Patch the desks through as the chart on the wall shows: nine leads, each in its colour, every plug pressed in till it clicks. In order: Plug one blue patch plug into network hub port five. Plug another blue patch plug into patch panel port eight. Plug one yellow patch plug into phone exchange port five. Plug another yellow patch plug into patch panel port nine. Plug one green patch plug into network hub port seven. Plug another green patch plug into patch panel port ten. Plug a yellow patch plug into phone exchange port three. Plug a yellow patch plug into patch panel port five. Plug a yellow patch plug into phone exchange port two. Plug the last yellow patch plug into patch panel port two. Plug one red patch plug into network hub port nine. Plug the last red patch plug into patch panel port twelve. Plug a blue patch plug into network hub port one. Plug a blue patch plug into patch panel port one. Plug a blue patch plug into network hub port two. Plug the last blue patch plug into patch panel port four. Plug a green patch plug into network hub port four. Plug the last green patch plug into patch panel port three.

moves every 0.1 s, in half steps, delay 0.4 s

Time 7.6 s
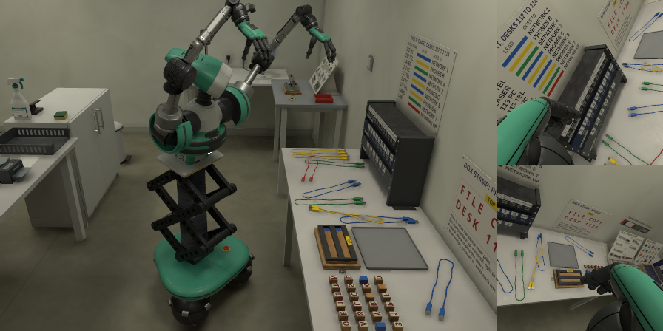C527 R508582636501600501580500440096t515488623i521606624m504606625r487607622l472604602e439592613 L581597717500600499420500560096t515512623i521394624m504394625r487393622l472396602e519610767

hold
Lm500502500
Li498500500m500519499r500511501l500502501
Li496500500m500544485r500542494l502524507
Li495500500m502554462r502563467l506554496
Lm502540457r503549448l507560468
Li498500500m502516470l505537455
Lr501503481l501510466
Lm500501494l500500486
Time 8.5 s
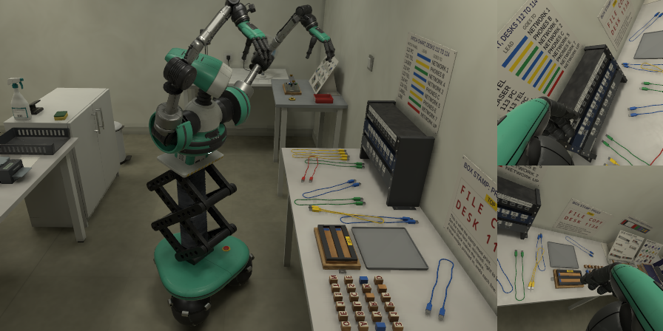C527 R508582636500600501580500440096t515488623i521606624m504606625r487607622l472604602e439592613 L581597717500600499420500560085t515512623i518395624m504429616r487425619l473412608e519610767

Lm500500496r500500498l500498495
Rm500498500 Lr500499496l500499497
Ri498500500m500481499r500489501l500498501
Ri496500500m500456485r500458494l502476507 Lr500500498
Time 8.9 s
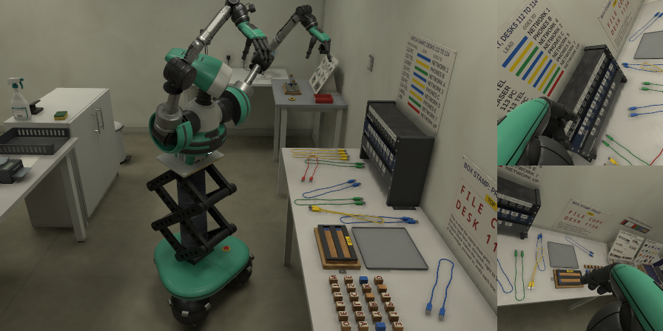C527 R508582636501600501580500440096t515488623i521606624m504606625r487607622l472604602e439592613 L581597717500600499420500560072t515512623i515395624m506456578r490460571l479462564e519610767

Ri495500500m502446462r502437467l506446496 Lr500500499
Rm502460457r503451448l507440468
Ri498500500m502484470l505463455
Rl501490466
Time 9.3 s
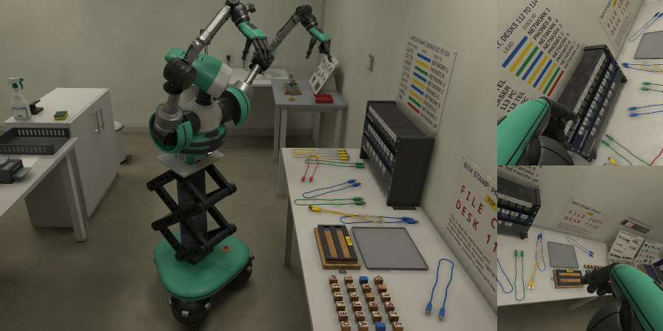C527 R508582636500600501580500440096t515488623i520606624m504593625r487598622l472602604e439592613 L581597717500600499420500560072t515512623i515394624m506456575r490460567l478461560e519610767

Rm500499494l500500486
Rm500500496r500500498l500502495
R498492502m500500497r500501496l500501497 L498492502
R494476503e497480505 L494476503e496480503
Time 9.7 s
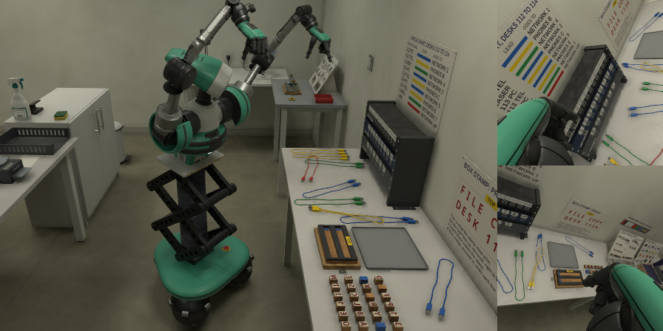C527 R508582636501600501580500440071t515488623i516605624m506544579r490540572l479537569e439592613 L581597717500600499420500560072t515512623i515394624m506456575r490460566l478461560e519610767

R493458505498500498500r500500498e492462503 L492458503500500498500e493460507
R493446505r500500499e493450505 L492444503e491446506
R496448503e499454508 L496448503e494446499
R502452498e503458508 L504452499e495448497
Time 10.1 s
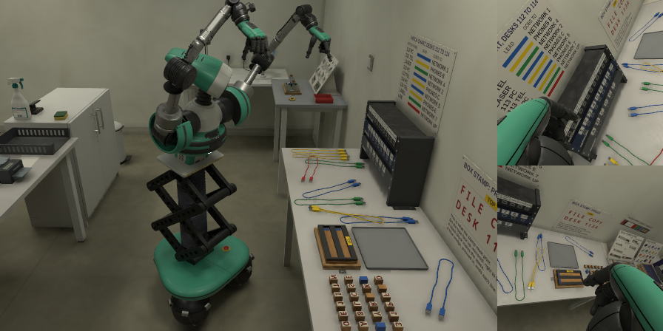C527 R508581636500600501580500440072t515488623i515606624m506544575r490540568l478539560e439592614 L581596717500600500420500560072t515512623i515394624m506456575r490460566l478461560e519609767

R507464495e502462500 L507464495e498454500
R509480492502500502500e498466488 L509480494500500502500e500466510
R507494495 L505496495
hold
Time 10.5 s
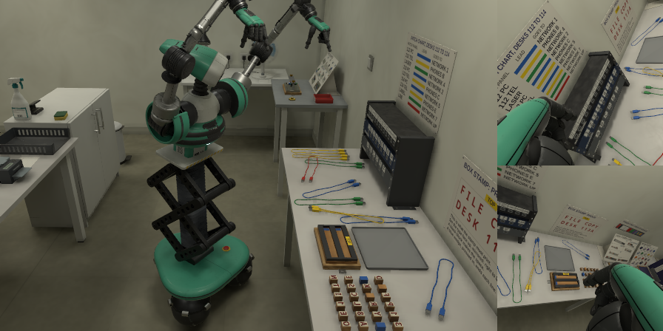C527 R506569637501600500580499440072t515488623i515606624m506544575r490540566l478539560e438583616 L580584718501600499420501560072t515512623i515394624m506456575r490460566l478461560e517599767

hold
R500498500
hold
R493510497504496497500t500504501i500496501
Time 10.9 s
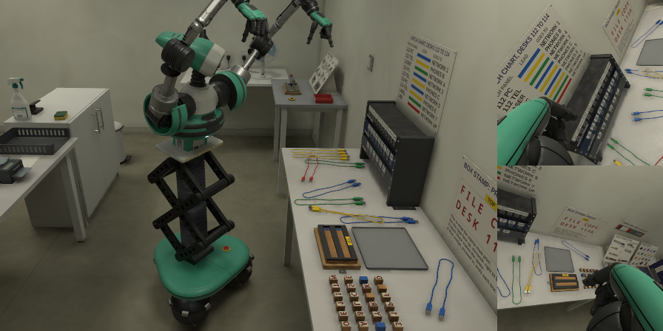C527 R508566636501600501580500440072t515488623i515606624m506544575r490540566l478539560e438576615 L581581716500600500420500560072t515512623i515394624m506456575r490460566l478461560e517592768

R480542491512490490500t500510502i500491502
R469572483522484484500t500511501i500489501
R464584478528480483500t500513500i500487500
R464584478530480485500t500510500i500489500
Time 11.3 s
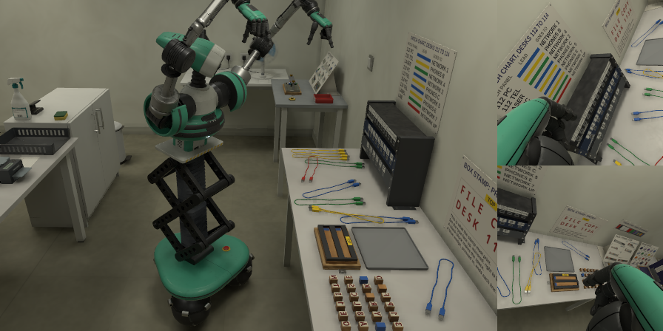C527 R508566636501600501580500441072t515488623i515605624m506544575r490540566l478539560e438576615 L581581716500600499420500560072t515512623i515394624m506456575r490460566l478461560e517592768

R466584481530480487500t500511500i500488500
R467586485528480487500t500512500i500488500
R467586485529480489500t500511500i500488500e430592431
R467584483531480491500t500510500i500488500e424592446
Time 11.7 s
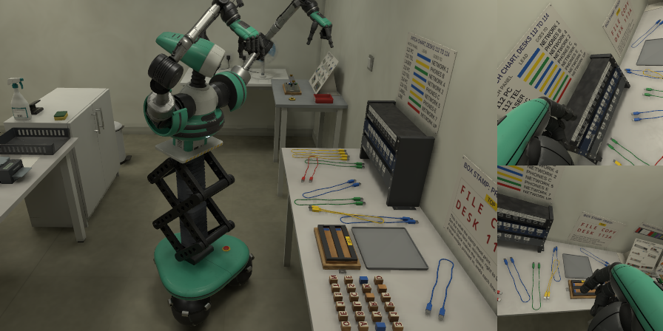C527 R503581633510598517587499451049t515503625i515590625m506544575r490540566l478539560e430586594 L581581716500600499420500560072t515512623i515394624m506456575r490460566l478461560e517592768

R468584481531478491500t500509500i500489500e420598457
R468586481531478491500t500509500i500495500e414596472
R469586483531480493500t500501499i500497499
R473572486525484494500t500511497i501486496m500500498r500500498l501500498 L500500502
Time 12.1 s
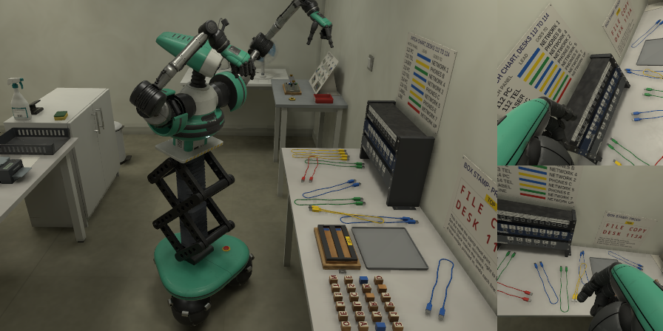C527 R496599631515591538593500463028t515516625i515575626m506544574r490540566l478539560e417604576 L581581717500600499420500560072t515512623i515394624m506456575r490460566l478461560e517592768

R487538492513492496500t500503500i500498500m501500500r499500500l501500500
Rt500508499i500495499m500500499r500500499l500500499
Rt500496501i499506502m500500501r500500501l500500501
Rt500498501
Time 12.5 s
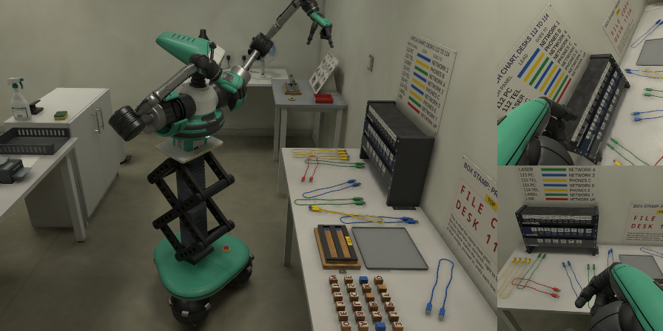C527 R490617628514579560597500477016t515524624i516566625m506544574r490540566l478539560e399624570 L581581716500600499420500560072t515512623i515394624m506456575r490460566l478461560e517592768

R500500500
hold
B502498499
B506495496
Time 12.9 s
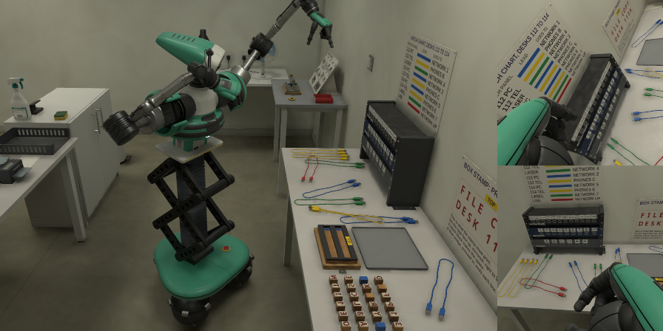C527 R489619627514577563598500479010t515529624i515563625m506544574r490540566l479539559e393629570 L581581717500600499420500560072t515512623i515394624m506456575r490460566l478461560e517592768

B511490492
B516486489
B520481486
B524477482
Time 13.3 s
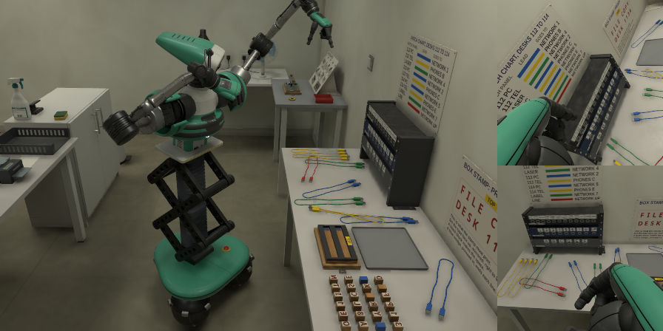C527 R489619627514577562598499479012t515527625i515565626m506544574r490540566l479539560e393629570 L581581716500600499420501560072t515512623i515394624m506456575r490460566l478461560e517592768

B529473479
B533470477
B535467475
B538464472
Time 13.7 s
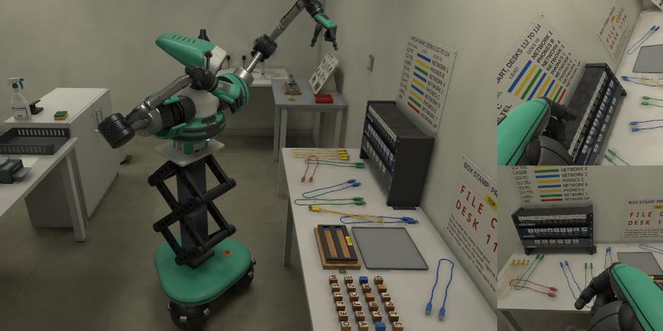C527 R488620615516577562597500475012t515527625i515565626m506544574r490540566l479539560e391629563 L584581701500600499422500563072t515512623i515394624m506456575r490460566l478461560e521592757

B540462471
B542460470
B543459469
B544459468
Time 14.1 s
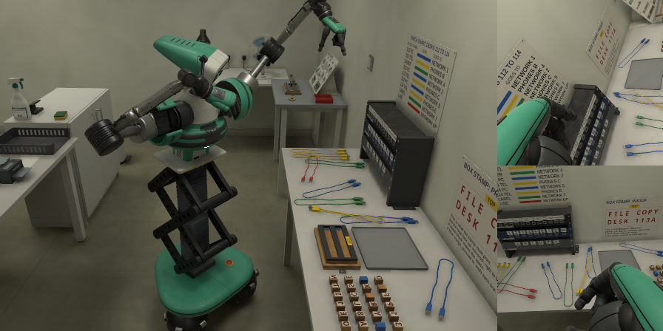C527 R486620592520577561595500469012t515527625i515565626m506544574r490540566l479539560e385629548 L588581671500600499427500568072t515512623i515394624m506456575r490460566l478461560e528592733

B544459468
B544459468
B542460469
B540461471
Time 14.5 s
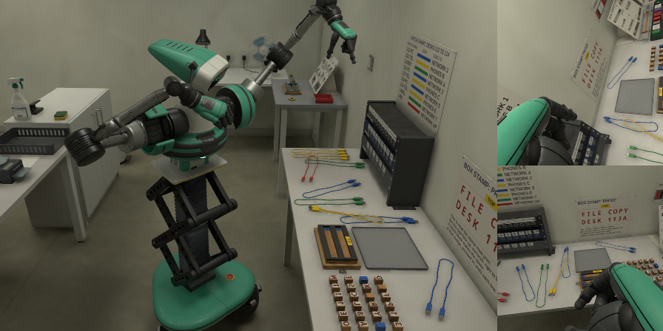C527 R481620564526577559592500460012t515527625i515565626m506544574r490540566l479539560e376629529 L589581633500600499433500575072t515512623i515394624m506456575r490460566l478461560e535592701

B538463473
R499498504500498500500 B536466474
B533470476
B529473479
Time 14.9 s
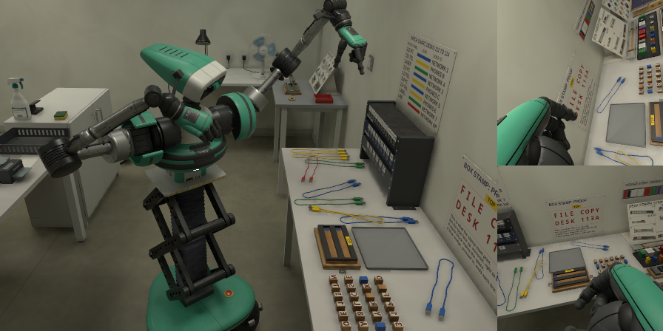C527 R473620535531577556588500452012t515527625i515565626m506544574r490540566l479539560e366629510 L587581594500600500441500580072t515512623i515394624m506456575r490460566l478461560e540592666

R501498504 B525477482
B521481485
B517485488
B511490492
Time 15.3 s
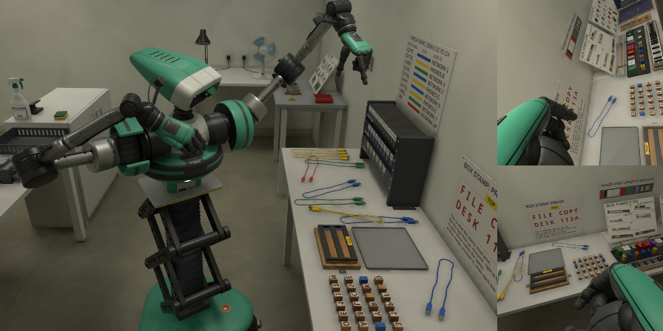C527 R464620512535577554584500446012t515527625i515565626m506544574r490540566l479539560e355629495 L582581562500600500447500585072t515512623i515394624m506456575r490460566l478461560e541592637

B506495496
hold
hold
hold
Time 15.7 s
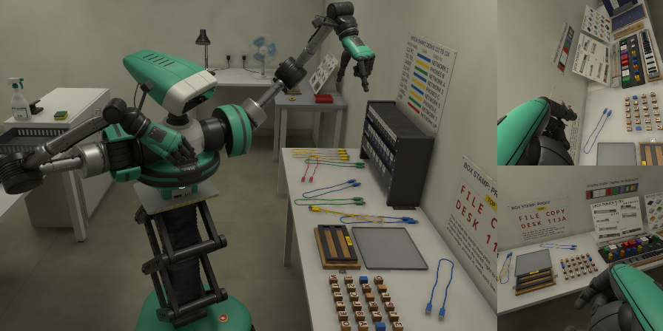C527 R458620500537577553582500443012t515527625i515565626m506544574r490540566l479539560e349629487 L579581545500600500450500587072t515512623i515394624m506456575r490460566l478461560e540592620

hold
hold
hold
hold
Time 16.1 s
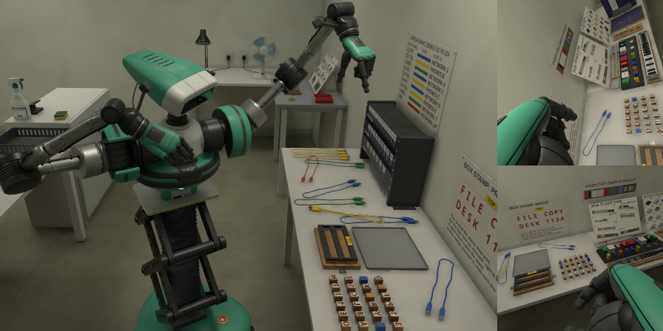C527 R458619500537577552582500442012t515527625i515565626m506544574r490540566l479539560e348629485 L579581545500600499451500587072t515512623i515394624m506456575r490460566l478461560e540592617

hold
hold
L505498503498498498500
L512494512494496499500
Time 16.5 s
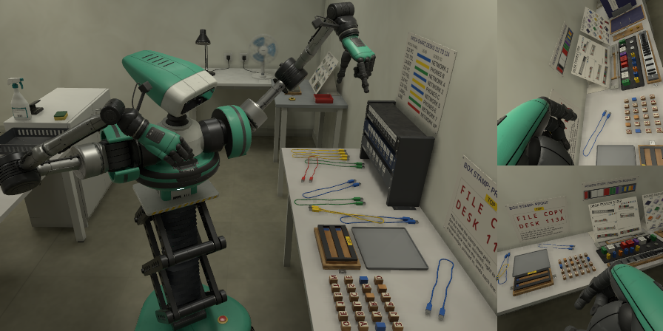C527 R458619499537577552582500442012t515527625i515565626m506544574r490540566l479539560e348629485 L578581544500600500451500587072t515512623i515394624m506456575r490460566l478461560e540592617

L520490525489492498500
L531486537487488494500
L539484548483484493500e514532526
L546482557479480493500e519544529
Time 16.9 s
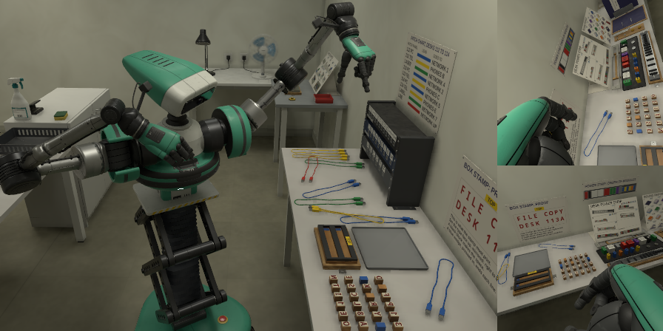C527 R458619499537577552582500442012t515527625i515565626m506544574r490540566l479539560e348629486 L579581545500600498450502586072t515512623i515394624m506456575r490460566l478461560e540592618

L554484568476476492500
L558484578474472490500
L557486586472466489500e516560536
L558488592468462489500e521568529
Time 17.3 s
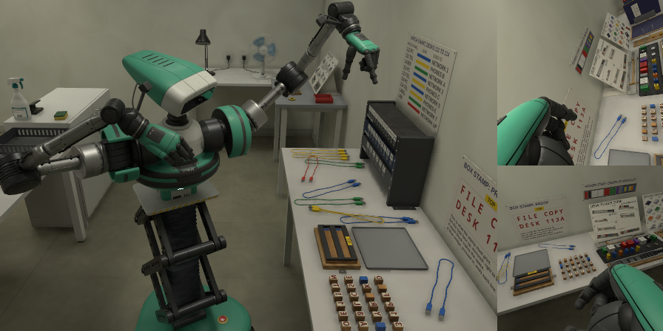C527 R458619500537577552582500442012t515527625i515565626m506544574r490540566l479539560e348629485 L586578553505599487442513580072t515512623i515394624m506456575r490460566l478461560e542597622

L559490598466460490500e520572525
L562492601462458490500e521574517
L560496606458454491500
L557502610454452493500
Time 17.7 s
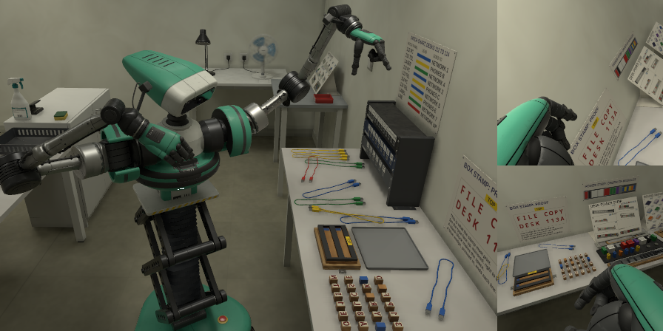C527 R458619500537577552582500442012t515527625i515565626m506544574r490540566l479539560e348629485 L599574569516594469428532561072t515512623i515394624m506456575r490460566l478461560e546607630

L553506611450452494500
L551512609447452497500
L546520608443450499500e527572455
L540526605439450500500e528566437
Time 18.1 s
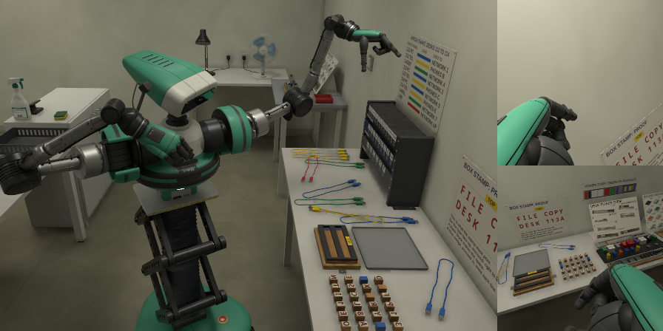C527 R458619500537577552582500442012t515527625i515565626m506544574r490540566l479539560e348629485 L612573590535580451417550523072t515512623i515394624m506456575r490460566l478461560e550624634

L533534600436452503500e526560423
L528542593436452505500e522546415
L519548588444452507500e516532416
L505550590457450507500e511518423
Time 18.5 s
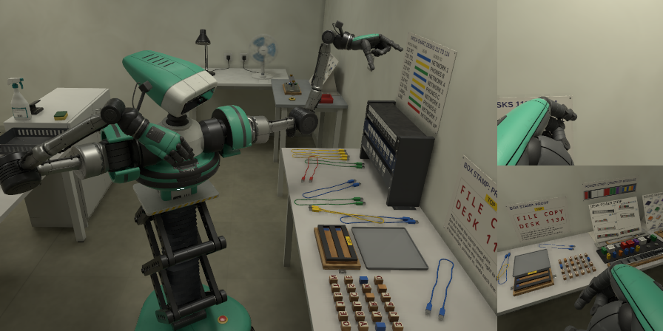C527 R458619500537577552582500442012t515527625i515565626m506544574r490540566l479539560e348629485 L624575613556556438418551472072t515512623i515394624m506456575r490460566l478461560e556641627

L490550597473446507500e507512434
L480556599488446510500e504506440
L475566591496450515500e503496433
L476582575499456518500e499490423
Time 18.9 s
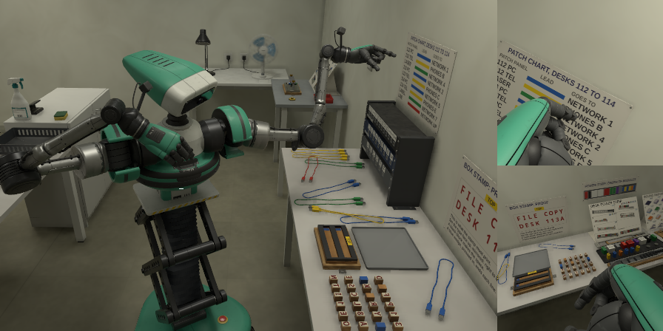C527 R458619500537577552582500442012t515527625i515565626m506544574r490540566l479539560e348629486 L629583633575530442434526429072t515512623i515394624m506456575r490460566l478461560e561651610

L480596550498466523500e495484412
L482604523498474527500e488474407
L482602503497482531500e484464407
L482594489499488533500e480456416
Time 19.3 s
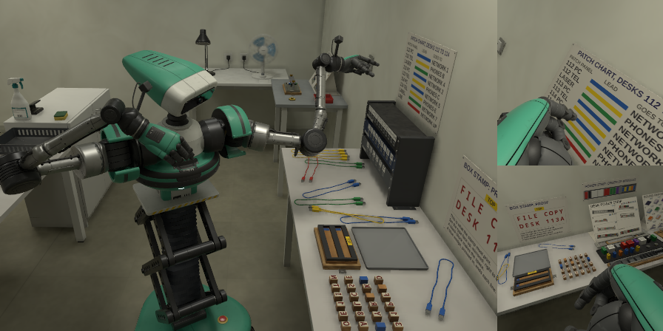C527 R458619500537577552582500442012t515527625i515565626m506544574r490540566l479539560e348629486 L626596654590532469463514408072t515512623i515394624m506456575r490460566l478461560e562652596

L480584479499494533500e475454423
L479572473501498530500e473454436
L481560471503500528500e472456444
L481550471502502526500e477464457
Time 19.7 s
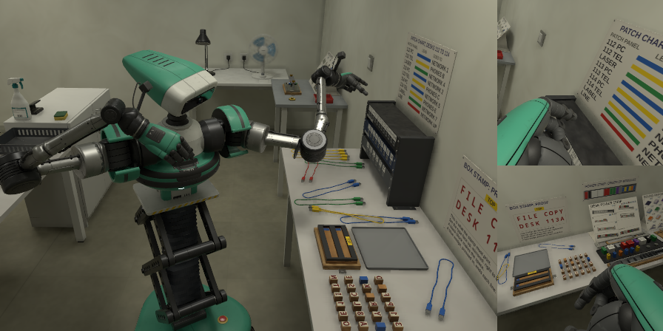C527 R458620500537577552582500442012t515527625i515565626m506544574r490540566l479539560e348629486 L622618659586548482477506403072t515512623i515394624m506456575r490460566l478461560e560646577

L483538472502504522500e478466467
L486528478503504518500e482472475
L491518483502504514500e485476480
L494512489e492490491
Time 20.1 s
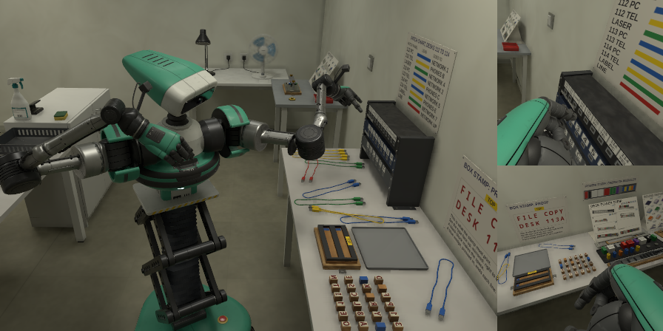C527 R458620500537577552582500442012t515527625i515565626m506544574r490540566l479539560e348629486 L618633653575564484477502403072t515512623i515394624m506456575r490460566l478461560e554637563

Le498496498
L498502500500500502500
hold
hold
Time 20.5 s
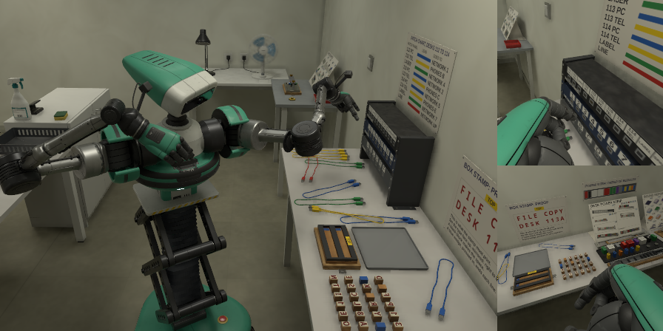C527 R458619500537577552582500442012t515527625i515565626m506544574r490540566l479539560e348629485 L615639648566573482474500403072t515512623i515394624m506456575r490460566l478461560e550631557

L500498500
hold
hold
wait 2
L500542500500488500500t500495501i500505501
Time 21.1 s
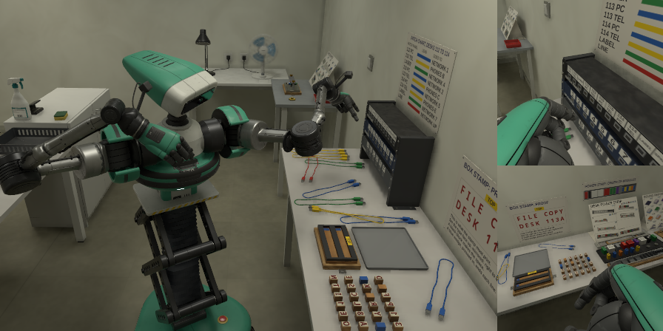C527 R458619500537577552582500442012t515527625i515565626m506544574r490540566l479539560e348629485 L615640648566573482474500403072t515512623i515394624m506456575r490460566l478461560e550630556

L500582500500478500500t500489502i500511502
L502600498500474500500t500488501i500512501
L501600496500472500500t500488500i500513500
L501600496500472500500t500490500i500511500
L500598498500474500500t500489500i500512500
L500598498500474500500t500488500i500512500
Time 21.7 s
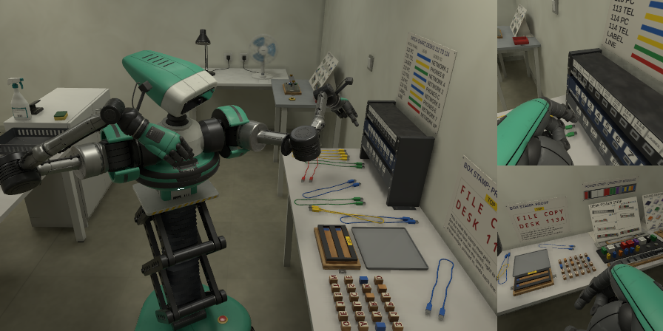C527 R458619500537577552582500442012t515527625i515565626m506544574r490540566l479539560e348629485 L615648648567573487482500402063t515507624i515401625m506456575r490460566l478461560e549636553

L502600498502472500500t500490500i500512500
L504600497502472500500t500491500i500512500
L502598498500474500500t500491500i500507500
L502598498500474500500t500491500i500505500
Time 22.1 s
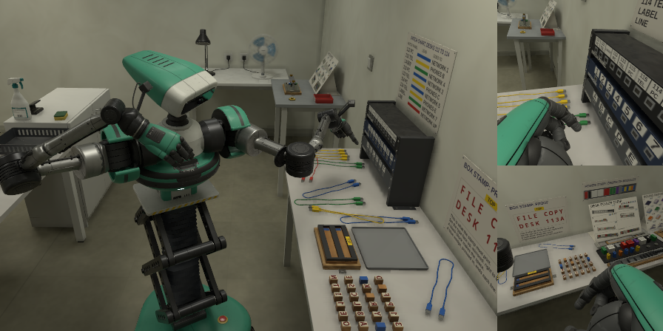C527 R458619499537577552582500442012t515527625i515565626m506544574r490540566l479539560e348629485 L615669648568573501501499400041t515492625i515417625m506456575r490460566l478461560e544647548

L502598498500472500500t500498499i500505499
L502598498500472500500t501487497i502517496m500500497r500500498l501500498
L502592500500474500500t500497500i500501500m500500499r499500500l501500500
L502558500500484500500t500490498i500506498m500500499r500500499l500500499
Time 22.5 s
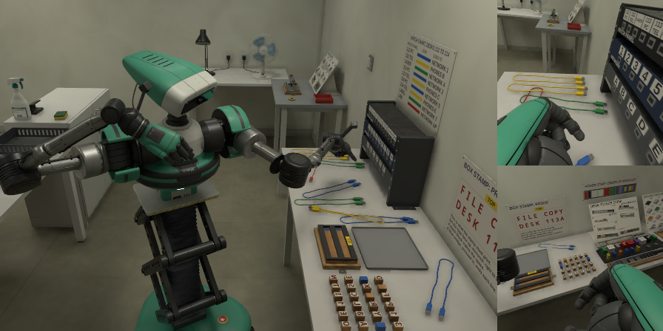C527 R458619499537577552582500442012t515527625i515565626m506544574r490540566l479539560e348629485 L615691648567573514521500402021t515480625i516431626m506456575r490460566l478461560e540656546

Lt499503501i498492502m500500502r500500501l500500501
L498500500i499495501
Lm500500501
hold
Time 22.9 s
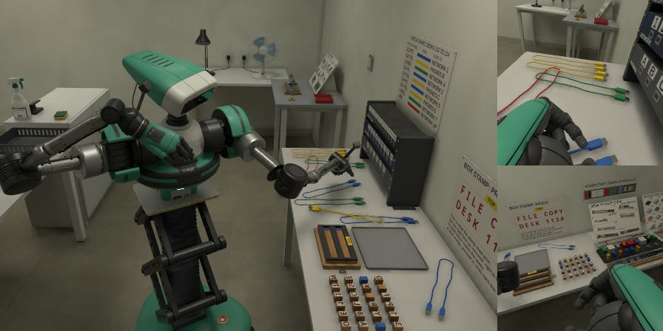C527 R458619500537577552582500442012t515527625i515565626m506544574r490540566l479539560e348629485 L616712648563573527540500408006t516469623i517442624m506456573r490460565l479461559e538669549

hold
L502498500
hold
L502498500
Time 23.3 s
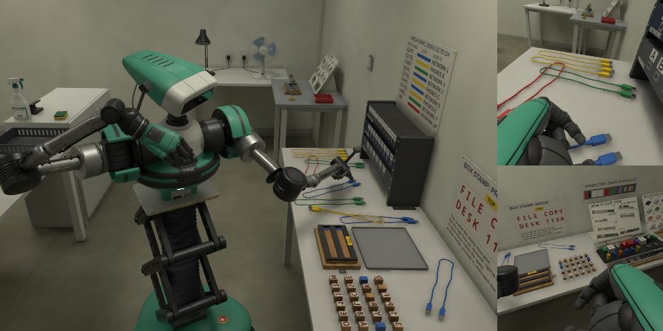C527 R458619500537577552582500442012t515527625i515565626m506544574r490540566l479539560e348629485 L616714648562573529542500409011t515472624i515435625m506456575r490460566l479461560e538671550

hold
hold
hold
L514518510
L530538519
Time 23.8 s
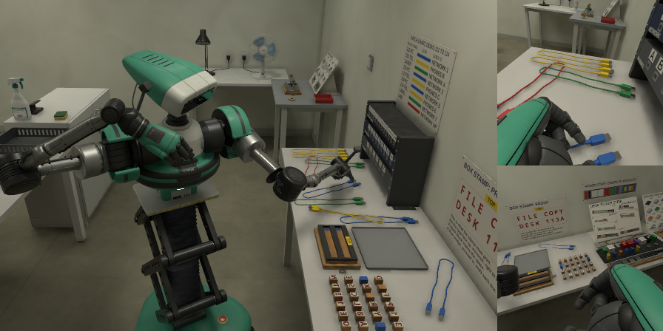C527 R458619500537577552582500442012t515527625i515565626m506544574r490540566l479539560e348629485 L616714648562573529542500409012t515472624i515435625m506456575r490460566l479461560e538671550

L532544523e521518539
L528538520e518514534
L521530515e511514529
L516524510e506514523
L513520506500502498500e503512520
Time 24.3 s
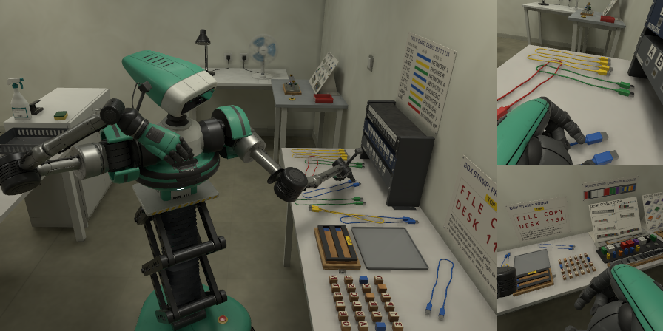C527 R458619499537577552582500442012t515527625i515565626m506544574r490540566l479539560e348629485 L619718650562573529542500409012t515472624i515435625m506456575r490460566l479461560e539673554

L511520504e503512516
L507514503e502508510
L504512501498500502500
Li499498501
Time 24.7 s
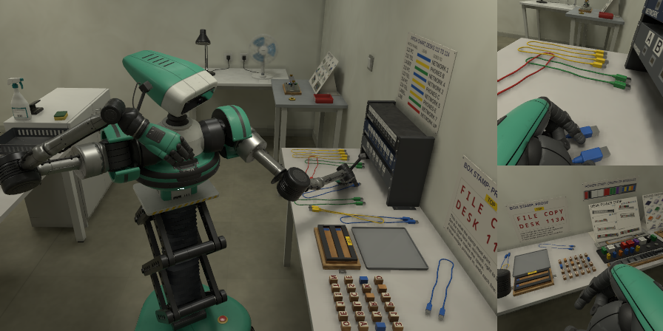C527 R458619500537577552582500442012t515527625i515565626m506544574r490540566l479539560e348629486 L624725653562573529542500409012t515472624i515435625m506456575r490460566l479461560e542676560

Lt497501501
L502510500
L501504494t496501500i499497500
L501498492t497497500i500501500
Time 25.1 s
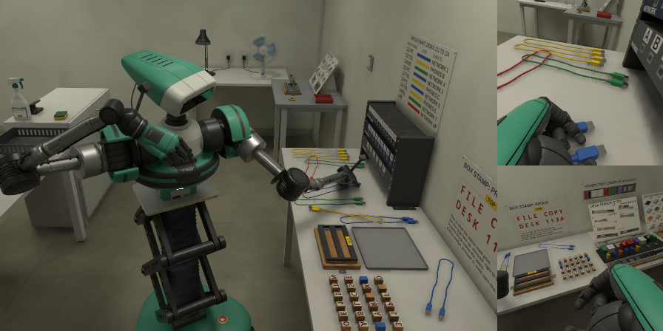C527 R457620499537577552582500442012t515527625i515565626m506544574r490540566l479539560e347629486 L625726653563572529541500409011t517472624i516436625m506456575r490460566l479461560e543678562

L499496492t498495500i500505500
L499496496i500505500
Lt499495500i500505500
Lt500495500i501505500
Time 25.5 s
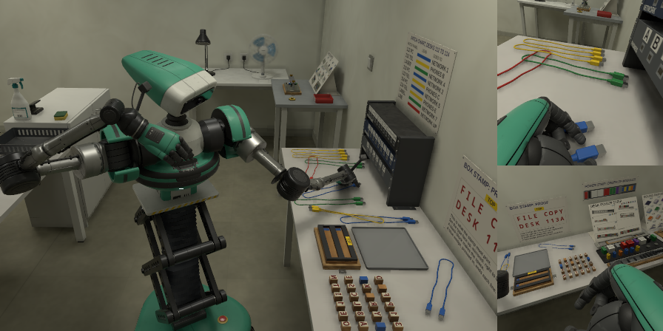C527 R458619499537577552582500442012t515527625i515565626m506544574r490540566l479539560e348629486 L625726653562573528541500409011t517471624i515435625m506456574r490460566l479461560e543677562

Lt500498499i500502499
Lt501488496i502512496m500500498r500500498l500500498
Lt503477491i504522491m500500497r500500497
Lt504471487i506528487m500500497r500500497l501500497
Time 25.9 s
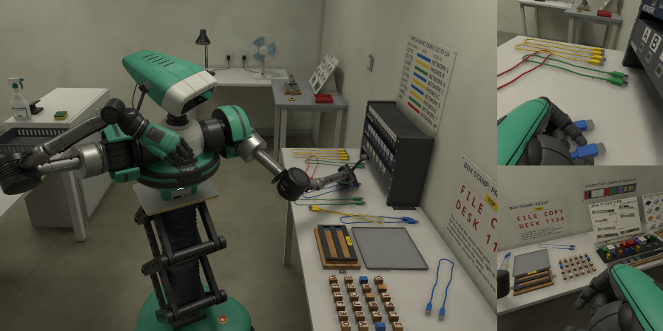C527 R458619499537577552582500442012t515527625i515565626m506544574r490540566l479539560e348629486 L625726652562573528541500409003t515466625i515439626m506456574r490460566l479461560e542677561

Lm500500497r500500497
Lt504471487i504528486m500500497r500500497l501499497
Lm500500497r500500497
L498498500m500500497r500500497l500500498
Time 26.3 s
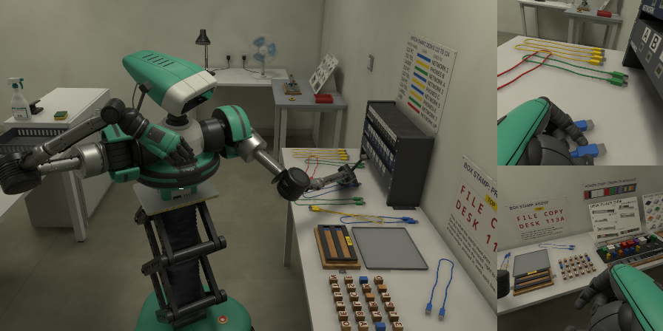C527 R458619500537577552582500442012t515527625i515565626m506544574r490540566l479539560e348629486 L625726652562573528541500409001t515464624i518442625m506456572r490460564l478461558e542677561

L496484499m500500497r500499497l500500498
L495468497
L493458497m500500497r500499498l500499498
L493460497
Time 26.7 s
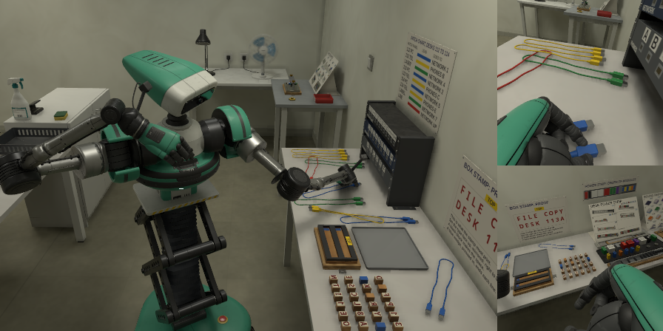C527 R458619500537577552582500442012t515527625i515565626m506544574r490540566l479539560e348629486 L625726652562573528541500409000t515464624i516442625m506456569r490460560l479460555e542677561

L496476499
Lm500499498r499499499l500499499
L500500500
hold
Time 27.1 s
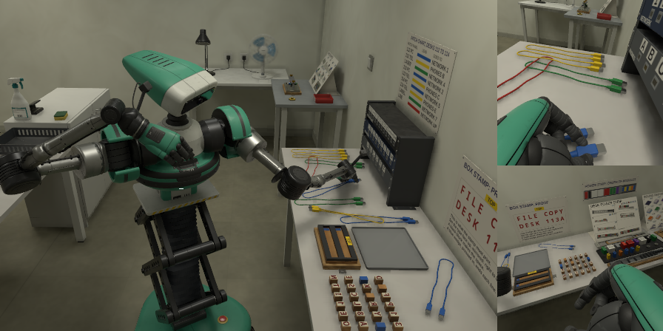C527 R458619500537577552582500442012t515527625i515565626m506544574r490540566l479539560e348629486 L624719652562573528541500409000t515464624i516442625m506456565r490459558l479459552e542674559

L500494502500502500500r500499499
L496462515500510500500
L493428530498518500500e527430489
L492410536498524500500e534412494
L492408538498526500500e532424507
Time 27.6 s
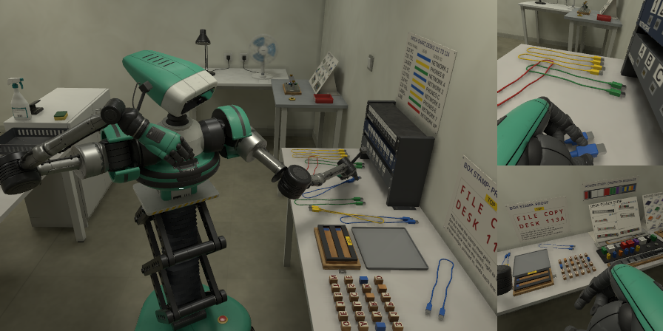C527 R458619500537577552582500442012t515527625i515565626m506544574r490540566l479539560e348629486 L624717652562573528541500409001t515464624i516442625m506455563r490458556l478458551e543672557

L498410539500526500500
L504412538500524500500
L513424530498522502500
L522438525498518502500
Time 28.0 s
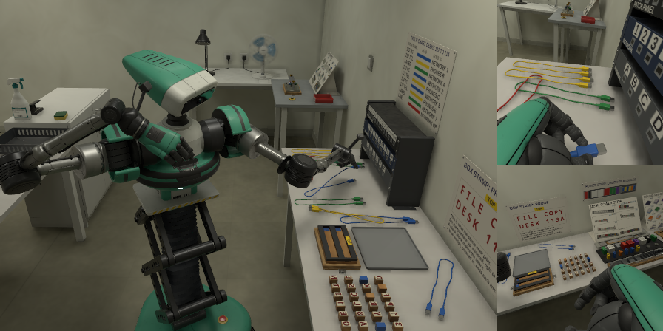C527 R458619500537577552582500442012t515527625i515565626m506544574r490540566l479539560e348629486 L623702657566573518528498404001t515464624i516442625m506455563r490457556l478458551e547661556

L535460516500512500500
L544478511
L549492504500504498500t505472487
L549500500500502500500
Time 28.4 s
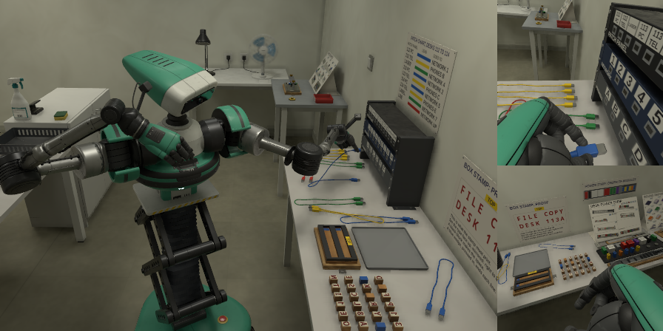C527 R458619500537577552582500442012t515527625i515565626m506544574r490540566l479539560e348629486 L625685664567574506512498401001t515464624i516442625m506455563r490457556l478458551e553651561

L530502499
L510500500
hold
hold
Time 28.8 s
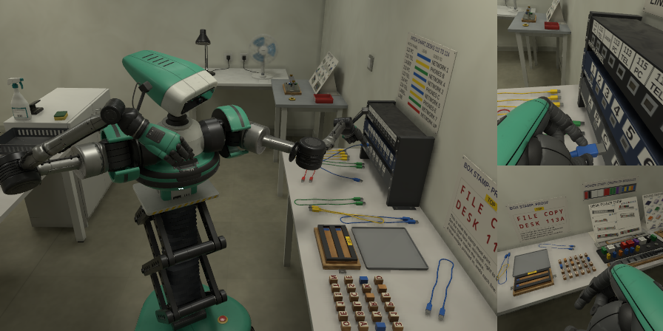C527 R458619500537577552582500442012t515527625i515565626m506544574r490540566l479539560e347629486 L634681666568574503507497400001t515464624i516441625m506455563r490457556l478458551e556649568

hold
hold
hold
hold
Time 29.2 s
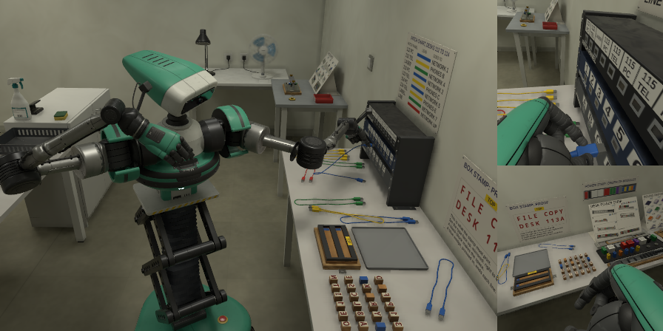C527 R458619500537577552582500442012t515527625i515565626m506544574r490540566l479539560e348629486 L637681666567574503507498400001t515464624i516441625m506455563r490457556l478458551e557649570

hold
hold
hold
hold
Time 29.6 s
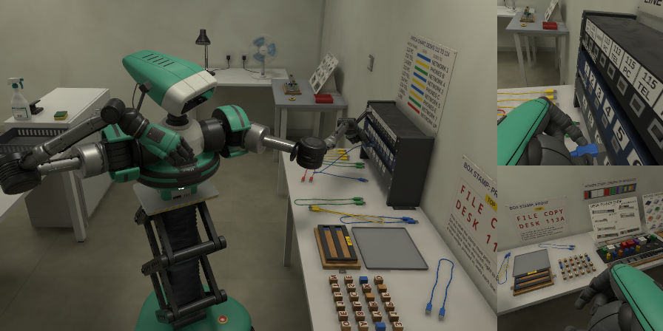C527 R458619500537577552582500442012t515527625i515565626m506544574r490540566l479539560e348629486 L637681666567574503507498400001t515464624i516441625m506455563r490457556l478458551e557649570

hold
hold
L515504504502500500500
L528506508504502499500
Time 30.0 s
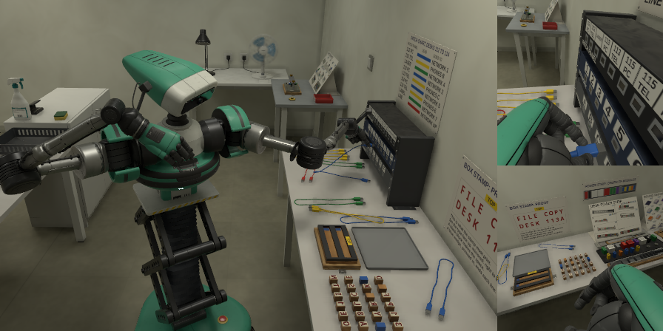C527 R458619500537577552582500442012t515527625i515565626m506544574r490540566l479539560e348629486 L637681666567574503507498400001t515464624i516441625m506455563r490457556l478458551e557649570

L523506506
L511502502t506472487
L504498499
L504498499
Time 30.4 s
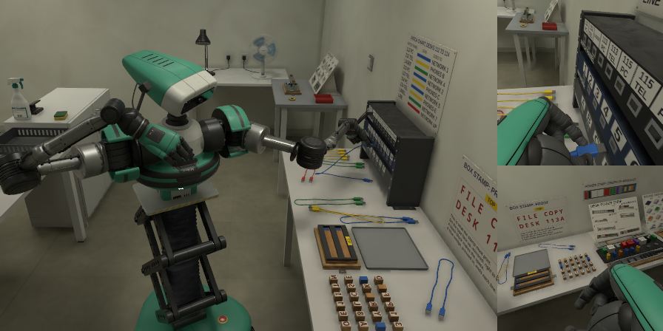C527 R458619499537577552582500442012t515527625i515565626m506544574r490540566l479539560e348629486 L639682666567574504507499400001t515464624i516441625m506455563r490457556l478458551e557650570

L504498499
L506500501
L508500501
L510502500
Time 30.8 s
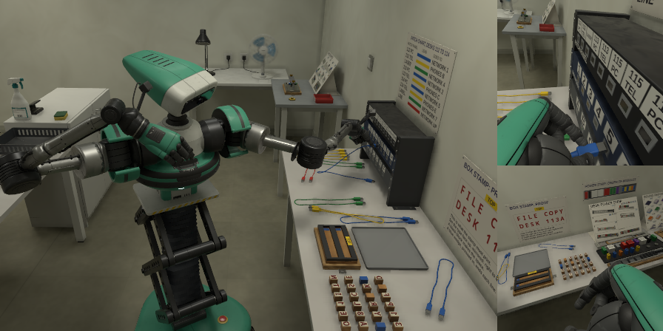C527 R458619500537577552582500442012t515527625i515565626m506544574r490540566l479539560e348629486 L641682667568574504506499400001t517464624i516441625m506455563r490457556l478458551e558651573

L510502500
hold
hold
hold
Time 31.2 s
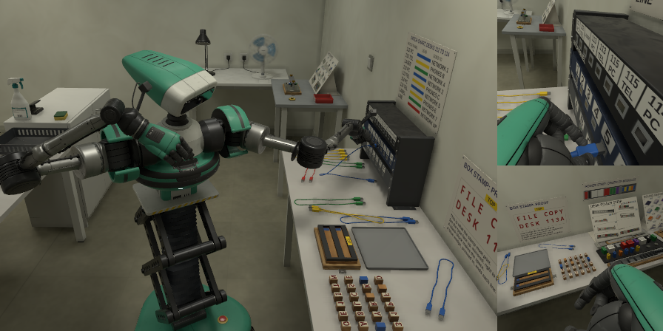C527 R458619500537577552582500442012t515527625i515565626m506544574r490540566l479539560e348629486 L642682667568574504507499400001t516464624i516441625m506455563r490457556l478458551e558651573

hold
hold
hold
hold
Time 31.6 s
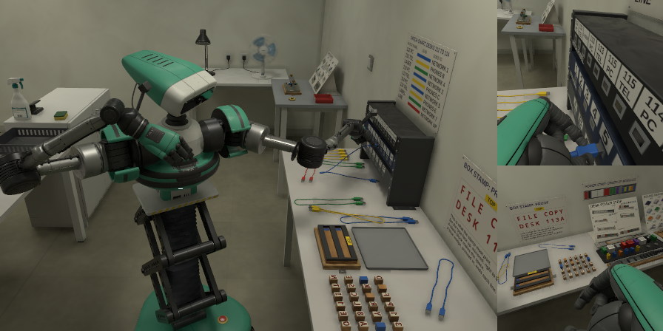C527 R458619500537577552582500442012t515527625i515565626m506544574r490540566l479539560e347629486 L643682667568574504506499400001t516464624i516441625m506455563r490457556l478458551e558651574

L510502498501500496500
L515504495
L519506495499500496500
L525506494500500498500
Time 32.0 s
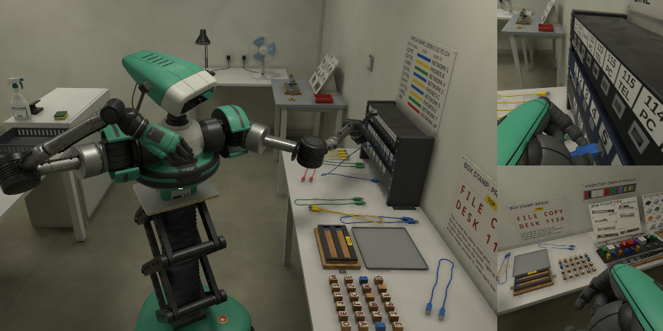C527 R458619500537577552582500442012t515527625i515565626m506544574r490540566l479539560e348629486 L643682667568574504506499400001t516464624i516441625m506455563r490457556l478458551e558651574

L527506491
L527508491
L523508490
L522508486t505473488
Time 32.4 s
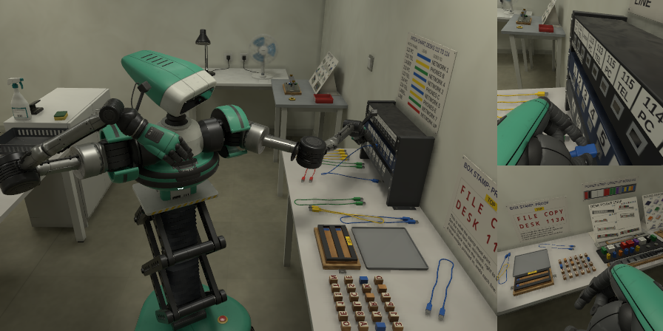C527 R457619500537577552582500442012t515527625i515565626m506544574r490540566l479539560e348629485 L644682667569572505507500400000t514463624i516441625m506455563r490457556l478458551e558651574

L522508486
L520508487
L511508492
L504506499
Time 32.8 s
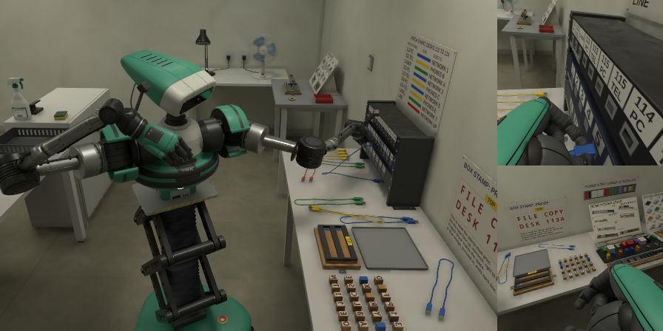C527 R457619500537577552582499442012t515527625i515565626m506544574r490540566l479539560e348629485 L645682667569572505508500400000t513462623i516440625m506455563r490457556l478458551e558652575

L500504502
L496502503
hold
hold
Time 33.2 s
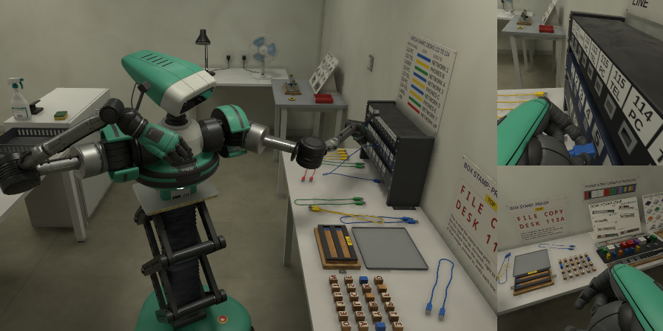C527 R457619500537577552582500442012t515527625i515565626m506544574r490540566l479539560e348629486 L645682666569572505508500400000t513462623i516440626m506455563r490457556l478458551e558652575

hold
Lt502486495i502516495
L502500500t499500500i500501500
Lt500501500i500499500
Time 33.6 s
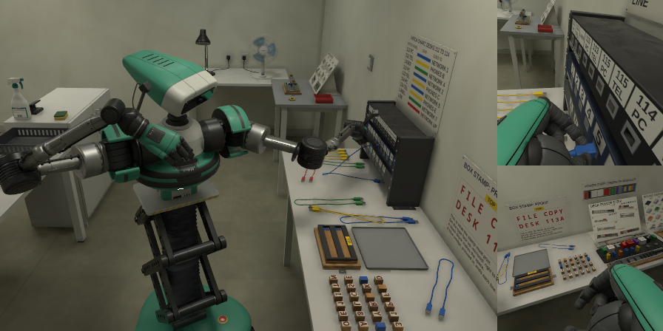C527 R458619499537577552582500442012t515527625i515565626m506544574r490540566l479539560e348629486 L645682667569572505507500400000t514462623i516440626m506455563r490457556l478458551e558652574

Lt500501500i500499500
L500500500t501501499i500498499
L494498499t501502500i500498500
L471488499t501507500i500495499m500502503r500500503l501502502
L449478496i499497500m500501503r500501504l501502503e490482465
L441474486m500501507r500502507l500502506
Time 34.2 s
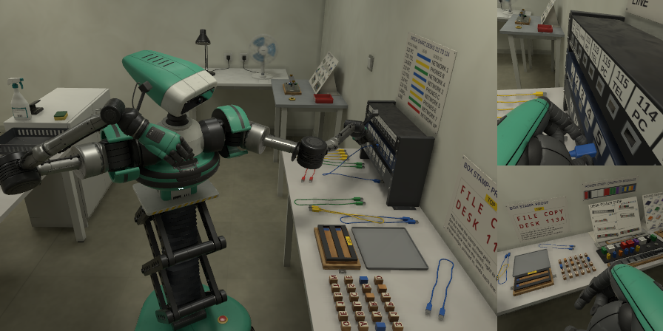C527 R458619500537577552582500442012t515527625i515565626m506544574r490540566l479539560e348629486 L645682667569572505507500400004t513465624i516438626m506455563r490457556l478458551e558652574

L446480470500502500500m500502505
L458496454500506500500t501500501m500500507r500499503l501501503
L470512442500508502500r500500502l501500502
L484534440500508502500r500500502
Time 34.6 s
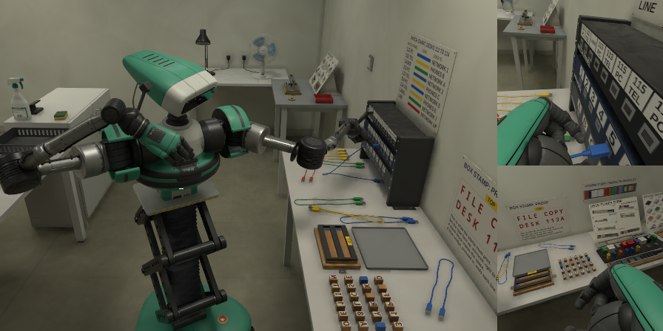C527 R458619500537577552582500442012t515527625i515565626m506544574r490540566l479539560e348629485 L638679666570572505507500400011t514471624i515434625m506456566r490458559l479460554e557650570

L495552444500508502500r500501502l500500501
L505570455498510502500m500500501l500500501
L512580465498512500500
L519584481500514500500
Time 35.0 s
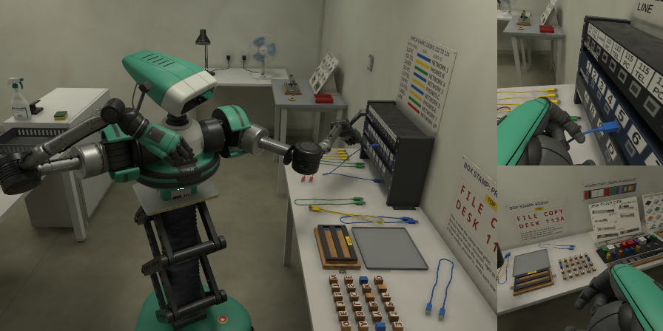C527 R458619500537577552582500442012t515527625i515565626m506544574r490540566l479539560e348629485 L630680655570572502503500400012t515472624i515434626m507457573r490459564l479461558e552649559

L525584494500516502500
L532580511500516502500
L537576526500516500500
L538564544500514500500
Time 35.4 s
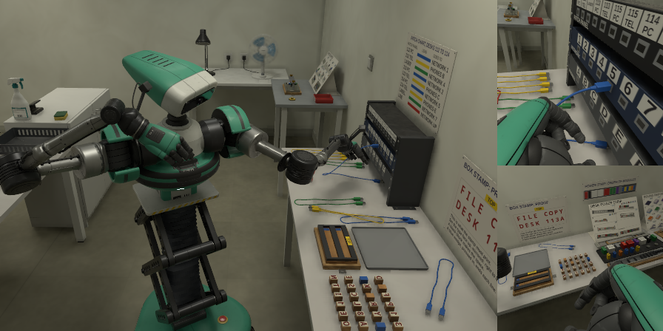C527 R458619499537577552582500442012t515527625i515565626m506544574r490540566l479539560e348629485 L631695646569572496495500400012t515472625i515434626m507457574r490460566l479461559e547656554

L539548560500514500500
L538530581500514500500
L535518587500512500500
L522506559
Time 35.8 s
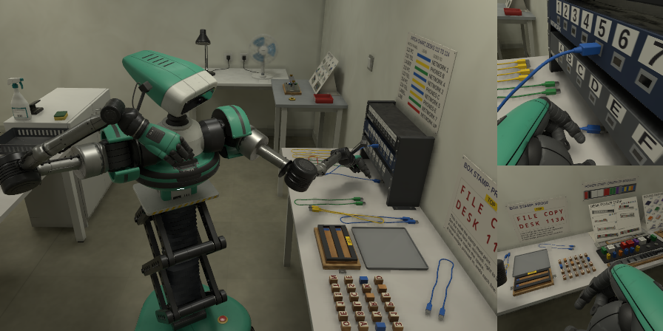C527 R458619499537577552582500442012t515527625i515565626m506544574r490540566l479539560e348629485 L638712649568573489483500401012t515472625i515434626m507457574r490460566l479461559e548668562

L508498523
hold
hold
hold
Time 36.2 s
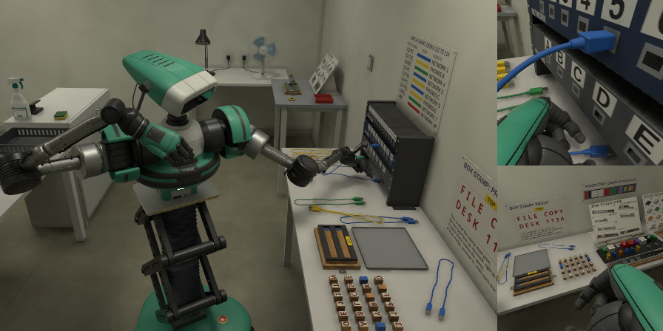C527 R458619500537577552582500442012t515527625i515565626m506544574r490540566l479539560e348629485 L646718665566573482474500403012t515472625i515434626m507457574r490460566l479461559e553674583

hold
L512516496500496500500
L525528490500492500500
L527530489
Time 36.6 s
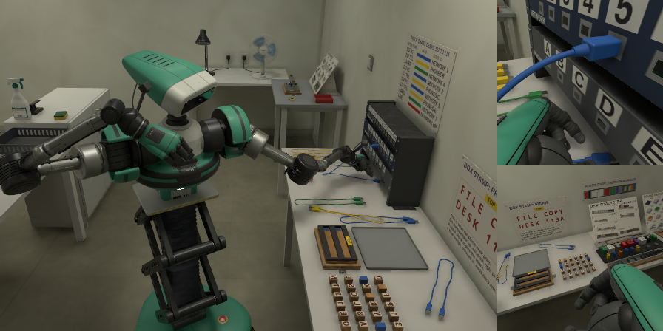C527 R458620499537577552582500442012t515527625i515565626m506544574r490540566l479539560e348629485 L646718665566573483474500403012t515472625i515434626m507457574r490460566l479461559e554674586

L519524493500496500500
L513522496
L512520498
L508512501
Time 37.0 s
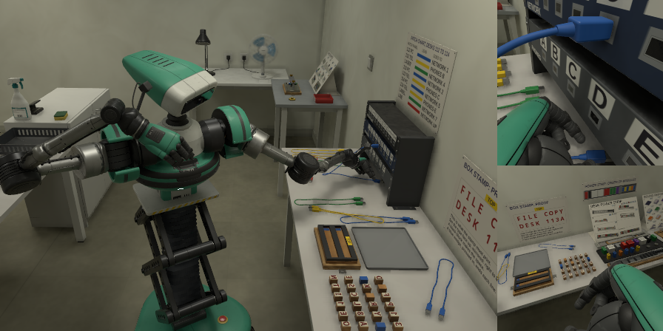C527 R458619500537577552582500442012t515527625i515565626m506544574r490540566l479539560e348629485 L650722664567573485477500403012t515472625i515434626m507457574r490460566l479461559e554674587

Lt499501500
L502506498t498501500
hold
Lt497501500
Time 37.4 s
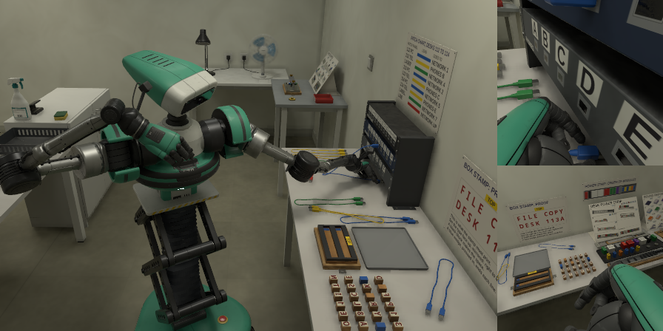C527 R458619500537577552582500442012t515527625i515565626m506544574r490540566l479539560e348629485 L653726664567573485479500402011t517472625i515434625m507457574r490460566l479461559e555673590

L500502498
L500498498t498497500i500503500
Lt498495500i500505500
L500498500t499495500i500505500
L500498500t499494500i500506500
Lt500495500i501506500
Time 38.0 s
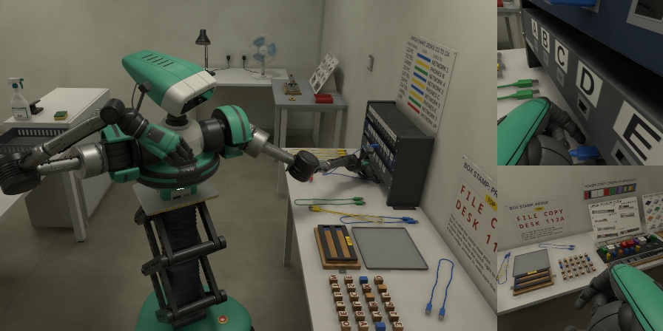C527 R458619499537577552582500442012t515527625i515565626m506544574r490540566l479539560e348629485 L653726664567573486479500402011t516472625i515434625m507457574r490460566l479461559e555673590

Lt500498499i500502499
Lt501488495i502512495m500500499r500500499l500500499
Lt502477490i504522490m500500497r500500497l501500497
Lt503471487i505528487
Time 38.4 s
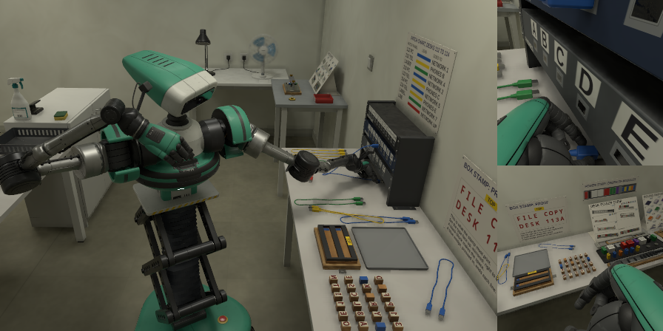C527 R458619500537577552582500442012t515527625i515565626m506544574r490540566l479539560e348629485 L653726664567573485479500402004t515467625i515439626m507457574r490460566l479461559e555673590

Lt502479492i504520492m500500497r500500497l501499497
Lt501488496i502512496m500500497r500500497l501499497
Lm500500497
L496498501t502488496m500500497r500500497l500500498
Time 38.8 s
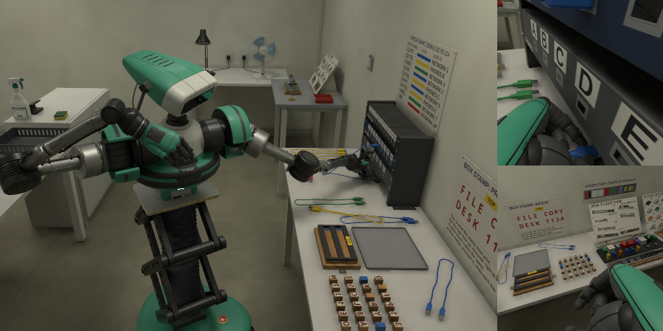C527 R458619500537577552582500442012t515527625i515565626m506544574r490540566l479539560e348629485 L653726664567573485479500402001t515465624i516442625m507456573r490460564l479461558e555673590

L482492501m500500497l500500498
L468486501m500500497r500499497l500500498
L462484500
L460482501m500500497l500499499
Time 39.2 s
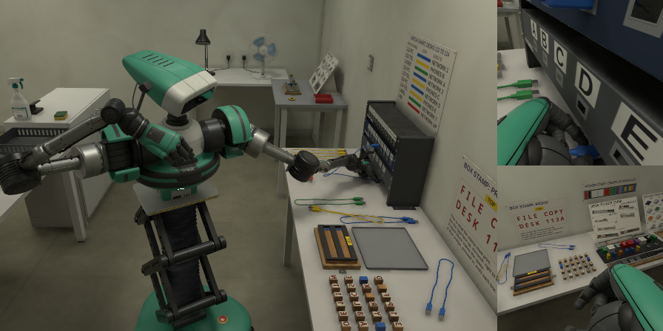C527 R458619500537577552582500442012t515527625i515565626m506544574r490540566l479539560e348629485 L653726664567573485479500402001t515465624i517441625m507456569r490460561l479460554e555673590

L460482501r499499499
L464484502t501486496i502514495m500499498l500499499
L478490502t502483494i503517493r500499499l500499499
Lt502485495i503515495r500499499
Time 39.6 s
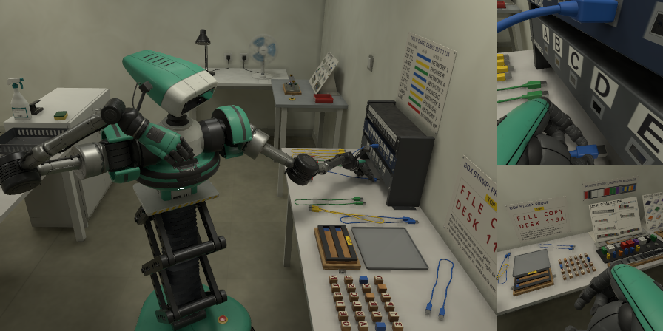C527 R458619500537577552582500442012t515527625i515565626m506544574r490540566l479539560e348629485 L647723664567573485479500402002t516465624i516441625m507456566r490459558l479460552e553675585

Lt501487496i502512496
L500500500
hold
hold
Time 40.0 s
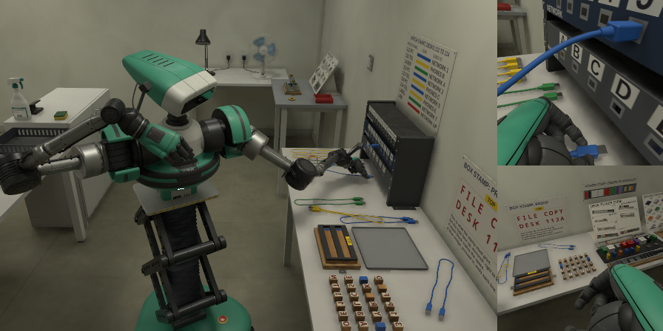C527 R458619500537577552582500442012t515527625i515565626m506544574r490540566l479539560e348629485 L640720664567573485479500402002t516465624i516442625m507455563r490458557l478459551e551677580

hold
L496494478500486500500
L491486457500470502500
L491482445502464502500t502486495i502514495
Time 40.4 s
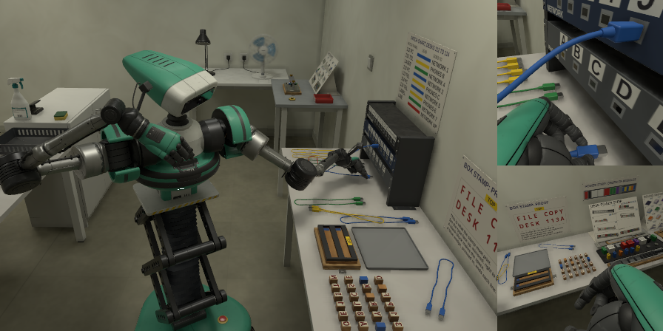C527 R458619500537577552582500442012t515527625i515565626m506544574r490540566l479539560e348629485 L640720664567573485479500402002t516465624i516441625m507455563r490457556l478458551e551677580

L491478445502464502500t502483494i503517494e514396437
L489470447502470502500t502480492i503519492e510392448
L488458453502476500500t502477491i504522490
L481444461502482500500t503475489i505525488e482454452
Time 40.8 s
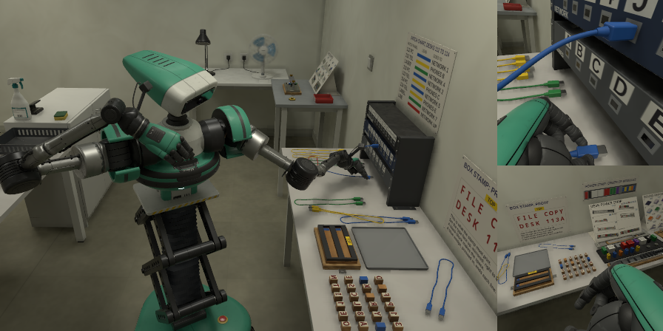C527 R458619500537577552582500442012t515527625i515565626m506544574r490540566l479539560e348629486 L639719660567573492489500401002t516465624i516441625m507455563r490457556l478458551e552672573

L474428468500488500500t503472488i505527487
L469414475500494500500
L466408481
L463408494e479436469
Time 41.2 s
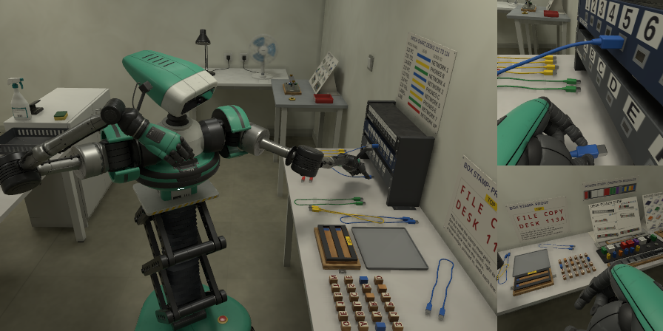C527 R458619500537577552582500442012t515527625i515565626m506544574r490540566l479539560e348629485 L636713650567574508511501401001t516465624i516442625m507455563r490457556l478458551e553653561

L463410506e485434482
L467410522e491436495
L475410535e499444508
L489410540t503475490i504523489e508452521
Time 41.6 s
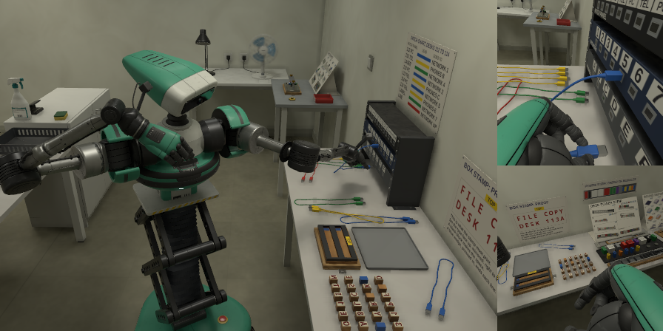C527 R458619499537577552582500442012t515527625i515565626m506544574r490540566l479539560e348629486 L630696644567574512516501401001t516465624i517442625m507455563r490457556l478458551e547643552

L501414542t502483494i502516494m500499499r500499499e513464526
L516424538t502488496i502511496e517478530
L529440530e519492529
L540464520e521502531
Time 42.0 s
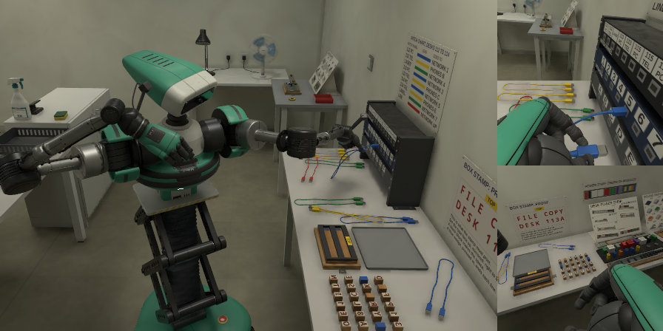C527 R458619499537577552582500442012t515527625i515565626m506544574r490540566l479539560e348629485 L623677648567574512516501401001t516465624i517442625m507455563r490457556l478458551e545630550

L547486512i502513495e521516527
L552502506m500501501e523520531
L551512502
L533510501
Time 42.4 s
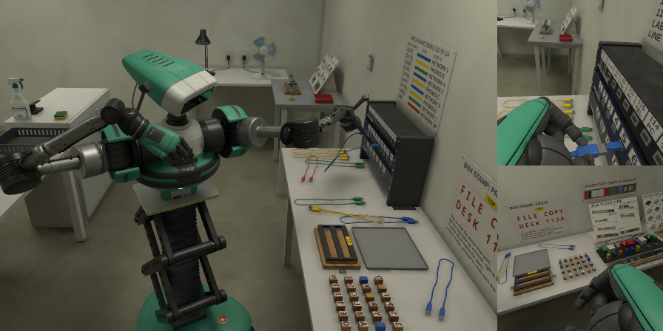C527 R458619500537577552582500442012t515527625i515565626m506544574r490540566l479539560e348629486 L626661656566574512516501401002t516465624i516441625m507454562r490457555l478458551e549625556

hold
L500498500500500500500
Lt500487496
hold
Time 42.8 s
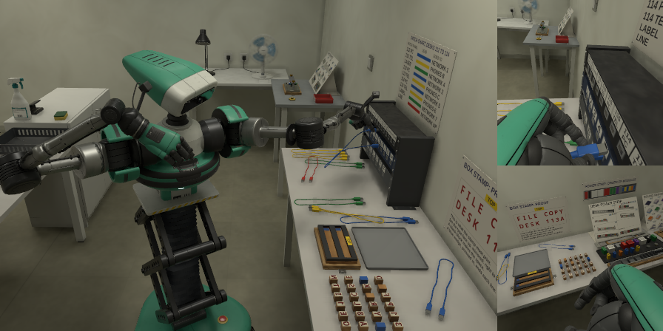C527 R458619500537577552582500442012t515527625i515565626m506544574r490540566l479539560e347629486 L637660658566574512516501401002t517465624i516442625m507455563r490457555l478458551e553629562

hold
hold
hold
hold
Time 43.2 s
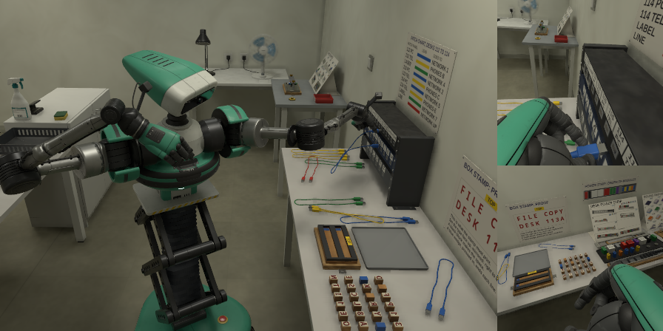C527 R458619500537577552582500442012t515527625i515565626m506544574r490540566l479539560e347629486 L638661658566574512516501401002t517465624i516442625m507455563r490457555l478458551e554630563

hold
hold
hold
L511498502495504507500
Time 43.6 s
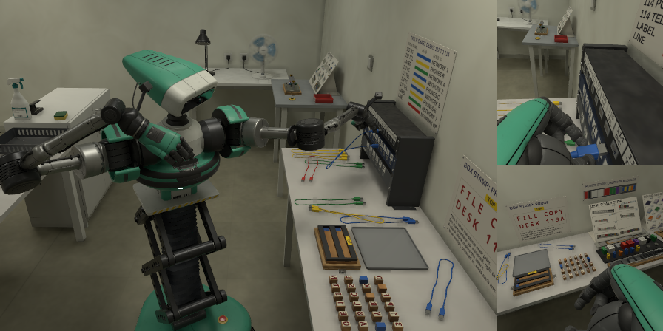C527 R458619500537577552582500442012t515527625i515565626m506544574r490540566l479539560e348629486 L638661658566574512516501401002t516466624i516442625m507455563r490457555l478458551e554630563

L517496503492508512500
L515496504493506509500
L509498503t501487496
L504498501
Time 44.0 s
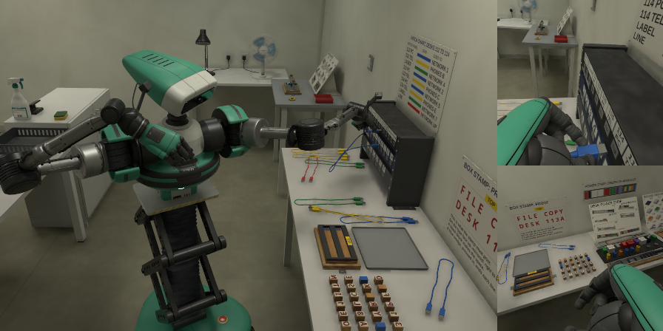C527 R458619500537577552582500442012t515527625i515565626m506544574r490540566l479539560e348629486 L638661658566574512516501401002t516466624i516442625m507455563r490457555l478458551e554629563

L504498499i501512496
L504500499
L506500499
L508500501
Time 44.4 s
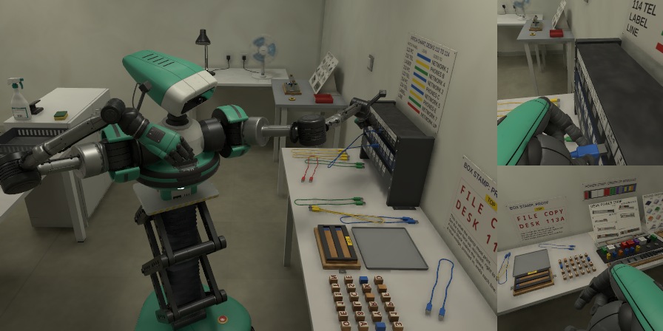C527 R458619500537577552582500442012t515527625i515565626m506544574r490540566l479539560e347629486 L641661658562578506512498401002t516466624i516442625m507455563r490457555l478458551e556628568

L510500500
Lt502486495i502514495
L506502499t503483494i503517493
L506502499t504480493i504520492
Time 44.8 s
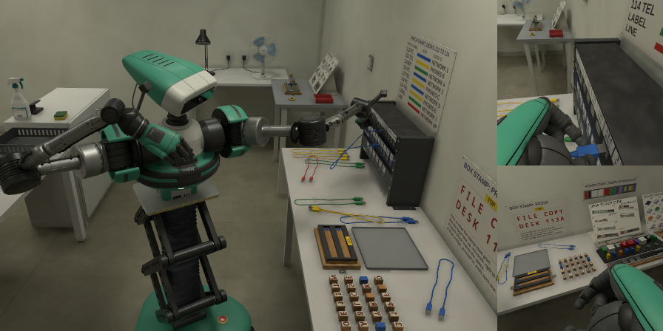C527 R458619500537577552582500442012t515527625i515565626m506544574r490540566l479539560e348629486 L642661658562578506512498401002t516465624i516441625m507455563r490457555l478458551e556628568

Lt504478491i504522490
Lt504475489i504525488
Lt504473488i503528486
Li502528486
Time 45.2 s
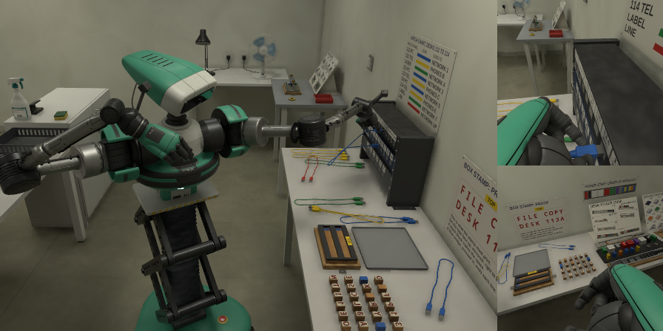C527 R458619500537577552582500442012t515527625i515565626m506544574r490540566l479539560e347629486 L642661658562578506513498401002t515465624i516441625m507455563r490457555l478458551e556629569

hold
Lt506473488
L504502499501500494500
L504504497502500486500
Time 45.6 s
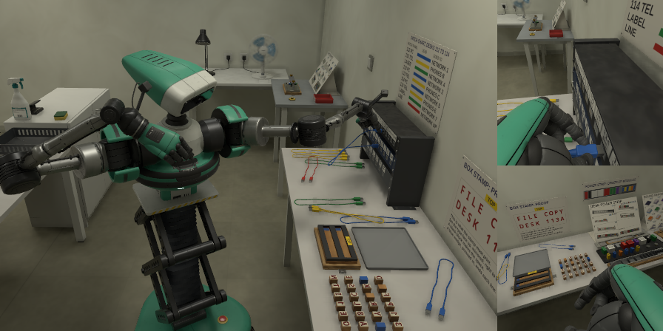C527 R458619500537577552582500442012t515527625i515565626m506544574r490540566l479539560e347629486 L643661658562578506513498401001t515464624i517441625m507455563r490457555l478458551e556629569

L503504495503502479500
L503504495502502477500e489488482
L509504494
L517502495499500504500
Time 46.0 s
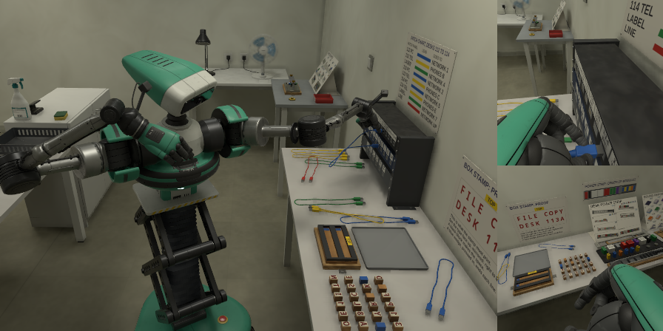C527 R458619500537577552582500442012t515527625i515565626m506544574r490540566l479539560e348629486 L643660658563577507513498401001t515464624i516442625m507455563r490457555l478458551e556629569

L523502494500500510500
L525504494
L527506491
L529506491
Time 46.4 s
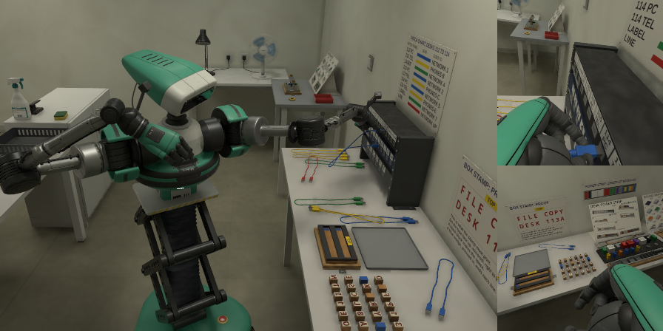C527 R458619500537577552582500442012t515527625i515565626m506544574r490540566l479539560e347629486 L643661658573568507512498401001t515464624i516442625m507455563r490457555l478458551e555627566

L529508489t509474489i505527487
L526508487500502500500t505474488i505528486
L520506487
L520506487
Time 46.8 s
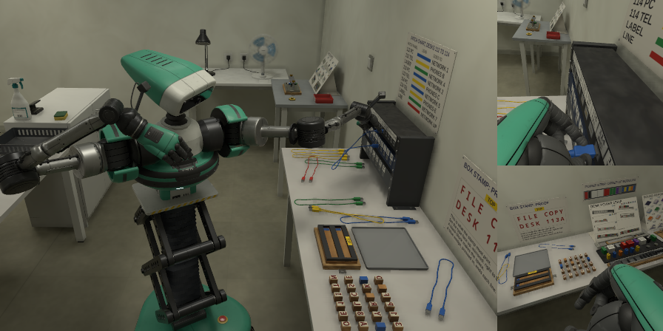C527 R457619500537577552582499442012t515527625i515565626m506544574r490540566l479539560e347629486 L644661658569572508513498401000t513463623i516441625m507455563r490457555l478458551e556630568

L514506489t507477490
L506504497
L498500502e498482500
L496498503
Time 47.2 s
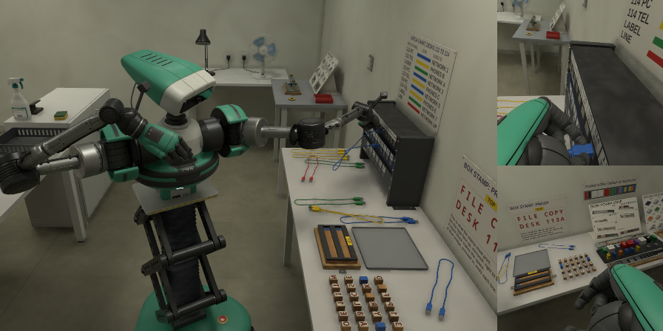C527 R457619500537577552582499442012t515527625i515565626m506544574r490540566l479539560e347629486 L646661657569572508513498401000t511461622i515439625m507455563r490457555l478458551e556631568

L496498501
hold
hold
L500498498t504482493i503521491
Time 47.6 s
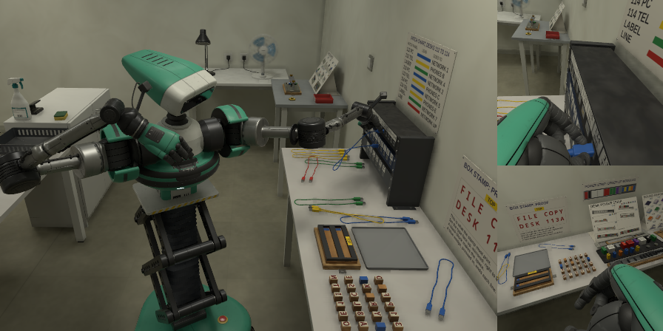C527 R458619500537577552582500442012t515527625i515565626m506544574r490540566l479539560e347629486 L645661657569572508513498401000t512462623i516439625m507455563r490457555l478458551e556629568

L502498498t501495498i501506498
Lt500501500i500499500
Li500499500
Lt500501500i500499500
L494498499t500502500i500498500
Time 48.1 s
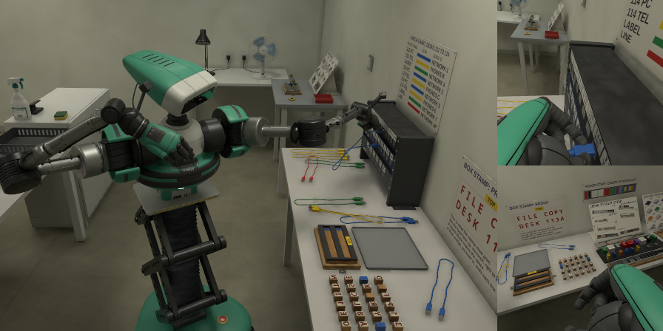C527 R458619500537577552582500442012t515527625i515565626m506544574r490540566l479539560e348629486 L645661658569572507512498401000t513462623i516440625m507455563r490457555l478458551e556628568

L471488499t501507500i500496499m500500502r500501502l500501501
L447476499t502507501i500496500m500501505r500502504l500501503
L437468496500506500500i499498500m500500506r500503505l501502506
L436466494500514500500i500501500m499500506r500501506
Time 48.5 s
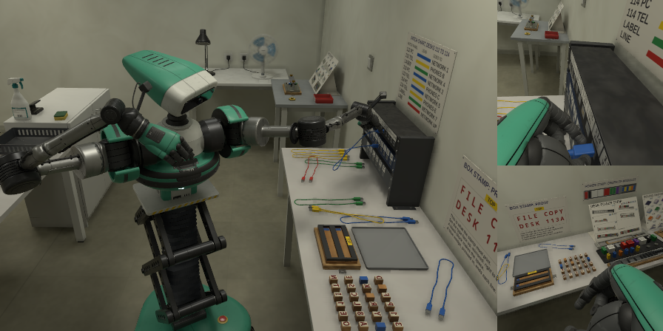C527 R458619500537577552582500442012t515527625i515565626m506544574r490540566l479539560e348629486 L645661657569572507512498401003t512464623i516437626m507455563r490457555l478458551e556629568

L442468491500522500500m499500502r500501503l500500502e460412490
L447468487500528502500t501501500i500501500m500500502r500500502l500500502
L449468484500534502500m500500502r500500502
L450468482500538502500r500500502
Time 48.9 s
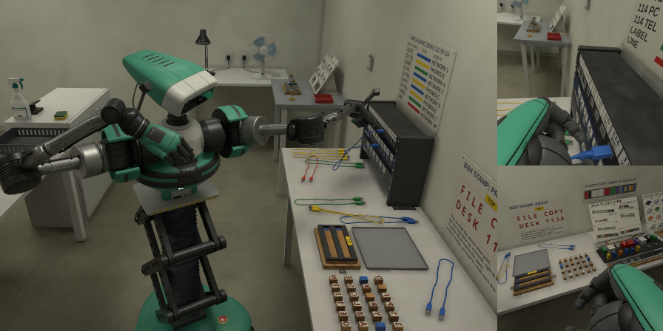C527 R458619500537577552582500442012t515527625i515565626m506544574r490540566l479539560e348629486 L636657657569572506510498401012t514471624i515433625m507456567r490459559l478460554e552622563

L450468482500538502500m500500502r500500502l500500502
L450466482500538502500m500500502r500500502
L452466482500538500500
L452468482500540500500m500500502
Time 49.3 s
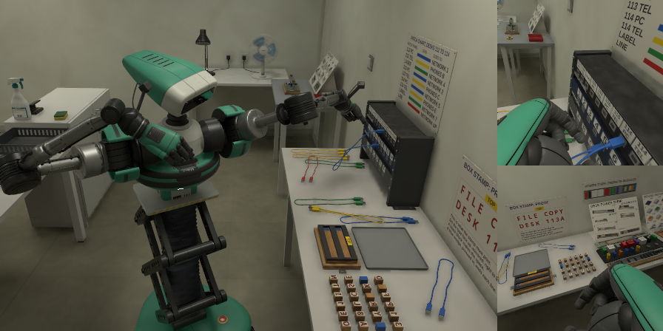C527 R458619500537577552582500442012t515527625i515565626m506544574r490540566l479539560e348629485 L625650654569572492491498400012t515472624i515434625m506456571r490460563l478461557e543604562

L452468482500540500500m500500501l501500500
L452468482500538502500
L456474481500538502500
L460482480498538502500e478466538
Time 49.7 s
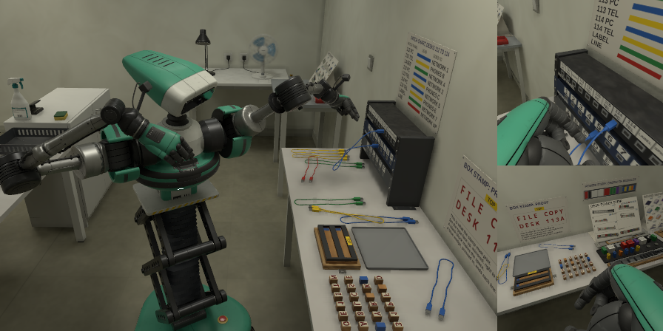C527 R458619500537577552582500442012t515527625i515565626m506544574r490540566l479539560e348629485 L614643649565572474464499407012t515472624i515434625m506456573r490460566l478461559e537594565

L466490481498540502500
L473498482500540500500e502486534
L475504482500538500500e517502528
L478508479498538500500e517502530
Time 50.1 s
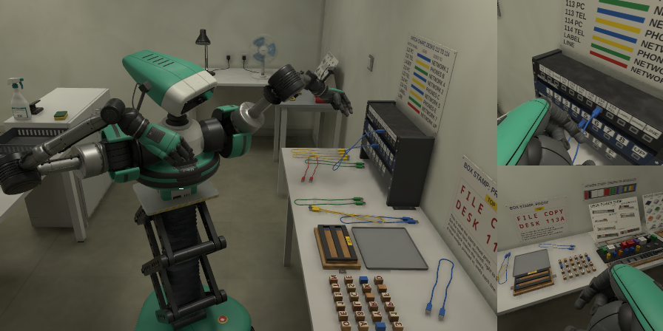C527 R458619500537577552582500442012t515527625i515565626m506544574r490540566l479539560e348629485 L604636644555572458440500420012t515472624i515434625m506456574r490460566l479461559e532587569

L478510479498538502500e523508527
L478508479500538500500e523510527
L477510482500538500500
L476508480500538500500
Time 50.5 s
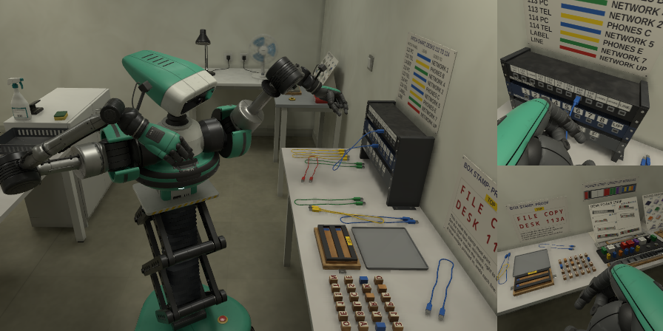C527 R458619500537577552582500442012t515527625i515565626m506544574r490540566l479539560e348629486 L597635639541572444420500441012t515472624i515434625m506456574r490460566l479461559e531583576

L476508480500538500500
L478508479498538500500
L480512479498538500500
L484516478500538500500
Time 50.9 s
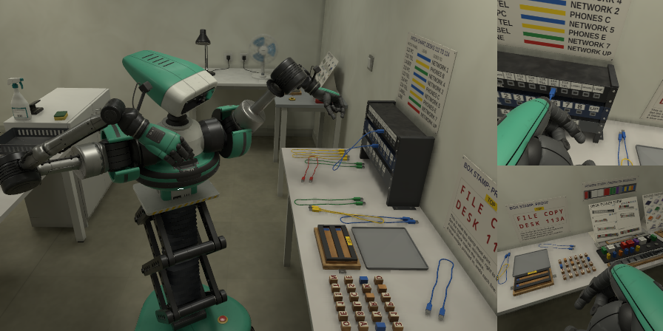C527 R458620500537577552582500442012t515527625i515565626m506544574r490540566l479539560e348629485 L591638635524573435406500465012t515472624i515434625m506456574r490460566l479461559e535585582

L486522478500538500500
L488528478500538502500
L492534477500538502500
L494536477500538500500
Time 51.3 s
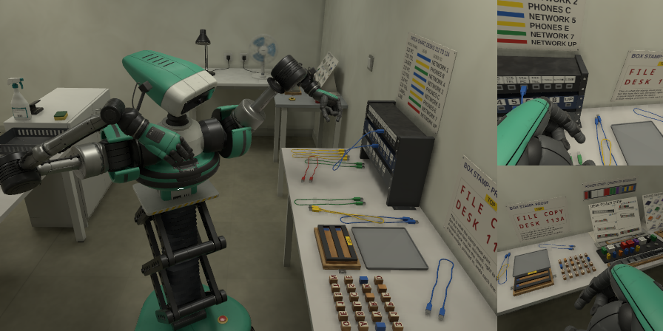C527 R458619500537577552582500442012t515527625i515565626m506544574r490540566l479539560e348629485 L586640630505572431400500492012t515472624i515434625m506456574r490460566l479461559e535584588

L494536477500538500500e512510520
L492536477500538500500
L492536477500538500500
L492534477500538500500
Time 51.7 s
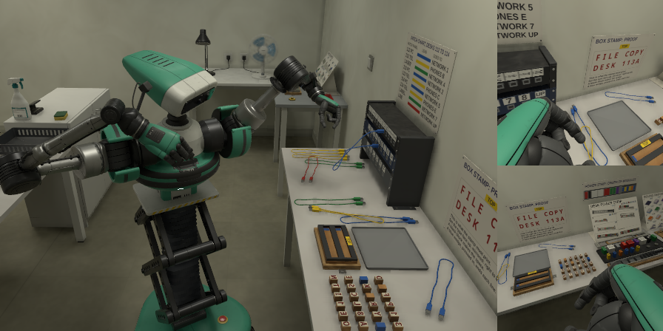C527 R458619500537577552582500442012t515527625i515565626m506544574r490540566l479539560e348629485 L582646625485573433402499520012t515472624i515434625m506456574r490460566l479461559e538586592

L492536475500538500500
L494536475500536500500
L496540474500536500500
L498546476500538500500
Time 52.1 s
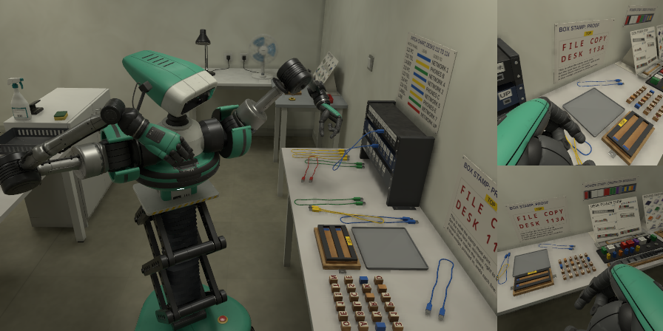C527 R458619500537577552582500442012t515527625i515565626m506544574r490540566l479539560e348629485 L580653620467573440412499547012t515472624i515434625m506456574r490460566l479461559e541589595

L504556475500538500500
L508560476500534500500
L506540485500522500500
hold
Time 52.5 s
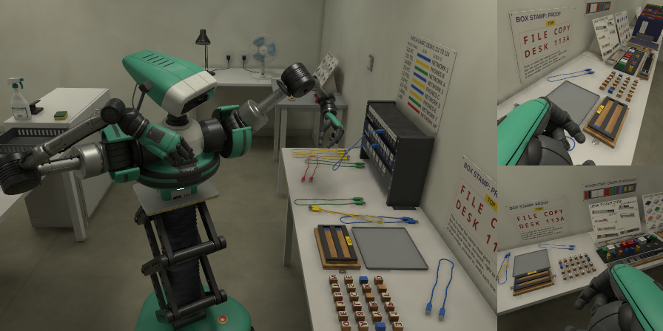C527 R458619500537577552582500442012t515527625i515565626m506544574r490540566l479539560e348629485 L578662615452573451428499569012t515472624i515434625m506456574r490460566l479461559e545593596

L498500500500500498500
hold
L500504500500502500500
L507530491500516500500e510514511
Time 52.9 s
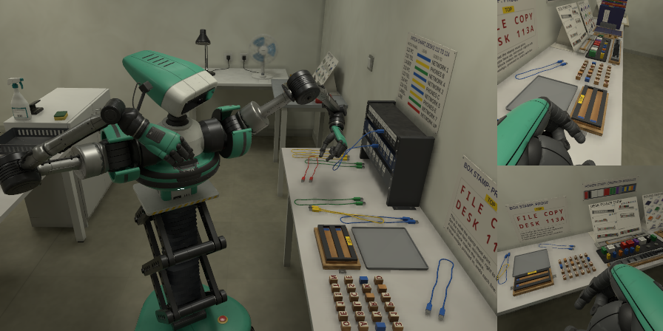C527 R458619500537577552582500442012t515527625i515565626m506544574r490540566l479539560e348629485 L579673611442573464446499584012t515472624i515434625m506456574r490460566l479461559e550599597

L513562480500530500500
L516576473500536500500
L516578473500536500500
L514576473500538498500
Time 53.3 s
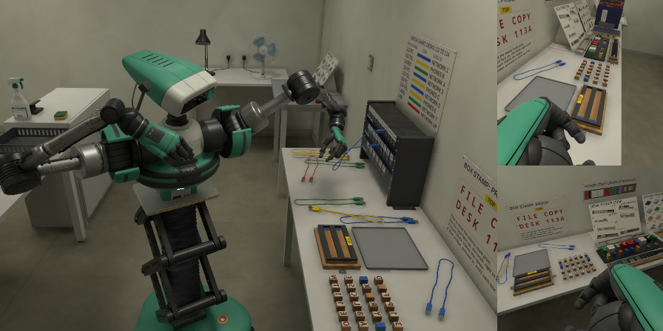C527 R458619500537577552582500442012t515527625i515565626m506544574r490540566l479539560e348629485 L579673611442573464447500585012t515472624i515434625m506456574r490460566l479461559e550599597

L512578476500538498500
L512578476500536498500
L512578474500536498500e520562509
L513576471500538498500e520572499
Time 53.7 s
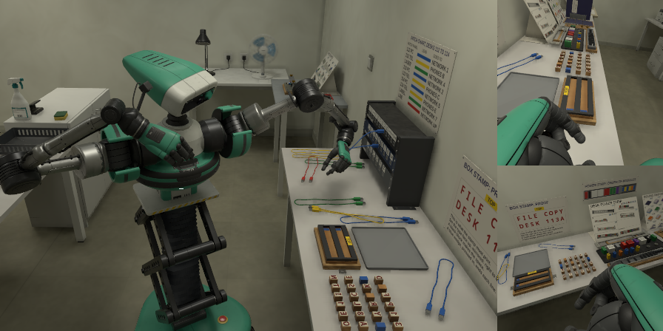C527 R458619500537577552582500442012t515527625i515565626m506544574r490540566l479539560e348629486 L581688606434573479469500595012t515472624i515434625m506456574r490460566l479461559e555608599

Re502502498 L512570476500534498500e515576481
L508544485500520500500
L503516493500508498500
hold
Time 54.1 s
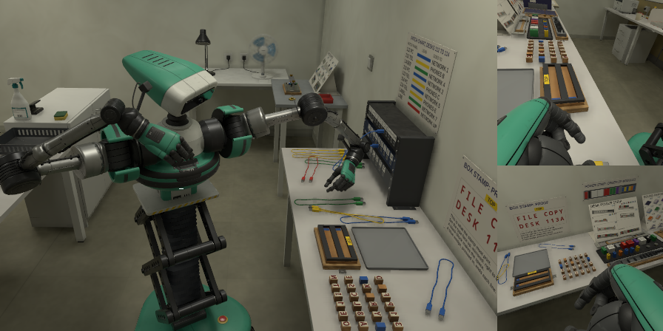C527 R458619500537577552582500442012t515527625i515565626m506544574r490540566l479539560e347629486 L584704601432573498497500600012t515472624i515434625m506456574r490460566l479461559e560622600

L498498500
L498500500500500500500
L495512507500514500500e500514488
L489526516500526500500e504534477
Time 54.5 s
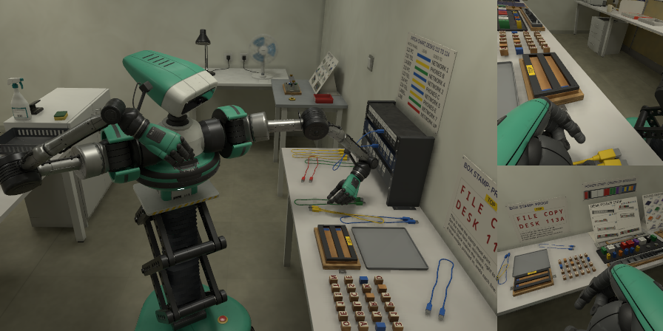C527 R458619499537577552582500442012t515527625i515565626m506544574r490540566l479539560e348629485 L586715598432573510514500599012t515472624i515434625m506456574r490460566l479461559e562633598

L487532516500528500500e503540471
L488530512500522500500e499534472
L489526508500512500500e498528478
L492524503e498522488
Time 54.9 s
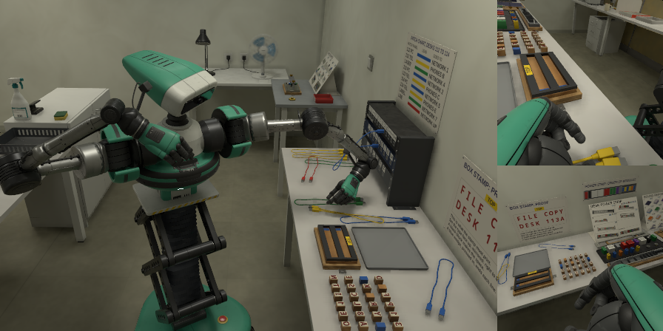C527 R458619500537577552582500442012t515527625i515565626m506544574r490540566l479539560e348629485 L585715599433573512518500598012t515472624i515434625m506456574r490460566l479461559e562634597

L492520501e501518494
L489516498e500512488
L486508498e499502482
L481502497e498494478
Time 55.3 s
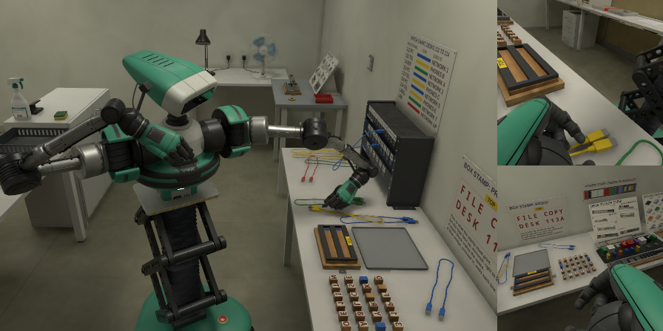C527 R458619499537577552582500442012t515527625i515565626m506544574r490540566l479539560e348629485 L583722602436573523533500594012t515472624i515434625m506456574r490460566l479461559e563641591

L478500502e498492478
L477500506e499494480
L479502508
L485504507
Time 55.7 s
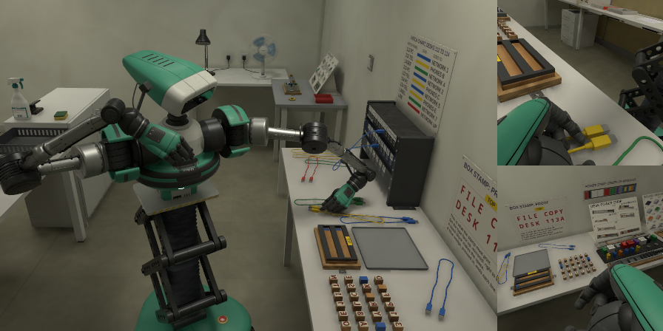C527 R458619500537577552582500442012t515527625i515565626m506544574r490540566l479539560e348629485 L580725602436573523533500594012t515472624i515434625m506456574r490460566l479461559e562643588

L490504504
hold
hold
hold
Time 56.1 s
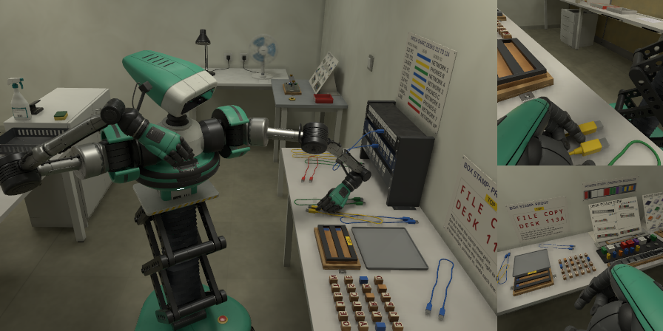C527 R458619499537577552582500442012t515527625i515565626m506544574r490540566l479539560e348629485 L576726603436573523533500594012t515472624i515434625m506456574r490460566l479461559e562642584

L498498500500496500500t499500501i499500500
L496496501500494500500t499499500i499502500
L496496501500494500500t500495500i500505500
Lt500494500
Li501505500
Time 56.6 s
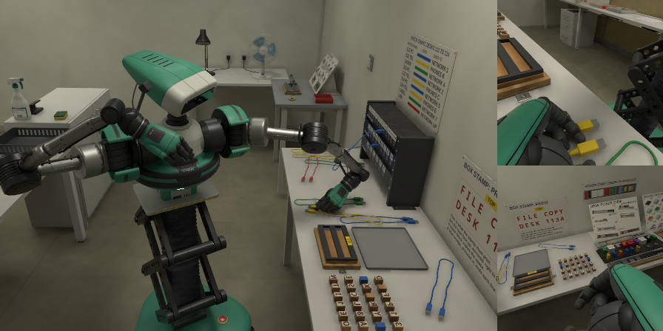C527 R458619500537577552582500442012t515527625i515565626m506544574r490540566l479539560e348629485 L575726603436573523533500594012t516472624i515434625m506456574r490460566l479461559e562641584

Lt500496500i501505500
Lt500495500i501505500
Lt501494498i501506498
Lt502483493i503516493m500500497r500500497l500500498
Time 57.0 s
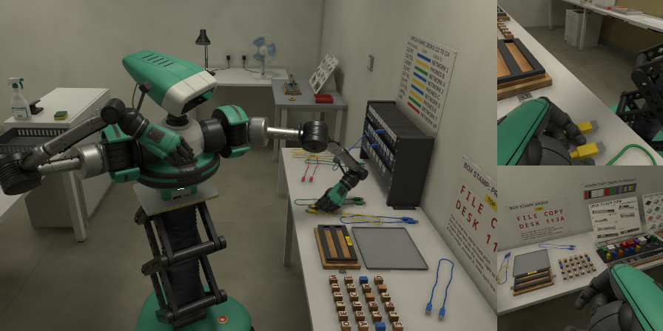C527 R458619500537577552582500442012t515527625i515565626m506544574r490540566l479539560e348629485 L574726603435574520530500596006t515468624i515438625m506456574r490460566l479461559e562640584

Lt503473488i505526487
Lt503472487i504527486m500500497r500500497l501500497
Li505527487m500500497r500500497
Lm500500497r500500497l501500498
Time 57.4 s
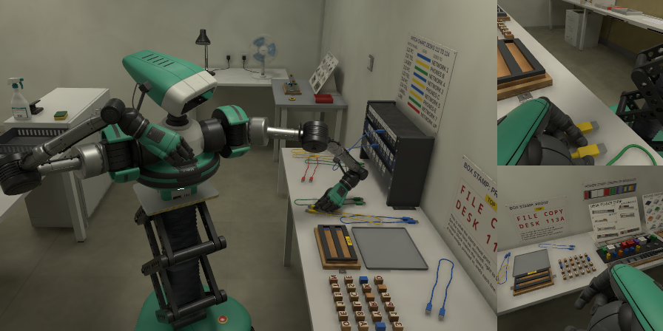C527 R458619500537577552582500442012t515527625i515565626m506544574r490540566l479539560e348629485 L574725603435574520530500596003t515466625i516441626m506456574r490460566l479461559e562640584

Lt504473488m500500497r500500497l500500498
Lm500500497r500500497l500500498
L500496500
L502482500m500500497r500499497l500499498
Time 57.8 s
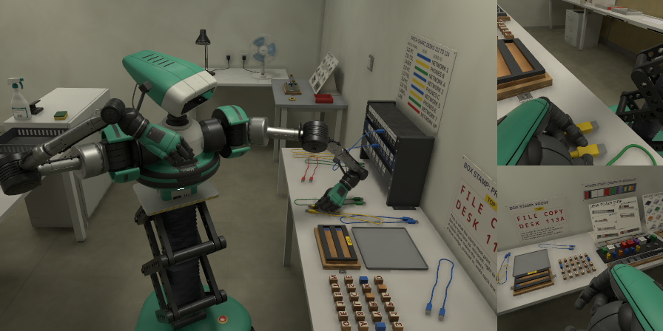C527 R458619500537577552582500442012t515527625i515565626m506544574r490540566l479539560e348629485 L574726603435574520530500596000t515464624i517442625m506456570r490460562l479461556e562640584

L506466499
L508460499m500500497l500499498
L506462497
L502476498m500499498r499499499l500499499
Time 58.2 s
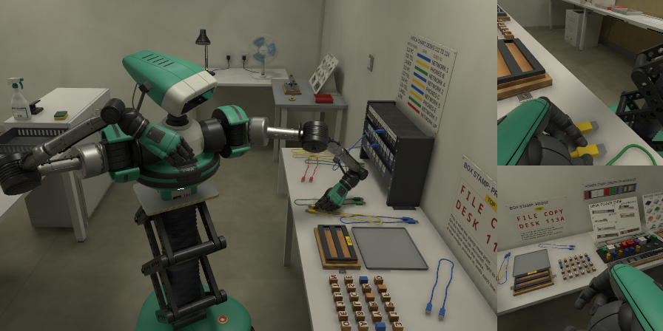C527 R458619500537577552582500442012t515527625i515565626m506544574r490540566l479539560e348629485 L574725603435574520530500596000t515464624i516442625m507456567r491460559l479461554e562640584

L502490500
hold
L500500502500500502500r500498499
hold
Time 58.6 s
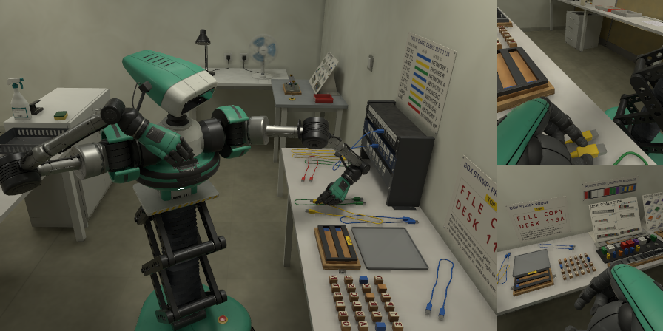C527 R458619500537577552582500442012t515527625i515565626m506544574r490540566l479539560e348629485 L575718603436574520530500596001t515464624i516442625m507456564r491459557l479459552e561636582

hold
L502484489500484500500
L503468481500468500500
L505460479500462498500e497458507
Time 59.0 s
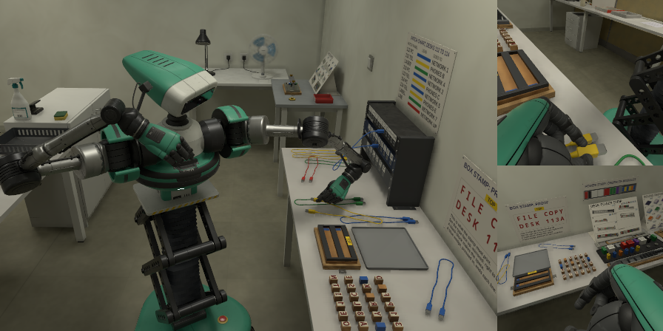C527 R458619500537577552582500442012t515527625i515565626m506544574r490540566l479539560e348629485 L576717603435573520530500596001t515464624i516442625m507455563r490458556l478458551e561635582

L505462479500462500500e495456507
L503462479500462500500
L503462479500462500500
L505460479500462500500
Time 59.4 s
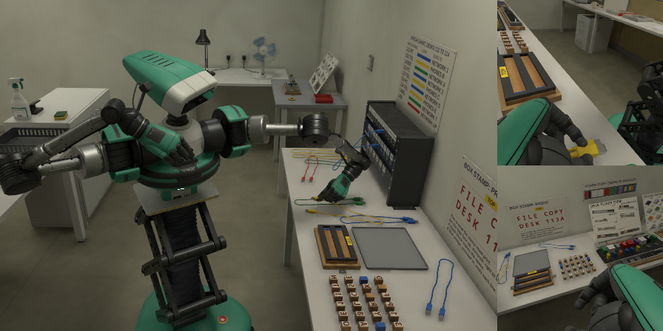C527 R458619500537577552582500442012t515527625i515565626m506544574r490540566l479539560e348629485 L576714601433573513519500598001t515464624i516442625m507455563r490457555l478458551e561632583

L503462479500462500500
L503462479500462500500
L505460481500460500500
L511458484498460500500
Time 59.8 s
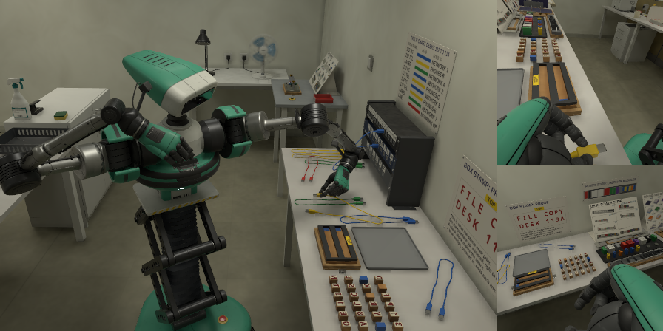C527 R458619500537577552582500442012t515527625i515565626m506544574r490540566l479539560e348629485 L577705595432573494491500600001t515464624i516442625m507455563r490457555l478458551e559623583

L516454487498462500500
L519452491500462500500
L523450494500462500500
L526450496500462500500e477460496
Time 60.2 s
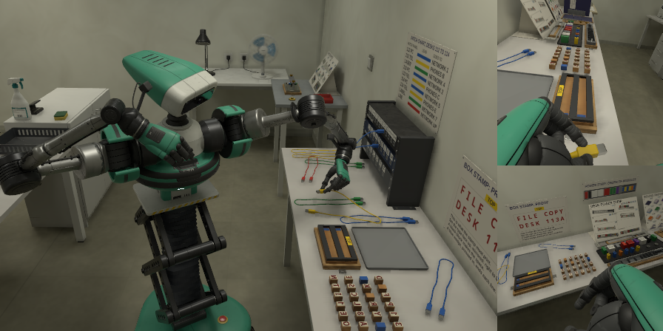C527 R458619500537577552582500442012t515527625i515565626m506544574r490540566l479539560e348629485 L578697590437573475463500593001t515464624i516442625m507455563r490457555l478458551e556614580

L528450495500462500500
L528450495500462500500
L528450495500462498500
L525448494500462498500
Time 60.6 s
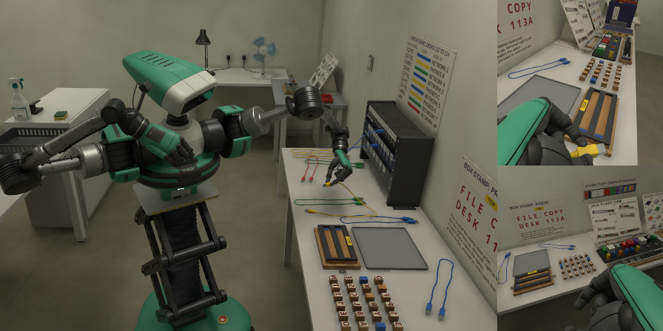C527 R458619500537577552582500442012t515527625i515565626m506544574r490540566l479539560e348629485 L583687588447573458438500578001t515464624i516442625m507455563r490457555l478458551e552607578

L525448494500462500500
L526448496500462500500
L528448495500462500500
L528450495500462500500
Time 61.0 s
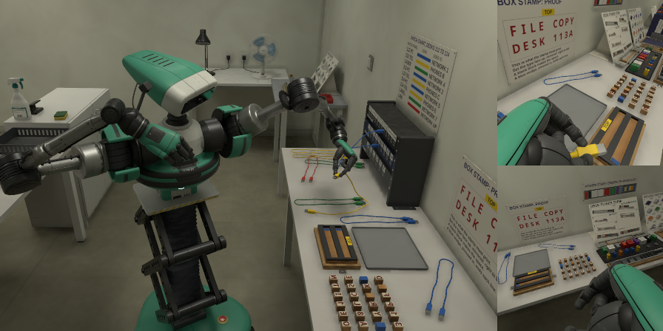C527 R458619500537577552582500442012t515527625i515565626m506544574r490540566l479539560e348629485 L589676586461573444419501558001t515464624i516442625m507455563r490457555l478458551e546599576

L526454498500462500500e459478470
L525458504502462498500t505473489e461482472
L526464510502462498500
L525470518500462500500
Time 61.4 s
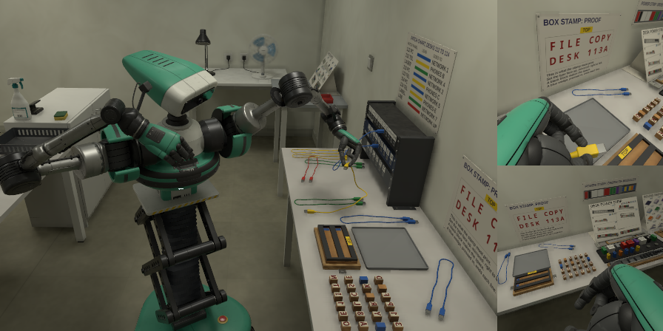C527 R458619500537577552582500442012t515527625i515565626m506544574r490540566l479539560e348629485 L595665585478573435406501533001t515464624i516442625m507455563r490457555l478458551e539593570

L526476524500462500500
L527476526500462500500
L526476524500462500500
L526476524502460500500e480504475
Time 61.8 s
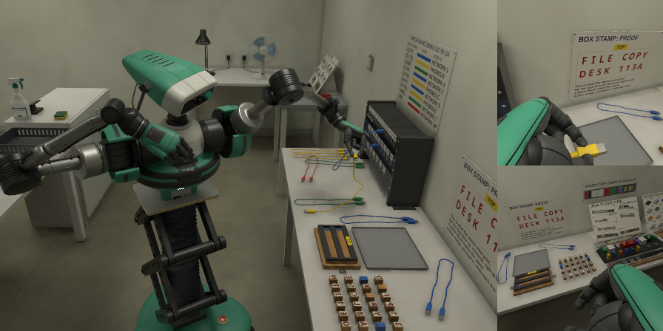C527 R458619500537577552582500442012t515527625i515565626m506544574r490540566l479539560e348629485 L602656586497573432400501505001t515464624i516442625m507455563r490457555l478458551e531590564

L526476524502460498500
L526478524502462498500
L526478524500462500500
L526480524500462500500
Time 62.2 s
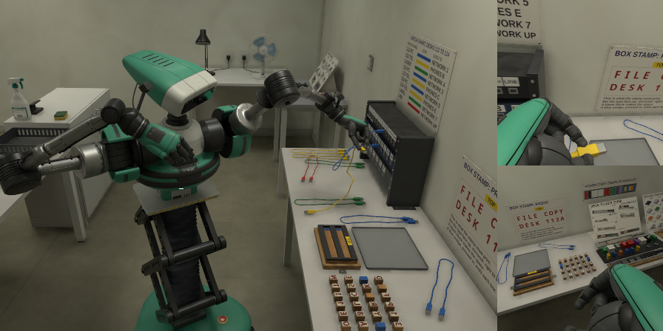C527 R458619500537577552582500442012t515527625i515565626m506544574r490540566l479539560e348629485 L608651591516573434403501477001t515464624i516442625m507455563r490457555l478458551e527590559

L527486526502460500500
L523502527502460500500
L521520529502462500500e503526479
L517542532500462500500e509530480
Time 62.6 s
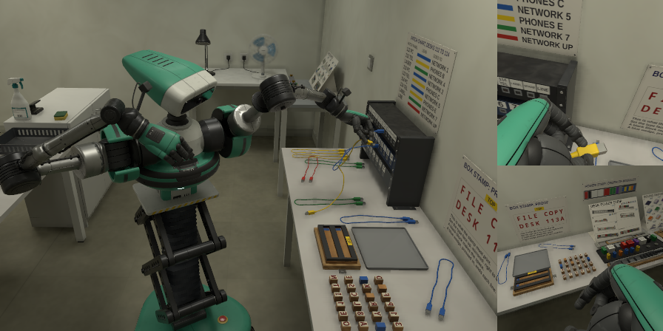C527 R458619500537577552582500442012t515527625i515565626m506544574r490540566l479539560e348629485 L614646597534573441413501451001t515464624i516442625m507455563r490457555l478458551e524592553

L516558534500462498500e517538481
L514568534502460498500e521546480
L514572534502460500500e522544484
L514572534500462500500
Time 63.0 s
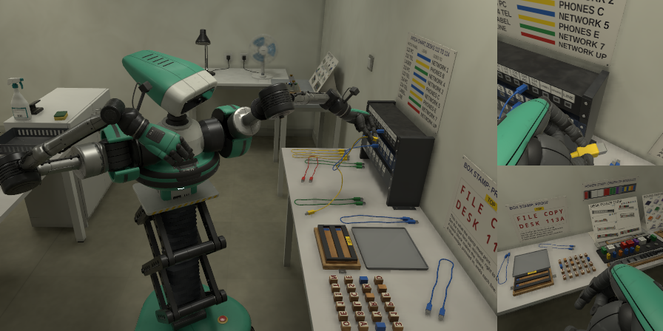C527 R458619499537577552582500442012t515527625i515565626m506544574r490540566l479539560e348629485 L620646603549573453430501428001t515464624i516442625m507455563r490457555l478458551e523597548

L514572534500462500500
L516570536502462500500
L516572538502462500500
L517578542500466500500
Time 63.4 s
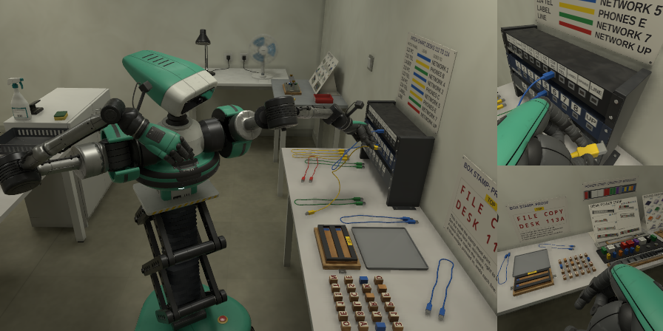C527 R458619500537577552582500442012t515527625i515565626m506544574r490540566l479539560e348629485 L624660611561573469454501411001t515464624i516442625m507455563r490457555l478458551e527606544

L515574540500470500500
L509548527500482500500
hold
hold
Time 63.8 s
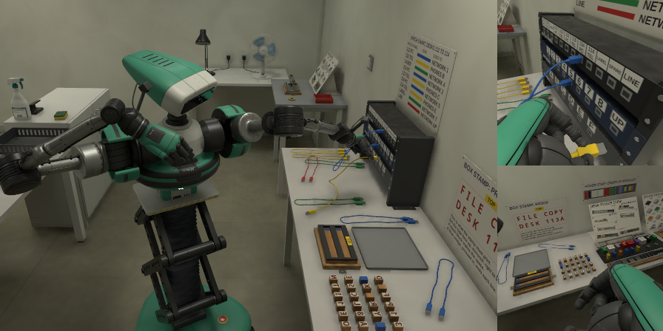C527 R458619499537577552582500442012t515527625i515565626m506544574r490540566l479539560e348629485 L627676619567573487480502402001t516464624i516442625m507455563r490457555l478458551e534612546

hold
hold
L507536527500490500500
L513568553500482500500
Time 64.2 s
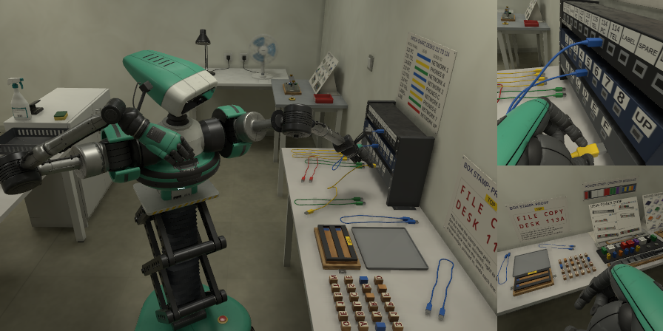C527 R458619500537577552582500442012t515527625i515565626m506544574r490540566l479539560e348629485 L630686625568573496494501400001t516464624i516442625m507455563r490457555l478458551e540613551

L513570567500484500500
L510552569500488500500
L510532569
L513516565
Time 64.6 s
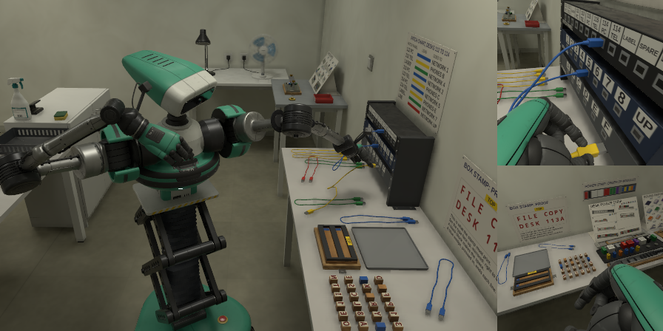C527 R458619499537577552582500442012t515527625i515565626m506544574r490540566l479539560e348629485 L630688627568573498496501400001t516464624i516442625m507455563r490457555l478458551e542614553

L524510557
L530510546
L522506525
hold
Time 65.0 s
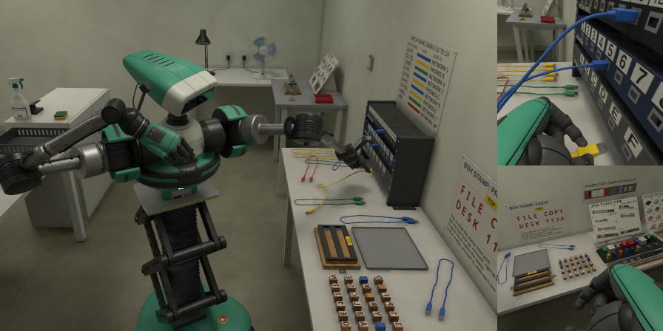C527 R458619500537577552582500442012t515527625i515565626m506544574r490540566l479539560e348629485 L633701642568573505505501400001t516464624i516442625m507455563r490457555l478458551e552625561

hold
L498498500
hold
hold
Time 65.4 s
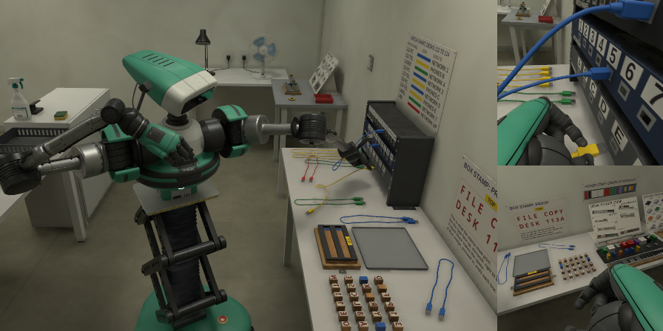C527 R458619500537577552582500442012t515527625i515565626m506544574r490540566l479539560e348629485 L638703651568574504505501400001t516464624i516442625m507455563r490457555l478458551e557627570

L500500500
hold
hold
L508500501502504500500
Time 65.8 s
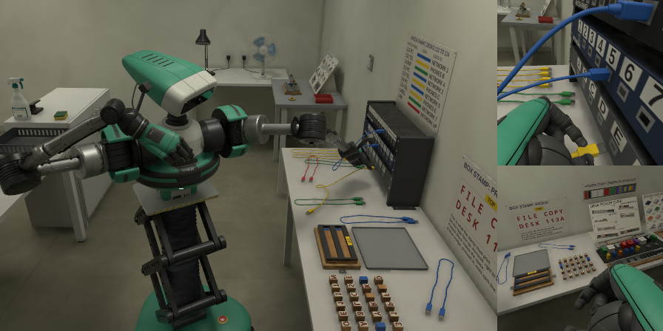C527 R458619499537577552582500442012t515527625i515565626m506544574r490540566l479539560e348629485 L638703651568573505505501400001t516464624i516442625m507455563r490457555l478458551e557627570

L516500499502508502500
L514500500
L508500501500502500500
L504500501
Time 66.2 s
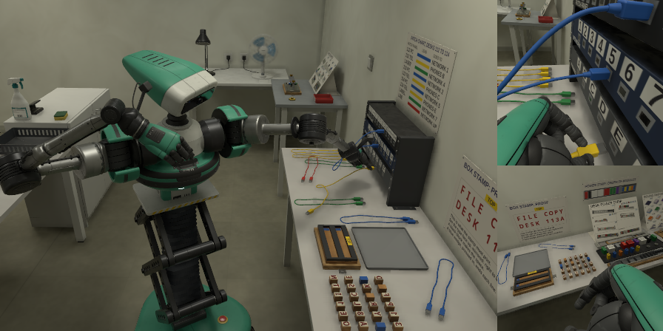C527 R458619500537577552582500442012t515527625i515565626m506544574r490540566l479539560e348629485 L638703651568573504505501400001t516464624i516442625m507455563r490457555l478458551e557627570

L504498499
L504498499
L506500501
L510500500
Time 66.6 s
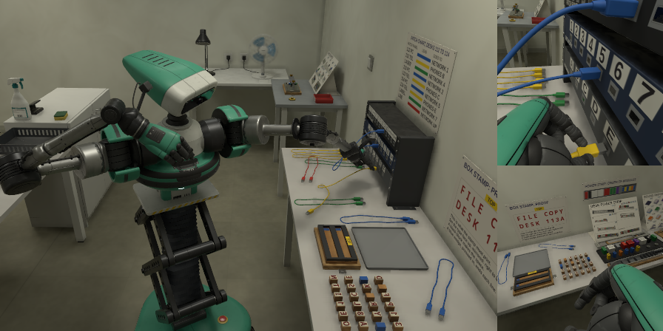C527 R458619500537577552582500442012t515527625i515565626m506544574r490540566l479539560e348629485 L641703651568574503502502400001t516464624i516442625m507455563r490457555l478458551e557629571

L512502498
L512502498
hold
hold
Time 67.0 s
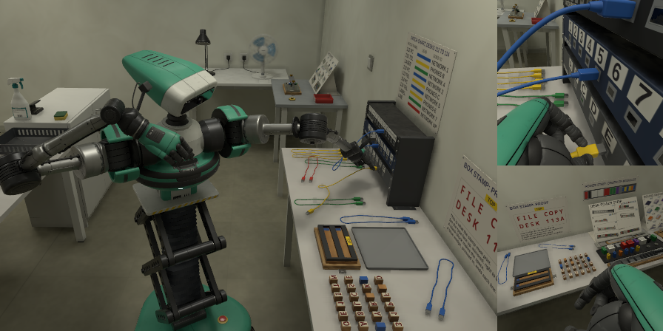C527 R458619500537577552582500442012t515527625i515565626m506544574r490540566l479539560e348629485 L641703651568574503502503400001t515464624i516442625m507455563r490457555l478458551e558628572

hold
hold
L503502495
L501502496t509474488
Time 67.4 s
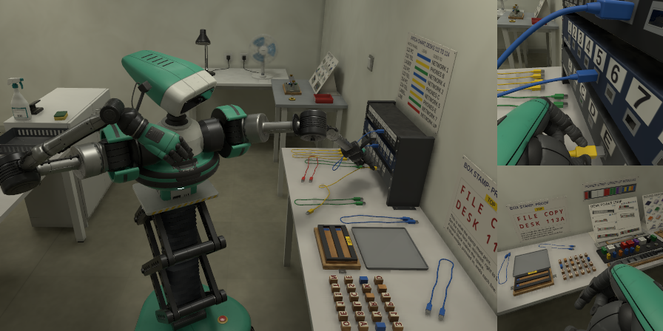C527 R458619500537577552582500442012t515527625i515565626m506544574r490540566l479539560e348629485 L642703652567574503502503400001t512464624i516442625m507455563r490457555l478458551e558626575

L499502496
L496500499500500500500
L494500499
L492500501
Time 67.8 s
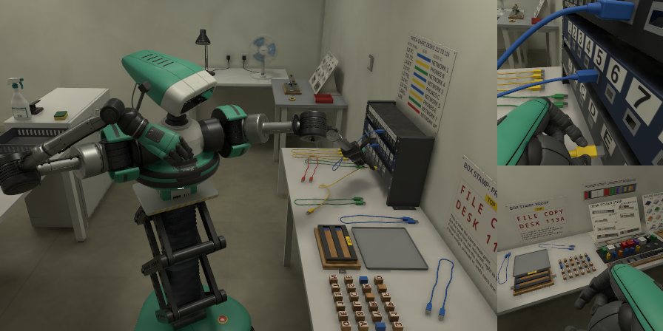C527 R458619500537577552582500442012t515527625i515565626m506544574r490540566l479539560e348629485 L642703652568574503502503400001t513464624i516442625m507455563r490457555l478458551e558627574

L492498501
L492498501
L494498501500498500500t502474489
hold
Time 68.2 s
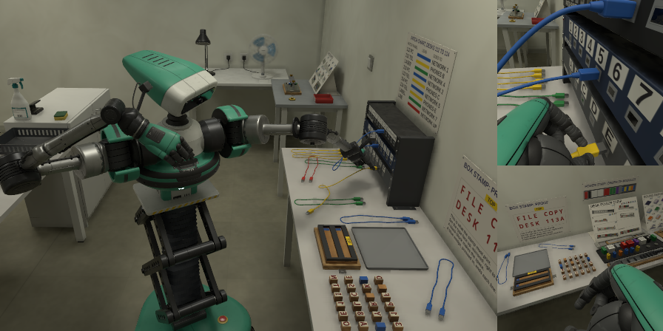C527 R458619499537577552582500442012t515527625i515565626m506544574r490540566l479539560e348629485 L641703651568574503502503400001t517464624i516442625m507455563r490457555l478458551e557628572

hold
hold
L500502502504506501500t501473488
L500502502509512503500
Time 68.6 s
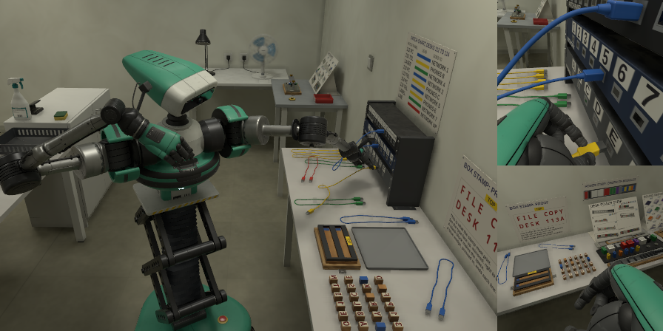C527 R458619500537577552582500442012t515527625i515565626m506544574r490540566l479539560e348629485 L639702651568574504503503400001t518464624i516442625m507455563r490457555l478458551e557629570

L502504500511514504500
L502504500511514504500
L504502499506510501500
Lt501474488i506528486
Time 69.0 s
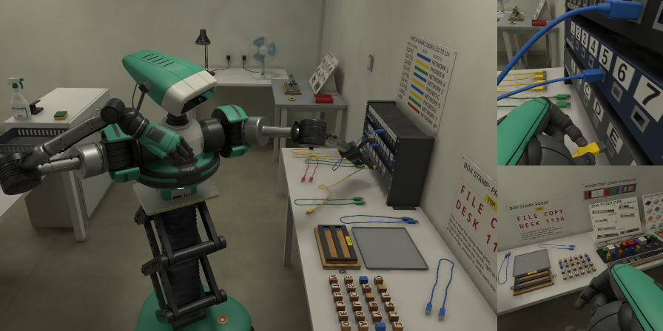C527 R458619500537577552582500442012t515527625i515565626m506544574r490540566l479539560e348629485 L639703652567574503500505400001t518464624i516442625m507455563r490457555l478458551e557631569

L504500499
L504500499
L506500501
L506500501
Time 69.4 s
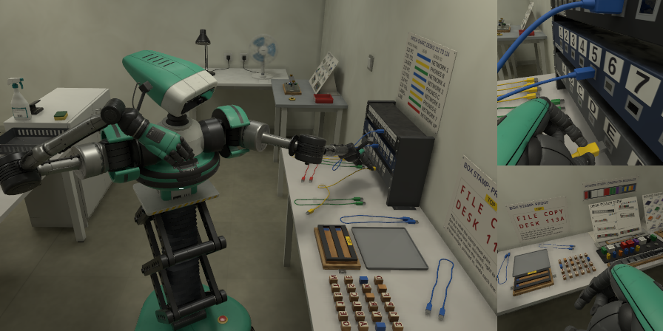C527 R458619500537577552582500442012t515527625i515565626m506544574r490540566l479539560e348629485 L640703652566575502491511401001t517464624i516442625m507455563r490457555l478458551e555644564

L508500501
L510500500
Lt501474489
hold
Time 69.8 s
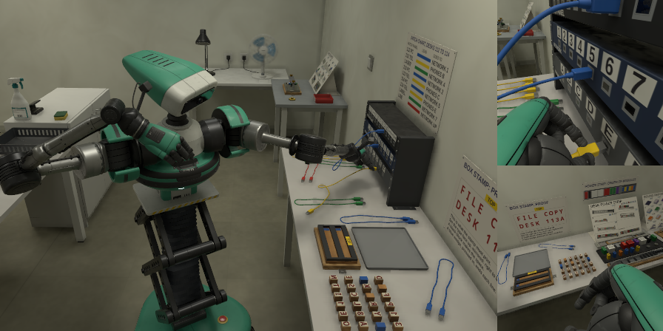C527 R458619500537577552582500442012t515527625i515565626m506544574r490540566l479539560e348629485 L641704652566575502491510401001t517464624i516442625m507455563r490457555l478458551e556643565

hold
L505502495500500498500
L507504493499502496500
L513506492499502494500
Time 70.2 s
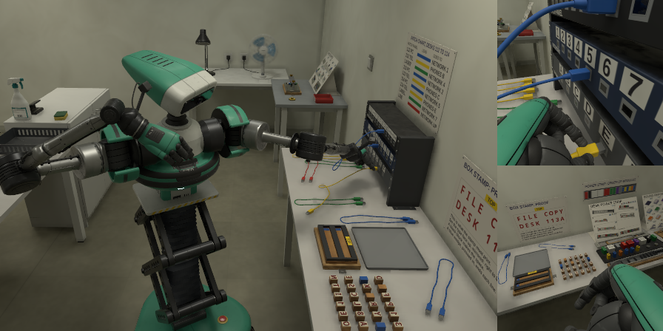C527 R458619500537577552582500442012t515527625i515565626m506544574r490540566l479539560e348629485 L642703652566575502492511401001t516464624i516442625m507455563r490457555l478458551e556642566

L519506491
L524506488499502496500
L526506487500502498500
L528508485
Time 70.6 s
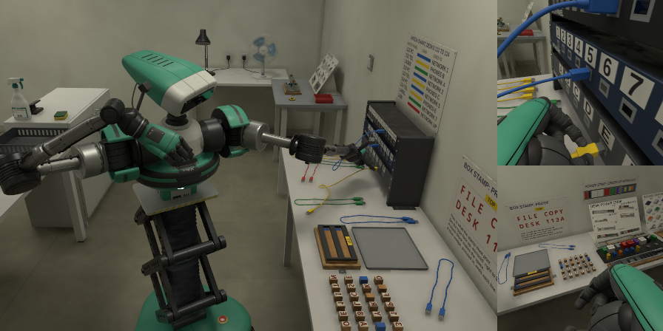C527 R458619500537577552582500442012t515527625i515565626m506544574r490540566l479539560e348629485 L642704652568574502492511401001t516464624i516442625m507455563r490457555l478458551e556644566

L530508485t504473488i506528486
L528510483
L525510482
L517508483
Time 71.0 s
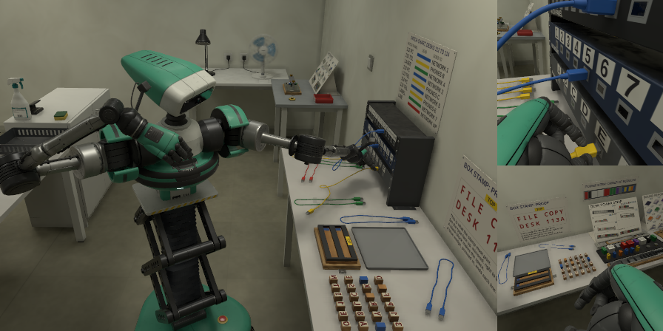C527 R457619500537577552582499442012t515527625i515565626m506544574r490540566l479539560e348629485 L644703652569572503492511401001t514464623i516441625m507455563r490457555l478458551e556645566

L513506482t504476489
L505506491
L498504498
L494502501
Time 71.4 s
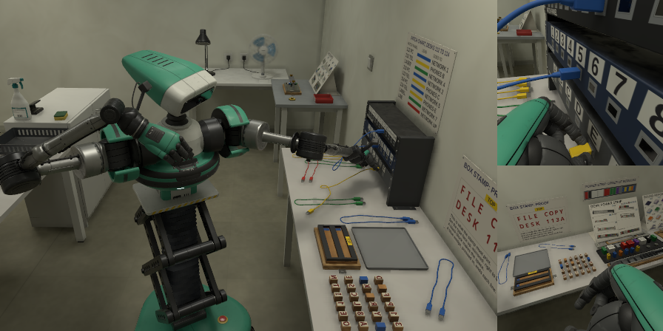C527 R458619500537577552582500442012t515527625i515565626m506544574r490540566l479539560e348629485 L646704651569572503493511401000t514462623i515439625m507455563r490457555l478458551e557642568

L492500501t502477490i506530486
L492500501
hold
Lt500476489i506530486
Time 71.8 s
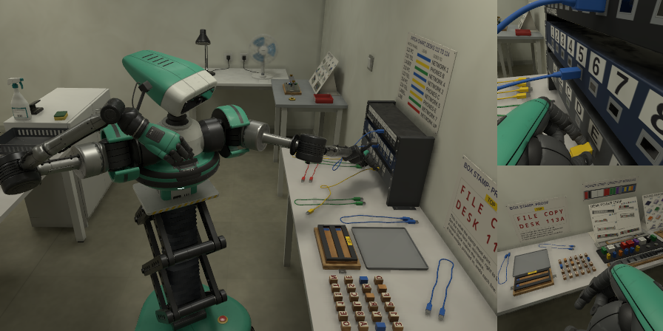C527 R458619500537577552582500442012t515527625i515565626m506544574r490540566l479539560e348629485 L646704651569572502492511401000t515462623i515439626m507455562r490457555l478458551e556644567

hold
Lt500481492i504523490
L496500501t500493498i501508498
L500498500t500501500i498500500
L502498498t498501500i495499500
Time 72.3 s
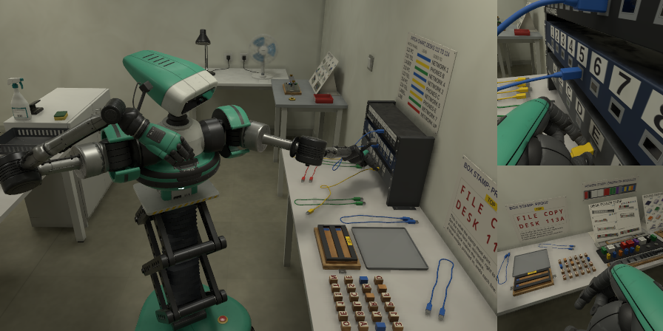C527 R458619500537577552582500442012t515527625i515565626m506544574r490540566l479539560e348629485 L645704651569572502491511401000t516463623i516440625m507455562r490457555l478458551e556646566

Lt499502499i498499499
Li499498499
Lt500505500i499496499m500500502r500501501l500501501
L492496501t500506501r500501502l501502503
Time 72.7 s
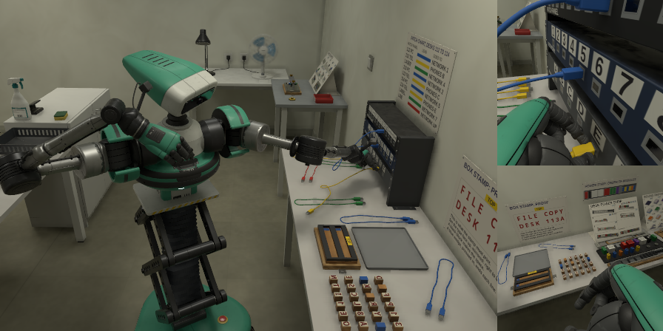C527 R458619500537577552582500442012t515527625i515565626m506544574r490540566l479539560e348629485 L645704651569572502491510401002t516464624i517439626m507455562r490457555l478458551e556645567

L484494503i500498500m500501507r500502506l500502505
Lt499503501m500503506r500501504l500501503
Lm499501507r500501507l500500502
Li500501500m499500505r500501505l501500502
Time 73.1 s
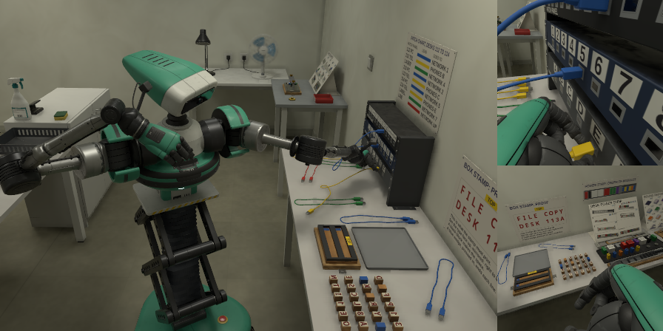C527 R458619500537577552582500442012t515527625i515565626m506544574r490540566l479539560e348629485 L645704651569572502491510401006t516467623i515436625m507455563r490457556l478459551e556645567

L500500500t500495500i500504500m500499504r500501504l501500504
hold
Lt500495500i500504500l500500502
Lt500496500i500504500
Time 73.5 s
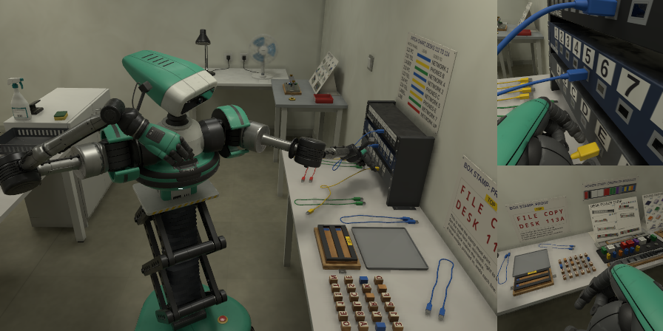C527 R458619499537577552582500442012t515527625i515565626m506544574r490540566l479539560e348629485 L643703651569572502491511401012t515472624i515433625m507457570r490459562l478461555e555647565

Lt500496500i500504500
Lt500496500i500501500
Lt500496498i501505498
Lt502485494i503516494m500500498r500499498l500500498
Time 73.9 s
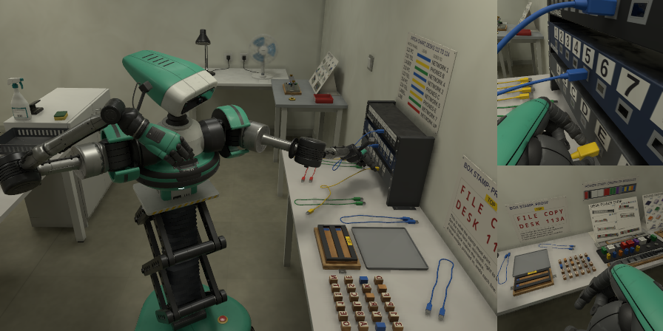C527 R458619500537577552582500442012t515527625i515565626m506544574r490540566l479539560e348629485 L643703651569572502491511401006t515467624i515437625m507456574r490460566l479461559e555647565

Lt503475489i505526489m500500497r500500497
Lt503473488i505528487m500500497r500500497l501500497
Lm500500497r500500497
Lm500500497r500500497l501499498
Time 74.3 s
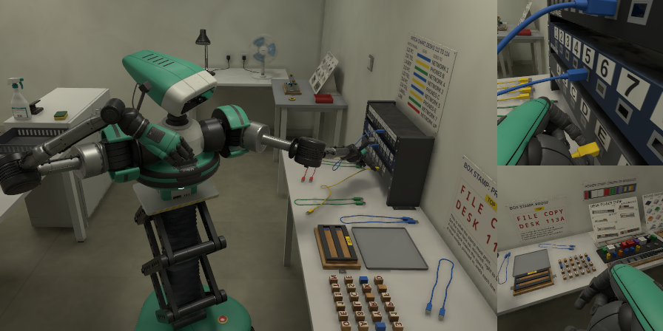C527 R458619500537577552582500442012t515527625i515565626m506544574r490540566l479539560e348629485 L643703651569572502491511401002t515465625i515439625m507456574r490460566l479461559e555647565

Lm500500497r500500497l501499498
Lm500500497r500500497l500500498
Lm500500497l500500498
Lm500500497r500499497l500500498
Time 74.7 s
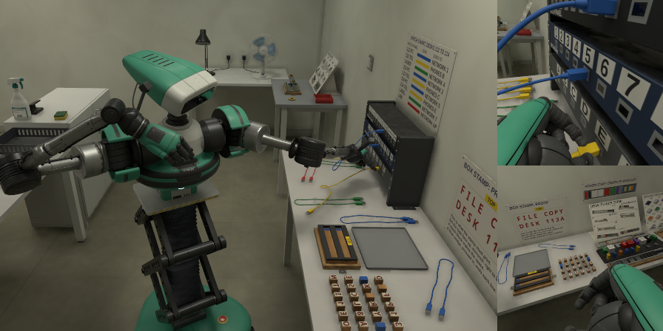C527 R458619500537577552582500442012t515527625i515565626m506544574r490540566l479539560e348629485 L643703651569572502491510401000t516463624i516441625m507456570r490460562l479461556e555647565

hold
Lm500500497l500499498
Lm500499498r499499499
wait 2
L498496498r500498499l500499500
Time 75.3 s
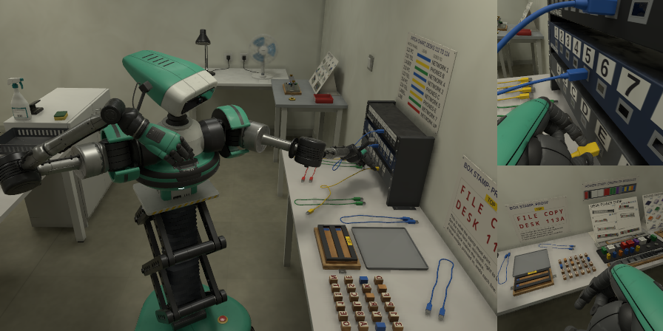C527 R458619500537577552582500442012t515527625i515565626m506544574r490540566l479539560e348629485 L643703651569572502491510401000t516463624i516441625m507456564r491459557l479460552e555647565

hold
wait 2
L506500497
L513500494t503472487
L517500493
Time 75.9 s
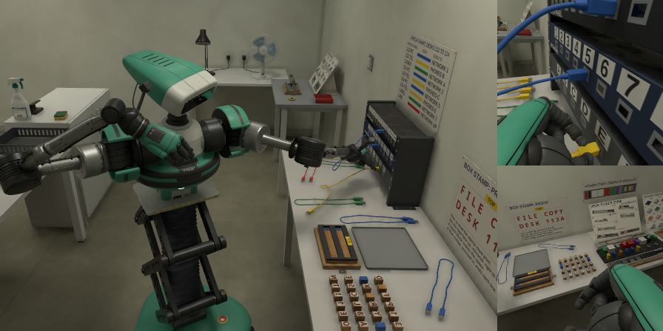C527 R458619500537577552582500442012t515527625i515565626m506544574r490540566l479539560e348629485 L643703651569572502491510401001t516463624i516441625m507455563r490457556l478458551e555646565

L521502492
L523504492
L525504490
L522506488
L520506487
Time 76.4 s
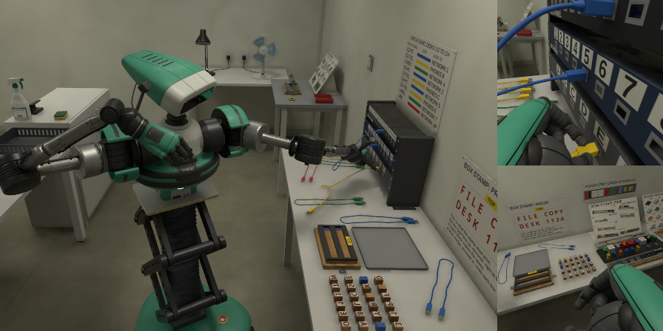C527 R457619500537577552582500442012t515527625i515565626m506544574r490540566l479539560e348629485 L644703651569572502492511401000t514463623i516440625m507455563r490457556l478458551e556645566

L520506485i505529486
L518506485
L509506492
L502504500e492534487
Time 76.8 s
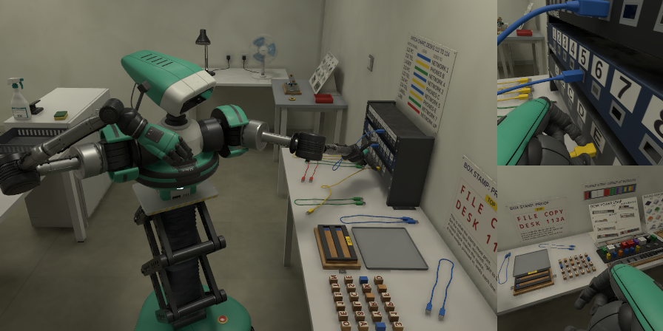C527 R457619500537577552582499442012t515527625i515565626m506544574r490540566l479539560e348629485 L645703651569572503492511401000t512462623i516440625m507455563r490457556l478458551e557643567

L498502500e492534487
L496500501e494522491
Le497510496
hold
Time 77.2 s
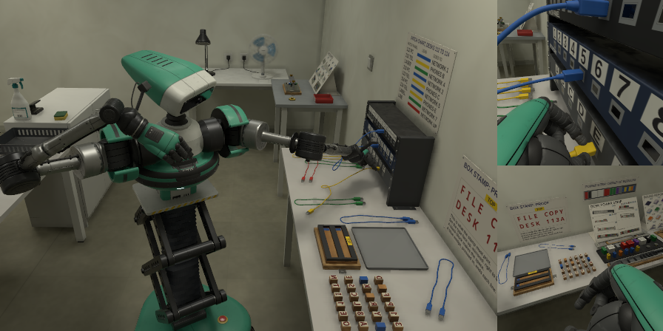C527 R457619500537577552582499442012t515527625i515565626m506544574r490540566l479539560e348629485 L645703651569572503493511401000t513462623i517439625m507455563r490457556l478458551e556643567

Lt503473487i504529486
hold
Lt502479492i503523491
Lt501493498i502508498
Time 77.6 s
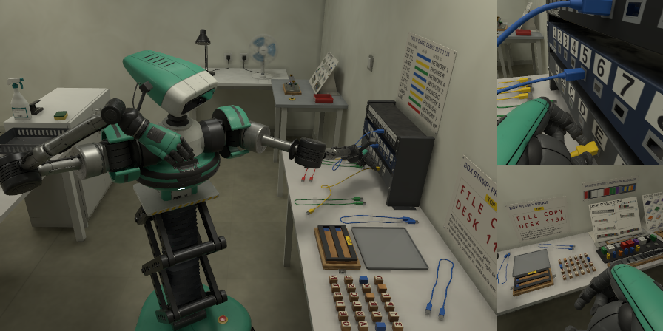C527 R458619500537577552582500442012t515527625i515565626m506544574r490540566l479539560e348629485 L644703651569572502492511401000t515462623i517439625m507455563r490457556l478458551e555648565

Lt501500500i501500500
Lt500501500i499499500
Lt500502500i500499500
Lt500502499i500499499
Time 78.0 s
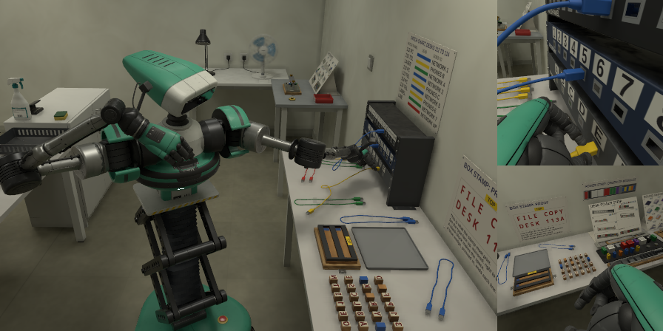C527 R458619500537577552582500442012t515527625i515565626m506544574r490540566l479539560e348629485 L644703651569572502491511401000t514462623i517439625m507455563r490457556l478458551e555648565

L494498501t500504499i500497499
L472488501t500503500i500497500
L449476496t500504500i499498500m500501502r500501502l500501501
L443476485500502500500t500504501i498500500m500501506r500502504l501502503
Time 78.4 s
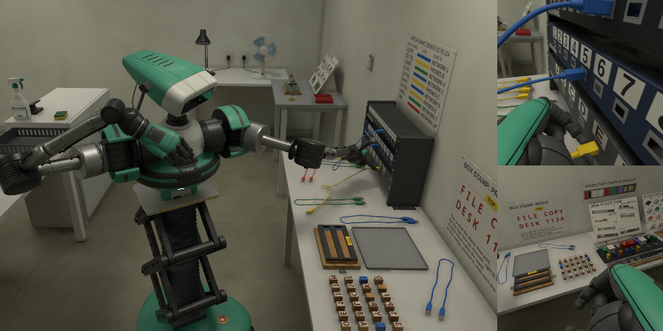C527 R458619500537577552582500442012t515527625i515565626m506544574r490540566l479539560e348629485 L644703651569572502491510401004t515465624i517437626m507455563r490457556l478458551e555648565

L450482470500506500500m500502507r500503505l501502506
L463494449500512500500m499501507r500501506l500500504
L473500434500516500500m499500505l500501502
L475502425500522500500t500501500m500500502r500499503l500500502
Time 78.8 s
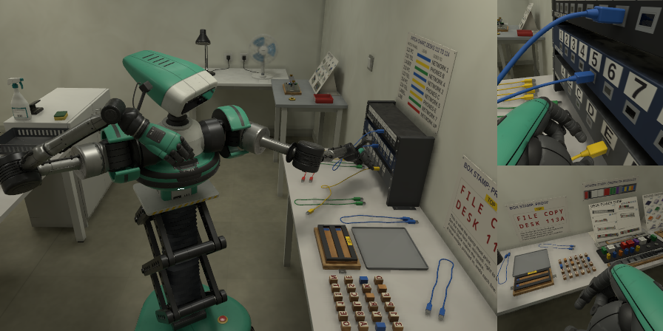C527 R458619500537577552582500442012t515527625i515565626m506544574r490540566l479539560e348629485 L638701651569572502491510401009t515468623i517434625m507455564r490457556l478458551e553650560

L473498423500528500500m500499502r500500502
L472490428500532500500e452530466
L469484434500536502500r500501501l500500501
L469470448498538502500r500501501
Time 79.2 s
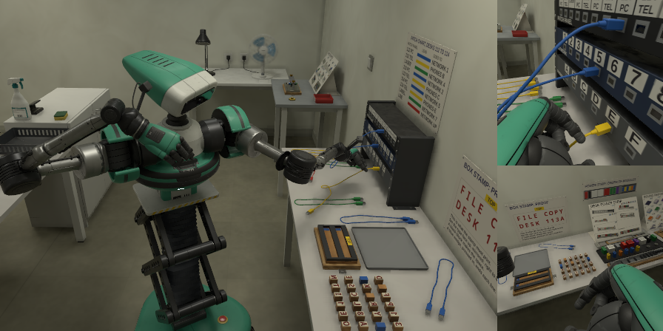C527 R458619500537577552582500442012t515527625i515565626m506544574r490540566l479539560e348629485 L630699640569572496484511402011t515471624i516434625m506457572r490459563l478460556e544655550

L469456463498538502500
L472440476498538502500
L471430487499538504500l501501501
L471424495499538504500
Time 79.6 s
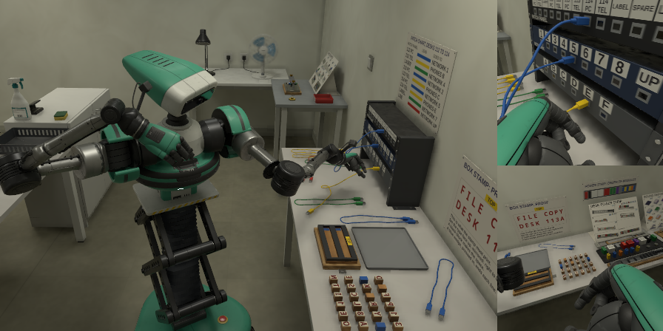C527 R458619499537577552582500442012t515527625i515565626m506544574r490540566l479539560e348629485 L624697624567572481462511408012t515472624i516434625m506456574r490459565l478460558e534662542

L471424497499538504500
L471432497499538504500
L471442497499538504500
L471458497501540504500
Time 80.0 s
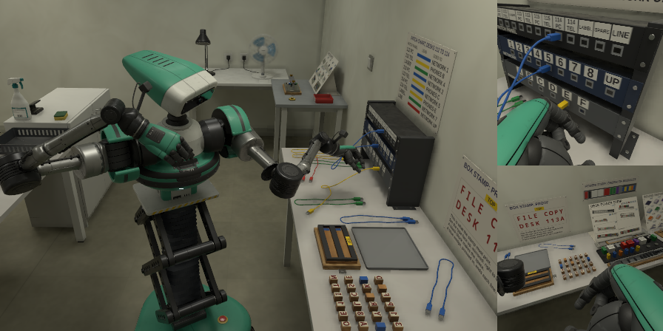C527 R458619499537577552582500442012t515527625i515565626m506544574r490540566l479539560e348629485 L617685617558573464438510422012t515472624i516434625m506456574r490460566l478461559e534662543

L471470497501540504500
L473480496501538504500
L473486494499538504500e531482539
L471490495501538504500e530464532
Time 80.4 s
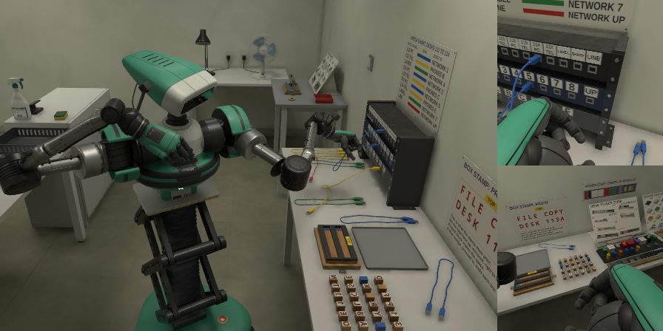C527 R458619500537577552582500442012t515527625i515565626m506544574r490540566l479539560e348629485 L610671615544575451419509441012t515472624i516434625m506456574r490460566l479461560e543659550

L471494495501538504500e527410518
L473502494501538504500e520380513
L470510493501538504500e511382518
L470522493503538504500e506410523
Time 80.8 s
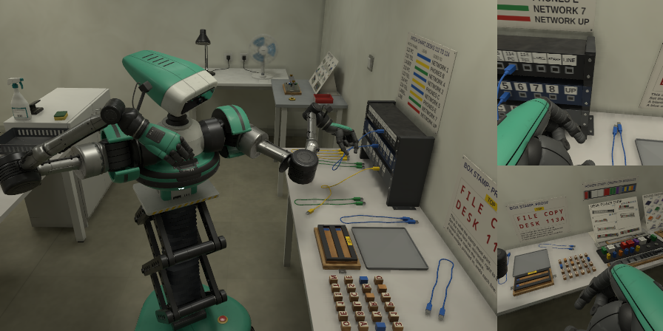C527 R458619500537577552582500442012t515527625i515565626m506544574r490540566l479539560e348629485 L604667613527577442406507466012t515472624i516434625m506456574r490460566l479461560e550656558

L470528493505538503500e504434526
L472532490505538503500e504452526
L472534490504538501500e507464527
L472544490502538502500e507478531
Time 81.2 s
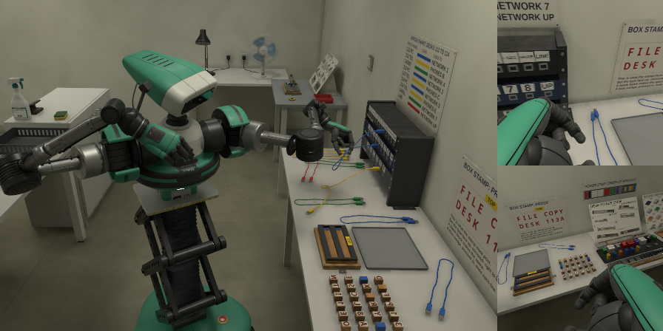C527 R458619499537577552582500442012t515527625i515565626m506544574r490540566l479539560e348629485 L597667611508578437400505493012t515472624i516434625m506456574r490460566l479461560e554635562

L470556491502538502500e507480531
L470572491504538501500e506474534
L470586491504536501500e507474543
L472592490504536501500e509478551
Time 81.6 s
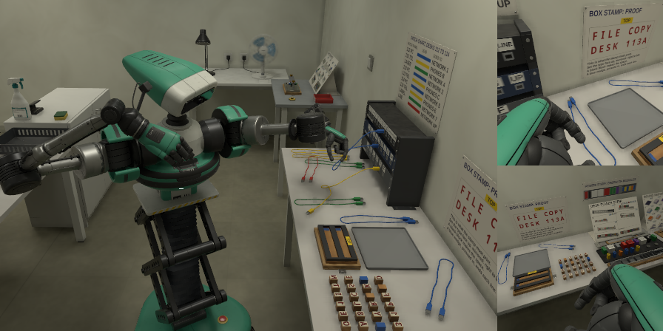C527 R458620500537577552582500442012t515527625i515565626m506544574r490540566l479539560e348629485 L590674610490579440402504521012t515472624i516434625m506456574r490460566l479461560e555624568

L472594489504538499500e510484557
L470596489506538499500e513506551
L472590490506534499500e514524532
L483556495504522499500e509522517
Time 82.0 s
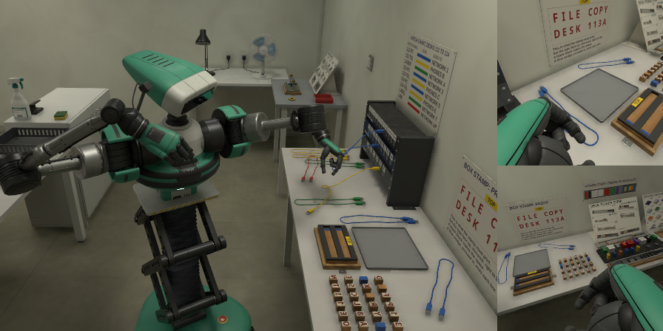C527 R458619500537577552582500442012t515527625i515565626m506544574r490540566l479539560e348629485 L583690608474580446412502547012t515472624i516434625m506456574r490460566l479461560e556619576

L493518497e503508504
hold
hold
L483520485500498500500
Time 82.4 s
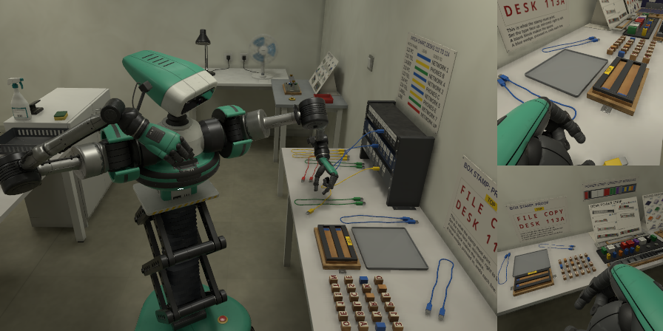C527 R458619500537577552582500442012t515527625i515565626m506544574r490540566l479539560e348629485 L576710605461582458427500569012t515472624i516434625m506456574r490460566l479461560e559620586

L470542468500496500500
L470546466
L475540474
L483534483500498500500
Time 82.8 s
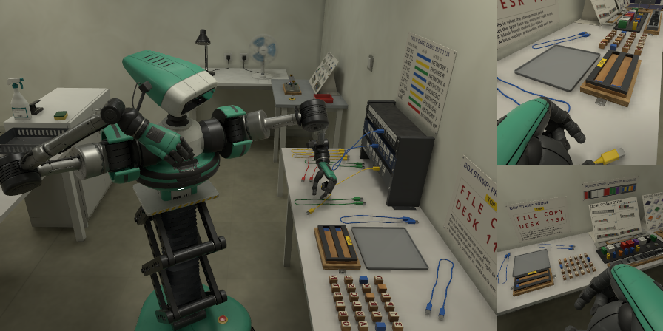C527 R458619499537577552582500442012t515527625i515565626m506544574r490540566l479539560e348629485 L575712605459582460430500571012t515472624i516434625m506456574r490460566l479461560e559621586

L488528488
L493516495
L498506498
L500500500
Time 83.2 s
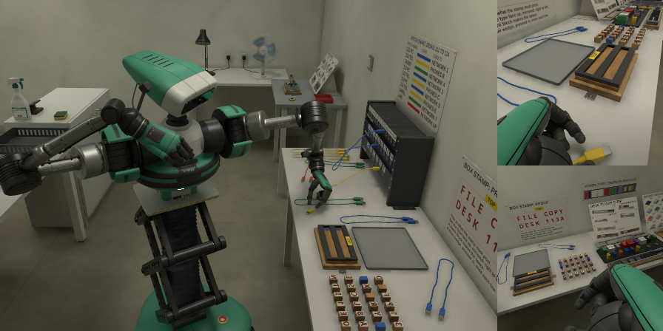C527 R458619499537577552582500442012t515527625i515565626m506544574r490540566l479539560e348629485 L570721599460582459429500570012t515472624i516434625m506456574r490460566l479461560e560623586

Lt500499500i499502500
Lt501497500i500504500
Li500504500
Lt500497500i500505500
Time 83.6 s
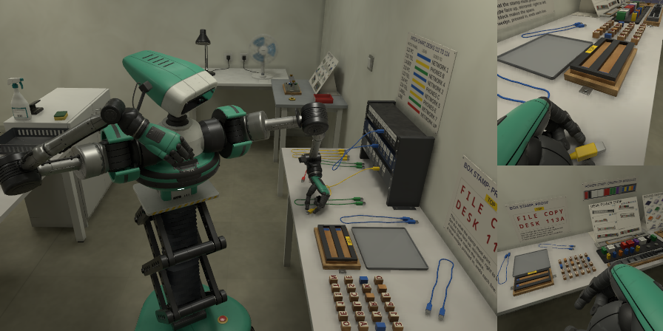C527 R458619500537577552582500442012t515527625i515565626m506544574r490540566l479539560e348629485 L568725597460582459428500569012t515472624i516434625m506456574r490460566l479461560e560624586

Lt500497500i500504500
Li501505500
Lt500497500i501505500
Lt500501500i500501499
Lt501490497i502511496m500500499r500499499l500500499
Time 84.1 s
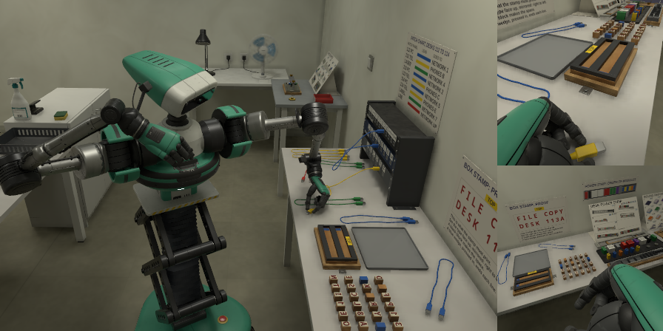C527 R458619500537577552582500442012t515527625i515565626m506544574r490540566l479539560e348629485 L568725597460582459428500569007t515469624i515438625m506456574r490460566l479461560e560624586

Lt502478492i503520491m500500497r500500497l500500497
Lt503471488i505526487l501500497
Lm500500497r500500497
Li505526487m500500497r500500497l501499497
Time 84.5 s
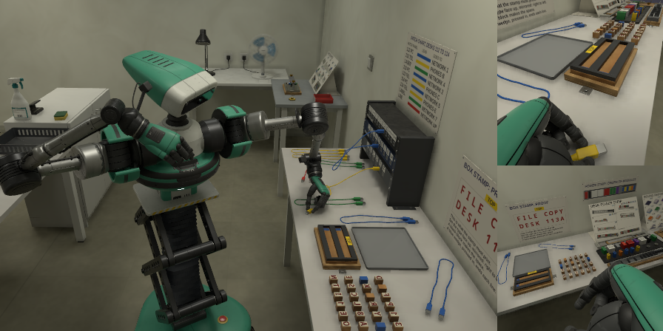C527 R458619500537577552582500442012t515527625i515565626m506544574r490540566l479539560e348629485 L568725597460582459428500569004t515468624i516442626m506456574r490460566l479461560e560624586

Lm500500497r500500497
L500496500m500500497r500500497l500500498
L502482502m500500497r500500497l500500498
L503468504
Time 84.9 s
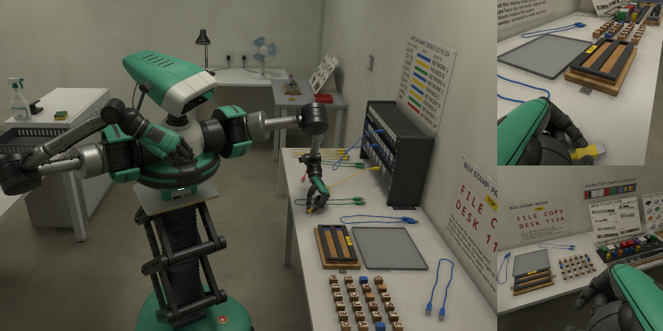C527 R458619500537577552582500442012t515527625i515565626m506544574r490540566l479539560e348629485 L568725597460582459428500569001t515466623i516443625m506456571r490460563l479461557e560624586

L505460503t504473488m500500497r500499498l500499498
L505460505
L503474504t505473489m500500497l500499499
Lm500499498r499499499l500499499
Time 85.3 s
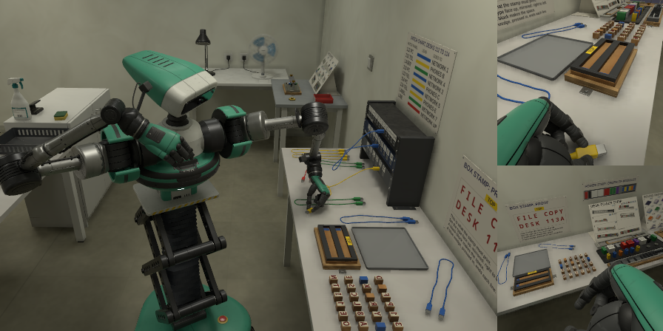C527 R458619500537577552582500442012t515527625i515565626m506544574r490540566l479539560e348629485 L568724597460582459428500569001t515466623i517443625m506456567r491460559l479460554e560623586

hold
hold
Lr500498499
L502492502500498500500
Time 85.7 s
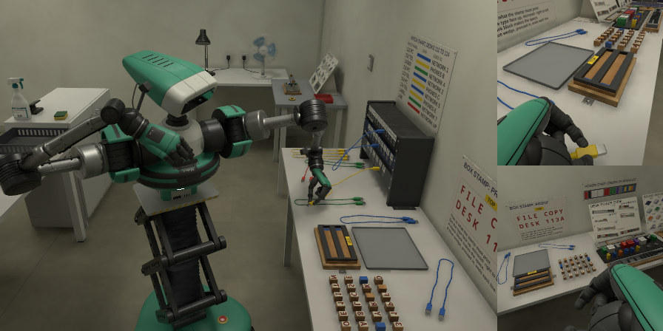C527 R458619499537577552582500442012t515527625i515565626m506544574r490540566l479539560e348629485 L569717598460582459428500569001t515466623i517443625m506456564r491459557l479459552e558620583

L512458512500484500500
L522418523500470500500
L527398530502464502500
L527396530502462502500
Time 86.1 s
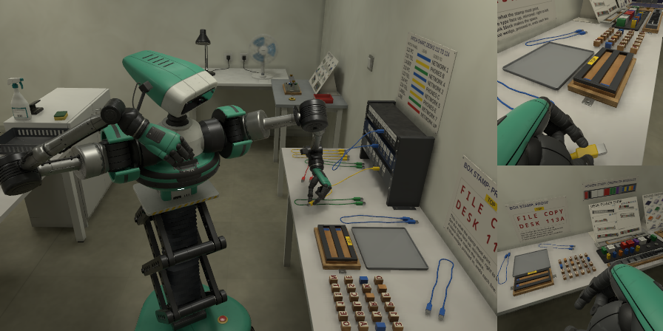C527 R458619500537577552582500442012t515527625i515565626m506544574r490540566l479539560e348629485 L569716598460582459428500569002t515466624i517443625m506455563r490458556l478459551e558620583

L529398530500462500500
L529398530498462500500e471454483
L531400529500462500500e468456481
L529402530500460500500
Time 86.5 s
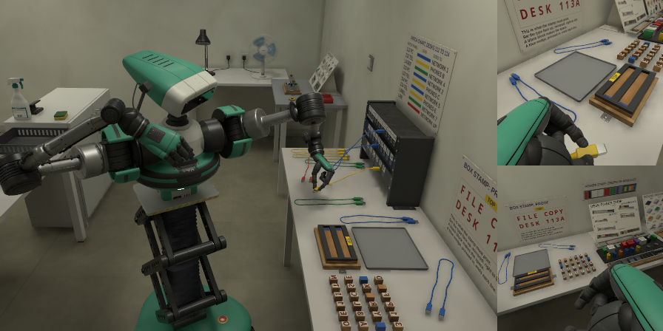C527 R458619500537577552582500442012t515527625i515565626m506544574r490540566l479539560e348629485 L574700603469582452415499553002t515466624i517443625m506455563r490457556l478459551e555613579

L529412528500460502500
L529424528500462502500
L529436528500462500500
L529444530500462500500
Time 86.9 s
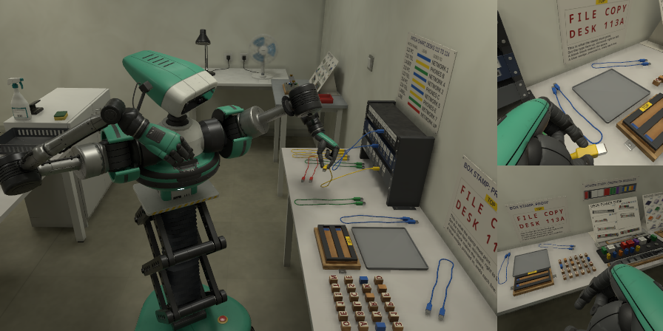C527 R458619500537577552582500442012t515527625i515565626m506544574r490540566l479539560e348629485 L581678609484582445404499527002t515466624i517443625m506455563r490457556l478459551e549604575

L529448530500462500500
L529450528500462500500t505473488
L529450526500462500500
L529452526500462500500
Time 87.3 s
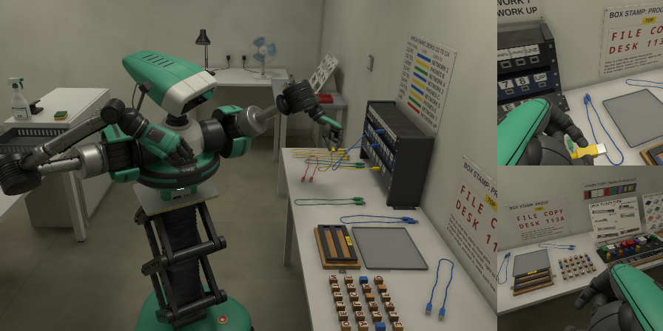C527 R458619500537577552582500442012t515527625i515565626m506544574r490540566l479539560e348629485 L588663615499582443400498499002t515466624i517443625m506455563r490457556l478459551e544599570

L529458528500462500500
L529464528500462500500e490504479
L529472528500462500500
L529478528502460500500
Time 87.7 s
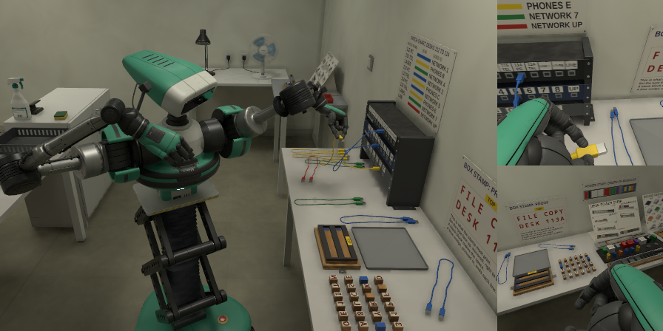C527 R458619500537577552582500442012t515527625i515565626m506544574r490540566l479539560e348629485 L594652621515582445404498471002t516466624i517443625m506455563r490457556l478459551e541599566

L529482528502460500500
L531484525500462500500
L531486525500462500500
L529486526500462500500
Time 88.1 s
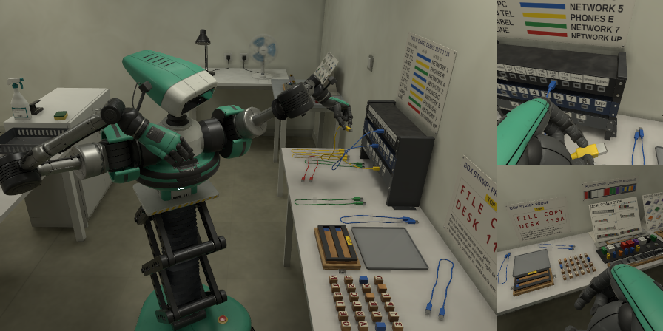C527 R458619500537577552582500442012t515527625i515565626m506544574r490540566l479539560e348629485 L601645627529582450416497446002t516466624i517443625m506455563r490457556l478459551e540600562

L529492526502462500500
L529500526502462500500
L531514525500462500500e510532488
L531524525500460500500
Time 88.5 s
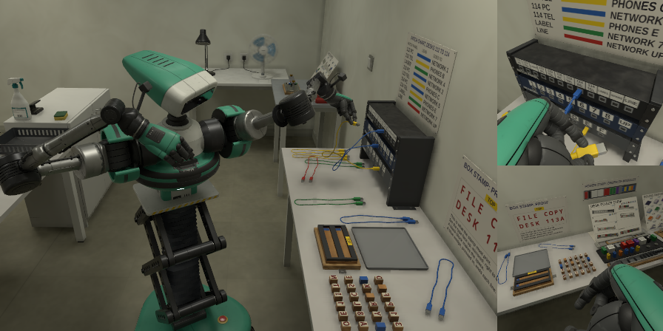C527 R458619500537577552582500442012t515527625i515565626m506544574r490540566l479539560e348629485 L608642633542582460435497424002t516466624i517443625m506455563r490457556l478459551e540605558

L531532525500460500500
L531536525500462500500
L531536525500462498500
L531536525500462498500
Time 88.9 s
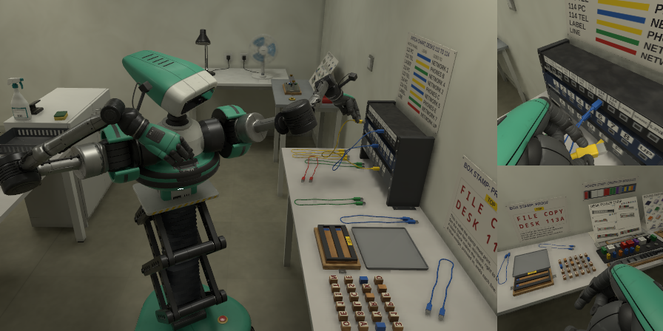C527 R458619499537577552582500442012t515527625i515565626m506544574r490540566l479539560e348629485 L615643639551582473458496409002t516466624i517443625m506455563r490457556l478459551e543611555

L533534525500464500500t506473488i505525488
L538532520502470500500
L543530515500478500500
L548524510500486500500
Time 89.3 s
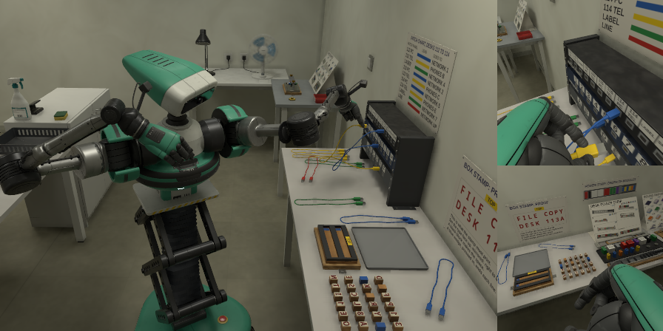C527 R458619500537577552582500442012t515527625i515565626m506544574r490540566l479539560e348629485 L621650645556582488485496401002t516466624i517443625m506455563r490457556l478459551e546621554

L554520505500492500500t501474489i505526488
L555518501e514512526
L534510498e509500517
Le503498506
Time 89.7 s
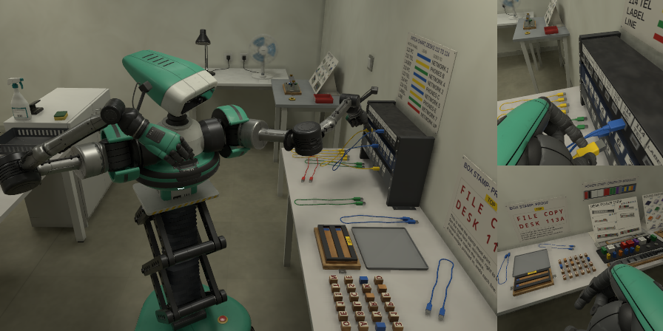C527 R458619500537577552582500442012t515527625i515565626m506544574r490540566l479539560e348629485 L630657650557582499505496400001t520465623i516443625m506455563r490457556l478459551e551631558

L500498500
Lt499475489i505527487
hold
L500500500
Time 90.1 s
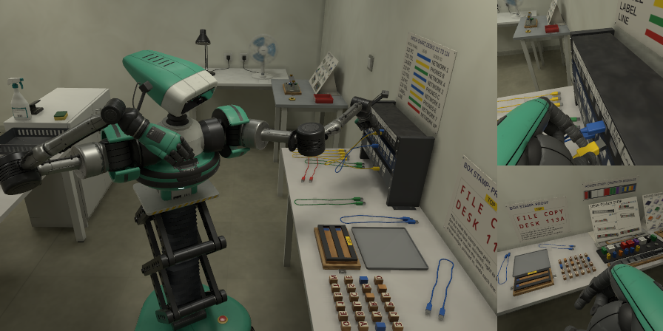C527 R458619500537577552582500442012t515527625i515565626m506544574r490540566l479539560e348629485 L639660650557582501508496400001t520465623i516442625m506455563r490457556l478459551e555634563

hold
hold
hold
hold
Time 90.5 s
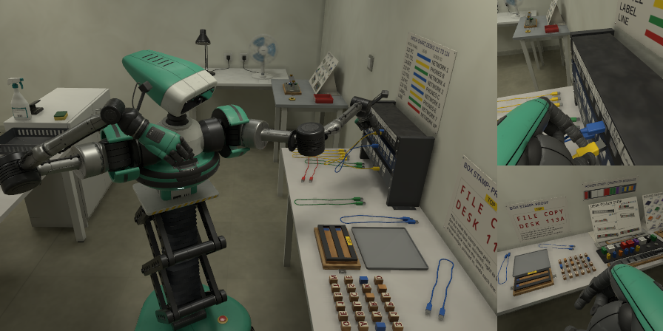C527 R458619500537577552582500442012t515527625i515565626m506544574r490540566l479539560e348629485 L639660650557582501507496400001t519465623i516442625m506455563r490457556l478459551e555634564

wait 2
L500500500504506501500
L502500498511512502500t499475489i505528486
L502500498512514502500
L502502498512514502500
L502502500512516502500
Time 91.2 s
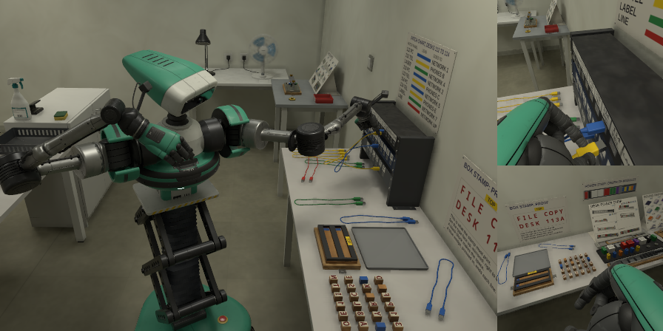C527 R458619500537577552582500442012t515527625i515565626m506544574r490540566l479539560e348629485 L639660650557582501507496400001t518465623i516442625m506455563r490457556l478459551e555634563

L500500500512514502500
L500500500508508501500
hold
hold
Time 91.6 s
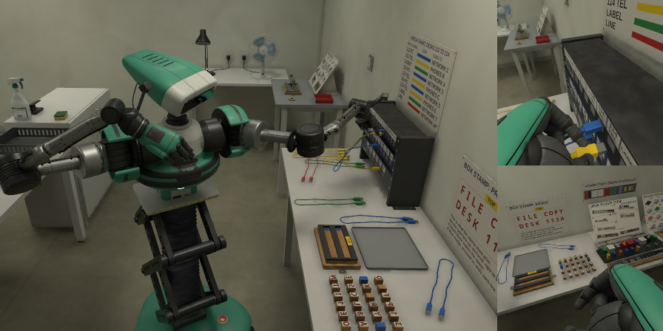C527 R458619500537577552582500442012t515527625i515565626m506544574r490540566l479539560e348629485 L639661650556583502498504400001t515465623i517442625m506455563r490457556l478459551e554635562

Lt505476490
hold
hold
Lt506475489
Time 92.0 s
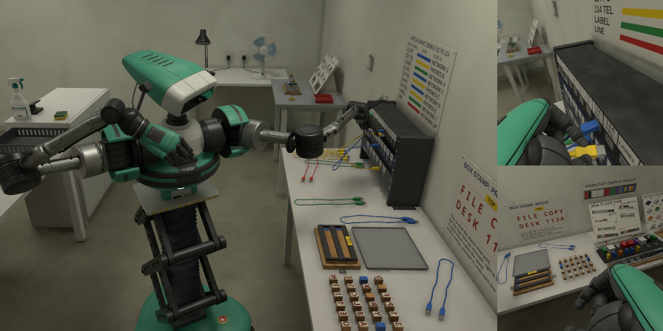C527 R458619500537577552582500442012t515527625i515565626m506544574r490540566l479539560e348629485 L640661650556583503491510401001t513464623i517442625m506455563r490457556l478459551e553635561

hold
hold
hold
hold
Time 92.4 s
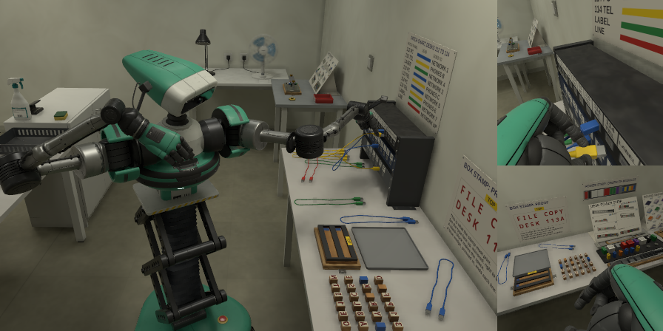C527 R458619500537577552582500442012t515527625i515565626m506544574r490540566l479539560e348629485 L640661650556583503491510401001t513465623i517442625m506455563r490457556l478459551e553635561

hold
hold
hold
Lt506475489
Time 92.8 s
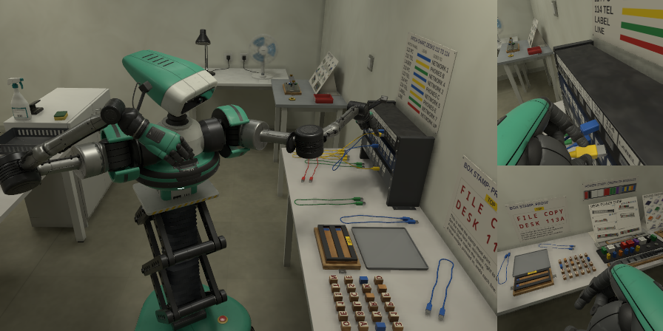C527 R458619500537577552582500442012t515527625i515565626m506544574r490540566l479539560e348629485 L640661650556583503491510401001t514465623i517442625m506455563r490457556l478459551e553635561

hold
hold
L500498500496490501500
L500498500492480501500
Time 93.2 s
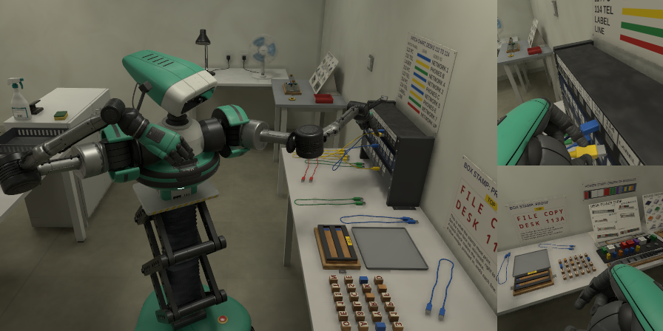C527 R458619500537577552582500442012t515527625i515565626m506544574r490540566l479539560e348629485 L640661650556583503491510401001t514465623i517442625m506455563r490457556l478459551e553635561

L502500500490474500500
L502500502491474497500
L502500502491474497500
L502500502491476497500
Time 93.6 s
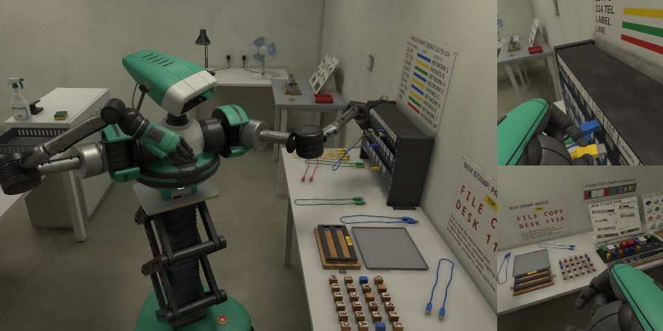C527 R458619500537577552582500442012t515527625i515565626m506544574r490540566l479539560e348629485 L639661650556583504494509401001t515465623i517442625m506455563r490457556l478459551e553636561

L500500502494486499500
Lt506475489
L500498500
hold
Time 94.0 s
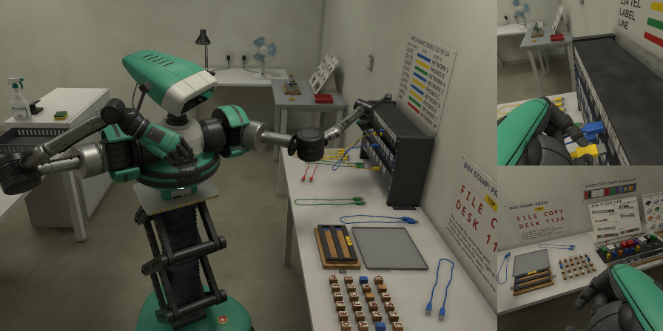C527 R458619500537577552582500442012t515527625i515565626m506544574r490540566l479539560e348629485 L640661650555583509513502401001t515465623i517442625m506455563r490457556l478459551e555639563

hold
hold
hold
hold
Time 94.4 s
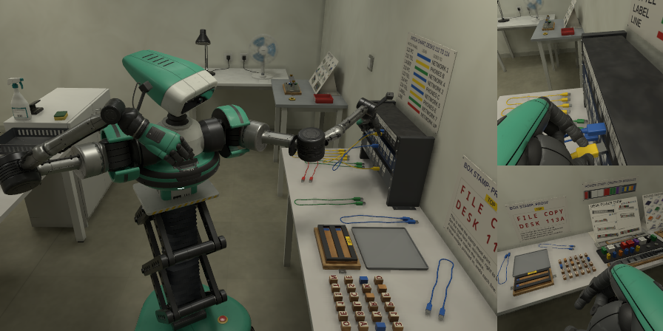C527 R458619500537577552582500442012t515527625i515565626m506544574r490540566l479539560e348629485 L640661650555583510519499402001t517465623i517442625m506455563r490457556l478459551e555640565

hold
hold
hold
hold
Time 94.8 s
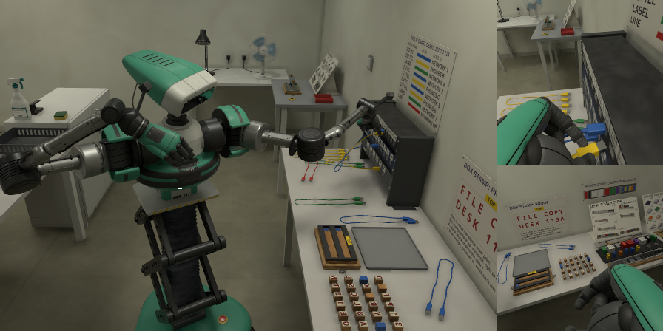C527 R458619500537577552582500442012t515527625i515565626m506544574r490540566l479539560e348629485 L640661650555583510519499402001t518465623i517443625m506455563r490457556l478459551e555639565

L500500500502508502500t502475489
L498500498505516503500
L496498499507520503500
L498498500507520503500
L498498500507520503500e494482491
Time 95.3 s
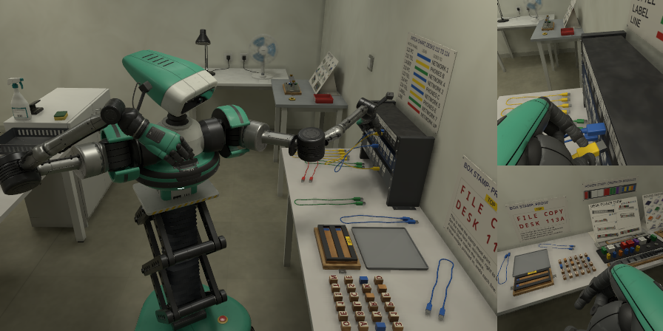C527 R458619500537577552582500442012t515527625i515565626m506544574r490540566l479539560e348629485 L640661650555583510518499402001t518465623i517443625m506455563r490457556l478459551e555639565

L498500500506518501500
L498500500504512499500
hold
Lt501475489
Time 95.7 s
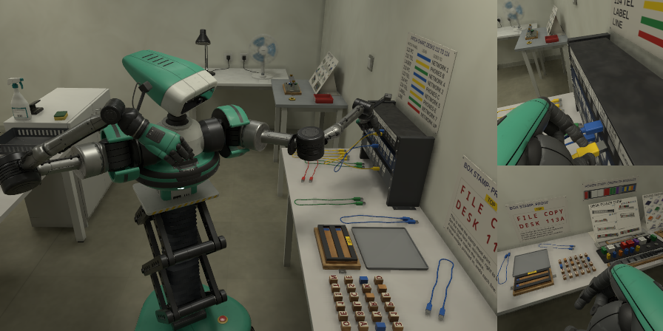C527 R458619499537577552582500442012t515527625i515565626m506544574r490540566l479539560e348629485 L640661650554584506504504400001t518465623i517443625m506455563r490457556l478459551e555638563

hold
hold
hold
hold
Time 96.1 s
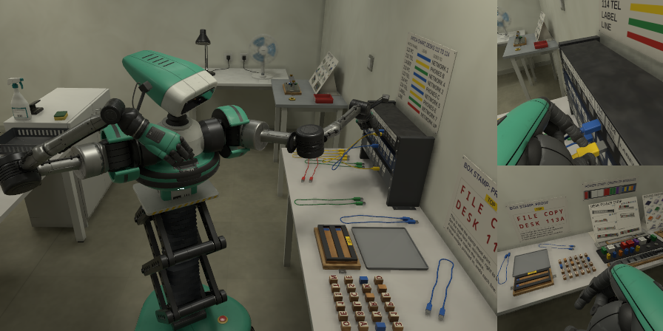C527 R458619500537577552582500442012t515527625i515565626m506544574r490540566l479539560e348629485 L639661650554584504497507400001t518465623i517443625m506455563r490457556l478459551e554635562

hold
L504498499500496502500
L508498501498494502500
L508498501498496502500
L506500501
L504500499
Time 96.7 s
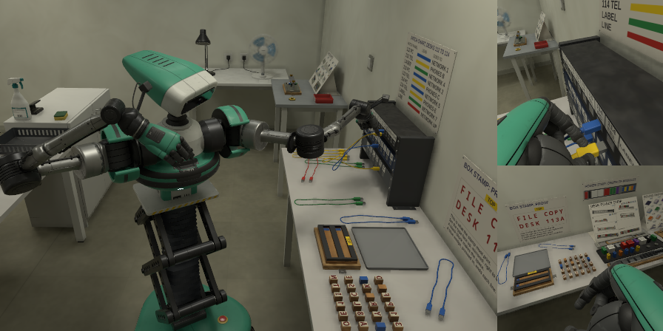C527 R458619500537577552582500442012t515527625i515565626m506544574r490540566l479539560e348629485 L639661650554584504497507400001t517465623i517443625m506455563r490457556l478459551e554635562

L504500499
L504500499
L506500501
L508500501
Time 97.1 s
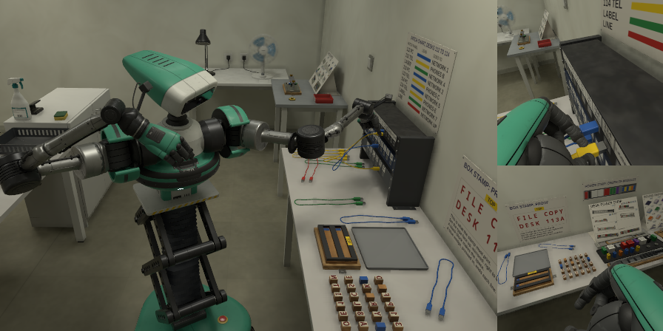C527 R458619500537577552582500442012t515527625i515565626m506544574r490540566l479539560e348629485 L641661650553585505500506400001t517465623i517443625m506455563r490457556l478459551e555636563

L510500500
hold
hold
hold
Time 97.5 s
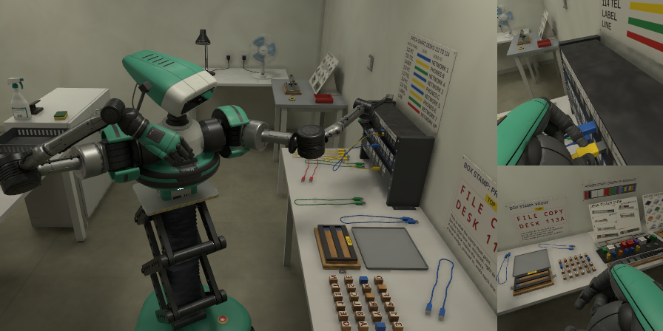C527 R458619500537577552582500442012t515527625i515565626m506544574r490540566l479539560e348629485 L642661650553585505500506400001t517465623i517443625m506455563r490457556l478459551e555637564

hold
L506502497
hold
hold
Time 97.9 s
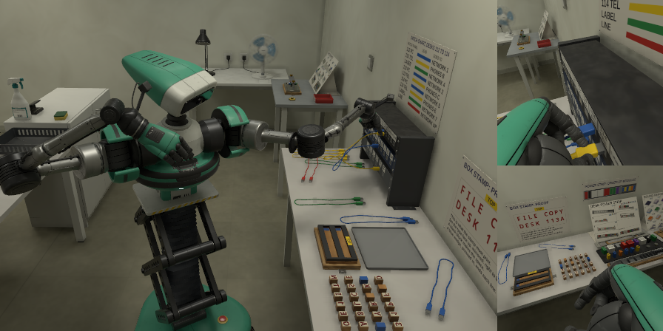C527 R458619500537577552582500442012t515527625i515565626m506544574r490540566l479539560e348629485 L643660650553585505500506400001t516465623i517442625m506455563r490457556l478459551e556637565

L503506495500502486500
L503506493501502469500
L501506492500502464500
L501506494501504467500e483494472
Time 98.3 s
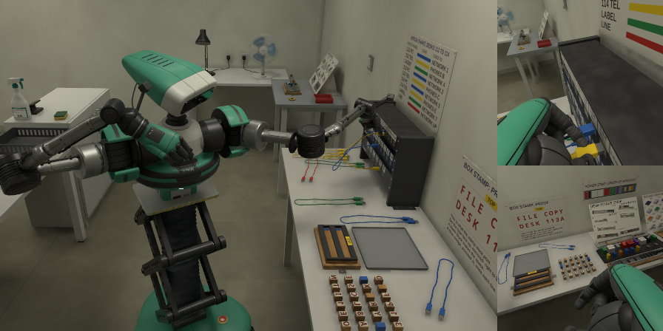C527 R458619500537577552582500442012t515527625i515565626m506544574r490540566l479539560e348629485 L643660650553585505500506400001t516465623i517442625m506455563r490457556l478459551e556637565

L511504492500502486500
L519502491501500504500
L523502490
L525504490
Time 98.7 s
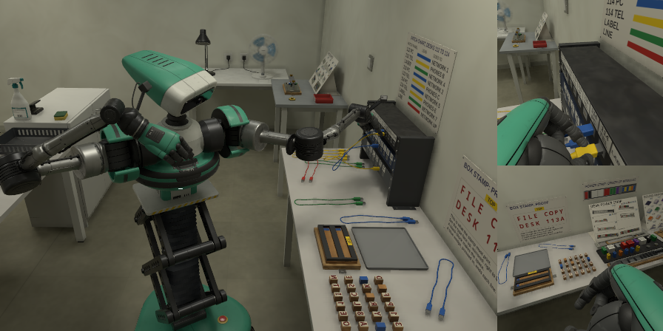C527 R458619500537577552582500442012t515527625i515565626m506544574r490540566l479539560e348629485 L643661650567574505500506400001t516465623i516442625m506455563r490457556l478459551e553638560

L526506487
L528508487500502500500
L528508485
L528508483
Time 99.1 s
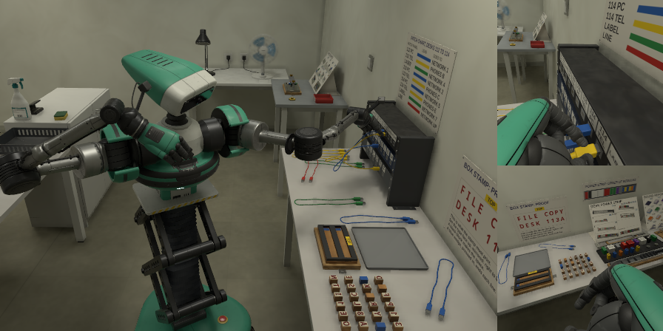C527 R457619500537577552582500442012t515527625i515565626m506544574r490540566l479539560e348629485 L644661650569572505501506400001t515464623i516442625m506455563r490457556l478459551e553637560

L525510482t504477490
L517508483
L511506490e500490498
L504504497
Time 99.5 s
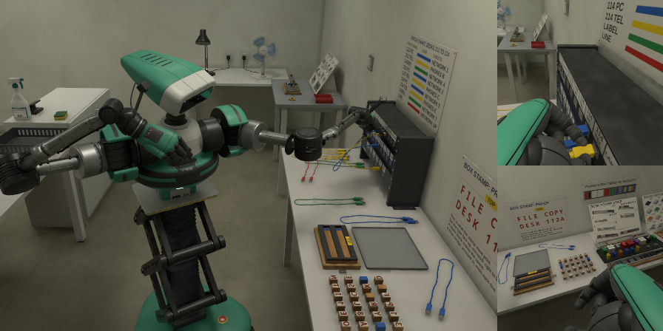C527 R457619500537577552582499442012t515527625i515565626m506544574r490540566l479539560e348629485 L645661649569572506501507400000t513463622i516441626m506455563r490457556l478459551e553638561

L500502500
L496500501
hold
hold
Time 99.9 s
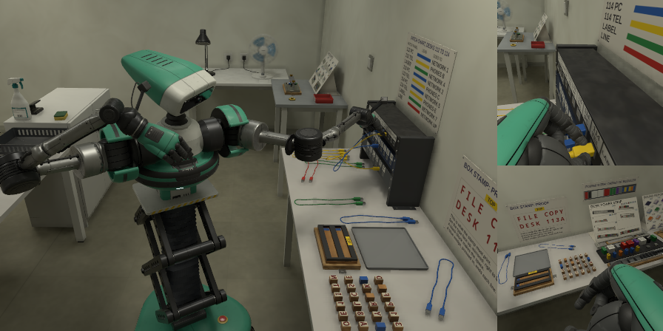C527 R457619500537577552582499442012t515527625i515565626m506544574r490540566l479539560e348629485 L645661649569572506501507400000t513463622i516440626m506455563r490457556l478459551e553638561

hold
Lt502482493i503523490
Lt501494498i501508497
Lt500501500i499500500
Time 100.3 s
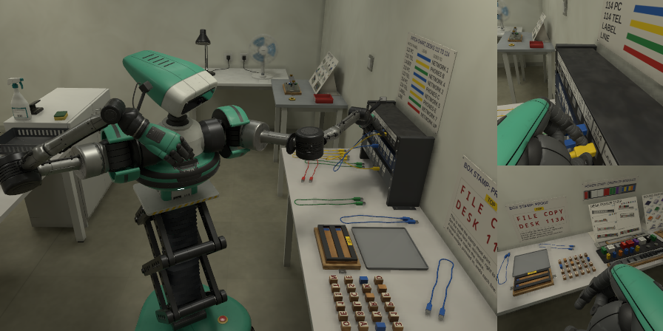C527 R458619500537577552582500442012t515527625i515565626m506544574r490540566l479539560e348629485 L645661649569572505500507400001t515463623i517441626m506455563r490457556l478459551e553636560

Lt499501500i498499500
Lt499502500i499499500
L496498499t499502500i499498500
L474488500t499505500i499495499m500500502r500501501l500501501
L450476502t500505501m500499504r500501502l501502503
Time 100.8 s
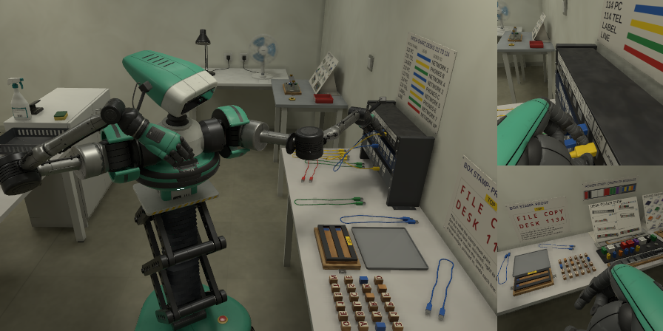C527 R458619500537577552582500442012t515527625i515565626m506544574r490540566l479539560e348629485 L645661649569572505500506400002t516464623i517439626m506455563r490457556l478459551e553636560

L437464509500500502500m500501505r500502506l500502505
L436460519500502502500i499500500m500502507r500501504
L441460534498506500500t500501501l500500502
L447462549496508501500m500500505r500500502l500499503
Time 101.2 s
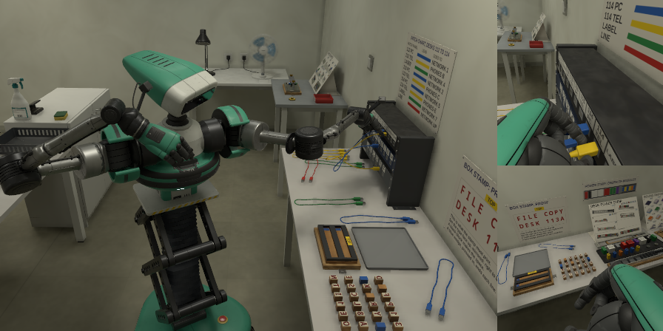C527 R458619500537577552582500442012t515527625i515565626m506544574r490540566l479539560e348629485 L643660649569572504500506400007t515467623i516436626m506455563r490457556l478459551e552635559

L458480564496510503500m500500502e515454542
L467504572496512503500m500500502r500500502l501500502
L480532574496512501500r500500502l501500501
L490558571496510501500r500500502
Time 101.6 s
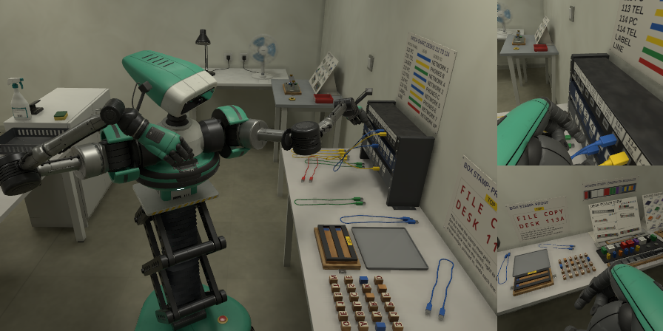C527 R458619499537577552582500442012t515527625i515565626m506544574r490540566l479539560e348629485 L630652653569572503498506400011t515471624i515433626m506457571r490459561l478461556e549629556

L496578561496510501500r500500502l500501501
L494588552498508500500
L493592544498506500500r500501501
L492594538498504500500
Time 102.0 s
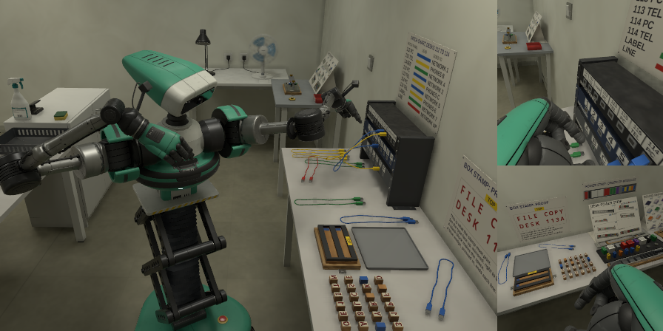C527 R458619500537577552582500442012t515527625i515565626m506544574r490540566l479539560e348629485 L622652667568573495490503401011t514472625i515434626m507457574r490459564l479460558e554622567

L494594537498504500500
L498594539498504500500
L507590543
L514586548500502500500
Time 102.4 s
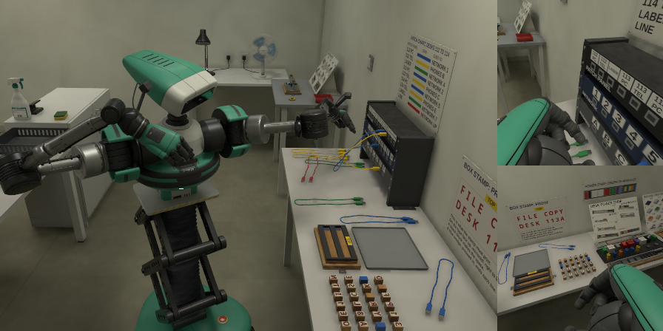C527 R458619500537577552582500442012t515527625i515565626m506544574r490540566l479539560e348629485 L621671678567573489483501401011t514472625i515434626m507457574r490459566l478461559e559627579

L523584551
L529582554
L532580556
L529572554
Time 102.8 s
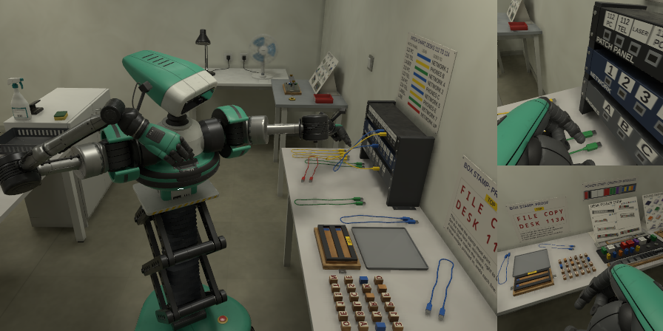C527 R458619500537577552582500442012t515527625i515565626m506544574r490540566l479539560e348629485 L621690686567573486480500402011t514472625i515434626m507457574r490460566l478461559e562634591

L518544535
hold
hold
hold
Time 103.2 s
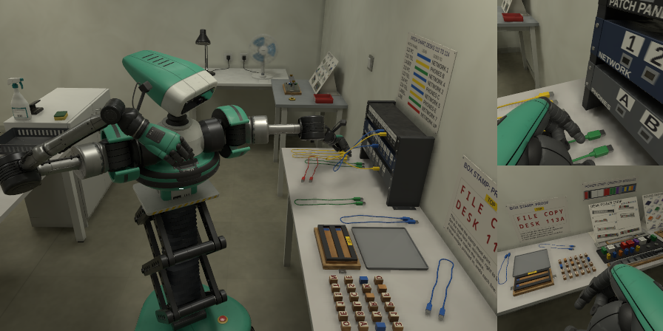C527 R458619500537577552582500442012t515527625i515565626m506544574r490540566l479539560e348629485 L627709698566573486479499402011t514472625i515434626m507457574r490460566l478461559e562641609

L523518494
L543538491
L545542490
L535534492e482504548
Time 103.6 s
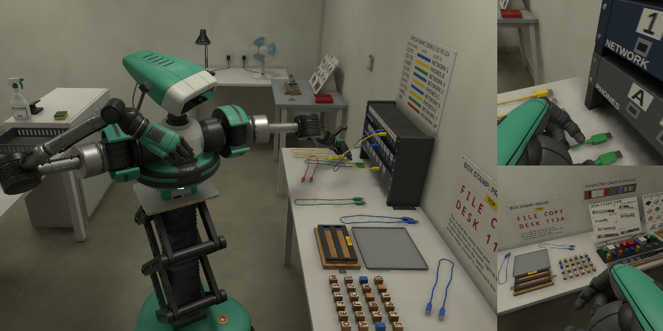C527 R458619500537577552582500442012t515527625i515565626m506544574r490540566l479539560e348629485 L629714702567573486480500402011t514472625i515434626m507457574r490460566l478461559e560643617

L527526493e480504548
L517522495e481506544
L508514499
hold
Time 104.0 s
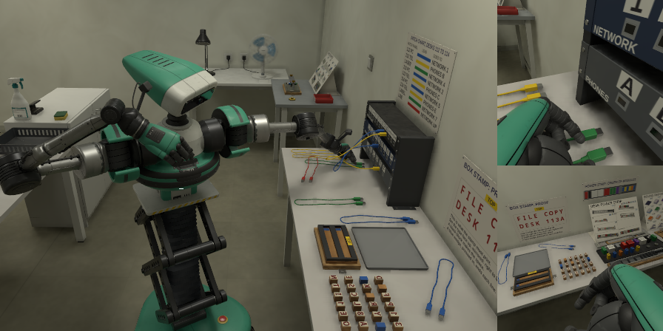C527 R458619500537577552582500442012t515527625i515565626m506544574r490540566l479539560e348629485 L636721701566573486480500402011t514472625i515434626m507457574r490460566l478461559e558645623

hold
Lt500497500i500503500
Lt500494500i500505500
Li500506500
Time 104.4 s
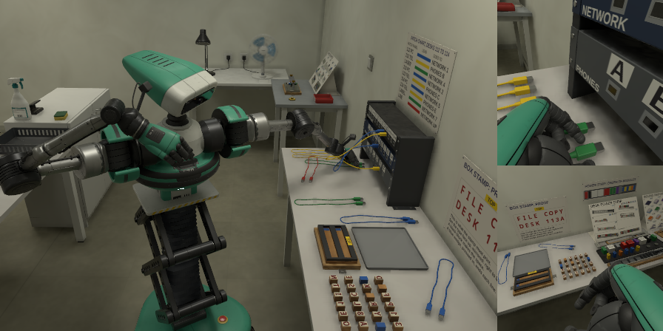C527 R458619500537577552582500442012t515527625i515565626m506544574r490540566l479539560e348629485 L640725700566573486480500402011t514472625i515434626m507457574r490460566l478461559e554646631

L502500500t501494500i501506500
Lt501495500i501506500
Lt501495498i501506498
Lt502484494i503516494m500500498r500499498l501499498
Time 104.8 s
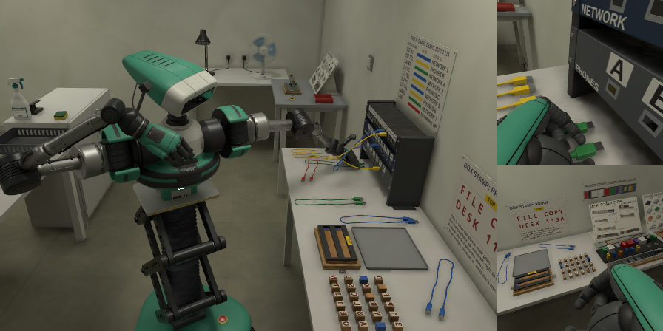C527 R458619500537577552582500442012t515527625i515565626m506544574r490540566l479539560e348629485 L640725700566574486480500402008t515469625i515436626m507457574r490460566l478461559e554646631

Lt503474488i505526488m500500497r500500497
Lt503471486i505528486m500500497r500500497l501500497
Lt503471487m500500497r500500497l500500497
L498498500t503472488m500500497r500500497
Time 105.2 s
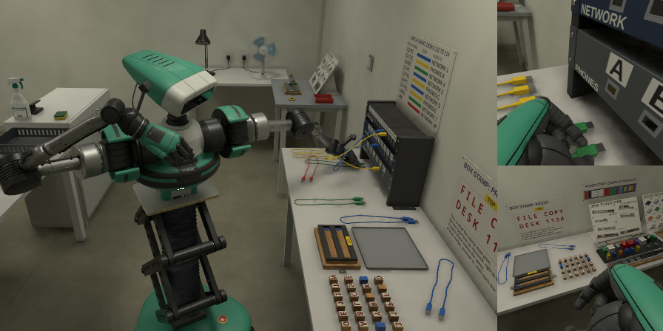C527 R458619500537577552582500442012t515527625i515565626m506544574r490540566l479539560e348629485 L640726700566574486480500402002t515466625i516440626m507457574r490460566l478461559e554646632

Lm500500497r500500497l500499498
L500496500i505528486m500500497r500500497l501499498
L498484500
L494468501t505472487m500500497r500499498l500499498e516480473
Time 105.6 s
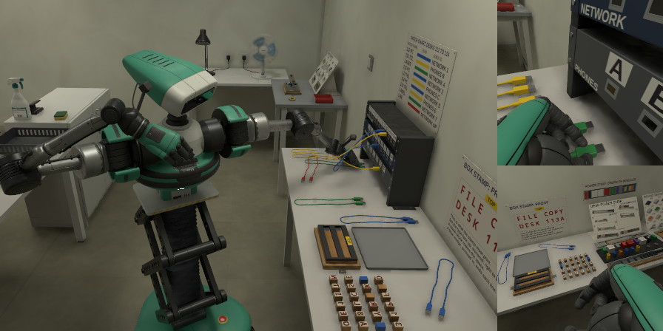C527 R458619500537577552582500442012t515527625i515565626m506544574r490540566l479539560e348629485 L641726699566574486480500402000t515464624i516441625m507456570r490460562l479461556e554646632

L494460501e515476469
L494460501m500500497r499499498l500499498e511476472
L496474501e507486481
hold
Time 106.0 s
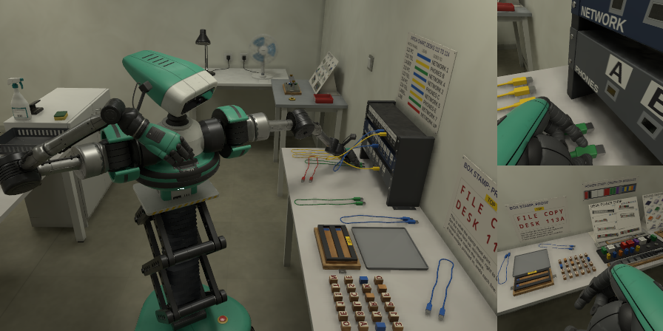C527 R458619500537577552582500442012t515527625i515565626m506544574r490540566l479539560e348629485 L640724700566574486480500402000t514464624i516441625m507456567r491460559l479460553e554645630

Lm500499499r500498499
hold
hold
hold
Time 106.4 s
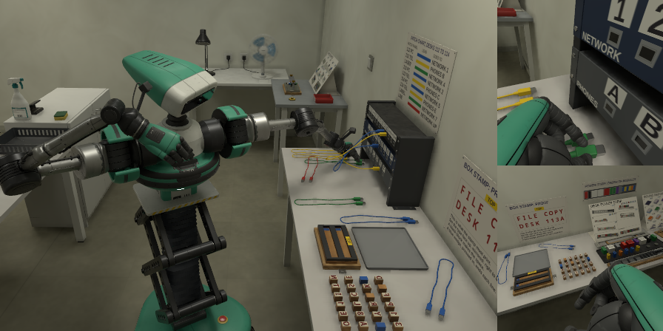C527 R458619499537577552582500442012t515527625i515565626m506544574r490540566l479539560e348629485 L639717700566573486480500402000t514464624i516441625m507456564r490459557l479458551e557641624

L486462502500498498500
L472424505499496496500
L468402503501494494500
L466402504503492493500
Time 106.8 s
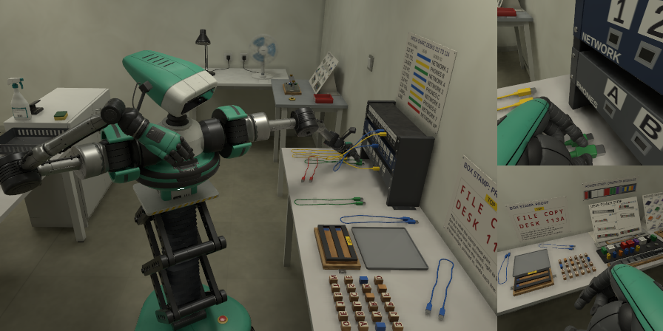C527 R458619500537577552582500442012t515527625i515565626m506544574r490540566l479539560e348629485 L639717700566574486480500402000t514464624i516441625m507455563r490457556l479458551e557641624

L466404504503492493500
L466406504503490491500t506472488
L466406504504486489500
L466408504506484489500
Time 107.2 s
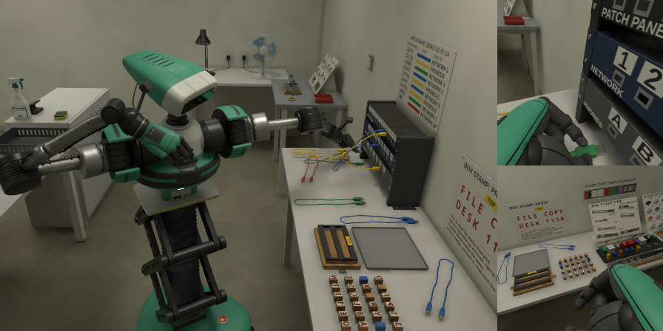C527 R458619500537577552582500442012t515527625i515565626m506544574r490540566l479539560e348629485 L634701701569571489483501401000t514464624i516441625m507455563r490457556l479458551e560636615

L464410504508484488500
L462412504509482490500
L462414502509482490500
L462418502509482490500
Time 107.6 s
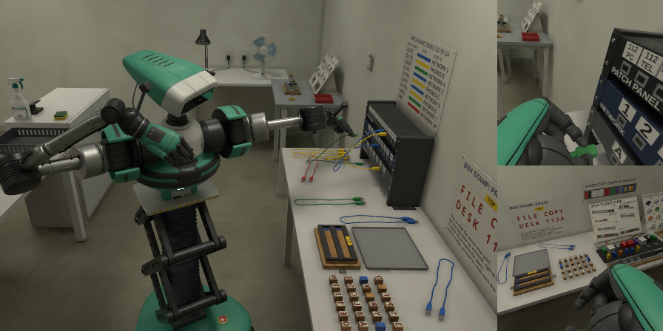C527 R458619500537577552582500442012t515527625i515565626m506544574r490540566l479539560e348629485 L626681702574567498492505400000t515464624i516441625m507455563r490457556l479458551e562630604

L462422502509480490500
L462426502507480491500e488468467
L460428503507480491500
L460430501509480492500
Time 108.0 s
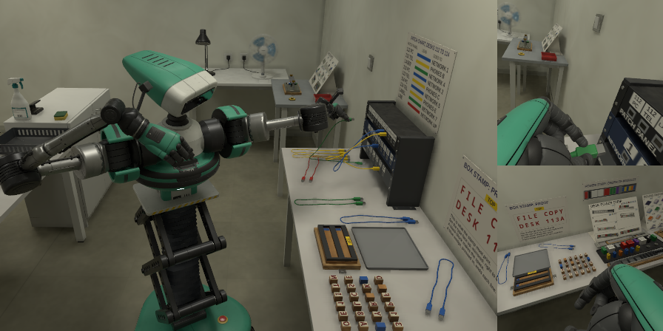C527 R458619500537577552582500442012t515527625i515565626m506544574r490540566l479539560e348629485 L618663703578561511506511401000t515464624i516441625m507455563r490457556l479458551e561625594

L460430501509478492500
L460432501509478492500
L462432502507480493500
L464430502507480493500
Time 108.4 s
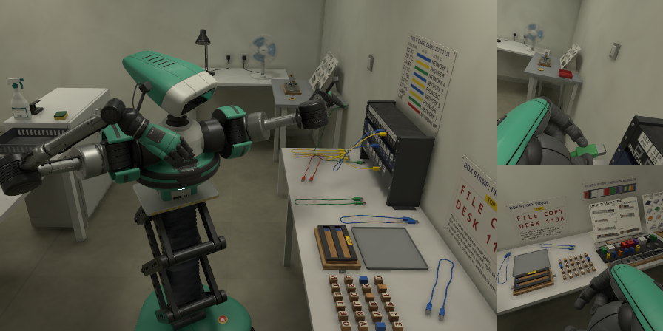C527 R458619500537577552582500442012t515527625i515565626m506544574r490540566l479539560e348629485 L610647704579555526521516404001t515464624i516441625m507455563r490457556l479458551e559620587

L466430502507478495500
L469432499509478494500
L473432498509480494500e429392510
L473430498509480494500e404376530
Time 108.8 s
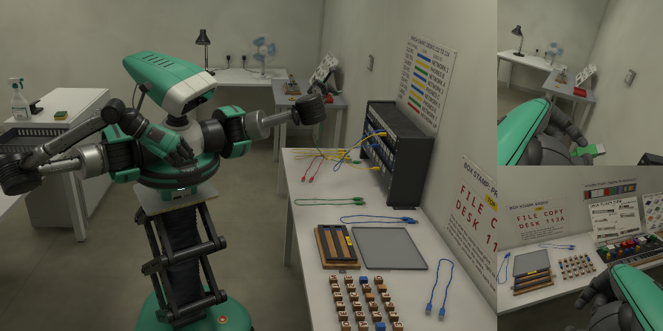C527 R458619500537577552582500442012t515527625i515565626m506544574r490540566l479539560e348629485 L601632705577549541537519409001t515464624i516441625m507455563r490457556l479458551e556613581

L472428501507480493500
L472432503507480495500e442448520
L476434502507480495500e474478502
L480434499507480495500t506472487e490494491
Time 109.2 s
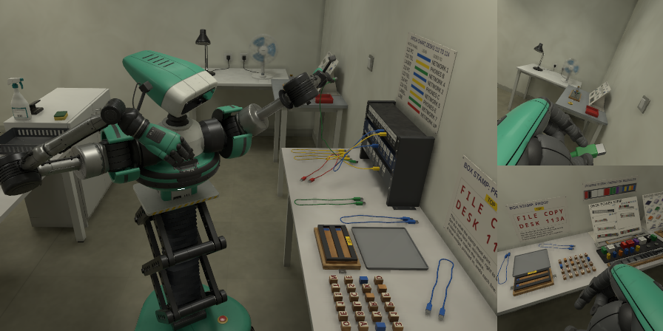C527 R458619499537577552582500442012t515527625i515565626m506544574r490540566l479539560e348629485 L595617706571543556551523417001t515464624i516441625m507455563r490457556l479458551e545596580

L481434497507480495500e495498493
L479434497507480495500e497500494
L476432500505480495500e501502496
L478436502506480497500e502500502
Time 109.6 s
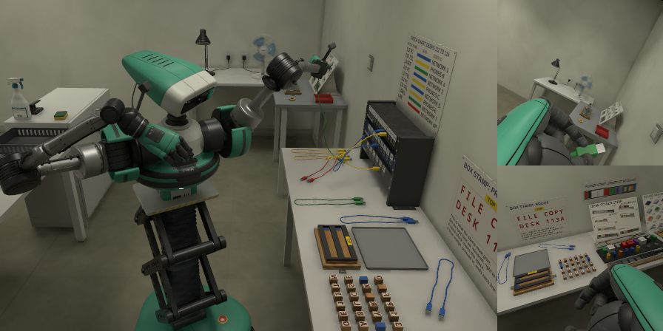C527 R458619500537577552582500442012t515527625i515565626m506544574r490540566l479539560e348629485 L588602707564537568563524427001t515464624i516441625m507455563r490457556l479458551e531582584

L488460500504488497500
hold
hold
hold
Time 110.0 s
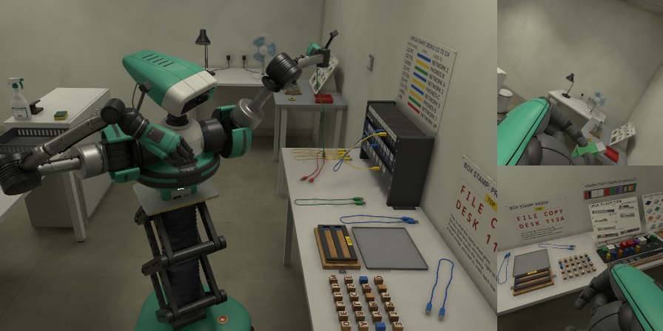C527 R458619500537577552582500442012t515527625i515565626m506544574r490540566l479539560e348629485 L583588707554532578574525438001t517464624i516441625m507455563r490457556l479458551e531581583

hold
hold
hold
hold
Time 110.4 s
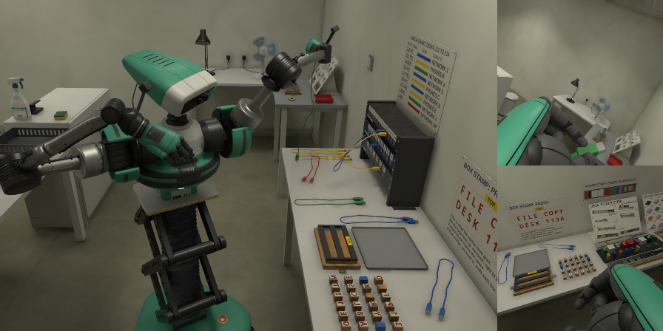C527 R458619500537577552582500442012t515527625i515565626m506544574r490540566l479539560e348629485 L582585707552531580577525441001t517464624i516441625m507455563r490457556l479458551e530581583

hold
Lt503472488
hold
hold
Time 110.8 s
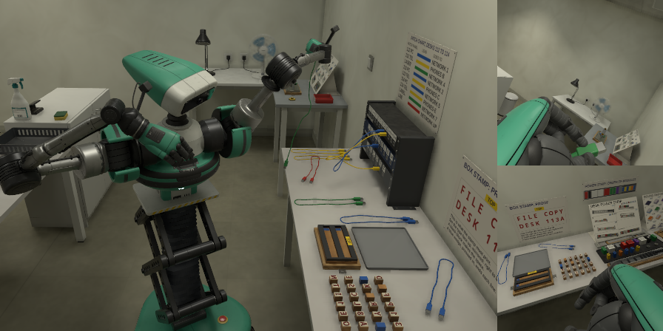C527 R458619500537577552582500442012t515527625i515565626m506544574r490540566l479539560e348629485 L582585707552530580577525441001t517464624i516441625m507455563r490457556l479458551e530581583

hold
hold
hold
hold
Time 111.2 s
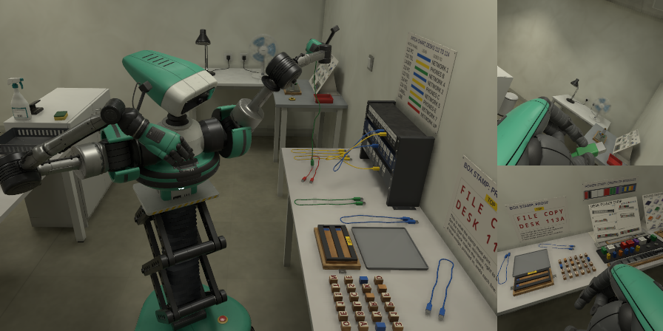C527 R458619500537577552582500442012t515527625i515565626m506544574r490540566l479539560e348629485 L582585707552530580577525441001t517464624i516441625m507455563r490457556l479458551e530581583

hold
hold
hold
hold
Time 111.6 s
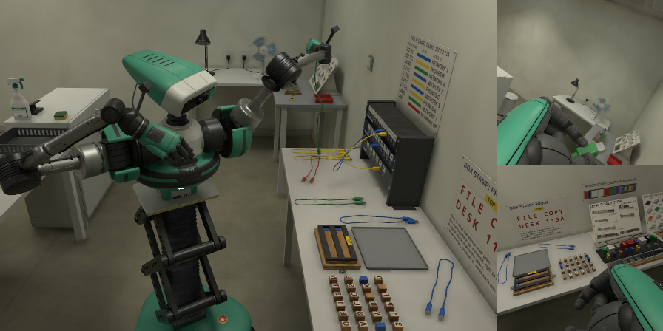C527 R458619500537577552582500442012t515527625i515565626m506544574r490540566l479539560e348629485 L582585707552530580577525441001t517464624i516441625m507455563r490457556l479458551e530581583

hold
hold
hold
Lt502472488i505529486
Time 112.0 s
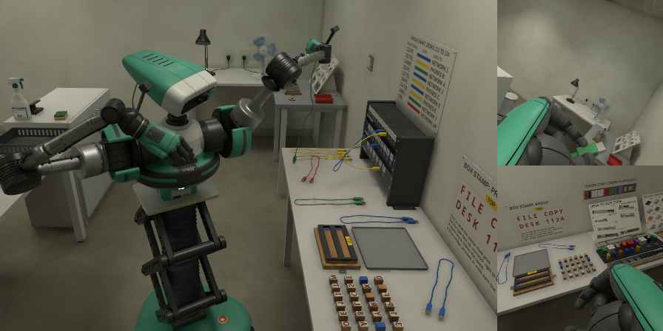C527 R458619500537577552582500442012t515527625i515565626m506544574r490540566l479539560e348629485 L582585707552530580577525441001t517464624i516441625m507455563r490457556l479458551e530581583

hold
hold
hold
hold
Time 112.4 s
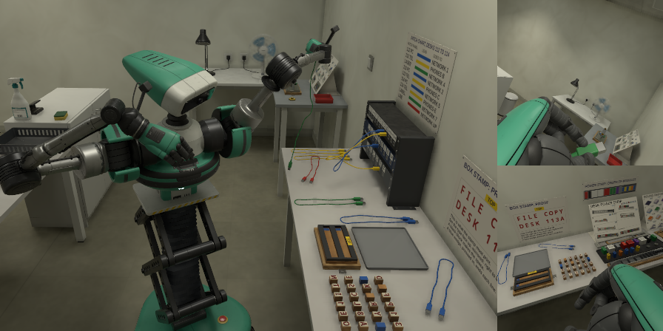C527 R458619500537577552582500442012t515527625i515565626m506544574r490540566l479539560e348629485 L582585707552530580577525441001t517464624i516441625m507455563r490457556l479458551e530581583

hold
hold
hold
hold
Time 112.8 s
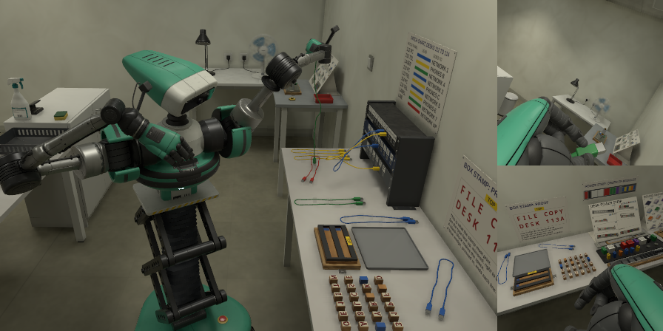C527 R458619500537577552582500442012t515527625i515565626m506544574r490540566l479539560e348629485 L582585707552530580577525441001t516464624i516442625m507455563r490457556l479458551e530581583

hold
hold
hold
hold
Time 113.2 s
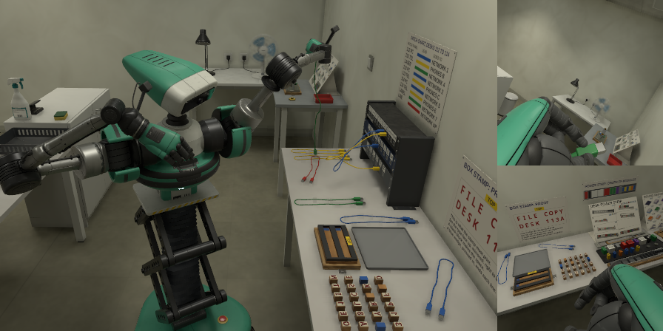C527 R458619500537577552582500442012t515527625i515565626m506544574r490540566l479539560e348629485 L582585707552530580577525441001t516464624i516442625m507455563r490457556l479458551e530581583

hold
hold
hold
hold
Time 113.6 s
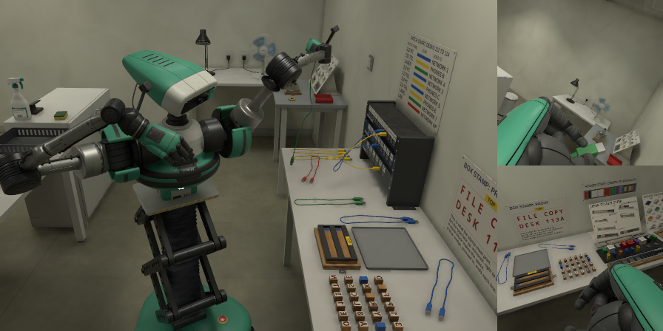C527 R458619500537577552582500442012t515527625i515565626m506544574r490540566l479539560e348629485 L582585707552530580577525441001t516464624i516442625m507455563r490457556l479458551e530581583

hold
hold
hold
hold
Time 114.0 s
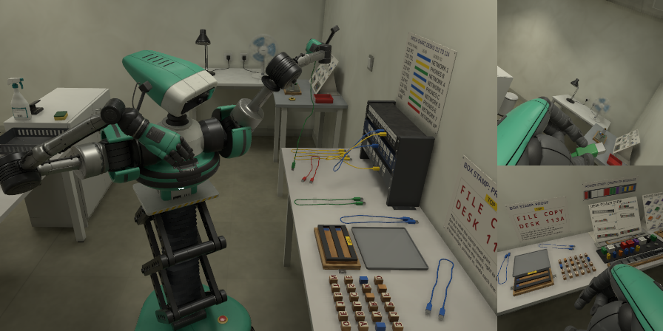C527 R458619500537577552582500442012t515527625i515565626m506544574r490540566l479539560e348629485 L582585707552530580577525441001t516464624i516442625m507455563r490457556l479458551e530581583

hold
hold
hold
hold
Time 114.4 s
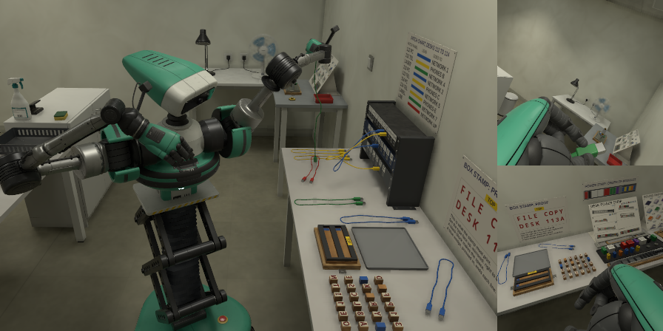C527 R458619500537577552582500442012t515527625i515565626m506544574r490540566l479539560e348629485 L582585707552530580577525441001t516464624i516442625m507455563r490457556l479458551e530581583

hold
hold
hold
hold
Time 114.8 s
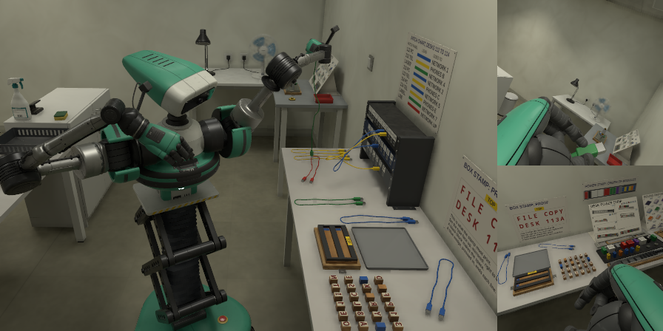C527 R458619500537577552582500442012t515527625i515565626m506544574r490540566l479539560e348629485 L582585707552530580577525441001t516464624i516442625m507455563r490457556l479458551e530581583

hold
hold
hold
hold
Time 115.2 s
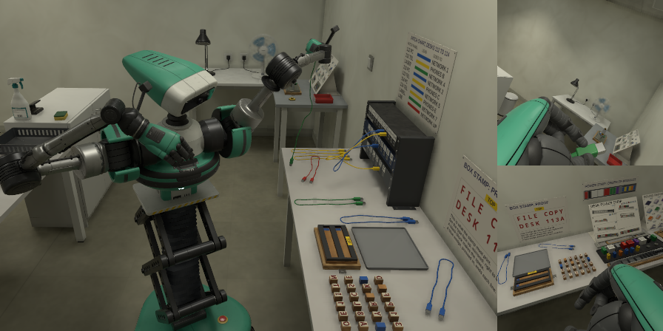C527 R458619500537577552582500442012t515527625i515565626m506544574r490540566l479539560e348629485 L582585707552530580577525441001t516464624i516442625m507455563r490457556l479458551e530581583

hold
hold
hold
hold
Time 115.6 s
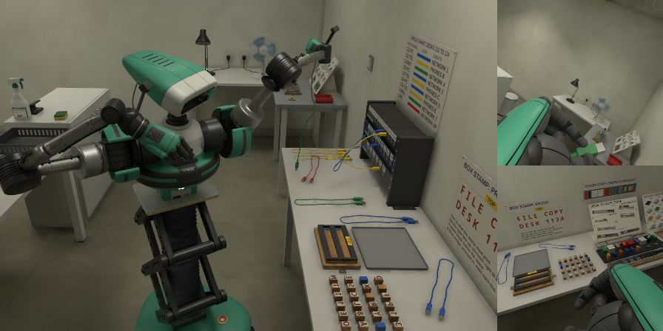C527 R458619500537577552582500442012t515527625i515565626m506544574r490540566l479539560e348629485 L582585707552530580577525441001t516464624i516442625m507455563r490457556l479458551e530581583

hold
hold
hold
hold
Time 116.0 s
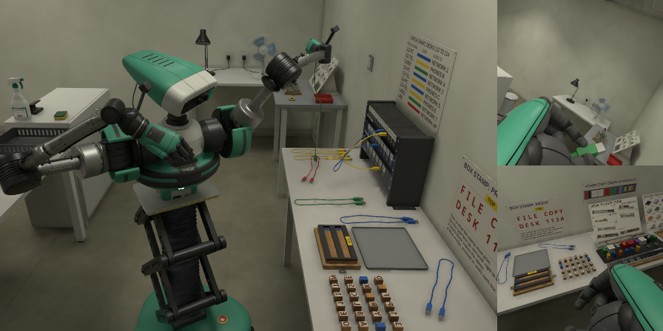C527 R458619500537577552582500442012t515527625i515565626m506544574r490540566l479539560e348629485 L582585707552530580577525441001t516464624i516442625m507455563r490457556l479458551e530581583

Lt502472487
hold
hold
L502498477502498502500
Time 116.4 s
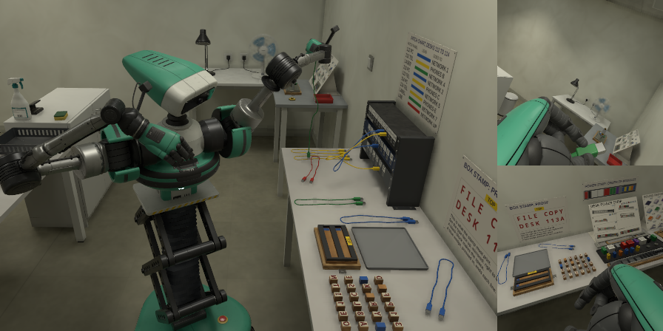C527 R458619500537577552582500442012t515527625i515565626m506544574r490540566l479539560e348629485 L582585707552530580577525441001t516464624i516442625m507455563r490457556l479458551e530581583

L505498455503498504500
L507498442501498504500
L507500444501498504500
L505500444501498506500
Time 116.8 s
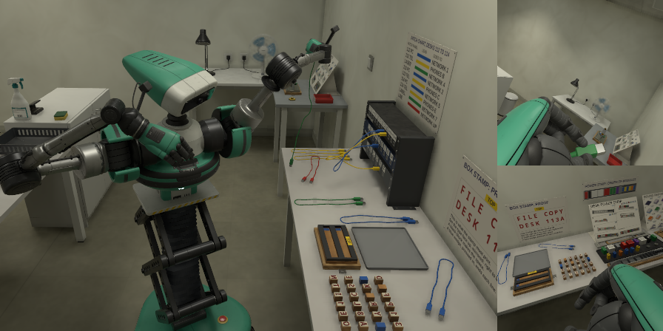C527 R458619500537577552582500442012t515527625i515565626m506544574r490540566l479539560e348629485 L582585706552530580577525441000t514464624i516441626m507455563r490457556l479458551e530581583

L507500444503498506500e494518452
L507500434503498506500e491520449
L509500421503498506500
L511500409503498506500
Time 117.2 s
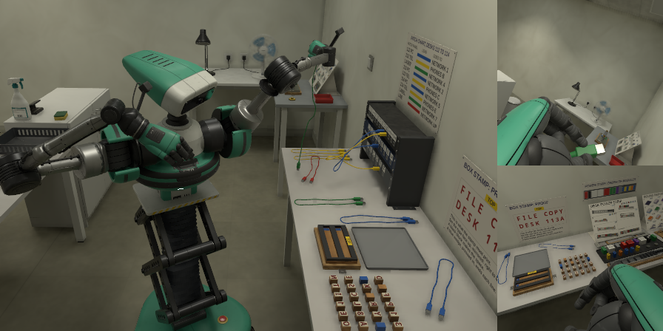C527 R458619499537577552582500442012t515527625i515565626m506544574r490540566l479539560e348629485 L584585695550531581577528442000t514464624i516441626m507455563r490457556l479458551e529582575

L512500401503498508500
L511500395504498510500
L512498391504498510500
L512498391505498507500t505473488i506529485e482546438
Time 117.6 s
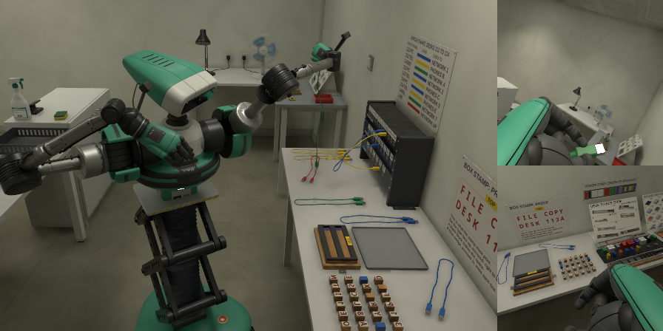C527 R458619500537577552582500442012t515527625i515565626m506544574r490540566l479539560e348629485 L585585679547531583576533444000t514464624i516441626m507455563r490457556l479458551e526586564

L514500390505498507500e493566434
L514500390506498509500e498576438
L514500390506498509500e499576447
L512500391505498507500e501578455
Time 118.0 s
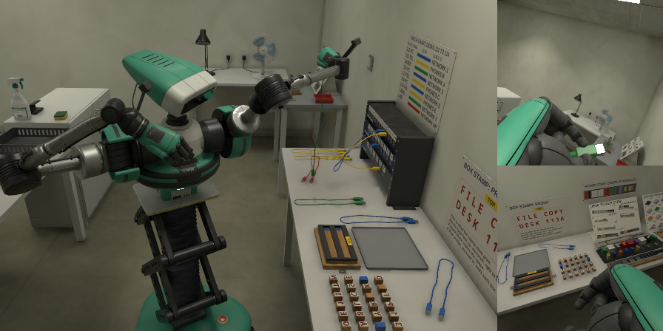C527 R458619500537577552582500442012t515527625i515565626m506544574r490540566l479539560e348629485 L588585657544531584575539446000t514464624i516441625m507455563r490457556l479458551e520591552

L512500392505498507500e502578463
L513500394505498507500e505574471
Re498498502 L513500398507498507500e507570481
L511502407507498507500e512562488
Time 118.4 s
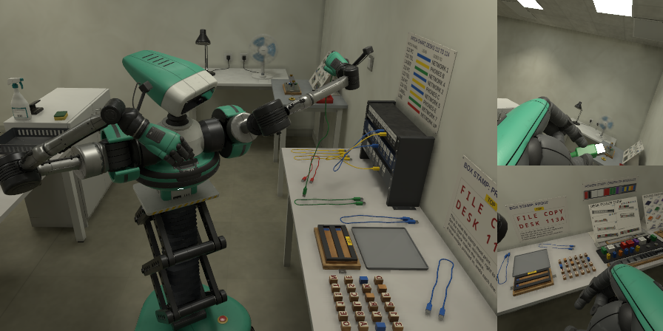C527 R458619499537577552582500442012t515527625i515565626m506544574r490540566l479539560e348629485 L590585633542529586573546449001t515464624i516442625m507455563r490457556l479458551e519606539

L509500421505498505500e511552494
L507500434505498505500e512542498
L507498442e510534500
L507498444505500503500e512528502
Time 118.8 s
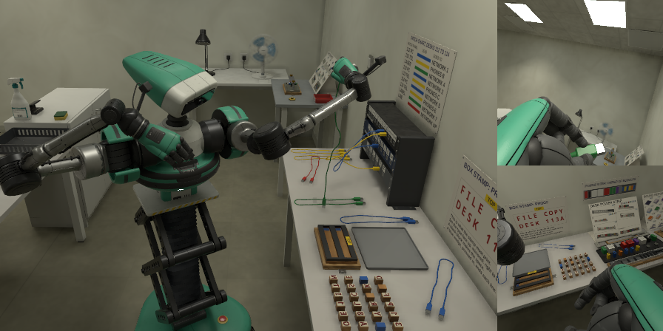C527 R458619499537577552582500442012t515527625i515565626m506544574r490540566l479539560e348629485 L593585611539527588571552452001t515464624i516442625m507455563r490457556l479458551e520623532

L506502448505500503500e511528502
L505510459505500503500e511528502
L505522469e511538504
L506540487500500502500e511552506
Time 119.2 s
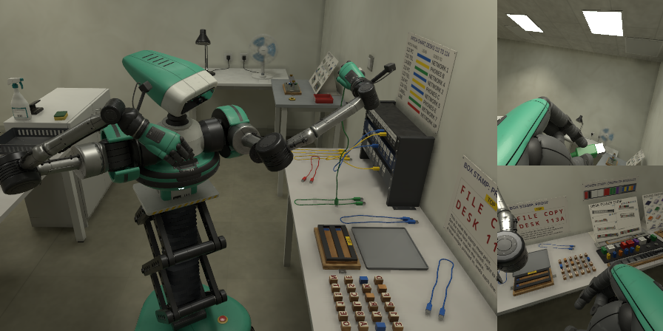C527 R458619500537577552582500442012t515527625i515565626m506544574r490540566l479539560e347629486 L595585597538525589569556454001t515464624i516442625m507455563r490457556l479458551e522632531

L507554505e512562508
L508564525494506503500e508566509
L509566541488510502500e502564510
L510562559480516503500e504554513
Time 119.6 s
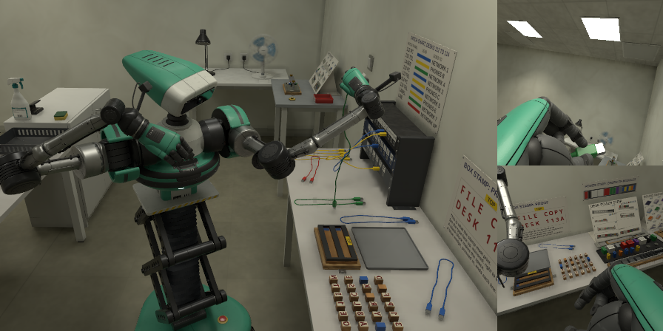C527 R458619500537577552582500442012t515527625i515565626m506544574r490540566l479539560e347629486 L596588588538524590568559456001t515464624i516442625m507455563r490457556l479458551e524639532

L514562569476520504500e507550517
L516558572474524502500e509544519
L518562572472524505500e514542522
L521566565472524505500e519542527
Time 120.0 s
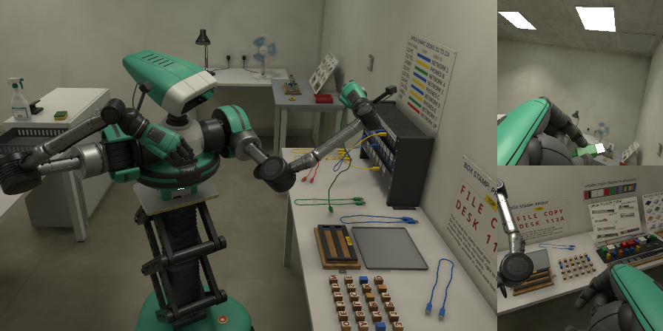C527 R458619499537577552582500442012t515527625i515565626m506544574r490540566l479539560e348629486 L598602594542529586565557449001t515464624i516442625m507455563r490457556l479458551e526652534

L527572554472522505500e519542531
L533580541474520504500e518548537
L538590530476520504500e515554544
L542594521479518506500e513558551
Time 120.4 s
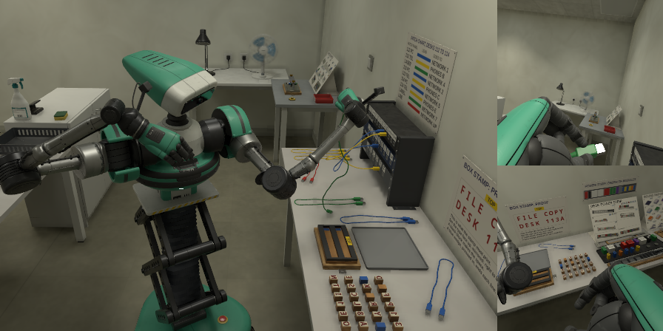C527 R458619500537577552582500442012t515527625i515565626m506544574r490540566l479539560e348629486 L602616608554546571553547429001t515464624i516442625m507455563r490457556l479458551e528663538

L543596515479518506500e511558555
L543598515477518506500e510556559
L542596519477518506500e508550560
L543592527474518504500e505530542
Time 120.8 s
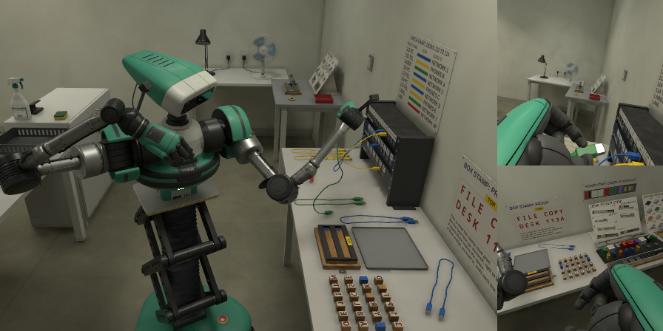C527 R458619500537577552582500442012t515527625i515565626m506544574r490540566l479539560e348629486 L610634616562558553540534415001t515464624i516442625m507455563r490457556l479458551e531673546

L542592535472518505500e503512520
L540586544472520505500
L537576549476518504500e515490504
L522546533484512503500e512488498
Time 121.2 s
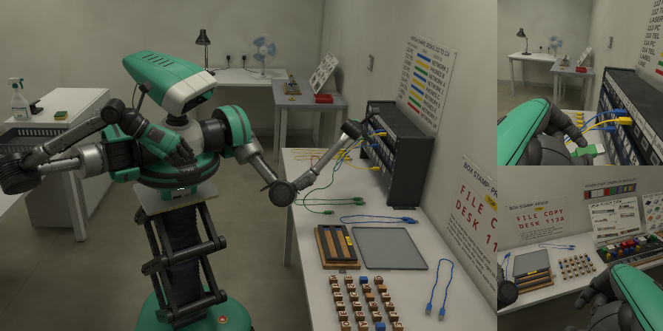C527 R458619499537577552582500442012t515527625i515565626m506544574r490540566l479539560e348629486 L620655619566567535527522406001t515464624i516442625m507455563r490457556l479458551e533685559

Le503492495
L500500500
hold
L500500500
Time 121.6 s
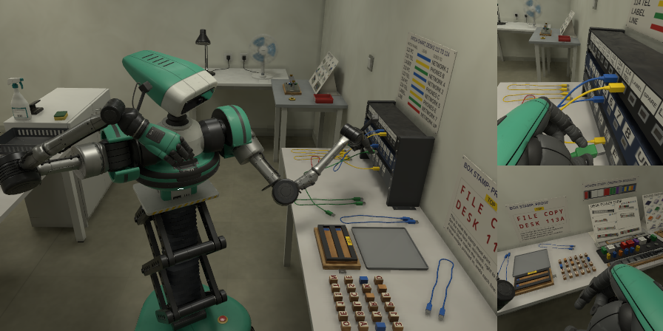C527 R458619500537577552582500442012t515527625i515565626m506544574r490540566l479539560e348629486 L628673627567573513514505401001t515464624i516442625m507455563r490457556l479458551e535686562

L504506512498500500500
L513524538494504501500
L520534561490506502500
L524530569
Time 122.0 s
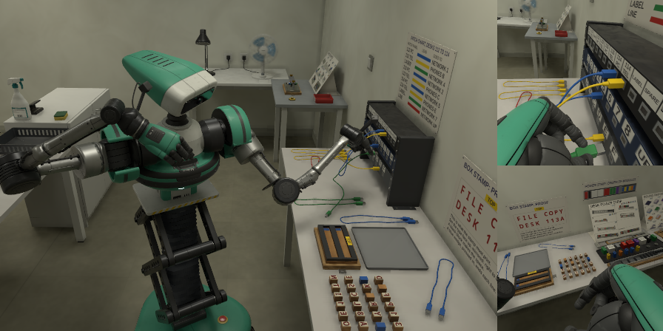C527 R458619499537577552582500442012t515527625i515565626m506544574r490540566l479539560e347629486 L628673627567574511513504401001t515464624i516442625m507455563r490457556l479458551e536685562

L527520564
L533512553
L531508537500500498500t504471487i506529486
L517504519
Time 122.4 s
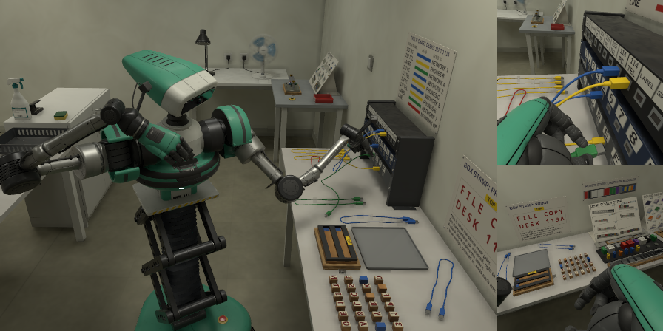C527 R458619499537577552582500442012t515527625i515565626m506544574r490540566l479539560e347629486 L632678636566575506511499401001t515464624i516442625m507455563r490457556l479458551e539684565

hold
hold
hold
hold
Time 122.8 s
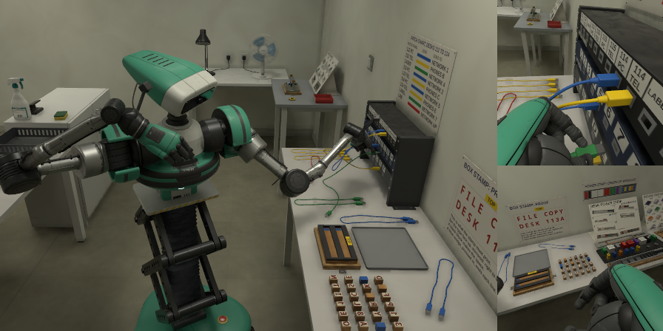C527 R458619500537577552582500442012t515527625i515565626m506544574r490540566l479539560e347629486 L638681646566575506510498401001t515464624i516442625m507455563r490457556l479458551e545682573

L500500500
hold
hold
hold
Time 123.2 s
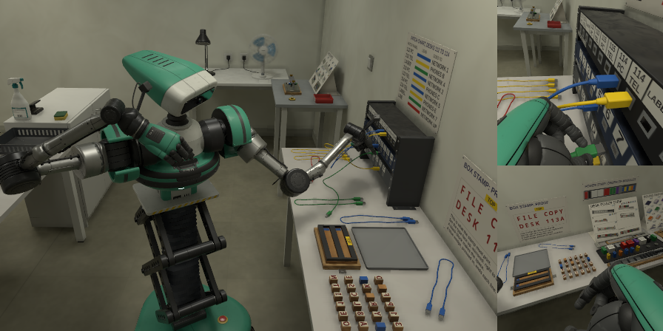C527 R458619499537577552582500442012t515527625i515565626m506544574r490540566l479539560e347629486 L638681646567574506511498401001t515464624i516442625m507455563r490457556l479458551e545682573

hold
hold
L512500500500508502500
L520500501500514502500
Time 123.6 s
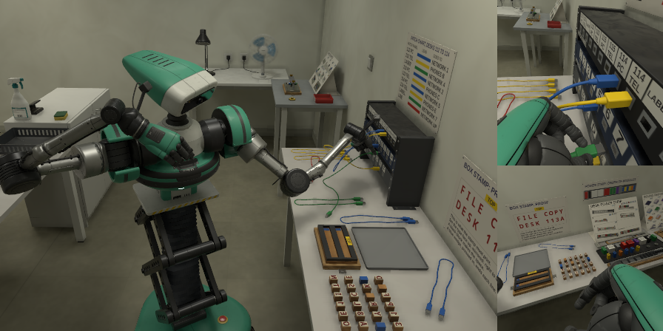C527 R458619500537577552582500442012t515527625i515565626m506544574r490540566l479539560e347629486 L638681646567574506511498401001t515464624i516442625m507455563r490457556l479458551e545682573

L518500501500510502500
L510502498
L506500499
hold
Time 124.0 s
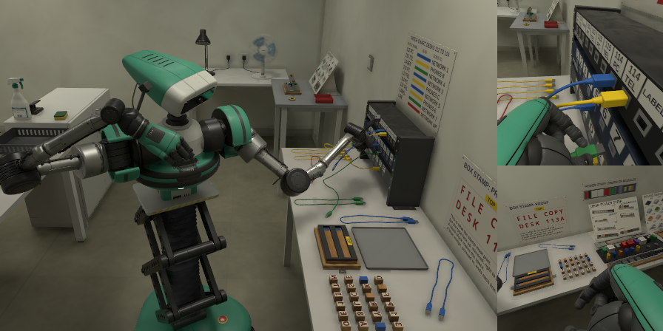C527 R458619499537577552582500442012t515527625i515565626m506544574r490540566l479539560e347629486 L640681646566575504507499400001t515464624i516442625m507455563r490457556l479458551e545682574

L504498501
L506500501
L510500500
L510500498
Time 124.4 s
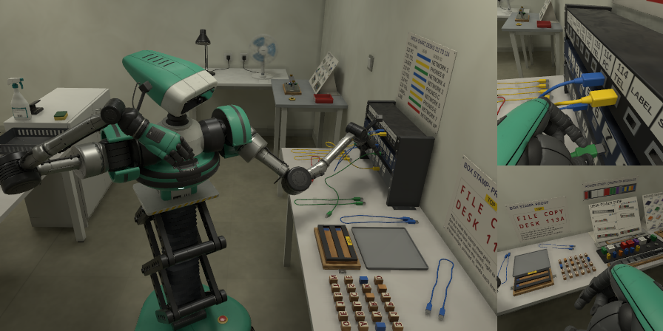C527 R458619500537577552582500442012t515527625i515565626m506544574r490540566l479539560e347629486 L642681646566575502504499400001t515464624i516442625m507455563r490457556l479458551e546681575

L510502498
hold
hold
hold
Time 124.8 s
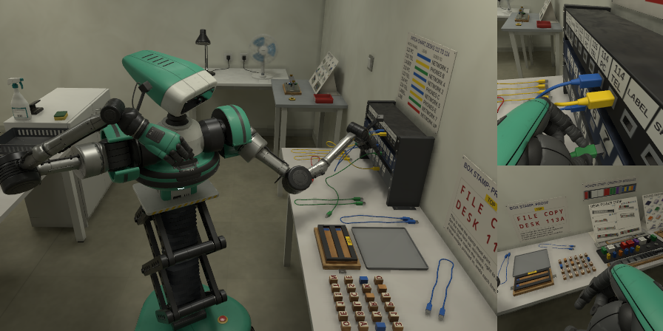C527 R458619500537577552582500442012t515527625i515565626m506544574r490540566l479539560e347629486 L643681646566575502504499400000t514464624i516441625m507455563r490457556l479458551e547680576

L511504494499502496500
L518506489501502492500
L522508488
L524508488
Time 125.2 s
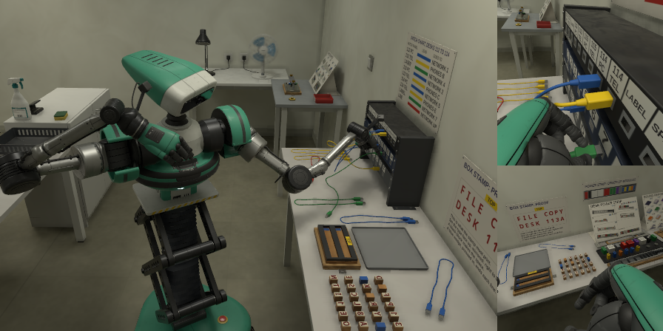C527 R458619500537577552582500442012t515527625i515565626m506544574r490540566l479539560e347629486 L643681646566575502505499400000t513464624i516441625m507455563r490457556l479458551e547680576

L528508487
L528510487
L528512485
L526512484
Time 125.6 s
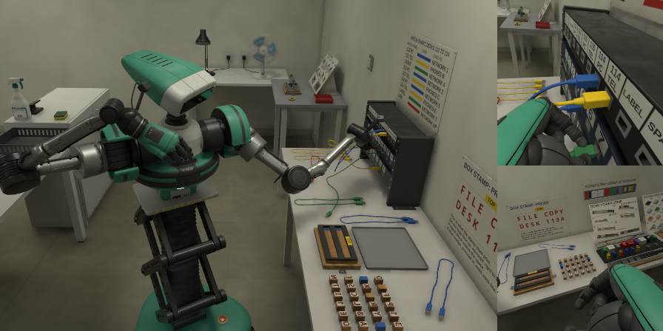C527 R457619500537577552582499442012t515527625i515565626m506544574r490540566l479539560e348629485 L644681646569573503505499400000t512463624i516441626m507455563r490457556l479458551e547681576

L525512482
L519510483
L508508488
L502506498
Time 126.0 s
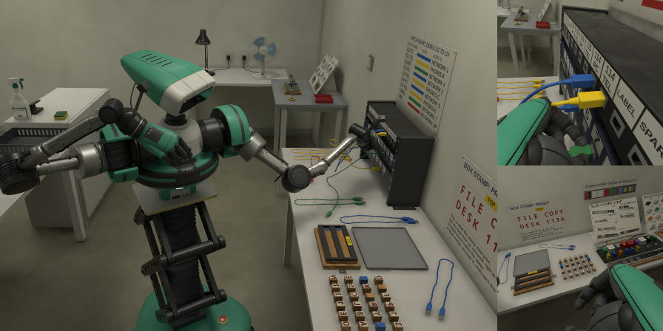C527 R457619500537577552582499442012t515527625i515565626m506544574r490540566l479539560e348629485 L646681645569572503505499400000t510461623i515439626m507455563r490457556l479458551e547680576

L498504500
L496502501
L496502501
hold
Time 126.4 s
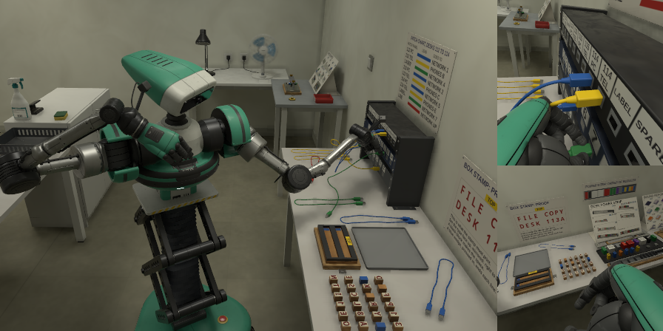C527 R457619500537577552582499442012t515527625i515565626m506544574r490540566l479539560e348629486 L646681645569572503505499400000t511461623i515439626m507455563r490457556l479458551e547680576

hold
hold
Le502492488
Le508468464
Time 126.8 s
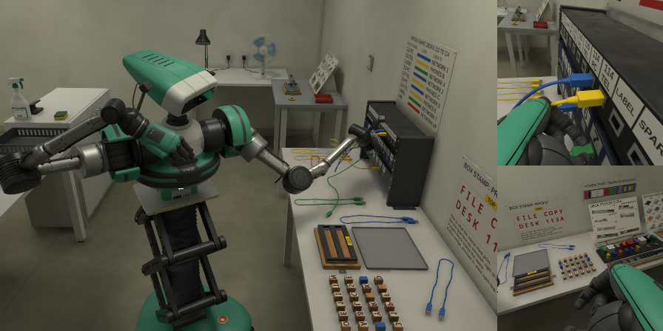C527 R458619500537577552582500442012t515527625i515565626m506544574r490540566l479539560e347629486 L646681645569572502504499400000t512462623i515439626m507455563r490457556l479458551e547681576

Le512446449
L498500498e513432447
Le512426451
L498500498500500500500e511422460
Le509418466
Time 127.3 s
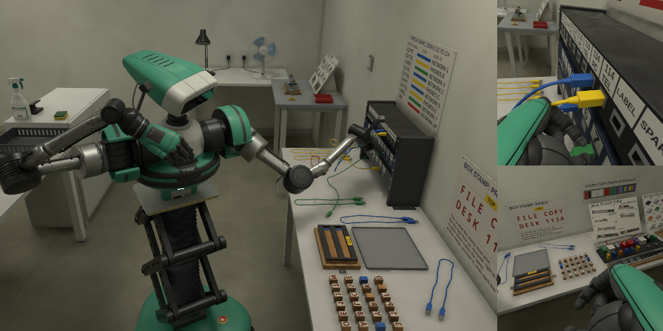C527 R458619500537577552582500442012t515527625i515565626m506544574r490540566l479539560e348629485 L646681645569572502504499400000t512462623i515440626m507455563r490457556l479458551e548678573

Le508416476
Le508414485
L498500498e507414491
Le506416499
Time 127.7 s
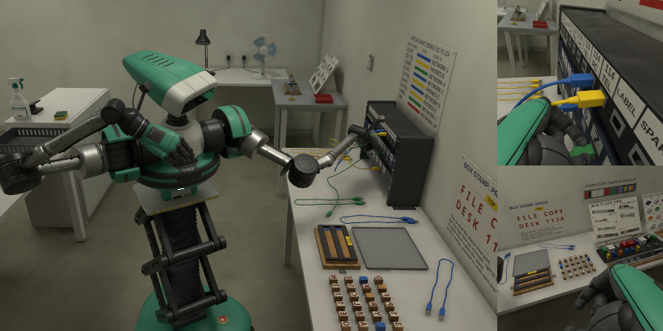C527 R458619500537577552582500442012t515527625i515565626m506544574r490540566l479539560e348629485 L646681645569572502504499400000t512462623i515440626m507455563r490457556l479458551e551663563

Le503416508
Le503420516
L498500498e501428520
Le499442518
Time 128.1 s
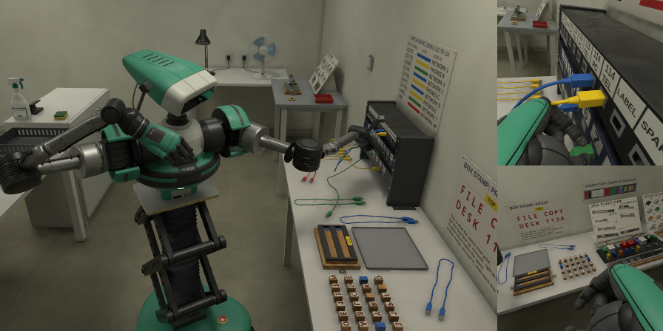C527 R458619500537577552582500442012t515527625i515565626m506544574r490540566l479539560e347629486 L646681646570572502504499400000t512462623i515440626m507455563r490457556l479458551e553645560

Re502500500 Le500448522
Le497456521
Le497460521
Le499470518
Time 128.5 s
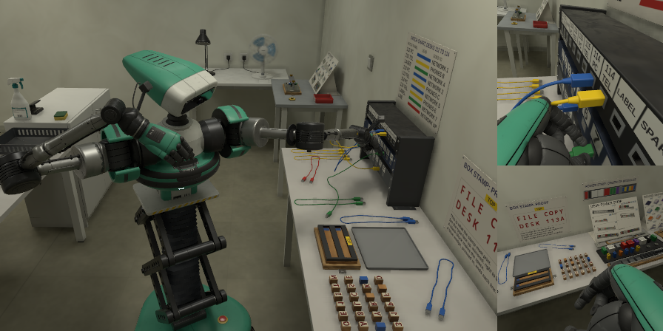C527 R458619500537577552582500442012t515527625i515565626m506544574r490540566l479539560e348629486 L646681646569572502504499400000t512462623i515440626m507455563r490457556l479458551e553628562

Le497472517
hold
L499498496e498482512
Le498480514
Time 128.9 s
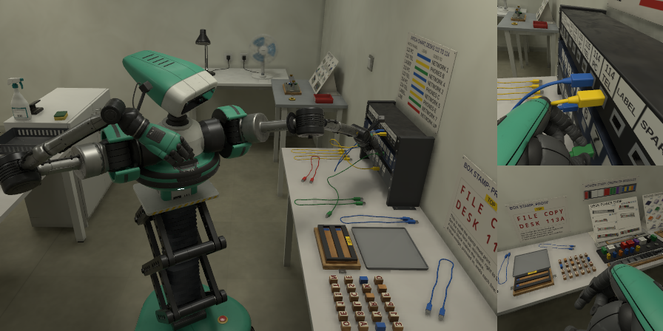C527 R458619500537577552582500442012t515527625i515565626m506544574r490540566l479539560e348629486 L646681646569572502504499400000t512462623i515440626m507455563r490457556l479458551e553619567

hold
Le500486514
Lt506473488
L502498498500502500500t505483493i504522491m500500502r500501502l500501501
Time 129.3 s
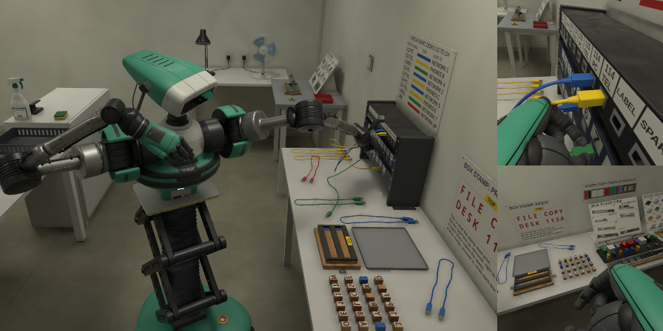C527 R458619500537577552582500442012t515527625i515565626m506544574r490540566l479539560e348629486 L646681646569572502504499400000t512462623i515440626m507455563r490457556l479458551e553615570

Lt503499499i501506497m500501505r500502506l500501504
Lt503509501i500496499m499501510r500503507l501503506
Lt503510501i499495499m499501506r500501507l501502507
Lt502510501i499495500l500501504
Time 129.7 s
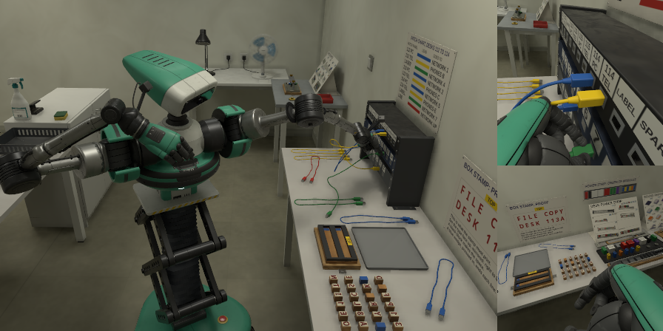C527 R458619500537577552582500442012t515527625i515565626m506544574r490540566l479539560e348629486 L646681646569572502504499400000t512462623i515440626m507455563r490457556l479458551e553612572

L493496497t500504500i499496500m500500502r500500502
L469486499r500500501l500500501
L447478497t500499500m500500502
L439476484500504502500i500501500m500500502
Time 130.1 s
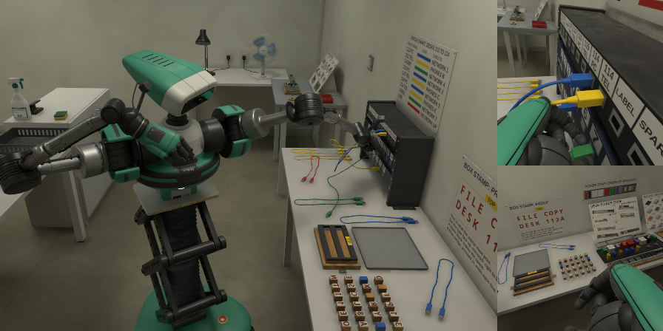C527 R458619500537577552582500442012t515527625i515565626m506544574r490540566l479539560e347629486 L646681645569572502504499400008t515469624i515436625m506457571r490460563l479461557e553612573

L442482469500510500500
L449492450500518500500i500502500
L459502436500526502500
L467506435500532502500
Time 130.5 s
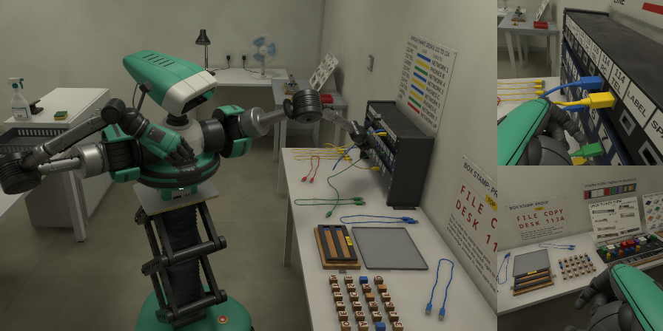C527 R458619500537577552582500442012t515527625i515565626m506544574r490540566l479539560e348629486 L640679645569572501503499400013t515473624i515432625m506457573r490460566l479461559e549607571

L470510444498534500500
L473510460498536500500
L475512472500538502500
L478512477500538500500e491470564
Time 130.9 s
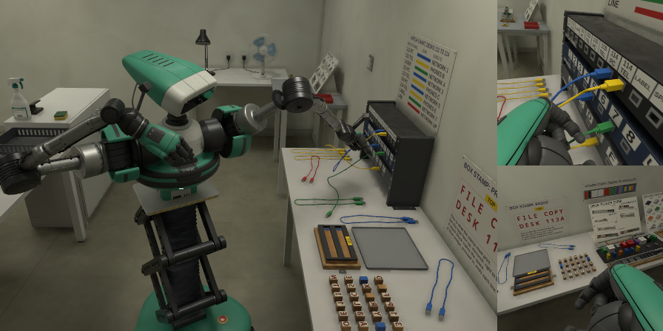C527 R458619500537577552582500442012t515527625i515565626m506544574r490540566l479539560e348629486 L629677634569572493491499400012t515472624i515434625m506457574r490460566l479461560e540596568

L478512477498538500500e495480554
L478512475498538500500e498490539
L478512475500538500500e504498526
L478512477500538500500e508504513
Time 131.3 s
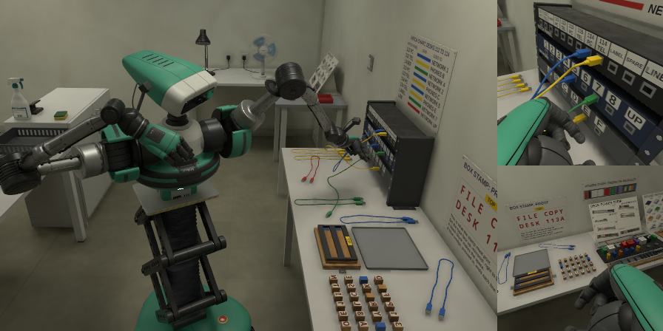C527 R458619500537577552582500442012t515527625i515565626m506544574r490540566l479539560e348629486 L623679624564573476465500406012t515472624i515434625m506457574r490460566l479461560e535587577

L478512477500538502500e513510504
L478514479500538502500e518516501
L480516479500538500500e524522498
L481518483498538500500e531532493
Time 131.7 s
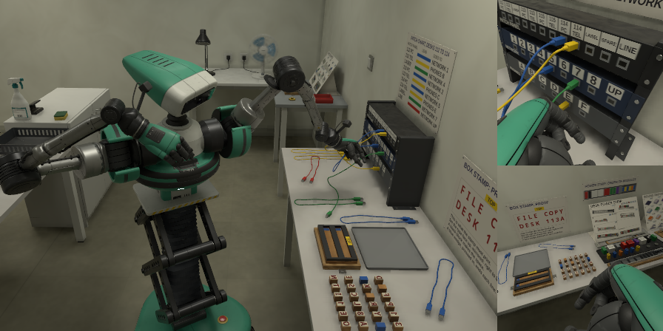C527 R458619500537577552582500442012t515527625i515565626m506544574r490540566l479539560e348629485 L618682618555572459441500419012t515472624i515434625m506457574r490460566l479461560e535584585

L482524487498538500500e538544487
L482528489500538500500e541548491
L483530493500538500500
L481530495500538500500
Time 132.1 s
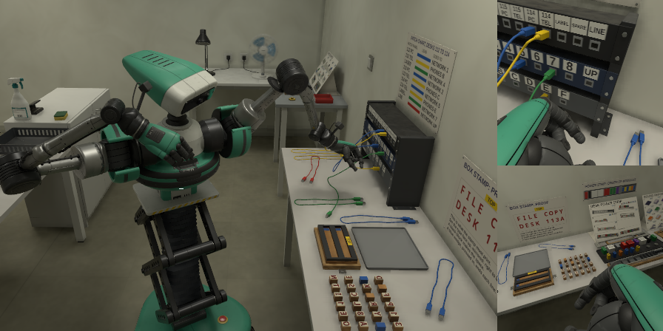C527 R458619500537577552582500442012t515527625i515565626m506544574r490540566l479539560e348629486 L613684613542573446421500439012t515472624i515434625m506457574r490460566l479461560e539587585

L481530495498538500500
L483530493498538500500
L483530493500538500500
L482532491500538500500
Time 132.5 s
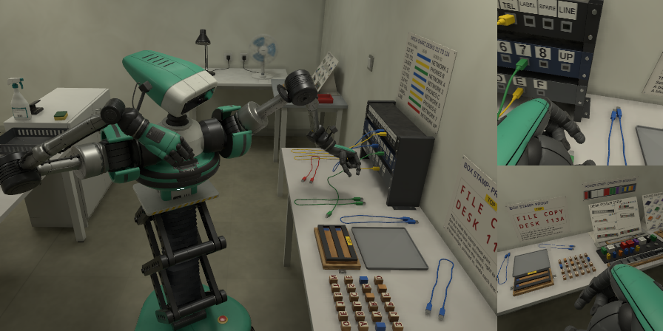C527 R458619499537577552582500442012t515527625i515565626m506544574r490540566l479539560e348629486 L609690610525573436407499463012t515472624i515434625m506457574r490460566l479461560e547596584

L482532491500538500500
L483530493500538500500
L483530493500536500500
L482530491500536500500e513528526
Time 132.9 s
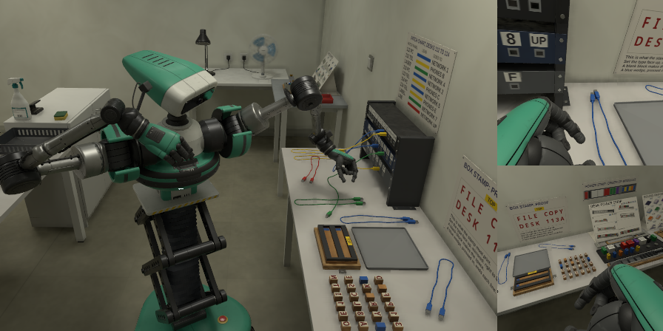C527 R458619500537577552582500442012t515527625i515565626m506544574r490540566l479539560e348629486 L604697608506573432400499491012t515472624i515434625m506457574r490460566l479461560e552603591

L482530489500538500500
L484530489500538500500
L482530491500538500500
L482530491500538500500
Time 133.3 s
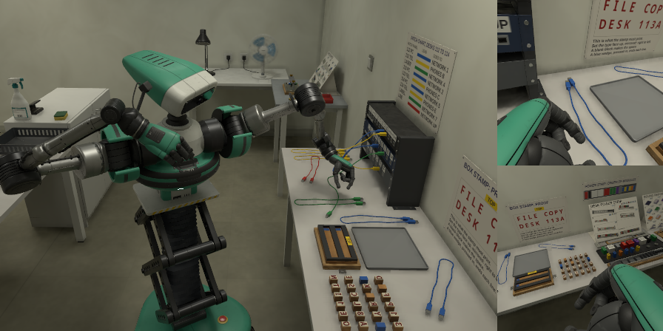C527 R458619500537577552582500442012t515527625i515565626m506544574r490540566l479539560e348629486 L599704606487573433402499518012t515472624i515434625m506457574r490460566l479461560e556610596

L484528490500534500500
L491516495500520500500
hold
hold
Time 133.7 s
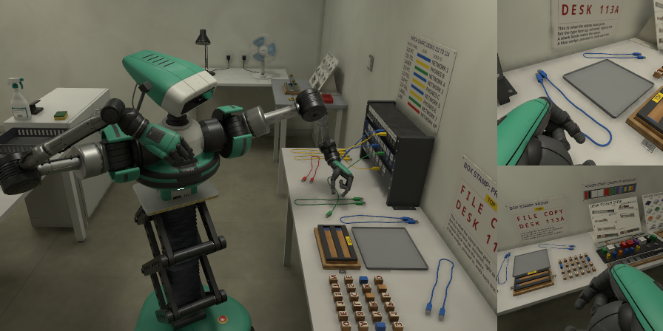C527 R458619500537577552582500442012t515527625i515565626m506544574r490540566l479539560e348629486 L595710604469573439411500545012t515472624i515434625m506457574r490460566l479461560e559617600

L497502496
L488518478500500500500
L477532461500502500500
L475536460
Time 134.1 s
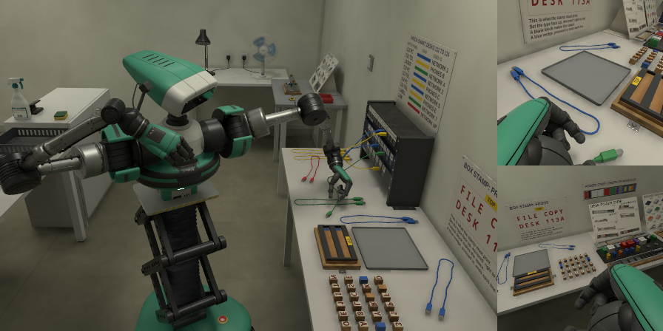C527 R458619500537577552582500442012t515527625i515565626m506544574r490540566l479539560e348629485 L593714603459573445419500559012t515472624i515434625m506457574r490460566l479461560e560621602

L478534467500502500500
L484530476
L487526484
L494514491
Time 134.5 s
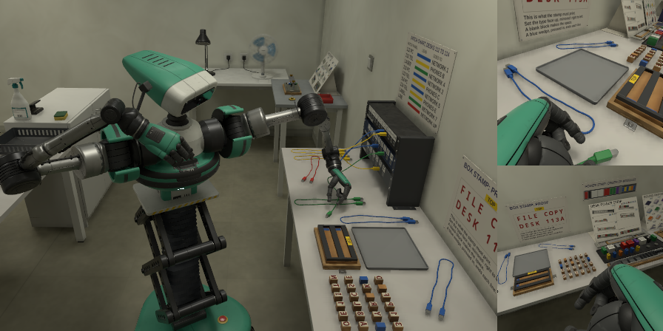C527 R458619500537577552582500442012t515527625i515565626m506544574r490540566l479539560e348629485 L590718599459573445419500559012t515472624i515434625m506457574r490460566l479461560e560621601

hold
hold
Lt500498500i500502500
Lt500495500i500504500
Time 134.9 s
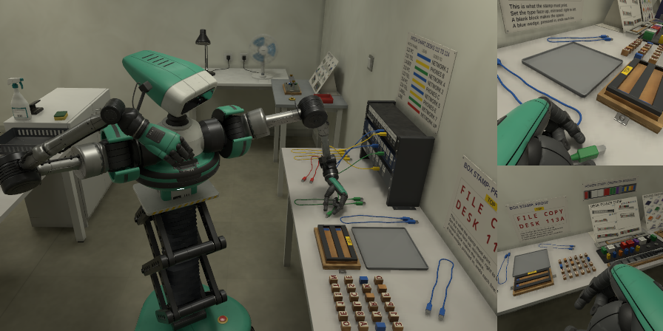C527 R458619500537577552582500442012t515527625i515565626m506544574r490540566l479539560e348629485 L586724593459573445420500560012t515472624i515434625m506457574r490460566l479461560e560623601

L498500500i500504500
Lt500496500i501505500
Lt500496500i501505500
Lt500496500i501505500
Lt500498500i500503500
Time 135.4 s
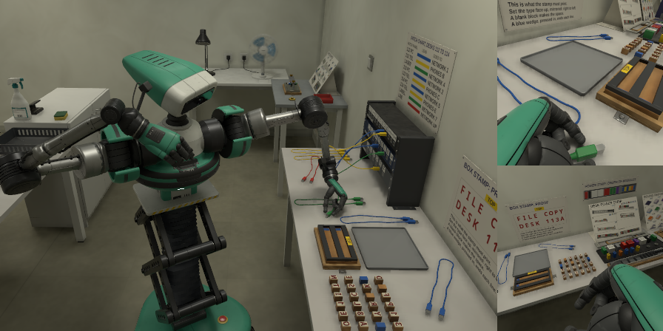C527 R458619500537577552582500442012t515527625i515565626m506544574r490540566l479539560e348629485 L586725593459573445420500560009t515470624i515436625m506457574r490460566l479461560e560623601

Lt500490497i501510497m500500499r500500499l500499499
Lt502480492i503520491m500500497r500500497l501500498
Lt503472487i505528486l501500497
Lm500500497r500500497l501500497
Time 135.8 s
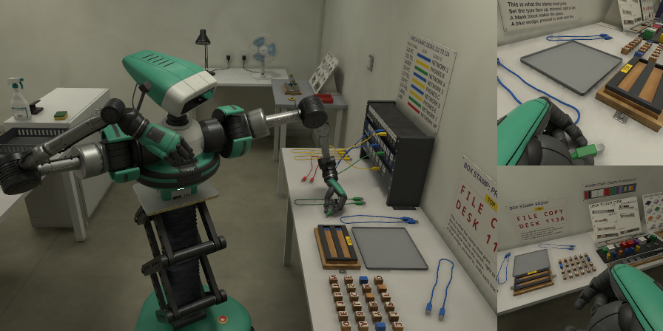C527 R458619500537577552582500442012t515527625i515565626m506544574r490540566l479539560e348629485 L586725593459573445420500560003t515466625i516440626m506457574r490460566l479461560e560623601

Lt503472488m500500497r500500497
Lm500500497r500500497l500500498
Li504528486m500500497r500500497l500500498
L502496500
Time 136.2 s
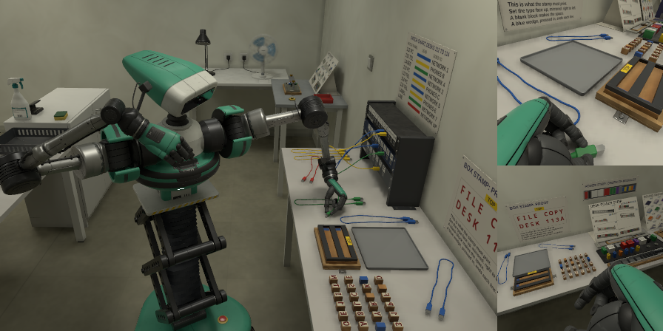C527 R458619500537577552582500442012t515527625i515565626m506544574r490540566l479539560e348629485 L586725593459573445420500560000t515464624i516442625m506457572r490460563l479461557e560623601

L502482502t505472487m500500497r500499497l500499498
L503466506
L505460505m500500497l500499498e492472491
L505462503t506473488r499499499e492474491
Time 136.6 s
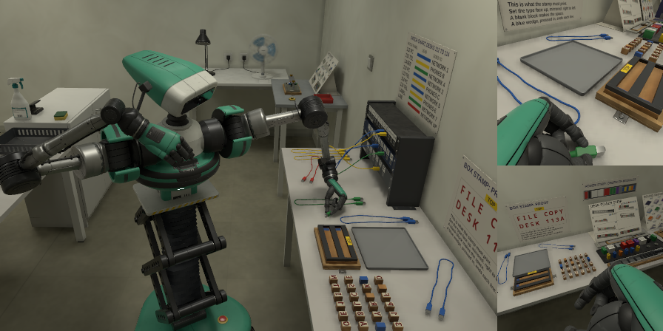C527 R458619500537577552582500442012t515527625i515565626m506544574r490540566l479539560e348629485 L586725593459573445420500560000t514464624i517442625m506456568r490460560l479461554e560623601

L503476504
Lt507473488m500499498r499499499l500499499
hold
hold
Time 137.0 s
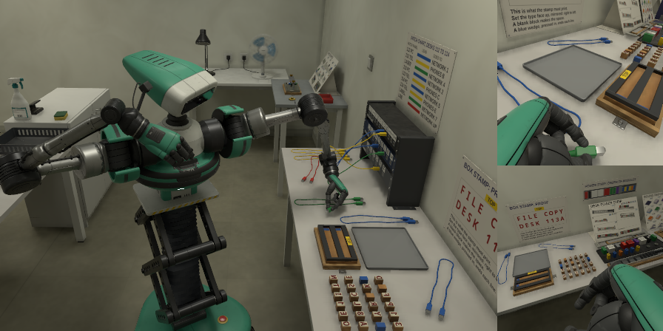C527 R458619500537577552582500442012t515527625i515565626m506544574r490540566l479539560e348629485 L587719594459573446420500560000t514463624i517442625m506456565r491459557l479460552e560619599

hold
L498498500
L503490504500492500500
L512476512500478500500
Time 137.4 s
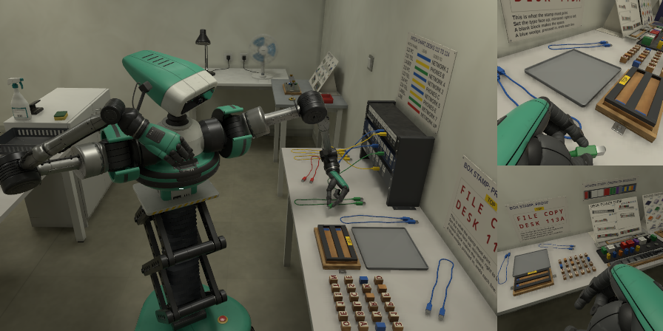C527 R458619500537577552582500442012t515527625i515565626m506544574r490540566l479539560e348629486 L587716594459573445420500560000t515464624i517442625m506456563r490458556l478459551e559618598

L517464519500466500500
L519460519500462498500
L519460519500462500500
L519460519500464500500
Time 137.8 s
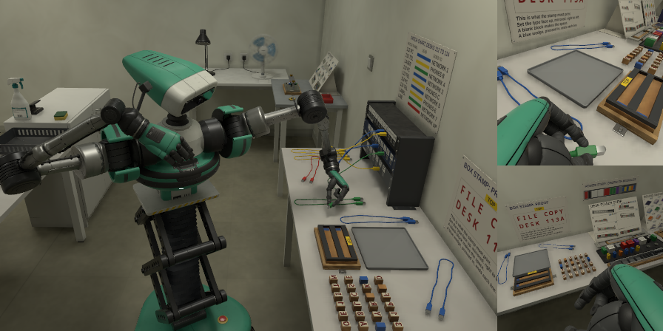C527 R458619500537577552582500442012t515527625i515565626m506544574r490540566l479539560e348629486 L588715595461573444417500556000t515464624i517442625m506455563r490458556l478459551e559617598

L519462519500464500500
L519462519500462500500
L519462517500462500500t507472487i504527486r500499500
L517462517502464498500
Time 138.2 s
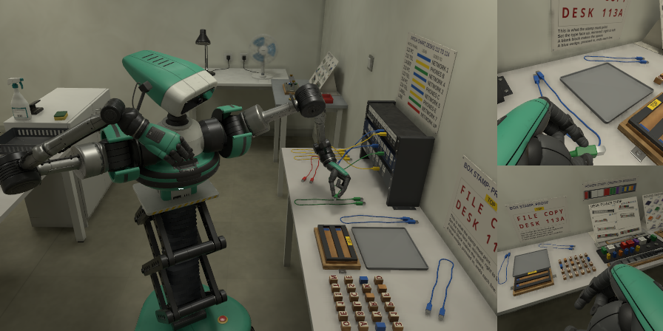C527 R458619500537577552582500442012t515527625i515565626m506544574r490540566l479539560e348629486 L593707599478573435405500532000t515464624i517442625m506455563r490458556l478459551e556610596

L519464517501464496500e477466484
L519466517501464494500e475466486
L519466519501464494500
L519468519503464491500t502473488i505527487
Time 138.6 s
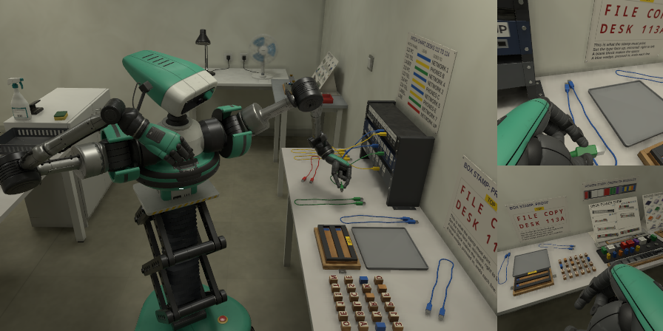C527 R458619500537577552582500442012t515527625i515565626m506544574r490540566l479539560e348629486 L598699602497573432400500505000t516464624i517442625m506455563r490458556l478459551e553604592

L519470519504464489500
L519470517506464489500
L519470517506466489500
L521470517506466489500
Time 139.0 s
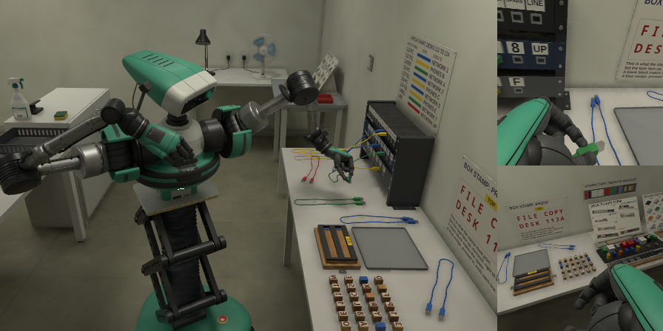C527 R458619500537577552582500442012t515527625i515565626m506544574r490540566l479539560e348629485 L602691607518573434402504478000t519464624i516442625m506455562r490457556l478459551e548597588

L521472517506464489500t500473488e477486469
L521470517506464489500
L521470517508466488500
L521470517509466490500
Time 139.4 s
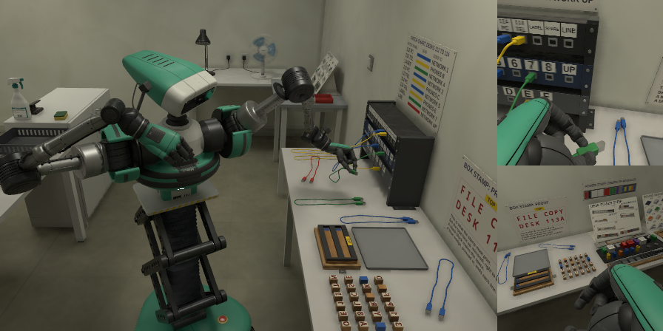C527 R458619500537577552582500442012t515527625i515565626m506544574r490540566l479539560e348629485 L607685611540573445412513454000t519464624i517442625m506455562r490457556l478459551e543592582

L521472517509464490500
L523470516509464490500
L523472516511464492500i505528486e480524439
L523472516511466492500
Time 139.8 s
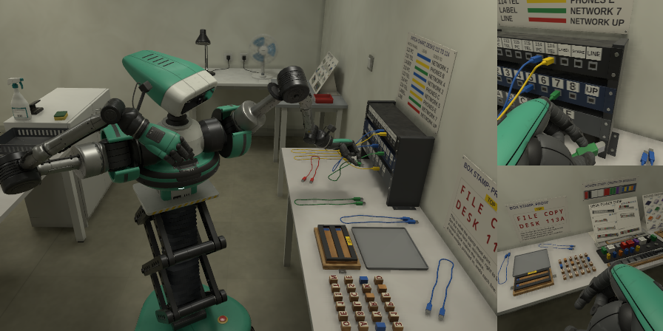C527 R458619500537577552582500442012t515527625i515565626m506544574r490540566l479539560e348629486 L613679616558572461428522434000t518464624i517442625m506455562r490457556l478459551e538590574

L521474515513466492500
L520476513515468491500
L518480511519470493500t500473488
L516484511523474494500
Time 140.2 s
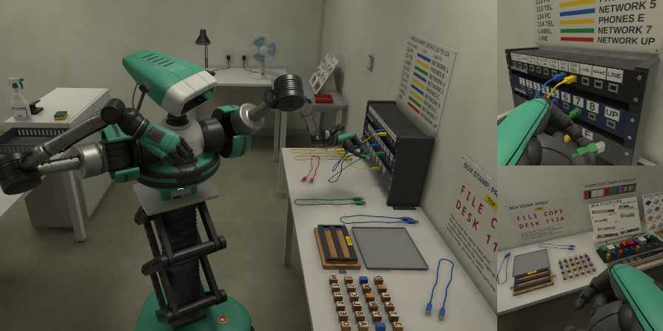C527 R458620500537577552582500442012t515527625i515565626m506544574r490540566l479539560e348629486 L618673620570570483449531420000t518464624i516442625m506455562r490457556l478459551e534594561

Re500500500 L514490510527476493500e486624431
L512494508531478493500e484642442
L509498507533482492500
L510498509533484492500
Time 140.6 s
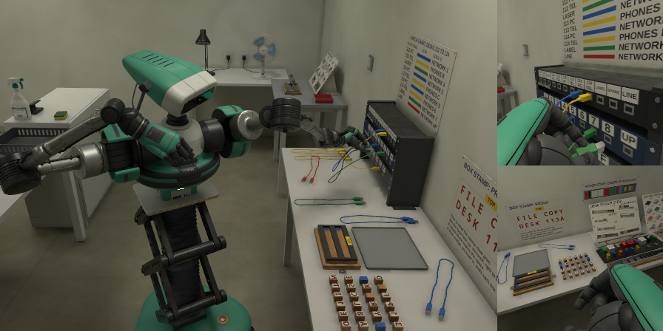C527 R458619499537577552582500442012t515527625i515565626m506544574r490540566l479539560e348629485 L622668624575566507470543415000t518464624i516442625m506455562r490457556l478459551e531607546

L510498509533484492500
L510498509533484492500
L510500509535486492500
L508500511535486492500
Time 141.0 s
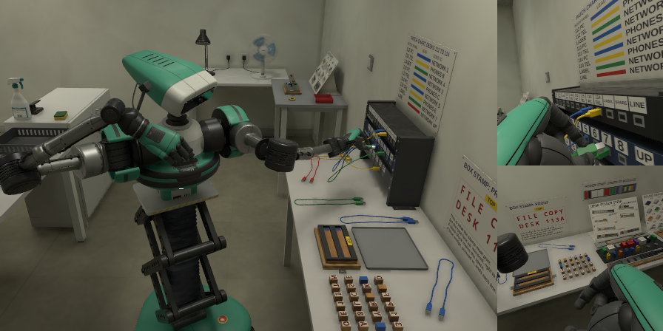C527 R458619500537577552582500442012t515527625i515565626m506544574r490540566l479539560e348629485 L624666627575559532484562423000t517464624i516442625m506455562r490457556l478459551e528635534

L508500511535488492500t500474488e475640608
L508500509535490490500
L508502511537490490500
L510500511537490490500
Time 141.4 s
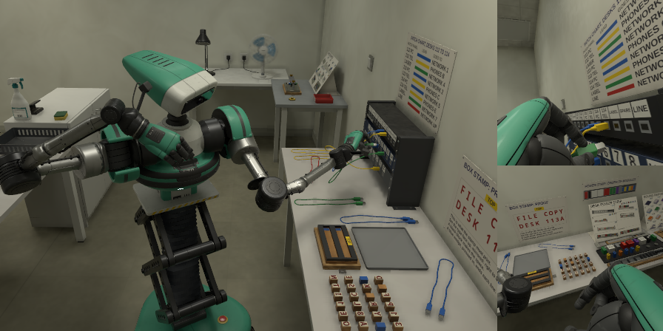C527 R458619499537577552582500442012t515527625i515565626m506544574r490540566l479539560e348629485 L626665629573545552495579439000t517464624i516442625m506455562r490457556l478459551e521675540

L510500512535492492500
L512500512533494492500
L519500515529496491500
L525502516523498492500
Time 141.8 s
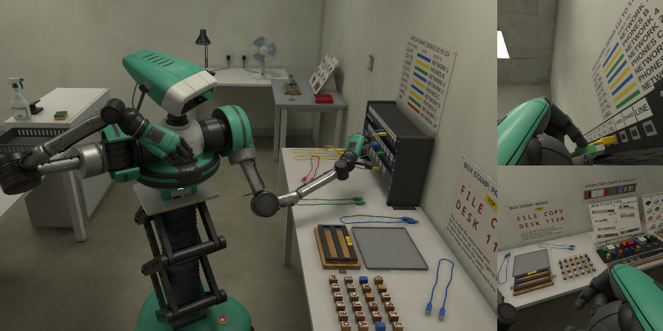C527 R458619500537577552582500442012t515527625i515565626m506544574r490540566l479539560e348629486 L628665631570524567505592462000t515464624i516442625m506455562r490457556l478459551e517699562

L532504519517498495500
L538506520510498498500
L533504517504500499500
L516502510
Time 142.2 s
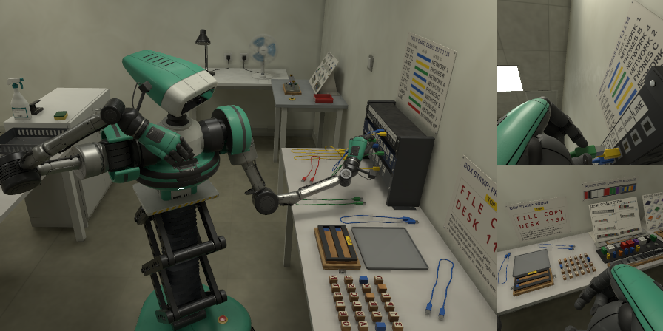C527 R458619500537577552582500442012t515527625i515565626m506544574r490540566l479539560e348629485 L631664634567504574512598484000t514464624i516442625m506455562r490457556l478459551e519706580

hold
hold
Lt505474489
hold
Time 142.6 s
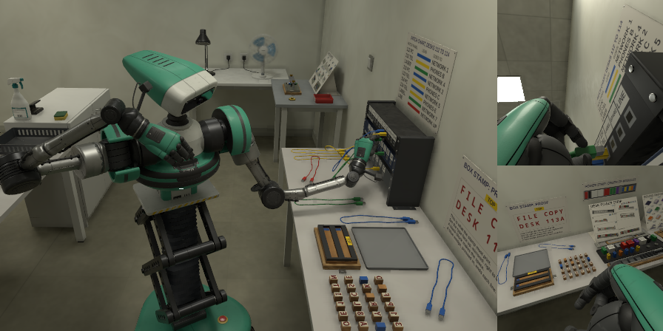C527 R458619500537577552582500442012t515527625i515565626m506544574r490540566l479539560e348629486 L638665638567498574514599491000t514464624i516442625m506455562r490457556l478459551e525704589

hold
hold
hold
hold
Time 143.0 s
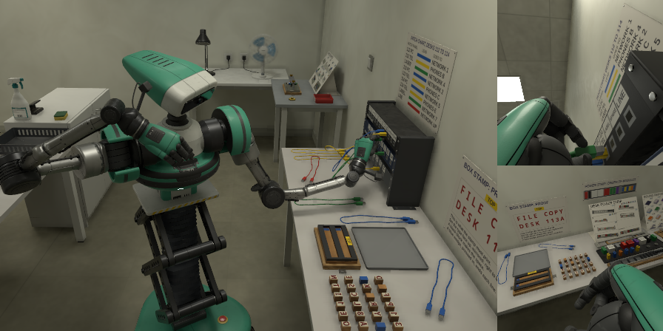C527 R458619500537577552582500442012t515527625i515565626m506544574r490540566l479539560e348629485 L638665638567498574514599490000t514464624i516442625m506455562r490457556l478459551e525704589

hold
hold
L512490502505500507500
L523484502508502513500
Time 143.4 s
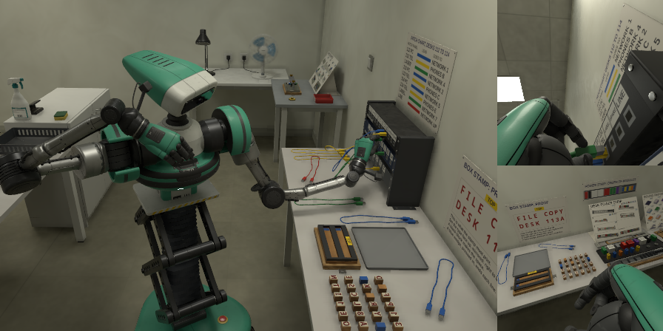C527 R458619500537577552582500442012t515527625i515565626m506544574r490540566l479539560e348629485 L638665638567498574514599490000t515464624i516442625m506455562r490457556l478459551e525704589

L519486503506502509500
L508494501
L504498499
L504500499
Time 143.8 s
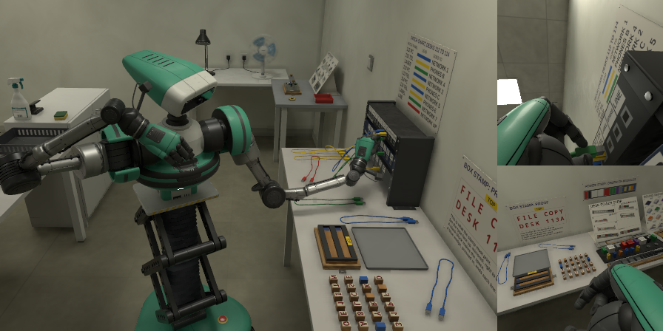C527 R458619500537577552582500442012t515527625i515565626m506544574r490540566l479539560e348629485 L639664638567498574510599493000t515464624i516442625m506455562r490457556l478459551e526704589

L506500501
L506498501
L508498501
L511500502
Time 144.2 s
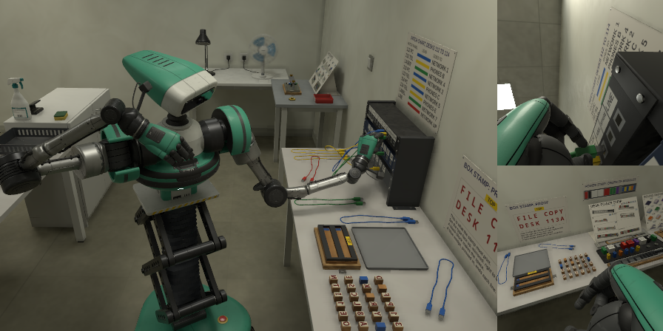C527 R458619500537577552582500442012t515527625i515565626m506544574r490540566l479539560e348629485 L642663638568499574508600494000t515464624i516442625m506455562r490457556l478459551e527703590

hold
hold
hold
hold
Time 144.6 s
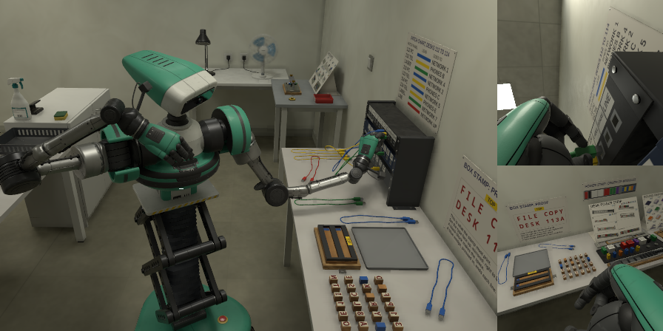C527 R458619500537577552582500442012t515527625i515565626m506544574r490540566l479539560e348629485 L643663639568499574508600494000t514464624i516442625m506455562r490457556l478459551e529702590

hold
L512504502
L519506505500502500500
L523506504t506473489
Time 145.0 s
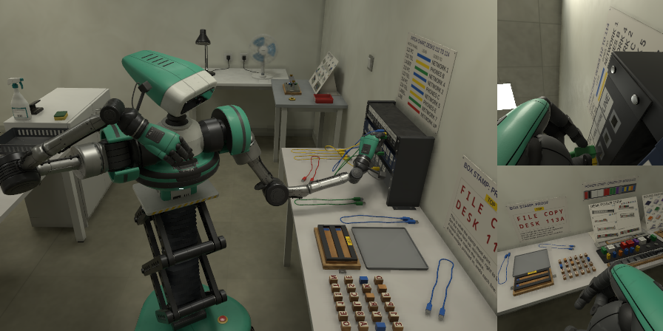C527 R458619499537577552582500442012t515527625i515565626m506544574r490540566l479539560e348629485 L643663639568499574508599494000t514464624i516442625m506455562r490457556l478459551e529702591

L525508504500502502500
L527510506
L528510508t506473488
L524508508500502502500
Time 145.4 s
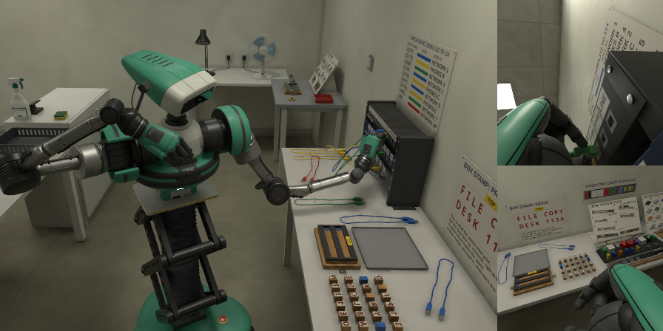C527 R457619499537577552582500442012t515527625i515565626m506544574r490540566l479539560e348629485 L644663639568498573509599494000t513463623i516442625m506455562r490457556l478459551e530701591

L522508511
L520508513
L518508513
L512506508
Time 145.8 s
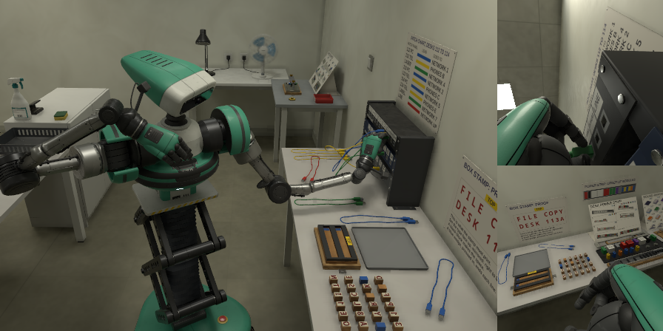C527 R457619499537577552582500442012t515527625i515565626m506544574r490540566l479539560e347629485 L646663639568498573509599494000t511463623i516442625m506455562r490457556l478459551e532700592

L502504502
L498502500
L496500501
L496500501
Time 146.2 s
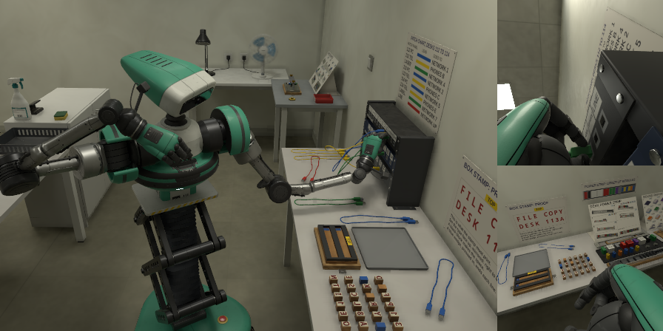C527 R457619499537577552582500442012t515527625i515565626m506544574r490540566l479539560e347629486 L646663639568498573509599495000t510463623i516442625m506455562r490457556l478459551e532700593

hold
hold
hold
Le501498482
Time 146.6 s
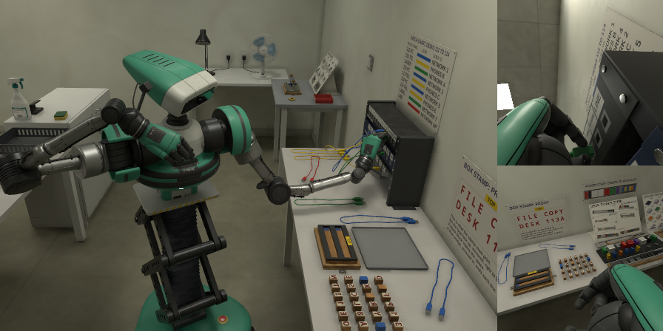C527 R458619500537577552582500442012t515527625i515565626m506544574r490540566l479539560e348629486 L646663639569499573508600494000t512463623i516442625m506455562r490457556l478459551e531701592

Le506492461
Le508486450
Lt504473488e510482450
Le510480452
Le510478454
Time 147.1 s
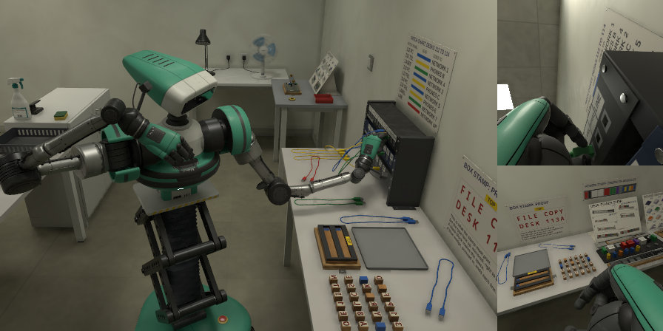C527 R458619500537577552582500442012t515527625i515565626m506544574r490540566l479539560e348629485 L646663639569499573508600494000t512463624i516442625m506455562r490457556l478459551e531701590

Le513476455
L498500498e513474457
Le513472459
R498500498500504500500 Lt503480492i504520491e512472465
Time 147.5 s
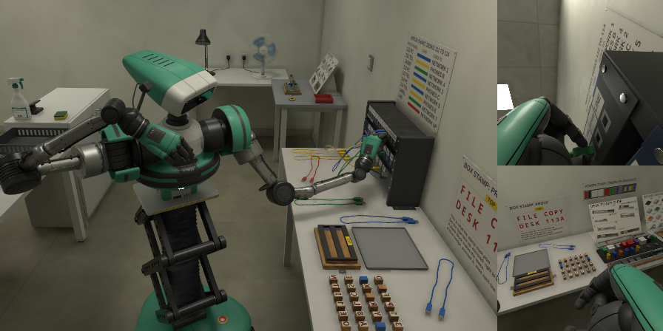C527 R458619500537577552582500442012t515527625i515565626m506544574r490540566l479539560e348629486 L646663639569499573508600494000t512463623i516442625m506455562r490457556l478459551e533697581

R494502489500518500500 L500500500t501494498i501506498
R491504481500530500500 L502500498t500501500i499499500
R490504477500536500500 Lt499502500i497499500
R492504477500538500500 Lt500502500i499499500
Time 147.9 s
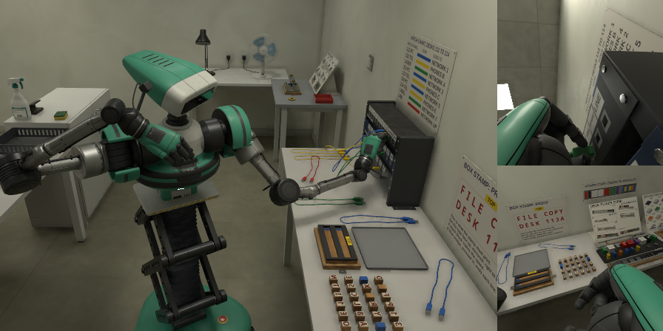C527 R458619500537577552582500442012t515527625i515565626m506544574r490540566l479539560e348629485 L646663639568499573508600494000t512463623i516442625m506455562r490457556l478459551e536692572

R492504475500538500500 Lt500502500i499498500
R492504475500538498500 L495500495t501506500i498494499m500500502r500501502l500501501
R492506477500538498500 L476498478t502506500m500501505l500501503
R492506477500538500500 L459496458502500500500i499497500m500501508r500502506
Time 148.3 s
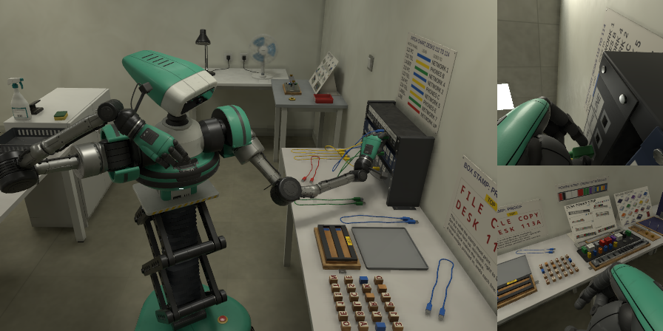C527 R457620495548577543567500426012t515527625i515565626m506544574r490540566l479539560e345629488 L646663639568499573508600494003t512466624i517440626m506455562r490457556l478459551e537689570

R492504477500538502500 L453488449t502502500m500500505r500501504l501501506
R492504477500538500500 L455478449500500500500t502501501m500500503l501500504
R492504479498538500500 L458466452498502502500m500500502r500500502l500500503
R492504479498538500500 L458460452496504503500m500500502r500500502l500500502e458484444
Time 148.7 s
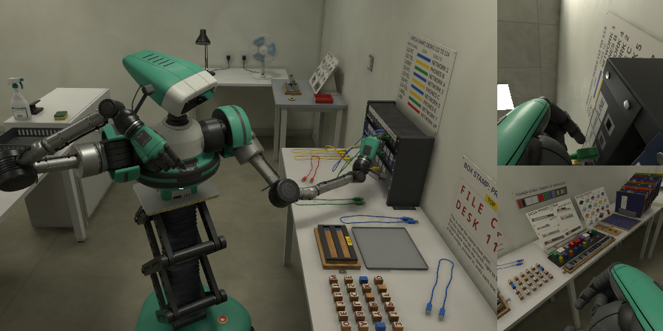C527 R456622490559576528544500410012t515527625i515565626m506544574r490540566l479539560e342629490 L643663636569499573508600494011t513471624i515434625m506456566r490458558l478460553e535690568

R494506479500538500500 L459460450493508505500m500500502r500500502e452482443
R494506477500538500500e520478488 L459466448488514510500m500500502r500500502
R494506477500538500500 L460476444484518515500m500500502r500500502l501500501
R492504477498538500500 L460482442483522519500m500500502
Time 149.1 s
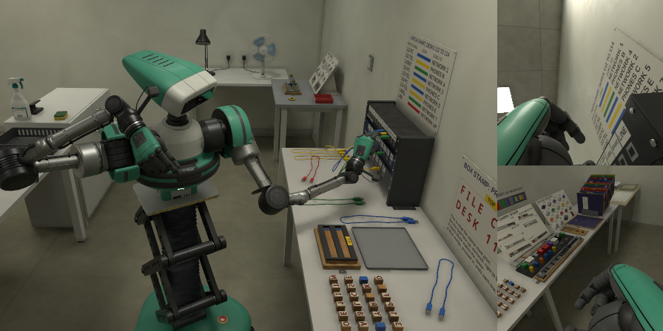C527 R454622484564576511517500401012t515527625i515565626m506544574r490540566l479539560e344627489 L633658625570500572506600494012t515473625i515434626m507457571r490459563l478460558e525691557

R491506473498538500500 L462484441483524521500
R489506471500534500500 L464486445483522519500l500501500
R490504477500526500500 L475490460488516514500
R493504483500516500500 L484494476493510509500
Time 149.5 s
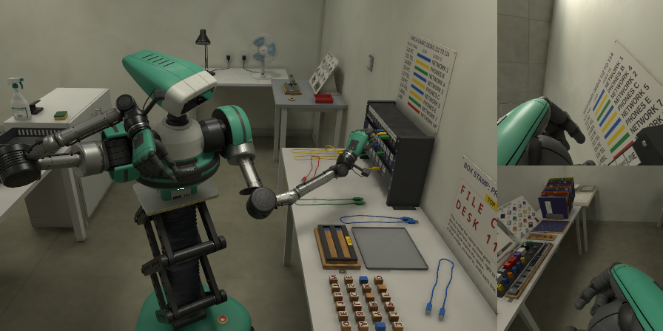C527 R453624478565576493489500401012t515527625i515565626m506544574r490540566l479539560e349623486 L625652613577513563496599484012t515473625i515434626m507457573r490459565l479460559e514687545

R494504487500512500500 L489496484495506507500
R494502489500510500500 L489496486495506507500
R494502487500510500500 L490494479497510507500
R494502487500510500500 L492494479497510507500e485514509
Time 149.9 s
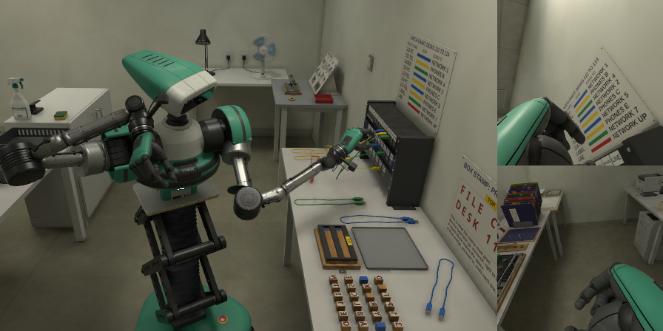C527 R451625472562576479468500405012t515527625i515565626m506544574r490540566l479539560e354621483 L618650602582528549481595476012t515473625i515434626m507457574r490459566l478461559e502683538

R491504481500514500500 L488496478495510509500e484538525
R484508466498526500500 L475492470490512514500e478566550
R478510453498534500500 L464488455485518521500e480570560
R475510447500538500500e512490496 L462486445486522523500e490554552
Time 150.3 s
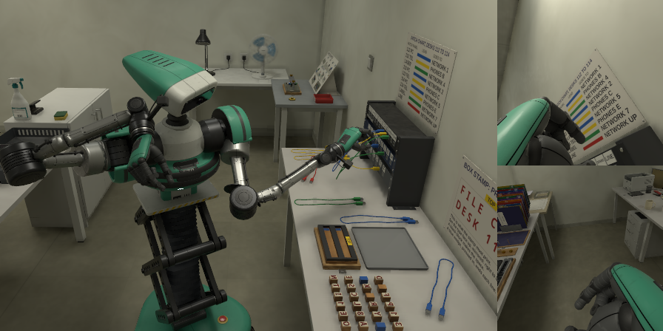C527 R449626469560576474460500408012t515527625i515565626m506544574r490540566l479539560e354621483 L616649598584534543475594475012t515473625i515434626m507457574r490459566l478461559e498681536

R475510445500538498500e508482501 L463486439488526524500e503536540
R474512443498538498500e505478505 L465488439490526526500e515526530
R470512442498538500500e503476508 L468486441490526526500e526514522
R465512439498538500500e503478508 L468488441490526526500e535508514
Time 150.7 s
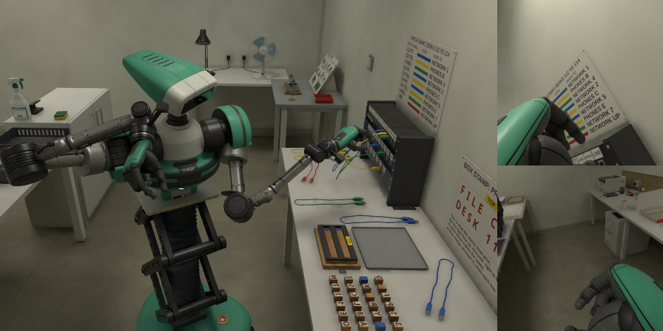C527 R445627461554575463443500418012t515527625i515565626m506544574r490540566l479539560e356620482 L611648590583547531462588471012t515473625i515434626m507457574r490459566l478461559e494692544

R463512435500538500500e503478508 L468486441492526526500e544500511
R460514432500538500500e505480505 L468486441494526527500e549492502
R458514430498538500500e507478507 L468486442494526527500e534468474
R456514428498538500500e511482502 L468488442495526529500
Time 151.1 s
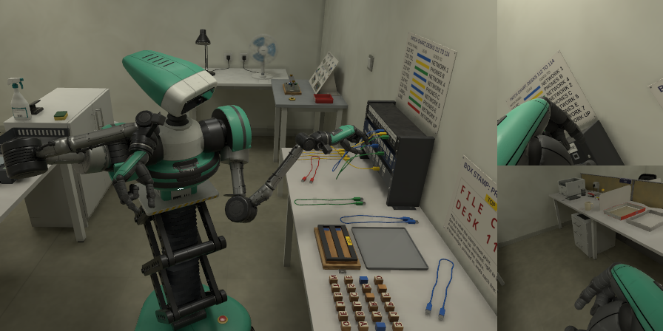C527 R439630448542575449423500436012t515527625i515565626m506544574r490540566l479539560e357616483 L603646576577563512441577474012t515473625i515434626m507457574r490459566l478461559e496698551

R451514427498538498500e512482502 L468486441497526529500
R447516426498538498500e512490498 L467486439496526527500
R443514424498536500500e513498494 L468486441498526527500
R436516421498536500500 L470488440499526529500
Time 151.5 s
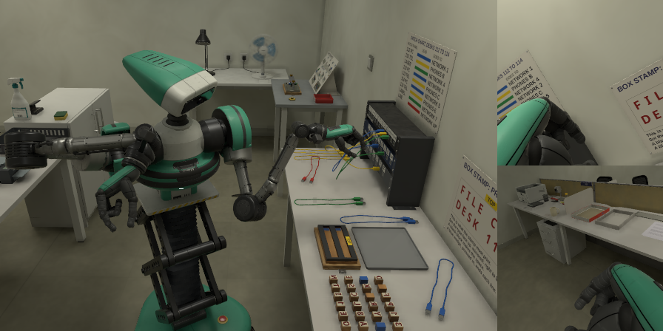C527 R430633433526575439408500460012t515527625i515565626m506544574r490540566l479539560e358612484 L596644563564577496424563484012t515473625i515434626m507457574r490459566l478461559e504696551

R434516420498536500500 L469488438501526528500e527456477
R434516420498536500500 L469486438500526526500e540470495
R441514429498532500500 L470488440502526526500e549476504
R467508461498520500500 L472490442503526528500e528464487
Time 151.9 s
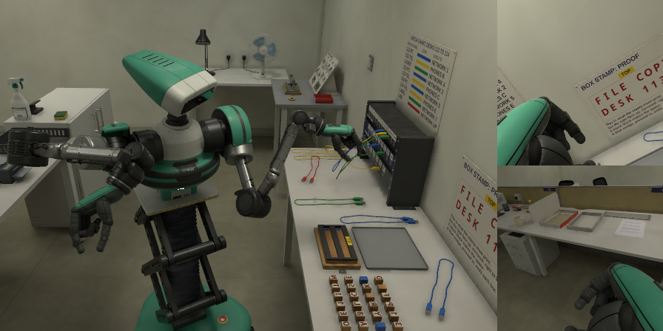C527 R417636416509574433401500487012t515527625i515565626m506544574r490540566l479539560e361610484 L588642549546588485411546498012t515473625i515434626m507457574r490459566l478461559e507685541

L472490440505524528500e483438460
R500498500 L470488440505524528500e450420443
L465488439506526525500e441416449
L467490437508526525500e444420459
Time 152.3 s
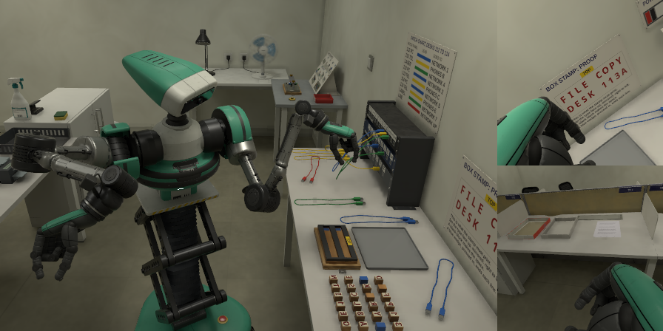C527 R403639400493573433401500511012t515527625i515565626m506544574r490540566l479539560e365611480 L580640536525595480405528517012t515473625i515434626m507457574r490459566l478461559e514678538

L472490444508522521500e455430471
L485494468504514512500e475462486
hold
L500500502500500500500
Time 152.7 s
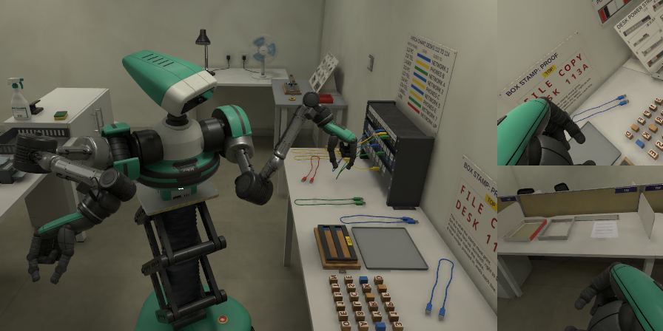C527 R403639400492573432401500512012t515527625i515565626m506544574r490540566l479539560e366611480 L573638523501598482407508535012t515473625i515434626m507457574r490459566l478461559e507663529

hold
hold
B500503503
B498507509
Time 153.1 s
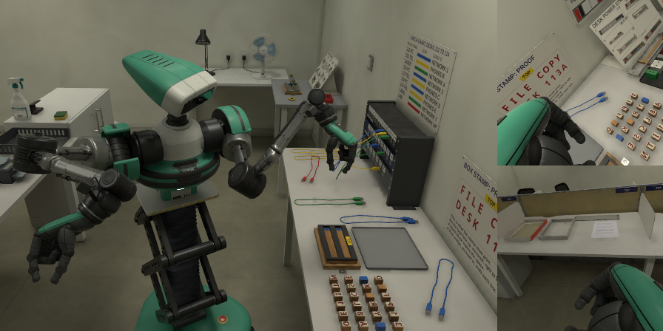C527 R403639400492573432401500512012t515527625i515565626m506544574r490540566l479539560e366612480 L570637517492599485410500543012t515473625i515434626m507457574r490459566l478461559e501654525

B497511514
B496515520
B495520525
B493524530
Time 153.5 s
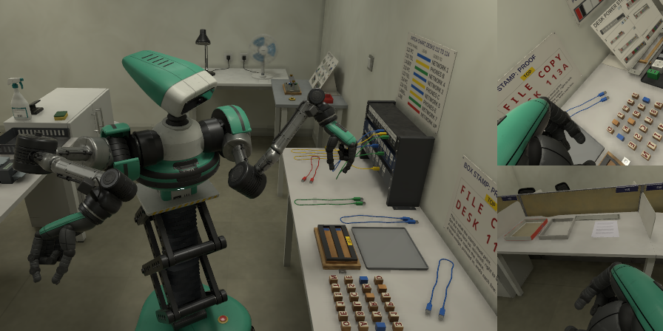C527 R404640400493573432401500511012t515527625i515565626m506544574r490540566l479539560e367612480 L570637518493599485409500542012t515473625i515434626m507457574r490459566l478461559e502654526

B493528535
B492532540
R503498504 B490536545
B488539550
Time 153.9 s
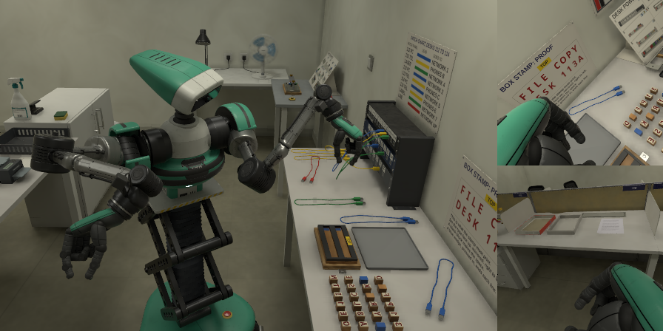C527 R421640404497573432400500505012t515527625i515565626m506544574r490540566l479539560e377612481 L579637532494599484407500536012t515473625i515434626m507457574r490459566l478461559e509654534

B488542554
B487545557
B486548561
B484551565
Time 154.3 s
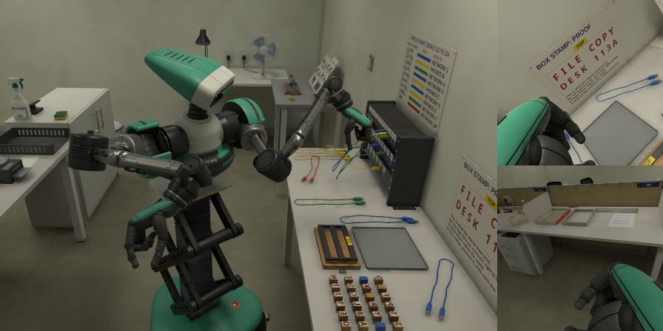C527 R454640414505573432400500493012t515527625i515565626m506544574r490540566l479539560e398612485 L594637561496599484403500525012t515473625i515434626m507457574r490459566l478461559e523654553

B484554568
B483555570
B482557572
B482558574
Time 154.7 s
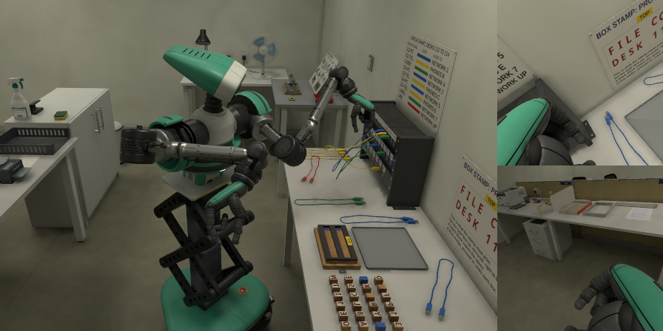C527 R496640434517573434403500476012t515527625i515565626m506544574r490540566l479539560e428612494 L609637604499599483400500507012t515473625i515434626m507457574r490459566l478461559e540654583

B482560576
B481560578
B481561578
B481561578
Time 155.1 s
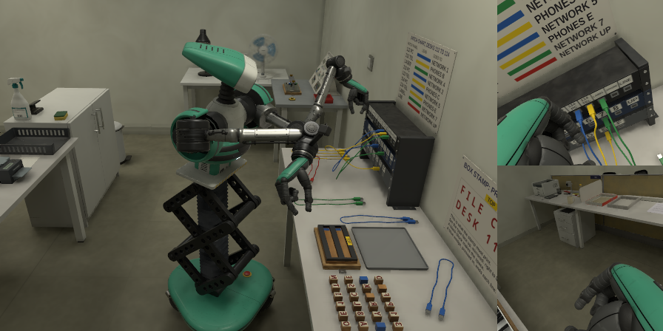C527 R541640469530573439410500456012t515527625i515565626m506544574r490540566l479539560e462612513 L616637659502599483401500486012t515473625i515434626m507457574r490459566l478461559e553654623

B481562578
B480561578
B481560577
B481559576
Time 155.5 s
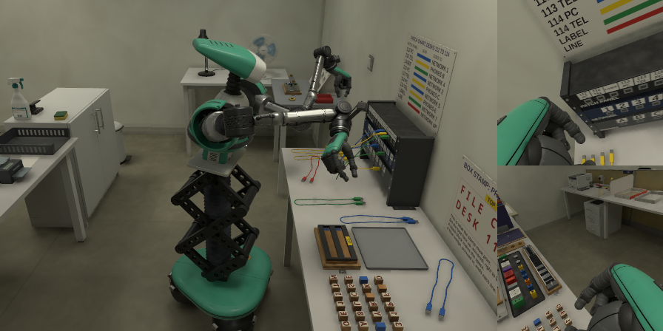C527 R581640517543573447423500437012t515527625i515565626m506544574r490540566l479539560e494612541 L611637718506599484407500464012t515473625i515434626m507457574r490459566l478461559e558654668

B482558574
B483557572
L498498498 B484555570
B484553567
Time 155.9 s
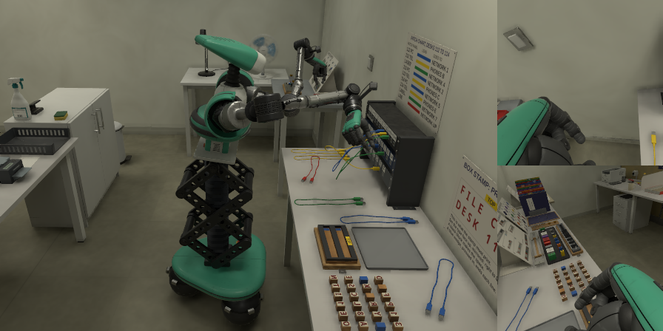C527 R609640573554573459439500421012t515527625i515565626m506544574r490540566l479539560e518612576 L592637776509599486417500444012t515473625i515434626m507457574r490459566l478461559e551654715

B485550564
B486547560
B487544557
B488542553
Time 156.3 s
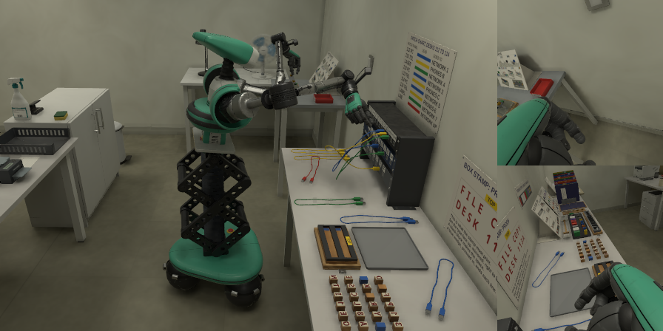C527 R623640628562573471457500410012t515527625i515565626m506544574r490540566l479539560e534612614 L563637823512599488431500428012t515473625i515434626m507457574r490459566l478461559e536654756

B489539548
B490535544
B491531539
B493527534
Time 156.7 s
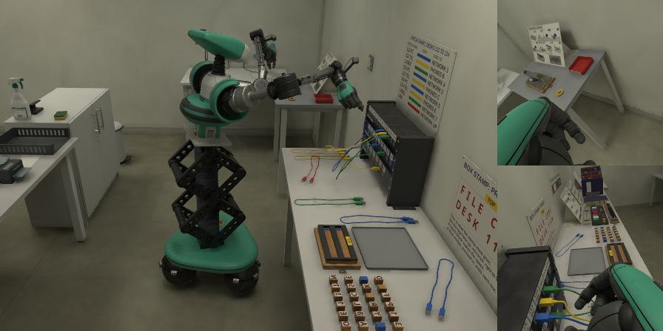C527 R625639676566573482474500403012t515527625i515565626m506544574r490540566l479539560e540612647 L532637857514599490445500417012t515473625i515434626m507457574r490459566l478461559e517654787

B494523529
B495519524
B496515519
B497510513
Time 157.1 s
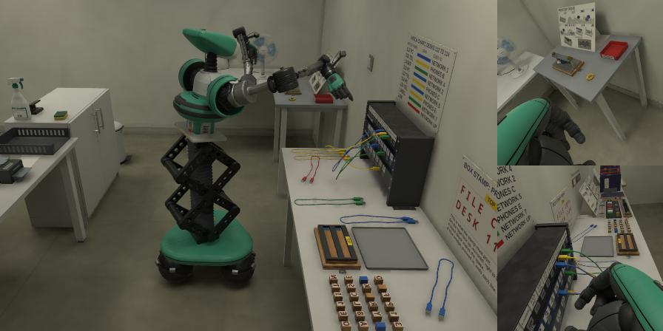C527 R621639710568573491486500401012t515527625i515565626m506544574r490540566l479539560e541612671 L506637878515599492456500410012t515473625i515434626m507457574r490459566l478461559e499654807

B498506508
hold
hold
hold
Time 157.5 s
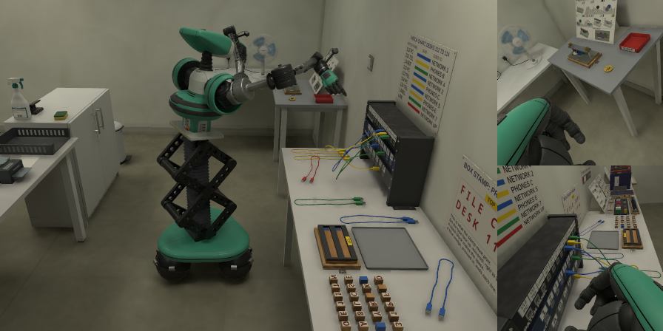C527 R617639727568573495493500400012t515527625i515565626m506544574r490540566l479539560e540612685 L492637888516599493462500408012t515473625i515434626m507457574r490459566l478461559e488654818

hold
hold
R500540498500502500500
R501582496
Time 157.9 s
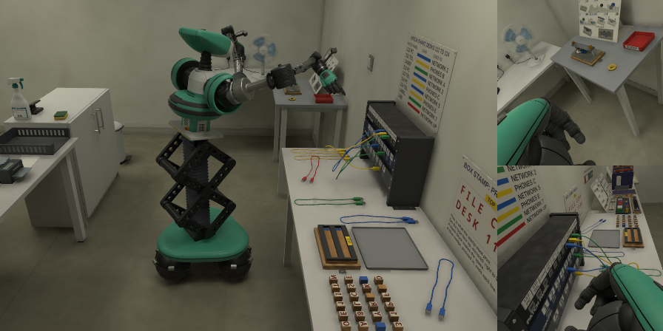C527 R617640729568573496494500400012t515527625i515565626m506544574r490540566l479539560e540612688 L490637888516599494463500407012t515473625i515434626m507457574r490459566l478461559e486654820

R505602493500502500500
R505600493500504500500
R501600494
R499598496500502500500
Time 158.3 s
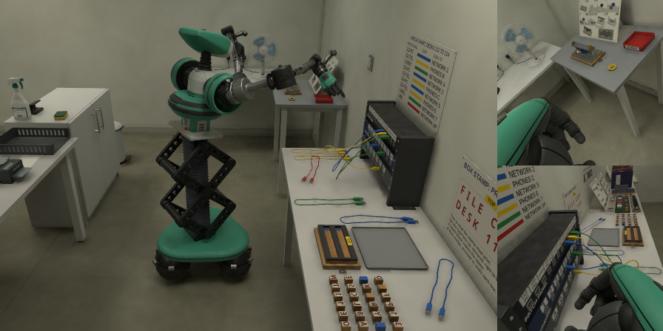C527 R617645729568573495493500400012t515527625i515565626m506544574r490540566l479539560e540613687 L490637889516599494463500407012t515473625i515434626m507457574r490459566l478461559e486654819

R501596496500502500500
R503598493500504500500e513528516
R503600493e511526518
R501598496500502500500
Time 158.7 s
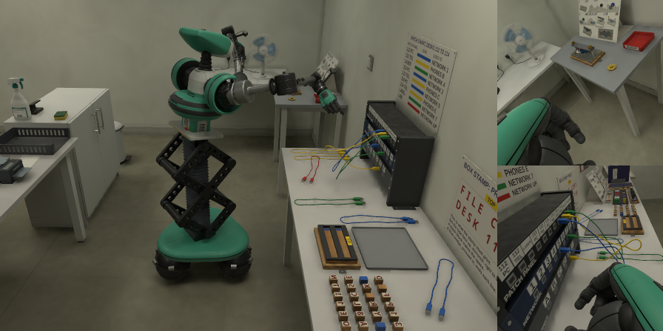C527 R618667728568573494491500400012t515527625i515565626m506544574r490540566l479539560e543620687 L490637888516599494463500407012t515473625i515434626m507457574r490459566l478461559e486654819

R501598496500504500500
R503596495e511552516
R503598493502502500500
R501592494502502500500
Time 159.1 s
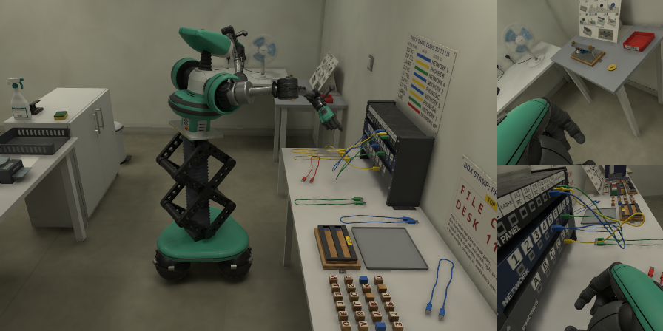C527 R619688727568573492488500401012t515527625i515565626m506544574r490540566l479539560e545626690 L490637888516599494463500407012t515473625i515434626m507457574r490459566l478461559e486654819

R500556498
R500518498500500502500
hold
hold
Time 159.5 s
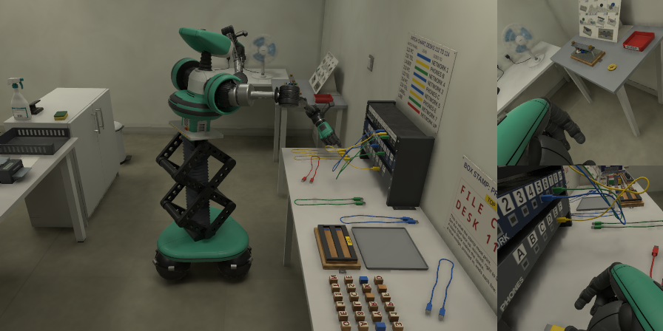C527 R620709725568573490486500401012t515527625i515565626m506544574r490540566l479539560e548636695 L490637888516599494463500407012t515473625i515434626m507457574r490459566l478461559e486654820

hold
R500500500
R510508498
R527524493500498500500e502524510
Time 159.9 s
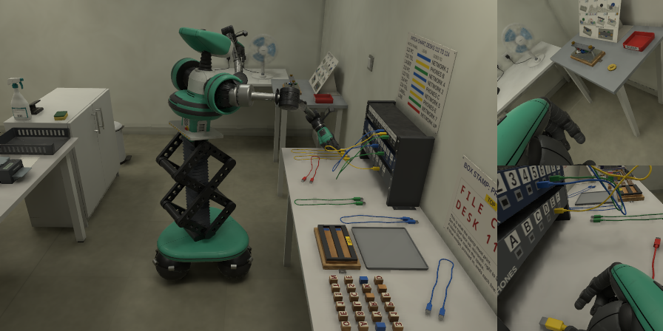C527 R620714725568573490486500401012t515527625i515565626m506544574r490540566l479539560e548640697 L490637888516599494463500407012t515473625i515434626m507457574r490459566l478461559e486654820

R535536492500496500500e502534514
R535536490e501530516
R527530493
R520524497500498498500
R514522498
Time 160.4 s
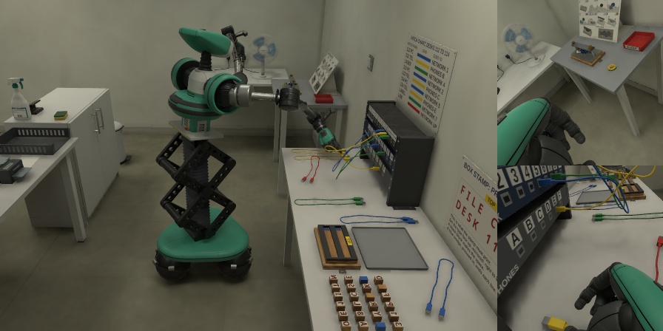C527 R622716725567573491486500401012t515527625i515565626m506544574r490540566l479539560e549642698 L490637888516599494463500407012t515473625i515434626m507457574r490459566l478461559e486654819

R512518498
R510514498
hold
R500504500
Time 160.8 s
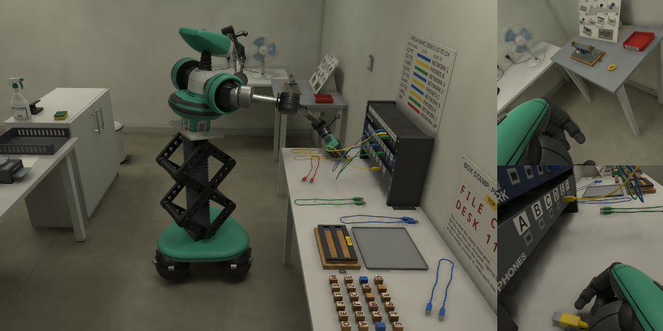C527 R629723723568573491487500401012t515527625i515565626m506544574r490540566l479539560e549647702 L490637888516599494463500407012t515473625i515434626m507457574r490459566l478461559e486654819

Rt498500500
hold
R498502500
R498498502t497500500
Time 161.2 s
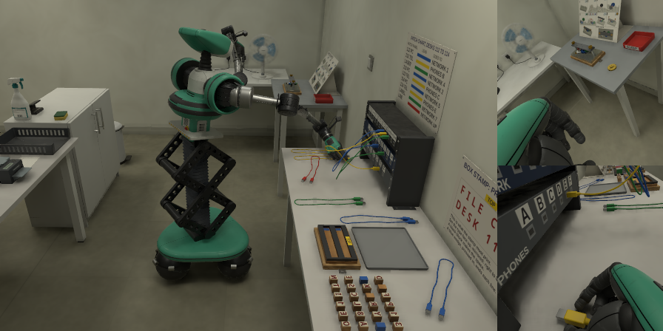C527 R631726723568573492488500401012t516528625i515565626m506544574r490540566l479539560e549649704 L490637888516599494463500407012t515473625i515434626m507457574r490459566l478461559e486654819

R499496504t498505500i500495500
Rt499505500
Rt500505500i501494500
Rt500505500i501494500
Rt500505500i501494500
Rt500506498i500493498r500500499l500500499
Rt502517493i503483492m500500497r500500497l500500497
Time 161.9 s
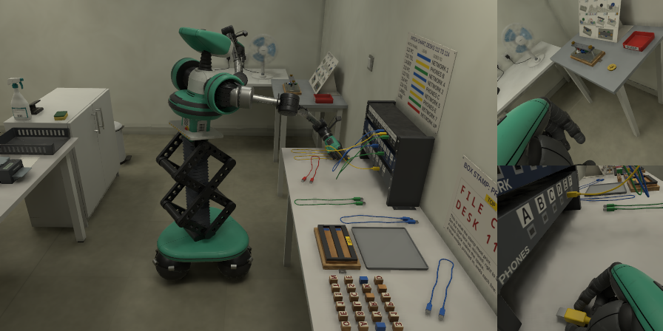C527 R630725723568573492488500401006t515532625i515562626m506544574r490540566l479539560e549649704 L490637888516599494463500407012t515473625i515434626m507457574r490459566l478461559e486654819

Rt503527488i505474487l501500497
Rt503529487i505473486m500500497r500500497
Rt503529487m500500497r500500497l501501497
Rm500500497
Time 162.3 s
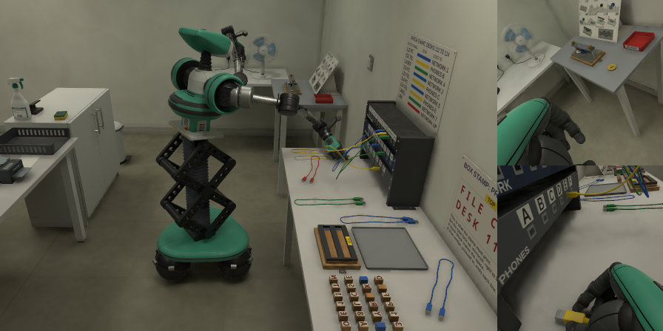C527 R630725724568573492488500401003t515534625i516559626m506544574r490540566l479539560e549649704 L490637888516599494463500407012t515473625i515434626m507457574r490459566l478461559e486654819

Ri505473486m500500497r500500497l500500498
R498490500t505528487m500500497r500500497l500500498
R494474499
R492462499m500500497r500501497l500501498
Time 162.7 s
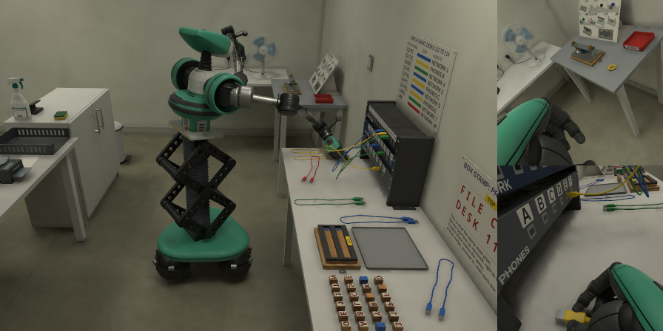C527 R630725723568573492488500401000t515535624i517558625m506544570r490540562l479539556e549649704 L490637888516599494463500407012t515473625i515434626m507457574r490459566l478461559e486654819

R492458499
R494466501t505528488m500500497l500501498
R498484500m500501498r499501499l500501499
hold
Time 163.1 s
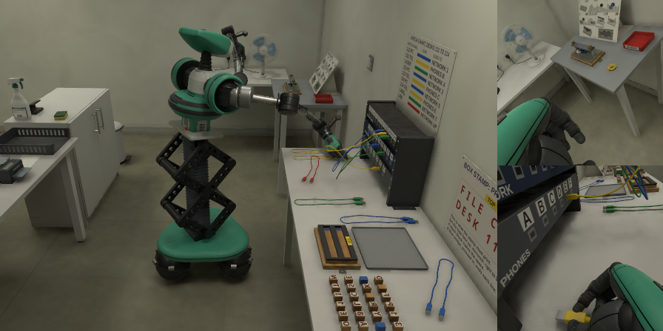C527 R630723724568573492488500401000t514535624i516558625m507544567r490540559l479540553e549648703 L490637888516599494463500407012t515473625i515434626m507457574r490459566l478461559e486654819

hold
Rm500500499r500502499
hold
hold
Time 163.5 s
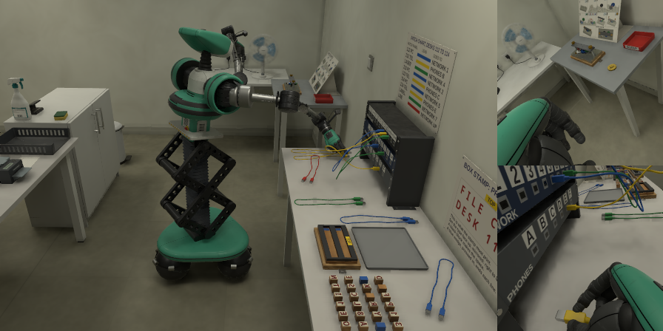C527 R629716724568573492488500401001t515535624i516558625m507544564r490541557l478541551e549644699 L490637888516599494463500407012t515473625i515434626m507457574r490459566l478461559e486654819

R496472535
R492446572
R490430587
R487428579
R484420572
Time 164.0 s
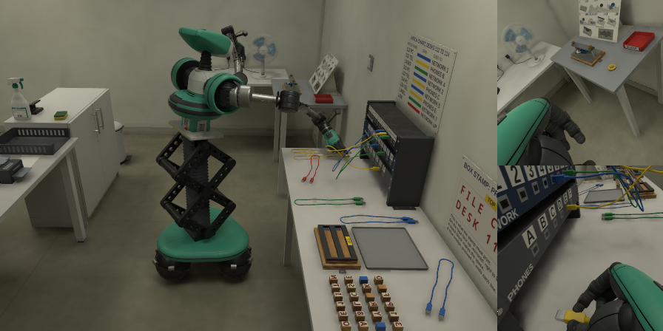C527 R629716724568573491488500401001t515535624i516558625m507545562r490543556l478542551e549644700 L490637888516599494463500407012t515473625i515434626m507457574r490459566l478461559e486654819

R482418560500498500500
R482418539
R482422515502498500500
R483428481
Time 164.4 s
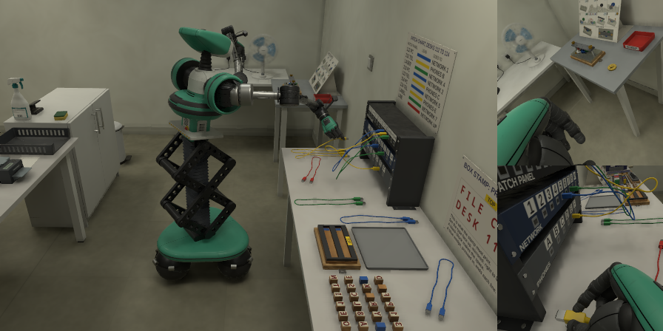C527 R626702741568573492488500401001t515535624i516558625m507545562r490543556l478542551e550640708 L490637889516599494463500407012t515473625i515434626m507457574r490459566l478461559e486654819

R485436450500498500500
R491452424500498500500
R495468412500498500500
R503490408e478494418
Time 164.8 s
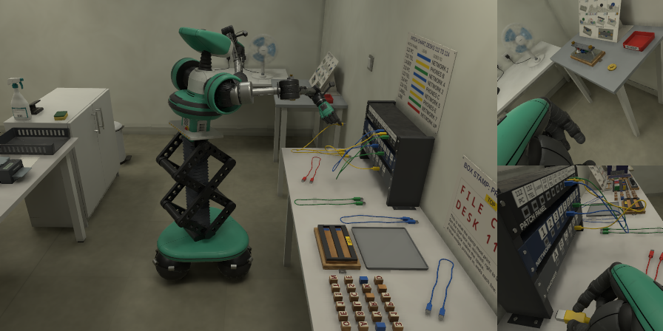C527 R622685748568573493490501401001t515535624i516558625m507545562r490543556l478542551e549633709 L490637889516599493463500407012t515473625i515434626m507457574r490459566l478461559e486654819

R509512409500498500500
R515536410
R517552410
R520556412500498500500
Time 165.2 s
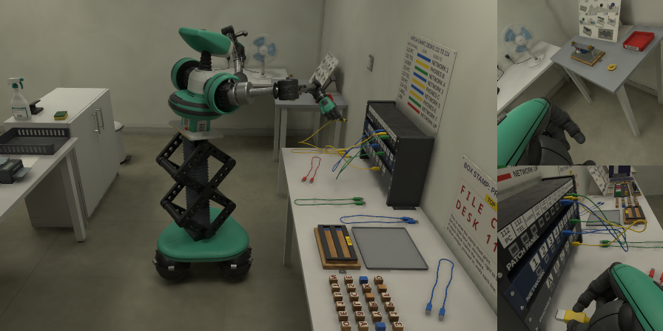C527 R621676732568573495491501400001t515535624i516558625m507545562r490543556l478542551e546628693 L490637888516599493463500407012t515473625i515434626m507457574r490459566l478461559e486654819

R520556414
R518552416
R515548418
R515542422502498500500
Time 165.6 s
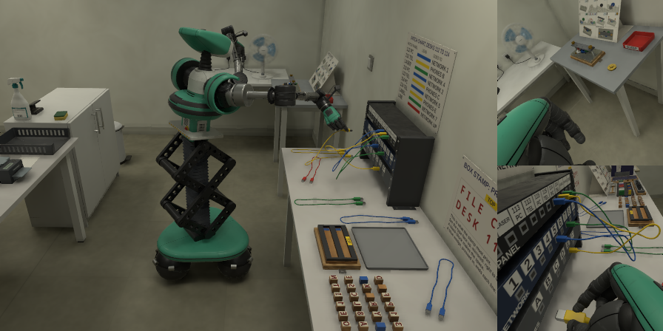C527 R624684713568573495492501400001t515535624i516558625m507545562r490543556l478542551e542631679 L490637888516599493463500407012t515473625i515434626m507457574r490459566l478461559e486654819

R516540426
R517534434500500500500
R523528441
R530520450
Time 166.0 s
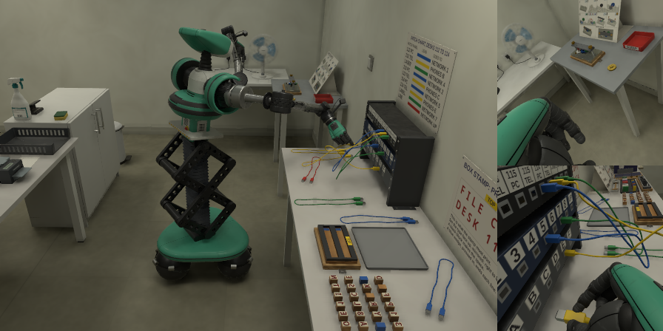C527 R628695695568573496493501400001t515535624i516558625m507545562r490543556l478542551e537636670 L490637888516599494463500407012t515473625i515434626m507457574r490459566l478461559e486654819

R534514460
R523506478
hold
hold
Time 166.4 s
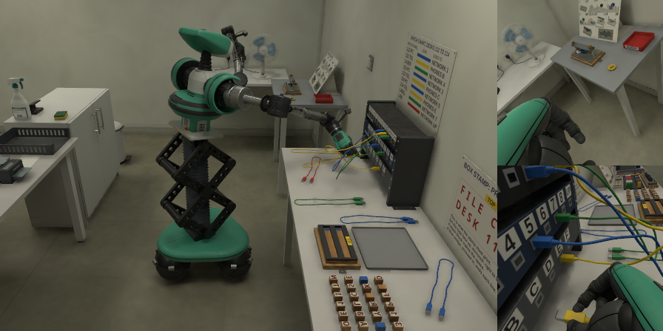C527 R633702681568573497493502400001t515535624i516558625m507545562r490543556l478542551e535639666 L490637888516599494463500407012t515473625i515434626m507457574r490459566l478461559e486654819

hold
Rt505529487i505473487
hold
R504498499
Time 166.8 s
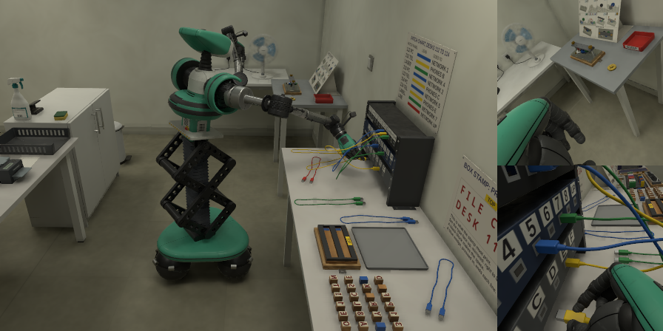C527 R637704677568573497494502400001t515535624i516558625m507545562r490543556l478542551e536640668 L490637888516599494463500407012t515473625i515434626m507457574r490459566l478461559e486654819

R512498500500500502500
R520498501
R523498502502500502500
R518496501502500502500
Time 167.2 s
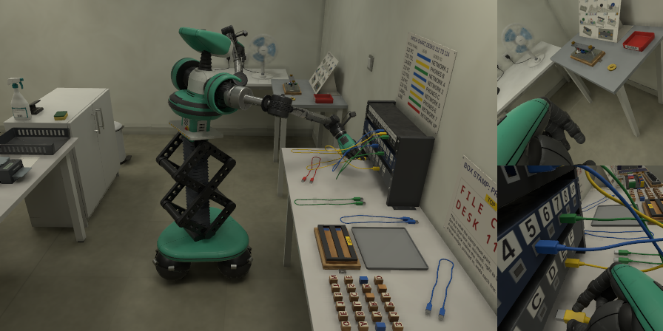C527 R637703677569573497494502400001t515535624i517558625m507545562r490543556l478542551e536640668 L490637888516599494463500407012t515473625i515434626m507457574r490459566l478461559e486654819

R510496500
R504498499
R504500499
R504500501
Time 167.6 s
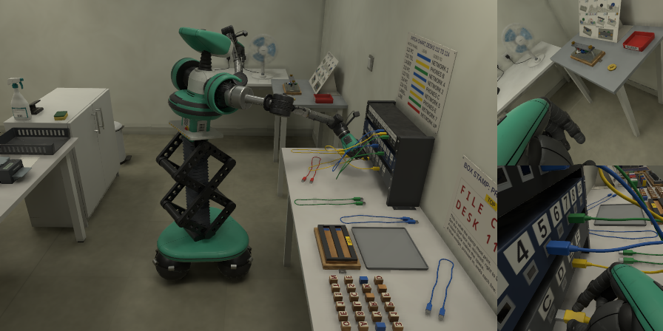C527 R641703678568574497494502400001t515535624i517558625m507545562r490543556l478542551e538640671 L490637888516599494463500407012t515473625i515434626m507457574r490459566l478461559e486654819

R504500501t506528487
R506500501
R510500500
R510500500
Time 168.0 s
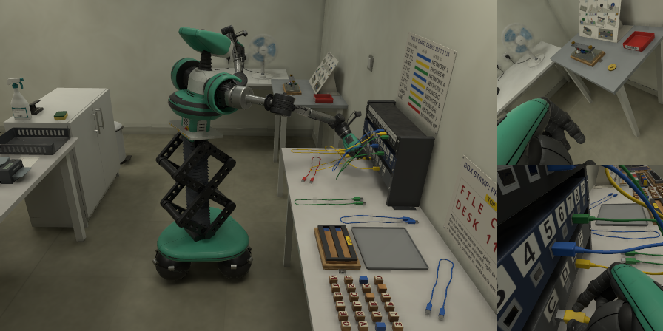C527 R642703677567574497493503400001t515535624i517558625m507545562r490543556l478542551e539640672 L490637888516599494463500407012t515473625i515434626m507457574r490459566l478461559e486654819

hold
hold
hold
hold
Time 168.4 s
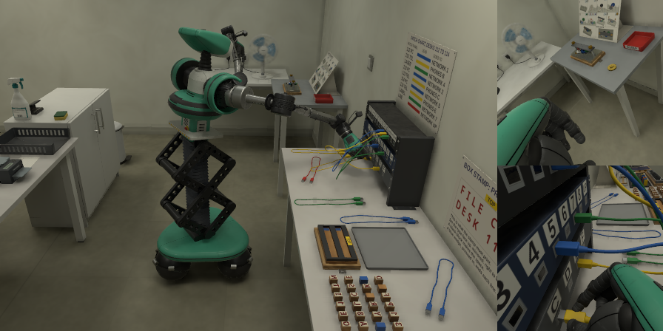C527 R643703677567574497493503400001t515536624i517558625m507545562r490543556l478542551e539640673 L490637888516599494463500407012t515473625i515434626m507457574r490459566l478461559e486654819

R511500502500498498500
R517502505499498496500
R519504507499500496500
R523504506
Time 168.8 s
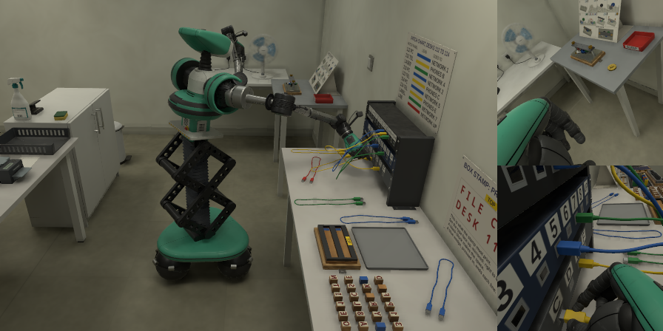C527 R644703678567574497493503400001t516536624i517558625m507545562r490543556l478542551e540640674 L490637888516599494463500407012t515473625i515434626m507457574r490459566l478461559e486654819

R525504506
R523504506
R520504509t505526489i505471486
R520506511
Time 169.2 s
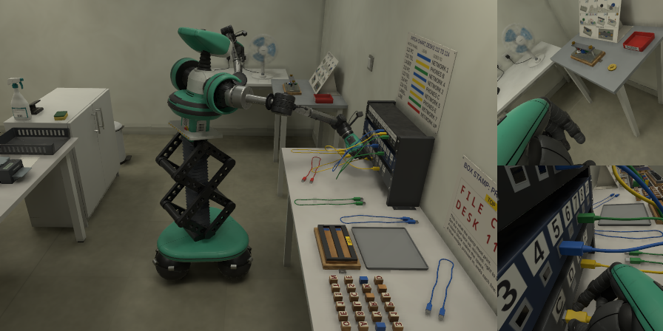C527 R645703678568573497493502400000t514536623i516559625m507545562r490543556l478542551e540640675 L489637888516599494463500407012t515473625i515434626m507457574r490459566l478461559e486654819

R518506511
R516506511
R509506505
R500504498
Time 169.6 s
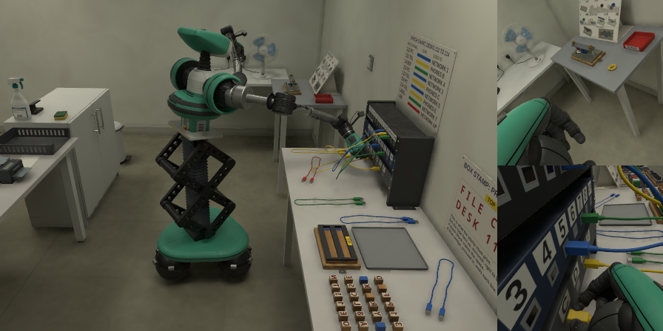C527 R646703678568573496493502400000t512538623i516560626m507545562r490543556l478542551e542641678 L489637888516598494463500407012t515473625i515434626m507457574r490459566l478461559e486654819

R497504496
R495502497
R496502499t505526488
hold
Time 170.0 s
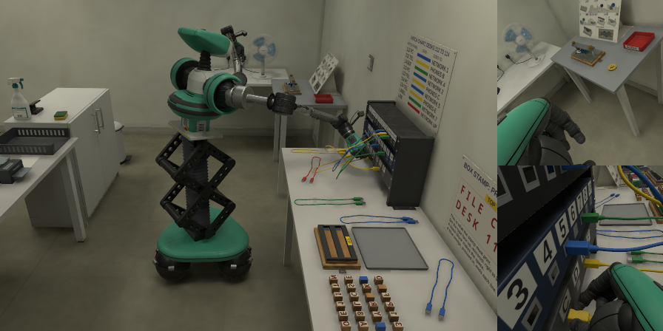C527 R646703678569573497493502400000t512538623i516560626m507545562r490543556l478542551e542641678 L489637888516599494463500407012t515473625i515434626m507457574r490459566l478461559e486654819

hold
R500500500t502514495i502484494
R502500502t500501500i499500500
Rt500499500i500501500
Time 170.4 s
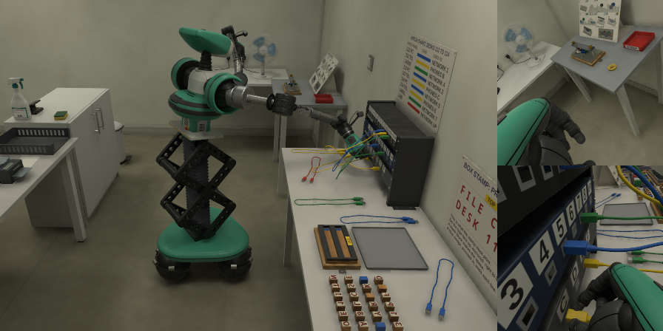C527 R646703678569572497494502400000t513537623i516560626m507545562r490543556l478542551e541640675 L490637888516599494463500407012t515473625i515434626m507457574r490459566l478461559e486654819

R500500500t500499500i500501500
Rt500498500i500501500
R494498499t500498500i500502500
R472488501t501493500i499505499m500499504r500498504l501498502
R450478502t502494500i500504499l501497503
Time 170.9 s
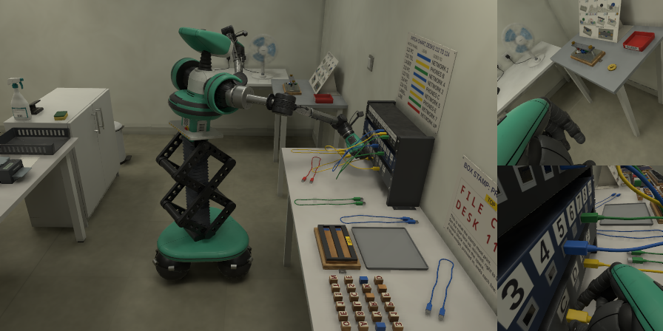C527 R646703678569573497494502400003t513536624i516562626m507545562r490543556l478542551e541640676 L490637888516599494463500407012t515473625i515434626m507457574r490459566l478461559e486654819

R439478510500496500500t502496501i500502500m500499507r500498507l500498505
R437486523500490500500m500500504
R440500540500482500500r500500504l501500503
R444512556500476500500m500500502r500500502l501500502
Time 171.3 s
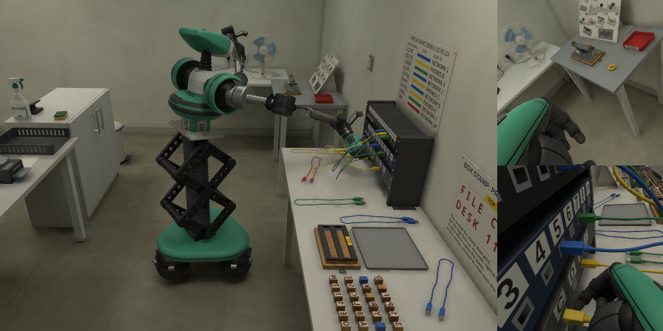C527 R644703678569573497494502400007t513532624i516564626m507545563r490543557l478541552e539640673 L490637888516599494463500407012t515473625i515434626m507457574r490459566l478461559e486654819

R455522568500470500500r500500502
R466528577500468500500m499500502l500500502
R479530581498466500500m499500502r500500501
R492530585498464500500m500500502
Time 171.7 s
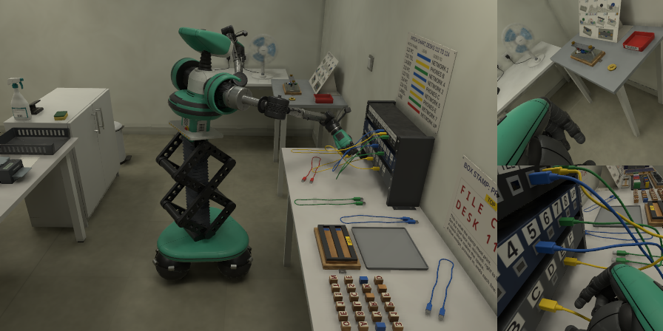C527 R631700683569573502501502400012t515528624i516566626m507544569r490541563l478539557e531640662 L490637888516599494463500407012t515473625i515434626m507457574r490459566l478461559e486654819

R502530585500464500500m500500502
R506532584500464500500m500500502
R510530582500464500500
R511528575498466500500
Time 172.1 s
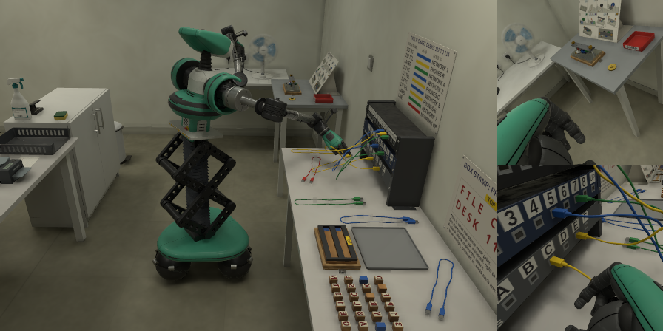C527 R623705699567573517523501403012t515528625i516566626m506543572r490541565l479539559e529641660 L490637888516599494463500407012t515473625i515434626m507457574r490459566l478461559e486654819

R506516548500478500500
R501506518500492500500
hold
R500498498
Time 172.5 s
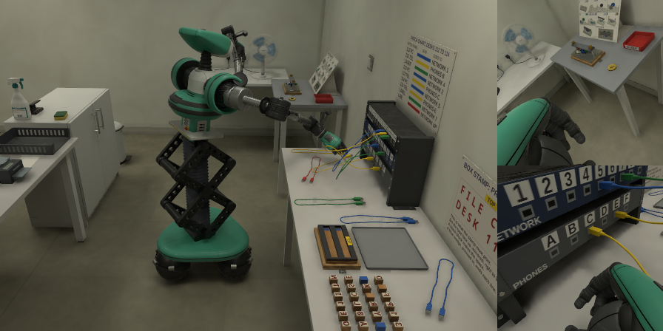C527 R624712718560573533548500412012t515528625i516566626m506543574r490541566l479539559e534642666 L490637888516599494463500407012t515473625i515434626m507457574r490459566l478461559e486654819

R504500499
R518516511500502500500
R531532525
R533536529500504500500
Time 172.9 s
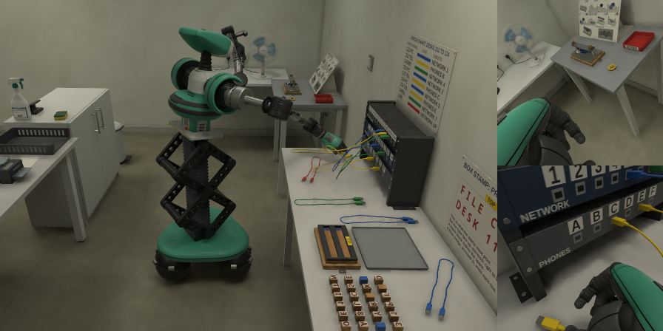C527 R625715724557573538556500417012t515528625i516566626m506543574r490541566l479539559e536642668 L490637888516599494463500407012t515473625i515434626m507457574r490459566l478461559e486654819

R528530522
R521524515
R514522510e513502528
R512522508
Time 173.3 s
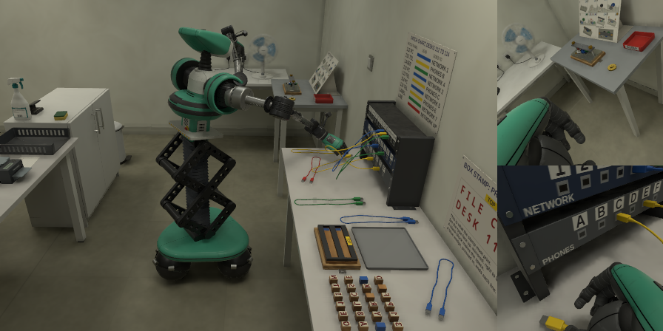C527 R628718727557573538555500417012t515528625i516566626m506543574r490541566l479539559e539643673 L490637888516599494463500407012t515473625i515434626m507457574r490459566l478461559e486654819

R511518506
R507512503
Rt499499500
Rt498499500i499500500
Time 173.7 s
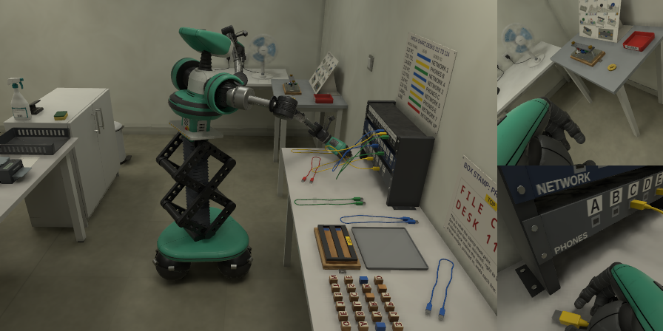C527 R633724730557573537554500416012t515528625i516566626m506543574r490541566l479539559e543645681 L490637888516599494463500407012t515473625i515434626m507457574r490459566l478461559e486654819

hold
R498506500t497499500
R498502500i499500499
R498496500500498502500
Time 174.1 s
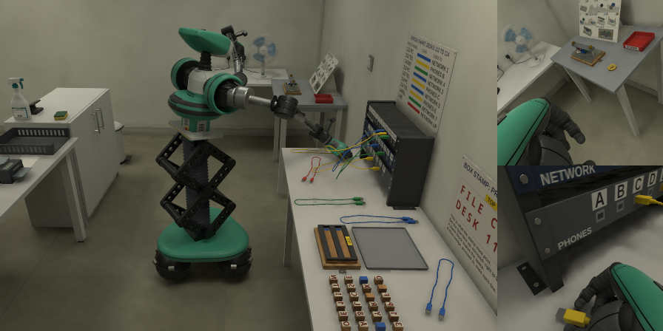C527 R635726731558573537554500416011t517528624i516566626m506543574r490541566l479539559e544646684 L490637888516599494463500407012t515473625i515434626m507457574r490459566l478461559e486654819

hold
Rt498498500
Rt499499500
Rt500505500i500497501
Rt501506500
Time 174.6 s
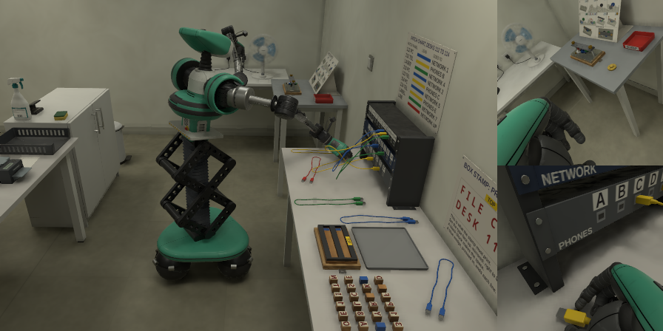C527 R635725731557573537555500416011t515528624i515565625m506543574r490541566l479539559e544646683 L490637888516599494463500407012t515473625i515434626m507457574r490459566l478461559e486654819

Ri501496500
Rt501505500i501494500
Rt500504500i500494500
R500498500t500504500i500494500
Rt501510497i502490496m500500499r500500499l500500499
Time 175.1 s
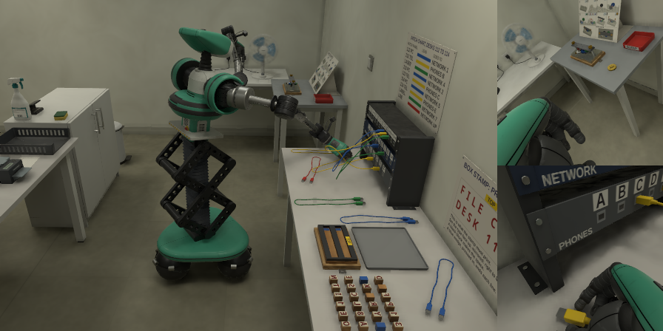C527 R634725731557573538555500416008t514531624i515564626m506543574r490541566l479539559e544646683 L490637888516599494463500407012t515473625i515434626m507457574r490459566l478461559e486654819

Rt503521492i504480491m500500497r500500497l501501498
Rt504530486i506472486l501501497
Rt503528487m500500497r500500497
Rt504529487i505471486m500500497r500500497l500500498
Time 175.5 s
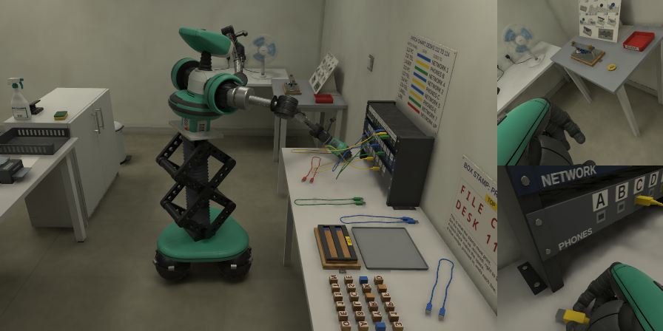C527 R634725731557573537555500416003t515534625i515560626m506543574r490541566l479539559e544646683 L490637888516599494463500407012t515473625i515434626m507457574r490459566l478461559e486654819

Rm500500497l500500498
Rm500500497r500500497l500500498
hold
R498490498m500500497r500501497l500501498
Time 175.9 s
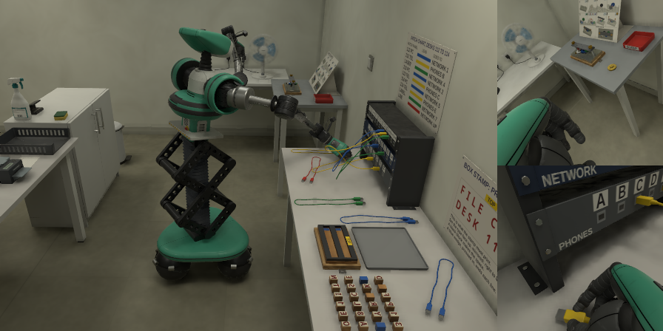C527 R635725731557573537555500416000t515536624i516558625m506543571r490541563l479540556e544646683 L490637888516599494463500407012t515473625i515434626m507457574r490459566l478461559e486654819

R495474497
R495462497m500500497r500501498l500501498
R493458497
R495466497
Rm500501498r499501499l500501499
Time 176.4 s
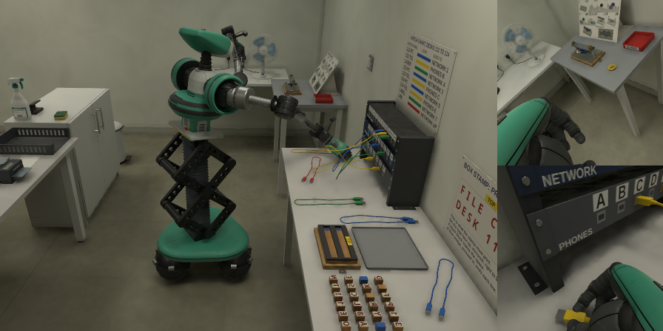C527 R634725731557573537555500416000t515536624i516558625m506544567r490541559l478540553e544646683 L490637888516599494463500407012t515473625i515434626m507457574r490459566l478461559e486654819

hold
R500500500
hold
R498480486500504500500
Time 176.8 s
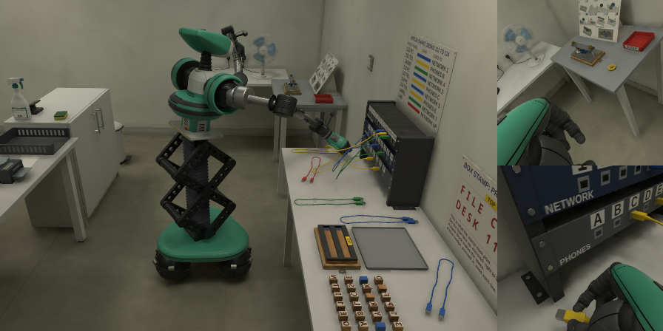C527 R633717731557573538555500416000t515536624i516558625m506544564r490542557l478541552e542643678 L490637888516599494463500407012t515473625i515434626m507457574r490459566l478461559e486654819

R494448463500514500500
R493424444500522500500
R494416438500526500500
R496418438500526500500
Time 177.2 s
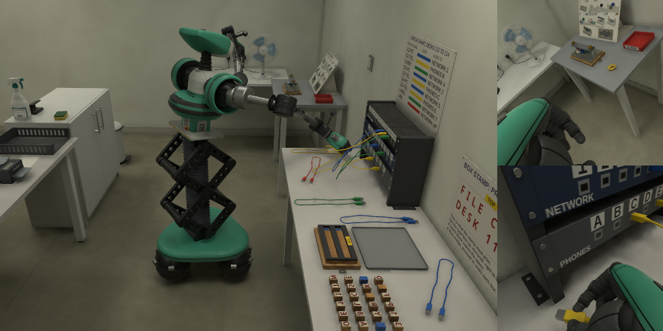C527 R633716730557573537555500416001t515536624i516558625m506545563r490542556l478542551e542643678 L490637888516599494463500407012t515473625i515434626m507457574r490459566l478461559e486654819

R498418440500526500500
R500418439500524500500
R498416440500524500500
R496416438500526500500
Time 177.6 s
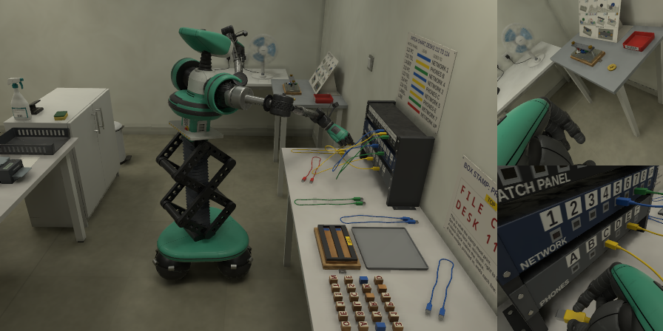C527 R632701718562573528541500409001t515536624i516558625m506545563r490542556l478542551e538640671 L490637888516599494463500407012t515473625i515434626m507457574r490459566l478461559e486654819

R494418438498526500500
R490418439498526500500
R486418441500524500500
R486426443500524498500
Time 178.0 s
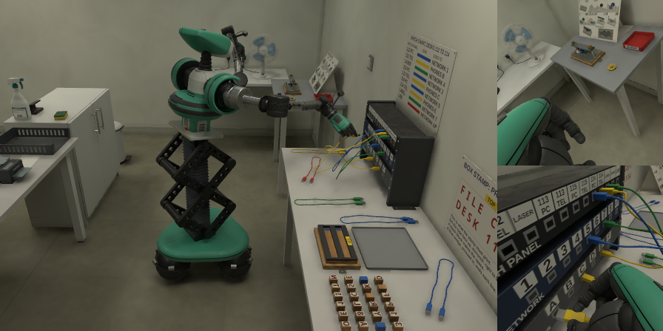C527 R632683705566573517524501403001t515536624i516558625m506545563r490542556l478542551e533638665 L490637888516599494463500407012t515473625i515434626m507457574r490459566l478461559e486654819

R492438451500520498500
R508456464500516500500e505486505
R524478476500510500500e513480516 Le501498496
R539496489498506500500e520482525
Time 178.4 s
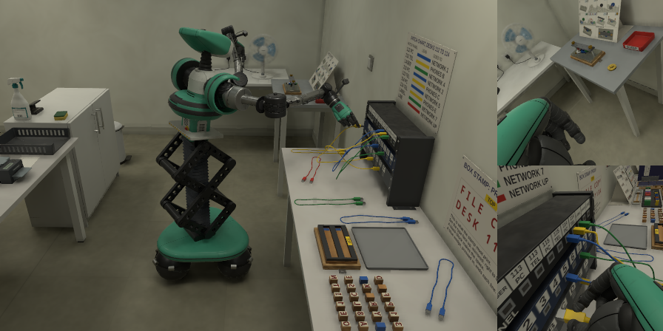C527 R629666692568573505506501400001t515536624i516558625m506545563r490542556l478542551e530636661 L490637888516599494463500407012t515473625i515434626m507457574r490459566l478461559e486654819

R550510496
R543510501
R520504501
hold
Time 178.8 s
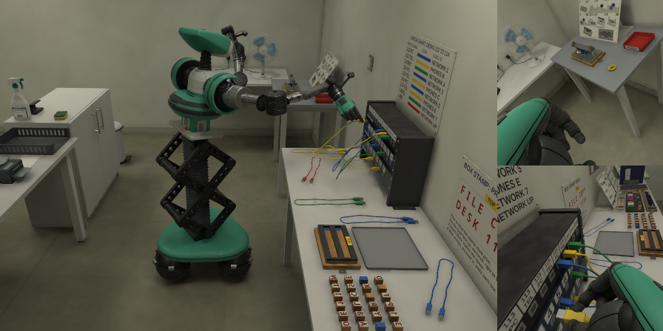C527 R632659684568573498496501400001t515536624i516558625m506545563r490542556l478542551e531634662 L490637888516599494463500407012t515473625i515434626m507457574r490459566l478461559e486653819

hold
hold
hold
hold
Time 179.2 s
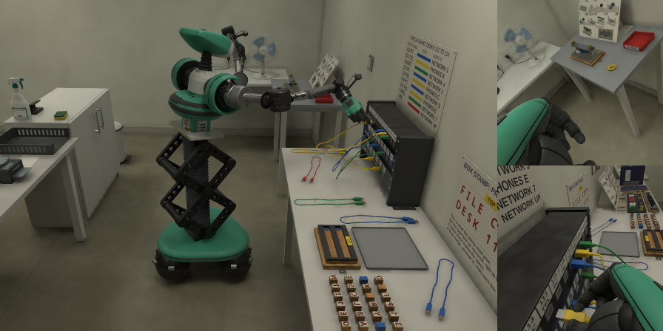C527 R639660684568573497495500400001t515536624i516558625m506545563r490542556l478542551e535632667 L490637888516599494463500407012t515473625i515434626m507457574r490459566l478461559e486653819

R500500500
hold
hold
hold
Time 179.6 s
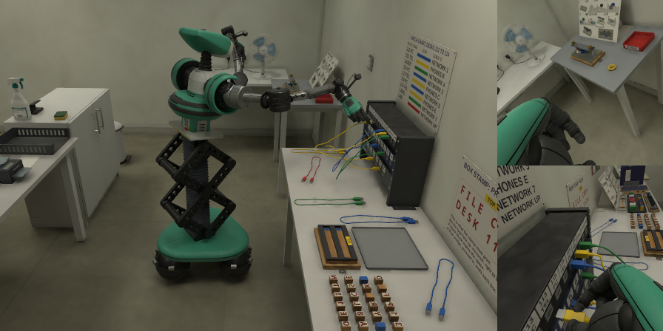C527 R639660684568573497495500400001t515536624i516558625m506545563r490542556l478542551e535632667 L490637888516599494463500407012t515473625i515434626m507457574r490459566l478461559e486653819

R510500498505502505500
R518500497510502509500
R516500499
R508500499502500502500
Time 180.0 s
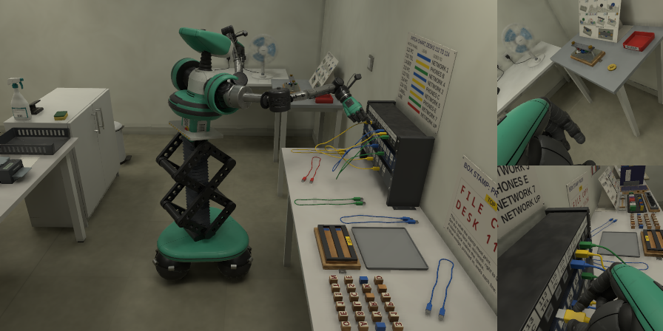C527 R639660684568573497495500400001t515536624i516558625m506545563r490542556l478542551e535632667 L490637888516599494463500407012t515473625i515434626m507457574r490459566l478461559e486653819

R504498499
R504498499
R504500499
R504500499
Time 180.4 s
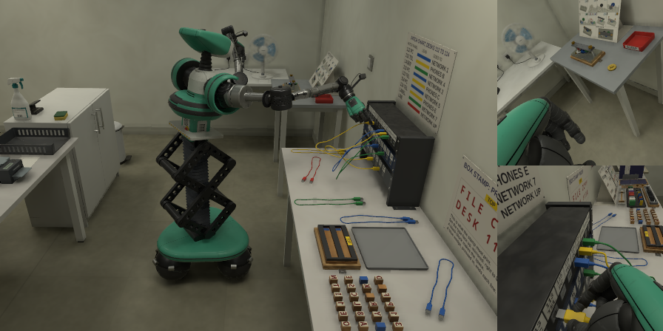C527 R642661684565576500494504400001t515536624i516558625m506545563r490542556l478542551e537631670 L490637888516599494463500407012t515473625i515434626m507457574r490459566l478461559e486653819

R508500501
R510502500
R508502501
hold
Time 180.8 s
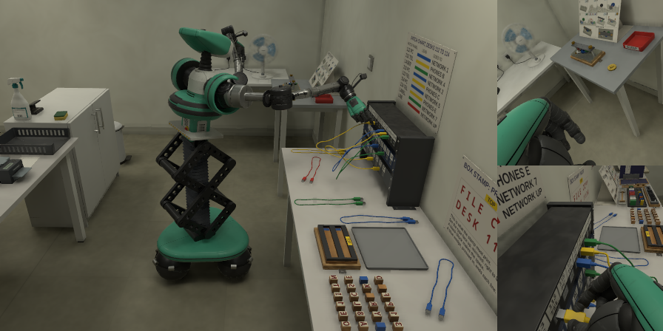C527 R642661684565576500494505400001t515536624i516558625m506545563r490542556l478542551e537631671 L490637888516599494463500407012t515473625i515434626m507457574r490459566l478461559e486653819

hold
hold
Rt507529487
hold
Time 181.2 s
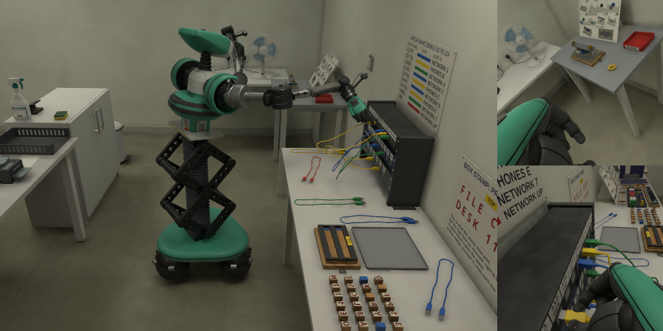C527 R643660684565576500494505400001t513536624i516558625m506545563r490542556l478542551e538631672 L490637888516599494463500407012t515473625i515434626m507457574r490459566l478461559e486653819

R504502501
R507502503500500498500
R511504506501500494500
R516506510501500492500
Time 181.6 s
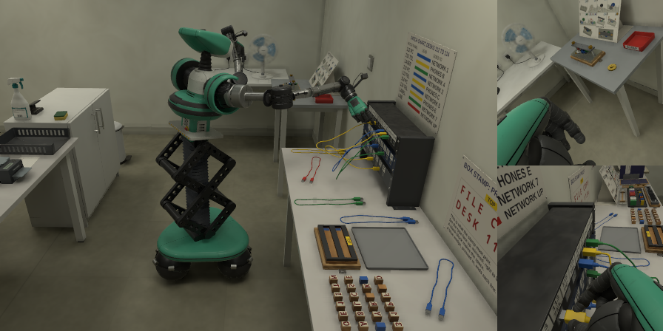C527 R644661684565576500494505400001t514536624i516558625m506545563r490542556l478542551e538631672 L490637888516599494463500407012t515473625i515434626m507457574r490459566l478461559e486653819

R522506509
R526506510499498496500
R526508510
R522508512
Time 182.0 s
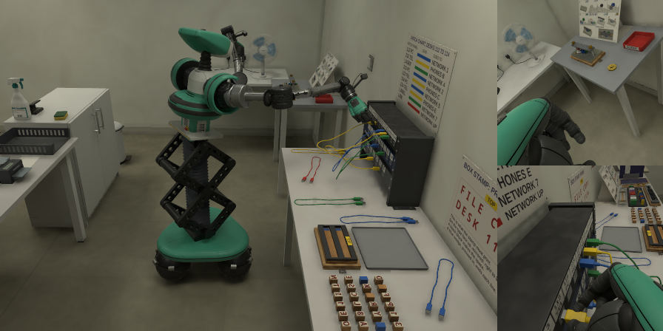C527 R644661684567574499494505400000t514536624i516559625m506545563r490542556l478542551e538631672 L490637888516599494463500407012t515473625i515434626m507457574r490459566l478461559e486653819

R522508512t506527488
R523508514
R521508515
R516508513
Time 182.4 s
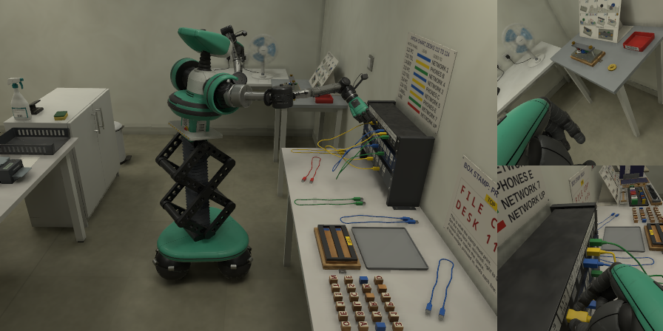C527 R646661684569573499493505400000t512538623i516560626m506545563r490542556l478542551e539631674 L489637888516598494463500407012t515473625i515434626m507457574r490459566l478461559e486653819

R507506505
R500504500
R498504498
R498502498
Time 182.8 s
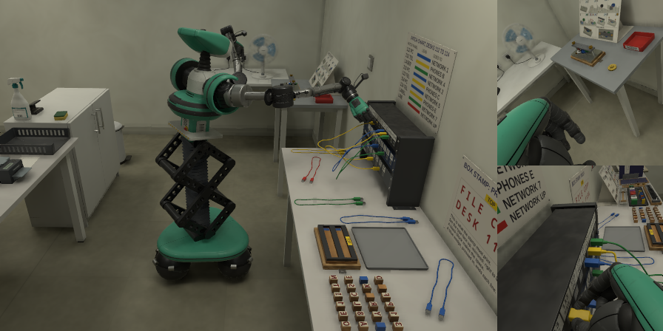C527 R646660685569573498493505400000t511540622i515562626m506545563r490542556l478542551e540631675 L489637888516598494463500407012t515473625i515434626m507457574r490459566l478461559e486653819

hold
hold
Rt504522490i505473488
R502500502t502510497i502488497
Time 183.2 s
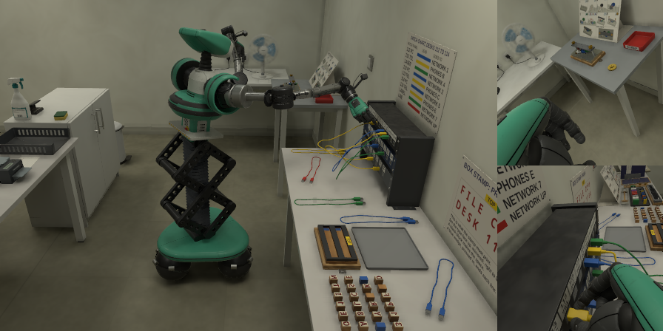C527 R646661685569572499494505400000t512539623i516561626m506545563r490542556l478542551e539631673 L490637888516599494463500407012t515473625i515434626m507457574r490459566l478461559e486653819

Rt500499500i500501500
Ri500501500
R500500500t501499500i500501500
R494498499t501498500i500502500
R472488501t500495500i499504499m500500501
R448476503t501492501i499504499m500500502r500498503l500500503
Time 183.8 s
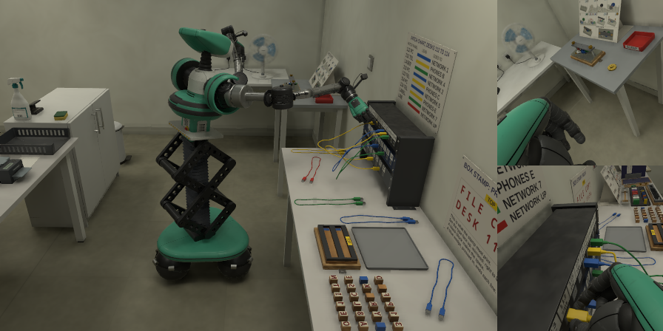C527 R646660685569572500495505400002t512537623i516563627m506545562r490542556l478542551e538631673 L490637888516599494463500407012t515473625i515434626m507457574r490459566l478461559e486653819

R435470513t502494501i500502499m500499507r500498506l501498505
R434472527500502500500i500499500m500499505l501498506
R439480549t501498500m500499507r500500502l500499503
R446488568498502500500t501499500m500500505r500500502l500500502
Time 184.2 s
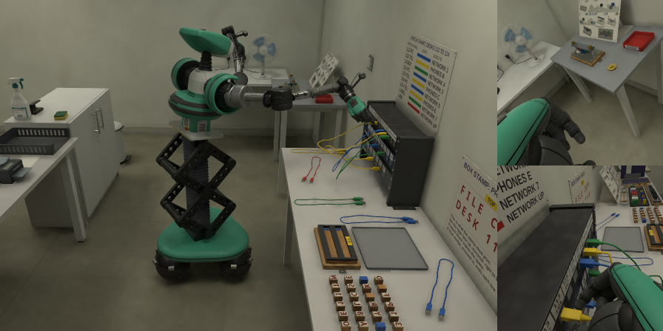C527 R642659685569573500495505400007t512533623i515566626m506545563r490542556l478542551e537631671 L490637888516599494463500407012t515473625i515434626m507457574r490459566l478461559e486653819

R459506580498502500500m500500505l500500502e516484526
R468526585498504502500r500500502
R478546585498504502500r500500502
R485564582r500500502
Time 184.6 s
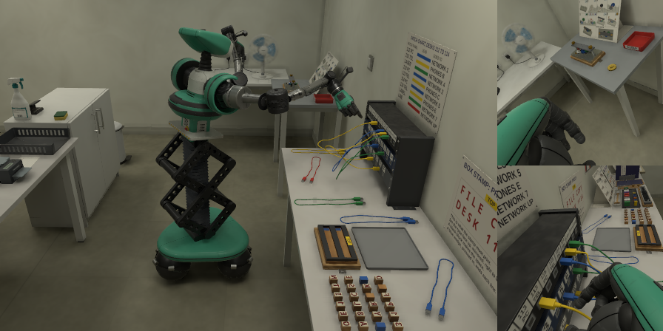C527 R629654692569572499494505400011t514528624i515566626m507543571r490540562l478540557e533632665 L490637888516599494463500407012t515473625i515434626m507457574r490459566l478461559e486653819

R492574574498502500500r500500502l501499501
R493580568
R490584562
R490588559498500502500
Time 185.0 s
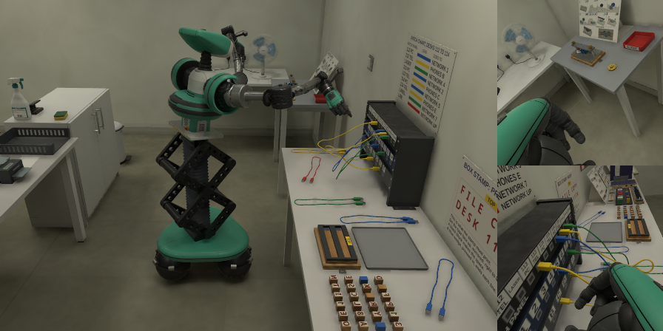C527 R622661710569573496491503400011t515528624i515566626m507543574r490540564l478540559e537630671 L490637888516599494463500407012t515473625i515434626m507457574r490459566l478461559e486653819

R489592553
R488594549e519524552
R487596545500500500500e517526556
R487596543500502500500
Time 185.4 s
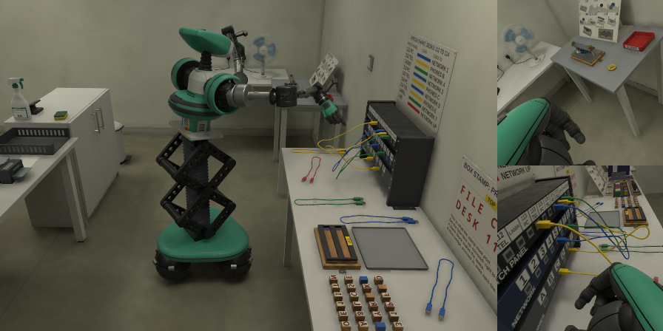C527 R621679724569573495490502400011t515528624i515566626m507543574r490540566l479539560e543632682 L490637888516599494463500407012t515473625i515434626m507457574r490459566l478461559e486653819

R487596543
R486590539
R492556524
R495518509
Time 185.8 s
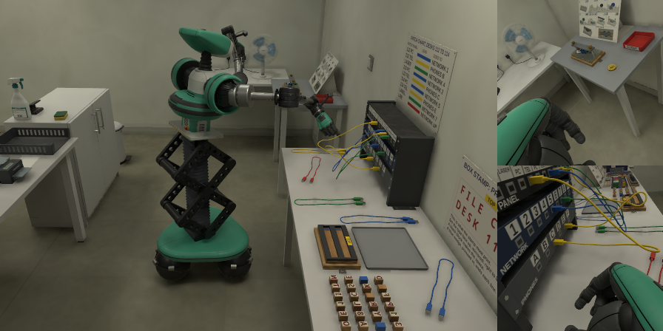C527 R618699734568573493489501401011t515528624i515566626m507543574r490540566l479539560e548638694 L490637888516599494463500407012t515473625i515434626m507457574r490459566l478461559e486653819

hold
hold
hold
hold
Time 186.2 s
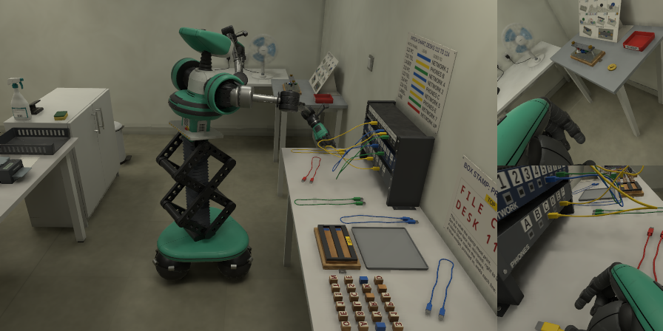C527 R616714741568573493489501401011t515528624i515566626m507543574r490540566l479539560e549646704 L490637889516599494463500407012t515473625i515434626m507457574r490459566l478461559e486653819

R525518502498498500500
R547534502498494500500
R549540502500494500500
R539534502
R528530499500498500500
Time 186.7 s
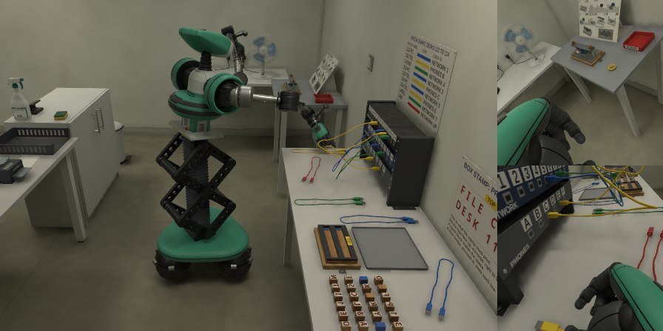C527 R616714741568573493489501401011t515528624i515566626m507543574r490540566l479539560e549646704 L490637888516599494463500407012t515473625i515434626m507457574r490459566l478461559e486653819

R520524499
R510514498
hold
R500500500
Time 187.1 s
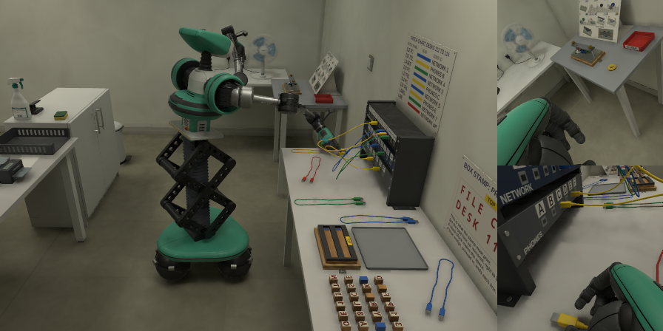C527 R625722742568573495492500400011t515528624i515566626m507543574r490540566l479539560e549651711 L490637888516599494463500407012t515473625i515434626m507457574r490459566l478461559e486653819

Rt500503500i500496500
Rt500505500i501494500
Ri501493500
Rt500504500i501493500
Rt500504500i501494500
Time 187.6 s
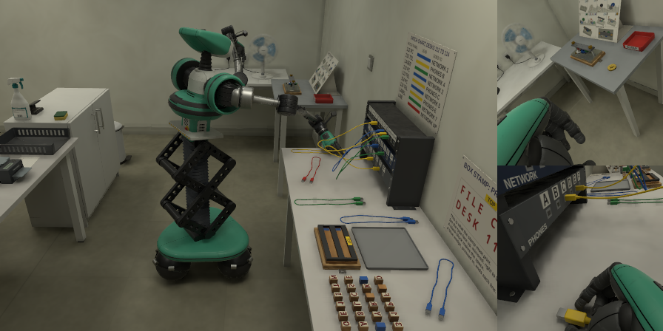C527 R628725741568573495492500400011t515528624i515566626m507543574r490540566l479539560e549653714 L490637888516599494463500407012t515473625i515434626m507457574r490459566l478461559e486653819

Rt500505499i500493498
Rt501516494i502483493m500500497r500500498l500500498
Rt503526489i505474487r500500497l501500497
Rt504529487i506473486m500500497
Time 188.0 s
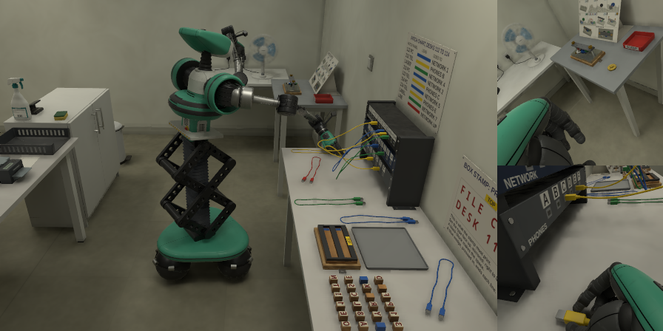C527 R628725741568573495493500400004t515532624i516559626m507543574r490540566l479539560e549653714 L490637888516599494463500407012t515473625i515434626m507457574r490459566l478461559e486653819

Rt504530487i506472486m500500497r500500497l501501497
Rm500500497r500500497
Rm500500497l500500498
R500496500m500500497r500501497l500500498
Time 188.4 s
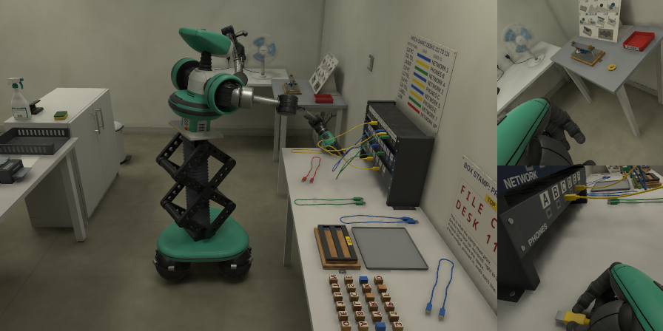C527 R628725741568573495492500400001t515534624i516557626m507543572r490540564l479539558e549653714 L490637888516599494463500407012t515473625i515434626m507457574r490459566l478461559e486653819

R498482500
R494466499m500500497r500501497l500501498
R492458499
R492462499m500500497r500501498l500501498
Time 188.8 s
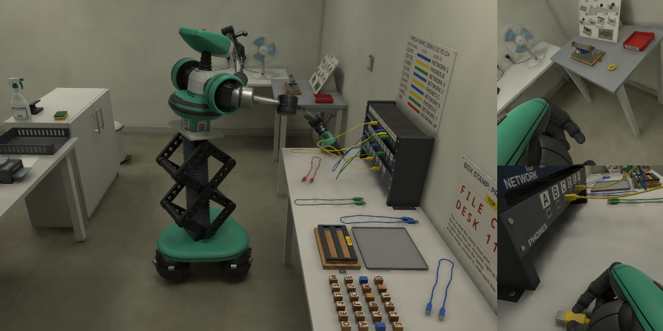C527 R628725741568573495492500400001t515534624i516557626m507544568r490540561l479540555e549653714 L490637888516599494463500407012t515473625i515434626m507457574r490459566l478461559e486653819

R496476501
hold
R500498500m500501499r500501499l500501499
hold
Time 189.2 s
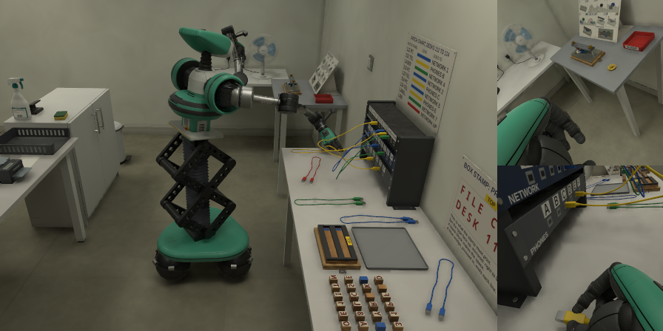C527 R627720741568573495493500400001t515534624i516557626m507544565r490541558l478541552e549650711 L490637888516599494463500407012t515473625i515434626m507457574r490459566l478461559e486653819

R501494494
R506474463500498500500
R510454429
R513448407500498500500
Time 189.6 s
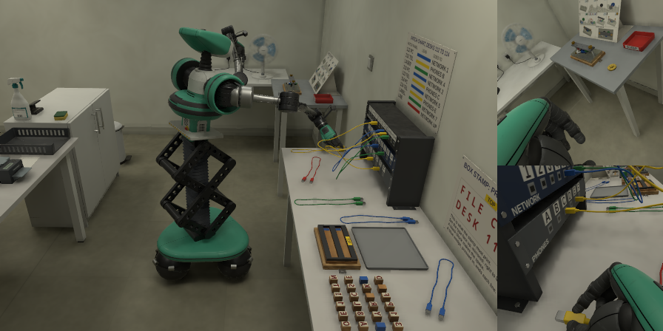C527 R627717741568573495493500400001t515534624i516557626m507544563r490542556l478542551e549648710 L490637888516599494463500407012t515473625i515434626m507457574r490459566l478461559e486653819

R516452402
R516464402500498500500
R516474404
R513482407
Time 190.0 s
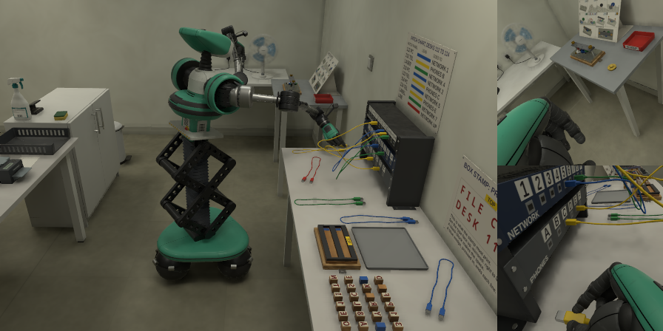C527 R628710732568573496494500400002t515534624i516557626m507545563r490542556l478542551e549645702 L490637889516599493463500407012t515473625i515434626m507457574r490459566l478461559e486653819

R509488411
R513494421
R519500432
R527502445
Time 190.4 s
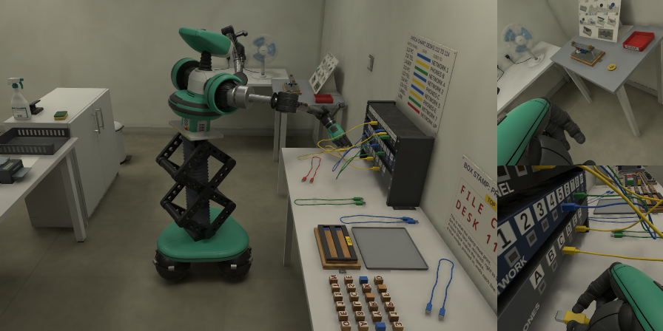C527 R632703711568573497495500400002t515534624i516557626m507545563r490542556l478542551e545641684 L490637888516599493463500407012t515473625i515434626m507457574r490459566l478461559e486653819

R531504456
R522502476
R507500493
Re500492502
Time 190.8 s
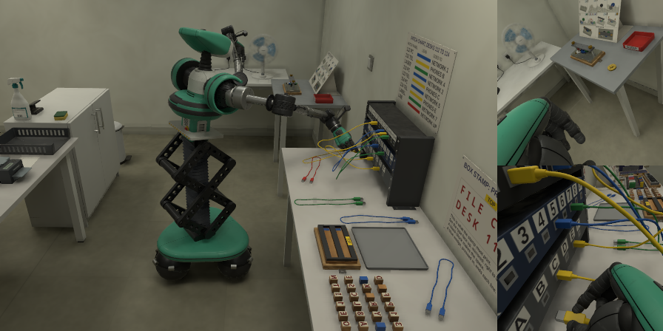C527 R635702695568573497495500400002t515534624i516557626m507545563r490542556l478542551e540641675 L490637888516599494463500407012t515473625i515434626m507457574r490459566l478461559e486653819

hold
hold
R500502500500500500500
R500500500
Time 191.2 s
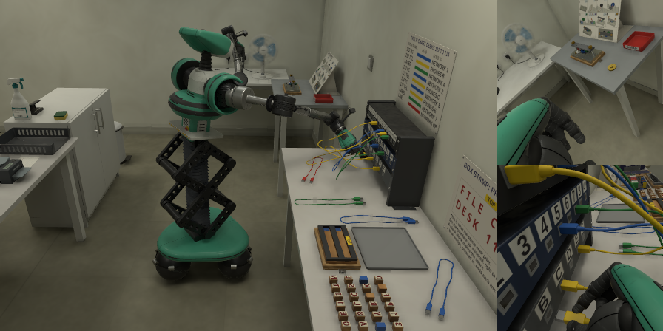C527 R639703690568573497495500400002t515534624i516557626m507545563r490542556l478542551e540641675 L490637888516599494463500407012t515473625i515434626m507457574r490459566l478461559e486653819

hold
R500498500
R508498501503500504500
R516498501505502505500
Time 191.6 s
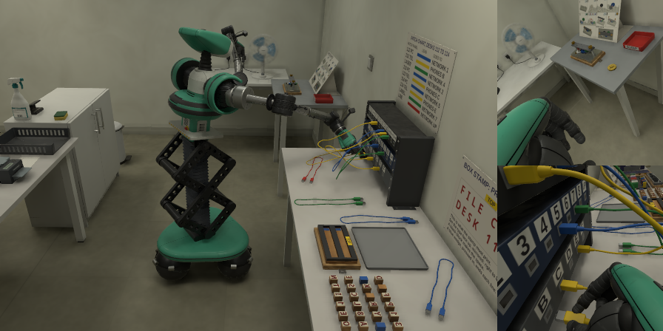C527 R639703690568573497495500400002t515534624i516557626m507545563r490542556l478542551e540640675 L490637888516599494463500407012t515473625i515434626m507457574r490459566l478461559e486653819

R516498499
R508500501
R504500499
R504498499
R504498501
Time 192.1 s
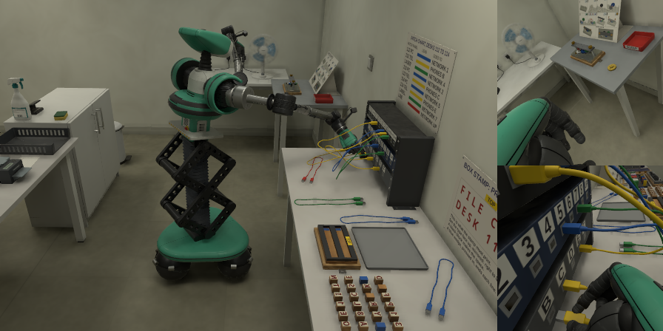C527 R641703690567574498494502400002t515534624i516557626m507545563r490542556l478542551e541640677 L490637888516599494463500407012t515473625i515434626m507457574r490459566l478461559e486653819

R506500501
R508500501
R510500500
hold
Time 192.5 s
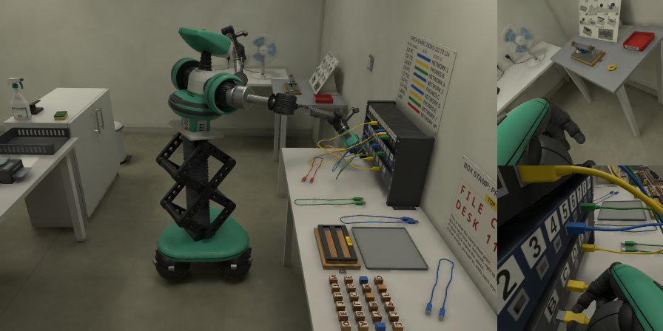C527 R642703690567575498494502400002t515534624i516557626m507545563r490542556l478542551e542641678 L490637888516599494463500407012t515473625i515434626m507457574r490459566l478461559e486653819

hold
hold
hold
R511502504499498496500
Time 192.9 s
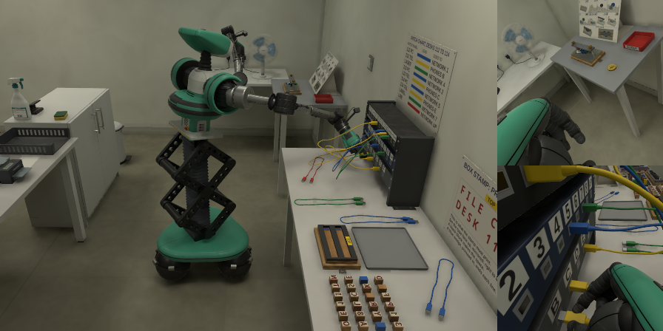C527 R643703690567575498494502400001t514535624i516557626m507545563r490542556l478542551e543641679 L490637888516599494463500407012t515473625i515434626m507457574r490459566l478461559e486653819

R517504507501498494500
R519506507
R524504508500500498500t507528488
R526506508
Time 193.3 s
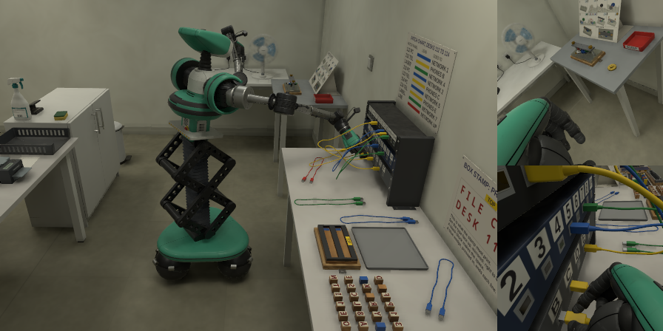C527 R643703690566575498494502400001t514535624i516557626m507545563r490542556l478542551e543641680 L490637888516599494463500407012t515473625i515434626m507457574r490459566l478461559e486653819

R526506510t506527489i506470485
R520506511
R520508511
R520508513
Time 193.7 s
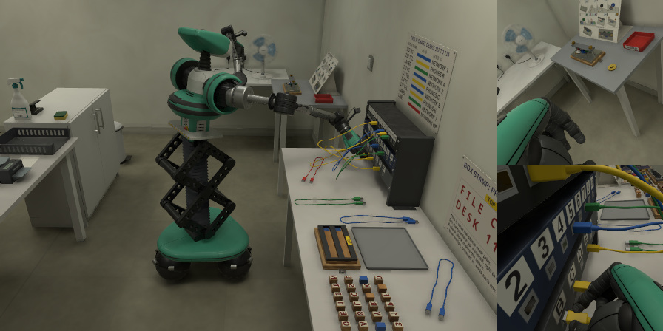C527 R645703690568573497494502400001t512536623i516558626m507545563r490542556l478542551e543642682 L489637888516598494463500407012t515473625i515434626m507457574r490459566l478461559e486653819

R516508511
R509506505
R500506498
R497504496
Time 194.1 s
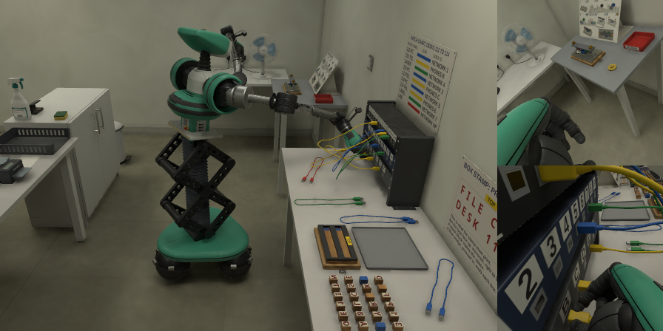C527 R647703691568573496493502400000t511537623i516559626m507545563r490542556l478542551e544642684 L489637888516598494463500407012t515473625i515434626m507457574r490459566l478461559e486653819

R495502497
hold
hold
Rt505527488
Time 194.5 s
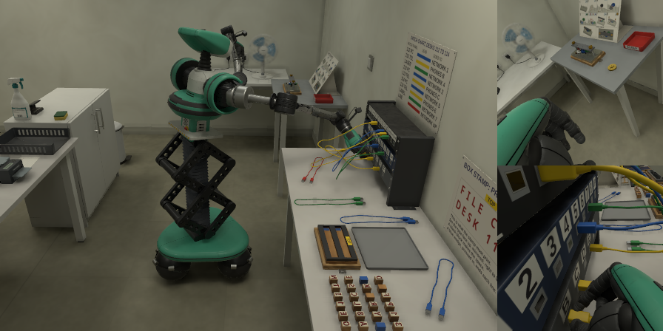C527 R646703691569573497493502400000t512538623i516560626m507545563r490542556l478542551e544642683 L490637888516599494463500407012t515473625i515434626m507457574r490459566l478461559e486653819

hold
Rt503521492i504476490
R500500500t501507498i501492498
Rt500499500i500501500
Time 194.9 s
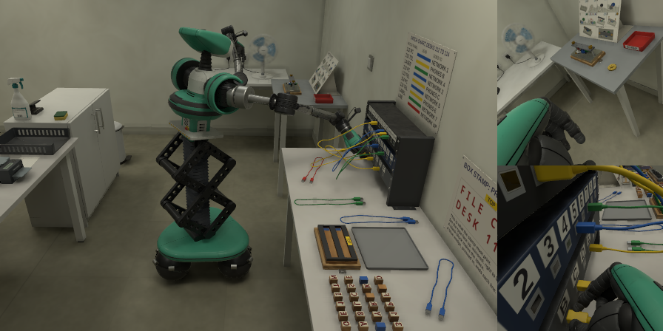C527 R646703691569573498494502400000t513537623i516559626m507545563r490542556l478542551e543641681 L490637888516599494463500407012t515473625i515434626m507457574r490459566l478461559e486653819

R500500500t500499500i500501500
R500500500t501498500i500501500
Rt501498500i500502500
R494496501t500494500i499505499m500500502r500499502l500499501
R470486501t501494500i499505499r500497503l501497503
R448476503i499503499m500499507r500498506l500499504
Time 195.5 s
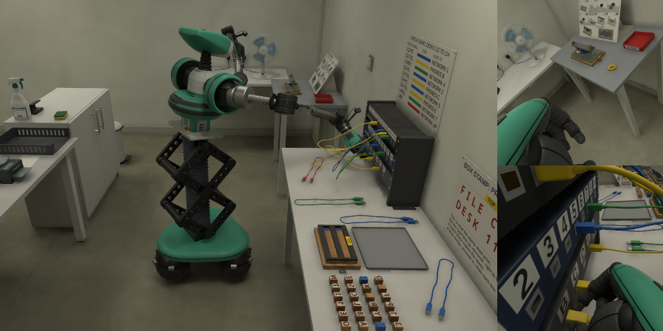C527 R646703691569573498494502400004t512535624i516561627m507545563r490542556l478542551e543641681 L490637888516599494463500407012t515473625i515434626m507457574r490459566l478461559e486653819

R442476516500496500500t502498501m500499504l501498504
R449484533500492500500m499499507r500500503l501499505
R461494557500488500500m499500505r500500502
R472504574500484500500m500500505r500500502l500500503
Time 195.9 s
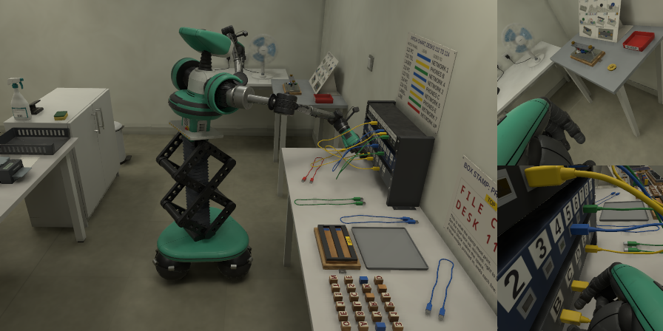C527 R642701691568573497494502400012t513529624i515566626m507545565r490540558l478540553e542641679 L490637888516599493463500407012t515473625i515434626m507457574r490459566l478461559e486653819

R480510585500476500500i500499500r500500502
R480512586502470500500m500500501r500500502e508494513
R477514583502466500500r500500502
R474518577500464500500
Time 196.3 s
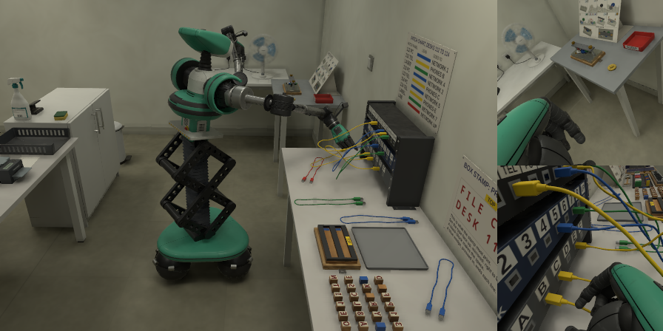C527 R632699700569573502501502400012t515528625i515567625m506543572r490540563l479539558e538639672 L490637888516599494463500407012t515473625i515434626m507457574r490459566l478461559e486653819

R473526571498462500500
R474530565500460500500
R481532558500460500500
R489536555498462500500
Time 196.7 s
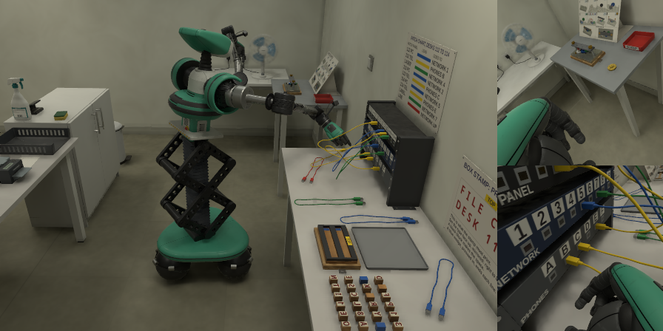C527 R627702718567572517523502403012t515528625i515566625m506543574r490540566l478539559e540639674 L490637888516599494463500407012t515473625i515434626m507457574r490459566l478461559e486653819

R495536554498462500500
R498534551500464500500
R499522531500476500500
hold
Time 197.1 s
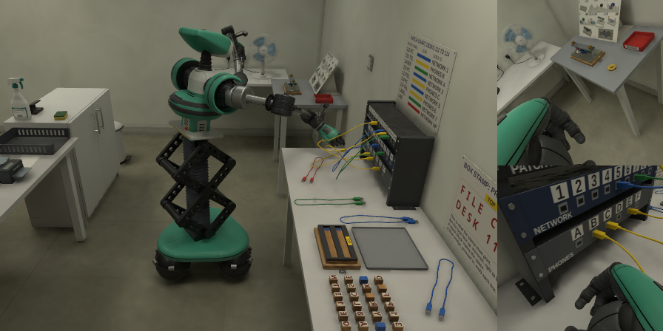C527 R623708733559573534549501413012t515528625i515566625m506543574r490540566l479539559e539640673 L490637888516599494463500407012t515473625i515434626m507457574r490459566l478461559e486653819

hold
hold
hold
hold
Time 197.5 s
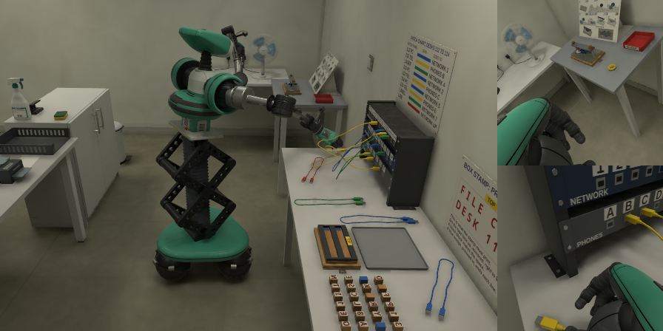C527 R622714742551573545566500425012t515528625i515566625m506543574r490540566l479539559e540642675 L490637888516599494463500407012t515473625i515434626m507457574r490459566l478461559e486653819

R519516517
R536534534
R539540538e529512564
R532536531
R524530522
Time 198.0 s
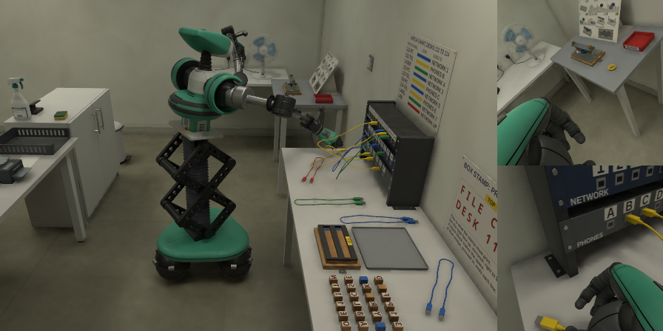C527 R622714742551573545566500425012t515528625i515566625m506543574r490540566l479539559e540642675 L490637888516599494463500407012t515473625i515434626m507457574r490459566l478461559e486653819

R514524514
R507514505
hold
hold
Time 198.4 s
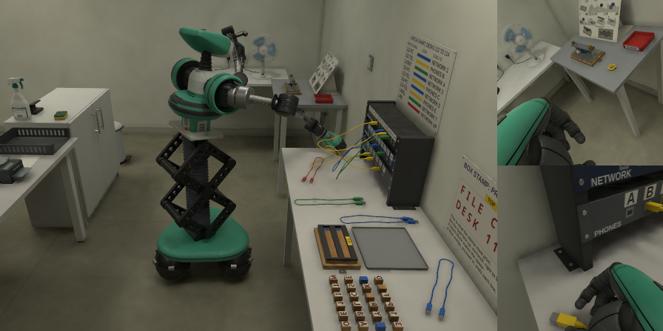C527 R629722749551573545566500425012t515528625i515566625m506543574r490540566l479539559e546645687 L490637889516599493463500407012t515473625i515434626m507457574r490459566l478461559e486654819

Rt500504500i500497500
Rt500506500i500495500
Rt500506500i500495500
Rt500506500i501495500
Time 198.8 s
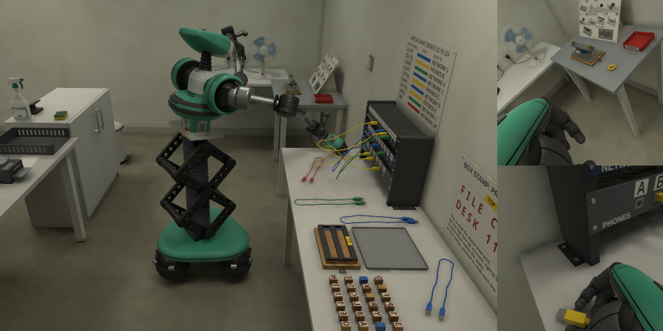C527 R632725750551573545566500425012t515528625i515566625m506543574r490540566l479539559e547647691 L490637888516599494463500407012t515473625i515434626m507457574r490459566l478461559e486653819

R500500502t500505500i501495500
Rt500502499i500498499
R500500500t501512496i502488496m500500499r500500499l500500499
Rt503522490i504478490m500500497r500500497l501500497
Rt503529487i505472487
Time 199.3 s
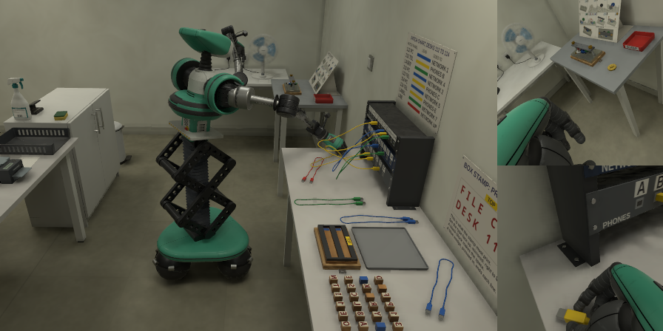C527 R632725750551573545566500425003t515534625i515561626m506543574r490540566l479539559e547647691 L490637888516599494463500407012t515473625i515434626m507457574r490459566l478461559e486653819

Ri504472486m500500497r500500497l501501497
Rt504527488m500500497r500500497
Rm500500497r500500497l500500498
R498496500m500500497r500500497l500500498
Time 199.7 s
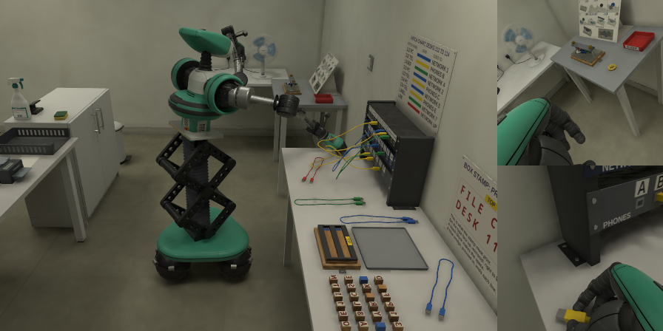C527 R632725750551573545566500425000t515536624i517559625m506543573r490540565l479539558e547647691 L490637888516599494463500407012t515473625i515434626m507457574r490459566l478461559e486653819

R498482498
R495466497t505527488m500500497r500501497l500501498
R495458495
R495460495t506527488m500500497l500501498
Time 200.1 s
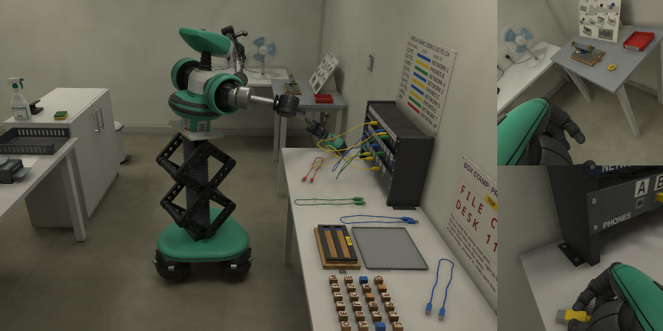C527 R632725750551573545566500425000t514537624i517559625m506543569r490540561l479540555e547647691 L490637888516599494463500407012t515473625i515434626m507457574r490459566l478461559e486653819

R495476497m500501498r499501499
hold
hold
Rm500501499r500502499l500501500
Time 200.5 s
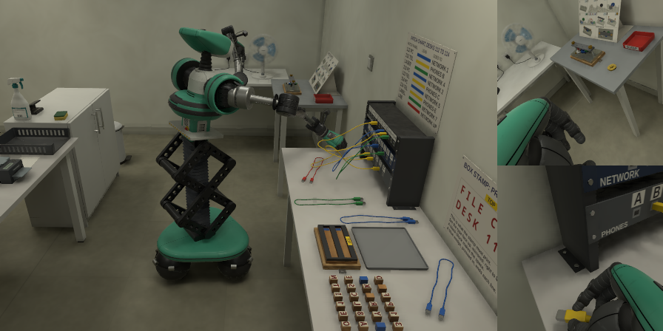C527 R631720750551573545566500425000t514537624i517559625m506543565r491541558l479540552e546644688 L490637888516599494463500407012t515473625i515434626m507457574r490459566l478461559e486653819

R501492496500502500500
R502460475500514500500
R502424453500528500500
R503408443500536500500e490464477
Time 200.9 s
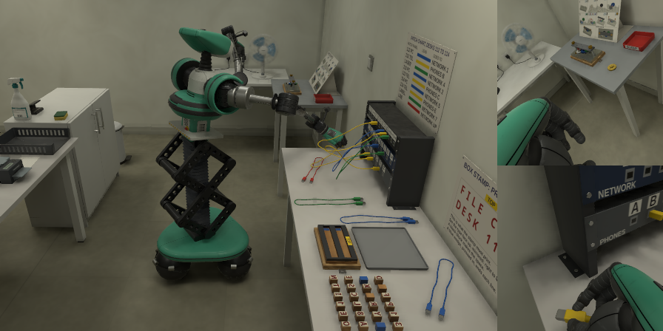C527 R630717749551573545566500425000t515536624i517559625m506544563r490541557l478541551e545643686 L490637888516599494463500407012t515473625i515434626m507457574r490459566l478461559e486653819

R502404441500538502500e491466481
R502404441500538502500
R500406441500538502500
R500406441500538500500
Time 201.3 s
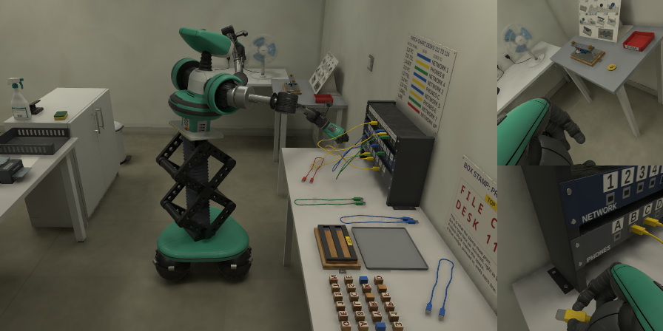C527 R631706742557573538556500417001t515536624i517559625m506545563r490543556l478542551e544641683 L490637888516599494463500407012t515473625i515434626m507457574r490459566l478461559e486653819

R496404442500540500500
R490404441498540502500
R486408443498538502500
R489418447500534500500t506528488i504473487
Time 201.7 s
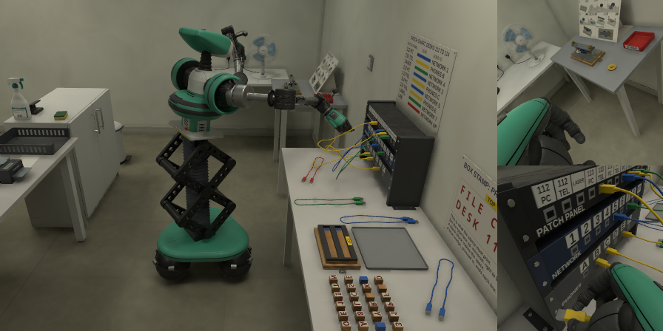C527 R631686730564573522531502405001t515536624i517559625m506545563r490543556l478542551e542635678 L490637888516599494463500407012t515473625i515434626m507457574r490459566l478461559e486653819

R494430454500530500500
R510452466500522500500
R527476479500514500500
R545498490e514490534
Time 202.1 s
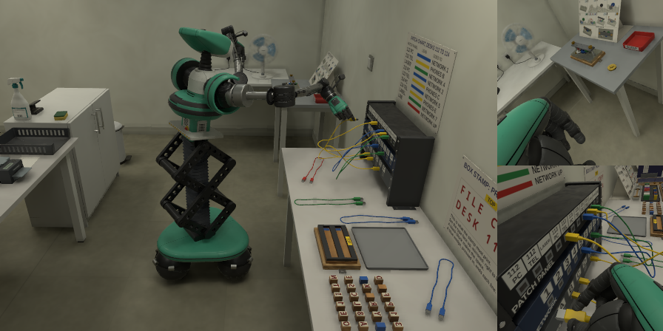C527 R629667717567574504504502400001t515536624i517559625m506545563r490543556l478542551e541630677 L490637888516599494463500407012t515473625i515434626m507457574r490459566l478461559e486653819

R552510497e517492540
R535508500500502500500
hold
hold
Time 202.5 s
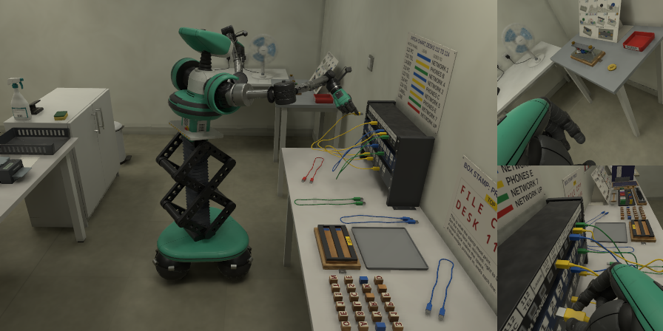C527 R633659710567574495491502400001t517536624i516559625m506545563r490543556l478542551e541628679 L490637888516599494463500407012t515473625i515434626m507457574r490459566l478461559e486653819

hold
hold
hold
hold
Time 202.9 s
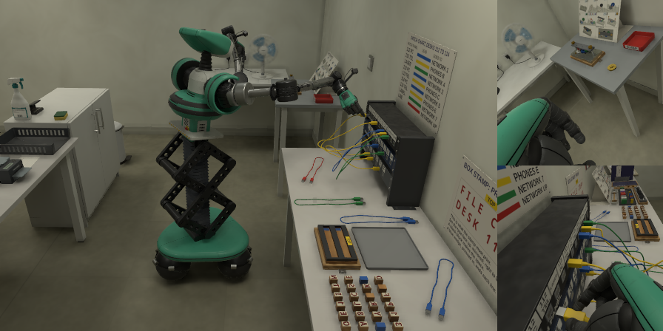C527 R639660710567574495489502401001t517536624i516559625m506545563r490543556l478542551e544627685 L490637888516599494463500407012t515473625i515434626m507457574r490459566l478461559e486653819

hold
hold
hold
hold
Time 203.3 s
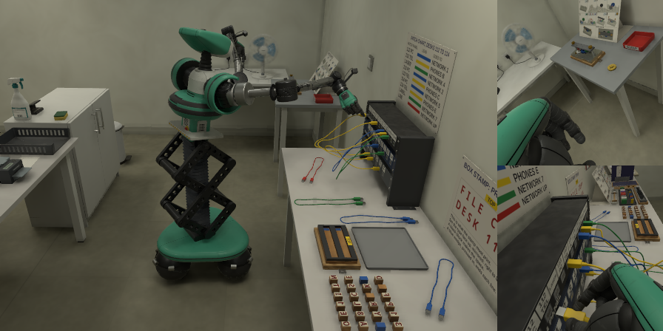C527 R639660710567574495490502401001t517536624i516559625m506545563r490543556l478542551e544627685 L490637888516599494463500407012t515473625i515434626m507457574r490459566l478461559e486653819

R506500499498494502500
R510500498495488507500t503527488
R510500496495484507500
R510500498497486507500
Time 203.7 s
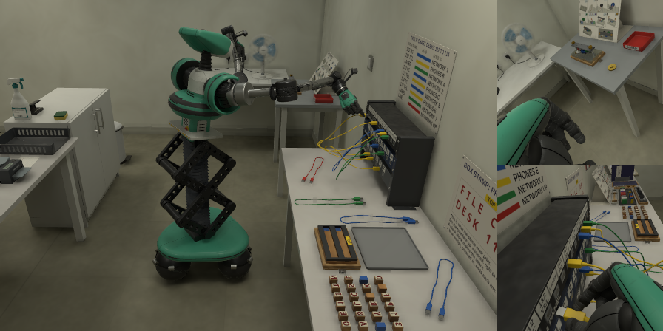C527 R639660710567574495490502401001t517536624i516559625m506545563r490543556l478542551e544627685 L490637888516599494463500407012t515473625i515434626m507457574r490459566l478461559e486653819

R508498499499492504500
R506498501498496502500
hold
R504500499
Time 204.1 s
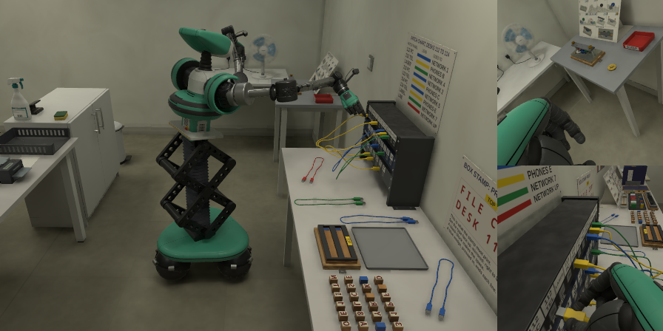C527 R641661710564577498498499400001t517536624i516559625m506545563r490543556l478542551e543627684 L490637888516599494463500407012t515473625i515434626m507457574r490459566l478461559e486653819

R506500499
R506500499
R508500501
R510500500
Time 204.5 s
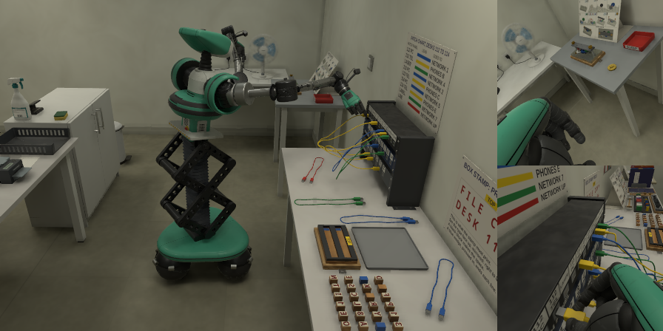C527 R642661710563578499501498400001t517536624i516559625m506545563r490543556l478542551e543627685 L490637888516599494463500407012t515473625i515434626m507457574r490459566l478461559e486653819

R508502501
hold
hold
hold
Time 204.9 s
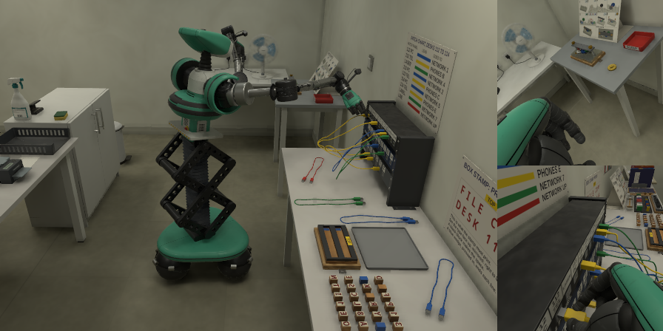C527 R643661709563578499501498400001t516537624i516559625m506545563r490543556l478542551e544627686 L490637888516599494463500407012t515473625i515434626m507457574r490459566l478461559e486653819

hold
hold
hold
hold
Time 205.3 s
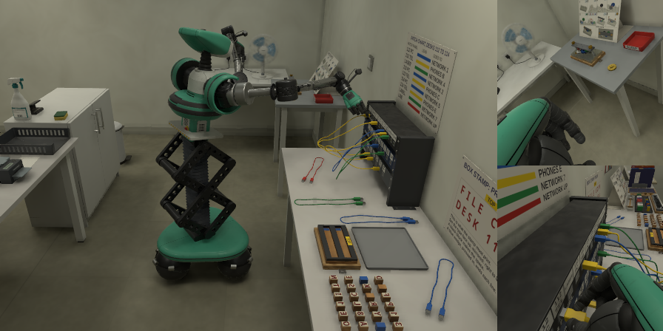C527 R644661710563578499501498400001t516537624i516559625m506545563r490543556l478542551e544627686 L490637888516599494463500407012t515473625i515434626m507457574r490459566l478461559e486653819

R502502502501500492500
R501502504501500484500
R501504504501500480500
R502504502501498482500
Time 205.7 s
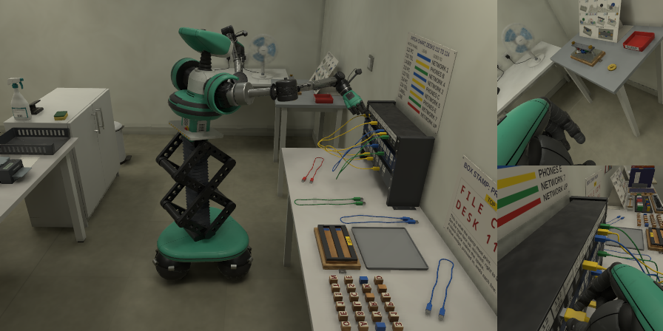C527 R644661710563578499501498400001t516537624i516559625m506545563r490543556l478542551e544627686 L490637888516599494463500407012t515473625i515434626m507457574r490459566l478461559e486653819

R509502503499498496500
R517500505499500508500
R522500509
R526504508501500504500
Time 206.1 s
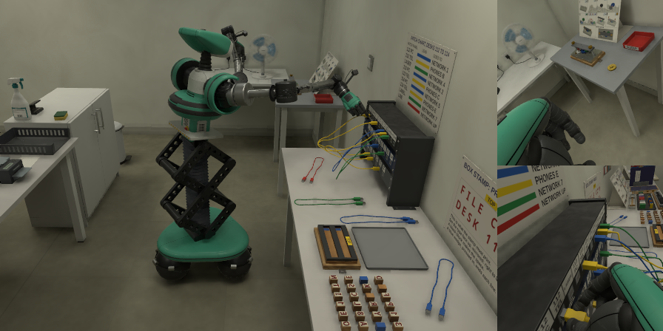C527 R644661710571571499500499400001t516537624i516559625m506545563r490543556l478542551e543628684 L490637888516599494463500407012t515473625i515434626m507457574r490459566l478461559e486653819

R526508508
R524508508
R520506511t504527488
R522508512
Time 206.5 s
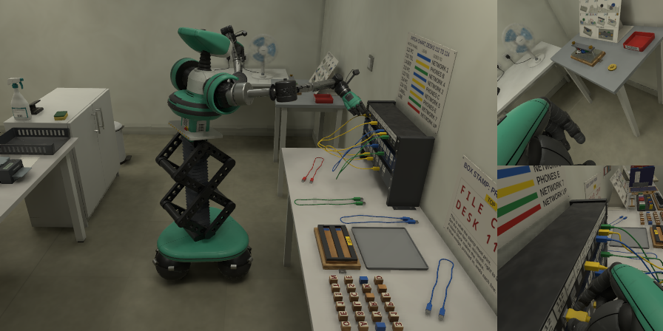C527 R645661710569572499500498400000t514537624i516560625m507545563r490543556l478542551e544628686 L489637888516598494463500407012t515473625i515434626m507457574r490459566l478461559e486653819

R521508515
R516508513
R509508505
R500506498
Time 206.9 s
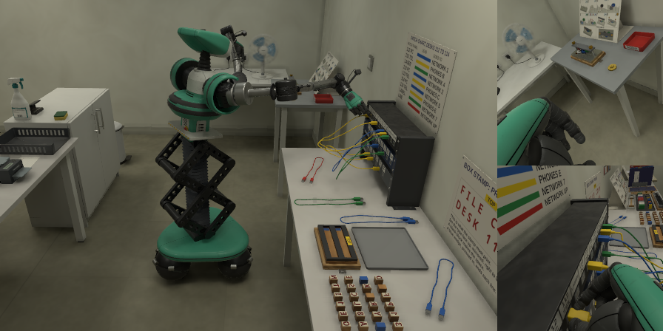C527 R646661710568573498499498400000t512539623i515561626m507545563r490543556l478542551e545628688 L489637888516598494463500407012t515473625i515434626m507457574r490459566l478461559e486653819

R497504494
R495502495
hold
hold
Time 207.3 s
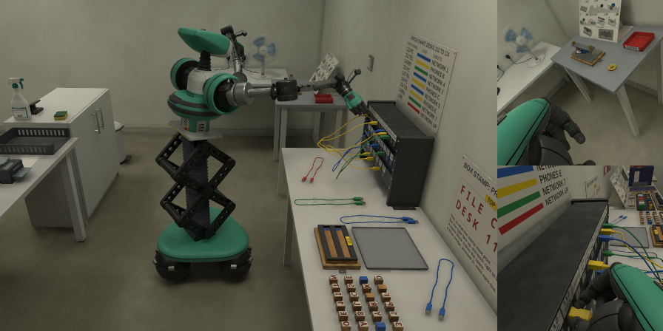C527 R646661711569573499500498400000t512540623i516563626m507545563r490543556l478542551e545628689 L489637888516599494463500407012t515473625i515434626m507457574r490459566l478461559e486653819

hold
R500500500t503522490i504474489
R502498500t501510497i501489497
Rt500499500i500501500
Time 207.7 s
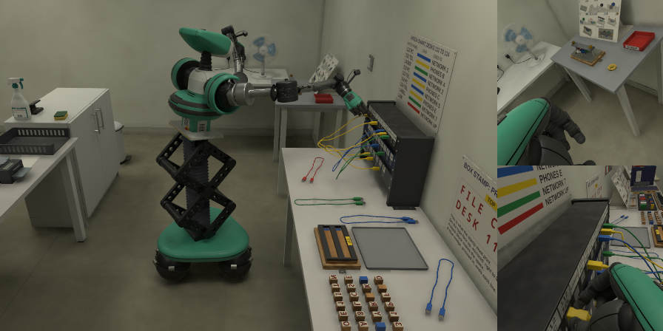C527 R646661710569573499501499400000t514539623i516562626m507545563r490543556l478542551e544628686 L490637889516599494463500407012t515473625i515434626m507457574r490459566l478461559e486653819

R500500500i501501500
Rt501499500i501502500
R494498499t501499500i500502500
R470486501t501496500i500504500m500500501
R443474501500498498500t501491500i499503500m500499505r500499502l500500503
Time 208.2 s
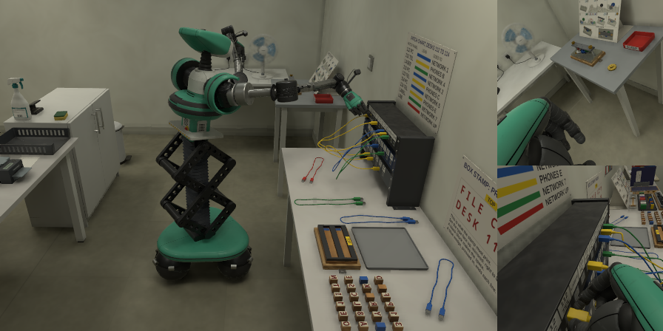C527 R646661710568573499501499400002t513537624i516563626m507545563r490543556l478542551e544628686 L490637888516599494463500407012t515473625i515434626m507457574r490459566l478461559e486653819

R426466506500496498500i499500499m500499506r500498506l501498505
R421462513500494500500t500495500m500500506r500499504l501497504
R415460524500492502500m500501504r500497504l501498504
R410460533500488502500m500500502r500498504l500499504
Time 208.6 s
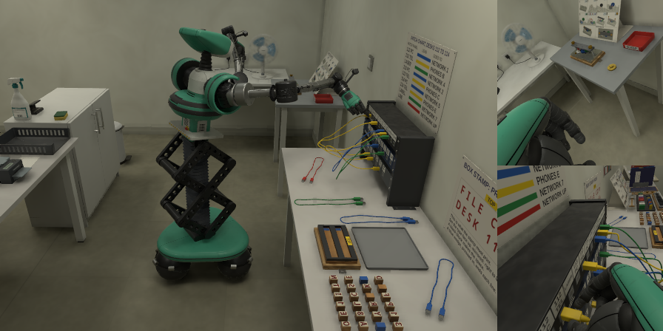C527 R642659710569573499501498400007t514534624i516566626m506545563r490543556l478542551e543627684 L490637888516599493463500407012t515473625i515434626m507457574r490459566l478461559e486653819

R407458540500486502500m500500502l500500503
R405456540500486502500m500500502e482488479
R405456540500484502500r500501501
R405458540500482502500m500500502r500501501
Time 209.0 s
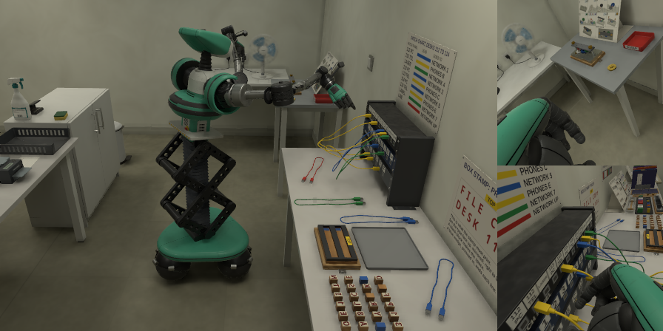C527 R624651714569573503506498400013t514528624i515566625m507545570r490540562l479539557e538627674 L490637888516599494463500407012t515473625i515434626m507457574r490459566l478461559e486653819

R408462542500478502500r500501501e486486488
R412464541498474502500e481476485
R416466540498468502500m499499501e481482483
R417468540501464504500
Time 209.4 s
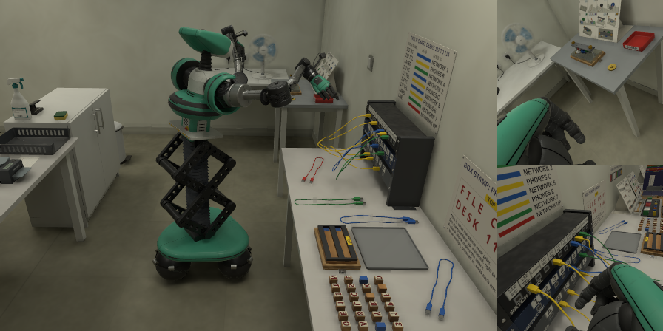C527 R604643723568573511518498402013t514528624i515566625m507544572r490540565l479539559e534626668 L490637888516599494463500407012t515473625i515434626m507457574r490459566l478461559e486653819

R419472538501462504500
R421472538498462502500
R423472539498460502500
R427474539500460502500
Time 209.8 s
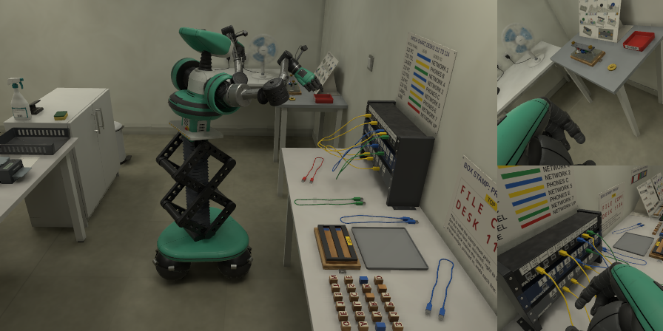C527 R586635732563573524537498407012t514528624i515566625m506544574r490540566l479539559e531623665 L490637888516599494463500407012t515473625i515434626m507457574r490459566l478461559e486653819

R435478535500460502500
R441482532500460502500
R448484529500460502500
R454486528500460502500
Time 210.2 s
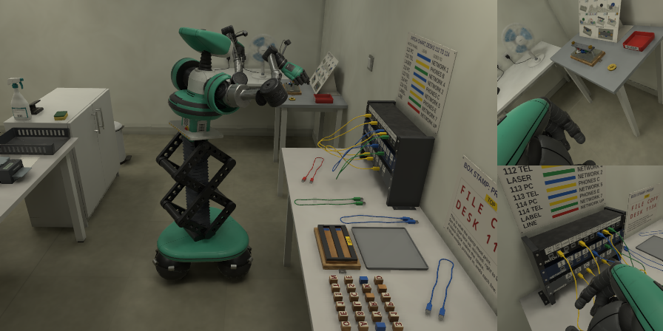C527 R569630740554574540561498421012t514528624i515566625m506543574r490540566l479539559e528623662 L490637888516599494463500407012t515473625i515434626m507457574r490459566l478461559e486653819

R456488528498460502500
R456488526498460502500
R456486526500460502500
R458486527500462500500
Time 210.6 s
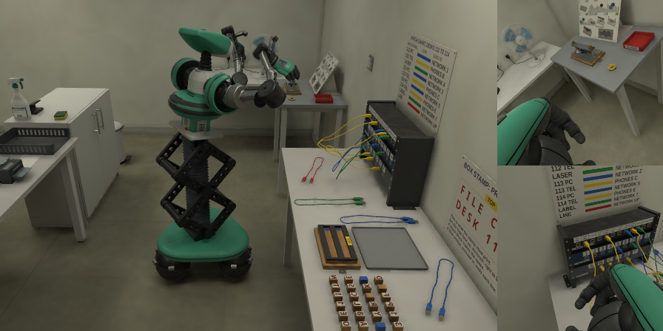C527 R556626747540575553581499442012t514528624i515566625m506543574r490540566l479539559e526623660 L490637888516599494463500407012t515473625i515434626m507457574r490459566l478461559e486653819

R458488527500462500500
R458490527500460502500
R460490525500460502500
R464492524500462502500
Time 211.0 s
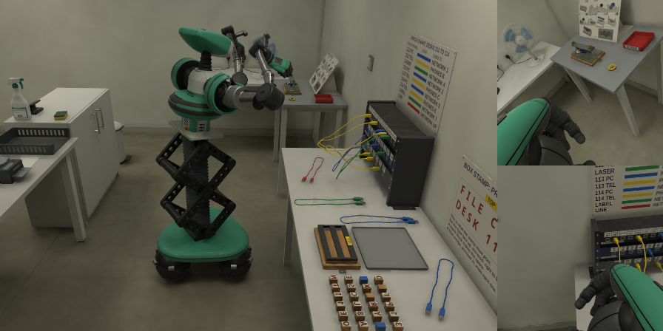C527 R546624754522576562595499467012t514528624i515566625m506543574r490540566l479539559e524626657 L490637888516599494463500407012t515473625i515434626m507457574r490459566l478461559e486653819

R469494523500462500500
R473496523500460500500
R475498522500460502500
R475498522500462502500
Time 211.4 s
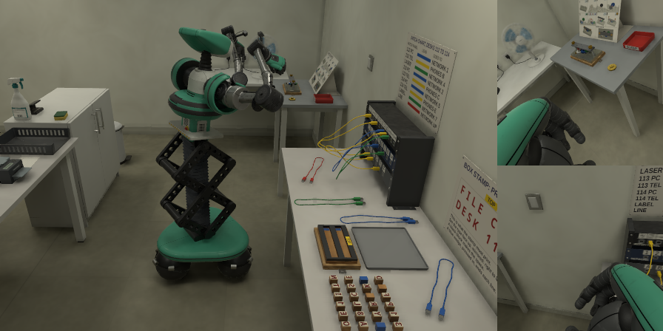C527 R537622759504576565600499495012t514528624i515566625m506543574r490540566l479539559e523627656 L490637888516599494463500407012t515473625i515434626m507457574r490459566l478461559e486653819

R475498522500462500500
R476498524500462500500
R476498524500462500500
R475500522500460500500
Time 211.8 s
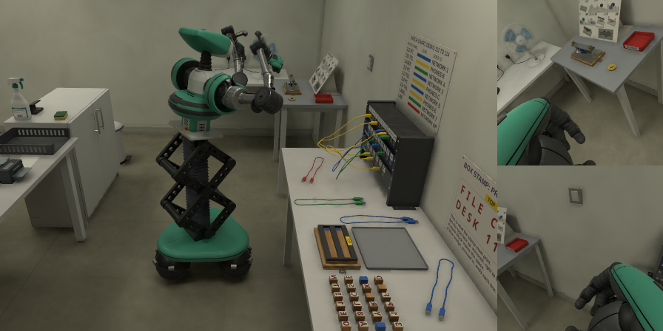C527 R530621764485576563597500524012t514528624i515566625m506543574r490540566l479539559e523629655 L490637888516599494463500407012t515473625i515434626m507457574r490459566l478461559e486653819

R475498522500460500500
R475498522500462500500
R474498525500462500500
R475498522500464502500
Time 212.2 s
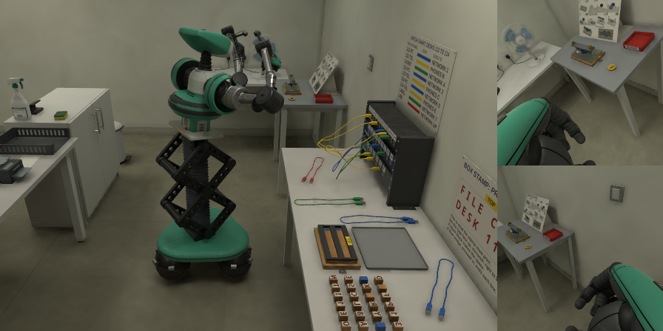C527 R524621769468577556587499550012t514528624i515566625m506543574r490540566l479539559e524629656 L490637888516599494463500407012t515473625i515434626m507457574r490459566l478461559e486653819

R486498514500478502500
R495500505
hold
R500500498500500500500
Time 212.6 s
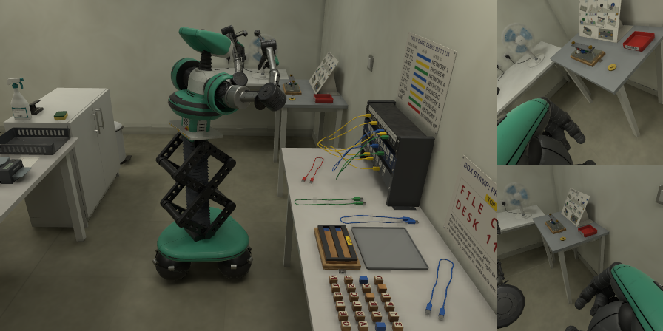C527 R518620774454577544569499573012t514528624i515566625m506543574r490540566l479539559e526626659 L490637888516599494463500407012t515473625i515434626m507457574r490459566l478461559e486653819

hold
hold
R488498510500484500500
R479498520500472500500
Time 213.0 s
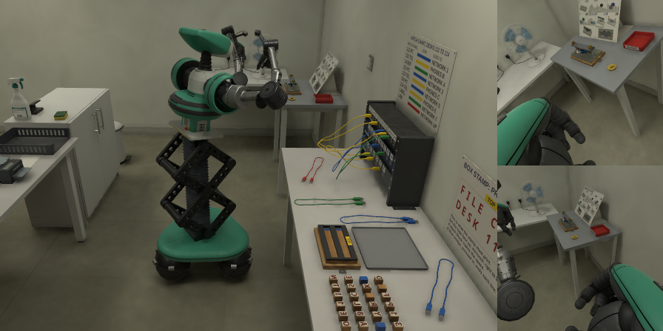C527 R517620775451577541564500577012t514528624i515566625m506543574r490540566l479539559e528625661 L490637888516599494463500407012t515473625i515434626m507457574r490459566l478461559e486653819

R485498517500478500500
hold
hold
R499500496500500500500
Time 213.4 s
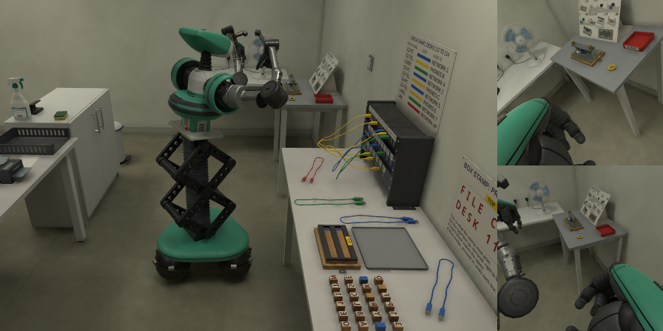C527 R515620776448577537558500582012t514528624i515566625m506543574r490540566l479539559e528625662 L490637888516599494463500407012t515473625i515434626m507457574r490459566l478461559e486653819

R500500498
B500498498
B500493495
B501488491
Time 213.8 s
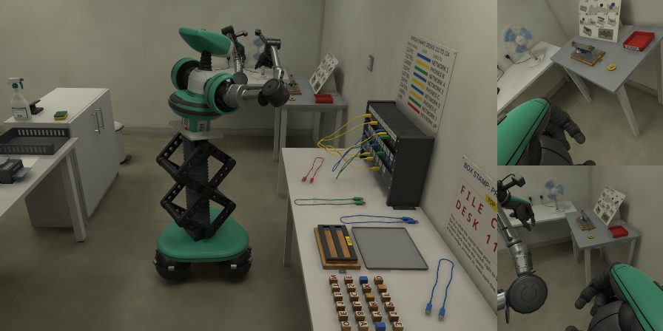C527 R514620777445577534552500585012t514528624i515566625m506543574r490540566l479539559e530623664 L490637888516599494463500407012t515473625i515434626m507457574r490459566l478461559e486653819

B501484486
B501479482
B501474478
B501469474
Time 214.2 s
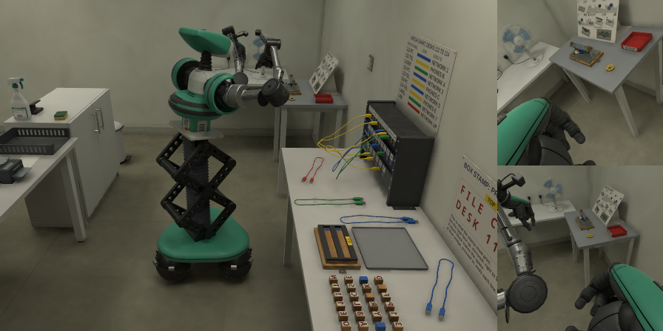C527 R515620776446577534553500585012t514528624i515566625m506543574r490540566l479539559e530623662 L492637887516598493462500408012t515473625i515434626m507457574r490459566l478461559e488653818

B501465470
B501461467
B502457464
B502453461
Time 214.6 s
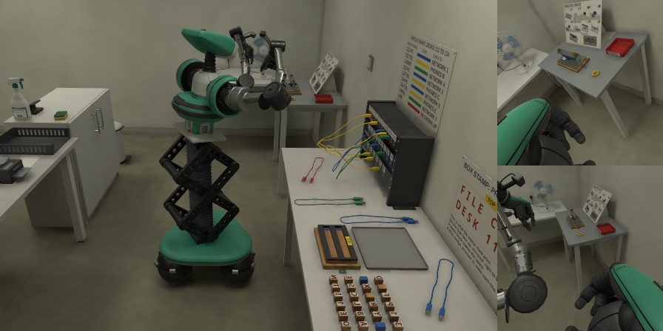C527 R522620763448577537558500581012t514528624i515566625m506543574r490540566l479539559e531623651 L506637875515599492457500410012t515473625i515434626m507457574r490459566l478461559e496653808

B501450458
B501447455
B501444453
B501441451
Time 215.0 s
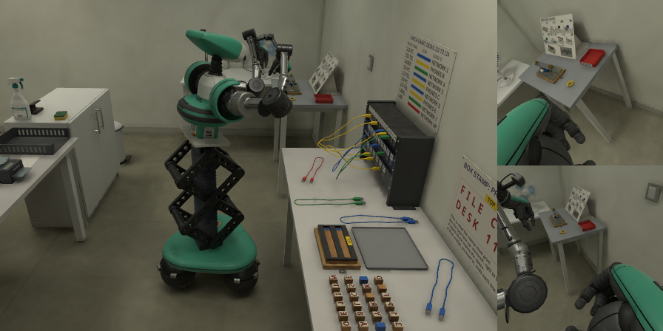C527 R533620740452577542566500575012t514528624i515566625m506543574r490540566l479539559e530623629 L528637853514599491448500415012t515473625i515434626m507457574r490459566l478461559e510653788

B501439449
B501438447
B501436446
B501435445
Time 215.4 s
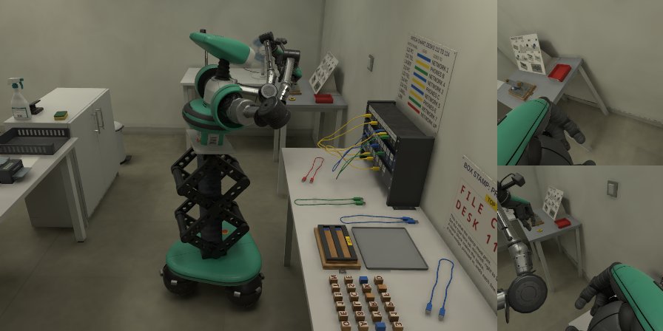C527 R543620707458577548575500566012t514528624i515566625m506543574r490540566l479539559e525623599 L553637821513599489437500423012t515473625i515434626m507457574r490459566l478461559e527653760

B501434445
B500433444
B501433444
B501434444
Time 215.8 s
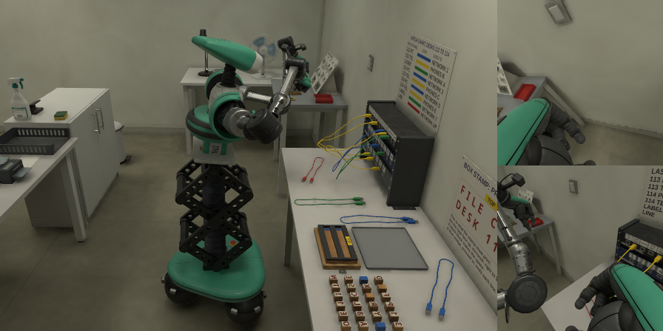C527 R549620668466577554585500553012t514528624i515566625m506543574r490540566l479539559e515623564 L577637779511599487425500433012t515473625i515434626m507457574r490459566l478461559e541653723

B501435445
B501436446
B501437447
B501439449
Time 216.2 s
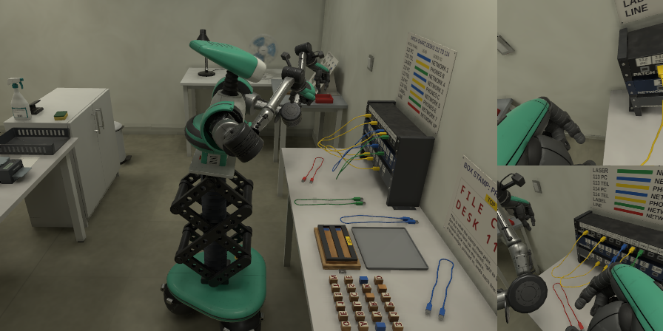C527 R549620626476577559592500538012t514528624i515566625m506543574r490540566l479539559e498623530 L595637731509599486415500447012t515473625i515434626m507457574r490459566l478461559e550653682

B501441451
B501444453
B501447455
B501450457
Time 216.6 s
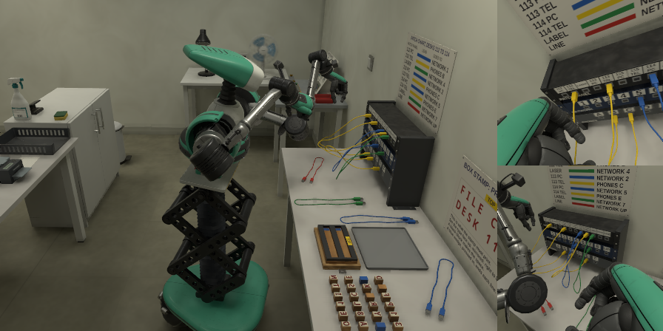C527 R542620587485577562597500523012t514528624i515566625m506543574r490540566l479539559e476623499 L604637683506599484408500461012t515473625i515434626m507457574r490459566l478461559e552653641

B501453460
B501456464
B501460467
B502465470
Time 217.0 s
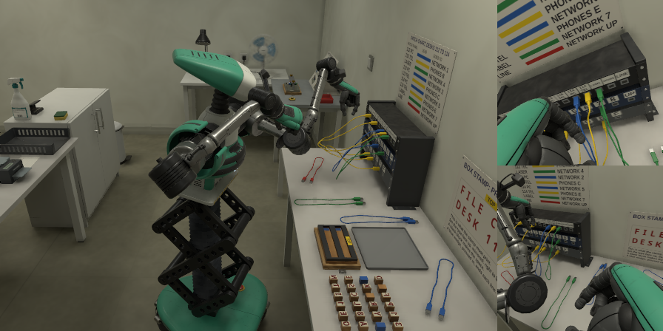C527 R531620554494577564600500509012t514528624i515566625m506543574r490540566l479539559e453623476 L606637640504599484403500474012t515473625i515434626m507457574r490459566l478461559e549653606

B502469474
B501474478
B500478482
B501483485
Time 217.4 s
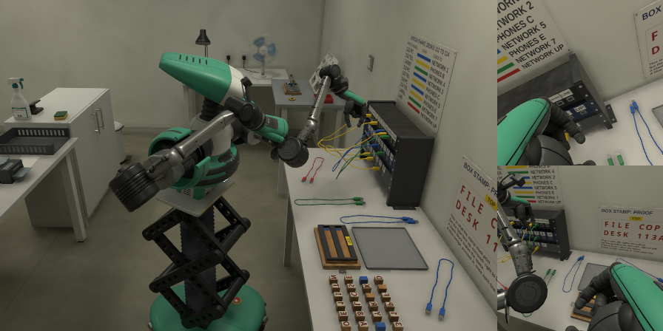C527 R520620530501577564600500499012t514528624i515566625m506543574r490540566l479539559e433623460 L603637608503599483401500484012t515473625i515434626m507457574r490459566l478461559e542653579

B501488490
B500493494
hold
hold
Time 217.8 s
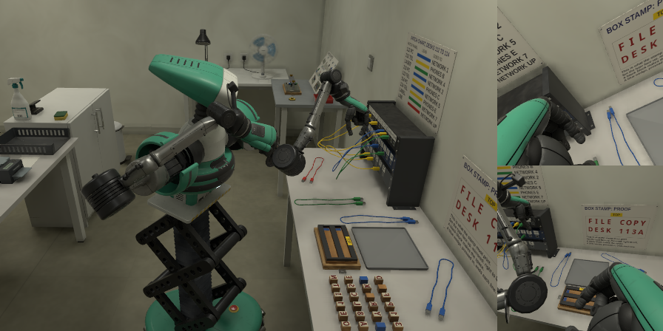C527 R512620517505577564600500493012t514528624i515566625m506543574r490540566l479539559e420623452 L600637589501599483400500490012t515473625i515434626m507457574r490459566l478461559e537653562

hold
L502498502
L504490501499498494500
L511476504496494488500e512504512
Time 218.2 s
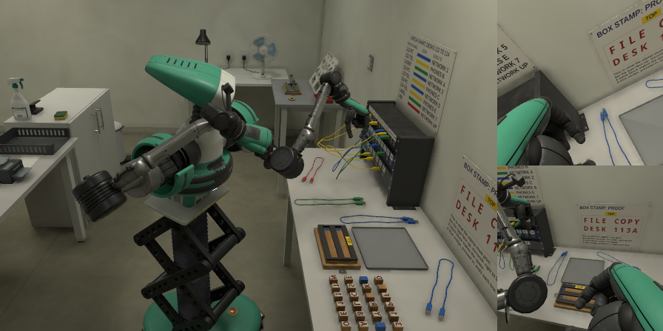C527 R510620514506577564600500491012t514528624i515566625m506543574r490540566l479539559e416623449 L599637585501599483400500492012t515473625i515434626m507457574r490459566l478461559e535653557

L518462509493492483500e524508522
L525448514492490475500e531508529
L527434516489488469500e534508535
L524420512488488464500e540508544
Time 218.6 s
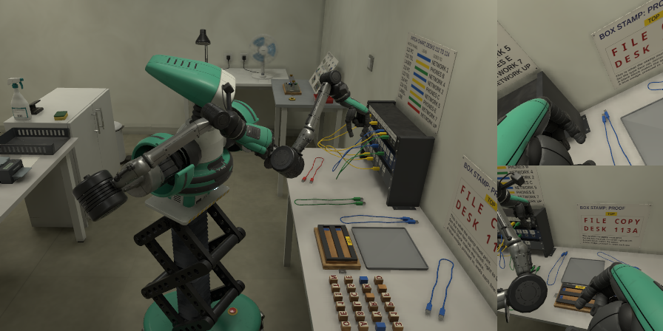C527 R510620514506577564600500491012t514528624i515566625m506543574r490540566l479539559e416623449 L600636585504598482400503491012t515473625i515434626m507457574r490459566l478461559e535653557

L521410507487490460500e543510554
L516404497487496458500e545512563
L508402487487500458500e547510573
L499408472487506460500e544512582
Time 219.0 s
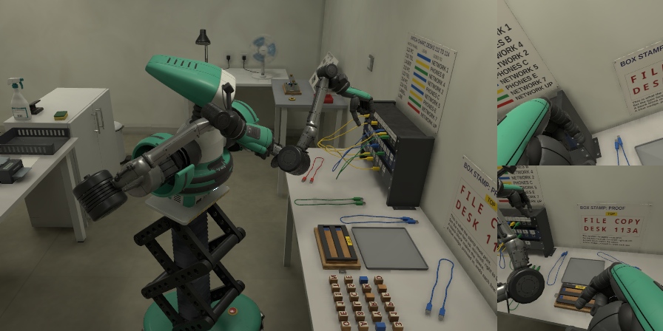C527 R510620514506577564600500491012t514528624i515566625m506543574r490540566l479539559e416623449 L606623588524594477404520482012t515473625i515434626m507457574r490459566l478461559e541655564

L493422457490512463500e541512590
L486440443491518469500e537510597
L479464437492522477500e531510602
L475486437493528485500e522506608
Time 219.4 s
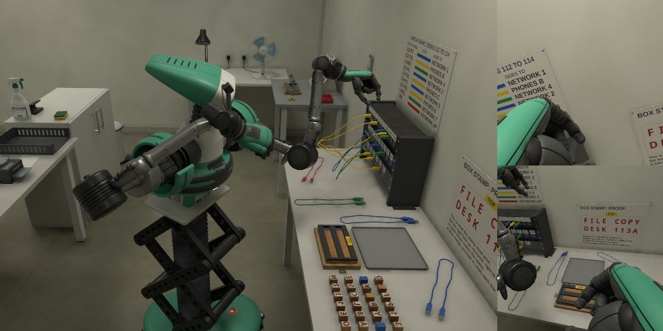C527 R510620514506577564600500491012t514528624i515566625m506543574r490540566l479539559e416623449 L609603586551581471414546477012t515473625i515434626m507457574r490459566l478461559e551656577

L470506442495532493500e515502611
L462524445496534503500e506500610
L457544448498534512500e500496608
L454560455499532520500e491492605
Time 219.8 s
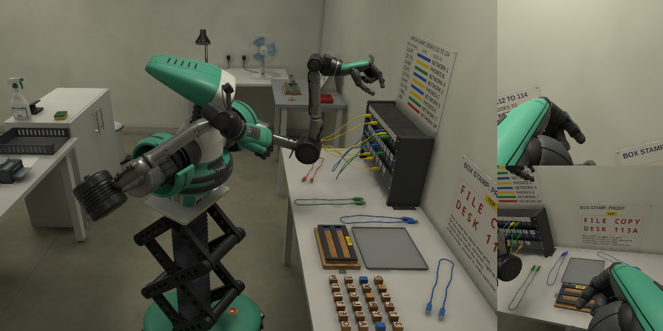C527 R510620514506577564600500491012t514528624i515566625m506543574r490540566l479539559e416624449 L606592574561568460422561485012t515473625i515434626m507457574r490459566l478461559e559658597

L453574461501528528500e484490600
L453582471502524534500e479486593
L452586482501520540500e476484585
L454584490501514542500e474482577
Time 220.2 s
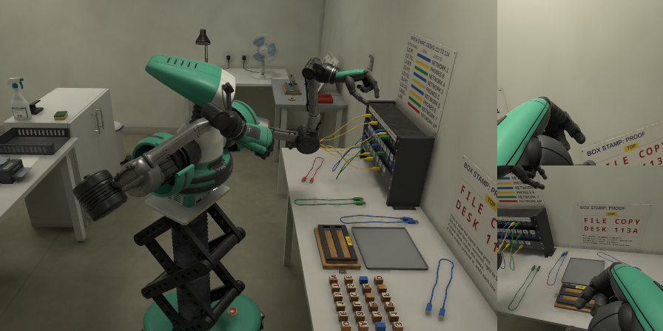C527 R510620514506577564600500491012t514528624i515566625m506543574r490540566l479539559e416623449 L598598562548570447419558502012t515473625i515434626m507457574r490459566l478461559e561657620

L457576497503510542500e474480565
L460568503503506540500e475482557
L464558506502502536500e477484546
L471546507501500530500e481488534
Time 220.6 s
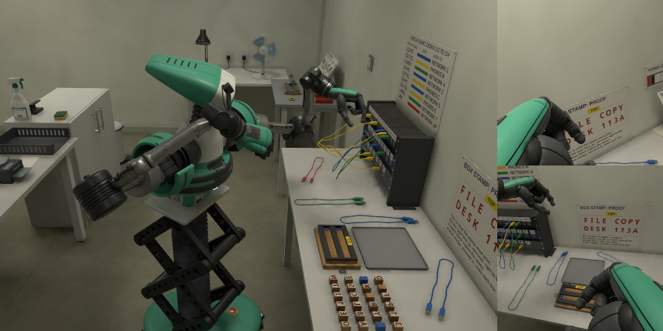C527 R510620514506577564600500491012t514528624i515566625m506543574r490540566l479539559e416623449 L587617556521579442408535515012t515473625i515434626m507457574r490459566l478461559e557655640

L479532506502500522500e486488525
L487520504502500514500e491492518
L494510501
L498502500500500502500
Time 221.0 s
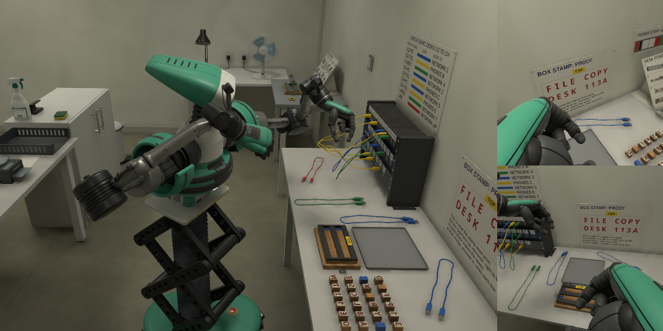C527 R510620514506577564600500491012t514528624i515566625m506543574r490540566l479539559e416623449 L578631557497582443402509518012t515473625i515434626m507457574r490459566l478461559e551651652

hold
hold
hold
L499506516
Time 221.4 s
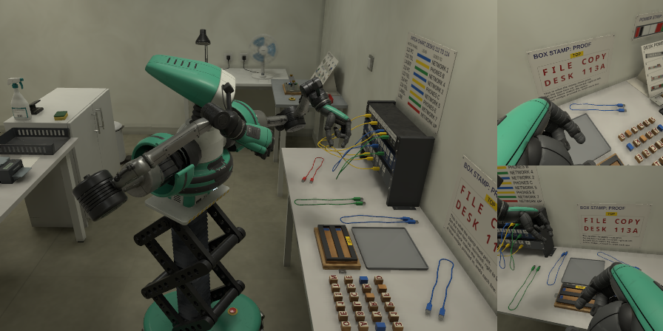C527 R510620514506577564600500491012t514528624i515566625m506543574r490540566l479539559e416623449 L576635557490582444402500518012t515473625i515434626m507457574r490459566l478461559e549649656

L500512535498502500500
L497516545
L497516545
L495516541500502500500e396392582
L493518544e372366572
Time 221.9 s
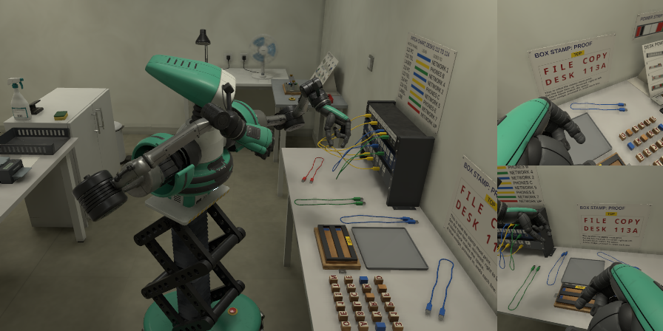C527 R510620514506577564600500491012t514528624i515566625m506543574r490540566l479539559e416623449 L576636559490582444402500518012t515473625i515434626m507457574r490459566l478461559e548649657

L495518554498502500500
L498518561
L500526573496500501500
L499534589496502501500
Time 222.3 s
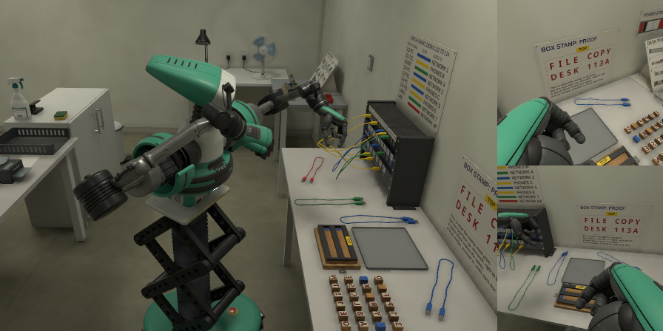C527 R510620514506577564600500491012t514528624i515566625m506543574r490540566l479539559e416624449 L575639569489582443402500519012t515473625i515434626m507457574r490459566l478461559e531636674

L496538600496504501500
L495538602498504502500
L495540602498504502500
L497540602498506502500
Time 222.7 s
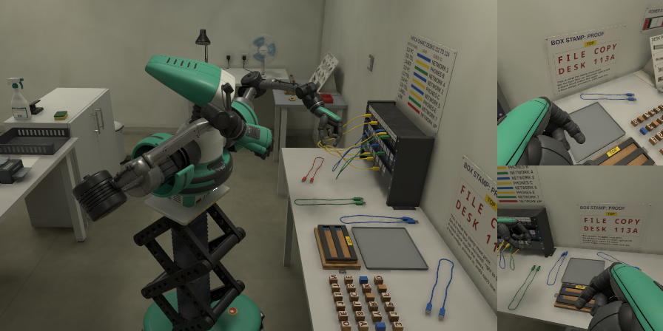C527 R510620514506577564600500491012t514528624i515566625m506543574r490540566l479539559e416623449 L574645582488580441402500520012t515473625i515434626m507457574r490459566l478461559e507620682

L497540602498506500500
L497540602500506500500
L494540600500506502500
L494540600498508502500
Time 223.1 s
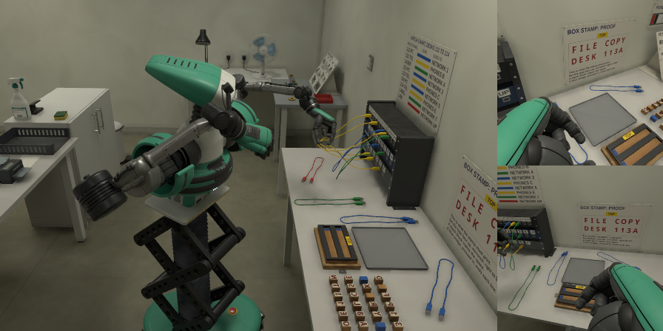C527 R510620514506577564600500491012t514528624i515566625m506543574r490540566l479539559e416623449 L573653604486578439403500523012t515473625i515434626m507457574r490459566l478461559e488624685

L495540602498508502500
L497540602498508502500
L496540600498508502500
L496540600498510502500
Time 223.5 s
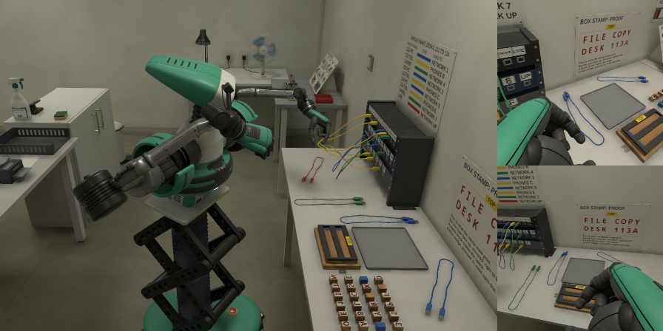C527 R510620514506577564600500491012t514528624i515566625m506543574r490540566l479539559e416623449 L572661625483577438404500527012t515473625i515434626m507457574r490459566l478461559e478632685

L496540600498510500500
L496540600498510500500
L498542596498508502500
L498548587498508502500
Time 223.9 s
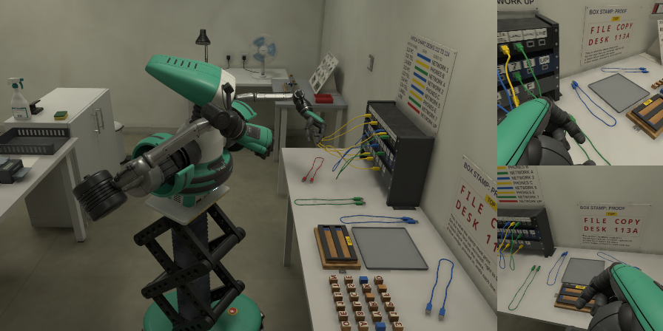C527 R510620514506577564600500491012t514528624i515566625m506543574r490540566l479539559e416623449 L571670647479575437405500532012t515473625i515434626m507457574r490459566l478461559e475638686

L501560569500508502500
L506574550500506502500
L513586528
L514598510
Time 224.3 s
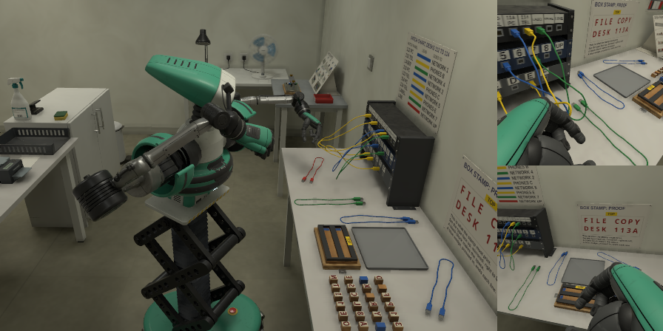C527 R510620514506577564600500491012t514528624i515566625m506543574r490540566l479539559e416623449 L570679668474573437408501538012t515473625i515434626m507457574r490459566l478461559e480642686

L514604502
L516606501
L512578500e529534493
L506536499
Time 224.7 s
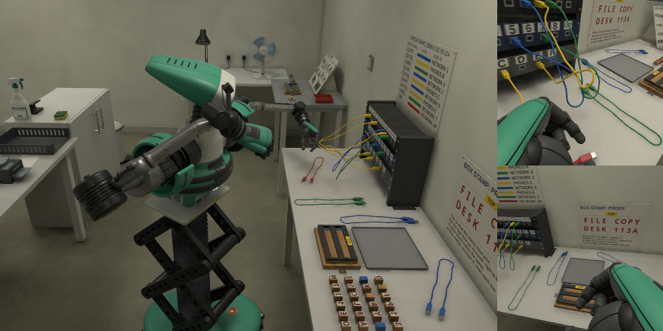C527 R510620514506577564600500491012t514528624i515566625m506543574r490540566l479539559e416623449 L572695677471572437409500542012t515473625i515434626m507457574r490459566l478461559e489647687

hold
L498498500
hold
hold
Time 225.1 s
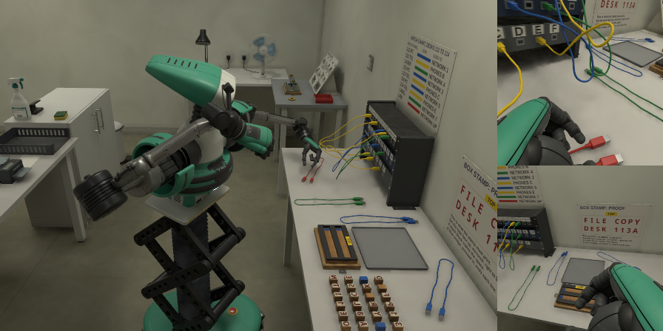C527 R510620514506577564600500491012t514528624i515566625m506543574r490540566l479539559e416623449 L575714677471572437409500542012t515473625i515434626m507457574r490459566l478461559e497653685

hold
hold
hold
hold
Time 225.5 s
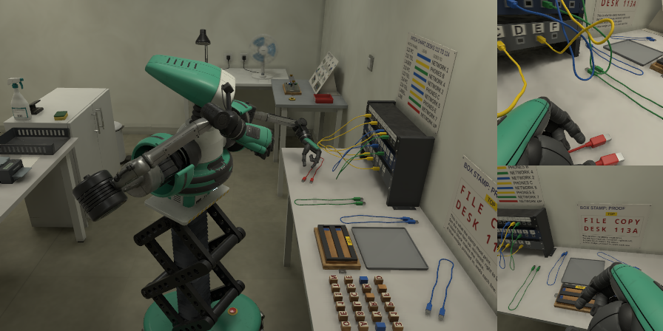C527 R510620514506577564600500491012t514528624i515566625m506543574r490540566l479539559e416623449 L575714677472573438409500542012t515473625i515434626m507457574r490459566l478461559e497654685

hold
hold
hold
hold
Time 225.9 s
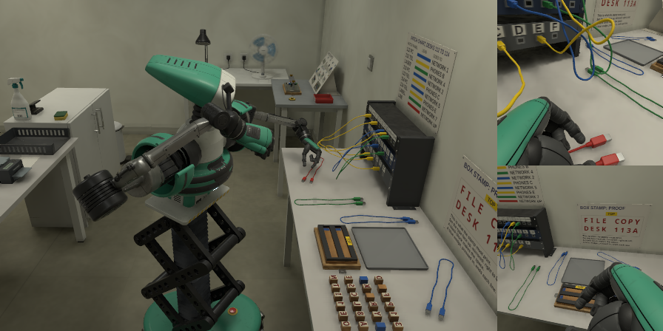C527 R510620514506577564600500491012t514528624i515566625m506543574r490540566l479539559e416623449 L575714677472573438409500541012t515473625i515434626m507457574r490459566l478461559e497654685

hold
hold
hold
hold
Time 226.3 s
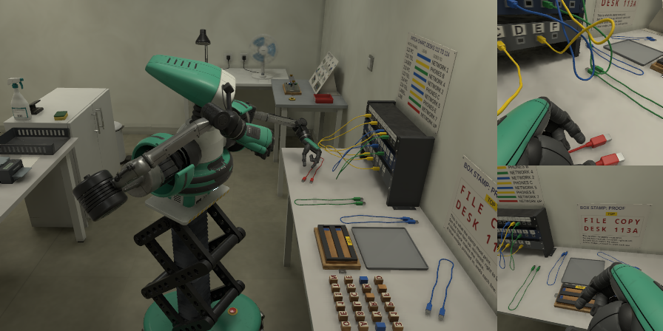C527 R510620514506577564600500491012t514528624i515566625m506543574r490540566l479539559e416623449 L575714677472573438409500541012t515473625i515434626m507457574r490459566l478461559e497654685

L488516480500502500500
L477534461
L475538460
L481534469
L486530476
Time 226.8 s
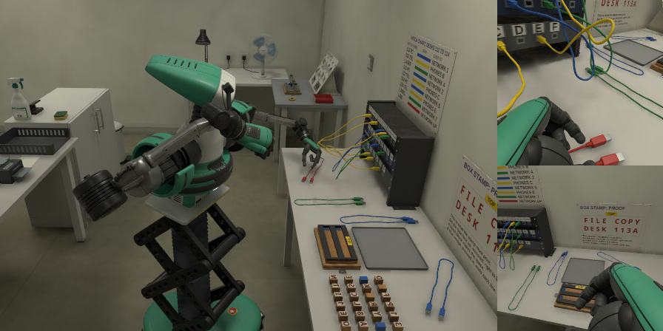C527 R510620514506577564600500491012t514528624i515566625m506543574r490540566l479539559e416623449 L575714677472573438409500541012t515473625i515434626m507457574r490459566l478461559e497654685

L491526483
L494514491
hold
L500500500
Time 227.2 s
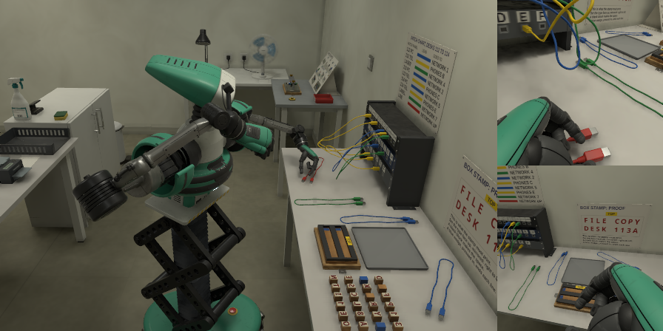C527 R510620514506577564600500491012t514528624i515566625m506543574r490540566l479539559e416623449 L570722669471573438409500542012t515473625i515434626m507457574r490459566l478461559e492656685

Lt500496500i500504500
L500500500t500494500i501506500
Li501506500
Lt500495500i501506500
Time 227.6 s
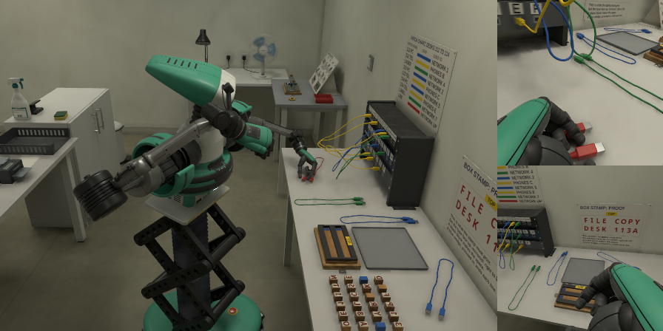C527 R510620514506577564600500491012t514528624i515566625m506543574r490540566l479539559e416623449 L569725667471573438409500542012t515473625i515434626m507457574r490459566l478461559e491657685

Lt500495500i501506500
Lt500495498i500506498
Lt501484494i502516493m500500498r500500498l501499498
Lt503474488i505525487m500500497r500500497
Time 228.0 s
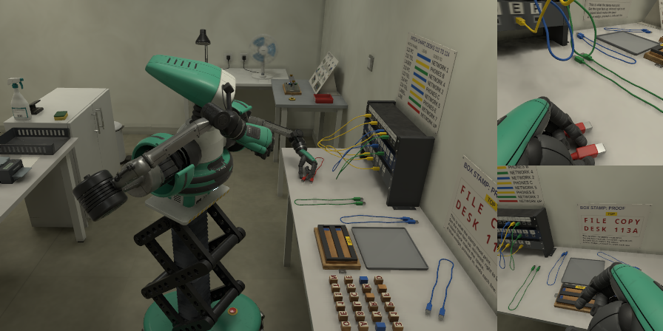C527 R510620514506577564600500491012t514528624i515566625m506543574r490540566l479539559e416623449 L569725667471573438409500542004t515467625i516440626m507457574r490459566l478461559e491657685

Lt503471487i505527486m500500497l501500497
Lm500500497r500500497l501500497
Lm500500497r500500497
Lt504472488m500500497l500500498
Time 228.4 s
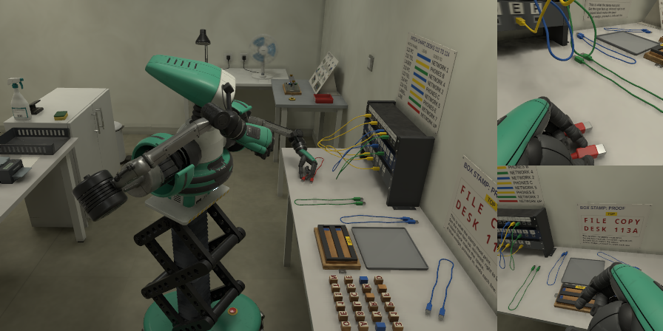C527 R510620514506577564600500491012t514528624i515566625m506543574r490540566l479539559e416623449 L569725667471573438409500542001t515466624i516442625m507457573r490459564l479461558e491657685

L500496500m500500497r500499497l500500498
L500482502
L503468506t506472488m500500497r500499497l500499498
L503460508
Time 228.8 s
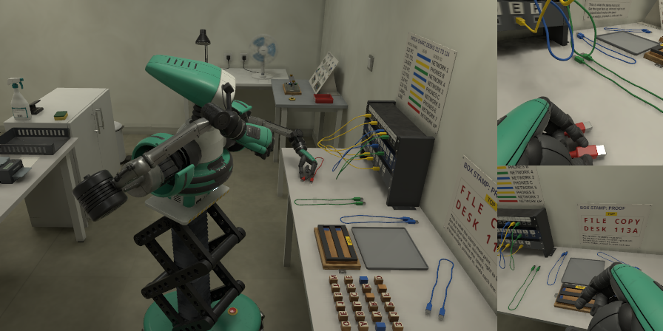C527 R510620514506577564600500491012t514528624i515566625m506543574r490540566l479539559e416623449 L569725667471573438409500542000t514465624i517442625m507457569r490459561l479461555e491657685

L503460506
L501474504m500499498r500499498l500499499
hold
L500500500
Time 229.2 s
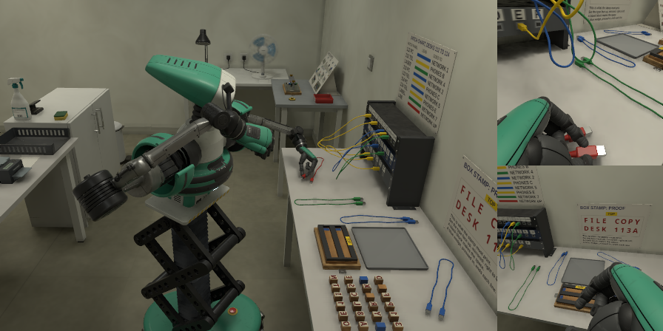C527 R510620514506577564600500491012t514528624i515566625m506543574r490540566l479539559e416623449 L570721668471573438409500542000t514465624i517442625m507457566r490458558l479460553e490656685

hold
hold
hold
L507456493500498500500t507472488i504527487m500499499l500499500
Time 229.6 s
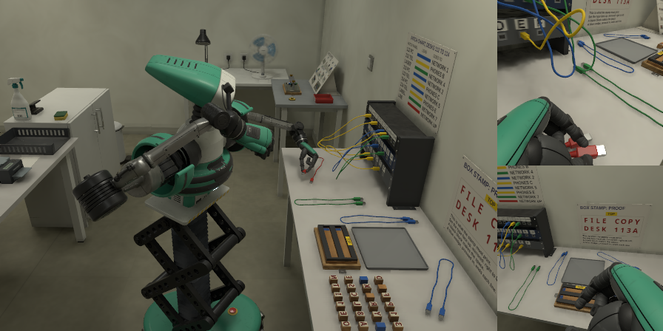C527 R510620514506577564600500491012t514528624i515566625m506543574r490540566l479539559e416623449 L570716668471573438409500542001t514465624i517442625m507456563r490458556l478459551e489654686

L511412484500496500500
L513394480500494500500
L513394480500494500500
L515394481500494500500
L515396481498494500500
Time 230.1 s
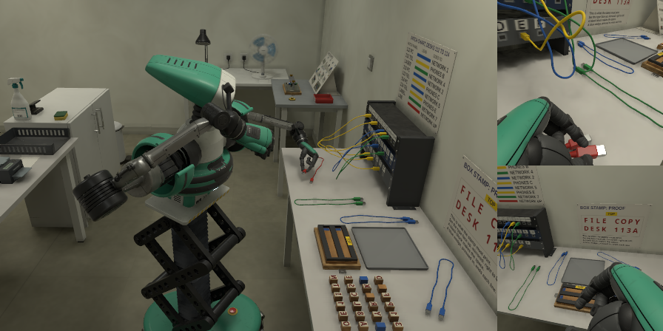C527 R510620514506577564600500491012t514528624i515566625m506543574r490540566l479539559e416623449 L570713668471573438409500542001t515465624i517442625m507455563r490458556l478459551e488653686

L514398475498494500500
L511398470t501472488
L508400462498498500500
L507402454498498500500
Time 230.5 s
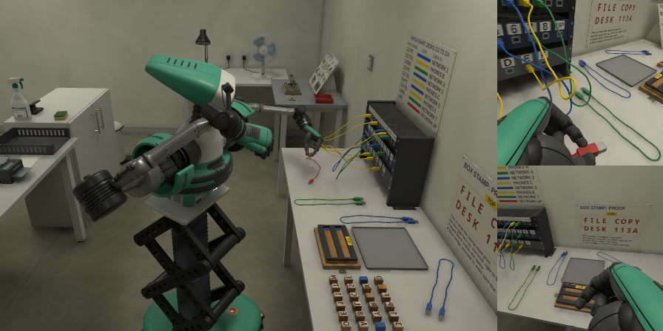C527 R510620514506577564600500491012t514528624i515566625m506543574r490540566l479539559e416623449 L573691664474574437407500538001t518465624i516442625m507455562r490457556l478458551e484646686

L506404450
L504406449500498500500
L504406449
L504406449498498498500
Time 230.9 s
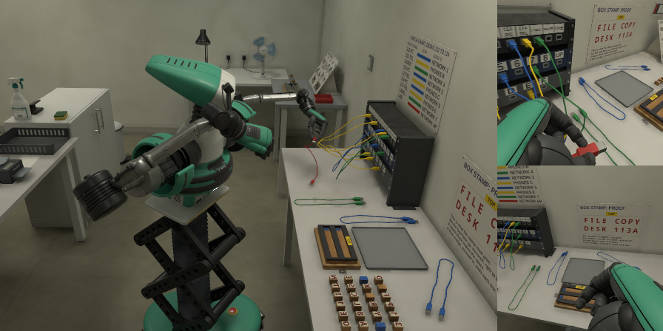C527 R510620514506577564600500491012t514528624i515566625m506543574r490540566l479539559e416623449 L576669658476573436406500535001t518464624i516442625m507455562r490457556l478458551e483641687

L506406448498498498500
L504406449498498500500
L503408445498496500500t501473488i506528486
L503412443498496500500
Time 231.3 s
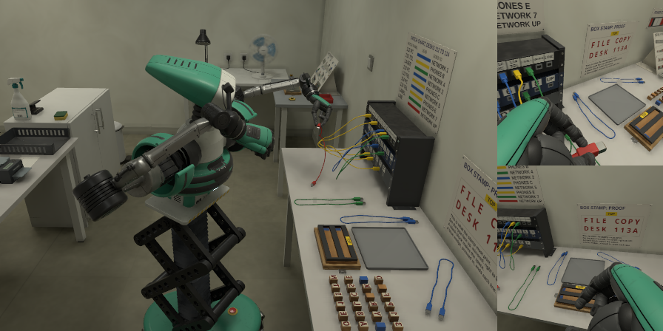C527 R510620514506577564600500491012t514528624i515566625m506543574r490540566l479539559e416623449 L577649647477574436406499533001t518464624i516442625m507455562r490457556l478458551e485636687

L501418435498494500500
L500424429496492501500
L499430421494490501500
L498434417494488501500
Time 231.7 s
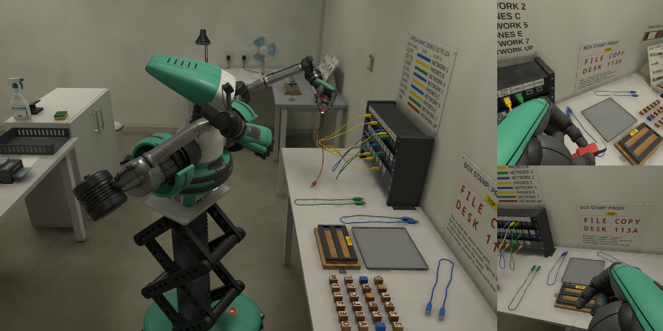C527 R510620514506577564600500491012t514528624i515566625m506543574r490540566l479539559e416623449 L578629636479573435405500532001t518464624i516442625m507455562r490457556l478458551e491632686

L498436415494488501500t500473488
L498436413492488501500
L498436413492486499500e551470479
L498436415494486499500e540454475
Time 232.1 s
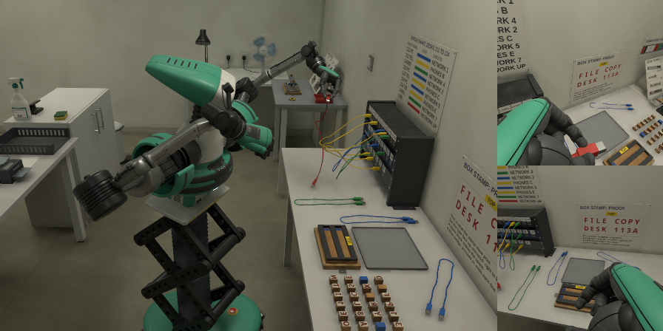C527 R510620514506577564600500491012t514528624i515566625m506543574r490540566l479539559e416623449 L578612621481572433404500526001t517464624i516442625m507455562r490457556l478458551e499627685

L496438416494486499500e516434473
L496442417492488499500e495418468
L495450422492488499500e484420466
L496462428494490499500
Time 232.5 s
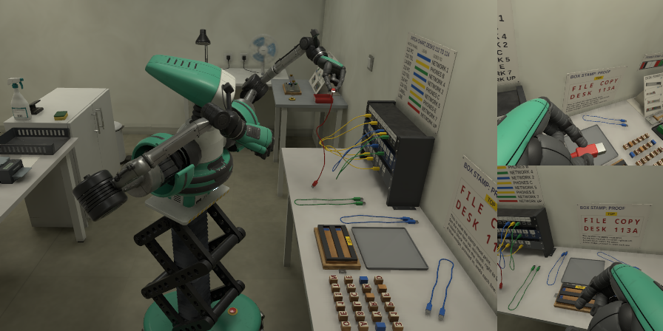C527 R510620514506577564600500491012t514528624i515566625m506543574r490540566l479539559e416623449 L578599603487569429401500517001t515464624i516442625m507455562r490457556l478458551e510622682

L495478436494490499500
L496488442494492499500
L497496446496492499500
L498502450496492501500
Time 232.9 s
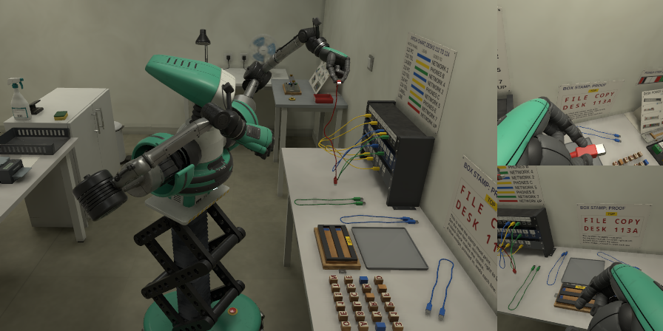C527 R510620514506577564600500491012t514528624i515566625m506543574r490540566l479539559e416623449 L577587585494567426400500508001t514464624i516442625m507455562r490457556l478458551e510606675

L497514460496494501500
L500528474498494498500
L505544495498494498500
L508556513500494500500
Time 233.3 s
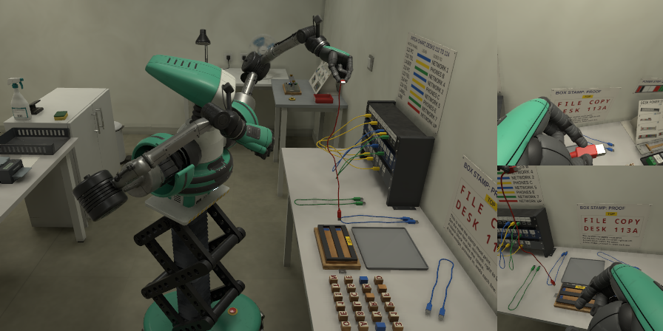C527 R510620514506577564600500491012t514528624i515566625m506543574r490540566l479539559e416623449 L577584572499565424400500502001t514464624i516442625m507455562r490457556l478458551e508596669

L513562530502488500500e479518522
L517564544504482499500t505473488e466510518
L523560553506474501500
L528558560511468502500e466500506
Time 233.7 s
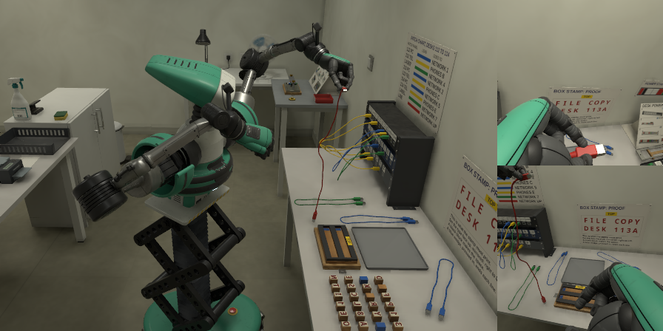C527 R510620514506577564600500491012t514528624i515566625m506543574r490540566l479539559e416623449 L577590566502563423400500497001t514464624i516442625m507455562r490457556l478458551e507594667

L533556565511464502500e479504506
L535556565511464504500e491510508
L535556563511462504500e501510508
L536558559509462505500e506504501
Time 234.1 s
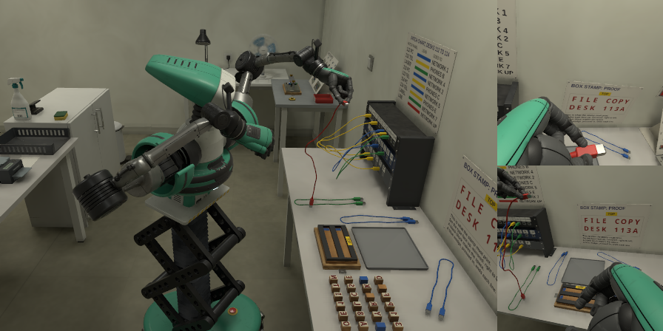C527 R510620514506577564600500491012t514528624i515566625m506543574r490540566l479539559e416623449 L582603574512565425401500484001t515464624i516442625m507455562r490457556l478458551e501597671

L539560550507462503500e509492492
L537558540505464503500e521494492
L522536523504478501500e522500496
L510514509502490502500
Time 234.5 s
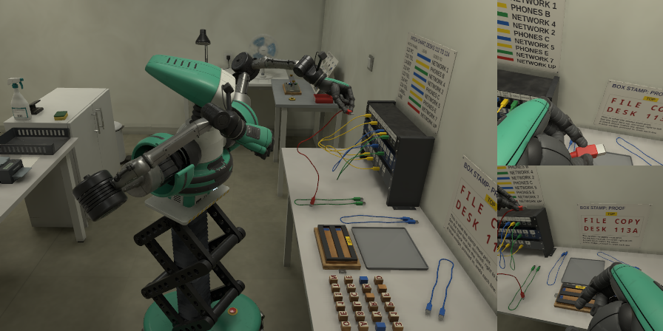C527 R510620514506577564600500491012t514528624i515566625m506543574r490540566l479539559e416623449 L589616588528570435409499459001t515464624i516442625m507455562r490457556l478458551e498599673

hold
hold
hold
hold
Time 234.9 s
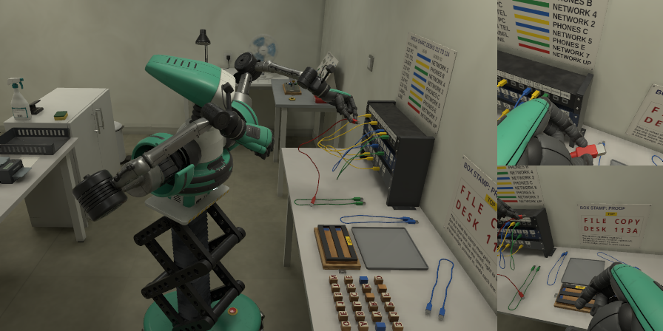C527 R510620514506577564600500491012t514528624i515566625m506543574r490540566l479539559e416623449 L597627597541573445420499440001t515464624i516442625m507455562r490457556l478458551e501599673

L517528507500486502500
L535558516500470502500
L544572519498462502500
L546570519498462502500
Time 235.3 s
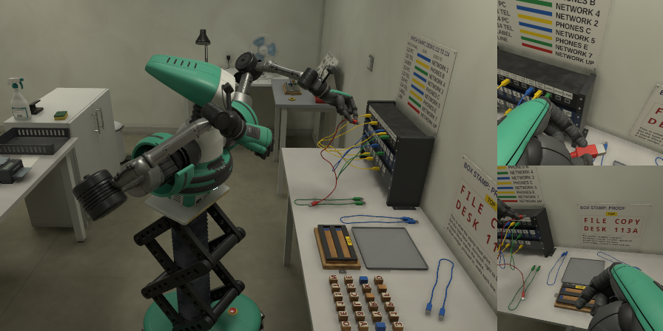C527 R510620514506577564600500491012t514528624i515566625m506543574r490540566l479539559e416623449 L597627597541573446421499439001t515464624i516442625m507455562r490457556l478458551e502598673

L546570519498462502500
L544570519498462502500e574508469
L542570519498462502500e574516469
L544570521498462502500e568510460
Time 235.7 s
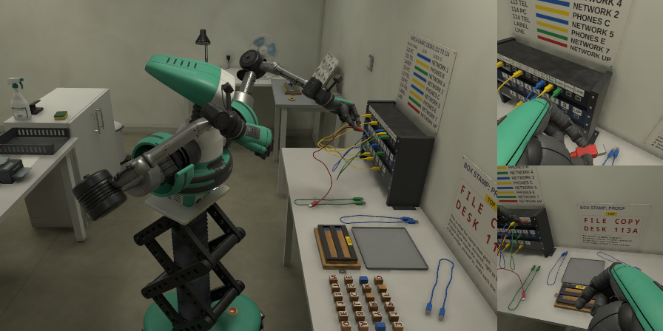C527 R510620514506577564600500491012t514528624i515566625m506543574r490540566l479539559e416623449 L603637600549574453433497426001t515464624i516442625m507455562r490457556l478458551e508595668

L544566521498464502500e563506453
L540562522496464503500
L539558526496462503500e559528466
L537556528498462502500e562556484
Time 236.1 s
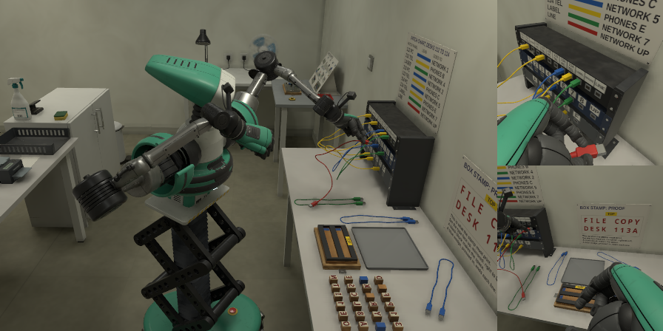C527 R510620514506577564600500491012t514528624i515566625m506543574r490540566l479539559e416623449 L613652605558575468456495410001t515464624i516442625m507455562r490457556l478458551e522595661

L538556530498464500500e562592508
L538552532496466501500e556612517
L540546536496470501500e540590508
L540540534498478500500e529562493
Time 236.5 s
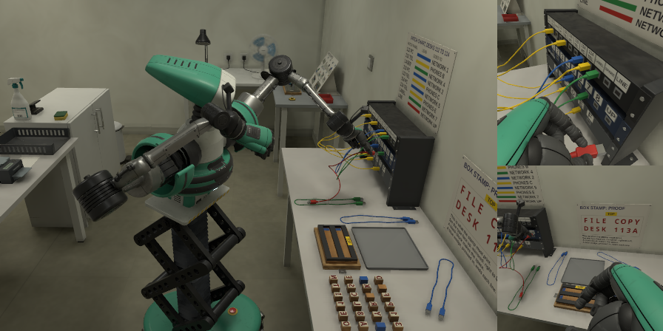C527 R510620514506577564600500491012t514528624i515566625m506543574r490540566l479539559e416623449 L622666610564575483482493402001t515464624i516442625m507455562r490457556l478458551e536598652

L543528527500488498500e520532487
L542520523500494498500e514516486
L527510514e507504491
hold
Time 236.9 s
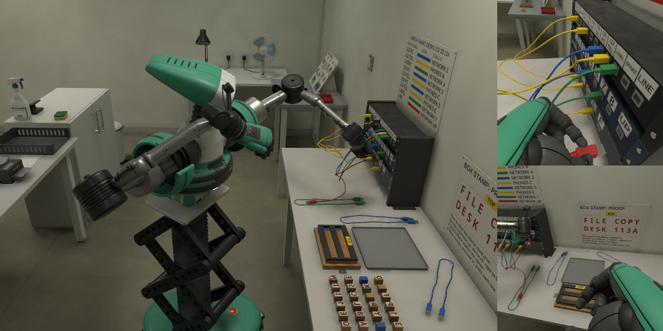C527 R510620514506577564600500491012t514528624i515566625m506543574r490540566l479539559e416623449 L631677618565576498508491401001t515464624i516442625m507455562r490457556l478458551e547618653

hold
hold
hold
hold
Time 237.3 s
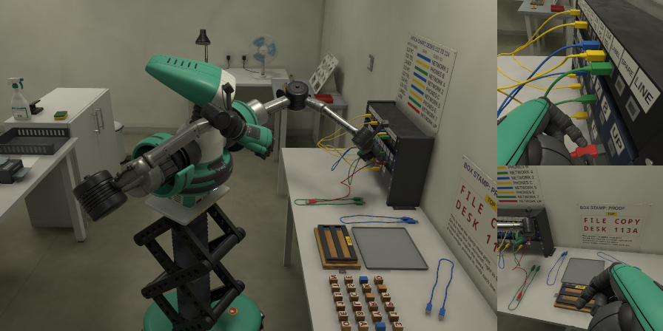C527 R510620514506577564600500491012t514528624i515566625m506543574r490540566l479539559e416624449 L639682623565576502514490401001t515464624i516442625m507455562r490457556l478458551e551622650

L500500498
hold
hold
L500500500
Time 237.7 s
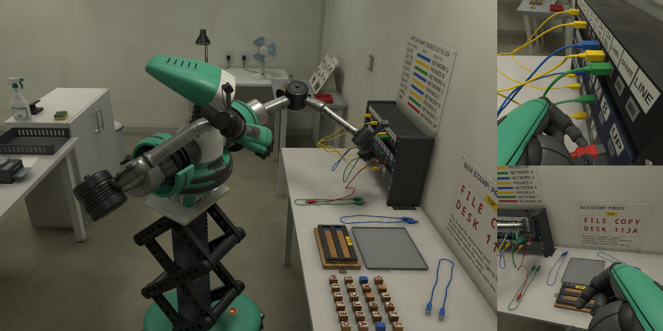C527 R510620514506577564600500491012t514528624i515566625m506543574r490540566l479539559e416623449 L639682623565576501514490401001t515464624i516442625m507455562r490457556l478458551e551622650

Lt506473488
hold
L502498502504502501500
L509498503515508504500
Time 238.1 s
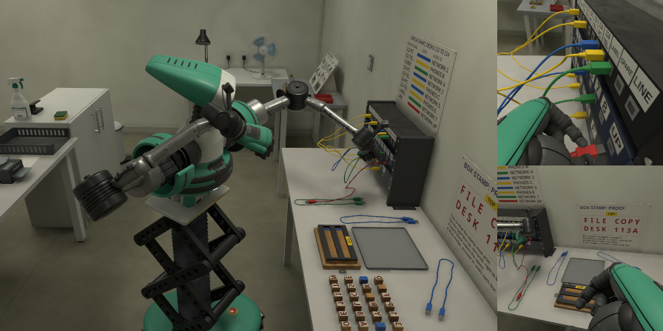C527 R510620514506577564600500491012t514528624i515566625m506543574r490540566l479539559e416623449 L639682623565576501514490401001t515464624i516442625m507455562r490457556l478458551e551622650

L511500502517510503500
L508500501t503473488
L506498501
hold
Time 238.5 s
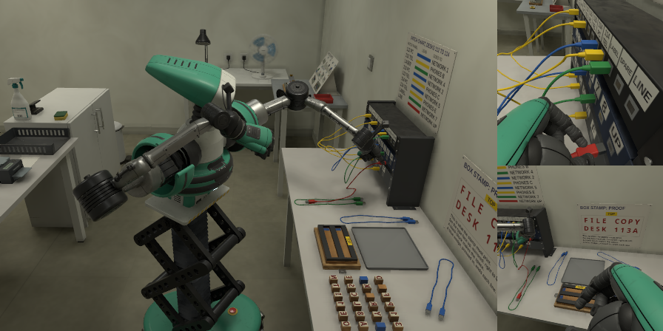C527 R510620514506577564600500491012t514528624i515566625m506543574r490540566l479539559e416623449 L639682623565576502513491401001t517464624i516442625m507455562r490457556l478458551e551622650

L504500499
L506500499
L508500499
L512502500
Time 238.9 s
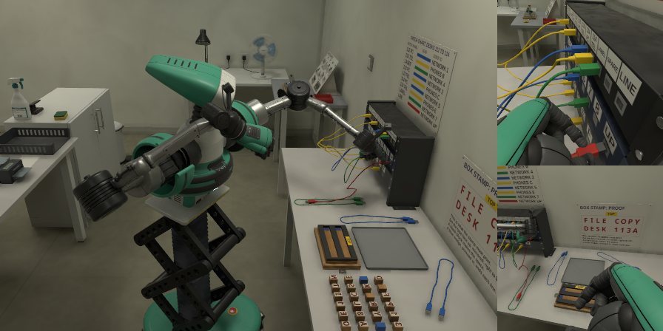C527 R510620514506577564600500491012t514528624i515566625m506543574r490540566l479539559e416623449 L641682623564577505509499400001t517464624i516442625m507455562r490457556l478458551e552621648

L514502502t502473488
hold
hold
hold
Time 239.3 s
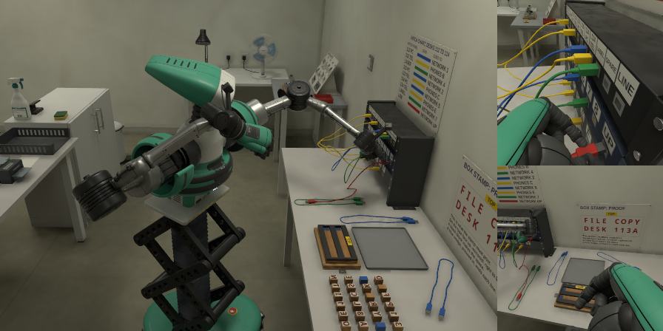C527 R510620514506577564600500491012t514528624i515566625m506543574r490540566l479539559e416623449 L641682623564577505509499400001t517464624i516442625m507455562r490457556l478458551e552621647

L508504501
L506502499
L502502500
L500500500
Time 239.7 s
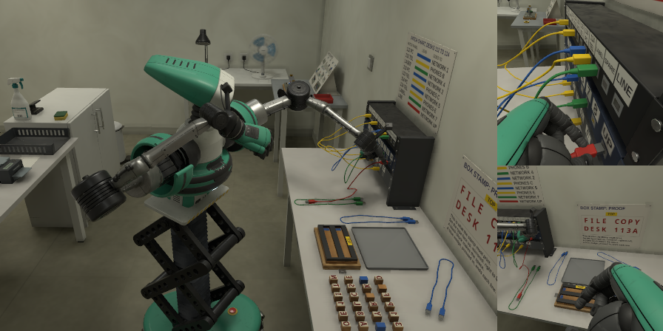C527 R509620514506577564600500491012t514528624i515566625m506543574r490540566l479539559e416623449 L642681623564577505509499400001t515464624i516442625m507455562r490457556l478458551e552621646

L498500500500500500500
L496500501
L492500499
L492498499
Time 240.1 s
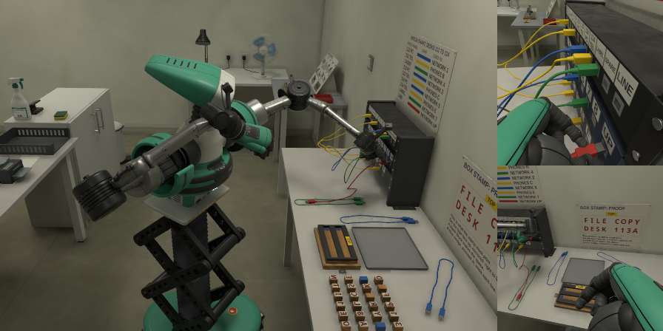C527 R510620514506577564600500491012t514528624i515566625m506543574r490540566l479539559e416624449 L641682623564577505509499400001t515464624i516442625m507455562r490457556l478458551e552621647

L492496501
L492498501
hold
hold
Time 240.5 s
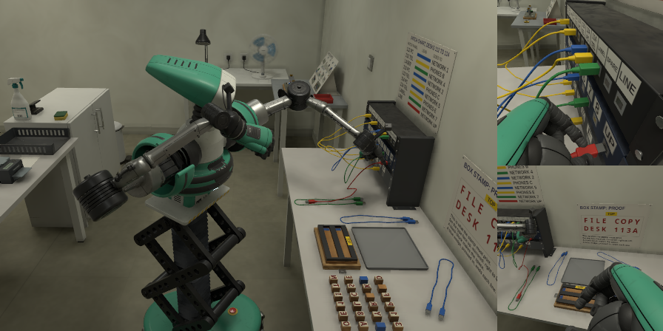C527 R510620514506577564600500491012t514528624i515566625m506543574r490540566l479539559e416624449 L641682623564577505509499400001t515464624i516442625m507455562r490457556l478458551e552621648

hold
hold
L504498499502506502500
L506498499502512502500
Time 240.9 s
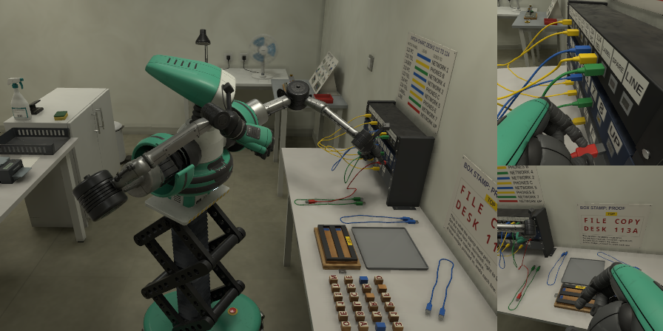C527 R510620514506577564600500491012t514528624i515566625m506543574r490540566l479539559e416623449 L639682623564577505509499400001t515464624i516442625m507455562r490457556l478458551e551621649

L506500501502510500500
L504500501
L504500501
L506498499
L506500499
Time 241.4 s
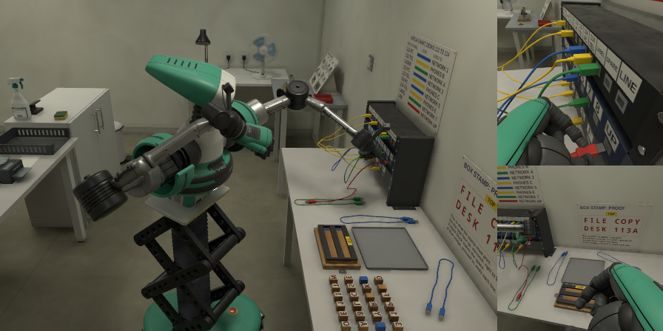C527 R510620514506577564600500491012t514528624i515566625m506543574r490540566l479539559e416623449 L640681623564577503504500400001t515464624i516442625m507455562r490457556l478458551e551621649

L506500499
L508500499
L510500500
hold
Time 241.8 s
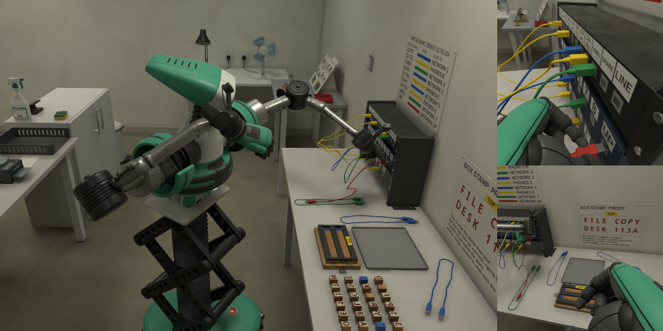C527 R510620514506577564600500491012t514528624i515566625m506543574r490540566l479539559e416623449 L641681623564577502503501400001t515464624i516442625m507455562r490457556l478458551e551621649

hold
hold
L512504496499500494500
L517506493500500488500
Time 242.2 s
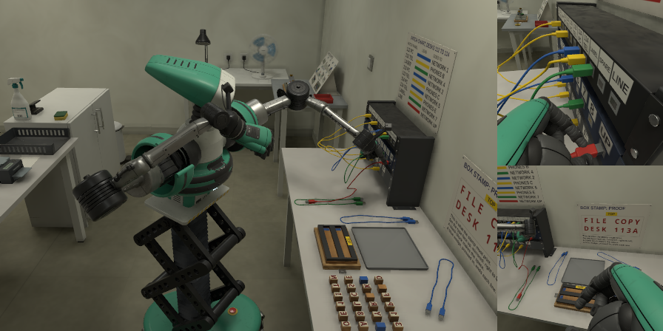C527 R510620514506577564600500491012t514528624i515566625m506543574r490540566l479539559e416623449 L642681623564577503503501400001t515464624i516442625m507455562r490457556l478458551e551621648

L519506491500502490500
L523504492
L527504491t505475489i506530485
L527506489
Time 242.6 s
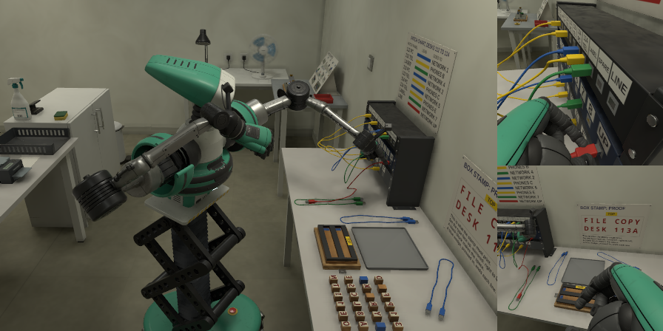C527 R510620514506577564600500491012t514528624i515566625m506543574r490540566l479539559e416623449 L643682623566575503504500400001t515464624i516442625m507455562r490457556l478458551e552622648

L520508488
L520506487t505475489i506530486
L520506485
hold
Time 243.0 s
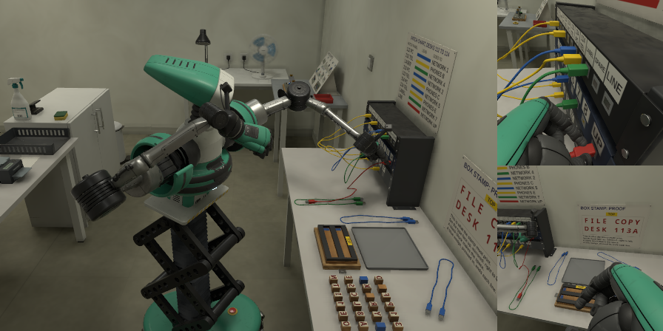C527 R509620514506577564600500491012t514528624i515566625m506543574r490540566l479539559e416623449 L645682623568573503504501400000t513463623i516440626m507455562r490457556l478458551e553622646

L509506494
L500502502
L497502505
L494500503
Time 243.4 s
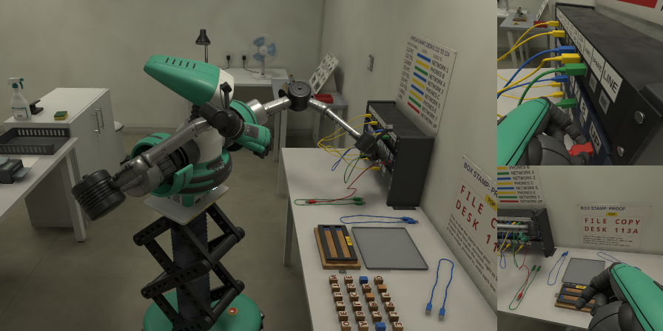C527 R509620514506577564600500491012t514528624i515566625m506543574r490540566l479539559e416623449 L646682622568573503504501400000t512460622i515438626m507455562r490457556l478458551e553622645

hold
hold
hold
Lt502487495i503516494
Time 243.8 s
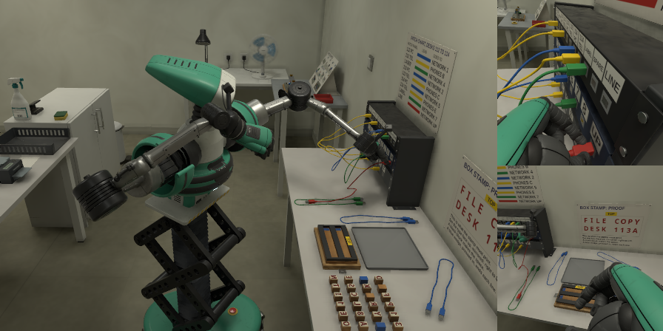C527 R510620514506577564600500491012t514528624i515566625m506543574r490540566l479539559e416624449 L645682622568573502503500400000t513461623i515438626m507455562r490457556l478458551e552622647

L500498498t500499500i500499500
Lt500501500
Lt500501500i499499500
Lt500502500i499499500
L494498501t500502500i499498500
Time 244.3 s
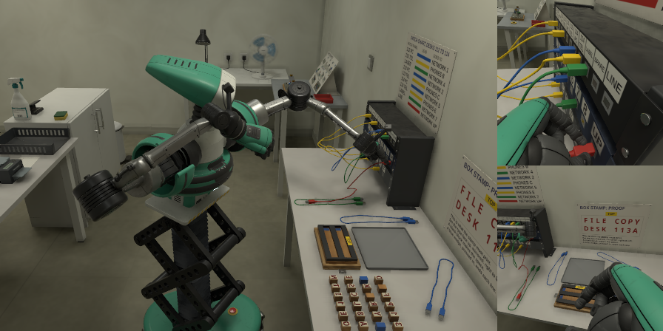C527 R510620514506577564600500491012t514528624i515566625m506543574r490540566l479539559e416623449 L645682623568573502503500400000t513462623i516439626m507455562r490457556l478458551e552622648

L472486501t501507500i500496499m500501504r500500503l501502502
L447474501t502507501i500498499m500500505r500501504l500501503
L439468500500506500500m500501507r500502507l501502505
L443470501500514502500i500501500m499501503l500501504
L452472506500522502500m499500502r500500504
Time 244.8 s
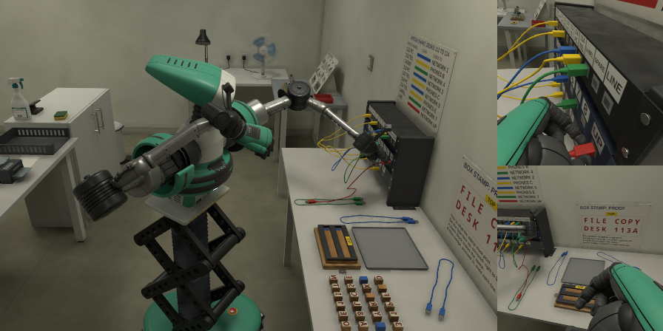C527 R510620514506577564600500491012t514528624i515566625m506543574r490540566l479539559e416623449 L645681623568573502503500400005t513465623i515435626m507455562r490457556l478458551e552622648

L460472505500530502500m500500505r500500502l500500502
L466474504500534502500m500500505r500500502
L468474503500536500500m500501504l501500502
L470474503500538500500m500500502r500500501
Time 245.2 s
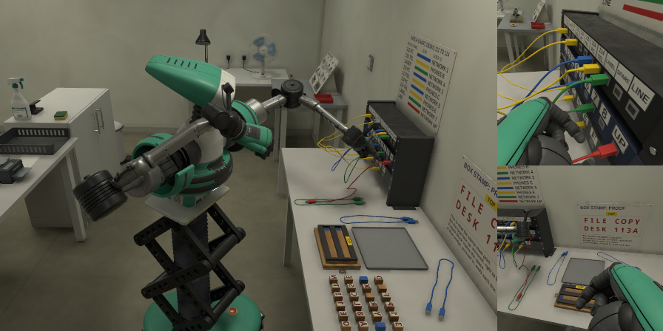C527 R510620514506577564600500491012t514528624i515566625m506543574r490540566l479539559e416623449 L633676622568573499498500400012t514471624i515433625m507456569r490459563l478460556e545623658

L470472503500538502500m500500501e446608529
L470474505500538502500e446592519
L470474505502538500500l500501501
L468474505502538500500
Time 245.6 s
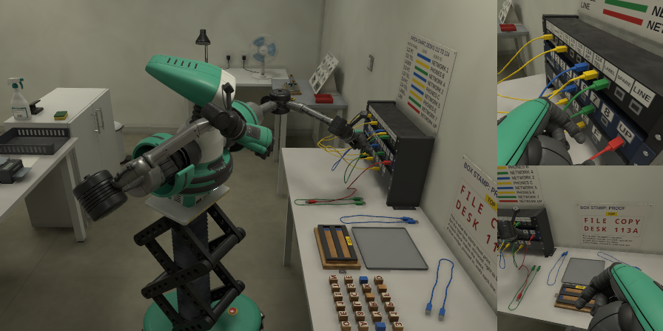C527 R510620514506577564600500491012t514528624i515566625m506543574r490540566l479539559e416624449 L625670623565574482474500403012t515472624i515434626m506457574r490459565l478460558e534638672

L470472503500538502500
L470472503500538502500
L472474503500538502500
L472474503500538500500
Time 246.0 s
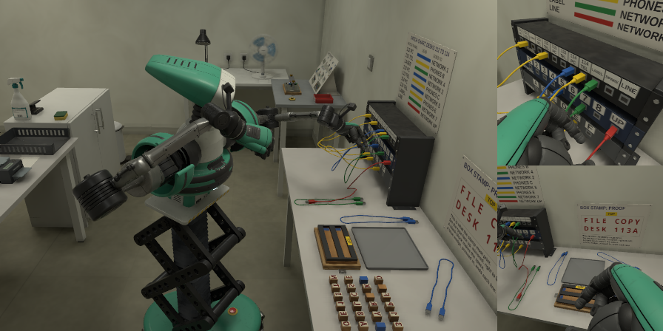C527 R510620514506577564600500491012t514528624i515566625m506543574r490540566l479539559e416623449 L618664622556575465448500415011t515472624i515434626m506457574r490459566l479461559e523658676

L472472503502538500500
L470472501502538502500
L472474501500538502500
L472474501500540502500
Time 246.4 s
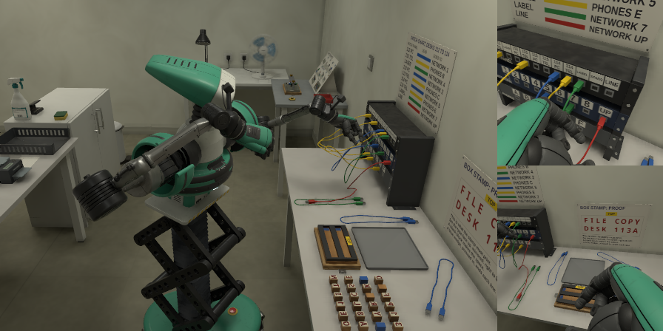C527 R510620514506577564600500491012t514528624i515566625m506543574r490540566l479539559e416623449 L611659622544576451426500433011t515472624i515434626m506457574r490459566l479461560e516668676

L472476501502540502500e498500502
L470482501502538502500
L467488499502538502500
L467492499502538500500
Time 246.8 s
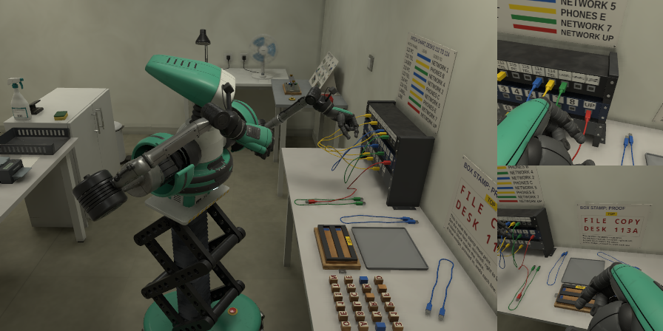C527 R510620514506577564600500491012t514528624i515566625m506543574r490540566l479539559e416623449 L605653622528576442410500456011t515472624i515434626m506457574r490459566l479461560e514672675

L467496499502538500500
L465498498502538502500
L465500498504538501500
L465500498504538499500
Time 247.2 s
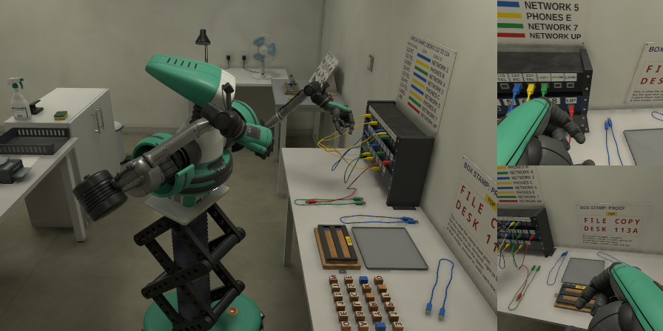C527 R510620514506577564600500491012t514528624i515566625m506543574r490540566l479539559e416623449 L597649622511577438401500483011t515472624i515434626m506457574r490459566l479461560e514673675

L467500497502538500500
L469508497502538502500
L471518497504540501500
L475528496504540499500
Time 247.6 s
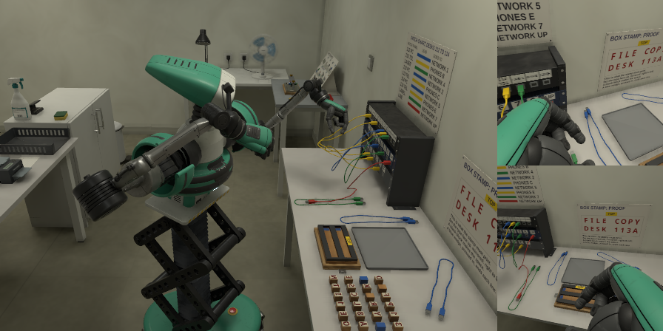C527 R510620514506577564600500491012t514528624i515566625m506543574r490540566l479539559e416623449 L589649622493579439401500511011t515472624i515434626m506457574r490459566l479461560e514674674

L477536496504538497500
L479542497504538497500e494504499
L481546497504538499500e494502501
L483552495504538499500
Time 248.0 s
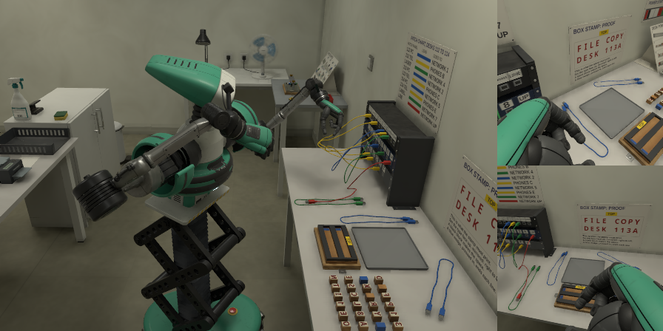C527 R510620514506577564600500491012t514528624i515566625m506543574r490540566l479539559e416623449 L582651621477580445408500539011t515472624i515434626m506457574r490459566l479461560e515674674

L487560496504536497500
L493570495502534498500
L501582496502532498500
L508596497503532495500
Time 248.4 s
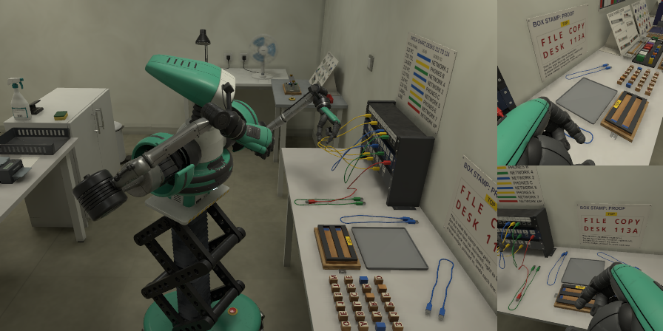C527 R510620514506577564600500491012t514528624i515566625m506543574r490540566l479539559e416623449 L577659621464582456423500563011t515472624i515434626m506457574r490459566l479461560e515675673

L512598498503530495500
L510564498502518498500
hold
hold
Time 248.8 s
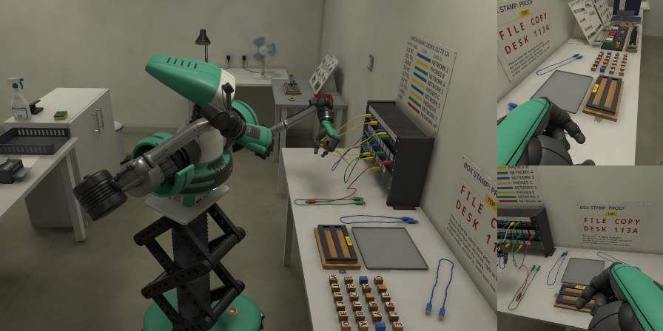C527 R510620514506577564600500491012t514528624i515566625m506543574r490540566l479539559e416623449 L575674620455584468441500581011t515472624i515434626m506457574r490459566l479461560e514677672

hold
hold
L500500500
L504524499500506500500e500496502
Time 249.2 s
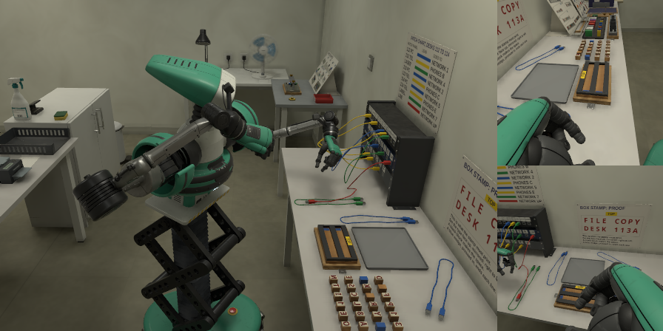C527 R510620514506577564600500491012t514528624i515566625m506543574r490540566l479539559e416623449 L577688620453585475453500588011t515472624i515434626m506457574r490459566l479461560e515678671

L510568496502518498500e508496499
L513600496501528496500e519498493
L518610497501530496500
L514586498501524496500
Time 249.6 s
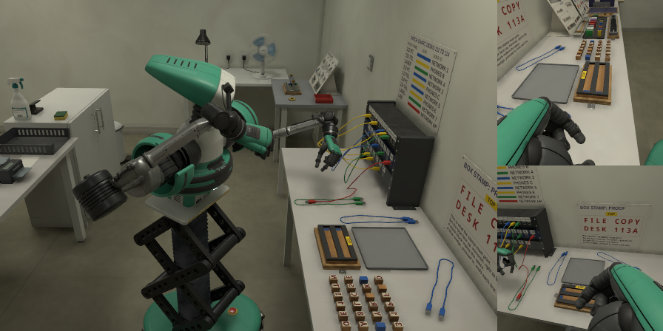C527 R510620514506577564600500491012t514528624i515566625m506543574r490540566l479539559e416623449 L577688620453585475453500588011t515472624i515434626m506457574r490459566l479461560e514678671

L506540499
L500508500
hold
hold
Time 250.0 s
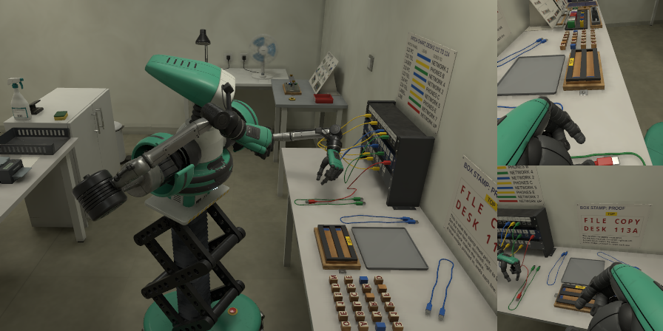C527 R510620514506577564600500491012t514528624i515566625m506543574r490540566l479539559e416623449 L579706620451586484469500595011t515472624i515434626m506457574r490459566l479461560e518678670

L484518490
L470538481
L466542481
L473536484
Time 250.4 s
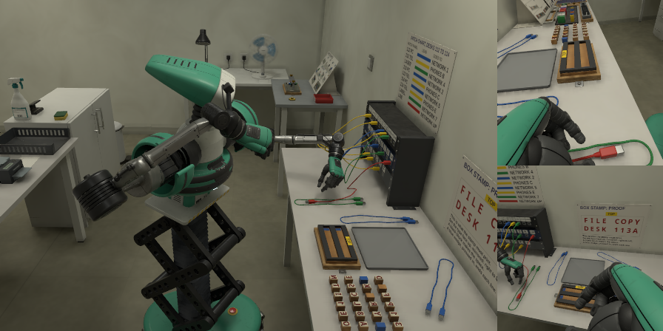C527 R510620514506577564600500491012t514528624i515566625m506543574r490540566l479539559e416623449 L580712620452586487474500596011t515472624i515434626m506457574r490459566l479461560e520678669

L480530489
L487526494
L489524498
L489522498
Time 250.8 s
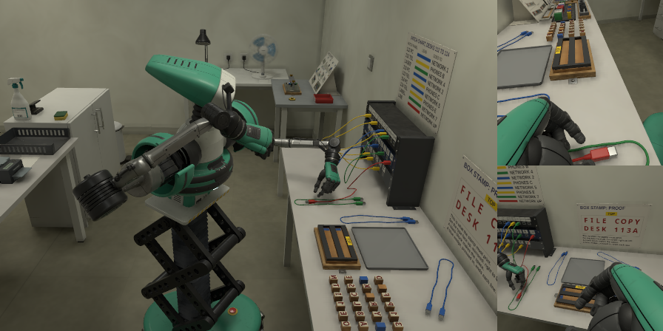C527 R510620514506577564600500491012t514528624i515566625m506543574r490540566l479539559e416623449 L576718617452587487474500596011t515472624i515434626m506457574r490459566l479461560e515681669

L493514497
hold
hold
hold
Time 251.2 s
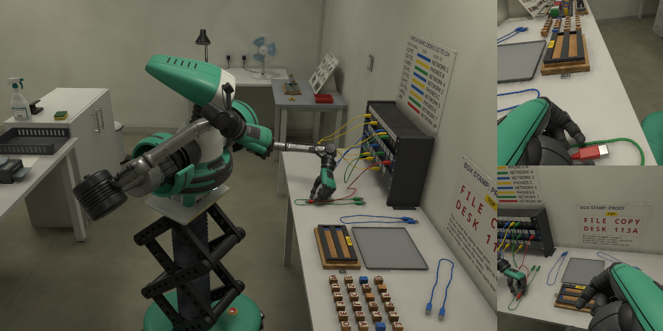C527 R510620514506577564600500491012t514528624i515566625m506543574r490540566l479539559e416623449 L572724615452587487474500596011t515472624i515434626m506457574r490459566l479461560e512684668

L500498502
L500496502t500497500i500502500
L500496500t500495500i500505500
hold
Lt500496500i500505500
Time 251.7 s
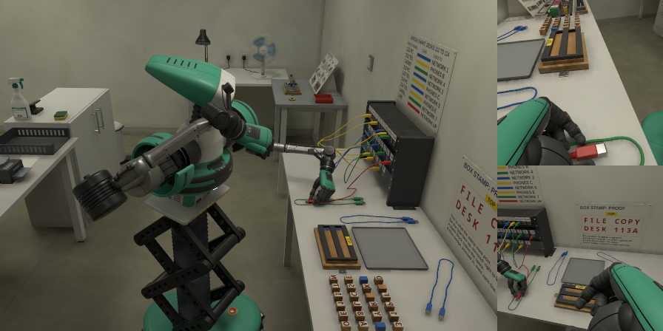C527 R510620514506577564600500491012t514528624i515566625m506543574r490540566l479539559e416623449 L572725615452587487473500596011t515472624i515435625m506457574r490459566l479461560e511684668

Lt500496500i500505500
Lt501500500i500501500
Lt501489497i502511496m500500498r500500499l500499499
Lt502479492i504521491m500500497r500500497l501500497
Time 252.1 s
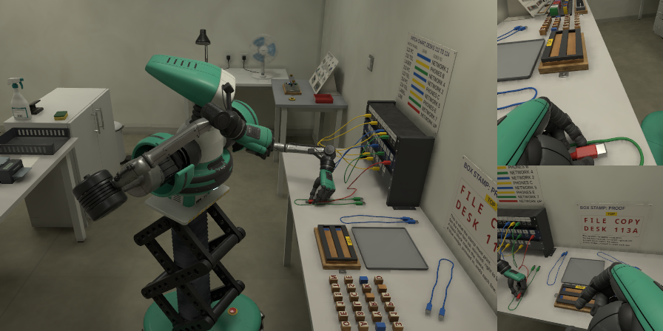C527 R510620514506577564600500491012t514528624i515566625m506543574r490540566l479539559e416623449 L572725615452587487474500596005t515467624i515439626m506457574r490459566l479461560e511684668

Lt503471487i505527486m500500497l501500497
Li505526487m500500497r500500497l501500497
Li504527487m500500497r500500497l501500497
Lt504472488m500500497
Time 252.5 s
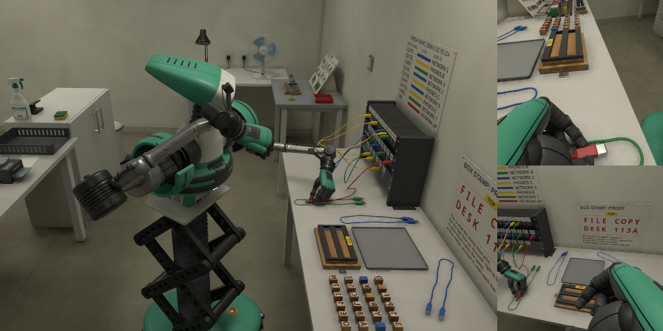C527 R510620514506577564600500491012t514528624i515566625m506543574r490540566l479539559e416623449 L572725615452587487474500596002t515466624i516442625m506456573r490459565l479461559e512684668

L502496500m500500497r500500497l500500498
L504482501
L506468501m500500497r499499497l500499498
L506460501
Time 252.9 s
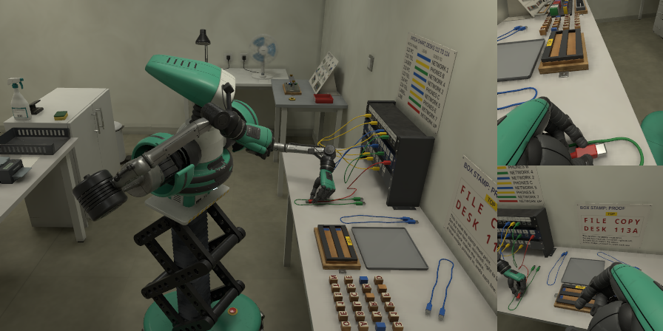C527 R510620514506577564600500491012t514528624i515566625m506543574r490540566l479539559e416623449 L572725615452587487474500596000t514465624i516442625m507456569r491460561l480461555e512684668

L507460503m500500497l500499498
L504474501
Lt505472488m500499498r500499499l500499499
hold
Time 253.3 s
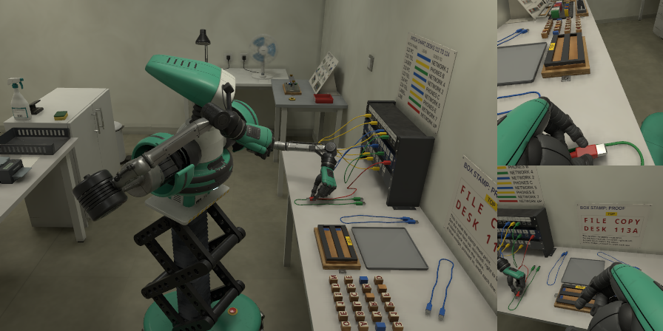C527 R510620514506577564600500491012t514528624i515566625m506543574r490540566l479539559e416623449 L573720615452587487473500596000t515465624i517442625m507456566r490459558l479460553e512683669

hold
L498474502500486500500r500499499
L497450505500470500500
L495440507500462500500
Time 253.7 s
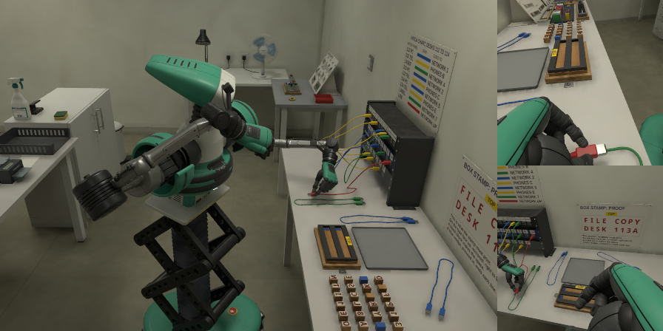C527 R510620514506577564600500491012t514528624i515566625m506543574r490540566l479539559e416623449 L573716615452587487474500596001t515464624i517442625m507456563r490458557l478459551e514682669

L495440507500462500500
L499444504500462502500e467502510
L504448501500462502500
L508454501500462500500
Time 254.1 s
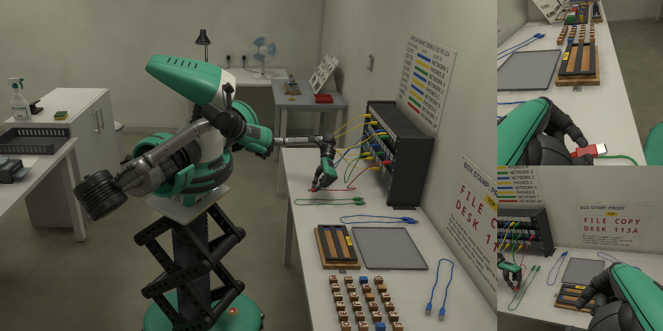C527 R510620514506577564600500491012t514528624i515566625m506543574r490540566l479539559e416623449 L573709616454587480460500592001t515464624i517442625m507455563r490457556l478459551e510682670

L512458500500462500500
L514462500500464500500
L514464500500464500500
L514464500500462500500
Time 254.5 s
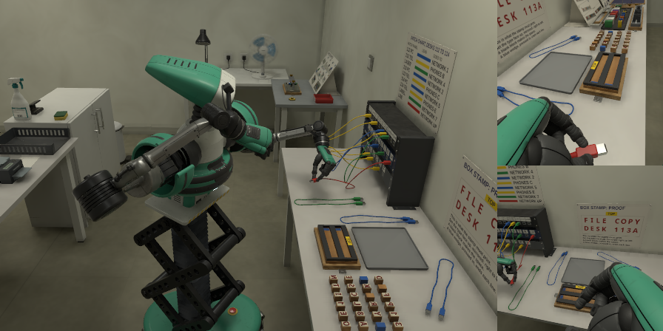C527 R510620514506577564600500491012t514528624i515566625m506543574r490540566l479539559e416624449 L574698616461586468436499577001t515464624i517442625m507455563r490457556l478459551e503683672

L514462500502462502500
L514462498502462500500
L516462497500462500500
L514464498500462500500
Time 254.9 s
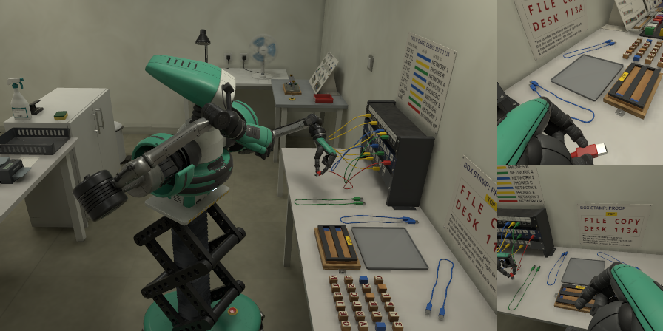C527 R510620514506577564600500491012t514528624i515566625m506543574r490540566l479539559e416624449 L577690616471586459418499557001t515464624i517442625m507455563r490457556l478459551e499685671

L514462498500464500500
L514462498500464500500
L516462497500462500500
L515462495500462500500
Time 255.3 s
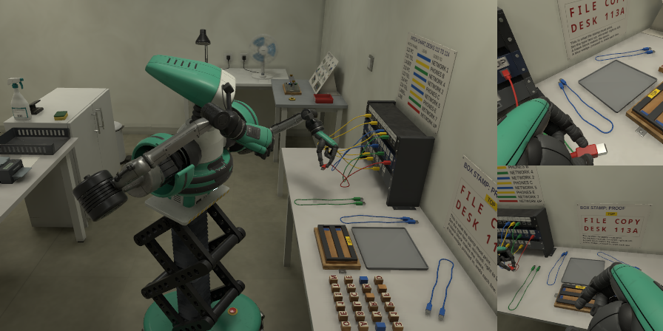C527 R510620514506577564600500491012t514528624i515566625m506543574r490540566l479539559e416624449 L580682615483587453405498531001t515464624i517442625m507455563r490457556l478459551e498684672

L513464496500462500500
L516466497500462500500e522472512
L520470499500462500500
L524476500500462500500
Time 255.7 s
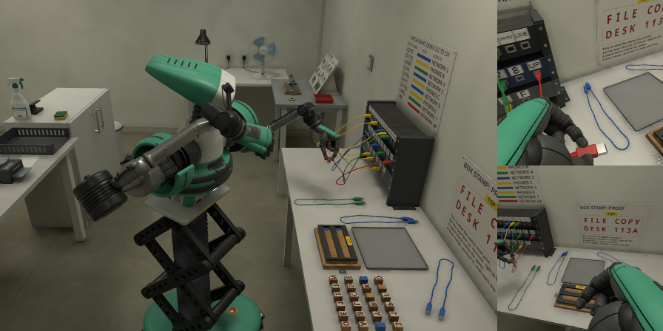C527 R510620514506577564600500491012t514528624i515566625m506543574r490540566l479539559e416624449 L584674615496587450400498504001t515464624i517442625m507455563r490457556l478459551e500682673

L528482499500462500500
L533486501500464500500
L535488502502464500500
L535488500500462500500
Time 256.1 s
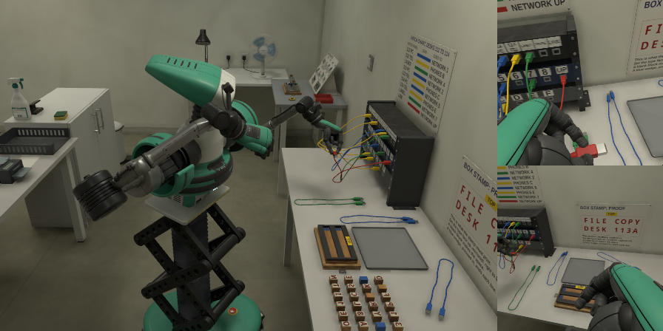C527 R510620514506577564600500491012t514528624i515566625m506543574r490540566l479539559e416623449 L589667614510587451403498476001t515464624i517442625m507455563r490457556l478459551e505677675

L535488500500462500500
L533490501500462502500
L533490501500462500500
L535488500500462500500
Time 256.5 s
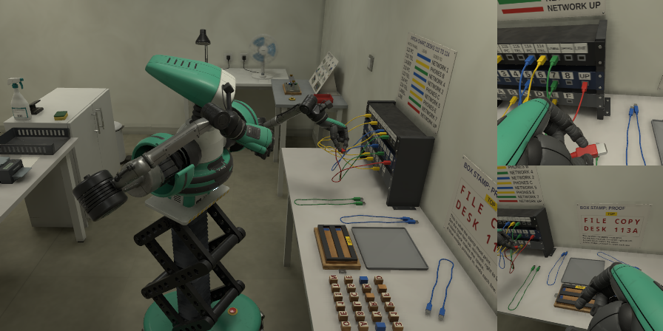C527 R510620514506577564600500491012t514528624i515566625m506543574r490540566l479539559e416623449 L596664615523587456413498451001t515464624i517442625m507455563r490457556l478459551e513670677

L536488500500462500500
L535488500500462500500
L535488500500462500500
L535488500500462500500t506472488l500499500
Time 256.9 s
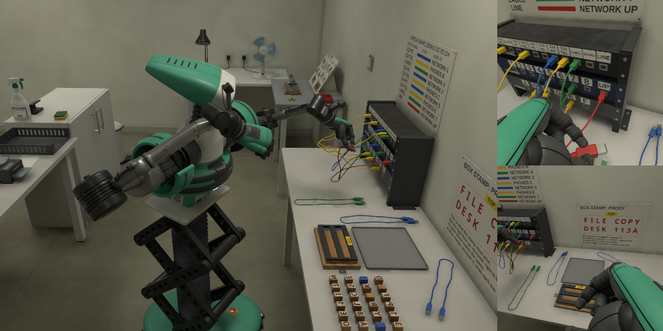C527 R510620514506577564600500491012t514528624i515566625m506543574r490540566l479539559e416623449 L604662615534587464430497428001t515464624i517442625m507455563r490457556l478459551e522659677

L535490502500462500500
L535492504500464500500
L538492508500464500500e534440458
L538494512500462500500
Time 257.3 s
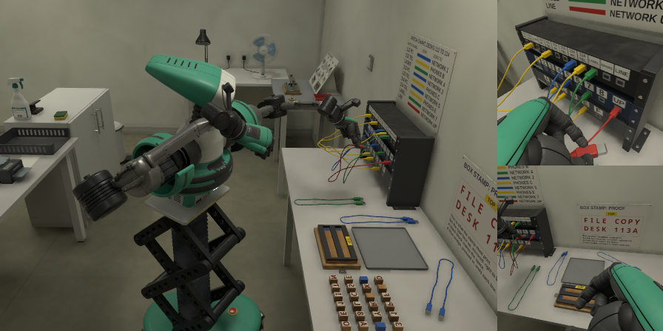C527 R510620514506577564600500491012t514528624i515566625m506543574r490540566l479539559e416623449 L612660616542587474453497412001t515464624i517442625m507455563r490457556l478459551e531642674

L539498514500462500500t502473488
L539498518500464500500
L539498518500464500500
L541500515500470500500
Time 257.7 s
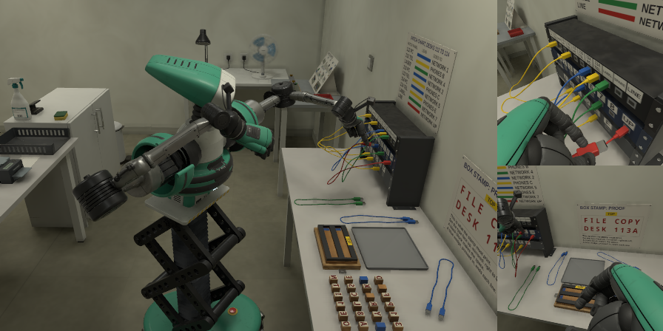C527 R510620514506577564600500491012t514528624i515566625m506543574r490540566l479539559e416623449 L620658618548587487479497402001t518464624i516442625m507455563r490457556l478458551e539626666

L543504513500476500500
L547508512500484500500t501473488
L546512510500492500500
L529508505
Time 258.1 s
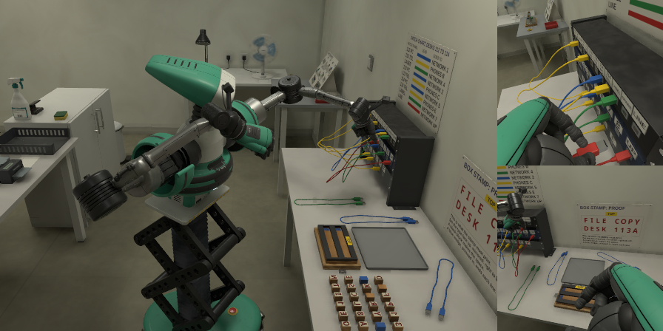C527 R510620514506577564600500491012t514528624i515566625m506543574r490540566l479539559e416623449 L628658622549587500506497400001t518464624i516442625m507455563r490457556l478458551e545617656

hold
hold
L498498502
hold
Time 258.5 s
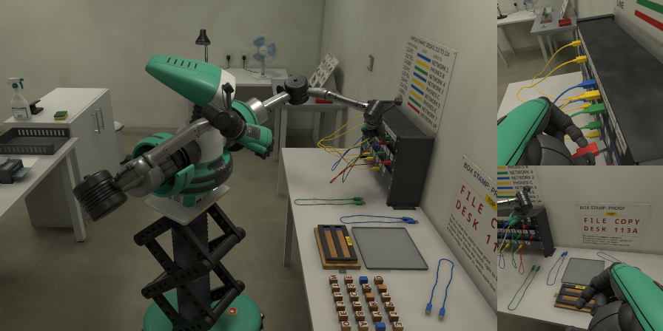C527 R510620514506577564600500491012t514528624i515566625m506543574r490540566l479539559e416623449 L638660624548587505516497401001t518464624i516442625m507455563r490457556l478458551e550615646

Lt500473487i505528486
hold
hold
hold
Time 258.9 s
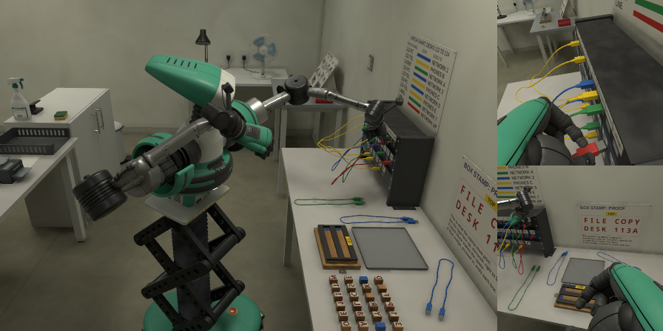C527 R510620514506577564600500491012t514528624i515566625m506543574r490540566l479539559e416623449 L638660624549587505516496401001t518464624i516442625m507455563r490457556l478458551e551615646

hold
hold
hold
hold
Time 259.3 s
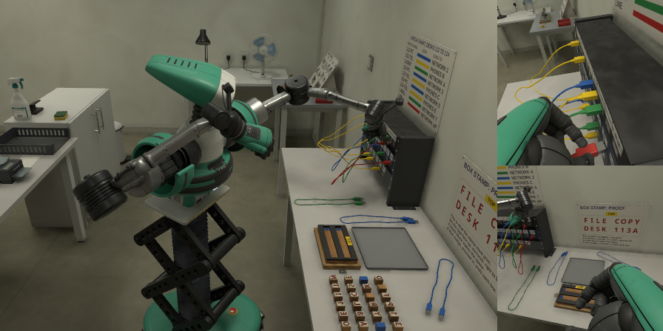C527 R510620514506577564600500491012t514528624i515566625m506543574r490540566l479539559e416623449 L638660624549587505516496401001t516464624i516442625m507455563r490457556l478458551e551615646

hold
hold
hold
hold
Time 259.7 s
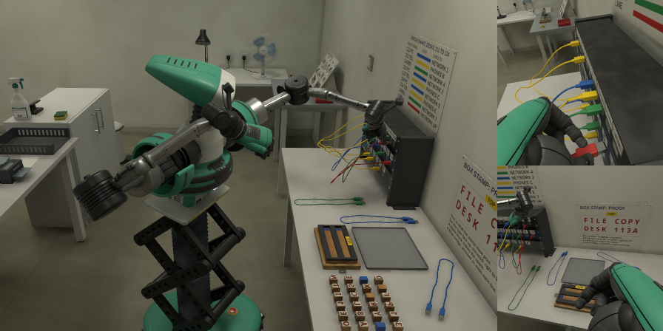C527 R510620514506577564600500491012t514528624i515566625m506543574r490540566l479539559e416623449 L638660624549587505516496401001t516464624i516442625m507455563r490457556l478458551e551615646

L504500499504506501500
L508500497507512503500
L510498496509516505500
L510498496507516503500
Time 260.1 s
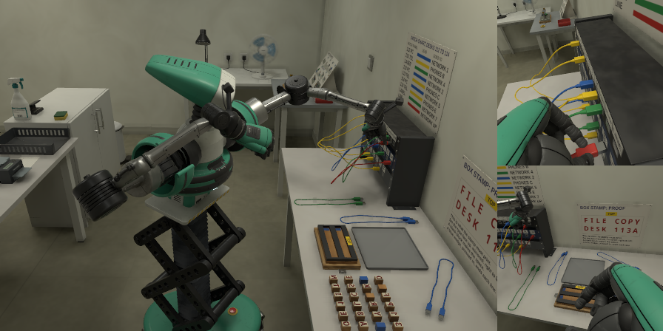C527 R510620514506577564600500491012t514528624i515566625m506543574r490540566l479539559e416623449 L638660624549587505516496401001t516464624i516442625m507455563r490457556l478458551e551615646

L508498499504510501500
L506498501
Lt501473488
L504500499
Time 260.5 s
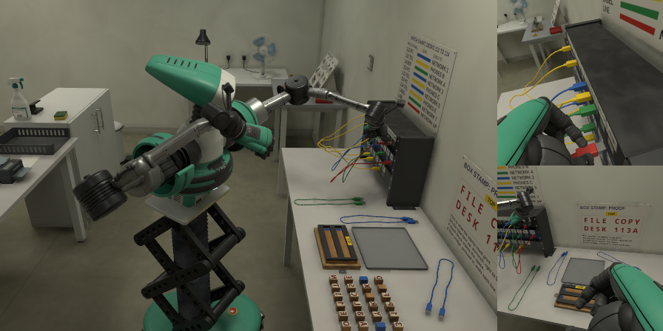C527 R510620514506577564600500491012t514528624i515566625m506543574r490540566l479539559e416623449 L640660624547588505507502400001t516464624i516442625m507455563r490457556l478458551e551615645

L506500499
L506500499
L508500499
L510500500
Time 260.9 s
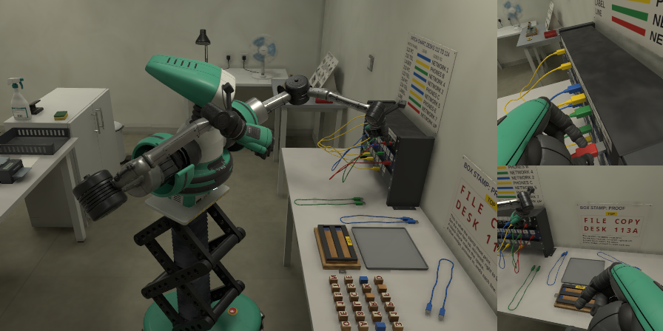C527 R510620514506577564600500491012t514528624i515566625m506543574r490540566l479539559e416623449 L641660624547588505504503400001t516464624i516442625m507455563r490457556l478458551e551615645

hold
L508502497
hold
L506502497t507474489
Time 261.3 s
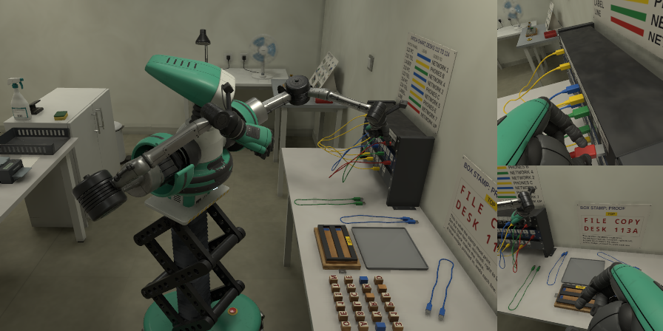C527 R510620514506577564600500491012t514528624i515566625m506543574r490540566l479539559e416623449 L642660624547588505505503400000t513464623i516442625m507455563r490457556l478458551e551615644

hold
hold
hold
hold
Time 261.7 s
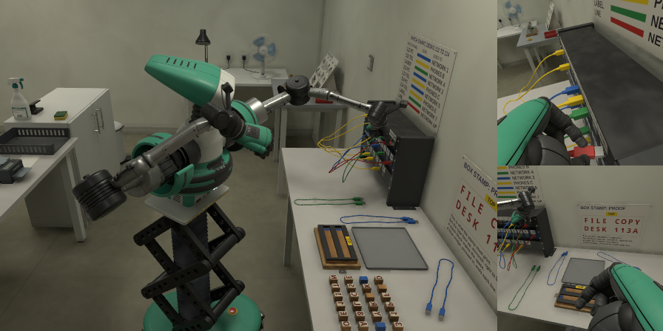C527 R510620514506577564600500491012t514528624i515566625m506543574r490540566l479539559e416623449 L643660624547588505505503400000t511463623i516441625m507455563r490457556l478458551e552615644

Lt509474489
hold
hold
hold
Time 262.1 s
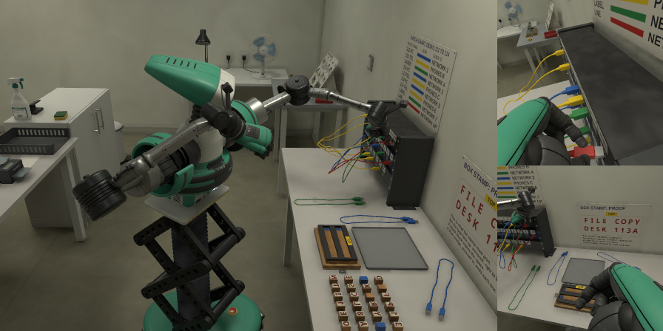C527 R510620514506577564600500491012t514528624i515566625m506543574r490540566l479539559e416623449 L643660624547588505505503400000t511463623i516441625m507455563r490457556l478458551e552615644

hold
hold
L504502497
L500502500
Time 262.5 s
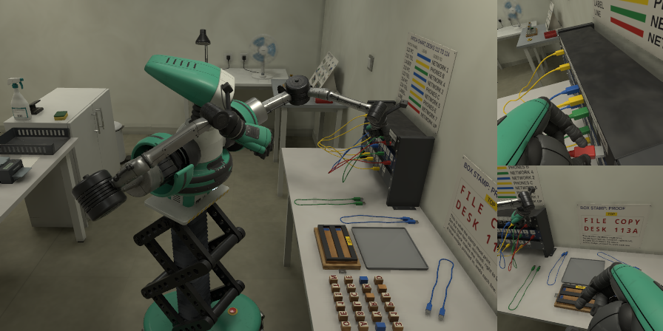C527 R510620514506577564600500491012t514528624i515566625m506543574r490540566l479539559e416623449 L642660624547588505505503400000t512464623i516441625m507455563r490457556l478458551e552615644

L496500501
L494498503
L490496504
L490496504
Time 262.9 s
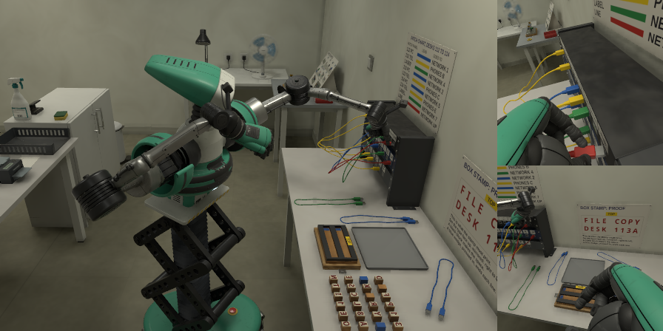C527 R510620514506577564600500491012t514528624i515566625m506543574r490540566l479539559e416623449 L642660624547588505505503400000t513464623i516442625m507455563r490457556l478458551e551615644

hold
L496500501
hold
L500500500
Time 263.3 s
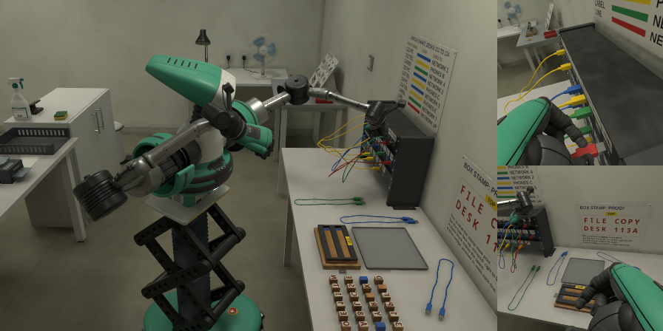C527 R510620514506577564600500491012t514528624i515566625m506543574r490540566l479539559e416623449 L641659624547588504504503400001t516465624i516442625m507455563r490457556l478458551e551615646

hold
hold
hold
hold
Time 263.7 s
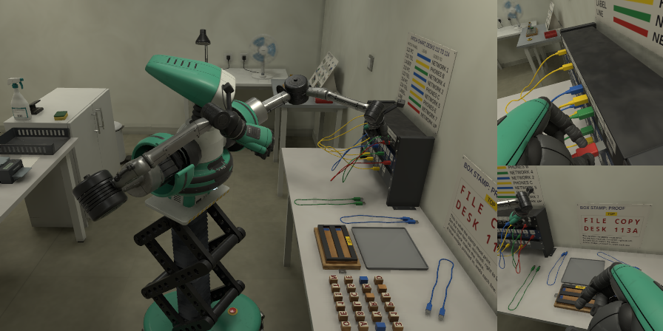C527 R510620514506577564600500491012t514528624i515566625m506543574r490540566l479539559e416623449 L640659625547588505504503400001t517464624i516442625m507455563r490457556l478458551e550615646

hold
hold
hold
hold
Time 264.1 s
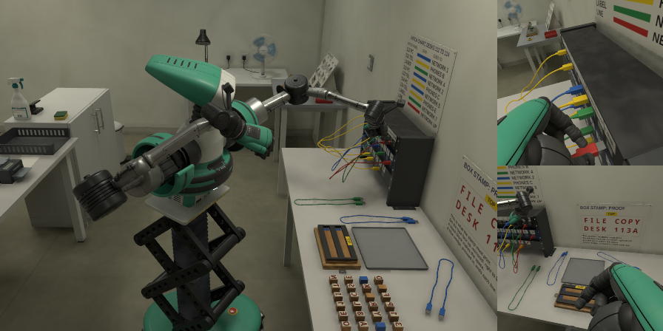C527 R510620514506577564600500491012t514528624i515566625m506543574r490540566l479539559e416623449 L640659625547588505504503400001t517464624i516442625m507455563r490457556l478458551e550615646

Lt502473488
hold
hold
hold
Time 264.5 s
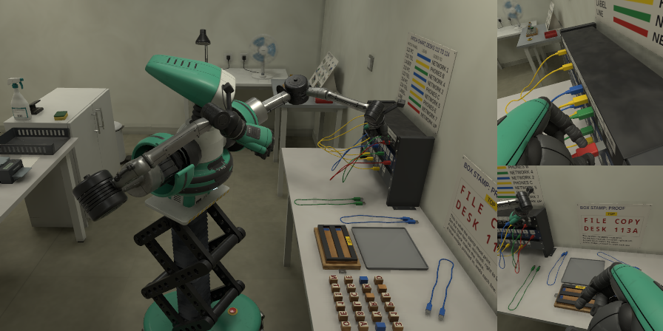C527 R510620514506577564600500491012t514528624i515566625m506543574r490540566l479539559e416623449 L640659625547588505504503400001t517464624i516442625m507455563r490457556l478458551e550615646

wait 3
L500500498502500502500
L501500494503502504500
L503500493503502504500
L504498497t501473488
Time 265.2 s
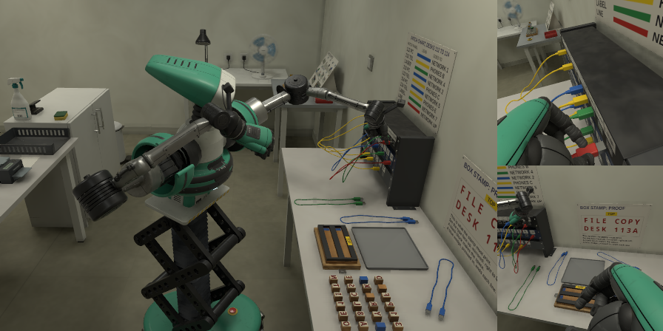C527 R510620514506577564600500491012t514528624i515566625m506543574r490540566l479539559e416623449 L640659625547588505504503400001t517464624i516442625m507455563r490457556l478458551e550615646

L504498501
L504500501
L506500499
L506500499
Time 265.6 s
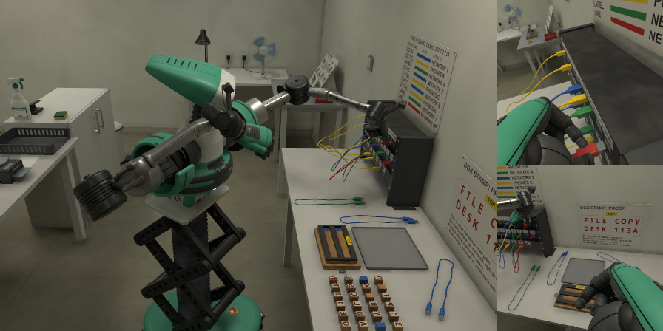C527 R510620514506577564600500491012t514528624i515566625m506543574r490540566l479539559e416623449 L641659624545589506503505400001t517464624i516442625m507455563r490457556l478458551e551614645

L508500501
L510502500
L508502499499500494500
L506502497500502490500
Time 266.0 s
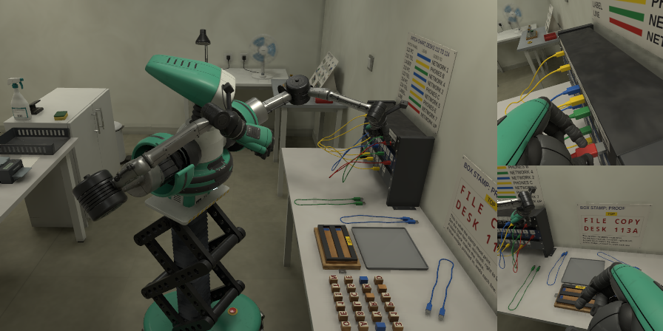C527 R510620514506577564600500491012t514528624i515566625m506543574r490540566l479539559e416623449 L642659624545589506504505400001t515464624i516442625m507455563r490457556l478458551e551614644

L504502497500502488500t507474489i506529486
L504502497500502488500
L504504497500502488500
L504502497500500488500
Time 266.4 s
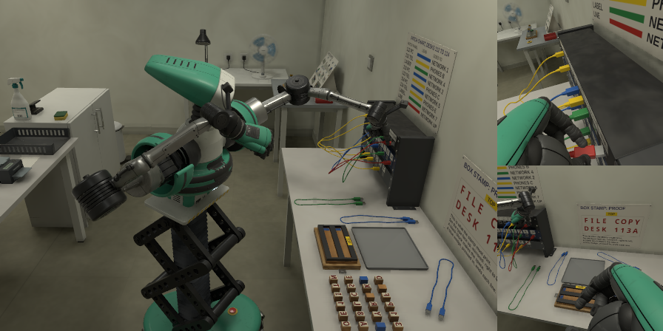C527 R510620514506577564600500491012t514528624i515566625m506543574r490540566l479539559e416623449 L642659624547588506504504400000t512464623i516442625m507455563r490457556l478458551e552615643

L506502497
hold
Lt509474489
hold
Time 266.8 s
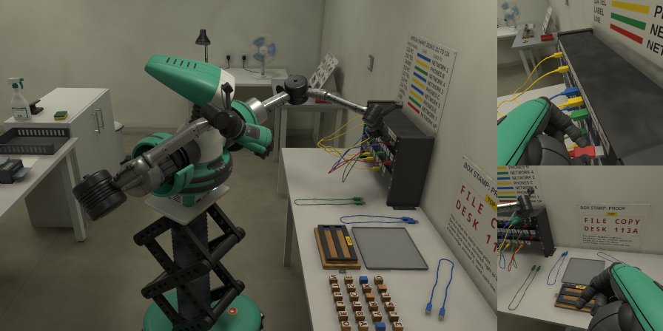C527 R510620514506577564600500491012t514528624i515566625m506543574r490540566l479539559e416623449 L642660624555584506503504400000t512464623i516442625m507455563r490457556l478458551e550615646

hold
hold
hold
hold
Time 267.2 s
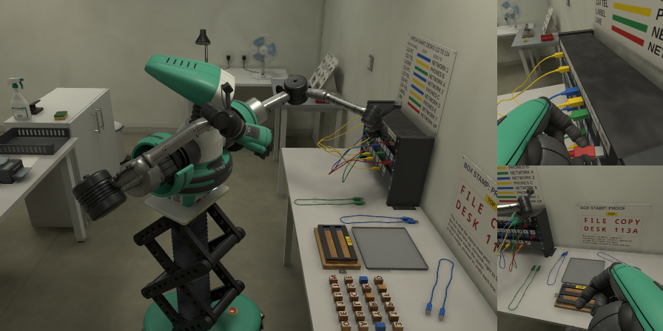C527 R510620514506577564600500491012t514528624i515566625m506543574r490540566l479539559e416623449 L642660624556583506504504400000t512464623i516442625m507455563r490457556l478458551e550615647

hold
L504500497
L500500498
L498500498
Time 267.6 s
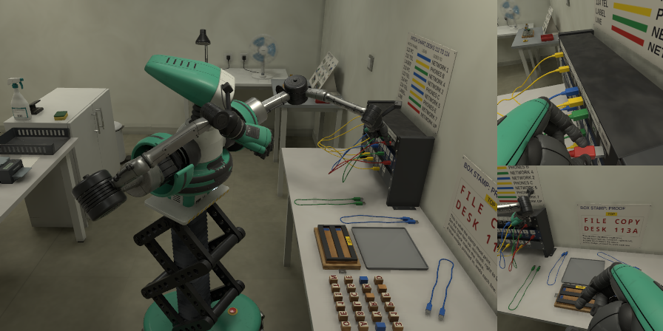C527 R510620514506577564600500491012t514528624i515566625m506543574r490540566l479539559e416623449 L642660624556583506504504400000t512464623i516442625m507455563r490457556l478458551e550615647

L496500501
L494498501
L492498501500498500500
L492498501
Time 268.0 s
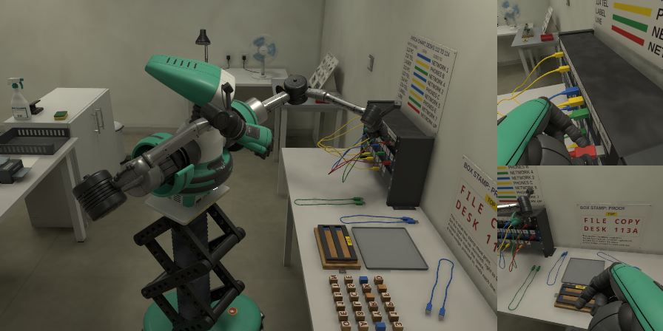C527 R510620514506577564600500491012t514528624i515566625m506543574r490540566l479539559e416623449 L642660624556583506504504400001t514464624i516442625m507455563r490457556l478458551e550615647

L492500501
hold
hold
L500498500
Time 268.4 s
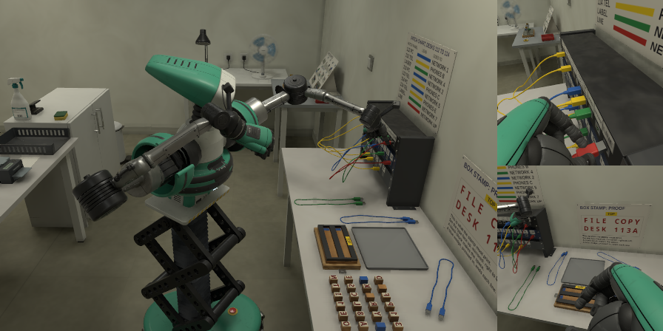C527 R510620514506577564600500491012t514528624i515566625m506543574r490540566l479539559e416623449 L641660624556582506505504400001t518465624i516442625m507455563r490457556l478458551e549616648

Lt501472488i506527486
hold
hold
hold
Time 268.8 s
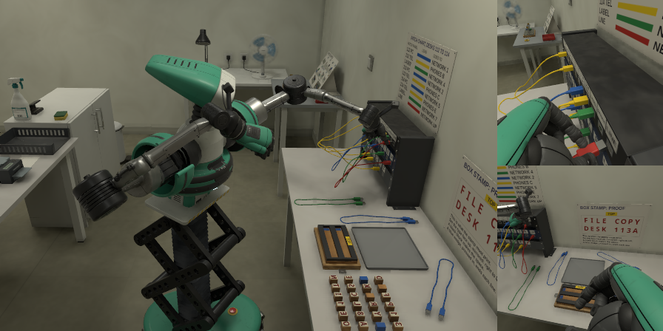C527 R510620514506577564600500491012t514528624i515566625m506543574r490540566l479539559e416623449 L640660624556582506505504400001t519465624i516443625m507455563r490457556l478458551e549616649

hold
hold
hold
Lt500472488
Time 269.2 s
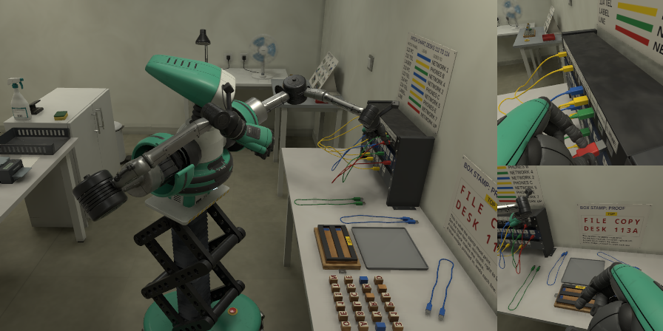C527 R510620514506577564600500491012t514528624i515566625m506543574r490540566l479539559e416623449 L640660624556582506505504400001t518465624i516443625m507455563r490457556l478458551e549616649

hold
hold
hold
hold
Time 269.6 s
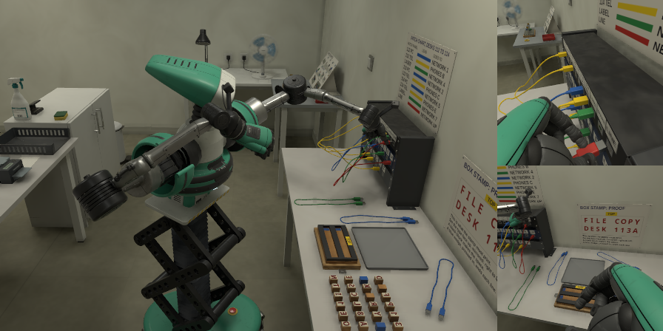C527 R510620514506577564600500491012t514528624i515566625m506543574r490540566l479539559e416623449 L640660624556582506505504400001t518465624i516443625m507455563r490457556l478458551e549616649

hold
hold
hold
hold
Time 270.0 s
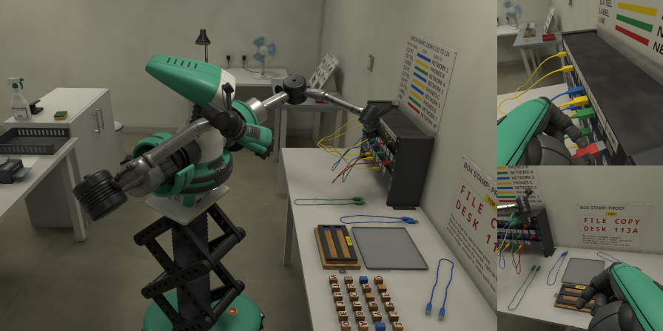C527 R510620514506577564600500491012t514528624i515566625m506543574r490540566l479539559e416623449 L640660624556582506505504400001t517465624i516443625m507455563r490457556l478458551e549616649

hold
Lt500472488
hold
hold
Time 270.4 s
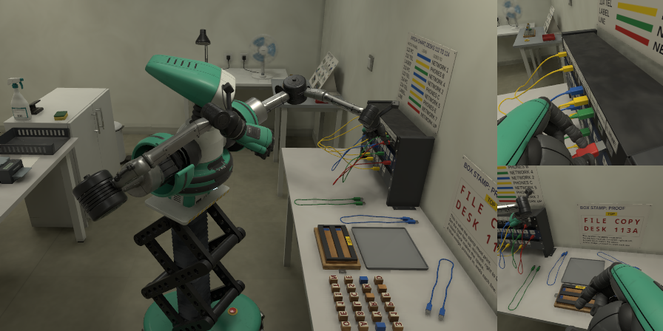C527 R510620514506577564600500491012t514528624i515566625m506543574r490540566l479539559e416623449 L640660624556582506505504400001t517465624i516443625m507455563r490457556l478458551e549616649

L500500502499504508500
L504500501500506514500
L506500501499508516500
L506500501499508516500
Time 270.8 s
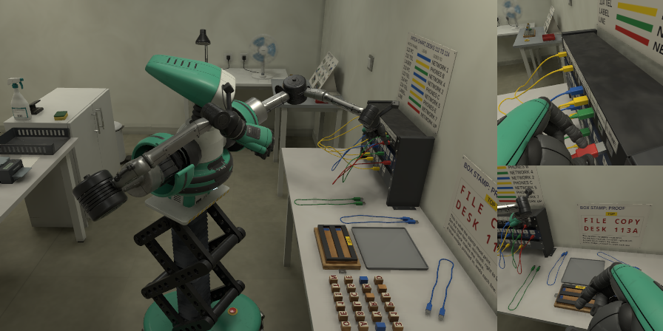C527 R510620514506577564600500491012t514528624i515566625m506543574r490540566l479539559e416623449 L640660624556582506505504400001t515465624i516443625m507455563r490457556l478458551e549616649

L504500501500506510500
L504500501
L504500501
hold
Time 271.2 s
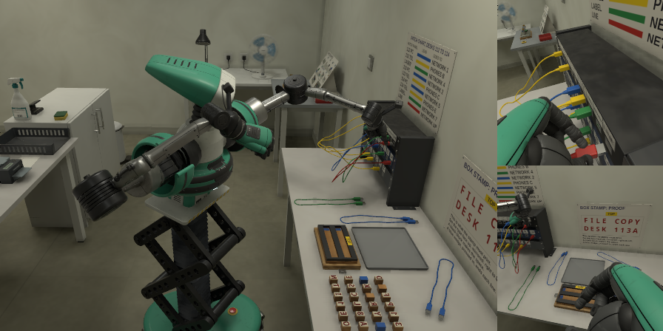C527 R510620514506577564600500491012t514528624i515566625m506543574r490540566l479539559e416623449 L640660624548588503500504400001t514465624i516443625m507455563r490457556l478458551e549615648

L504500501
L506500501
L508500501
L510500498
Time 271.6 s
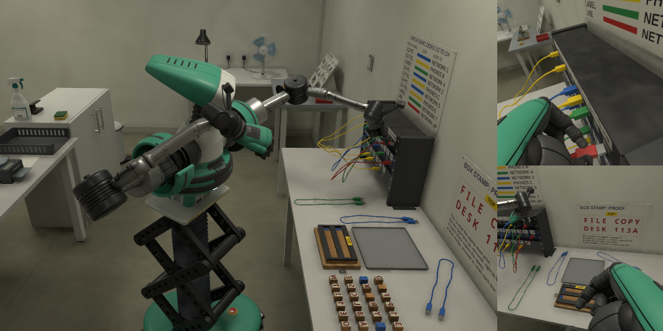C527 R510620514506577564600500491012t514528624i515566625m506543574r490540566l479539559e416623449 L641660625546589502498504400001t514465624i516443625m507455563r490457556l478458551e550615647

L508502499499500496500
L506502499498500490500t506472488
L504504499500502488500
L504504497500502488500
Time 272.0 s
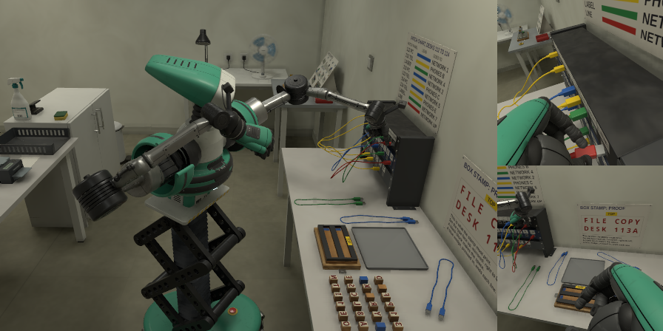C527 R510620514506577564600500491012t514528624i515566625m506543574r490540566l479539559e416623449 L642660625546589502498504400001t513465624i516443625m507455563r490457556l478458551e550615646

L504504497500500488500
L504502497498500488500
Lt508472488
hold
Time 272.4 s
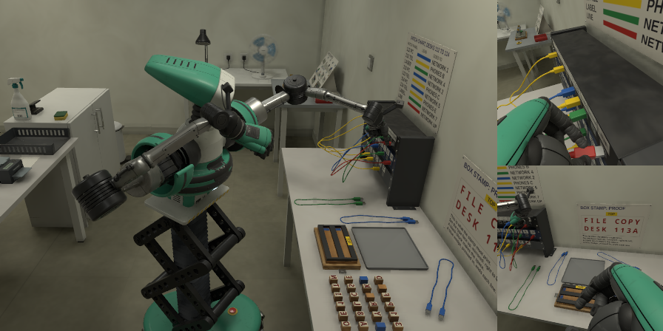C527 R510620514506577564600500491012t514528624i515566625m506543574r490540566l479539559e416623449 L642660625551586502498504400001t512465624i516443625m507455563r490457556l478458551e550615648

hold
hold
hold
hold
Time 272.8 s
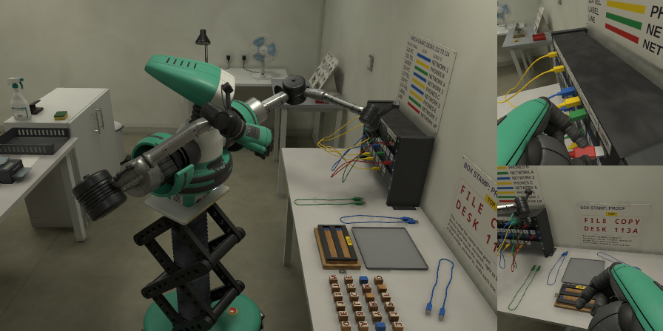C527 R510620514506577564600500491012t514528624i515566625m506543574r490540566l479539559e416623449 L642660625556583502498503400001t512465624i516442625m507455563r490457556l478458551e549616650

hold
hold
L504502497t509472488i505527487
L500500498
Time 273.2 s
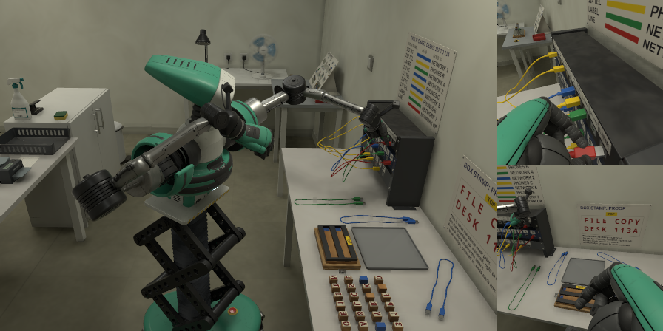C527 R510620514506577564600500491012t514528624i515566625m506543574r490540566l479539559e416623449 L642660625556583502498503400001t512465624i516442625m507455563r490457556l478458551e549616650

L498500500
L496500501
L494498499
L492498499
L492498501
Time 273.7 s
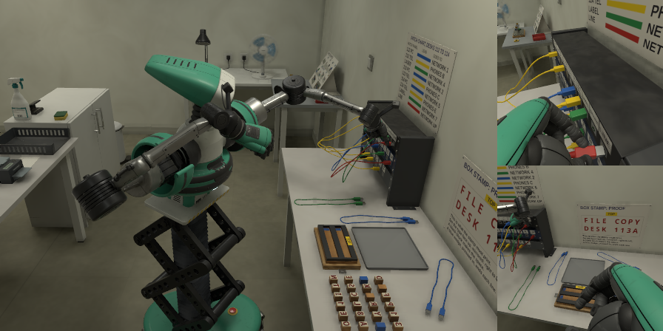C527 R510620514506577564600500491012t514528624i515566625m506543574r490540566l479539559e416623449 L642660625556583502498503400001t514465624i517442625m507455563r490457556l478458551e548616650

L492498501
hold
L498500500502498502500
hold
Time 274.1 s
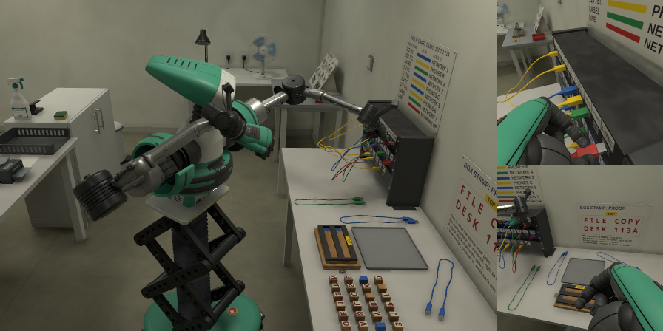C527 R510620514506577564600500491012t514528624i515566625m506543574r490540566l479539559e416623449 L641660625556583501498503400001t517465624i517442625m507455563r490457556l478458551e548617651

L500500500500500500500
hold
hold
hold
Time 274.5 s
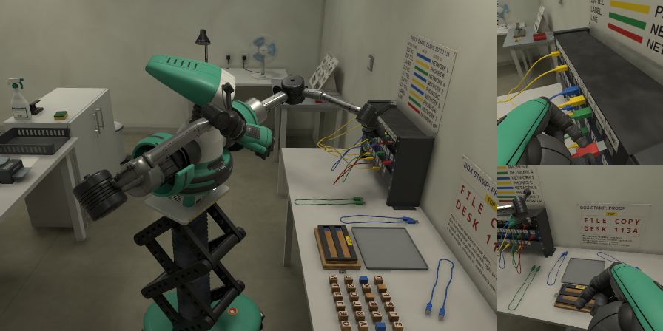C527 R510620514506577564600500491012t514528624i515566625m506543574r490540566l479539559e416623449 L640660625556583502498504400001t518465624i517442625m507455563r490457556l478458551e548617652

hold
hold
Lt502472488
hold
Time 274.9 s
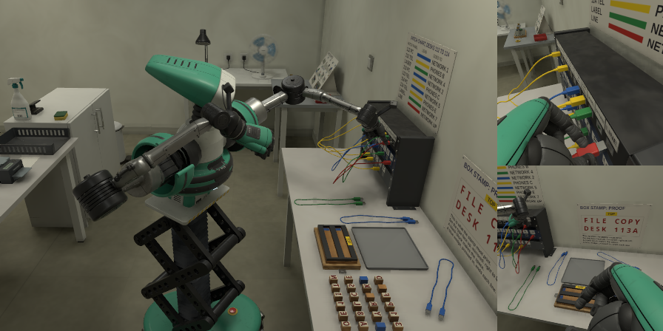C527 R510620514506577564600500491012t514528624i515566625m506543574r490540566l479539559e416623449 L640660625556583502498504400001t518465624i517442625m507455563r490457556l478458551e548617652

L500498502501500504500
L502498502500498510500
L504498499498496514500
L504500499496496515500
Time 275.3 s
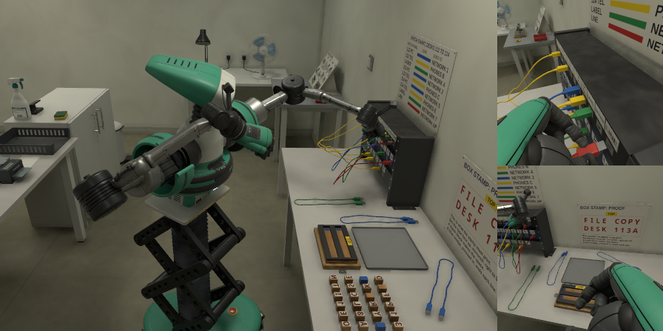C527 R510620514506577564600500491012t514528624i515566625m506543574r490540566l479539559e416623449 L640660625556583502498504400001t518465624i517442625m507455563r490457556l478458551e548617652

L504500499498498512500
L504498501
L504498499
L504500499
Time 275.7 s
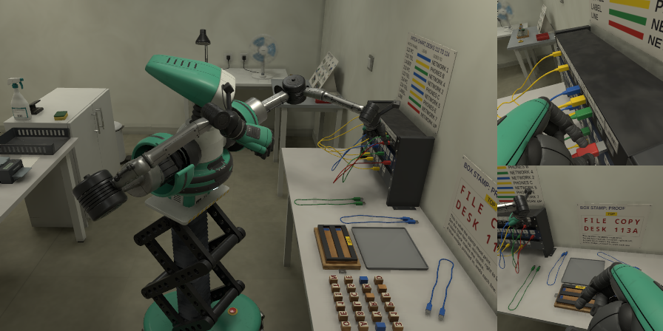C527 R510620514506577564600500491012t514528624i515566625m506543574r490540566l479539559e416623449 L640660625551586503500503400001t517465624i517442625m507455563r490457556l478458551e549616650

L504500499
L506500501
L508500501
L512502500
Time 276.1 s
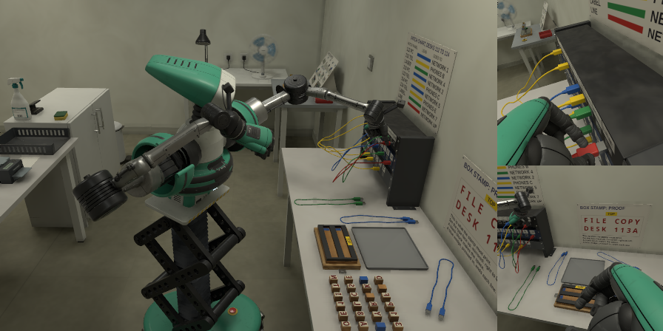C527 R510620514506577564600500491012t514528624i515566625m506543574r490540566l479539559e416623449 L641660625546589502500502400001t517465624i517442625m507455563r490457556l478458551e550615647

L512502500499500496500
L510504500499500492500
L510504500498502490500
L508504501500502488500
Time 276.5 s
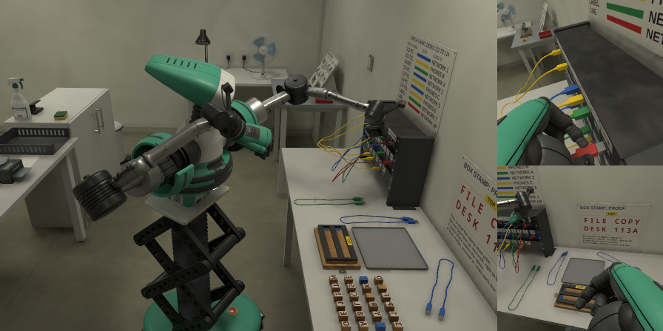C527 R510620514506577564600500491012t514528624i515566625m506543574r490540566l479539559e416623449 L642660625546589502500502400001t516465624i517442625m507455563r490457556l478458551e550615646

L508504501500500488500
L508504501500500488500
hold
L510504498499500494500
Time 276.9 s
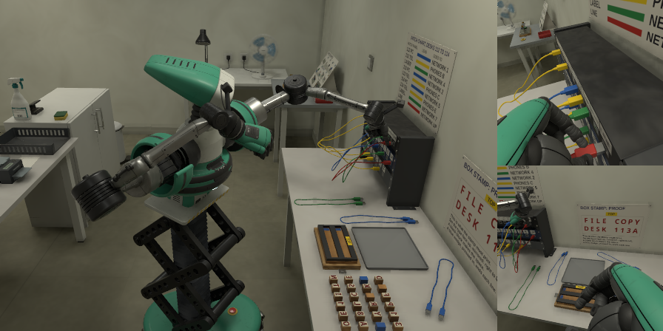C527 R509620514506577564600500491012t514528624i515566625m506543574r490540566l479539559e416623449 L642660625549587502500502400001t515465624i516442625m507455563r490457556l478458551e550615647

hold
hold
L510502500500502500500
hold
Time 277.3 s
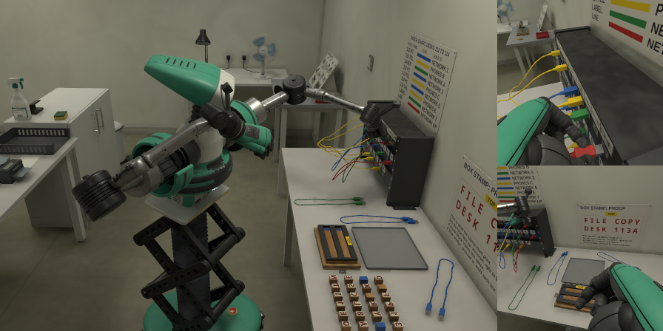C527 R509620514506577564600500491012t514528624i515566625m506543574r490540566l479539559e416623449 L642660625555583502501502400001t514464624i516442625m507455563r490457556l478458551e549616649

Lt507472488
hold
hold
hold
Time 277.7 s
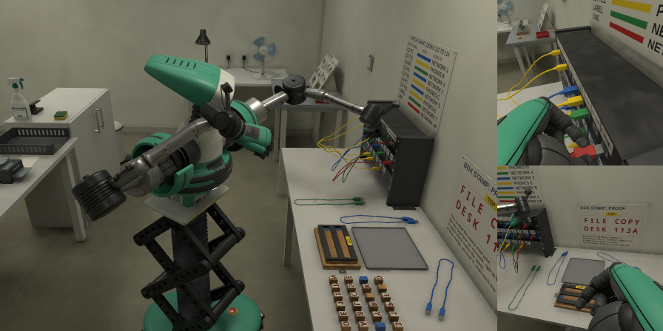C527 R509620514506577564600500491012t514528624i515566625m506543574r490540566l479539559e416623449 L642660625556583502501502400001t514464624i516442625m507455563r490457556l478458551e549616649

hold
L506502499
L502502500
L500500500
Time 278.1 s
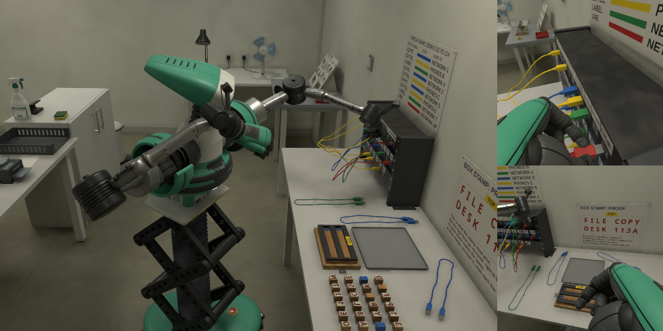C527 R509620514506577564600500491012t514528624i515566625m506543574r490540566l479539559e416623449 L642660625556583502501502400001t514464624i516442625m507455563r490457556l478458551e549616650

L498498500500500500500
L494498501
L490500502
L490498502
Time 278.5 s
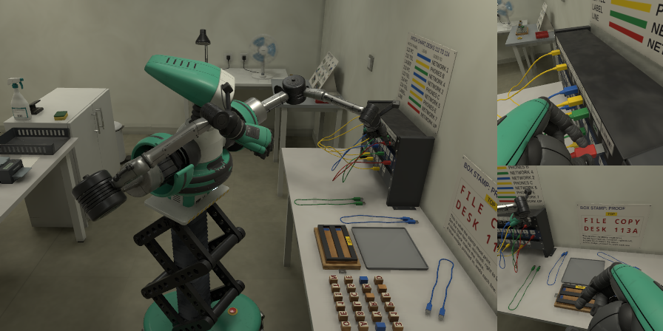C527 R510620514506577564600500491012t514528624i515566625m506543574r490540566l479539559e416623449 L642660625556583502500502400001t515465624i516442625m507455563r490457556l478458551e549616650

L492498501
L494498499
hold
L500500500
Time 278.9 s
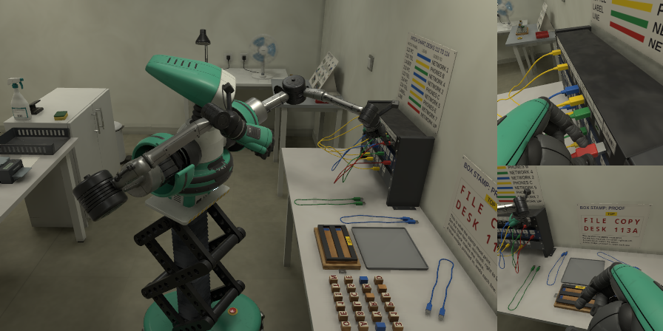C527 R510620514506577564600500491012t514528624i515566625m506543574r490540566l479539559e416623449 L641660625556583502500502400001t516465624i517442625m507455563r490457556l478458551e548616651

hold
hold
hold
hold
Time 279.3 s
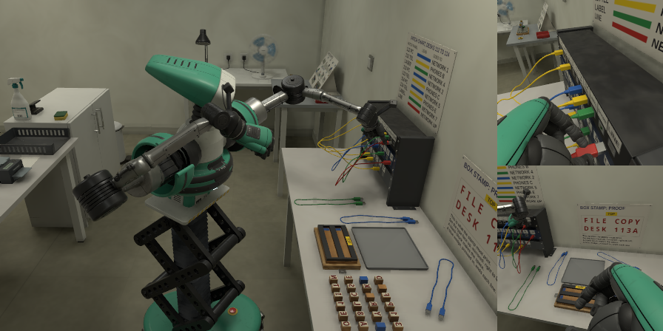C527 R510620514506577564600500491012t514528624i515566625m506543574r490540566l479539559e416623449 L639660625556583502501502400001t516465624i517442625m507455563r490457556l478458551e547616652

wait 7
L504498497499496506500
L506498497496494511500
L507498495496492511500
L507500495496492511500
L508500497
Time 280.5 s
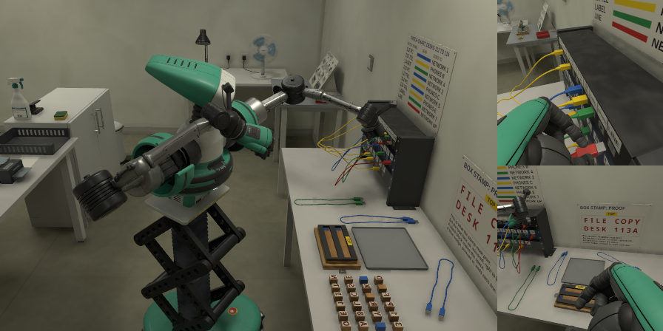C527 R510620514506577564600500491012t514528624i515566625m506543574r490540566l479539559e416623449 L639660625556583502500502400001t516465624i517442625m507455563r490457556l478458551e547616652

hold
L504498501
L504498501
L504500499
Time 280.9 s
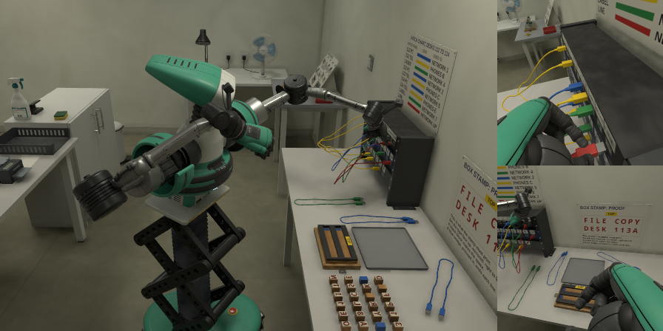C527 R510620514506577564600500491012t514528624i515566625m506543574r490540566l479539559e416623449 L641660624549587502506499400001t516465624i517442625m507455563r490457556l478458551e550615647

L506500499
L508500501t506472487
L510502500
L510502500
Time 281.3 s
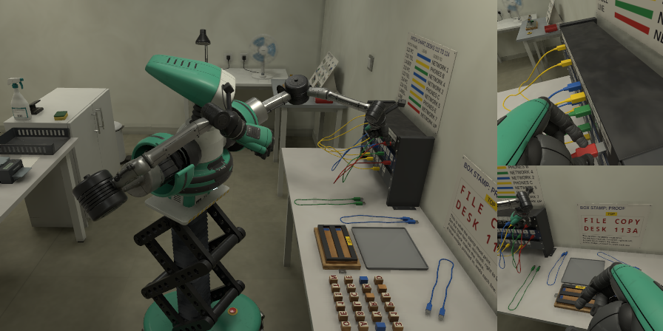C527 R510620514506577564600500491012t514528624i515566625m506543574r490540566l479539559e416623449 L642660624548588502506499400001t516465624i517442625m507455563r490457556l478458551e551615645

hold
L504502501498500500500
hold
hold
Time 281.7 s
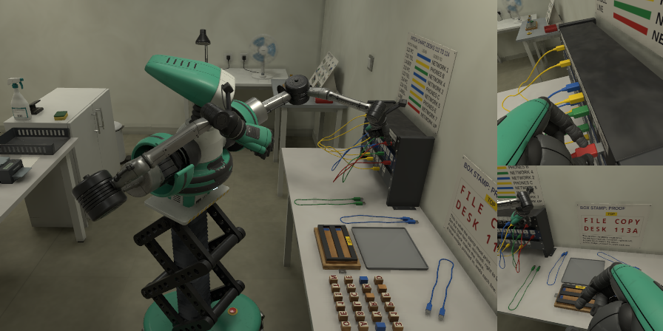C527 R510620514506577564600500491012t514528624i515566625m506543574r490540566l479539559e416623449 L643660624548588502506499400001t516465624i517442625m507455563r490457556l478458551e551615644

L504502499
L504502499501500496500
L502502500502500486500
L500504500502500475500
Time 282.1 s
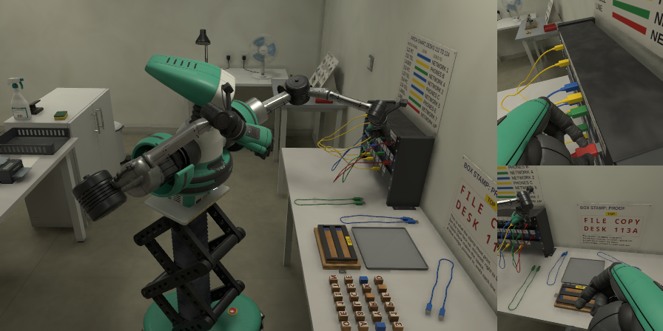C527 R510620514506577564600500491012t514528624i515566625m506543574r490540566l479539559e416623449 L643660624548588502506498400001t516464624i517442625m507455563r490457556l478458551e551615644

L498506500501500471500e489514530
L498504500501500469500
L498504500501500469500
L502502500500500476500
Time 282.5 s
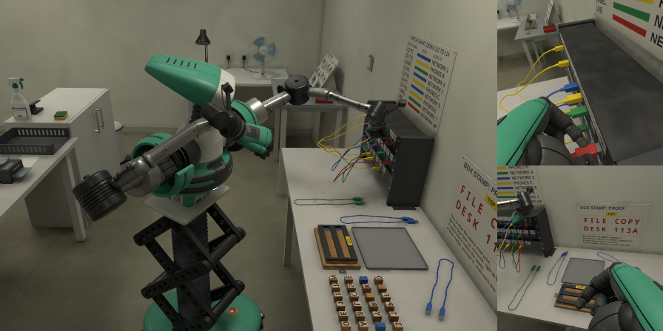C527 R510620514506577564600500491012t514528624i515566625m506543574r490540566l479539559e416623449 L643660624552585502506499400001t516464624i517442625m507455563r490457556l478458551e551615645

L510502498499500494500
L518500497499500508500
L522502496
L524504496
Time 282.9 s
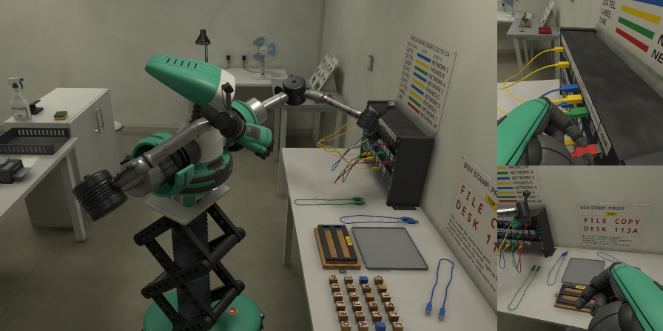C527 R510620514506577564600500491012t514528624i515566625m506543574r490540566l479539559e416623449 L643661624568573503506499400001t516464624i517442625m507455563r490457556l478458551e548618651

L526506496
L526508496
L519508493t504474488i505529486
L519508491
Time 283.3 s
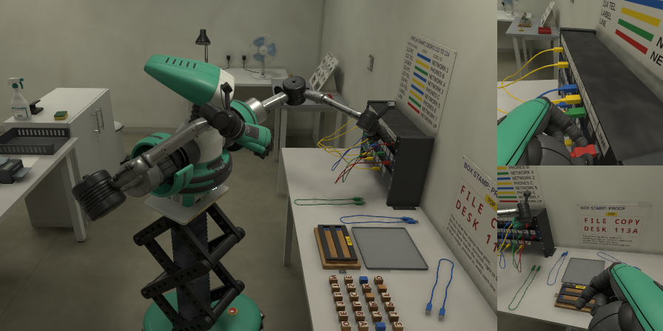C527 R509620514506577564600500491012t514528624i515566625m506543574r490540566l479539559e416623449 L644661624568573504507499400000t515464624i516442625m507455563r490457556l478458551e549617650

L519508491
L515508491
L506506499
L499504504
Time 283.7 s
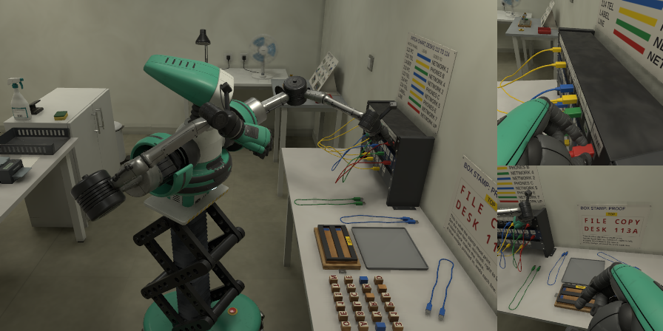C527 R509620514506577564600500491012t514528624i515566625m506543574r490540566l479539559e416623449 L645661624568573504507499400000t513462623i516440626m507455563r490457556l478458551e550617648

L495502507
L495500505
hold
hold
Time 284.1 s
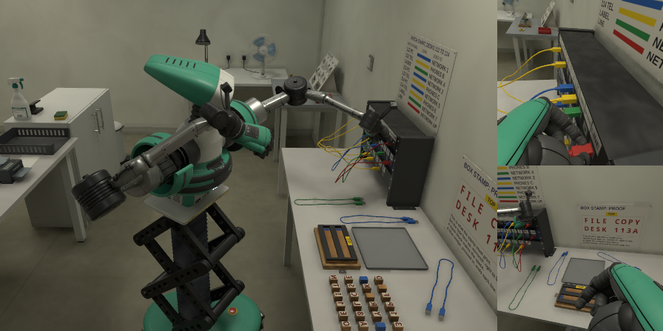C527 R509620514506577564600500491012t514528624i515566625m506543574r490540566l479539559e416623449 L646660623568573504507499400000t513462622i515439626m507455563r490457556l478458551e550617648

L500500500t504476490i505527488
L502500498t502489496i502512496
Lt500499500i500499500
Lt500501500i500499500
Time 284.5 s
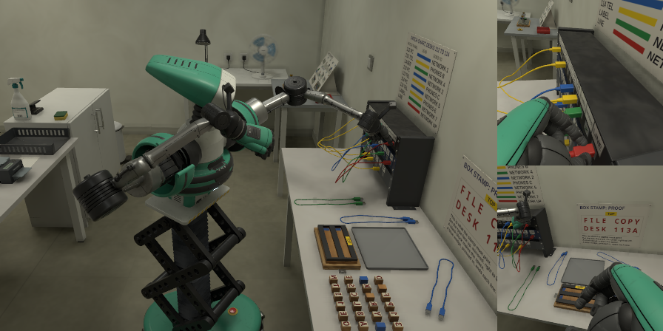C527 R510620514506577564600500491012t514528624i515566625m506543574r490540566l479539559e416623449 L645661624568573503506499400000t514463623i516440626m507455563r490457556l478458551e549617650

Lt500501500i500499500
L494498499t500502500i500499500
L469486499t501503500i500497500
L445472499500502500500t501506500i499495499m500502503r500500503l501502502
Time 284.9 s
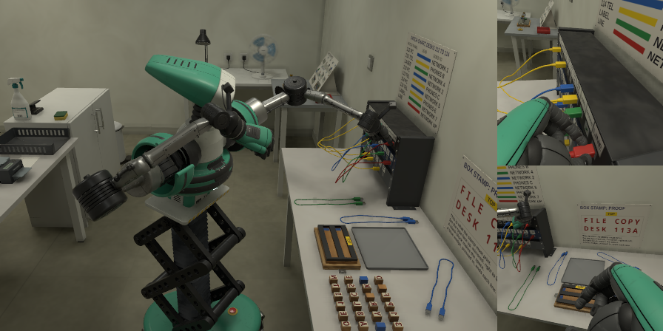C527 R510620514506577564600500491012t514528624i515566625m506543574r490540566l479539559e416623449 L645661624568573503506499400002t513464623i516439626m507455563r490457556l478458551e549617649

L430462493500508500500t501505501m500501507r500501504l500501503
L428460484500514502500t501504501i500499500m500500506r500502507l501502505
L435458472500522502500i500501500m500500503r500501504l500501503
L445464465500530502500m500500502r500499503
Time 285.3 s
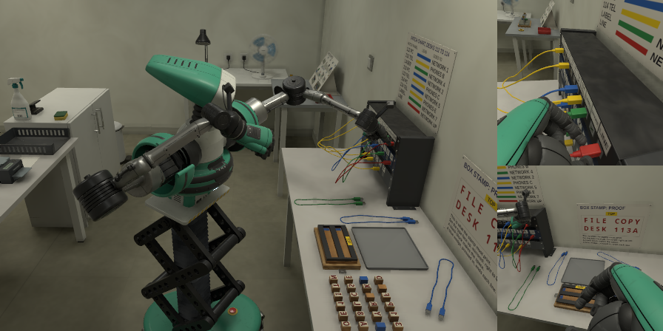C527 R510620514506577564600500491012t514528624i515566625m506543574r490540566l479539559e416623449 L641659624568573503506499400006t514467623i516436626m507455563r490457556l478458551e548617651

L461476460500534502500m500500502r500500502l500500502
L472490456500538502500
L480510455500538502500m499500502r500500502
L482530454502538502500m499500502r500500502l500500502
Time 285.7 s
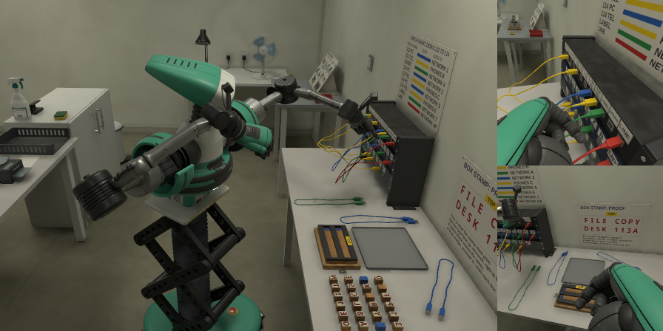C527 R510620514506577564600500491012t514528624i515566625m506543574r490540566l479539559e416623449 L627651619568573494493499400012t515472624i515434626m507457569r490459562l478460556e541619661

L480548455502540500500m500500502r500501501
L477556459500538500500m500500502r500501501
L484538474498524500500l501501501
L492514491
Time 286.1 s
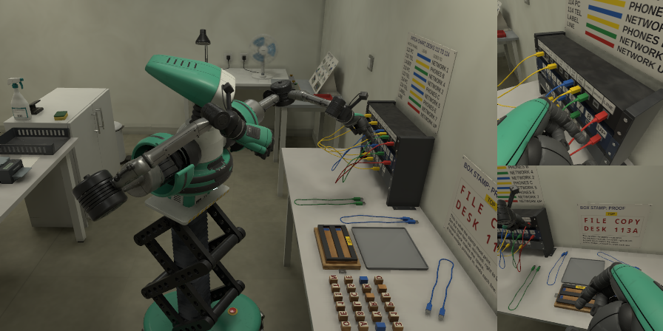C527 R510620514506577564600500491012t514528624i515566625m506543574r490540566l479539559e416623449 L621651609563574477466500406012t515472624i515434625m506457572r490459565l478460558e538625667

hold
L500500500
B500499499
B500499493
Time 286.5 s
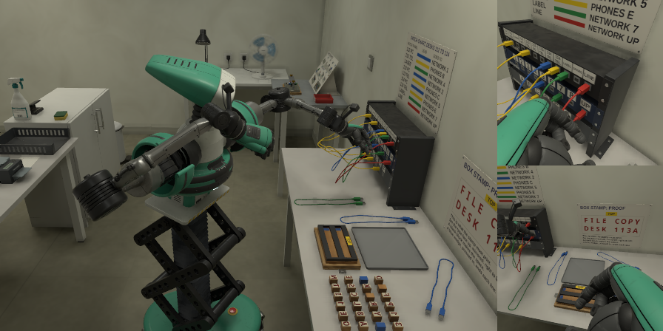C527 R510620514506577564600500491012t514528624i515566625m506543574r490540566l479539559e416623449 L617659601557574464447500415012t515472624i515434625m506457574r490460566l479461560e535633671

B500500482
B500501469
B500500456
B500500445
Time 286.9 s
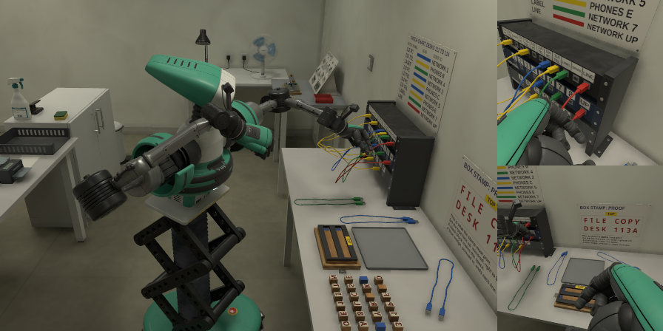C527 R510620514506577564600500491012t514528624i515566625m506543574r490540566l479539559e416623449 L617660601556574464447500415012t515472624i515434625m506457574r490460566l479461560e535633671

B500500437
B500500430
B500500425
B500500422
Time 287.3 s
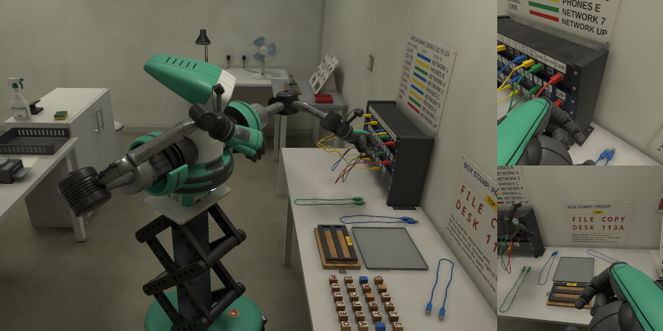C527 R504620508512577563598500480012t514528624i515566625m506543574r490540566l479539559e405623453 L619660583552574458438499421012t515472624i515434625m506457574r490460566l479461560e543633663

B500500423
B500500426
B500500431
B500500438
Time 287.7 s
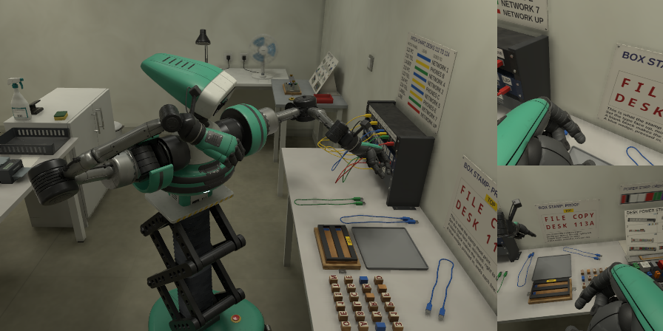C527 R489620498525577559592500460012t514528624i515566625m506543574r490540566l479539559e382623464 L618660548543574448423500436012t515472624i515434625m506457574r490460566l479461560e560633643

B500500448
B500500459
B500500471
B500500485
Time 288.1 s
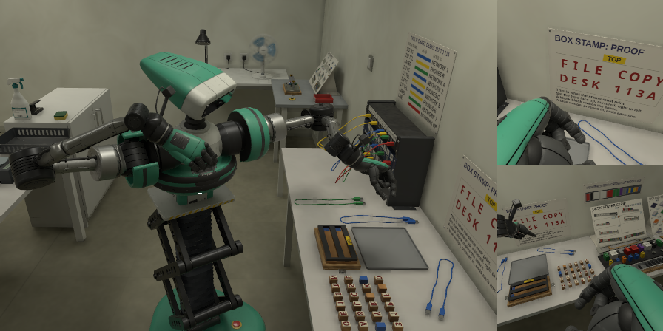C527 R472620492537577552581500442012t514528624i515566625m506543574r490540566l479539559e361623482 L609660513531574441411500454012t515472624i515434625m506457574r490460566l479461560e573633617

hold
hold
L504506499500502500500
L527534489500512500500
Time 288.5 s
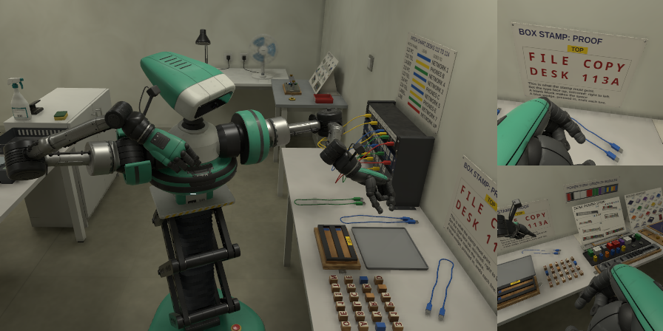C527 R464620490543577548574500433012t514528624i515566625m506543574r490540566l479539559e350623494 L602660496524574438407500464012t515472624i515434625m506457574r490460566l479461560e577633602

L552566481500524500500
L565584477500532500500
L567588477498532498500
L565586477498532498500
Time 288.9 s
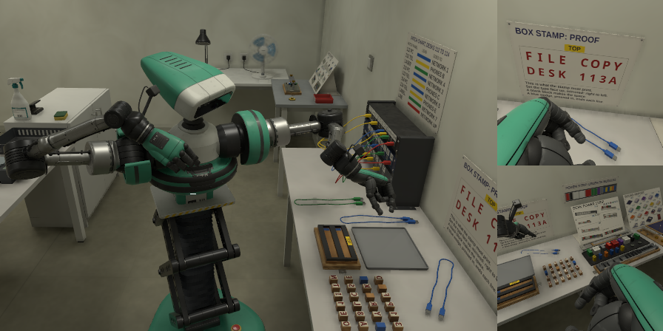C527 R463620490543577548574500433012t514528624i515566625m506543574r490540566l479539559e349623495 L602661496523574437406500465012t515472624i515434625m506457574r490460566l479461560e578634601

L563586475498532500500
L563586475498532500500
L565586475498532498500
L567586477500530498500
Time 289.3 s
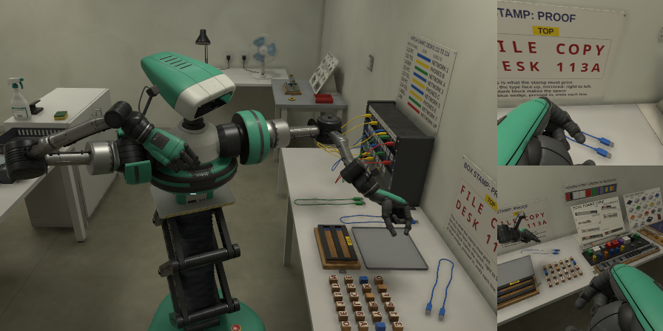C527 R464620490543577548574500433012t514528624i515566625m506543574r490540566l479539559e349623495 L615678490509574434401500486012t515472624i515434625m506457574r490460566l479461560e577641604

L567586477500530500500
L565586475498532500500
L559580476498530500500
L535550482500518500500
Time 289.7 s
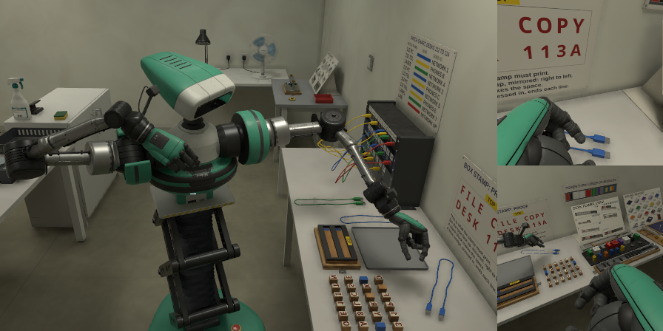C527 R464620490543577547574500433012t514528624i515566625m506543574r490540566l479539559e349623495 L628696485493574433400500510012t515472624i515434625m506457574r490460566l479461560e579634597

hold
hold
hold
hold
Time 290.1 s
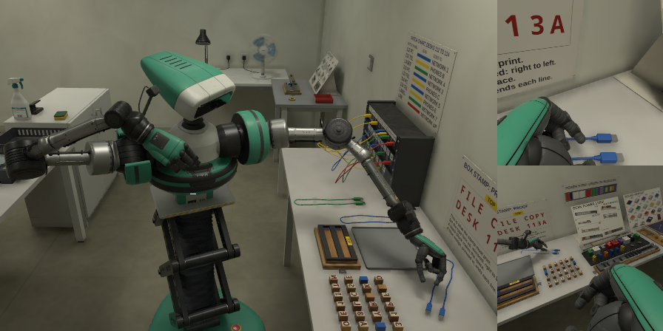C527 R464620490543577547574500433012t514528624i515566625m506543574r490540566l479539559e349623495 L641714480479573435405500531012t515472624i515434625m506457574r490460566l479461560e579633573

L500502500500500500500
R502504498e503510493 L500500500
R500510498e509528482 L500496500
R500520500e513550471 Le502498502
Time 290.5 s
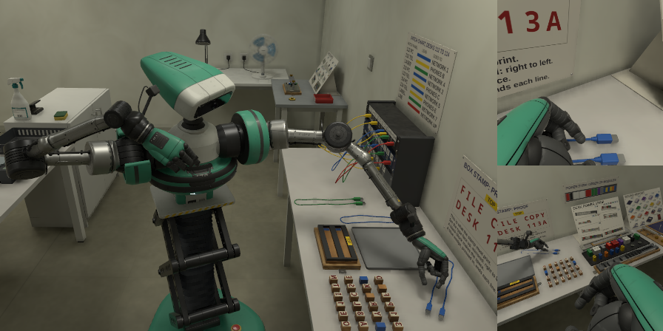C527 R463620491543577548574500433012t514528624i515566625m506543574r490540566l479539559e349623495 L641714480479573435405500531012t515472624i515434625m506457574r490460566l479461560e579635569

R500528498e517562467 Le503500504
R502534498e519568466 Le503504504
R502532500e521566466 Le503502506
R500530502e523566466 L500500500e500504502
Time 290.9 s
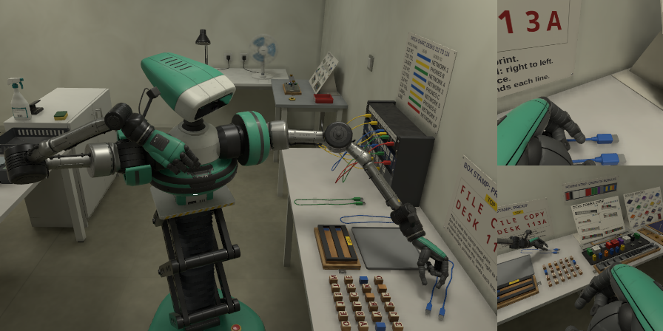C527 R464622490543577548574500433012t514528624i515566625m506543574r490540566l479539559e350626493 L641714480479573435405500531012t515472624i515434625m506457574r490460566l479461560e579635569

R498520502e523560468 L500496498
R499514504e525550469 L498502500
R499502504e522534476
hold
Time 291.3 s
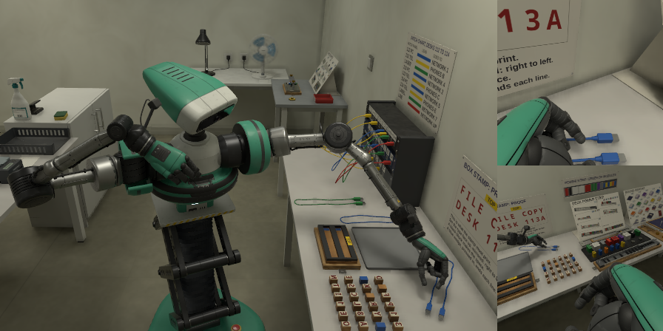C527 R464629490543577548574500433012t514528624i515566625m506543574r490540566l479539559e354640486 L641714480479573435405500531012t515472624i515434625m506457574r490460566l479461560e580636570

hold
hold
hold
L492518479
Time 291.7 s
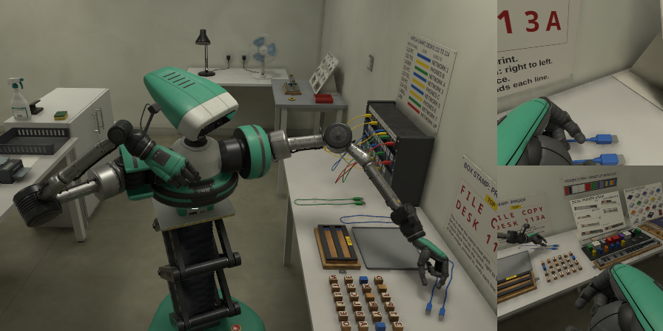C527 R463631490543577548574500433012t514528624i515566625m506543574r490540566l479539559e359650480 L641714479479573435405500531012t515472624i515434625m506457574r490460566l479461560e579636571

L483536460
L483540458
L486534466
L489530473
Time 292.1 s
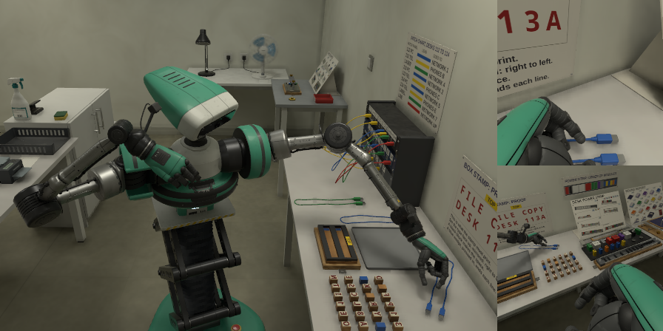C527 R464631490543577548574500433012t514528624i515566625m506543574r490540566l479539559e359651480 L641714479479573435405500531012t515472624i515434625m506457574r490460566l479461560e579636571

L493526481
L496514490
L500504498
hold
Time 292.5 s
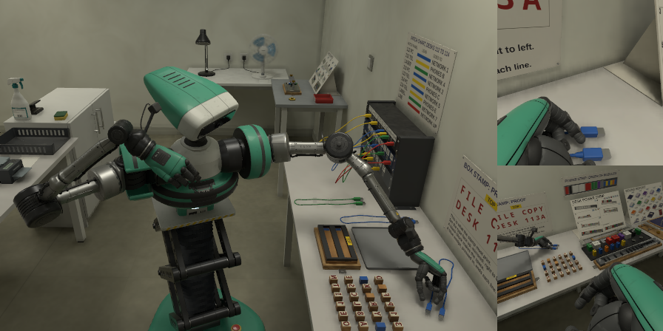C527 R464631490543577548574500433012t514528624i515566625m506543574r490540566l479539559e359651480 L638723471478573436405500532012t515472624i515434625m506457574r490460566l479461560e580643566

Lt500497500i500503500
L500500500500502500500t500495500i500505500
Li500505500
Lt499495500i500505500
Lt499496500i500505500
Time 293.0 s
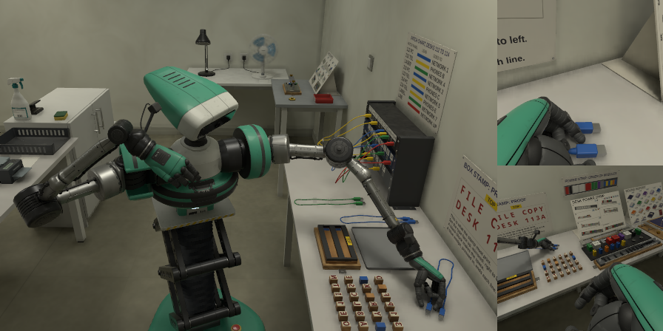C527 R464631490543577548574500433012t514528624i515566625m506543574r490540566l479539559e359651480 L637725469478573435405500532012t515472624i515434625m506457574r490460566l479461560e580646564

Lt499498500
Lt500491497i501509497m500500499r500500499l500499499
L500500500t501482493i503518492m500500497r500500497l500500497
Lt502479491i504520491l501500497
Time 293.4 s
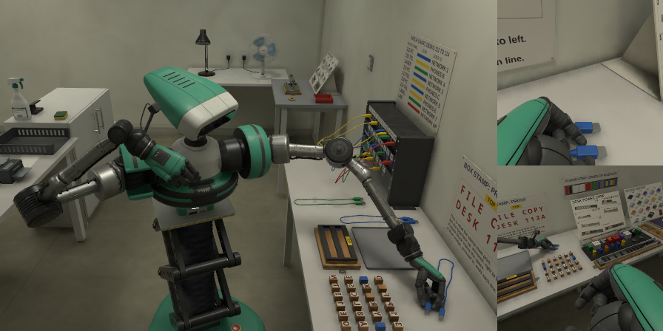C527 R464631490543577548574500433012t514528624i515566625m506543574r490540566l479539559e359651480 L637725469478573436405500532005t516467625i515439626m506457574r490460566l479461560e580646563

Lt501487496i502511496m500500497r500500497l501500497
Lm500500497r500500497l501499497
Lm500500497r500500497
L500496500m500500497r500500497l500500498
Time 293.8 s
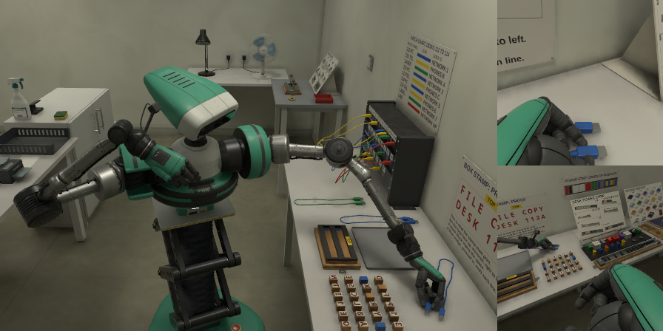C527 R464631490543577548574500433012t514528624i515566625m506543574r490540566l479539559e359651480 L637725469478573436405500532002t516466624i516442625m506457573r490460565l479461559e580646563

L500482502m500500497r500500497l500500498
L501466506
L501458508m500500497r500499498l500499498
L501460506
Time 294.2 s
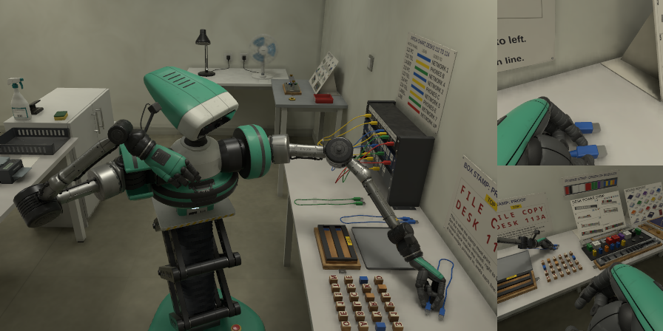C527 R464631490543577548574500433012t514528624i515566625m506543574r490540566l479539559e359651480 L637725469478573436405500532002t516466624i516442625m506456569r490460561l479460555e580646563

L501476504
L500492502500500500500m500499498r499499499l500499499
hold
hold
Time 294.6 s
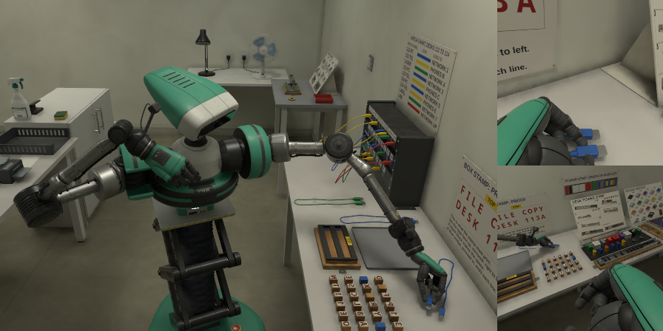C527 R464631490543577548574500433012t514528624i515566625m506543574r490540566l479539559e359651480 L637720470478573435405500532002t516466624i516442625m506456566r491460558l479460553e580641564

Lr500499499
L495484507500498500500
L479450522498490498500
L466420536495484497500
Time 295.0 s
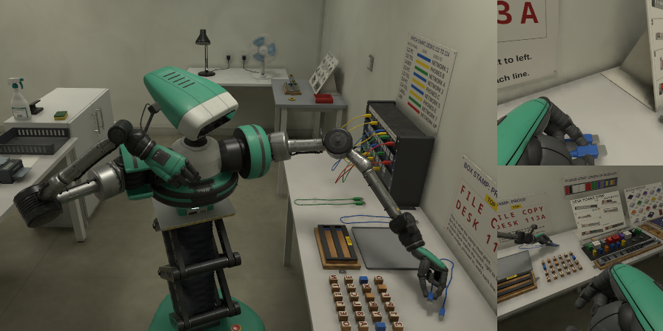C527 R464632490543577548574500433012t514528624i515566625m506543574r490540566l479539559e359651480 L638717470478573435405500532002t516466624i516442625m506455563r490459557l478459551e579639565

L456406542495482497500t502485495i502514495r500499500
L454406542496482499500t502481493i503517493
L454410540498482498500t503478491i504520491e477460581
L456412538498484498500t503476490i504522490e470450562
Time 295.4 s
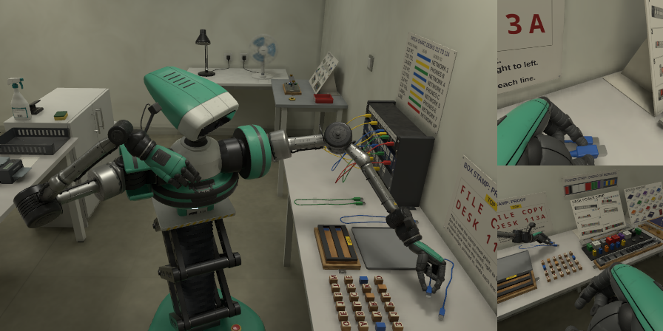C527 R464632490543577548575500433012t514528624i515566625m506543574r490540566l479539559e359651480 L635710473482573434404501527002t516466624i516442625m506455563r490458556l478459551e579635570

L458408539498484498500t503474489i502525488e462440551
L459408543500482498500t504473488i500527487e455432544
L461410547501482494500t505473488i503526487e446426539
L464412553503484491500
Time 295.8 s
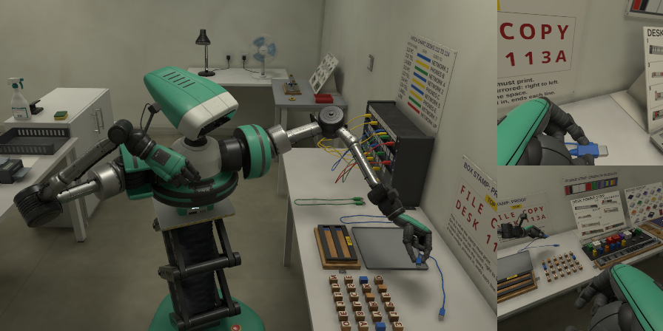C527 R464631490543577548575500433012t514528624i515566625m506543574r490540566l479539559e359651480 L626690482493571430401504514001t516465624i521442625m506455563r490457556l478459551e577629591

L467414556506488489500
L469414560510488484500e442462552
L472416563513490480500e456494564
L475418567515492479500e463514569
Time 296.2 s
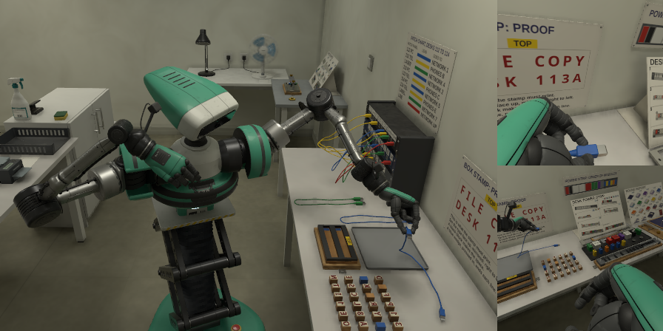C527 R464631490543577548575500433012t514528624i515566625m506543574r490540566l479539559e359651480 L618671491504570429400508501001t516465624i516442625m506455563r490457556l478459551e568616601

L477418569516492477500e467524566
L475418567516494475500e470532562
L475418567514494473500e473540559
L477420567512494476500e483548554
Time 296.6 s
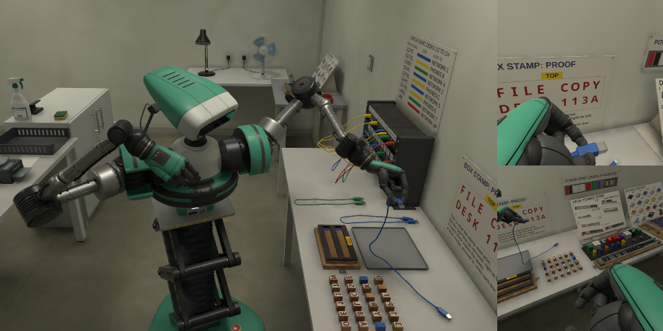C527 R463631490543577548575500433012t514528624i515566625m506543574r490540566l479539559e359651480 L612654504519573434402520494001t518464624i516442625m506455563r490457556l478459551e556608613

L478422564511492480500t500474488e487546543
L482424560506488485500e495540529
L487426553501484492500e497524517
L491426546496482499500
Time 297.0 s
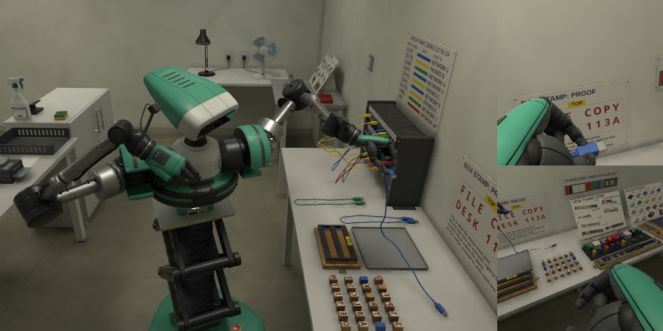C527 R463632490543577548575500433012t514528624i515566625m506543574r490540566l479539559e359651480 L607637519535574443408538492001t518464624i516442625m506455563r490457556l478459551e549614626

L496428539489478508500
L500430536484476513500t500475489i505525488
L502430534480474513500t499483494i503518493r499499499e508482485
L501432532480474512500t499487495i503515494e517488479
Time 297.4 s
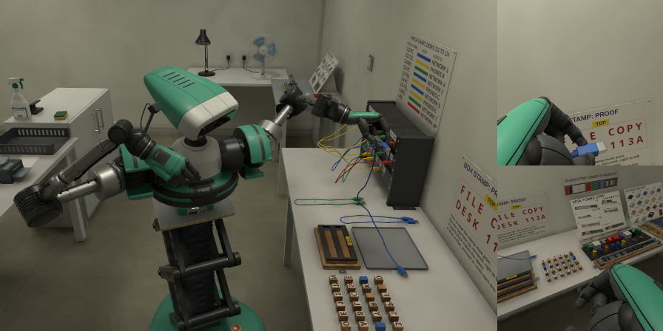C527 R464631490543577548574500433012t514528624i515566625m506543574r490540566l479539559e359651480 L604621531547572449413546485001t518464624i516442625m506455563r490457556l478459551e547623633

L501434532477474510500t498488496i502513495
L501434532477476508500t499484495i503516494
L499432533477476506500t499488496i502512496
L498436535478476504500
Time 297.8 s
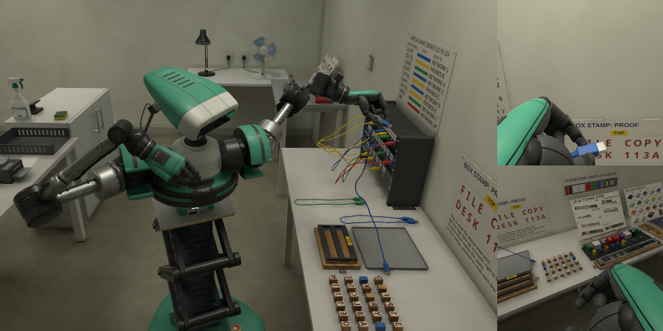C527 R463631490543577548574500433012t514528624i515566625m506543574r490540566l479539559e359651480 L604606539550570449414536464001t517465624i516442625m506455563r490457556l478459551e547619632

L496440537482476501500
L491446542488478498500
L484456549495480495500e492494501
L477466559505480491500e491502510
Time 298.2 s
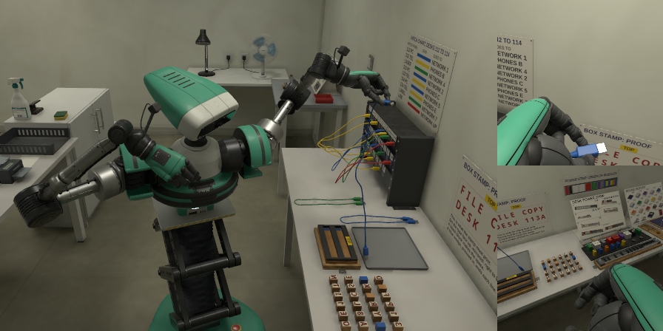C527 R464631490543577548574500433012t514528624i515566625m506543574r490540566l479539559e359651480 L604592546555564447420523444002t516465624i516442625m506455563r489456556l478458551e547615628

L471480568514482489500t501487496i502513495e475504520
L464488575522482488500
L459492580526482486500t501488496i502512496e465520534
L457494580528484485500t501485495i502514495e481532534
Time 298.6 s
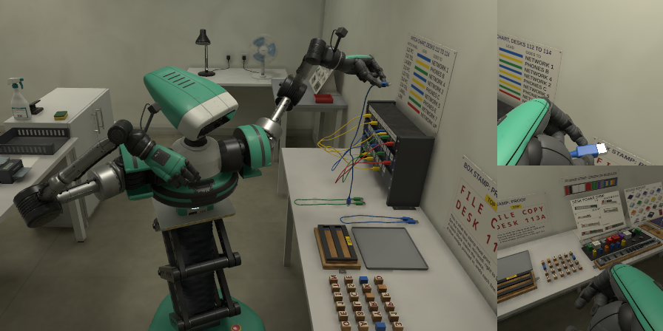C527 R463631490543577548574500433012t514528624i515566625m506543574r490540566l479539559e359651480 L602581556565559452430520431002t516465624i516442625m506455563r489456556l478458551e543611628

L458496578528486483500t501482493i503517493e480540536
L461498580528486483500t501479492i503520491e486550535
L459498580529486481500t502477491i504523490e484558535
L459498580529486479500t502480492i504520491e480562536
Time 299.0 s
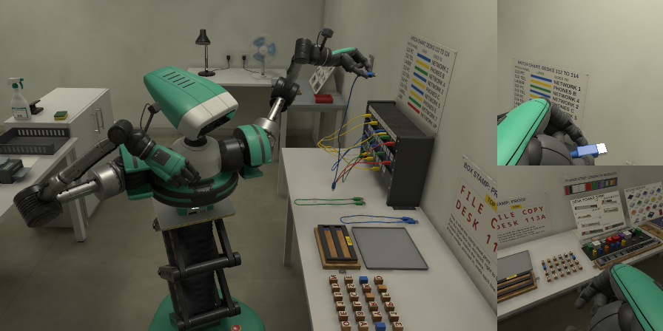C527 R463631490543577548574500433012t514528624i515566625m506543574r490540566l479539559e359651480 L595579573576558470442538428002t516466624i516442625m506455563r489456556l478458551e537613634

L460500578525486478500i504519492e491570532
L468502574521486480500e510574521
L477504567517482481500t502477491i502523490e509566515
L488506559511478482500t502475489i501526487e504554510
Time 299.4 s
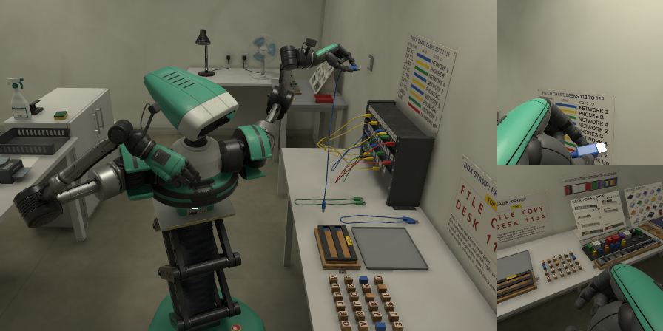C527 R464631490543577548574500433012t514528624i515566625m506543574r490540566l479539559e359651480 L586578590585551490456559433001t516465624i516442625m506455563r489456556l478458551e534624641

L494508552503472483500t503473488i502527486e505542505
L499508541500474486500i504526487e506530501
L501504520i505526487e504514501
Lt503475489i504525488
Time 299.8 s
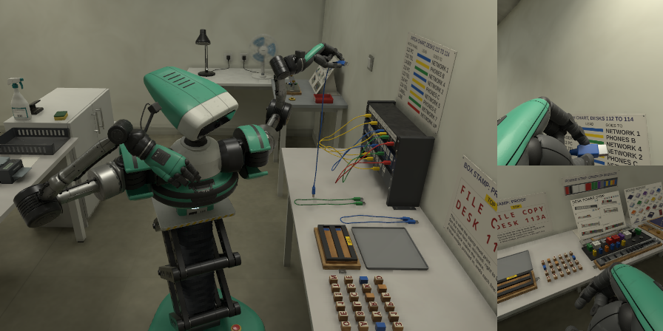C527 R464631490543577548574500433012t514528624i515566625m506543574r490540566l479539559e359651480 L580578606592538507474574438001t516465624i518442625m506455563r489456556l478458551e534639646

Lt502483494i502517493
L500500500t501489497i501511496
hold
Lt501488496
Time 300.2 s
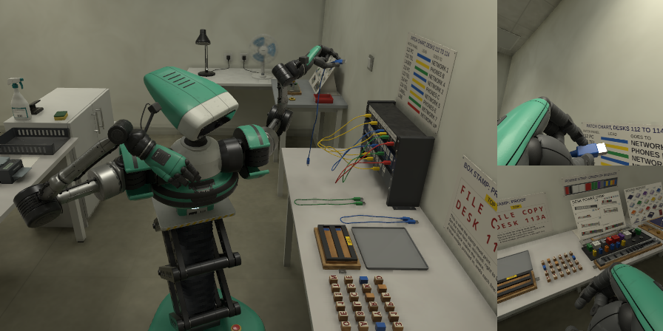C527 R464631490543577548574500433012t514528624i515566625m506543574r490540566l479539559e359651480 L580579614593530519488576436001t516465624i517442625m506455563r489456556l478458551e534646647

L500500500500498500500
hold
hold
L500498500
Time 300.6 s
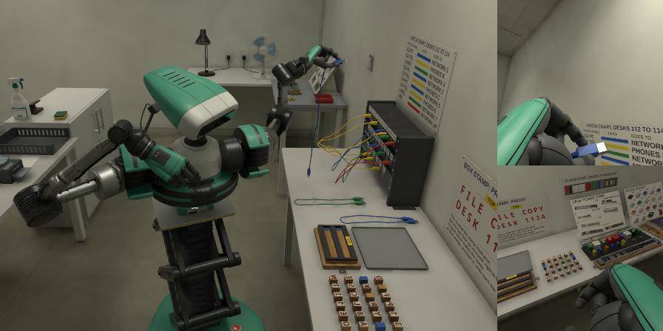C527 R464632490543577548574500433012t514528624i515566625m506543574r490540566l479539559e359650480 L580579614593531519488576436002t516466624i516442625m506455563r489456556l478458551e534646647

hold
hold
hold
hold
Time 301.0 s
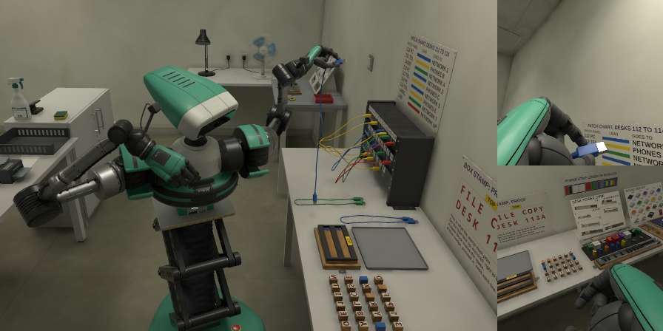C527 R464631490543577548574500433012t514528624i515566625m506543574r490540566l479539559e359650480 L580579614593531520489576436002t517466624i516442625m506455563r489456556l478458551e534645647

hold
hold
hold
hold
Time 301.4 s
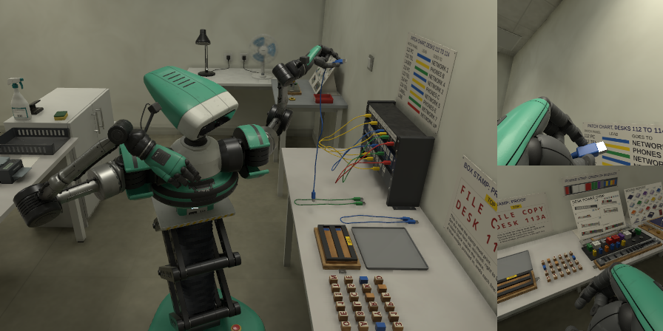C527 R464631490543577548574500433012t514528624i515566625m506543574r490540566l479539559e359650480 L580579614593531520489576436002t517466624i516442625m506455563r489456556l478458551e534645647

hold
hold
hold
hold
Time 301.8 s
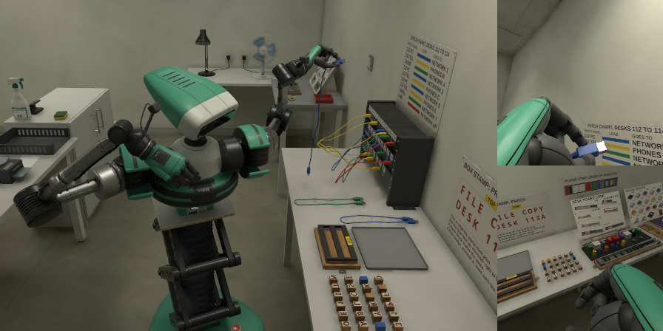C527 R464631490543577548574500433012t514528624i515566625m506543574r490540566l479539559e359650480 L580579614593531520489576436002t517466624i516442625m506455563r489456556l478458551e534645647

hold
hold
hold
hold
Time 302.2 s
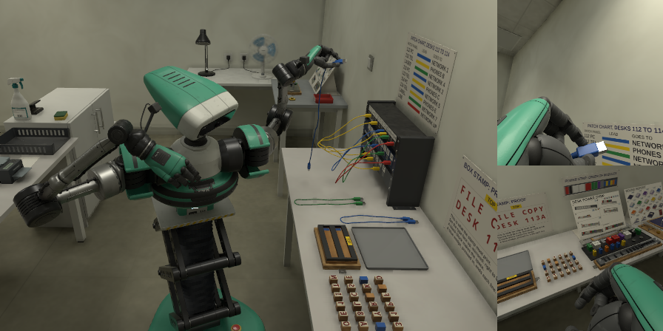C527 R464631490543577548574500433012t514528624i515566625m506543574r490540566l479539559e359650480 L580579614593531520489576436002t517466624i516442625m506455563r489456556l478458551e534645647

hold
hold
hold
hold
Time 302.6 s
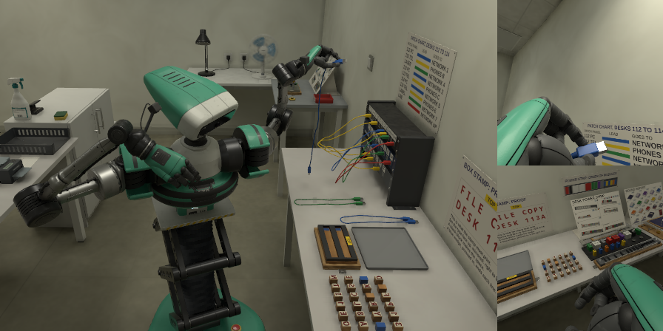C527 R464631490543577548574500433012t514528624i515566625m506543574r490540566l479539559e359650480 L580579614593531520489576436002t517466624i516442625m506455563r489456556l478458551e534645647

Lt499488496
hold
hold
hold
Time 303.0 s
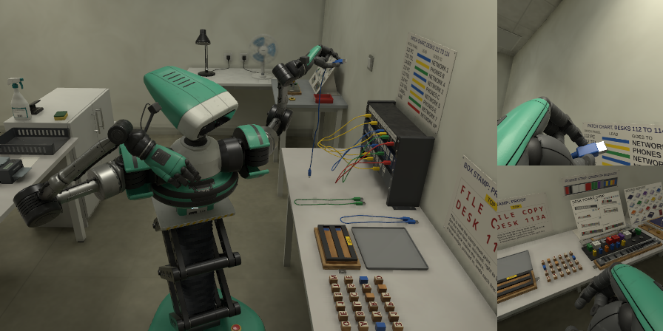C527 R464631490543577548574500433012t514528624i515566625m506543574r490540566l479539559e359650480 L580579614593531520489576436002t517466624i516442625m506455563r489456556l478458551e534645647

hold
hold
hold
hold
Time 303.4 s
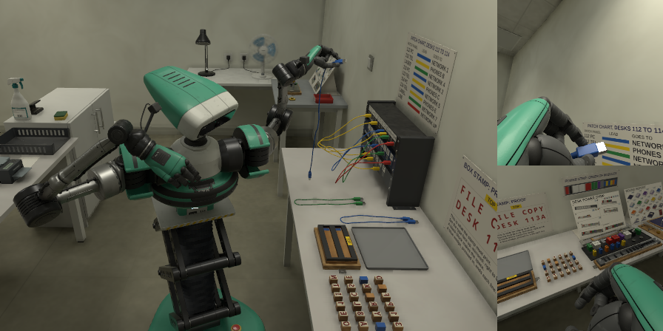C527 R464631490543577548574500433012t514528624i515566625m506543574r490540566l479539559e359650480 L580579614593531520489576436002t516466624i516442625m506455563r489456556l478458551e534645647

hold
hold
hold
hold
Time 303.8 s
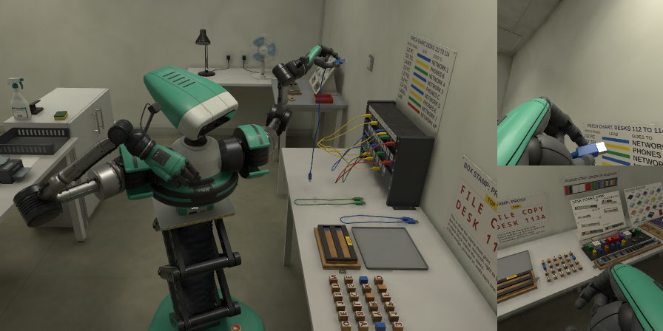C527 R464631490543577548574500433012t514528624i515566625m506543574r490540566l479539559e359650480 L580579614593531520489576436002t516466624i516442625m506455563r489456556l478458551e534645647

hold
hold
hold
hold
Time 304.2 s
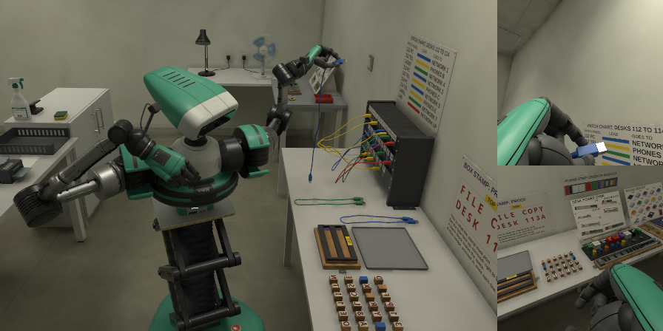C527 R464631490543577548574500433012t514528624i515566625m506543574r490540566l479539559e359650480 L580579614593531520489576436002t516466624i516442625m506455563r489456556l478458551e534645647

hold
hold
hold
hold
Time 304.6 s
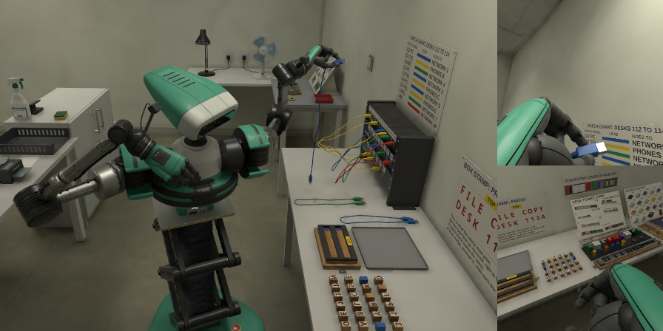C527 R464631490543577548574500433012t514528624i515566625m506543574r490540566l479539559e359650480 L580579614593531520489576436002t516466624i516442625m506455563r489456556l478458551e534645647

hold
hold
hold
hold
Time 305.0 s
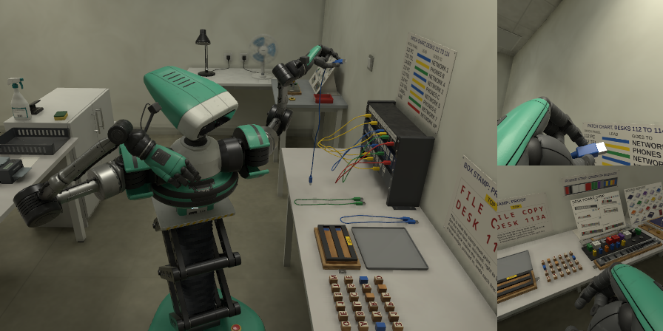C527 R464631490543577548574500433012t514528624i515566625m506543574r490540566l479539559e359650480 L580579614593531520489576436002t516466624i516442625m506455563r489456556l478458551e534645647

hold
hold
hold
hold
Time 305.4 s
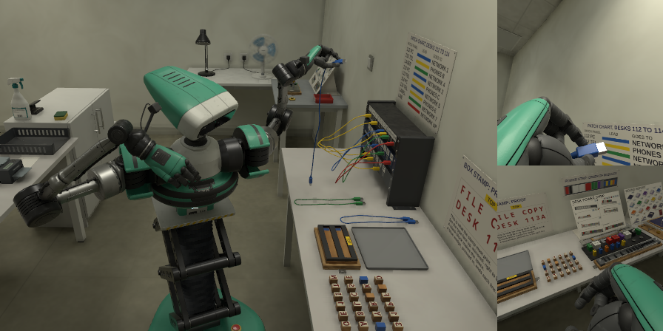C527 R464631490543577548574500433012t514528624i515566625m506543574r490540566l479539559e359650480 L580579614593531520489576436002t516466624i516442625m506455563r489456556l478458551e534645647

hold
hold
hold
hold
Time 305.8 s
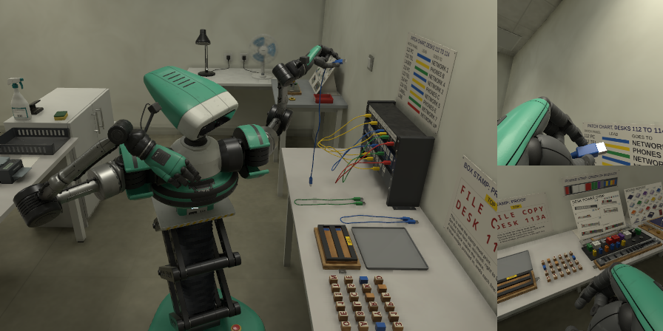C527 R464631490543577548574500433012t514528624i515566625m506543574r490540566l479539559e359650480 L580579614593531520489576436002t516466624i516442625m506455563r489456556l478458551e534645647

hold
hold
hold
hold
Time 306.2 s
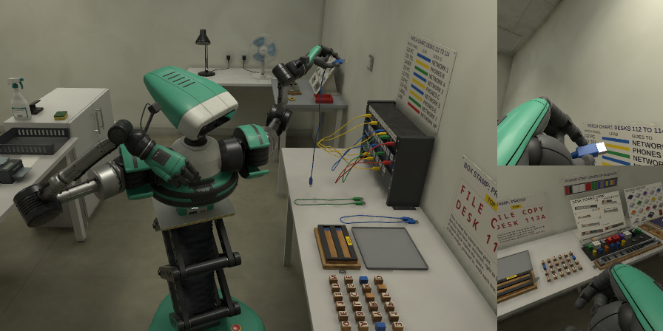C527 R464631490543577548574500433012t514528624i515566625m506543574r490540566l479539559e359650480 L580579614593531520489576436002t516466624i516442625m506455563r489456556l478458551e534645647

hold
hold
hold
hold
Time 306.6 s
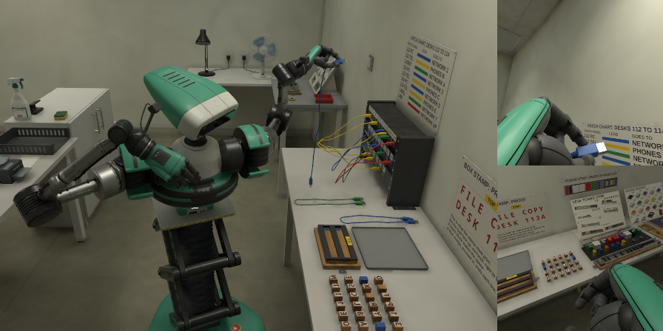C527 R464631490543577548574500433012t514528624i515566625m506543574r490540566l479539559e359650480 L580579614593531520489576436002t516466624i516442625m506455563r489456556l478458551e534645647

hold
hold
hold
hold
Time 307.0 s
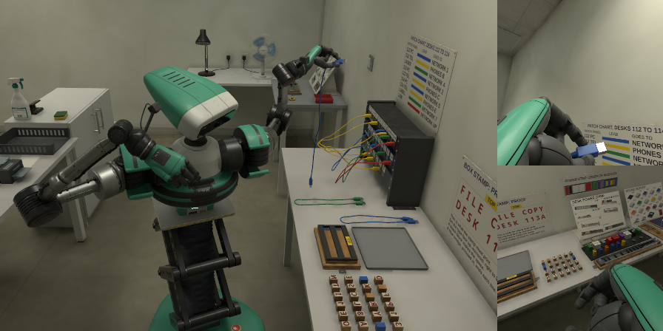C527 R464631490543577548574500433012t514528624i515566625m506543574r490540566l479539559e359650480 L580579614593531520489576436002t516466624i516442625m506455563r489456556l478458551e534645647

hold
hold
hold
hold
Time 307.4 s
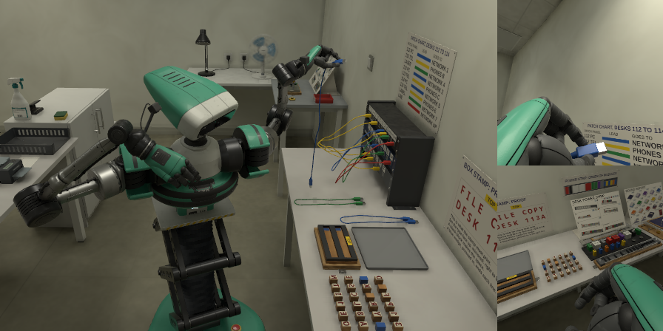C527 R464631490543577548574500433012t514528624i515566625m506543574r490540566l479539559e359650480 L580579614593531520489576436002t516466624i516442625m506455563r489456556l478458551e534645647

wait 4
L505504515499486494500e504508499
L511510529496472488500e508514499
L514512532496466487500e510514498
L514512532498466486500t501486495i502513495e508510497
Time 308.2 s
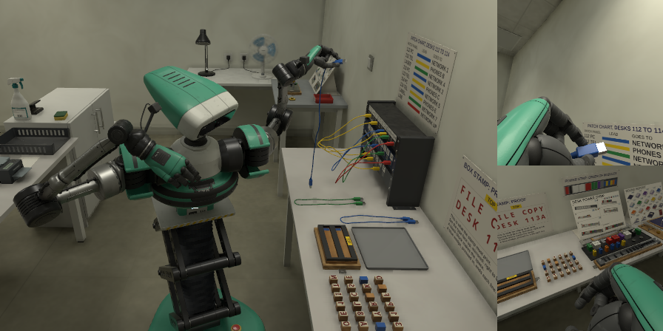C527 R464631490543577548574500433012t514528624i515566625m506543574r490540566l479539559e359650480 L580579614593531520489576436002t516466624i516442625m506455563r489456556l478458551e534645647

L514510534498466486500e506512499
L514510534497464484500t501487496i502511496e508508497
L514512534498464486500e527522489
L516512534498464486500t500486495i502513495e538530484
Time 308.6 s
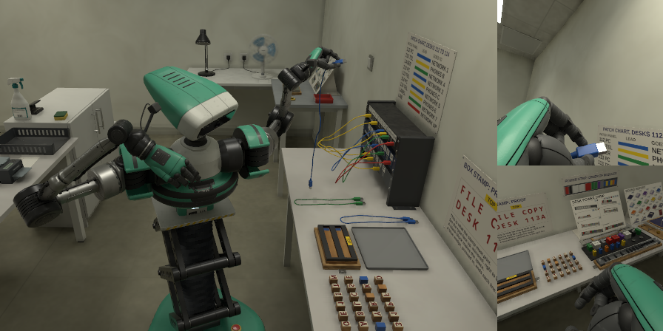C527 R464632490543577548574500433012t514528624i515566625m506543574r490540566l479539559e359651480 L582581619591525534504575434002t516466624i516442625m506455563r489456556l478458551e536647647

L515514532500466486500e530530485
L515516532500468488500t500488496i502512496e515522491
L513522530500472490500e504522497
L511532529501478492500e494528501
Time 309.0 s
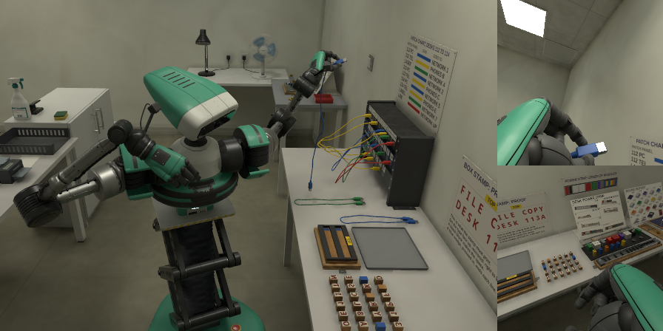C527 R463631490543577548574500433012t514528624i515566625m506543574r490540566l479539559e359651480 L584583627581517556529572437002t516465624i516442625m506455563r489456556l478458551e539651646

L511544529499486496500e490548502
L511554531498492498500e491562495
Re500500500 L514562536494498503500e487576492
L518564546491504506500e485584484
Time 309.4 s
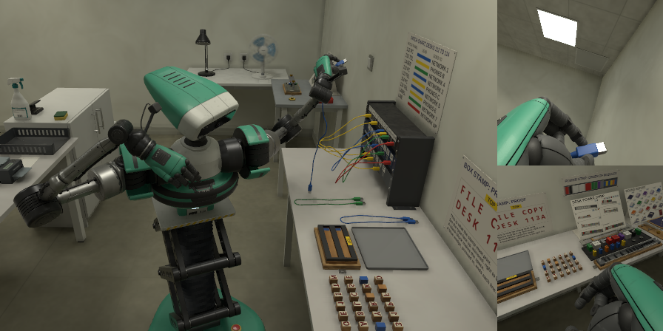C527 R464631490543577548574500433012t514528624i515566625m506543574r490540566l479539559e359651480 L587586635567510573549568446002t516465624i516441625m506455563r489456556l478458551e542656644

L522566559485508509500e487592474
L528566568481510509500e495596460
L531566576479510510500e504592449
L532566582479510510500e502576451
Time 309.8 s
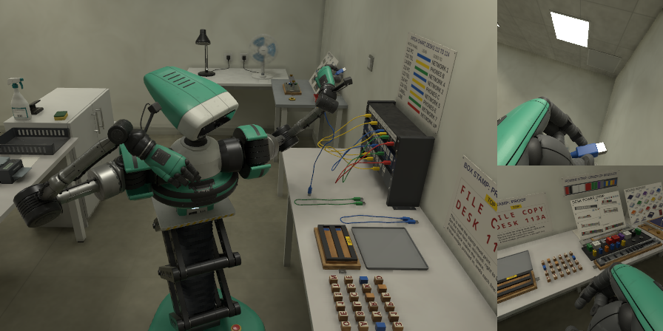C527 R464631490543577548574500433012t514528624i515566625m506543574r490540566l479539559e359651480 L589597641562510578554567448002t516465624i516441625m506455563r489456556l478458551e540669643

L532566582479510510500t501486495i502513495e490552467
L532568582477510510500t501483494i503516494e487536480
L530566580477512510500t502481493i504519493e494528479
L531566578475512510500t502478491i504522491e503522479
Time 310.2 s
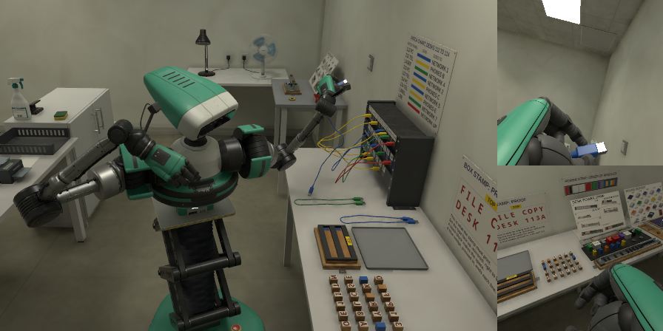C527 R463631490543577548574500433012t514528624i515566625m506543574r490540566l479539559e359651480 L595612655566523571546563437002t516465624i516441625m506455563r489456556l478458551e539688635

L530566572473510511500t502475490i503524489
L529566566471510511500t503473488i502526487
L528566560469510511500i504526487
L530566556467510510500t504473488
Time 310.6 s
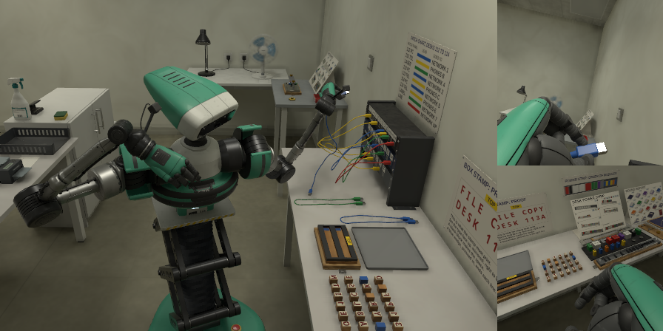C527 R463632490543577548574500433012t514528624i515566625m506543574r490540566l479539559e359651480 L602627672569539561536554424002t516465624i517442625m506455563r489456556l478458551e537698629

L533568549465510510500
L534570547465508508500e512484508
L539570540468508505500
L542572535470506505500
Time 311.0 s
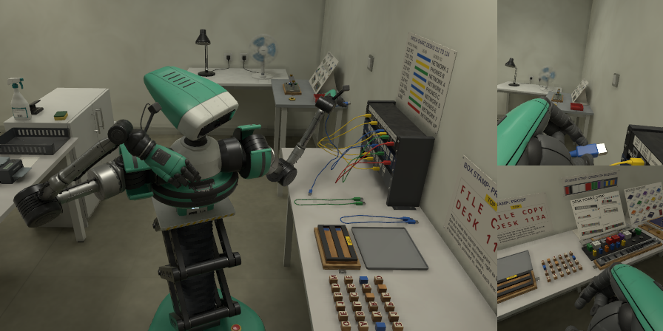C527 R464631490543577548574500433012t514528624i515566625m506543574r490540566l479539559e359651480 L609643685570556545526539412001t515465624i517442625m506455563r489456556l478458551e539699627

L547572529474506504500
L551572524478504502500
L551564524482504501500
L547554527488502500500
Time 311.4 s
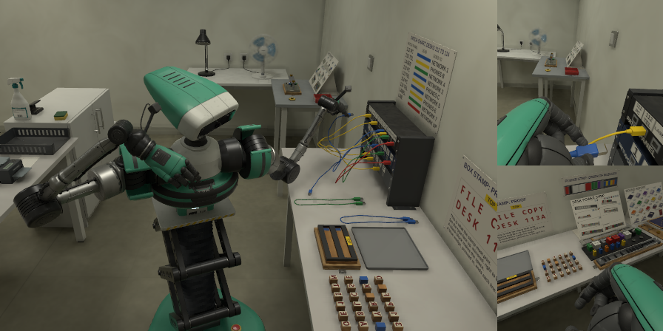C527 R464632490543577548574500433012t514528624i515566625m506543574r490540566l479539559e359651480 L617659694569568525518517403001t516464624i517442625m506455563r489456556l478458551e542696627

L541538530494500499500
L538526532
L536516534500500500500t503472488i505528486
L532508533
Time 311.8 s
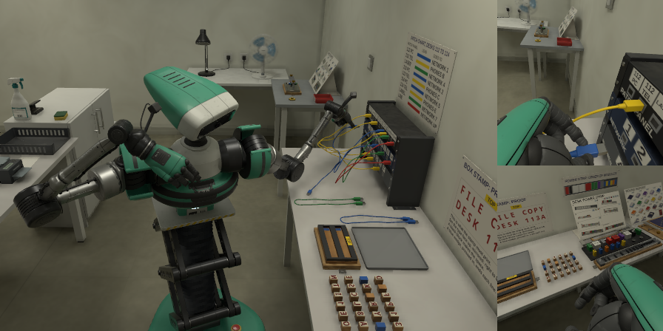C527 R464631490543577548574500433012t514528624i515566625m506543574r490540566l479539559e359651480 L627674699568573510513501401001t516464624i516442625m506455563r489456556l478458551e547693626

L520500523
hold
Lt503475490i505525489
Lt501483494i503518493
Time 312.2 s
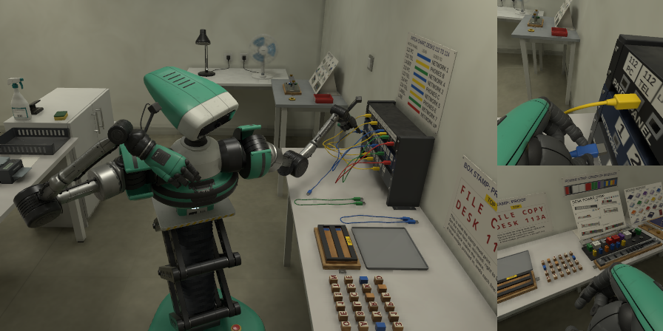C527 R464631490543577548574500433012t514528624i515566625m506543574r490540566l479539559e359651480 L636682706568573507513497401001t516465624i516442625m506455563r489456556l478458551e551688627

Lt501487496i502513495
Li502514495
L502498502
hold
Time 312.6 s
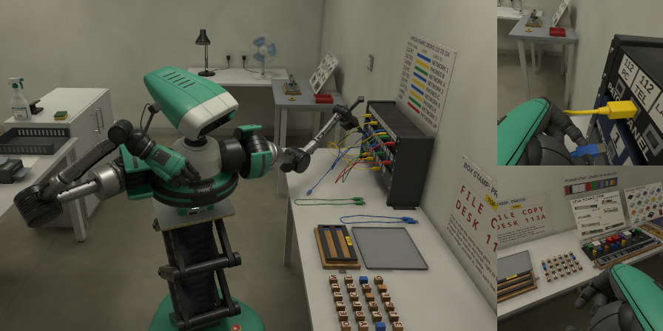C527 R464631490543577548574500433012t514528624i515566625m506543574r490540566l479539559e359651480 L639682708568573507513498401001t516465624i516442625m506455563r489456556l478458551e552685628

hold
hold
hold
hold
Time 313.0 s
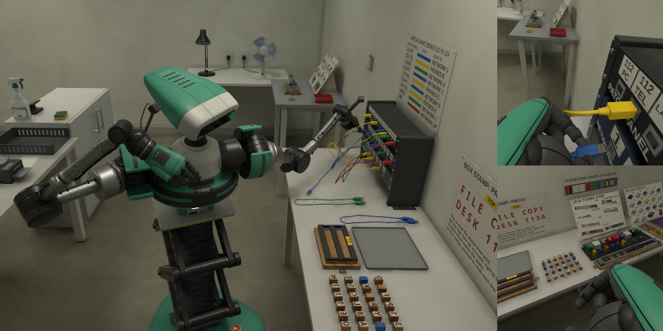C527 R464631490543577548574500433012t514528624i515566625m506543574r490540566l479539559e359651480 L639682709568573507513498401002t515466624i516442625m506455563r489456556l478458551e552684628

hold
hold
hold
L502500500500500502500
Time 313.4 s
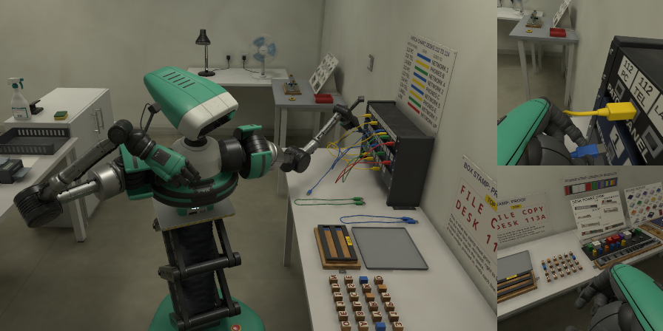C527 R464631490543577548574500433012t514528624i515566625m506543574r490540566l479539559e359651480 L639682709568573507513498401002t515466624i516442625m506455563r489456556l478458551e552684628

L508502501499506508500
L514506502498510514500
L512504502500508512500
L508502501
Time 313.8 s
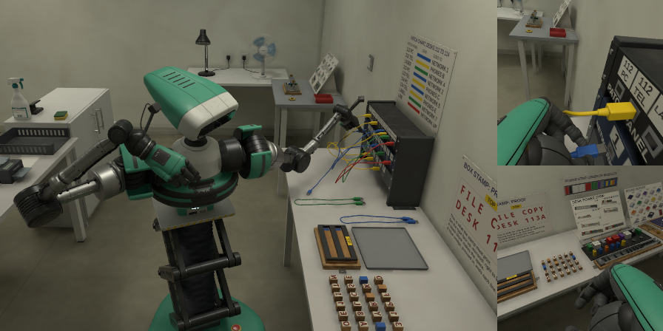C527 R464631490543577548574500433012t514528624i515566625m506543574r490540566l479539559e359651480 L639682709568573507513498401002t515466624i516442625m506455563r489456556l478458551e552684628

L504498499
L504498499
L504500499
L506500501
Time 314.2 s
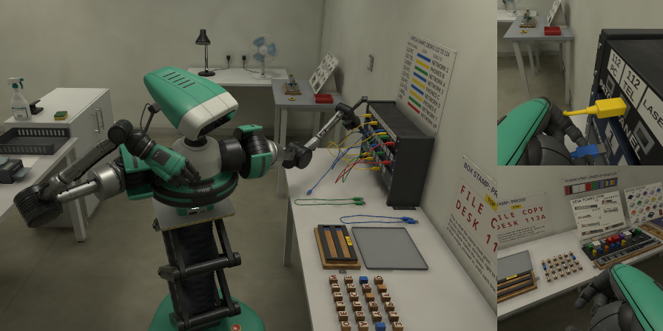C527 R464631490543577548574500433012t514528624i515566625m506543574r490540566l479539559e359651480 L641683709563578504508498400002t515466624i516442625m506455563r489456556l478458551e554680630

L510500500
L512500498
Lt502483495i503517494
L508502499t503480493i504520492
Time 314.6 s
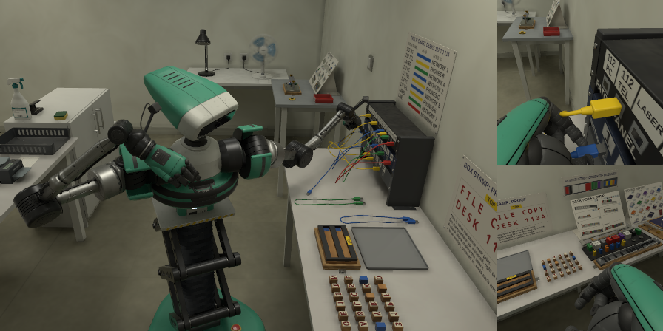C527 R464631490543577548574500433012t514528624i515566625m506543574r490540566l479539559e359651480 L642683709563578504508498400002t515466624i516442625m506455563r489456556l478458551e554679630

Lt503478491i504523490
Lt504476490i504526488
Lt503474488i502529486
Lt504472487i504530485
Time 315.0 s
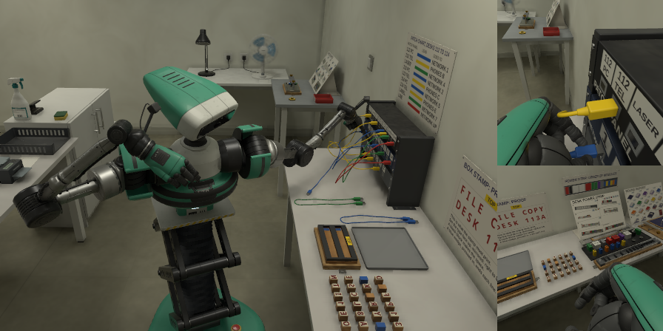C527 R463631490543577548575500433012t514528624i515566625m506543574r490540566l479539559e359651480 L643683709563578504509498400002t514465624i516441625m506455563r489456556l478458551e555678630

hold
hold
L502502500500500498500
L501502496501500492500
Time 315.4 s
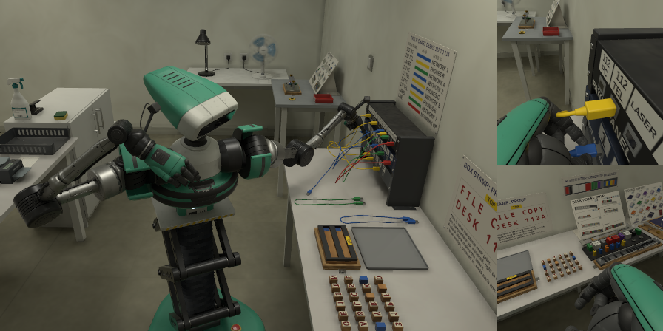C527 R463631490543577548574500433012t514528624i515566625m506543574r490540566l479539559e359651480 L643683709563578504509498400000t514464624i516441626m506455563r489456556l478458551e555677629

L499504494501500484500
L499504494501500480500
L501504496501500482500
L509502494499502496500
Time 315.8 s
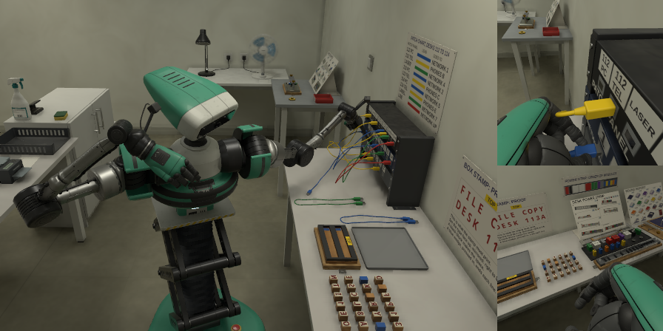C527 R463631490543577548574500433012t514528624i515566625m506543574r490540566l479539559e359651480 L643683709563577504509498400000t514463624i516441626m506455563r489456556l478458551e555678629

L517500493499502508500
L521500490500502510500
L525502490
L527504489
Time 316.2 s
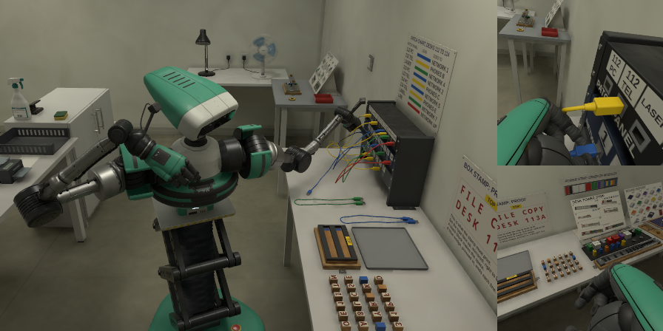C527 R463631491543577548574500433012t514528624i515566625m506543574r490540566l479539559e359651480 L643683708572569506509498400000t514463624i516441626m506455563r489456556l478458551e553685628

L527504489
L524506488
L524506486
L524506486
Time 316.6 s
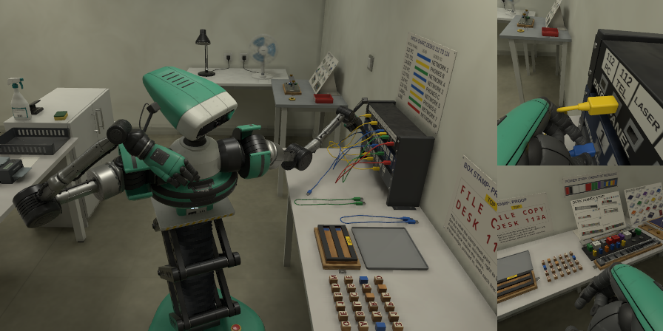C527 R463631491543577548575500433012t514528624i515566625m506543574r490540566l479539559e359651480 L644683708569573505509498400000t513462623i515440626m506455563r489456556l478458551e555681628

L520506487t508477490
L513504494
L504502501
L501502504
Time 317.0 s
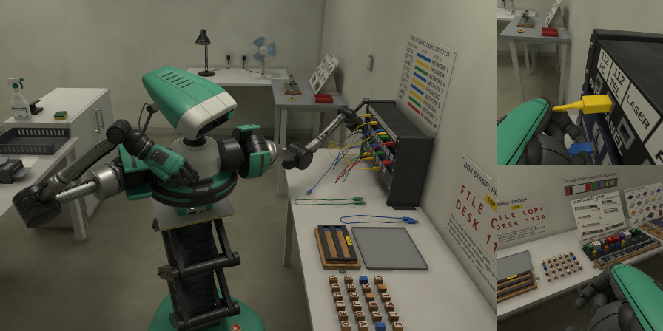C527 R463631491543577548575500433012t514528624i515566625m506543574r490540566l479539559e359651480 L645683707569573506510499400000t511459622i515437626m506455563r489456556l478458551e555681628

L501500504
L500500502
hold
hold
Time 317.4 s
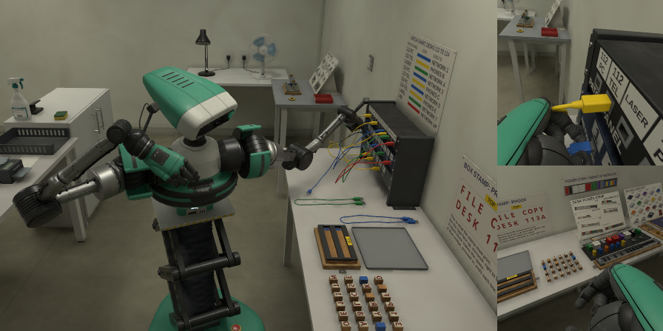C527 R463631491543577548574500433012t514528624i515566625m506543574r490540566l479539559e359651480 L645683707569573505509498400000t511458622i515436626m506455563r489456556l478458551e555681628

hold
hold
hold
L502500500t506479491i505529487m500500501r500501501l500500501
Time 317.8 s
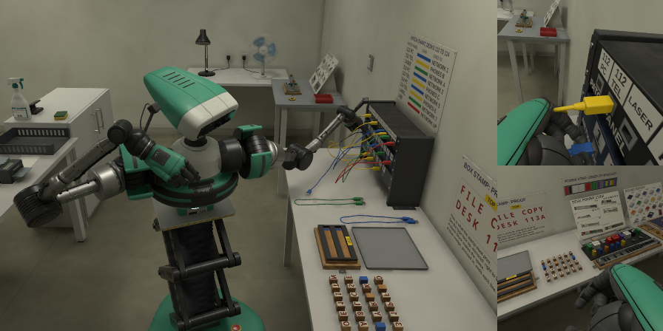C527 R463631490543577548574500433012t514528624i515566625m506543574r490540566l479539559e359651480 L645683708569572505508498400000t511460623i515438626m506455563r489456556l478458551e555681628

L502500498t505493497i503516494m500500502r500502504
Lt504507501i500501498m500501507r500501505l501502505
Lt503511501i498496499m500501510r500501505l501502507
Lt503511501i499495499
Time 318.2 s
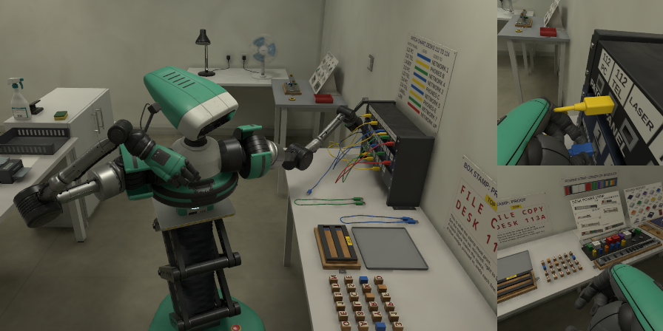C527 R463631490543577548574500433012t514528624i515566625m506543574r490540566l479539559e359651480 L645683708569572505508498400000t511460623i515438626m506455563r489456556l478458551e555681628

L498498500t501507501i499496500m500500505r500500502l500501504
L490496504t500502500i499497500r500500502l500500502
L483496509r500500502
Li500500501r500500502
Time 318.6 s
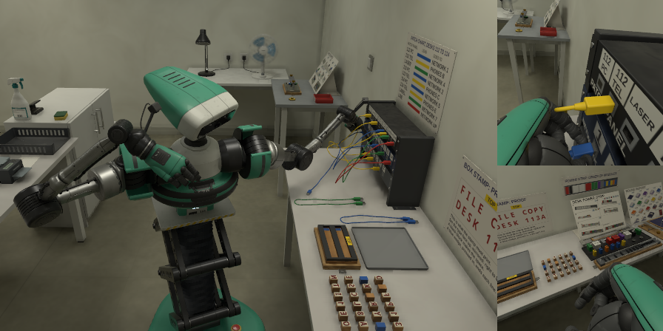C527 R464631491543577548574500433012t514528624i515566625m506543574r490540566l479539559e359651480 L645683708569572504508498400005t515467624i516437625m506457569r490458561l479460556e555681628

Li500501500
Lr500501501
Lt500497501i501506500r500501501
hold
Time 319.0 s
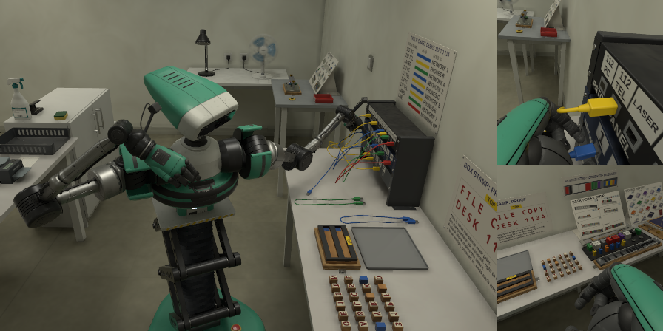C527 R464631490543577548574500433012t514528624i515566625m506543574r490540566l479539559e359651480 L643683708569572504508498400013t515473624i515433625m507457574r490459564l478461560e554682628

L498500500t500496500i501505500
Lt499494500i500506500
Li500506500
Lt500495500i501506500
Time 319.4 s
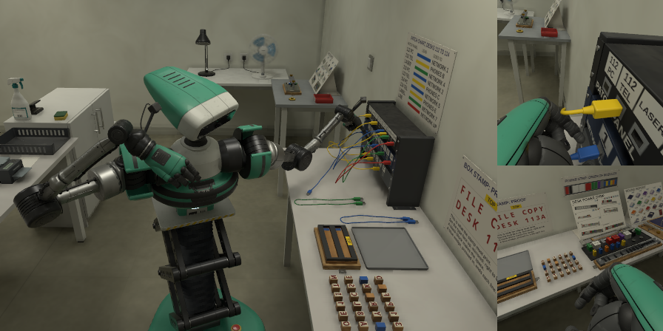C527 R464631490543577548574500433012t514528624i515566625m506543574r490540566l479539559e359651480 L643683709569572505508498400012t515472624i515434625m507457574r490459565l478461560e554682629

Lt501492498i502508498
Lt502480493i503520492m500500497r500500498l501500498
Lt503470487i505530485r500500497
Lt504468486i507532484m500500497l501500497
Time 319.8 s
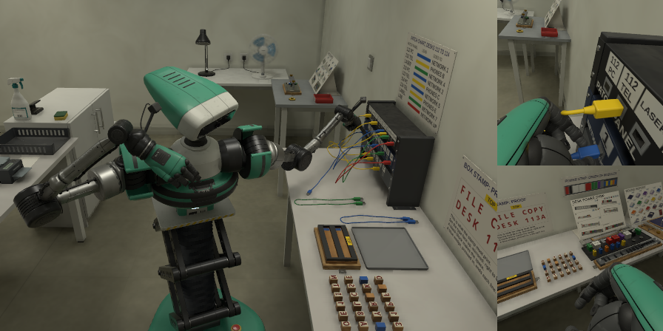C527 R464631490543577548574500433012t514528624i515566625m506543574r490540566l479539559e359651480 L643683709569572504508498400004t515467625i516441626m507457574r490460566l478461560e554682629

Li506531484m500500497r500500497
Lm500500497r500500497l501500497
Lm500500497
Lm500500497r500499497l500500498
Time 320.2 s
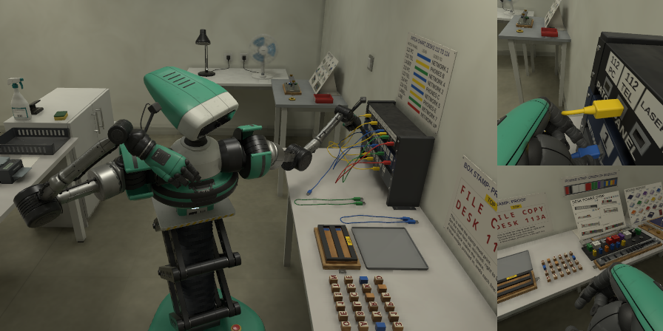C527 R464631490543577548574500433012t514528624i515566625m506543574r490540566l479539559e359651480 L643683709569572504508498400001t515466625i516443626m507457572r490460564l479461558e554682629

Lm500500497l500500498
hold
Lm500500497r500499497l500499498
hold
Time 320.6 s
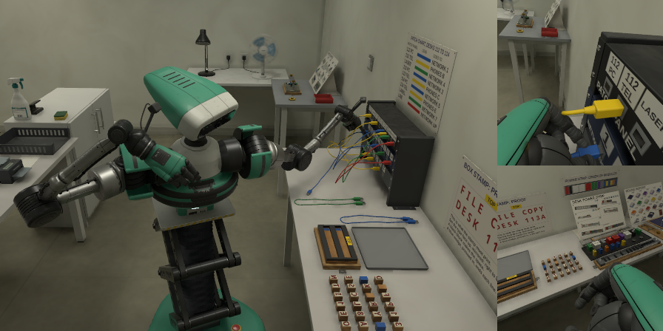C527 R464631490543577548574500433012t514528624i515566625m506543574r490540566l479539559e359651480 L643683709569572505508498400001t515465625i516443626m507456569r490460561l479461555e554682629

hold
L510500498m500499499r500499499l500499499
L518500497t504468485i506532483
L521502494
L525504494
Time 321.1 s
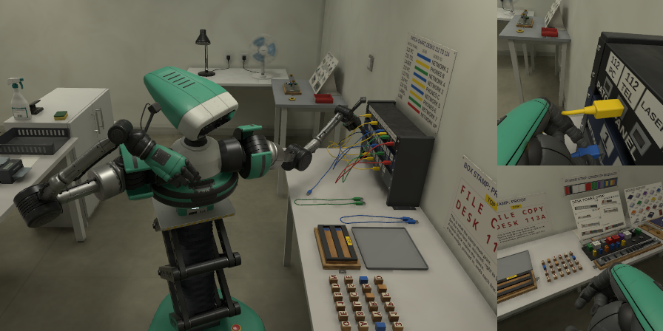C527 R464631490543577548574500433012t514528624i515566625m506543574r490540566l479539559e359651480 L643683709569572505508498400001t515465625i516443626m507456564r490458557l478460552e554682629

L527506493
L527506493
L525506492
L525508490
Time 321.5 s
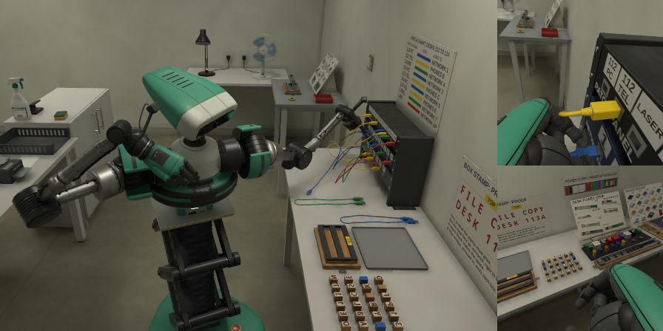C527 R463631490543577548575500433012t514528624i515566625m506543574r490540566l479539559e359651480 L643682709569573505509498400000t512464624i516442626m507455563r490457556l478459551e554681629

L524508488
L522508488
L513506496
L499504504
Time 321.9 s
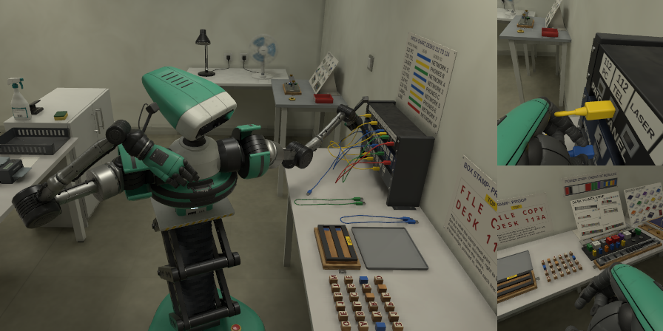C527 R462631490543577548575500433012t514528624i515566625m506543574r490540566l479539559e359651480 L644682708568573505509498400000t509461623i515440626m507455563r490457556l478459551e555680628

L495504507
L495502505
L496502503
hold
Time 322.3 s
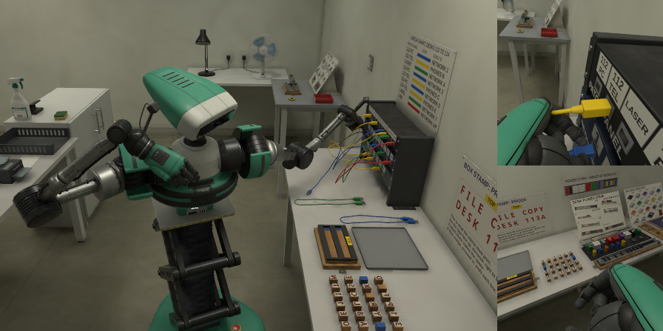C527 R463631491543577548574500433012t514528624i515566625m506543574r490540566l479539559e359651480 L645682708569572505509498400000t510461623i516440627m507455563r490457556l478459551e555680628

hold
L500500500t507471487
L504500497t506480492i504526489m500500502r500501502l500500501
Lt504496498i501508496m500503504r500501503l501501503
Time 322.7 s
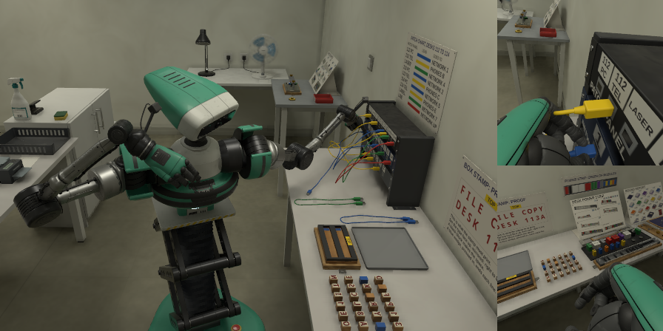C527 R464631490543577548574500433012t514528624i515566625m506543574r490540566l479539559e359651480 L645682708569572505508498400000t511462623i516441626m507455563r490457556l478459551e555680628

Lt504508501i499495499m499501509r500502508l501502507
Lt503509501i498493499r500501505l500501504
L495496497t503509501i498493500m500499505
L474490490500498500500t501504500i499495499m500500502r500500502l500500502
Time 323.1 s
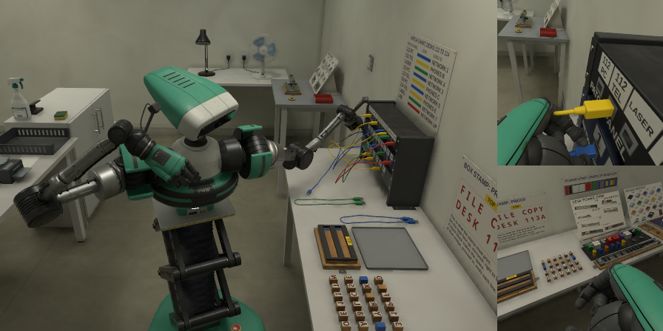C527 R464631490543577548574500433012t514528624i515566625m506543574r490540566l479539559e359651480 L645682708569572505508498400000t511463623i516441627m507456564r490458557l478459552e555680628

L450482482502494502500t500501500i500498500m500500502
L439476478r500500502
L439468476500496502500i500501500r500500502l501500501
L441460473500500502500i500502500
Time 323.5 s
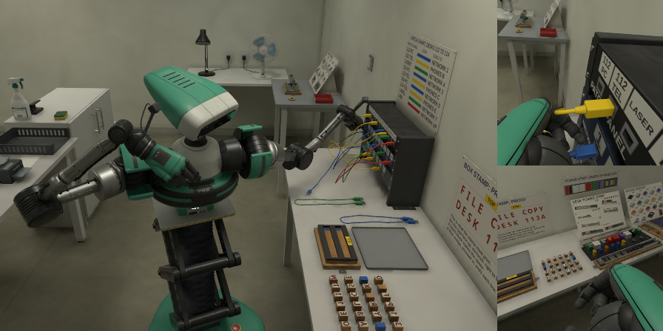C527 R464631490543577548574500433012t514528624i515566625m506543574r490540566l479539559e359651480 L644682708569573505508498400012t515473624i515434625m506456573r490459563l478460557e555681628

L441450473
L441444473500508500500
L443442475498514500500
L443444475498520500500
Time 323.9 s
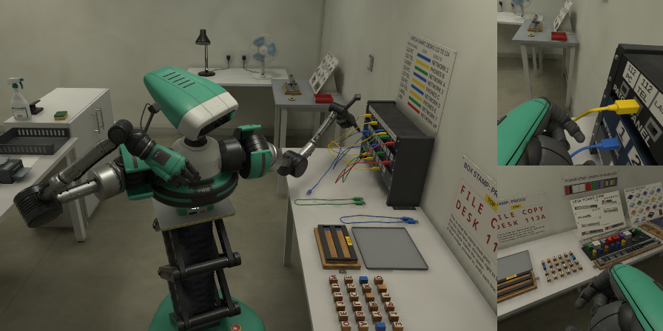C527 R464631490543577548574500433012t514528624i515566625m506543574r490540566l479539559e359651480 L632677703568573508512500401013t515473624i515433625m506457574r490460566l479461559e550689627

L443448475500526500500
L443454475500530500500
L443456477500534502500
L443458477500536502500
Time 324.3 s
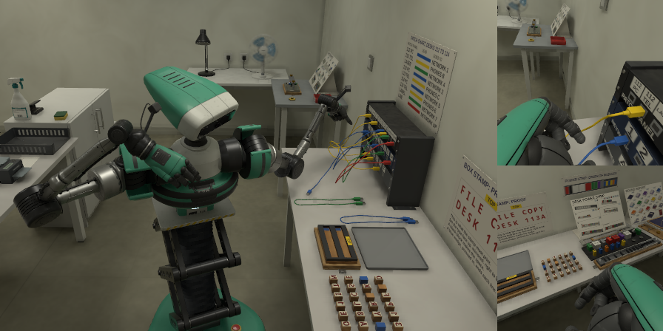C527 R464631490543577548574500433012t514528624i515566625m506543574r490540566l479539559e359651480 L619665697568573503505500400012t515473624i515434625m506457574r490460566l479461559e546692628

L448460478500534500500
L467476485498522500500
L489490494
L500498500500502500500
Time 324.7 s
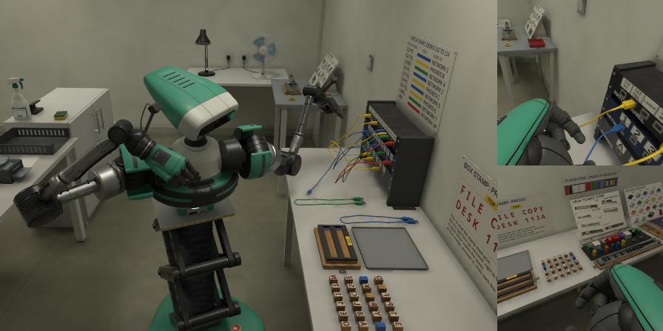C527 R464631490543577548574500433012t514528624i515566625m506543574r490540566l479539559e359651480 L607656692567573489483500401012t515473624i515434625m506457574r490460566l479461559e544690631

hold
hold
L500500500
hold
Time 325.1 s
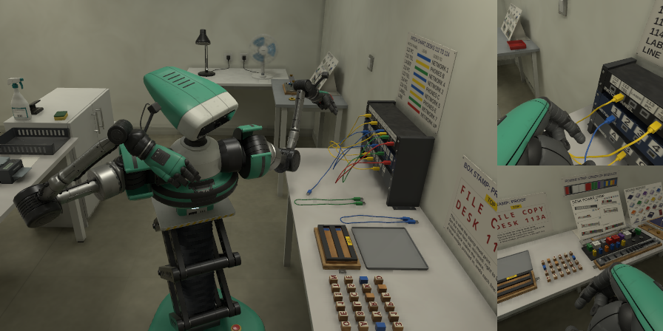C527 R463631490543577548574500433012t514528624i515566625m506543574r490540566l479539559e359651480 L601651689565573480470500405012t515473624i515434625m506457574r490460566l479461559e543687633

hold
B500500505
B500500518
B500500535
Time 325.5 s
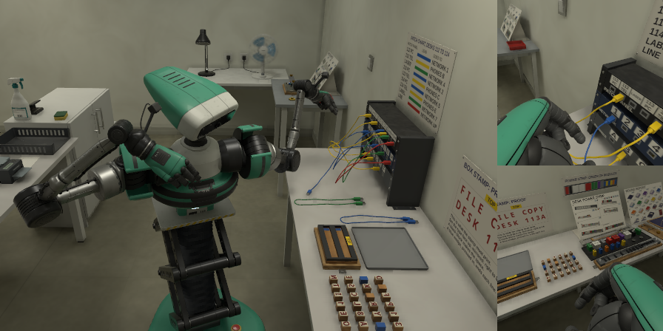C527 R463631490543577548574500433012t514528624i515566625m506543574r490540566l479539559e359651480 L602651689565573480470500405012t515473624i515434625m506457574r490460566l479461559e543687633

B500500550
B500500561
B500500567
B500500569
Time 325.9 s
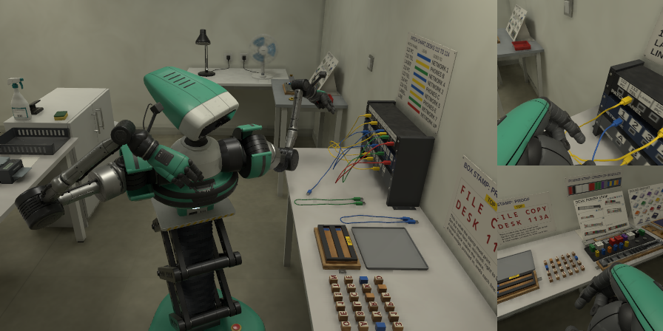C527 R466631491541577549577500436012t514528624i515566625m506543574r490540566l479539559e361651478 L597651694566573482474500404012t515473624i515434625m506457574r490460566l479461559e542687635

B500500565
B500500556
B500500543
B500500528
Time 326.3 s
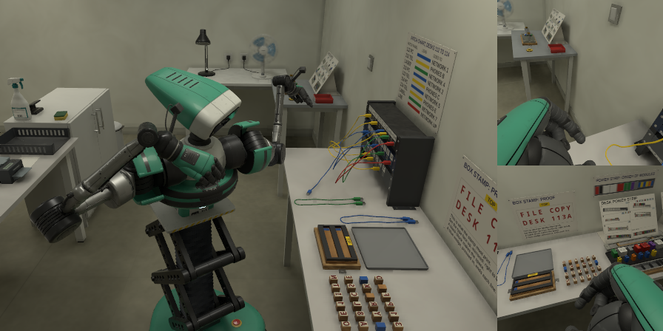C527 R481631495531577556587500451012t514528624i515566625m506543574r490540566l479539559e379651464 L573651719568573494491500400012t515473624i515434625m506457574r490460566l479461559e530687650

hold
hold
hold
hold
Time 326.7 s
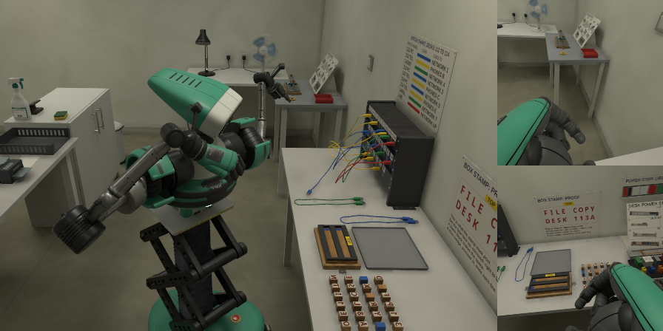C527 R492631500523577560594500465012t514528624i515566625m506543574r490540566l479539559e397651453 L549651735568573504506500400012t515473624i515434625m506457574r490460566l479461559e516687661

hold
L498498500
L494490501504500499500
L487476504508498499500e514490502
L479462506512496500500e527482504
L468452505516496499500e535476504
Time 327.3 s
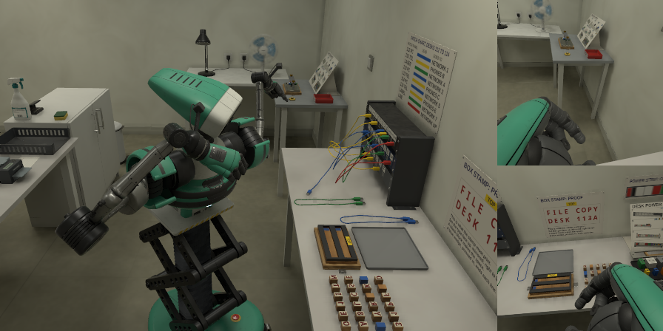C527 R493631501522577560594500465012t514528624i515566625m506543574r490540566l479539559e400651452 L548651736568573505508500400012t515473624i515434625m506457574r490460566l479461559e514687663

L457446507520494501500e539472504
L446444507520492501500e545464503
L438450504518490501500e551458500
L429462502516490499500e556450497
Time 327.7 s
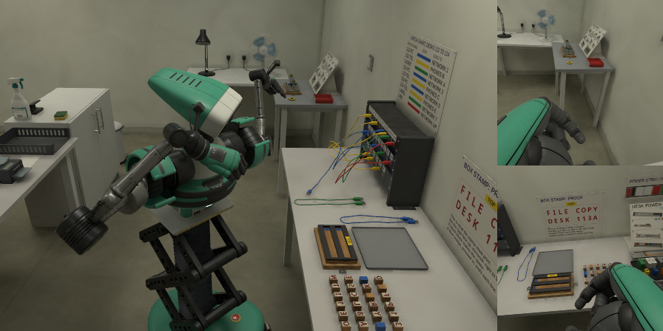C527 R493632501522577560594500465012t514528624i515566625m506543574r490540566l479539559e400651452 L544646737568572511509507401012t515473624i515434625m506457574r490460566l479461559e517685663

L425478498512490500500e561444492
L428500496507490503500e563436487
L438526490499494504500e564432481
L453552486490500504500e561428478
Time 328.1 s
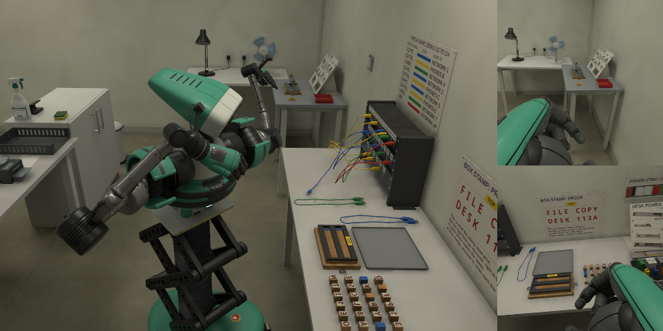C527 R493631501522577560594500465012t514528624i515566625m506543574r490540566l479539559e400651452 L532635739567570525515521403012t515473624i515434625m506457574r490460566l479461559e526678664

L476576478485508505500e559424466
L505594467479518508500e557416462
L535606454475530508500e552414457
L565608438475540508500e544416450
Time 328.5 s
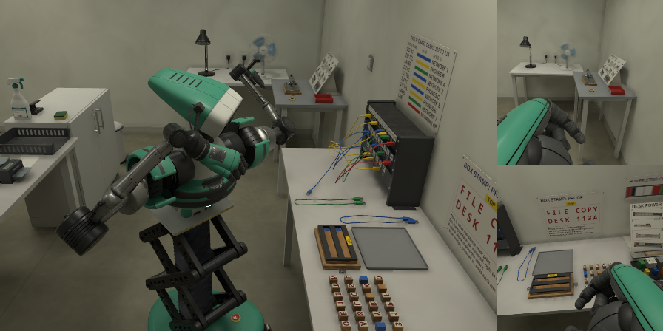C527 R493631501522577560594500465012t514528624i515566625m506543574r490540566l479539559e400651452 L518636738566569530519524405012t515473624i515434625m506457574r490460566l479461559e539664661

L590602422477552508500e537420445
L606592405477562508500e527420445
L614578392481568505500e521424442
L614560382486572502500e514428441
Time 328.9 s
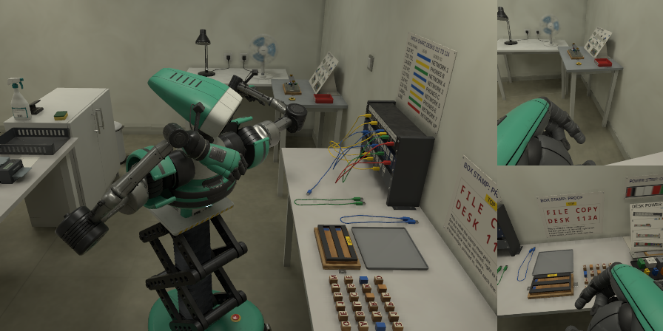C527 R493632501522577560594500465012t514528624i515566625m506543574r490540566l479539559e400651452 L521657729567574509503509400012t515473624i515434625m506457574r490460566l479461559e551647654

L607544375492576499500e509436442
L596528372496576499500e503442445
L583518377497572496500e501448445
L566508388499566496500e496454452
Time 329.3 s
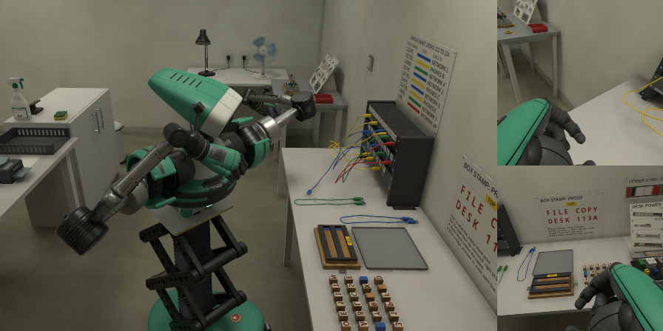C527 R493631501522577560594500465012t514528624i515566625m506543574r490540566l479539559e400651452 L544676706559575469459495409012t515473624i515434625m506457574r490460566l479461559e557630641

L551502402501558494500e495462458
L535498417503548493500e494470464
L524496435503538493500e493476473
L517496455501528496500e495484481
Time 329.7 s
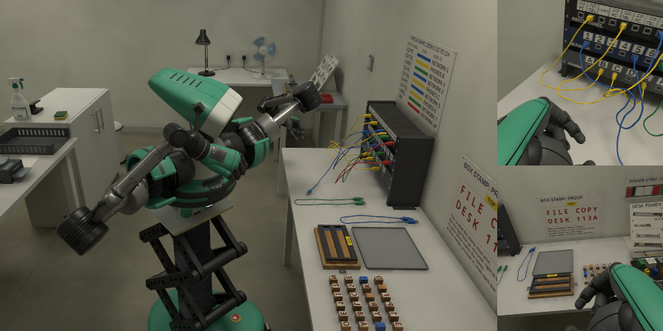C527 R493631501522577560594500465012t514528624i515566625m506543574r490540566l479539559e400651452 L563682678536573441418495443012t515473624i515434625m506457574r490460566l479461559e559617629

L508498476500516498500
L503500491
hold
hold
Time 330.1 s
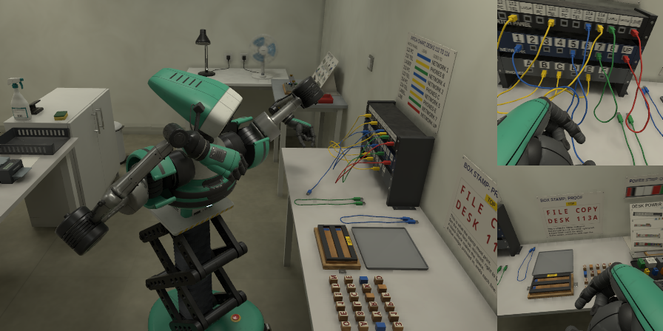C527 R493631500522577560594500465012t514528624i515566625m506543574r490540566l479539559e400651452 L569682661518573434403500474012t515473624i515434625m506457574r490460566l479461559e558610620

hold
hold
L498498502
L497500505
hold
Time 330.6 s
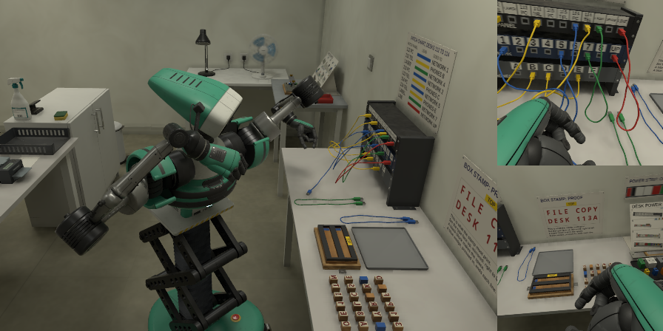C527 R493631501522577560594500465012t514528624i515566625m506543574r490540566l479539559e400651452 L570682659515573433402500478012t515473624i515434625m506457574r490460566l479461559e557609619

hold
hold
L506530487500514500500
L512562476500528500500
L516578473500534500500
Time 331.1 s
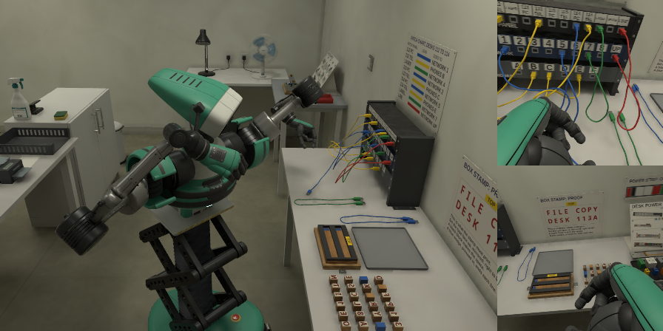C527 R493631501522577560594500465012t514528624i515566625m506543574r490540566l479539559e400651452 L570682659515573433402500478012t515473624i515434625m506457574r490460566l479461559e557609619

L516576473500536500500
L514576473500536500500e519544519
L513576471502534500500e521546515
L513576471502532500500e515540516
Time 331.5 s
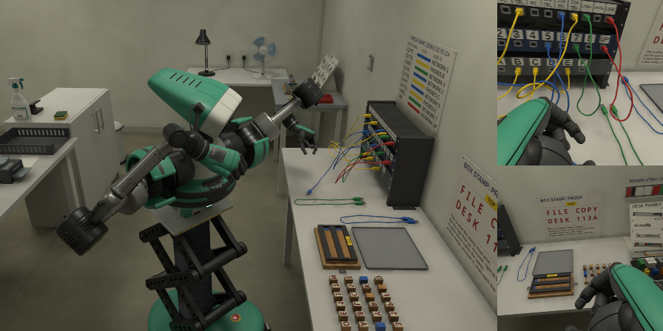C527 R493631500522577560594500465012t514528624i515566625m506543574r490540566l479539559e400651452 L571690656506573432400500491012t515473624i515434625m506457574r490460566l479461559e558611622

L514568473500530500500
L508542485500520500500
L503514495
hold
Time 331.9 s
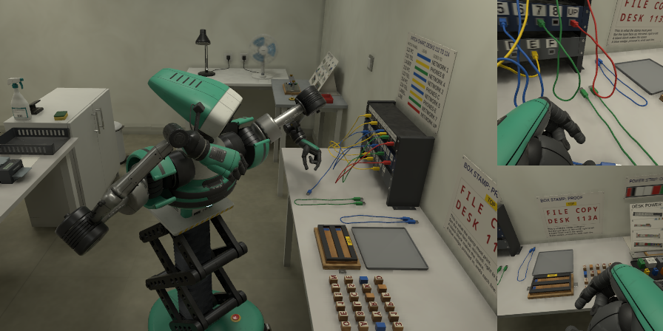C527 R493631501522577560594500465012t514528624i515566625m506543574r490540566l479539559e400651452 L574707650488573433401500517012t515473624i515434625m506457574r490460566l479461559e562620626

hold
hold
L493518481
L486536462
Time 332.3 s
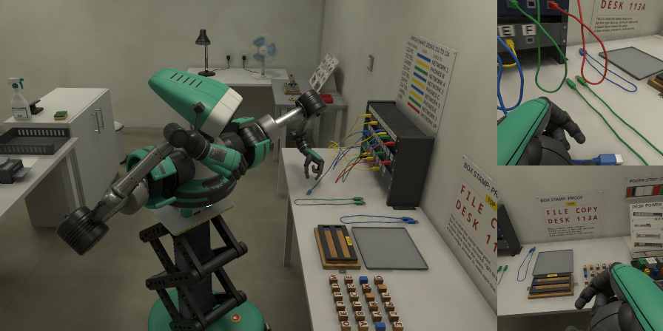C527 R493631501522577560594500465012t514528624i515566625m506543574r490540566l479539559e400651452 L575714647480573435404500529012t515473624i515434625m506457574r490460566l479461559e563625629

L485540458500498500500e509512492
L488534465e512516488
L492530475e509516494
L495526483
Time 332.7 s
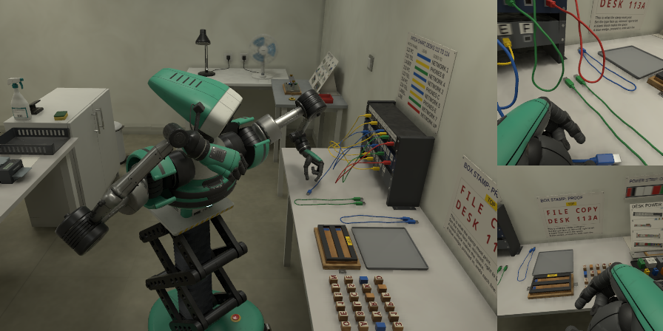C527 R493631501522577560594500465012t514528624i515566625m506543574r490540566l479539559e400651452 L574717644480573435404500529012t515473624i515434625m506457574r490460566l479461559e563625629

L496514490
hold
hold
Lt500497500i500502500
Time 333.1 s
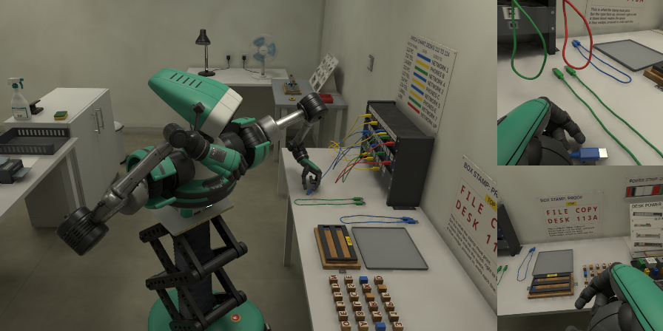C527 R493631500522577560594500465012t514528624i515566625m506543574r490540566l479539559e400651452 L572724638481573435404500528012t515473624i515434625m506457574r490460566l479461559e565627627

Lt500495500i500505500
Lt500495500
Lt500495500i501505500
Lt500496500i501505500
Lt500495500i501505500
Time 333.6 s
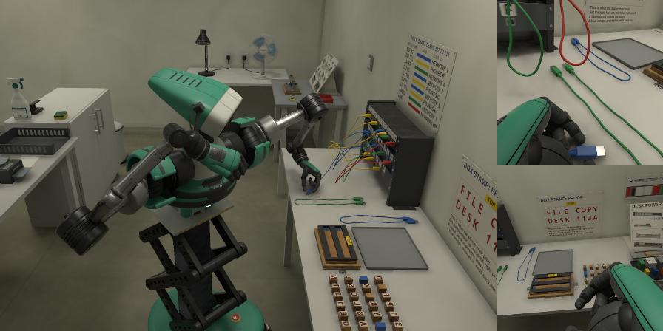C527 R493631500522577560594500465012t514528624i515566625m506543574r490540566l479539559e400651452 L571725637481573435404500528012t515472624i515434625m506457574r490460566l479461559e565628628

Lt500490497i501510497m500500499r500500499
Lt502480492i503520491m500500497r500500497l500500497
Lt503472487i505528486
Lt503470487i506529486m500500497r500500497
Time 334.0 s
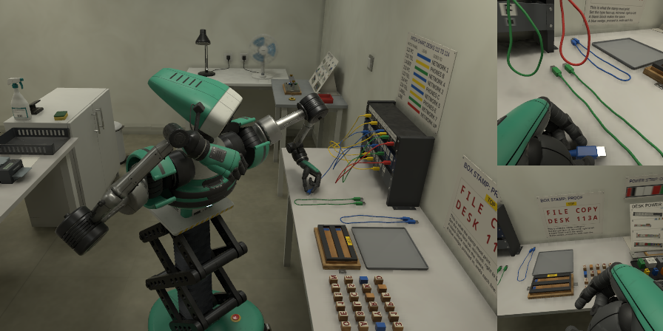C527 R493631501522577560594500465012t514528624i515566625m506543574r490540566l479539559e400651452 L571725637481573435404500528004t515467625i516440626m506457574r490460566l479461559e565628628

Lm500500497r500500497l501499498
Lm500500497r500500497l501499498
L500496502m500500497r500500497l500499498
L501482504
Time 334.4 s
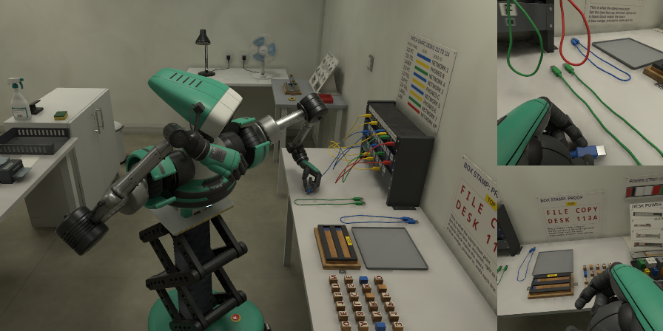C527 R493631501522577560594500465012t514528624i515566625m506543574r490540566l479539559e400651452 L571725637481573435404500528001t515465624i516442625m506456572r490460564l479461557e565628628

L503468506m500500497r500499497l500500498
L503460506
L501462506m500500497l500499498
L500474502m500500497r499499498
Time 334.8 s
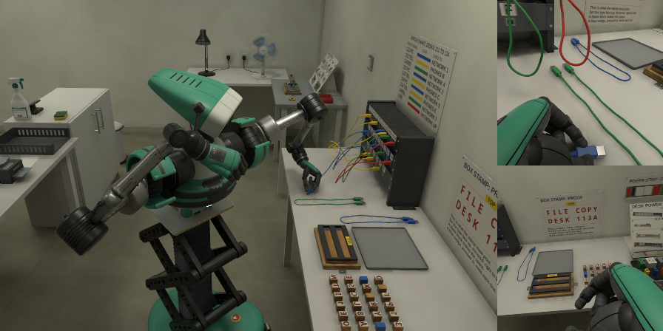C527 R493631501522577560594500465012t514528624i515566625m506543574r490540566l479539559e400651452 L571725637481573435404500528001t515465624i516442625m506456569r490460560l479460554e565628627

hold
hold
hold
L493464530500486500500
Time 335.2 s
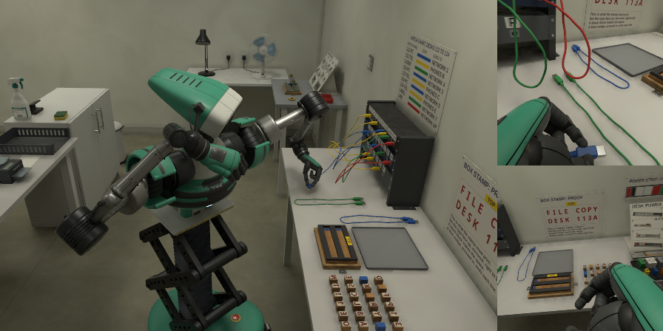C527 R493631500522577560594500465012t514528624i515566625m506543574r490540566l479539559e400651452 L572718638481573435404500528001t515465624i516442625m506456566r491459558l479459552e565624624

L483428558500472500500
L479414570500466500500
L483418568500466500500
L489424565500466502500
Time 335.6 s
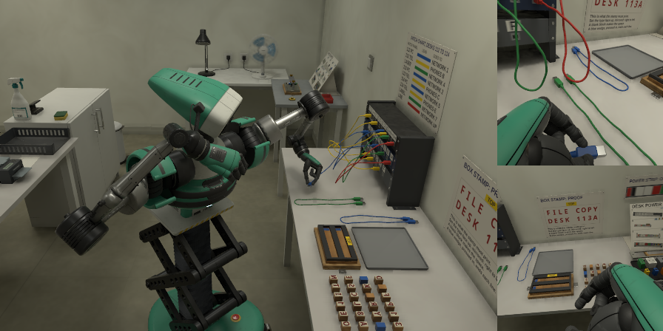C527 R493631501522577560594500465012t514528624i515566625m506543574r490540566l479539559e400651452 L572716639482573434404500527001t515465624i516442625m506456563r490458556l478458552e565624623

L494432562500464502500
L502438559500462502500
L505444554500462500500
L507448552500462500500
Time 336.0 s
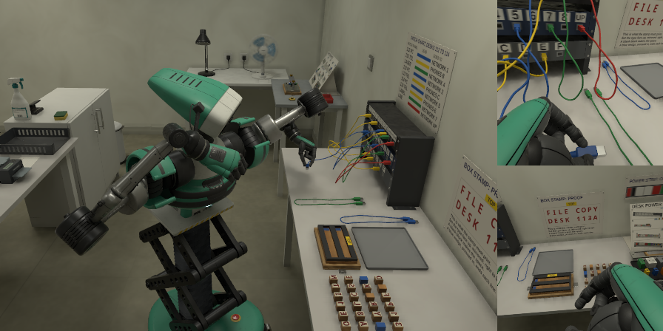C527 R493631501522577560594500465012t514528624i515566625m506543574r490540566l479539559e400651452 L569699653498574433400500503001t515465624i516442625m506456563r490458556l478458551e564621623

L509450551500462502500e491484497
L511452551500462502500
L511450551500462500500
L509450551500460500500
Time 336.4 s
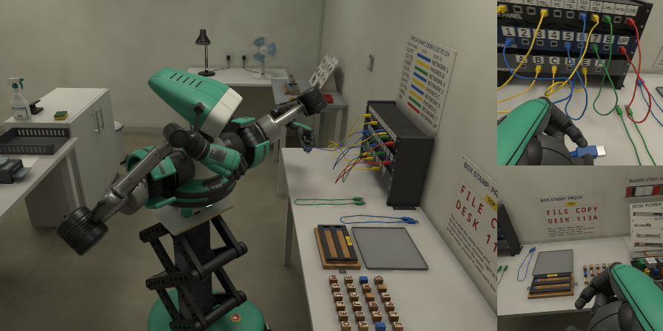C527 R493631501522577560594500465012t514528624i515566625m506543574r490540566l479539559e400651452 L570686665515574434403499475001t515465624i516442625m506456563r490458556l478458551e563619623

L509450551500462502500
L515454550500462502500
L520458549500462500500
L532464545500462500500
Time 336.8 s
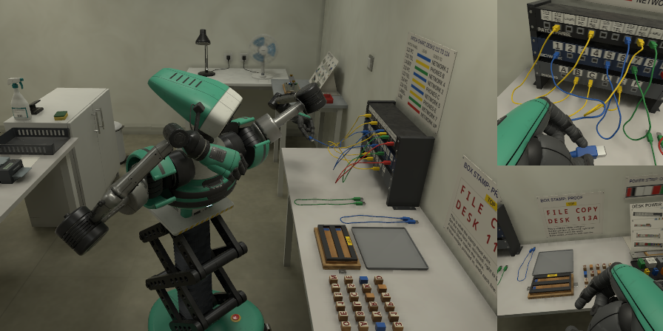C527 R493631501522577560594500465012t514528624i515566625m506543574r490540566l479539559e400651452 L572675677532574441414497450001t515465624i516442625m506456563r490458556l478458551e561616622

L542470544500462502500
L552476542500460502500
L558480541500460502500
L562482540502462500500e509502466
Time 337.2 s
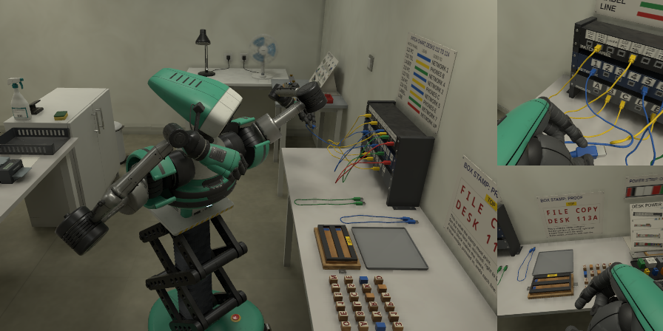C527 R493631501522577560594500465012t514528624i515566625m506543574r490540566l479539559e400651452 L576666688547574452431496428001t515465624i516442625m506456563r490458556l478458551e561614619

L563484540500462500500
L563482538500460502500
L562482540500460502500
L563484538500462502500
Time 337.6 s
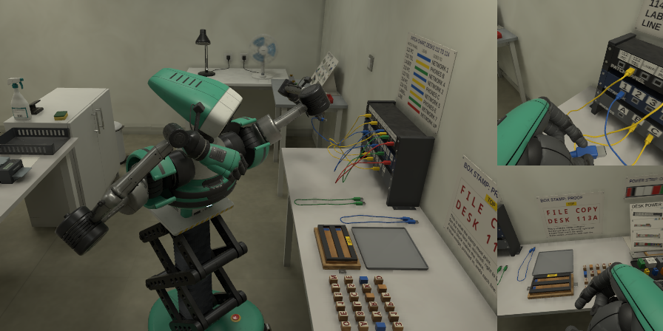C527 R493631501522577560594500465012t514528624i515566625m506543574r490540566l479539559e400651452 L588661698557574466454495411001t515465624i516442625m506456563r490458556l478458551e563615613

L565488538500464502500
L570494533502468500500
L576500528502472500500
L579506521500476500500
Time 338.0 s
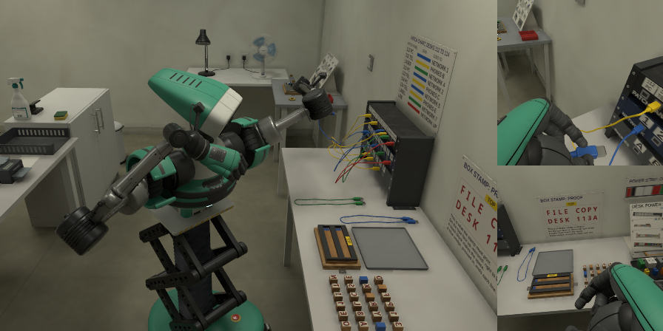C527 R493631500522577560594500465012t514528624i515566625m506543574r490540566l479539559e400651452 L601657707564574483481494402001t515465624i516442625m506456563r490458556l478458551e566617608

L582512517500480500500
L577516513500482500500e509532519
L572518508500486500500
L565518503500492500500
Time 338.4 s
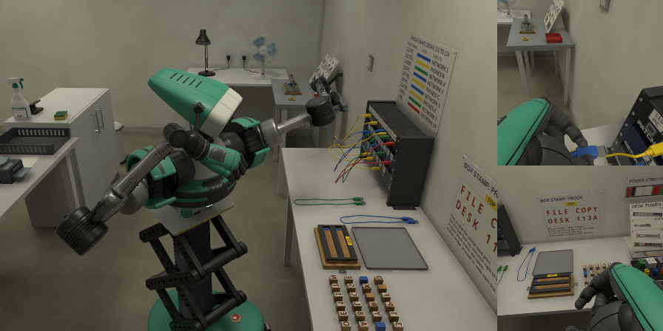C527 R493631501522577560594500465012t514528624i515566625m506543574r490540566l479539559e400651452 L616655714566575497503493400001t515465624i516442625m506456563r490458556l478458551e569624608

L555518501
L534512498
hold
hold
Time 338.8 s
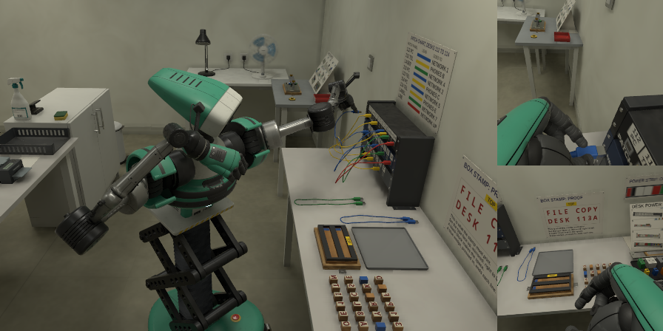C527 R493631501522577560594500465012t514528624i515566625m506543574r490540566l479539559e400651452 L633659717566575504514493401001t515465624i516442625m506456563r490458556l478458551e571631612

hold
hold
hold
L507496505500498500500
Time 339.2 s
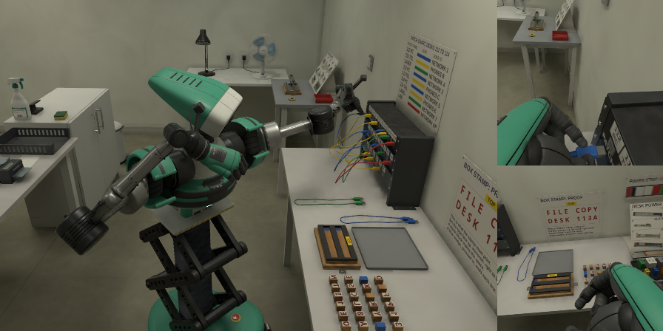C527 R493631501522577560594500465012t514528624i515566625m506543574r490540566l479539559e400651452 L639661717566575504515493401001t515465624i516442625m506456563r490458556l478458551e571635615

L513494506500496502500
L511496504
L507498503
L504498501
L504498499
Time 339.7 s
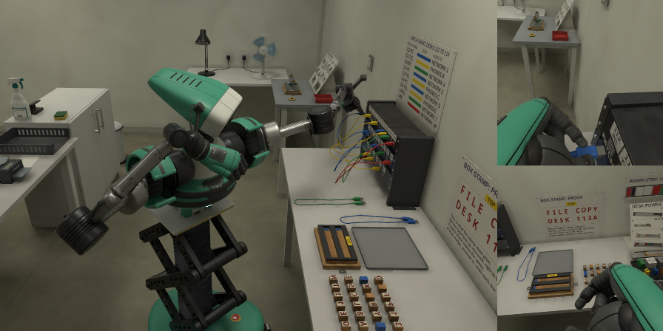C527 R493631500522577560594500465012t514528624i515566625m506543574r490540566l479539559e400651452 L639661717566575505515493401001t515465624i516442625m506456563r490458556l478458551e571635616

L504500499
L506500501
L508500501
L510500500
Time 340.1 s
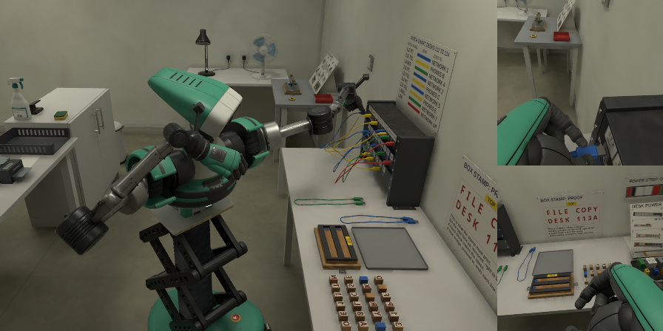C527 R493631501522577560594500465012t514528624i515566625m506543574r490540566l479539559e400651452 L641660718565576506516493402001t515465624i516442625m506456563r490458556l478458551e571637618

hold
hold
hold
hold
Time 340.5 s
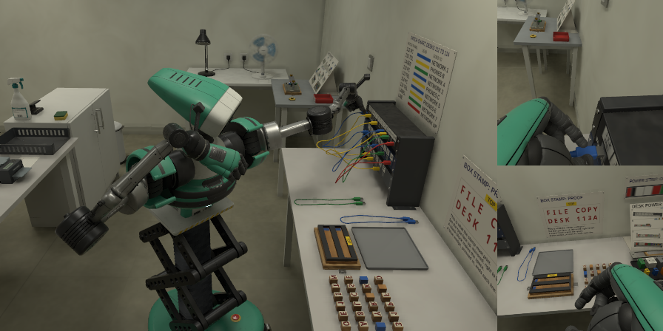C527 R493631501522577560594500465012t514528624i515566625m506543574r490540566l479539559e400651452 L642660718565576506517493402001t515465624i516442625m506456563r490458556l478458551e571637618

hold
hold
L513504494501500494500
L519506491502500488500
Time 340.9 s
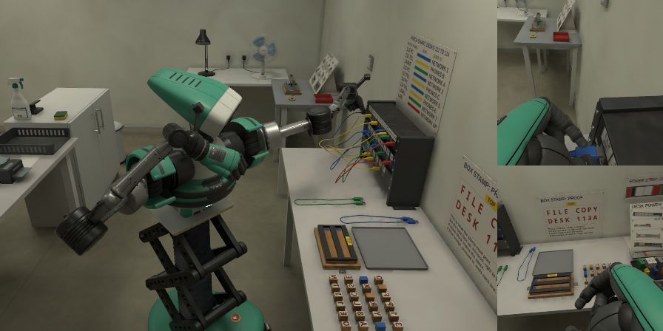C527 R492631500522577560594500465012t514528624i515566625m506543574r490540566l479539559e400651452 L642660718565576506517493402001t514465624i516442625m506456563r490458556l478458551e571637619

L522506488
L525506490
L529506489
L529506489t507472488m500499499r500499499l500500499
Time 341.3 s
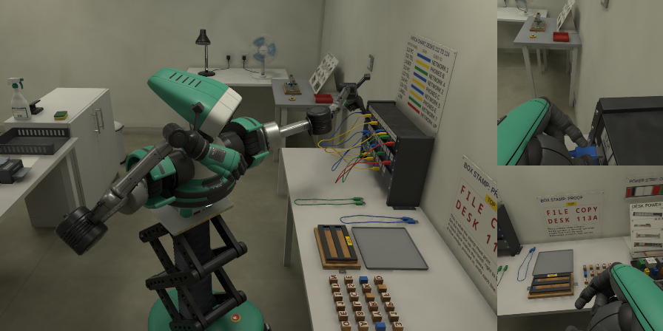C527 R492631501522577560594500465012t514528624i515566625m506543574r490540566l479539559e400651452 L643660718566575506517493402001t514464624i516442625m506456563r490458556l478458551e571637618

L528508487
L528508483
Lt507473488r500499500
L524508484
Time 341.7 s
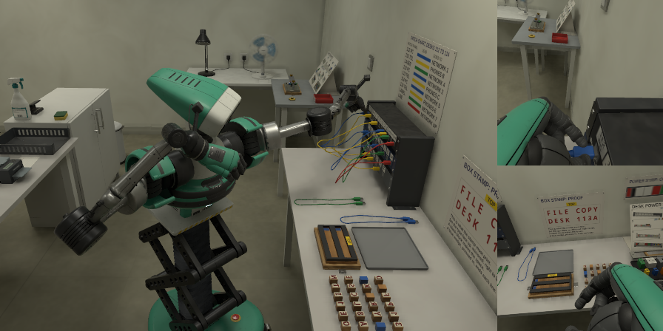C527 R492631501522577560594500466012t514528624i515566625m506543574r490540566l479539559e400651452 L644660717569572507517493402000t511463623i516441626m506456563r490458556l478458551e571638618

L517506491
L508504499
L503502504
L503502504
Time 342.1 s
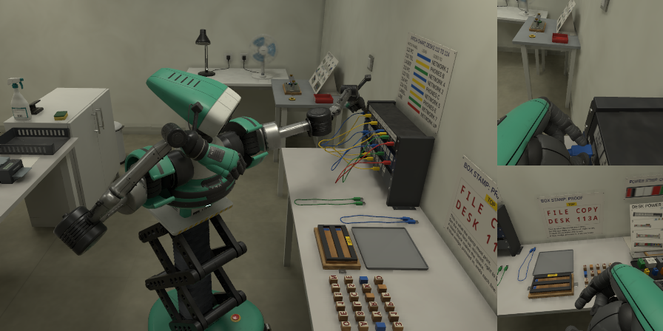C527 R492631501522577560594500466012t514528624i515566625m506543574r490540566l479539559e400651452 L645660717569572508518494402000t511461623i515439626m507455563r490457555l478458551e572639617

L502502502
hold
hold
hold
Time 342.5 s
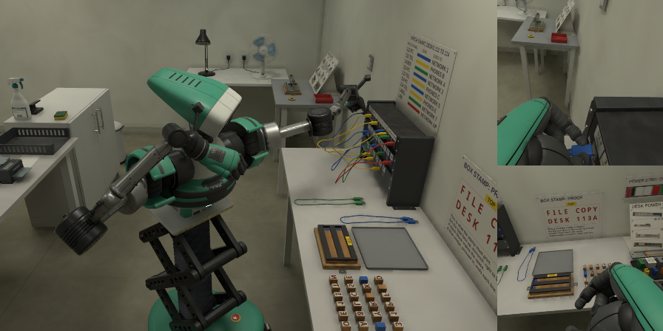C527 R492631500522577560594500465012t514528624i515566625m506543574r490540566l479539559e400651452 L645660717569572507517494402000t511461623i515439626m507455563r490457556l478458551e572638617

hold
Lt507475489i506530486
L502500500t503488496i502515495
Lt500499500i500499500
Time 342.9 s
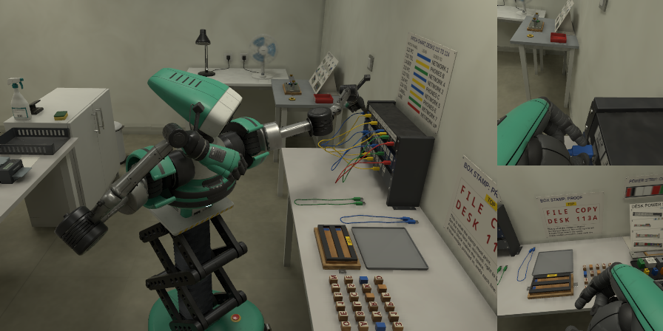C527 R493631500522577560594500465012t514528624i515566625m506543574r490540566l479539559e400651452 L645660717569572507516493402000t511461623i515440626m507455562r490457556l478458551e572638617

L500500500t500501500
Lt500501500i500498500
Lt501502500i500499500
Lt501503500i500497500
L492502501t502508500i499495499m500500502r500501502l500501501
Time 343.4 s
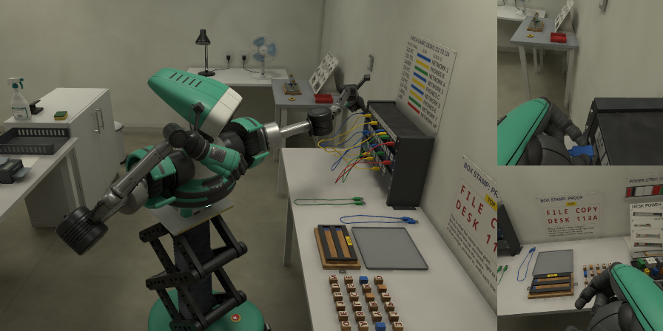C527 R493631501522577560594500465012t514528624i515566625m506543574r490540566l479539559e400651452 L644660717569572507516493402001t510463624i515439626m507455562r490457556l478458551e571638618

L485502505t503507500i500497499m500501507r500502506l501502505e499490494
Li500499499m500501505r500502504l501501504
Lt502503501i500501500m500501507r500503504l501501506
Lm500500505r500502504
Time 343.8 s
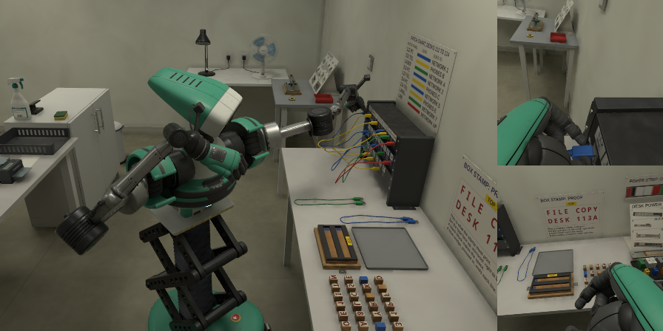C527 R493631501522577560594500465012t514528624i515566625m506543574r490540566l479539559e400651452 L644660717569572506516493402006t511466624i515435626m507455563r490457556l478458551e571638617

Lt501496501i500504500m500500505r500500505l500501504
Li500505500
L498500500t500495500i500505500
Lt500494500i501505500
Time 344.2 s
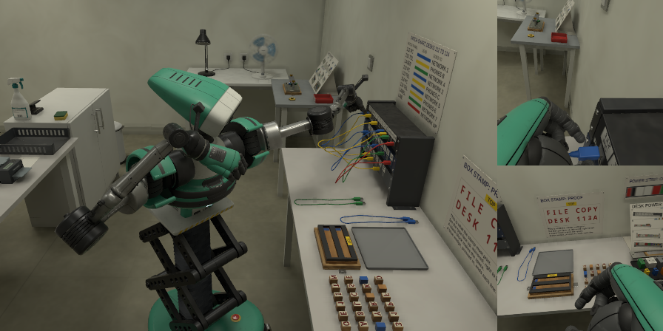C527 R493631501522577560594500465012t514528624i515566625m506543574r490540566l479539559e400651452 L643660718569572506516493402012t514472624i515433625m507457570r490460562l479460557e571636617

Lt500495500i501506500
Lt500500499i500504500
Lt501489496i501511496m500500499r500500499l501500499
Lt503477491i504521491m500500497r500500497l501500497
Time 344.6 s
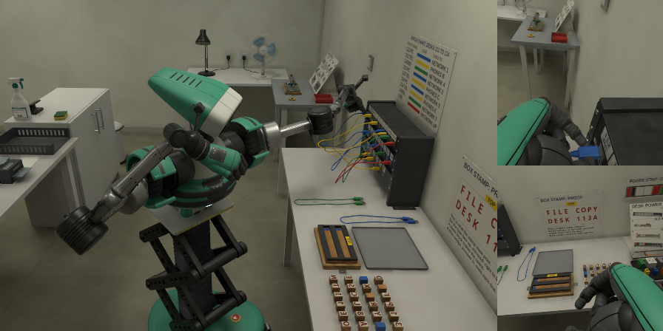C527 R493631501522577560594500465012t514528624i515566625m506543574r490540566l479539559e400651452 L642661718569572506516493402005t515467625i515438626m507456574r490460566l478461560e571636617

Lt504469486i506527486
Lt504470487i505526487m500500497r500500497l501500497
Li504527486m500500497r500500497l501499497
Li505527487m500500497
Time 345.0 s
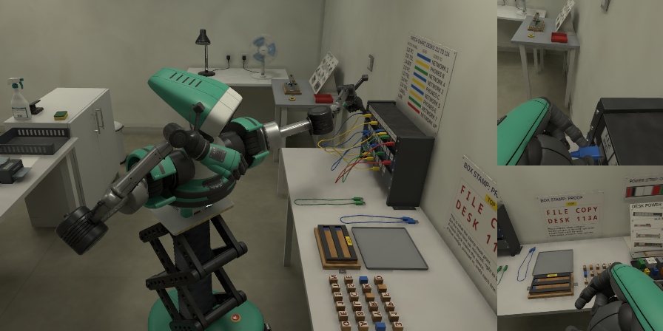C527 R493631501522577560594500465012t514528624i515566625m506543574r490540566l479539559e400651452 L642661718569572506516493402002t515466624i516442625m507456573r490460565l479461559e571636617

L500500500m500500497r500500497l500500498
Lm500500497l500500498
Lm500500497r500499497l500500498
hold
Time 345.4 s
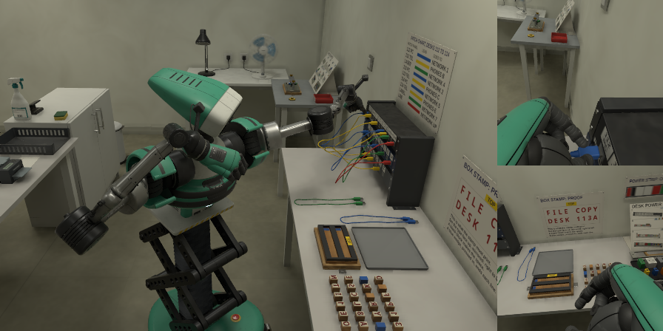C527 R493631500522577560594500465012t514528624i515566625m506543574r490540566l479539559e400651452 L642661718569572506516493402001t515465624i516442625m507456569r490460561l479460555e571636617

Lm500500497l500499499
Lm500499498r499499499
hold
L504500497t505470487i505528486m500499499r500499499l500499499
L511502492
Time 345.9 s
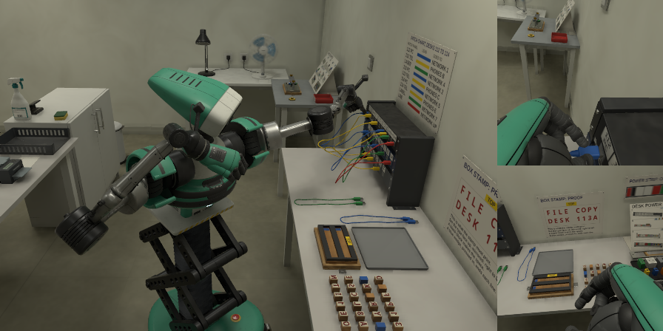C527 R493631501522577560594500465012t514528624i515566625m506543574r490540566l479539559e400651452 L642661718569572506516493402000t515464624i517442625m507456564r490459557l479460552e571636617

L519502491
L523504490
L525506490500500498500
L528508487
L528508487
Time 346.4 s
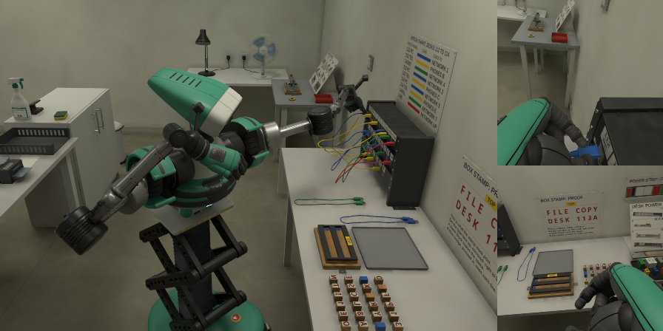C527 R493631501522577560594500465012t514528624i515566625m506543574r490540566l479539559e400651452 L643661718569572507517493402001t514464624i516442625m507455563r490458556l478459551e571637616

L528508485500502500500
L522506484t507474488i506531485r499499499
L522506484
L516506489
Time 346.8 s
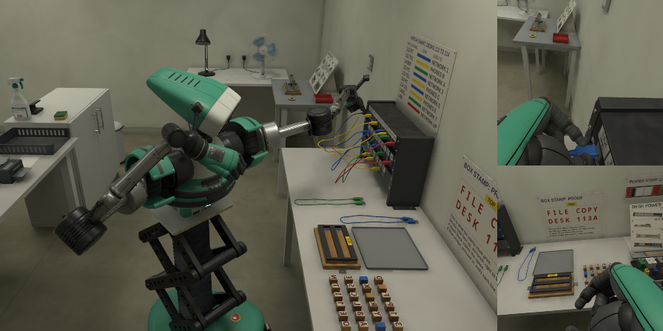C527 R492631501522577560594500466012t514528624i515566625m506543574r490540566l479539559e400651452 L644660717569572508518493402000t512462623i516440626m507455563r490458556l478459551e572638616

L508504499
L501502506t508476489
L497502507
L499500506
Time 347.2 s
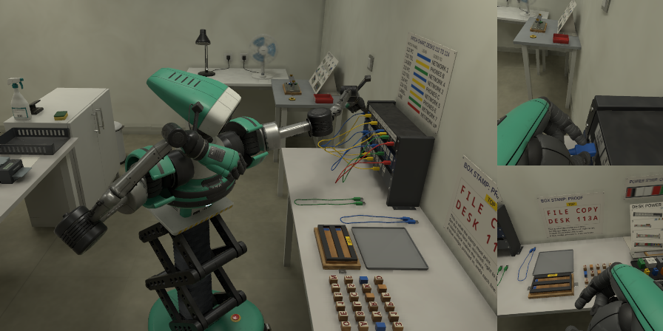C527 R492631501522577560594500465012t514528624i515566625m506543574r490540566l479539559e400651452 L645660716569572509518494402000t513461623i515438626m507455563r490457556l478458551e572638616

L501500504t507474488i506532484
hold
hold
L502500500t506475489i505528487
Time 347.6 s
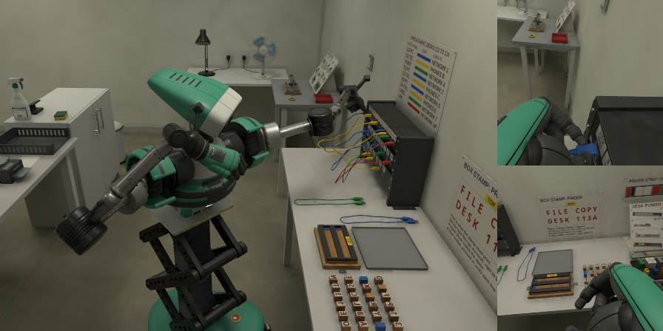C527 R493631500522577560594500465012t514528624i515566625m506543574r490540566l479539559e399651452 L644661717569572507517494402000t514462623i516439626m507455562r490457556l478458551e572638616

Lt503488496i502513495
L502500500t500501500i500499500
L500500500
Lt501501500i500498500
L494498501t501501500i500498500
L474486500t500503500i499497500
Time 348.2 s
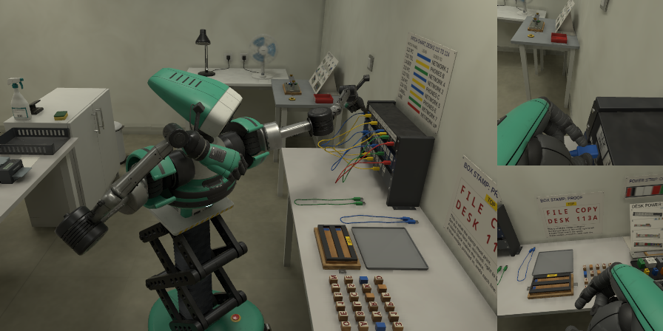C527 R493631500522577560594500465012t514528624i515566625m506543574r490540566l479539559e400651452 L644660717569572507517493402001t514463624i516440626m507455562r490457556l478458551e572637617

L451472498t500507500i499496500m500501505r500502504l500501504e497468472
L441466486502502500500m500501504r500501503l500501503
L440466469502504502500t501504500i500499500m499501507r500502506l501502506
L447466450505504503500r500501504l500501503
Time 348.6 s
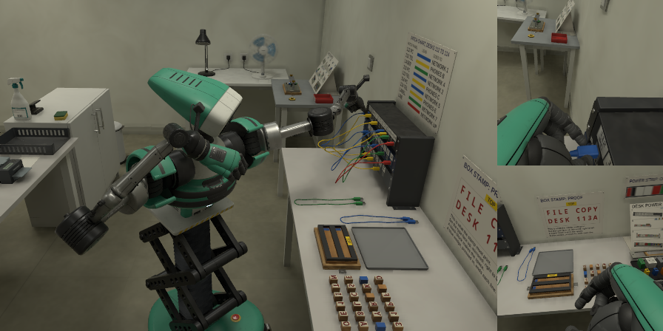C527 R493631501522577560594500465012t514528624i515566625m506543574r490540566l479539559e400651452 L644660717569572507517494402005t515466624i516438626m507455562r490457556l478458551e572637616

L452468433505506503500m500500504l500500503
L460472416505508503500m500499503r500500502l500500502
L466476406505510503500m500500502r500500502l501501502e484480405
L477484398505510503500m500500502r500500502l501500501e480488406
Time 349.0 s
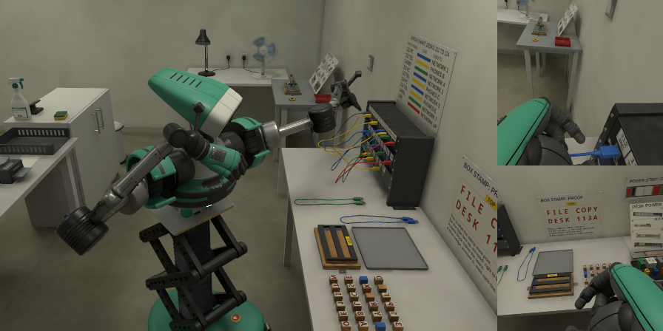C527 R493631501522577560594500465012t514528624i515566625m506543574r490540566l479539559e400651452 L632654714569572507516495401012t515472624i515434626m507456567r490459560l478460555e571631608

L487492397503508504500m500500502r500500502l501500501e476498407
L494500393500506502500m500500502
L500504392498506502500
L502504392498506502500r500500501
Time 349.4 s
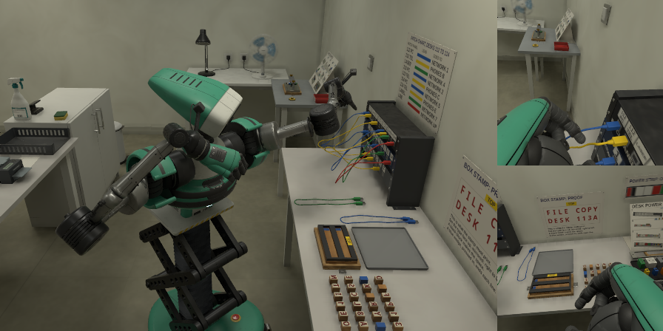C527 R493631501522577560594500465012t514528624i515566625m506543574r490540566l479539559e400651452 L623648698569572507511499401012t515473624i515434626m506456572r490460564l478461558e570626589

L502504392500506502500
L500504391500506500500
L500504391498506500500e461558427
L502504392e469588438
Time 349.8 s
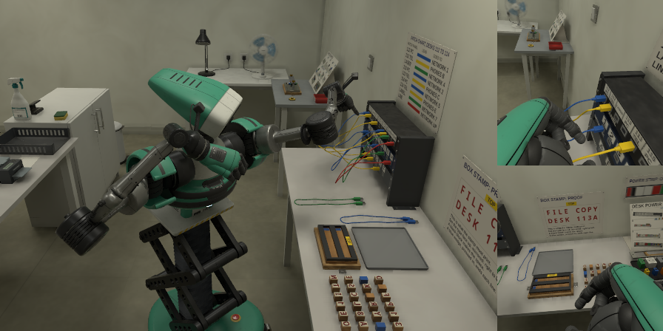C527 R493631500522577560594500465012t514528624i515566625m506543574r490540566l479539559e400651452 L621647676569573504506500400012t515473624i515434626m506456574r490460565l479461559e564627569

L505506394500506502500e471604450
L504508392500506502500e469606463
L503512394498506500500e469606475
L507524399498506500500e471606487
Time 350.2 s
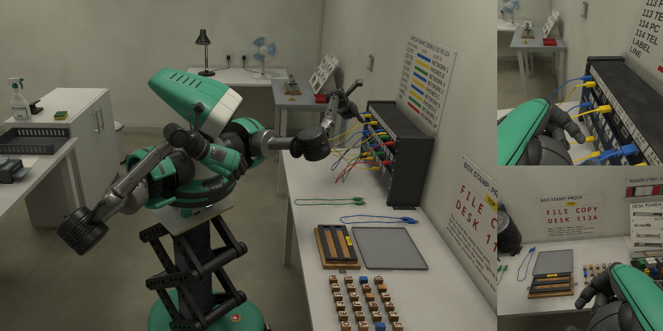C527 R493631500522577560594500465012t514528624i515566625m506543574r490540566l479539559e400651452 L621648653569572502502500400012t515473624i515434626m506456574r490460566l479461559e555636552

L513536407498506502500e472608501
L520552414498506502500e472610513
L523566421500506500500e469610523
L526576425500506500500e469608534
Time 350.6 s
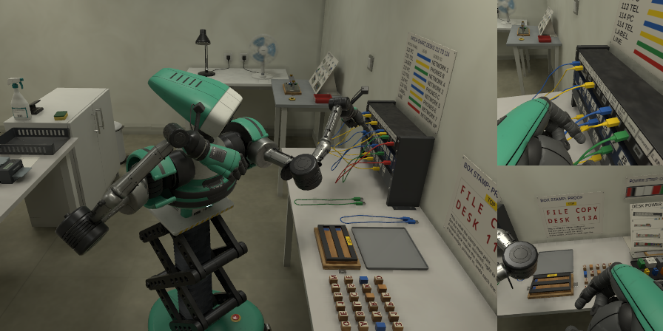C527 R493632500522577560594500465012t514528624i515566625m506543574r490540566l479539559e400651452 L622649630569573500499501400012t515473624i515434626m506456574r490460566l479461559e549658543

L526576427498506500500e471598543
L527576431498506500500e472588553
L528580435500508500500e477580559
L532584448500508502500e483574568
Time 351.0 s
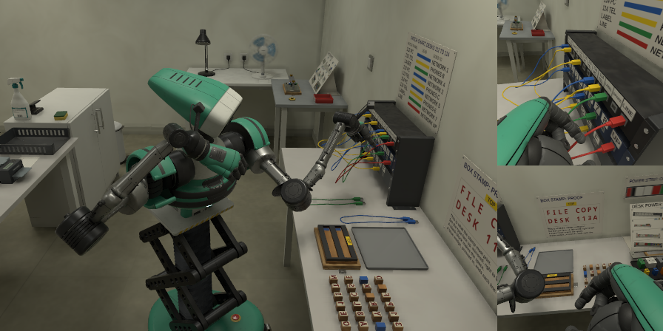C527 R493632501522577560594500465012t514528624i515566625m506543574r490540566l479539559e400651452 L625659611569573497495501400012t515473624i515434626m506456574r490460566l479461559e542681545

L534588462498508502500e491566577
L539588477498510500500e494558586
L540592487500510500500e497552592
L541592493500510500500e500542595
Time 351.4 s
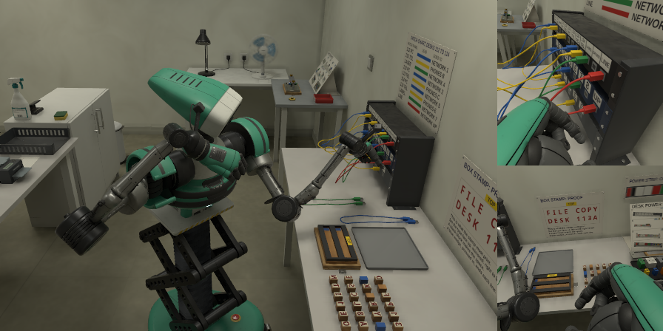C527 R493631500522577560594500465012t514528624i515566625m506543574r490540566l479539559e400651452 L631675596569572494491501400012t515473624i515434626m506456574r490460566l479461559e536700555

L542592495498512500500e502532595
L542592497498512500500e504522595
L538588498500510500500e507514588
L522556500500506500500e505506556
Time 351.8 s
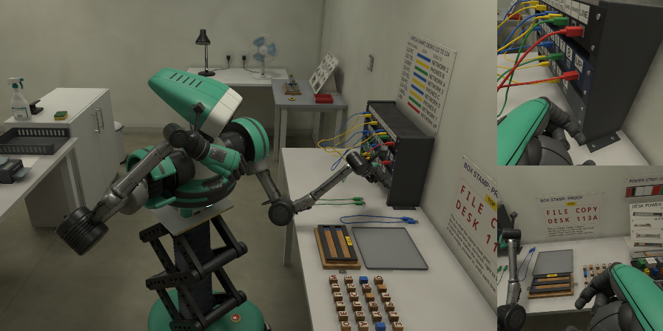C527 R493631500522577560594500465012t514528624i515566625m506543574r490540566l479539559e400651452 L638693590568573490485501401012t515473624i515434626m506456574r490460566l479461559e535712572

hold
L500504502
hold
L502504502
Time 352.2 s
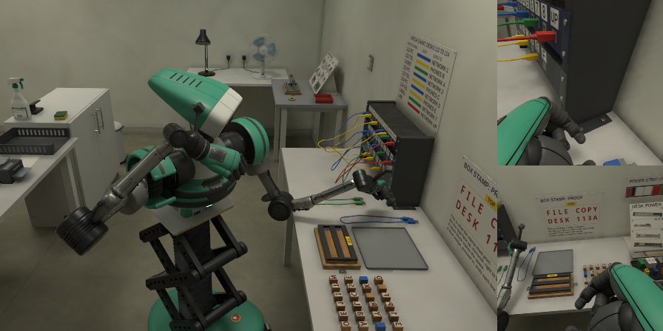C527 R493631501522577560594500465012t514528624i515566625m506543574r490540566l479539559e400651452 L647711588567573485478501403012t515473624i515434626m506456574r490460566l479461559e536717591

L514524502
L525542502500502500500
L522542500
L514532500
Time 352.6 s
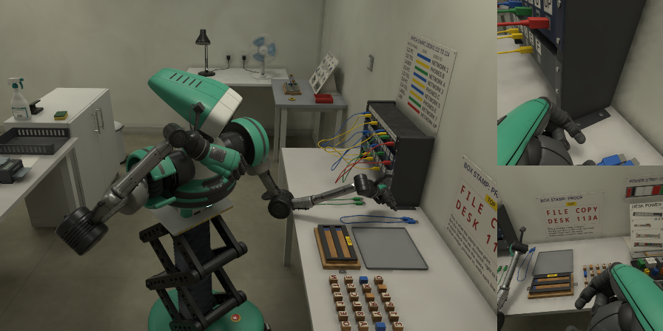C527 R493631500522577560594500465012t514528624i515566625m506543574r490540566l479539559e400651452 L648714588567573484476500403012t515473624i515434626m506456574r490460566l479461559e536718593

L508524499
L508520497
L509512492
L514504489
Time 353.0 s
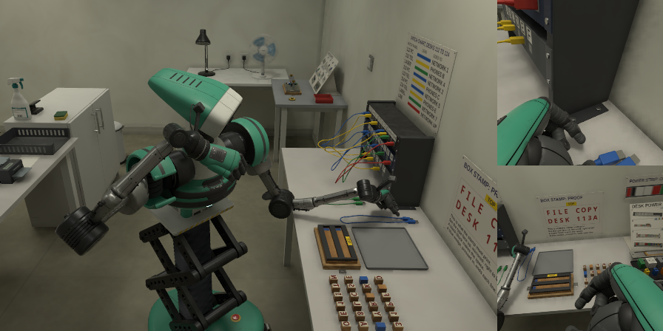C527 R493632501522577560594500465012t514528624i515566625m506543574r490540566l479539559e400651452 L652721588566573483476500403012t515473624i515434626m506456574r490460566l479461559e536717594

L518500489
L521500490
L521504494
L517506495
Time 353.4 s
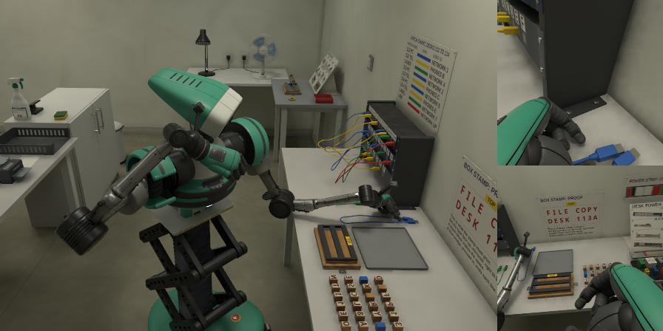C527 R493631501522577560594500465012t514528624i515566625m506543574r490540566l479539559e400651452 L654725587567573483476500403012t515473624i515434626m506456574r490460566l479461559e537717593

L510506496t499500501
L504506499
Lt498500501
Li499500499
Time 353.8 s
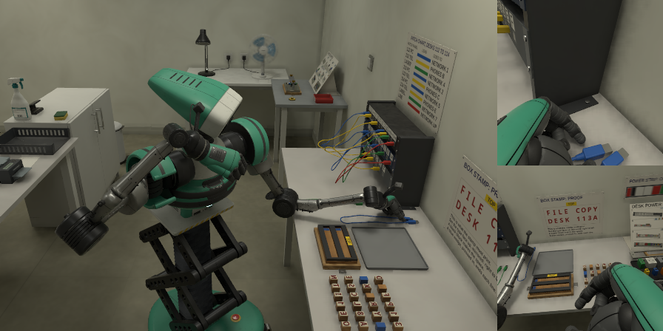C527 R493631500522577560594500465012t514528624i515566625m506543574r490540566l479539559e400651452 L658726586567573484476500403012t516472624i515434626m506456574r490460566l479461559e540715591

Lt497501500
hold
Li500499500
L502504500
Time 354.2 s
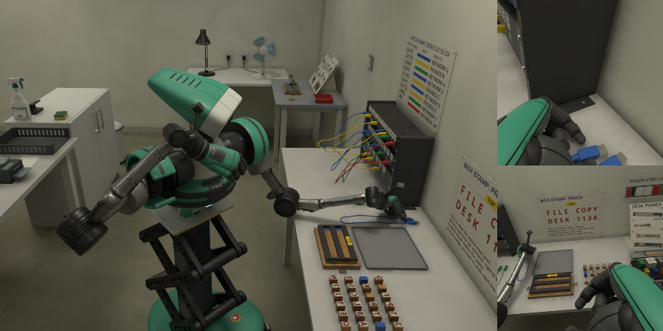C527 R492631500522577560594500465012t514528624i515566625m506543574r490540566l479539559e400651452 L659726585567573483476500403011t516471625i515434626m506456574r490460566l479461559e541714591

L500500502t497498500
L500498502t498494500i500503501
Lt499494500
Lt499493499i500505500
Lt500494500i501507500
Lt500495500i501506500
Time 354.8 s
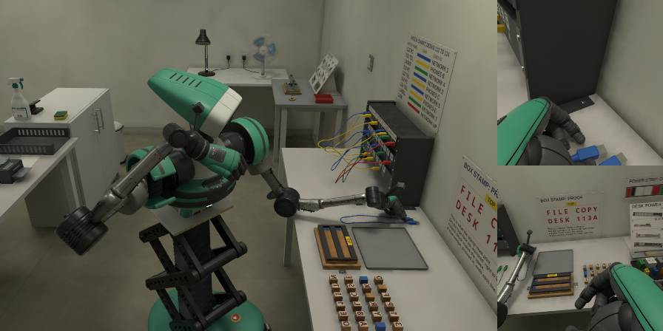C527 R493631500522577560594500465012t514528624i515566625m506543574r490540566l479539559e400651452 L660725585567573483476500403011t516471625i515434625m506456574r490460566l479461559e541714591

Lt500493498i501507498r500500499
Lt501484493i502516493m500500497r500500497l500500498
Lt501485494i502515494
Lt501487495i502512495m500500497r500500497l501500497
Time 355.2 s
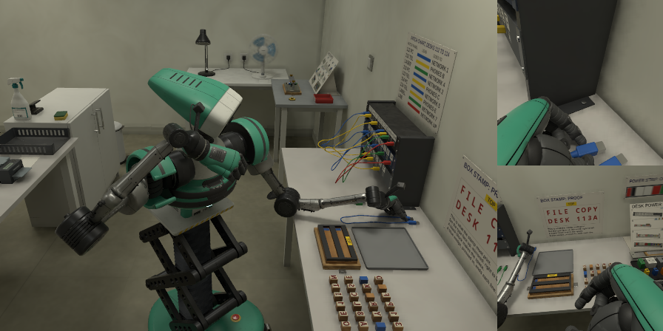C527 R493631501522577560594500465012t514528624i515566625m506543574r490540566l479539559e400651452 L660725585566573483476500403003t515465625i515438626m506456574r490460566l479461559e541714591

Lm500500497r500500497
Lm500500497l501499498
L500498500m500500497r500500497l500500498
L498486500
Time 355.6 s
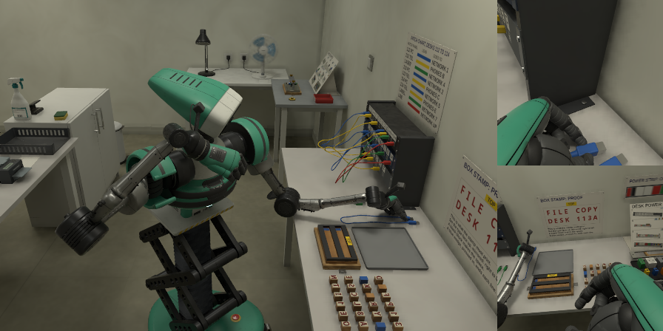C527 R493631501522577560594500465012t514528624i515566625m506543574r490540566l479539559e400651452 L660725585566573484476500403001t515464624i516440625m506456572r490460564l479461558e541714591

L494470501500498500500m500500497r500499497l500500498
L492460501
L494458501m500500497r500499498l500499498e509494505
L496472503e507496507
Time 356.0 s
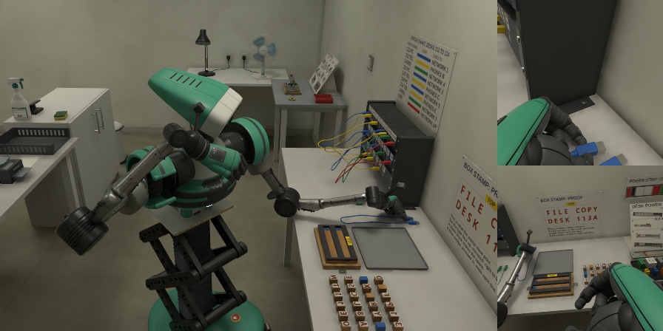C527 R493631501522577560594500465012t514528624i515566625m506543574r490540566l479539559e400651452 L660725585566573484476500403001t515464624i516440625m507456569r490460561l479460555e541714591

L498488502m500500497r500499498
Lm500499498l500499499
hold
L498498500r499498499l500499499
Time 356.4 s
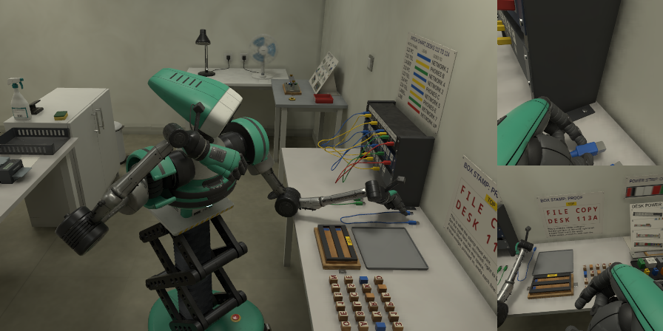C527 R493631500522577560594500465012t514528624i515566625m506543574r490540566l479539559e400651452 L658718586567573484477500403001t515464624i516440625m507456566r490459558l479460553e542713591

L488466498500498498500
L475426496499494496500
L469402495499492496500t501487495i502514495
L469400495499492496500t502483494i503517494
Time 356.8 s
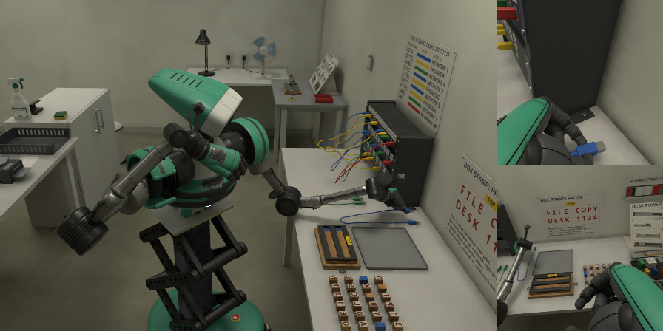C527 R493632500522577560594500465012t514528624i515566625m506543574r490540566l479539559e400651452 L658717586567573484477500403001t515464624i516440625m507455563r490458556l478459551e543713591

L469400495499492496500t502480492i503520492
L467400495499490494500t503478491i504522491e526478484
L467398495499490494500t503475489i505525489e528474485
L467398495501492496500t503473487i505527487e532468483
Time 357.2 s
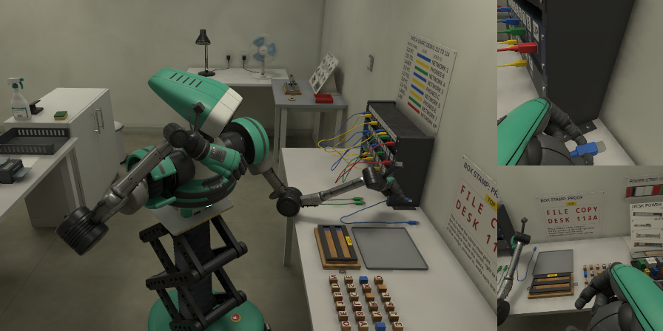C527 R493631501522577560594500465012t514528624i515566625m506543574r490540566l479539559e400651452 L653701585569571486481500402001t515463624i516440625m507455563r489457556l478458551e544712589

L467398495503492495500
L465400498505492495500t503473488e524464462
L465402498507492493500e512462439
L463402498509492492500e510460439
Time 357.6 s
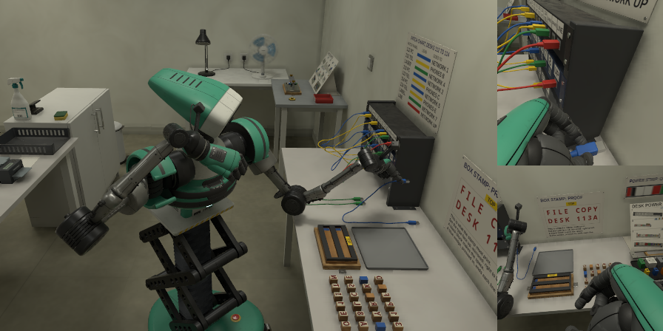C527 R493631501522577560594500465012t514528624i515566625m506543574r490540566l479539559e400651452 L646680584572568491487500401000t516463624i516440625m507455563r489457556l478458551e548708585

L461402498513490492500e512458449
L460402501515490493500e516458465
L462404500513490492500
L462404502513490492500e519454479
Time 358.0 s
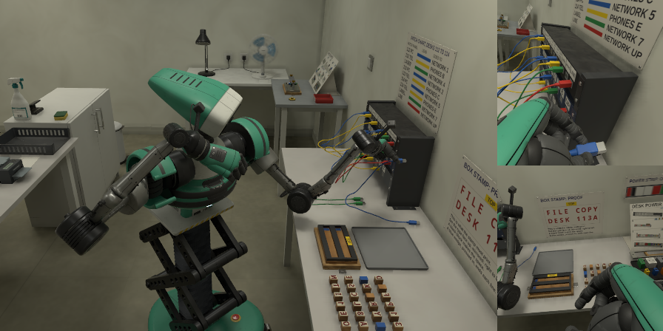C527 R493631501522577560594500465012t514528624i515566625m506543574r490540566l479539559e400651452 L639659584576565497493505400000t515462624i517440625m507455563r489457556l478458551e553700577

L462404500513490492500e513452469
L461404498513492492500t505474488e514450473
L460406501513490492500
L458406505512490490500
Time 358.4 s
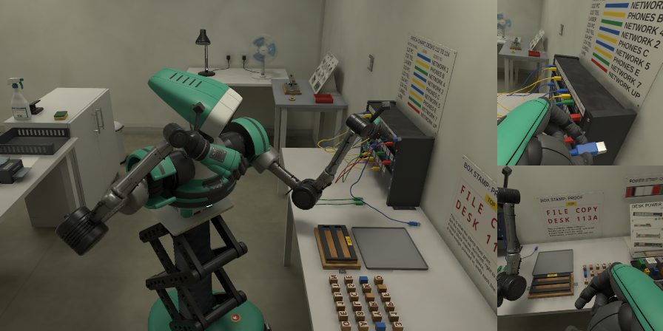C527 R493631500522577560594500465012t514528624i515566625m506543574r490540566l479539559e400651452 L630638585579561509500514401000t515462624i517440625m507455563r489457556l478458551e557691569

L457412509515488491500t504476490i503525489e510454484
L451420512515486491500t504473488i504527487e502458477
L446428515515484491500e504466487
L441434522515482493500
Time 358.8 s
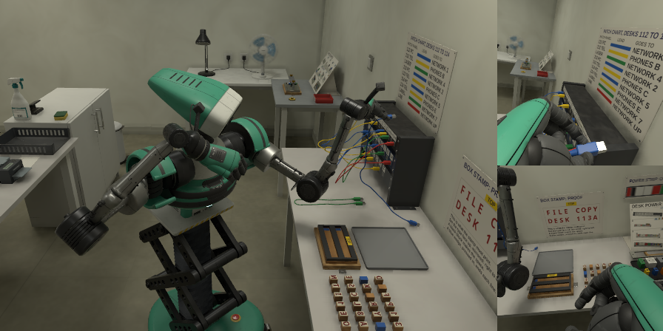C527 R493632500522577560594500465012t514528624i515566625m506543574r490540566l479539559e400651452 L621617585581555520509523403000t516463624i517440625m507455563r489457556l478458551e560680564

L440440528515480493500i505527488e509476503
L437446533517480493500e499482494
L437450535517480493500e499486496
L441452536515480495500
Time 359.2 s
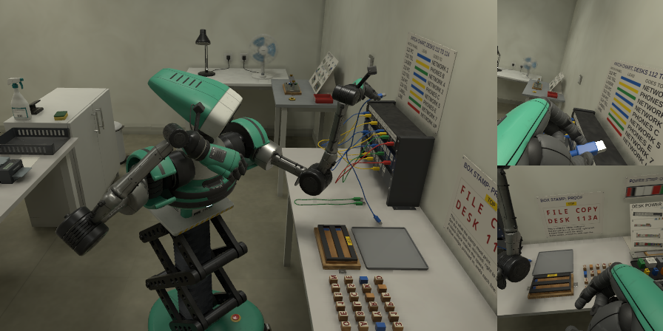C527 R493632500522577560594500465012t514528624i515566625m506543574r490540566l479539559e400651452 L611601589581547534520533408000t516463624i516440625m507455563r489457556l478458551e562671561

L450462543516480497500
L460472553516480497500t504475489i505526488
L472484562514482500500
L481492568512482502500t504480492i504521491
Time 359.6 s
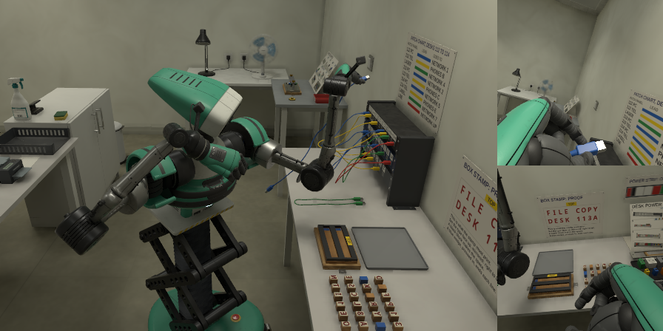C527 R493631501522577560594500465012t514528624i515566625m506543574r490540566l479539559e400651452 L597589596577539551535542416000t516462624i516440625m507455563r489457556l478458551e562666560

L488498573511484502500t502483494i503518493
L492504576511484502500t501489496i502512496
L493506578511484504500
L495506578511484504500
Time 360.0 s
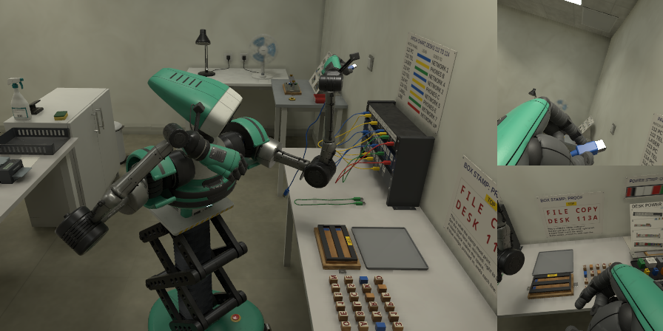C527 R493631500522577560594500465012t514528624i515566625m506543574r490540566l479539559e400651452 L589583608569532565546550426000t517463624i516440625m507455563r489457556l478458551e566666566

L495504578513484504500t500488496
L494504576513486504500
L494504552509490503500
L497502521
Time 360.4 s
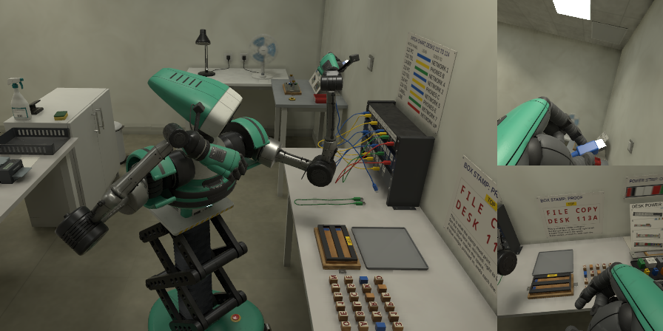C527 R493631500522577560594500465012t514528624i515566625m506543574r490540566l479539559e400651452 L587584625560529575552557436001t517464624i516440625m507455563r489457556l478458551e569670575

hold
hold
hold
hold
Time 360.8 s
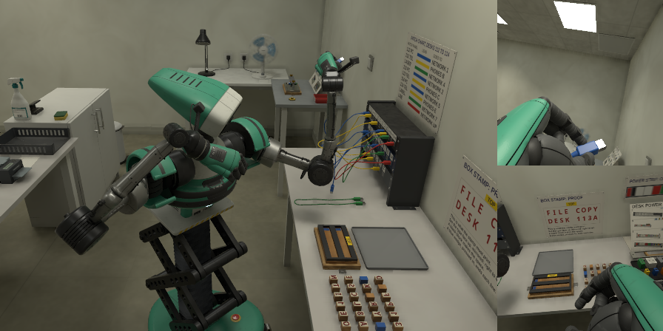C527 R493631501522577560594500465012t514528624i515566625m506543574r490540566l479539559e400651452 L586585638553524581556562445001t517464624i516440625m507455563r489457556l478458551e570675585

hold
hold
L502500500
hold
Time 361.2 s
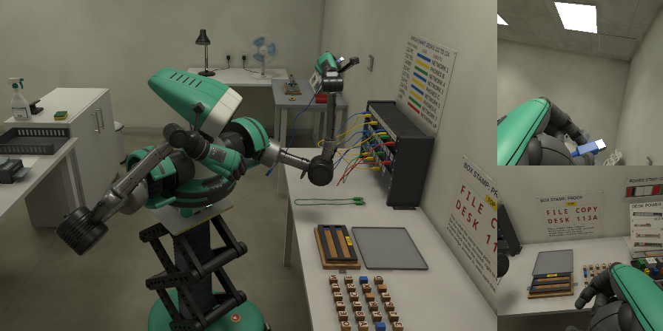C527 R493631500522577560594500465012t514528624i515566625m506543574r490540566l479539559e400651452 L586585638553524581556562445001t517464624i516440625m507455563r489457556l478458551e570675585

hold
hold
hold
Lt499488496i502513496
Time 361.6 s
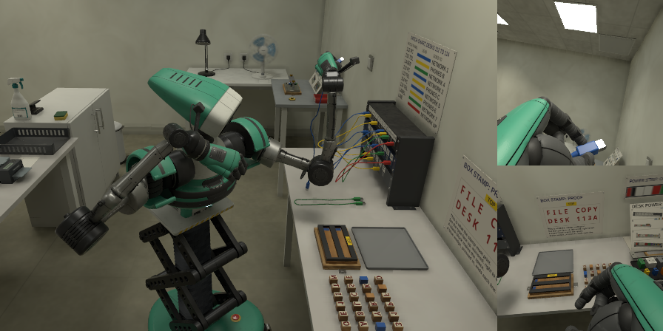C527 R493631500522577560594500465012t514528624i515566625m506543574r490540566l479539559e400651452 L586585638553524581556562445001t517464624i516440625m507455563r489457556l478458551e570675585

hold
hold
hold
hold
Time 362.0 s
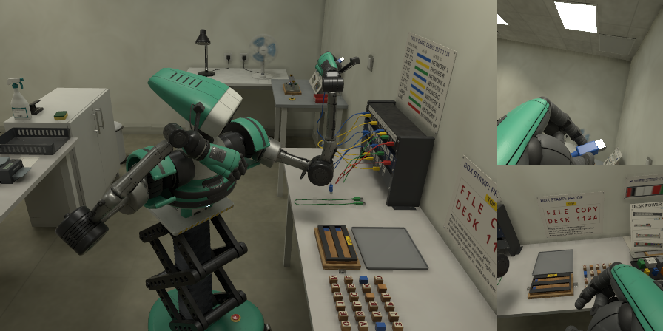C527 R493631501522577560594500465012t514528624i515566625m506543574r490540566l479539559e400651452 L586585638553524581556562445001t517464624i516440625m507455563r489457556l478458551e570675585

L501526508
L507554517498500500500
L514566526496502501500
L518566535494504501500t501485495i503516494
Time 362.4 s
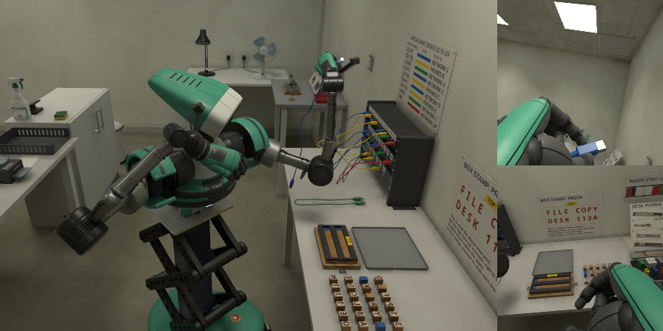C527 R493631501522577560594500465012t514528624i515566625m506543574r490540566l479539559e400651452 L586585638553524581556562445001t516464624i516440625m507455563r489457556l478458551e570675585

L524566547490506504500t501482493i503519492
L530566556487508504500t502479492i504521491
L533566565483510505500t502476490i505523490
L539568573481512505500t502474488i505526488
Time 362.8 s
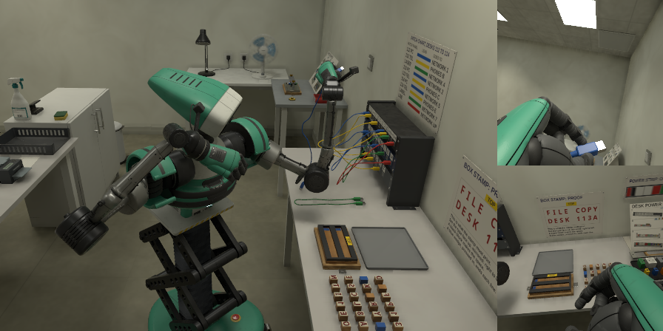C527 R493631500522577560594500465012t514528624i515566625m506543574r490540566l479539559e400651452 L588596642554526580555561444001t516464624i516440625m507455563r489457556l478458551e567683587

L539568577481512505500t502472487i505527487e495512507
L539568577481512505500
L539566577481512505500
L539566575479514506500
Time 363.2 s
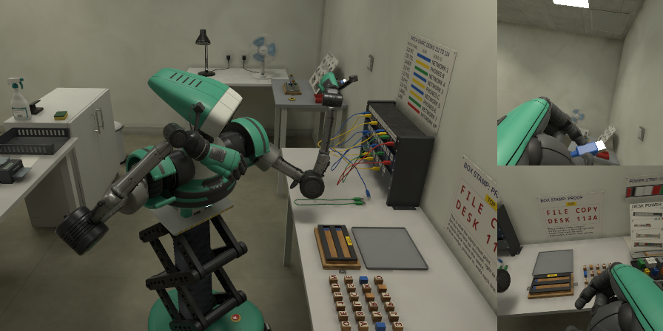C527 R493631500522577560594500465012t514528624i515566625m506543574r490540566l479539559e400651452 L595611655558535574549557434001t516463624i516441625m507455563r489457556l478458551e563691588

L534566571479516506500t505473488
L530566568477518506500
L525566565475520506500
L521564563473520509500
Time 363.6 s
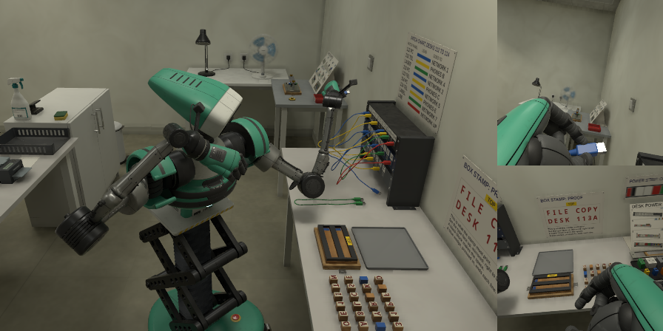C527 R493631501522577560594500465012t514528624i515566625m506543574r490540566l479539559e400651452 L604626670562547562541548423000t514463624i517440625m507455563r489457556l478458551e563693589

L520564561471520509500e519468531
L520566558469522509500e520466537
L525568551471520507500
L532570543475518506500
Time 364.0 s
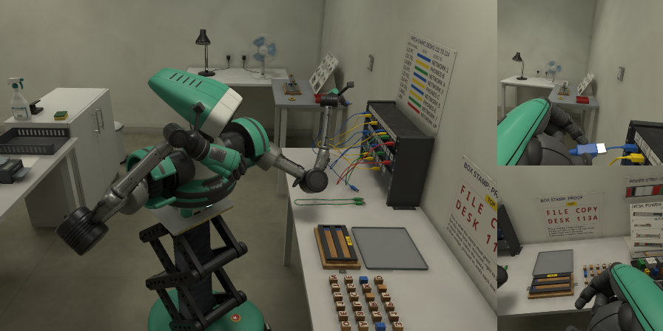C527 R493631501522577560594500465012t514528624i515566625m506543574r490540566l479539559e400651452 L610641684567559544528535411000t514463624i517440625m507455563r489457556l478458551e565689590

L540572534477516506500t507473488
L545574525479516506500
L549572514483512505500
L552568508488508504500
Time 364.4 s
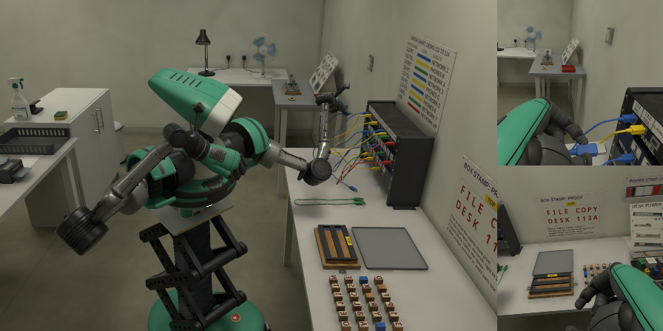C527 R493631501522577560594500465012t514528624i515566625m506543574r490540566l479539559e400651452 L615656695568570521513516402000t514463624i517440625m507455563r489457556l478458551e569683597

L553560501492506501500
L551548500496504501500
L549534500
L544522499500500500500
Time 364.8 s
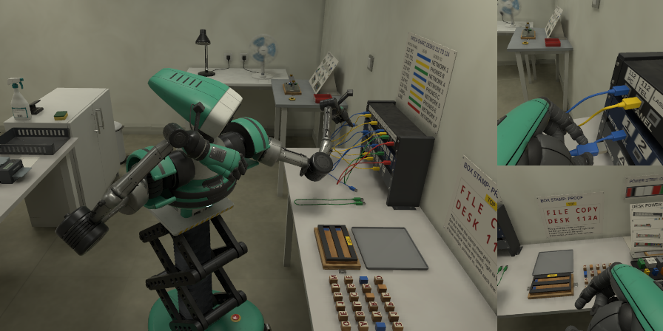C527 R493631501522577560594500465012t514528624i515566625m506543574r490540566l479539559e400651452 L625672699567574503502502400000t516463624i517441625m507455563r489457556l478458551e570679602

L528510499
Lt505480492i502520492
Lt504488496i500512496m500500499
hold
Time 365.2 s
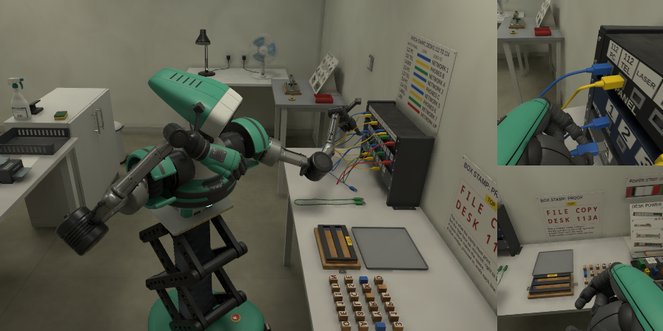C527 R493631501522577560594500465012t514528624i515566625m506543574r490540566l479539559e400651452 L636681698566575500500499400000t516463624i517440625m507455563r489457556l478458551e570680603

Lt502488496
Li502512496
hold
L498498500
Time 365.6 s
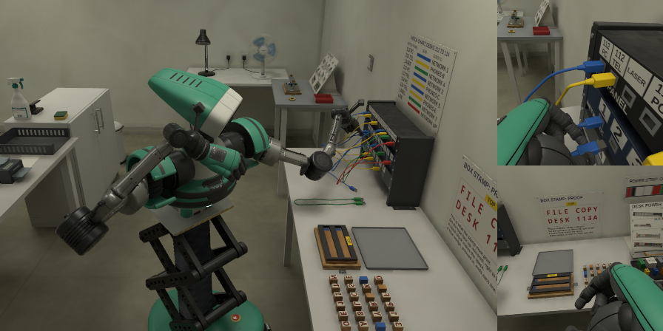C527 R493631501522577560594500465012t514528624i515566625m506543574r490540566l479539559e400651452 L638682698567575500500499400001t518463624i516440625m507455562r489457556l478458551e570679604

Lt500488496m500500501
hold
hold
L469478499500492498500
L441454500502486498500
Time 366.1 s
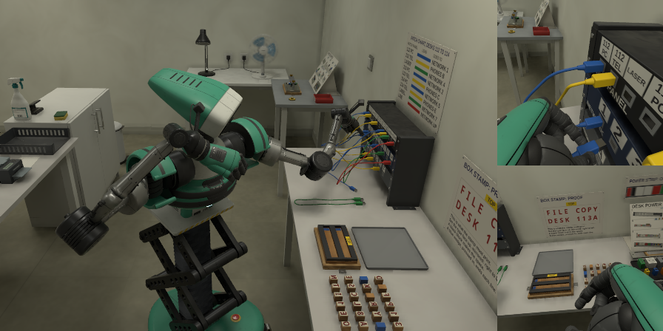C527 R493631501522577560594500465012t514528624i515566625m506543574r490540566l479539559e400651452 L638682698567575500500499400001t519464624i516440625m507455562r489457556l478458551e570679604

L427440498502486498500t499487496i502514495
L424438496500488498500t499484494i503517493
L424436496500494498500t500481493i504520492
L422436497500498498500t501478491i504522491
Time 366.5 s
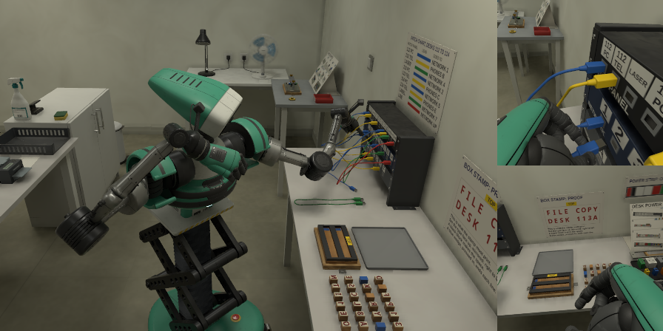C527 R493631501522577560594500465012t514528624i515566625m506543574r490540566l479539559e400651452 L636681699567574501502499400001t518464624i516440625m507455563r489457556l478458551e570679603

L416438496502502498500t502475489i504524489
L412440494504506497500t503472488i504527487
L410446495504510497500
L406452497504510497500e503484532
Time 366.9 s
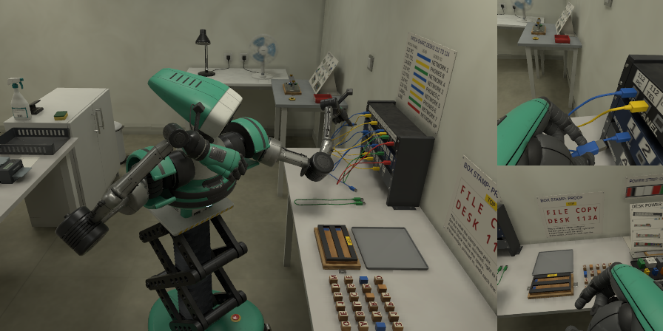C527 R493631500522577560594500465012t514528624i515566625m506543574r490540566l479539559e400651452 L620668698568573507511500401001t517464624i516440625m507455563r489457556l478458551e571678600

L404456498505512495500e502482538
L404456498507512495500
L408454493507512493500
L417452488507510493500
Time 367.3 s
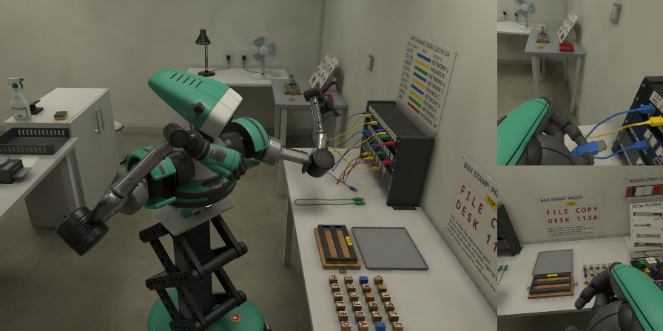C527 R493631500522577560594500465012t514528624i515566625m506543574r490540566l479539559e400651452 L602655697570571507508503400000t517463624i516441625m507455563r489457556l478458551e572675603

L428448482509506494500
L441442475511502494500
L456438467513498494500
L467434461517496493500t502473487
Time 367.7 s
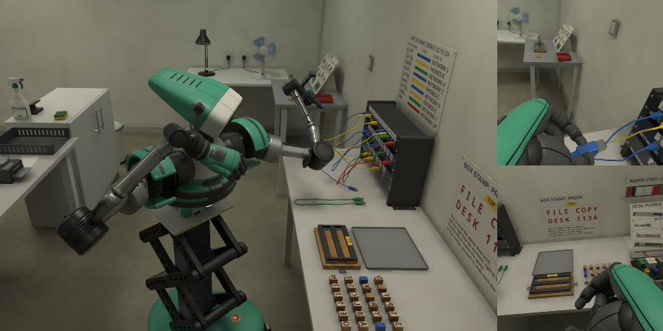C527 R493631501522577560594500465012t514528624i515566625m506543574r490540566l479539559e400651452 L582646696573568505500508400000t517463624i516441625m507455563r489457556l478458551e572670611

L472430456517494491500e505476495
L476430455517492491500e511466480
L480434455517490491500e511468470
L488438451517488491500e510476462
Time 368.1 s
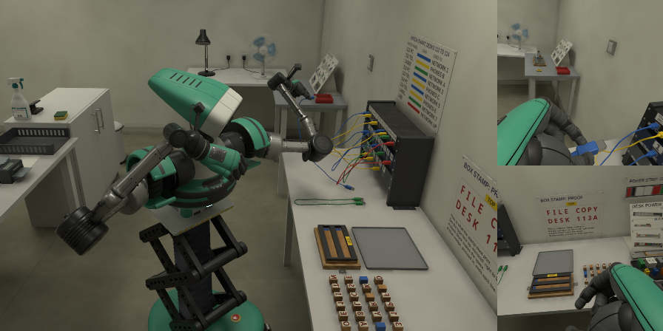C527 R493631501522577560594500465012t514528624i515566625m506543574r490540566l479539559e400651452 L569634691576564510499516401000t517463624i516441625m507455563r489457556l478458551e572666618

L498444450517488493500e511486447
L508450448515486493500e509498442
L519454446515482495500e503522447
L525458443515480495500t501477490i505524489
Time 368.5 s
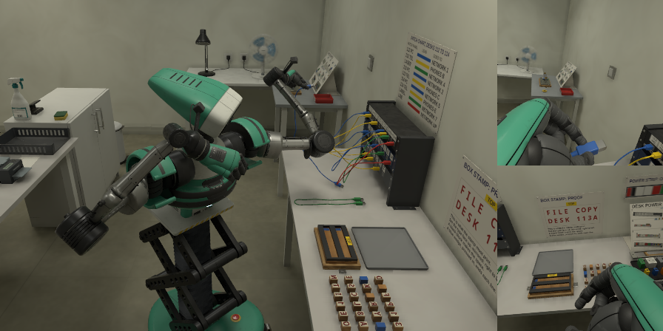C527 R493632501522577560594500465012t514528624i515566625m506543574r490540566l479539559e400651452 L564619682579557523507529404000t517463624i516440625m507455563r489457556l478458551e573661615

L531462442516478497500t501475489i505526488
L531464444516478497500t501473488i505527487
L533466442518480497500
L533464442517480495500t501477490i504525489
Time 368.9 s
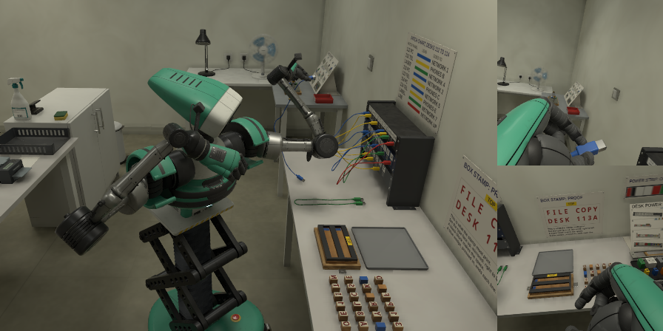C527 R493631500522577560594500465012t514528624i515566625m506543574r490540566l479539559e400651452 L565608671578550538519539410000t517463624i516440625m507455563r489457556l478458551e575660604

L533464442515478495500t502480492i503521491
L533464444516478497500t504478491i503524490e496514515
L533464444516480497500t505475489i502526487e499508518
L533464444516480497500t505473488i504528487
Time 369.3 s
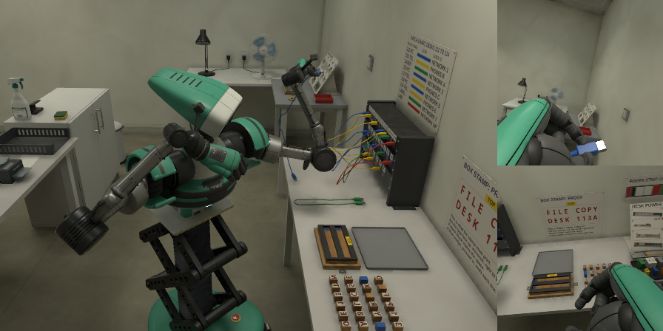C527 R493631501522577560594500465012t514528624i515566625m506543574r490540566l479539559e400651452 L571600660572543555533549419000t515463624i517440625m507455563r489457556l478458551e573670600

L531464444518480497500t505473488
L530468448516480497500
L519480466510488498500
L506492489
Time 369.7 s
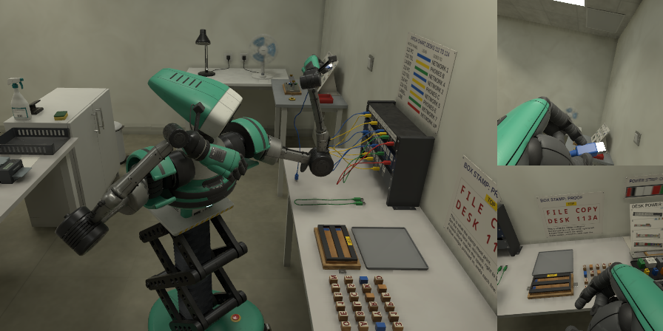C527 R493632500522577560594500465012t514528624i515566625m506543574r490540566l479539559e400651452 L578592648562534571547556432000t515463624i516440625m507455563r489457556l478458551e572674603

hold
Lt504480492i503520491
Lt503488496i501512495m500500499
hold
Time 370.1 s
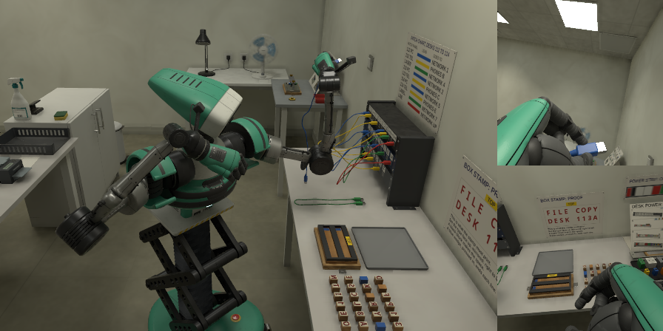C527 R493631500522577560594500465012t514528624i515566625m506543574r490540566l479539559e400651452 L583585638552525581556562445000t515463624i517441625m507455563r489457556l478458551e573672604

Lt502488496i501513496
hold
hold
hold
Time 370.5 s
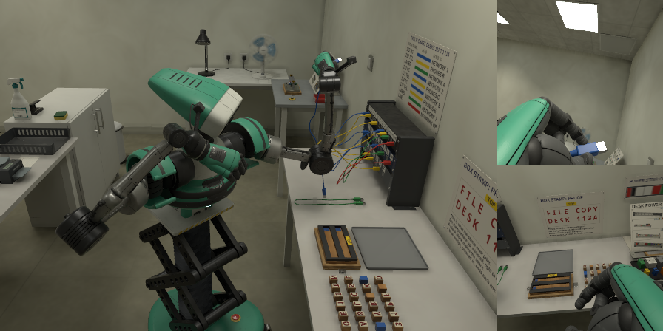C527 R493631501522577560594500465012t514528624i515566625m506543574r490540566l479539559e400651452 L583585638553525581556562445001t516463624i517440625m507455563r489457556l478458551e573672604

hold
hold
hold
hold
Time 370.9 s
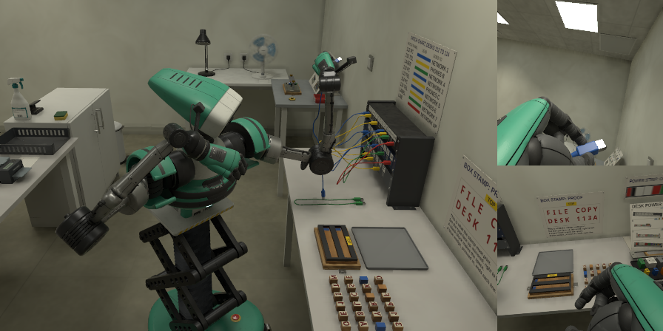C527 R493631501522577560594500465012t514528624i515566625m506543574r490540566l479539559e400651452 L583585638553525581556562445001t517464624i516440625m507455562r489457556l478458551e573672604

hold
hold
hold
hold
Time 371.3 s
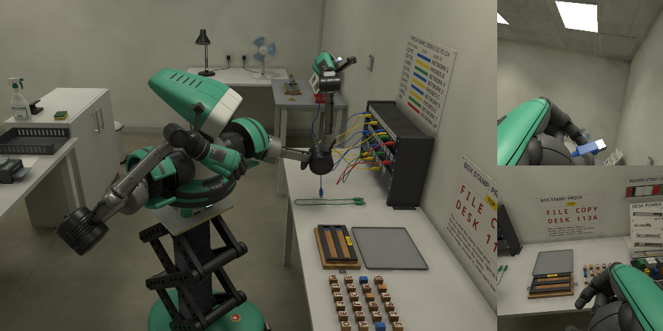C527 R493631501522577560594500465012t514528624i515566625m506543574r490540566l479539559e400651452 L583585638553525581556562445001t517464624i516440625m507455562r489457556l478458551e573672604

hold
hold
hold
hold
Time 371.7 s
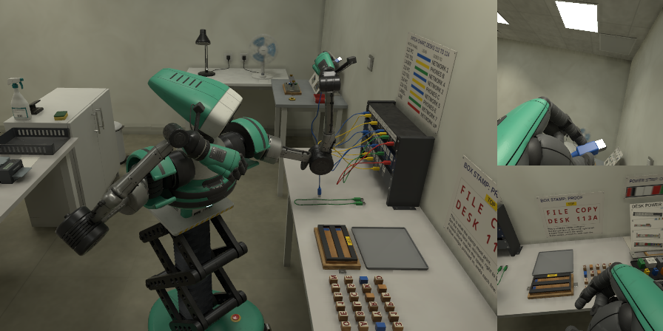C527 R493631501522577560594500465012t514528624i515566625m506543574r490540566l479539559e400651452 L583585638553525581556562445001t517464624i516440625m507455562r489457556l478458551e573672604

Lt500488496m500500501
hold
hold
hold
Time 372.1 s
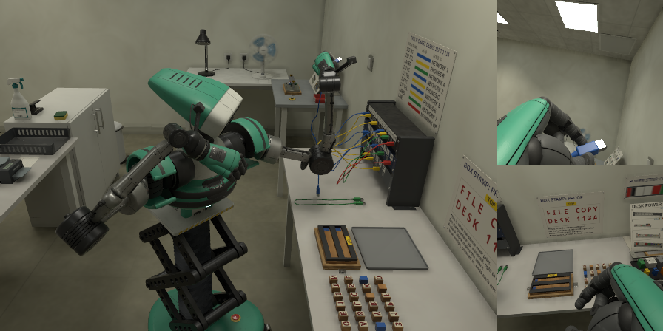C527 R493631501522577560594500465012t514528624i515566625m506543574r490540566l479539559e400651452 L583585638553525581556562445001t517464624i516440625m507455562r489457556l478458551e573672604

hold
hold
hold
hold
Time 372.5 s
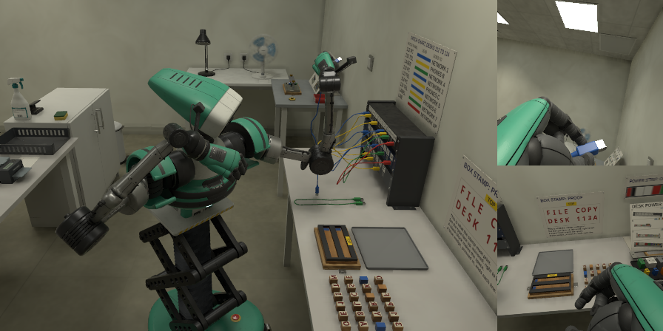C527 R493631501522577560594500465012t514528624i515566625m506543574r490540566l479539559e400651452 L583585638553525581556562445001t517464624i516440625m507455562r489457556l478458551e573672604

hold
hold
hold
hold
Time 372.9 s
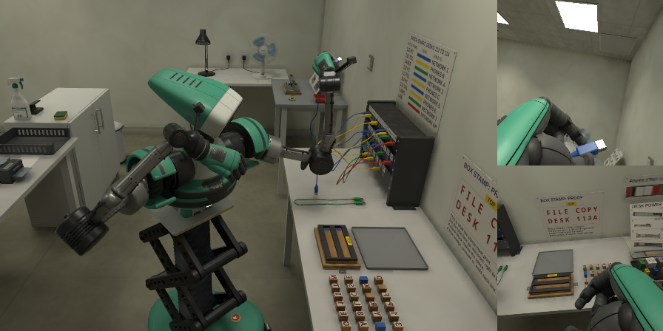C527 R493631501522577560594500465012t514528624i515566625m506543574r490540566l479539559e400651452 L583585638553525581556562445001t517464624i516440625m507455563r489457556l478458551e573672604

hold
hold
hold
hold
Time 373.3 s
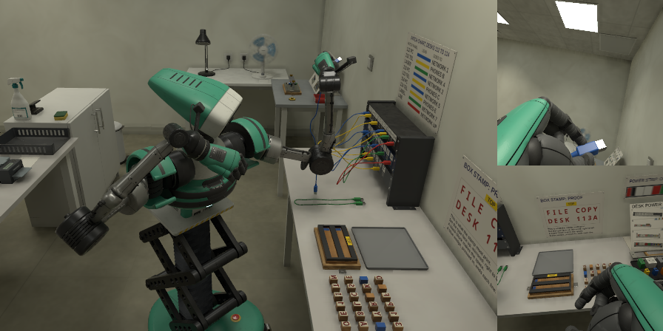C527 R493631501522577560594500465012t514528624i515566625m506543574r490540566l479539559e400651452 L583585638553525581556562445001t516464624i516440625m507455563r489457556l478458551e573672604

hold
Lt499488496
hold
hold
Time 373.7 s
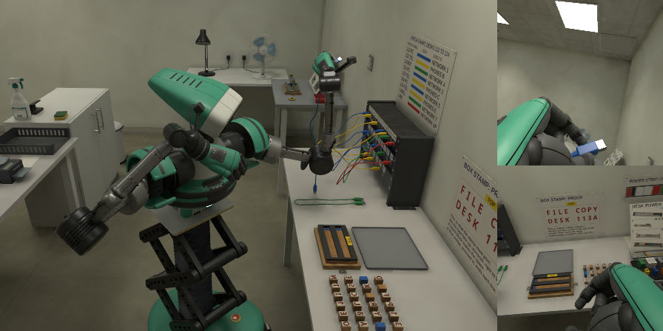C527 R493631501522577560594500465012t514528624i515566625m506543574r490540566l479539559e400651452 L583585638553525581556562445001t516464624i516440625m507455563r489457556l478458551e573672604

hold
hold
hold
hold
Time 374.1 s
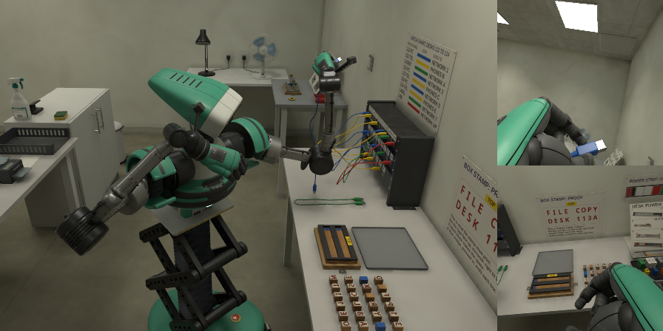C527 R493631501522577560594500465012t514528624i515566625m506543574r490540566l479539559e400651452 L583585638553525581556562445001t516464624i516440625m507455563r489457556l478458551e573672604

hold
hold
hold
hold
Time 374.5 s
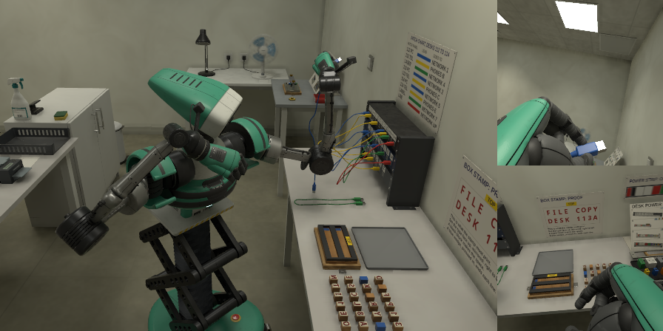C527 R493631501522577560594500465012t514528624i515566625m506543574r490540566l479539559e400651452 L583585638553525581556562445001t515464624i516440625m507455563r489457556l478458551e573672604

hold
hold
L482506511
L463512522
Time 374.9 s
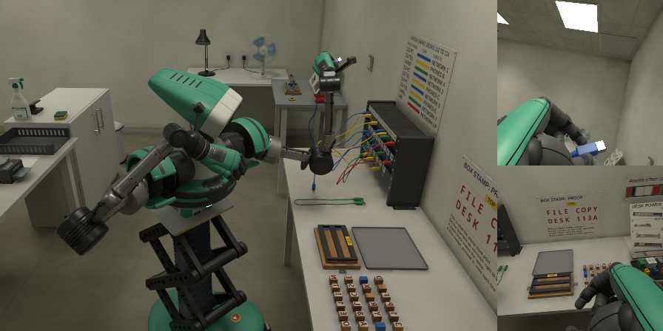C527 R493631501522577560594500465012t514528624i515566625m506543574r490540566l479539559e400651452 L583585638553525581556562445001t515464624i516440625m507455563r489457556l478458551e573672604

L458518527
L466524526t502487496i503515495
L478532524e487534516
L488540526
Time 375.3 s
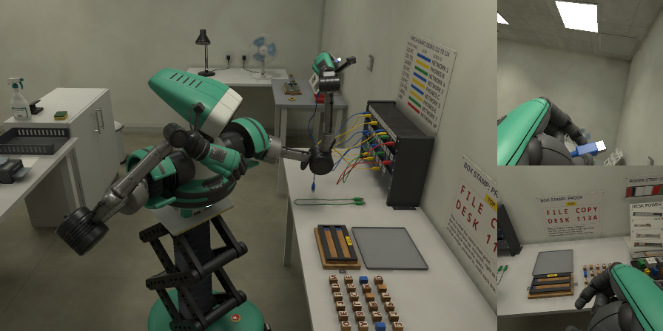C527 R493631500522577560594500465012t514528624i515566625m506543574r490540566l479539559e400651452 L582586639553525581556562445001t515464624i516440625m507455563r489457556l478458551e572673604

L501548532496502501500t501486495
L514556538492504503500t502483494i502517493
L524560549488506504500t502480492i502519491
L530562558487508504500t502477491i503522490
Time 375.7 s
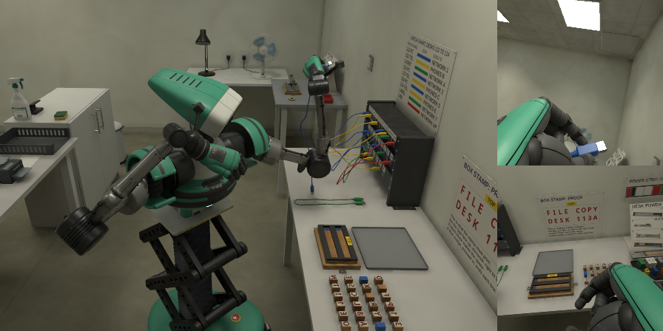C527 R493631501522577560594500465012t514528624i515566625m506543574r490540566l479539559e400651452 L575591644553524581556562445002t516464624i517441625m507455563r489457556l478458551e570678607

L536564567485510505500t503474489i505524489
L539566573483510505500t503472487i504527487e482528489
L541566576481512505500t505472488e486520490
L541566576480512503500e492512489
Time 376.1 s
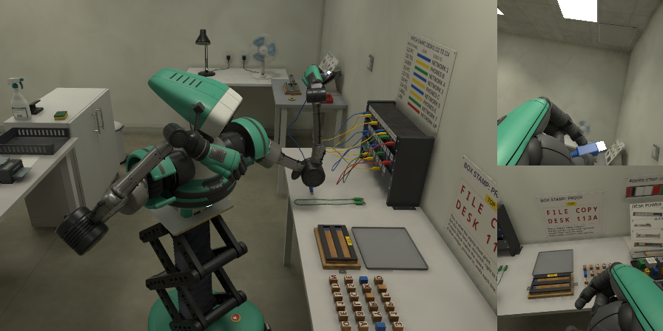C527 R493631500522577560594500465012t514528624i515566625m506543574r490540566l479539559e400651452 L577602652555529578553560440001t516464624i516441625m507455563r489457556l478458551e565689606

L541566574478512504500e496506488
L542566572479514506500
L543566566479516506500
L546568559477516506500
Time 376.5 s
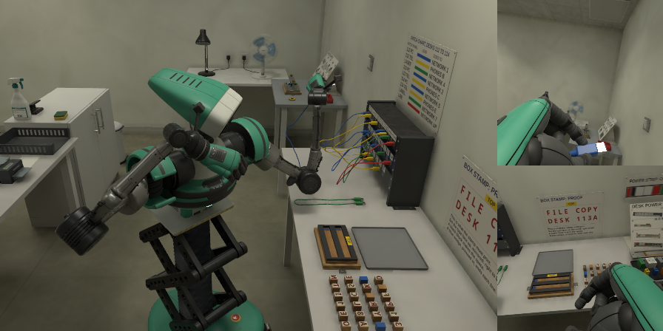C527 R493631501522577560594500465012t514528624i515566625m506543574r490540566l479539559e400651452 L586617667560540569546554429000t514463624i517441625m507455563r489457556l478458551e561696603

L549566553475518506500
L551564548473522509500
L552564544471522509500t506472487
L554564542471522509500e518470523
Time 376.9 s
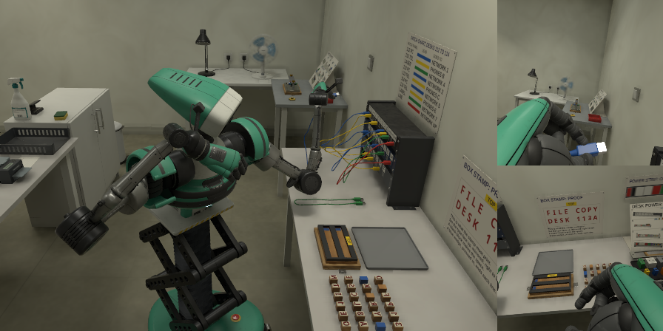C527 R493631501522577560594500465012t514528624i515566625m506543574r490540566l479539559e400651452 L595632682565552556536544418000t515463624i518441625m507455563r489457556l478458551e561696601

L555566537473520507500e514474524
L556570531473518507500e512478520
L559572523477516506500
L558572517481514505500
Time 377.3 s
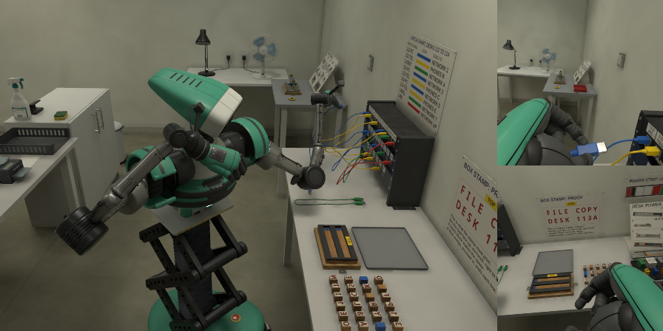C527 R493631500522577560594500465012t514528624i515566625m506543574r490540566l479539559e400651452 L606647691568564535522528406000t515463624i518441625m507455563r489457556l478458551e564691602

L555572511484512503500
L554568505486508502500
L553558501492506501500t506473487
L551546500496504501500
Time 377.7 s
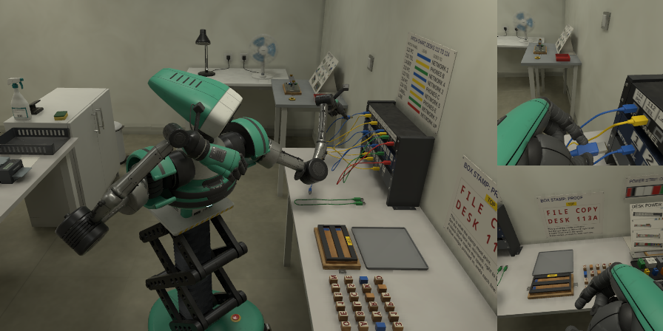C527 R493631501522577560594500465012t514528624i515566625m506543574r490540566l479539559e400651452 L618662697568572512508510401000t516463624i518441625m507455563r489457556l478458551e567687606

L549534500
L544522499
L526510500
L508502499t505476490i503524490
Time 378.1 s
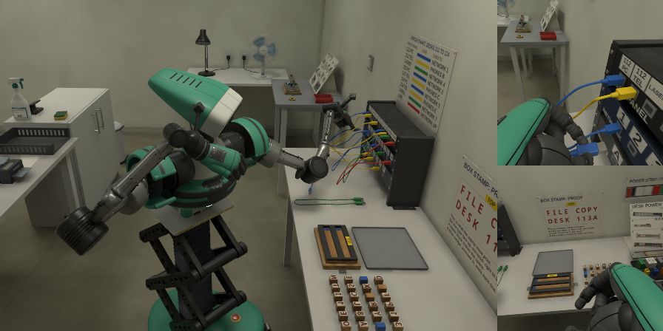C527 R493631501522577560594500465012t514528624i515566625m506543574r490540566l479539559e400651452 L629676699567574501501500400000t516463624i518441625m507455563r489457556l478458551e567686607

L500498500t504484494i501516494m500500499
Lt502488496i501511496
hold
Lt499488496i502512496
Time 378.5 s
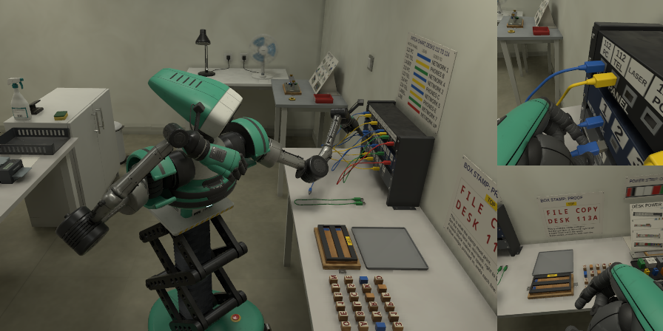C527 R493631501522577560594500465012t514528624i515566625m506543574r490540566l479539559e400651452 L638682698567575499500499400000t517463624i518441625m507455563r489457556l478458551e567685608

Lm500500501
hold
hold
hold
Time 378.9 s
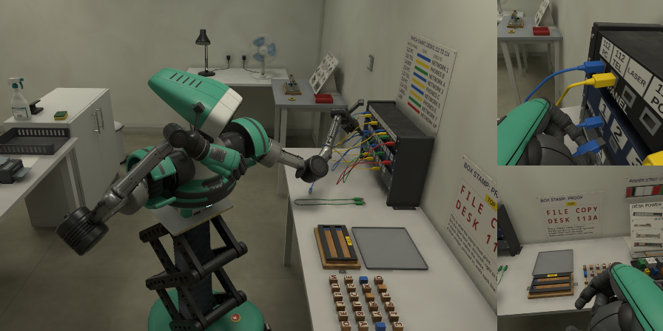C527 R493631501522577560594500465012t514528624i515566625m506543574r490540566l479539559e400651452 L638682698567574500500499400001t520464624i516440625m507455562r489457556l478458551e567685608

hold
L502500500505504503500
L504500499508510509500t499488496
L504500499510512509500
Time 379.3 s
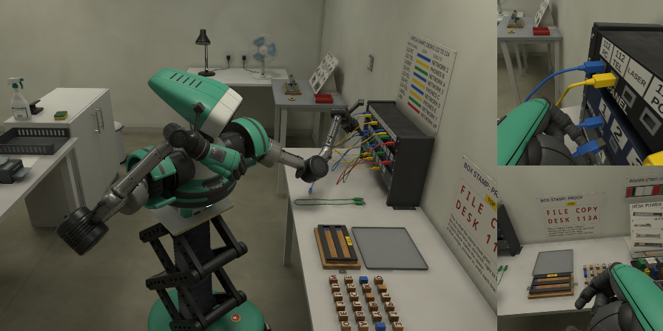C527 R493631501522577560594500465012t514528624i515566625m506543574r490540566l479539559e400651452 L638682698567574500500500400001t519464624i516440625m507455563r489457556l478458551e567685608

L504500499512512508500
L506500499513512508500
L506500499513512506500
hold
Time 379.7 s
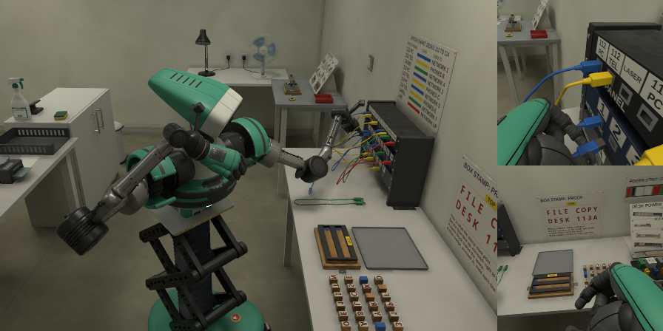C527 R493631501522577560594500465012t514528624i515566625m506543574r490540566l479539559e400651452 L638682698564576500497502400001t519464624i516440625m507455563r489457556l478458551e567686609

L500500500502502502500
Lt499489496i502513495
hold
hold
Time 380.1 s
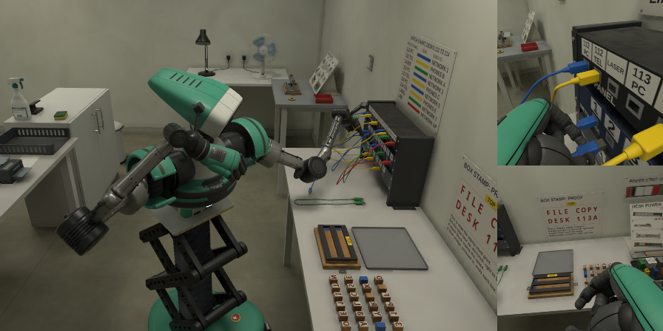C527 R493631501522577560594500465012t514528624i515566625m506543574r490540566l479539559e400651452 L639682698560580501488511401001t518464624i516440625m507455563r489457556l478458551e566687610

L504498499498494500500
L508496499496490501500
L508496499
L506498501
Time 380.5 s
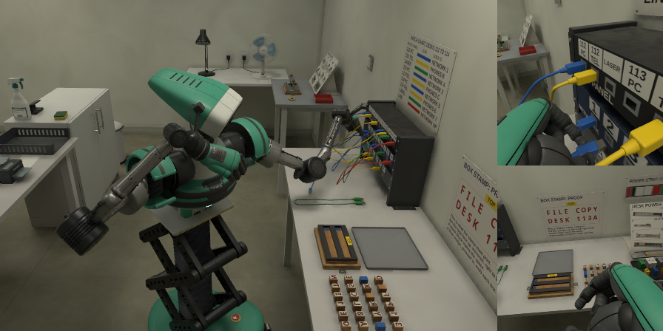C527 R493631501522577560594500465012t514528624i515566625m506543574r490540566l479539559e400651452 L639683698560580502487512402002t517464624i516440625m507455563r489457556l478458551e566687610

L506500501
hold
L504500499
L506500499
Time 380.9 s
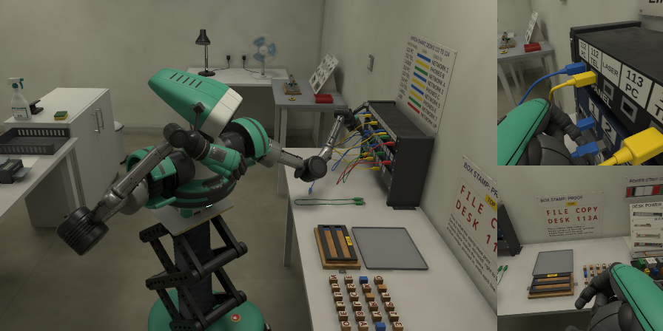C527 R493631501522577560594500465012t514528624i515566625m506543574r490540566l479539559e400651452 L640682698559580503491510401002t516464624i516441625m507455563r489457556l478458551e566686610

L508500501
L512502500t501486496i502514496
Lt502483494i503517494
L508502497t504481493i503520492
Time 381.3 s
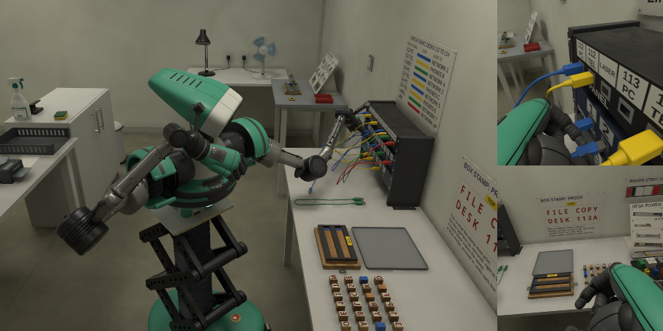C527 R493631501522577560594500465012t514528624i515566625m506543574r490540566l479539559e400651452 L641682698559581503491510401002t516464624i516441625m507455563r489457556l478458551e567686610

L508502497500500502500t505479492i504524490
Lt506477490i505526488
Lt507475489i505529486
hold
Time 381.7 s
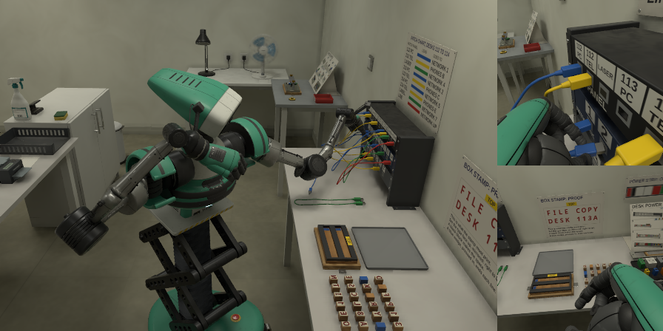C527 R492631501522577560594500465012t514528624i515566625m506543574r490540566l479539559e400651452 L642682699559580503491510401001t513463624i515439625m507455563r489457556l478458551e567685611

Lt509475489
Li506528487
hold
L504504497
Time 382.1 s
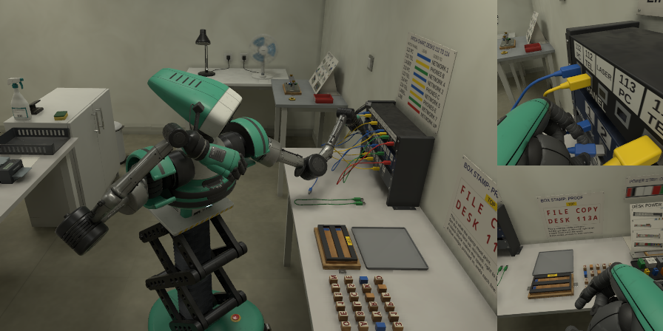C527 R492631501522577560594500465012t514528624i515566625m506543574r490540566l479539559e400651452 L643682699559581504492510401000t512462623i517440625m507455563r489457556l478458551e567685611

L502502498t510474488
L498502498
L496500501
L494500503
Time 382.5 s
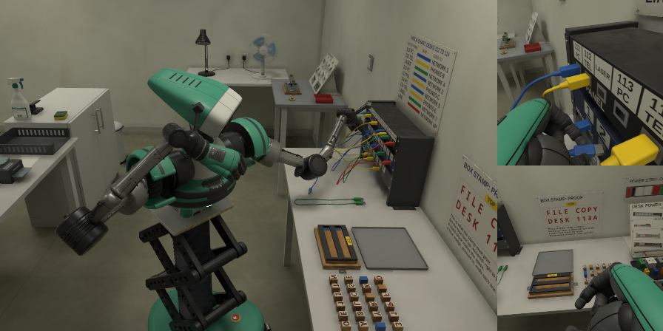C527 R492631501522577560594500465012t514528624i515566625m506543574r490540566l479539559e400651452 L643682698559581503491510401000t512462623i516440625m507455563r489457556l478458551e567685611

L492498503t507478491i504523490
L492498501t504487495i502515494m500500499
L492498501t501489496i500513495
L492500501i498514495
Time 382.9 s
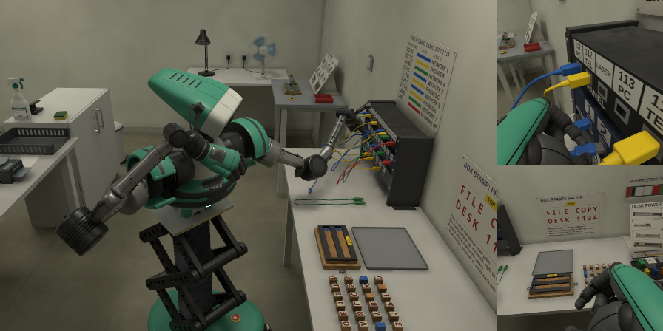C527 R493631500522577560594500465012t514528624i515566625m506543574r490540566l479539559e400651452 L642682698559581503491510401000t515463624i516440625m507455563r489457556l478458551e567685611

L494500501i502512496
Lm499500501
hold
hold
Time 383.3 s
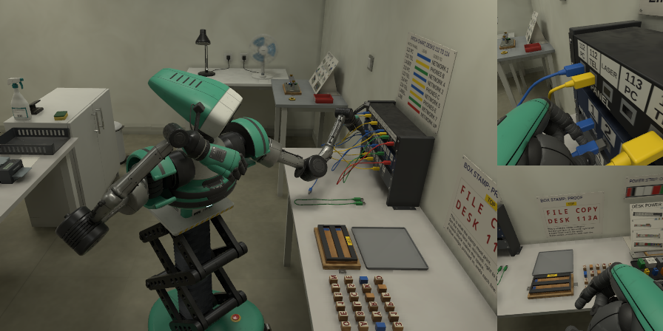C527 R493631501522577560594500465012t514528624i515566625m506543574r490540566l479539559e400651452 L641682699559581503491510401001t518464624i516440625m507455562r489457556l478458551e567686611

L504498499497496509500
L506496499495492519500
L506494499494492523500
L506494499492492524500t500487496i502514495
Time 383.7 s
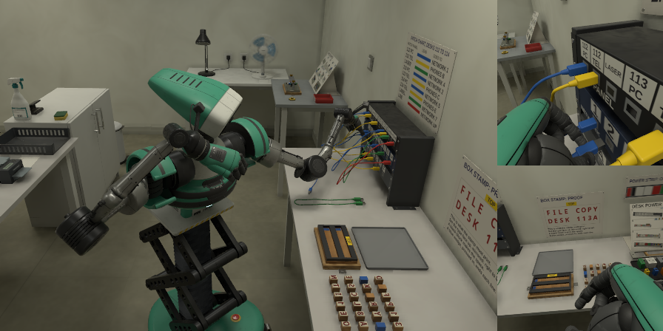C527 R493631501522577560594500465012t514528624i515566625m506543574r490540566l479539559e400651452 L640682699559581503491510401001t518464624i516440625m506455563r489457556l478458551e566686611

L506494499492492524500
L506494499492492524500
L506496499492490524500t501484494i503517493
L504496499491490522500t502481493i504520492
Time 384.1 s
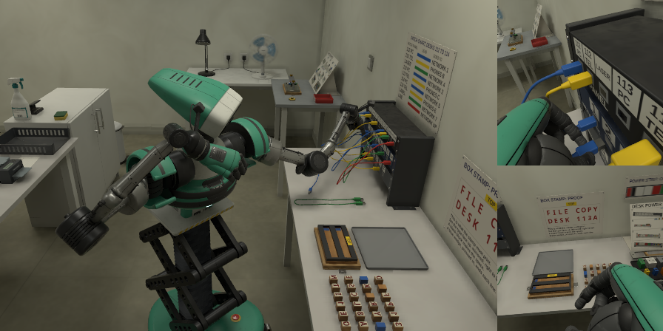C527 R493631501522577560594500465012t514528624i515566625m506543574r490540566l479539559e400651452 L640682698547588502495506400001t518464624i516440625m506455563r489457556l478458551e568682614

L502498500494494513500t502478491i504522490
L500498500t502475490i504525489
Lt502477491i501523490
Lt503485495i499515494m500500499
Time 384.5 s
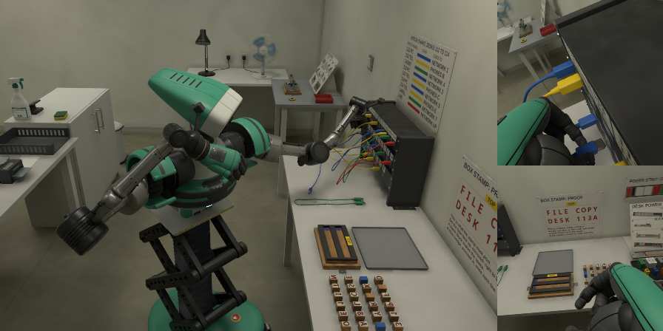C527 R493631501522577560594500465012t514528624i515566625m506543574r490540566l479539559e400651452 L641681698531595499501499400001t517464624i516441625m506455563r489457556l478458551e569673620

Lt504488496i500512495
L500500500501502496500i501512496
L496500501504508487500
L494502499507512481500t501488496i502512496m500500501
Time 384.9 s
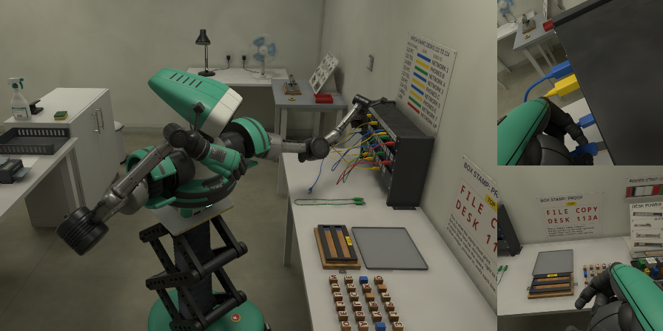C527 R493631501522577560594500465012t514528624i515566625m506543574r490540566l479539559e400651452 L641681698527596498503497400001t515464624i517441625m506455563r489457556l478458551e569669623

L492504499509512478500t501487495i502514495
L492504501509512478500t501484494i502517494
L492504501507512479500t502481493i503520492
L492504501505510479500t502478491i504522490
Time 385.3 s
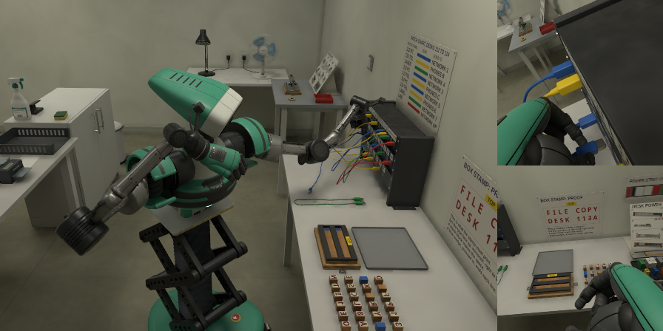C527 R493631501522577560594500465012t514528624i515566625m506543574r490540566l479539559e400651452 L641681698533594499499499400002t517464624i516440625m506455562r489457556l478458551e569672621

L492504501504510477500t502481493i504519492
L492502501505508481500t501487495i502513495
L496502501502504489500t501487496
hold
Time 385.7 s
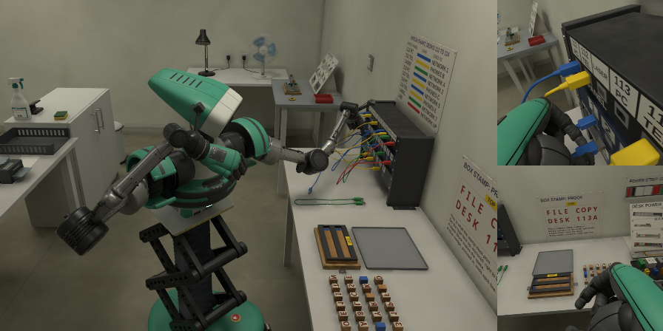C527 R493631501522577560594500465012t514528624i515566625m506543574r490540566l479539559e400651452 L640682698548588500491505401001t517464624i516441625m506455563r489457556l478458551e568681615

Lt501488496i502512496
Lt501487496
L502498502498498500500
L507498503494494501500
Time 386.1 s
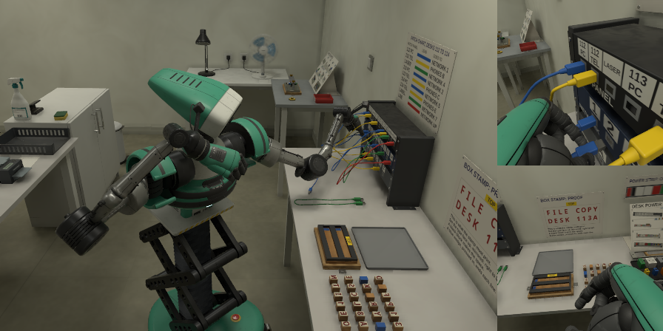C527 R493631501522577560594500465012t514528624i515566625m506543574r490540566l479539559e400651452 L639682698558582500487509401002t517464624i516441625m506455563r489457556l478458551e567685611

L511498502492492499500
L508500501
L506498499
L504498499
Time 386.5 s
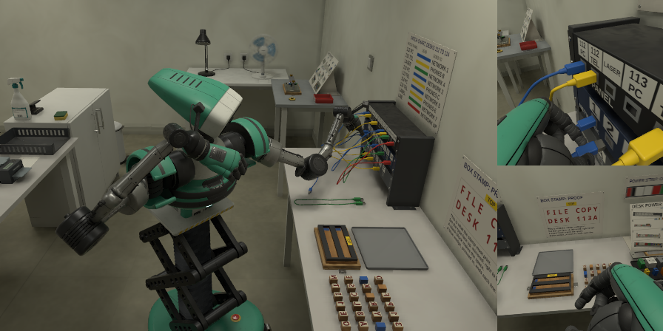C527 R493631501522577560594500465012t514528624i515566625m506543574r490540566l479539559e400651452 L640682699557582500488508401002t517464624i516440625m506455563r489457556l478458551e567685611

L504498501
L504500501
L506500501
L508500501
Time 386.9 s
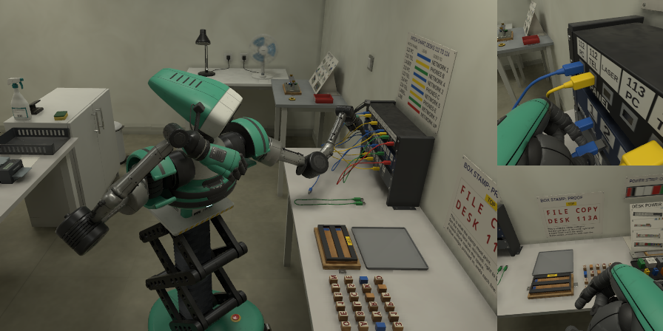C527 R493631501522577560594500465012t514528624i515566625m506543574r490540566l479539559e400651452 L641682699558582499491505401002t517464624i516440625m506455563r489457556l478458551e568683612

L508500499t502486495i502513495
L506502499t503483494i503517494
Lt504480492i503519492
Lt504478491i503522491
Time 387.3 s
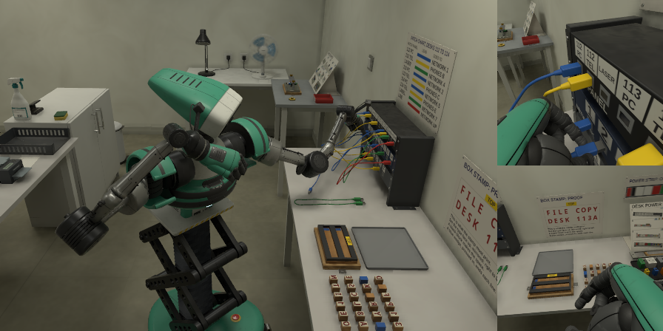C527 R493631500522577560594500465012t514528624i515566625m506543574r490540566l479539559e400651452 L642682699558582499491505401001t516464624i516440625m506455563r489457556l478458551e568682612

Lt505475490i505525489
L504502497499500496500t505473488i505527487
L505504493497502484500
L503506491496502474500
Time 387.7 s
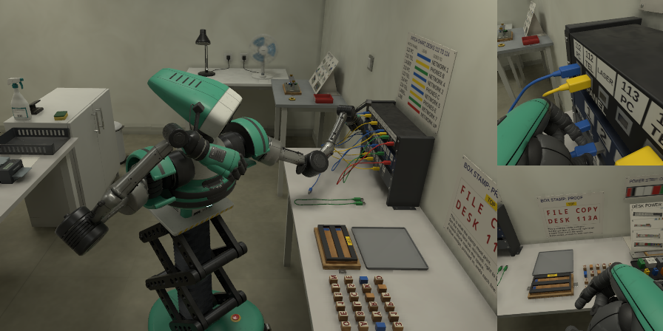C527 R493631501522577560594500465012t514528624i515566625m506543574r490540566l479539559e400651452 L643682699558582499491505401001t515463624i516440625m506455563r489457556l478458551e568682613

L503506491497502470500
L507506493498502478500
L515504491499502496500
L523504490501500508500
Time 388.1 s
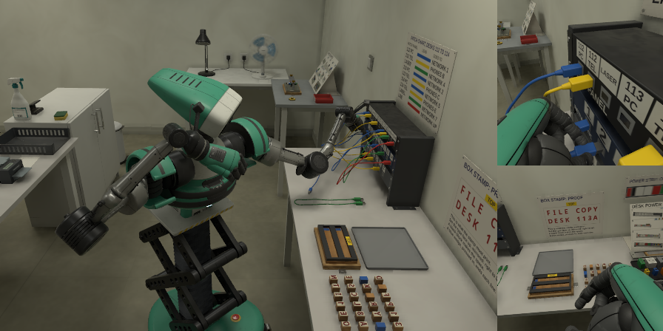C527 R493631501522577560594500465012t514528624i515566625m506543574r490540566l479539559e400651452 L643682699563577498491504400000t515463624i517440625m506455563r489457556l478458551e568683612

L525504490
L526506487500502502500
L528508487
L528510487t505474488
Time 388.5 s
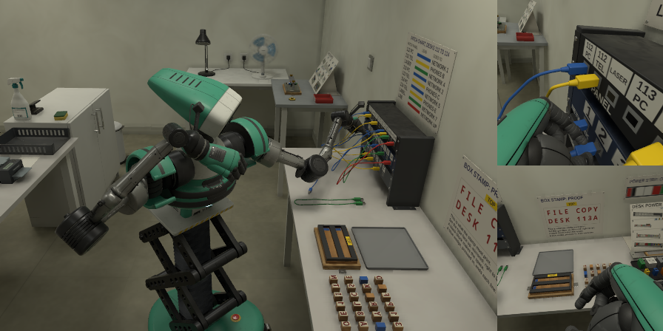C527 R492631501522577560594500465012t514528624i515566625m506543574r490540566l479539559e400651452 L644682698571571497492504400000t515463624i517440625m506455563r489457556l478458551e567685608

L528510483
L525510482
L525512482
L520510485
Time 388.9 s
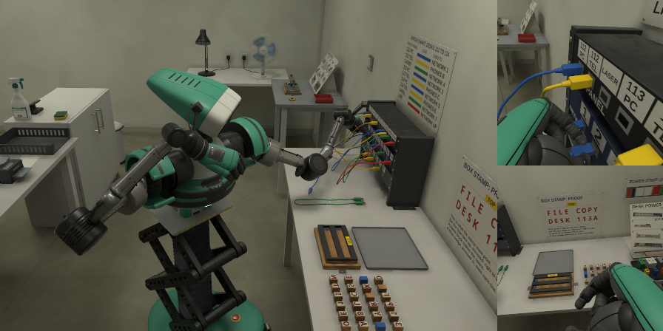C527 R492631501522577560594500466012t514528624i515566625m506543574r490540566l479539559e400651452 L645682698569572498493505400000t512462623i516439625m506455563r489457556l478458551e568684609

L513508492
L506506499
L502502500
L502502500
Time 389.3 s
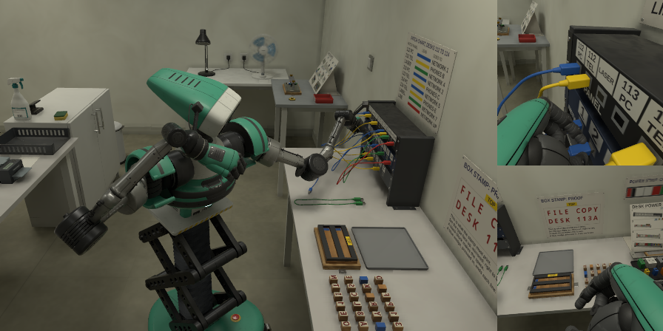C527 R492631501522577560594500465012t514528624i515566625m506543574r490540566l479539559e400651452 L645682697569572499493505400000t510460622i516437625m506455563r489457556l478458551e568684609

hold
L504500497
hold
hold
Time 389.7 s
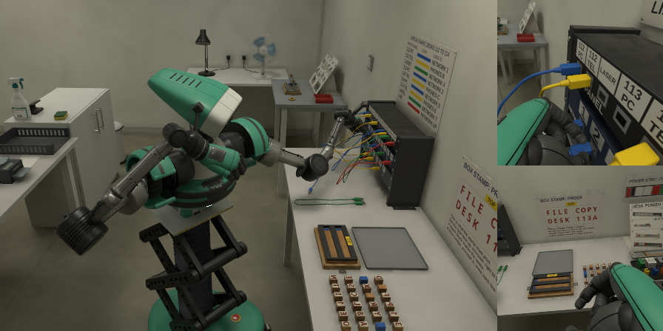C527 R493631501522577560594500465012t514528624i515566625m506543574r490540566l479539559e400651452 L645682698569572497492504400000t512460622i517437625m506455563r489457556l478458551e568684609

L502500498t503485494i502519493
L500498498t500497499i500503499
Lt500501500i500499500
Lt500501500i500499500
Lt500502500i500499500
L498500500i500498500
L493498505t501503500i501497500
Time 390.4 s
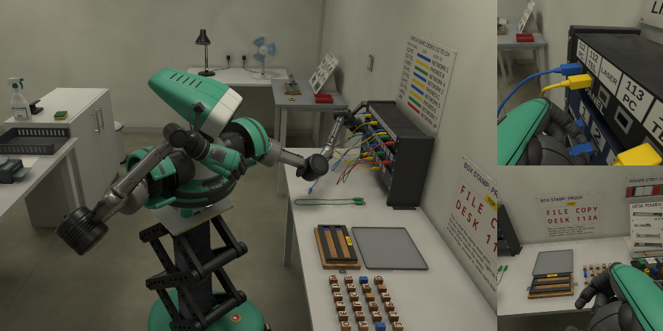C527 R493631501522577560594500465012t514528624i515566625m506543574r490540566l479539559e400651452 L645682698569572497491504400000t512461623i517437626m506455563r489457556l478458551e568684609

L485498509t501503500
Lt501505501i499500500m500501504r500501502l500501501
Lt501504501i499502500
Lt501503500l500500501
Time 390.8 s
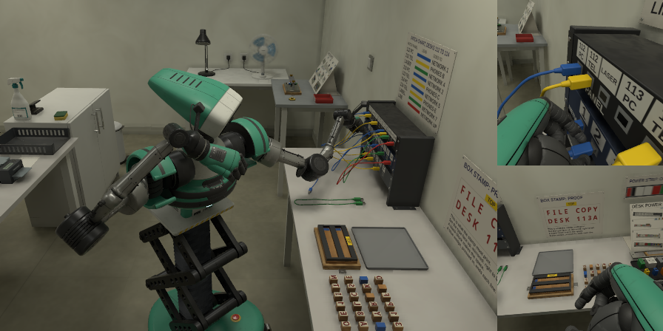C527 R493631501522577560594500465012t514528624i515566625m506543574r490540566l479539559e400651452 L645682698569572497491504401004t512464623i517434626m506455563r489457556l478458551e568684609

Lt502497501i499505500m500500508r500502509l501502508
L498498500i499506500
Li500507500m500500506l501501506
Lt501495500i501507500
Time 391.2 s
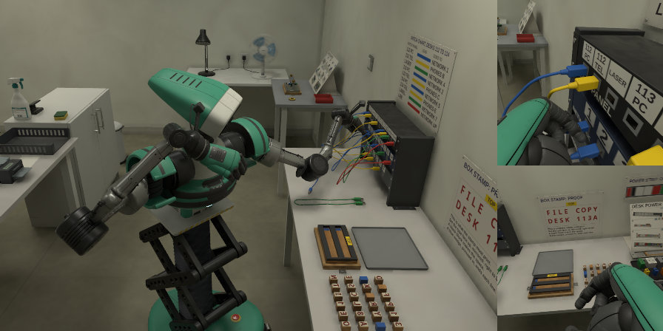C527 R493631501522577560594500465012t514528624i515566625m506543574r490540566l479539559e400651452 L643681699569572497491504401009t513469624i516433626m506456566r490458557l477459552e567684609

Lt501499499i501504499
Lt502488496i502513495m500500499r500500499l501500499
Lt503477491i504522490m500500497r500500497l501500497
Lt503469487i505529486
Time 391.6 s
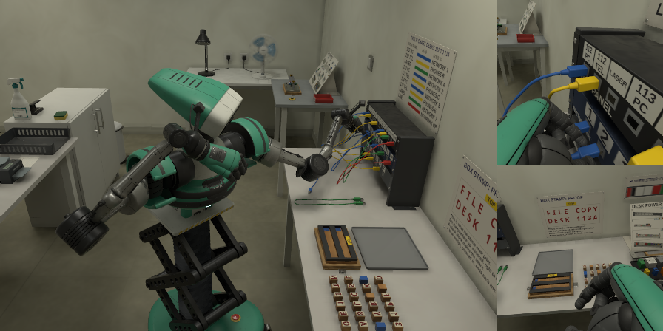C527 R493631501522577560594500465012t514528624i515566625m506543574r490540566l479539559e400651452 L643681699569572497491504401004t514467625i516439626m506456574r490460566l478461559e567684609

Lm500500497r500500497l501500497
Lt504474488m500500497r500500497
Li503527486m500500497l500500498
Lm500500497r500500497l500500498
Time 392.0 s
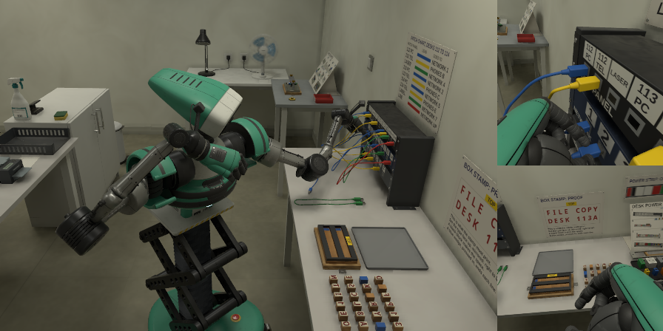C527 R493631501522577560594500465012t514528624i515566625m506543574r490540566l479539559e400651452 L642681699569572497491504400000t515464624i523445625m506456572r490460564l479461558e567684609

hold
Lt504478489i505524487m500500497r500499497l500499498
hold
Lm500500497r500499498l500499498
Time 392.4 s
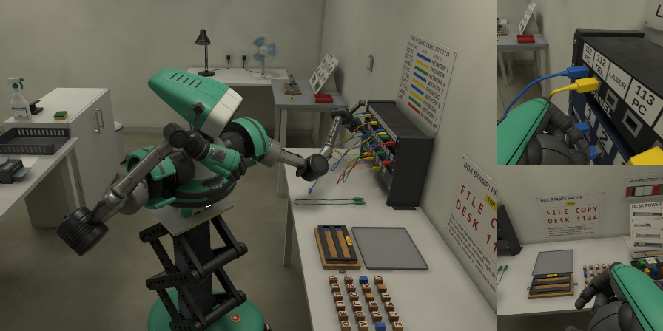C527 R493632500522577560594500465012t514528624i515566625m506543574r490540566l479539559e400651452 L643681699569572497491505400000t515458622i517446625m506456569r490460561l479461555e568684609

hold
L500498500
L500496500m500499498r500499499l500499499
L500494500t503481491i504521489m500499499r500499500l500499500
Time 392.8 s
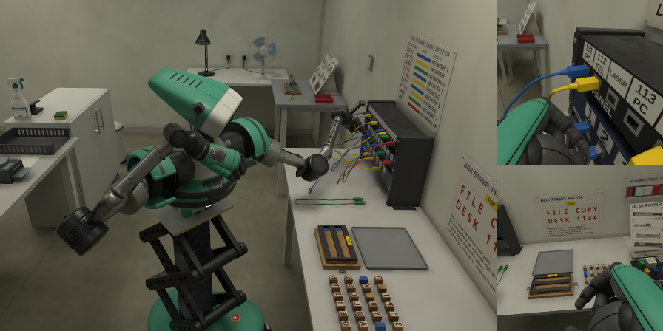C527 R493631501522577560594500465012t514528624i515566625m506543574r490540566l479539559e400651452 L643681699569572497491504400000t514458623i517447624m506456565r490459558l478460552e567684609

Lt502494497i502508496m500500504r500500503l500500501
L500496500t501510501i499492500m500503507r500501508l501502506
Lt500516502i498486501m500501506l501502507
Lt500516502i498485501
Lt500509501i499492501m500500502r500500502l500501502
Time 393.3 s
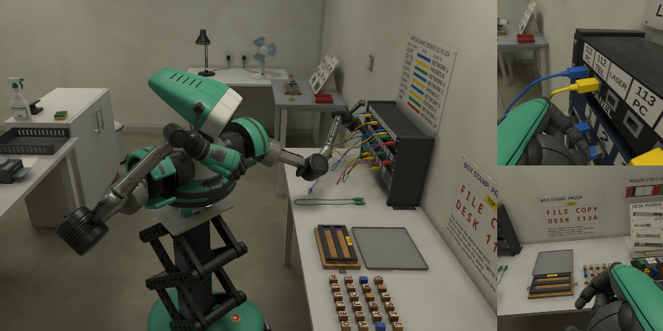C527 R493631501522577560594500465012t514528624i515566625m506543574r490540566l479539559e400651452 L643681699569572497491504400000t515458623i517446624m506455563r490458557l478459551e568684610

Lt500503500m500500502r500500502l500500502
Li500501500m500500502
L500500500i500501500m500500502
Lm500500502
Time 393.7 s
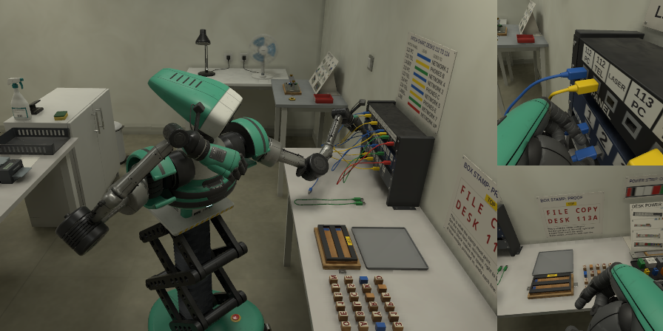C527 R493631500522577560594500465012t514528624i515566625m506543574r490540566l479539559e400651452 L643680699569572497491504401011t515471624i515434625m506457570r490459564l479461558e568684610

hold
Lt500499500m500499501
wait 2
L498504500t500499500i500502500
L498508500t501493498i501508498m500500499r500500498l500500498
L498510500t500499500i500502500m500500501r500501500l501500500
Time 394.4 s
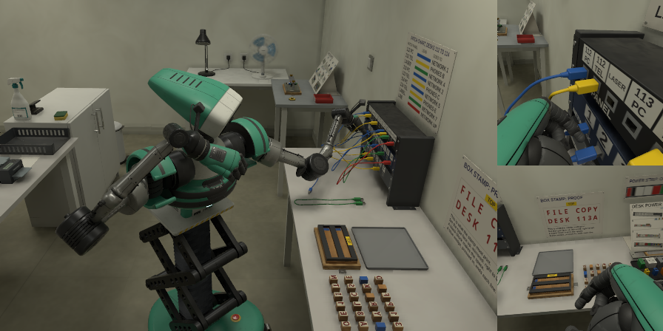C527 R493631501522577560594500465012t514528624i515566625m506543574r490540566l479539559e400651452 L643680699569572497491504401014t515474624i515432625m507456574r490459566l478461560e568684610

L498508500t500493498i500507498m500500499r500500499l501500499
L498504500t499503501i499497501m500500501r500500501l500500501
L498502500
Lt500502501i500499501
Lt500497501i500504501
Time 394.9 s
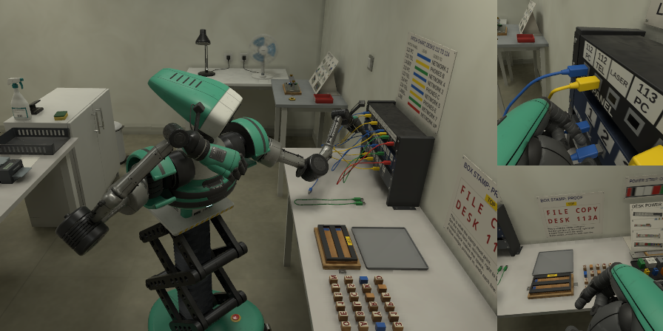C527 R493631501522577560594500465012t514528624i515566625m506543574r490540566l479539559e400651452 L642682699569572497491504401008t516470623i516437624m507456573r490460565l479461559e567684609

Li500505500
Lt500495500i501506500
Lt500495500i501507500
Lt500495500i500501500
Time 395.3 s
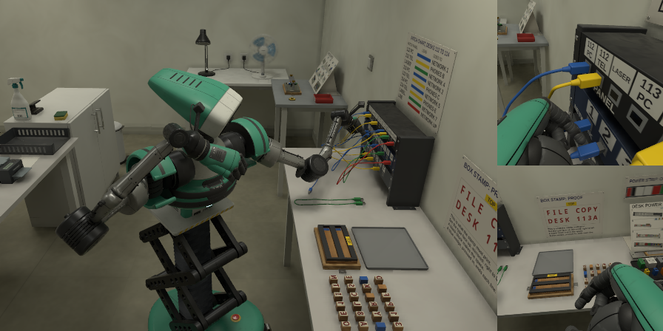C527 R493631501522577560594500465012t514528624i515566625m506543574r490540566l479539559e400651452 L642683699569572497491504401011t515471624i515435625m507456574r490460566l478461560e567685609

Lt500495498i501508497
Lt501484494i503519492m500500497r500500497l501500498
Lt503474489i506528487
Lt503472487i506529485m500500497r500500497l501500497
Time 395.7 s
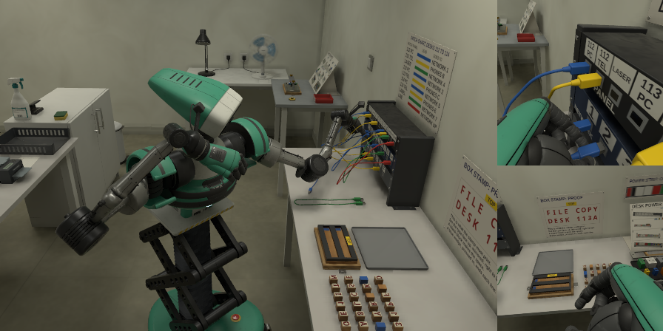C527 R493631501522577560594500465012t514528624i515566625m506543574r490540566l479539559e400651452 L642683699569572497491504400004t515467625i516440627m507456574r490460566l478461560e567685609

L500498500t503472487i506529485m500500497r500500497l501500497
Lm500500497r500500497
Lt503472488m500500497r500500497l500500498
Lm500500497r500500497l500500498
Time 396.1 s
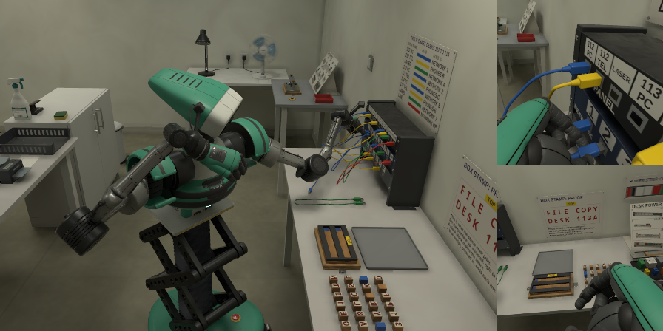C527 R493631501522577560594500465012t514528624i515566625m506543574r490540566l479539559e400651452 L642683699569572497491504400001t515465624i516442626m507456572r490460564l479461558e567685609

hold
Lm500500497r500499497l500499498
hold
Lm500500497l500499498
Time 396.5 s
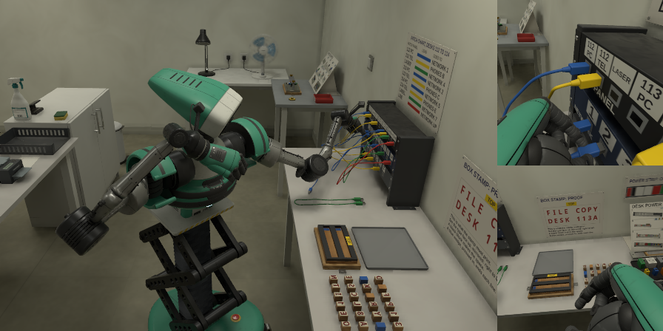C527 R493631501522577560594500465012t514528624i515566625m506543574r490540566l479539559e400651452 L642683699569572497491504400001t515465624i516442625m507456569r490460561l479461555e567685609

hold
Lm500499498r499499499l500499499
hold
Lt503471487i506530485r499499499
L507498495t503470486i506531484r500498499
L517498491
L522498488
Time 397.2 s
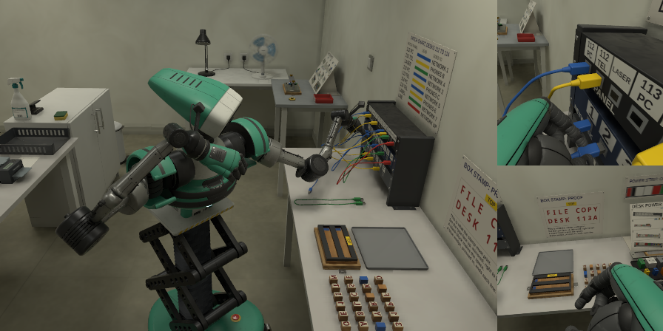C527 R493631501522577560594500465012t514528624i515566625m506543574r490540566l479539559e400651452 L642683699569572497491504400001t515465624i516442625m507455563r490458556l478459551e567685609

L524502488
L528506487
L528508487t507471487
L528508485t507471487i507533483
L528510483
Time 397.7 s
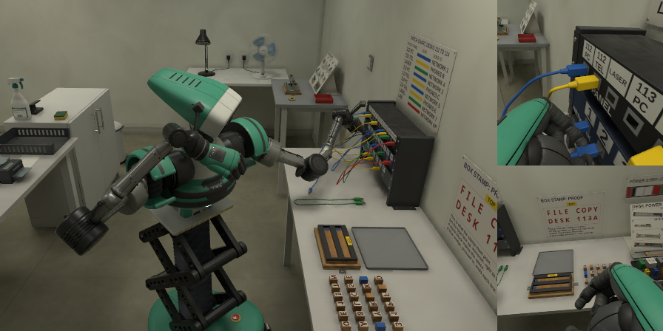C527 R492631501522577560594500466012t514528624i515566625m506543574r490540566l479539559e400651452 L643682699569572498492505400001t514464623i516442626m507455563r490457556l478459551e567684609

L525510482
L523510482
L514508489
L506506499
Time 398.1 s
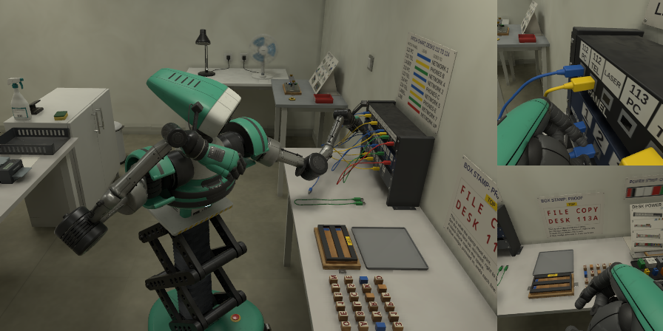C527 R492631501522577560594500466012t514528624i515566625m506543574r490540566l479539559e400651452 L644681699569572498493504400000t510463623i516441626m507455563r490457556l478459551e568684609

L502504502
L500502502
hold
hold
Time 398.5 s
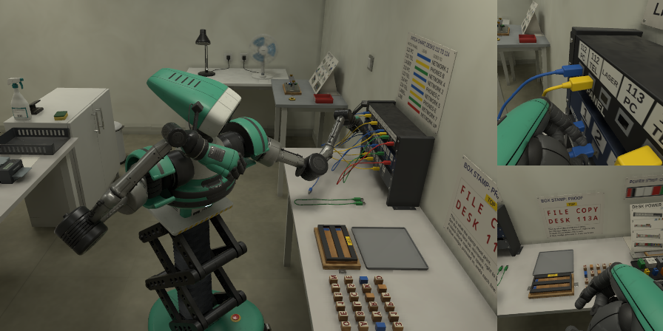C527 R492631501522577560594500465012t514528624i515566625m506543574r490540566l479539559e400651452 L644681698569572498493505400000t510462623i515440626m507455563r490457556l478459551e568684609

hold
L503500495500490500500
L503500491500480500500
L505500491500474498500
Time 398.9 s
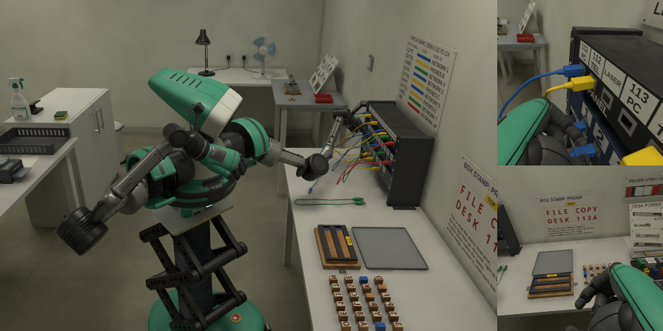C527 R493631500522577560594500465012t514528624i515566625m506543574r490540566l479539559e400651452 L644682699569572497491504400000t511463623i515440626m507455563r490457556l478459551e568684609

L505498493502476498500
L509500492502486498500
L513502494
L519502493
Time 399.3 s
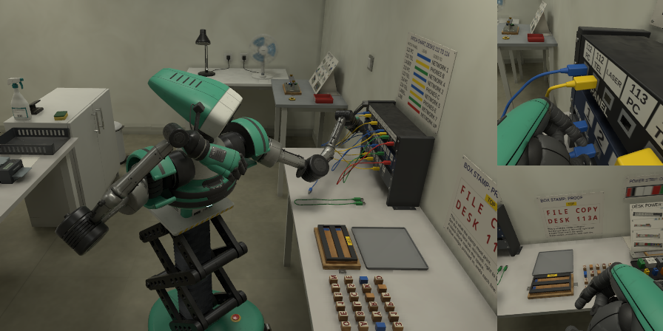C527 R493631501522577560594500465012t514528624i515566625m506543574r490540566l479539559e400651452 L644682698569572504501504400000t511463623i516441626m507455563r490457556l478459551e568684608

L523504492500500500500
L525506492
L527506489
L528508487
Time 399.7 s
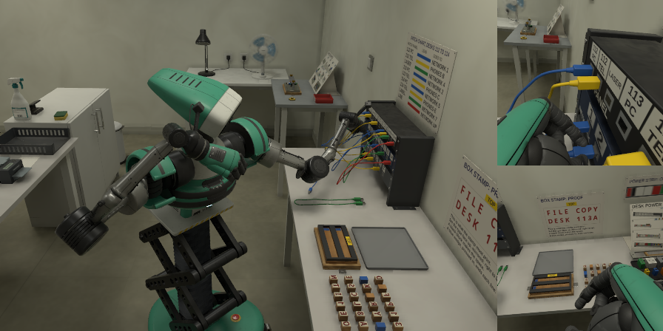C527 R492631501522577560594500466012t514528624i515566625m506543574r490540566l479539559e400651452 L645681698569571511511504401000t508462622i516441626m507455563r490457556l478459551e568685605

L528508485
L526508484
hold
L515506493
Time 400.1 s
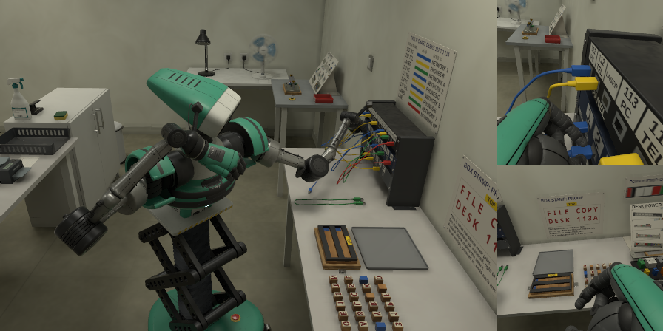C527 R492631501522577560594500466012t514528624i515566625m506543574r490540566l479539559e400651452 L645681698569572511512504401000t507461622i515440626m507455563r490457556l478459551e568684606

L506506501
L501504504
L500502502
hold
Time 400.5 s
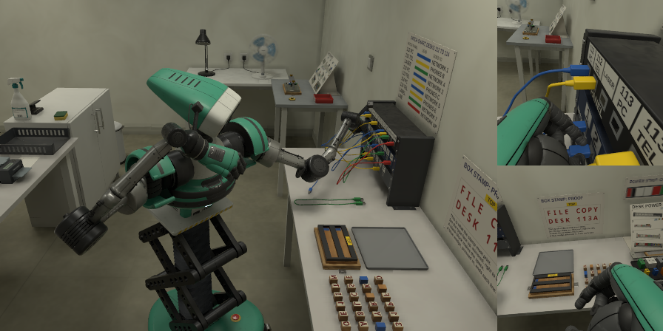C527 R492631501522577560594500466012t514528624i515566625m506543574r490540566l479539559e400651452 L646681697569572512512504401000t506460621i515439627m507455563r490457556l478459551e568684605

L504500499
L504500499
hold
Lt508480492i505527489
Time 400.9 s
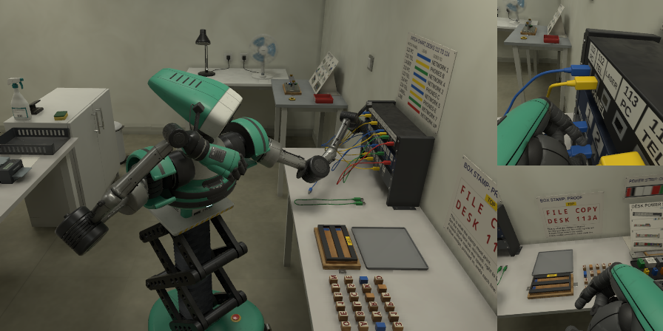C527 R493631500522577560594500465012t514528624i515566625m506543574r490540566l479539559e400651452 L645681698569571511511504401000t508461622i515439626m507455563r490457556l478459551e568684605

L502500500t502493498i501509497
L500498498t500501500i500499500
Li500499500
Lt501501500i500499500
Lt501502500i500499500
Lt502506500i499495499m500500502r500501501l500501501
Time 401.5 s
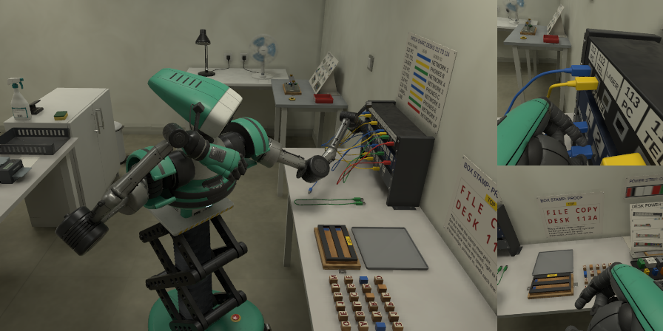C527 R493631500522577560594500465012t514528624i515566625m506543574r490540566l479539559e400651452 L645681698569571510511504401000t507462622i515440626m507455563r490457556l478459551e568684606

L490502502t504508501r500501502l501502503
L482506503t505506502i500497499m500501507r500502506l501502505
Lt505504502i500500499m500503506r500501504
Lm499501506r500503504
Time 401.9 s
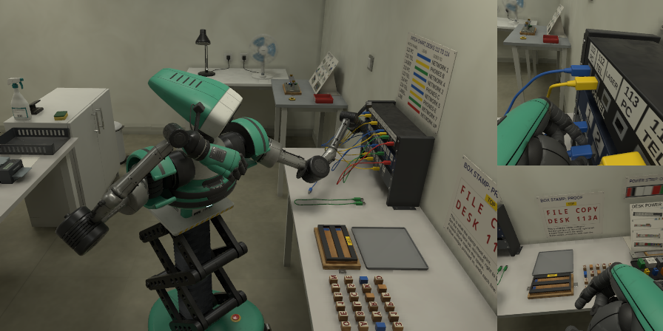C527 R493631501522577560594500465012t514528624i515566625m506543574r490540566l479539559e400651452 L645681698569571510510504401004t508464622i515436627m507455563r490457556l478459551e568684605

Li500501500m499500505r500502504l500500502
Lt501500500i500501500
Ll500500502
Lr500499501l500500502
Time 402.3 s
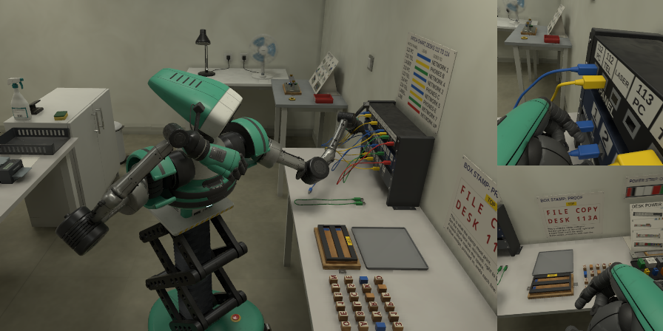C527 R493631501522577560594500465012t514528624i515566625m506543574r490540566l479539559e400651452 L643682698569571510510504401012t513472624i515433625m507457570r490459561l479461556e568685605

Li500501500r500499501
Lr500499501
Lt501497500i500502500
Lt500495500i500505500
Lt500495500
Lt500495500i500505500
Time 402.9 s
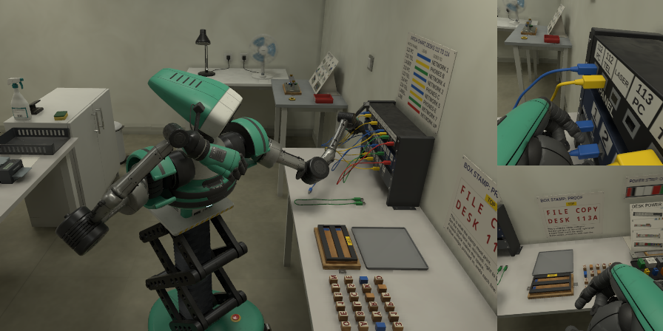C527 R493631501522577560594500465012t514528624i515566625m506543574r490540566l479539559e400651452 L643682698569571510510504401012t514472624i515434625m506457574r490460565l478461559e568685605

Lt500495500i500505500
Lt500495500i501505500
Lt501495498i501506498
Lt502483493i503517493m500500498r500500498l501500498
L500500500t503472487i505527487m500500497r500500497
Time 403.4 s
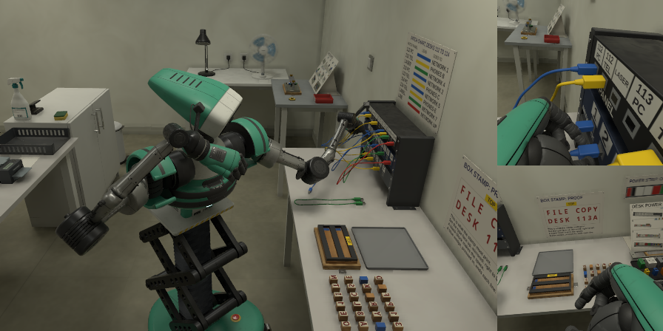C527 R493631501522577560594500465012t514528624i515566625m506543574r490540566l479539559e400651452 L643682698569571510510504401004t515467625i515438626m506457574r490460566l478461559e568685605

Lt504469485i506530485m500500497r500500497l501499497
Lm500500497r500500497
Lt504470486m500500497r500500497l501500498
Lm500500497r500500497l500500498
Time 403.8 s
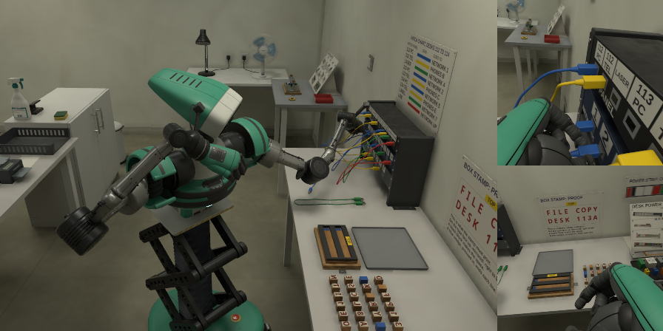C527 R493631501522577560594500465012t514528624i515566625m506543574r490540566l479539559e400651452 L643682698569571510510504401001t515465624i516441625m506457573r490460565l479461559e568685605

Lm500500497r500500497l500500498
hold
Lm500500497r500499497l500499498
hold
Lm500500497l500499498
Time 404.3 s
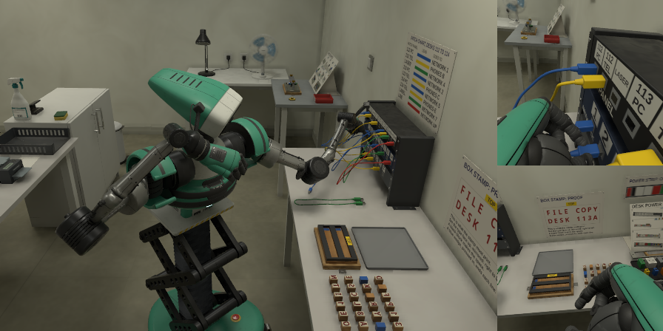C527 R493631501522577560594500465012t514528624i515566625m506543574r490540566l479539559e400651452 L643682698569571510510504401000t515464624i516441625m506456568r490460560l479460554e568685605

Lm500499498r499499499
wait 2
L507500495t504469485i506530484m500500499r500498499l500499499
L515502491
L520504488
L524506488
L526508487
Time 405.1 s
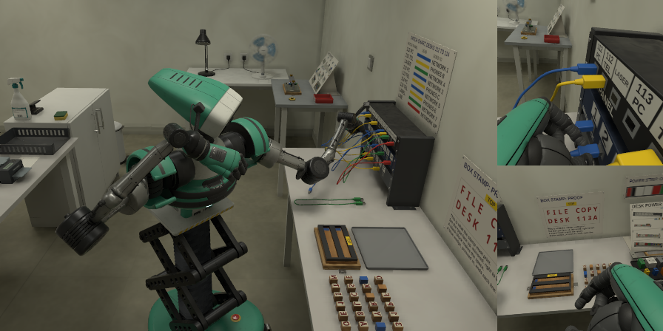C527 R493631501522577560594500465012t514528624i515566625m506543574r490540566l479539559e400651452 L643682698569571510510504401000t515464624i516441625m506455563r490458556l478459551e568685605

L526510487t507472487i506532484
L526510486
L526510484t508473487
L523510482t508472487i507534483
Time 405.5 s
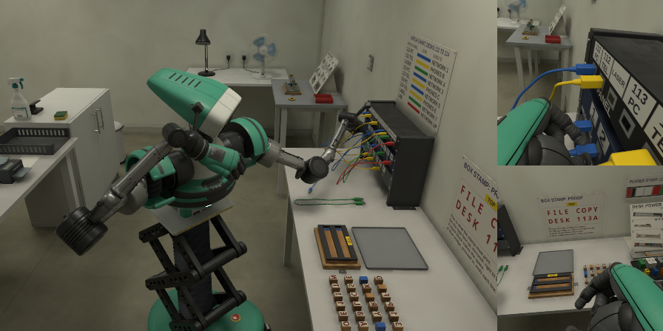C527 R492631501522577560594500466012t514528624i515566625m506543574r490540566l479539559e400651452 L644682698569571511512504401000t513462623i516440625m506455563r490457556l478458550e568685605

hold
L513508494
L505506503
L501504508
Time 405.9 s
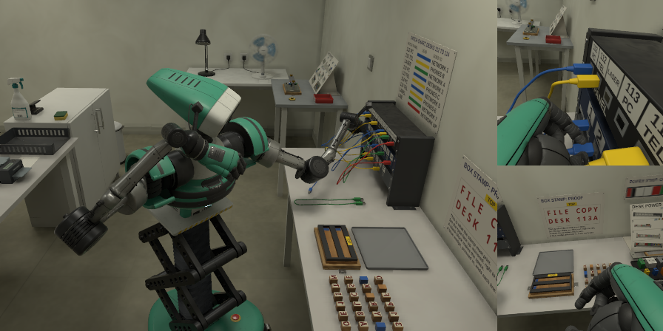C527 R492631501522577560594500466012t514528624i515566625m506543574r490540566l479539559e400651452 L645682697569571512512505401000t511459622i515437626m506455562r490457556l478458550e568685604

L499502506
L501502504
hold
hold
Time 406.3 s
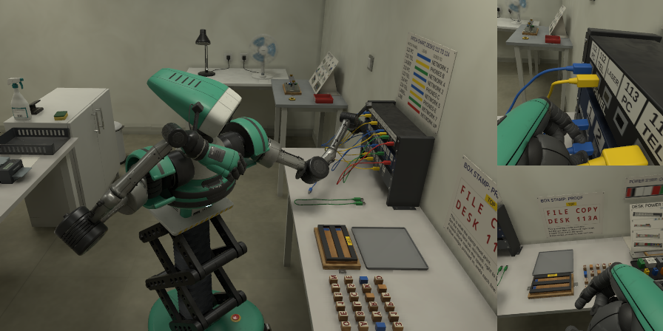C527 R492631501522577560594500465012t514528624i515566625m506543574r490540566l479539559e400651452 L645682697569571511512505401000t511458622i515437626m506455562r490457556l478458550e568685604

hold
L508502499
L512504496
L515506493
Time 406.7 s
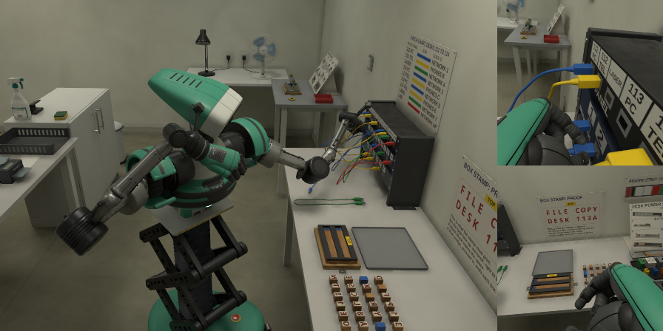C527 R493631500522577560594500465012t514528624i515566625m506543574r490540566l479539559e400651452 L644682698569571510511504401000t511460623i515438626m506455562r490457556l478458550e568685605

L519508491
L521510490
L521510490
L521510490
hold
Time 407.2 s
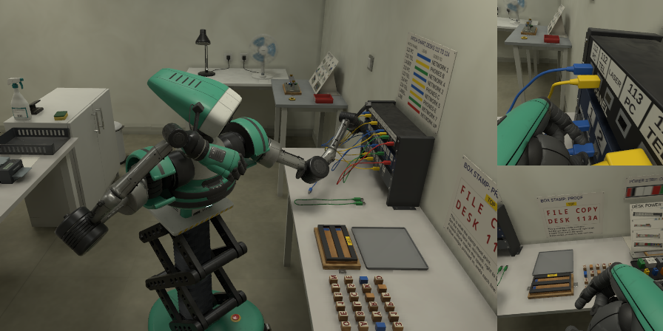C527 R492631501522577560594500465012t514528624i515566625m506543574r490540566l479539559e400651452 L644682698569571511511504401000t510460623i515438626m506455562r490457556l478458550e568685605

hold
L520512488
L522512484
L523512482
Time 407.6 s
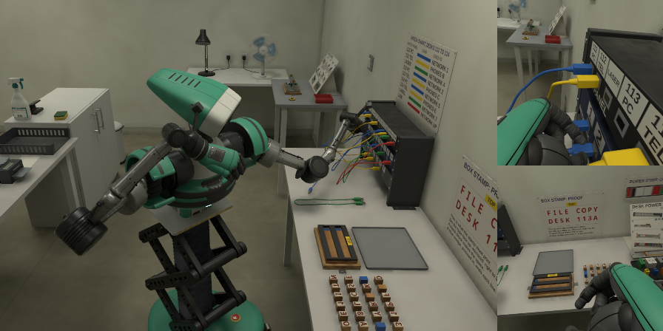C527 R492631501522577560594500466012t514528624i515566625m506543574r490540566l479539559e400651452 L645682697569571512512505401000t509459622i515438626m506455562r490457556l478458550e568685605

L523514480
L523514480
L523514480
hold
hold
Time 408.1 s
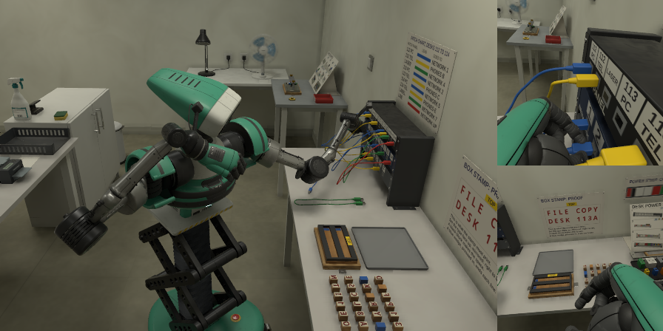C527 R492631501522577560594500465012t514528624i515566625m506543574r490540566l479539559e400651452 L645682697569571512512505401000t510458622i515436626m506455562r490457556l478458550e568685604

L520512485
hold
hold
L519510491
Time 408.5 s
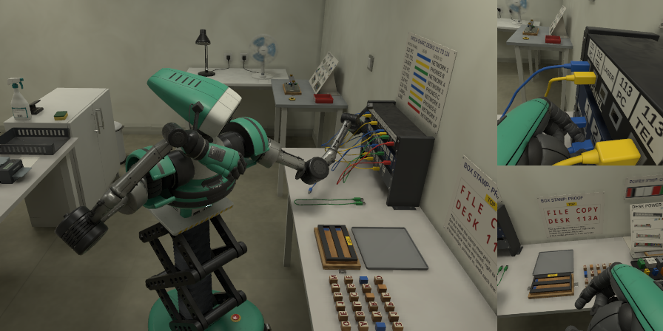C527 R492631501522577560594500465012t514528624i515566625m506543574r490540566l479539559e400651452 L645682696569571512512505401000t512457622i515435626m506455562r490457556l478458550e568685603

L516508497
L511506502
L505504505
L499502506t507476488i507537483
L495500507
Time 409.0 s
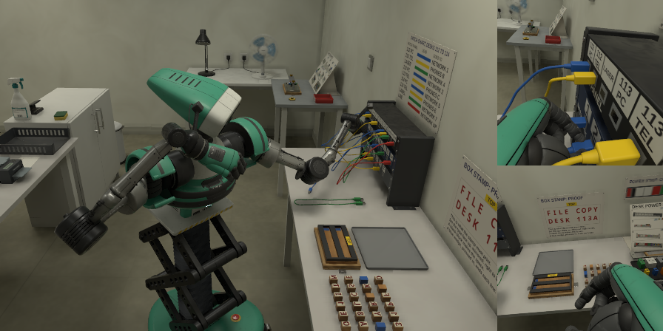C527 R492631501522577560594500465012t514528624i515566625m506543574r490540566l479539559e400651452 L646682696569571512512505401000t512457622i515435626m506455562r490457556l478458550e568685604

L495500507
hold
hold
hold
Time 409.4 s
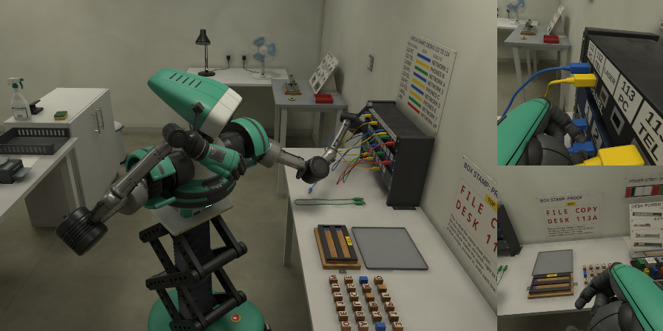C527 R492631500522577560594500465012t514528624i515566625m506543574r490540566l479539559e400651452 L645682697569571511511505401000t511458622i515436626m506455562r490457556l478458550e568685605

L500498500t503485495i502518494
L502498498t500499500i500499500
Lt500501500i500499500
Li500498500
Lt501501499
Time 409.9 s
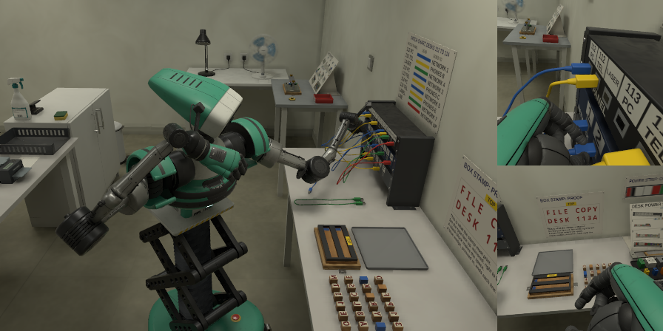C527 R493631500522577560594500465012t514528624i515566625m506543574r490540566l479539559e400651452 L645682698569571510510504401000t512461623i516439626m506455562r490457556l478458550e568685605

L494498501t501502500i500498500
L470490503496500501500t502508500i500496499m500501504r500502504l500502503
L444480507494500503500t502509501r500501503l500501503
L430470508494500503500t502506501i499500500m500500507r500502507l501502505
L428464506494502503500i499501500m500500506r500501504l501501503
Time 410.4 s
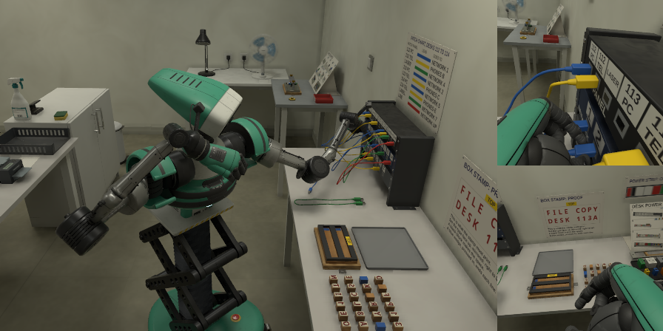C527 R493631501522577560594500465012t514528624i515566625m506543574r490540566l479539559e400651452 L645682698569571510510504401003t511463623i516436626m506455562r490457556l478458550e568684605

L428452504496504501500t501501500m500500506r500500504
L425444500498506500500m500501504r500500502l500500502
L426442494498512502500m500500502r500500502e503490518
L427444488498520502500m500500502r500500502l500500502
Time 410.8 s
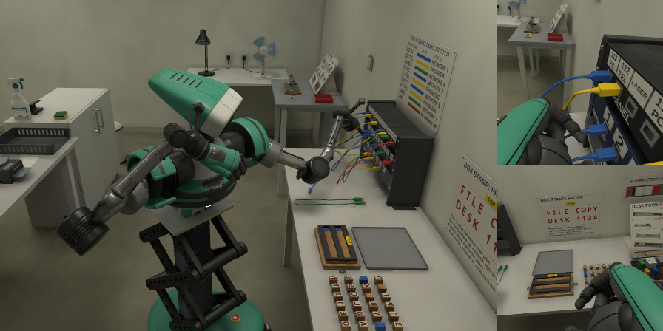C527 R493631501522577560594500465012t514528624i515566625m506543574r490540566l479539559e400651452 L635678699568573509511502401012t514471624i516432625m506456567r490458560l478460554e568685604

L428450484500528500500r500500502l500500502
L429456477500532500500r500501501
L433464473498536500500r500501501
L437470472498540500500
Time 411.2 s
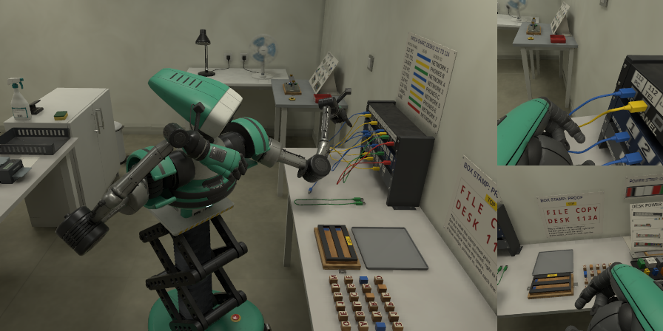C527 R493631500522577560594500465012t514528624i515566625m506543574r490540566l479539559e400651452 L619667698568573504506500400012t514472624i515434625m506457573r490459564l478460557e569683605

L442484471498540500500
L449498472498538500500
L461510474498534500500
L472518478500530500500e507474503
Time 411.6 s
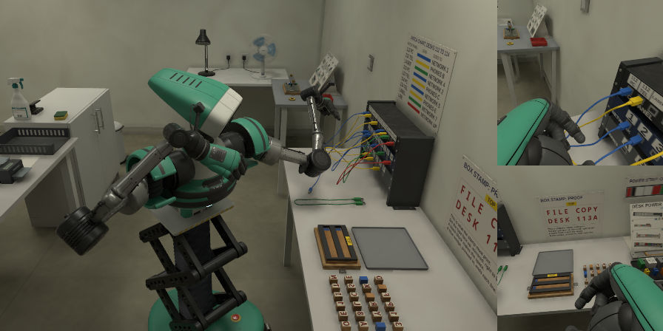C527 R493631501522577560594500465012t514528624i515566625m506543574r490540566l479539559e400651452 L605658693567573489484500401012t514472624i515434625m506457574r490460566l478460559e570679610

L478522479500528502500e521434478
L476524478498530502500e527394467
L473524474498532500500e518380475
L471528472500534500500e506386487
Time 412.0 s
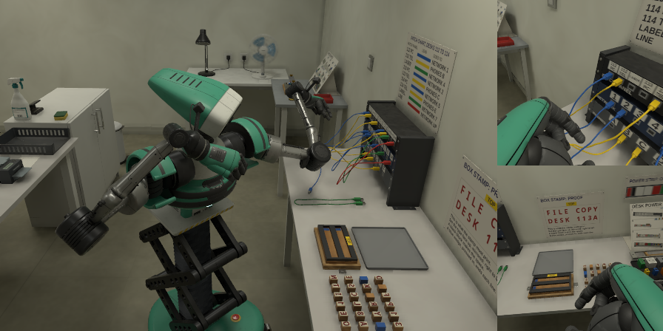C527 R493631501522577560594500465012t514528624i515566625m506543574r490540566l479539559e400651452 L594657686562573471458500409012t514472624i515434625m506457574r490460566l478460559e570675615

L469532473500538502500e494388501
Re500500500 L469534471500540502500e486398511
L469532471500540500500e481414517
L468532469500538500500e477430522
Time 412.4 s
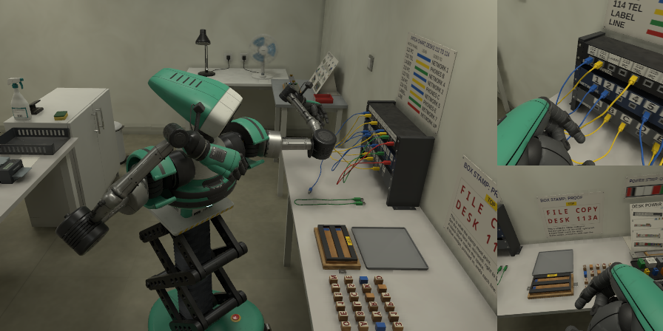C527 R493632500522577560594500465012t514528624i515566625m506543574r490540566l479539559e400651452 L588662681555573458440500420012t514472624i515434625m506457574r490460566l478460559e574656610

L468532469500538502500e476440524
L472536468500540502500e478452524
L475540470500540500500e482470525
L483550470500538500500e484478525
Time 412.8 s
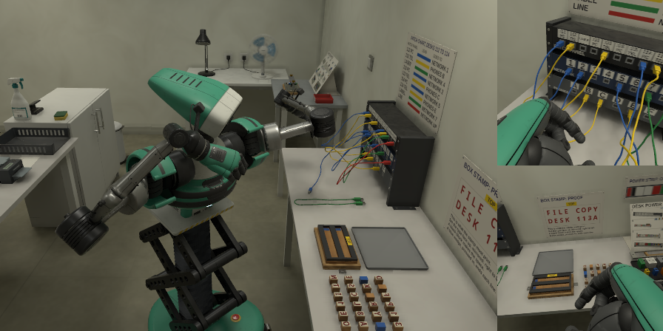C527 R493632501522577560594500465012t514528624i515566625m506543574r490540566l479539559e400651452 L581670674541573445420500440012t514472624i515434625m506457574r490460566l478460559e572635612

L491560471500538500500e484482525
L501570469500540500500e481480530
L507578470500540502500e487492529
L511582470500538502500e496512527
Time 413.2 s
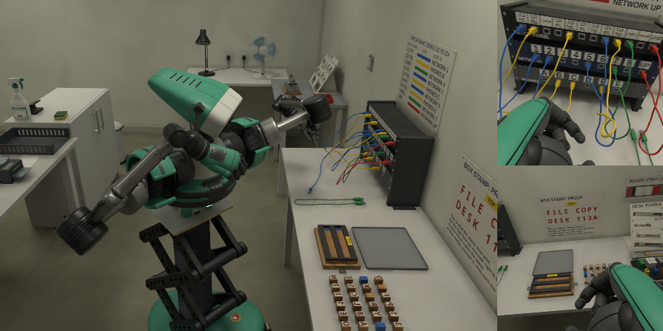C527 R493631501522577560594500465012t514528624i515566625m506543574r490540566l479539559e400651452 L574677667524573436406500465012t514472624i515434625m506457574r490460566l478460559e567624617

L511584470502538500500
L513584469502538500500
L513582469500538500500
L509560478500528500500
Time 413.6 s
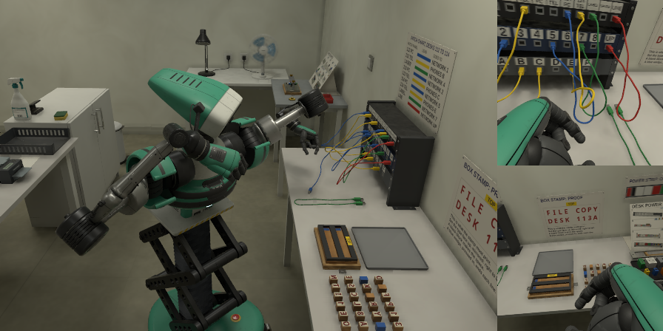C527 R493631500522577560594500465012t514528624i515566625m506543574r490540566l479539559e400651452 L573692660505573431400500493012t514472624i515434625m506457574r490460566l478460559e564621623

L503528491
hold
hold
L499502496
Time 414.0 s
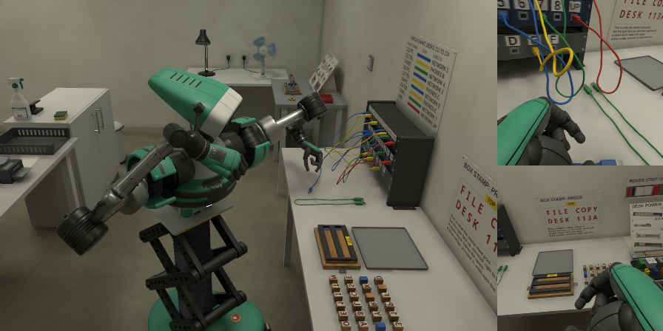C527 R493632500522577560594500465012t514528624i515566625m506543574r490540566l479539559e400651452 L575710653485573433402500521012t514472624i515434625m506457574r490460566l478460559e565628629

L494518479
L489532459500496500500
L487536458
L490534463
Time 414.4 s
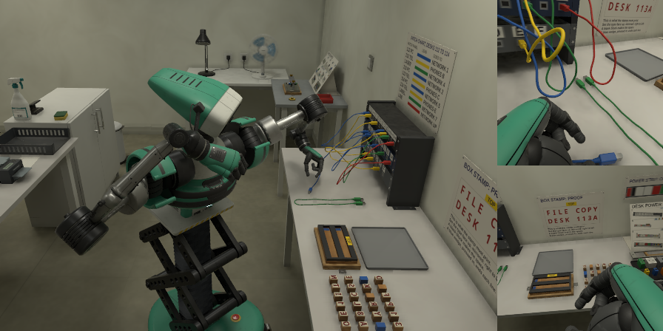C527 R493631501522577560594500465012t514528624i515566625m506543574r490540566l479539559e400651452 L576714652482573434403500526012t514472624i515434625m506457574r490460566l478460559e565630630

L494530475
L495526483500498500500
L496514490
hold
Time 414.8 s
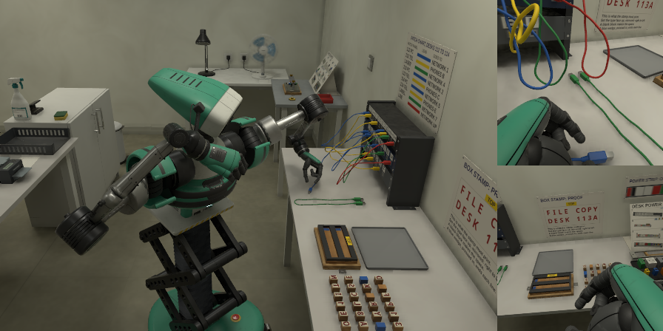C527 R493631501522577560594500465012t514528624i515566625m506543574r490540566l479539559e400651452 L574720645483573433403500524012t514472624i515434625m506457574r490460566l478460559e565629628

L500500500
L500500500t501498500i500503500
Lt500496500i500505500
Lt500496500i500505500
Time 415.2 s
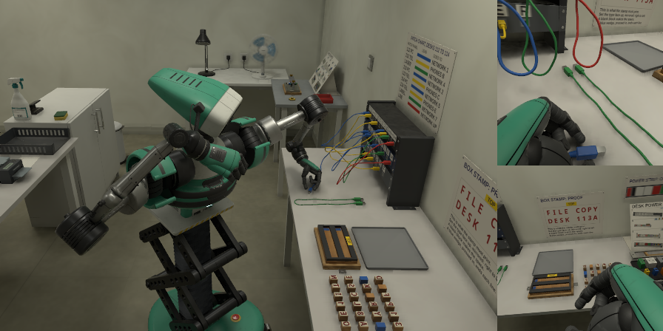C527 R493631501522577560594500465012t514528624i515566625m506543574r490540566l479539559e400651452 L573725641484573433403500523012t514472624i515434625m506457574r490460566l478460559e565630629

Lt500496500i500505500
Lt500497500i500505500
Lt500497500i501505500
Lt500496500i501506500
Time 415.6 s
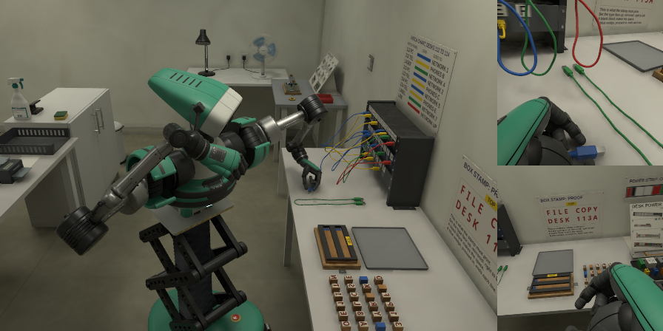C527 R493631501522577560594500465012t514528624i515566625m506543574r490540566l479539559e400651452 L573725641484573433403500523008t515470624i515437626m506457574r490460566l478460559e565630629

Lt501495499i501507498m500500499r500500499
Lt502484494i503517493m500500497r500500497l501500498
Lt503473488i505526486
Lt503471487i505526486m500500497r500500497l501499497
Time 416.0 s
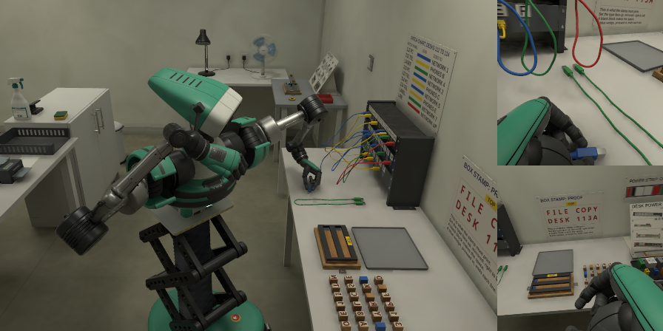C527 R493631501522577560594500465012t514528624i515566625m506543574r490540566l479539559e400651452 L573725641484573433403500523003t515467624i516441626m506457574r490460566l478460559e565630629

Lt503471487i505527486m500500497r500500497
Lm500500497r500500497l500500498
Lt504472488i505528486m500500497r500500497l500500498
L500496500m500500497r500500497l500500498
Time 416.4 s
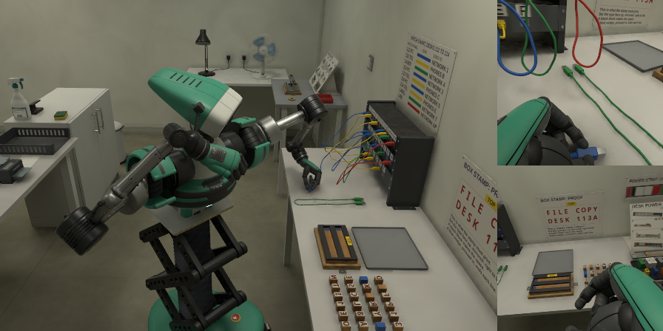C527 R493631501522577560594500465012t514528624i515566625m506543574r490540566l479539559e400651452 L573725641484573433403500523000t515466624i516444625m506457572r490460564l479460557e565630629

L501482504
L501468506m500500497r500499498l500499498
L501460506
L501462506
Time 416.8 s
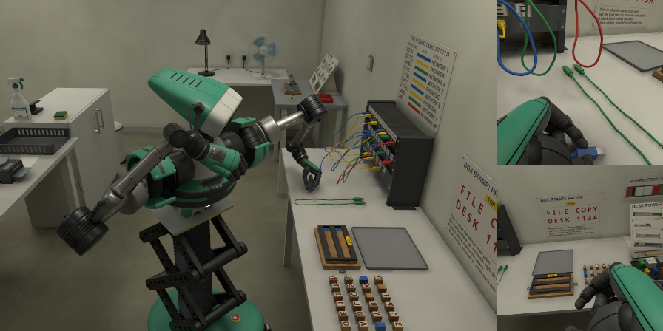C527 R493631501522577560594500465012t514528624i515566625m506543574r490540566l479539559e400651452 L573725641484573433403500523000t515465624i516444625m507456568r490460560l479460554e565630629

L501474504m500499498r499499499l500499499
hold
hold
Lr500499499l500500499
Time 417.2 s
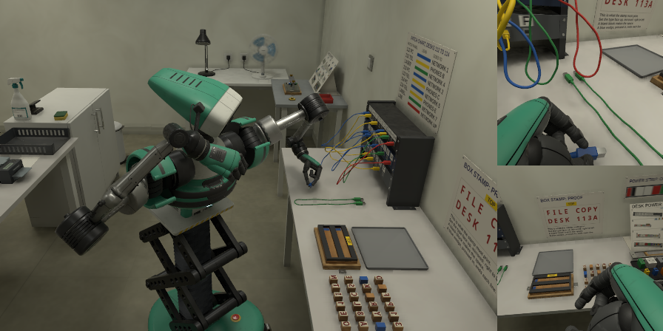C527 R493631501522577560594500465012t514528624i515566625m506543574r490540566l479539559e400651452 L573718642484573433403500523000t515465624i517444625m507456565r490459558l478459552e565628626

L500494502500498500500
L497462505500486502500
L491430510501472504500e494458464
L488414510501464506500e490450455
L488410510501464506500
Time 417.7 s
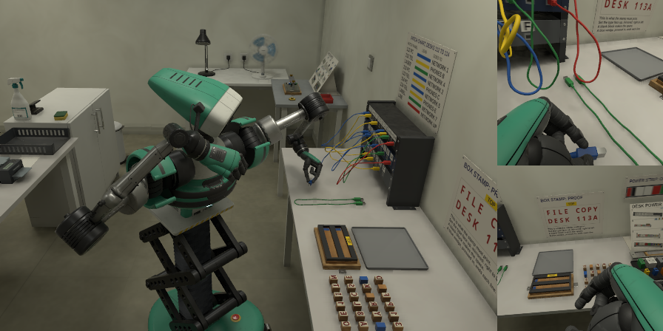C527 R493631501522577560594500465012t514528624i515566625m506543574r490540566l479539559e400651452 L573716642484573433403500523001t515465624i517444625m507455563r490458557l478458551e565626625

L489410510501464506500
L489412510499464506500
L489414510497464507500e486464452
L489420510497466507500e471452460
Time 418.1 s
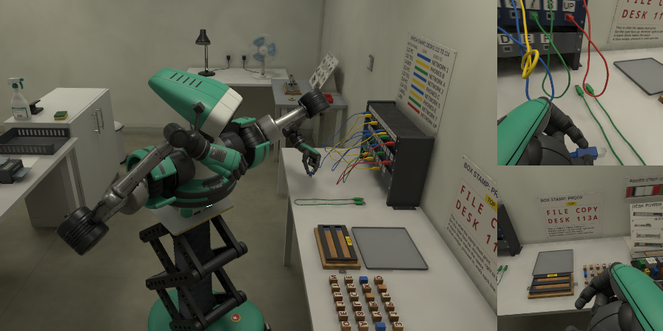C527 R493631501522577560594500465012t514528624i515566625m506543574r490540566l479539559e400651452 L572704644494573432400497506001t515465624i517444625m507455563r490458556l478458551e564619619

L493448505498480502500e474460478
L496480503e487484494
hold
hold
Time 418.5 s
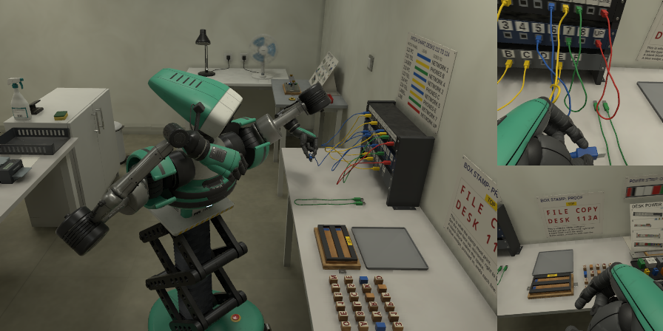C527 R493631501522577560594500465012t514528624i515566625m506543574r490540566l479539559e400651452 L570685646509573432402493479001t515465624i517444625m507455563r490458556l478458551e562611607

Lt505472487r500499500
hold
hold
B498502501
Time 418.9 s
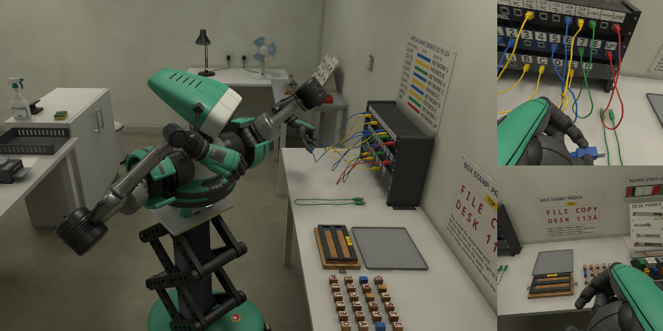C527 R493632500522577560594500465012t514528624i515566625m506543574r490540566l479539559e400651452 L569679647514573433405492471001t515465624i517444625m507455563r490458556l478458551e558606604

B492508501
B485516500
B478523499
B473529500
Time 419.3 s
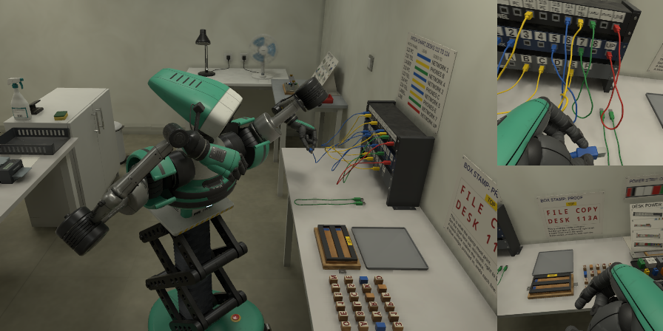C527 R493631501522577560594500465012t514528624i515566625m506543574r490540566l479539559e400651452 L569679647514573433405492471000t515465624i516443625m507455563r490457556l478458551e559606605

B470532500
B469534499
B469533499
B470531500
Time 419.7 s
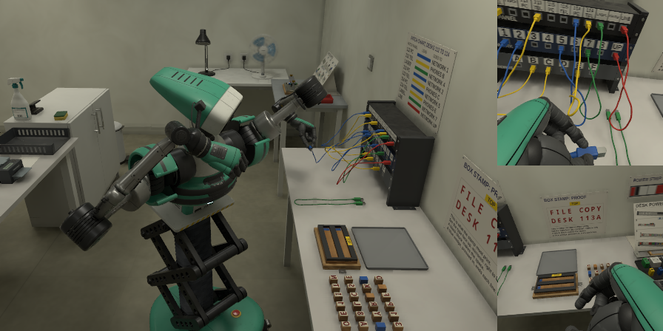C527 R493632508522576561594500466012t514528624i515566625m506543574r490540566l479539559e400651460 L570678655514573433405492471000t516465624i516443625m507455563r490457556l478458551e559606613

B474527500
B480522500
B487514500
B494506500
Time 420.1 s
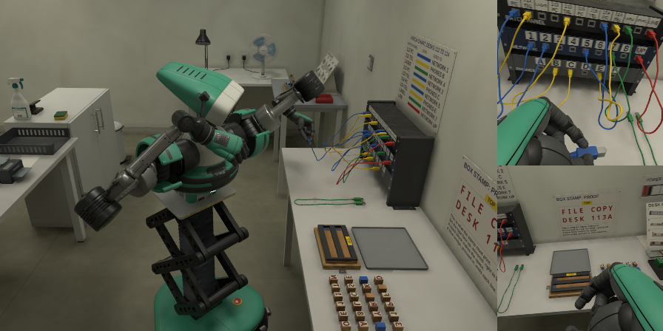C527 R494631528522577560594500465012t514528624i515566625m506543574r490540566l479539559e401651480 L571679675514573433405492471000t516465624i516443625m507455563r490457556l478458551e560606632

hold
hold
hold
hold
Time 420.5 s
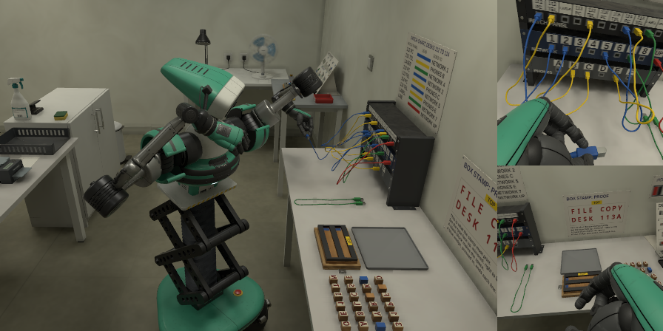C527 R494631542522577560594500465012t514528624i515566625m506543574r490540566l479539559e402651492 L571679688514572433405491471000t516465624i516443625m507455563r490457556l478458551e560606645

hold
hold
hold
hold
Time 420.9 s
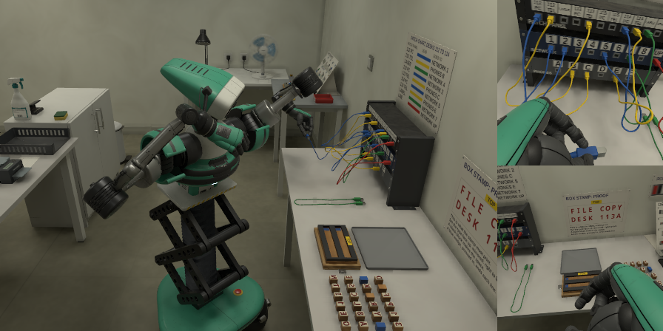C527 R494632541522577560594500465012t514528624i515566625m506543574r490540566l479539559e401651493 L571679687514573433405492471000t516465624i516443625m507455563r490457556l478458551e560606645

L510490500499490508500
L520478501501482516500
L524474498499478520500
L524474496497478521500
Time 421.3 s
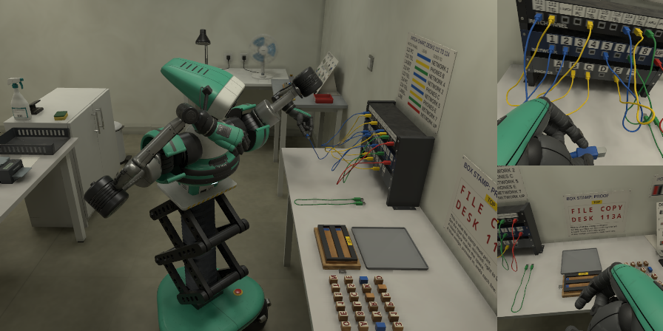C527 R494631541522577560594500465012t514528624i515566625m506543574r490540566l479539559e402651493 L571679688514573433405492471000t516465624i516443625m507455563r490457556l478458551e560606645

L524474498497478521500
L524474500495476519500
L525474502493476519500
L524474500491476520500
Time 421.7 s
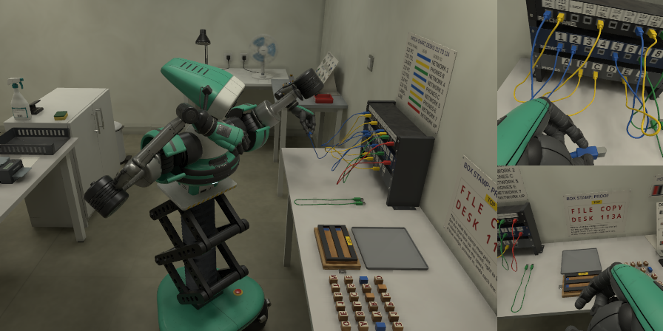C527 R494631541522577560594500465012t514528624i515566625m506543574r490540566l479539559e402651493 L574675688514574434409483462000t516465624i516443625m507455563r490457556l478458551e561607638

L524474500491476518500
L524476500489476518500
L524476500487476516500
L522476500485474517500
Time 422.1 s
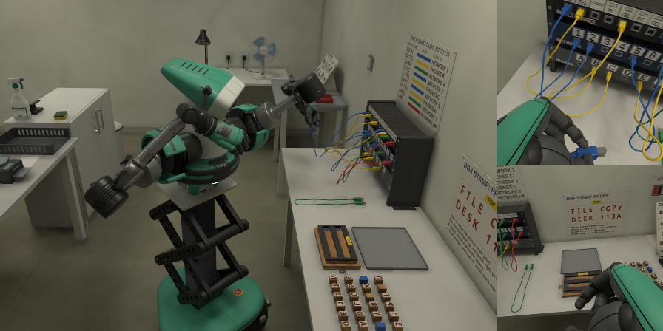C527 R494631541522577560594500465012t514528624i515566625m506543574r490540566l479539559e402651493 L580670688514573433421468448000t516465624i516443625m507455563r490457556l478458551e561609629

L522476500484474515500
L522476500484474513500
L522476500482474513500t505473488
L522476500480474512500e497494507
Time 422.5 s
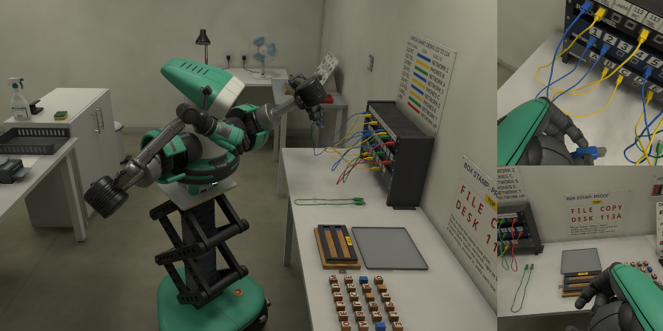C527 R494631541522577560594500465012t514528624i515566625m506543574r490540566l479539559e402651493 L585664687517569430436453439000t516465624i516443625m507455563r490457556l478458551e562611625

L522476500479474510500e488480510
L520476501479474508500e482472511
L520476501479472506500e486478511
L522478500477472506500
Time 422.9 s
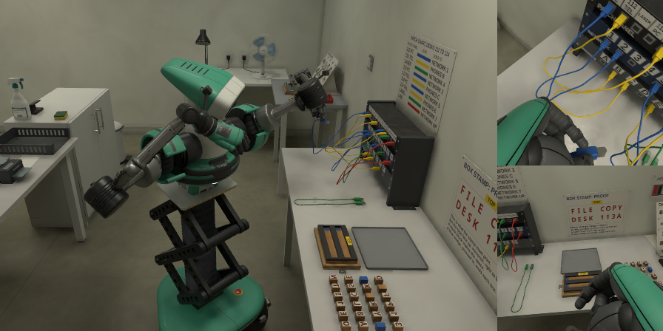C527 R494631541522577560594500465012t514528624i515566625m506543574r490540566l479539559e401651493 L590659687523562425454439435000t516465624i517443625m507455563r490457556l478458551e563612625

L524482500477474508500
L527488502477476508500e493486517
L531496505475480510500e486478527
L536504508475484510500e496488535
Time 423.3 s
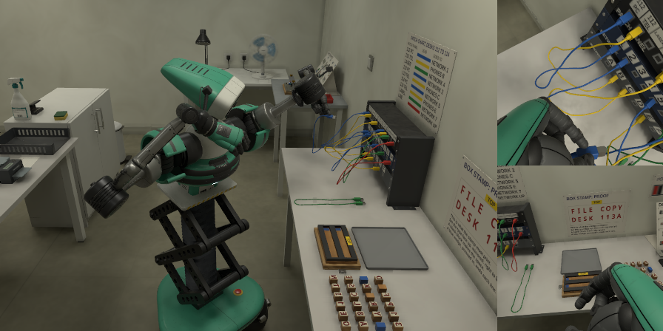C527 R494631541522577560594500465012t514528624i515566625m506543574r490540566l479539559e402651493 L595654687535552422471427438000t517465624i517443625m507455563r490457556l478458551e560608627

L538510510476484512500e509504539
L540514511474484514500e511508541
L540516511472486515500
L540516510472486513500
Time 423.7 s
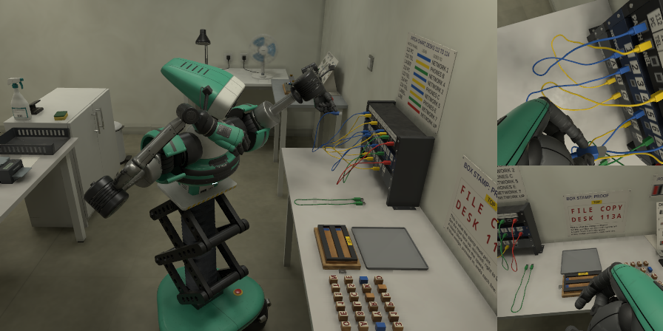C527 R494631541522577560594500465012t514528624i515566625m506543574r490540566l479539559e401651493 L601651687546541421486415449000t517465624i517443625m507455563r490457556l478458551e558605630

L540516510471484511500
L540516510471482511500
L538516510471482509500
L538516512473482509500
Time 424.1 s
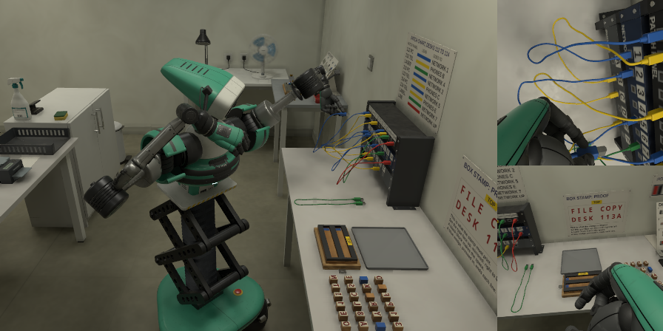C527 R494632541522577560594500465012t514528624i515566625m506543574r490540566l479539559e401651493 L610653690550530419500406465000t517465624i517443625m507455563r490457556l478458551e560606639

L540516511477484506500
L542516511481486505500
L545518513488490502500
L547520512494494501500
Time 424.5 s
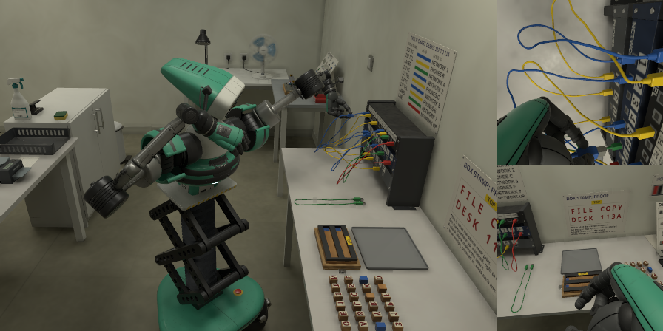C527 R494631541522577560594500465012t514528624i515566625m506543574r490540566l479539559e401651493 L619656692558517420511401487000t517465624i517443625m507455563r490457556l478458551e562610648

L547520514
L543518515
L526510510
L509502503
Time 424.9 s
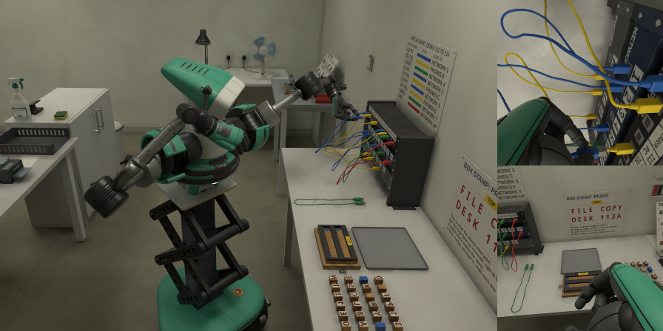C527 R494631541522577560594500465012t514528624i515566625m506543574r490540566l479539559e401651493 L628660694565508424516401502000t517465624i517443625m507455563r490457556l478458551e564614656

hold
hold
L500500500
Lt502473488
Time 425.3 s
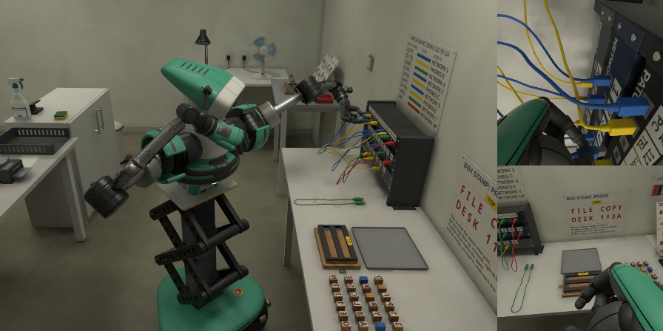C527 R494631541522577560594500465012t514528624i515566625m506543574r490540566l479539559e401651493 L637663697565508425516401504000t517465624i516443625m507455563r490457556l478458551e565620662

hold
hold
hold
hold
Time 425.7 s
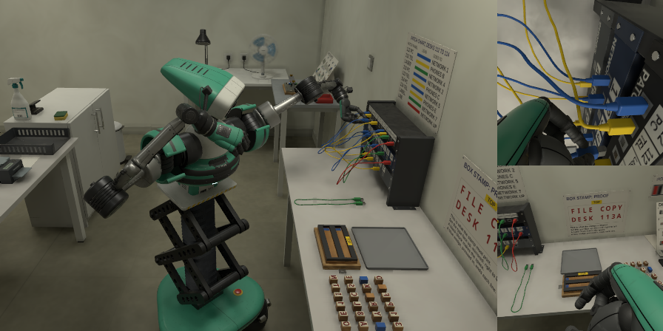C527 R494631541522577560594500465012t514528624i515566625m506543574r490540566l479539559e402651493 L637663697566508425516401503000t517465624i516443625m507455563r490457556l478458551e565620662

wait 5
L511496492509500494500
L522492486517500491500
L518492487515500491500
L509496494
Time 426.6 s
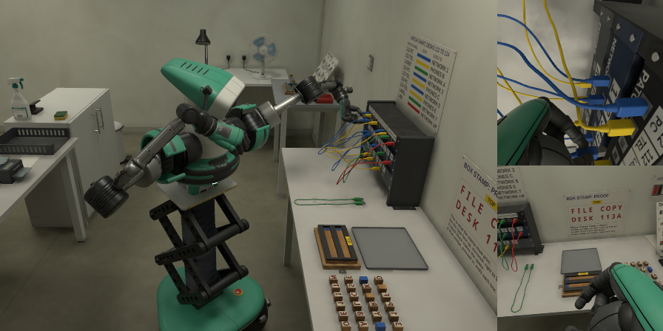C527 R494631541522577560594500465012t514528624i515566625m506543574r490540566l479539559e402651493 L637663697566508425516401503000t516465624i516443625m507455563r490457556l478458551e565620662

L504500501
L505500503
L504500501
L506500499
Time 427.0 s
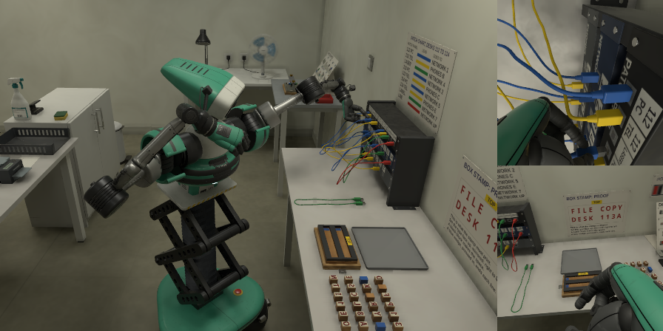C527 R494632541522577560594500465012t514528624i515566625m506543574r490540566l479539559e402651493 L640662695566511426511401495000t516465624i516443625m507455563r490457556l478458551e566619658

L508500499
L510498498
L508498499
hold
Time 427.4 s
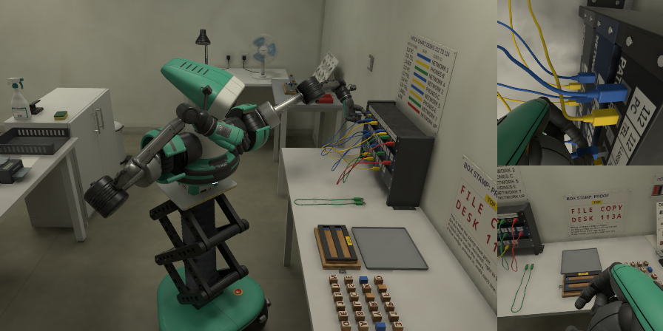C527 R494631541522577560594500465012t514528624i515566625m506543574r490540566l479539559e402651493 L641662695566511426511401495000t516465624i516443625m507455563r490457556l478458551e566619658

hold
hold
hold
hold
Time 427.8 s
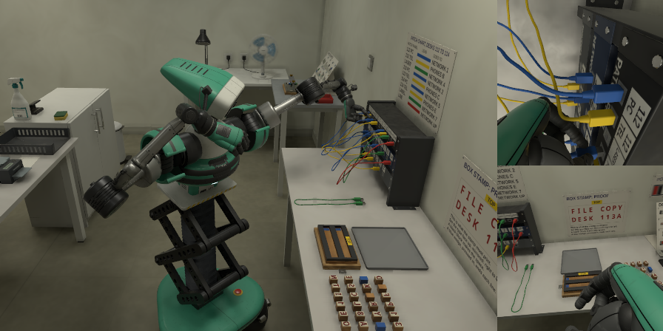C527 R494631541522577560594500465012t514528624i515566625m506543574r490540566l479539559e402651493 L642662695566511426511401495000t516465624i516443625m507455563r490457556l478458551e566620659

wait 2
L511496494500496500500
L519496491500492500500t504472488i506530485
L523496490
L523494490
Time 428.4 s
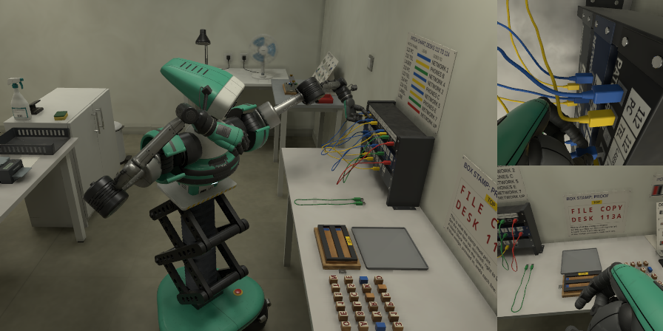C527 R494631541522577560594500465012t514528624i515566625m506543574r490540566l479539559e402651493 L642662695566511426511401495000t515464624i516443625m507455563r490457556l478458551e566620659

L527494489
L528496487
L526496486t506473488i507534483
L521496482
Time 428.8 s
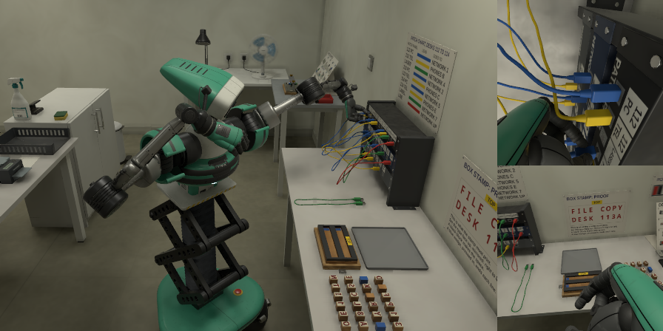C527 R494631541522577560594500465012t514528624i515566625m506543574r490540566l479539559e402651493 L644662695569512428512401495000t514463623i516442626m507455563r490457556l478458551e567620657

hold
L517496483
L510498488
L503500495
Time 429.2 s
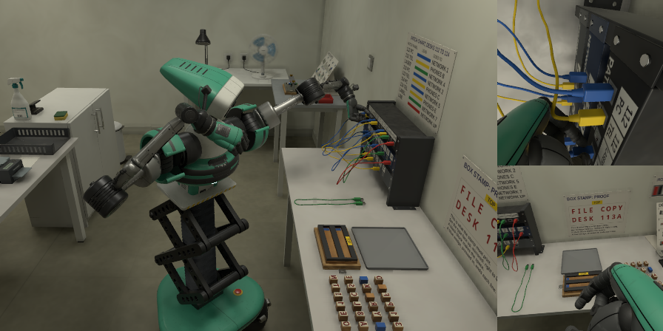C527 R494631542522577560594500465012t514528624i515566625m506543574r490540566l479539559e402651493 L646662695569512429512401495000t512462623i516441626m507455563r490457556l478458551e567620658

L498500498
L496500501
L498500498
hold
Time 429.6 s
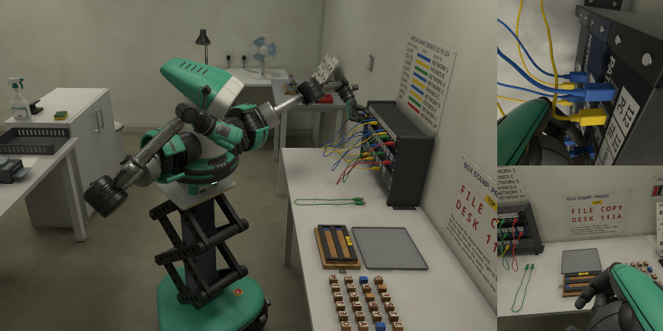C527 R494631542522577560594500465012t514528624i515566625m506543574r490540566l479539559e402651493 L645662695569511429512401495000t513462623i516441626m507455563r490457556l478458551e567620657

hold
hold
Lt504476490i505528487m500500501r500500501l501501501
Lt502491497i502512495m500500502r500502504l501502503
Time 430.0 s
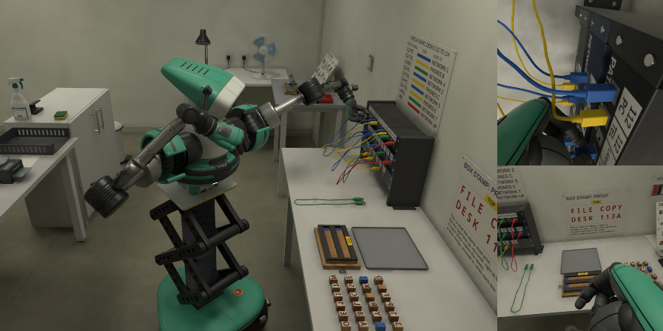C527 R494631541522577560594500465012t514528624i515566625m506543574r490540566l479539559e401651493 L645662695569511428511401495000t514463623i516442626m507455563r490457556l478458551e567620657

Lt501505501i499496499m500501506r500502508l501503506
Lt501509501i499492499r500501504l500501505
L496498503t501509501i499492500r500500502l500501503
L480498515i499494500m500500502r500500502l500500502
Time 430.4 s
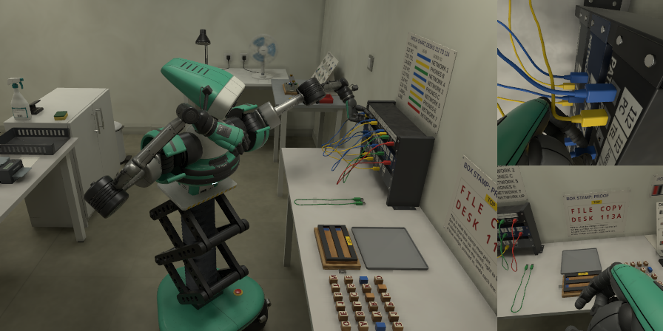C527 R494631541522577560594500465012t514528624i515566625m506543574r490540566l479539559e402651493 L645662695569511428511401495000t514463623i516442626m507455564r490457557l478459551e567620657

L462498529t500502500i500499500m500500502
L446498529m500500502r500500502l501500502
L435496523t500499500i500501500m499500502r500500502e488478498
L425494513m499500502
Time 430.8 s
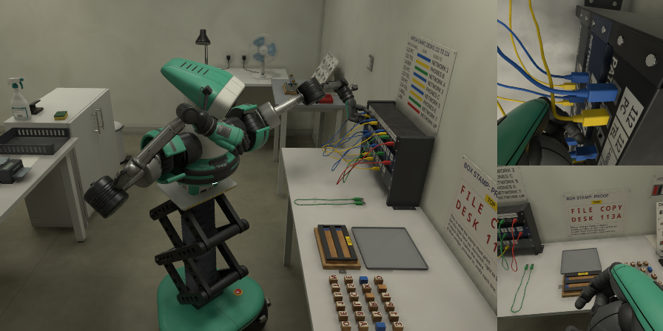C527 R494631541522577560594500465012t514528624i515566625m506543574r490540566l479539559e401651493 L644662695569511428511401495012t515472625i515434625m507456569r490459562l478461557e567620657

L424492507m500500502r500501501l500500501
L450494502m500500502
hold
hold
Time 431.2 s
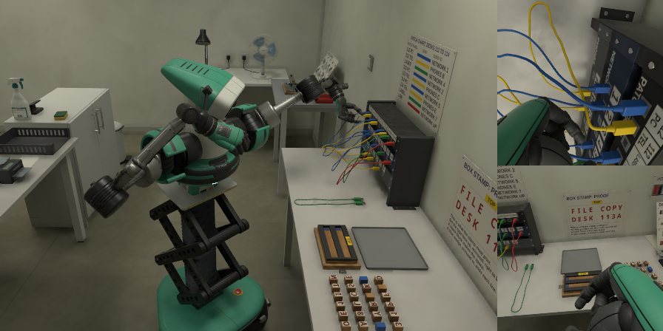C527 R494631541522577560594500465012t514528624i515566625m506543574r490540566l479539559e402651493 L632662701569511429511401495012t515473625i515434625m506457572r490459565l479461559e565617658

hold
hold
hold
hold
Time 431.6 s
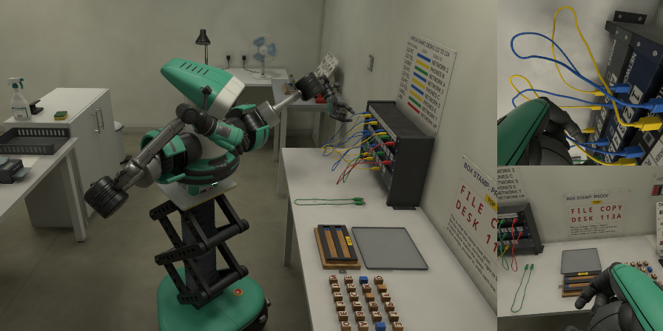C527 R494631541522577560594500465012t514528624i515566625m506543574r490540566l479539559e402651493 L623661701569511429511401495012t515472625i515434625m506457574r490460566l479461560e564614655

L500500498
hold
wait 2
R498494500 L500494500e506504499
R496478503e516496497 L498480502498500498500e515508493
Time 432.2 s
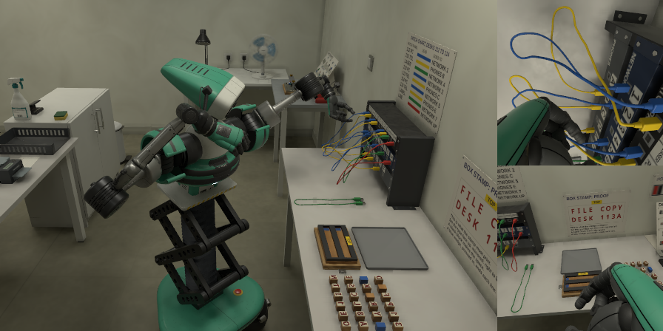C527 R494631541522577560594500465012t514528624i515566625m506543574r490540566l479539559e402651493 L623661701569511428511401495012t515472625i515434625m506457574r490460566l479461560e564614656

R497460505498500498500e528490497 L498462502e519502491
R499450504e529478501 L498452502e515492493
R498446502e525470504 L498446502e509486494
R500450500e519468505 L498450502e506482497
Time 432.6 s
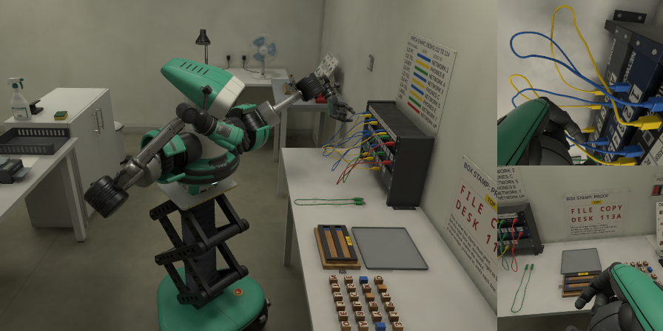C527 R494631541522577560594500465012t514528624i515566625m506543574r490540566l479539559e402651493 L624660701569511428511401495012t515472625i515434625m506457574r490460566l479461560e564615655

R502456498e515470506 L500456498e505482495
R504466497e508474509 L502466498e505484495
R504482497502500502500e501484508 L504480497500500502500e505494495
R502496498e501498504 L502496500e506506497
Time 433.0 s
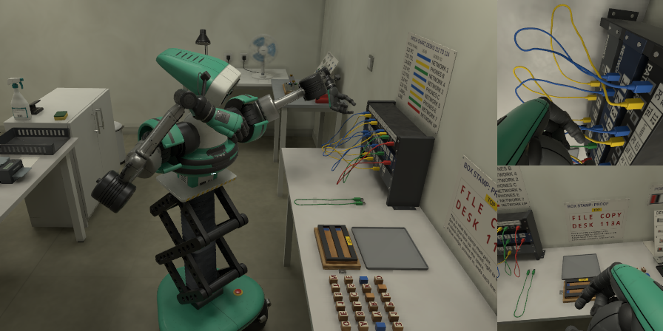C527 R493619542523577559594499465012t514528624i515566625m506543574r490540566l479539559e408647493 L623649702569510428510401496012t515472625i515434625m506457574r490460566l479461560e567613654

hold
hold
hold
hold
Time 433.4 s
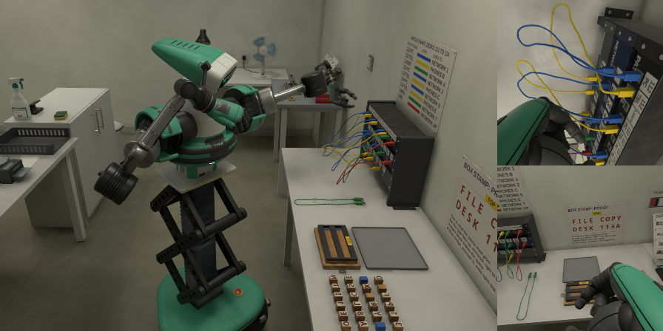C527 R494614541522577560594500465012t514528624i515566625m506543574r490540566l479539559e409641494 L624643701569511428511401496012t515472625i515434625m506457574r490460566l479461560e568610653

L490494479516500499500e501492455
L481492459530500499500e503494418
L479490445536498498500e500500401
L479492445536498498500
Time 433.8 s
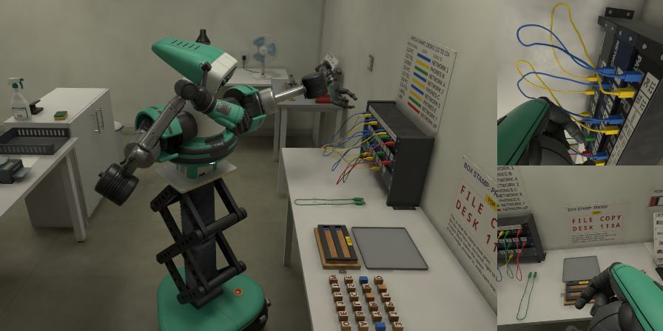C527 R494614541522577560594500465012t514528624i515566625m506543574r490540566l479539559e410642494 L624644701569511428511401496012t515472625i515434625m506457574r490460566l479461560e569612653

R500500500 L479492447536498498500
L477492449536496500500
L477494449536494500500
L479494447536494498500
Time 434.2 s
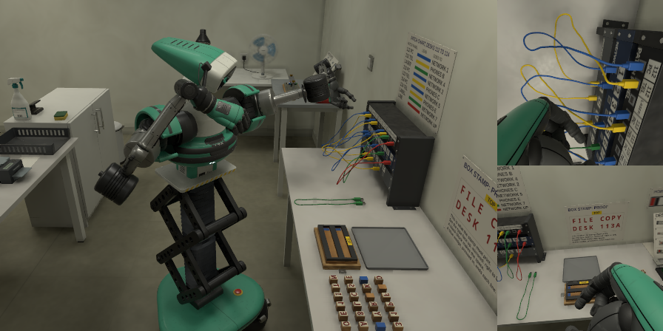C527 R494614541522577560594500465012t514528624i515566625m506543574r490540566l479539559e410641495 L620643693570524433510404475012t515472625i515434625m506457574r490460566l479461560e569611639

L481494444536492498500
L481494444534492498500
L482498440535492500500e450572419
L487500435535494504500e450598433
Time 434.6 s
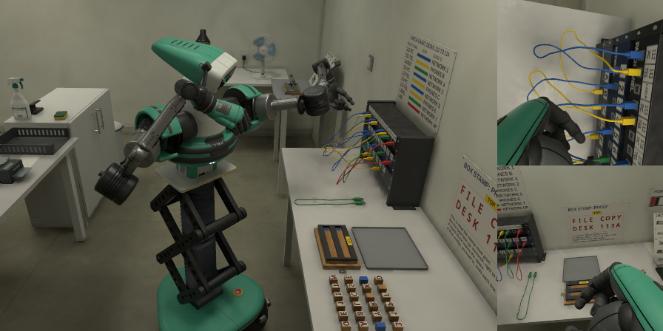C527 R494614541522577560594500465012t514528624i515566625m506543574r490540566l479539559e410641494 L616642682573541445511414451012t515472625i515434625m506457574r490460566l479461560e566617617

L494506426534496507500e449618452
L499508419532496509500e448622470
L500510417532496511500e449616486
L500512415532496511500e452608502
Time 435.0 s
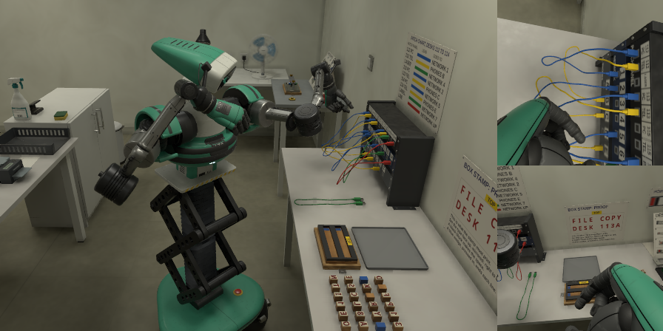C527 R494614541522577560594500465012t514528624i515566625m506543574r490540566l479539559e410641494 L612642670576553462514429431012t515472625i515434625m506457574r490460566l479461560e556629598

L502512415532496509500e456598514
L504512412534496507500e462588525
L502516415531494505500e471576533
L502520415529494505500e480566540
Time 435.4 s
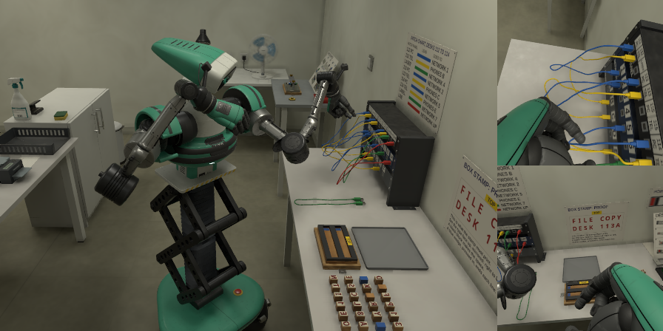C527 R494614541522577560594500465012t514528624i515566625m506543574r490540566l479539559e410642494 L611644654573565479521450416012t515472625i515434625m506457574r490460566l479461560e545655590

L501532419525492504500e490558548
L499546423523492504500e491550546
L498562427519490505500e480538526
L496572430515490506500
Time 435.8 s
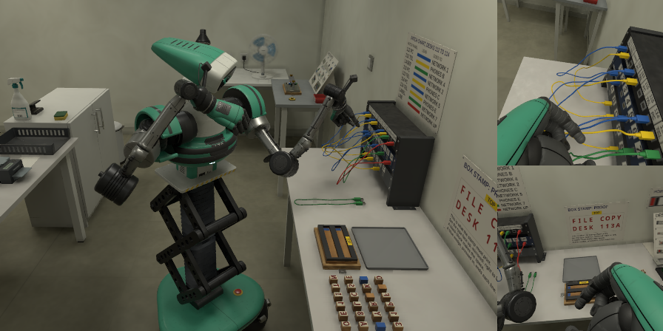C527 R494614541522577560594500465012t514528624i515566625m506543574r490540566l479539559e410641494 L611648636570571499527472408012t515472625i515434625m506457574r490460566l479461560e537674595

L495578432511490506500
L495582436511490504500
L495582448511494504500
L496582462509498503500
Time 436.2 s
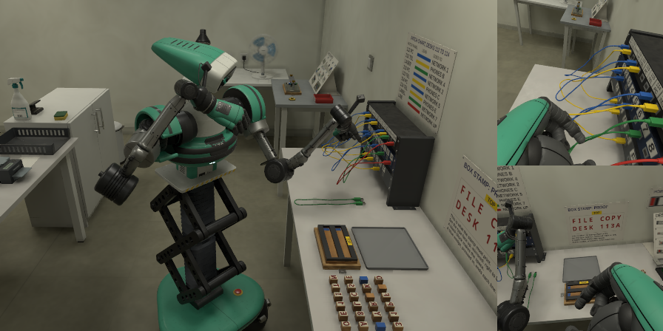C527 R494614541522577560594500465012t514528624i515566625m506543574r490540566l479539559e410642494 L610659620567572516534489407012t515472625i515434625m506457574r490460566l479461560e533685603

L498582486504500501500e480526524
L497584507502504502500e488538547
L498584523500508502500e491544566
L499582529498512502500e491544577
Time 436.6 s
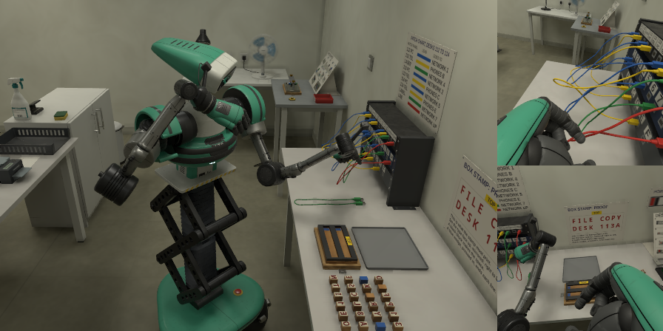C527 R494614541522577560594500465012t514528624i515566625m506543574r490540566l479539559e410641494 L609676608563573526540498408012t515472625i515434625m506457574r490460566l479461560e526688602

L499578531498512500500e491536577
L499576531500508500500e484530563
L499572531500506500500
L499564529
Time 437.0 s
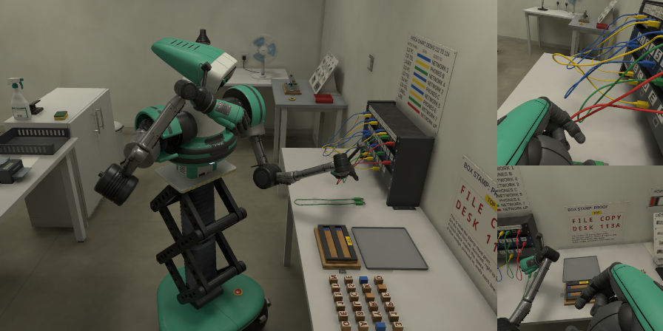C527 R494614541522577560594500465012t514528624i515566625m506543574r490540566l479539559e410642494 L609695609564573526537500407012t515472625i515434625m506457574r490460566l479461560e522695611

L499536518
L499512506
hold
hold
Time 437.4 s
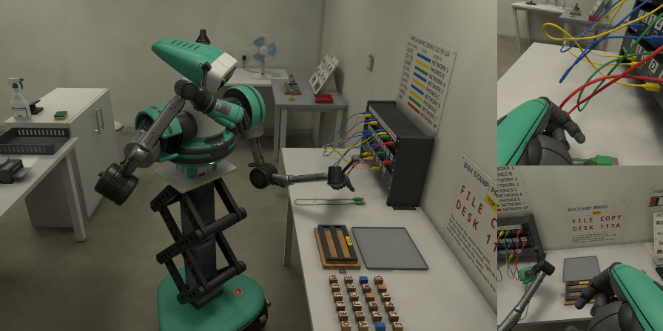C527 R494614541522577560594500465012t514528624i515566625m506543574r490540566l479539559e410642494 L609711616565573522531500405012t515472625i515434625m506457574r490460566l479461560e519702624

L521518507500506502500
L539536514500508500500
L541540515500508500500
L534536510
L526530508500504500500
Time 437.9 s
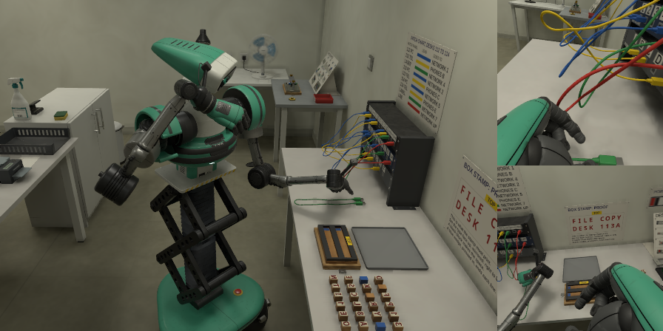C527 R494614541522577560594500465012t514528624i515566625m506543574r490540566l479539559e410642494 L609714617565573522531500405012t515472625i515434625m506457574r490460566l479461560e517703626

L517524505
L509512503
hold
L500500500
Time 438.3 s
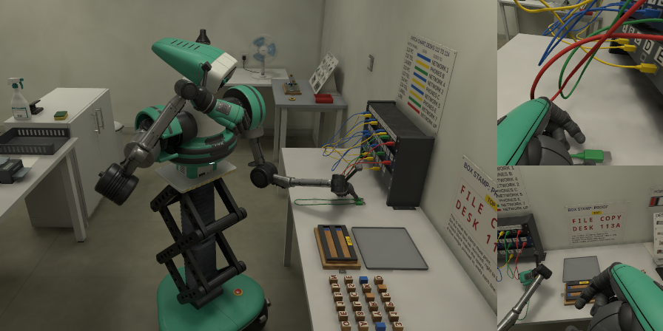C527 R494614541522577560594500465012t514528624i515566625m506543574r490540566l479539559e410642494 L617722619566573519527500404012t515472625i515434625m506457574r490460566l479461560e520703628

L500500500t500497500i500503500
Lt500495500i500505500
Lt499495500i500505500
Lt499495500i500505500
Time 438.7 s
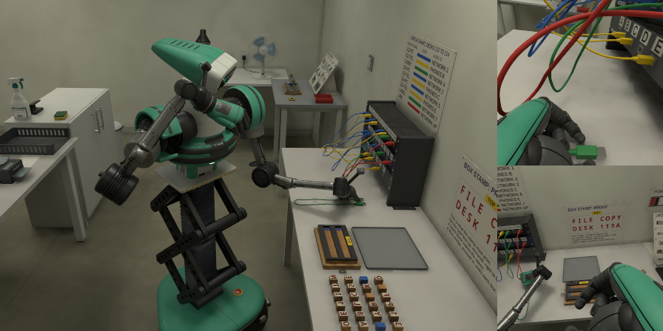C527 R494614541522577560594500465012t514528624i515566625m506543574r490540566l479539559e410642494 L619725620566573518526500403012t515472625i515434625m506457574r490460566l479461560e521702628

Lt500495500i501505500
Lt500499500i500502500
Lt501489496i502511496m500500499r500500499l500500499
Lt503478491i504522491m500500497r500500497l500500497
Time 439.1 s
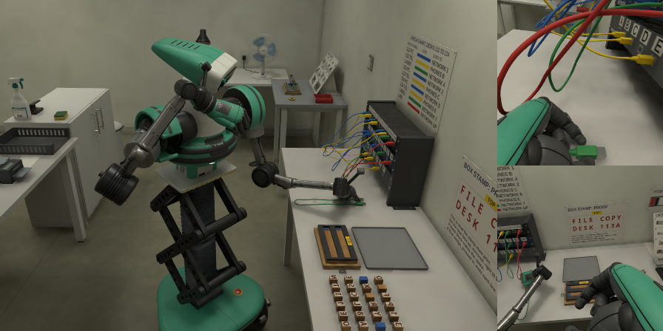C527 R494614541522577560594500465012t514528624i515566625m506543574r490540566l479539559e410642494 L619725620566573518526500403005t515468625i515438626m506457574r490460566l479461560e521702628

Lt503470486i505528486l501500497
Lt503472487m500500497r500500497l501499497
Lt504472488i503528486m500500497r500500497l501499497
Lm500500497r500500497
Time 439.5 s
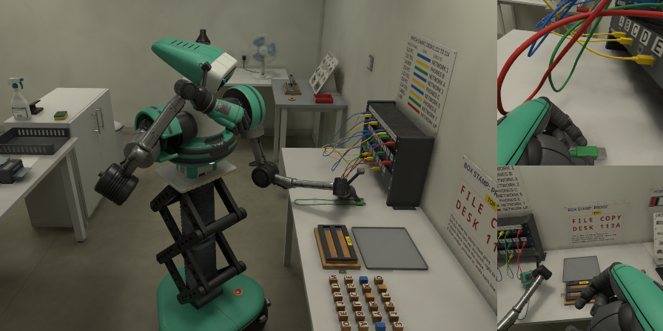C527 R494614541522577560594500465012t514528624i515566625m506543574r490540566l479539559e410642494 L619725620566573518526500403002t515466625i516441626m506457574r490460566l479461560e521702628

L500496500m500500497r500500497l500500498
L496482501
L494466499t505472487m500500497r500499497l500500498
L493460497t504471487i505528486m500500497l500499498
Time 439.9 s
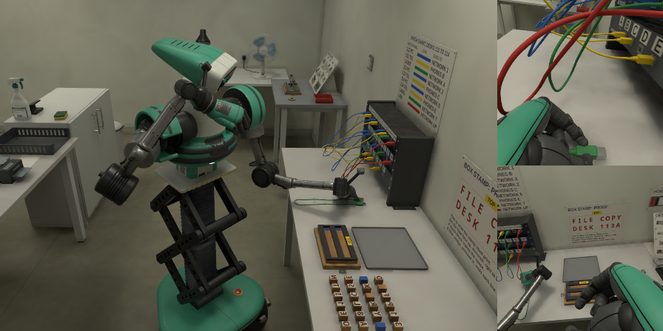C527 R494614541522577560594500465012t514528624i515566625m506543574r490540566l479539559e410642494 L619725620566573518526500403000t514464624i517441625m506457570r490460562l479460556e521702628

L493462497
L496476499m500499498r499499499l500499499
hold
hold
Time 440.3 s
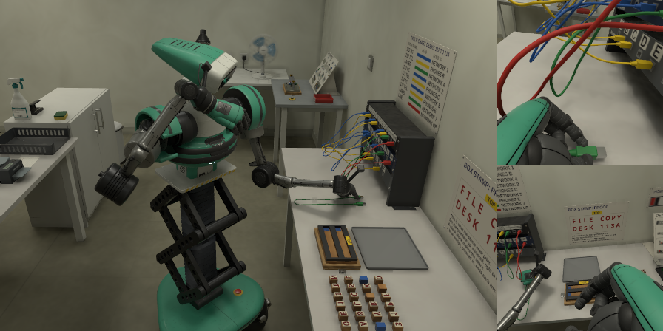C527 R494614541522577560594500465012t514528624i515566625m506543574r490540566l479539559e410642494 L618722620566573518526500403000t515464624i517442625m506456566r490460559l479460553e520702628

Lr500499499l500499499
L497496496500498500500
L488482476500486500500
L478466453500474500500
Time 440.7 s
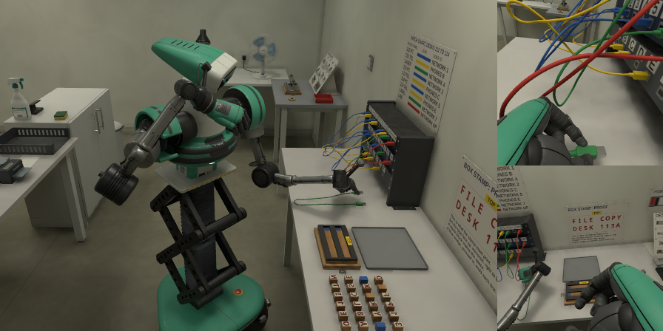C527 R494614541522577560594500465012t514528624i515566625m506543574r490540566l479539559e410642494 L618717620566573518526500403001t514464624i516442625m506455563r490459557l478459552e521702627

L473448450500474500500
L473434458500482500500e510474448
L473418472500490500500e494476442
L475406484e484474440
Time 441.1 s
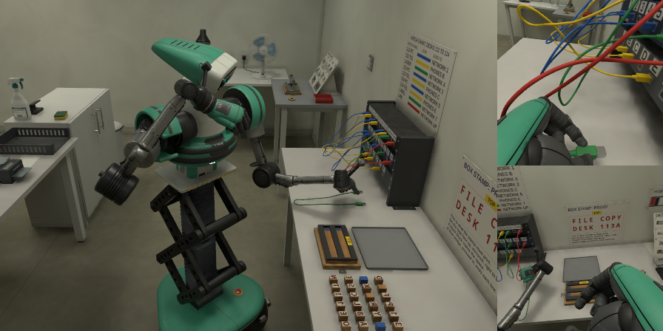C527 R494614541522577560594500465012t514528624i515566625m506543574r490540566l479539559e410642494 L616714617565573522532500405001t514464624i516442625m506455563r490458556l478458551e521701625

L476400488500500500500e485474444
L476398492500502500500e487472449
L476404504500504500500e491478461
L477410520502504500500e498484476
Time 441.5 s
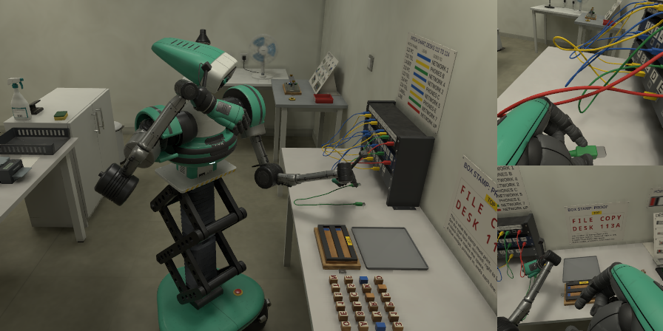C527 R494614541522577560594500465012t514528624i515566625m506543574r490540566l479539559e410641494 L610699609562573529543500410001t514464624i516442625m506455563r490458556l478458551e523696613

L477420542502506500500e504496497
L478428561502508500500e511506514
L478436577500510500500e517514528
L479440583500512500500e524514535
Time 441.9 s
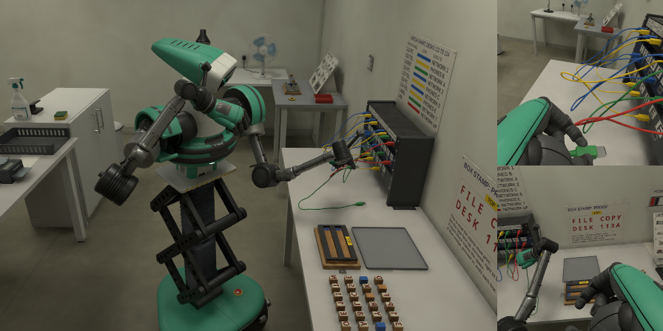C527 R494614541522577560594500465012t514528624i515566625m506543574r490540566l479539559e410642494 L605678608562573527540499409001t515464624i516442625m506455563r490458556l478458551e521690602

L484448588502512500500e531514541
L492456588502510500500e537512549
L505472592500510500500e537510551
L518486594500510500500e528508546
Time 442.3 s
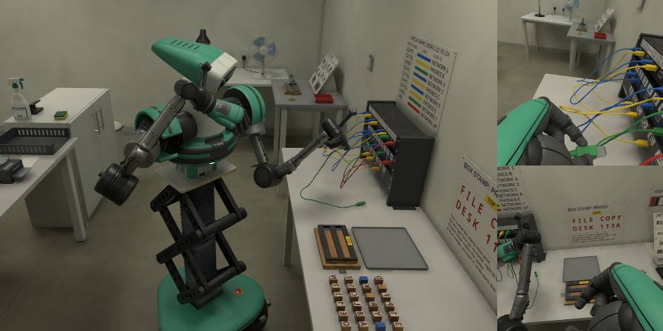C527 R494614541522577560594500465012t514528624i515566625m506543574r490540566l479539559e410642494 L600663622564573522534499406001t515464624i516442625m506455563r490458556l478458551e523691604

L530502596502510500500
L539510597502510500500
L542516594500510500500
L543520590500510498500e516508548
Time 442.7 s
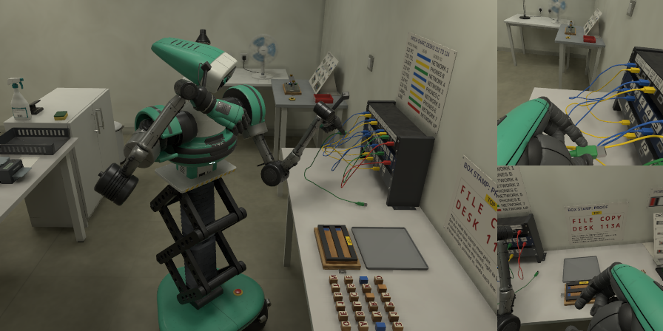C527 R494614541522577560594500465012t514528624i515566625m506543574r490540566l479539559e410641494 L600655641566573517526499403001t515464624i516442625m506455563r490458556l478458551e530693613

L547528575500508498500e510512549
L550538558e502510536
L555552537500502500500
L560562520
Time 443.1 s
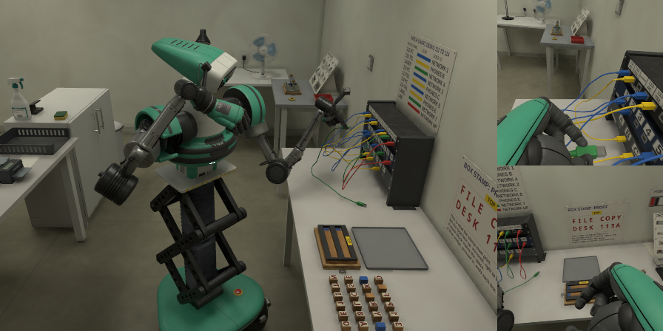C527 R494614541522577560594500465012t514528624i515566625m506543574r490540566l479539559e410642494 L608658661567573512518500402001t515464624i516442625m506455563r490458556l478458551e534695621

L561564510500498498500e494508515
L560560508499496496500e500508538
L557548511499494496500e508504547
L553538511497496496500e513496530
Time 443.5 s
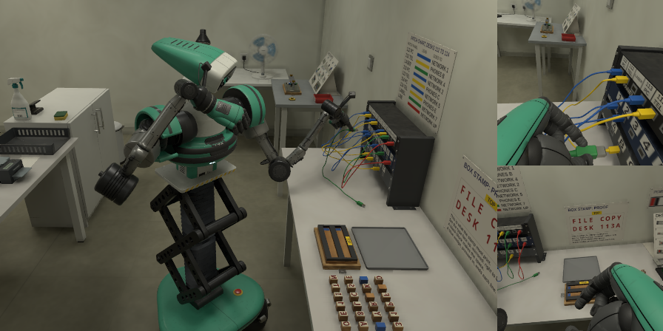C527 R494614541522577560594500465012t514528624i515566625m506543574r490540566l479539559e410641494 L619666672567573510514500401001t515464624i516442625m506455563r490458556l478458551e535696629

L549528512497498496500
L543520513
L526510508
hold
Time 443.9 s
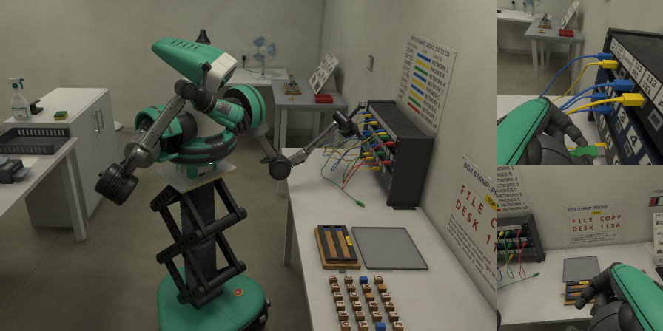C527 R494614541522577560594500465012t514528624i515566625m506543574r490540566l479539559e410642494 L631677674569572511517499402001t515464624i516442625m506455563r490458556l478458551e536697636

hold
hold
L509504503498498502500
L519506503499498506500
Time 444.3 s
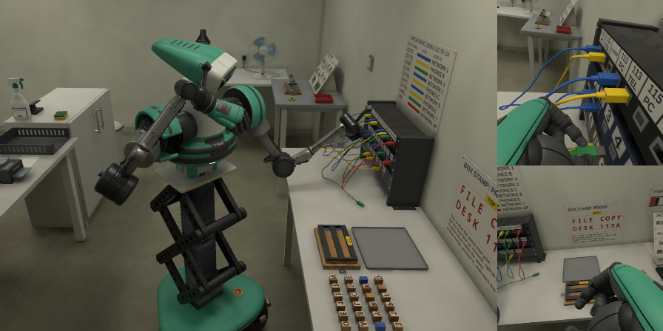C527 R494614541522577560594500465012t514528624i515566625m506543574r490540566l479539559e410641494 L638681677569571511518498402001t515464624i516442625m506455563r490458556l478458551e539695638

L517504503499500504500
L508500501
L504500499
L504498499
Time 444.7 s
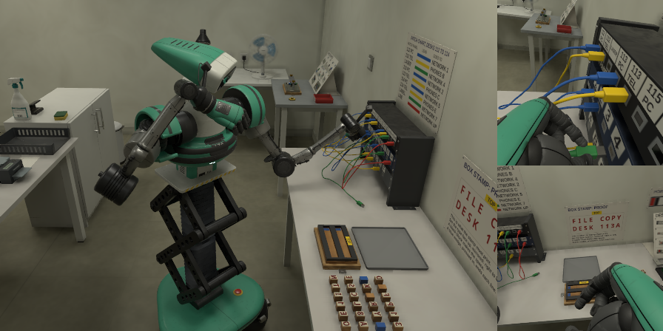C527 R494614541522577560594500465012t514528624i515566625m506543574r490540566l479539559e410641494 L639681677568572511519498402001t515464624i516442625m506455563r490458556l478458551e540695637

L504498501
L506500501
L508502501
L510500500
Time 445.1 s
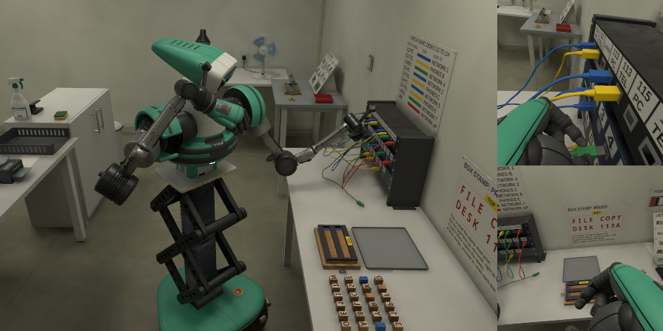C527 R494614541522577560594500465012t514528624i515566625m506543574r490540566l479539559e410641494 L642682677568573511518497402001t515464624i516442625m506455563r490458556l478458551e542693638

L508500499
hold
hold
hold
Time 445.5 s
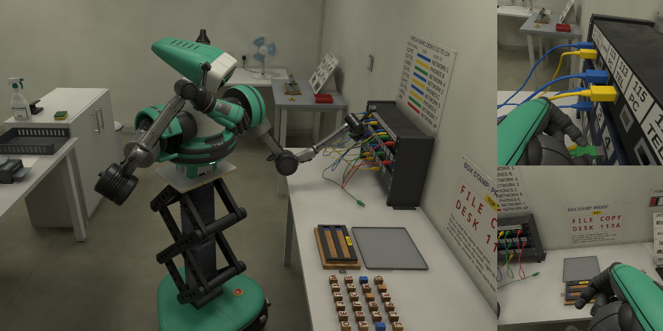C527 R494614541522577560594500465012t514528624i515566625m506543574r490540566l479539559e410641494 L643682677568573511519497402001t514464624i516442625m506455563r490458556l478458551e543693638

hold
hold
hold
hold
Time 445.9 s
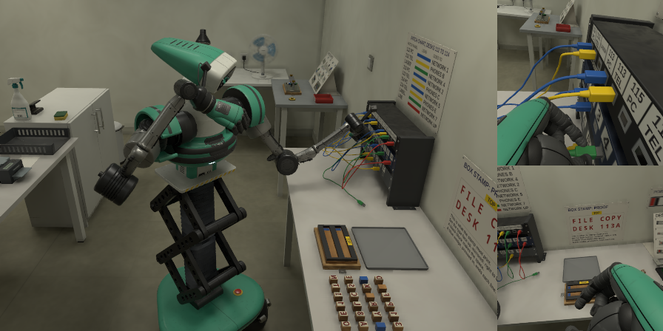C527 R494614541522577560594500465012t514528624i515566625m506543574r490540566l479539559e410641494 L643682677568573511519497402001t513464624i516441625m506455563r490458556l478458551e543692638

L512504496500500498500
L519506493501500496500
L521506492t505470486i506529485r500499500
L523506492
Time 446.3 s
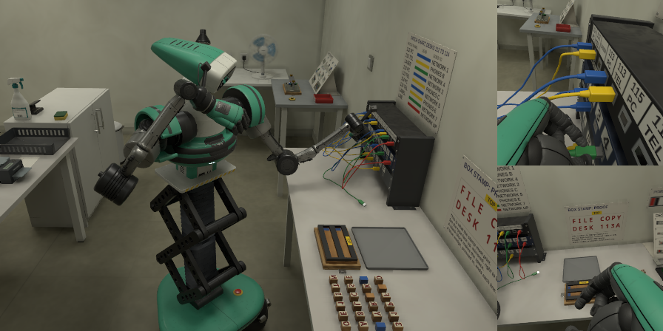C527 R494614541522577560594500465012t514528624i515566625m506543574r490540566l479539559e410641494 L643681677568573511519497402001t513464624i516441625m506455563r490458556l478458551e543692638

L527506491
L527508489
L525510490
L522510488
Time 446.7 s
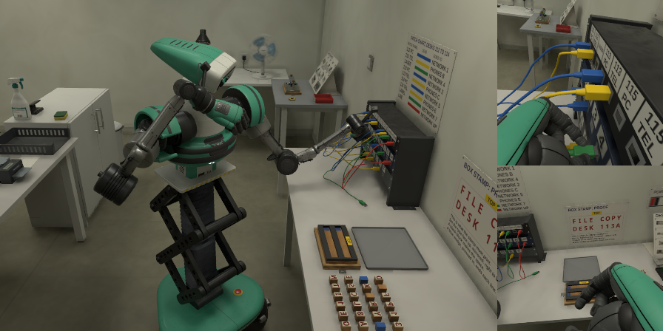C527 R493614541522577560594500465012t514528624i515566625m506543574r490540566l479539559e410641494 L645682677569572512520498402000t512462623i516440625m506455563r490457556l478458551e544692637

L520510487t510476489i507534484
L518510489
L508508497
L497504505
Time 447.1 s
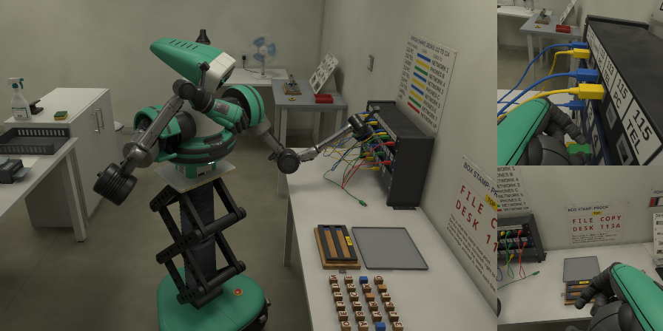C527 R493614541522577560594500465012t514528624i515566625m506543574r490540566l479539559e410641494 L646681676569572513520498402000t508458621i515437626m506455563r490457556l478458551e545691637

L493504507
L491502506t508476489i506533485
L492500503
hold
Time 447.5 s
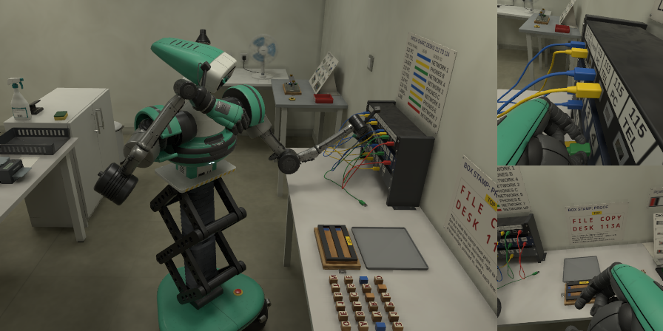C527 R494614541522577560594500465012t514528624i515566625m506543574r490540566l479539559e410641495 L647681676569571512519498402000t509459622i515437626m506455563r490457556l478458551e545691637

L494500501t507473488i505532484
hold
Lt507473488
L498500500t506481492i503523489m500500502r500501502l500501501
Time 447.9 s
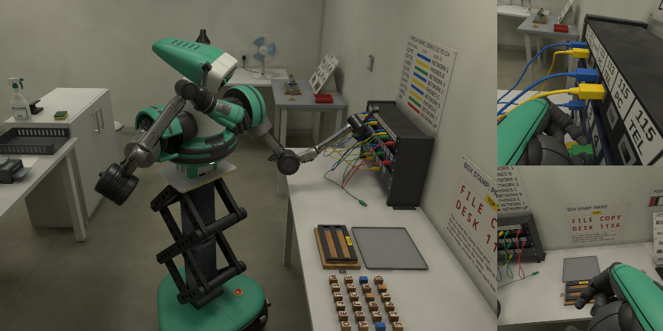C527 R494614541522577560594500465012t514528624i515566625m506543574r490540566l479539559e410642494 L646682676569571511518498402000t511461623i517439626m506455563r490457556l478458551e544692637

L500500498t505497499i500507497m500500504r500502506l501502505
Lt504509501i498496499m500501509l501503506
Lt503511501i496494499r500501507l501502506
Lt503510501i498494500m500501504r500501505
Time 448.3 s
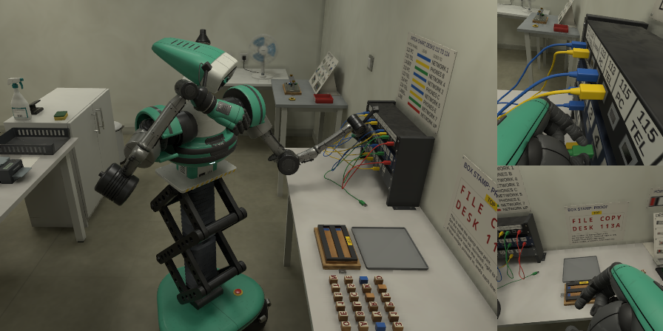C527 R494614541522577560594500465012t514528624i515566625m506543574r490540566l479539559e410641494 L646682677569571511518498402000t511462623i517440626m506455563r490457556l478458551e544692637

L494498499t501505500m500500502r500501503
L469490499500502502500t500501500i499499500m500500502r500500501l500500501
L443482497503504504500i500501500l500500501e468524505
L430472495503506504500i500501500e464524506
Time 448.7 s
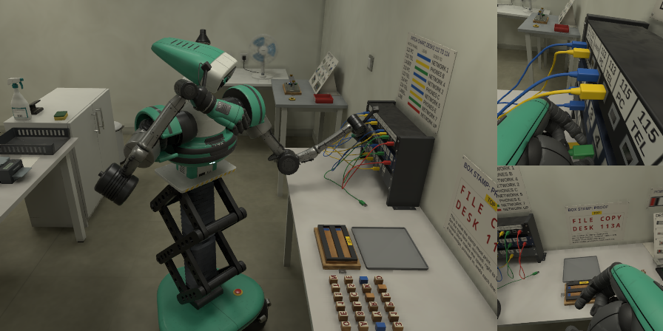C527 R494614541522577560594500465012t514528624i515566625m506543574r490540566l479539559e410641494 L646682677569572511519498402009t515470624i516436625m506457572r490459564l479461558e544692637

L430464493t500499500e470520501
L430452491500502502500
L433444485t500502500i500498500
L435438474500502502500
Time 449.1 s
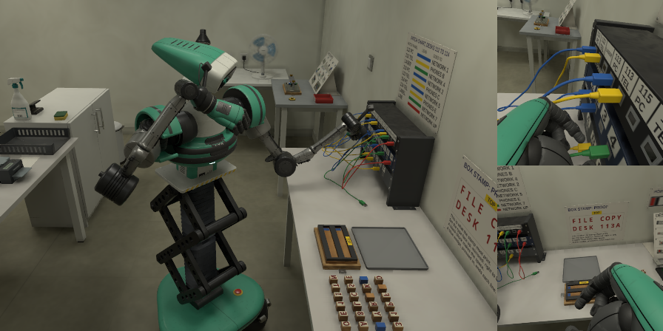C527 R494614541522577560594500465012t514528624i515566625m506543574r490540566l479539559e410642494 L638679676568572511517499401013t515473624i515434625m506457574r490460566l479461559e541694637

L441442461
L448450442500504500500e502496486
L455460424500504500500e501496482
L460470409500506502500e500496474
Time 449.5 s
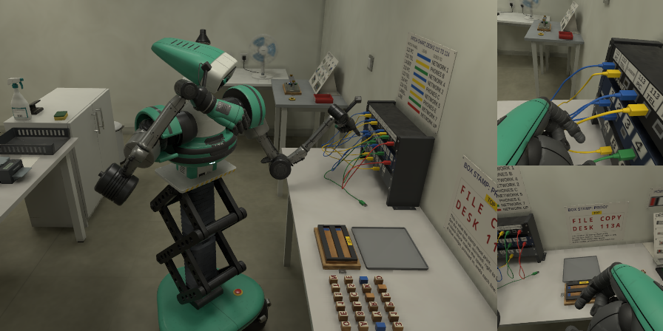C527 R494614541522577560594500465012t514528624i515566625m506543574r490540566l479539559e410642494 L623669673568573510515499401014t515473624i515433625m506457574r490460566l479461559e536697637

L463476401500508502500e498496466
L469484398500508500500e494496464
L473492397500510500500e487496458
L483508399498512500500e475500458
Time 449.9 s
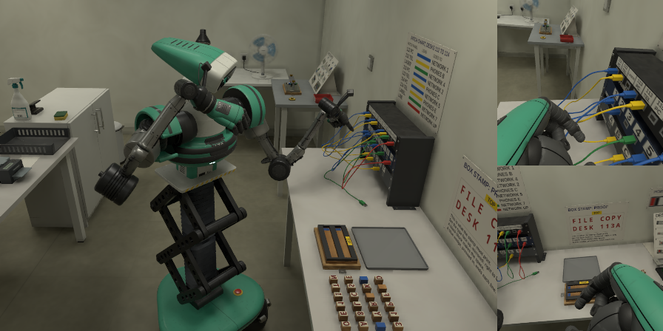C527 R494614541522577560594500465012t514528624i515566625m506543574r490540566l479539559e410641494 L612659660568573508512500401015t515475624i515432625m506457574r490460566l479461559e536697633

L494526404498516500500
L505544408500518500500
L509556411500520500500
L514562413500522500500
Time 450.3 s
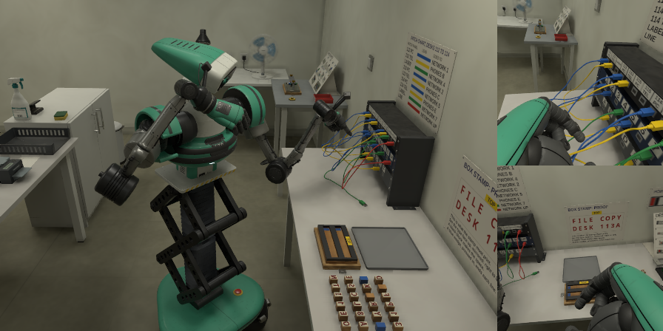C527 R494614541522577560594500465012t514528624i515566625m506543574r490540566l479539559e410642494 L606657638568573504505500400016t515475624i515432625m506457574r490460566l479461559e534696626

L514566416500524500500e464516506
L515572433498522500500e479518534
L516580453498520500500e479520544
L518590475498520500500e467522544
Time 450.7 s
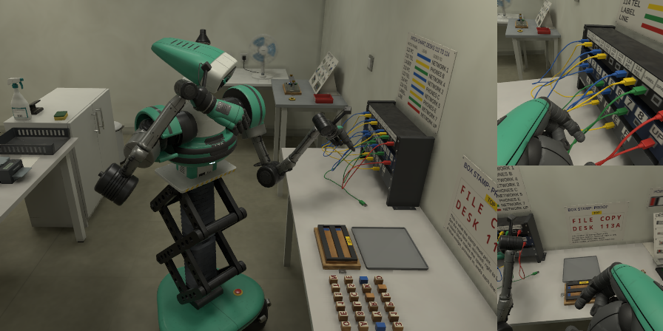C527 R494614541522577560594500465012t514528624i515566625m506543574r490540566l479539559e410641494 L607666618568573495492500400016t515475624i515432625m506457574r490460566l479461559e526698621

L518598489500520500500e469522560
L520598501500520500500e489516589
L520594509500518500500e506506607
L518582521498518500500e505500603
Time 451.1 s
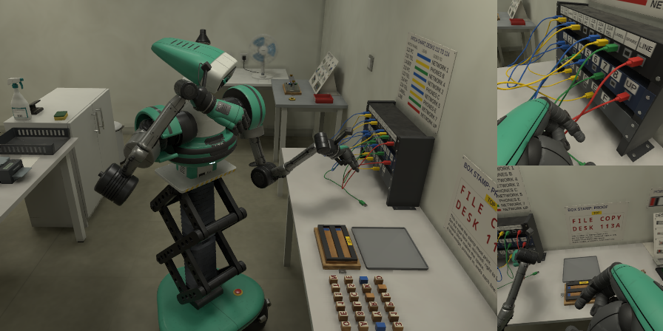C527 R494614541522577560594500465012t514528624i515566625m506543574r490540566l479539559e410641494 L610683605566573485477500403016t515475624i515432625m506457574r490460566l479461559e520702626

L515566532498518500500e492498585
L511546543500518500500e474500563
L509530553500518500500e464500553
L508524558500518500500
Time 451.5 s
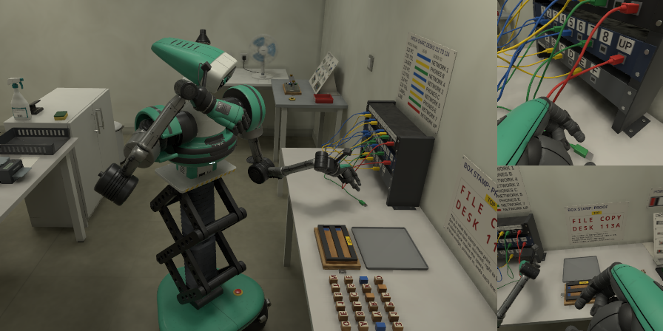C527 R494614541522577560594500465012t514528624i515566625m506543574r490540566l479539559e410641494 L614703604564573476465500406016t515475624i515432625m506457574r490460566l479461559e517705642

L507520556500516500500
L506512536500510500500
hold
hold
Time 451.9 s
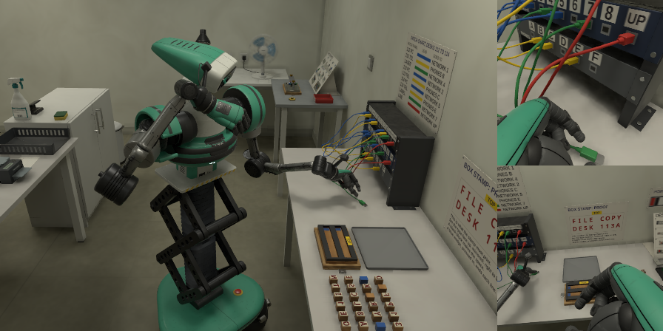C527 R494614541522577560594500465012t514528624i515566625m506543574r490540566l479539559e410641494 L617713613560573468453500412016t515475624i515432625m506457574r490460566l479461559e513705656

hold
hold
L509516490500502500500
L517534481
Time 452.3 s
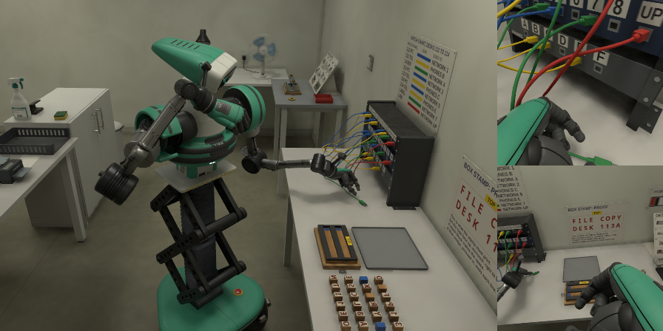C527 R494614541522577560594500465012t514528624i515566625m506543574r490540566l479539559e410641494 L617715619558573464447500415016t515475624i515432625m506457574r490460566l479461559e509704664

L521536478
L517530483
L514526489
L509522492
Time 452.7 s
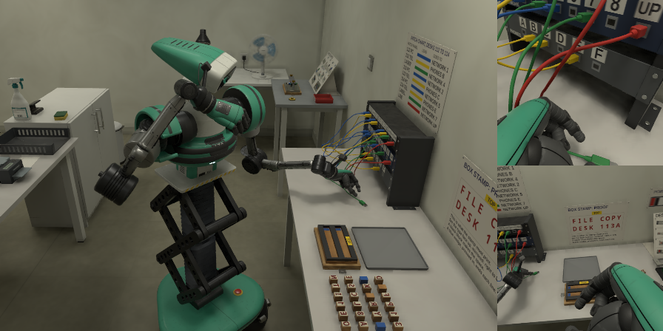C527 R494614541522577560594500465012t514528624i515566625m506543574r490540566l479539559e410641494 L619718618558573464447500415016t515475624i515432625m506457574r490460566l479461559e510704663

L505512495
hold
hold
Lt500497500i500502500
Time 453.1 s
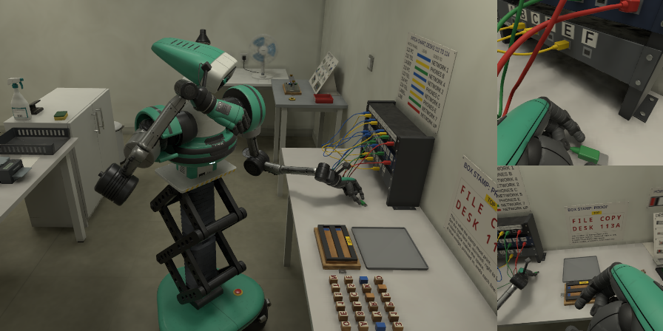C527 R494614541522577560594500465012t514528624i515566625m506543574r490540566l479539559e410641494 L622724615558573464447500415016t515475624i515432625m506457574r490460566l479461559e512704660

Lt500495500i500504500
Li500504500
Lt500496500i500504500
Lt500497500i500504500
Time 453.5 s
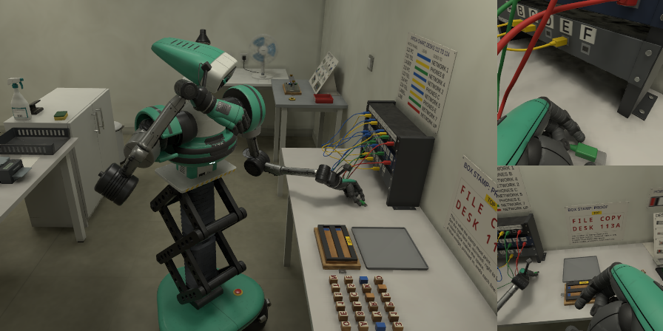C527 R494614541522577560594500465012t514528624i515566625m506543574r490540566l479539559e410641494 L623725614558573464447500415015t515475624i515432625m506457574r490460566l479461559e512704659

Lt500497500i500505500
Lt500496500i500505500
Lt500496500i501505500
Lt501491497i502510496m500500499r500500499l500500499
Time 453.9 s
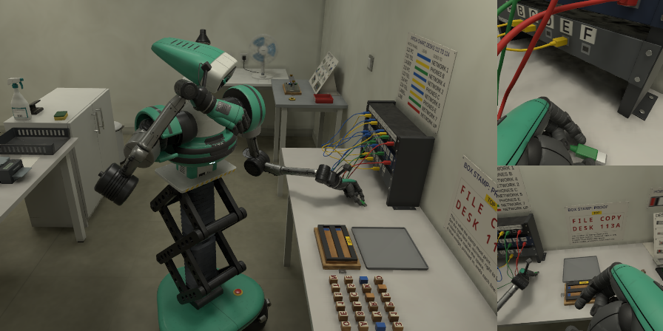C527 R494614541522577560594500465012t514528624i515566625m506543574r490540566l479539559e410641494 L623725614558573464447500415008t515469624i516436625m506457574r490460566l479461559e512704659

Lt502480492i504520491m500500497r500500497l501499498
Lt503472487i505527486l501500497
Li504524488m500500497r500500497l501499497
Li503524488m500500497r500500497
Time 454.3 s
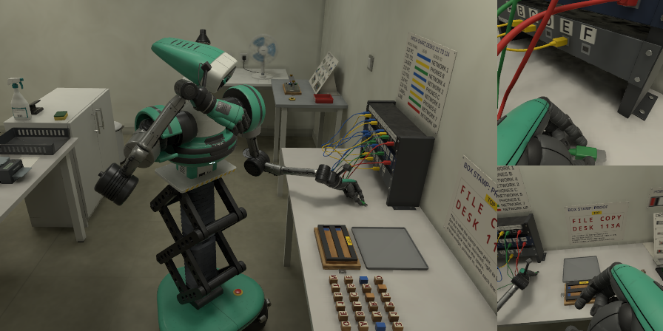C527 R494614541522577560594500465012t514528624i515566625m506543574r490540566l479539559e410641494 L623725614558573464447500415004t515467625i516440626m506457574r490460566l479461559e512704659

Lm500500497r500500497l500500498
L500496502t504476490m500500497r500500497l500500498
L498482502e504498510
L494468503m500500497r500499497l500499498
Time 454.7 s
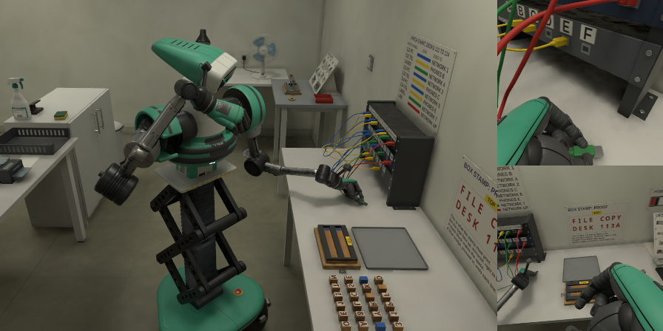C527 R494614541522577560594500465012t514528624i515566625m506543574r490540566l479539559e410641494 L623725614558573464447500415000t515463623i516444624m506456570r490460562l479460556e512704659

L492460503
L494460503m500500497l500499498
L498474502t505476489m500499498r499499499
hold
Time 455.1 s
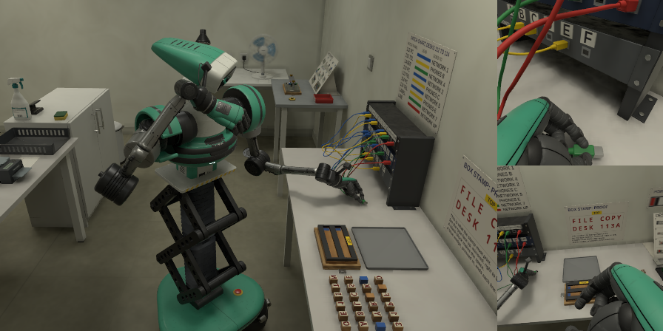C527 R494614541522577560594500465012t514528624i515566625m506543574r490540566l479539559e410642494 L622723615558573464447500415000t514463623i517444624m507456567r490460559l479460554e512704660

hold
Lt506476490m500499499r500499499l500499499
hold
hold
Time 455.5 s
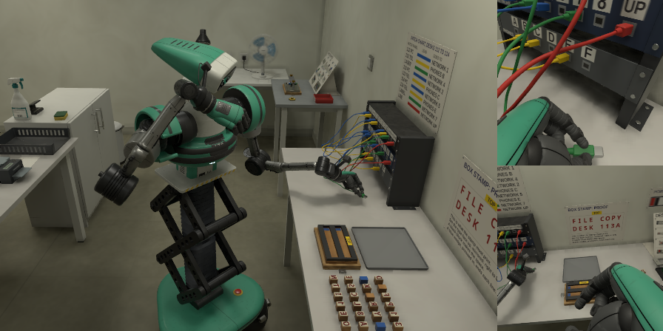C527 R494614541522577560594500465012t514528624i515566625m506543574r490540566l479539559e410641494 L621716615557573464447500415000t514463623i518444624m507456564r490459557l478459551e513704660

Lt507476489
hold
hold
hold
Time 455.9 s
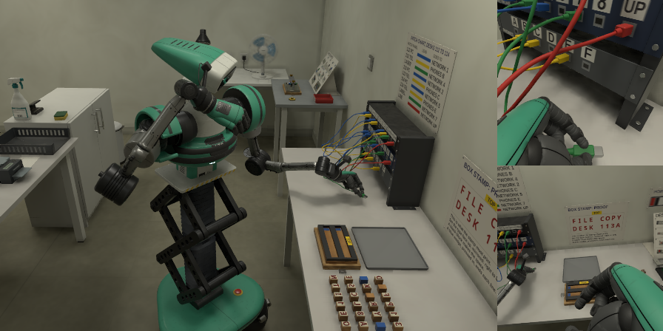C527 R494614541522577560594500465012t514528624i515566625m506543574r490540566l479539559e410642494 L622716615558573464447500415000t514463623i518444624m507455563r490458556l478458551e513704660

hold
hold
Lt500477490r500499500
hold
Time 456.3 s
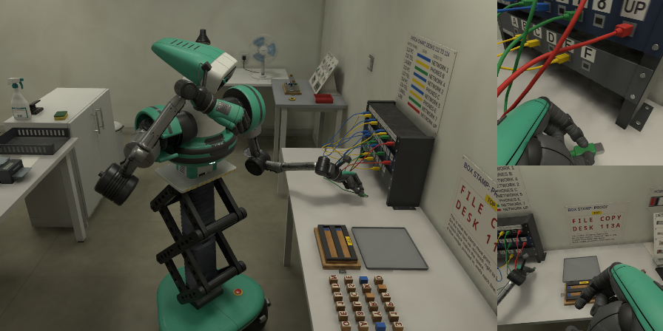C527 R494614541522577560594500465012t514528624i515566625m506543574r490540566l479539559e410642494 L622716615557573464447500415000t518463623i517443624m507455563r490458556l478458550e513704660

hold
hold
hold
hold
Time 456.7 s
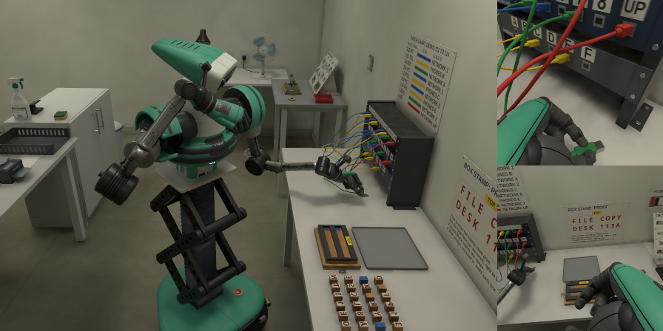C527 R494614541522577560594500465012t514528624i515566625m506543574r490540566l479539559e410642494 L622716615557573464447500415000t520462623i517443624m507455563r490457556l478458550e513704660

hold
hold
hold
hold
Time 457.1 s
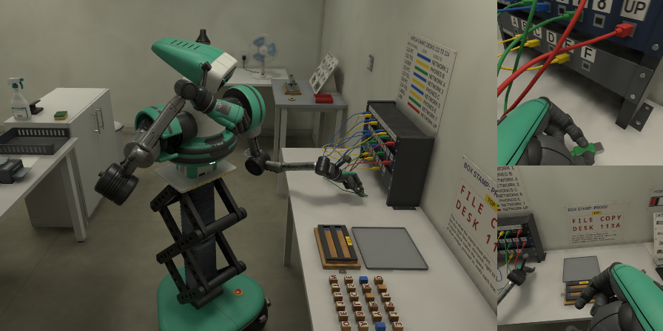C527 R494614541522577560594500465012t514528624i515566625m506543574r490540566l479539559e410642494 L622716615557573464447500415000t518463623i517443624m507455563r490457556l478458550e513704660

hold
hold
hold
hold
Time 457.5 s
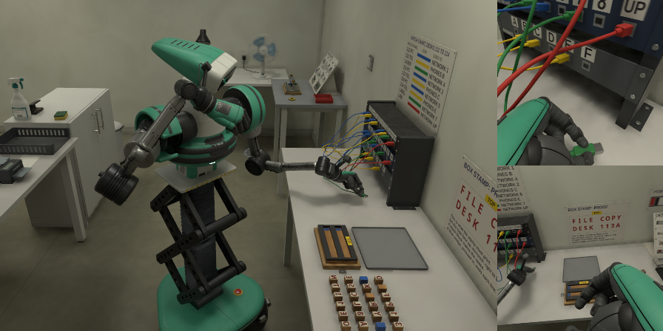C527 R494614541522577560594500465012t514528624i515566625m506543574r490540566l479539559e410642494 L622716615557573464447500415000t517463623i517443624m507455563r490457556l478458550e513704660

hold
hold
hold
hold
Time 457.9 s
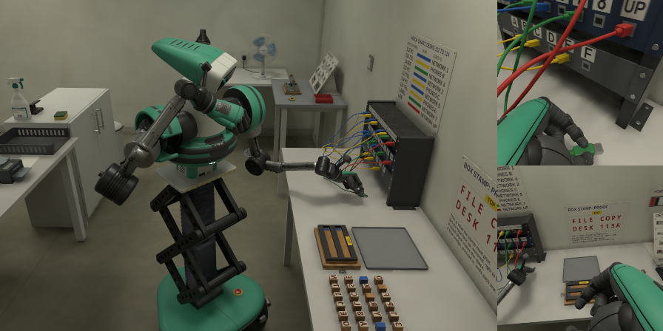C527 R494614541522577560594500465012t514528624i515566625m506543574r490540566l479539559e410642494 L622716615557573464447500415000t516463623i517443624m507455563r490457556l478458550e513704660

hold
Lt505476489
hold
hold
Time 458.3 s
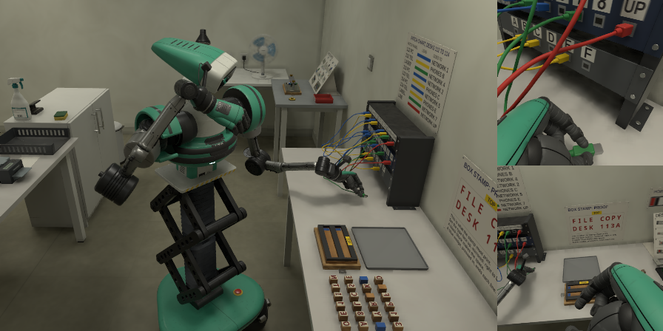C527 R494614541522577560594500465012t514528624i515566625m506543574r490540566l479539559e410642494 L622716615557573464447500415000t516463623i517443624m507455563r490457556l478458550e513704660

hold
hold
hold
L497498496500498500500
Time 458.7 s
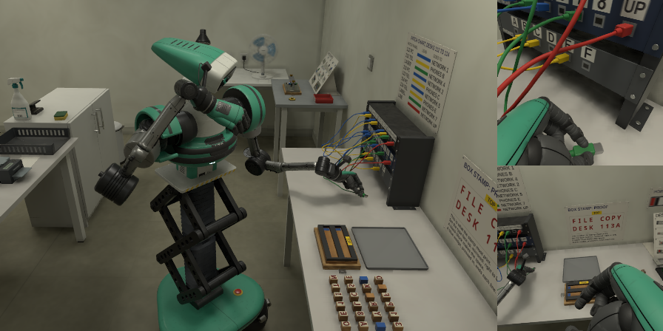C527 R494614541522577560594500465012t514528624i515566625m506543574r490540566l479539559e410642494 L622716615557573464447500415000t517463623i517443624m507455563r490457556l478458550e513704660

L489496484500486500500
L481492469500470500500e509508446
L475484460500464500500e523504441
L473474462500462500500e532498448
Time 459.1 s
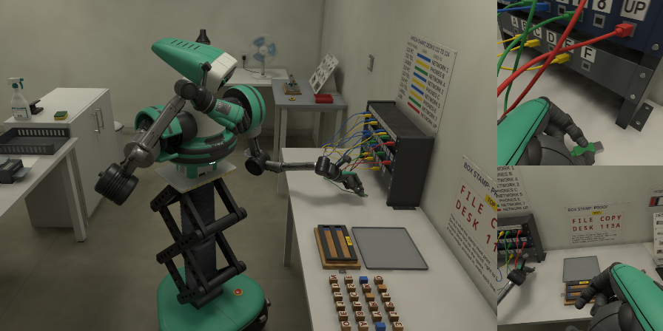C527 R494614541522577560594500465012t514528624i515566625m506543574r490540566l479539559e410642494 L622716615558573464447500415000t518463623i517443624m507455563r490457556l478458550e513704660

L469456471500462500500t501476489i504525488e529496444
L464440480500462500500e524494437
L457422487500462500500e524492435
L454412491502462500500t500478490e524488435
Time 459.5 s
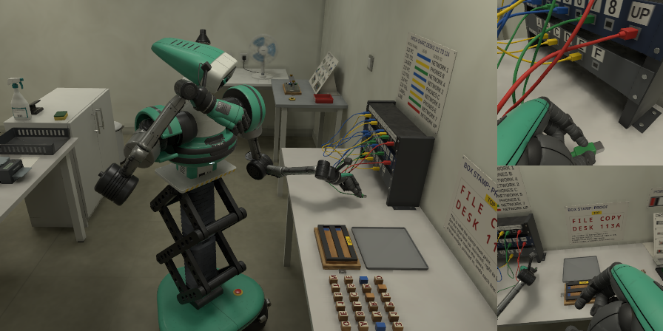C527 R494614541522577560594500465012t514528624i515566625m506543574r490540566l479539559e410642494 L618714609564573476465500406000t519463623i517442625m507455563r490457556l478458550e515705652

L455408497502464500500e504486412
L458408505500466500500e475482387
L463416522500470502500t499476489i505527487e468480396
L468424542500476502500e482480426
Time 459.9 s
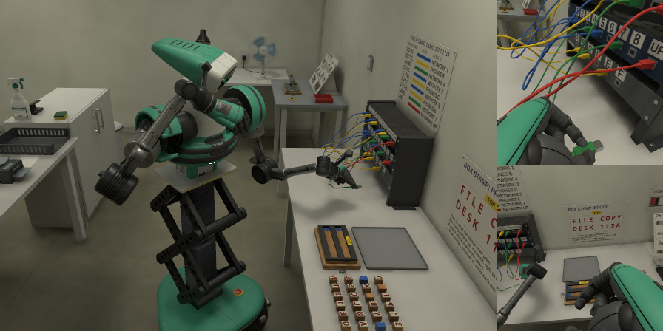C527 R494614541522577560594500465012t514528624i515566625m506543574r490540566l479539559e410641494 L610700606568573494492500400000t519462623i516443624m507455563r490457556l478458550e521704640

L478432564502482500500e496488466
L488438583502488500500e511494492
L491440593502490500500t504476489e521496505
L492444595500490500500
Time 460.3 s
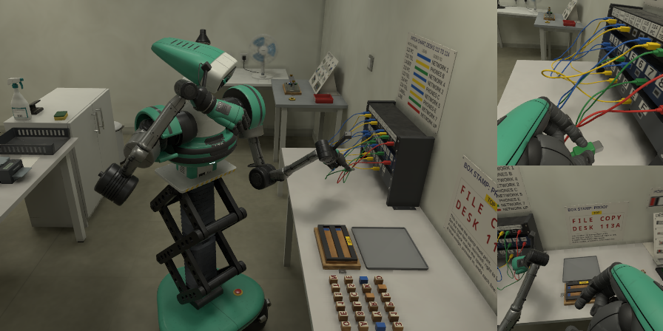C527 R494614541522577560594500465012t514528624i515566625m506543574r490540566l479539559e410641494 L601682610567573509514500401000t518462623i516443625m507455563r490457556l478458550e518700620

L492446595500492500500
L494450596502494500500
L498460598e526492508
L503468601500500500500e520490501
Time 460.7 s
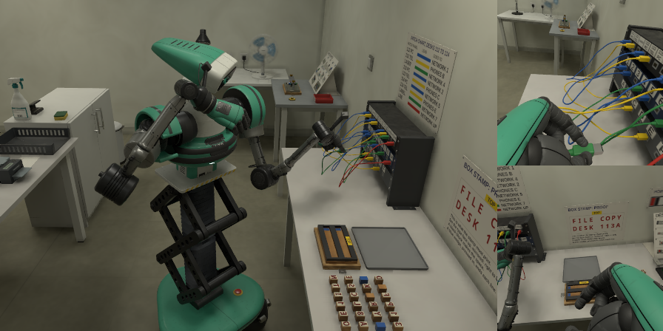C527 R494614541522577560594500465012t514528624i515566625m506543574r490540566l479539559e410642494 L598669627566573515523500403000t515462623i517442625m507455563r490457556l478458550e520699616

L508478606500504500500e522494512
L510484610502506500500e529498528
L510488610502506500500t505475489e532498535
L512488608502506498500e537494536
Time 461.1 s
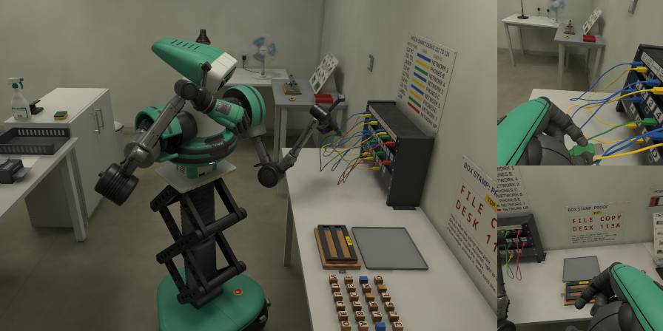C527 R494614541522577560594500465012t514528624i515566625m506543574r490540566l479539559e410642494 L597659648566574517525500403000t516462623i517442625m507455563r490457556l478458550e526697618

L519488602500504498500e540488536
L528490595
L544494580498500500500
L560500565496496499500
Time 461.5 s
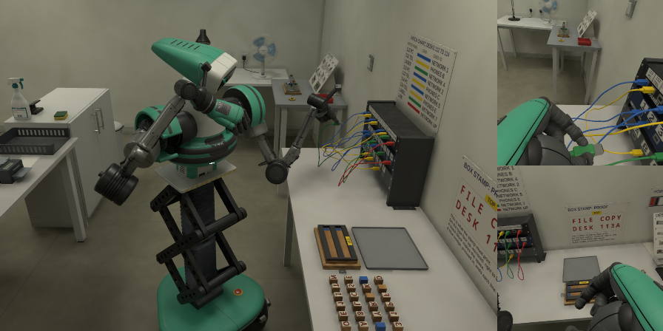C527 R494614541522577560594500465012t514528624i515566625m506543574r490540566l479539559e410642494 L599656671566574514521500402000t516463623i517441625m507455563r490457556l478458550e533696623

L575504550496492499500
L586506538495492497500e540468524
L584508531495492497500
L579510525496492499500
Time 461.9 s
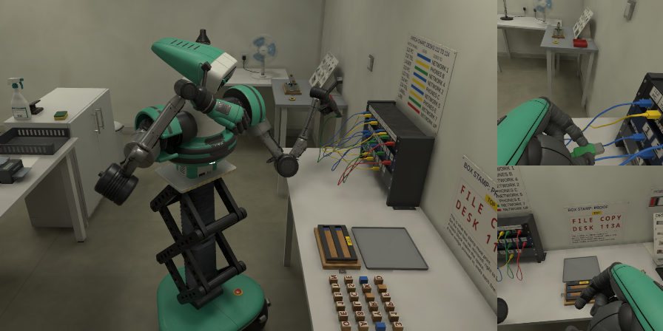C527 R494614541522577560594500465012t514528624i515566625m506543574r490540566l479539559e410642494 L606654689567574512520498402001t518464623i517441625m507455563r490457556l478458550e542692629

L572514516496494499500
L564516508t504473488
L557518503
L551518500
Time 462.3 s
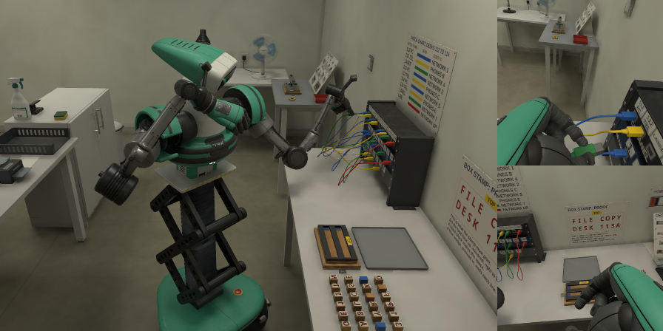C527 R494614541522577560594500465012t514528624i515566625m506543574r490540566l479539559e410641494 L623656698567574513525494403001t518464624i517441625m507455563r490457556l478458550e551685634

L532512499
hold
hold
hold
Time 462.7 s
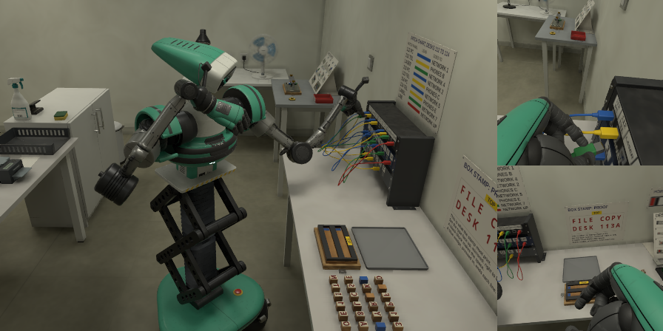C527 R494614541522577560594500465012t514528624i515566625m506543574r490540566l479539559e410642494 L636659700566574513527492404001t519464624i517441625m507455563r490457556l478458550e556680636

hold
hold
hold
hold
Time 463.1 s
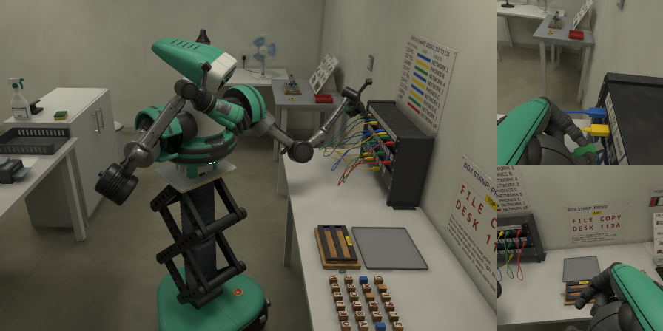C527 R494614541522577560594500465012t514528624i515566625m506543574r490540566l479539559e410641494 L639660700567573513527492404001t519464624i517442625m507455563r490457556l478458550e557679636

L500500500503510504500
L502500502507518505500
L503500504509522507500
L500500502509522507500
L500498502509522505500
L500500502509524505500
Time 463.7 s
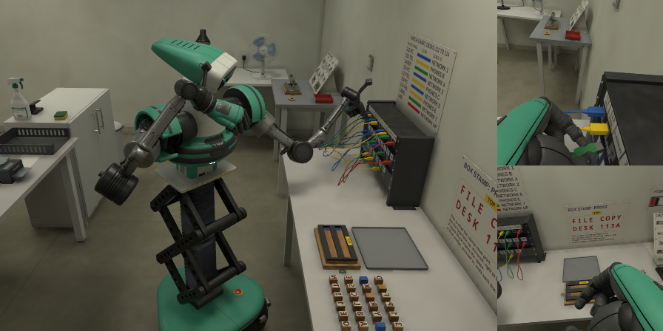C527 R494614541522577560594500465012t514528624i515566625m506543574r490540566l479539559e410641494 L639660700566574511523494403001t519464624i517442625m507455563r490457556l478458550e557679637

L500500502509524505500
L502500502509522505500
hold
L500500502502504500500
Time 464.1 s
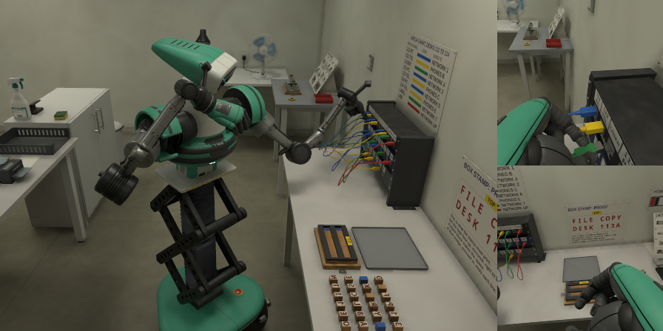C527 R494614541522577560594500465012t514528624i515566625m506543574r490540566l479539559e410641494 L639661700564576506507502400001t519464624i517442625m507455563r490457556l478458550e555681639

hold
hold
L504498499502504502500
L510498500504506501500
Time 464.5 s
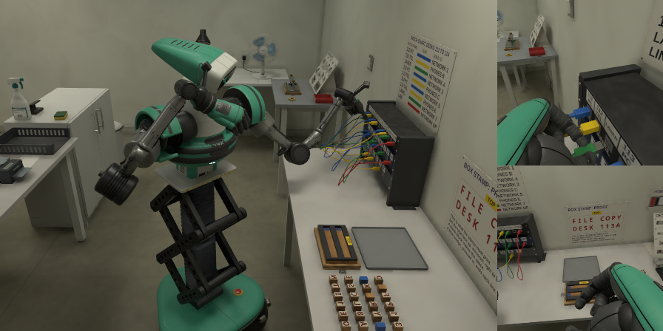C527 R494614541522577560594500465012t514528624i515566625m506543574r490540566l479539559e410641494 L640661700563578502495507400001t519464624i517442625m507455563r490457556l478458550e554683641

L511500502
L506500501500502500500e500500510
L504500501
L504498501
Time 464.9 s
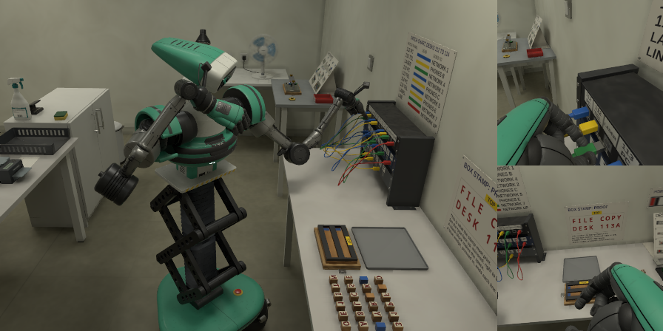C527 R494614541522577560594500465012t514528624i515566625m506543574r490540566l479539559e410641494 L640661700563578501492508401001t519464624i517442625m507455563r490457556l478458550e554683641

L504498501
L506498499
L506500499
L508502499
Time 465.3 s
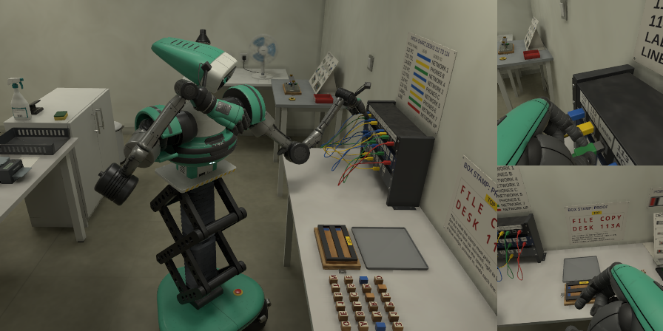C527 R494614541522577560594500465012t514528624i515566625m506543574r490540566l479539559e410641495 L642661700563578501491508401001t519464624i517442625m507455563r490457556l478458550e554683643

hold
hold
hold
L504502497501490496500t501472487
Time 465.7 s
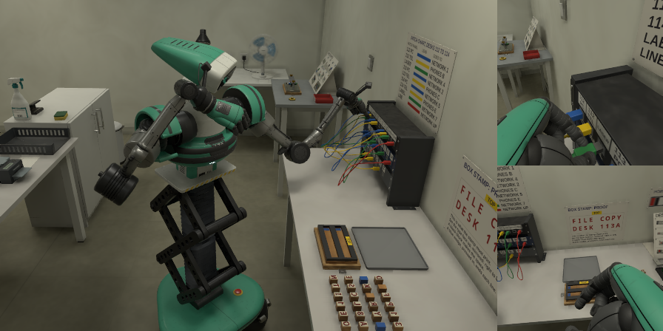C527 R494614541522577560594500465012t514528624i515566625m506543574r490540566l479539559e410641494 L643661700563578501491508401001t519464624i516442625m507455563r490457556l478458550e554682643

L503502495500478490500
L503504493502474486500
L505504495502474486500
L510504496501484492500
L515504495499494496500
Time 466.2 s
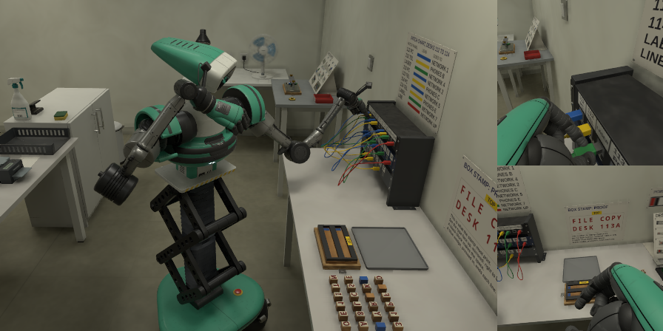C527 R494614541522577560594500465012t514528624i515566625m506543574r490540566l479539559e409641494 L643661700564577503494509401001t519464624i516441625m507455563r490457556l478458550e554682642

L521506494t505473487i505529485
L524508496
L525508494
L525508494
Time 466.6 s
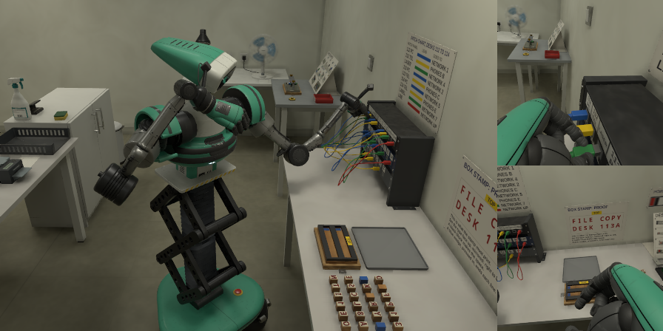C527 R494614541522577560594500465012t514528624i515566625m506543574r490540566l479539559e410641494 L644661700568571514511509401001t516463623i516441626m507455563r490457556l478458550e553683639

L525510492t504475489i506531485
L520508488
L518510487
hold
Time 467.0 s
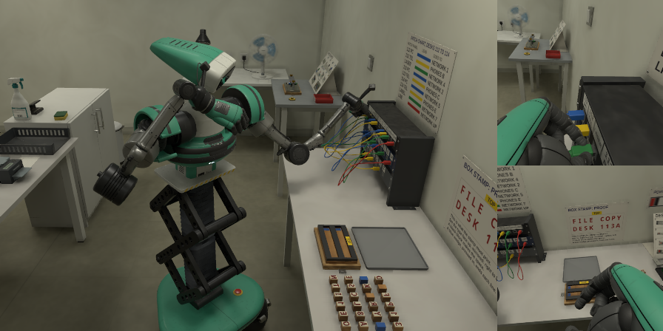C527 R493614541522577560594500465012t514528624i515566625m506543574r490540566l479539559e410641494 L645661699569571515512509401000t515462623i515440626m507455563r490457556l478458550e554682639

L509508494
L500506502
L497504507
L495502507i506533484
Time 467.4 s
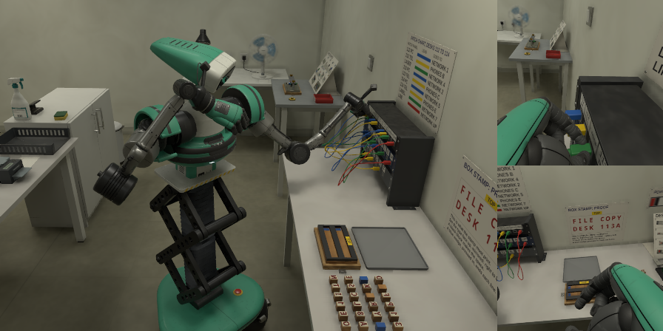C527 R493614541522577560594500465012t514528624i515566625m506543574r490540566l479539559e410641494 L646661699569571515513509401000t513460622i515438626m507455563r490457556l478458550e555682639

hold
hold
L498500502
hold
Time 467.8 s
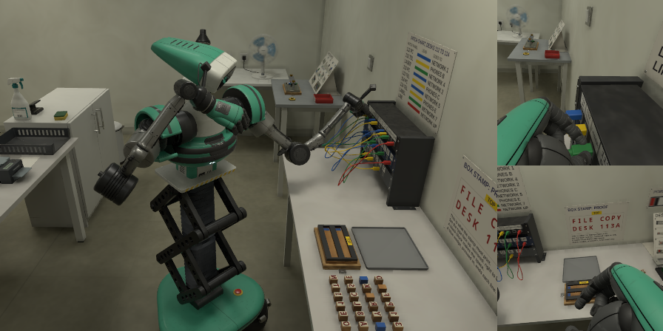C527 R494614541522577560594500465012t514528624i515566625m506543574r490540566l479539559e409641495 L646661699569571514512509401000t515461623i516439626m507455563r490457556l478458550e554682639

Lt502480492i503524490
L500500500t501493498i501508498
L502498498t499500500i498499500
Lt499501500
Lt500502499i499499499
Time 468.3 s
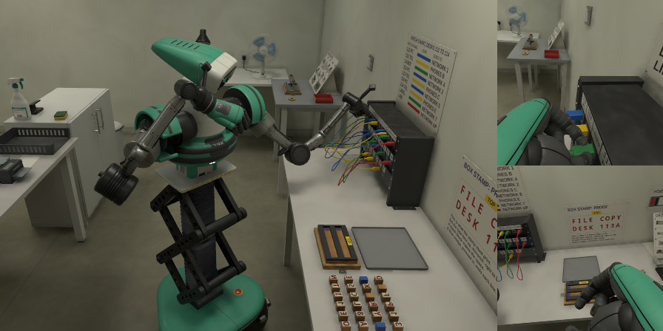C527 R494614541522577560594500465012t514528624i515566625m506543574r490540566l479539559e409641495 L646661700569571514511509401000t515462623i516440626m507455563r490457556l478458550e554682639

Lt500502499i499498499
L494498499t500506500i498495499m500501502r500501501l500501501
L471488499t500508501m500501505r500500503l501503503
L447476499500502500500t499509502i499498500m500500506r500501504l500501504
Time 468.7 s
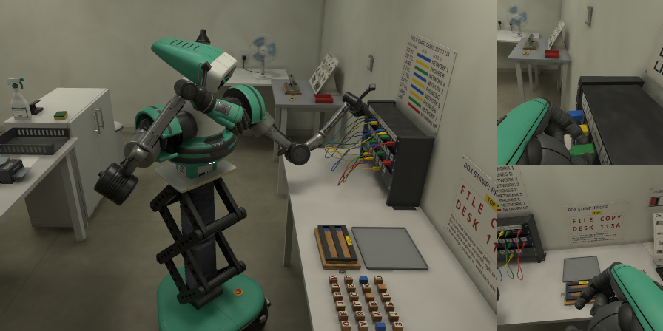C527 R494614541522577560594500465012t514528624i515566625m506543574r490540566l479539559e410641495 L646661700569571514512509401003t515464624i517438626m507455563r490457556l478458550e554682639

L435466501500506500500i500501500m500500503r500501503l501502504
L429458502500510498500t500502501m500502505r500503504l501501505e488514502
L426450504497518494500t500499500r500502504e493510505
L422446505497524492500m500500505r500502503
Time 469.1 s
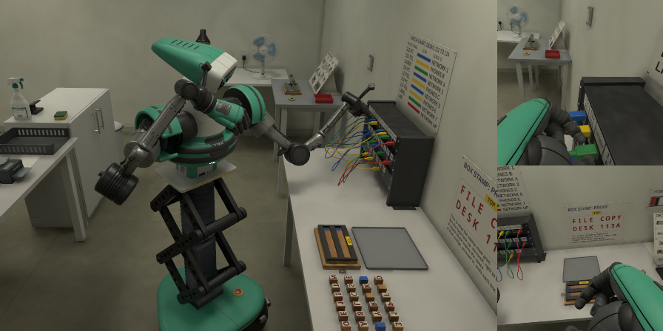C527 R494614541522577560594500465012t514528624i515566625m506543574r490540566l479539559e410641495 L643660700569571514512509401009t516468623i515433625m507456565r490457557l478459552e553683639

L420442505497530492500m500500502r500500502l500500502
L418446506495532493500m499499502r500500502
L416452506494534491500
L416458508492534491500
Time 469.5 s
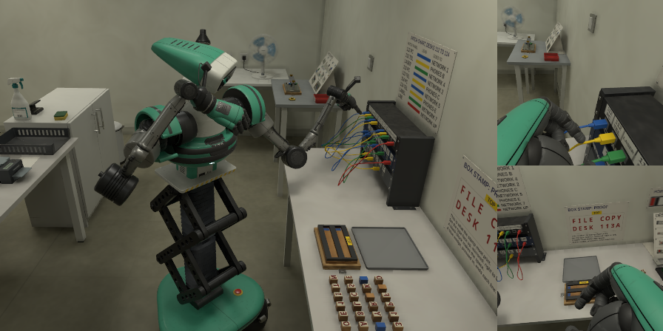C527 R494614541522577560594500465012t514528624i515566625m506543574r490540566l479539559e410642494 L629651699571569508504508400013t515473625i515434625m507457571r490460563l479461558e551686638

L418466508493536493500
L422472507493534493500
L438482506495526495500e550422485
L456490503495518497500e564378436
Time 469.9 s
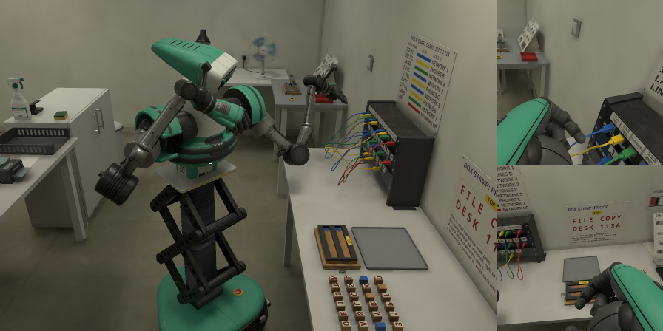C527 R494614541522577560594500465012t514528624i515566625m506543574r490540566l479539559e410642494 L611640700576565489482506402012t515472624i516434625m506457574r490460565l479461559e554683640

L467494499496516499500e560344421
L469496499496514499500e539340443
L466494502496514499500e521350468
L458498503496518499500e507344493
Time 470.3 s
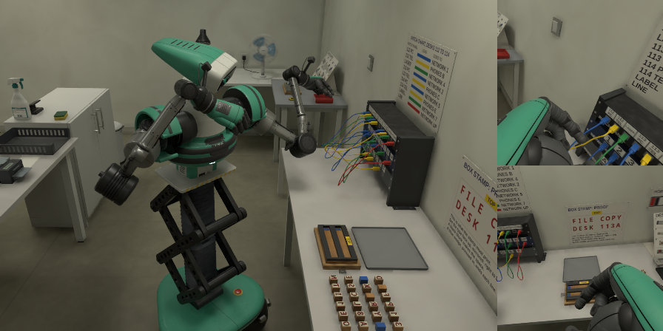C527 R494614541522577560594500465012t514528624i515566625m506543574r490540566l479539559e410642494 L595634701574560470460504408012t515472624i516434625m506457574r490460565l479461559e562672642

Re502500500 L452500504495522497500e492330512
L448502505495524497500e475332533
L440504504495526497500e457340556
L432510505493530495500e444354576
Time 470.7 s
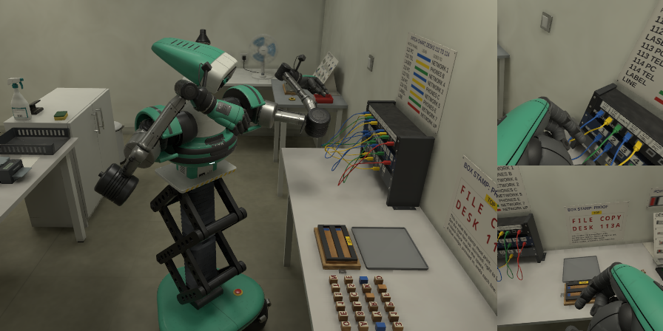C527 R494614541522577560594500465012t514528624i515566625m506543574r490540566l479539559e410641494 L588633700572556460451502413012t515472624i516434625m506457574r490460565l479461559e571640630

L446510505495522497500e450404565
Le476462528
hold
hold
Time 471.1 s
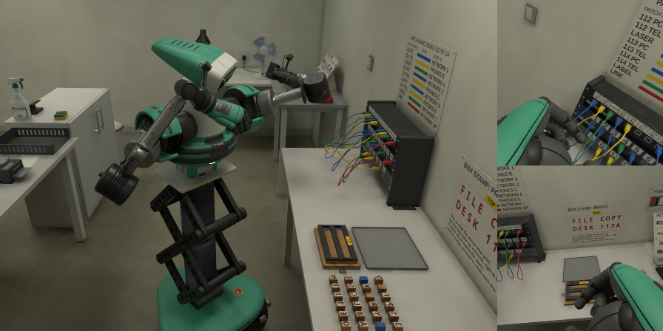C527 R494614541522577560594500465012t514528624i515566625m506543574r490540566l479539559e410642494 L577633700566553446437500423012t515472624i516434625m506457574r490460566l479461559e566605636

L502500498500502500500
hold
hold
hold
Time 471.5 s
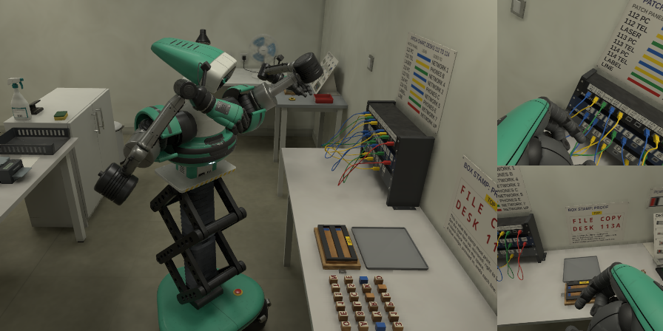C527 R494614541522577560594500465012t514528624i515566625m506543574r490540566l479539559e410642494 L569635701561550439430500429012t515472624i516434625m506457574r490460566l479461559e560592644

hold
hold
hold
hold
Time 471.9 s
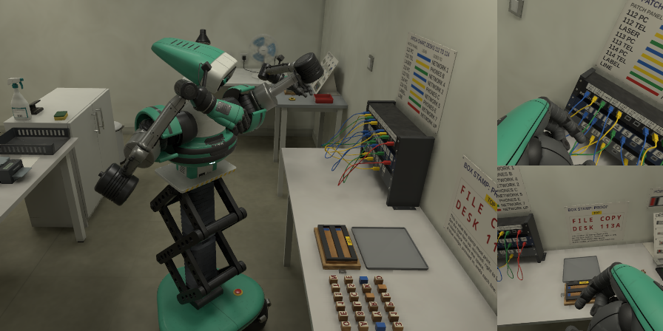C527 R494614541522577560594500465012t514528624i515566625m506543574r490540566l479539559e410642494 L569635701561550439429500430012t515472624i516434625m506457574r490460566l479461559e560592644

hold
hold
hold
hold
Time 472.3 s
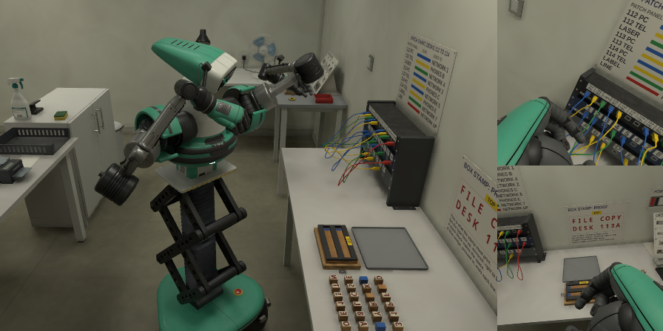C527 R494614541522577560594500465012t514528624i515566625m506543574r490540566l479539559e410642494 L570635701561550439429500430012t515472624i516434625m506457574r490460566l479461559e560593644

hold
hold
hold
hold
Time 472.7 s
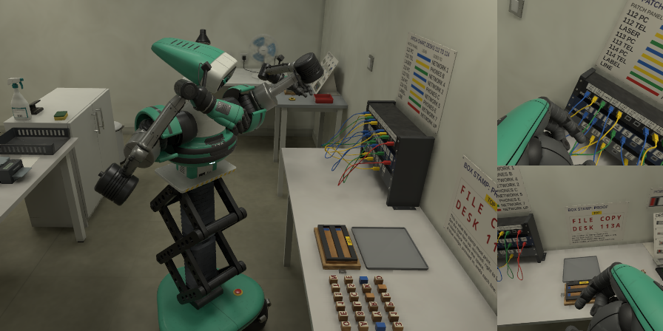C527 R494614541522577560594500465012t514528624i515566625m506543574r490540566l479539559e410642494 L570635701561550439429500430012t515472624i516434625m506457574r490460566l479461559e560593644

done
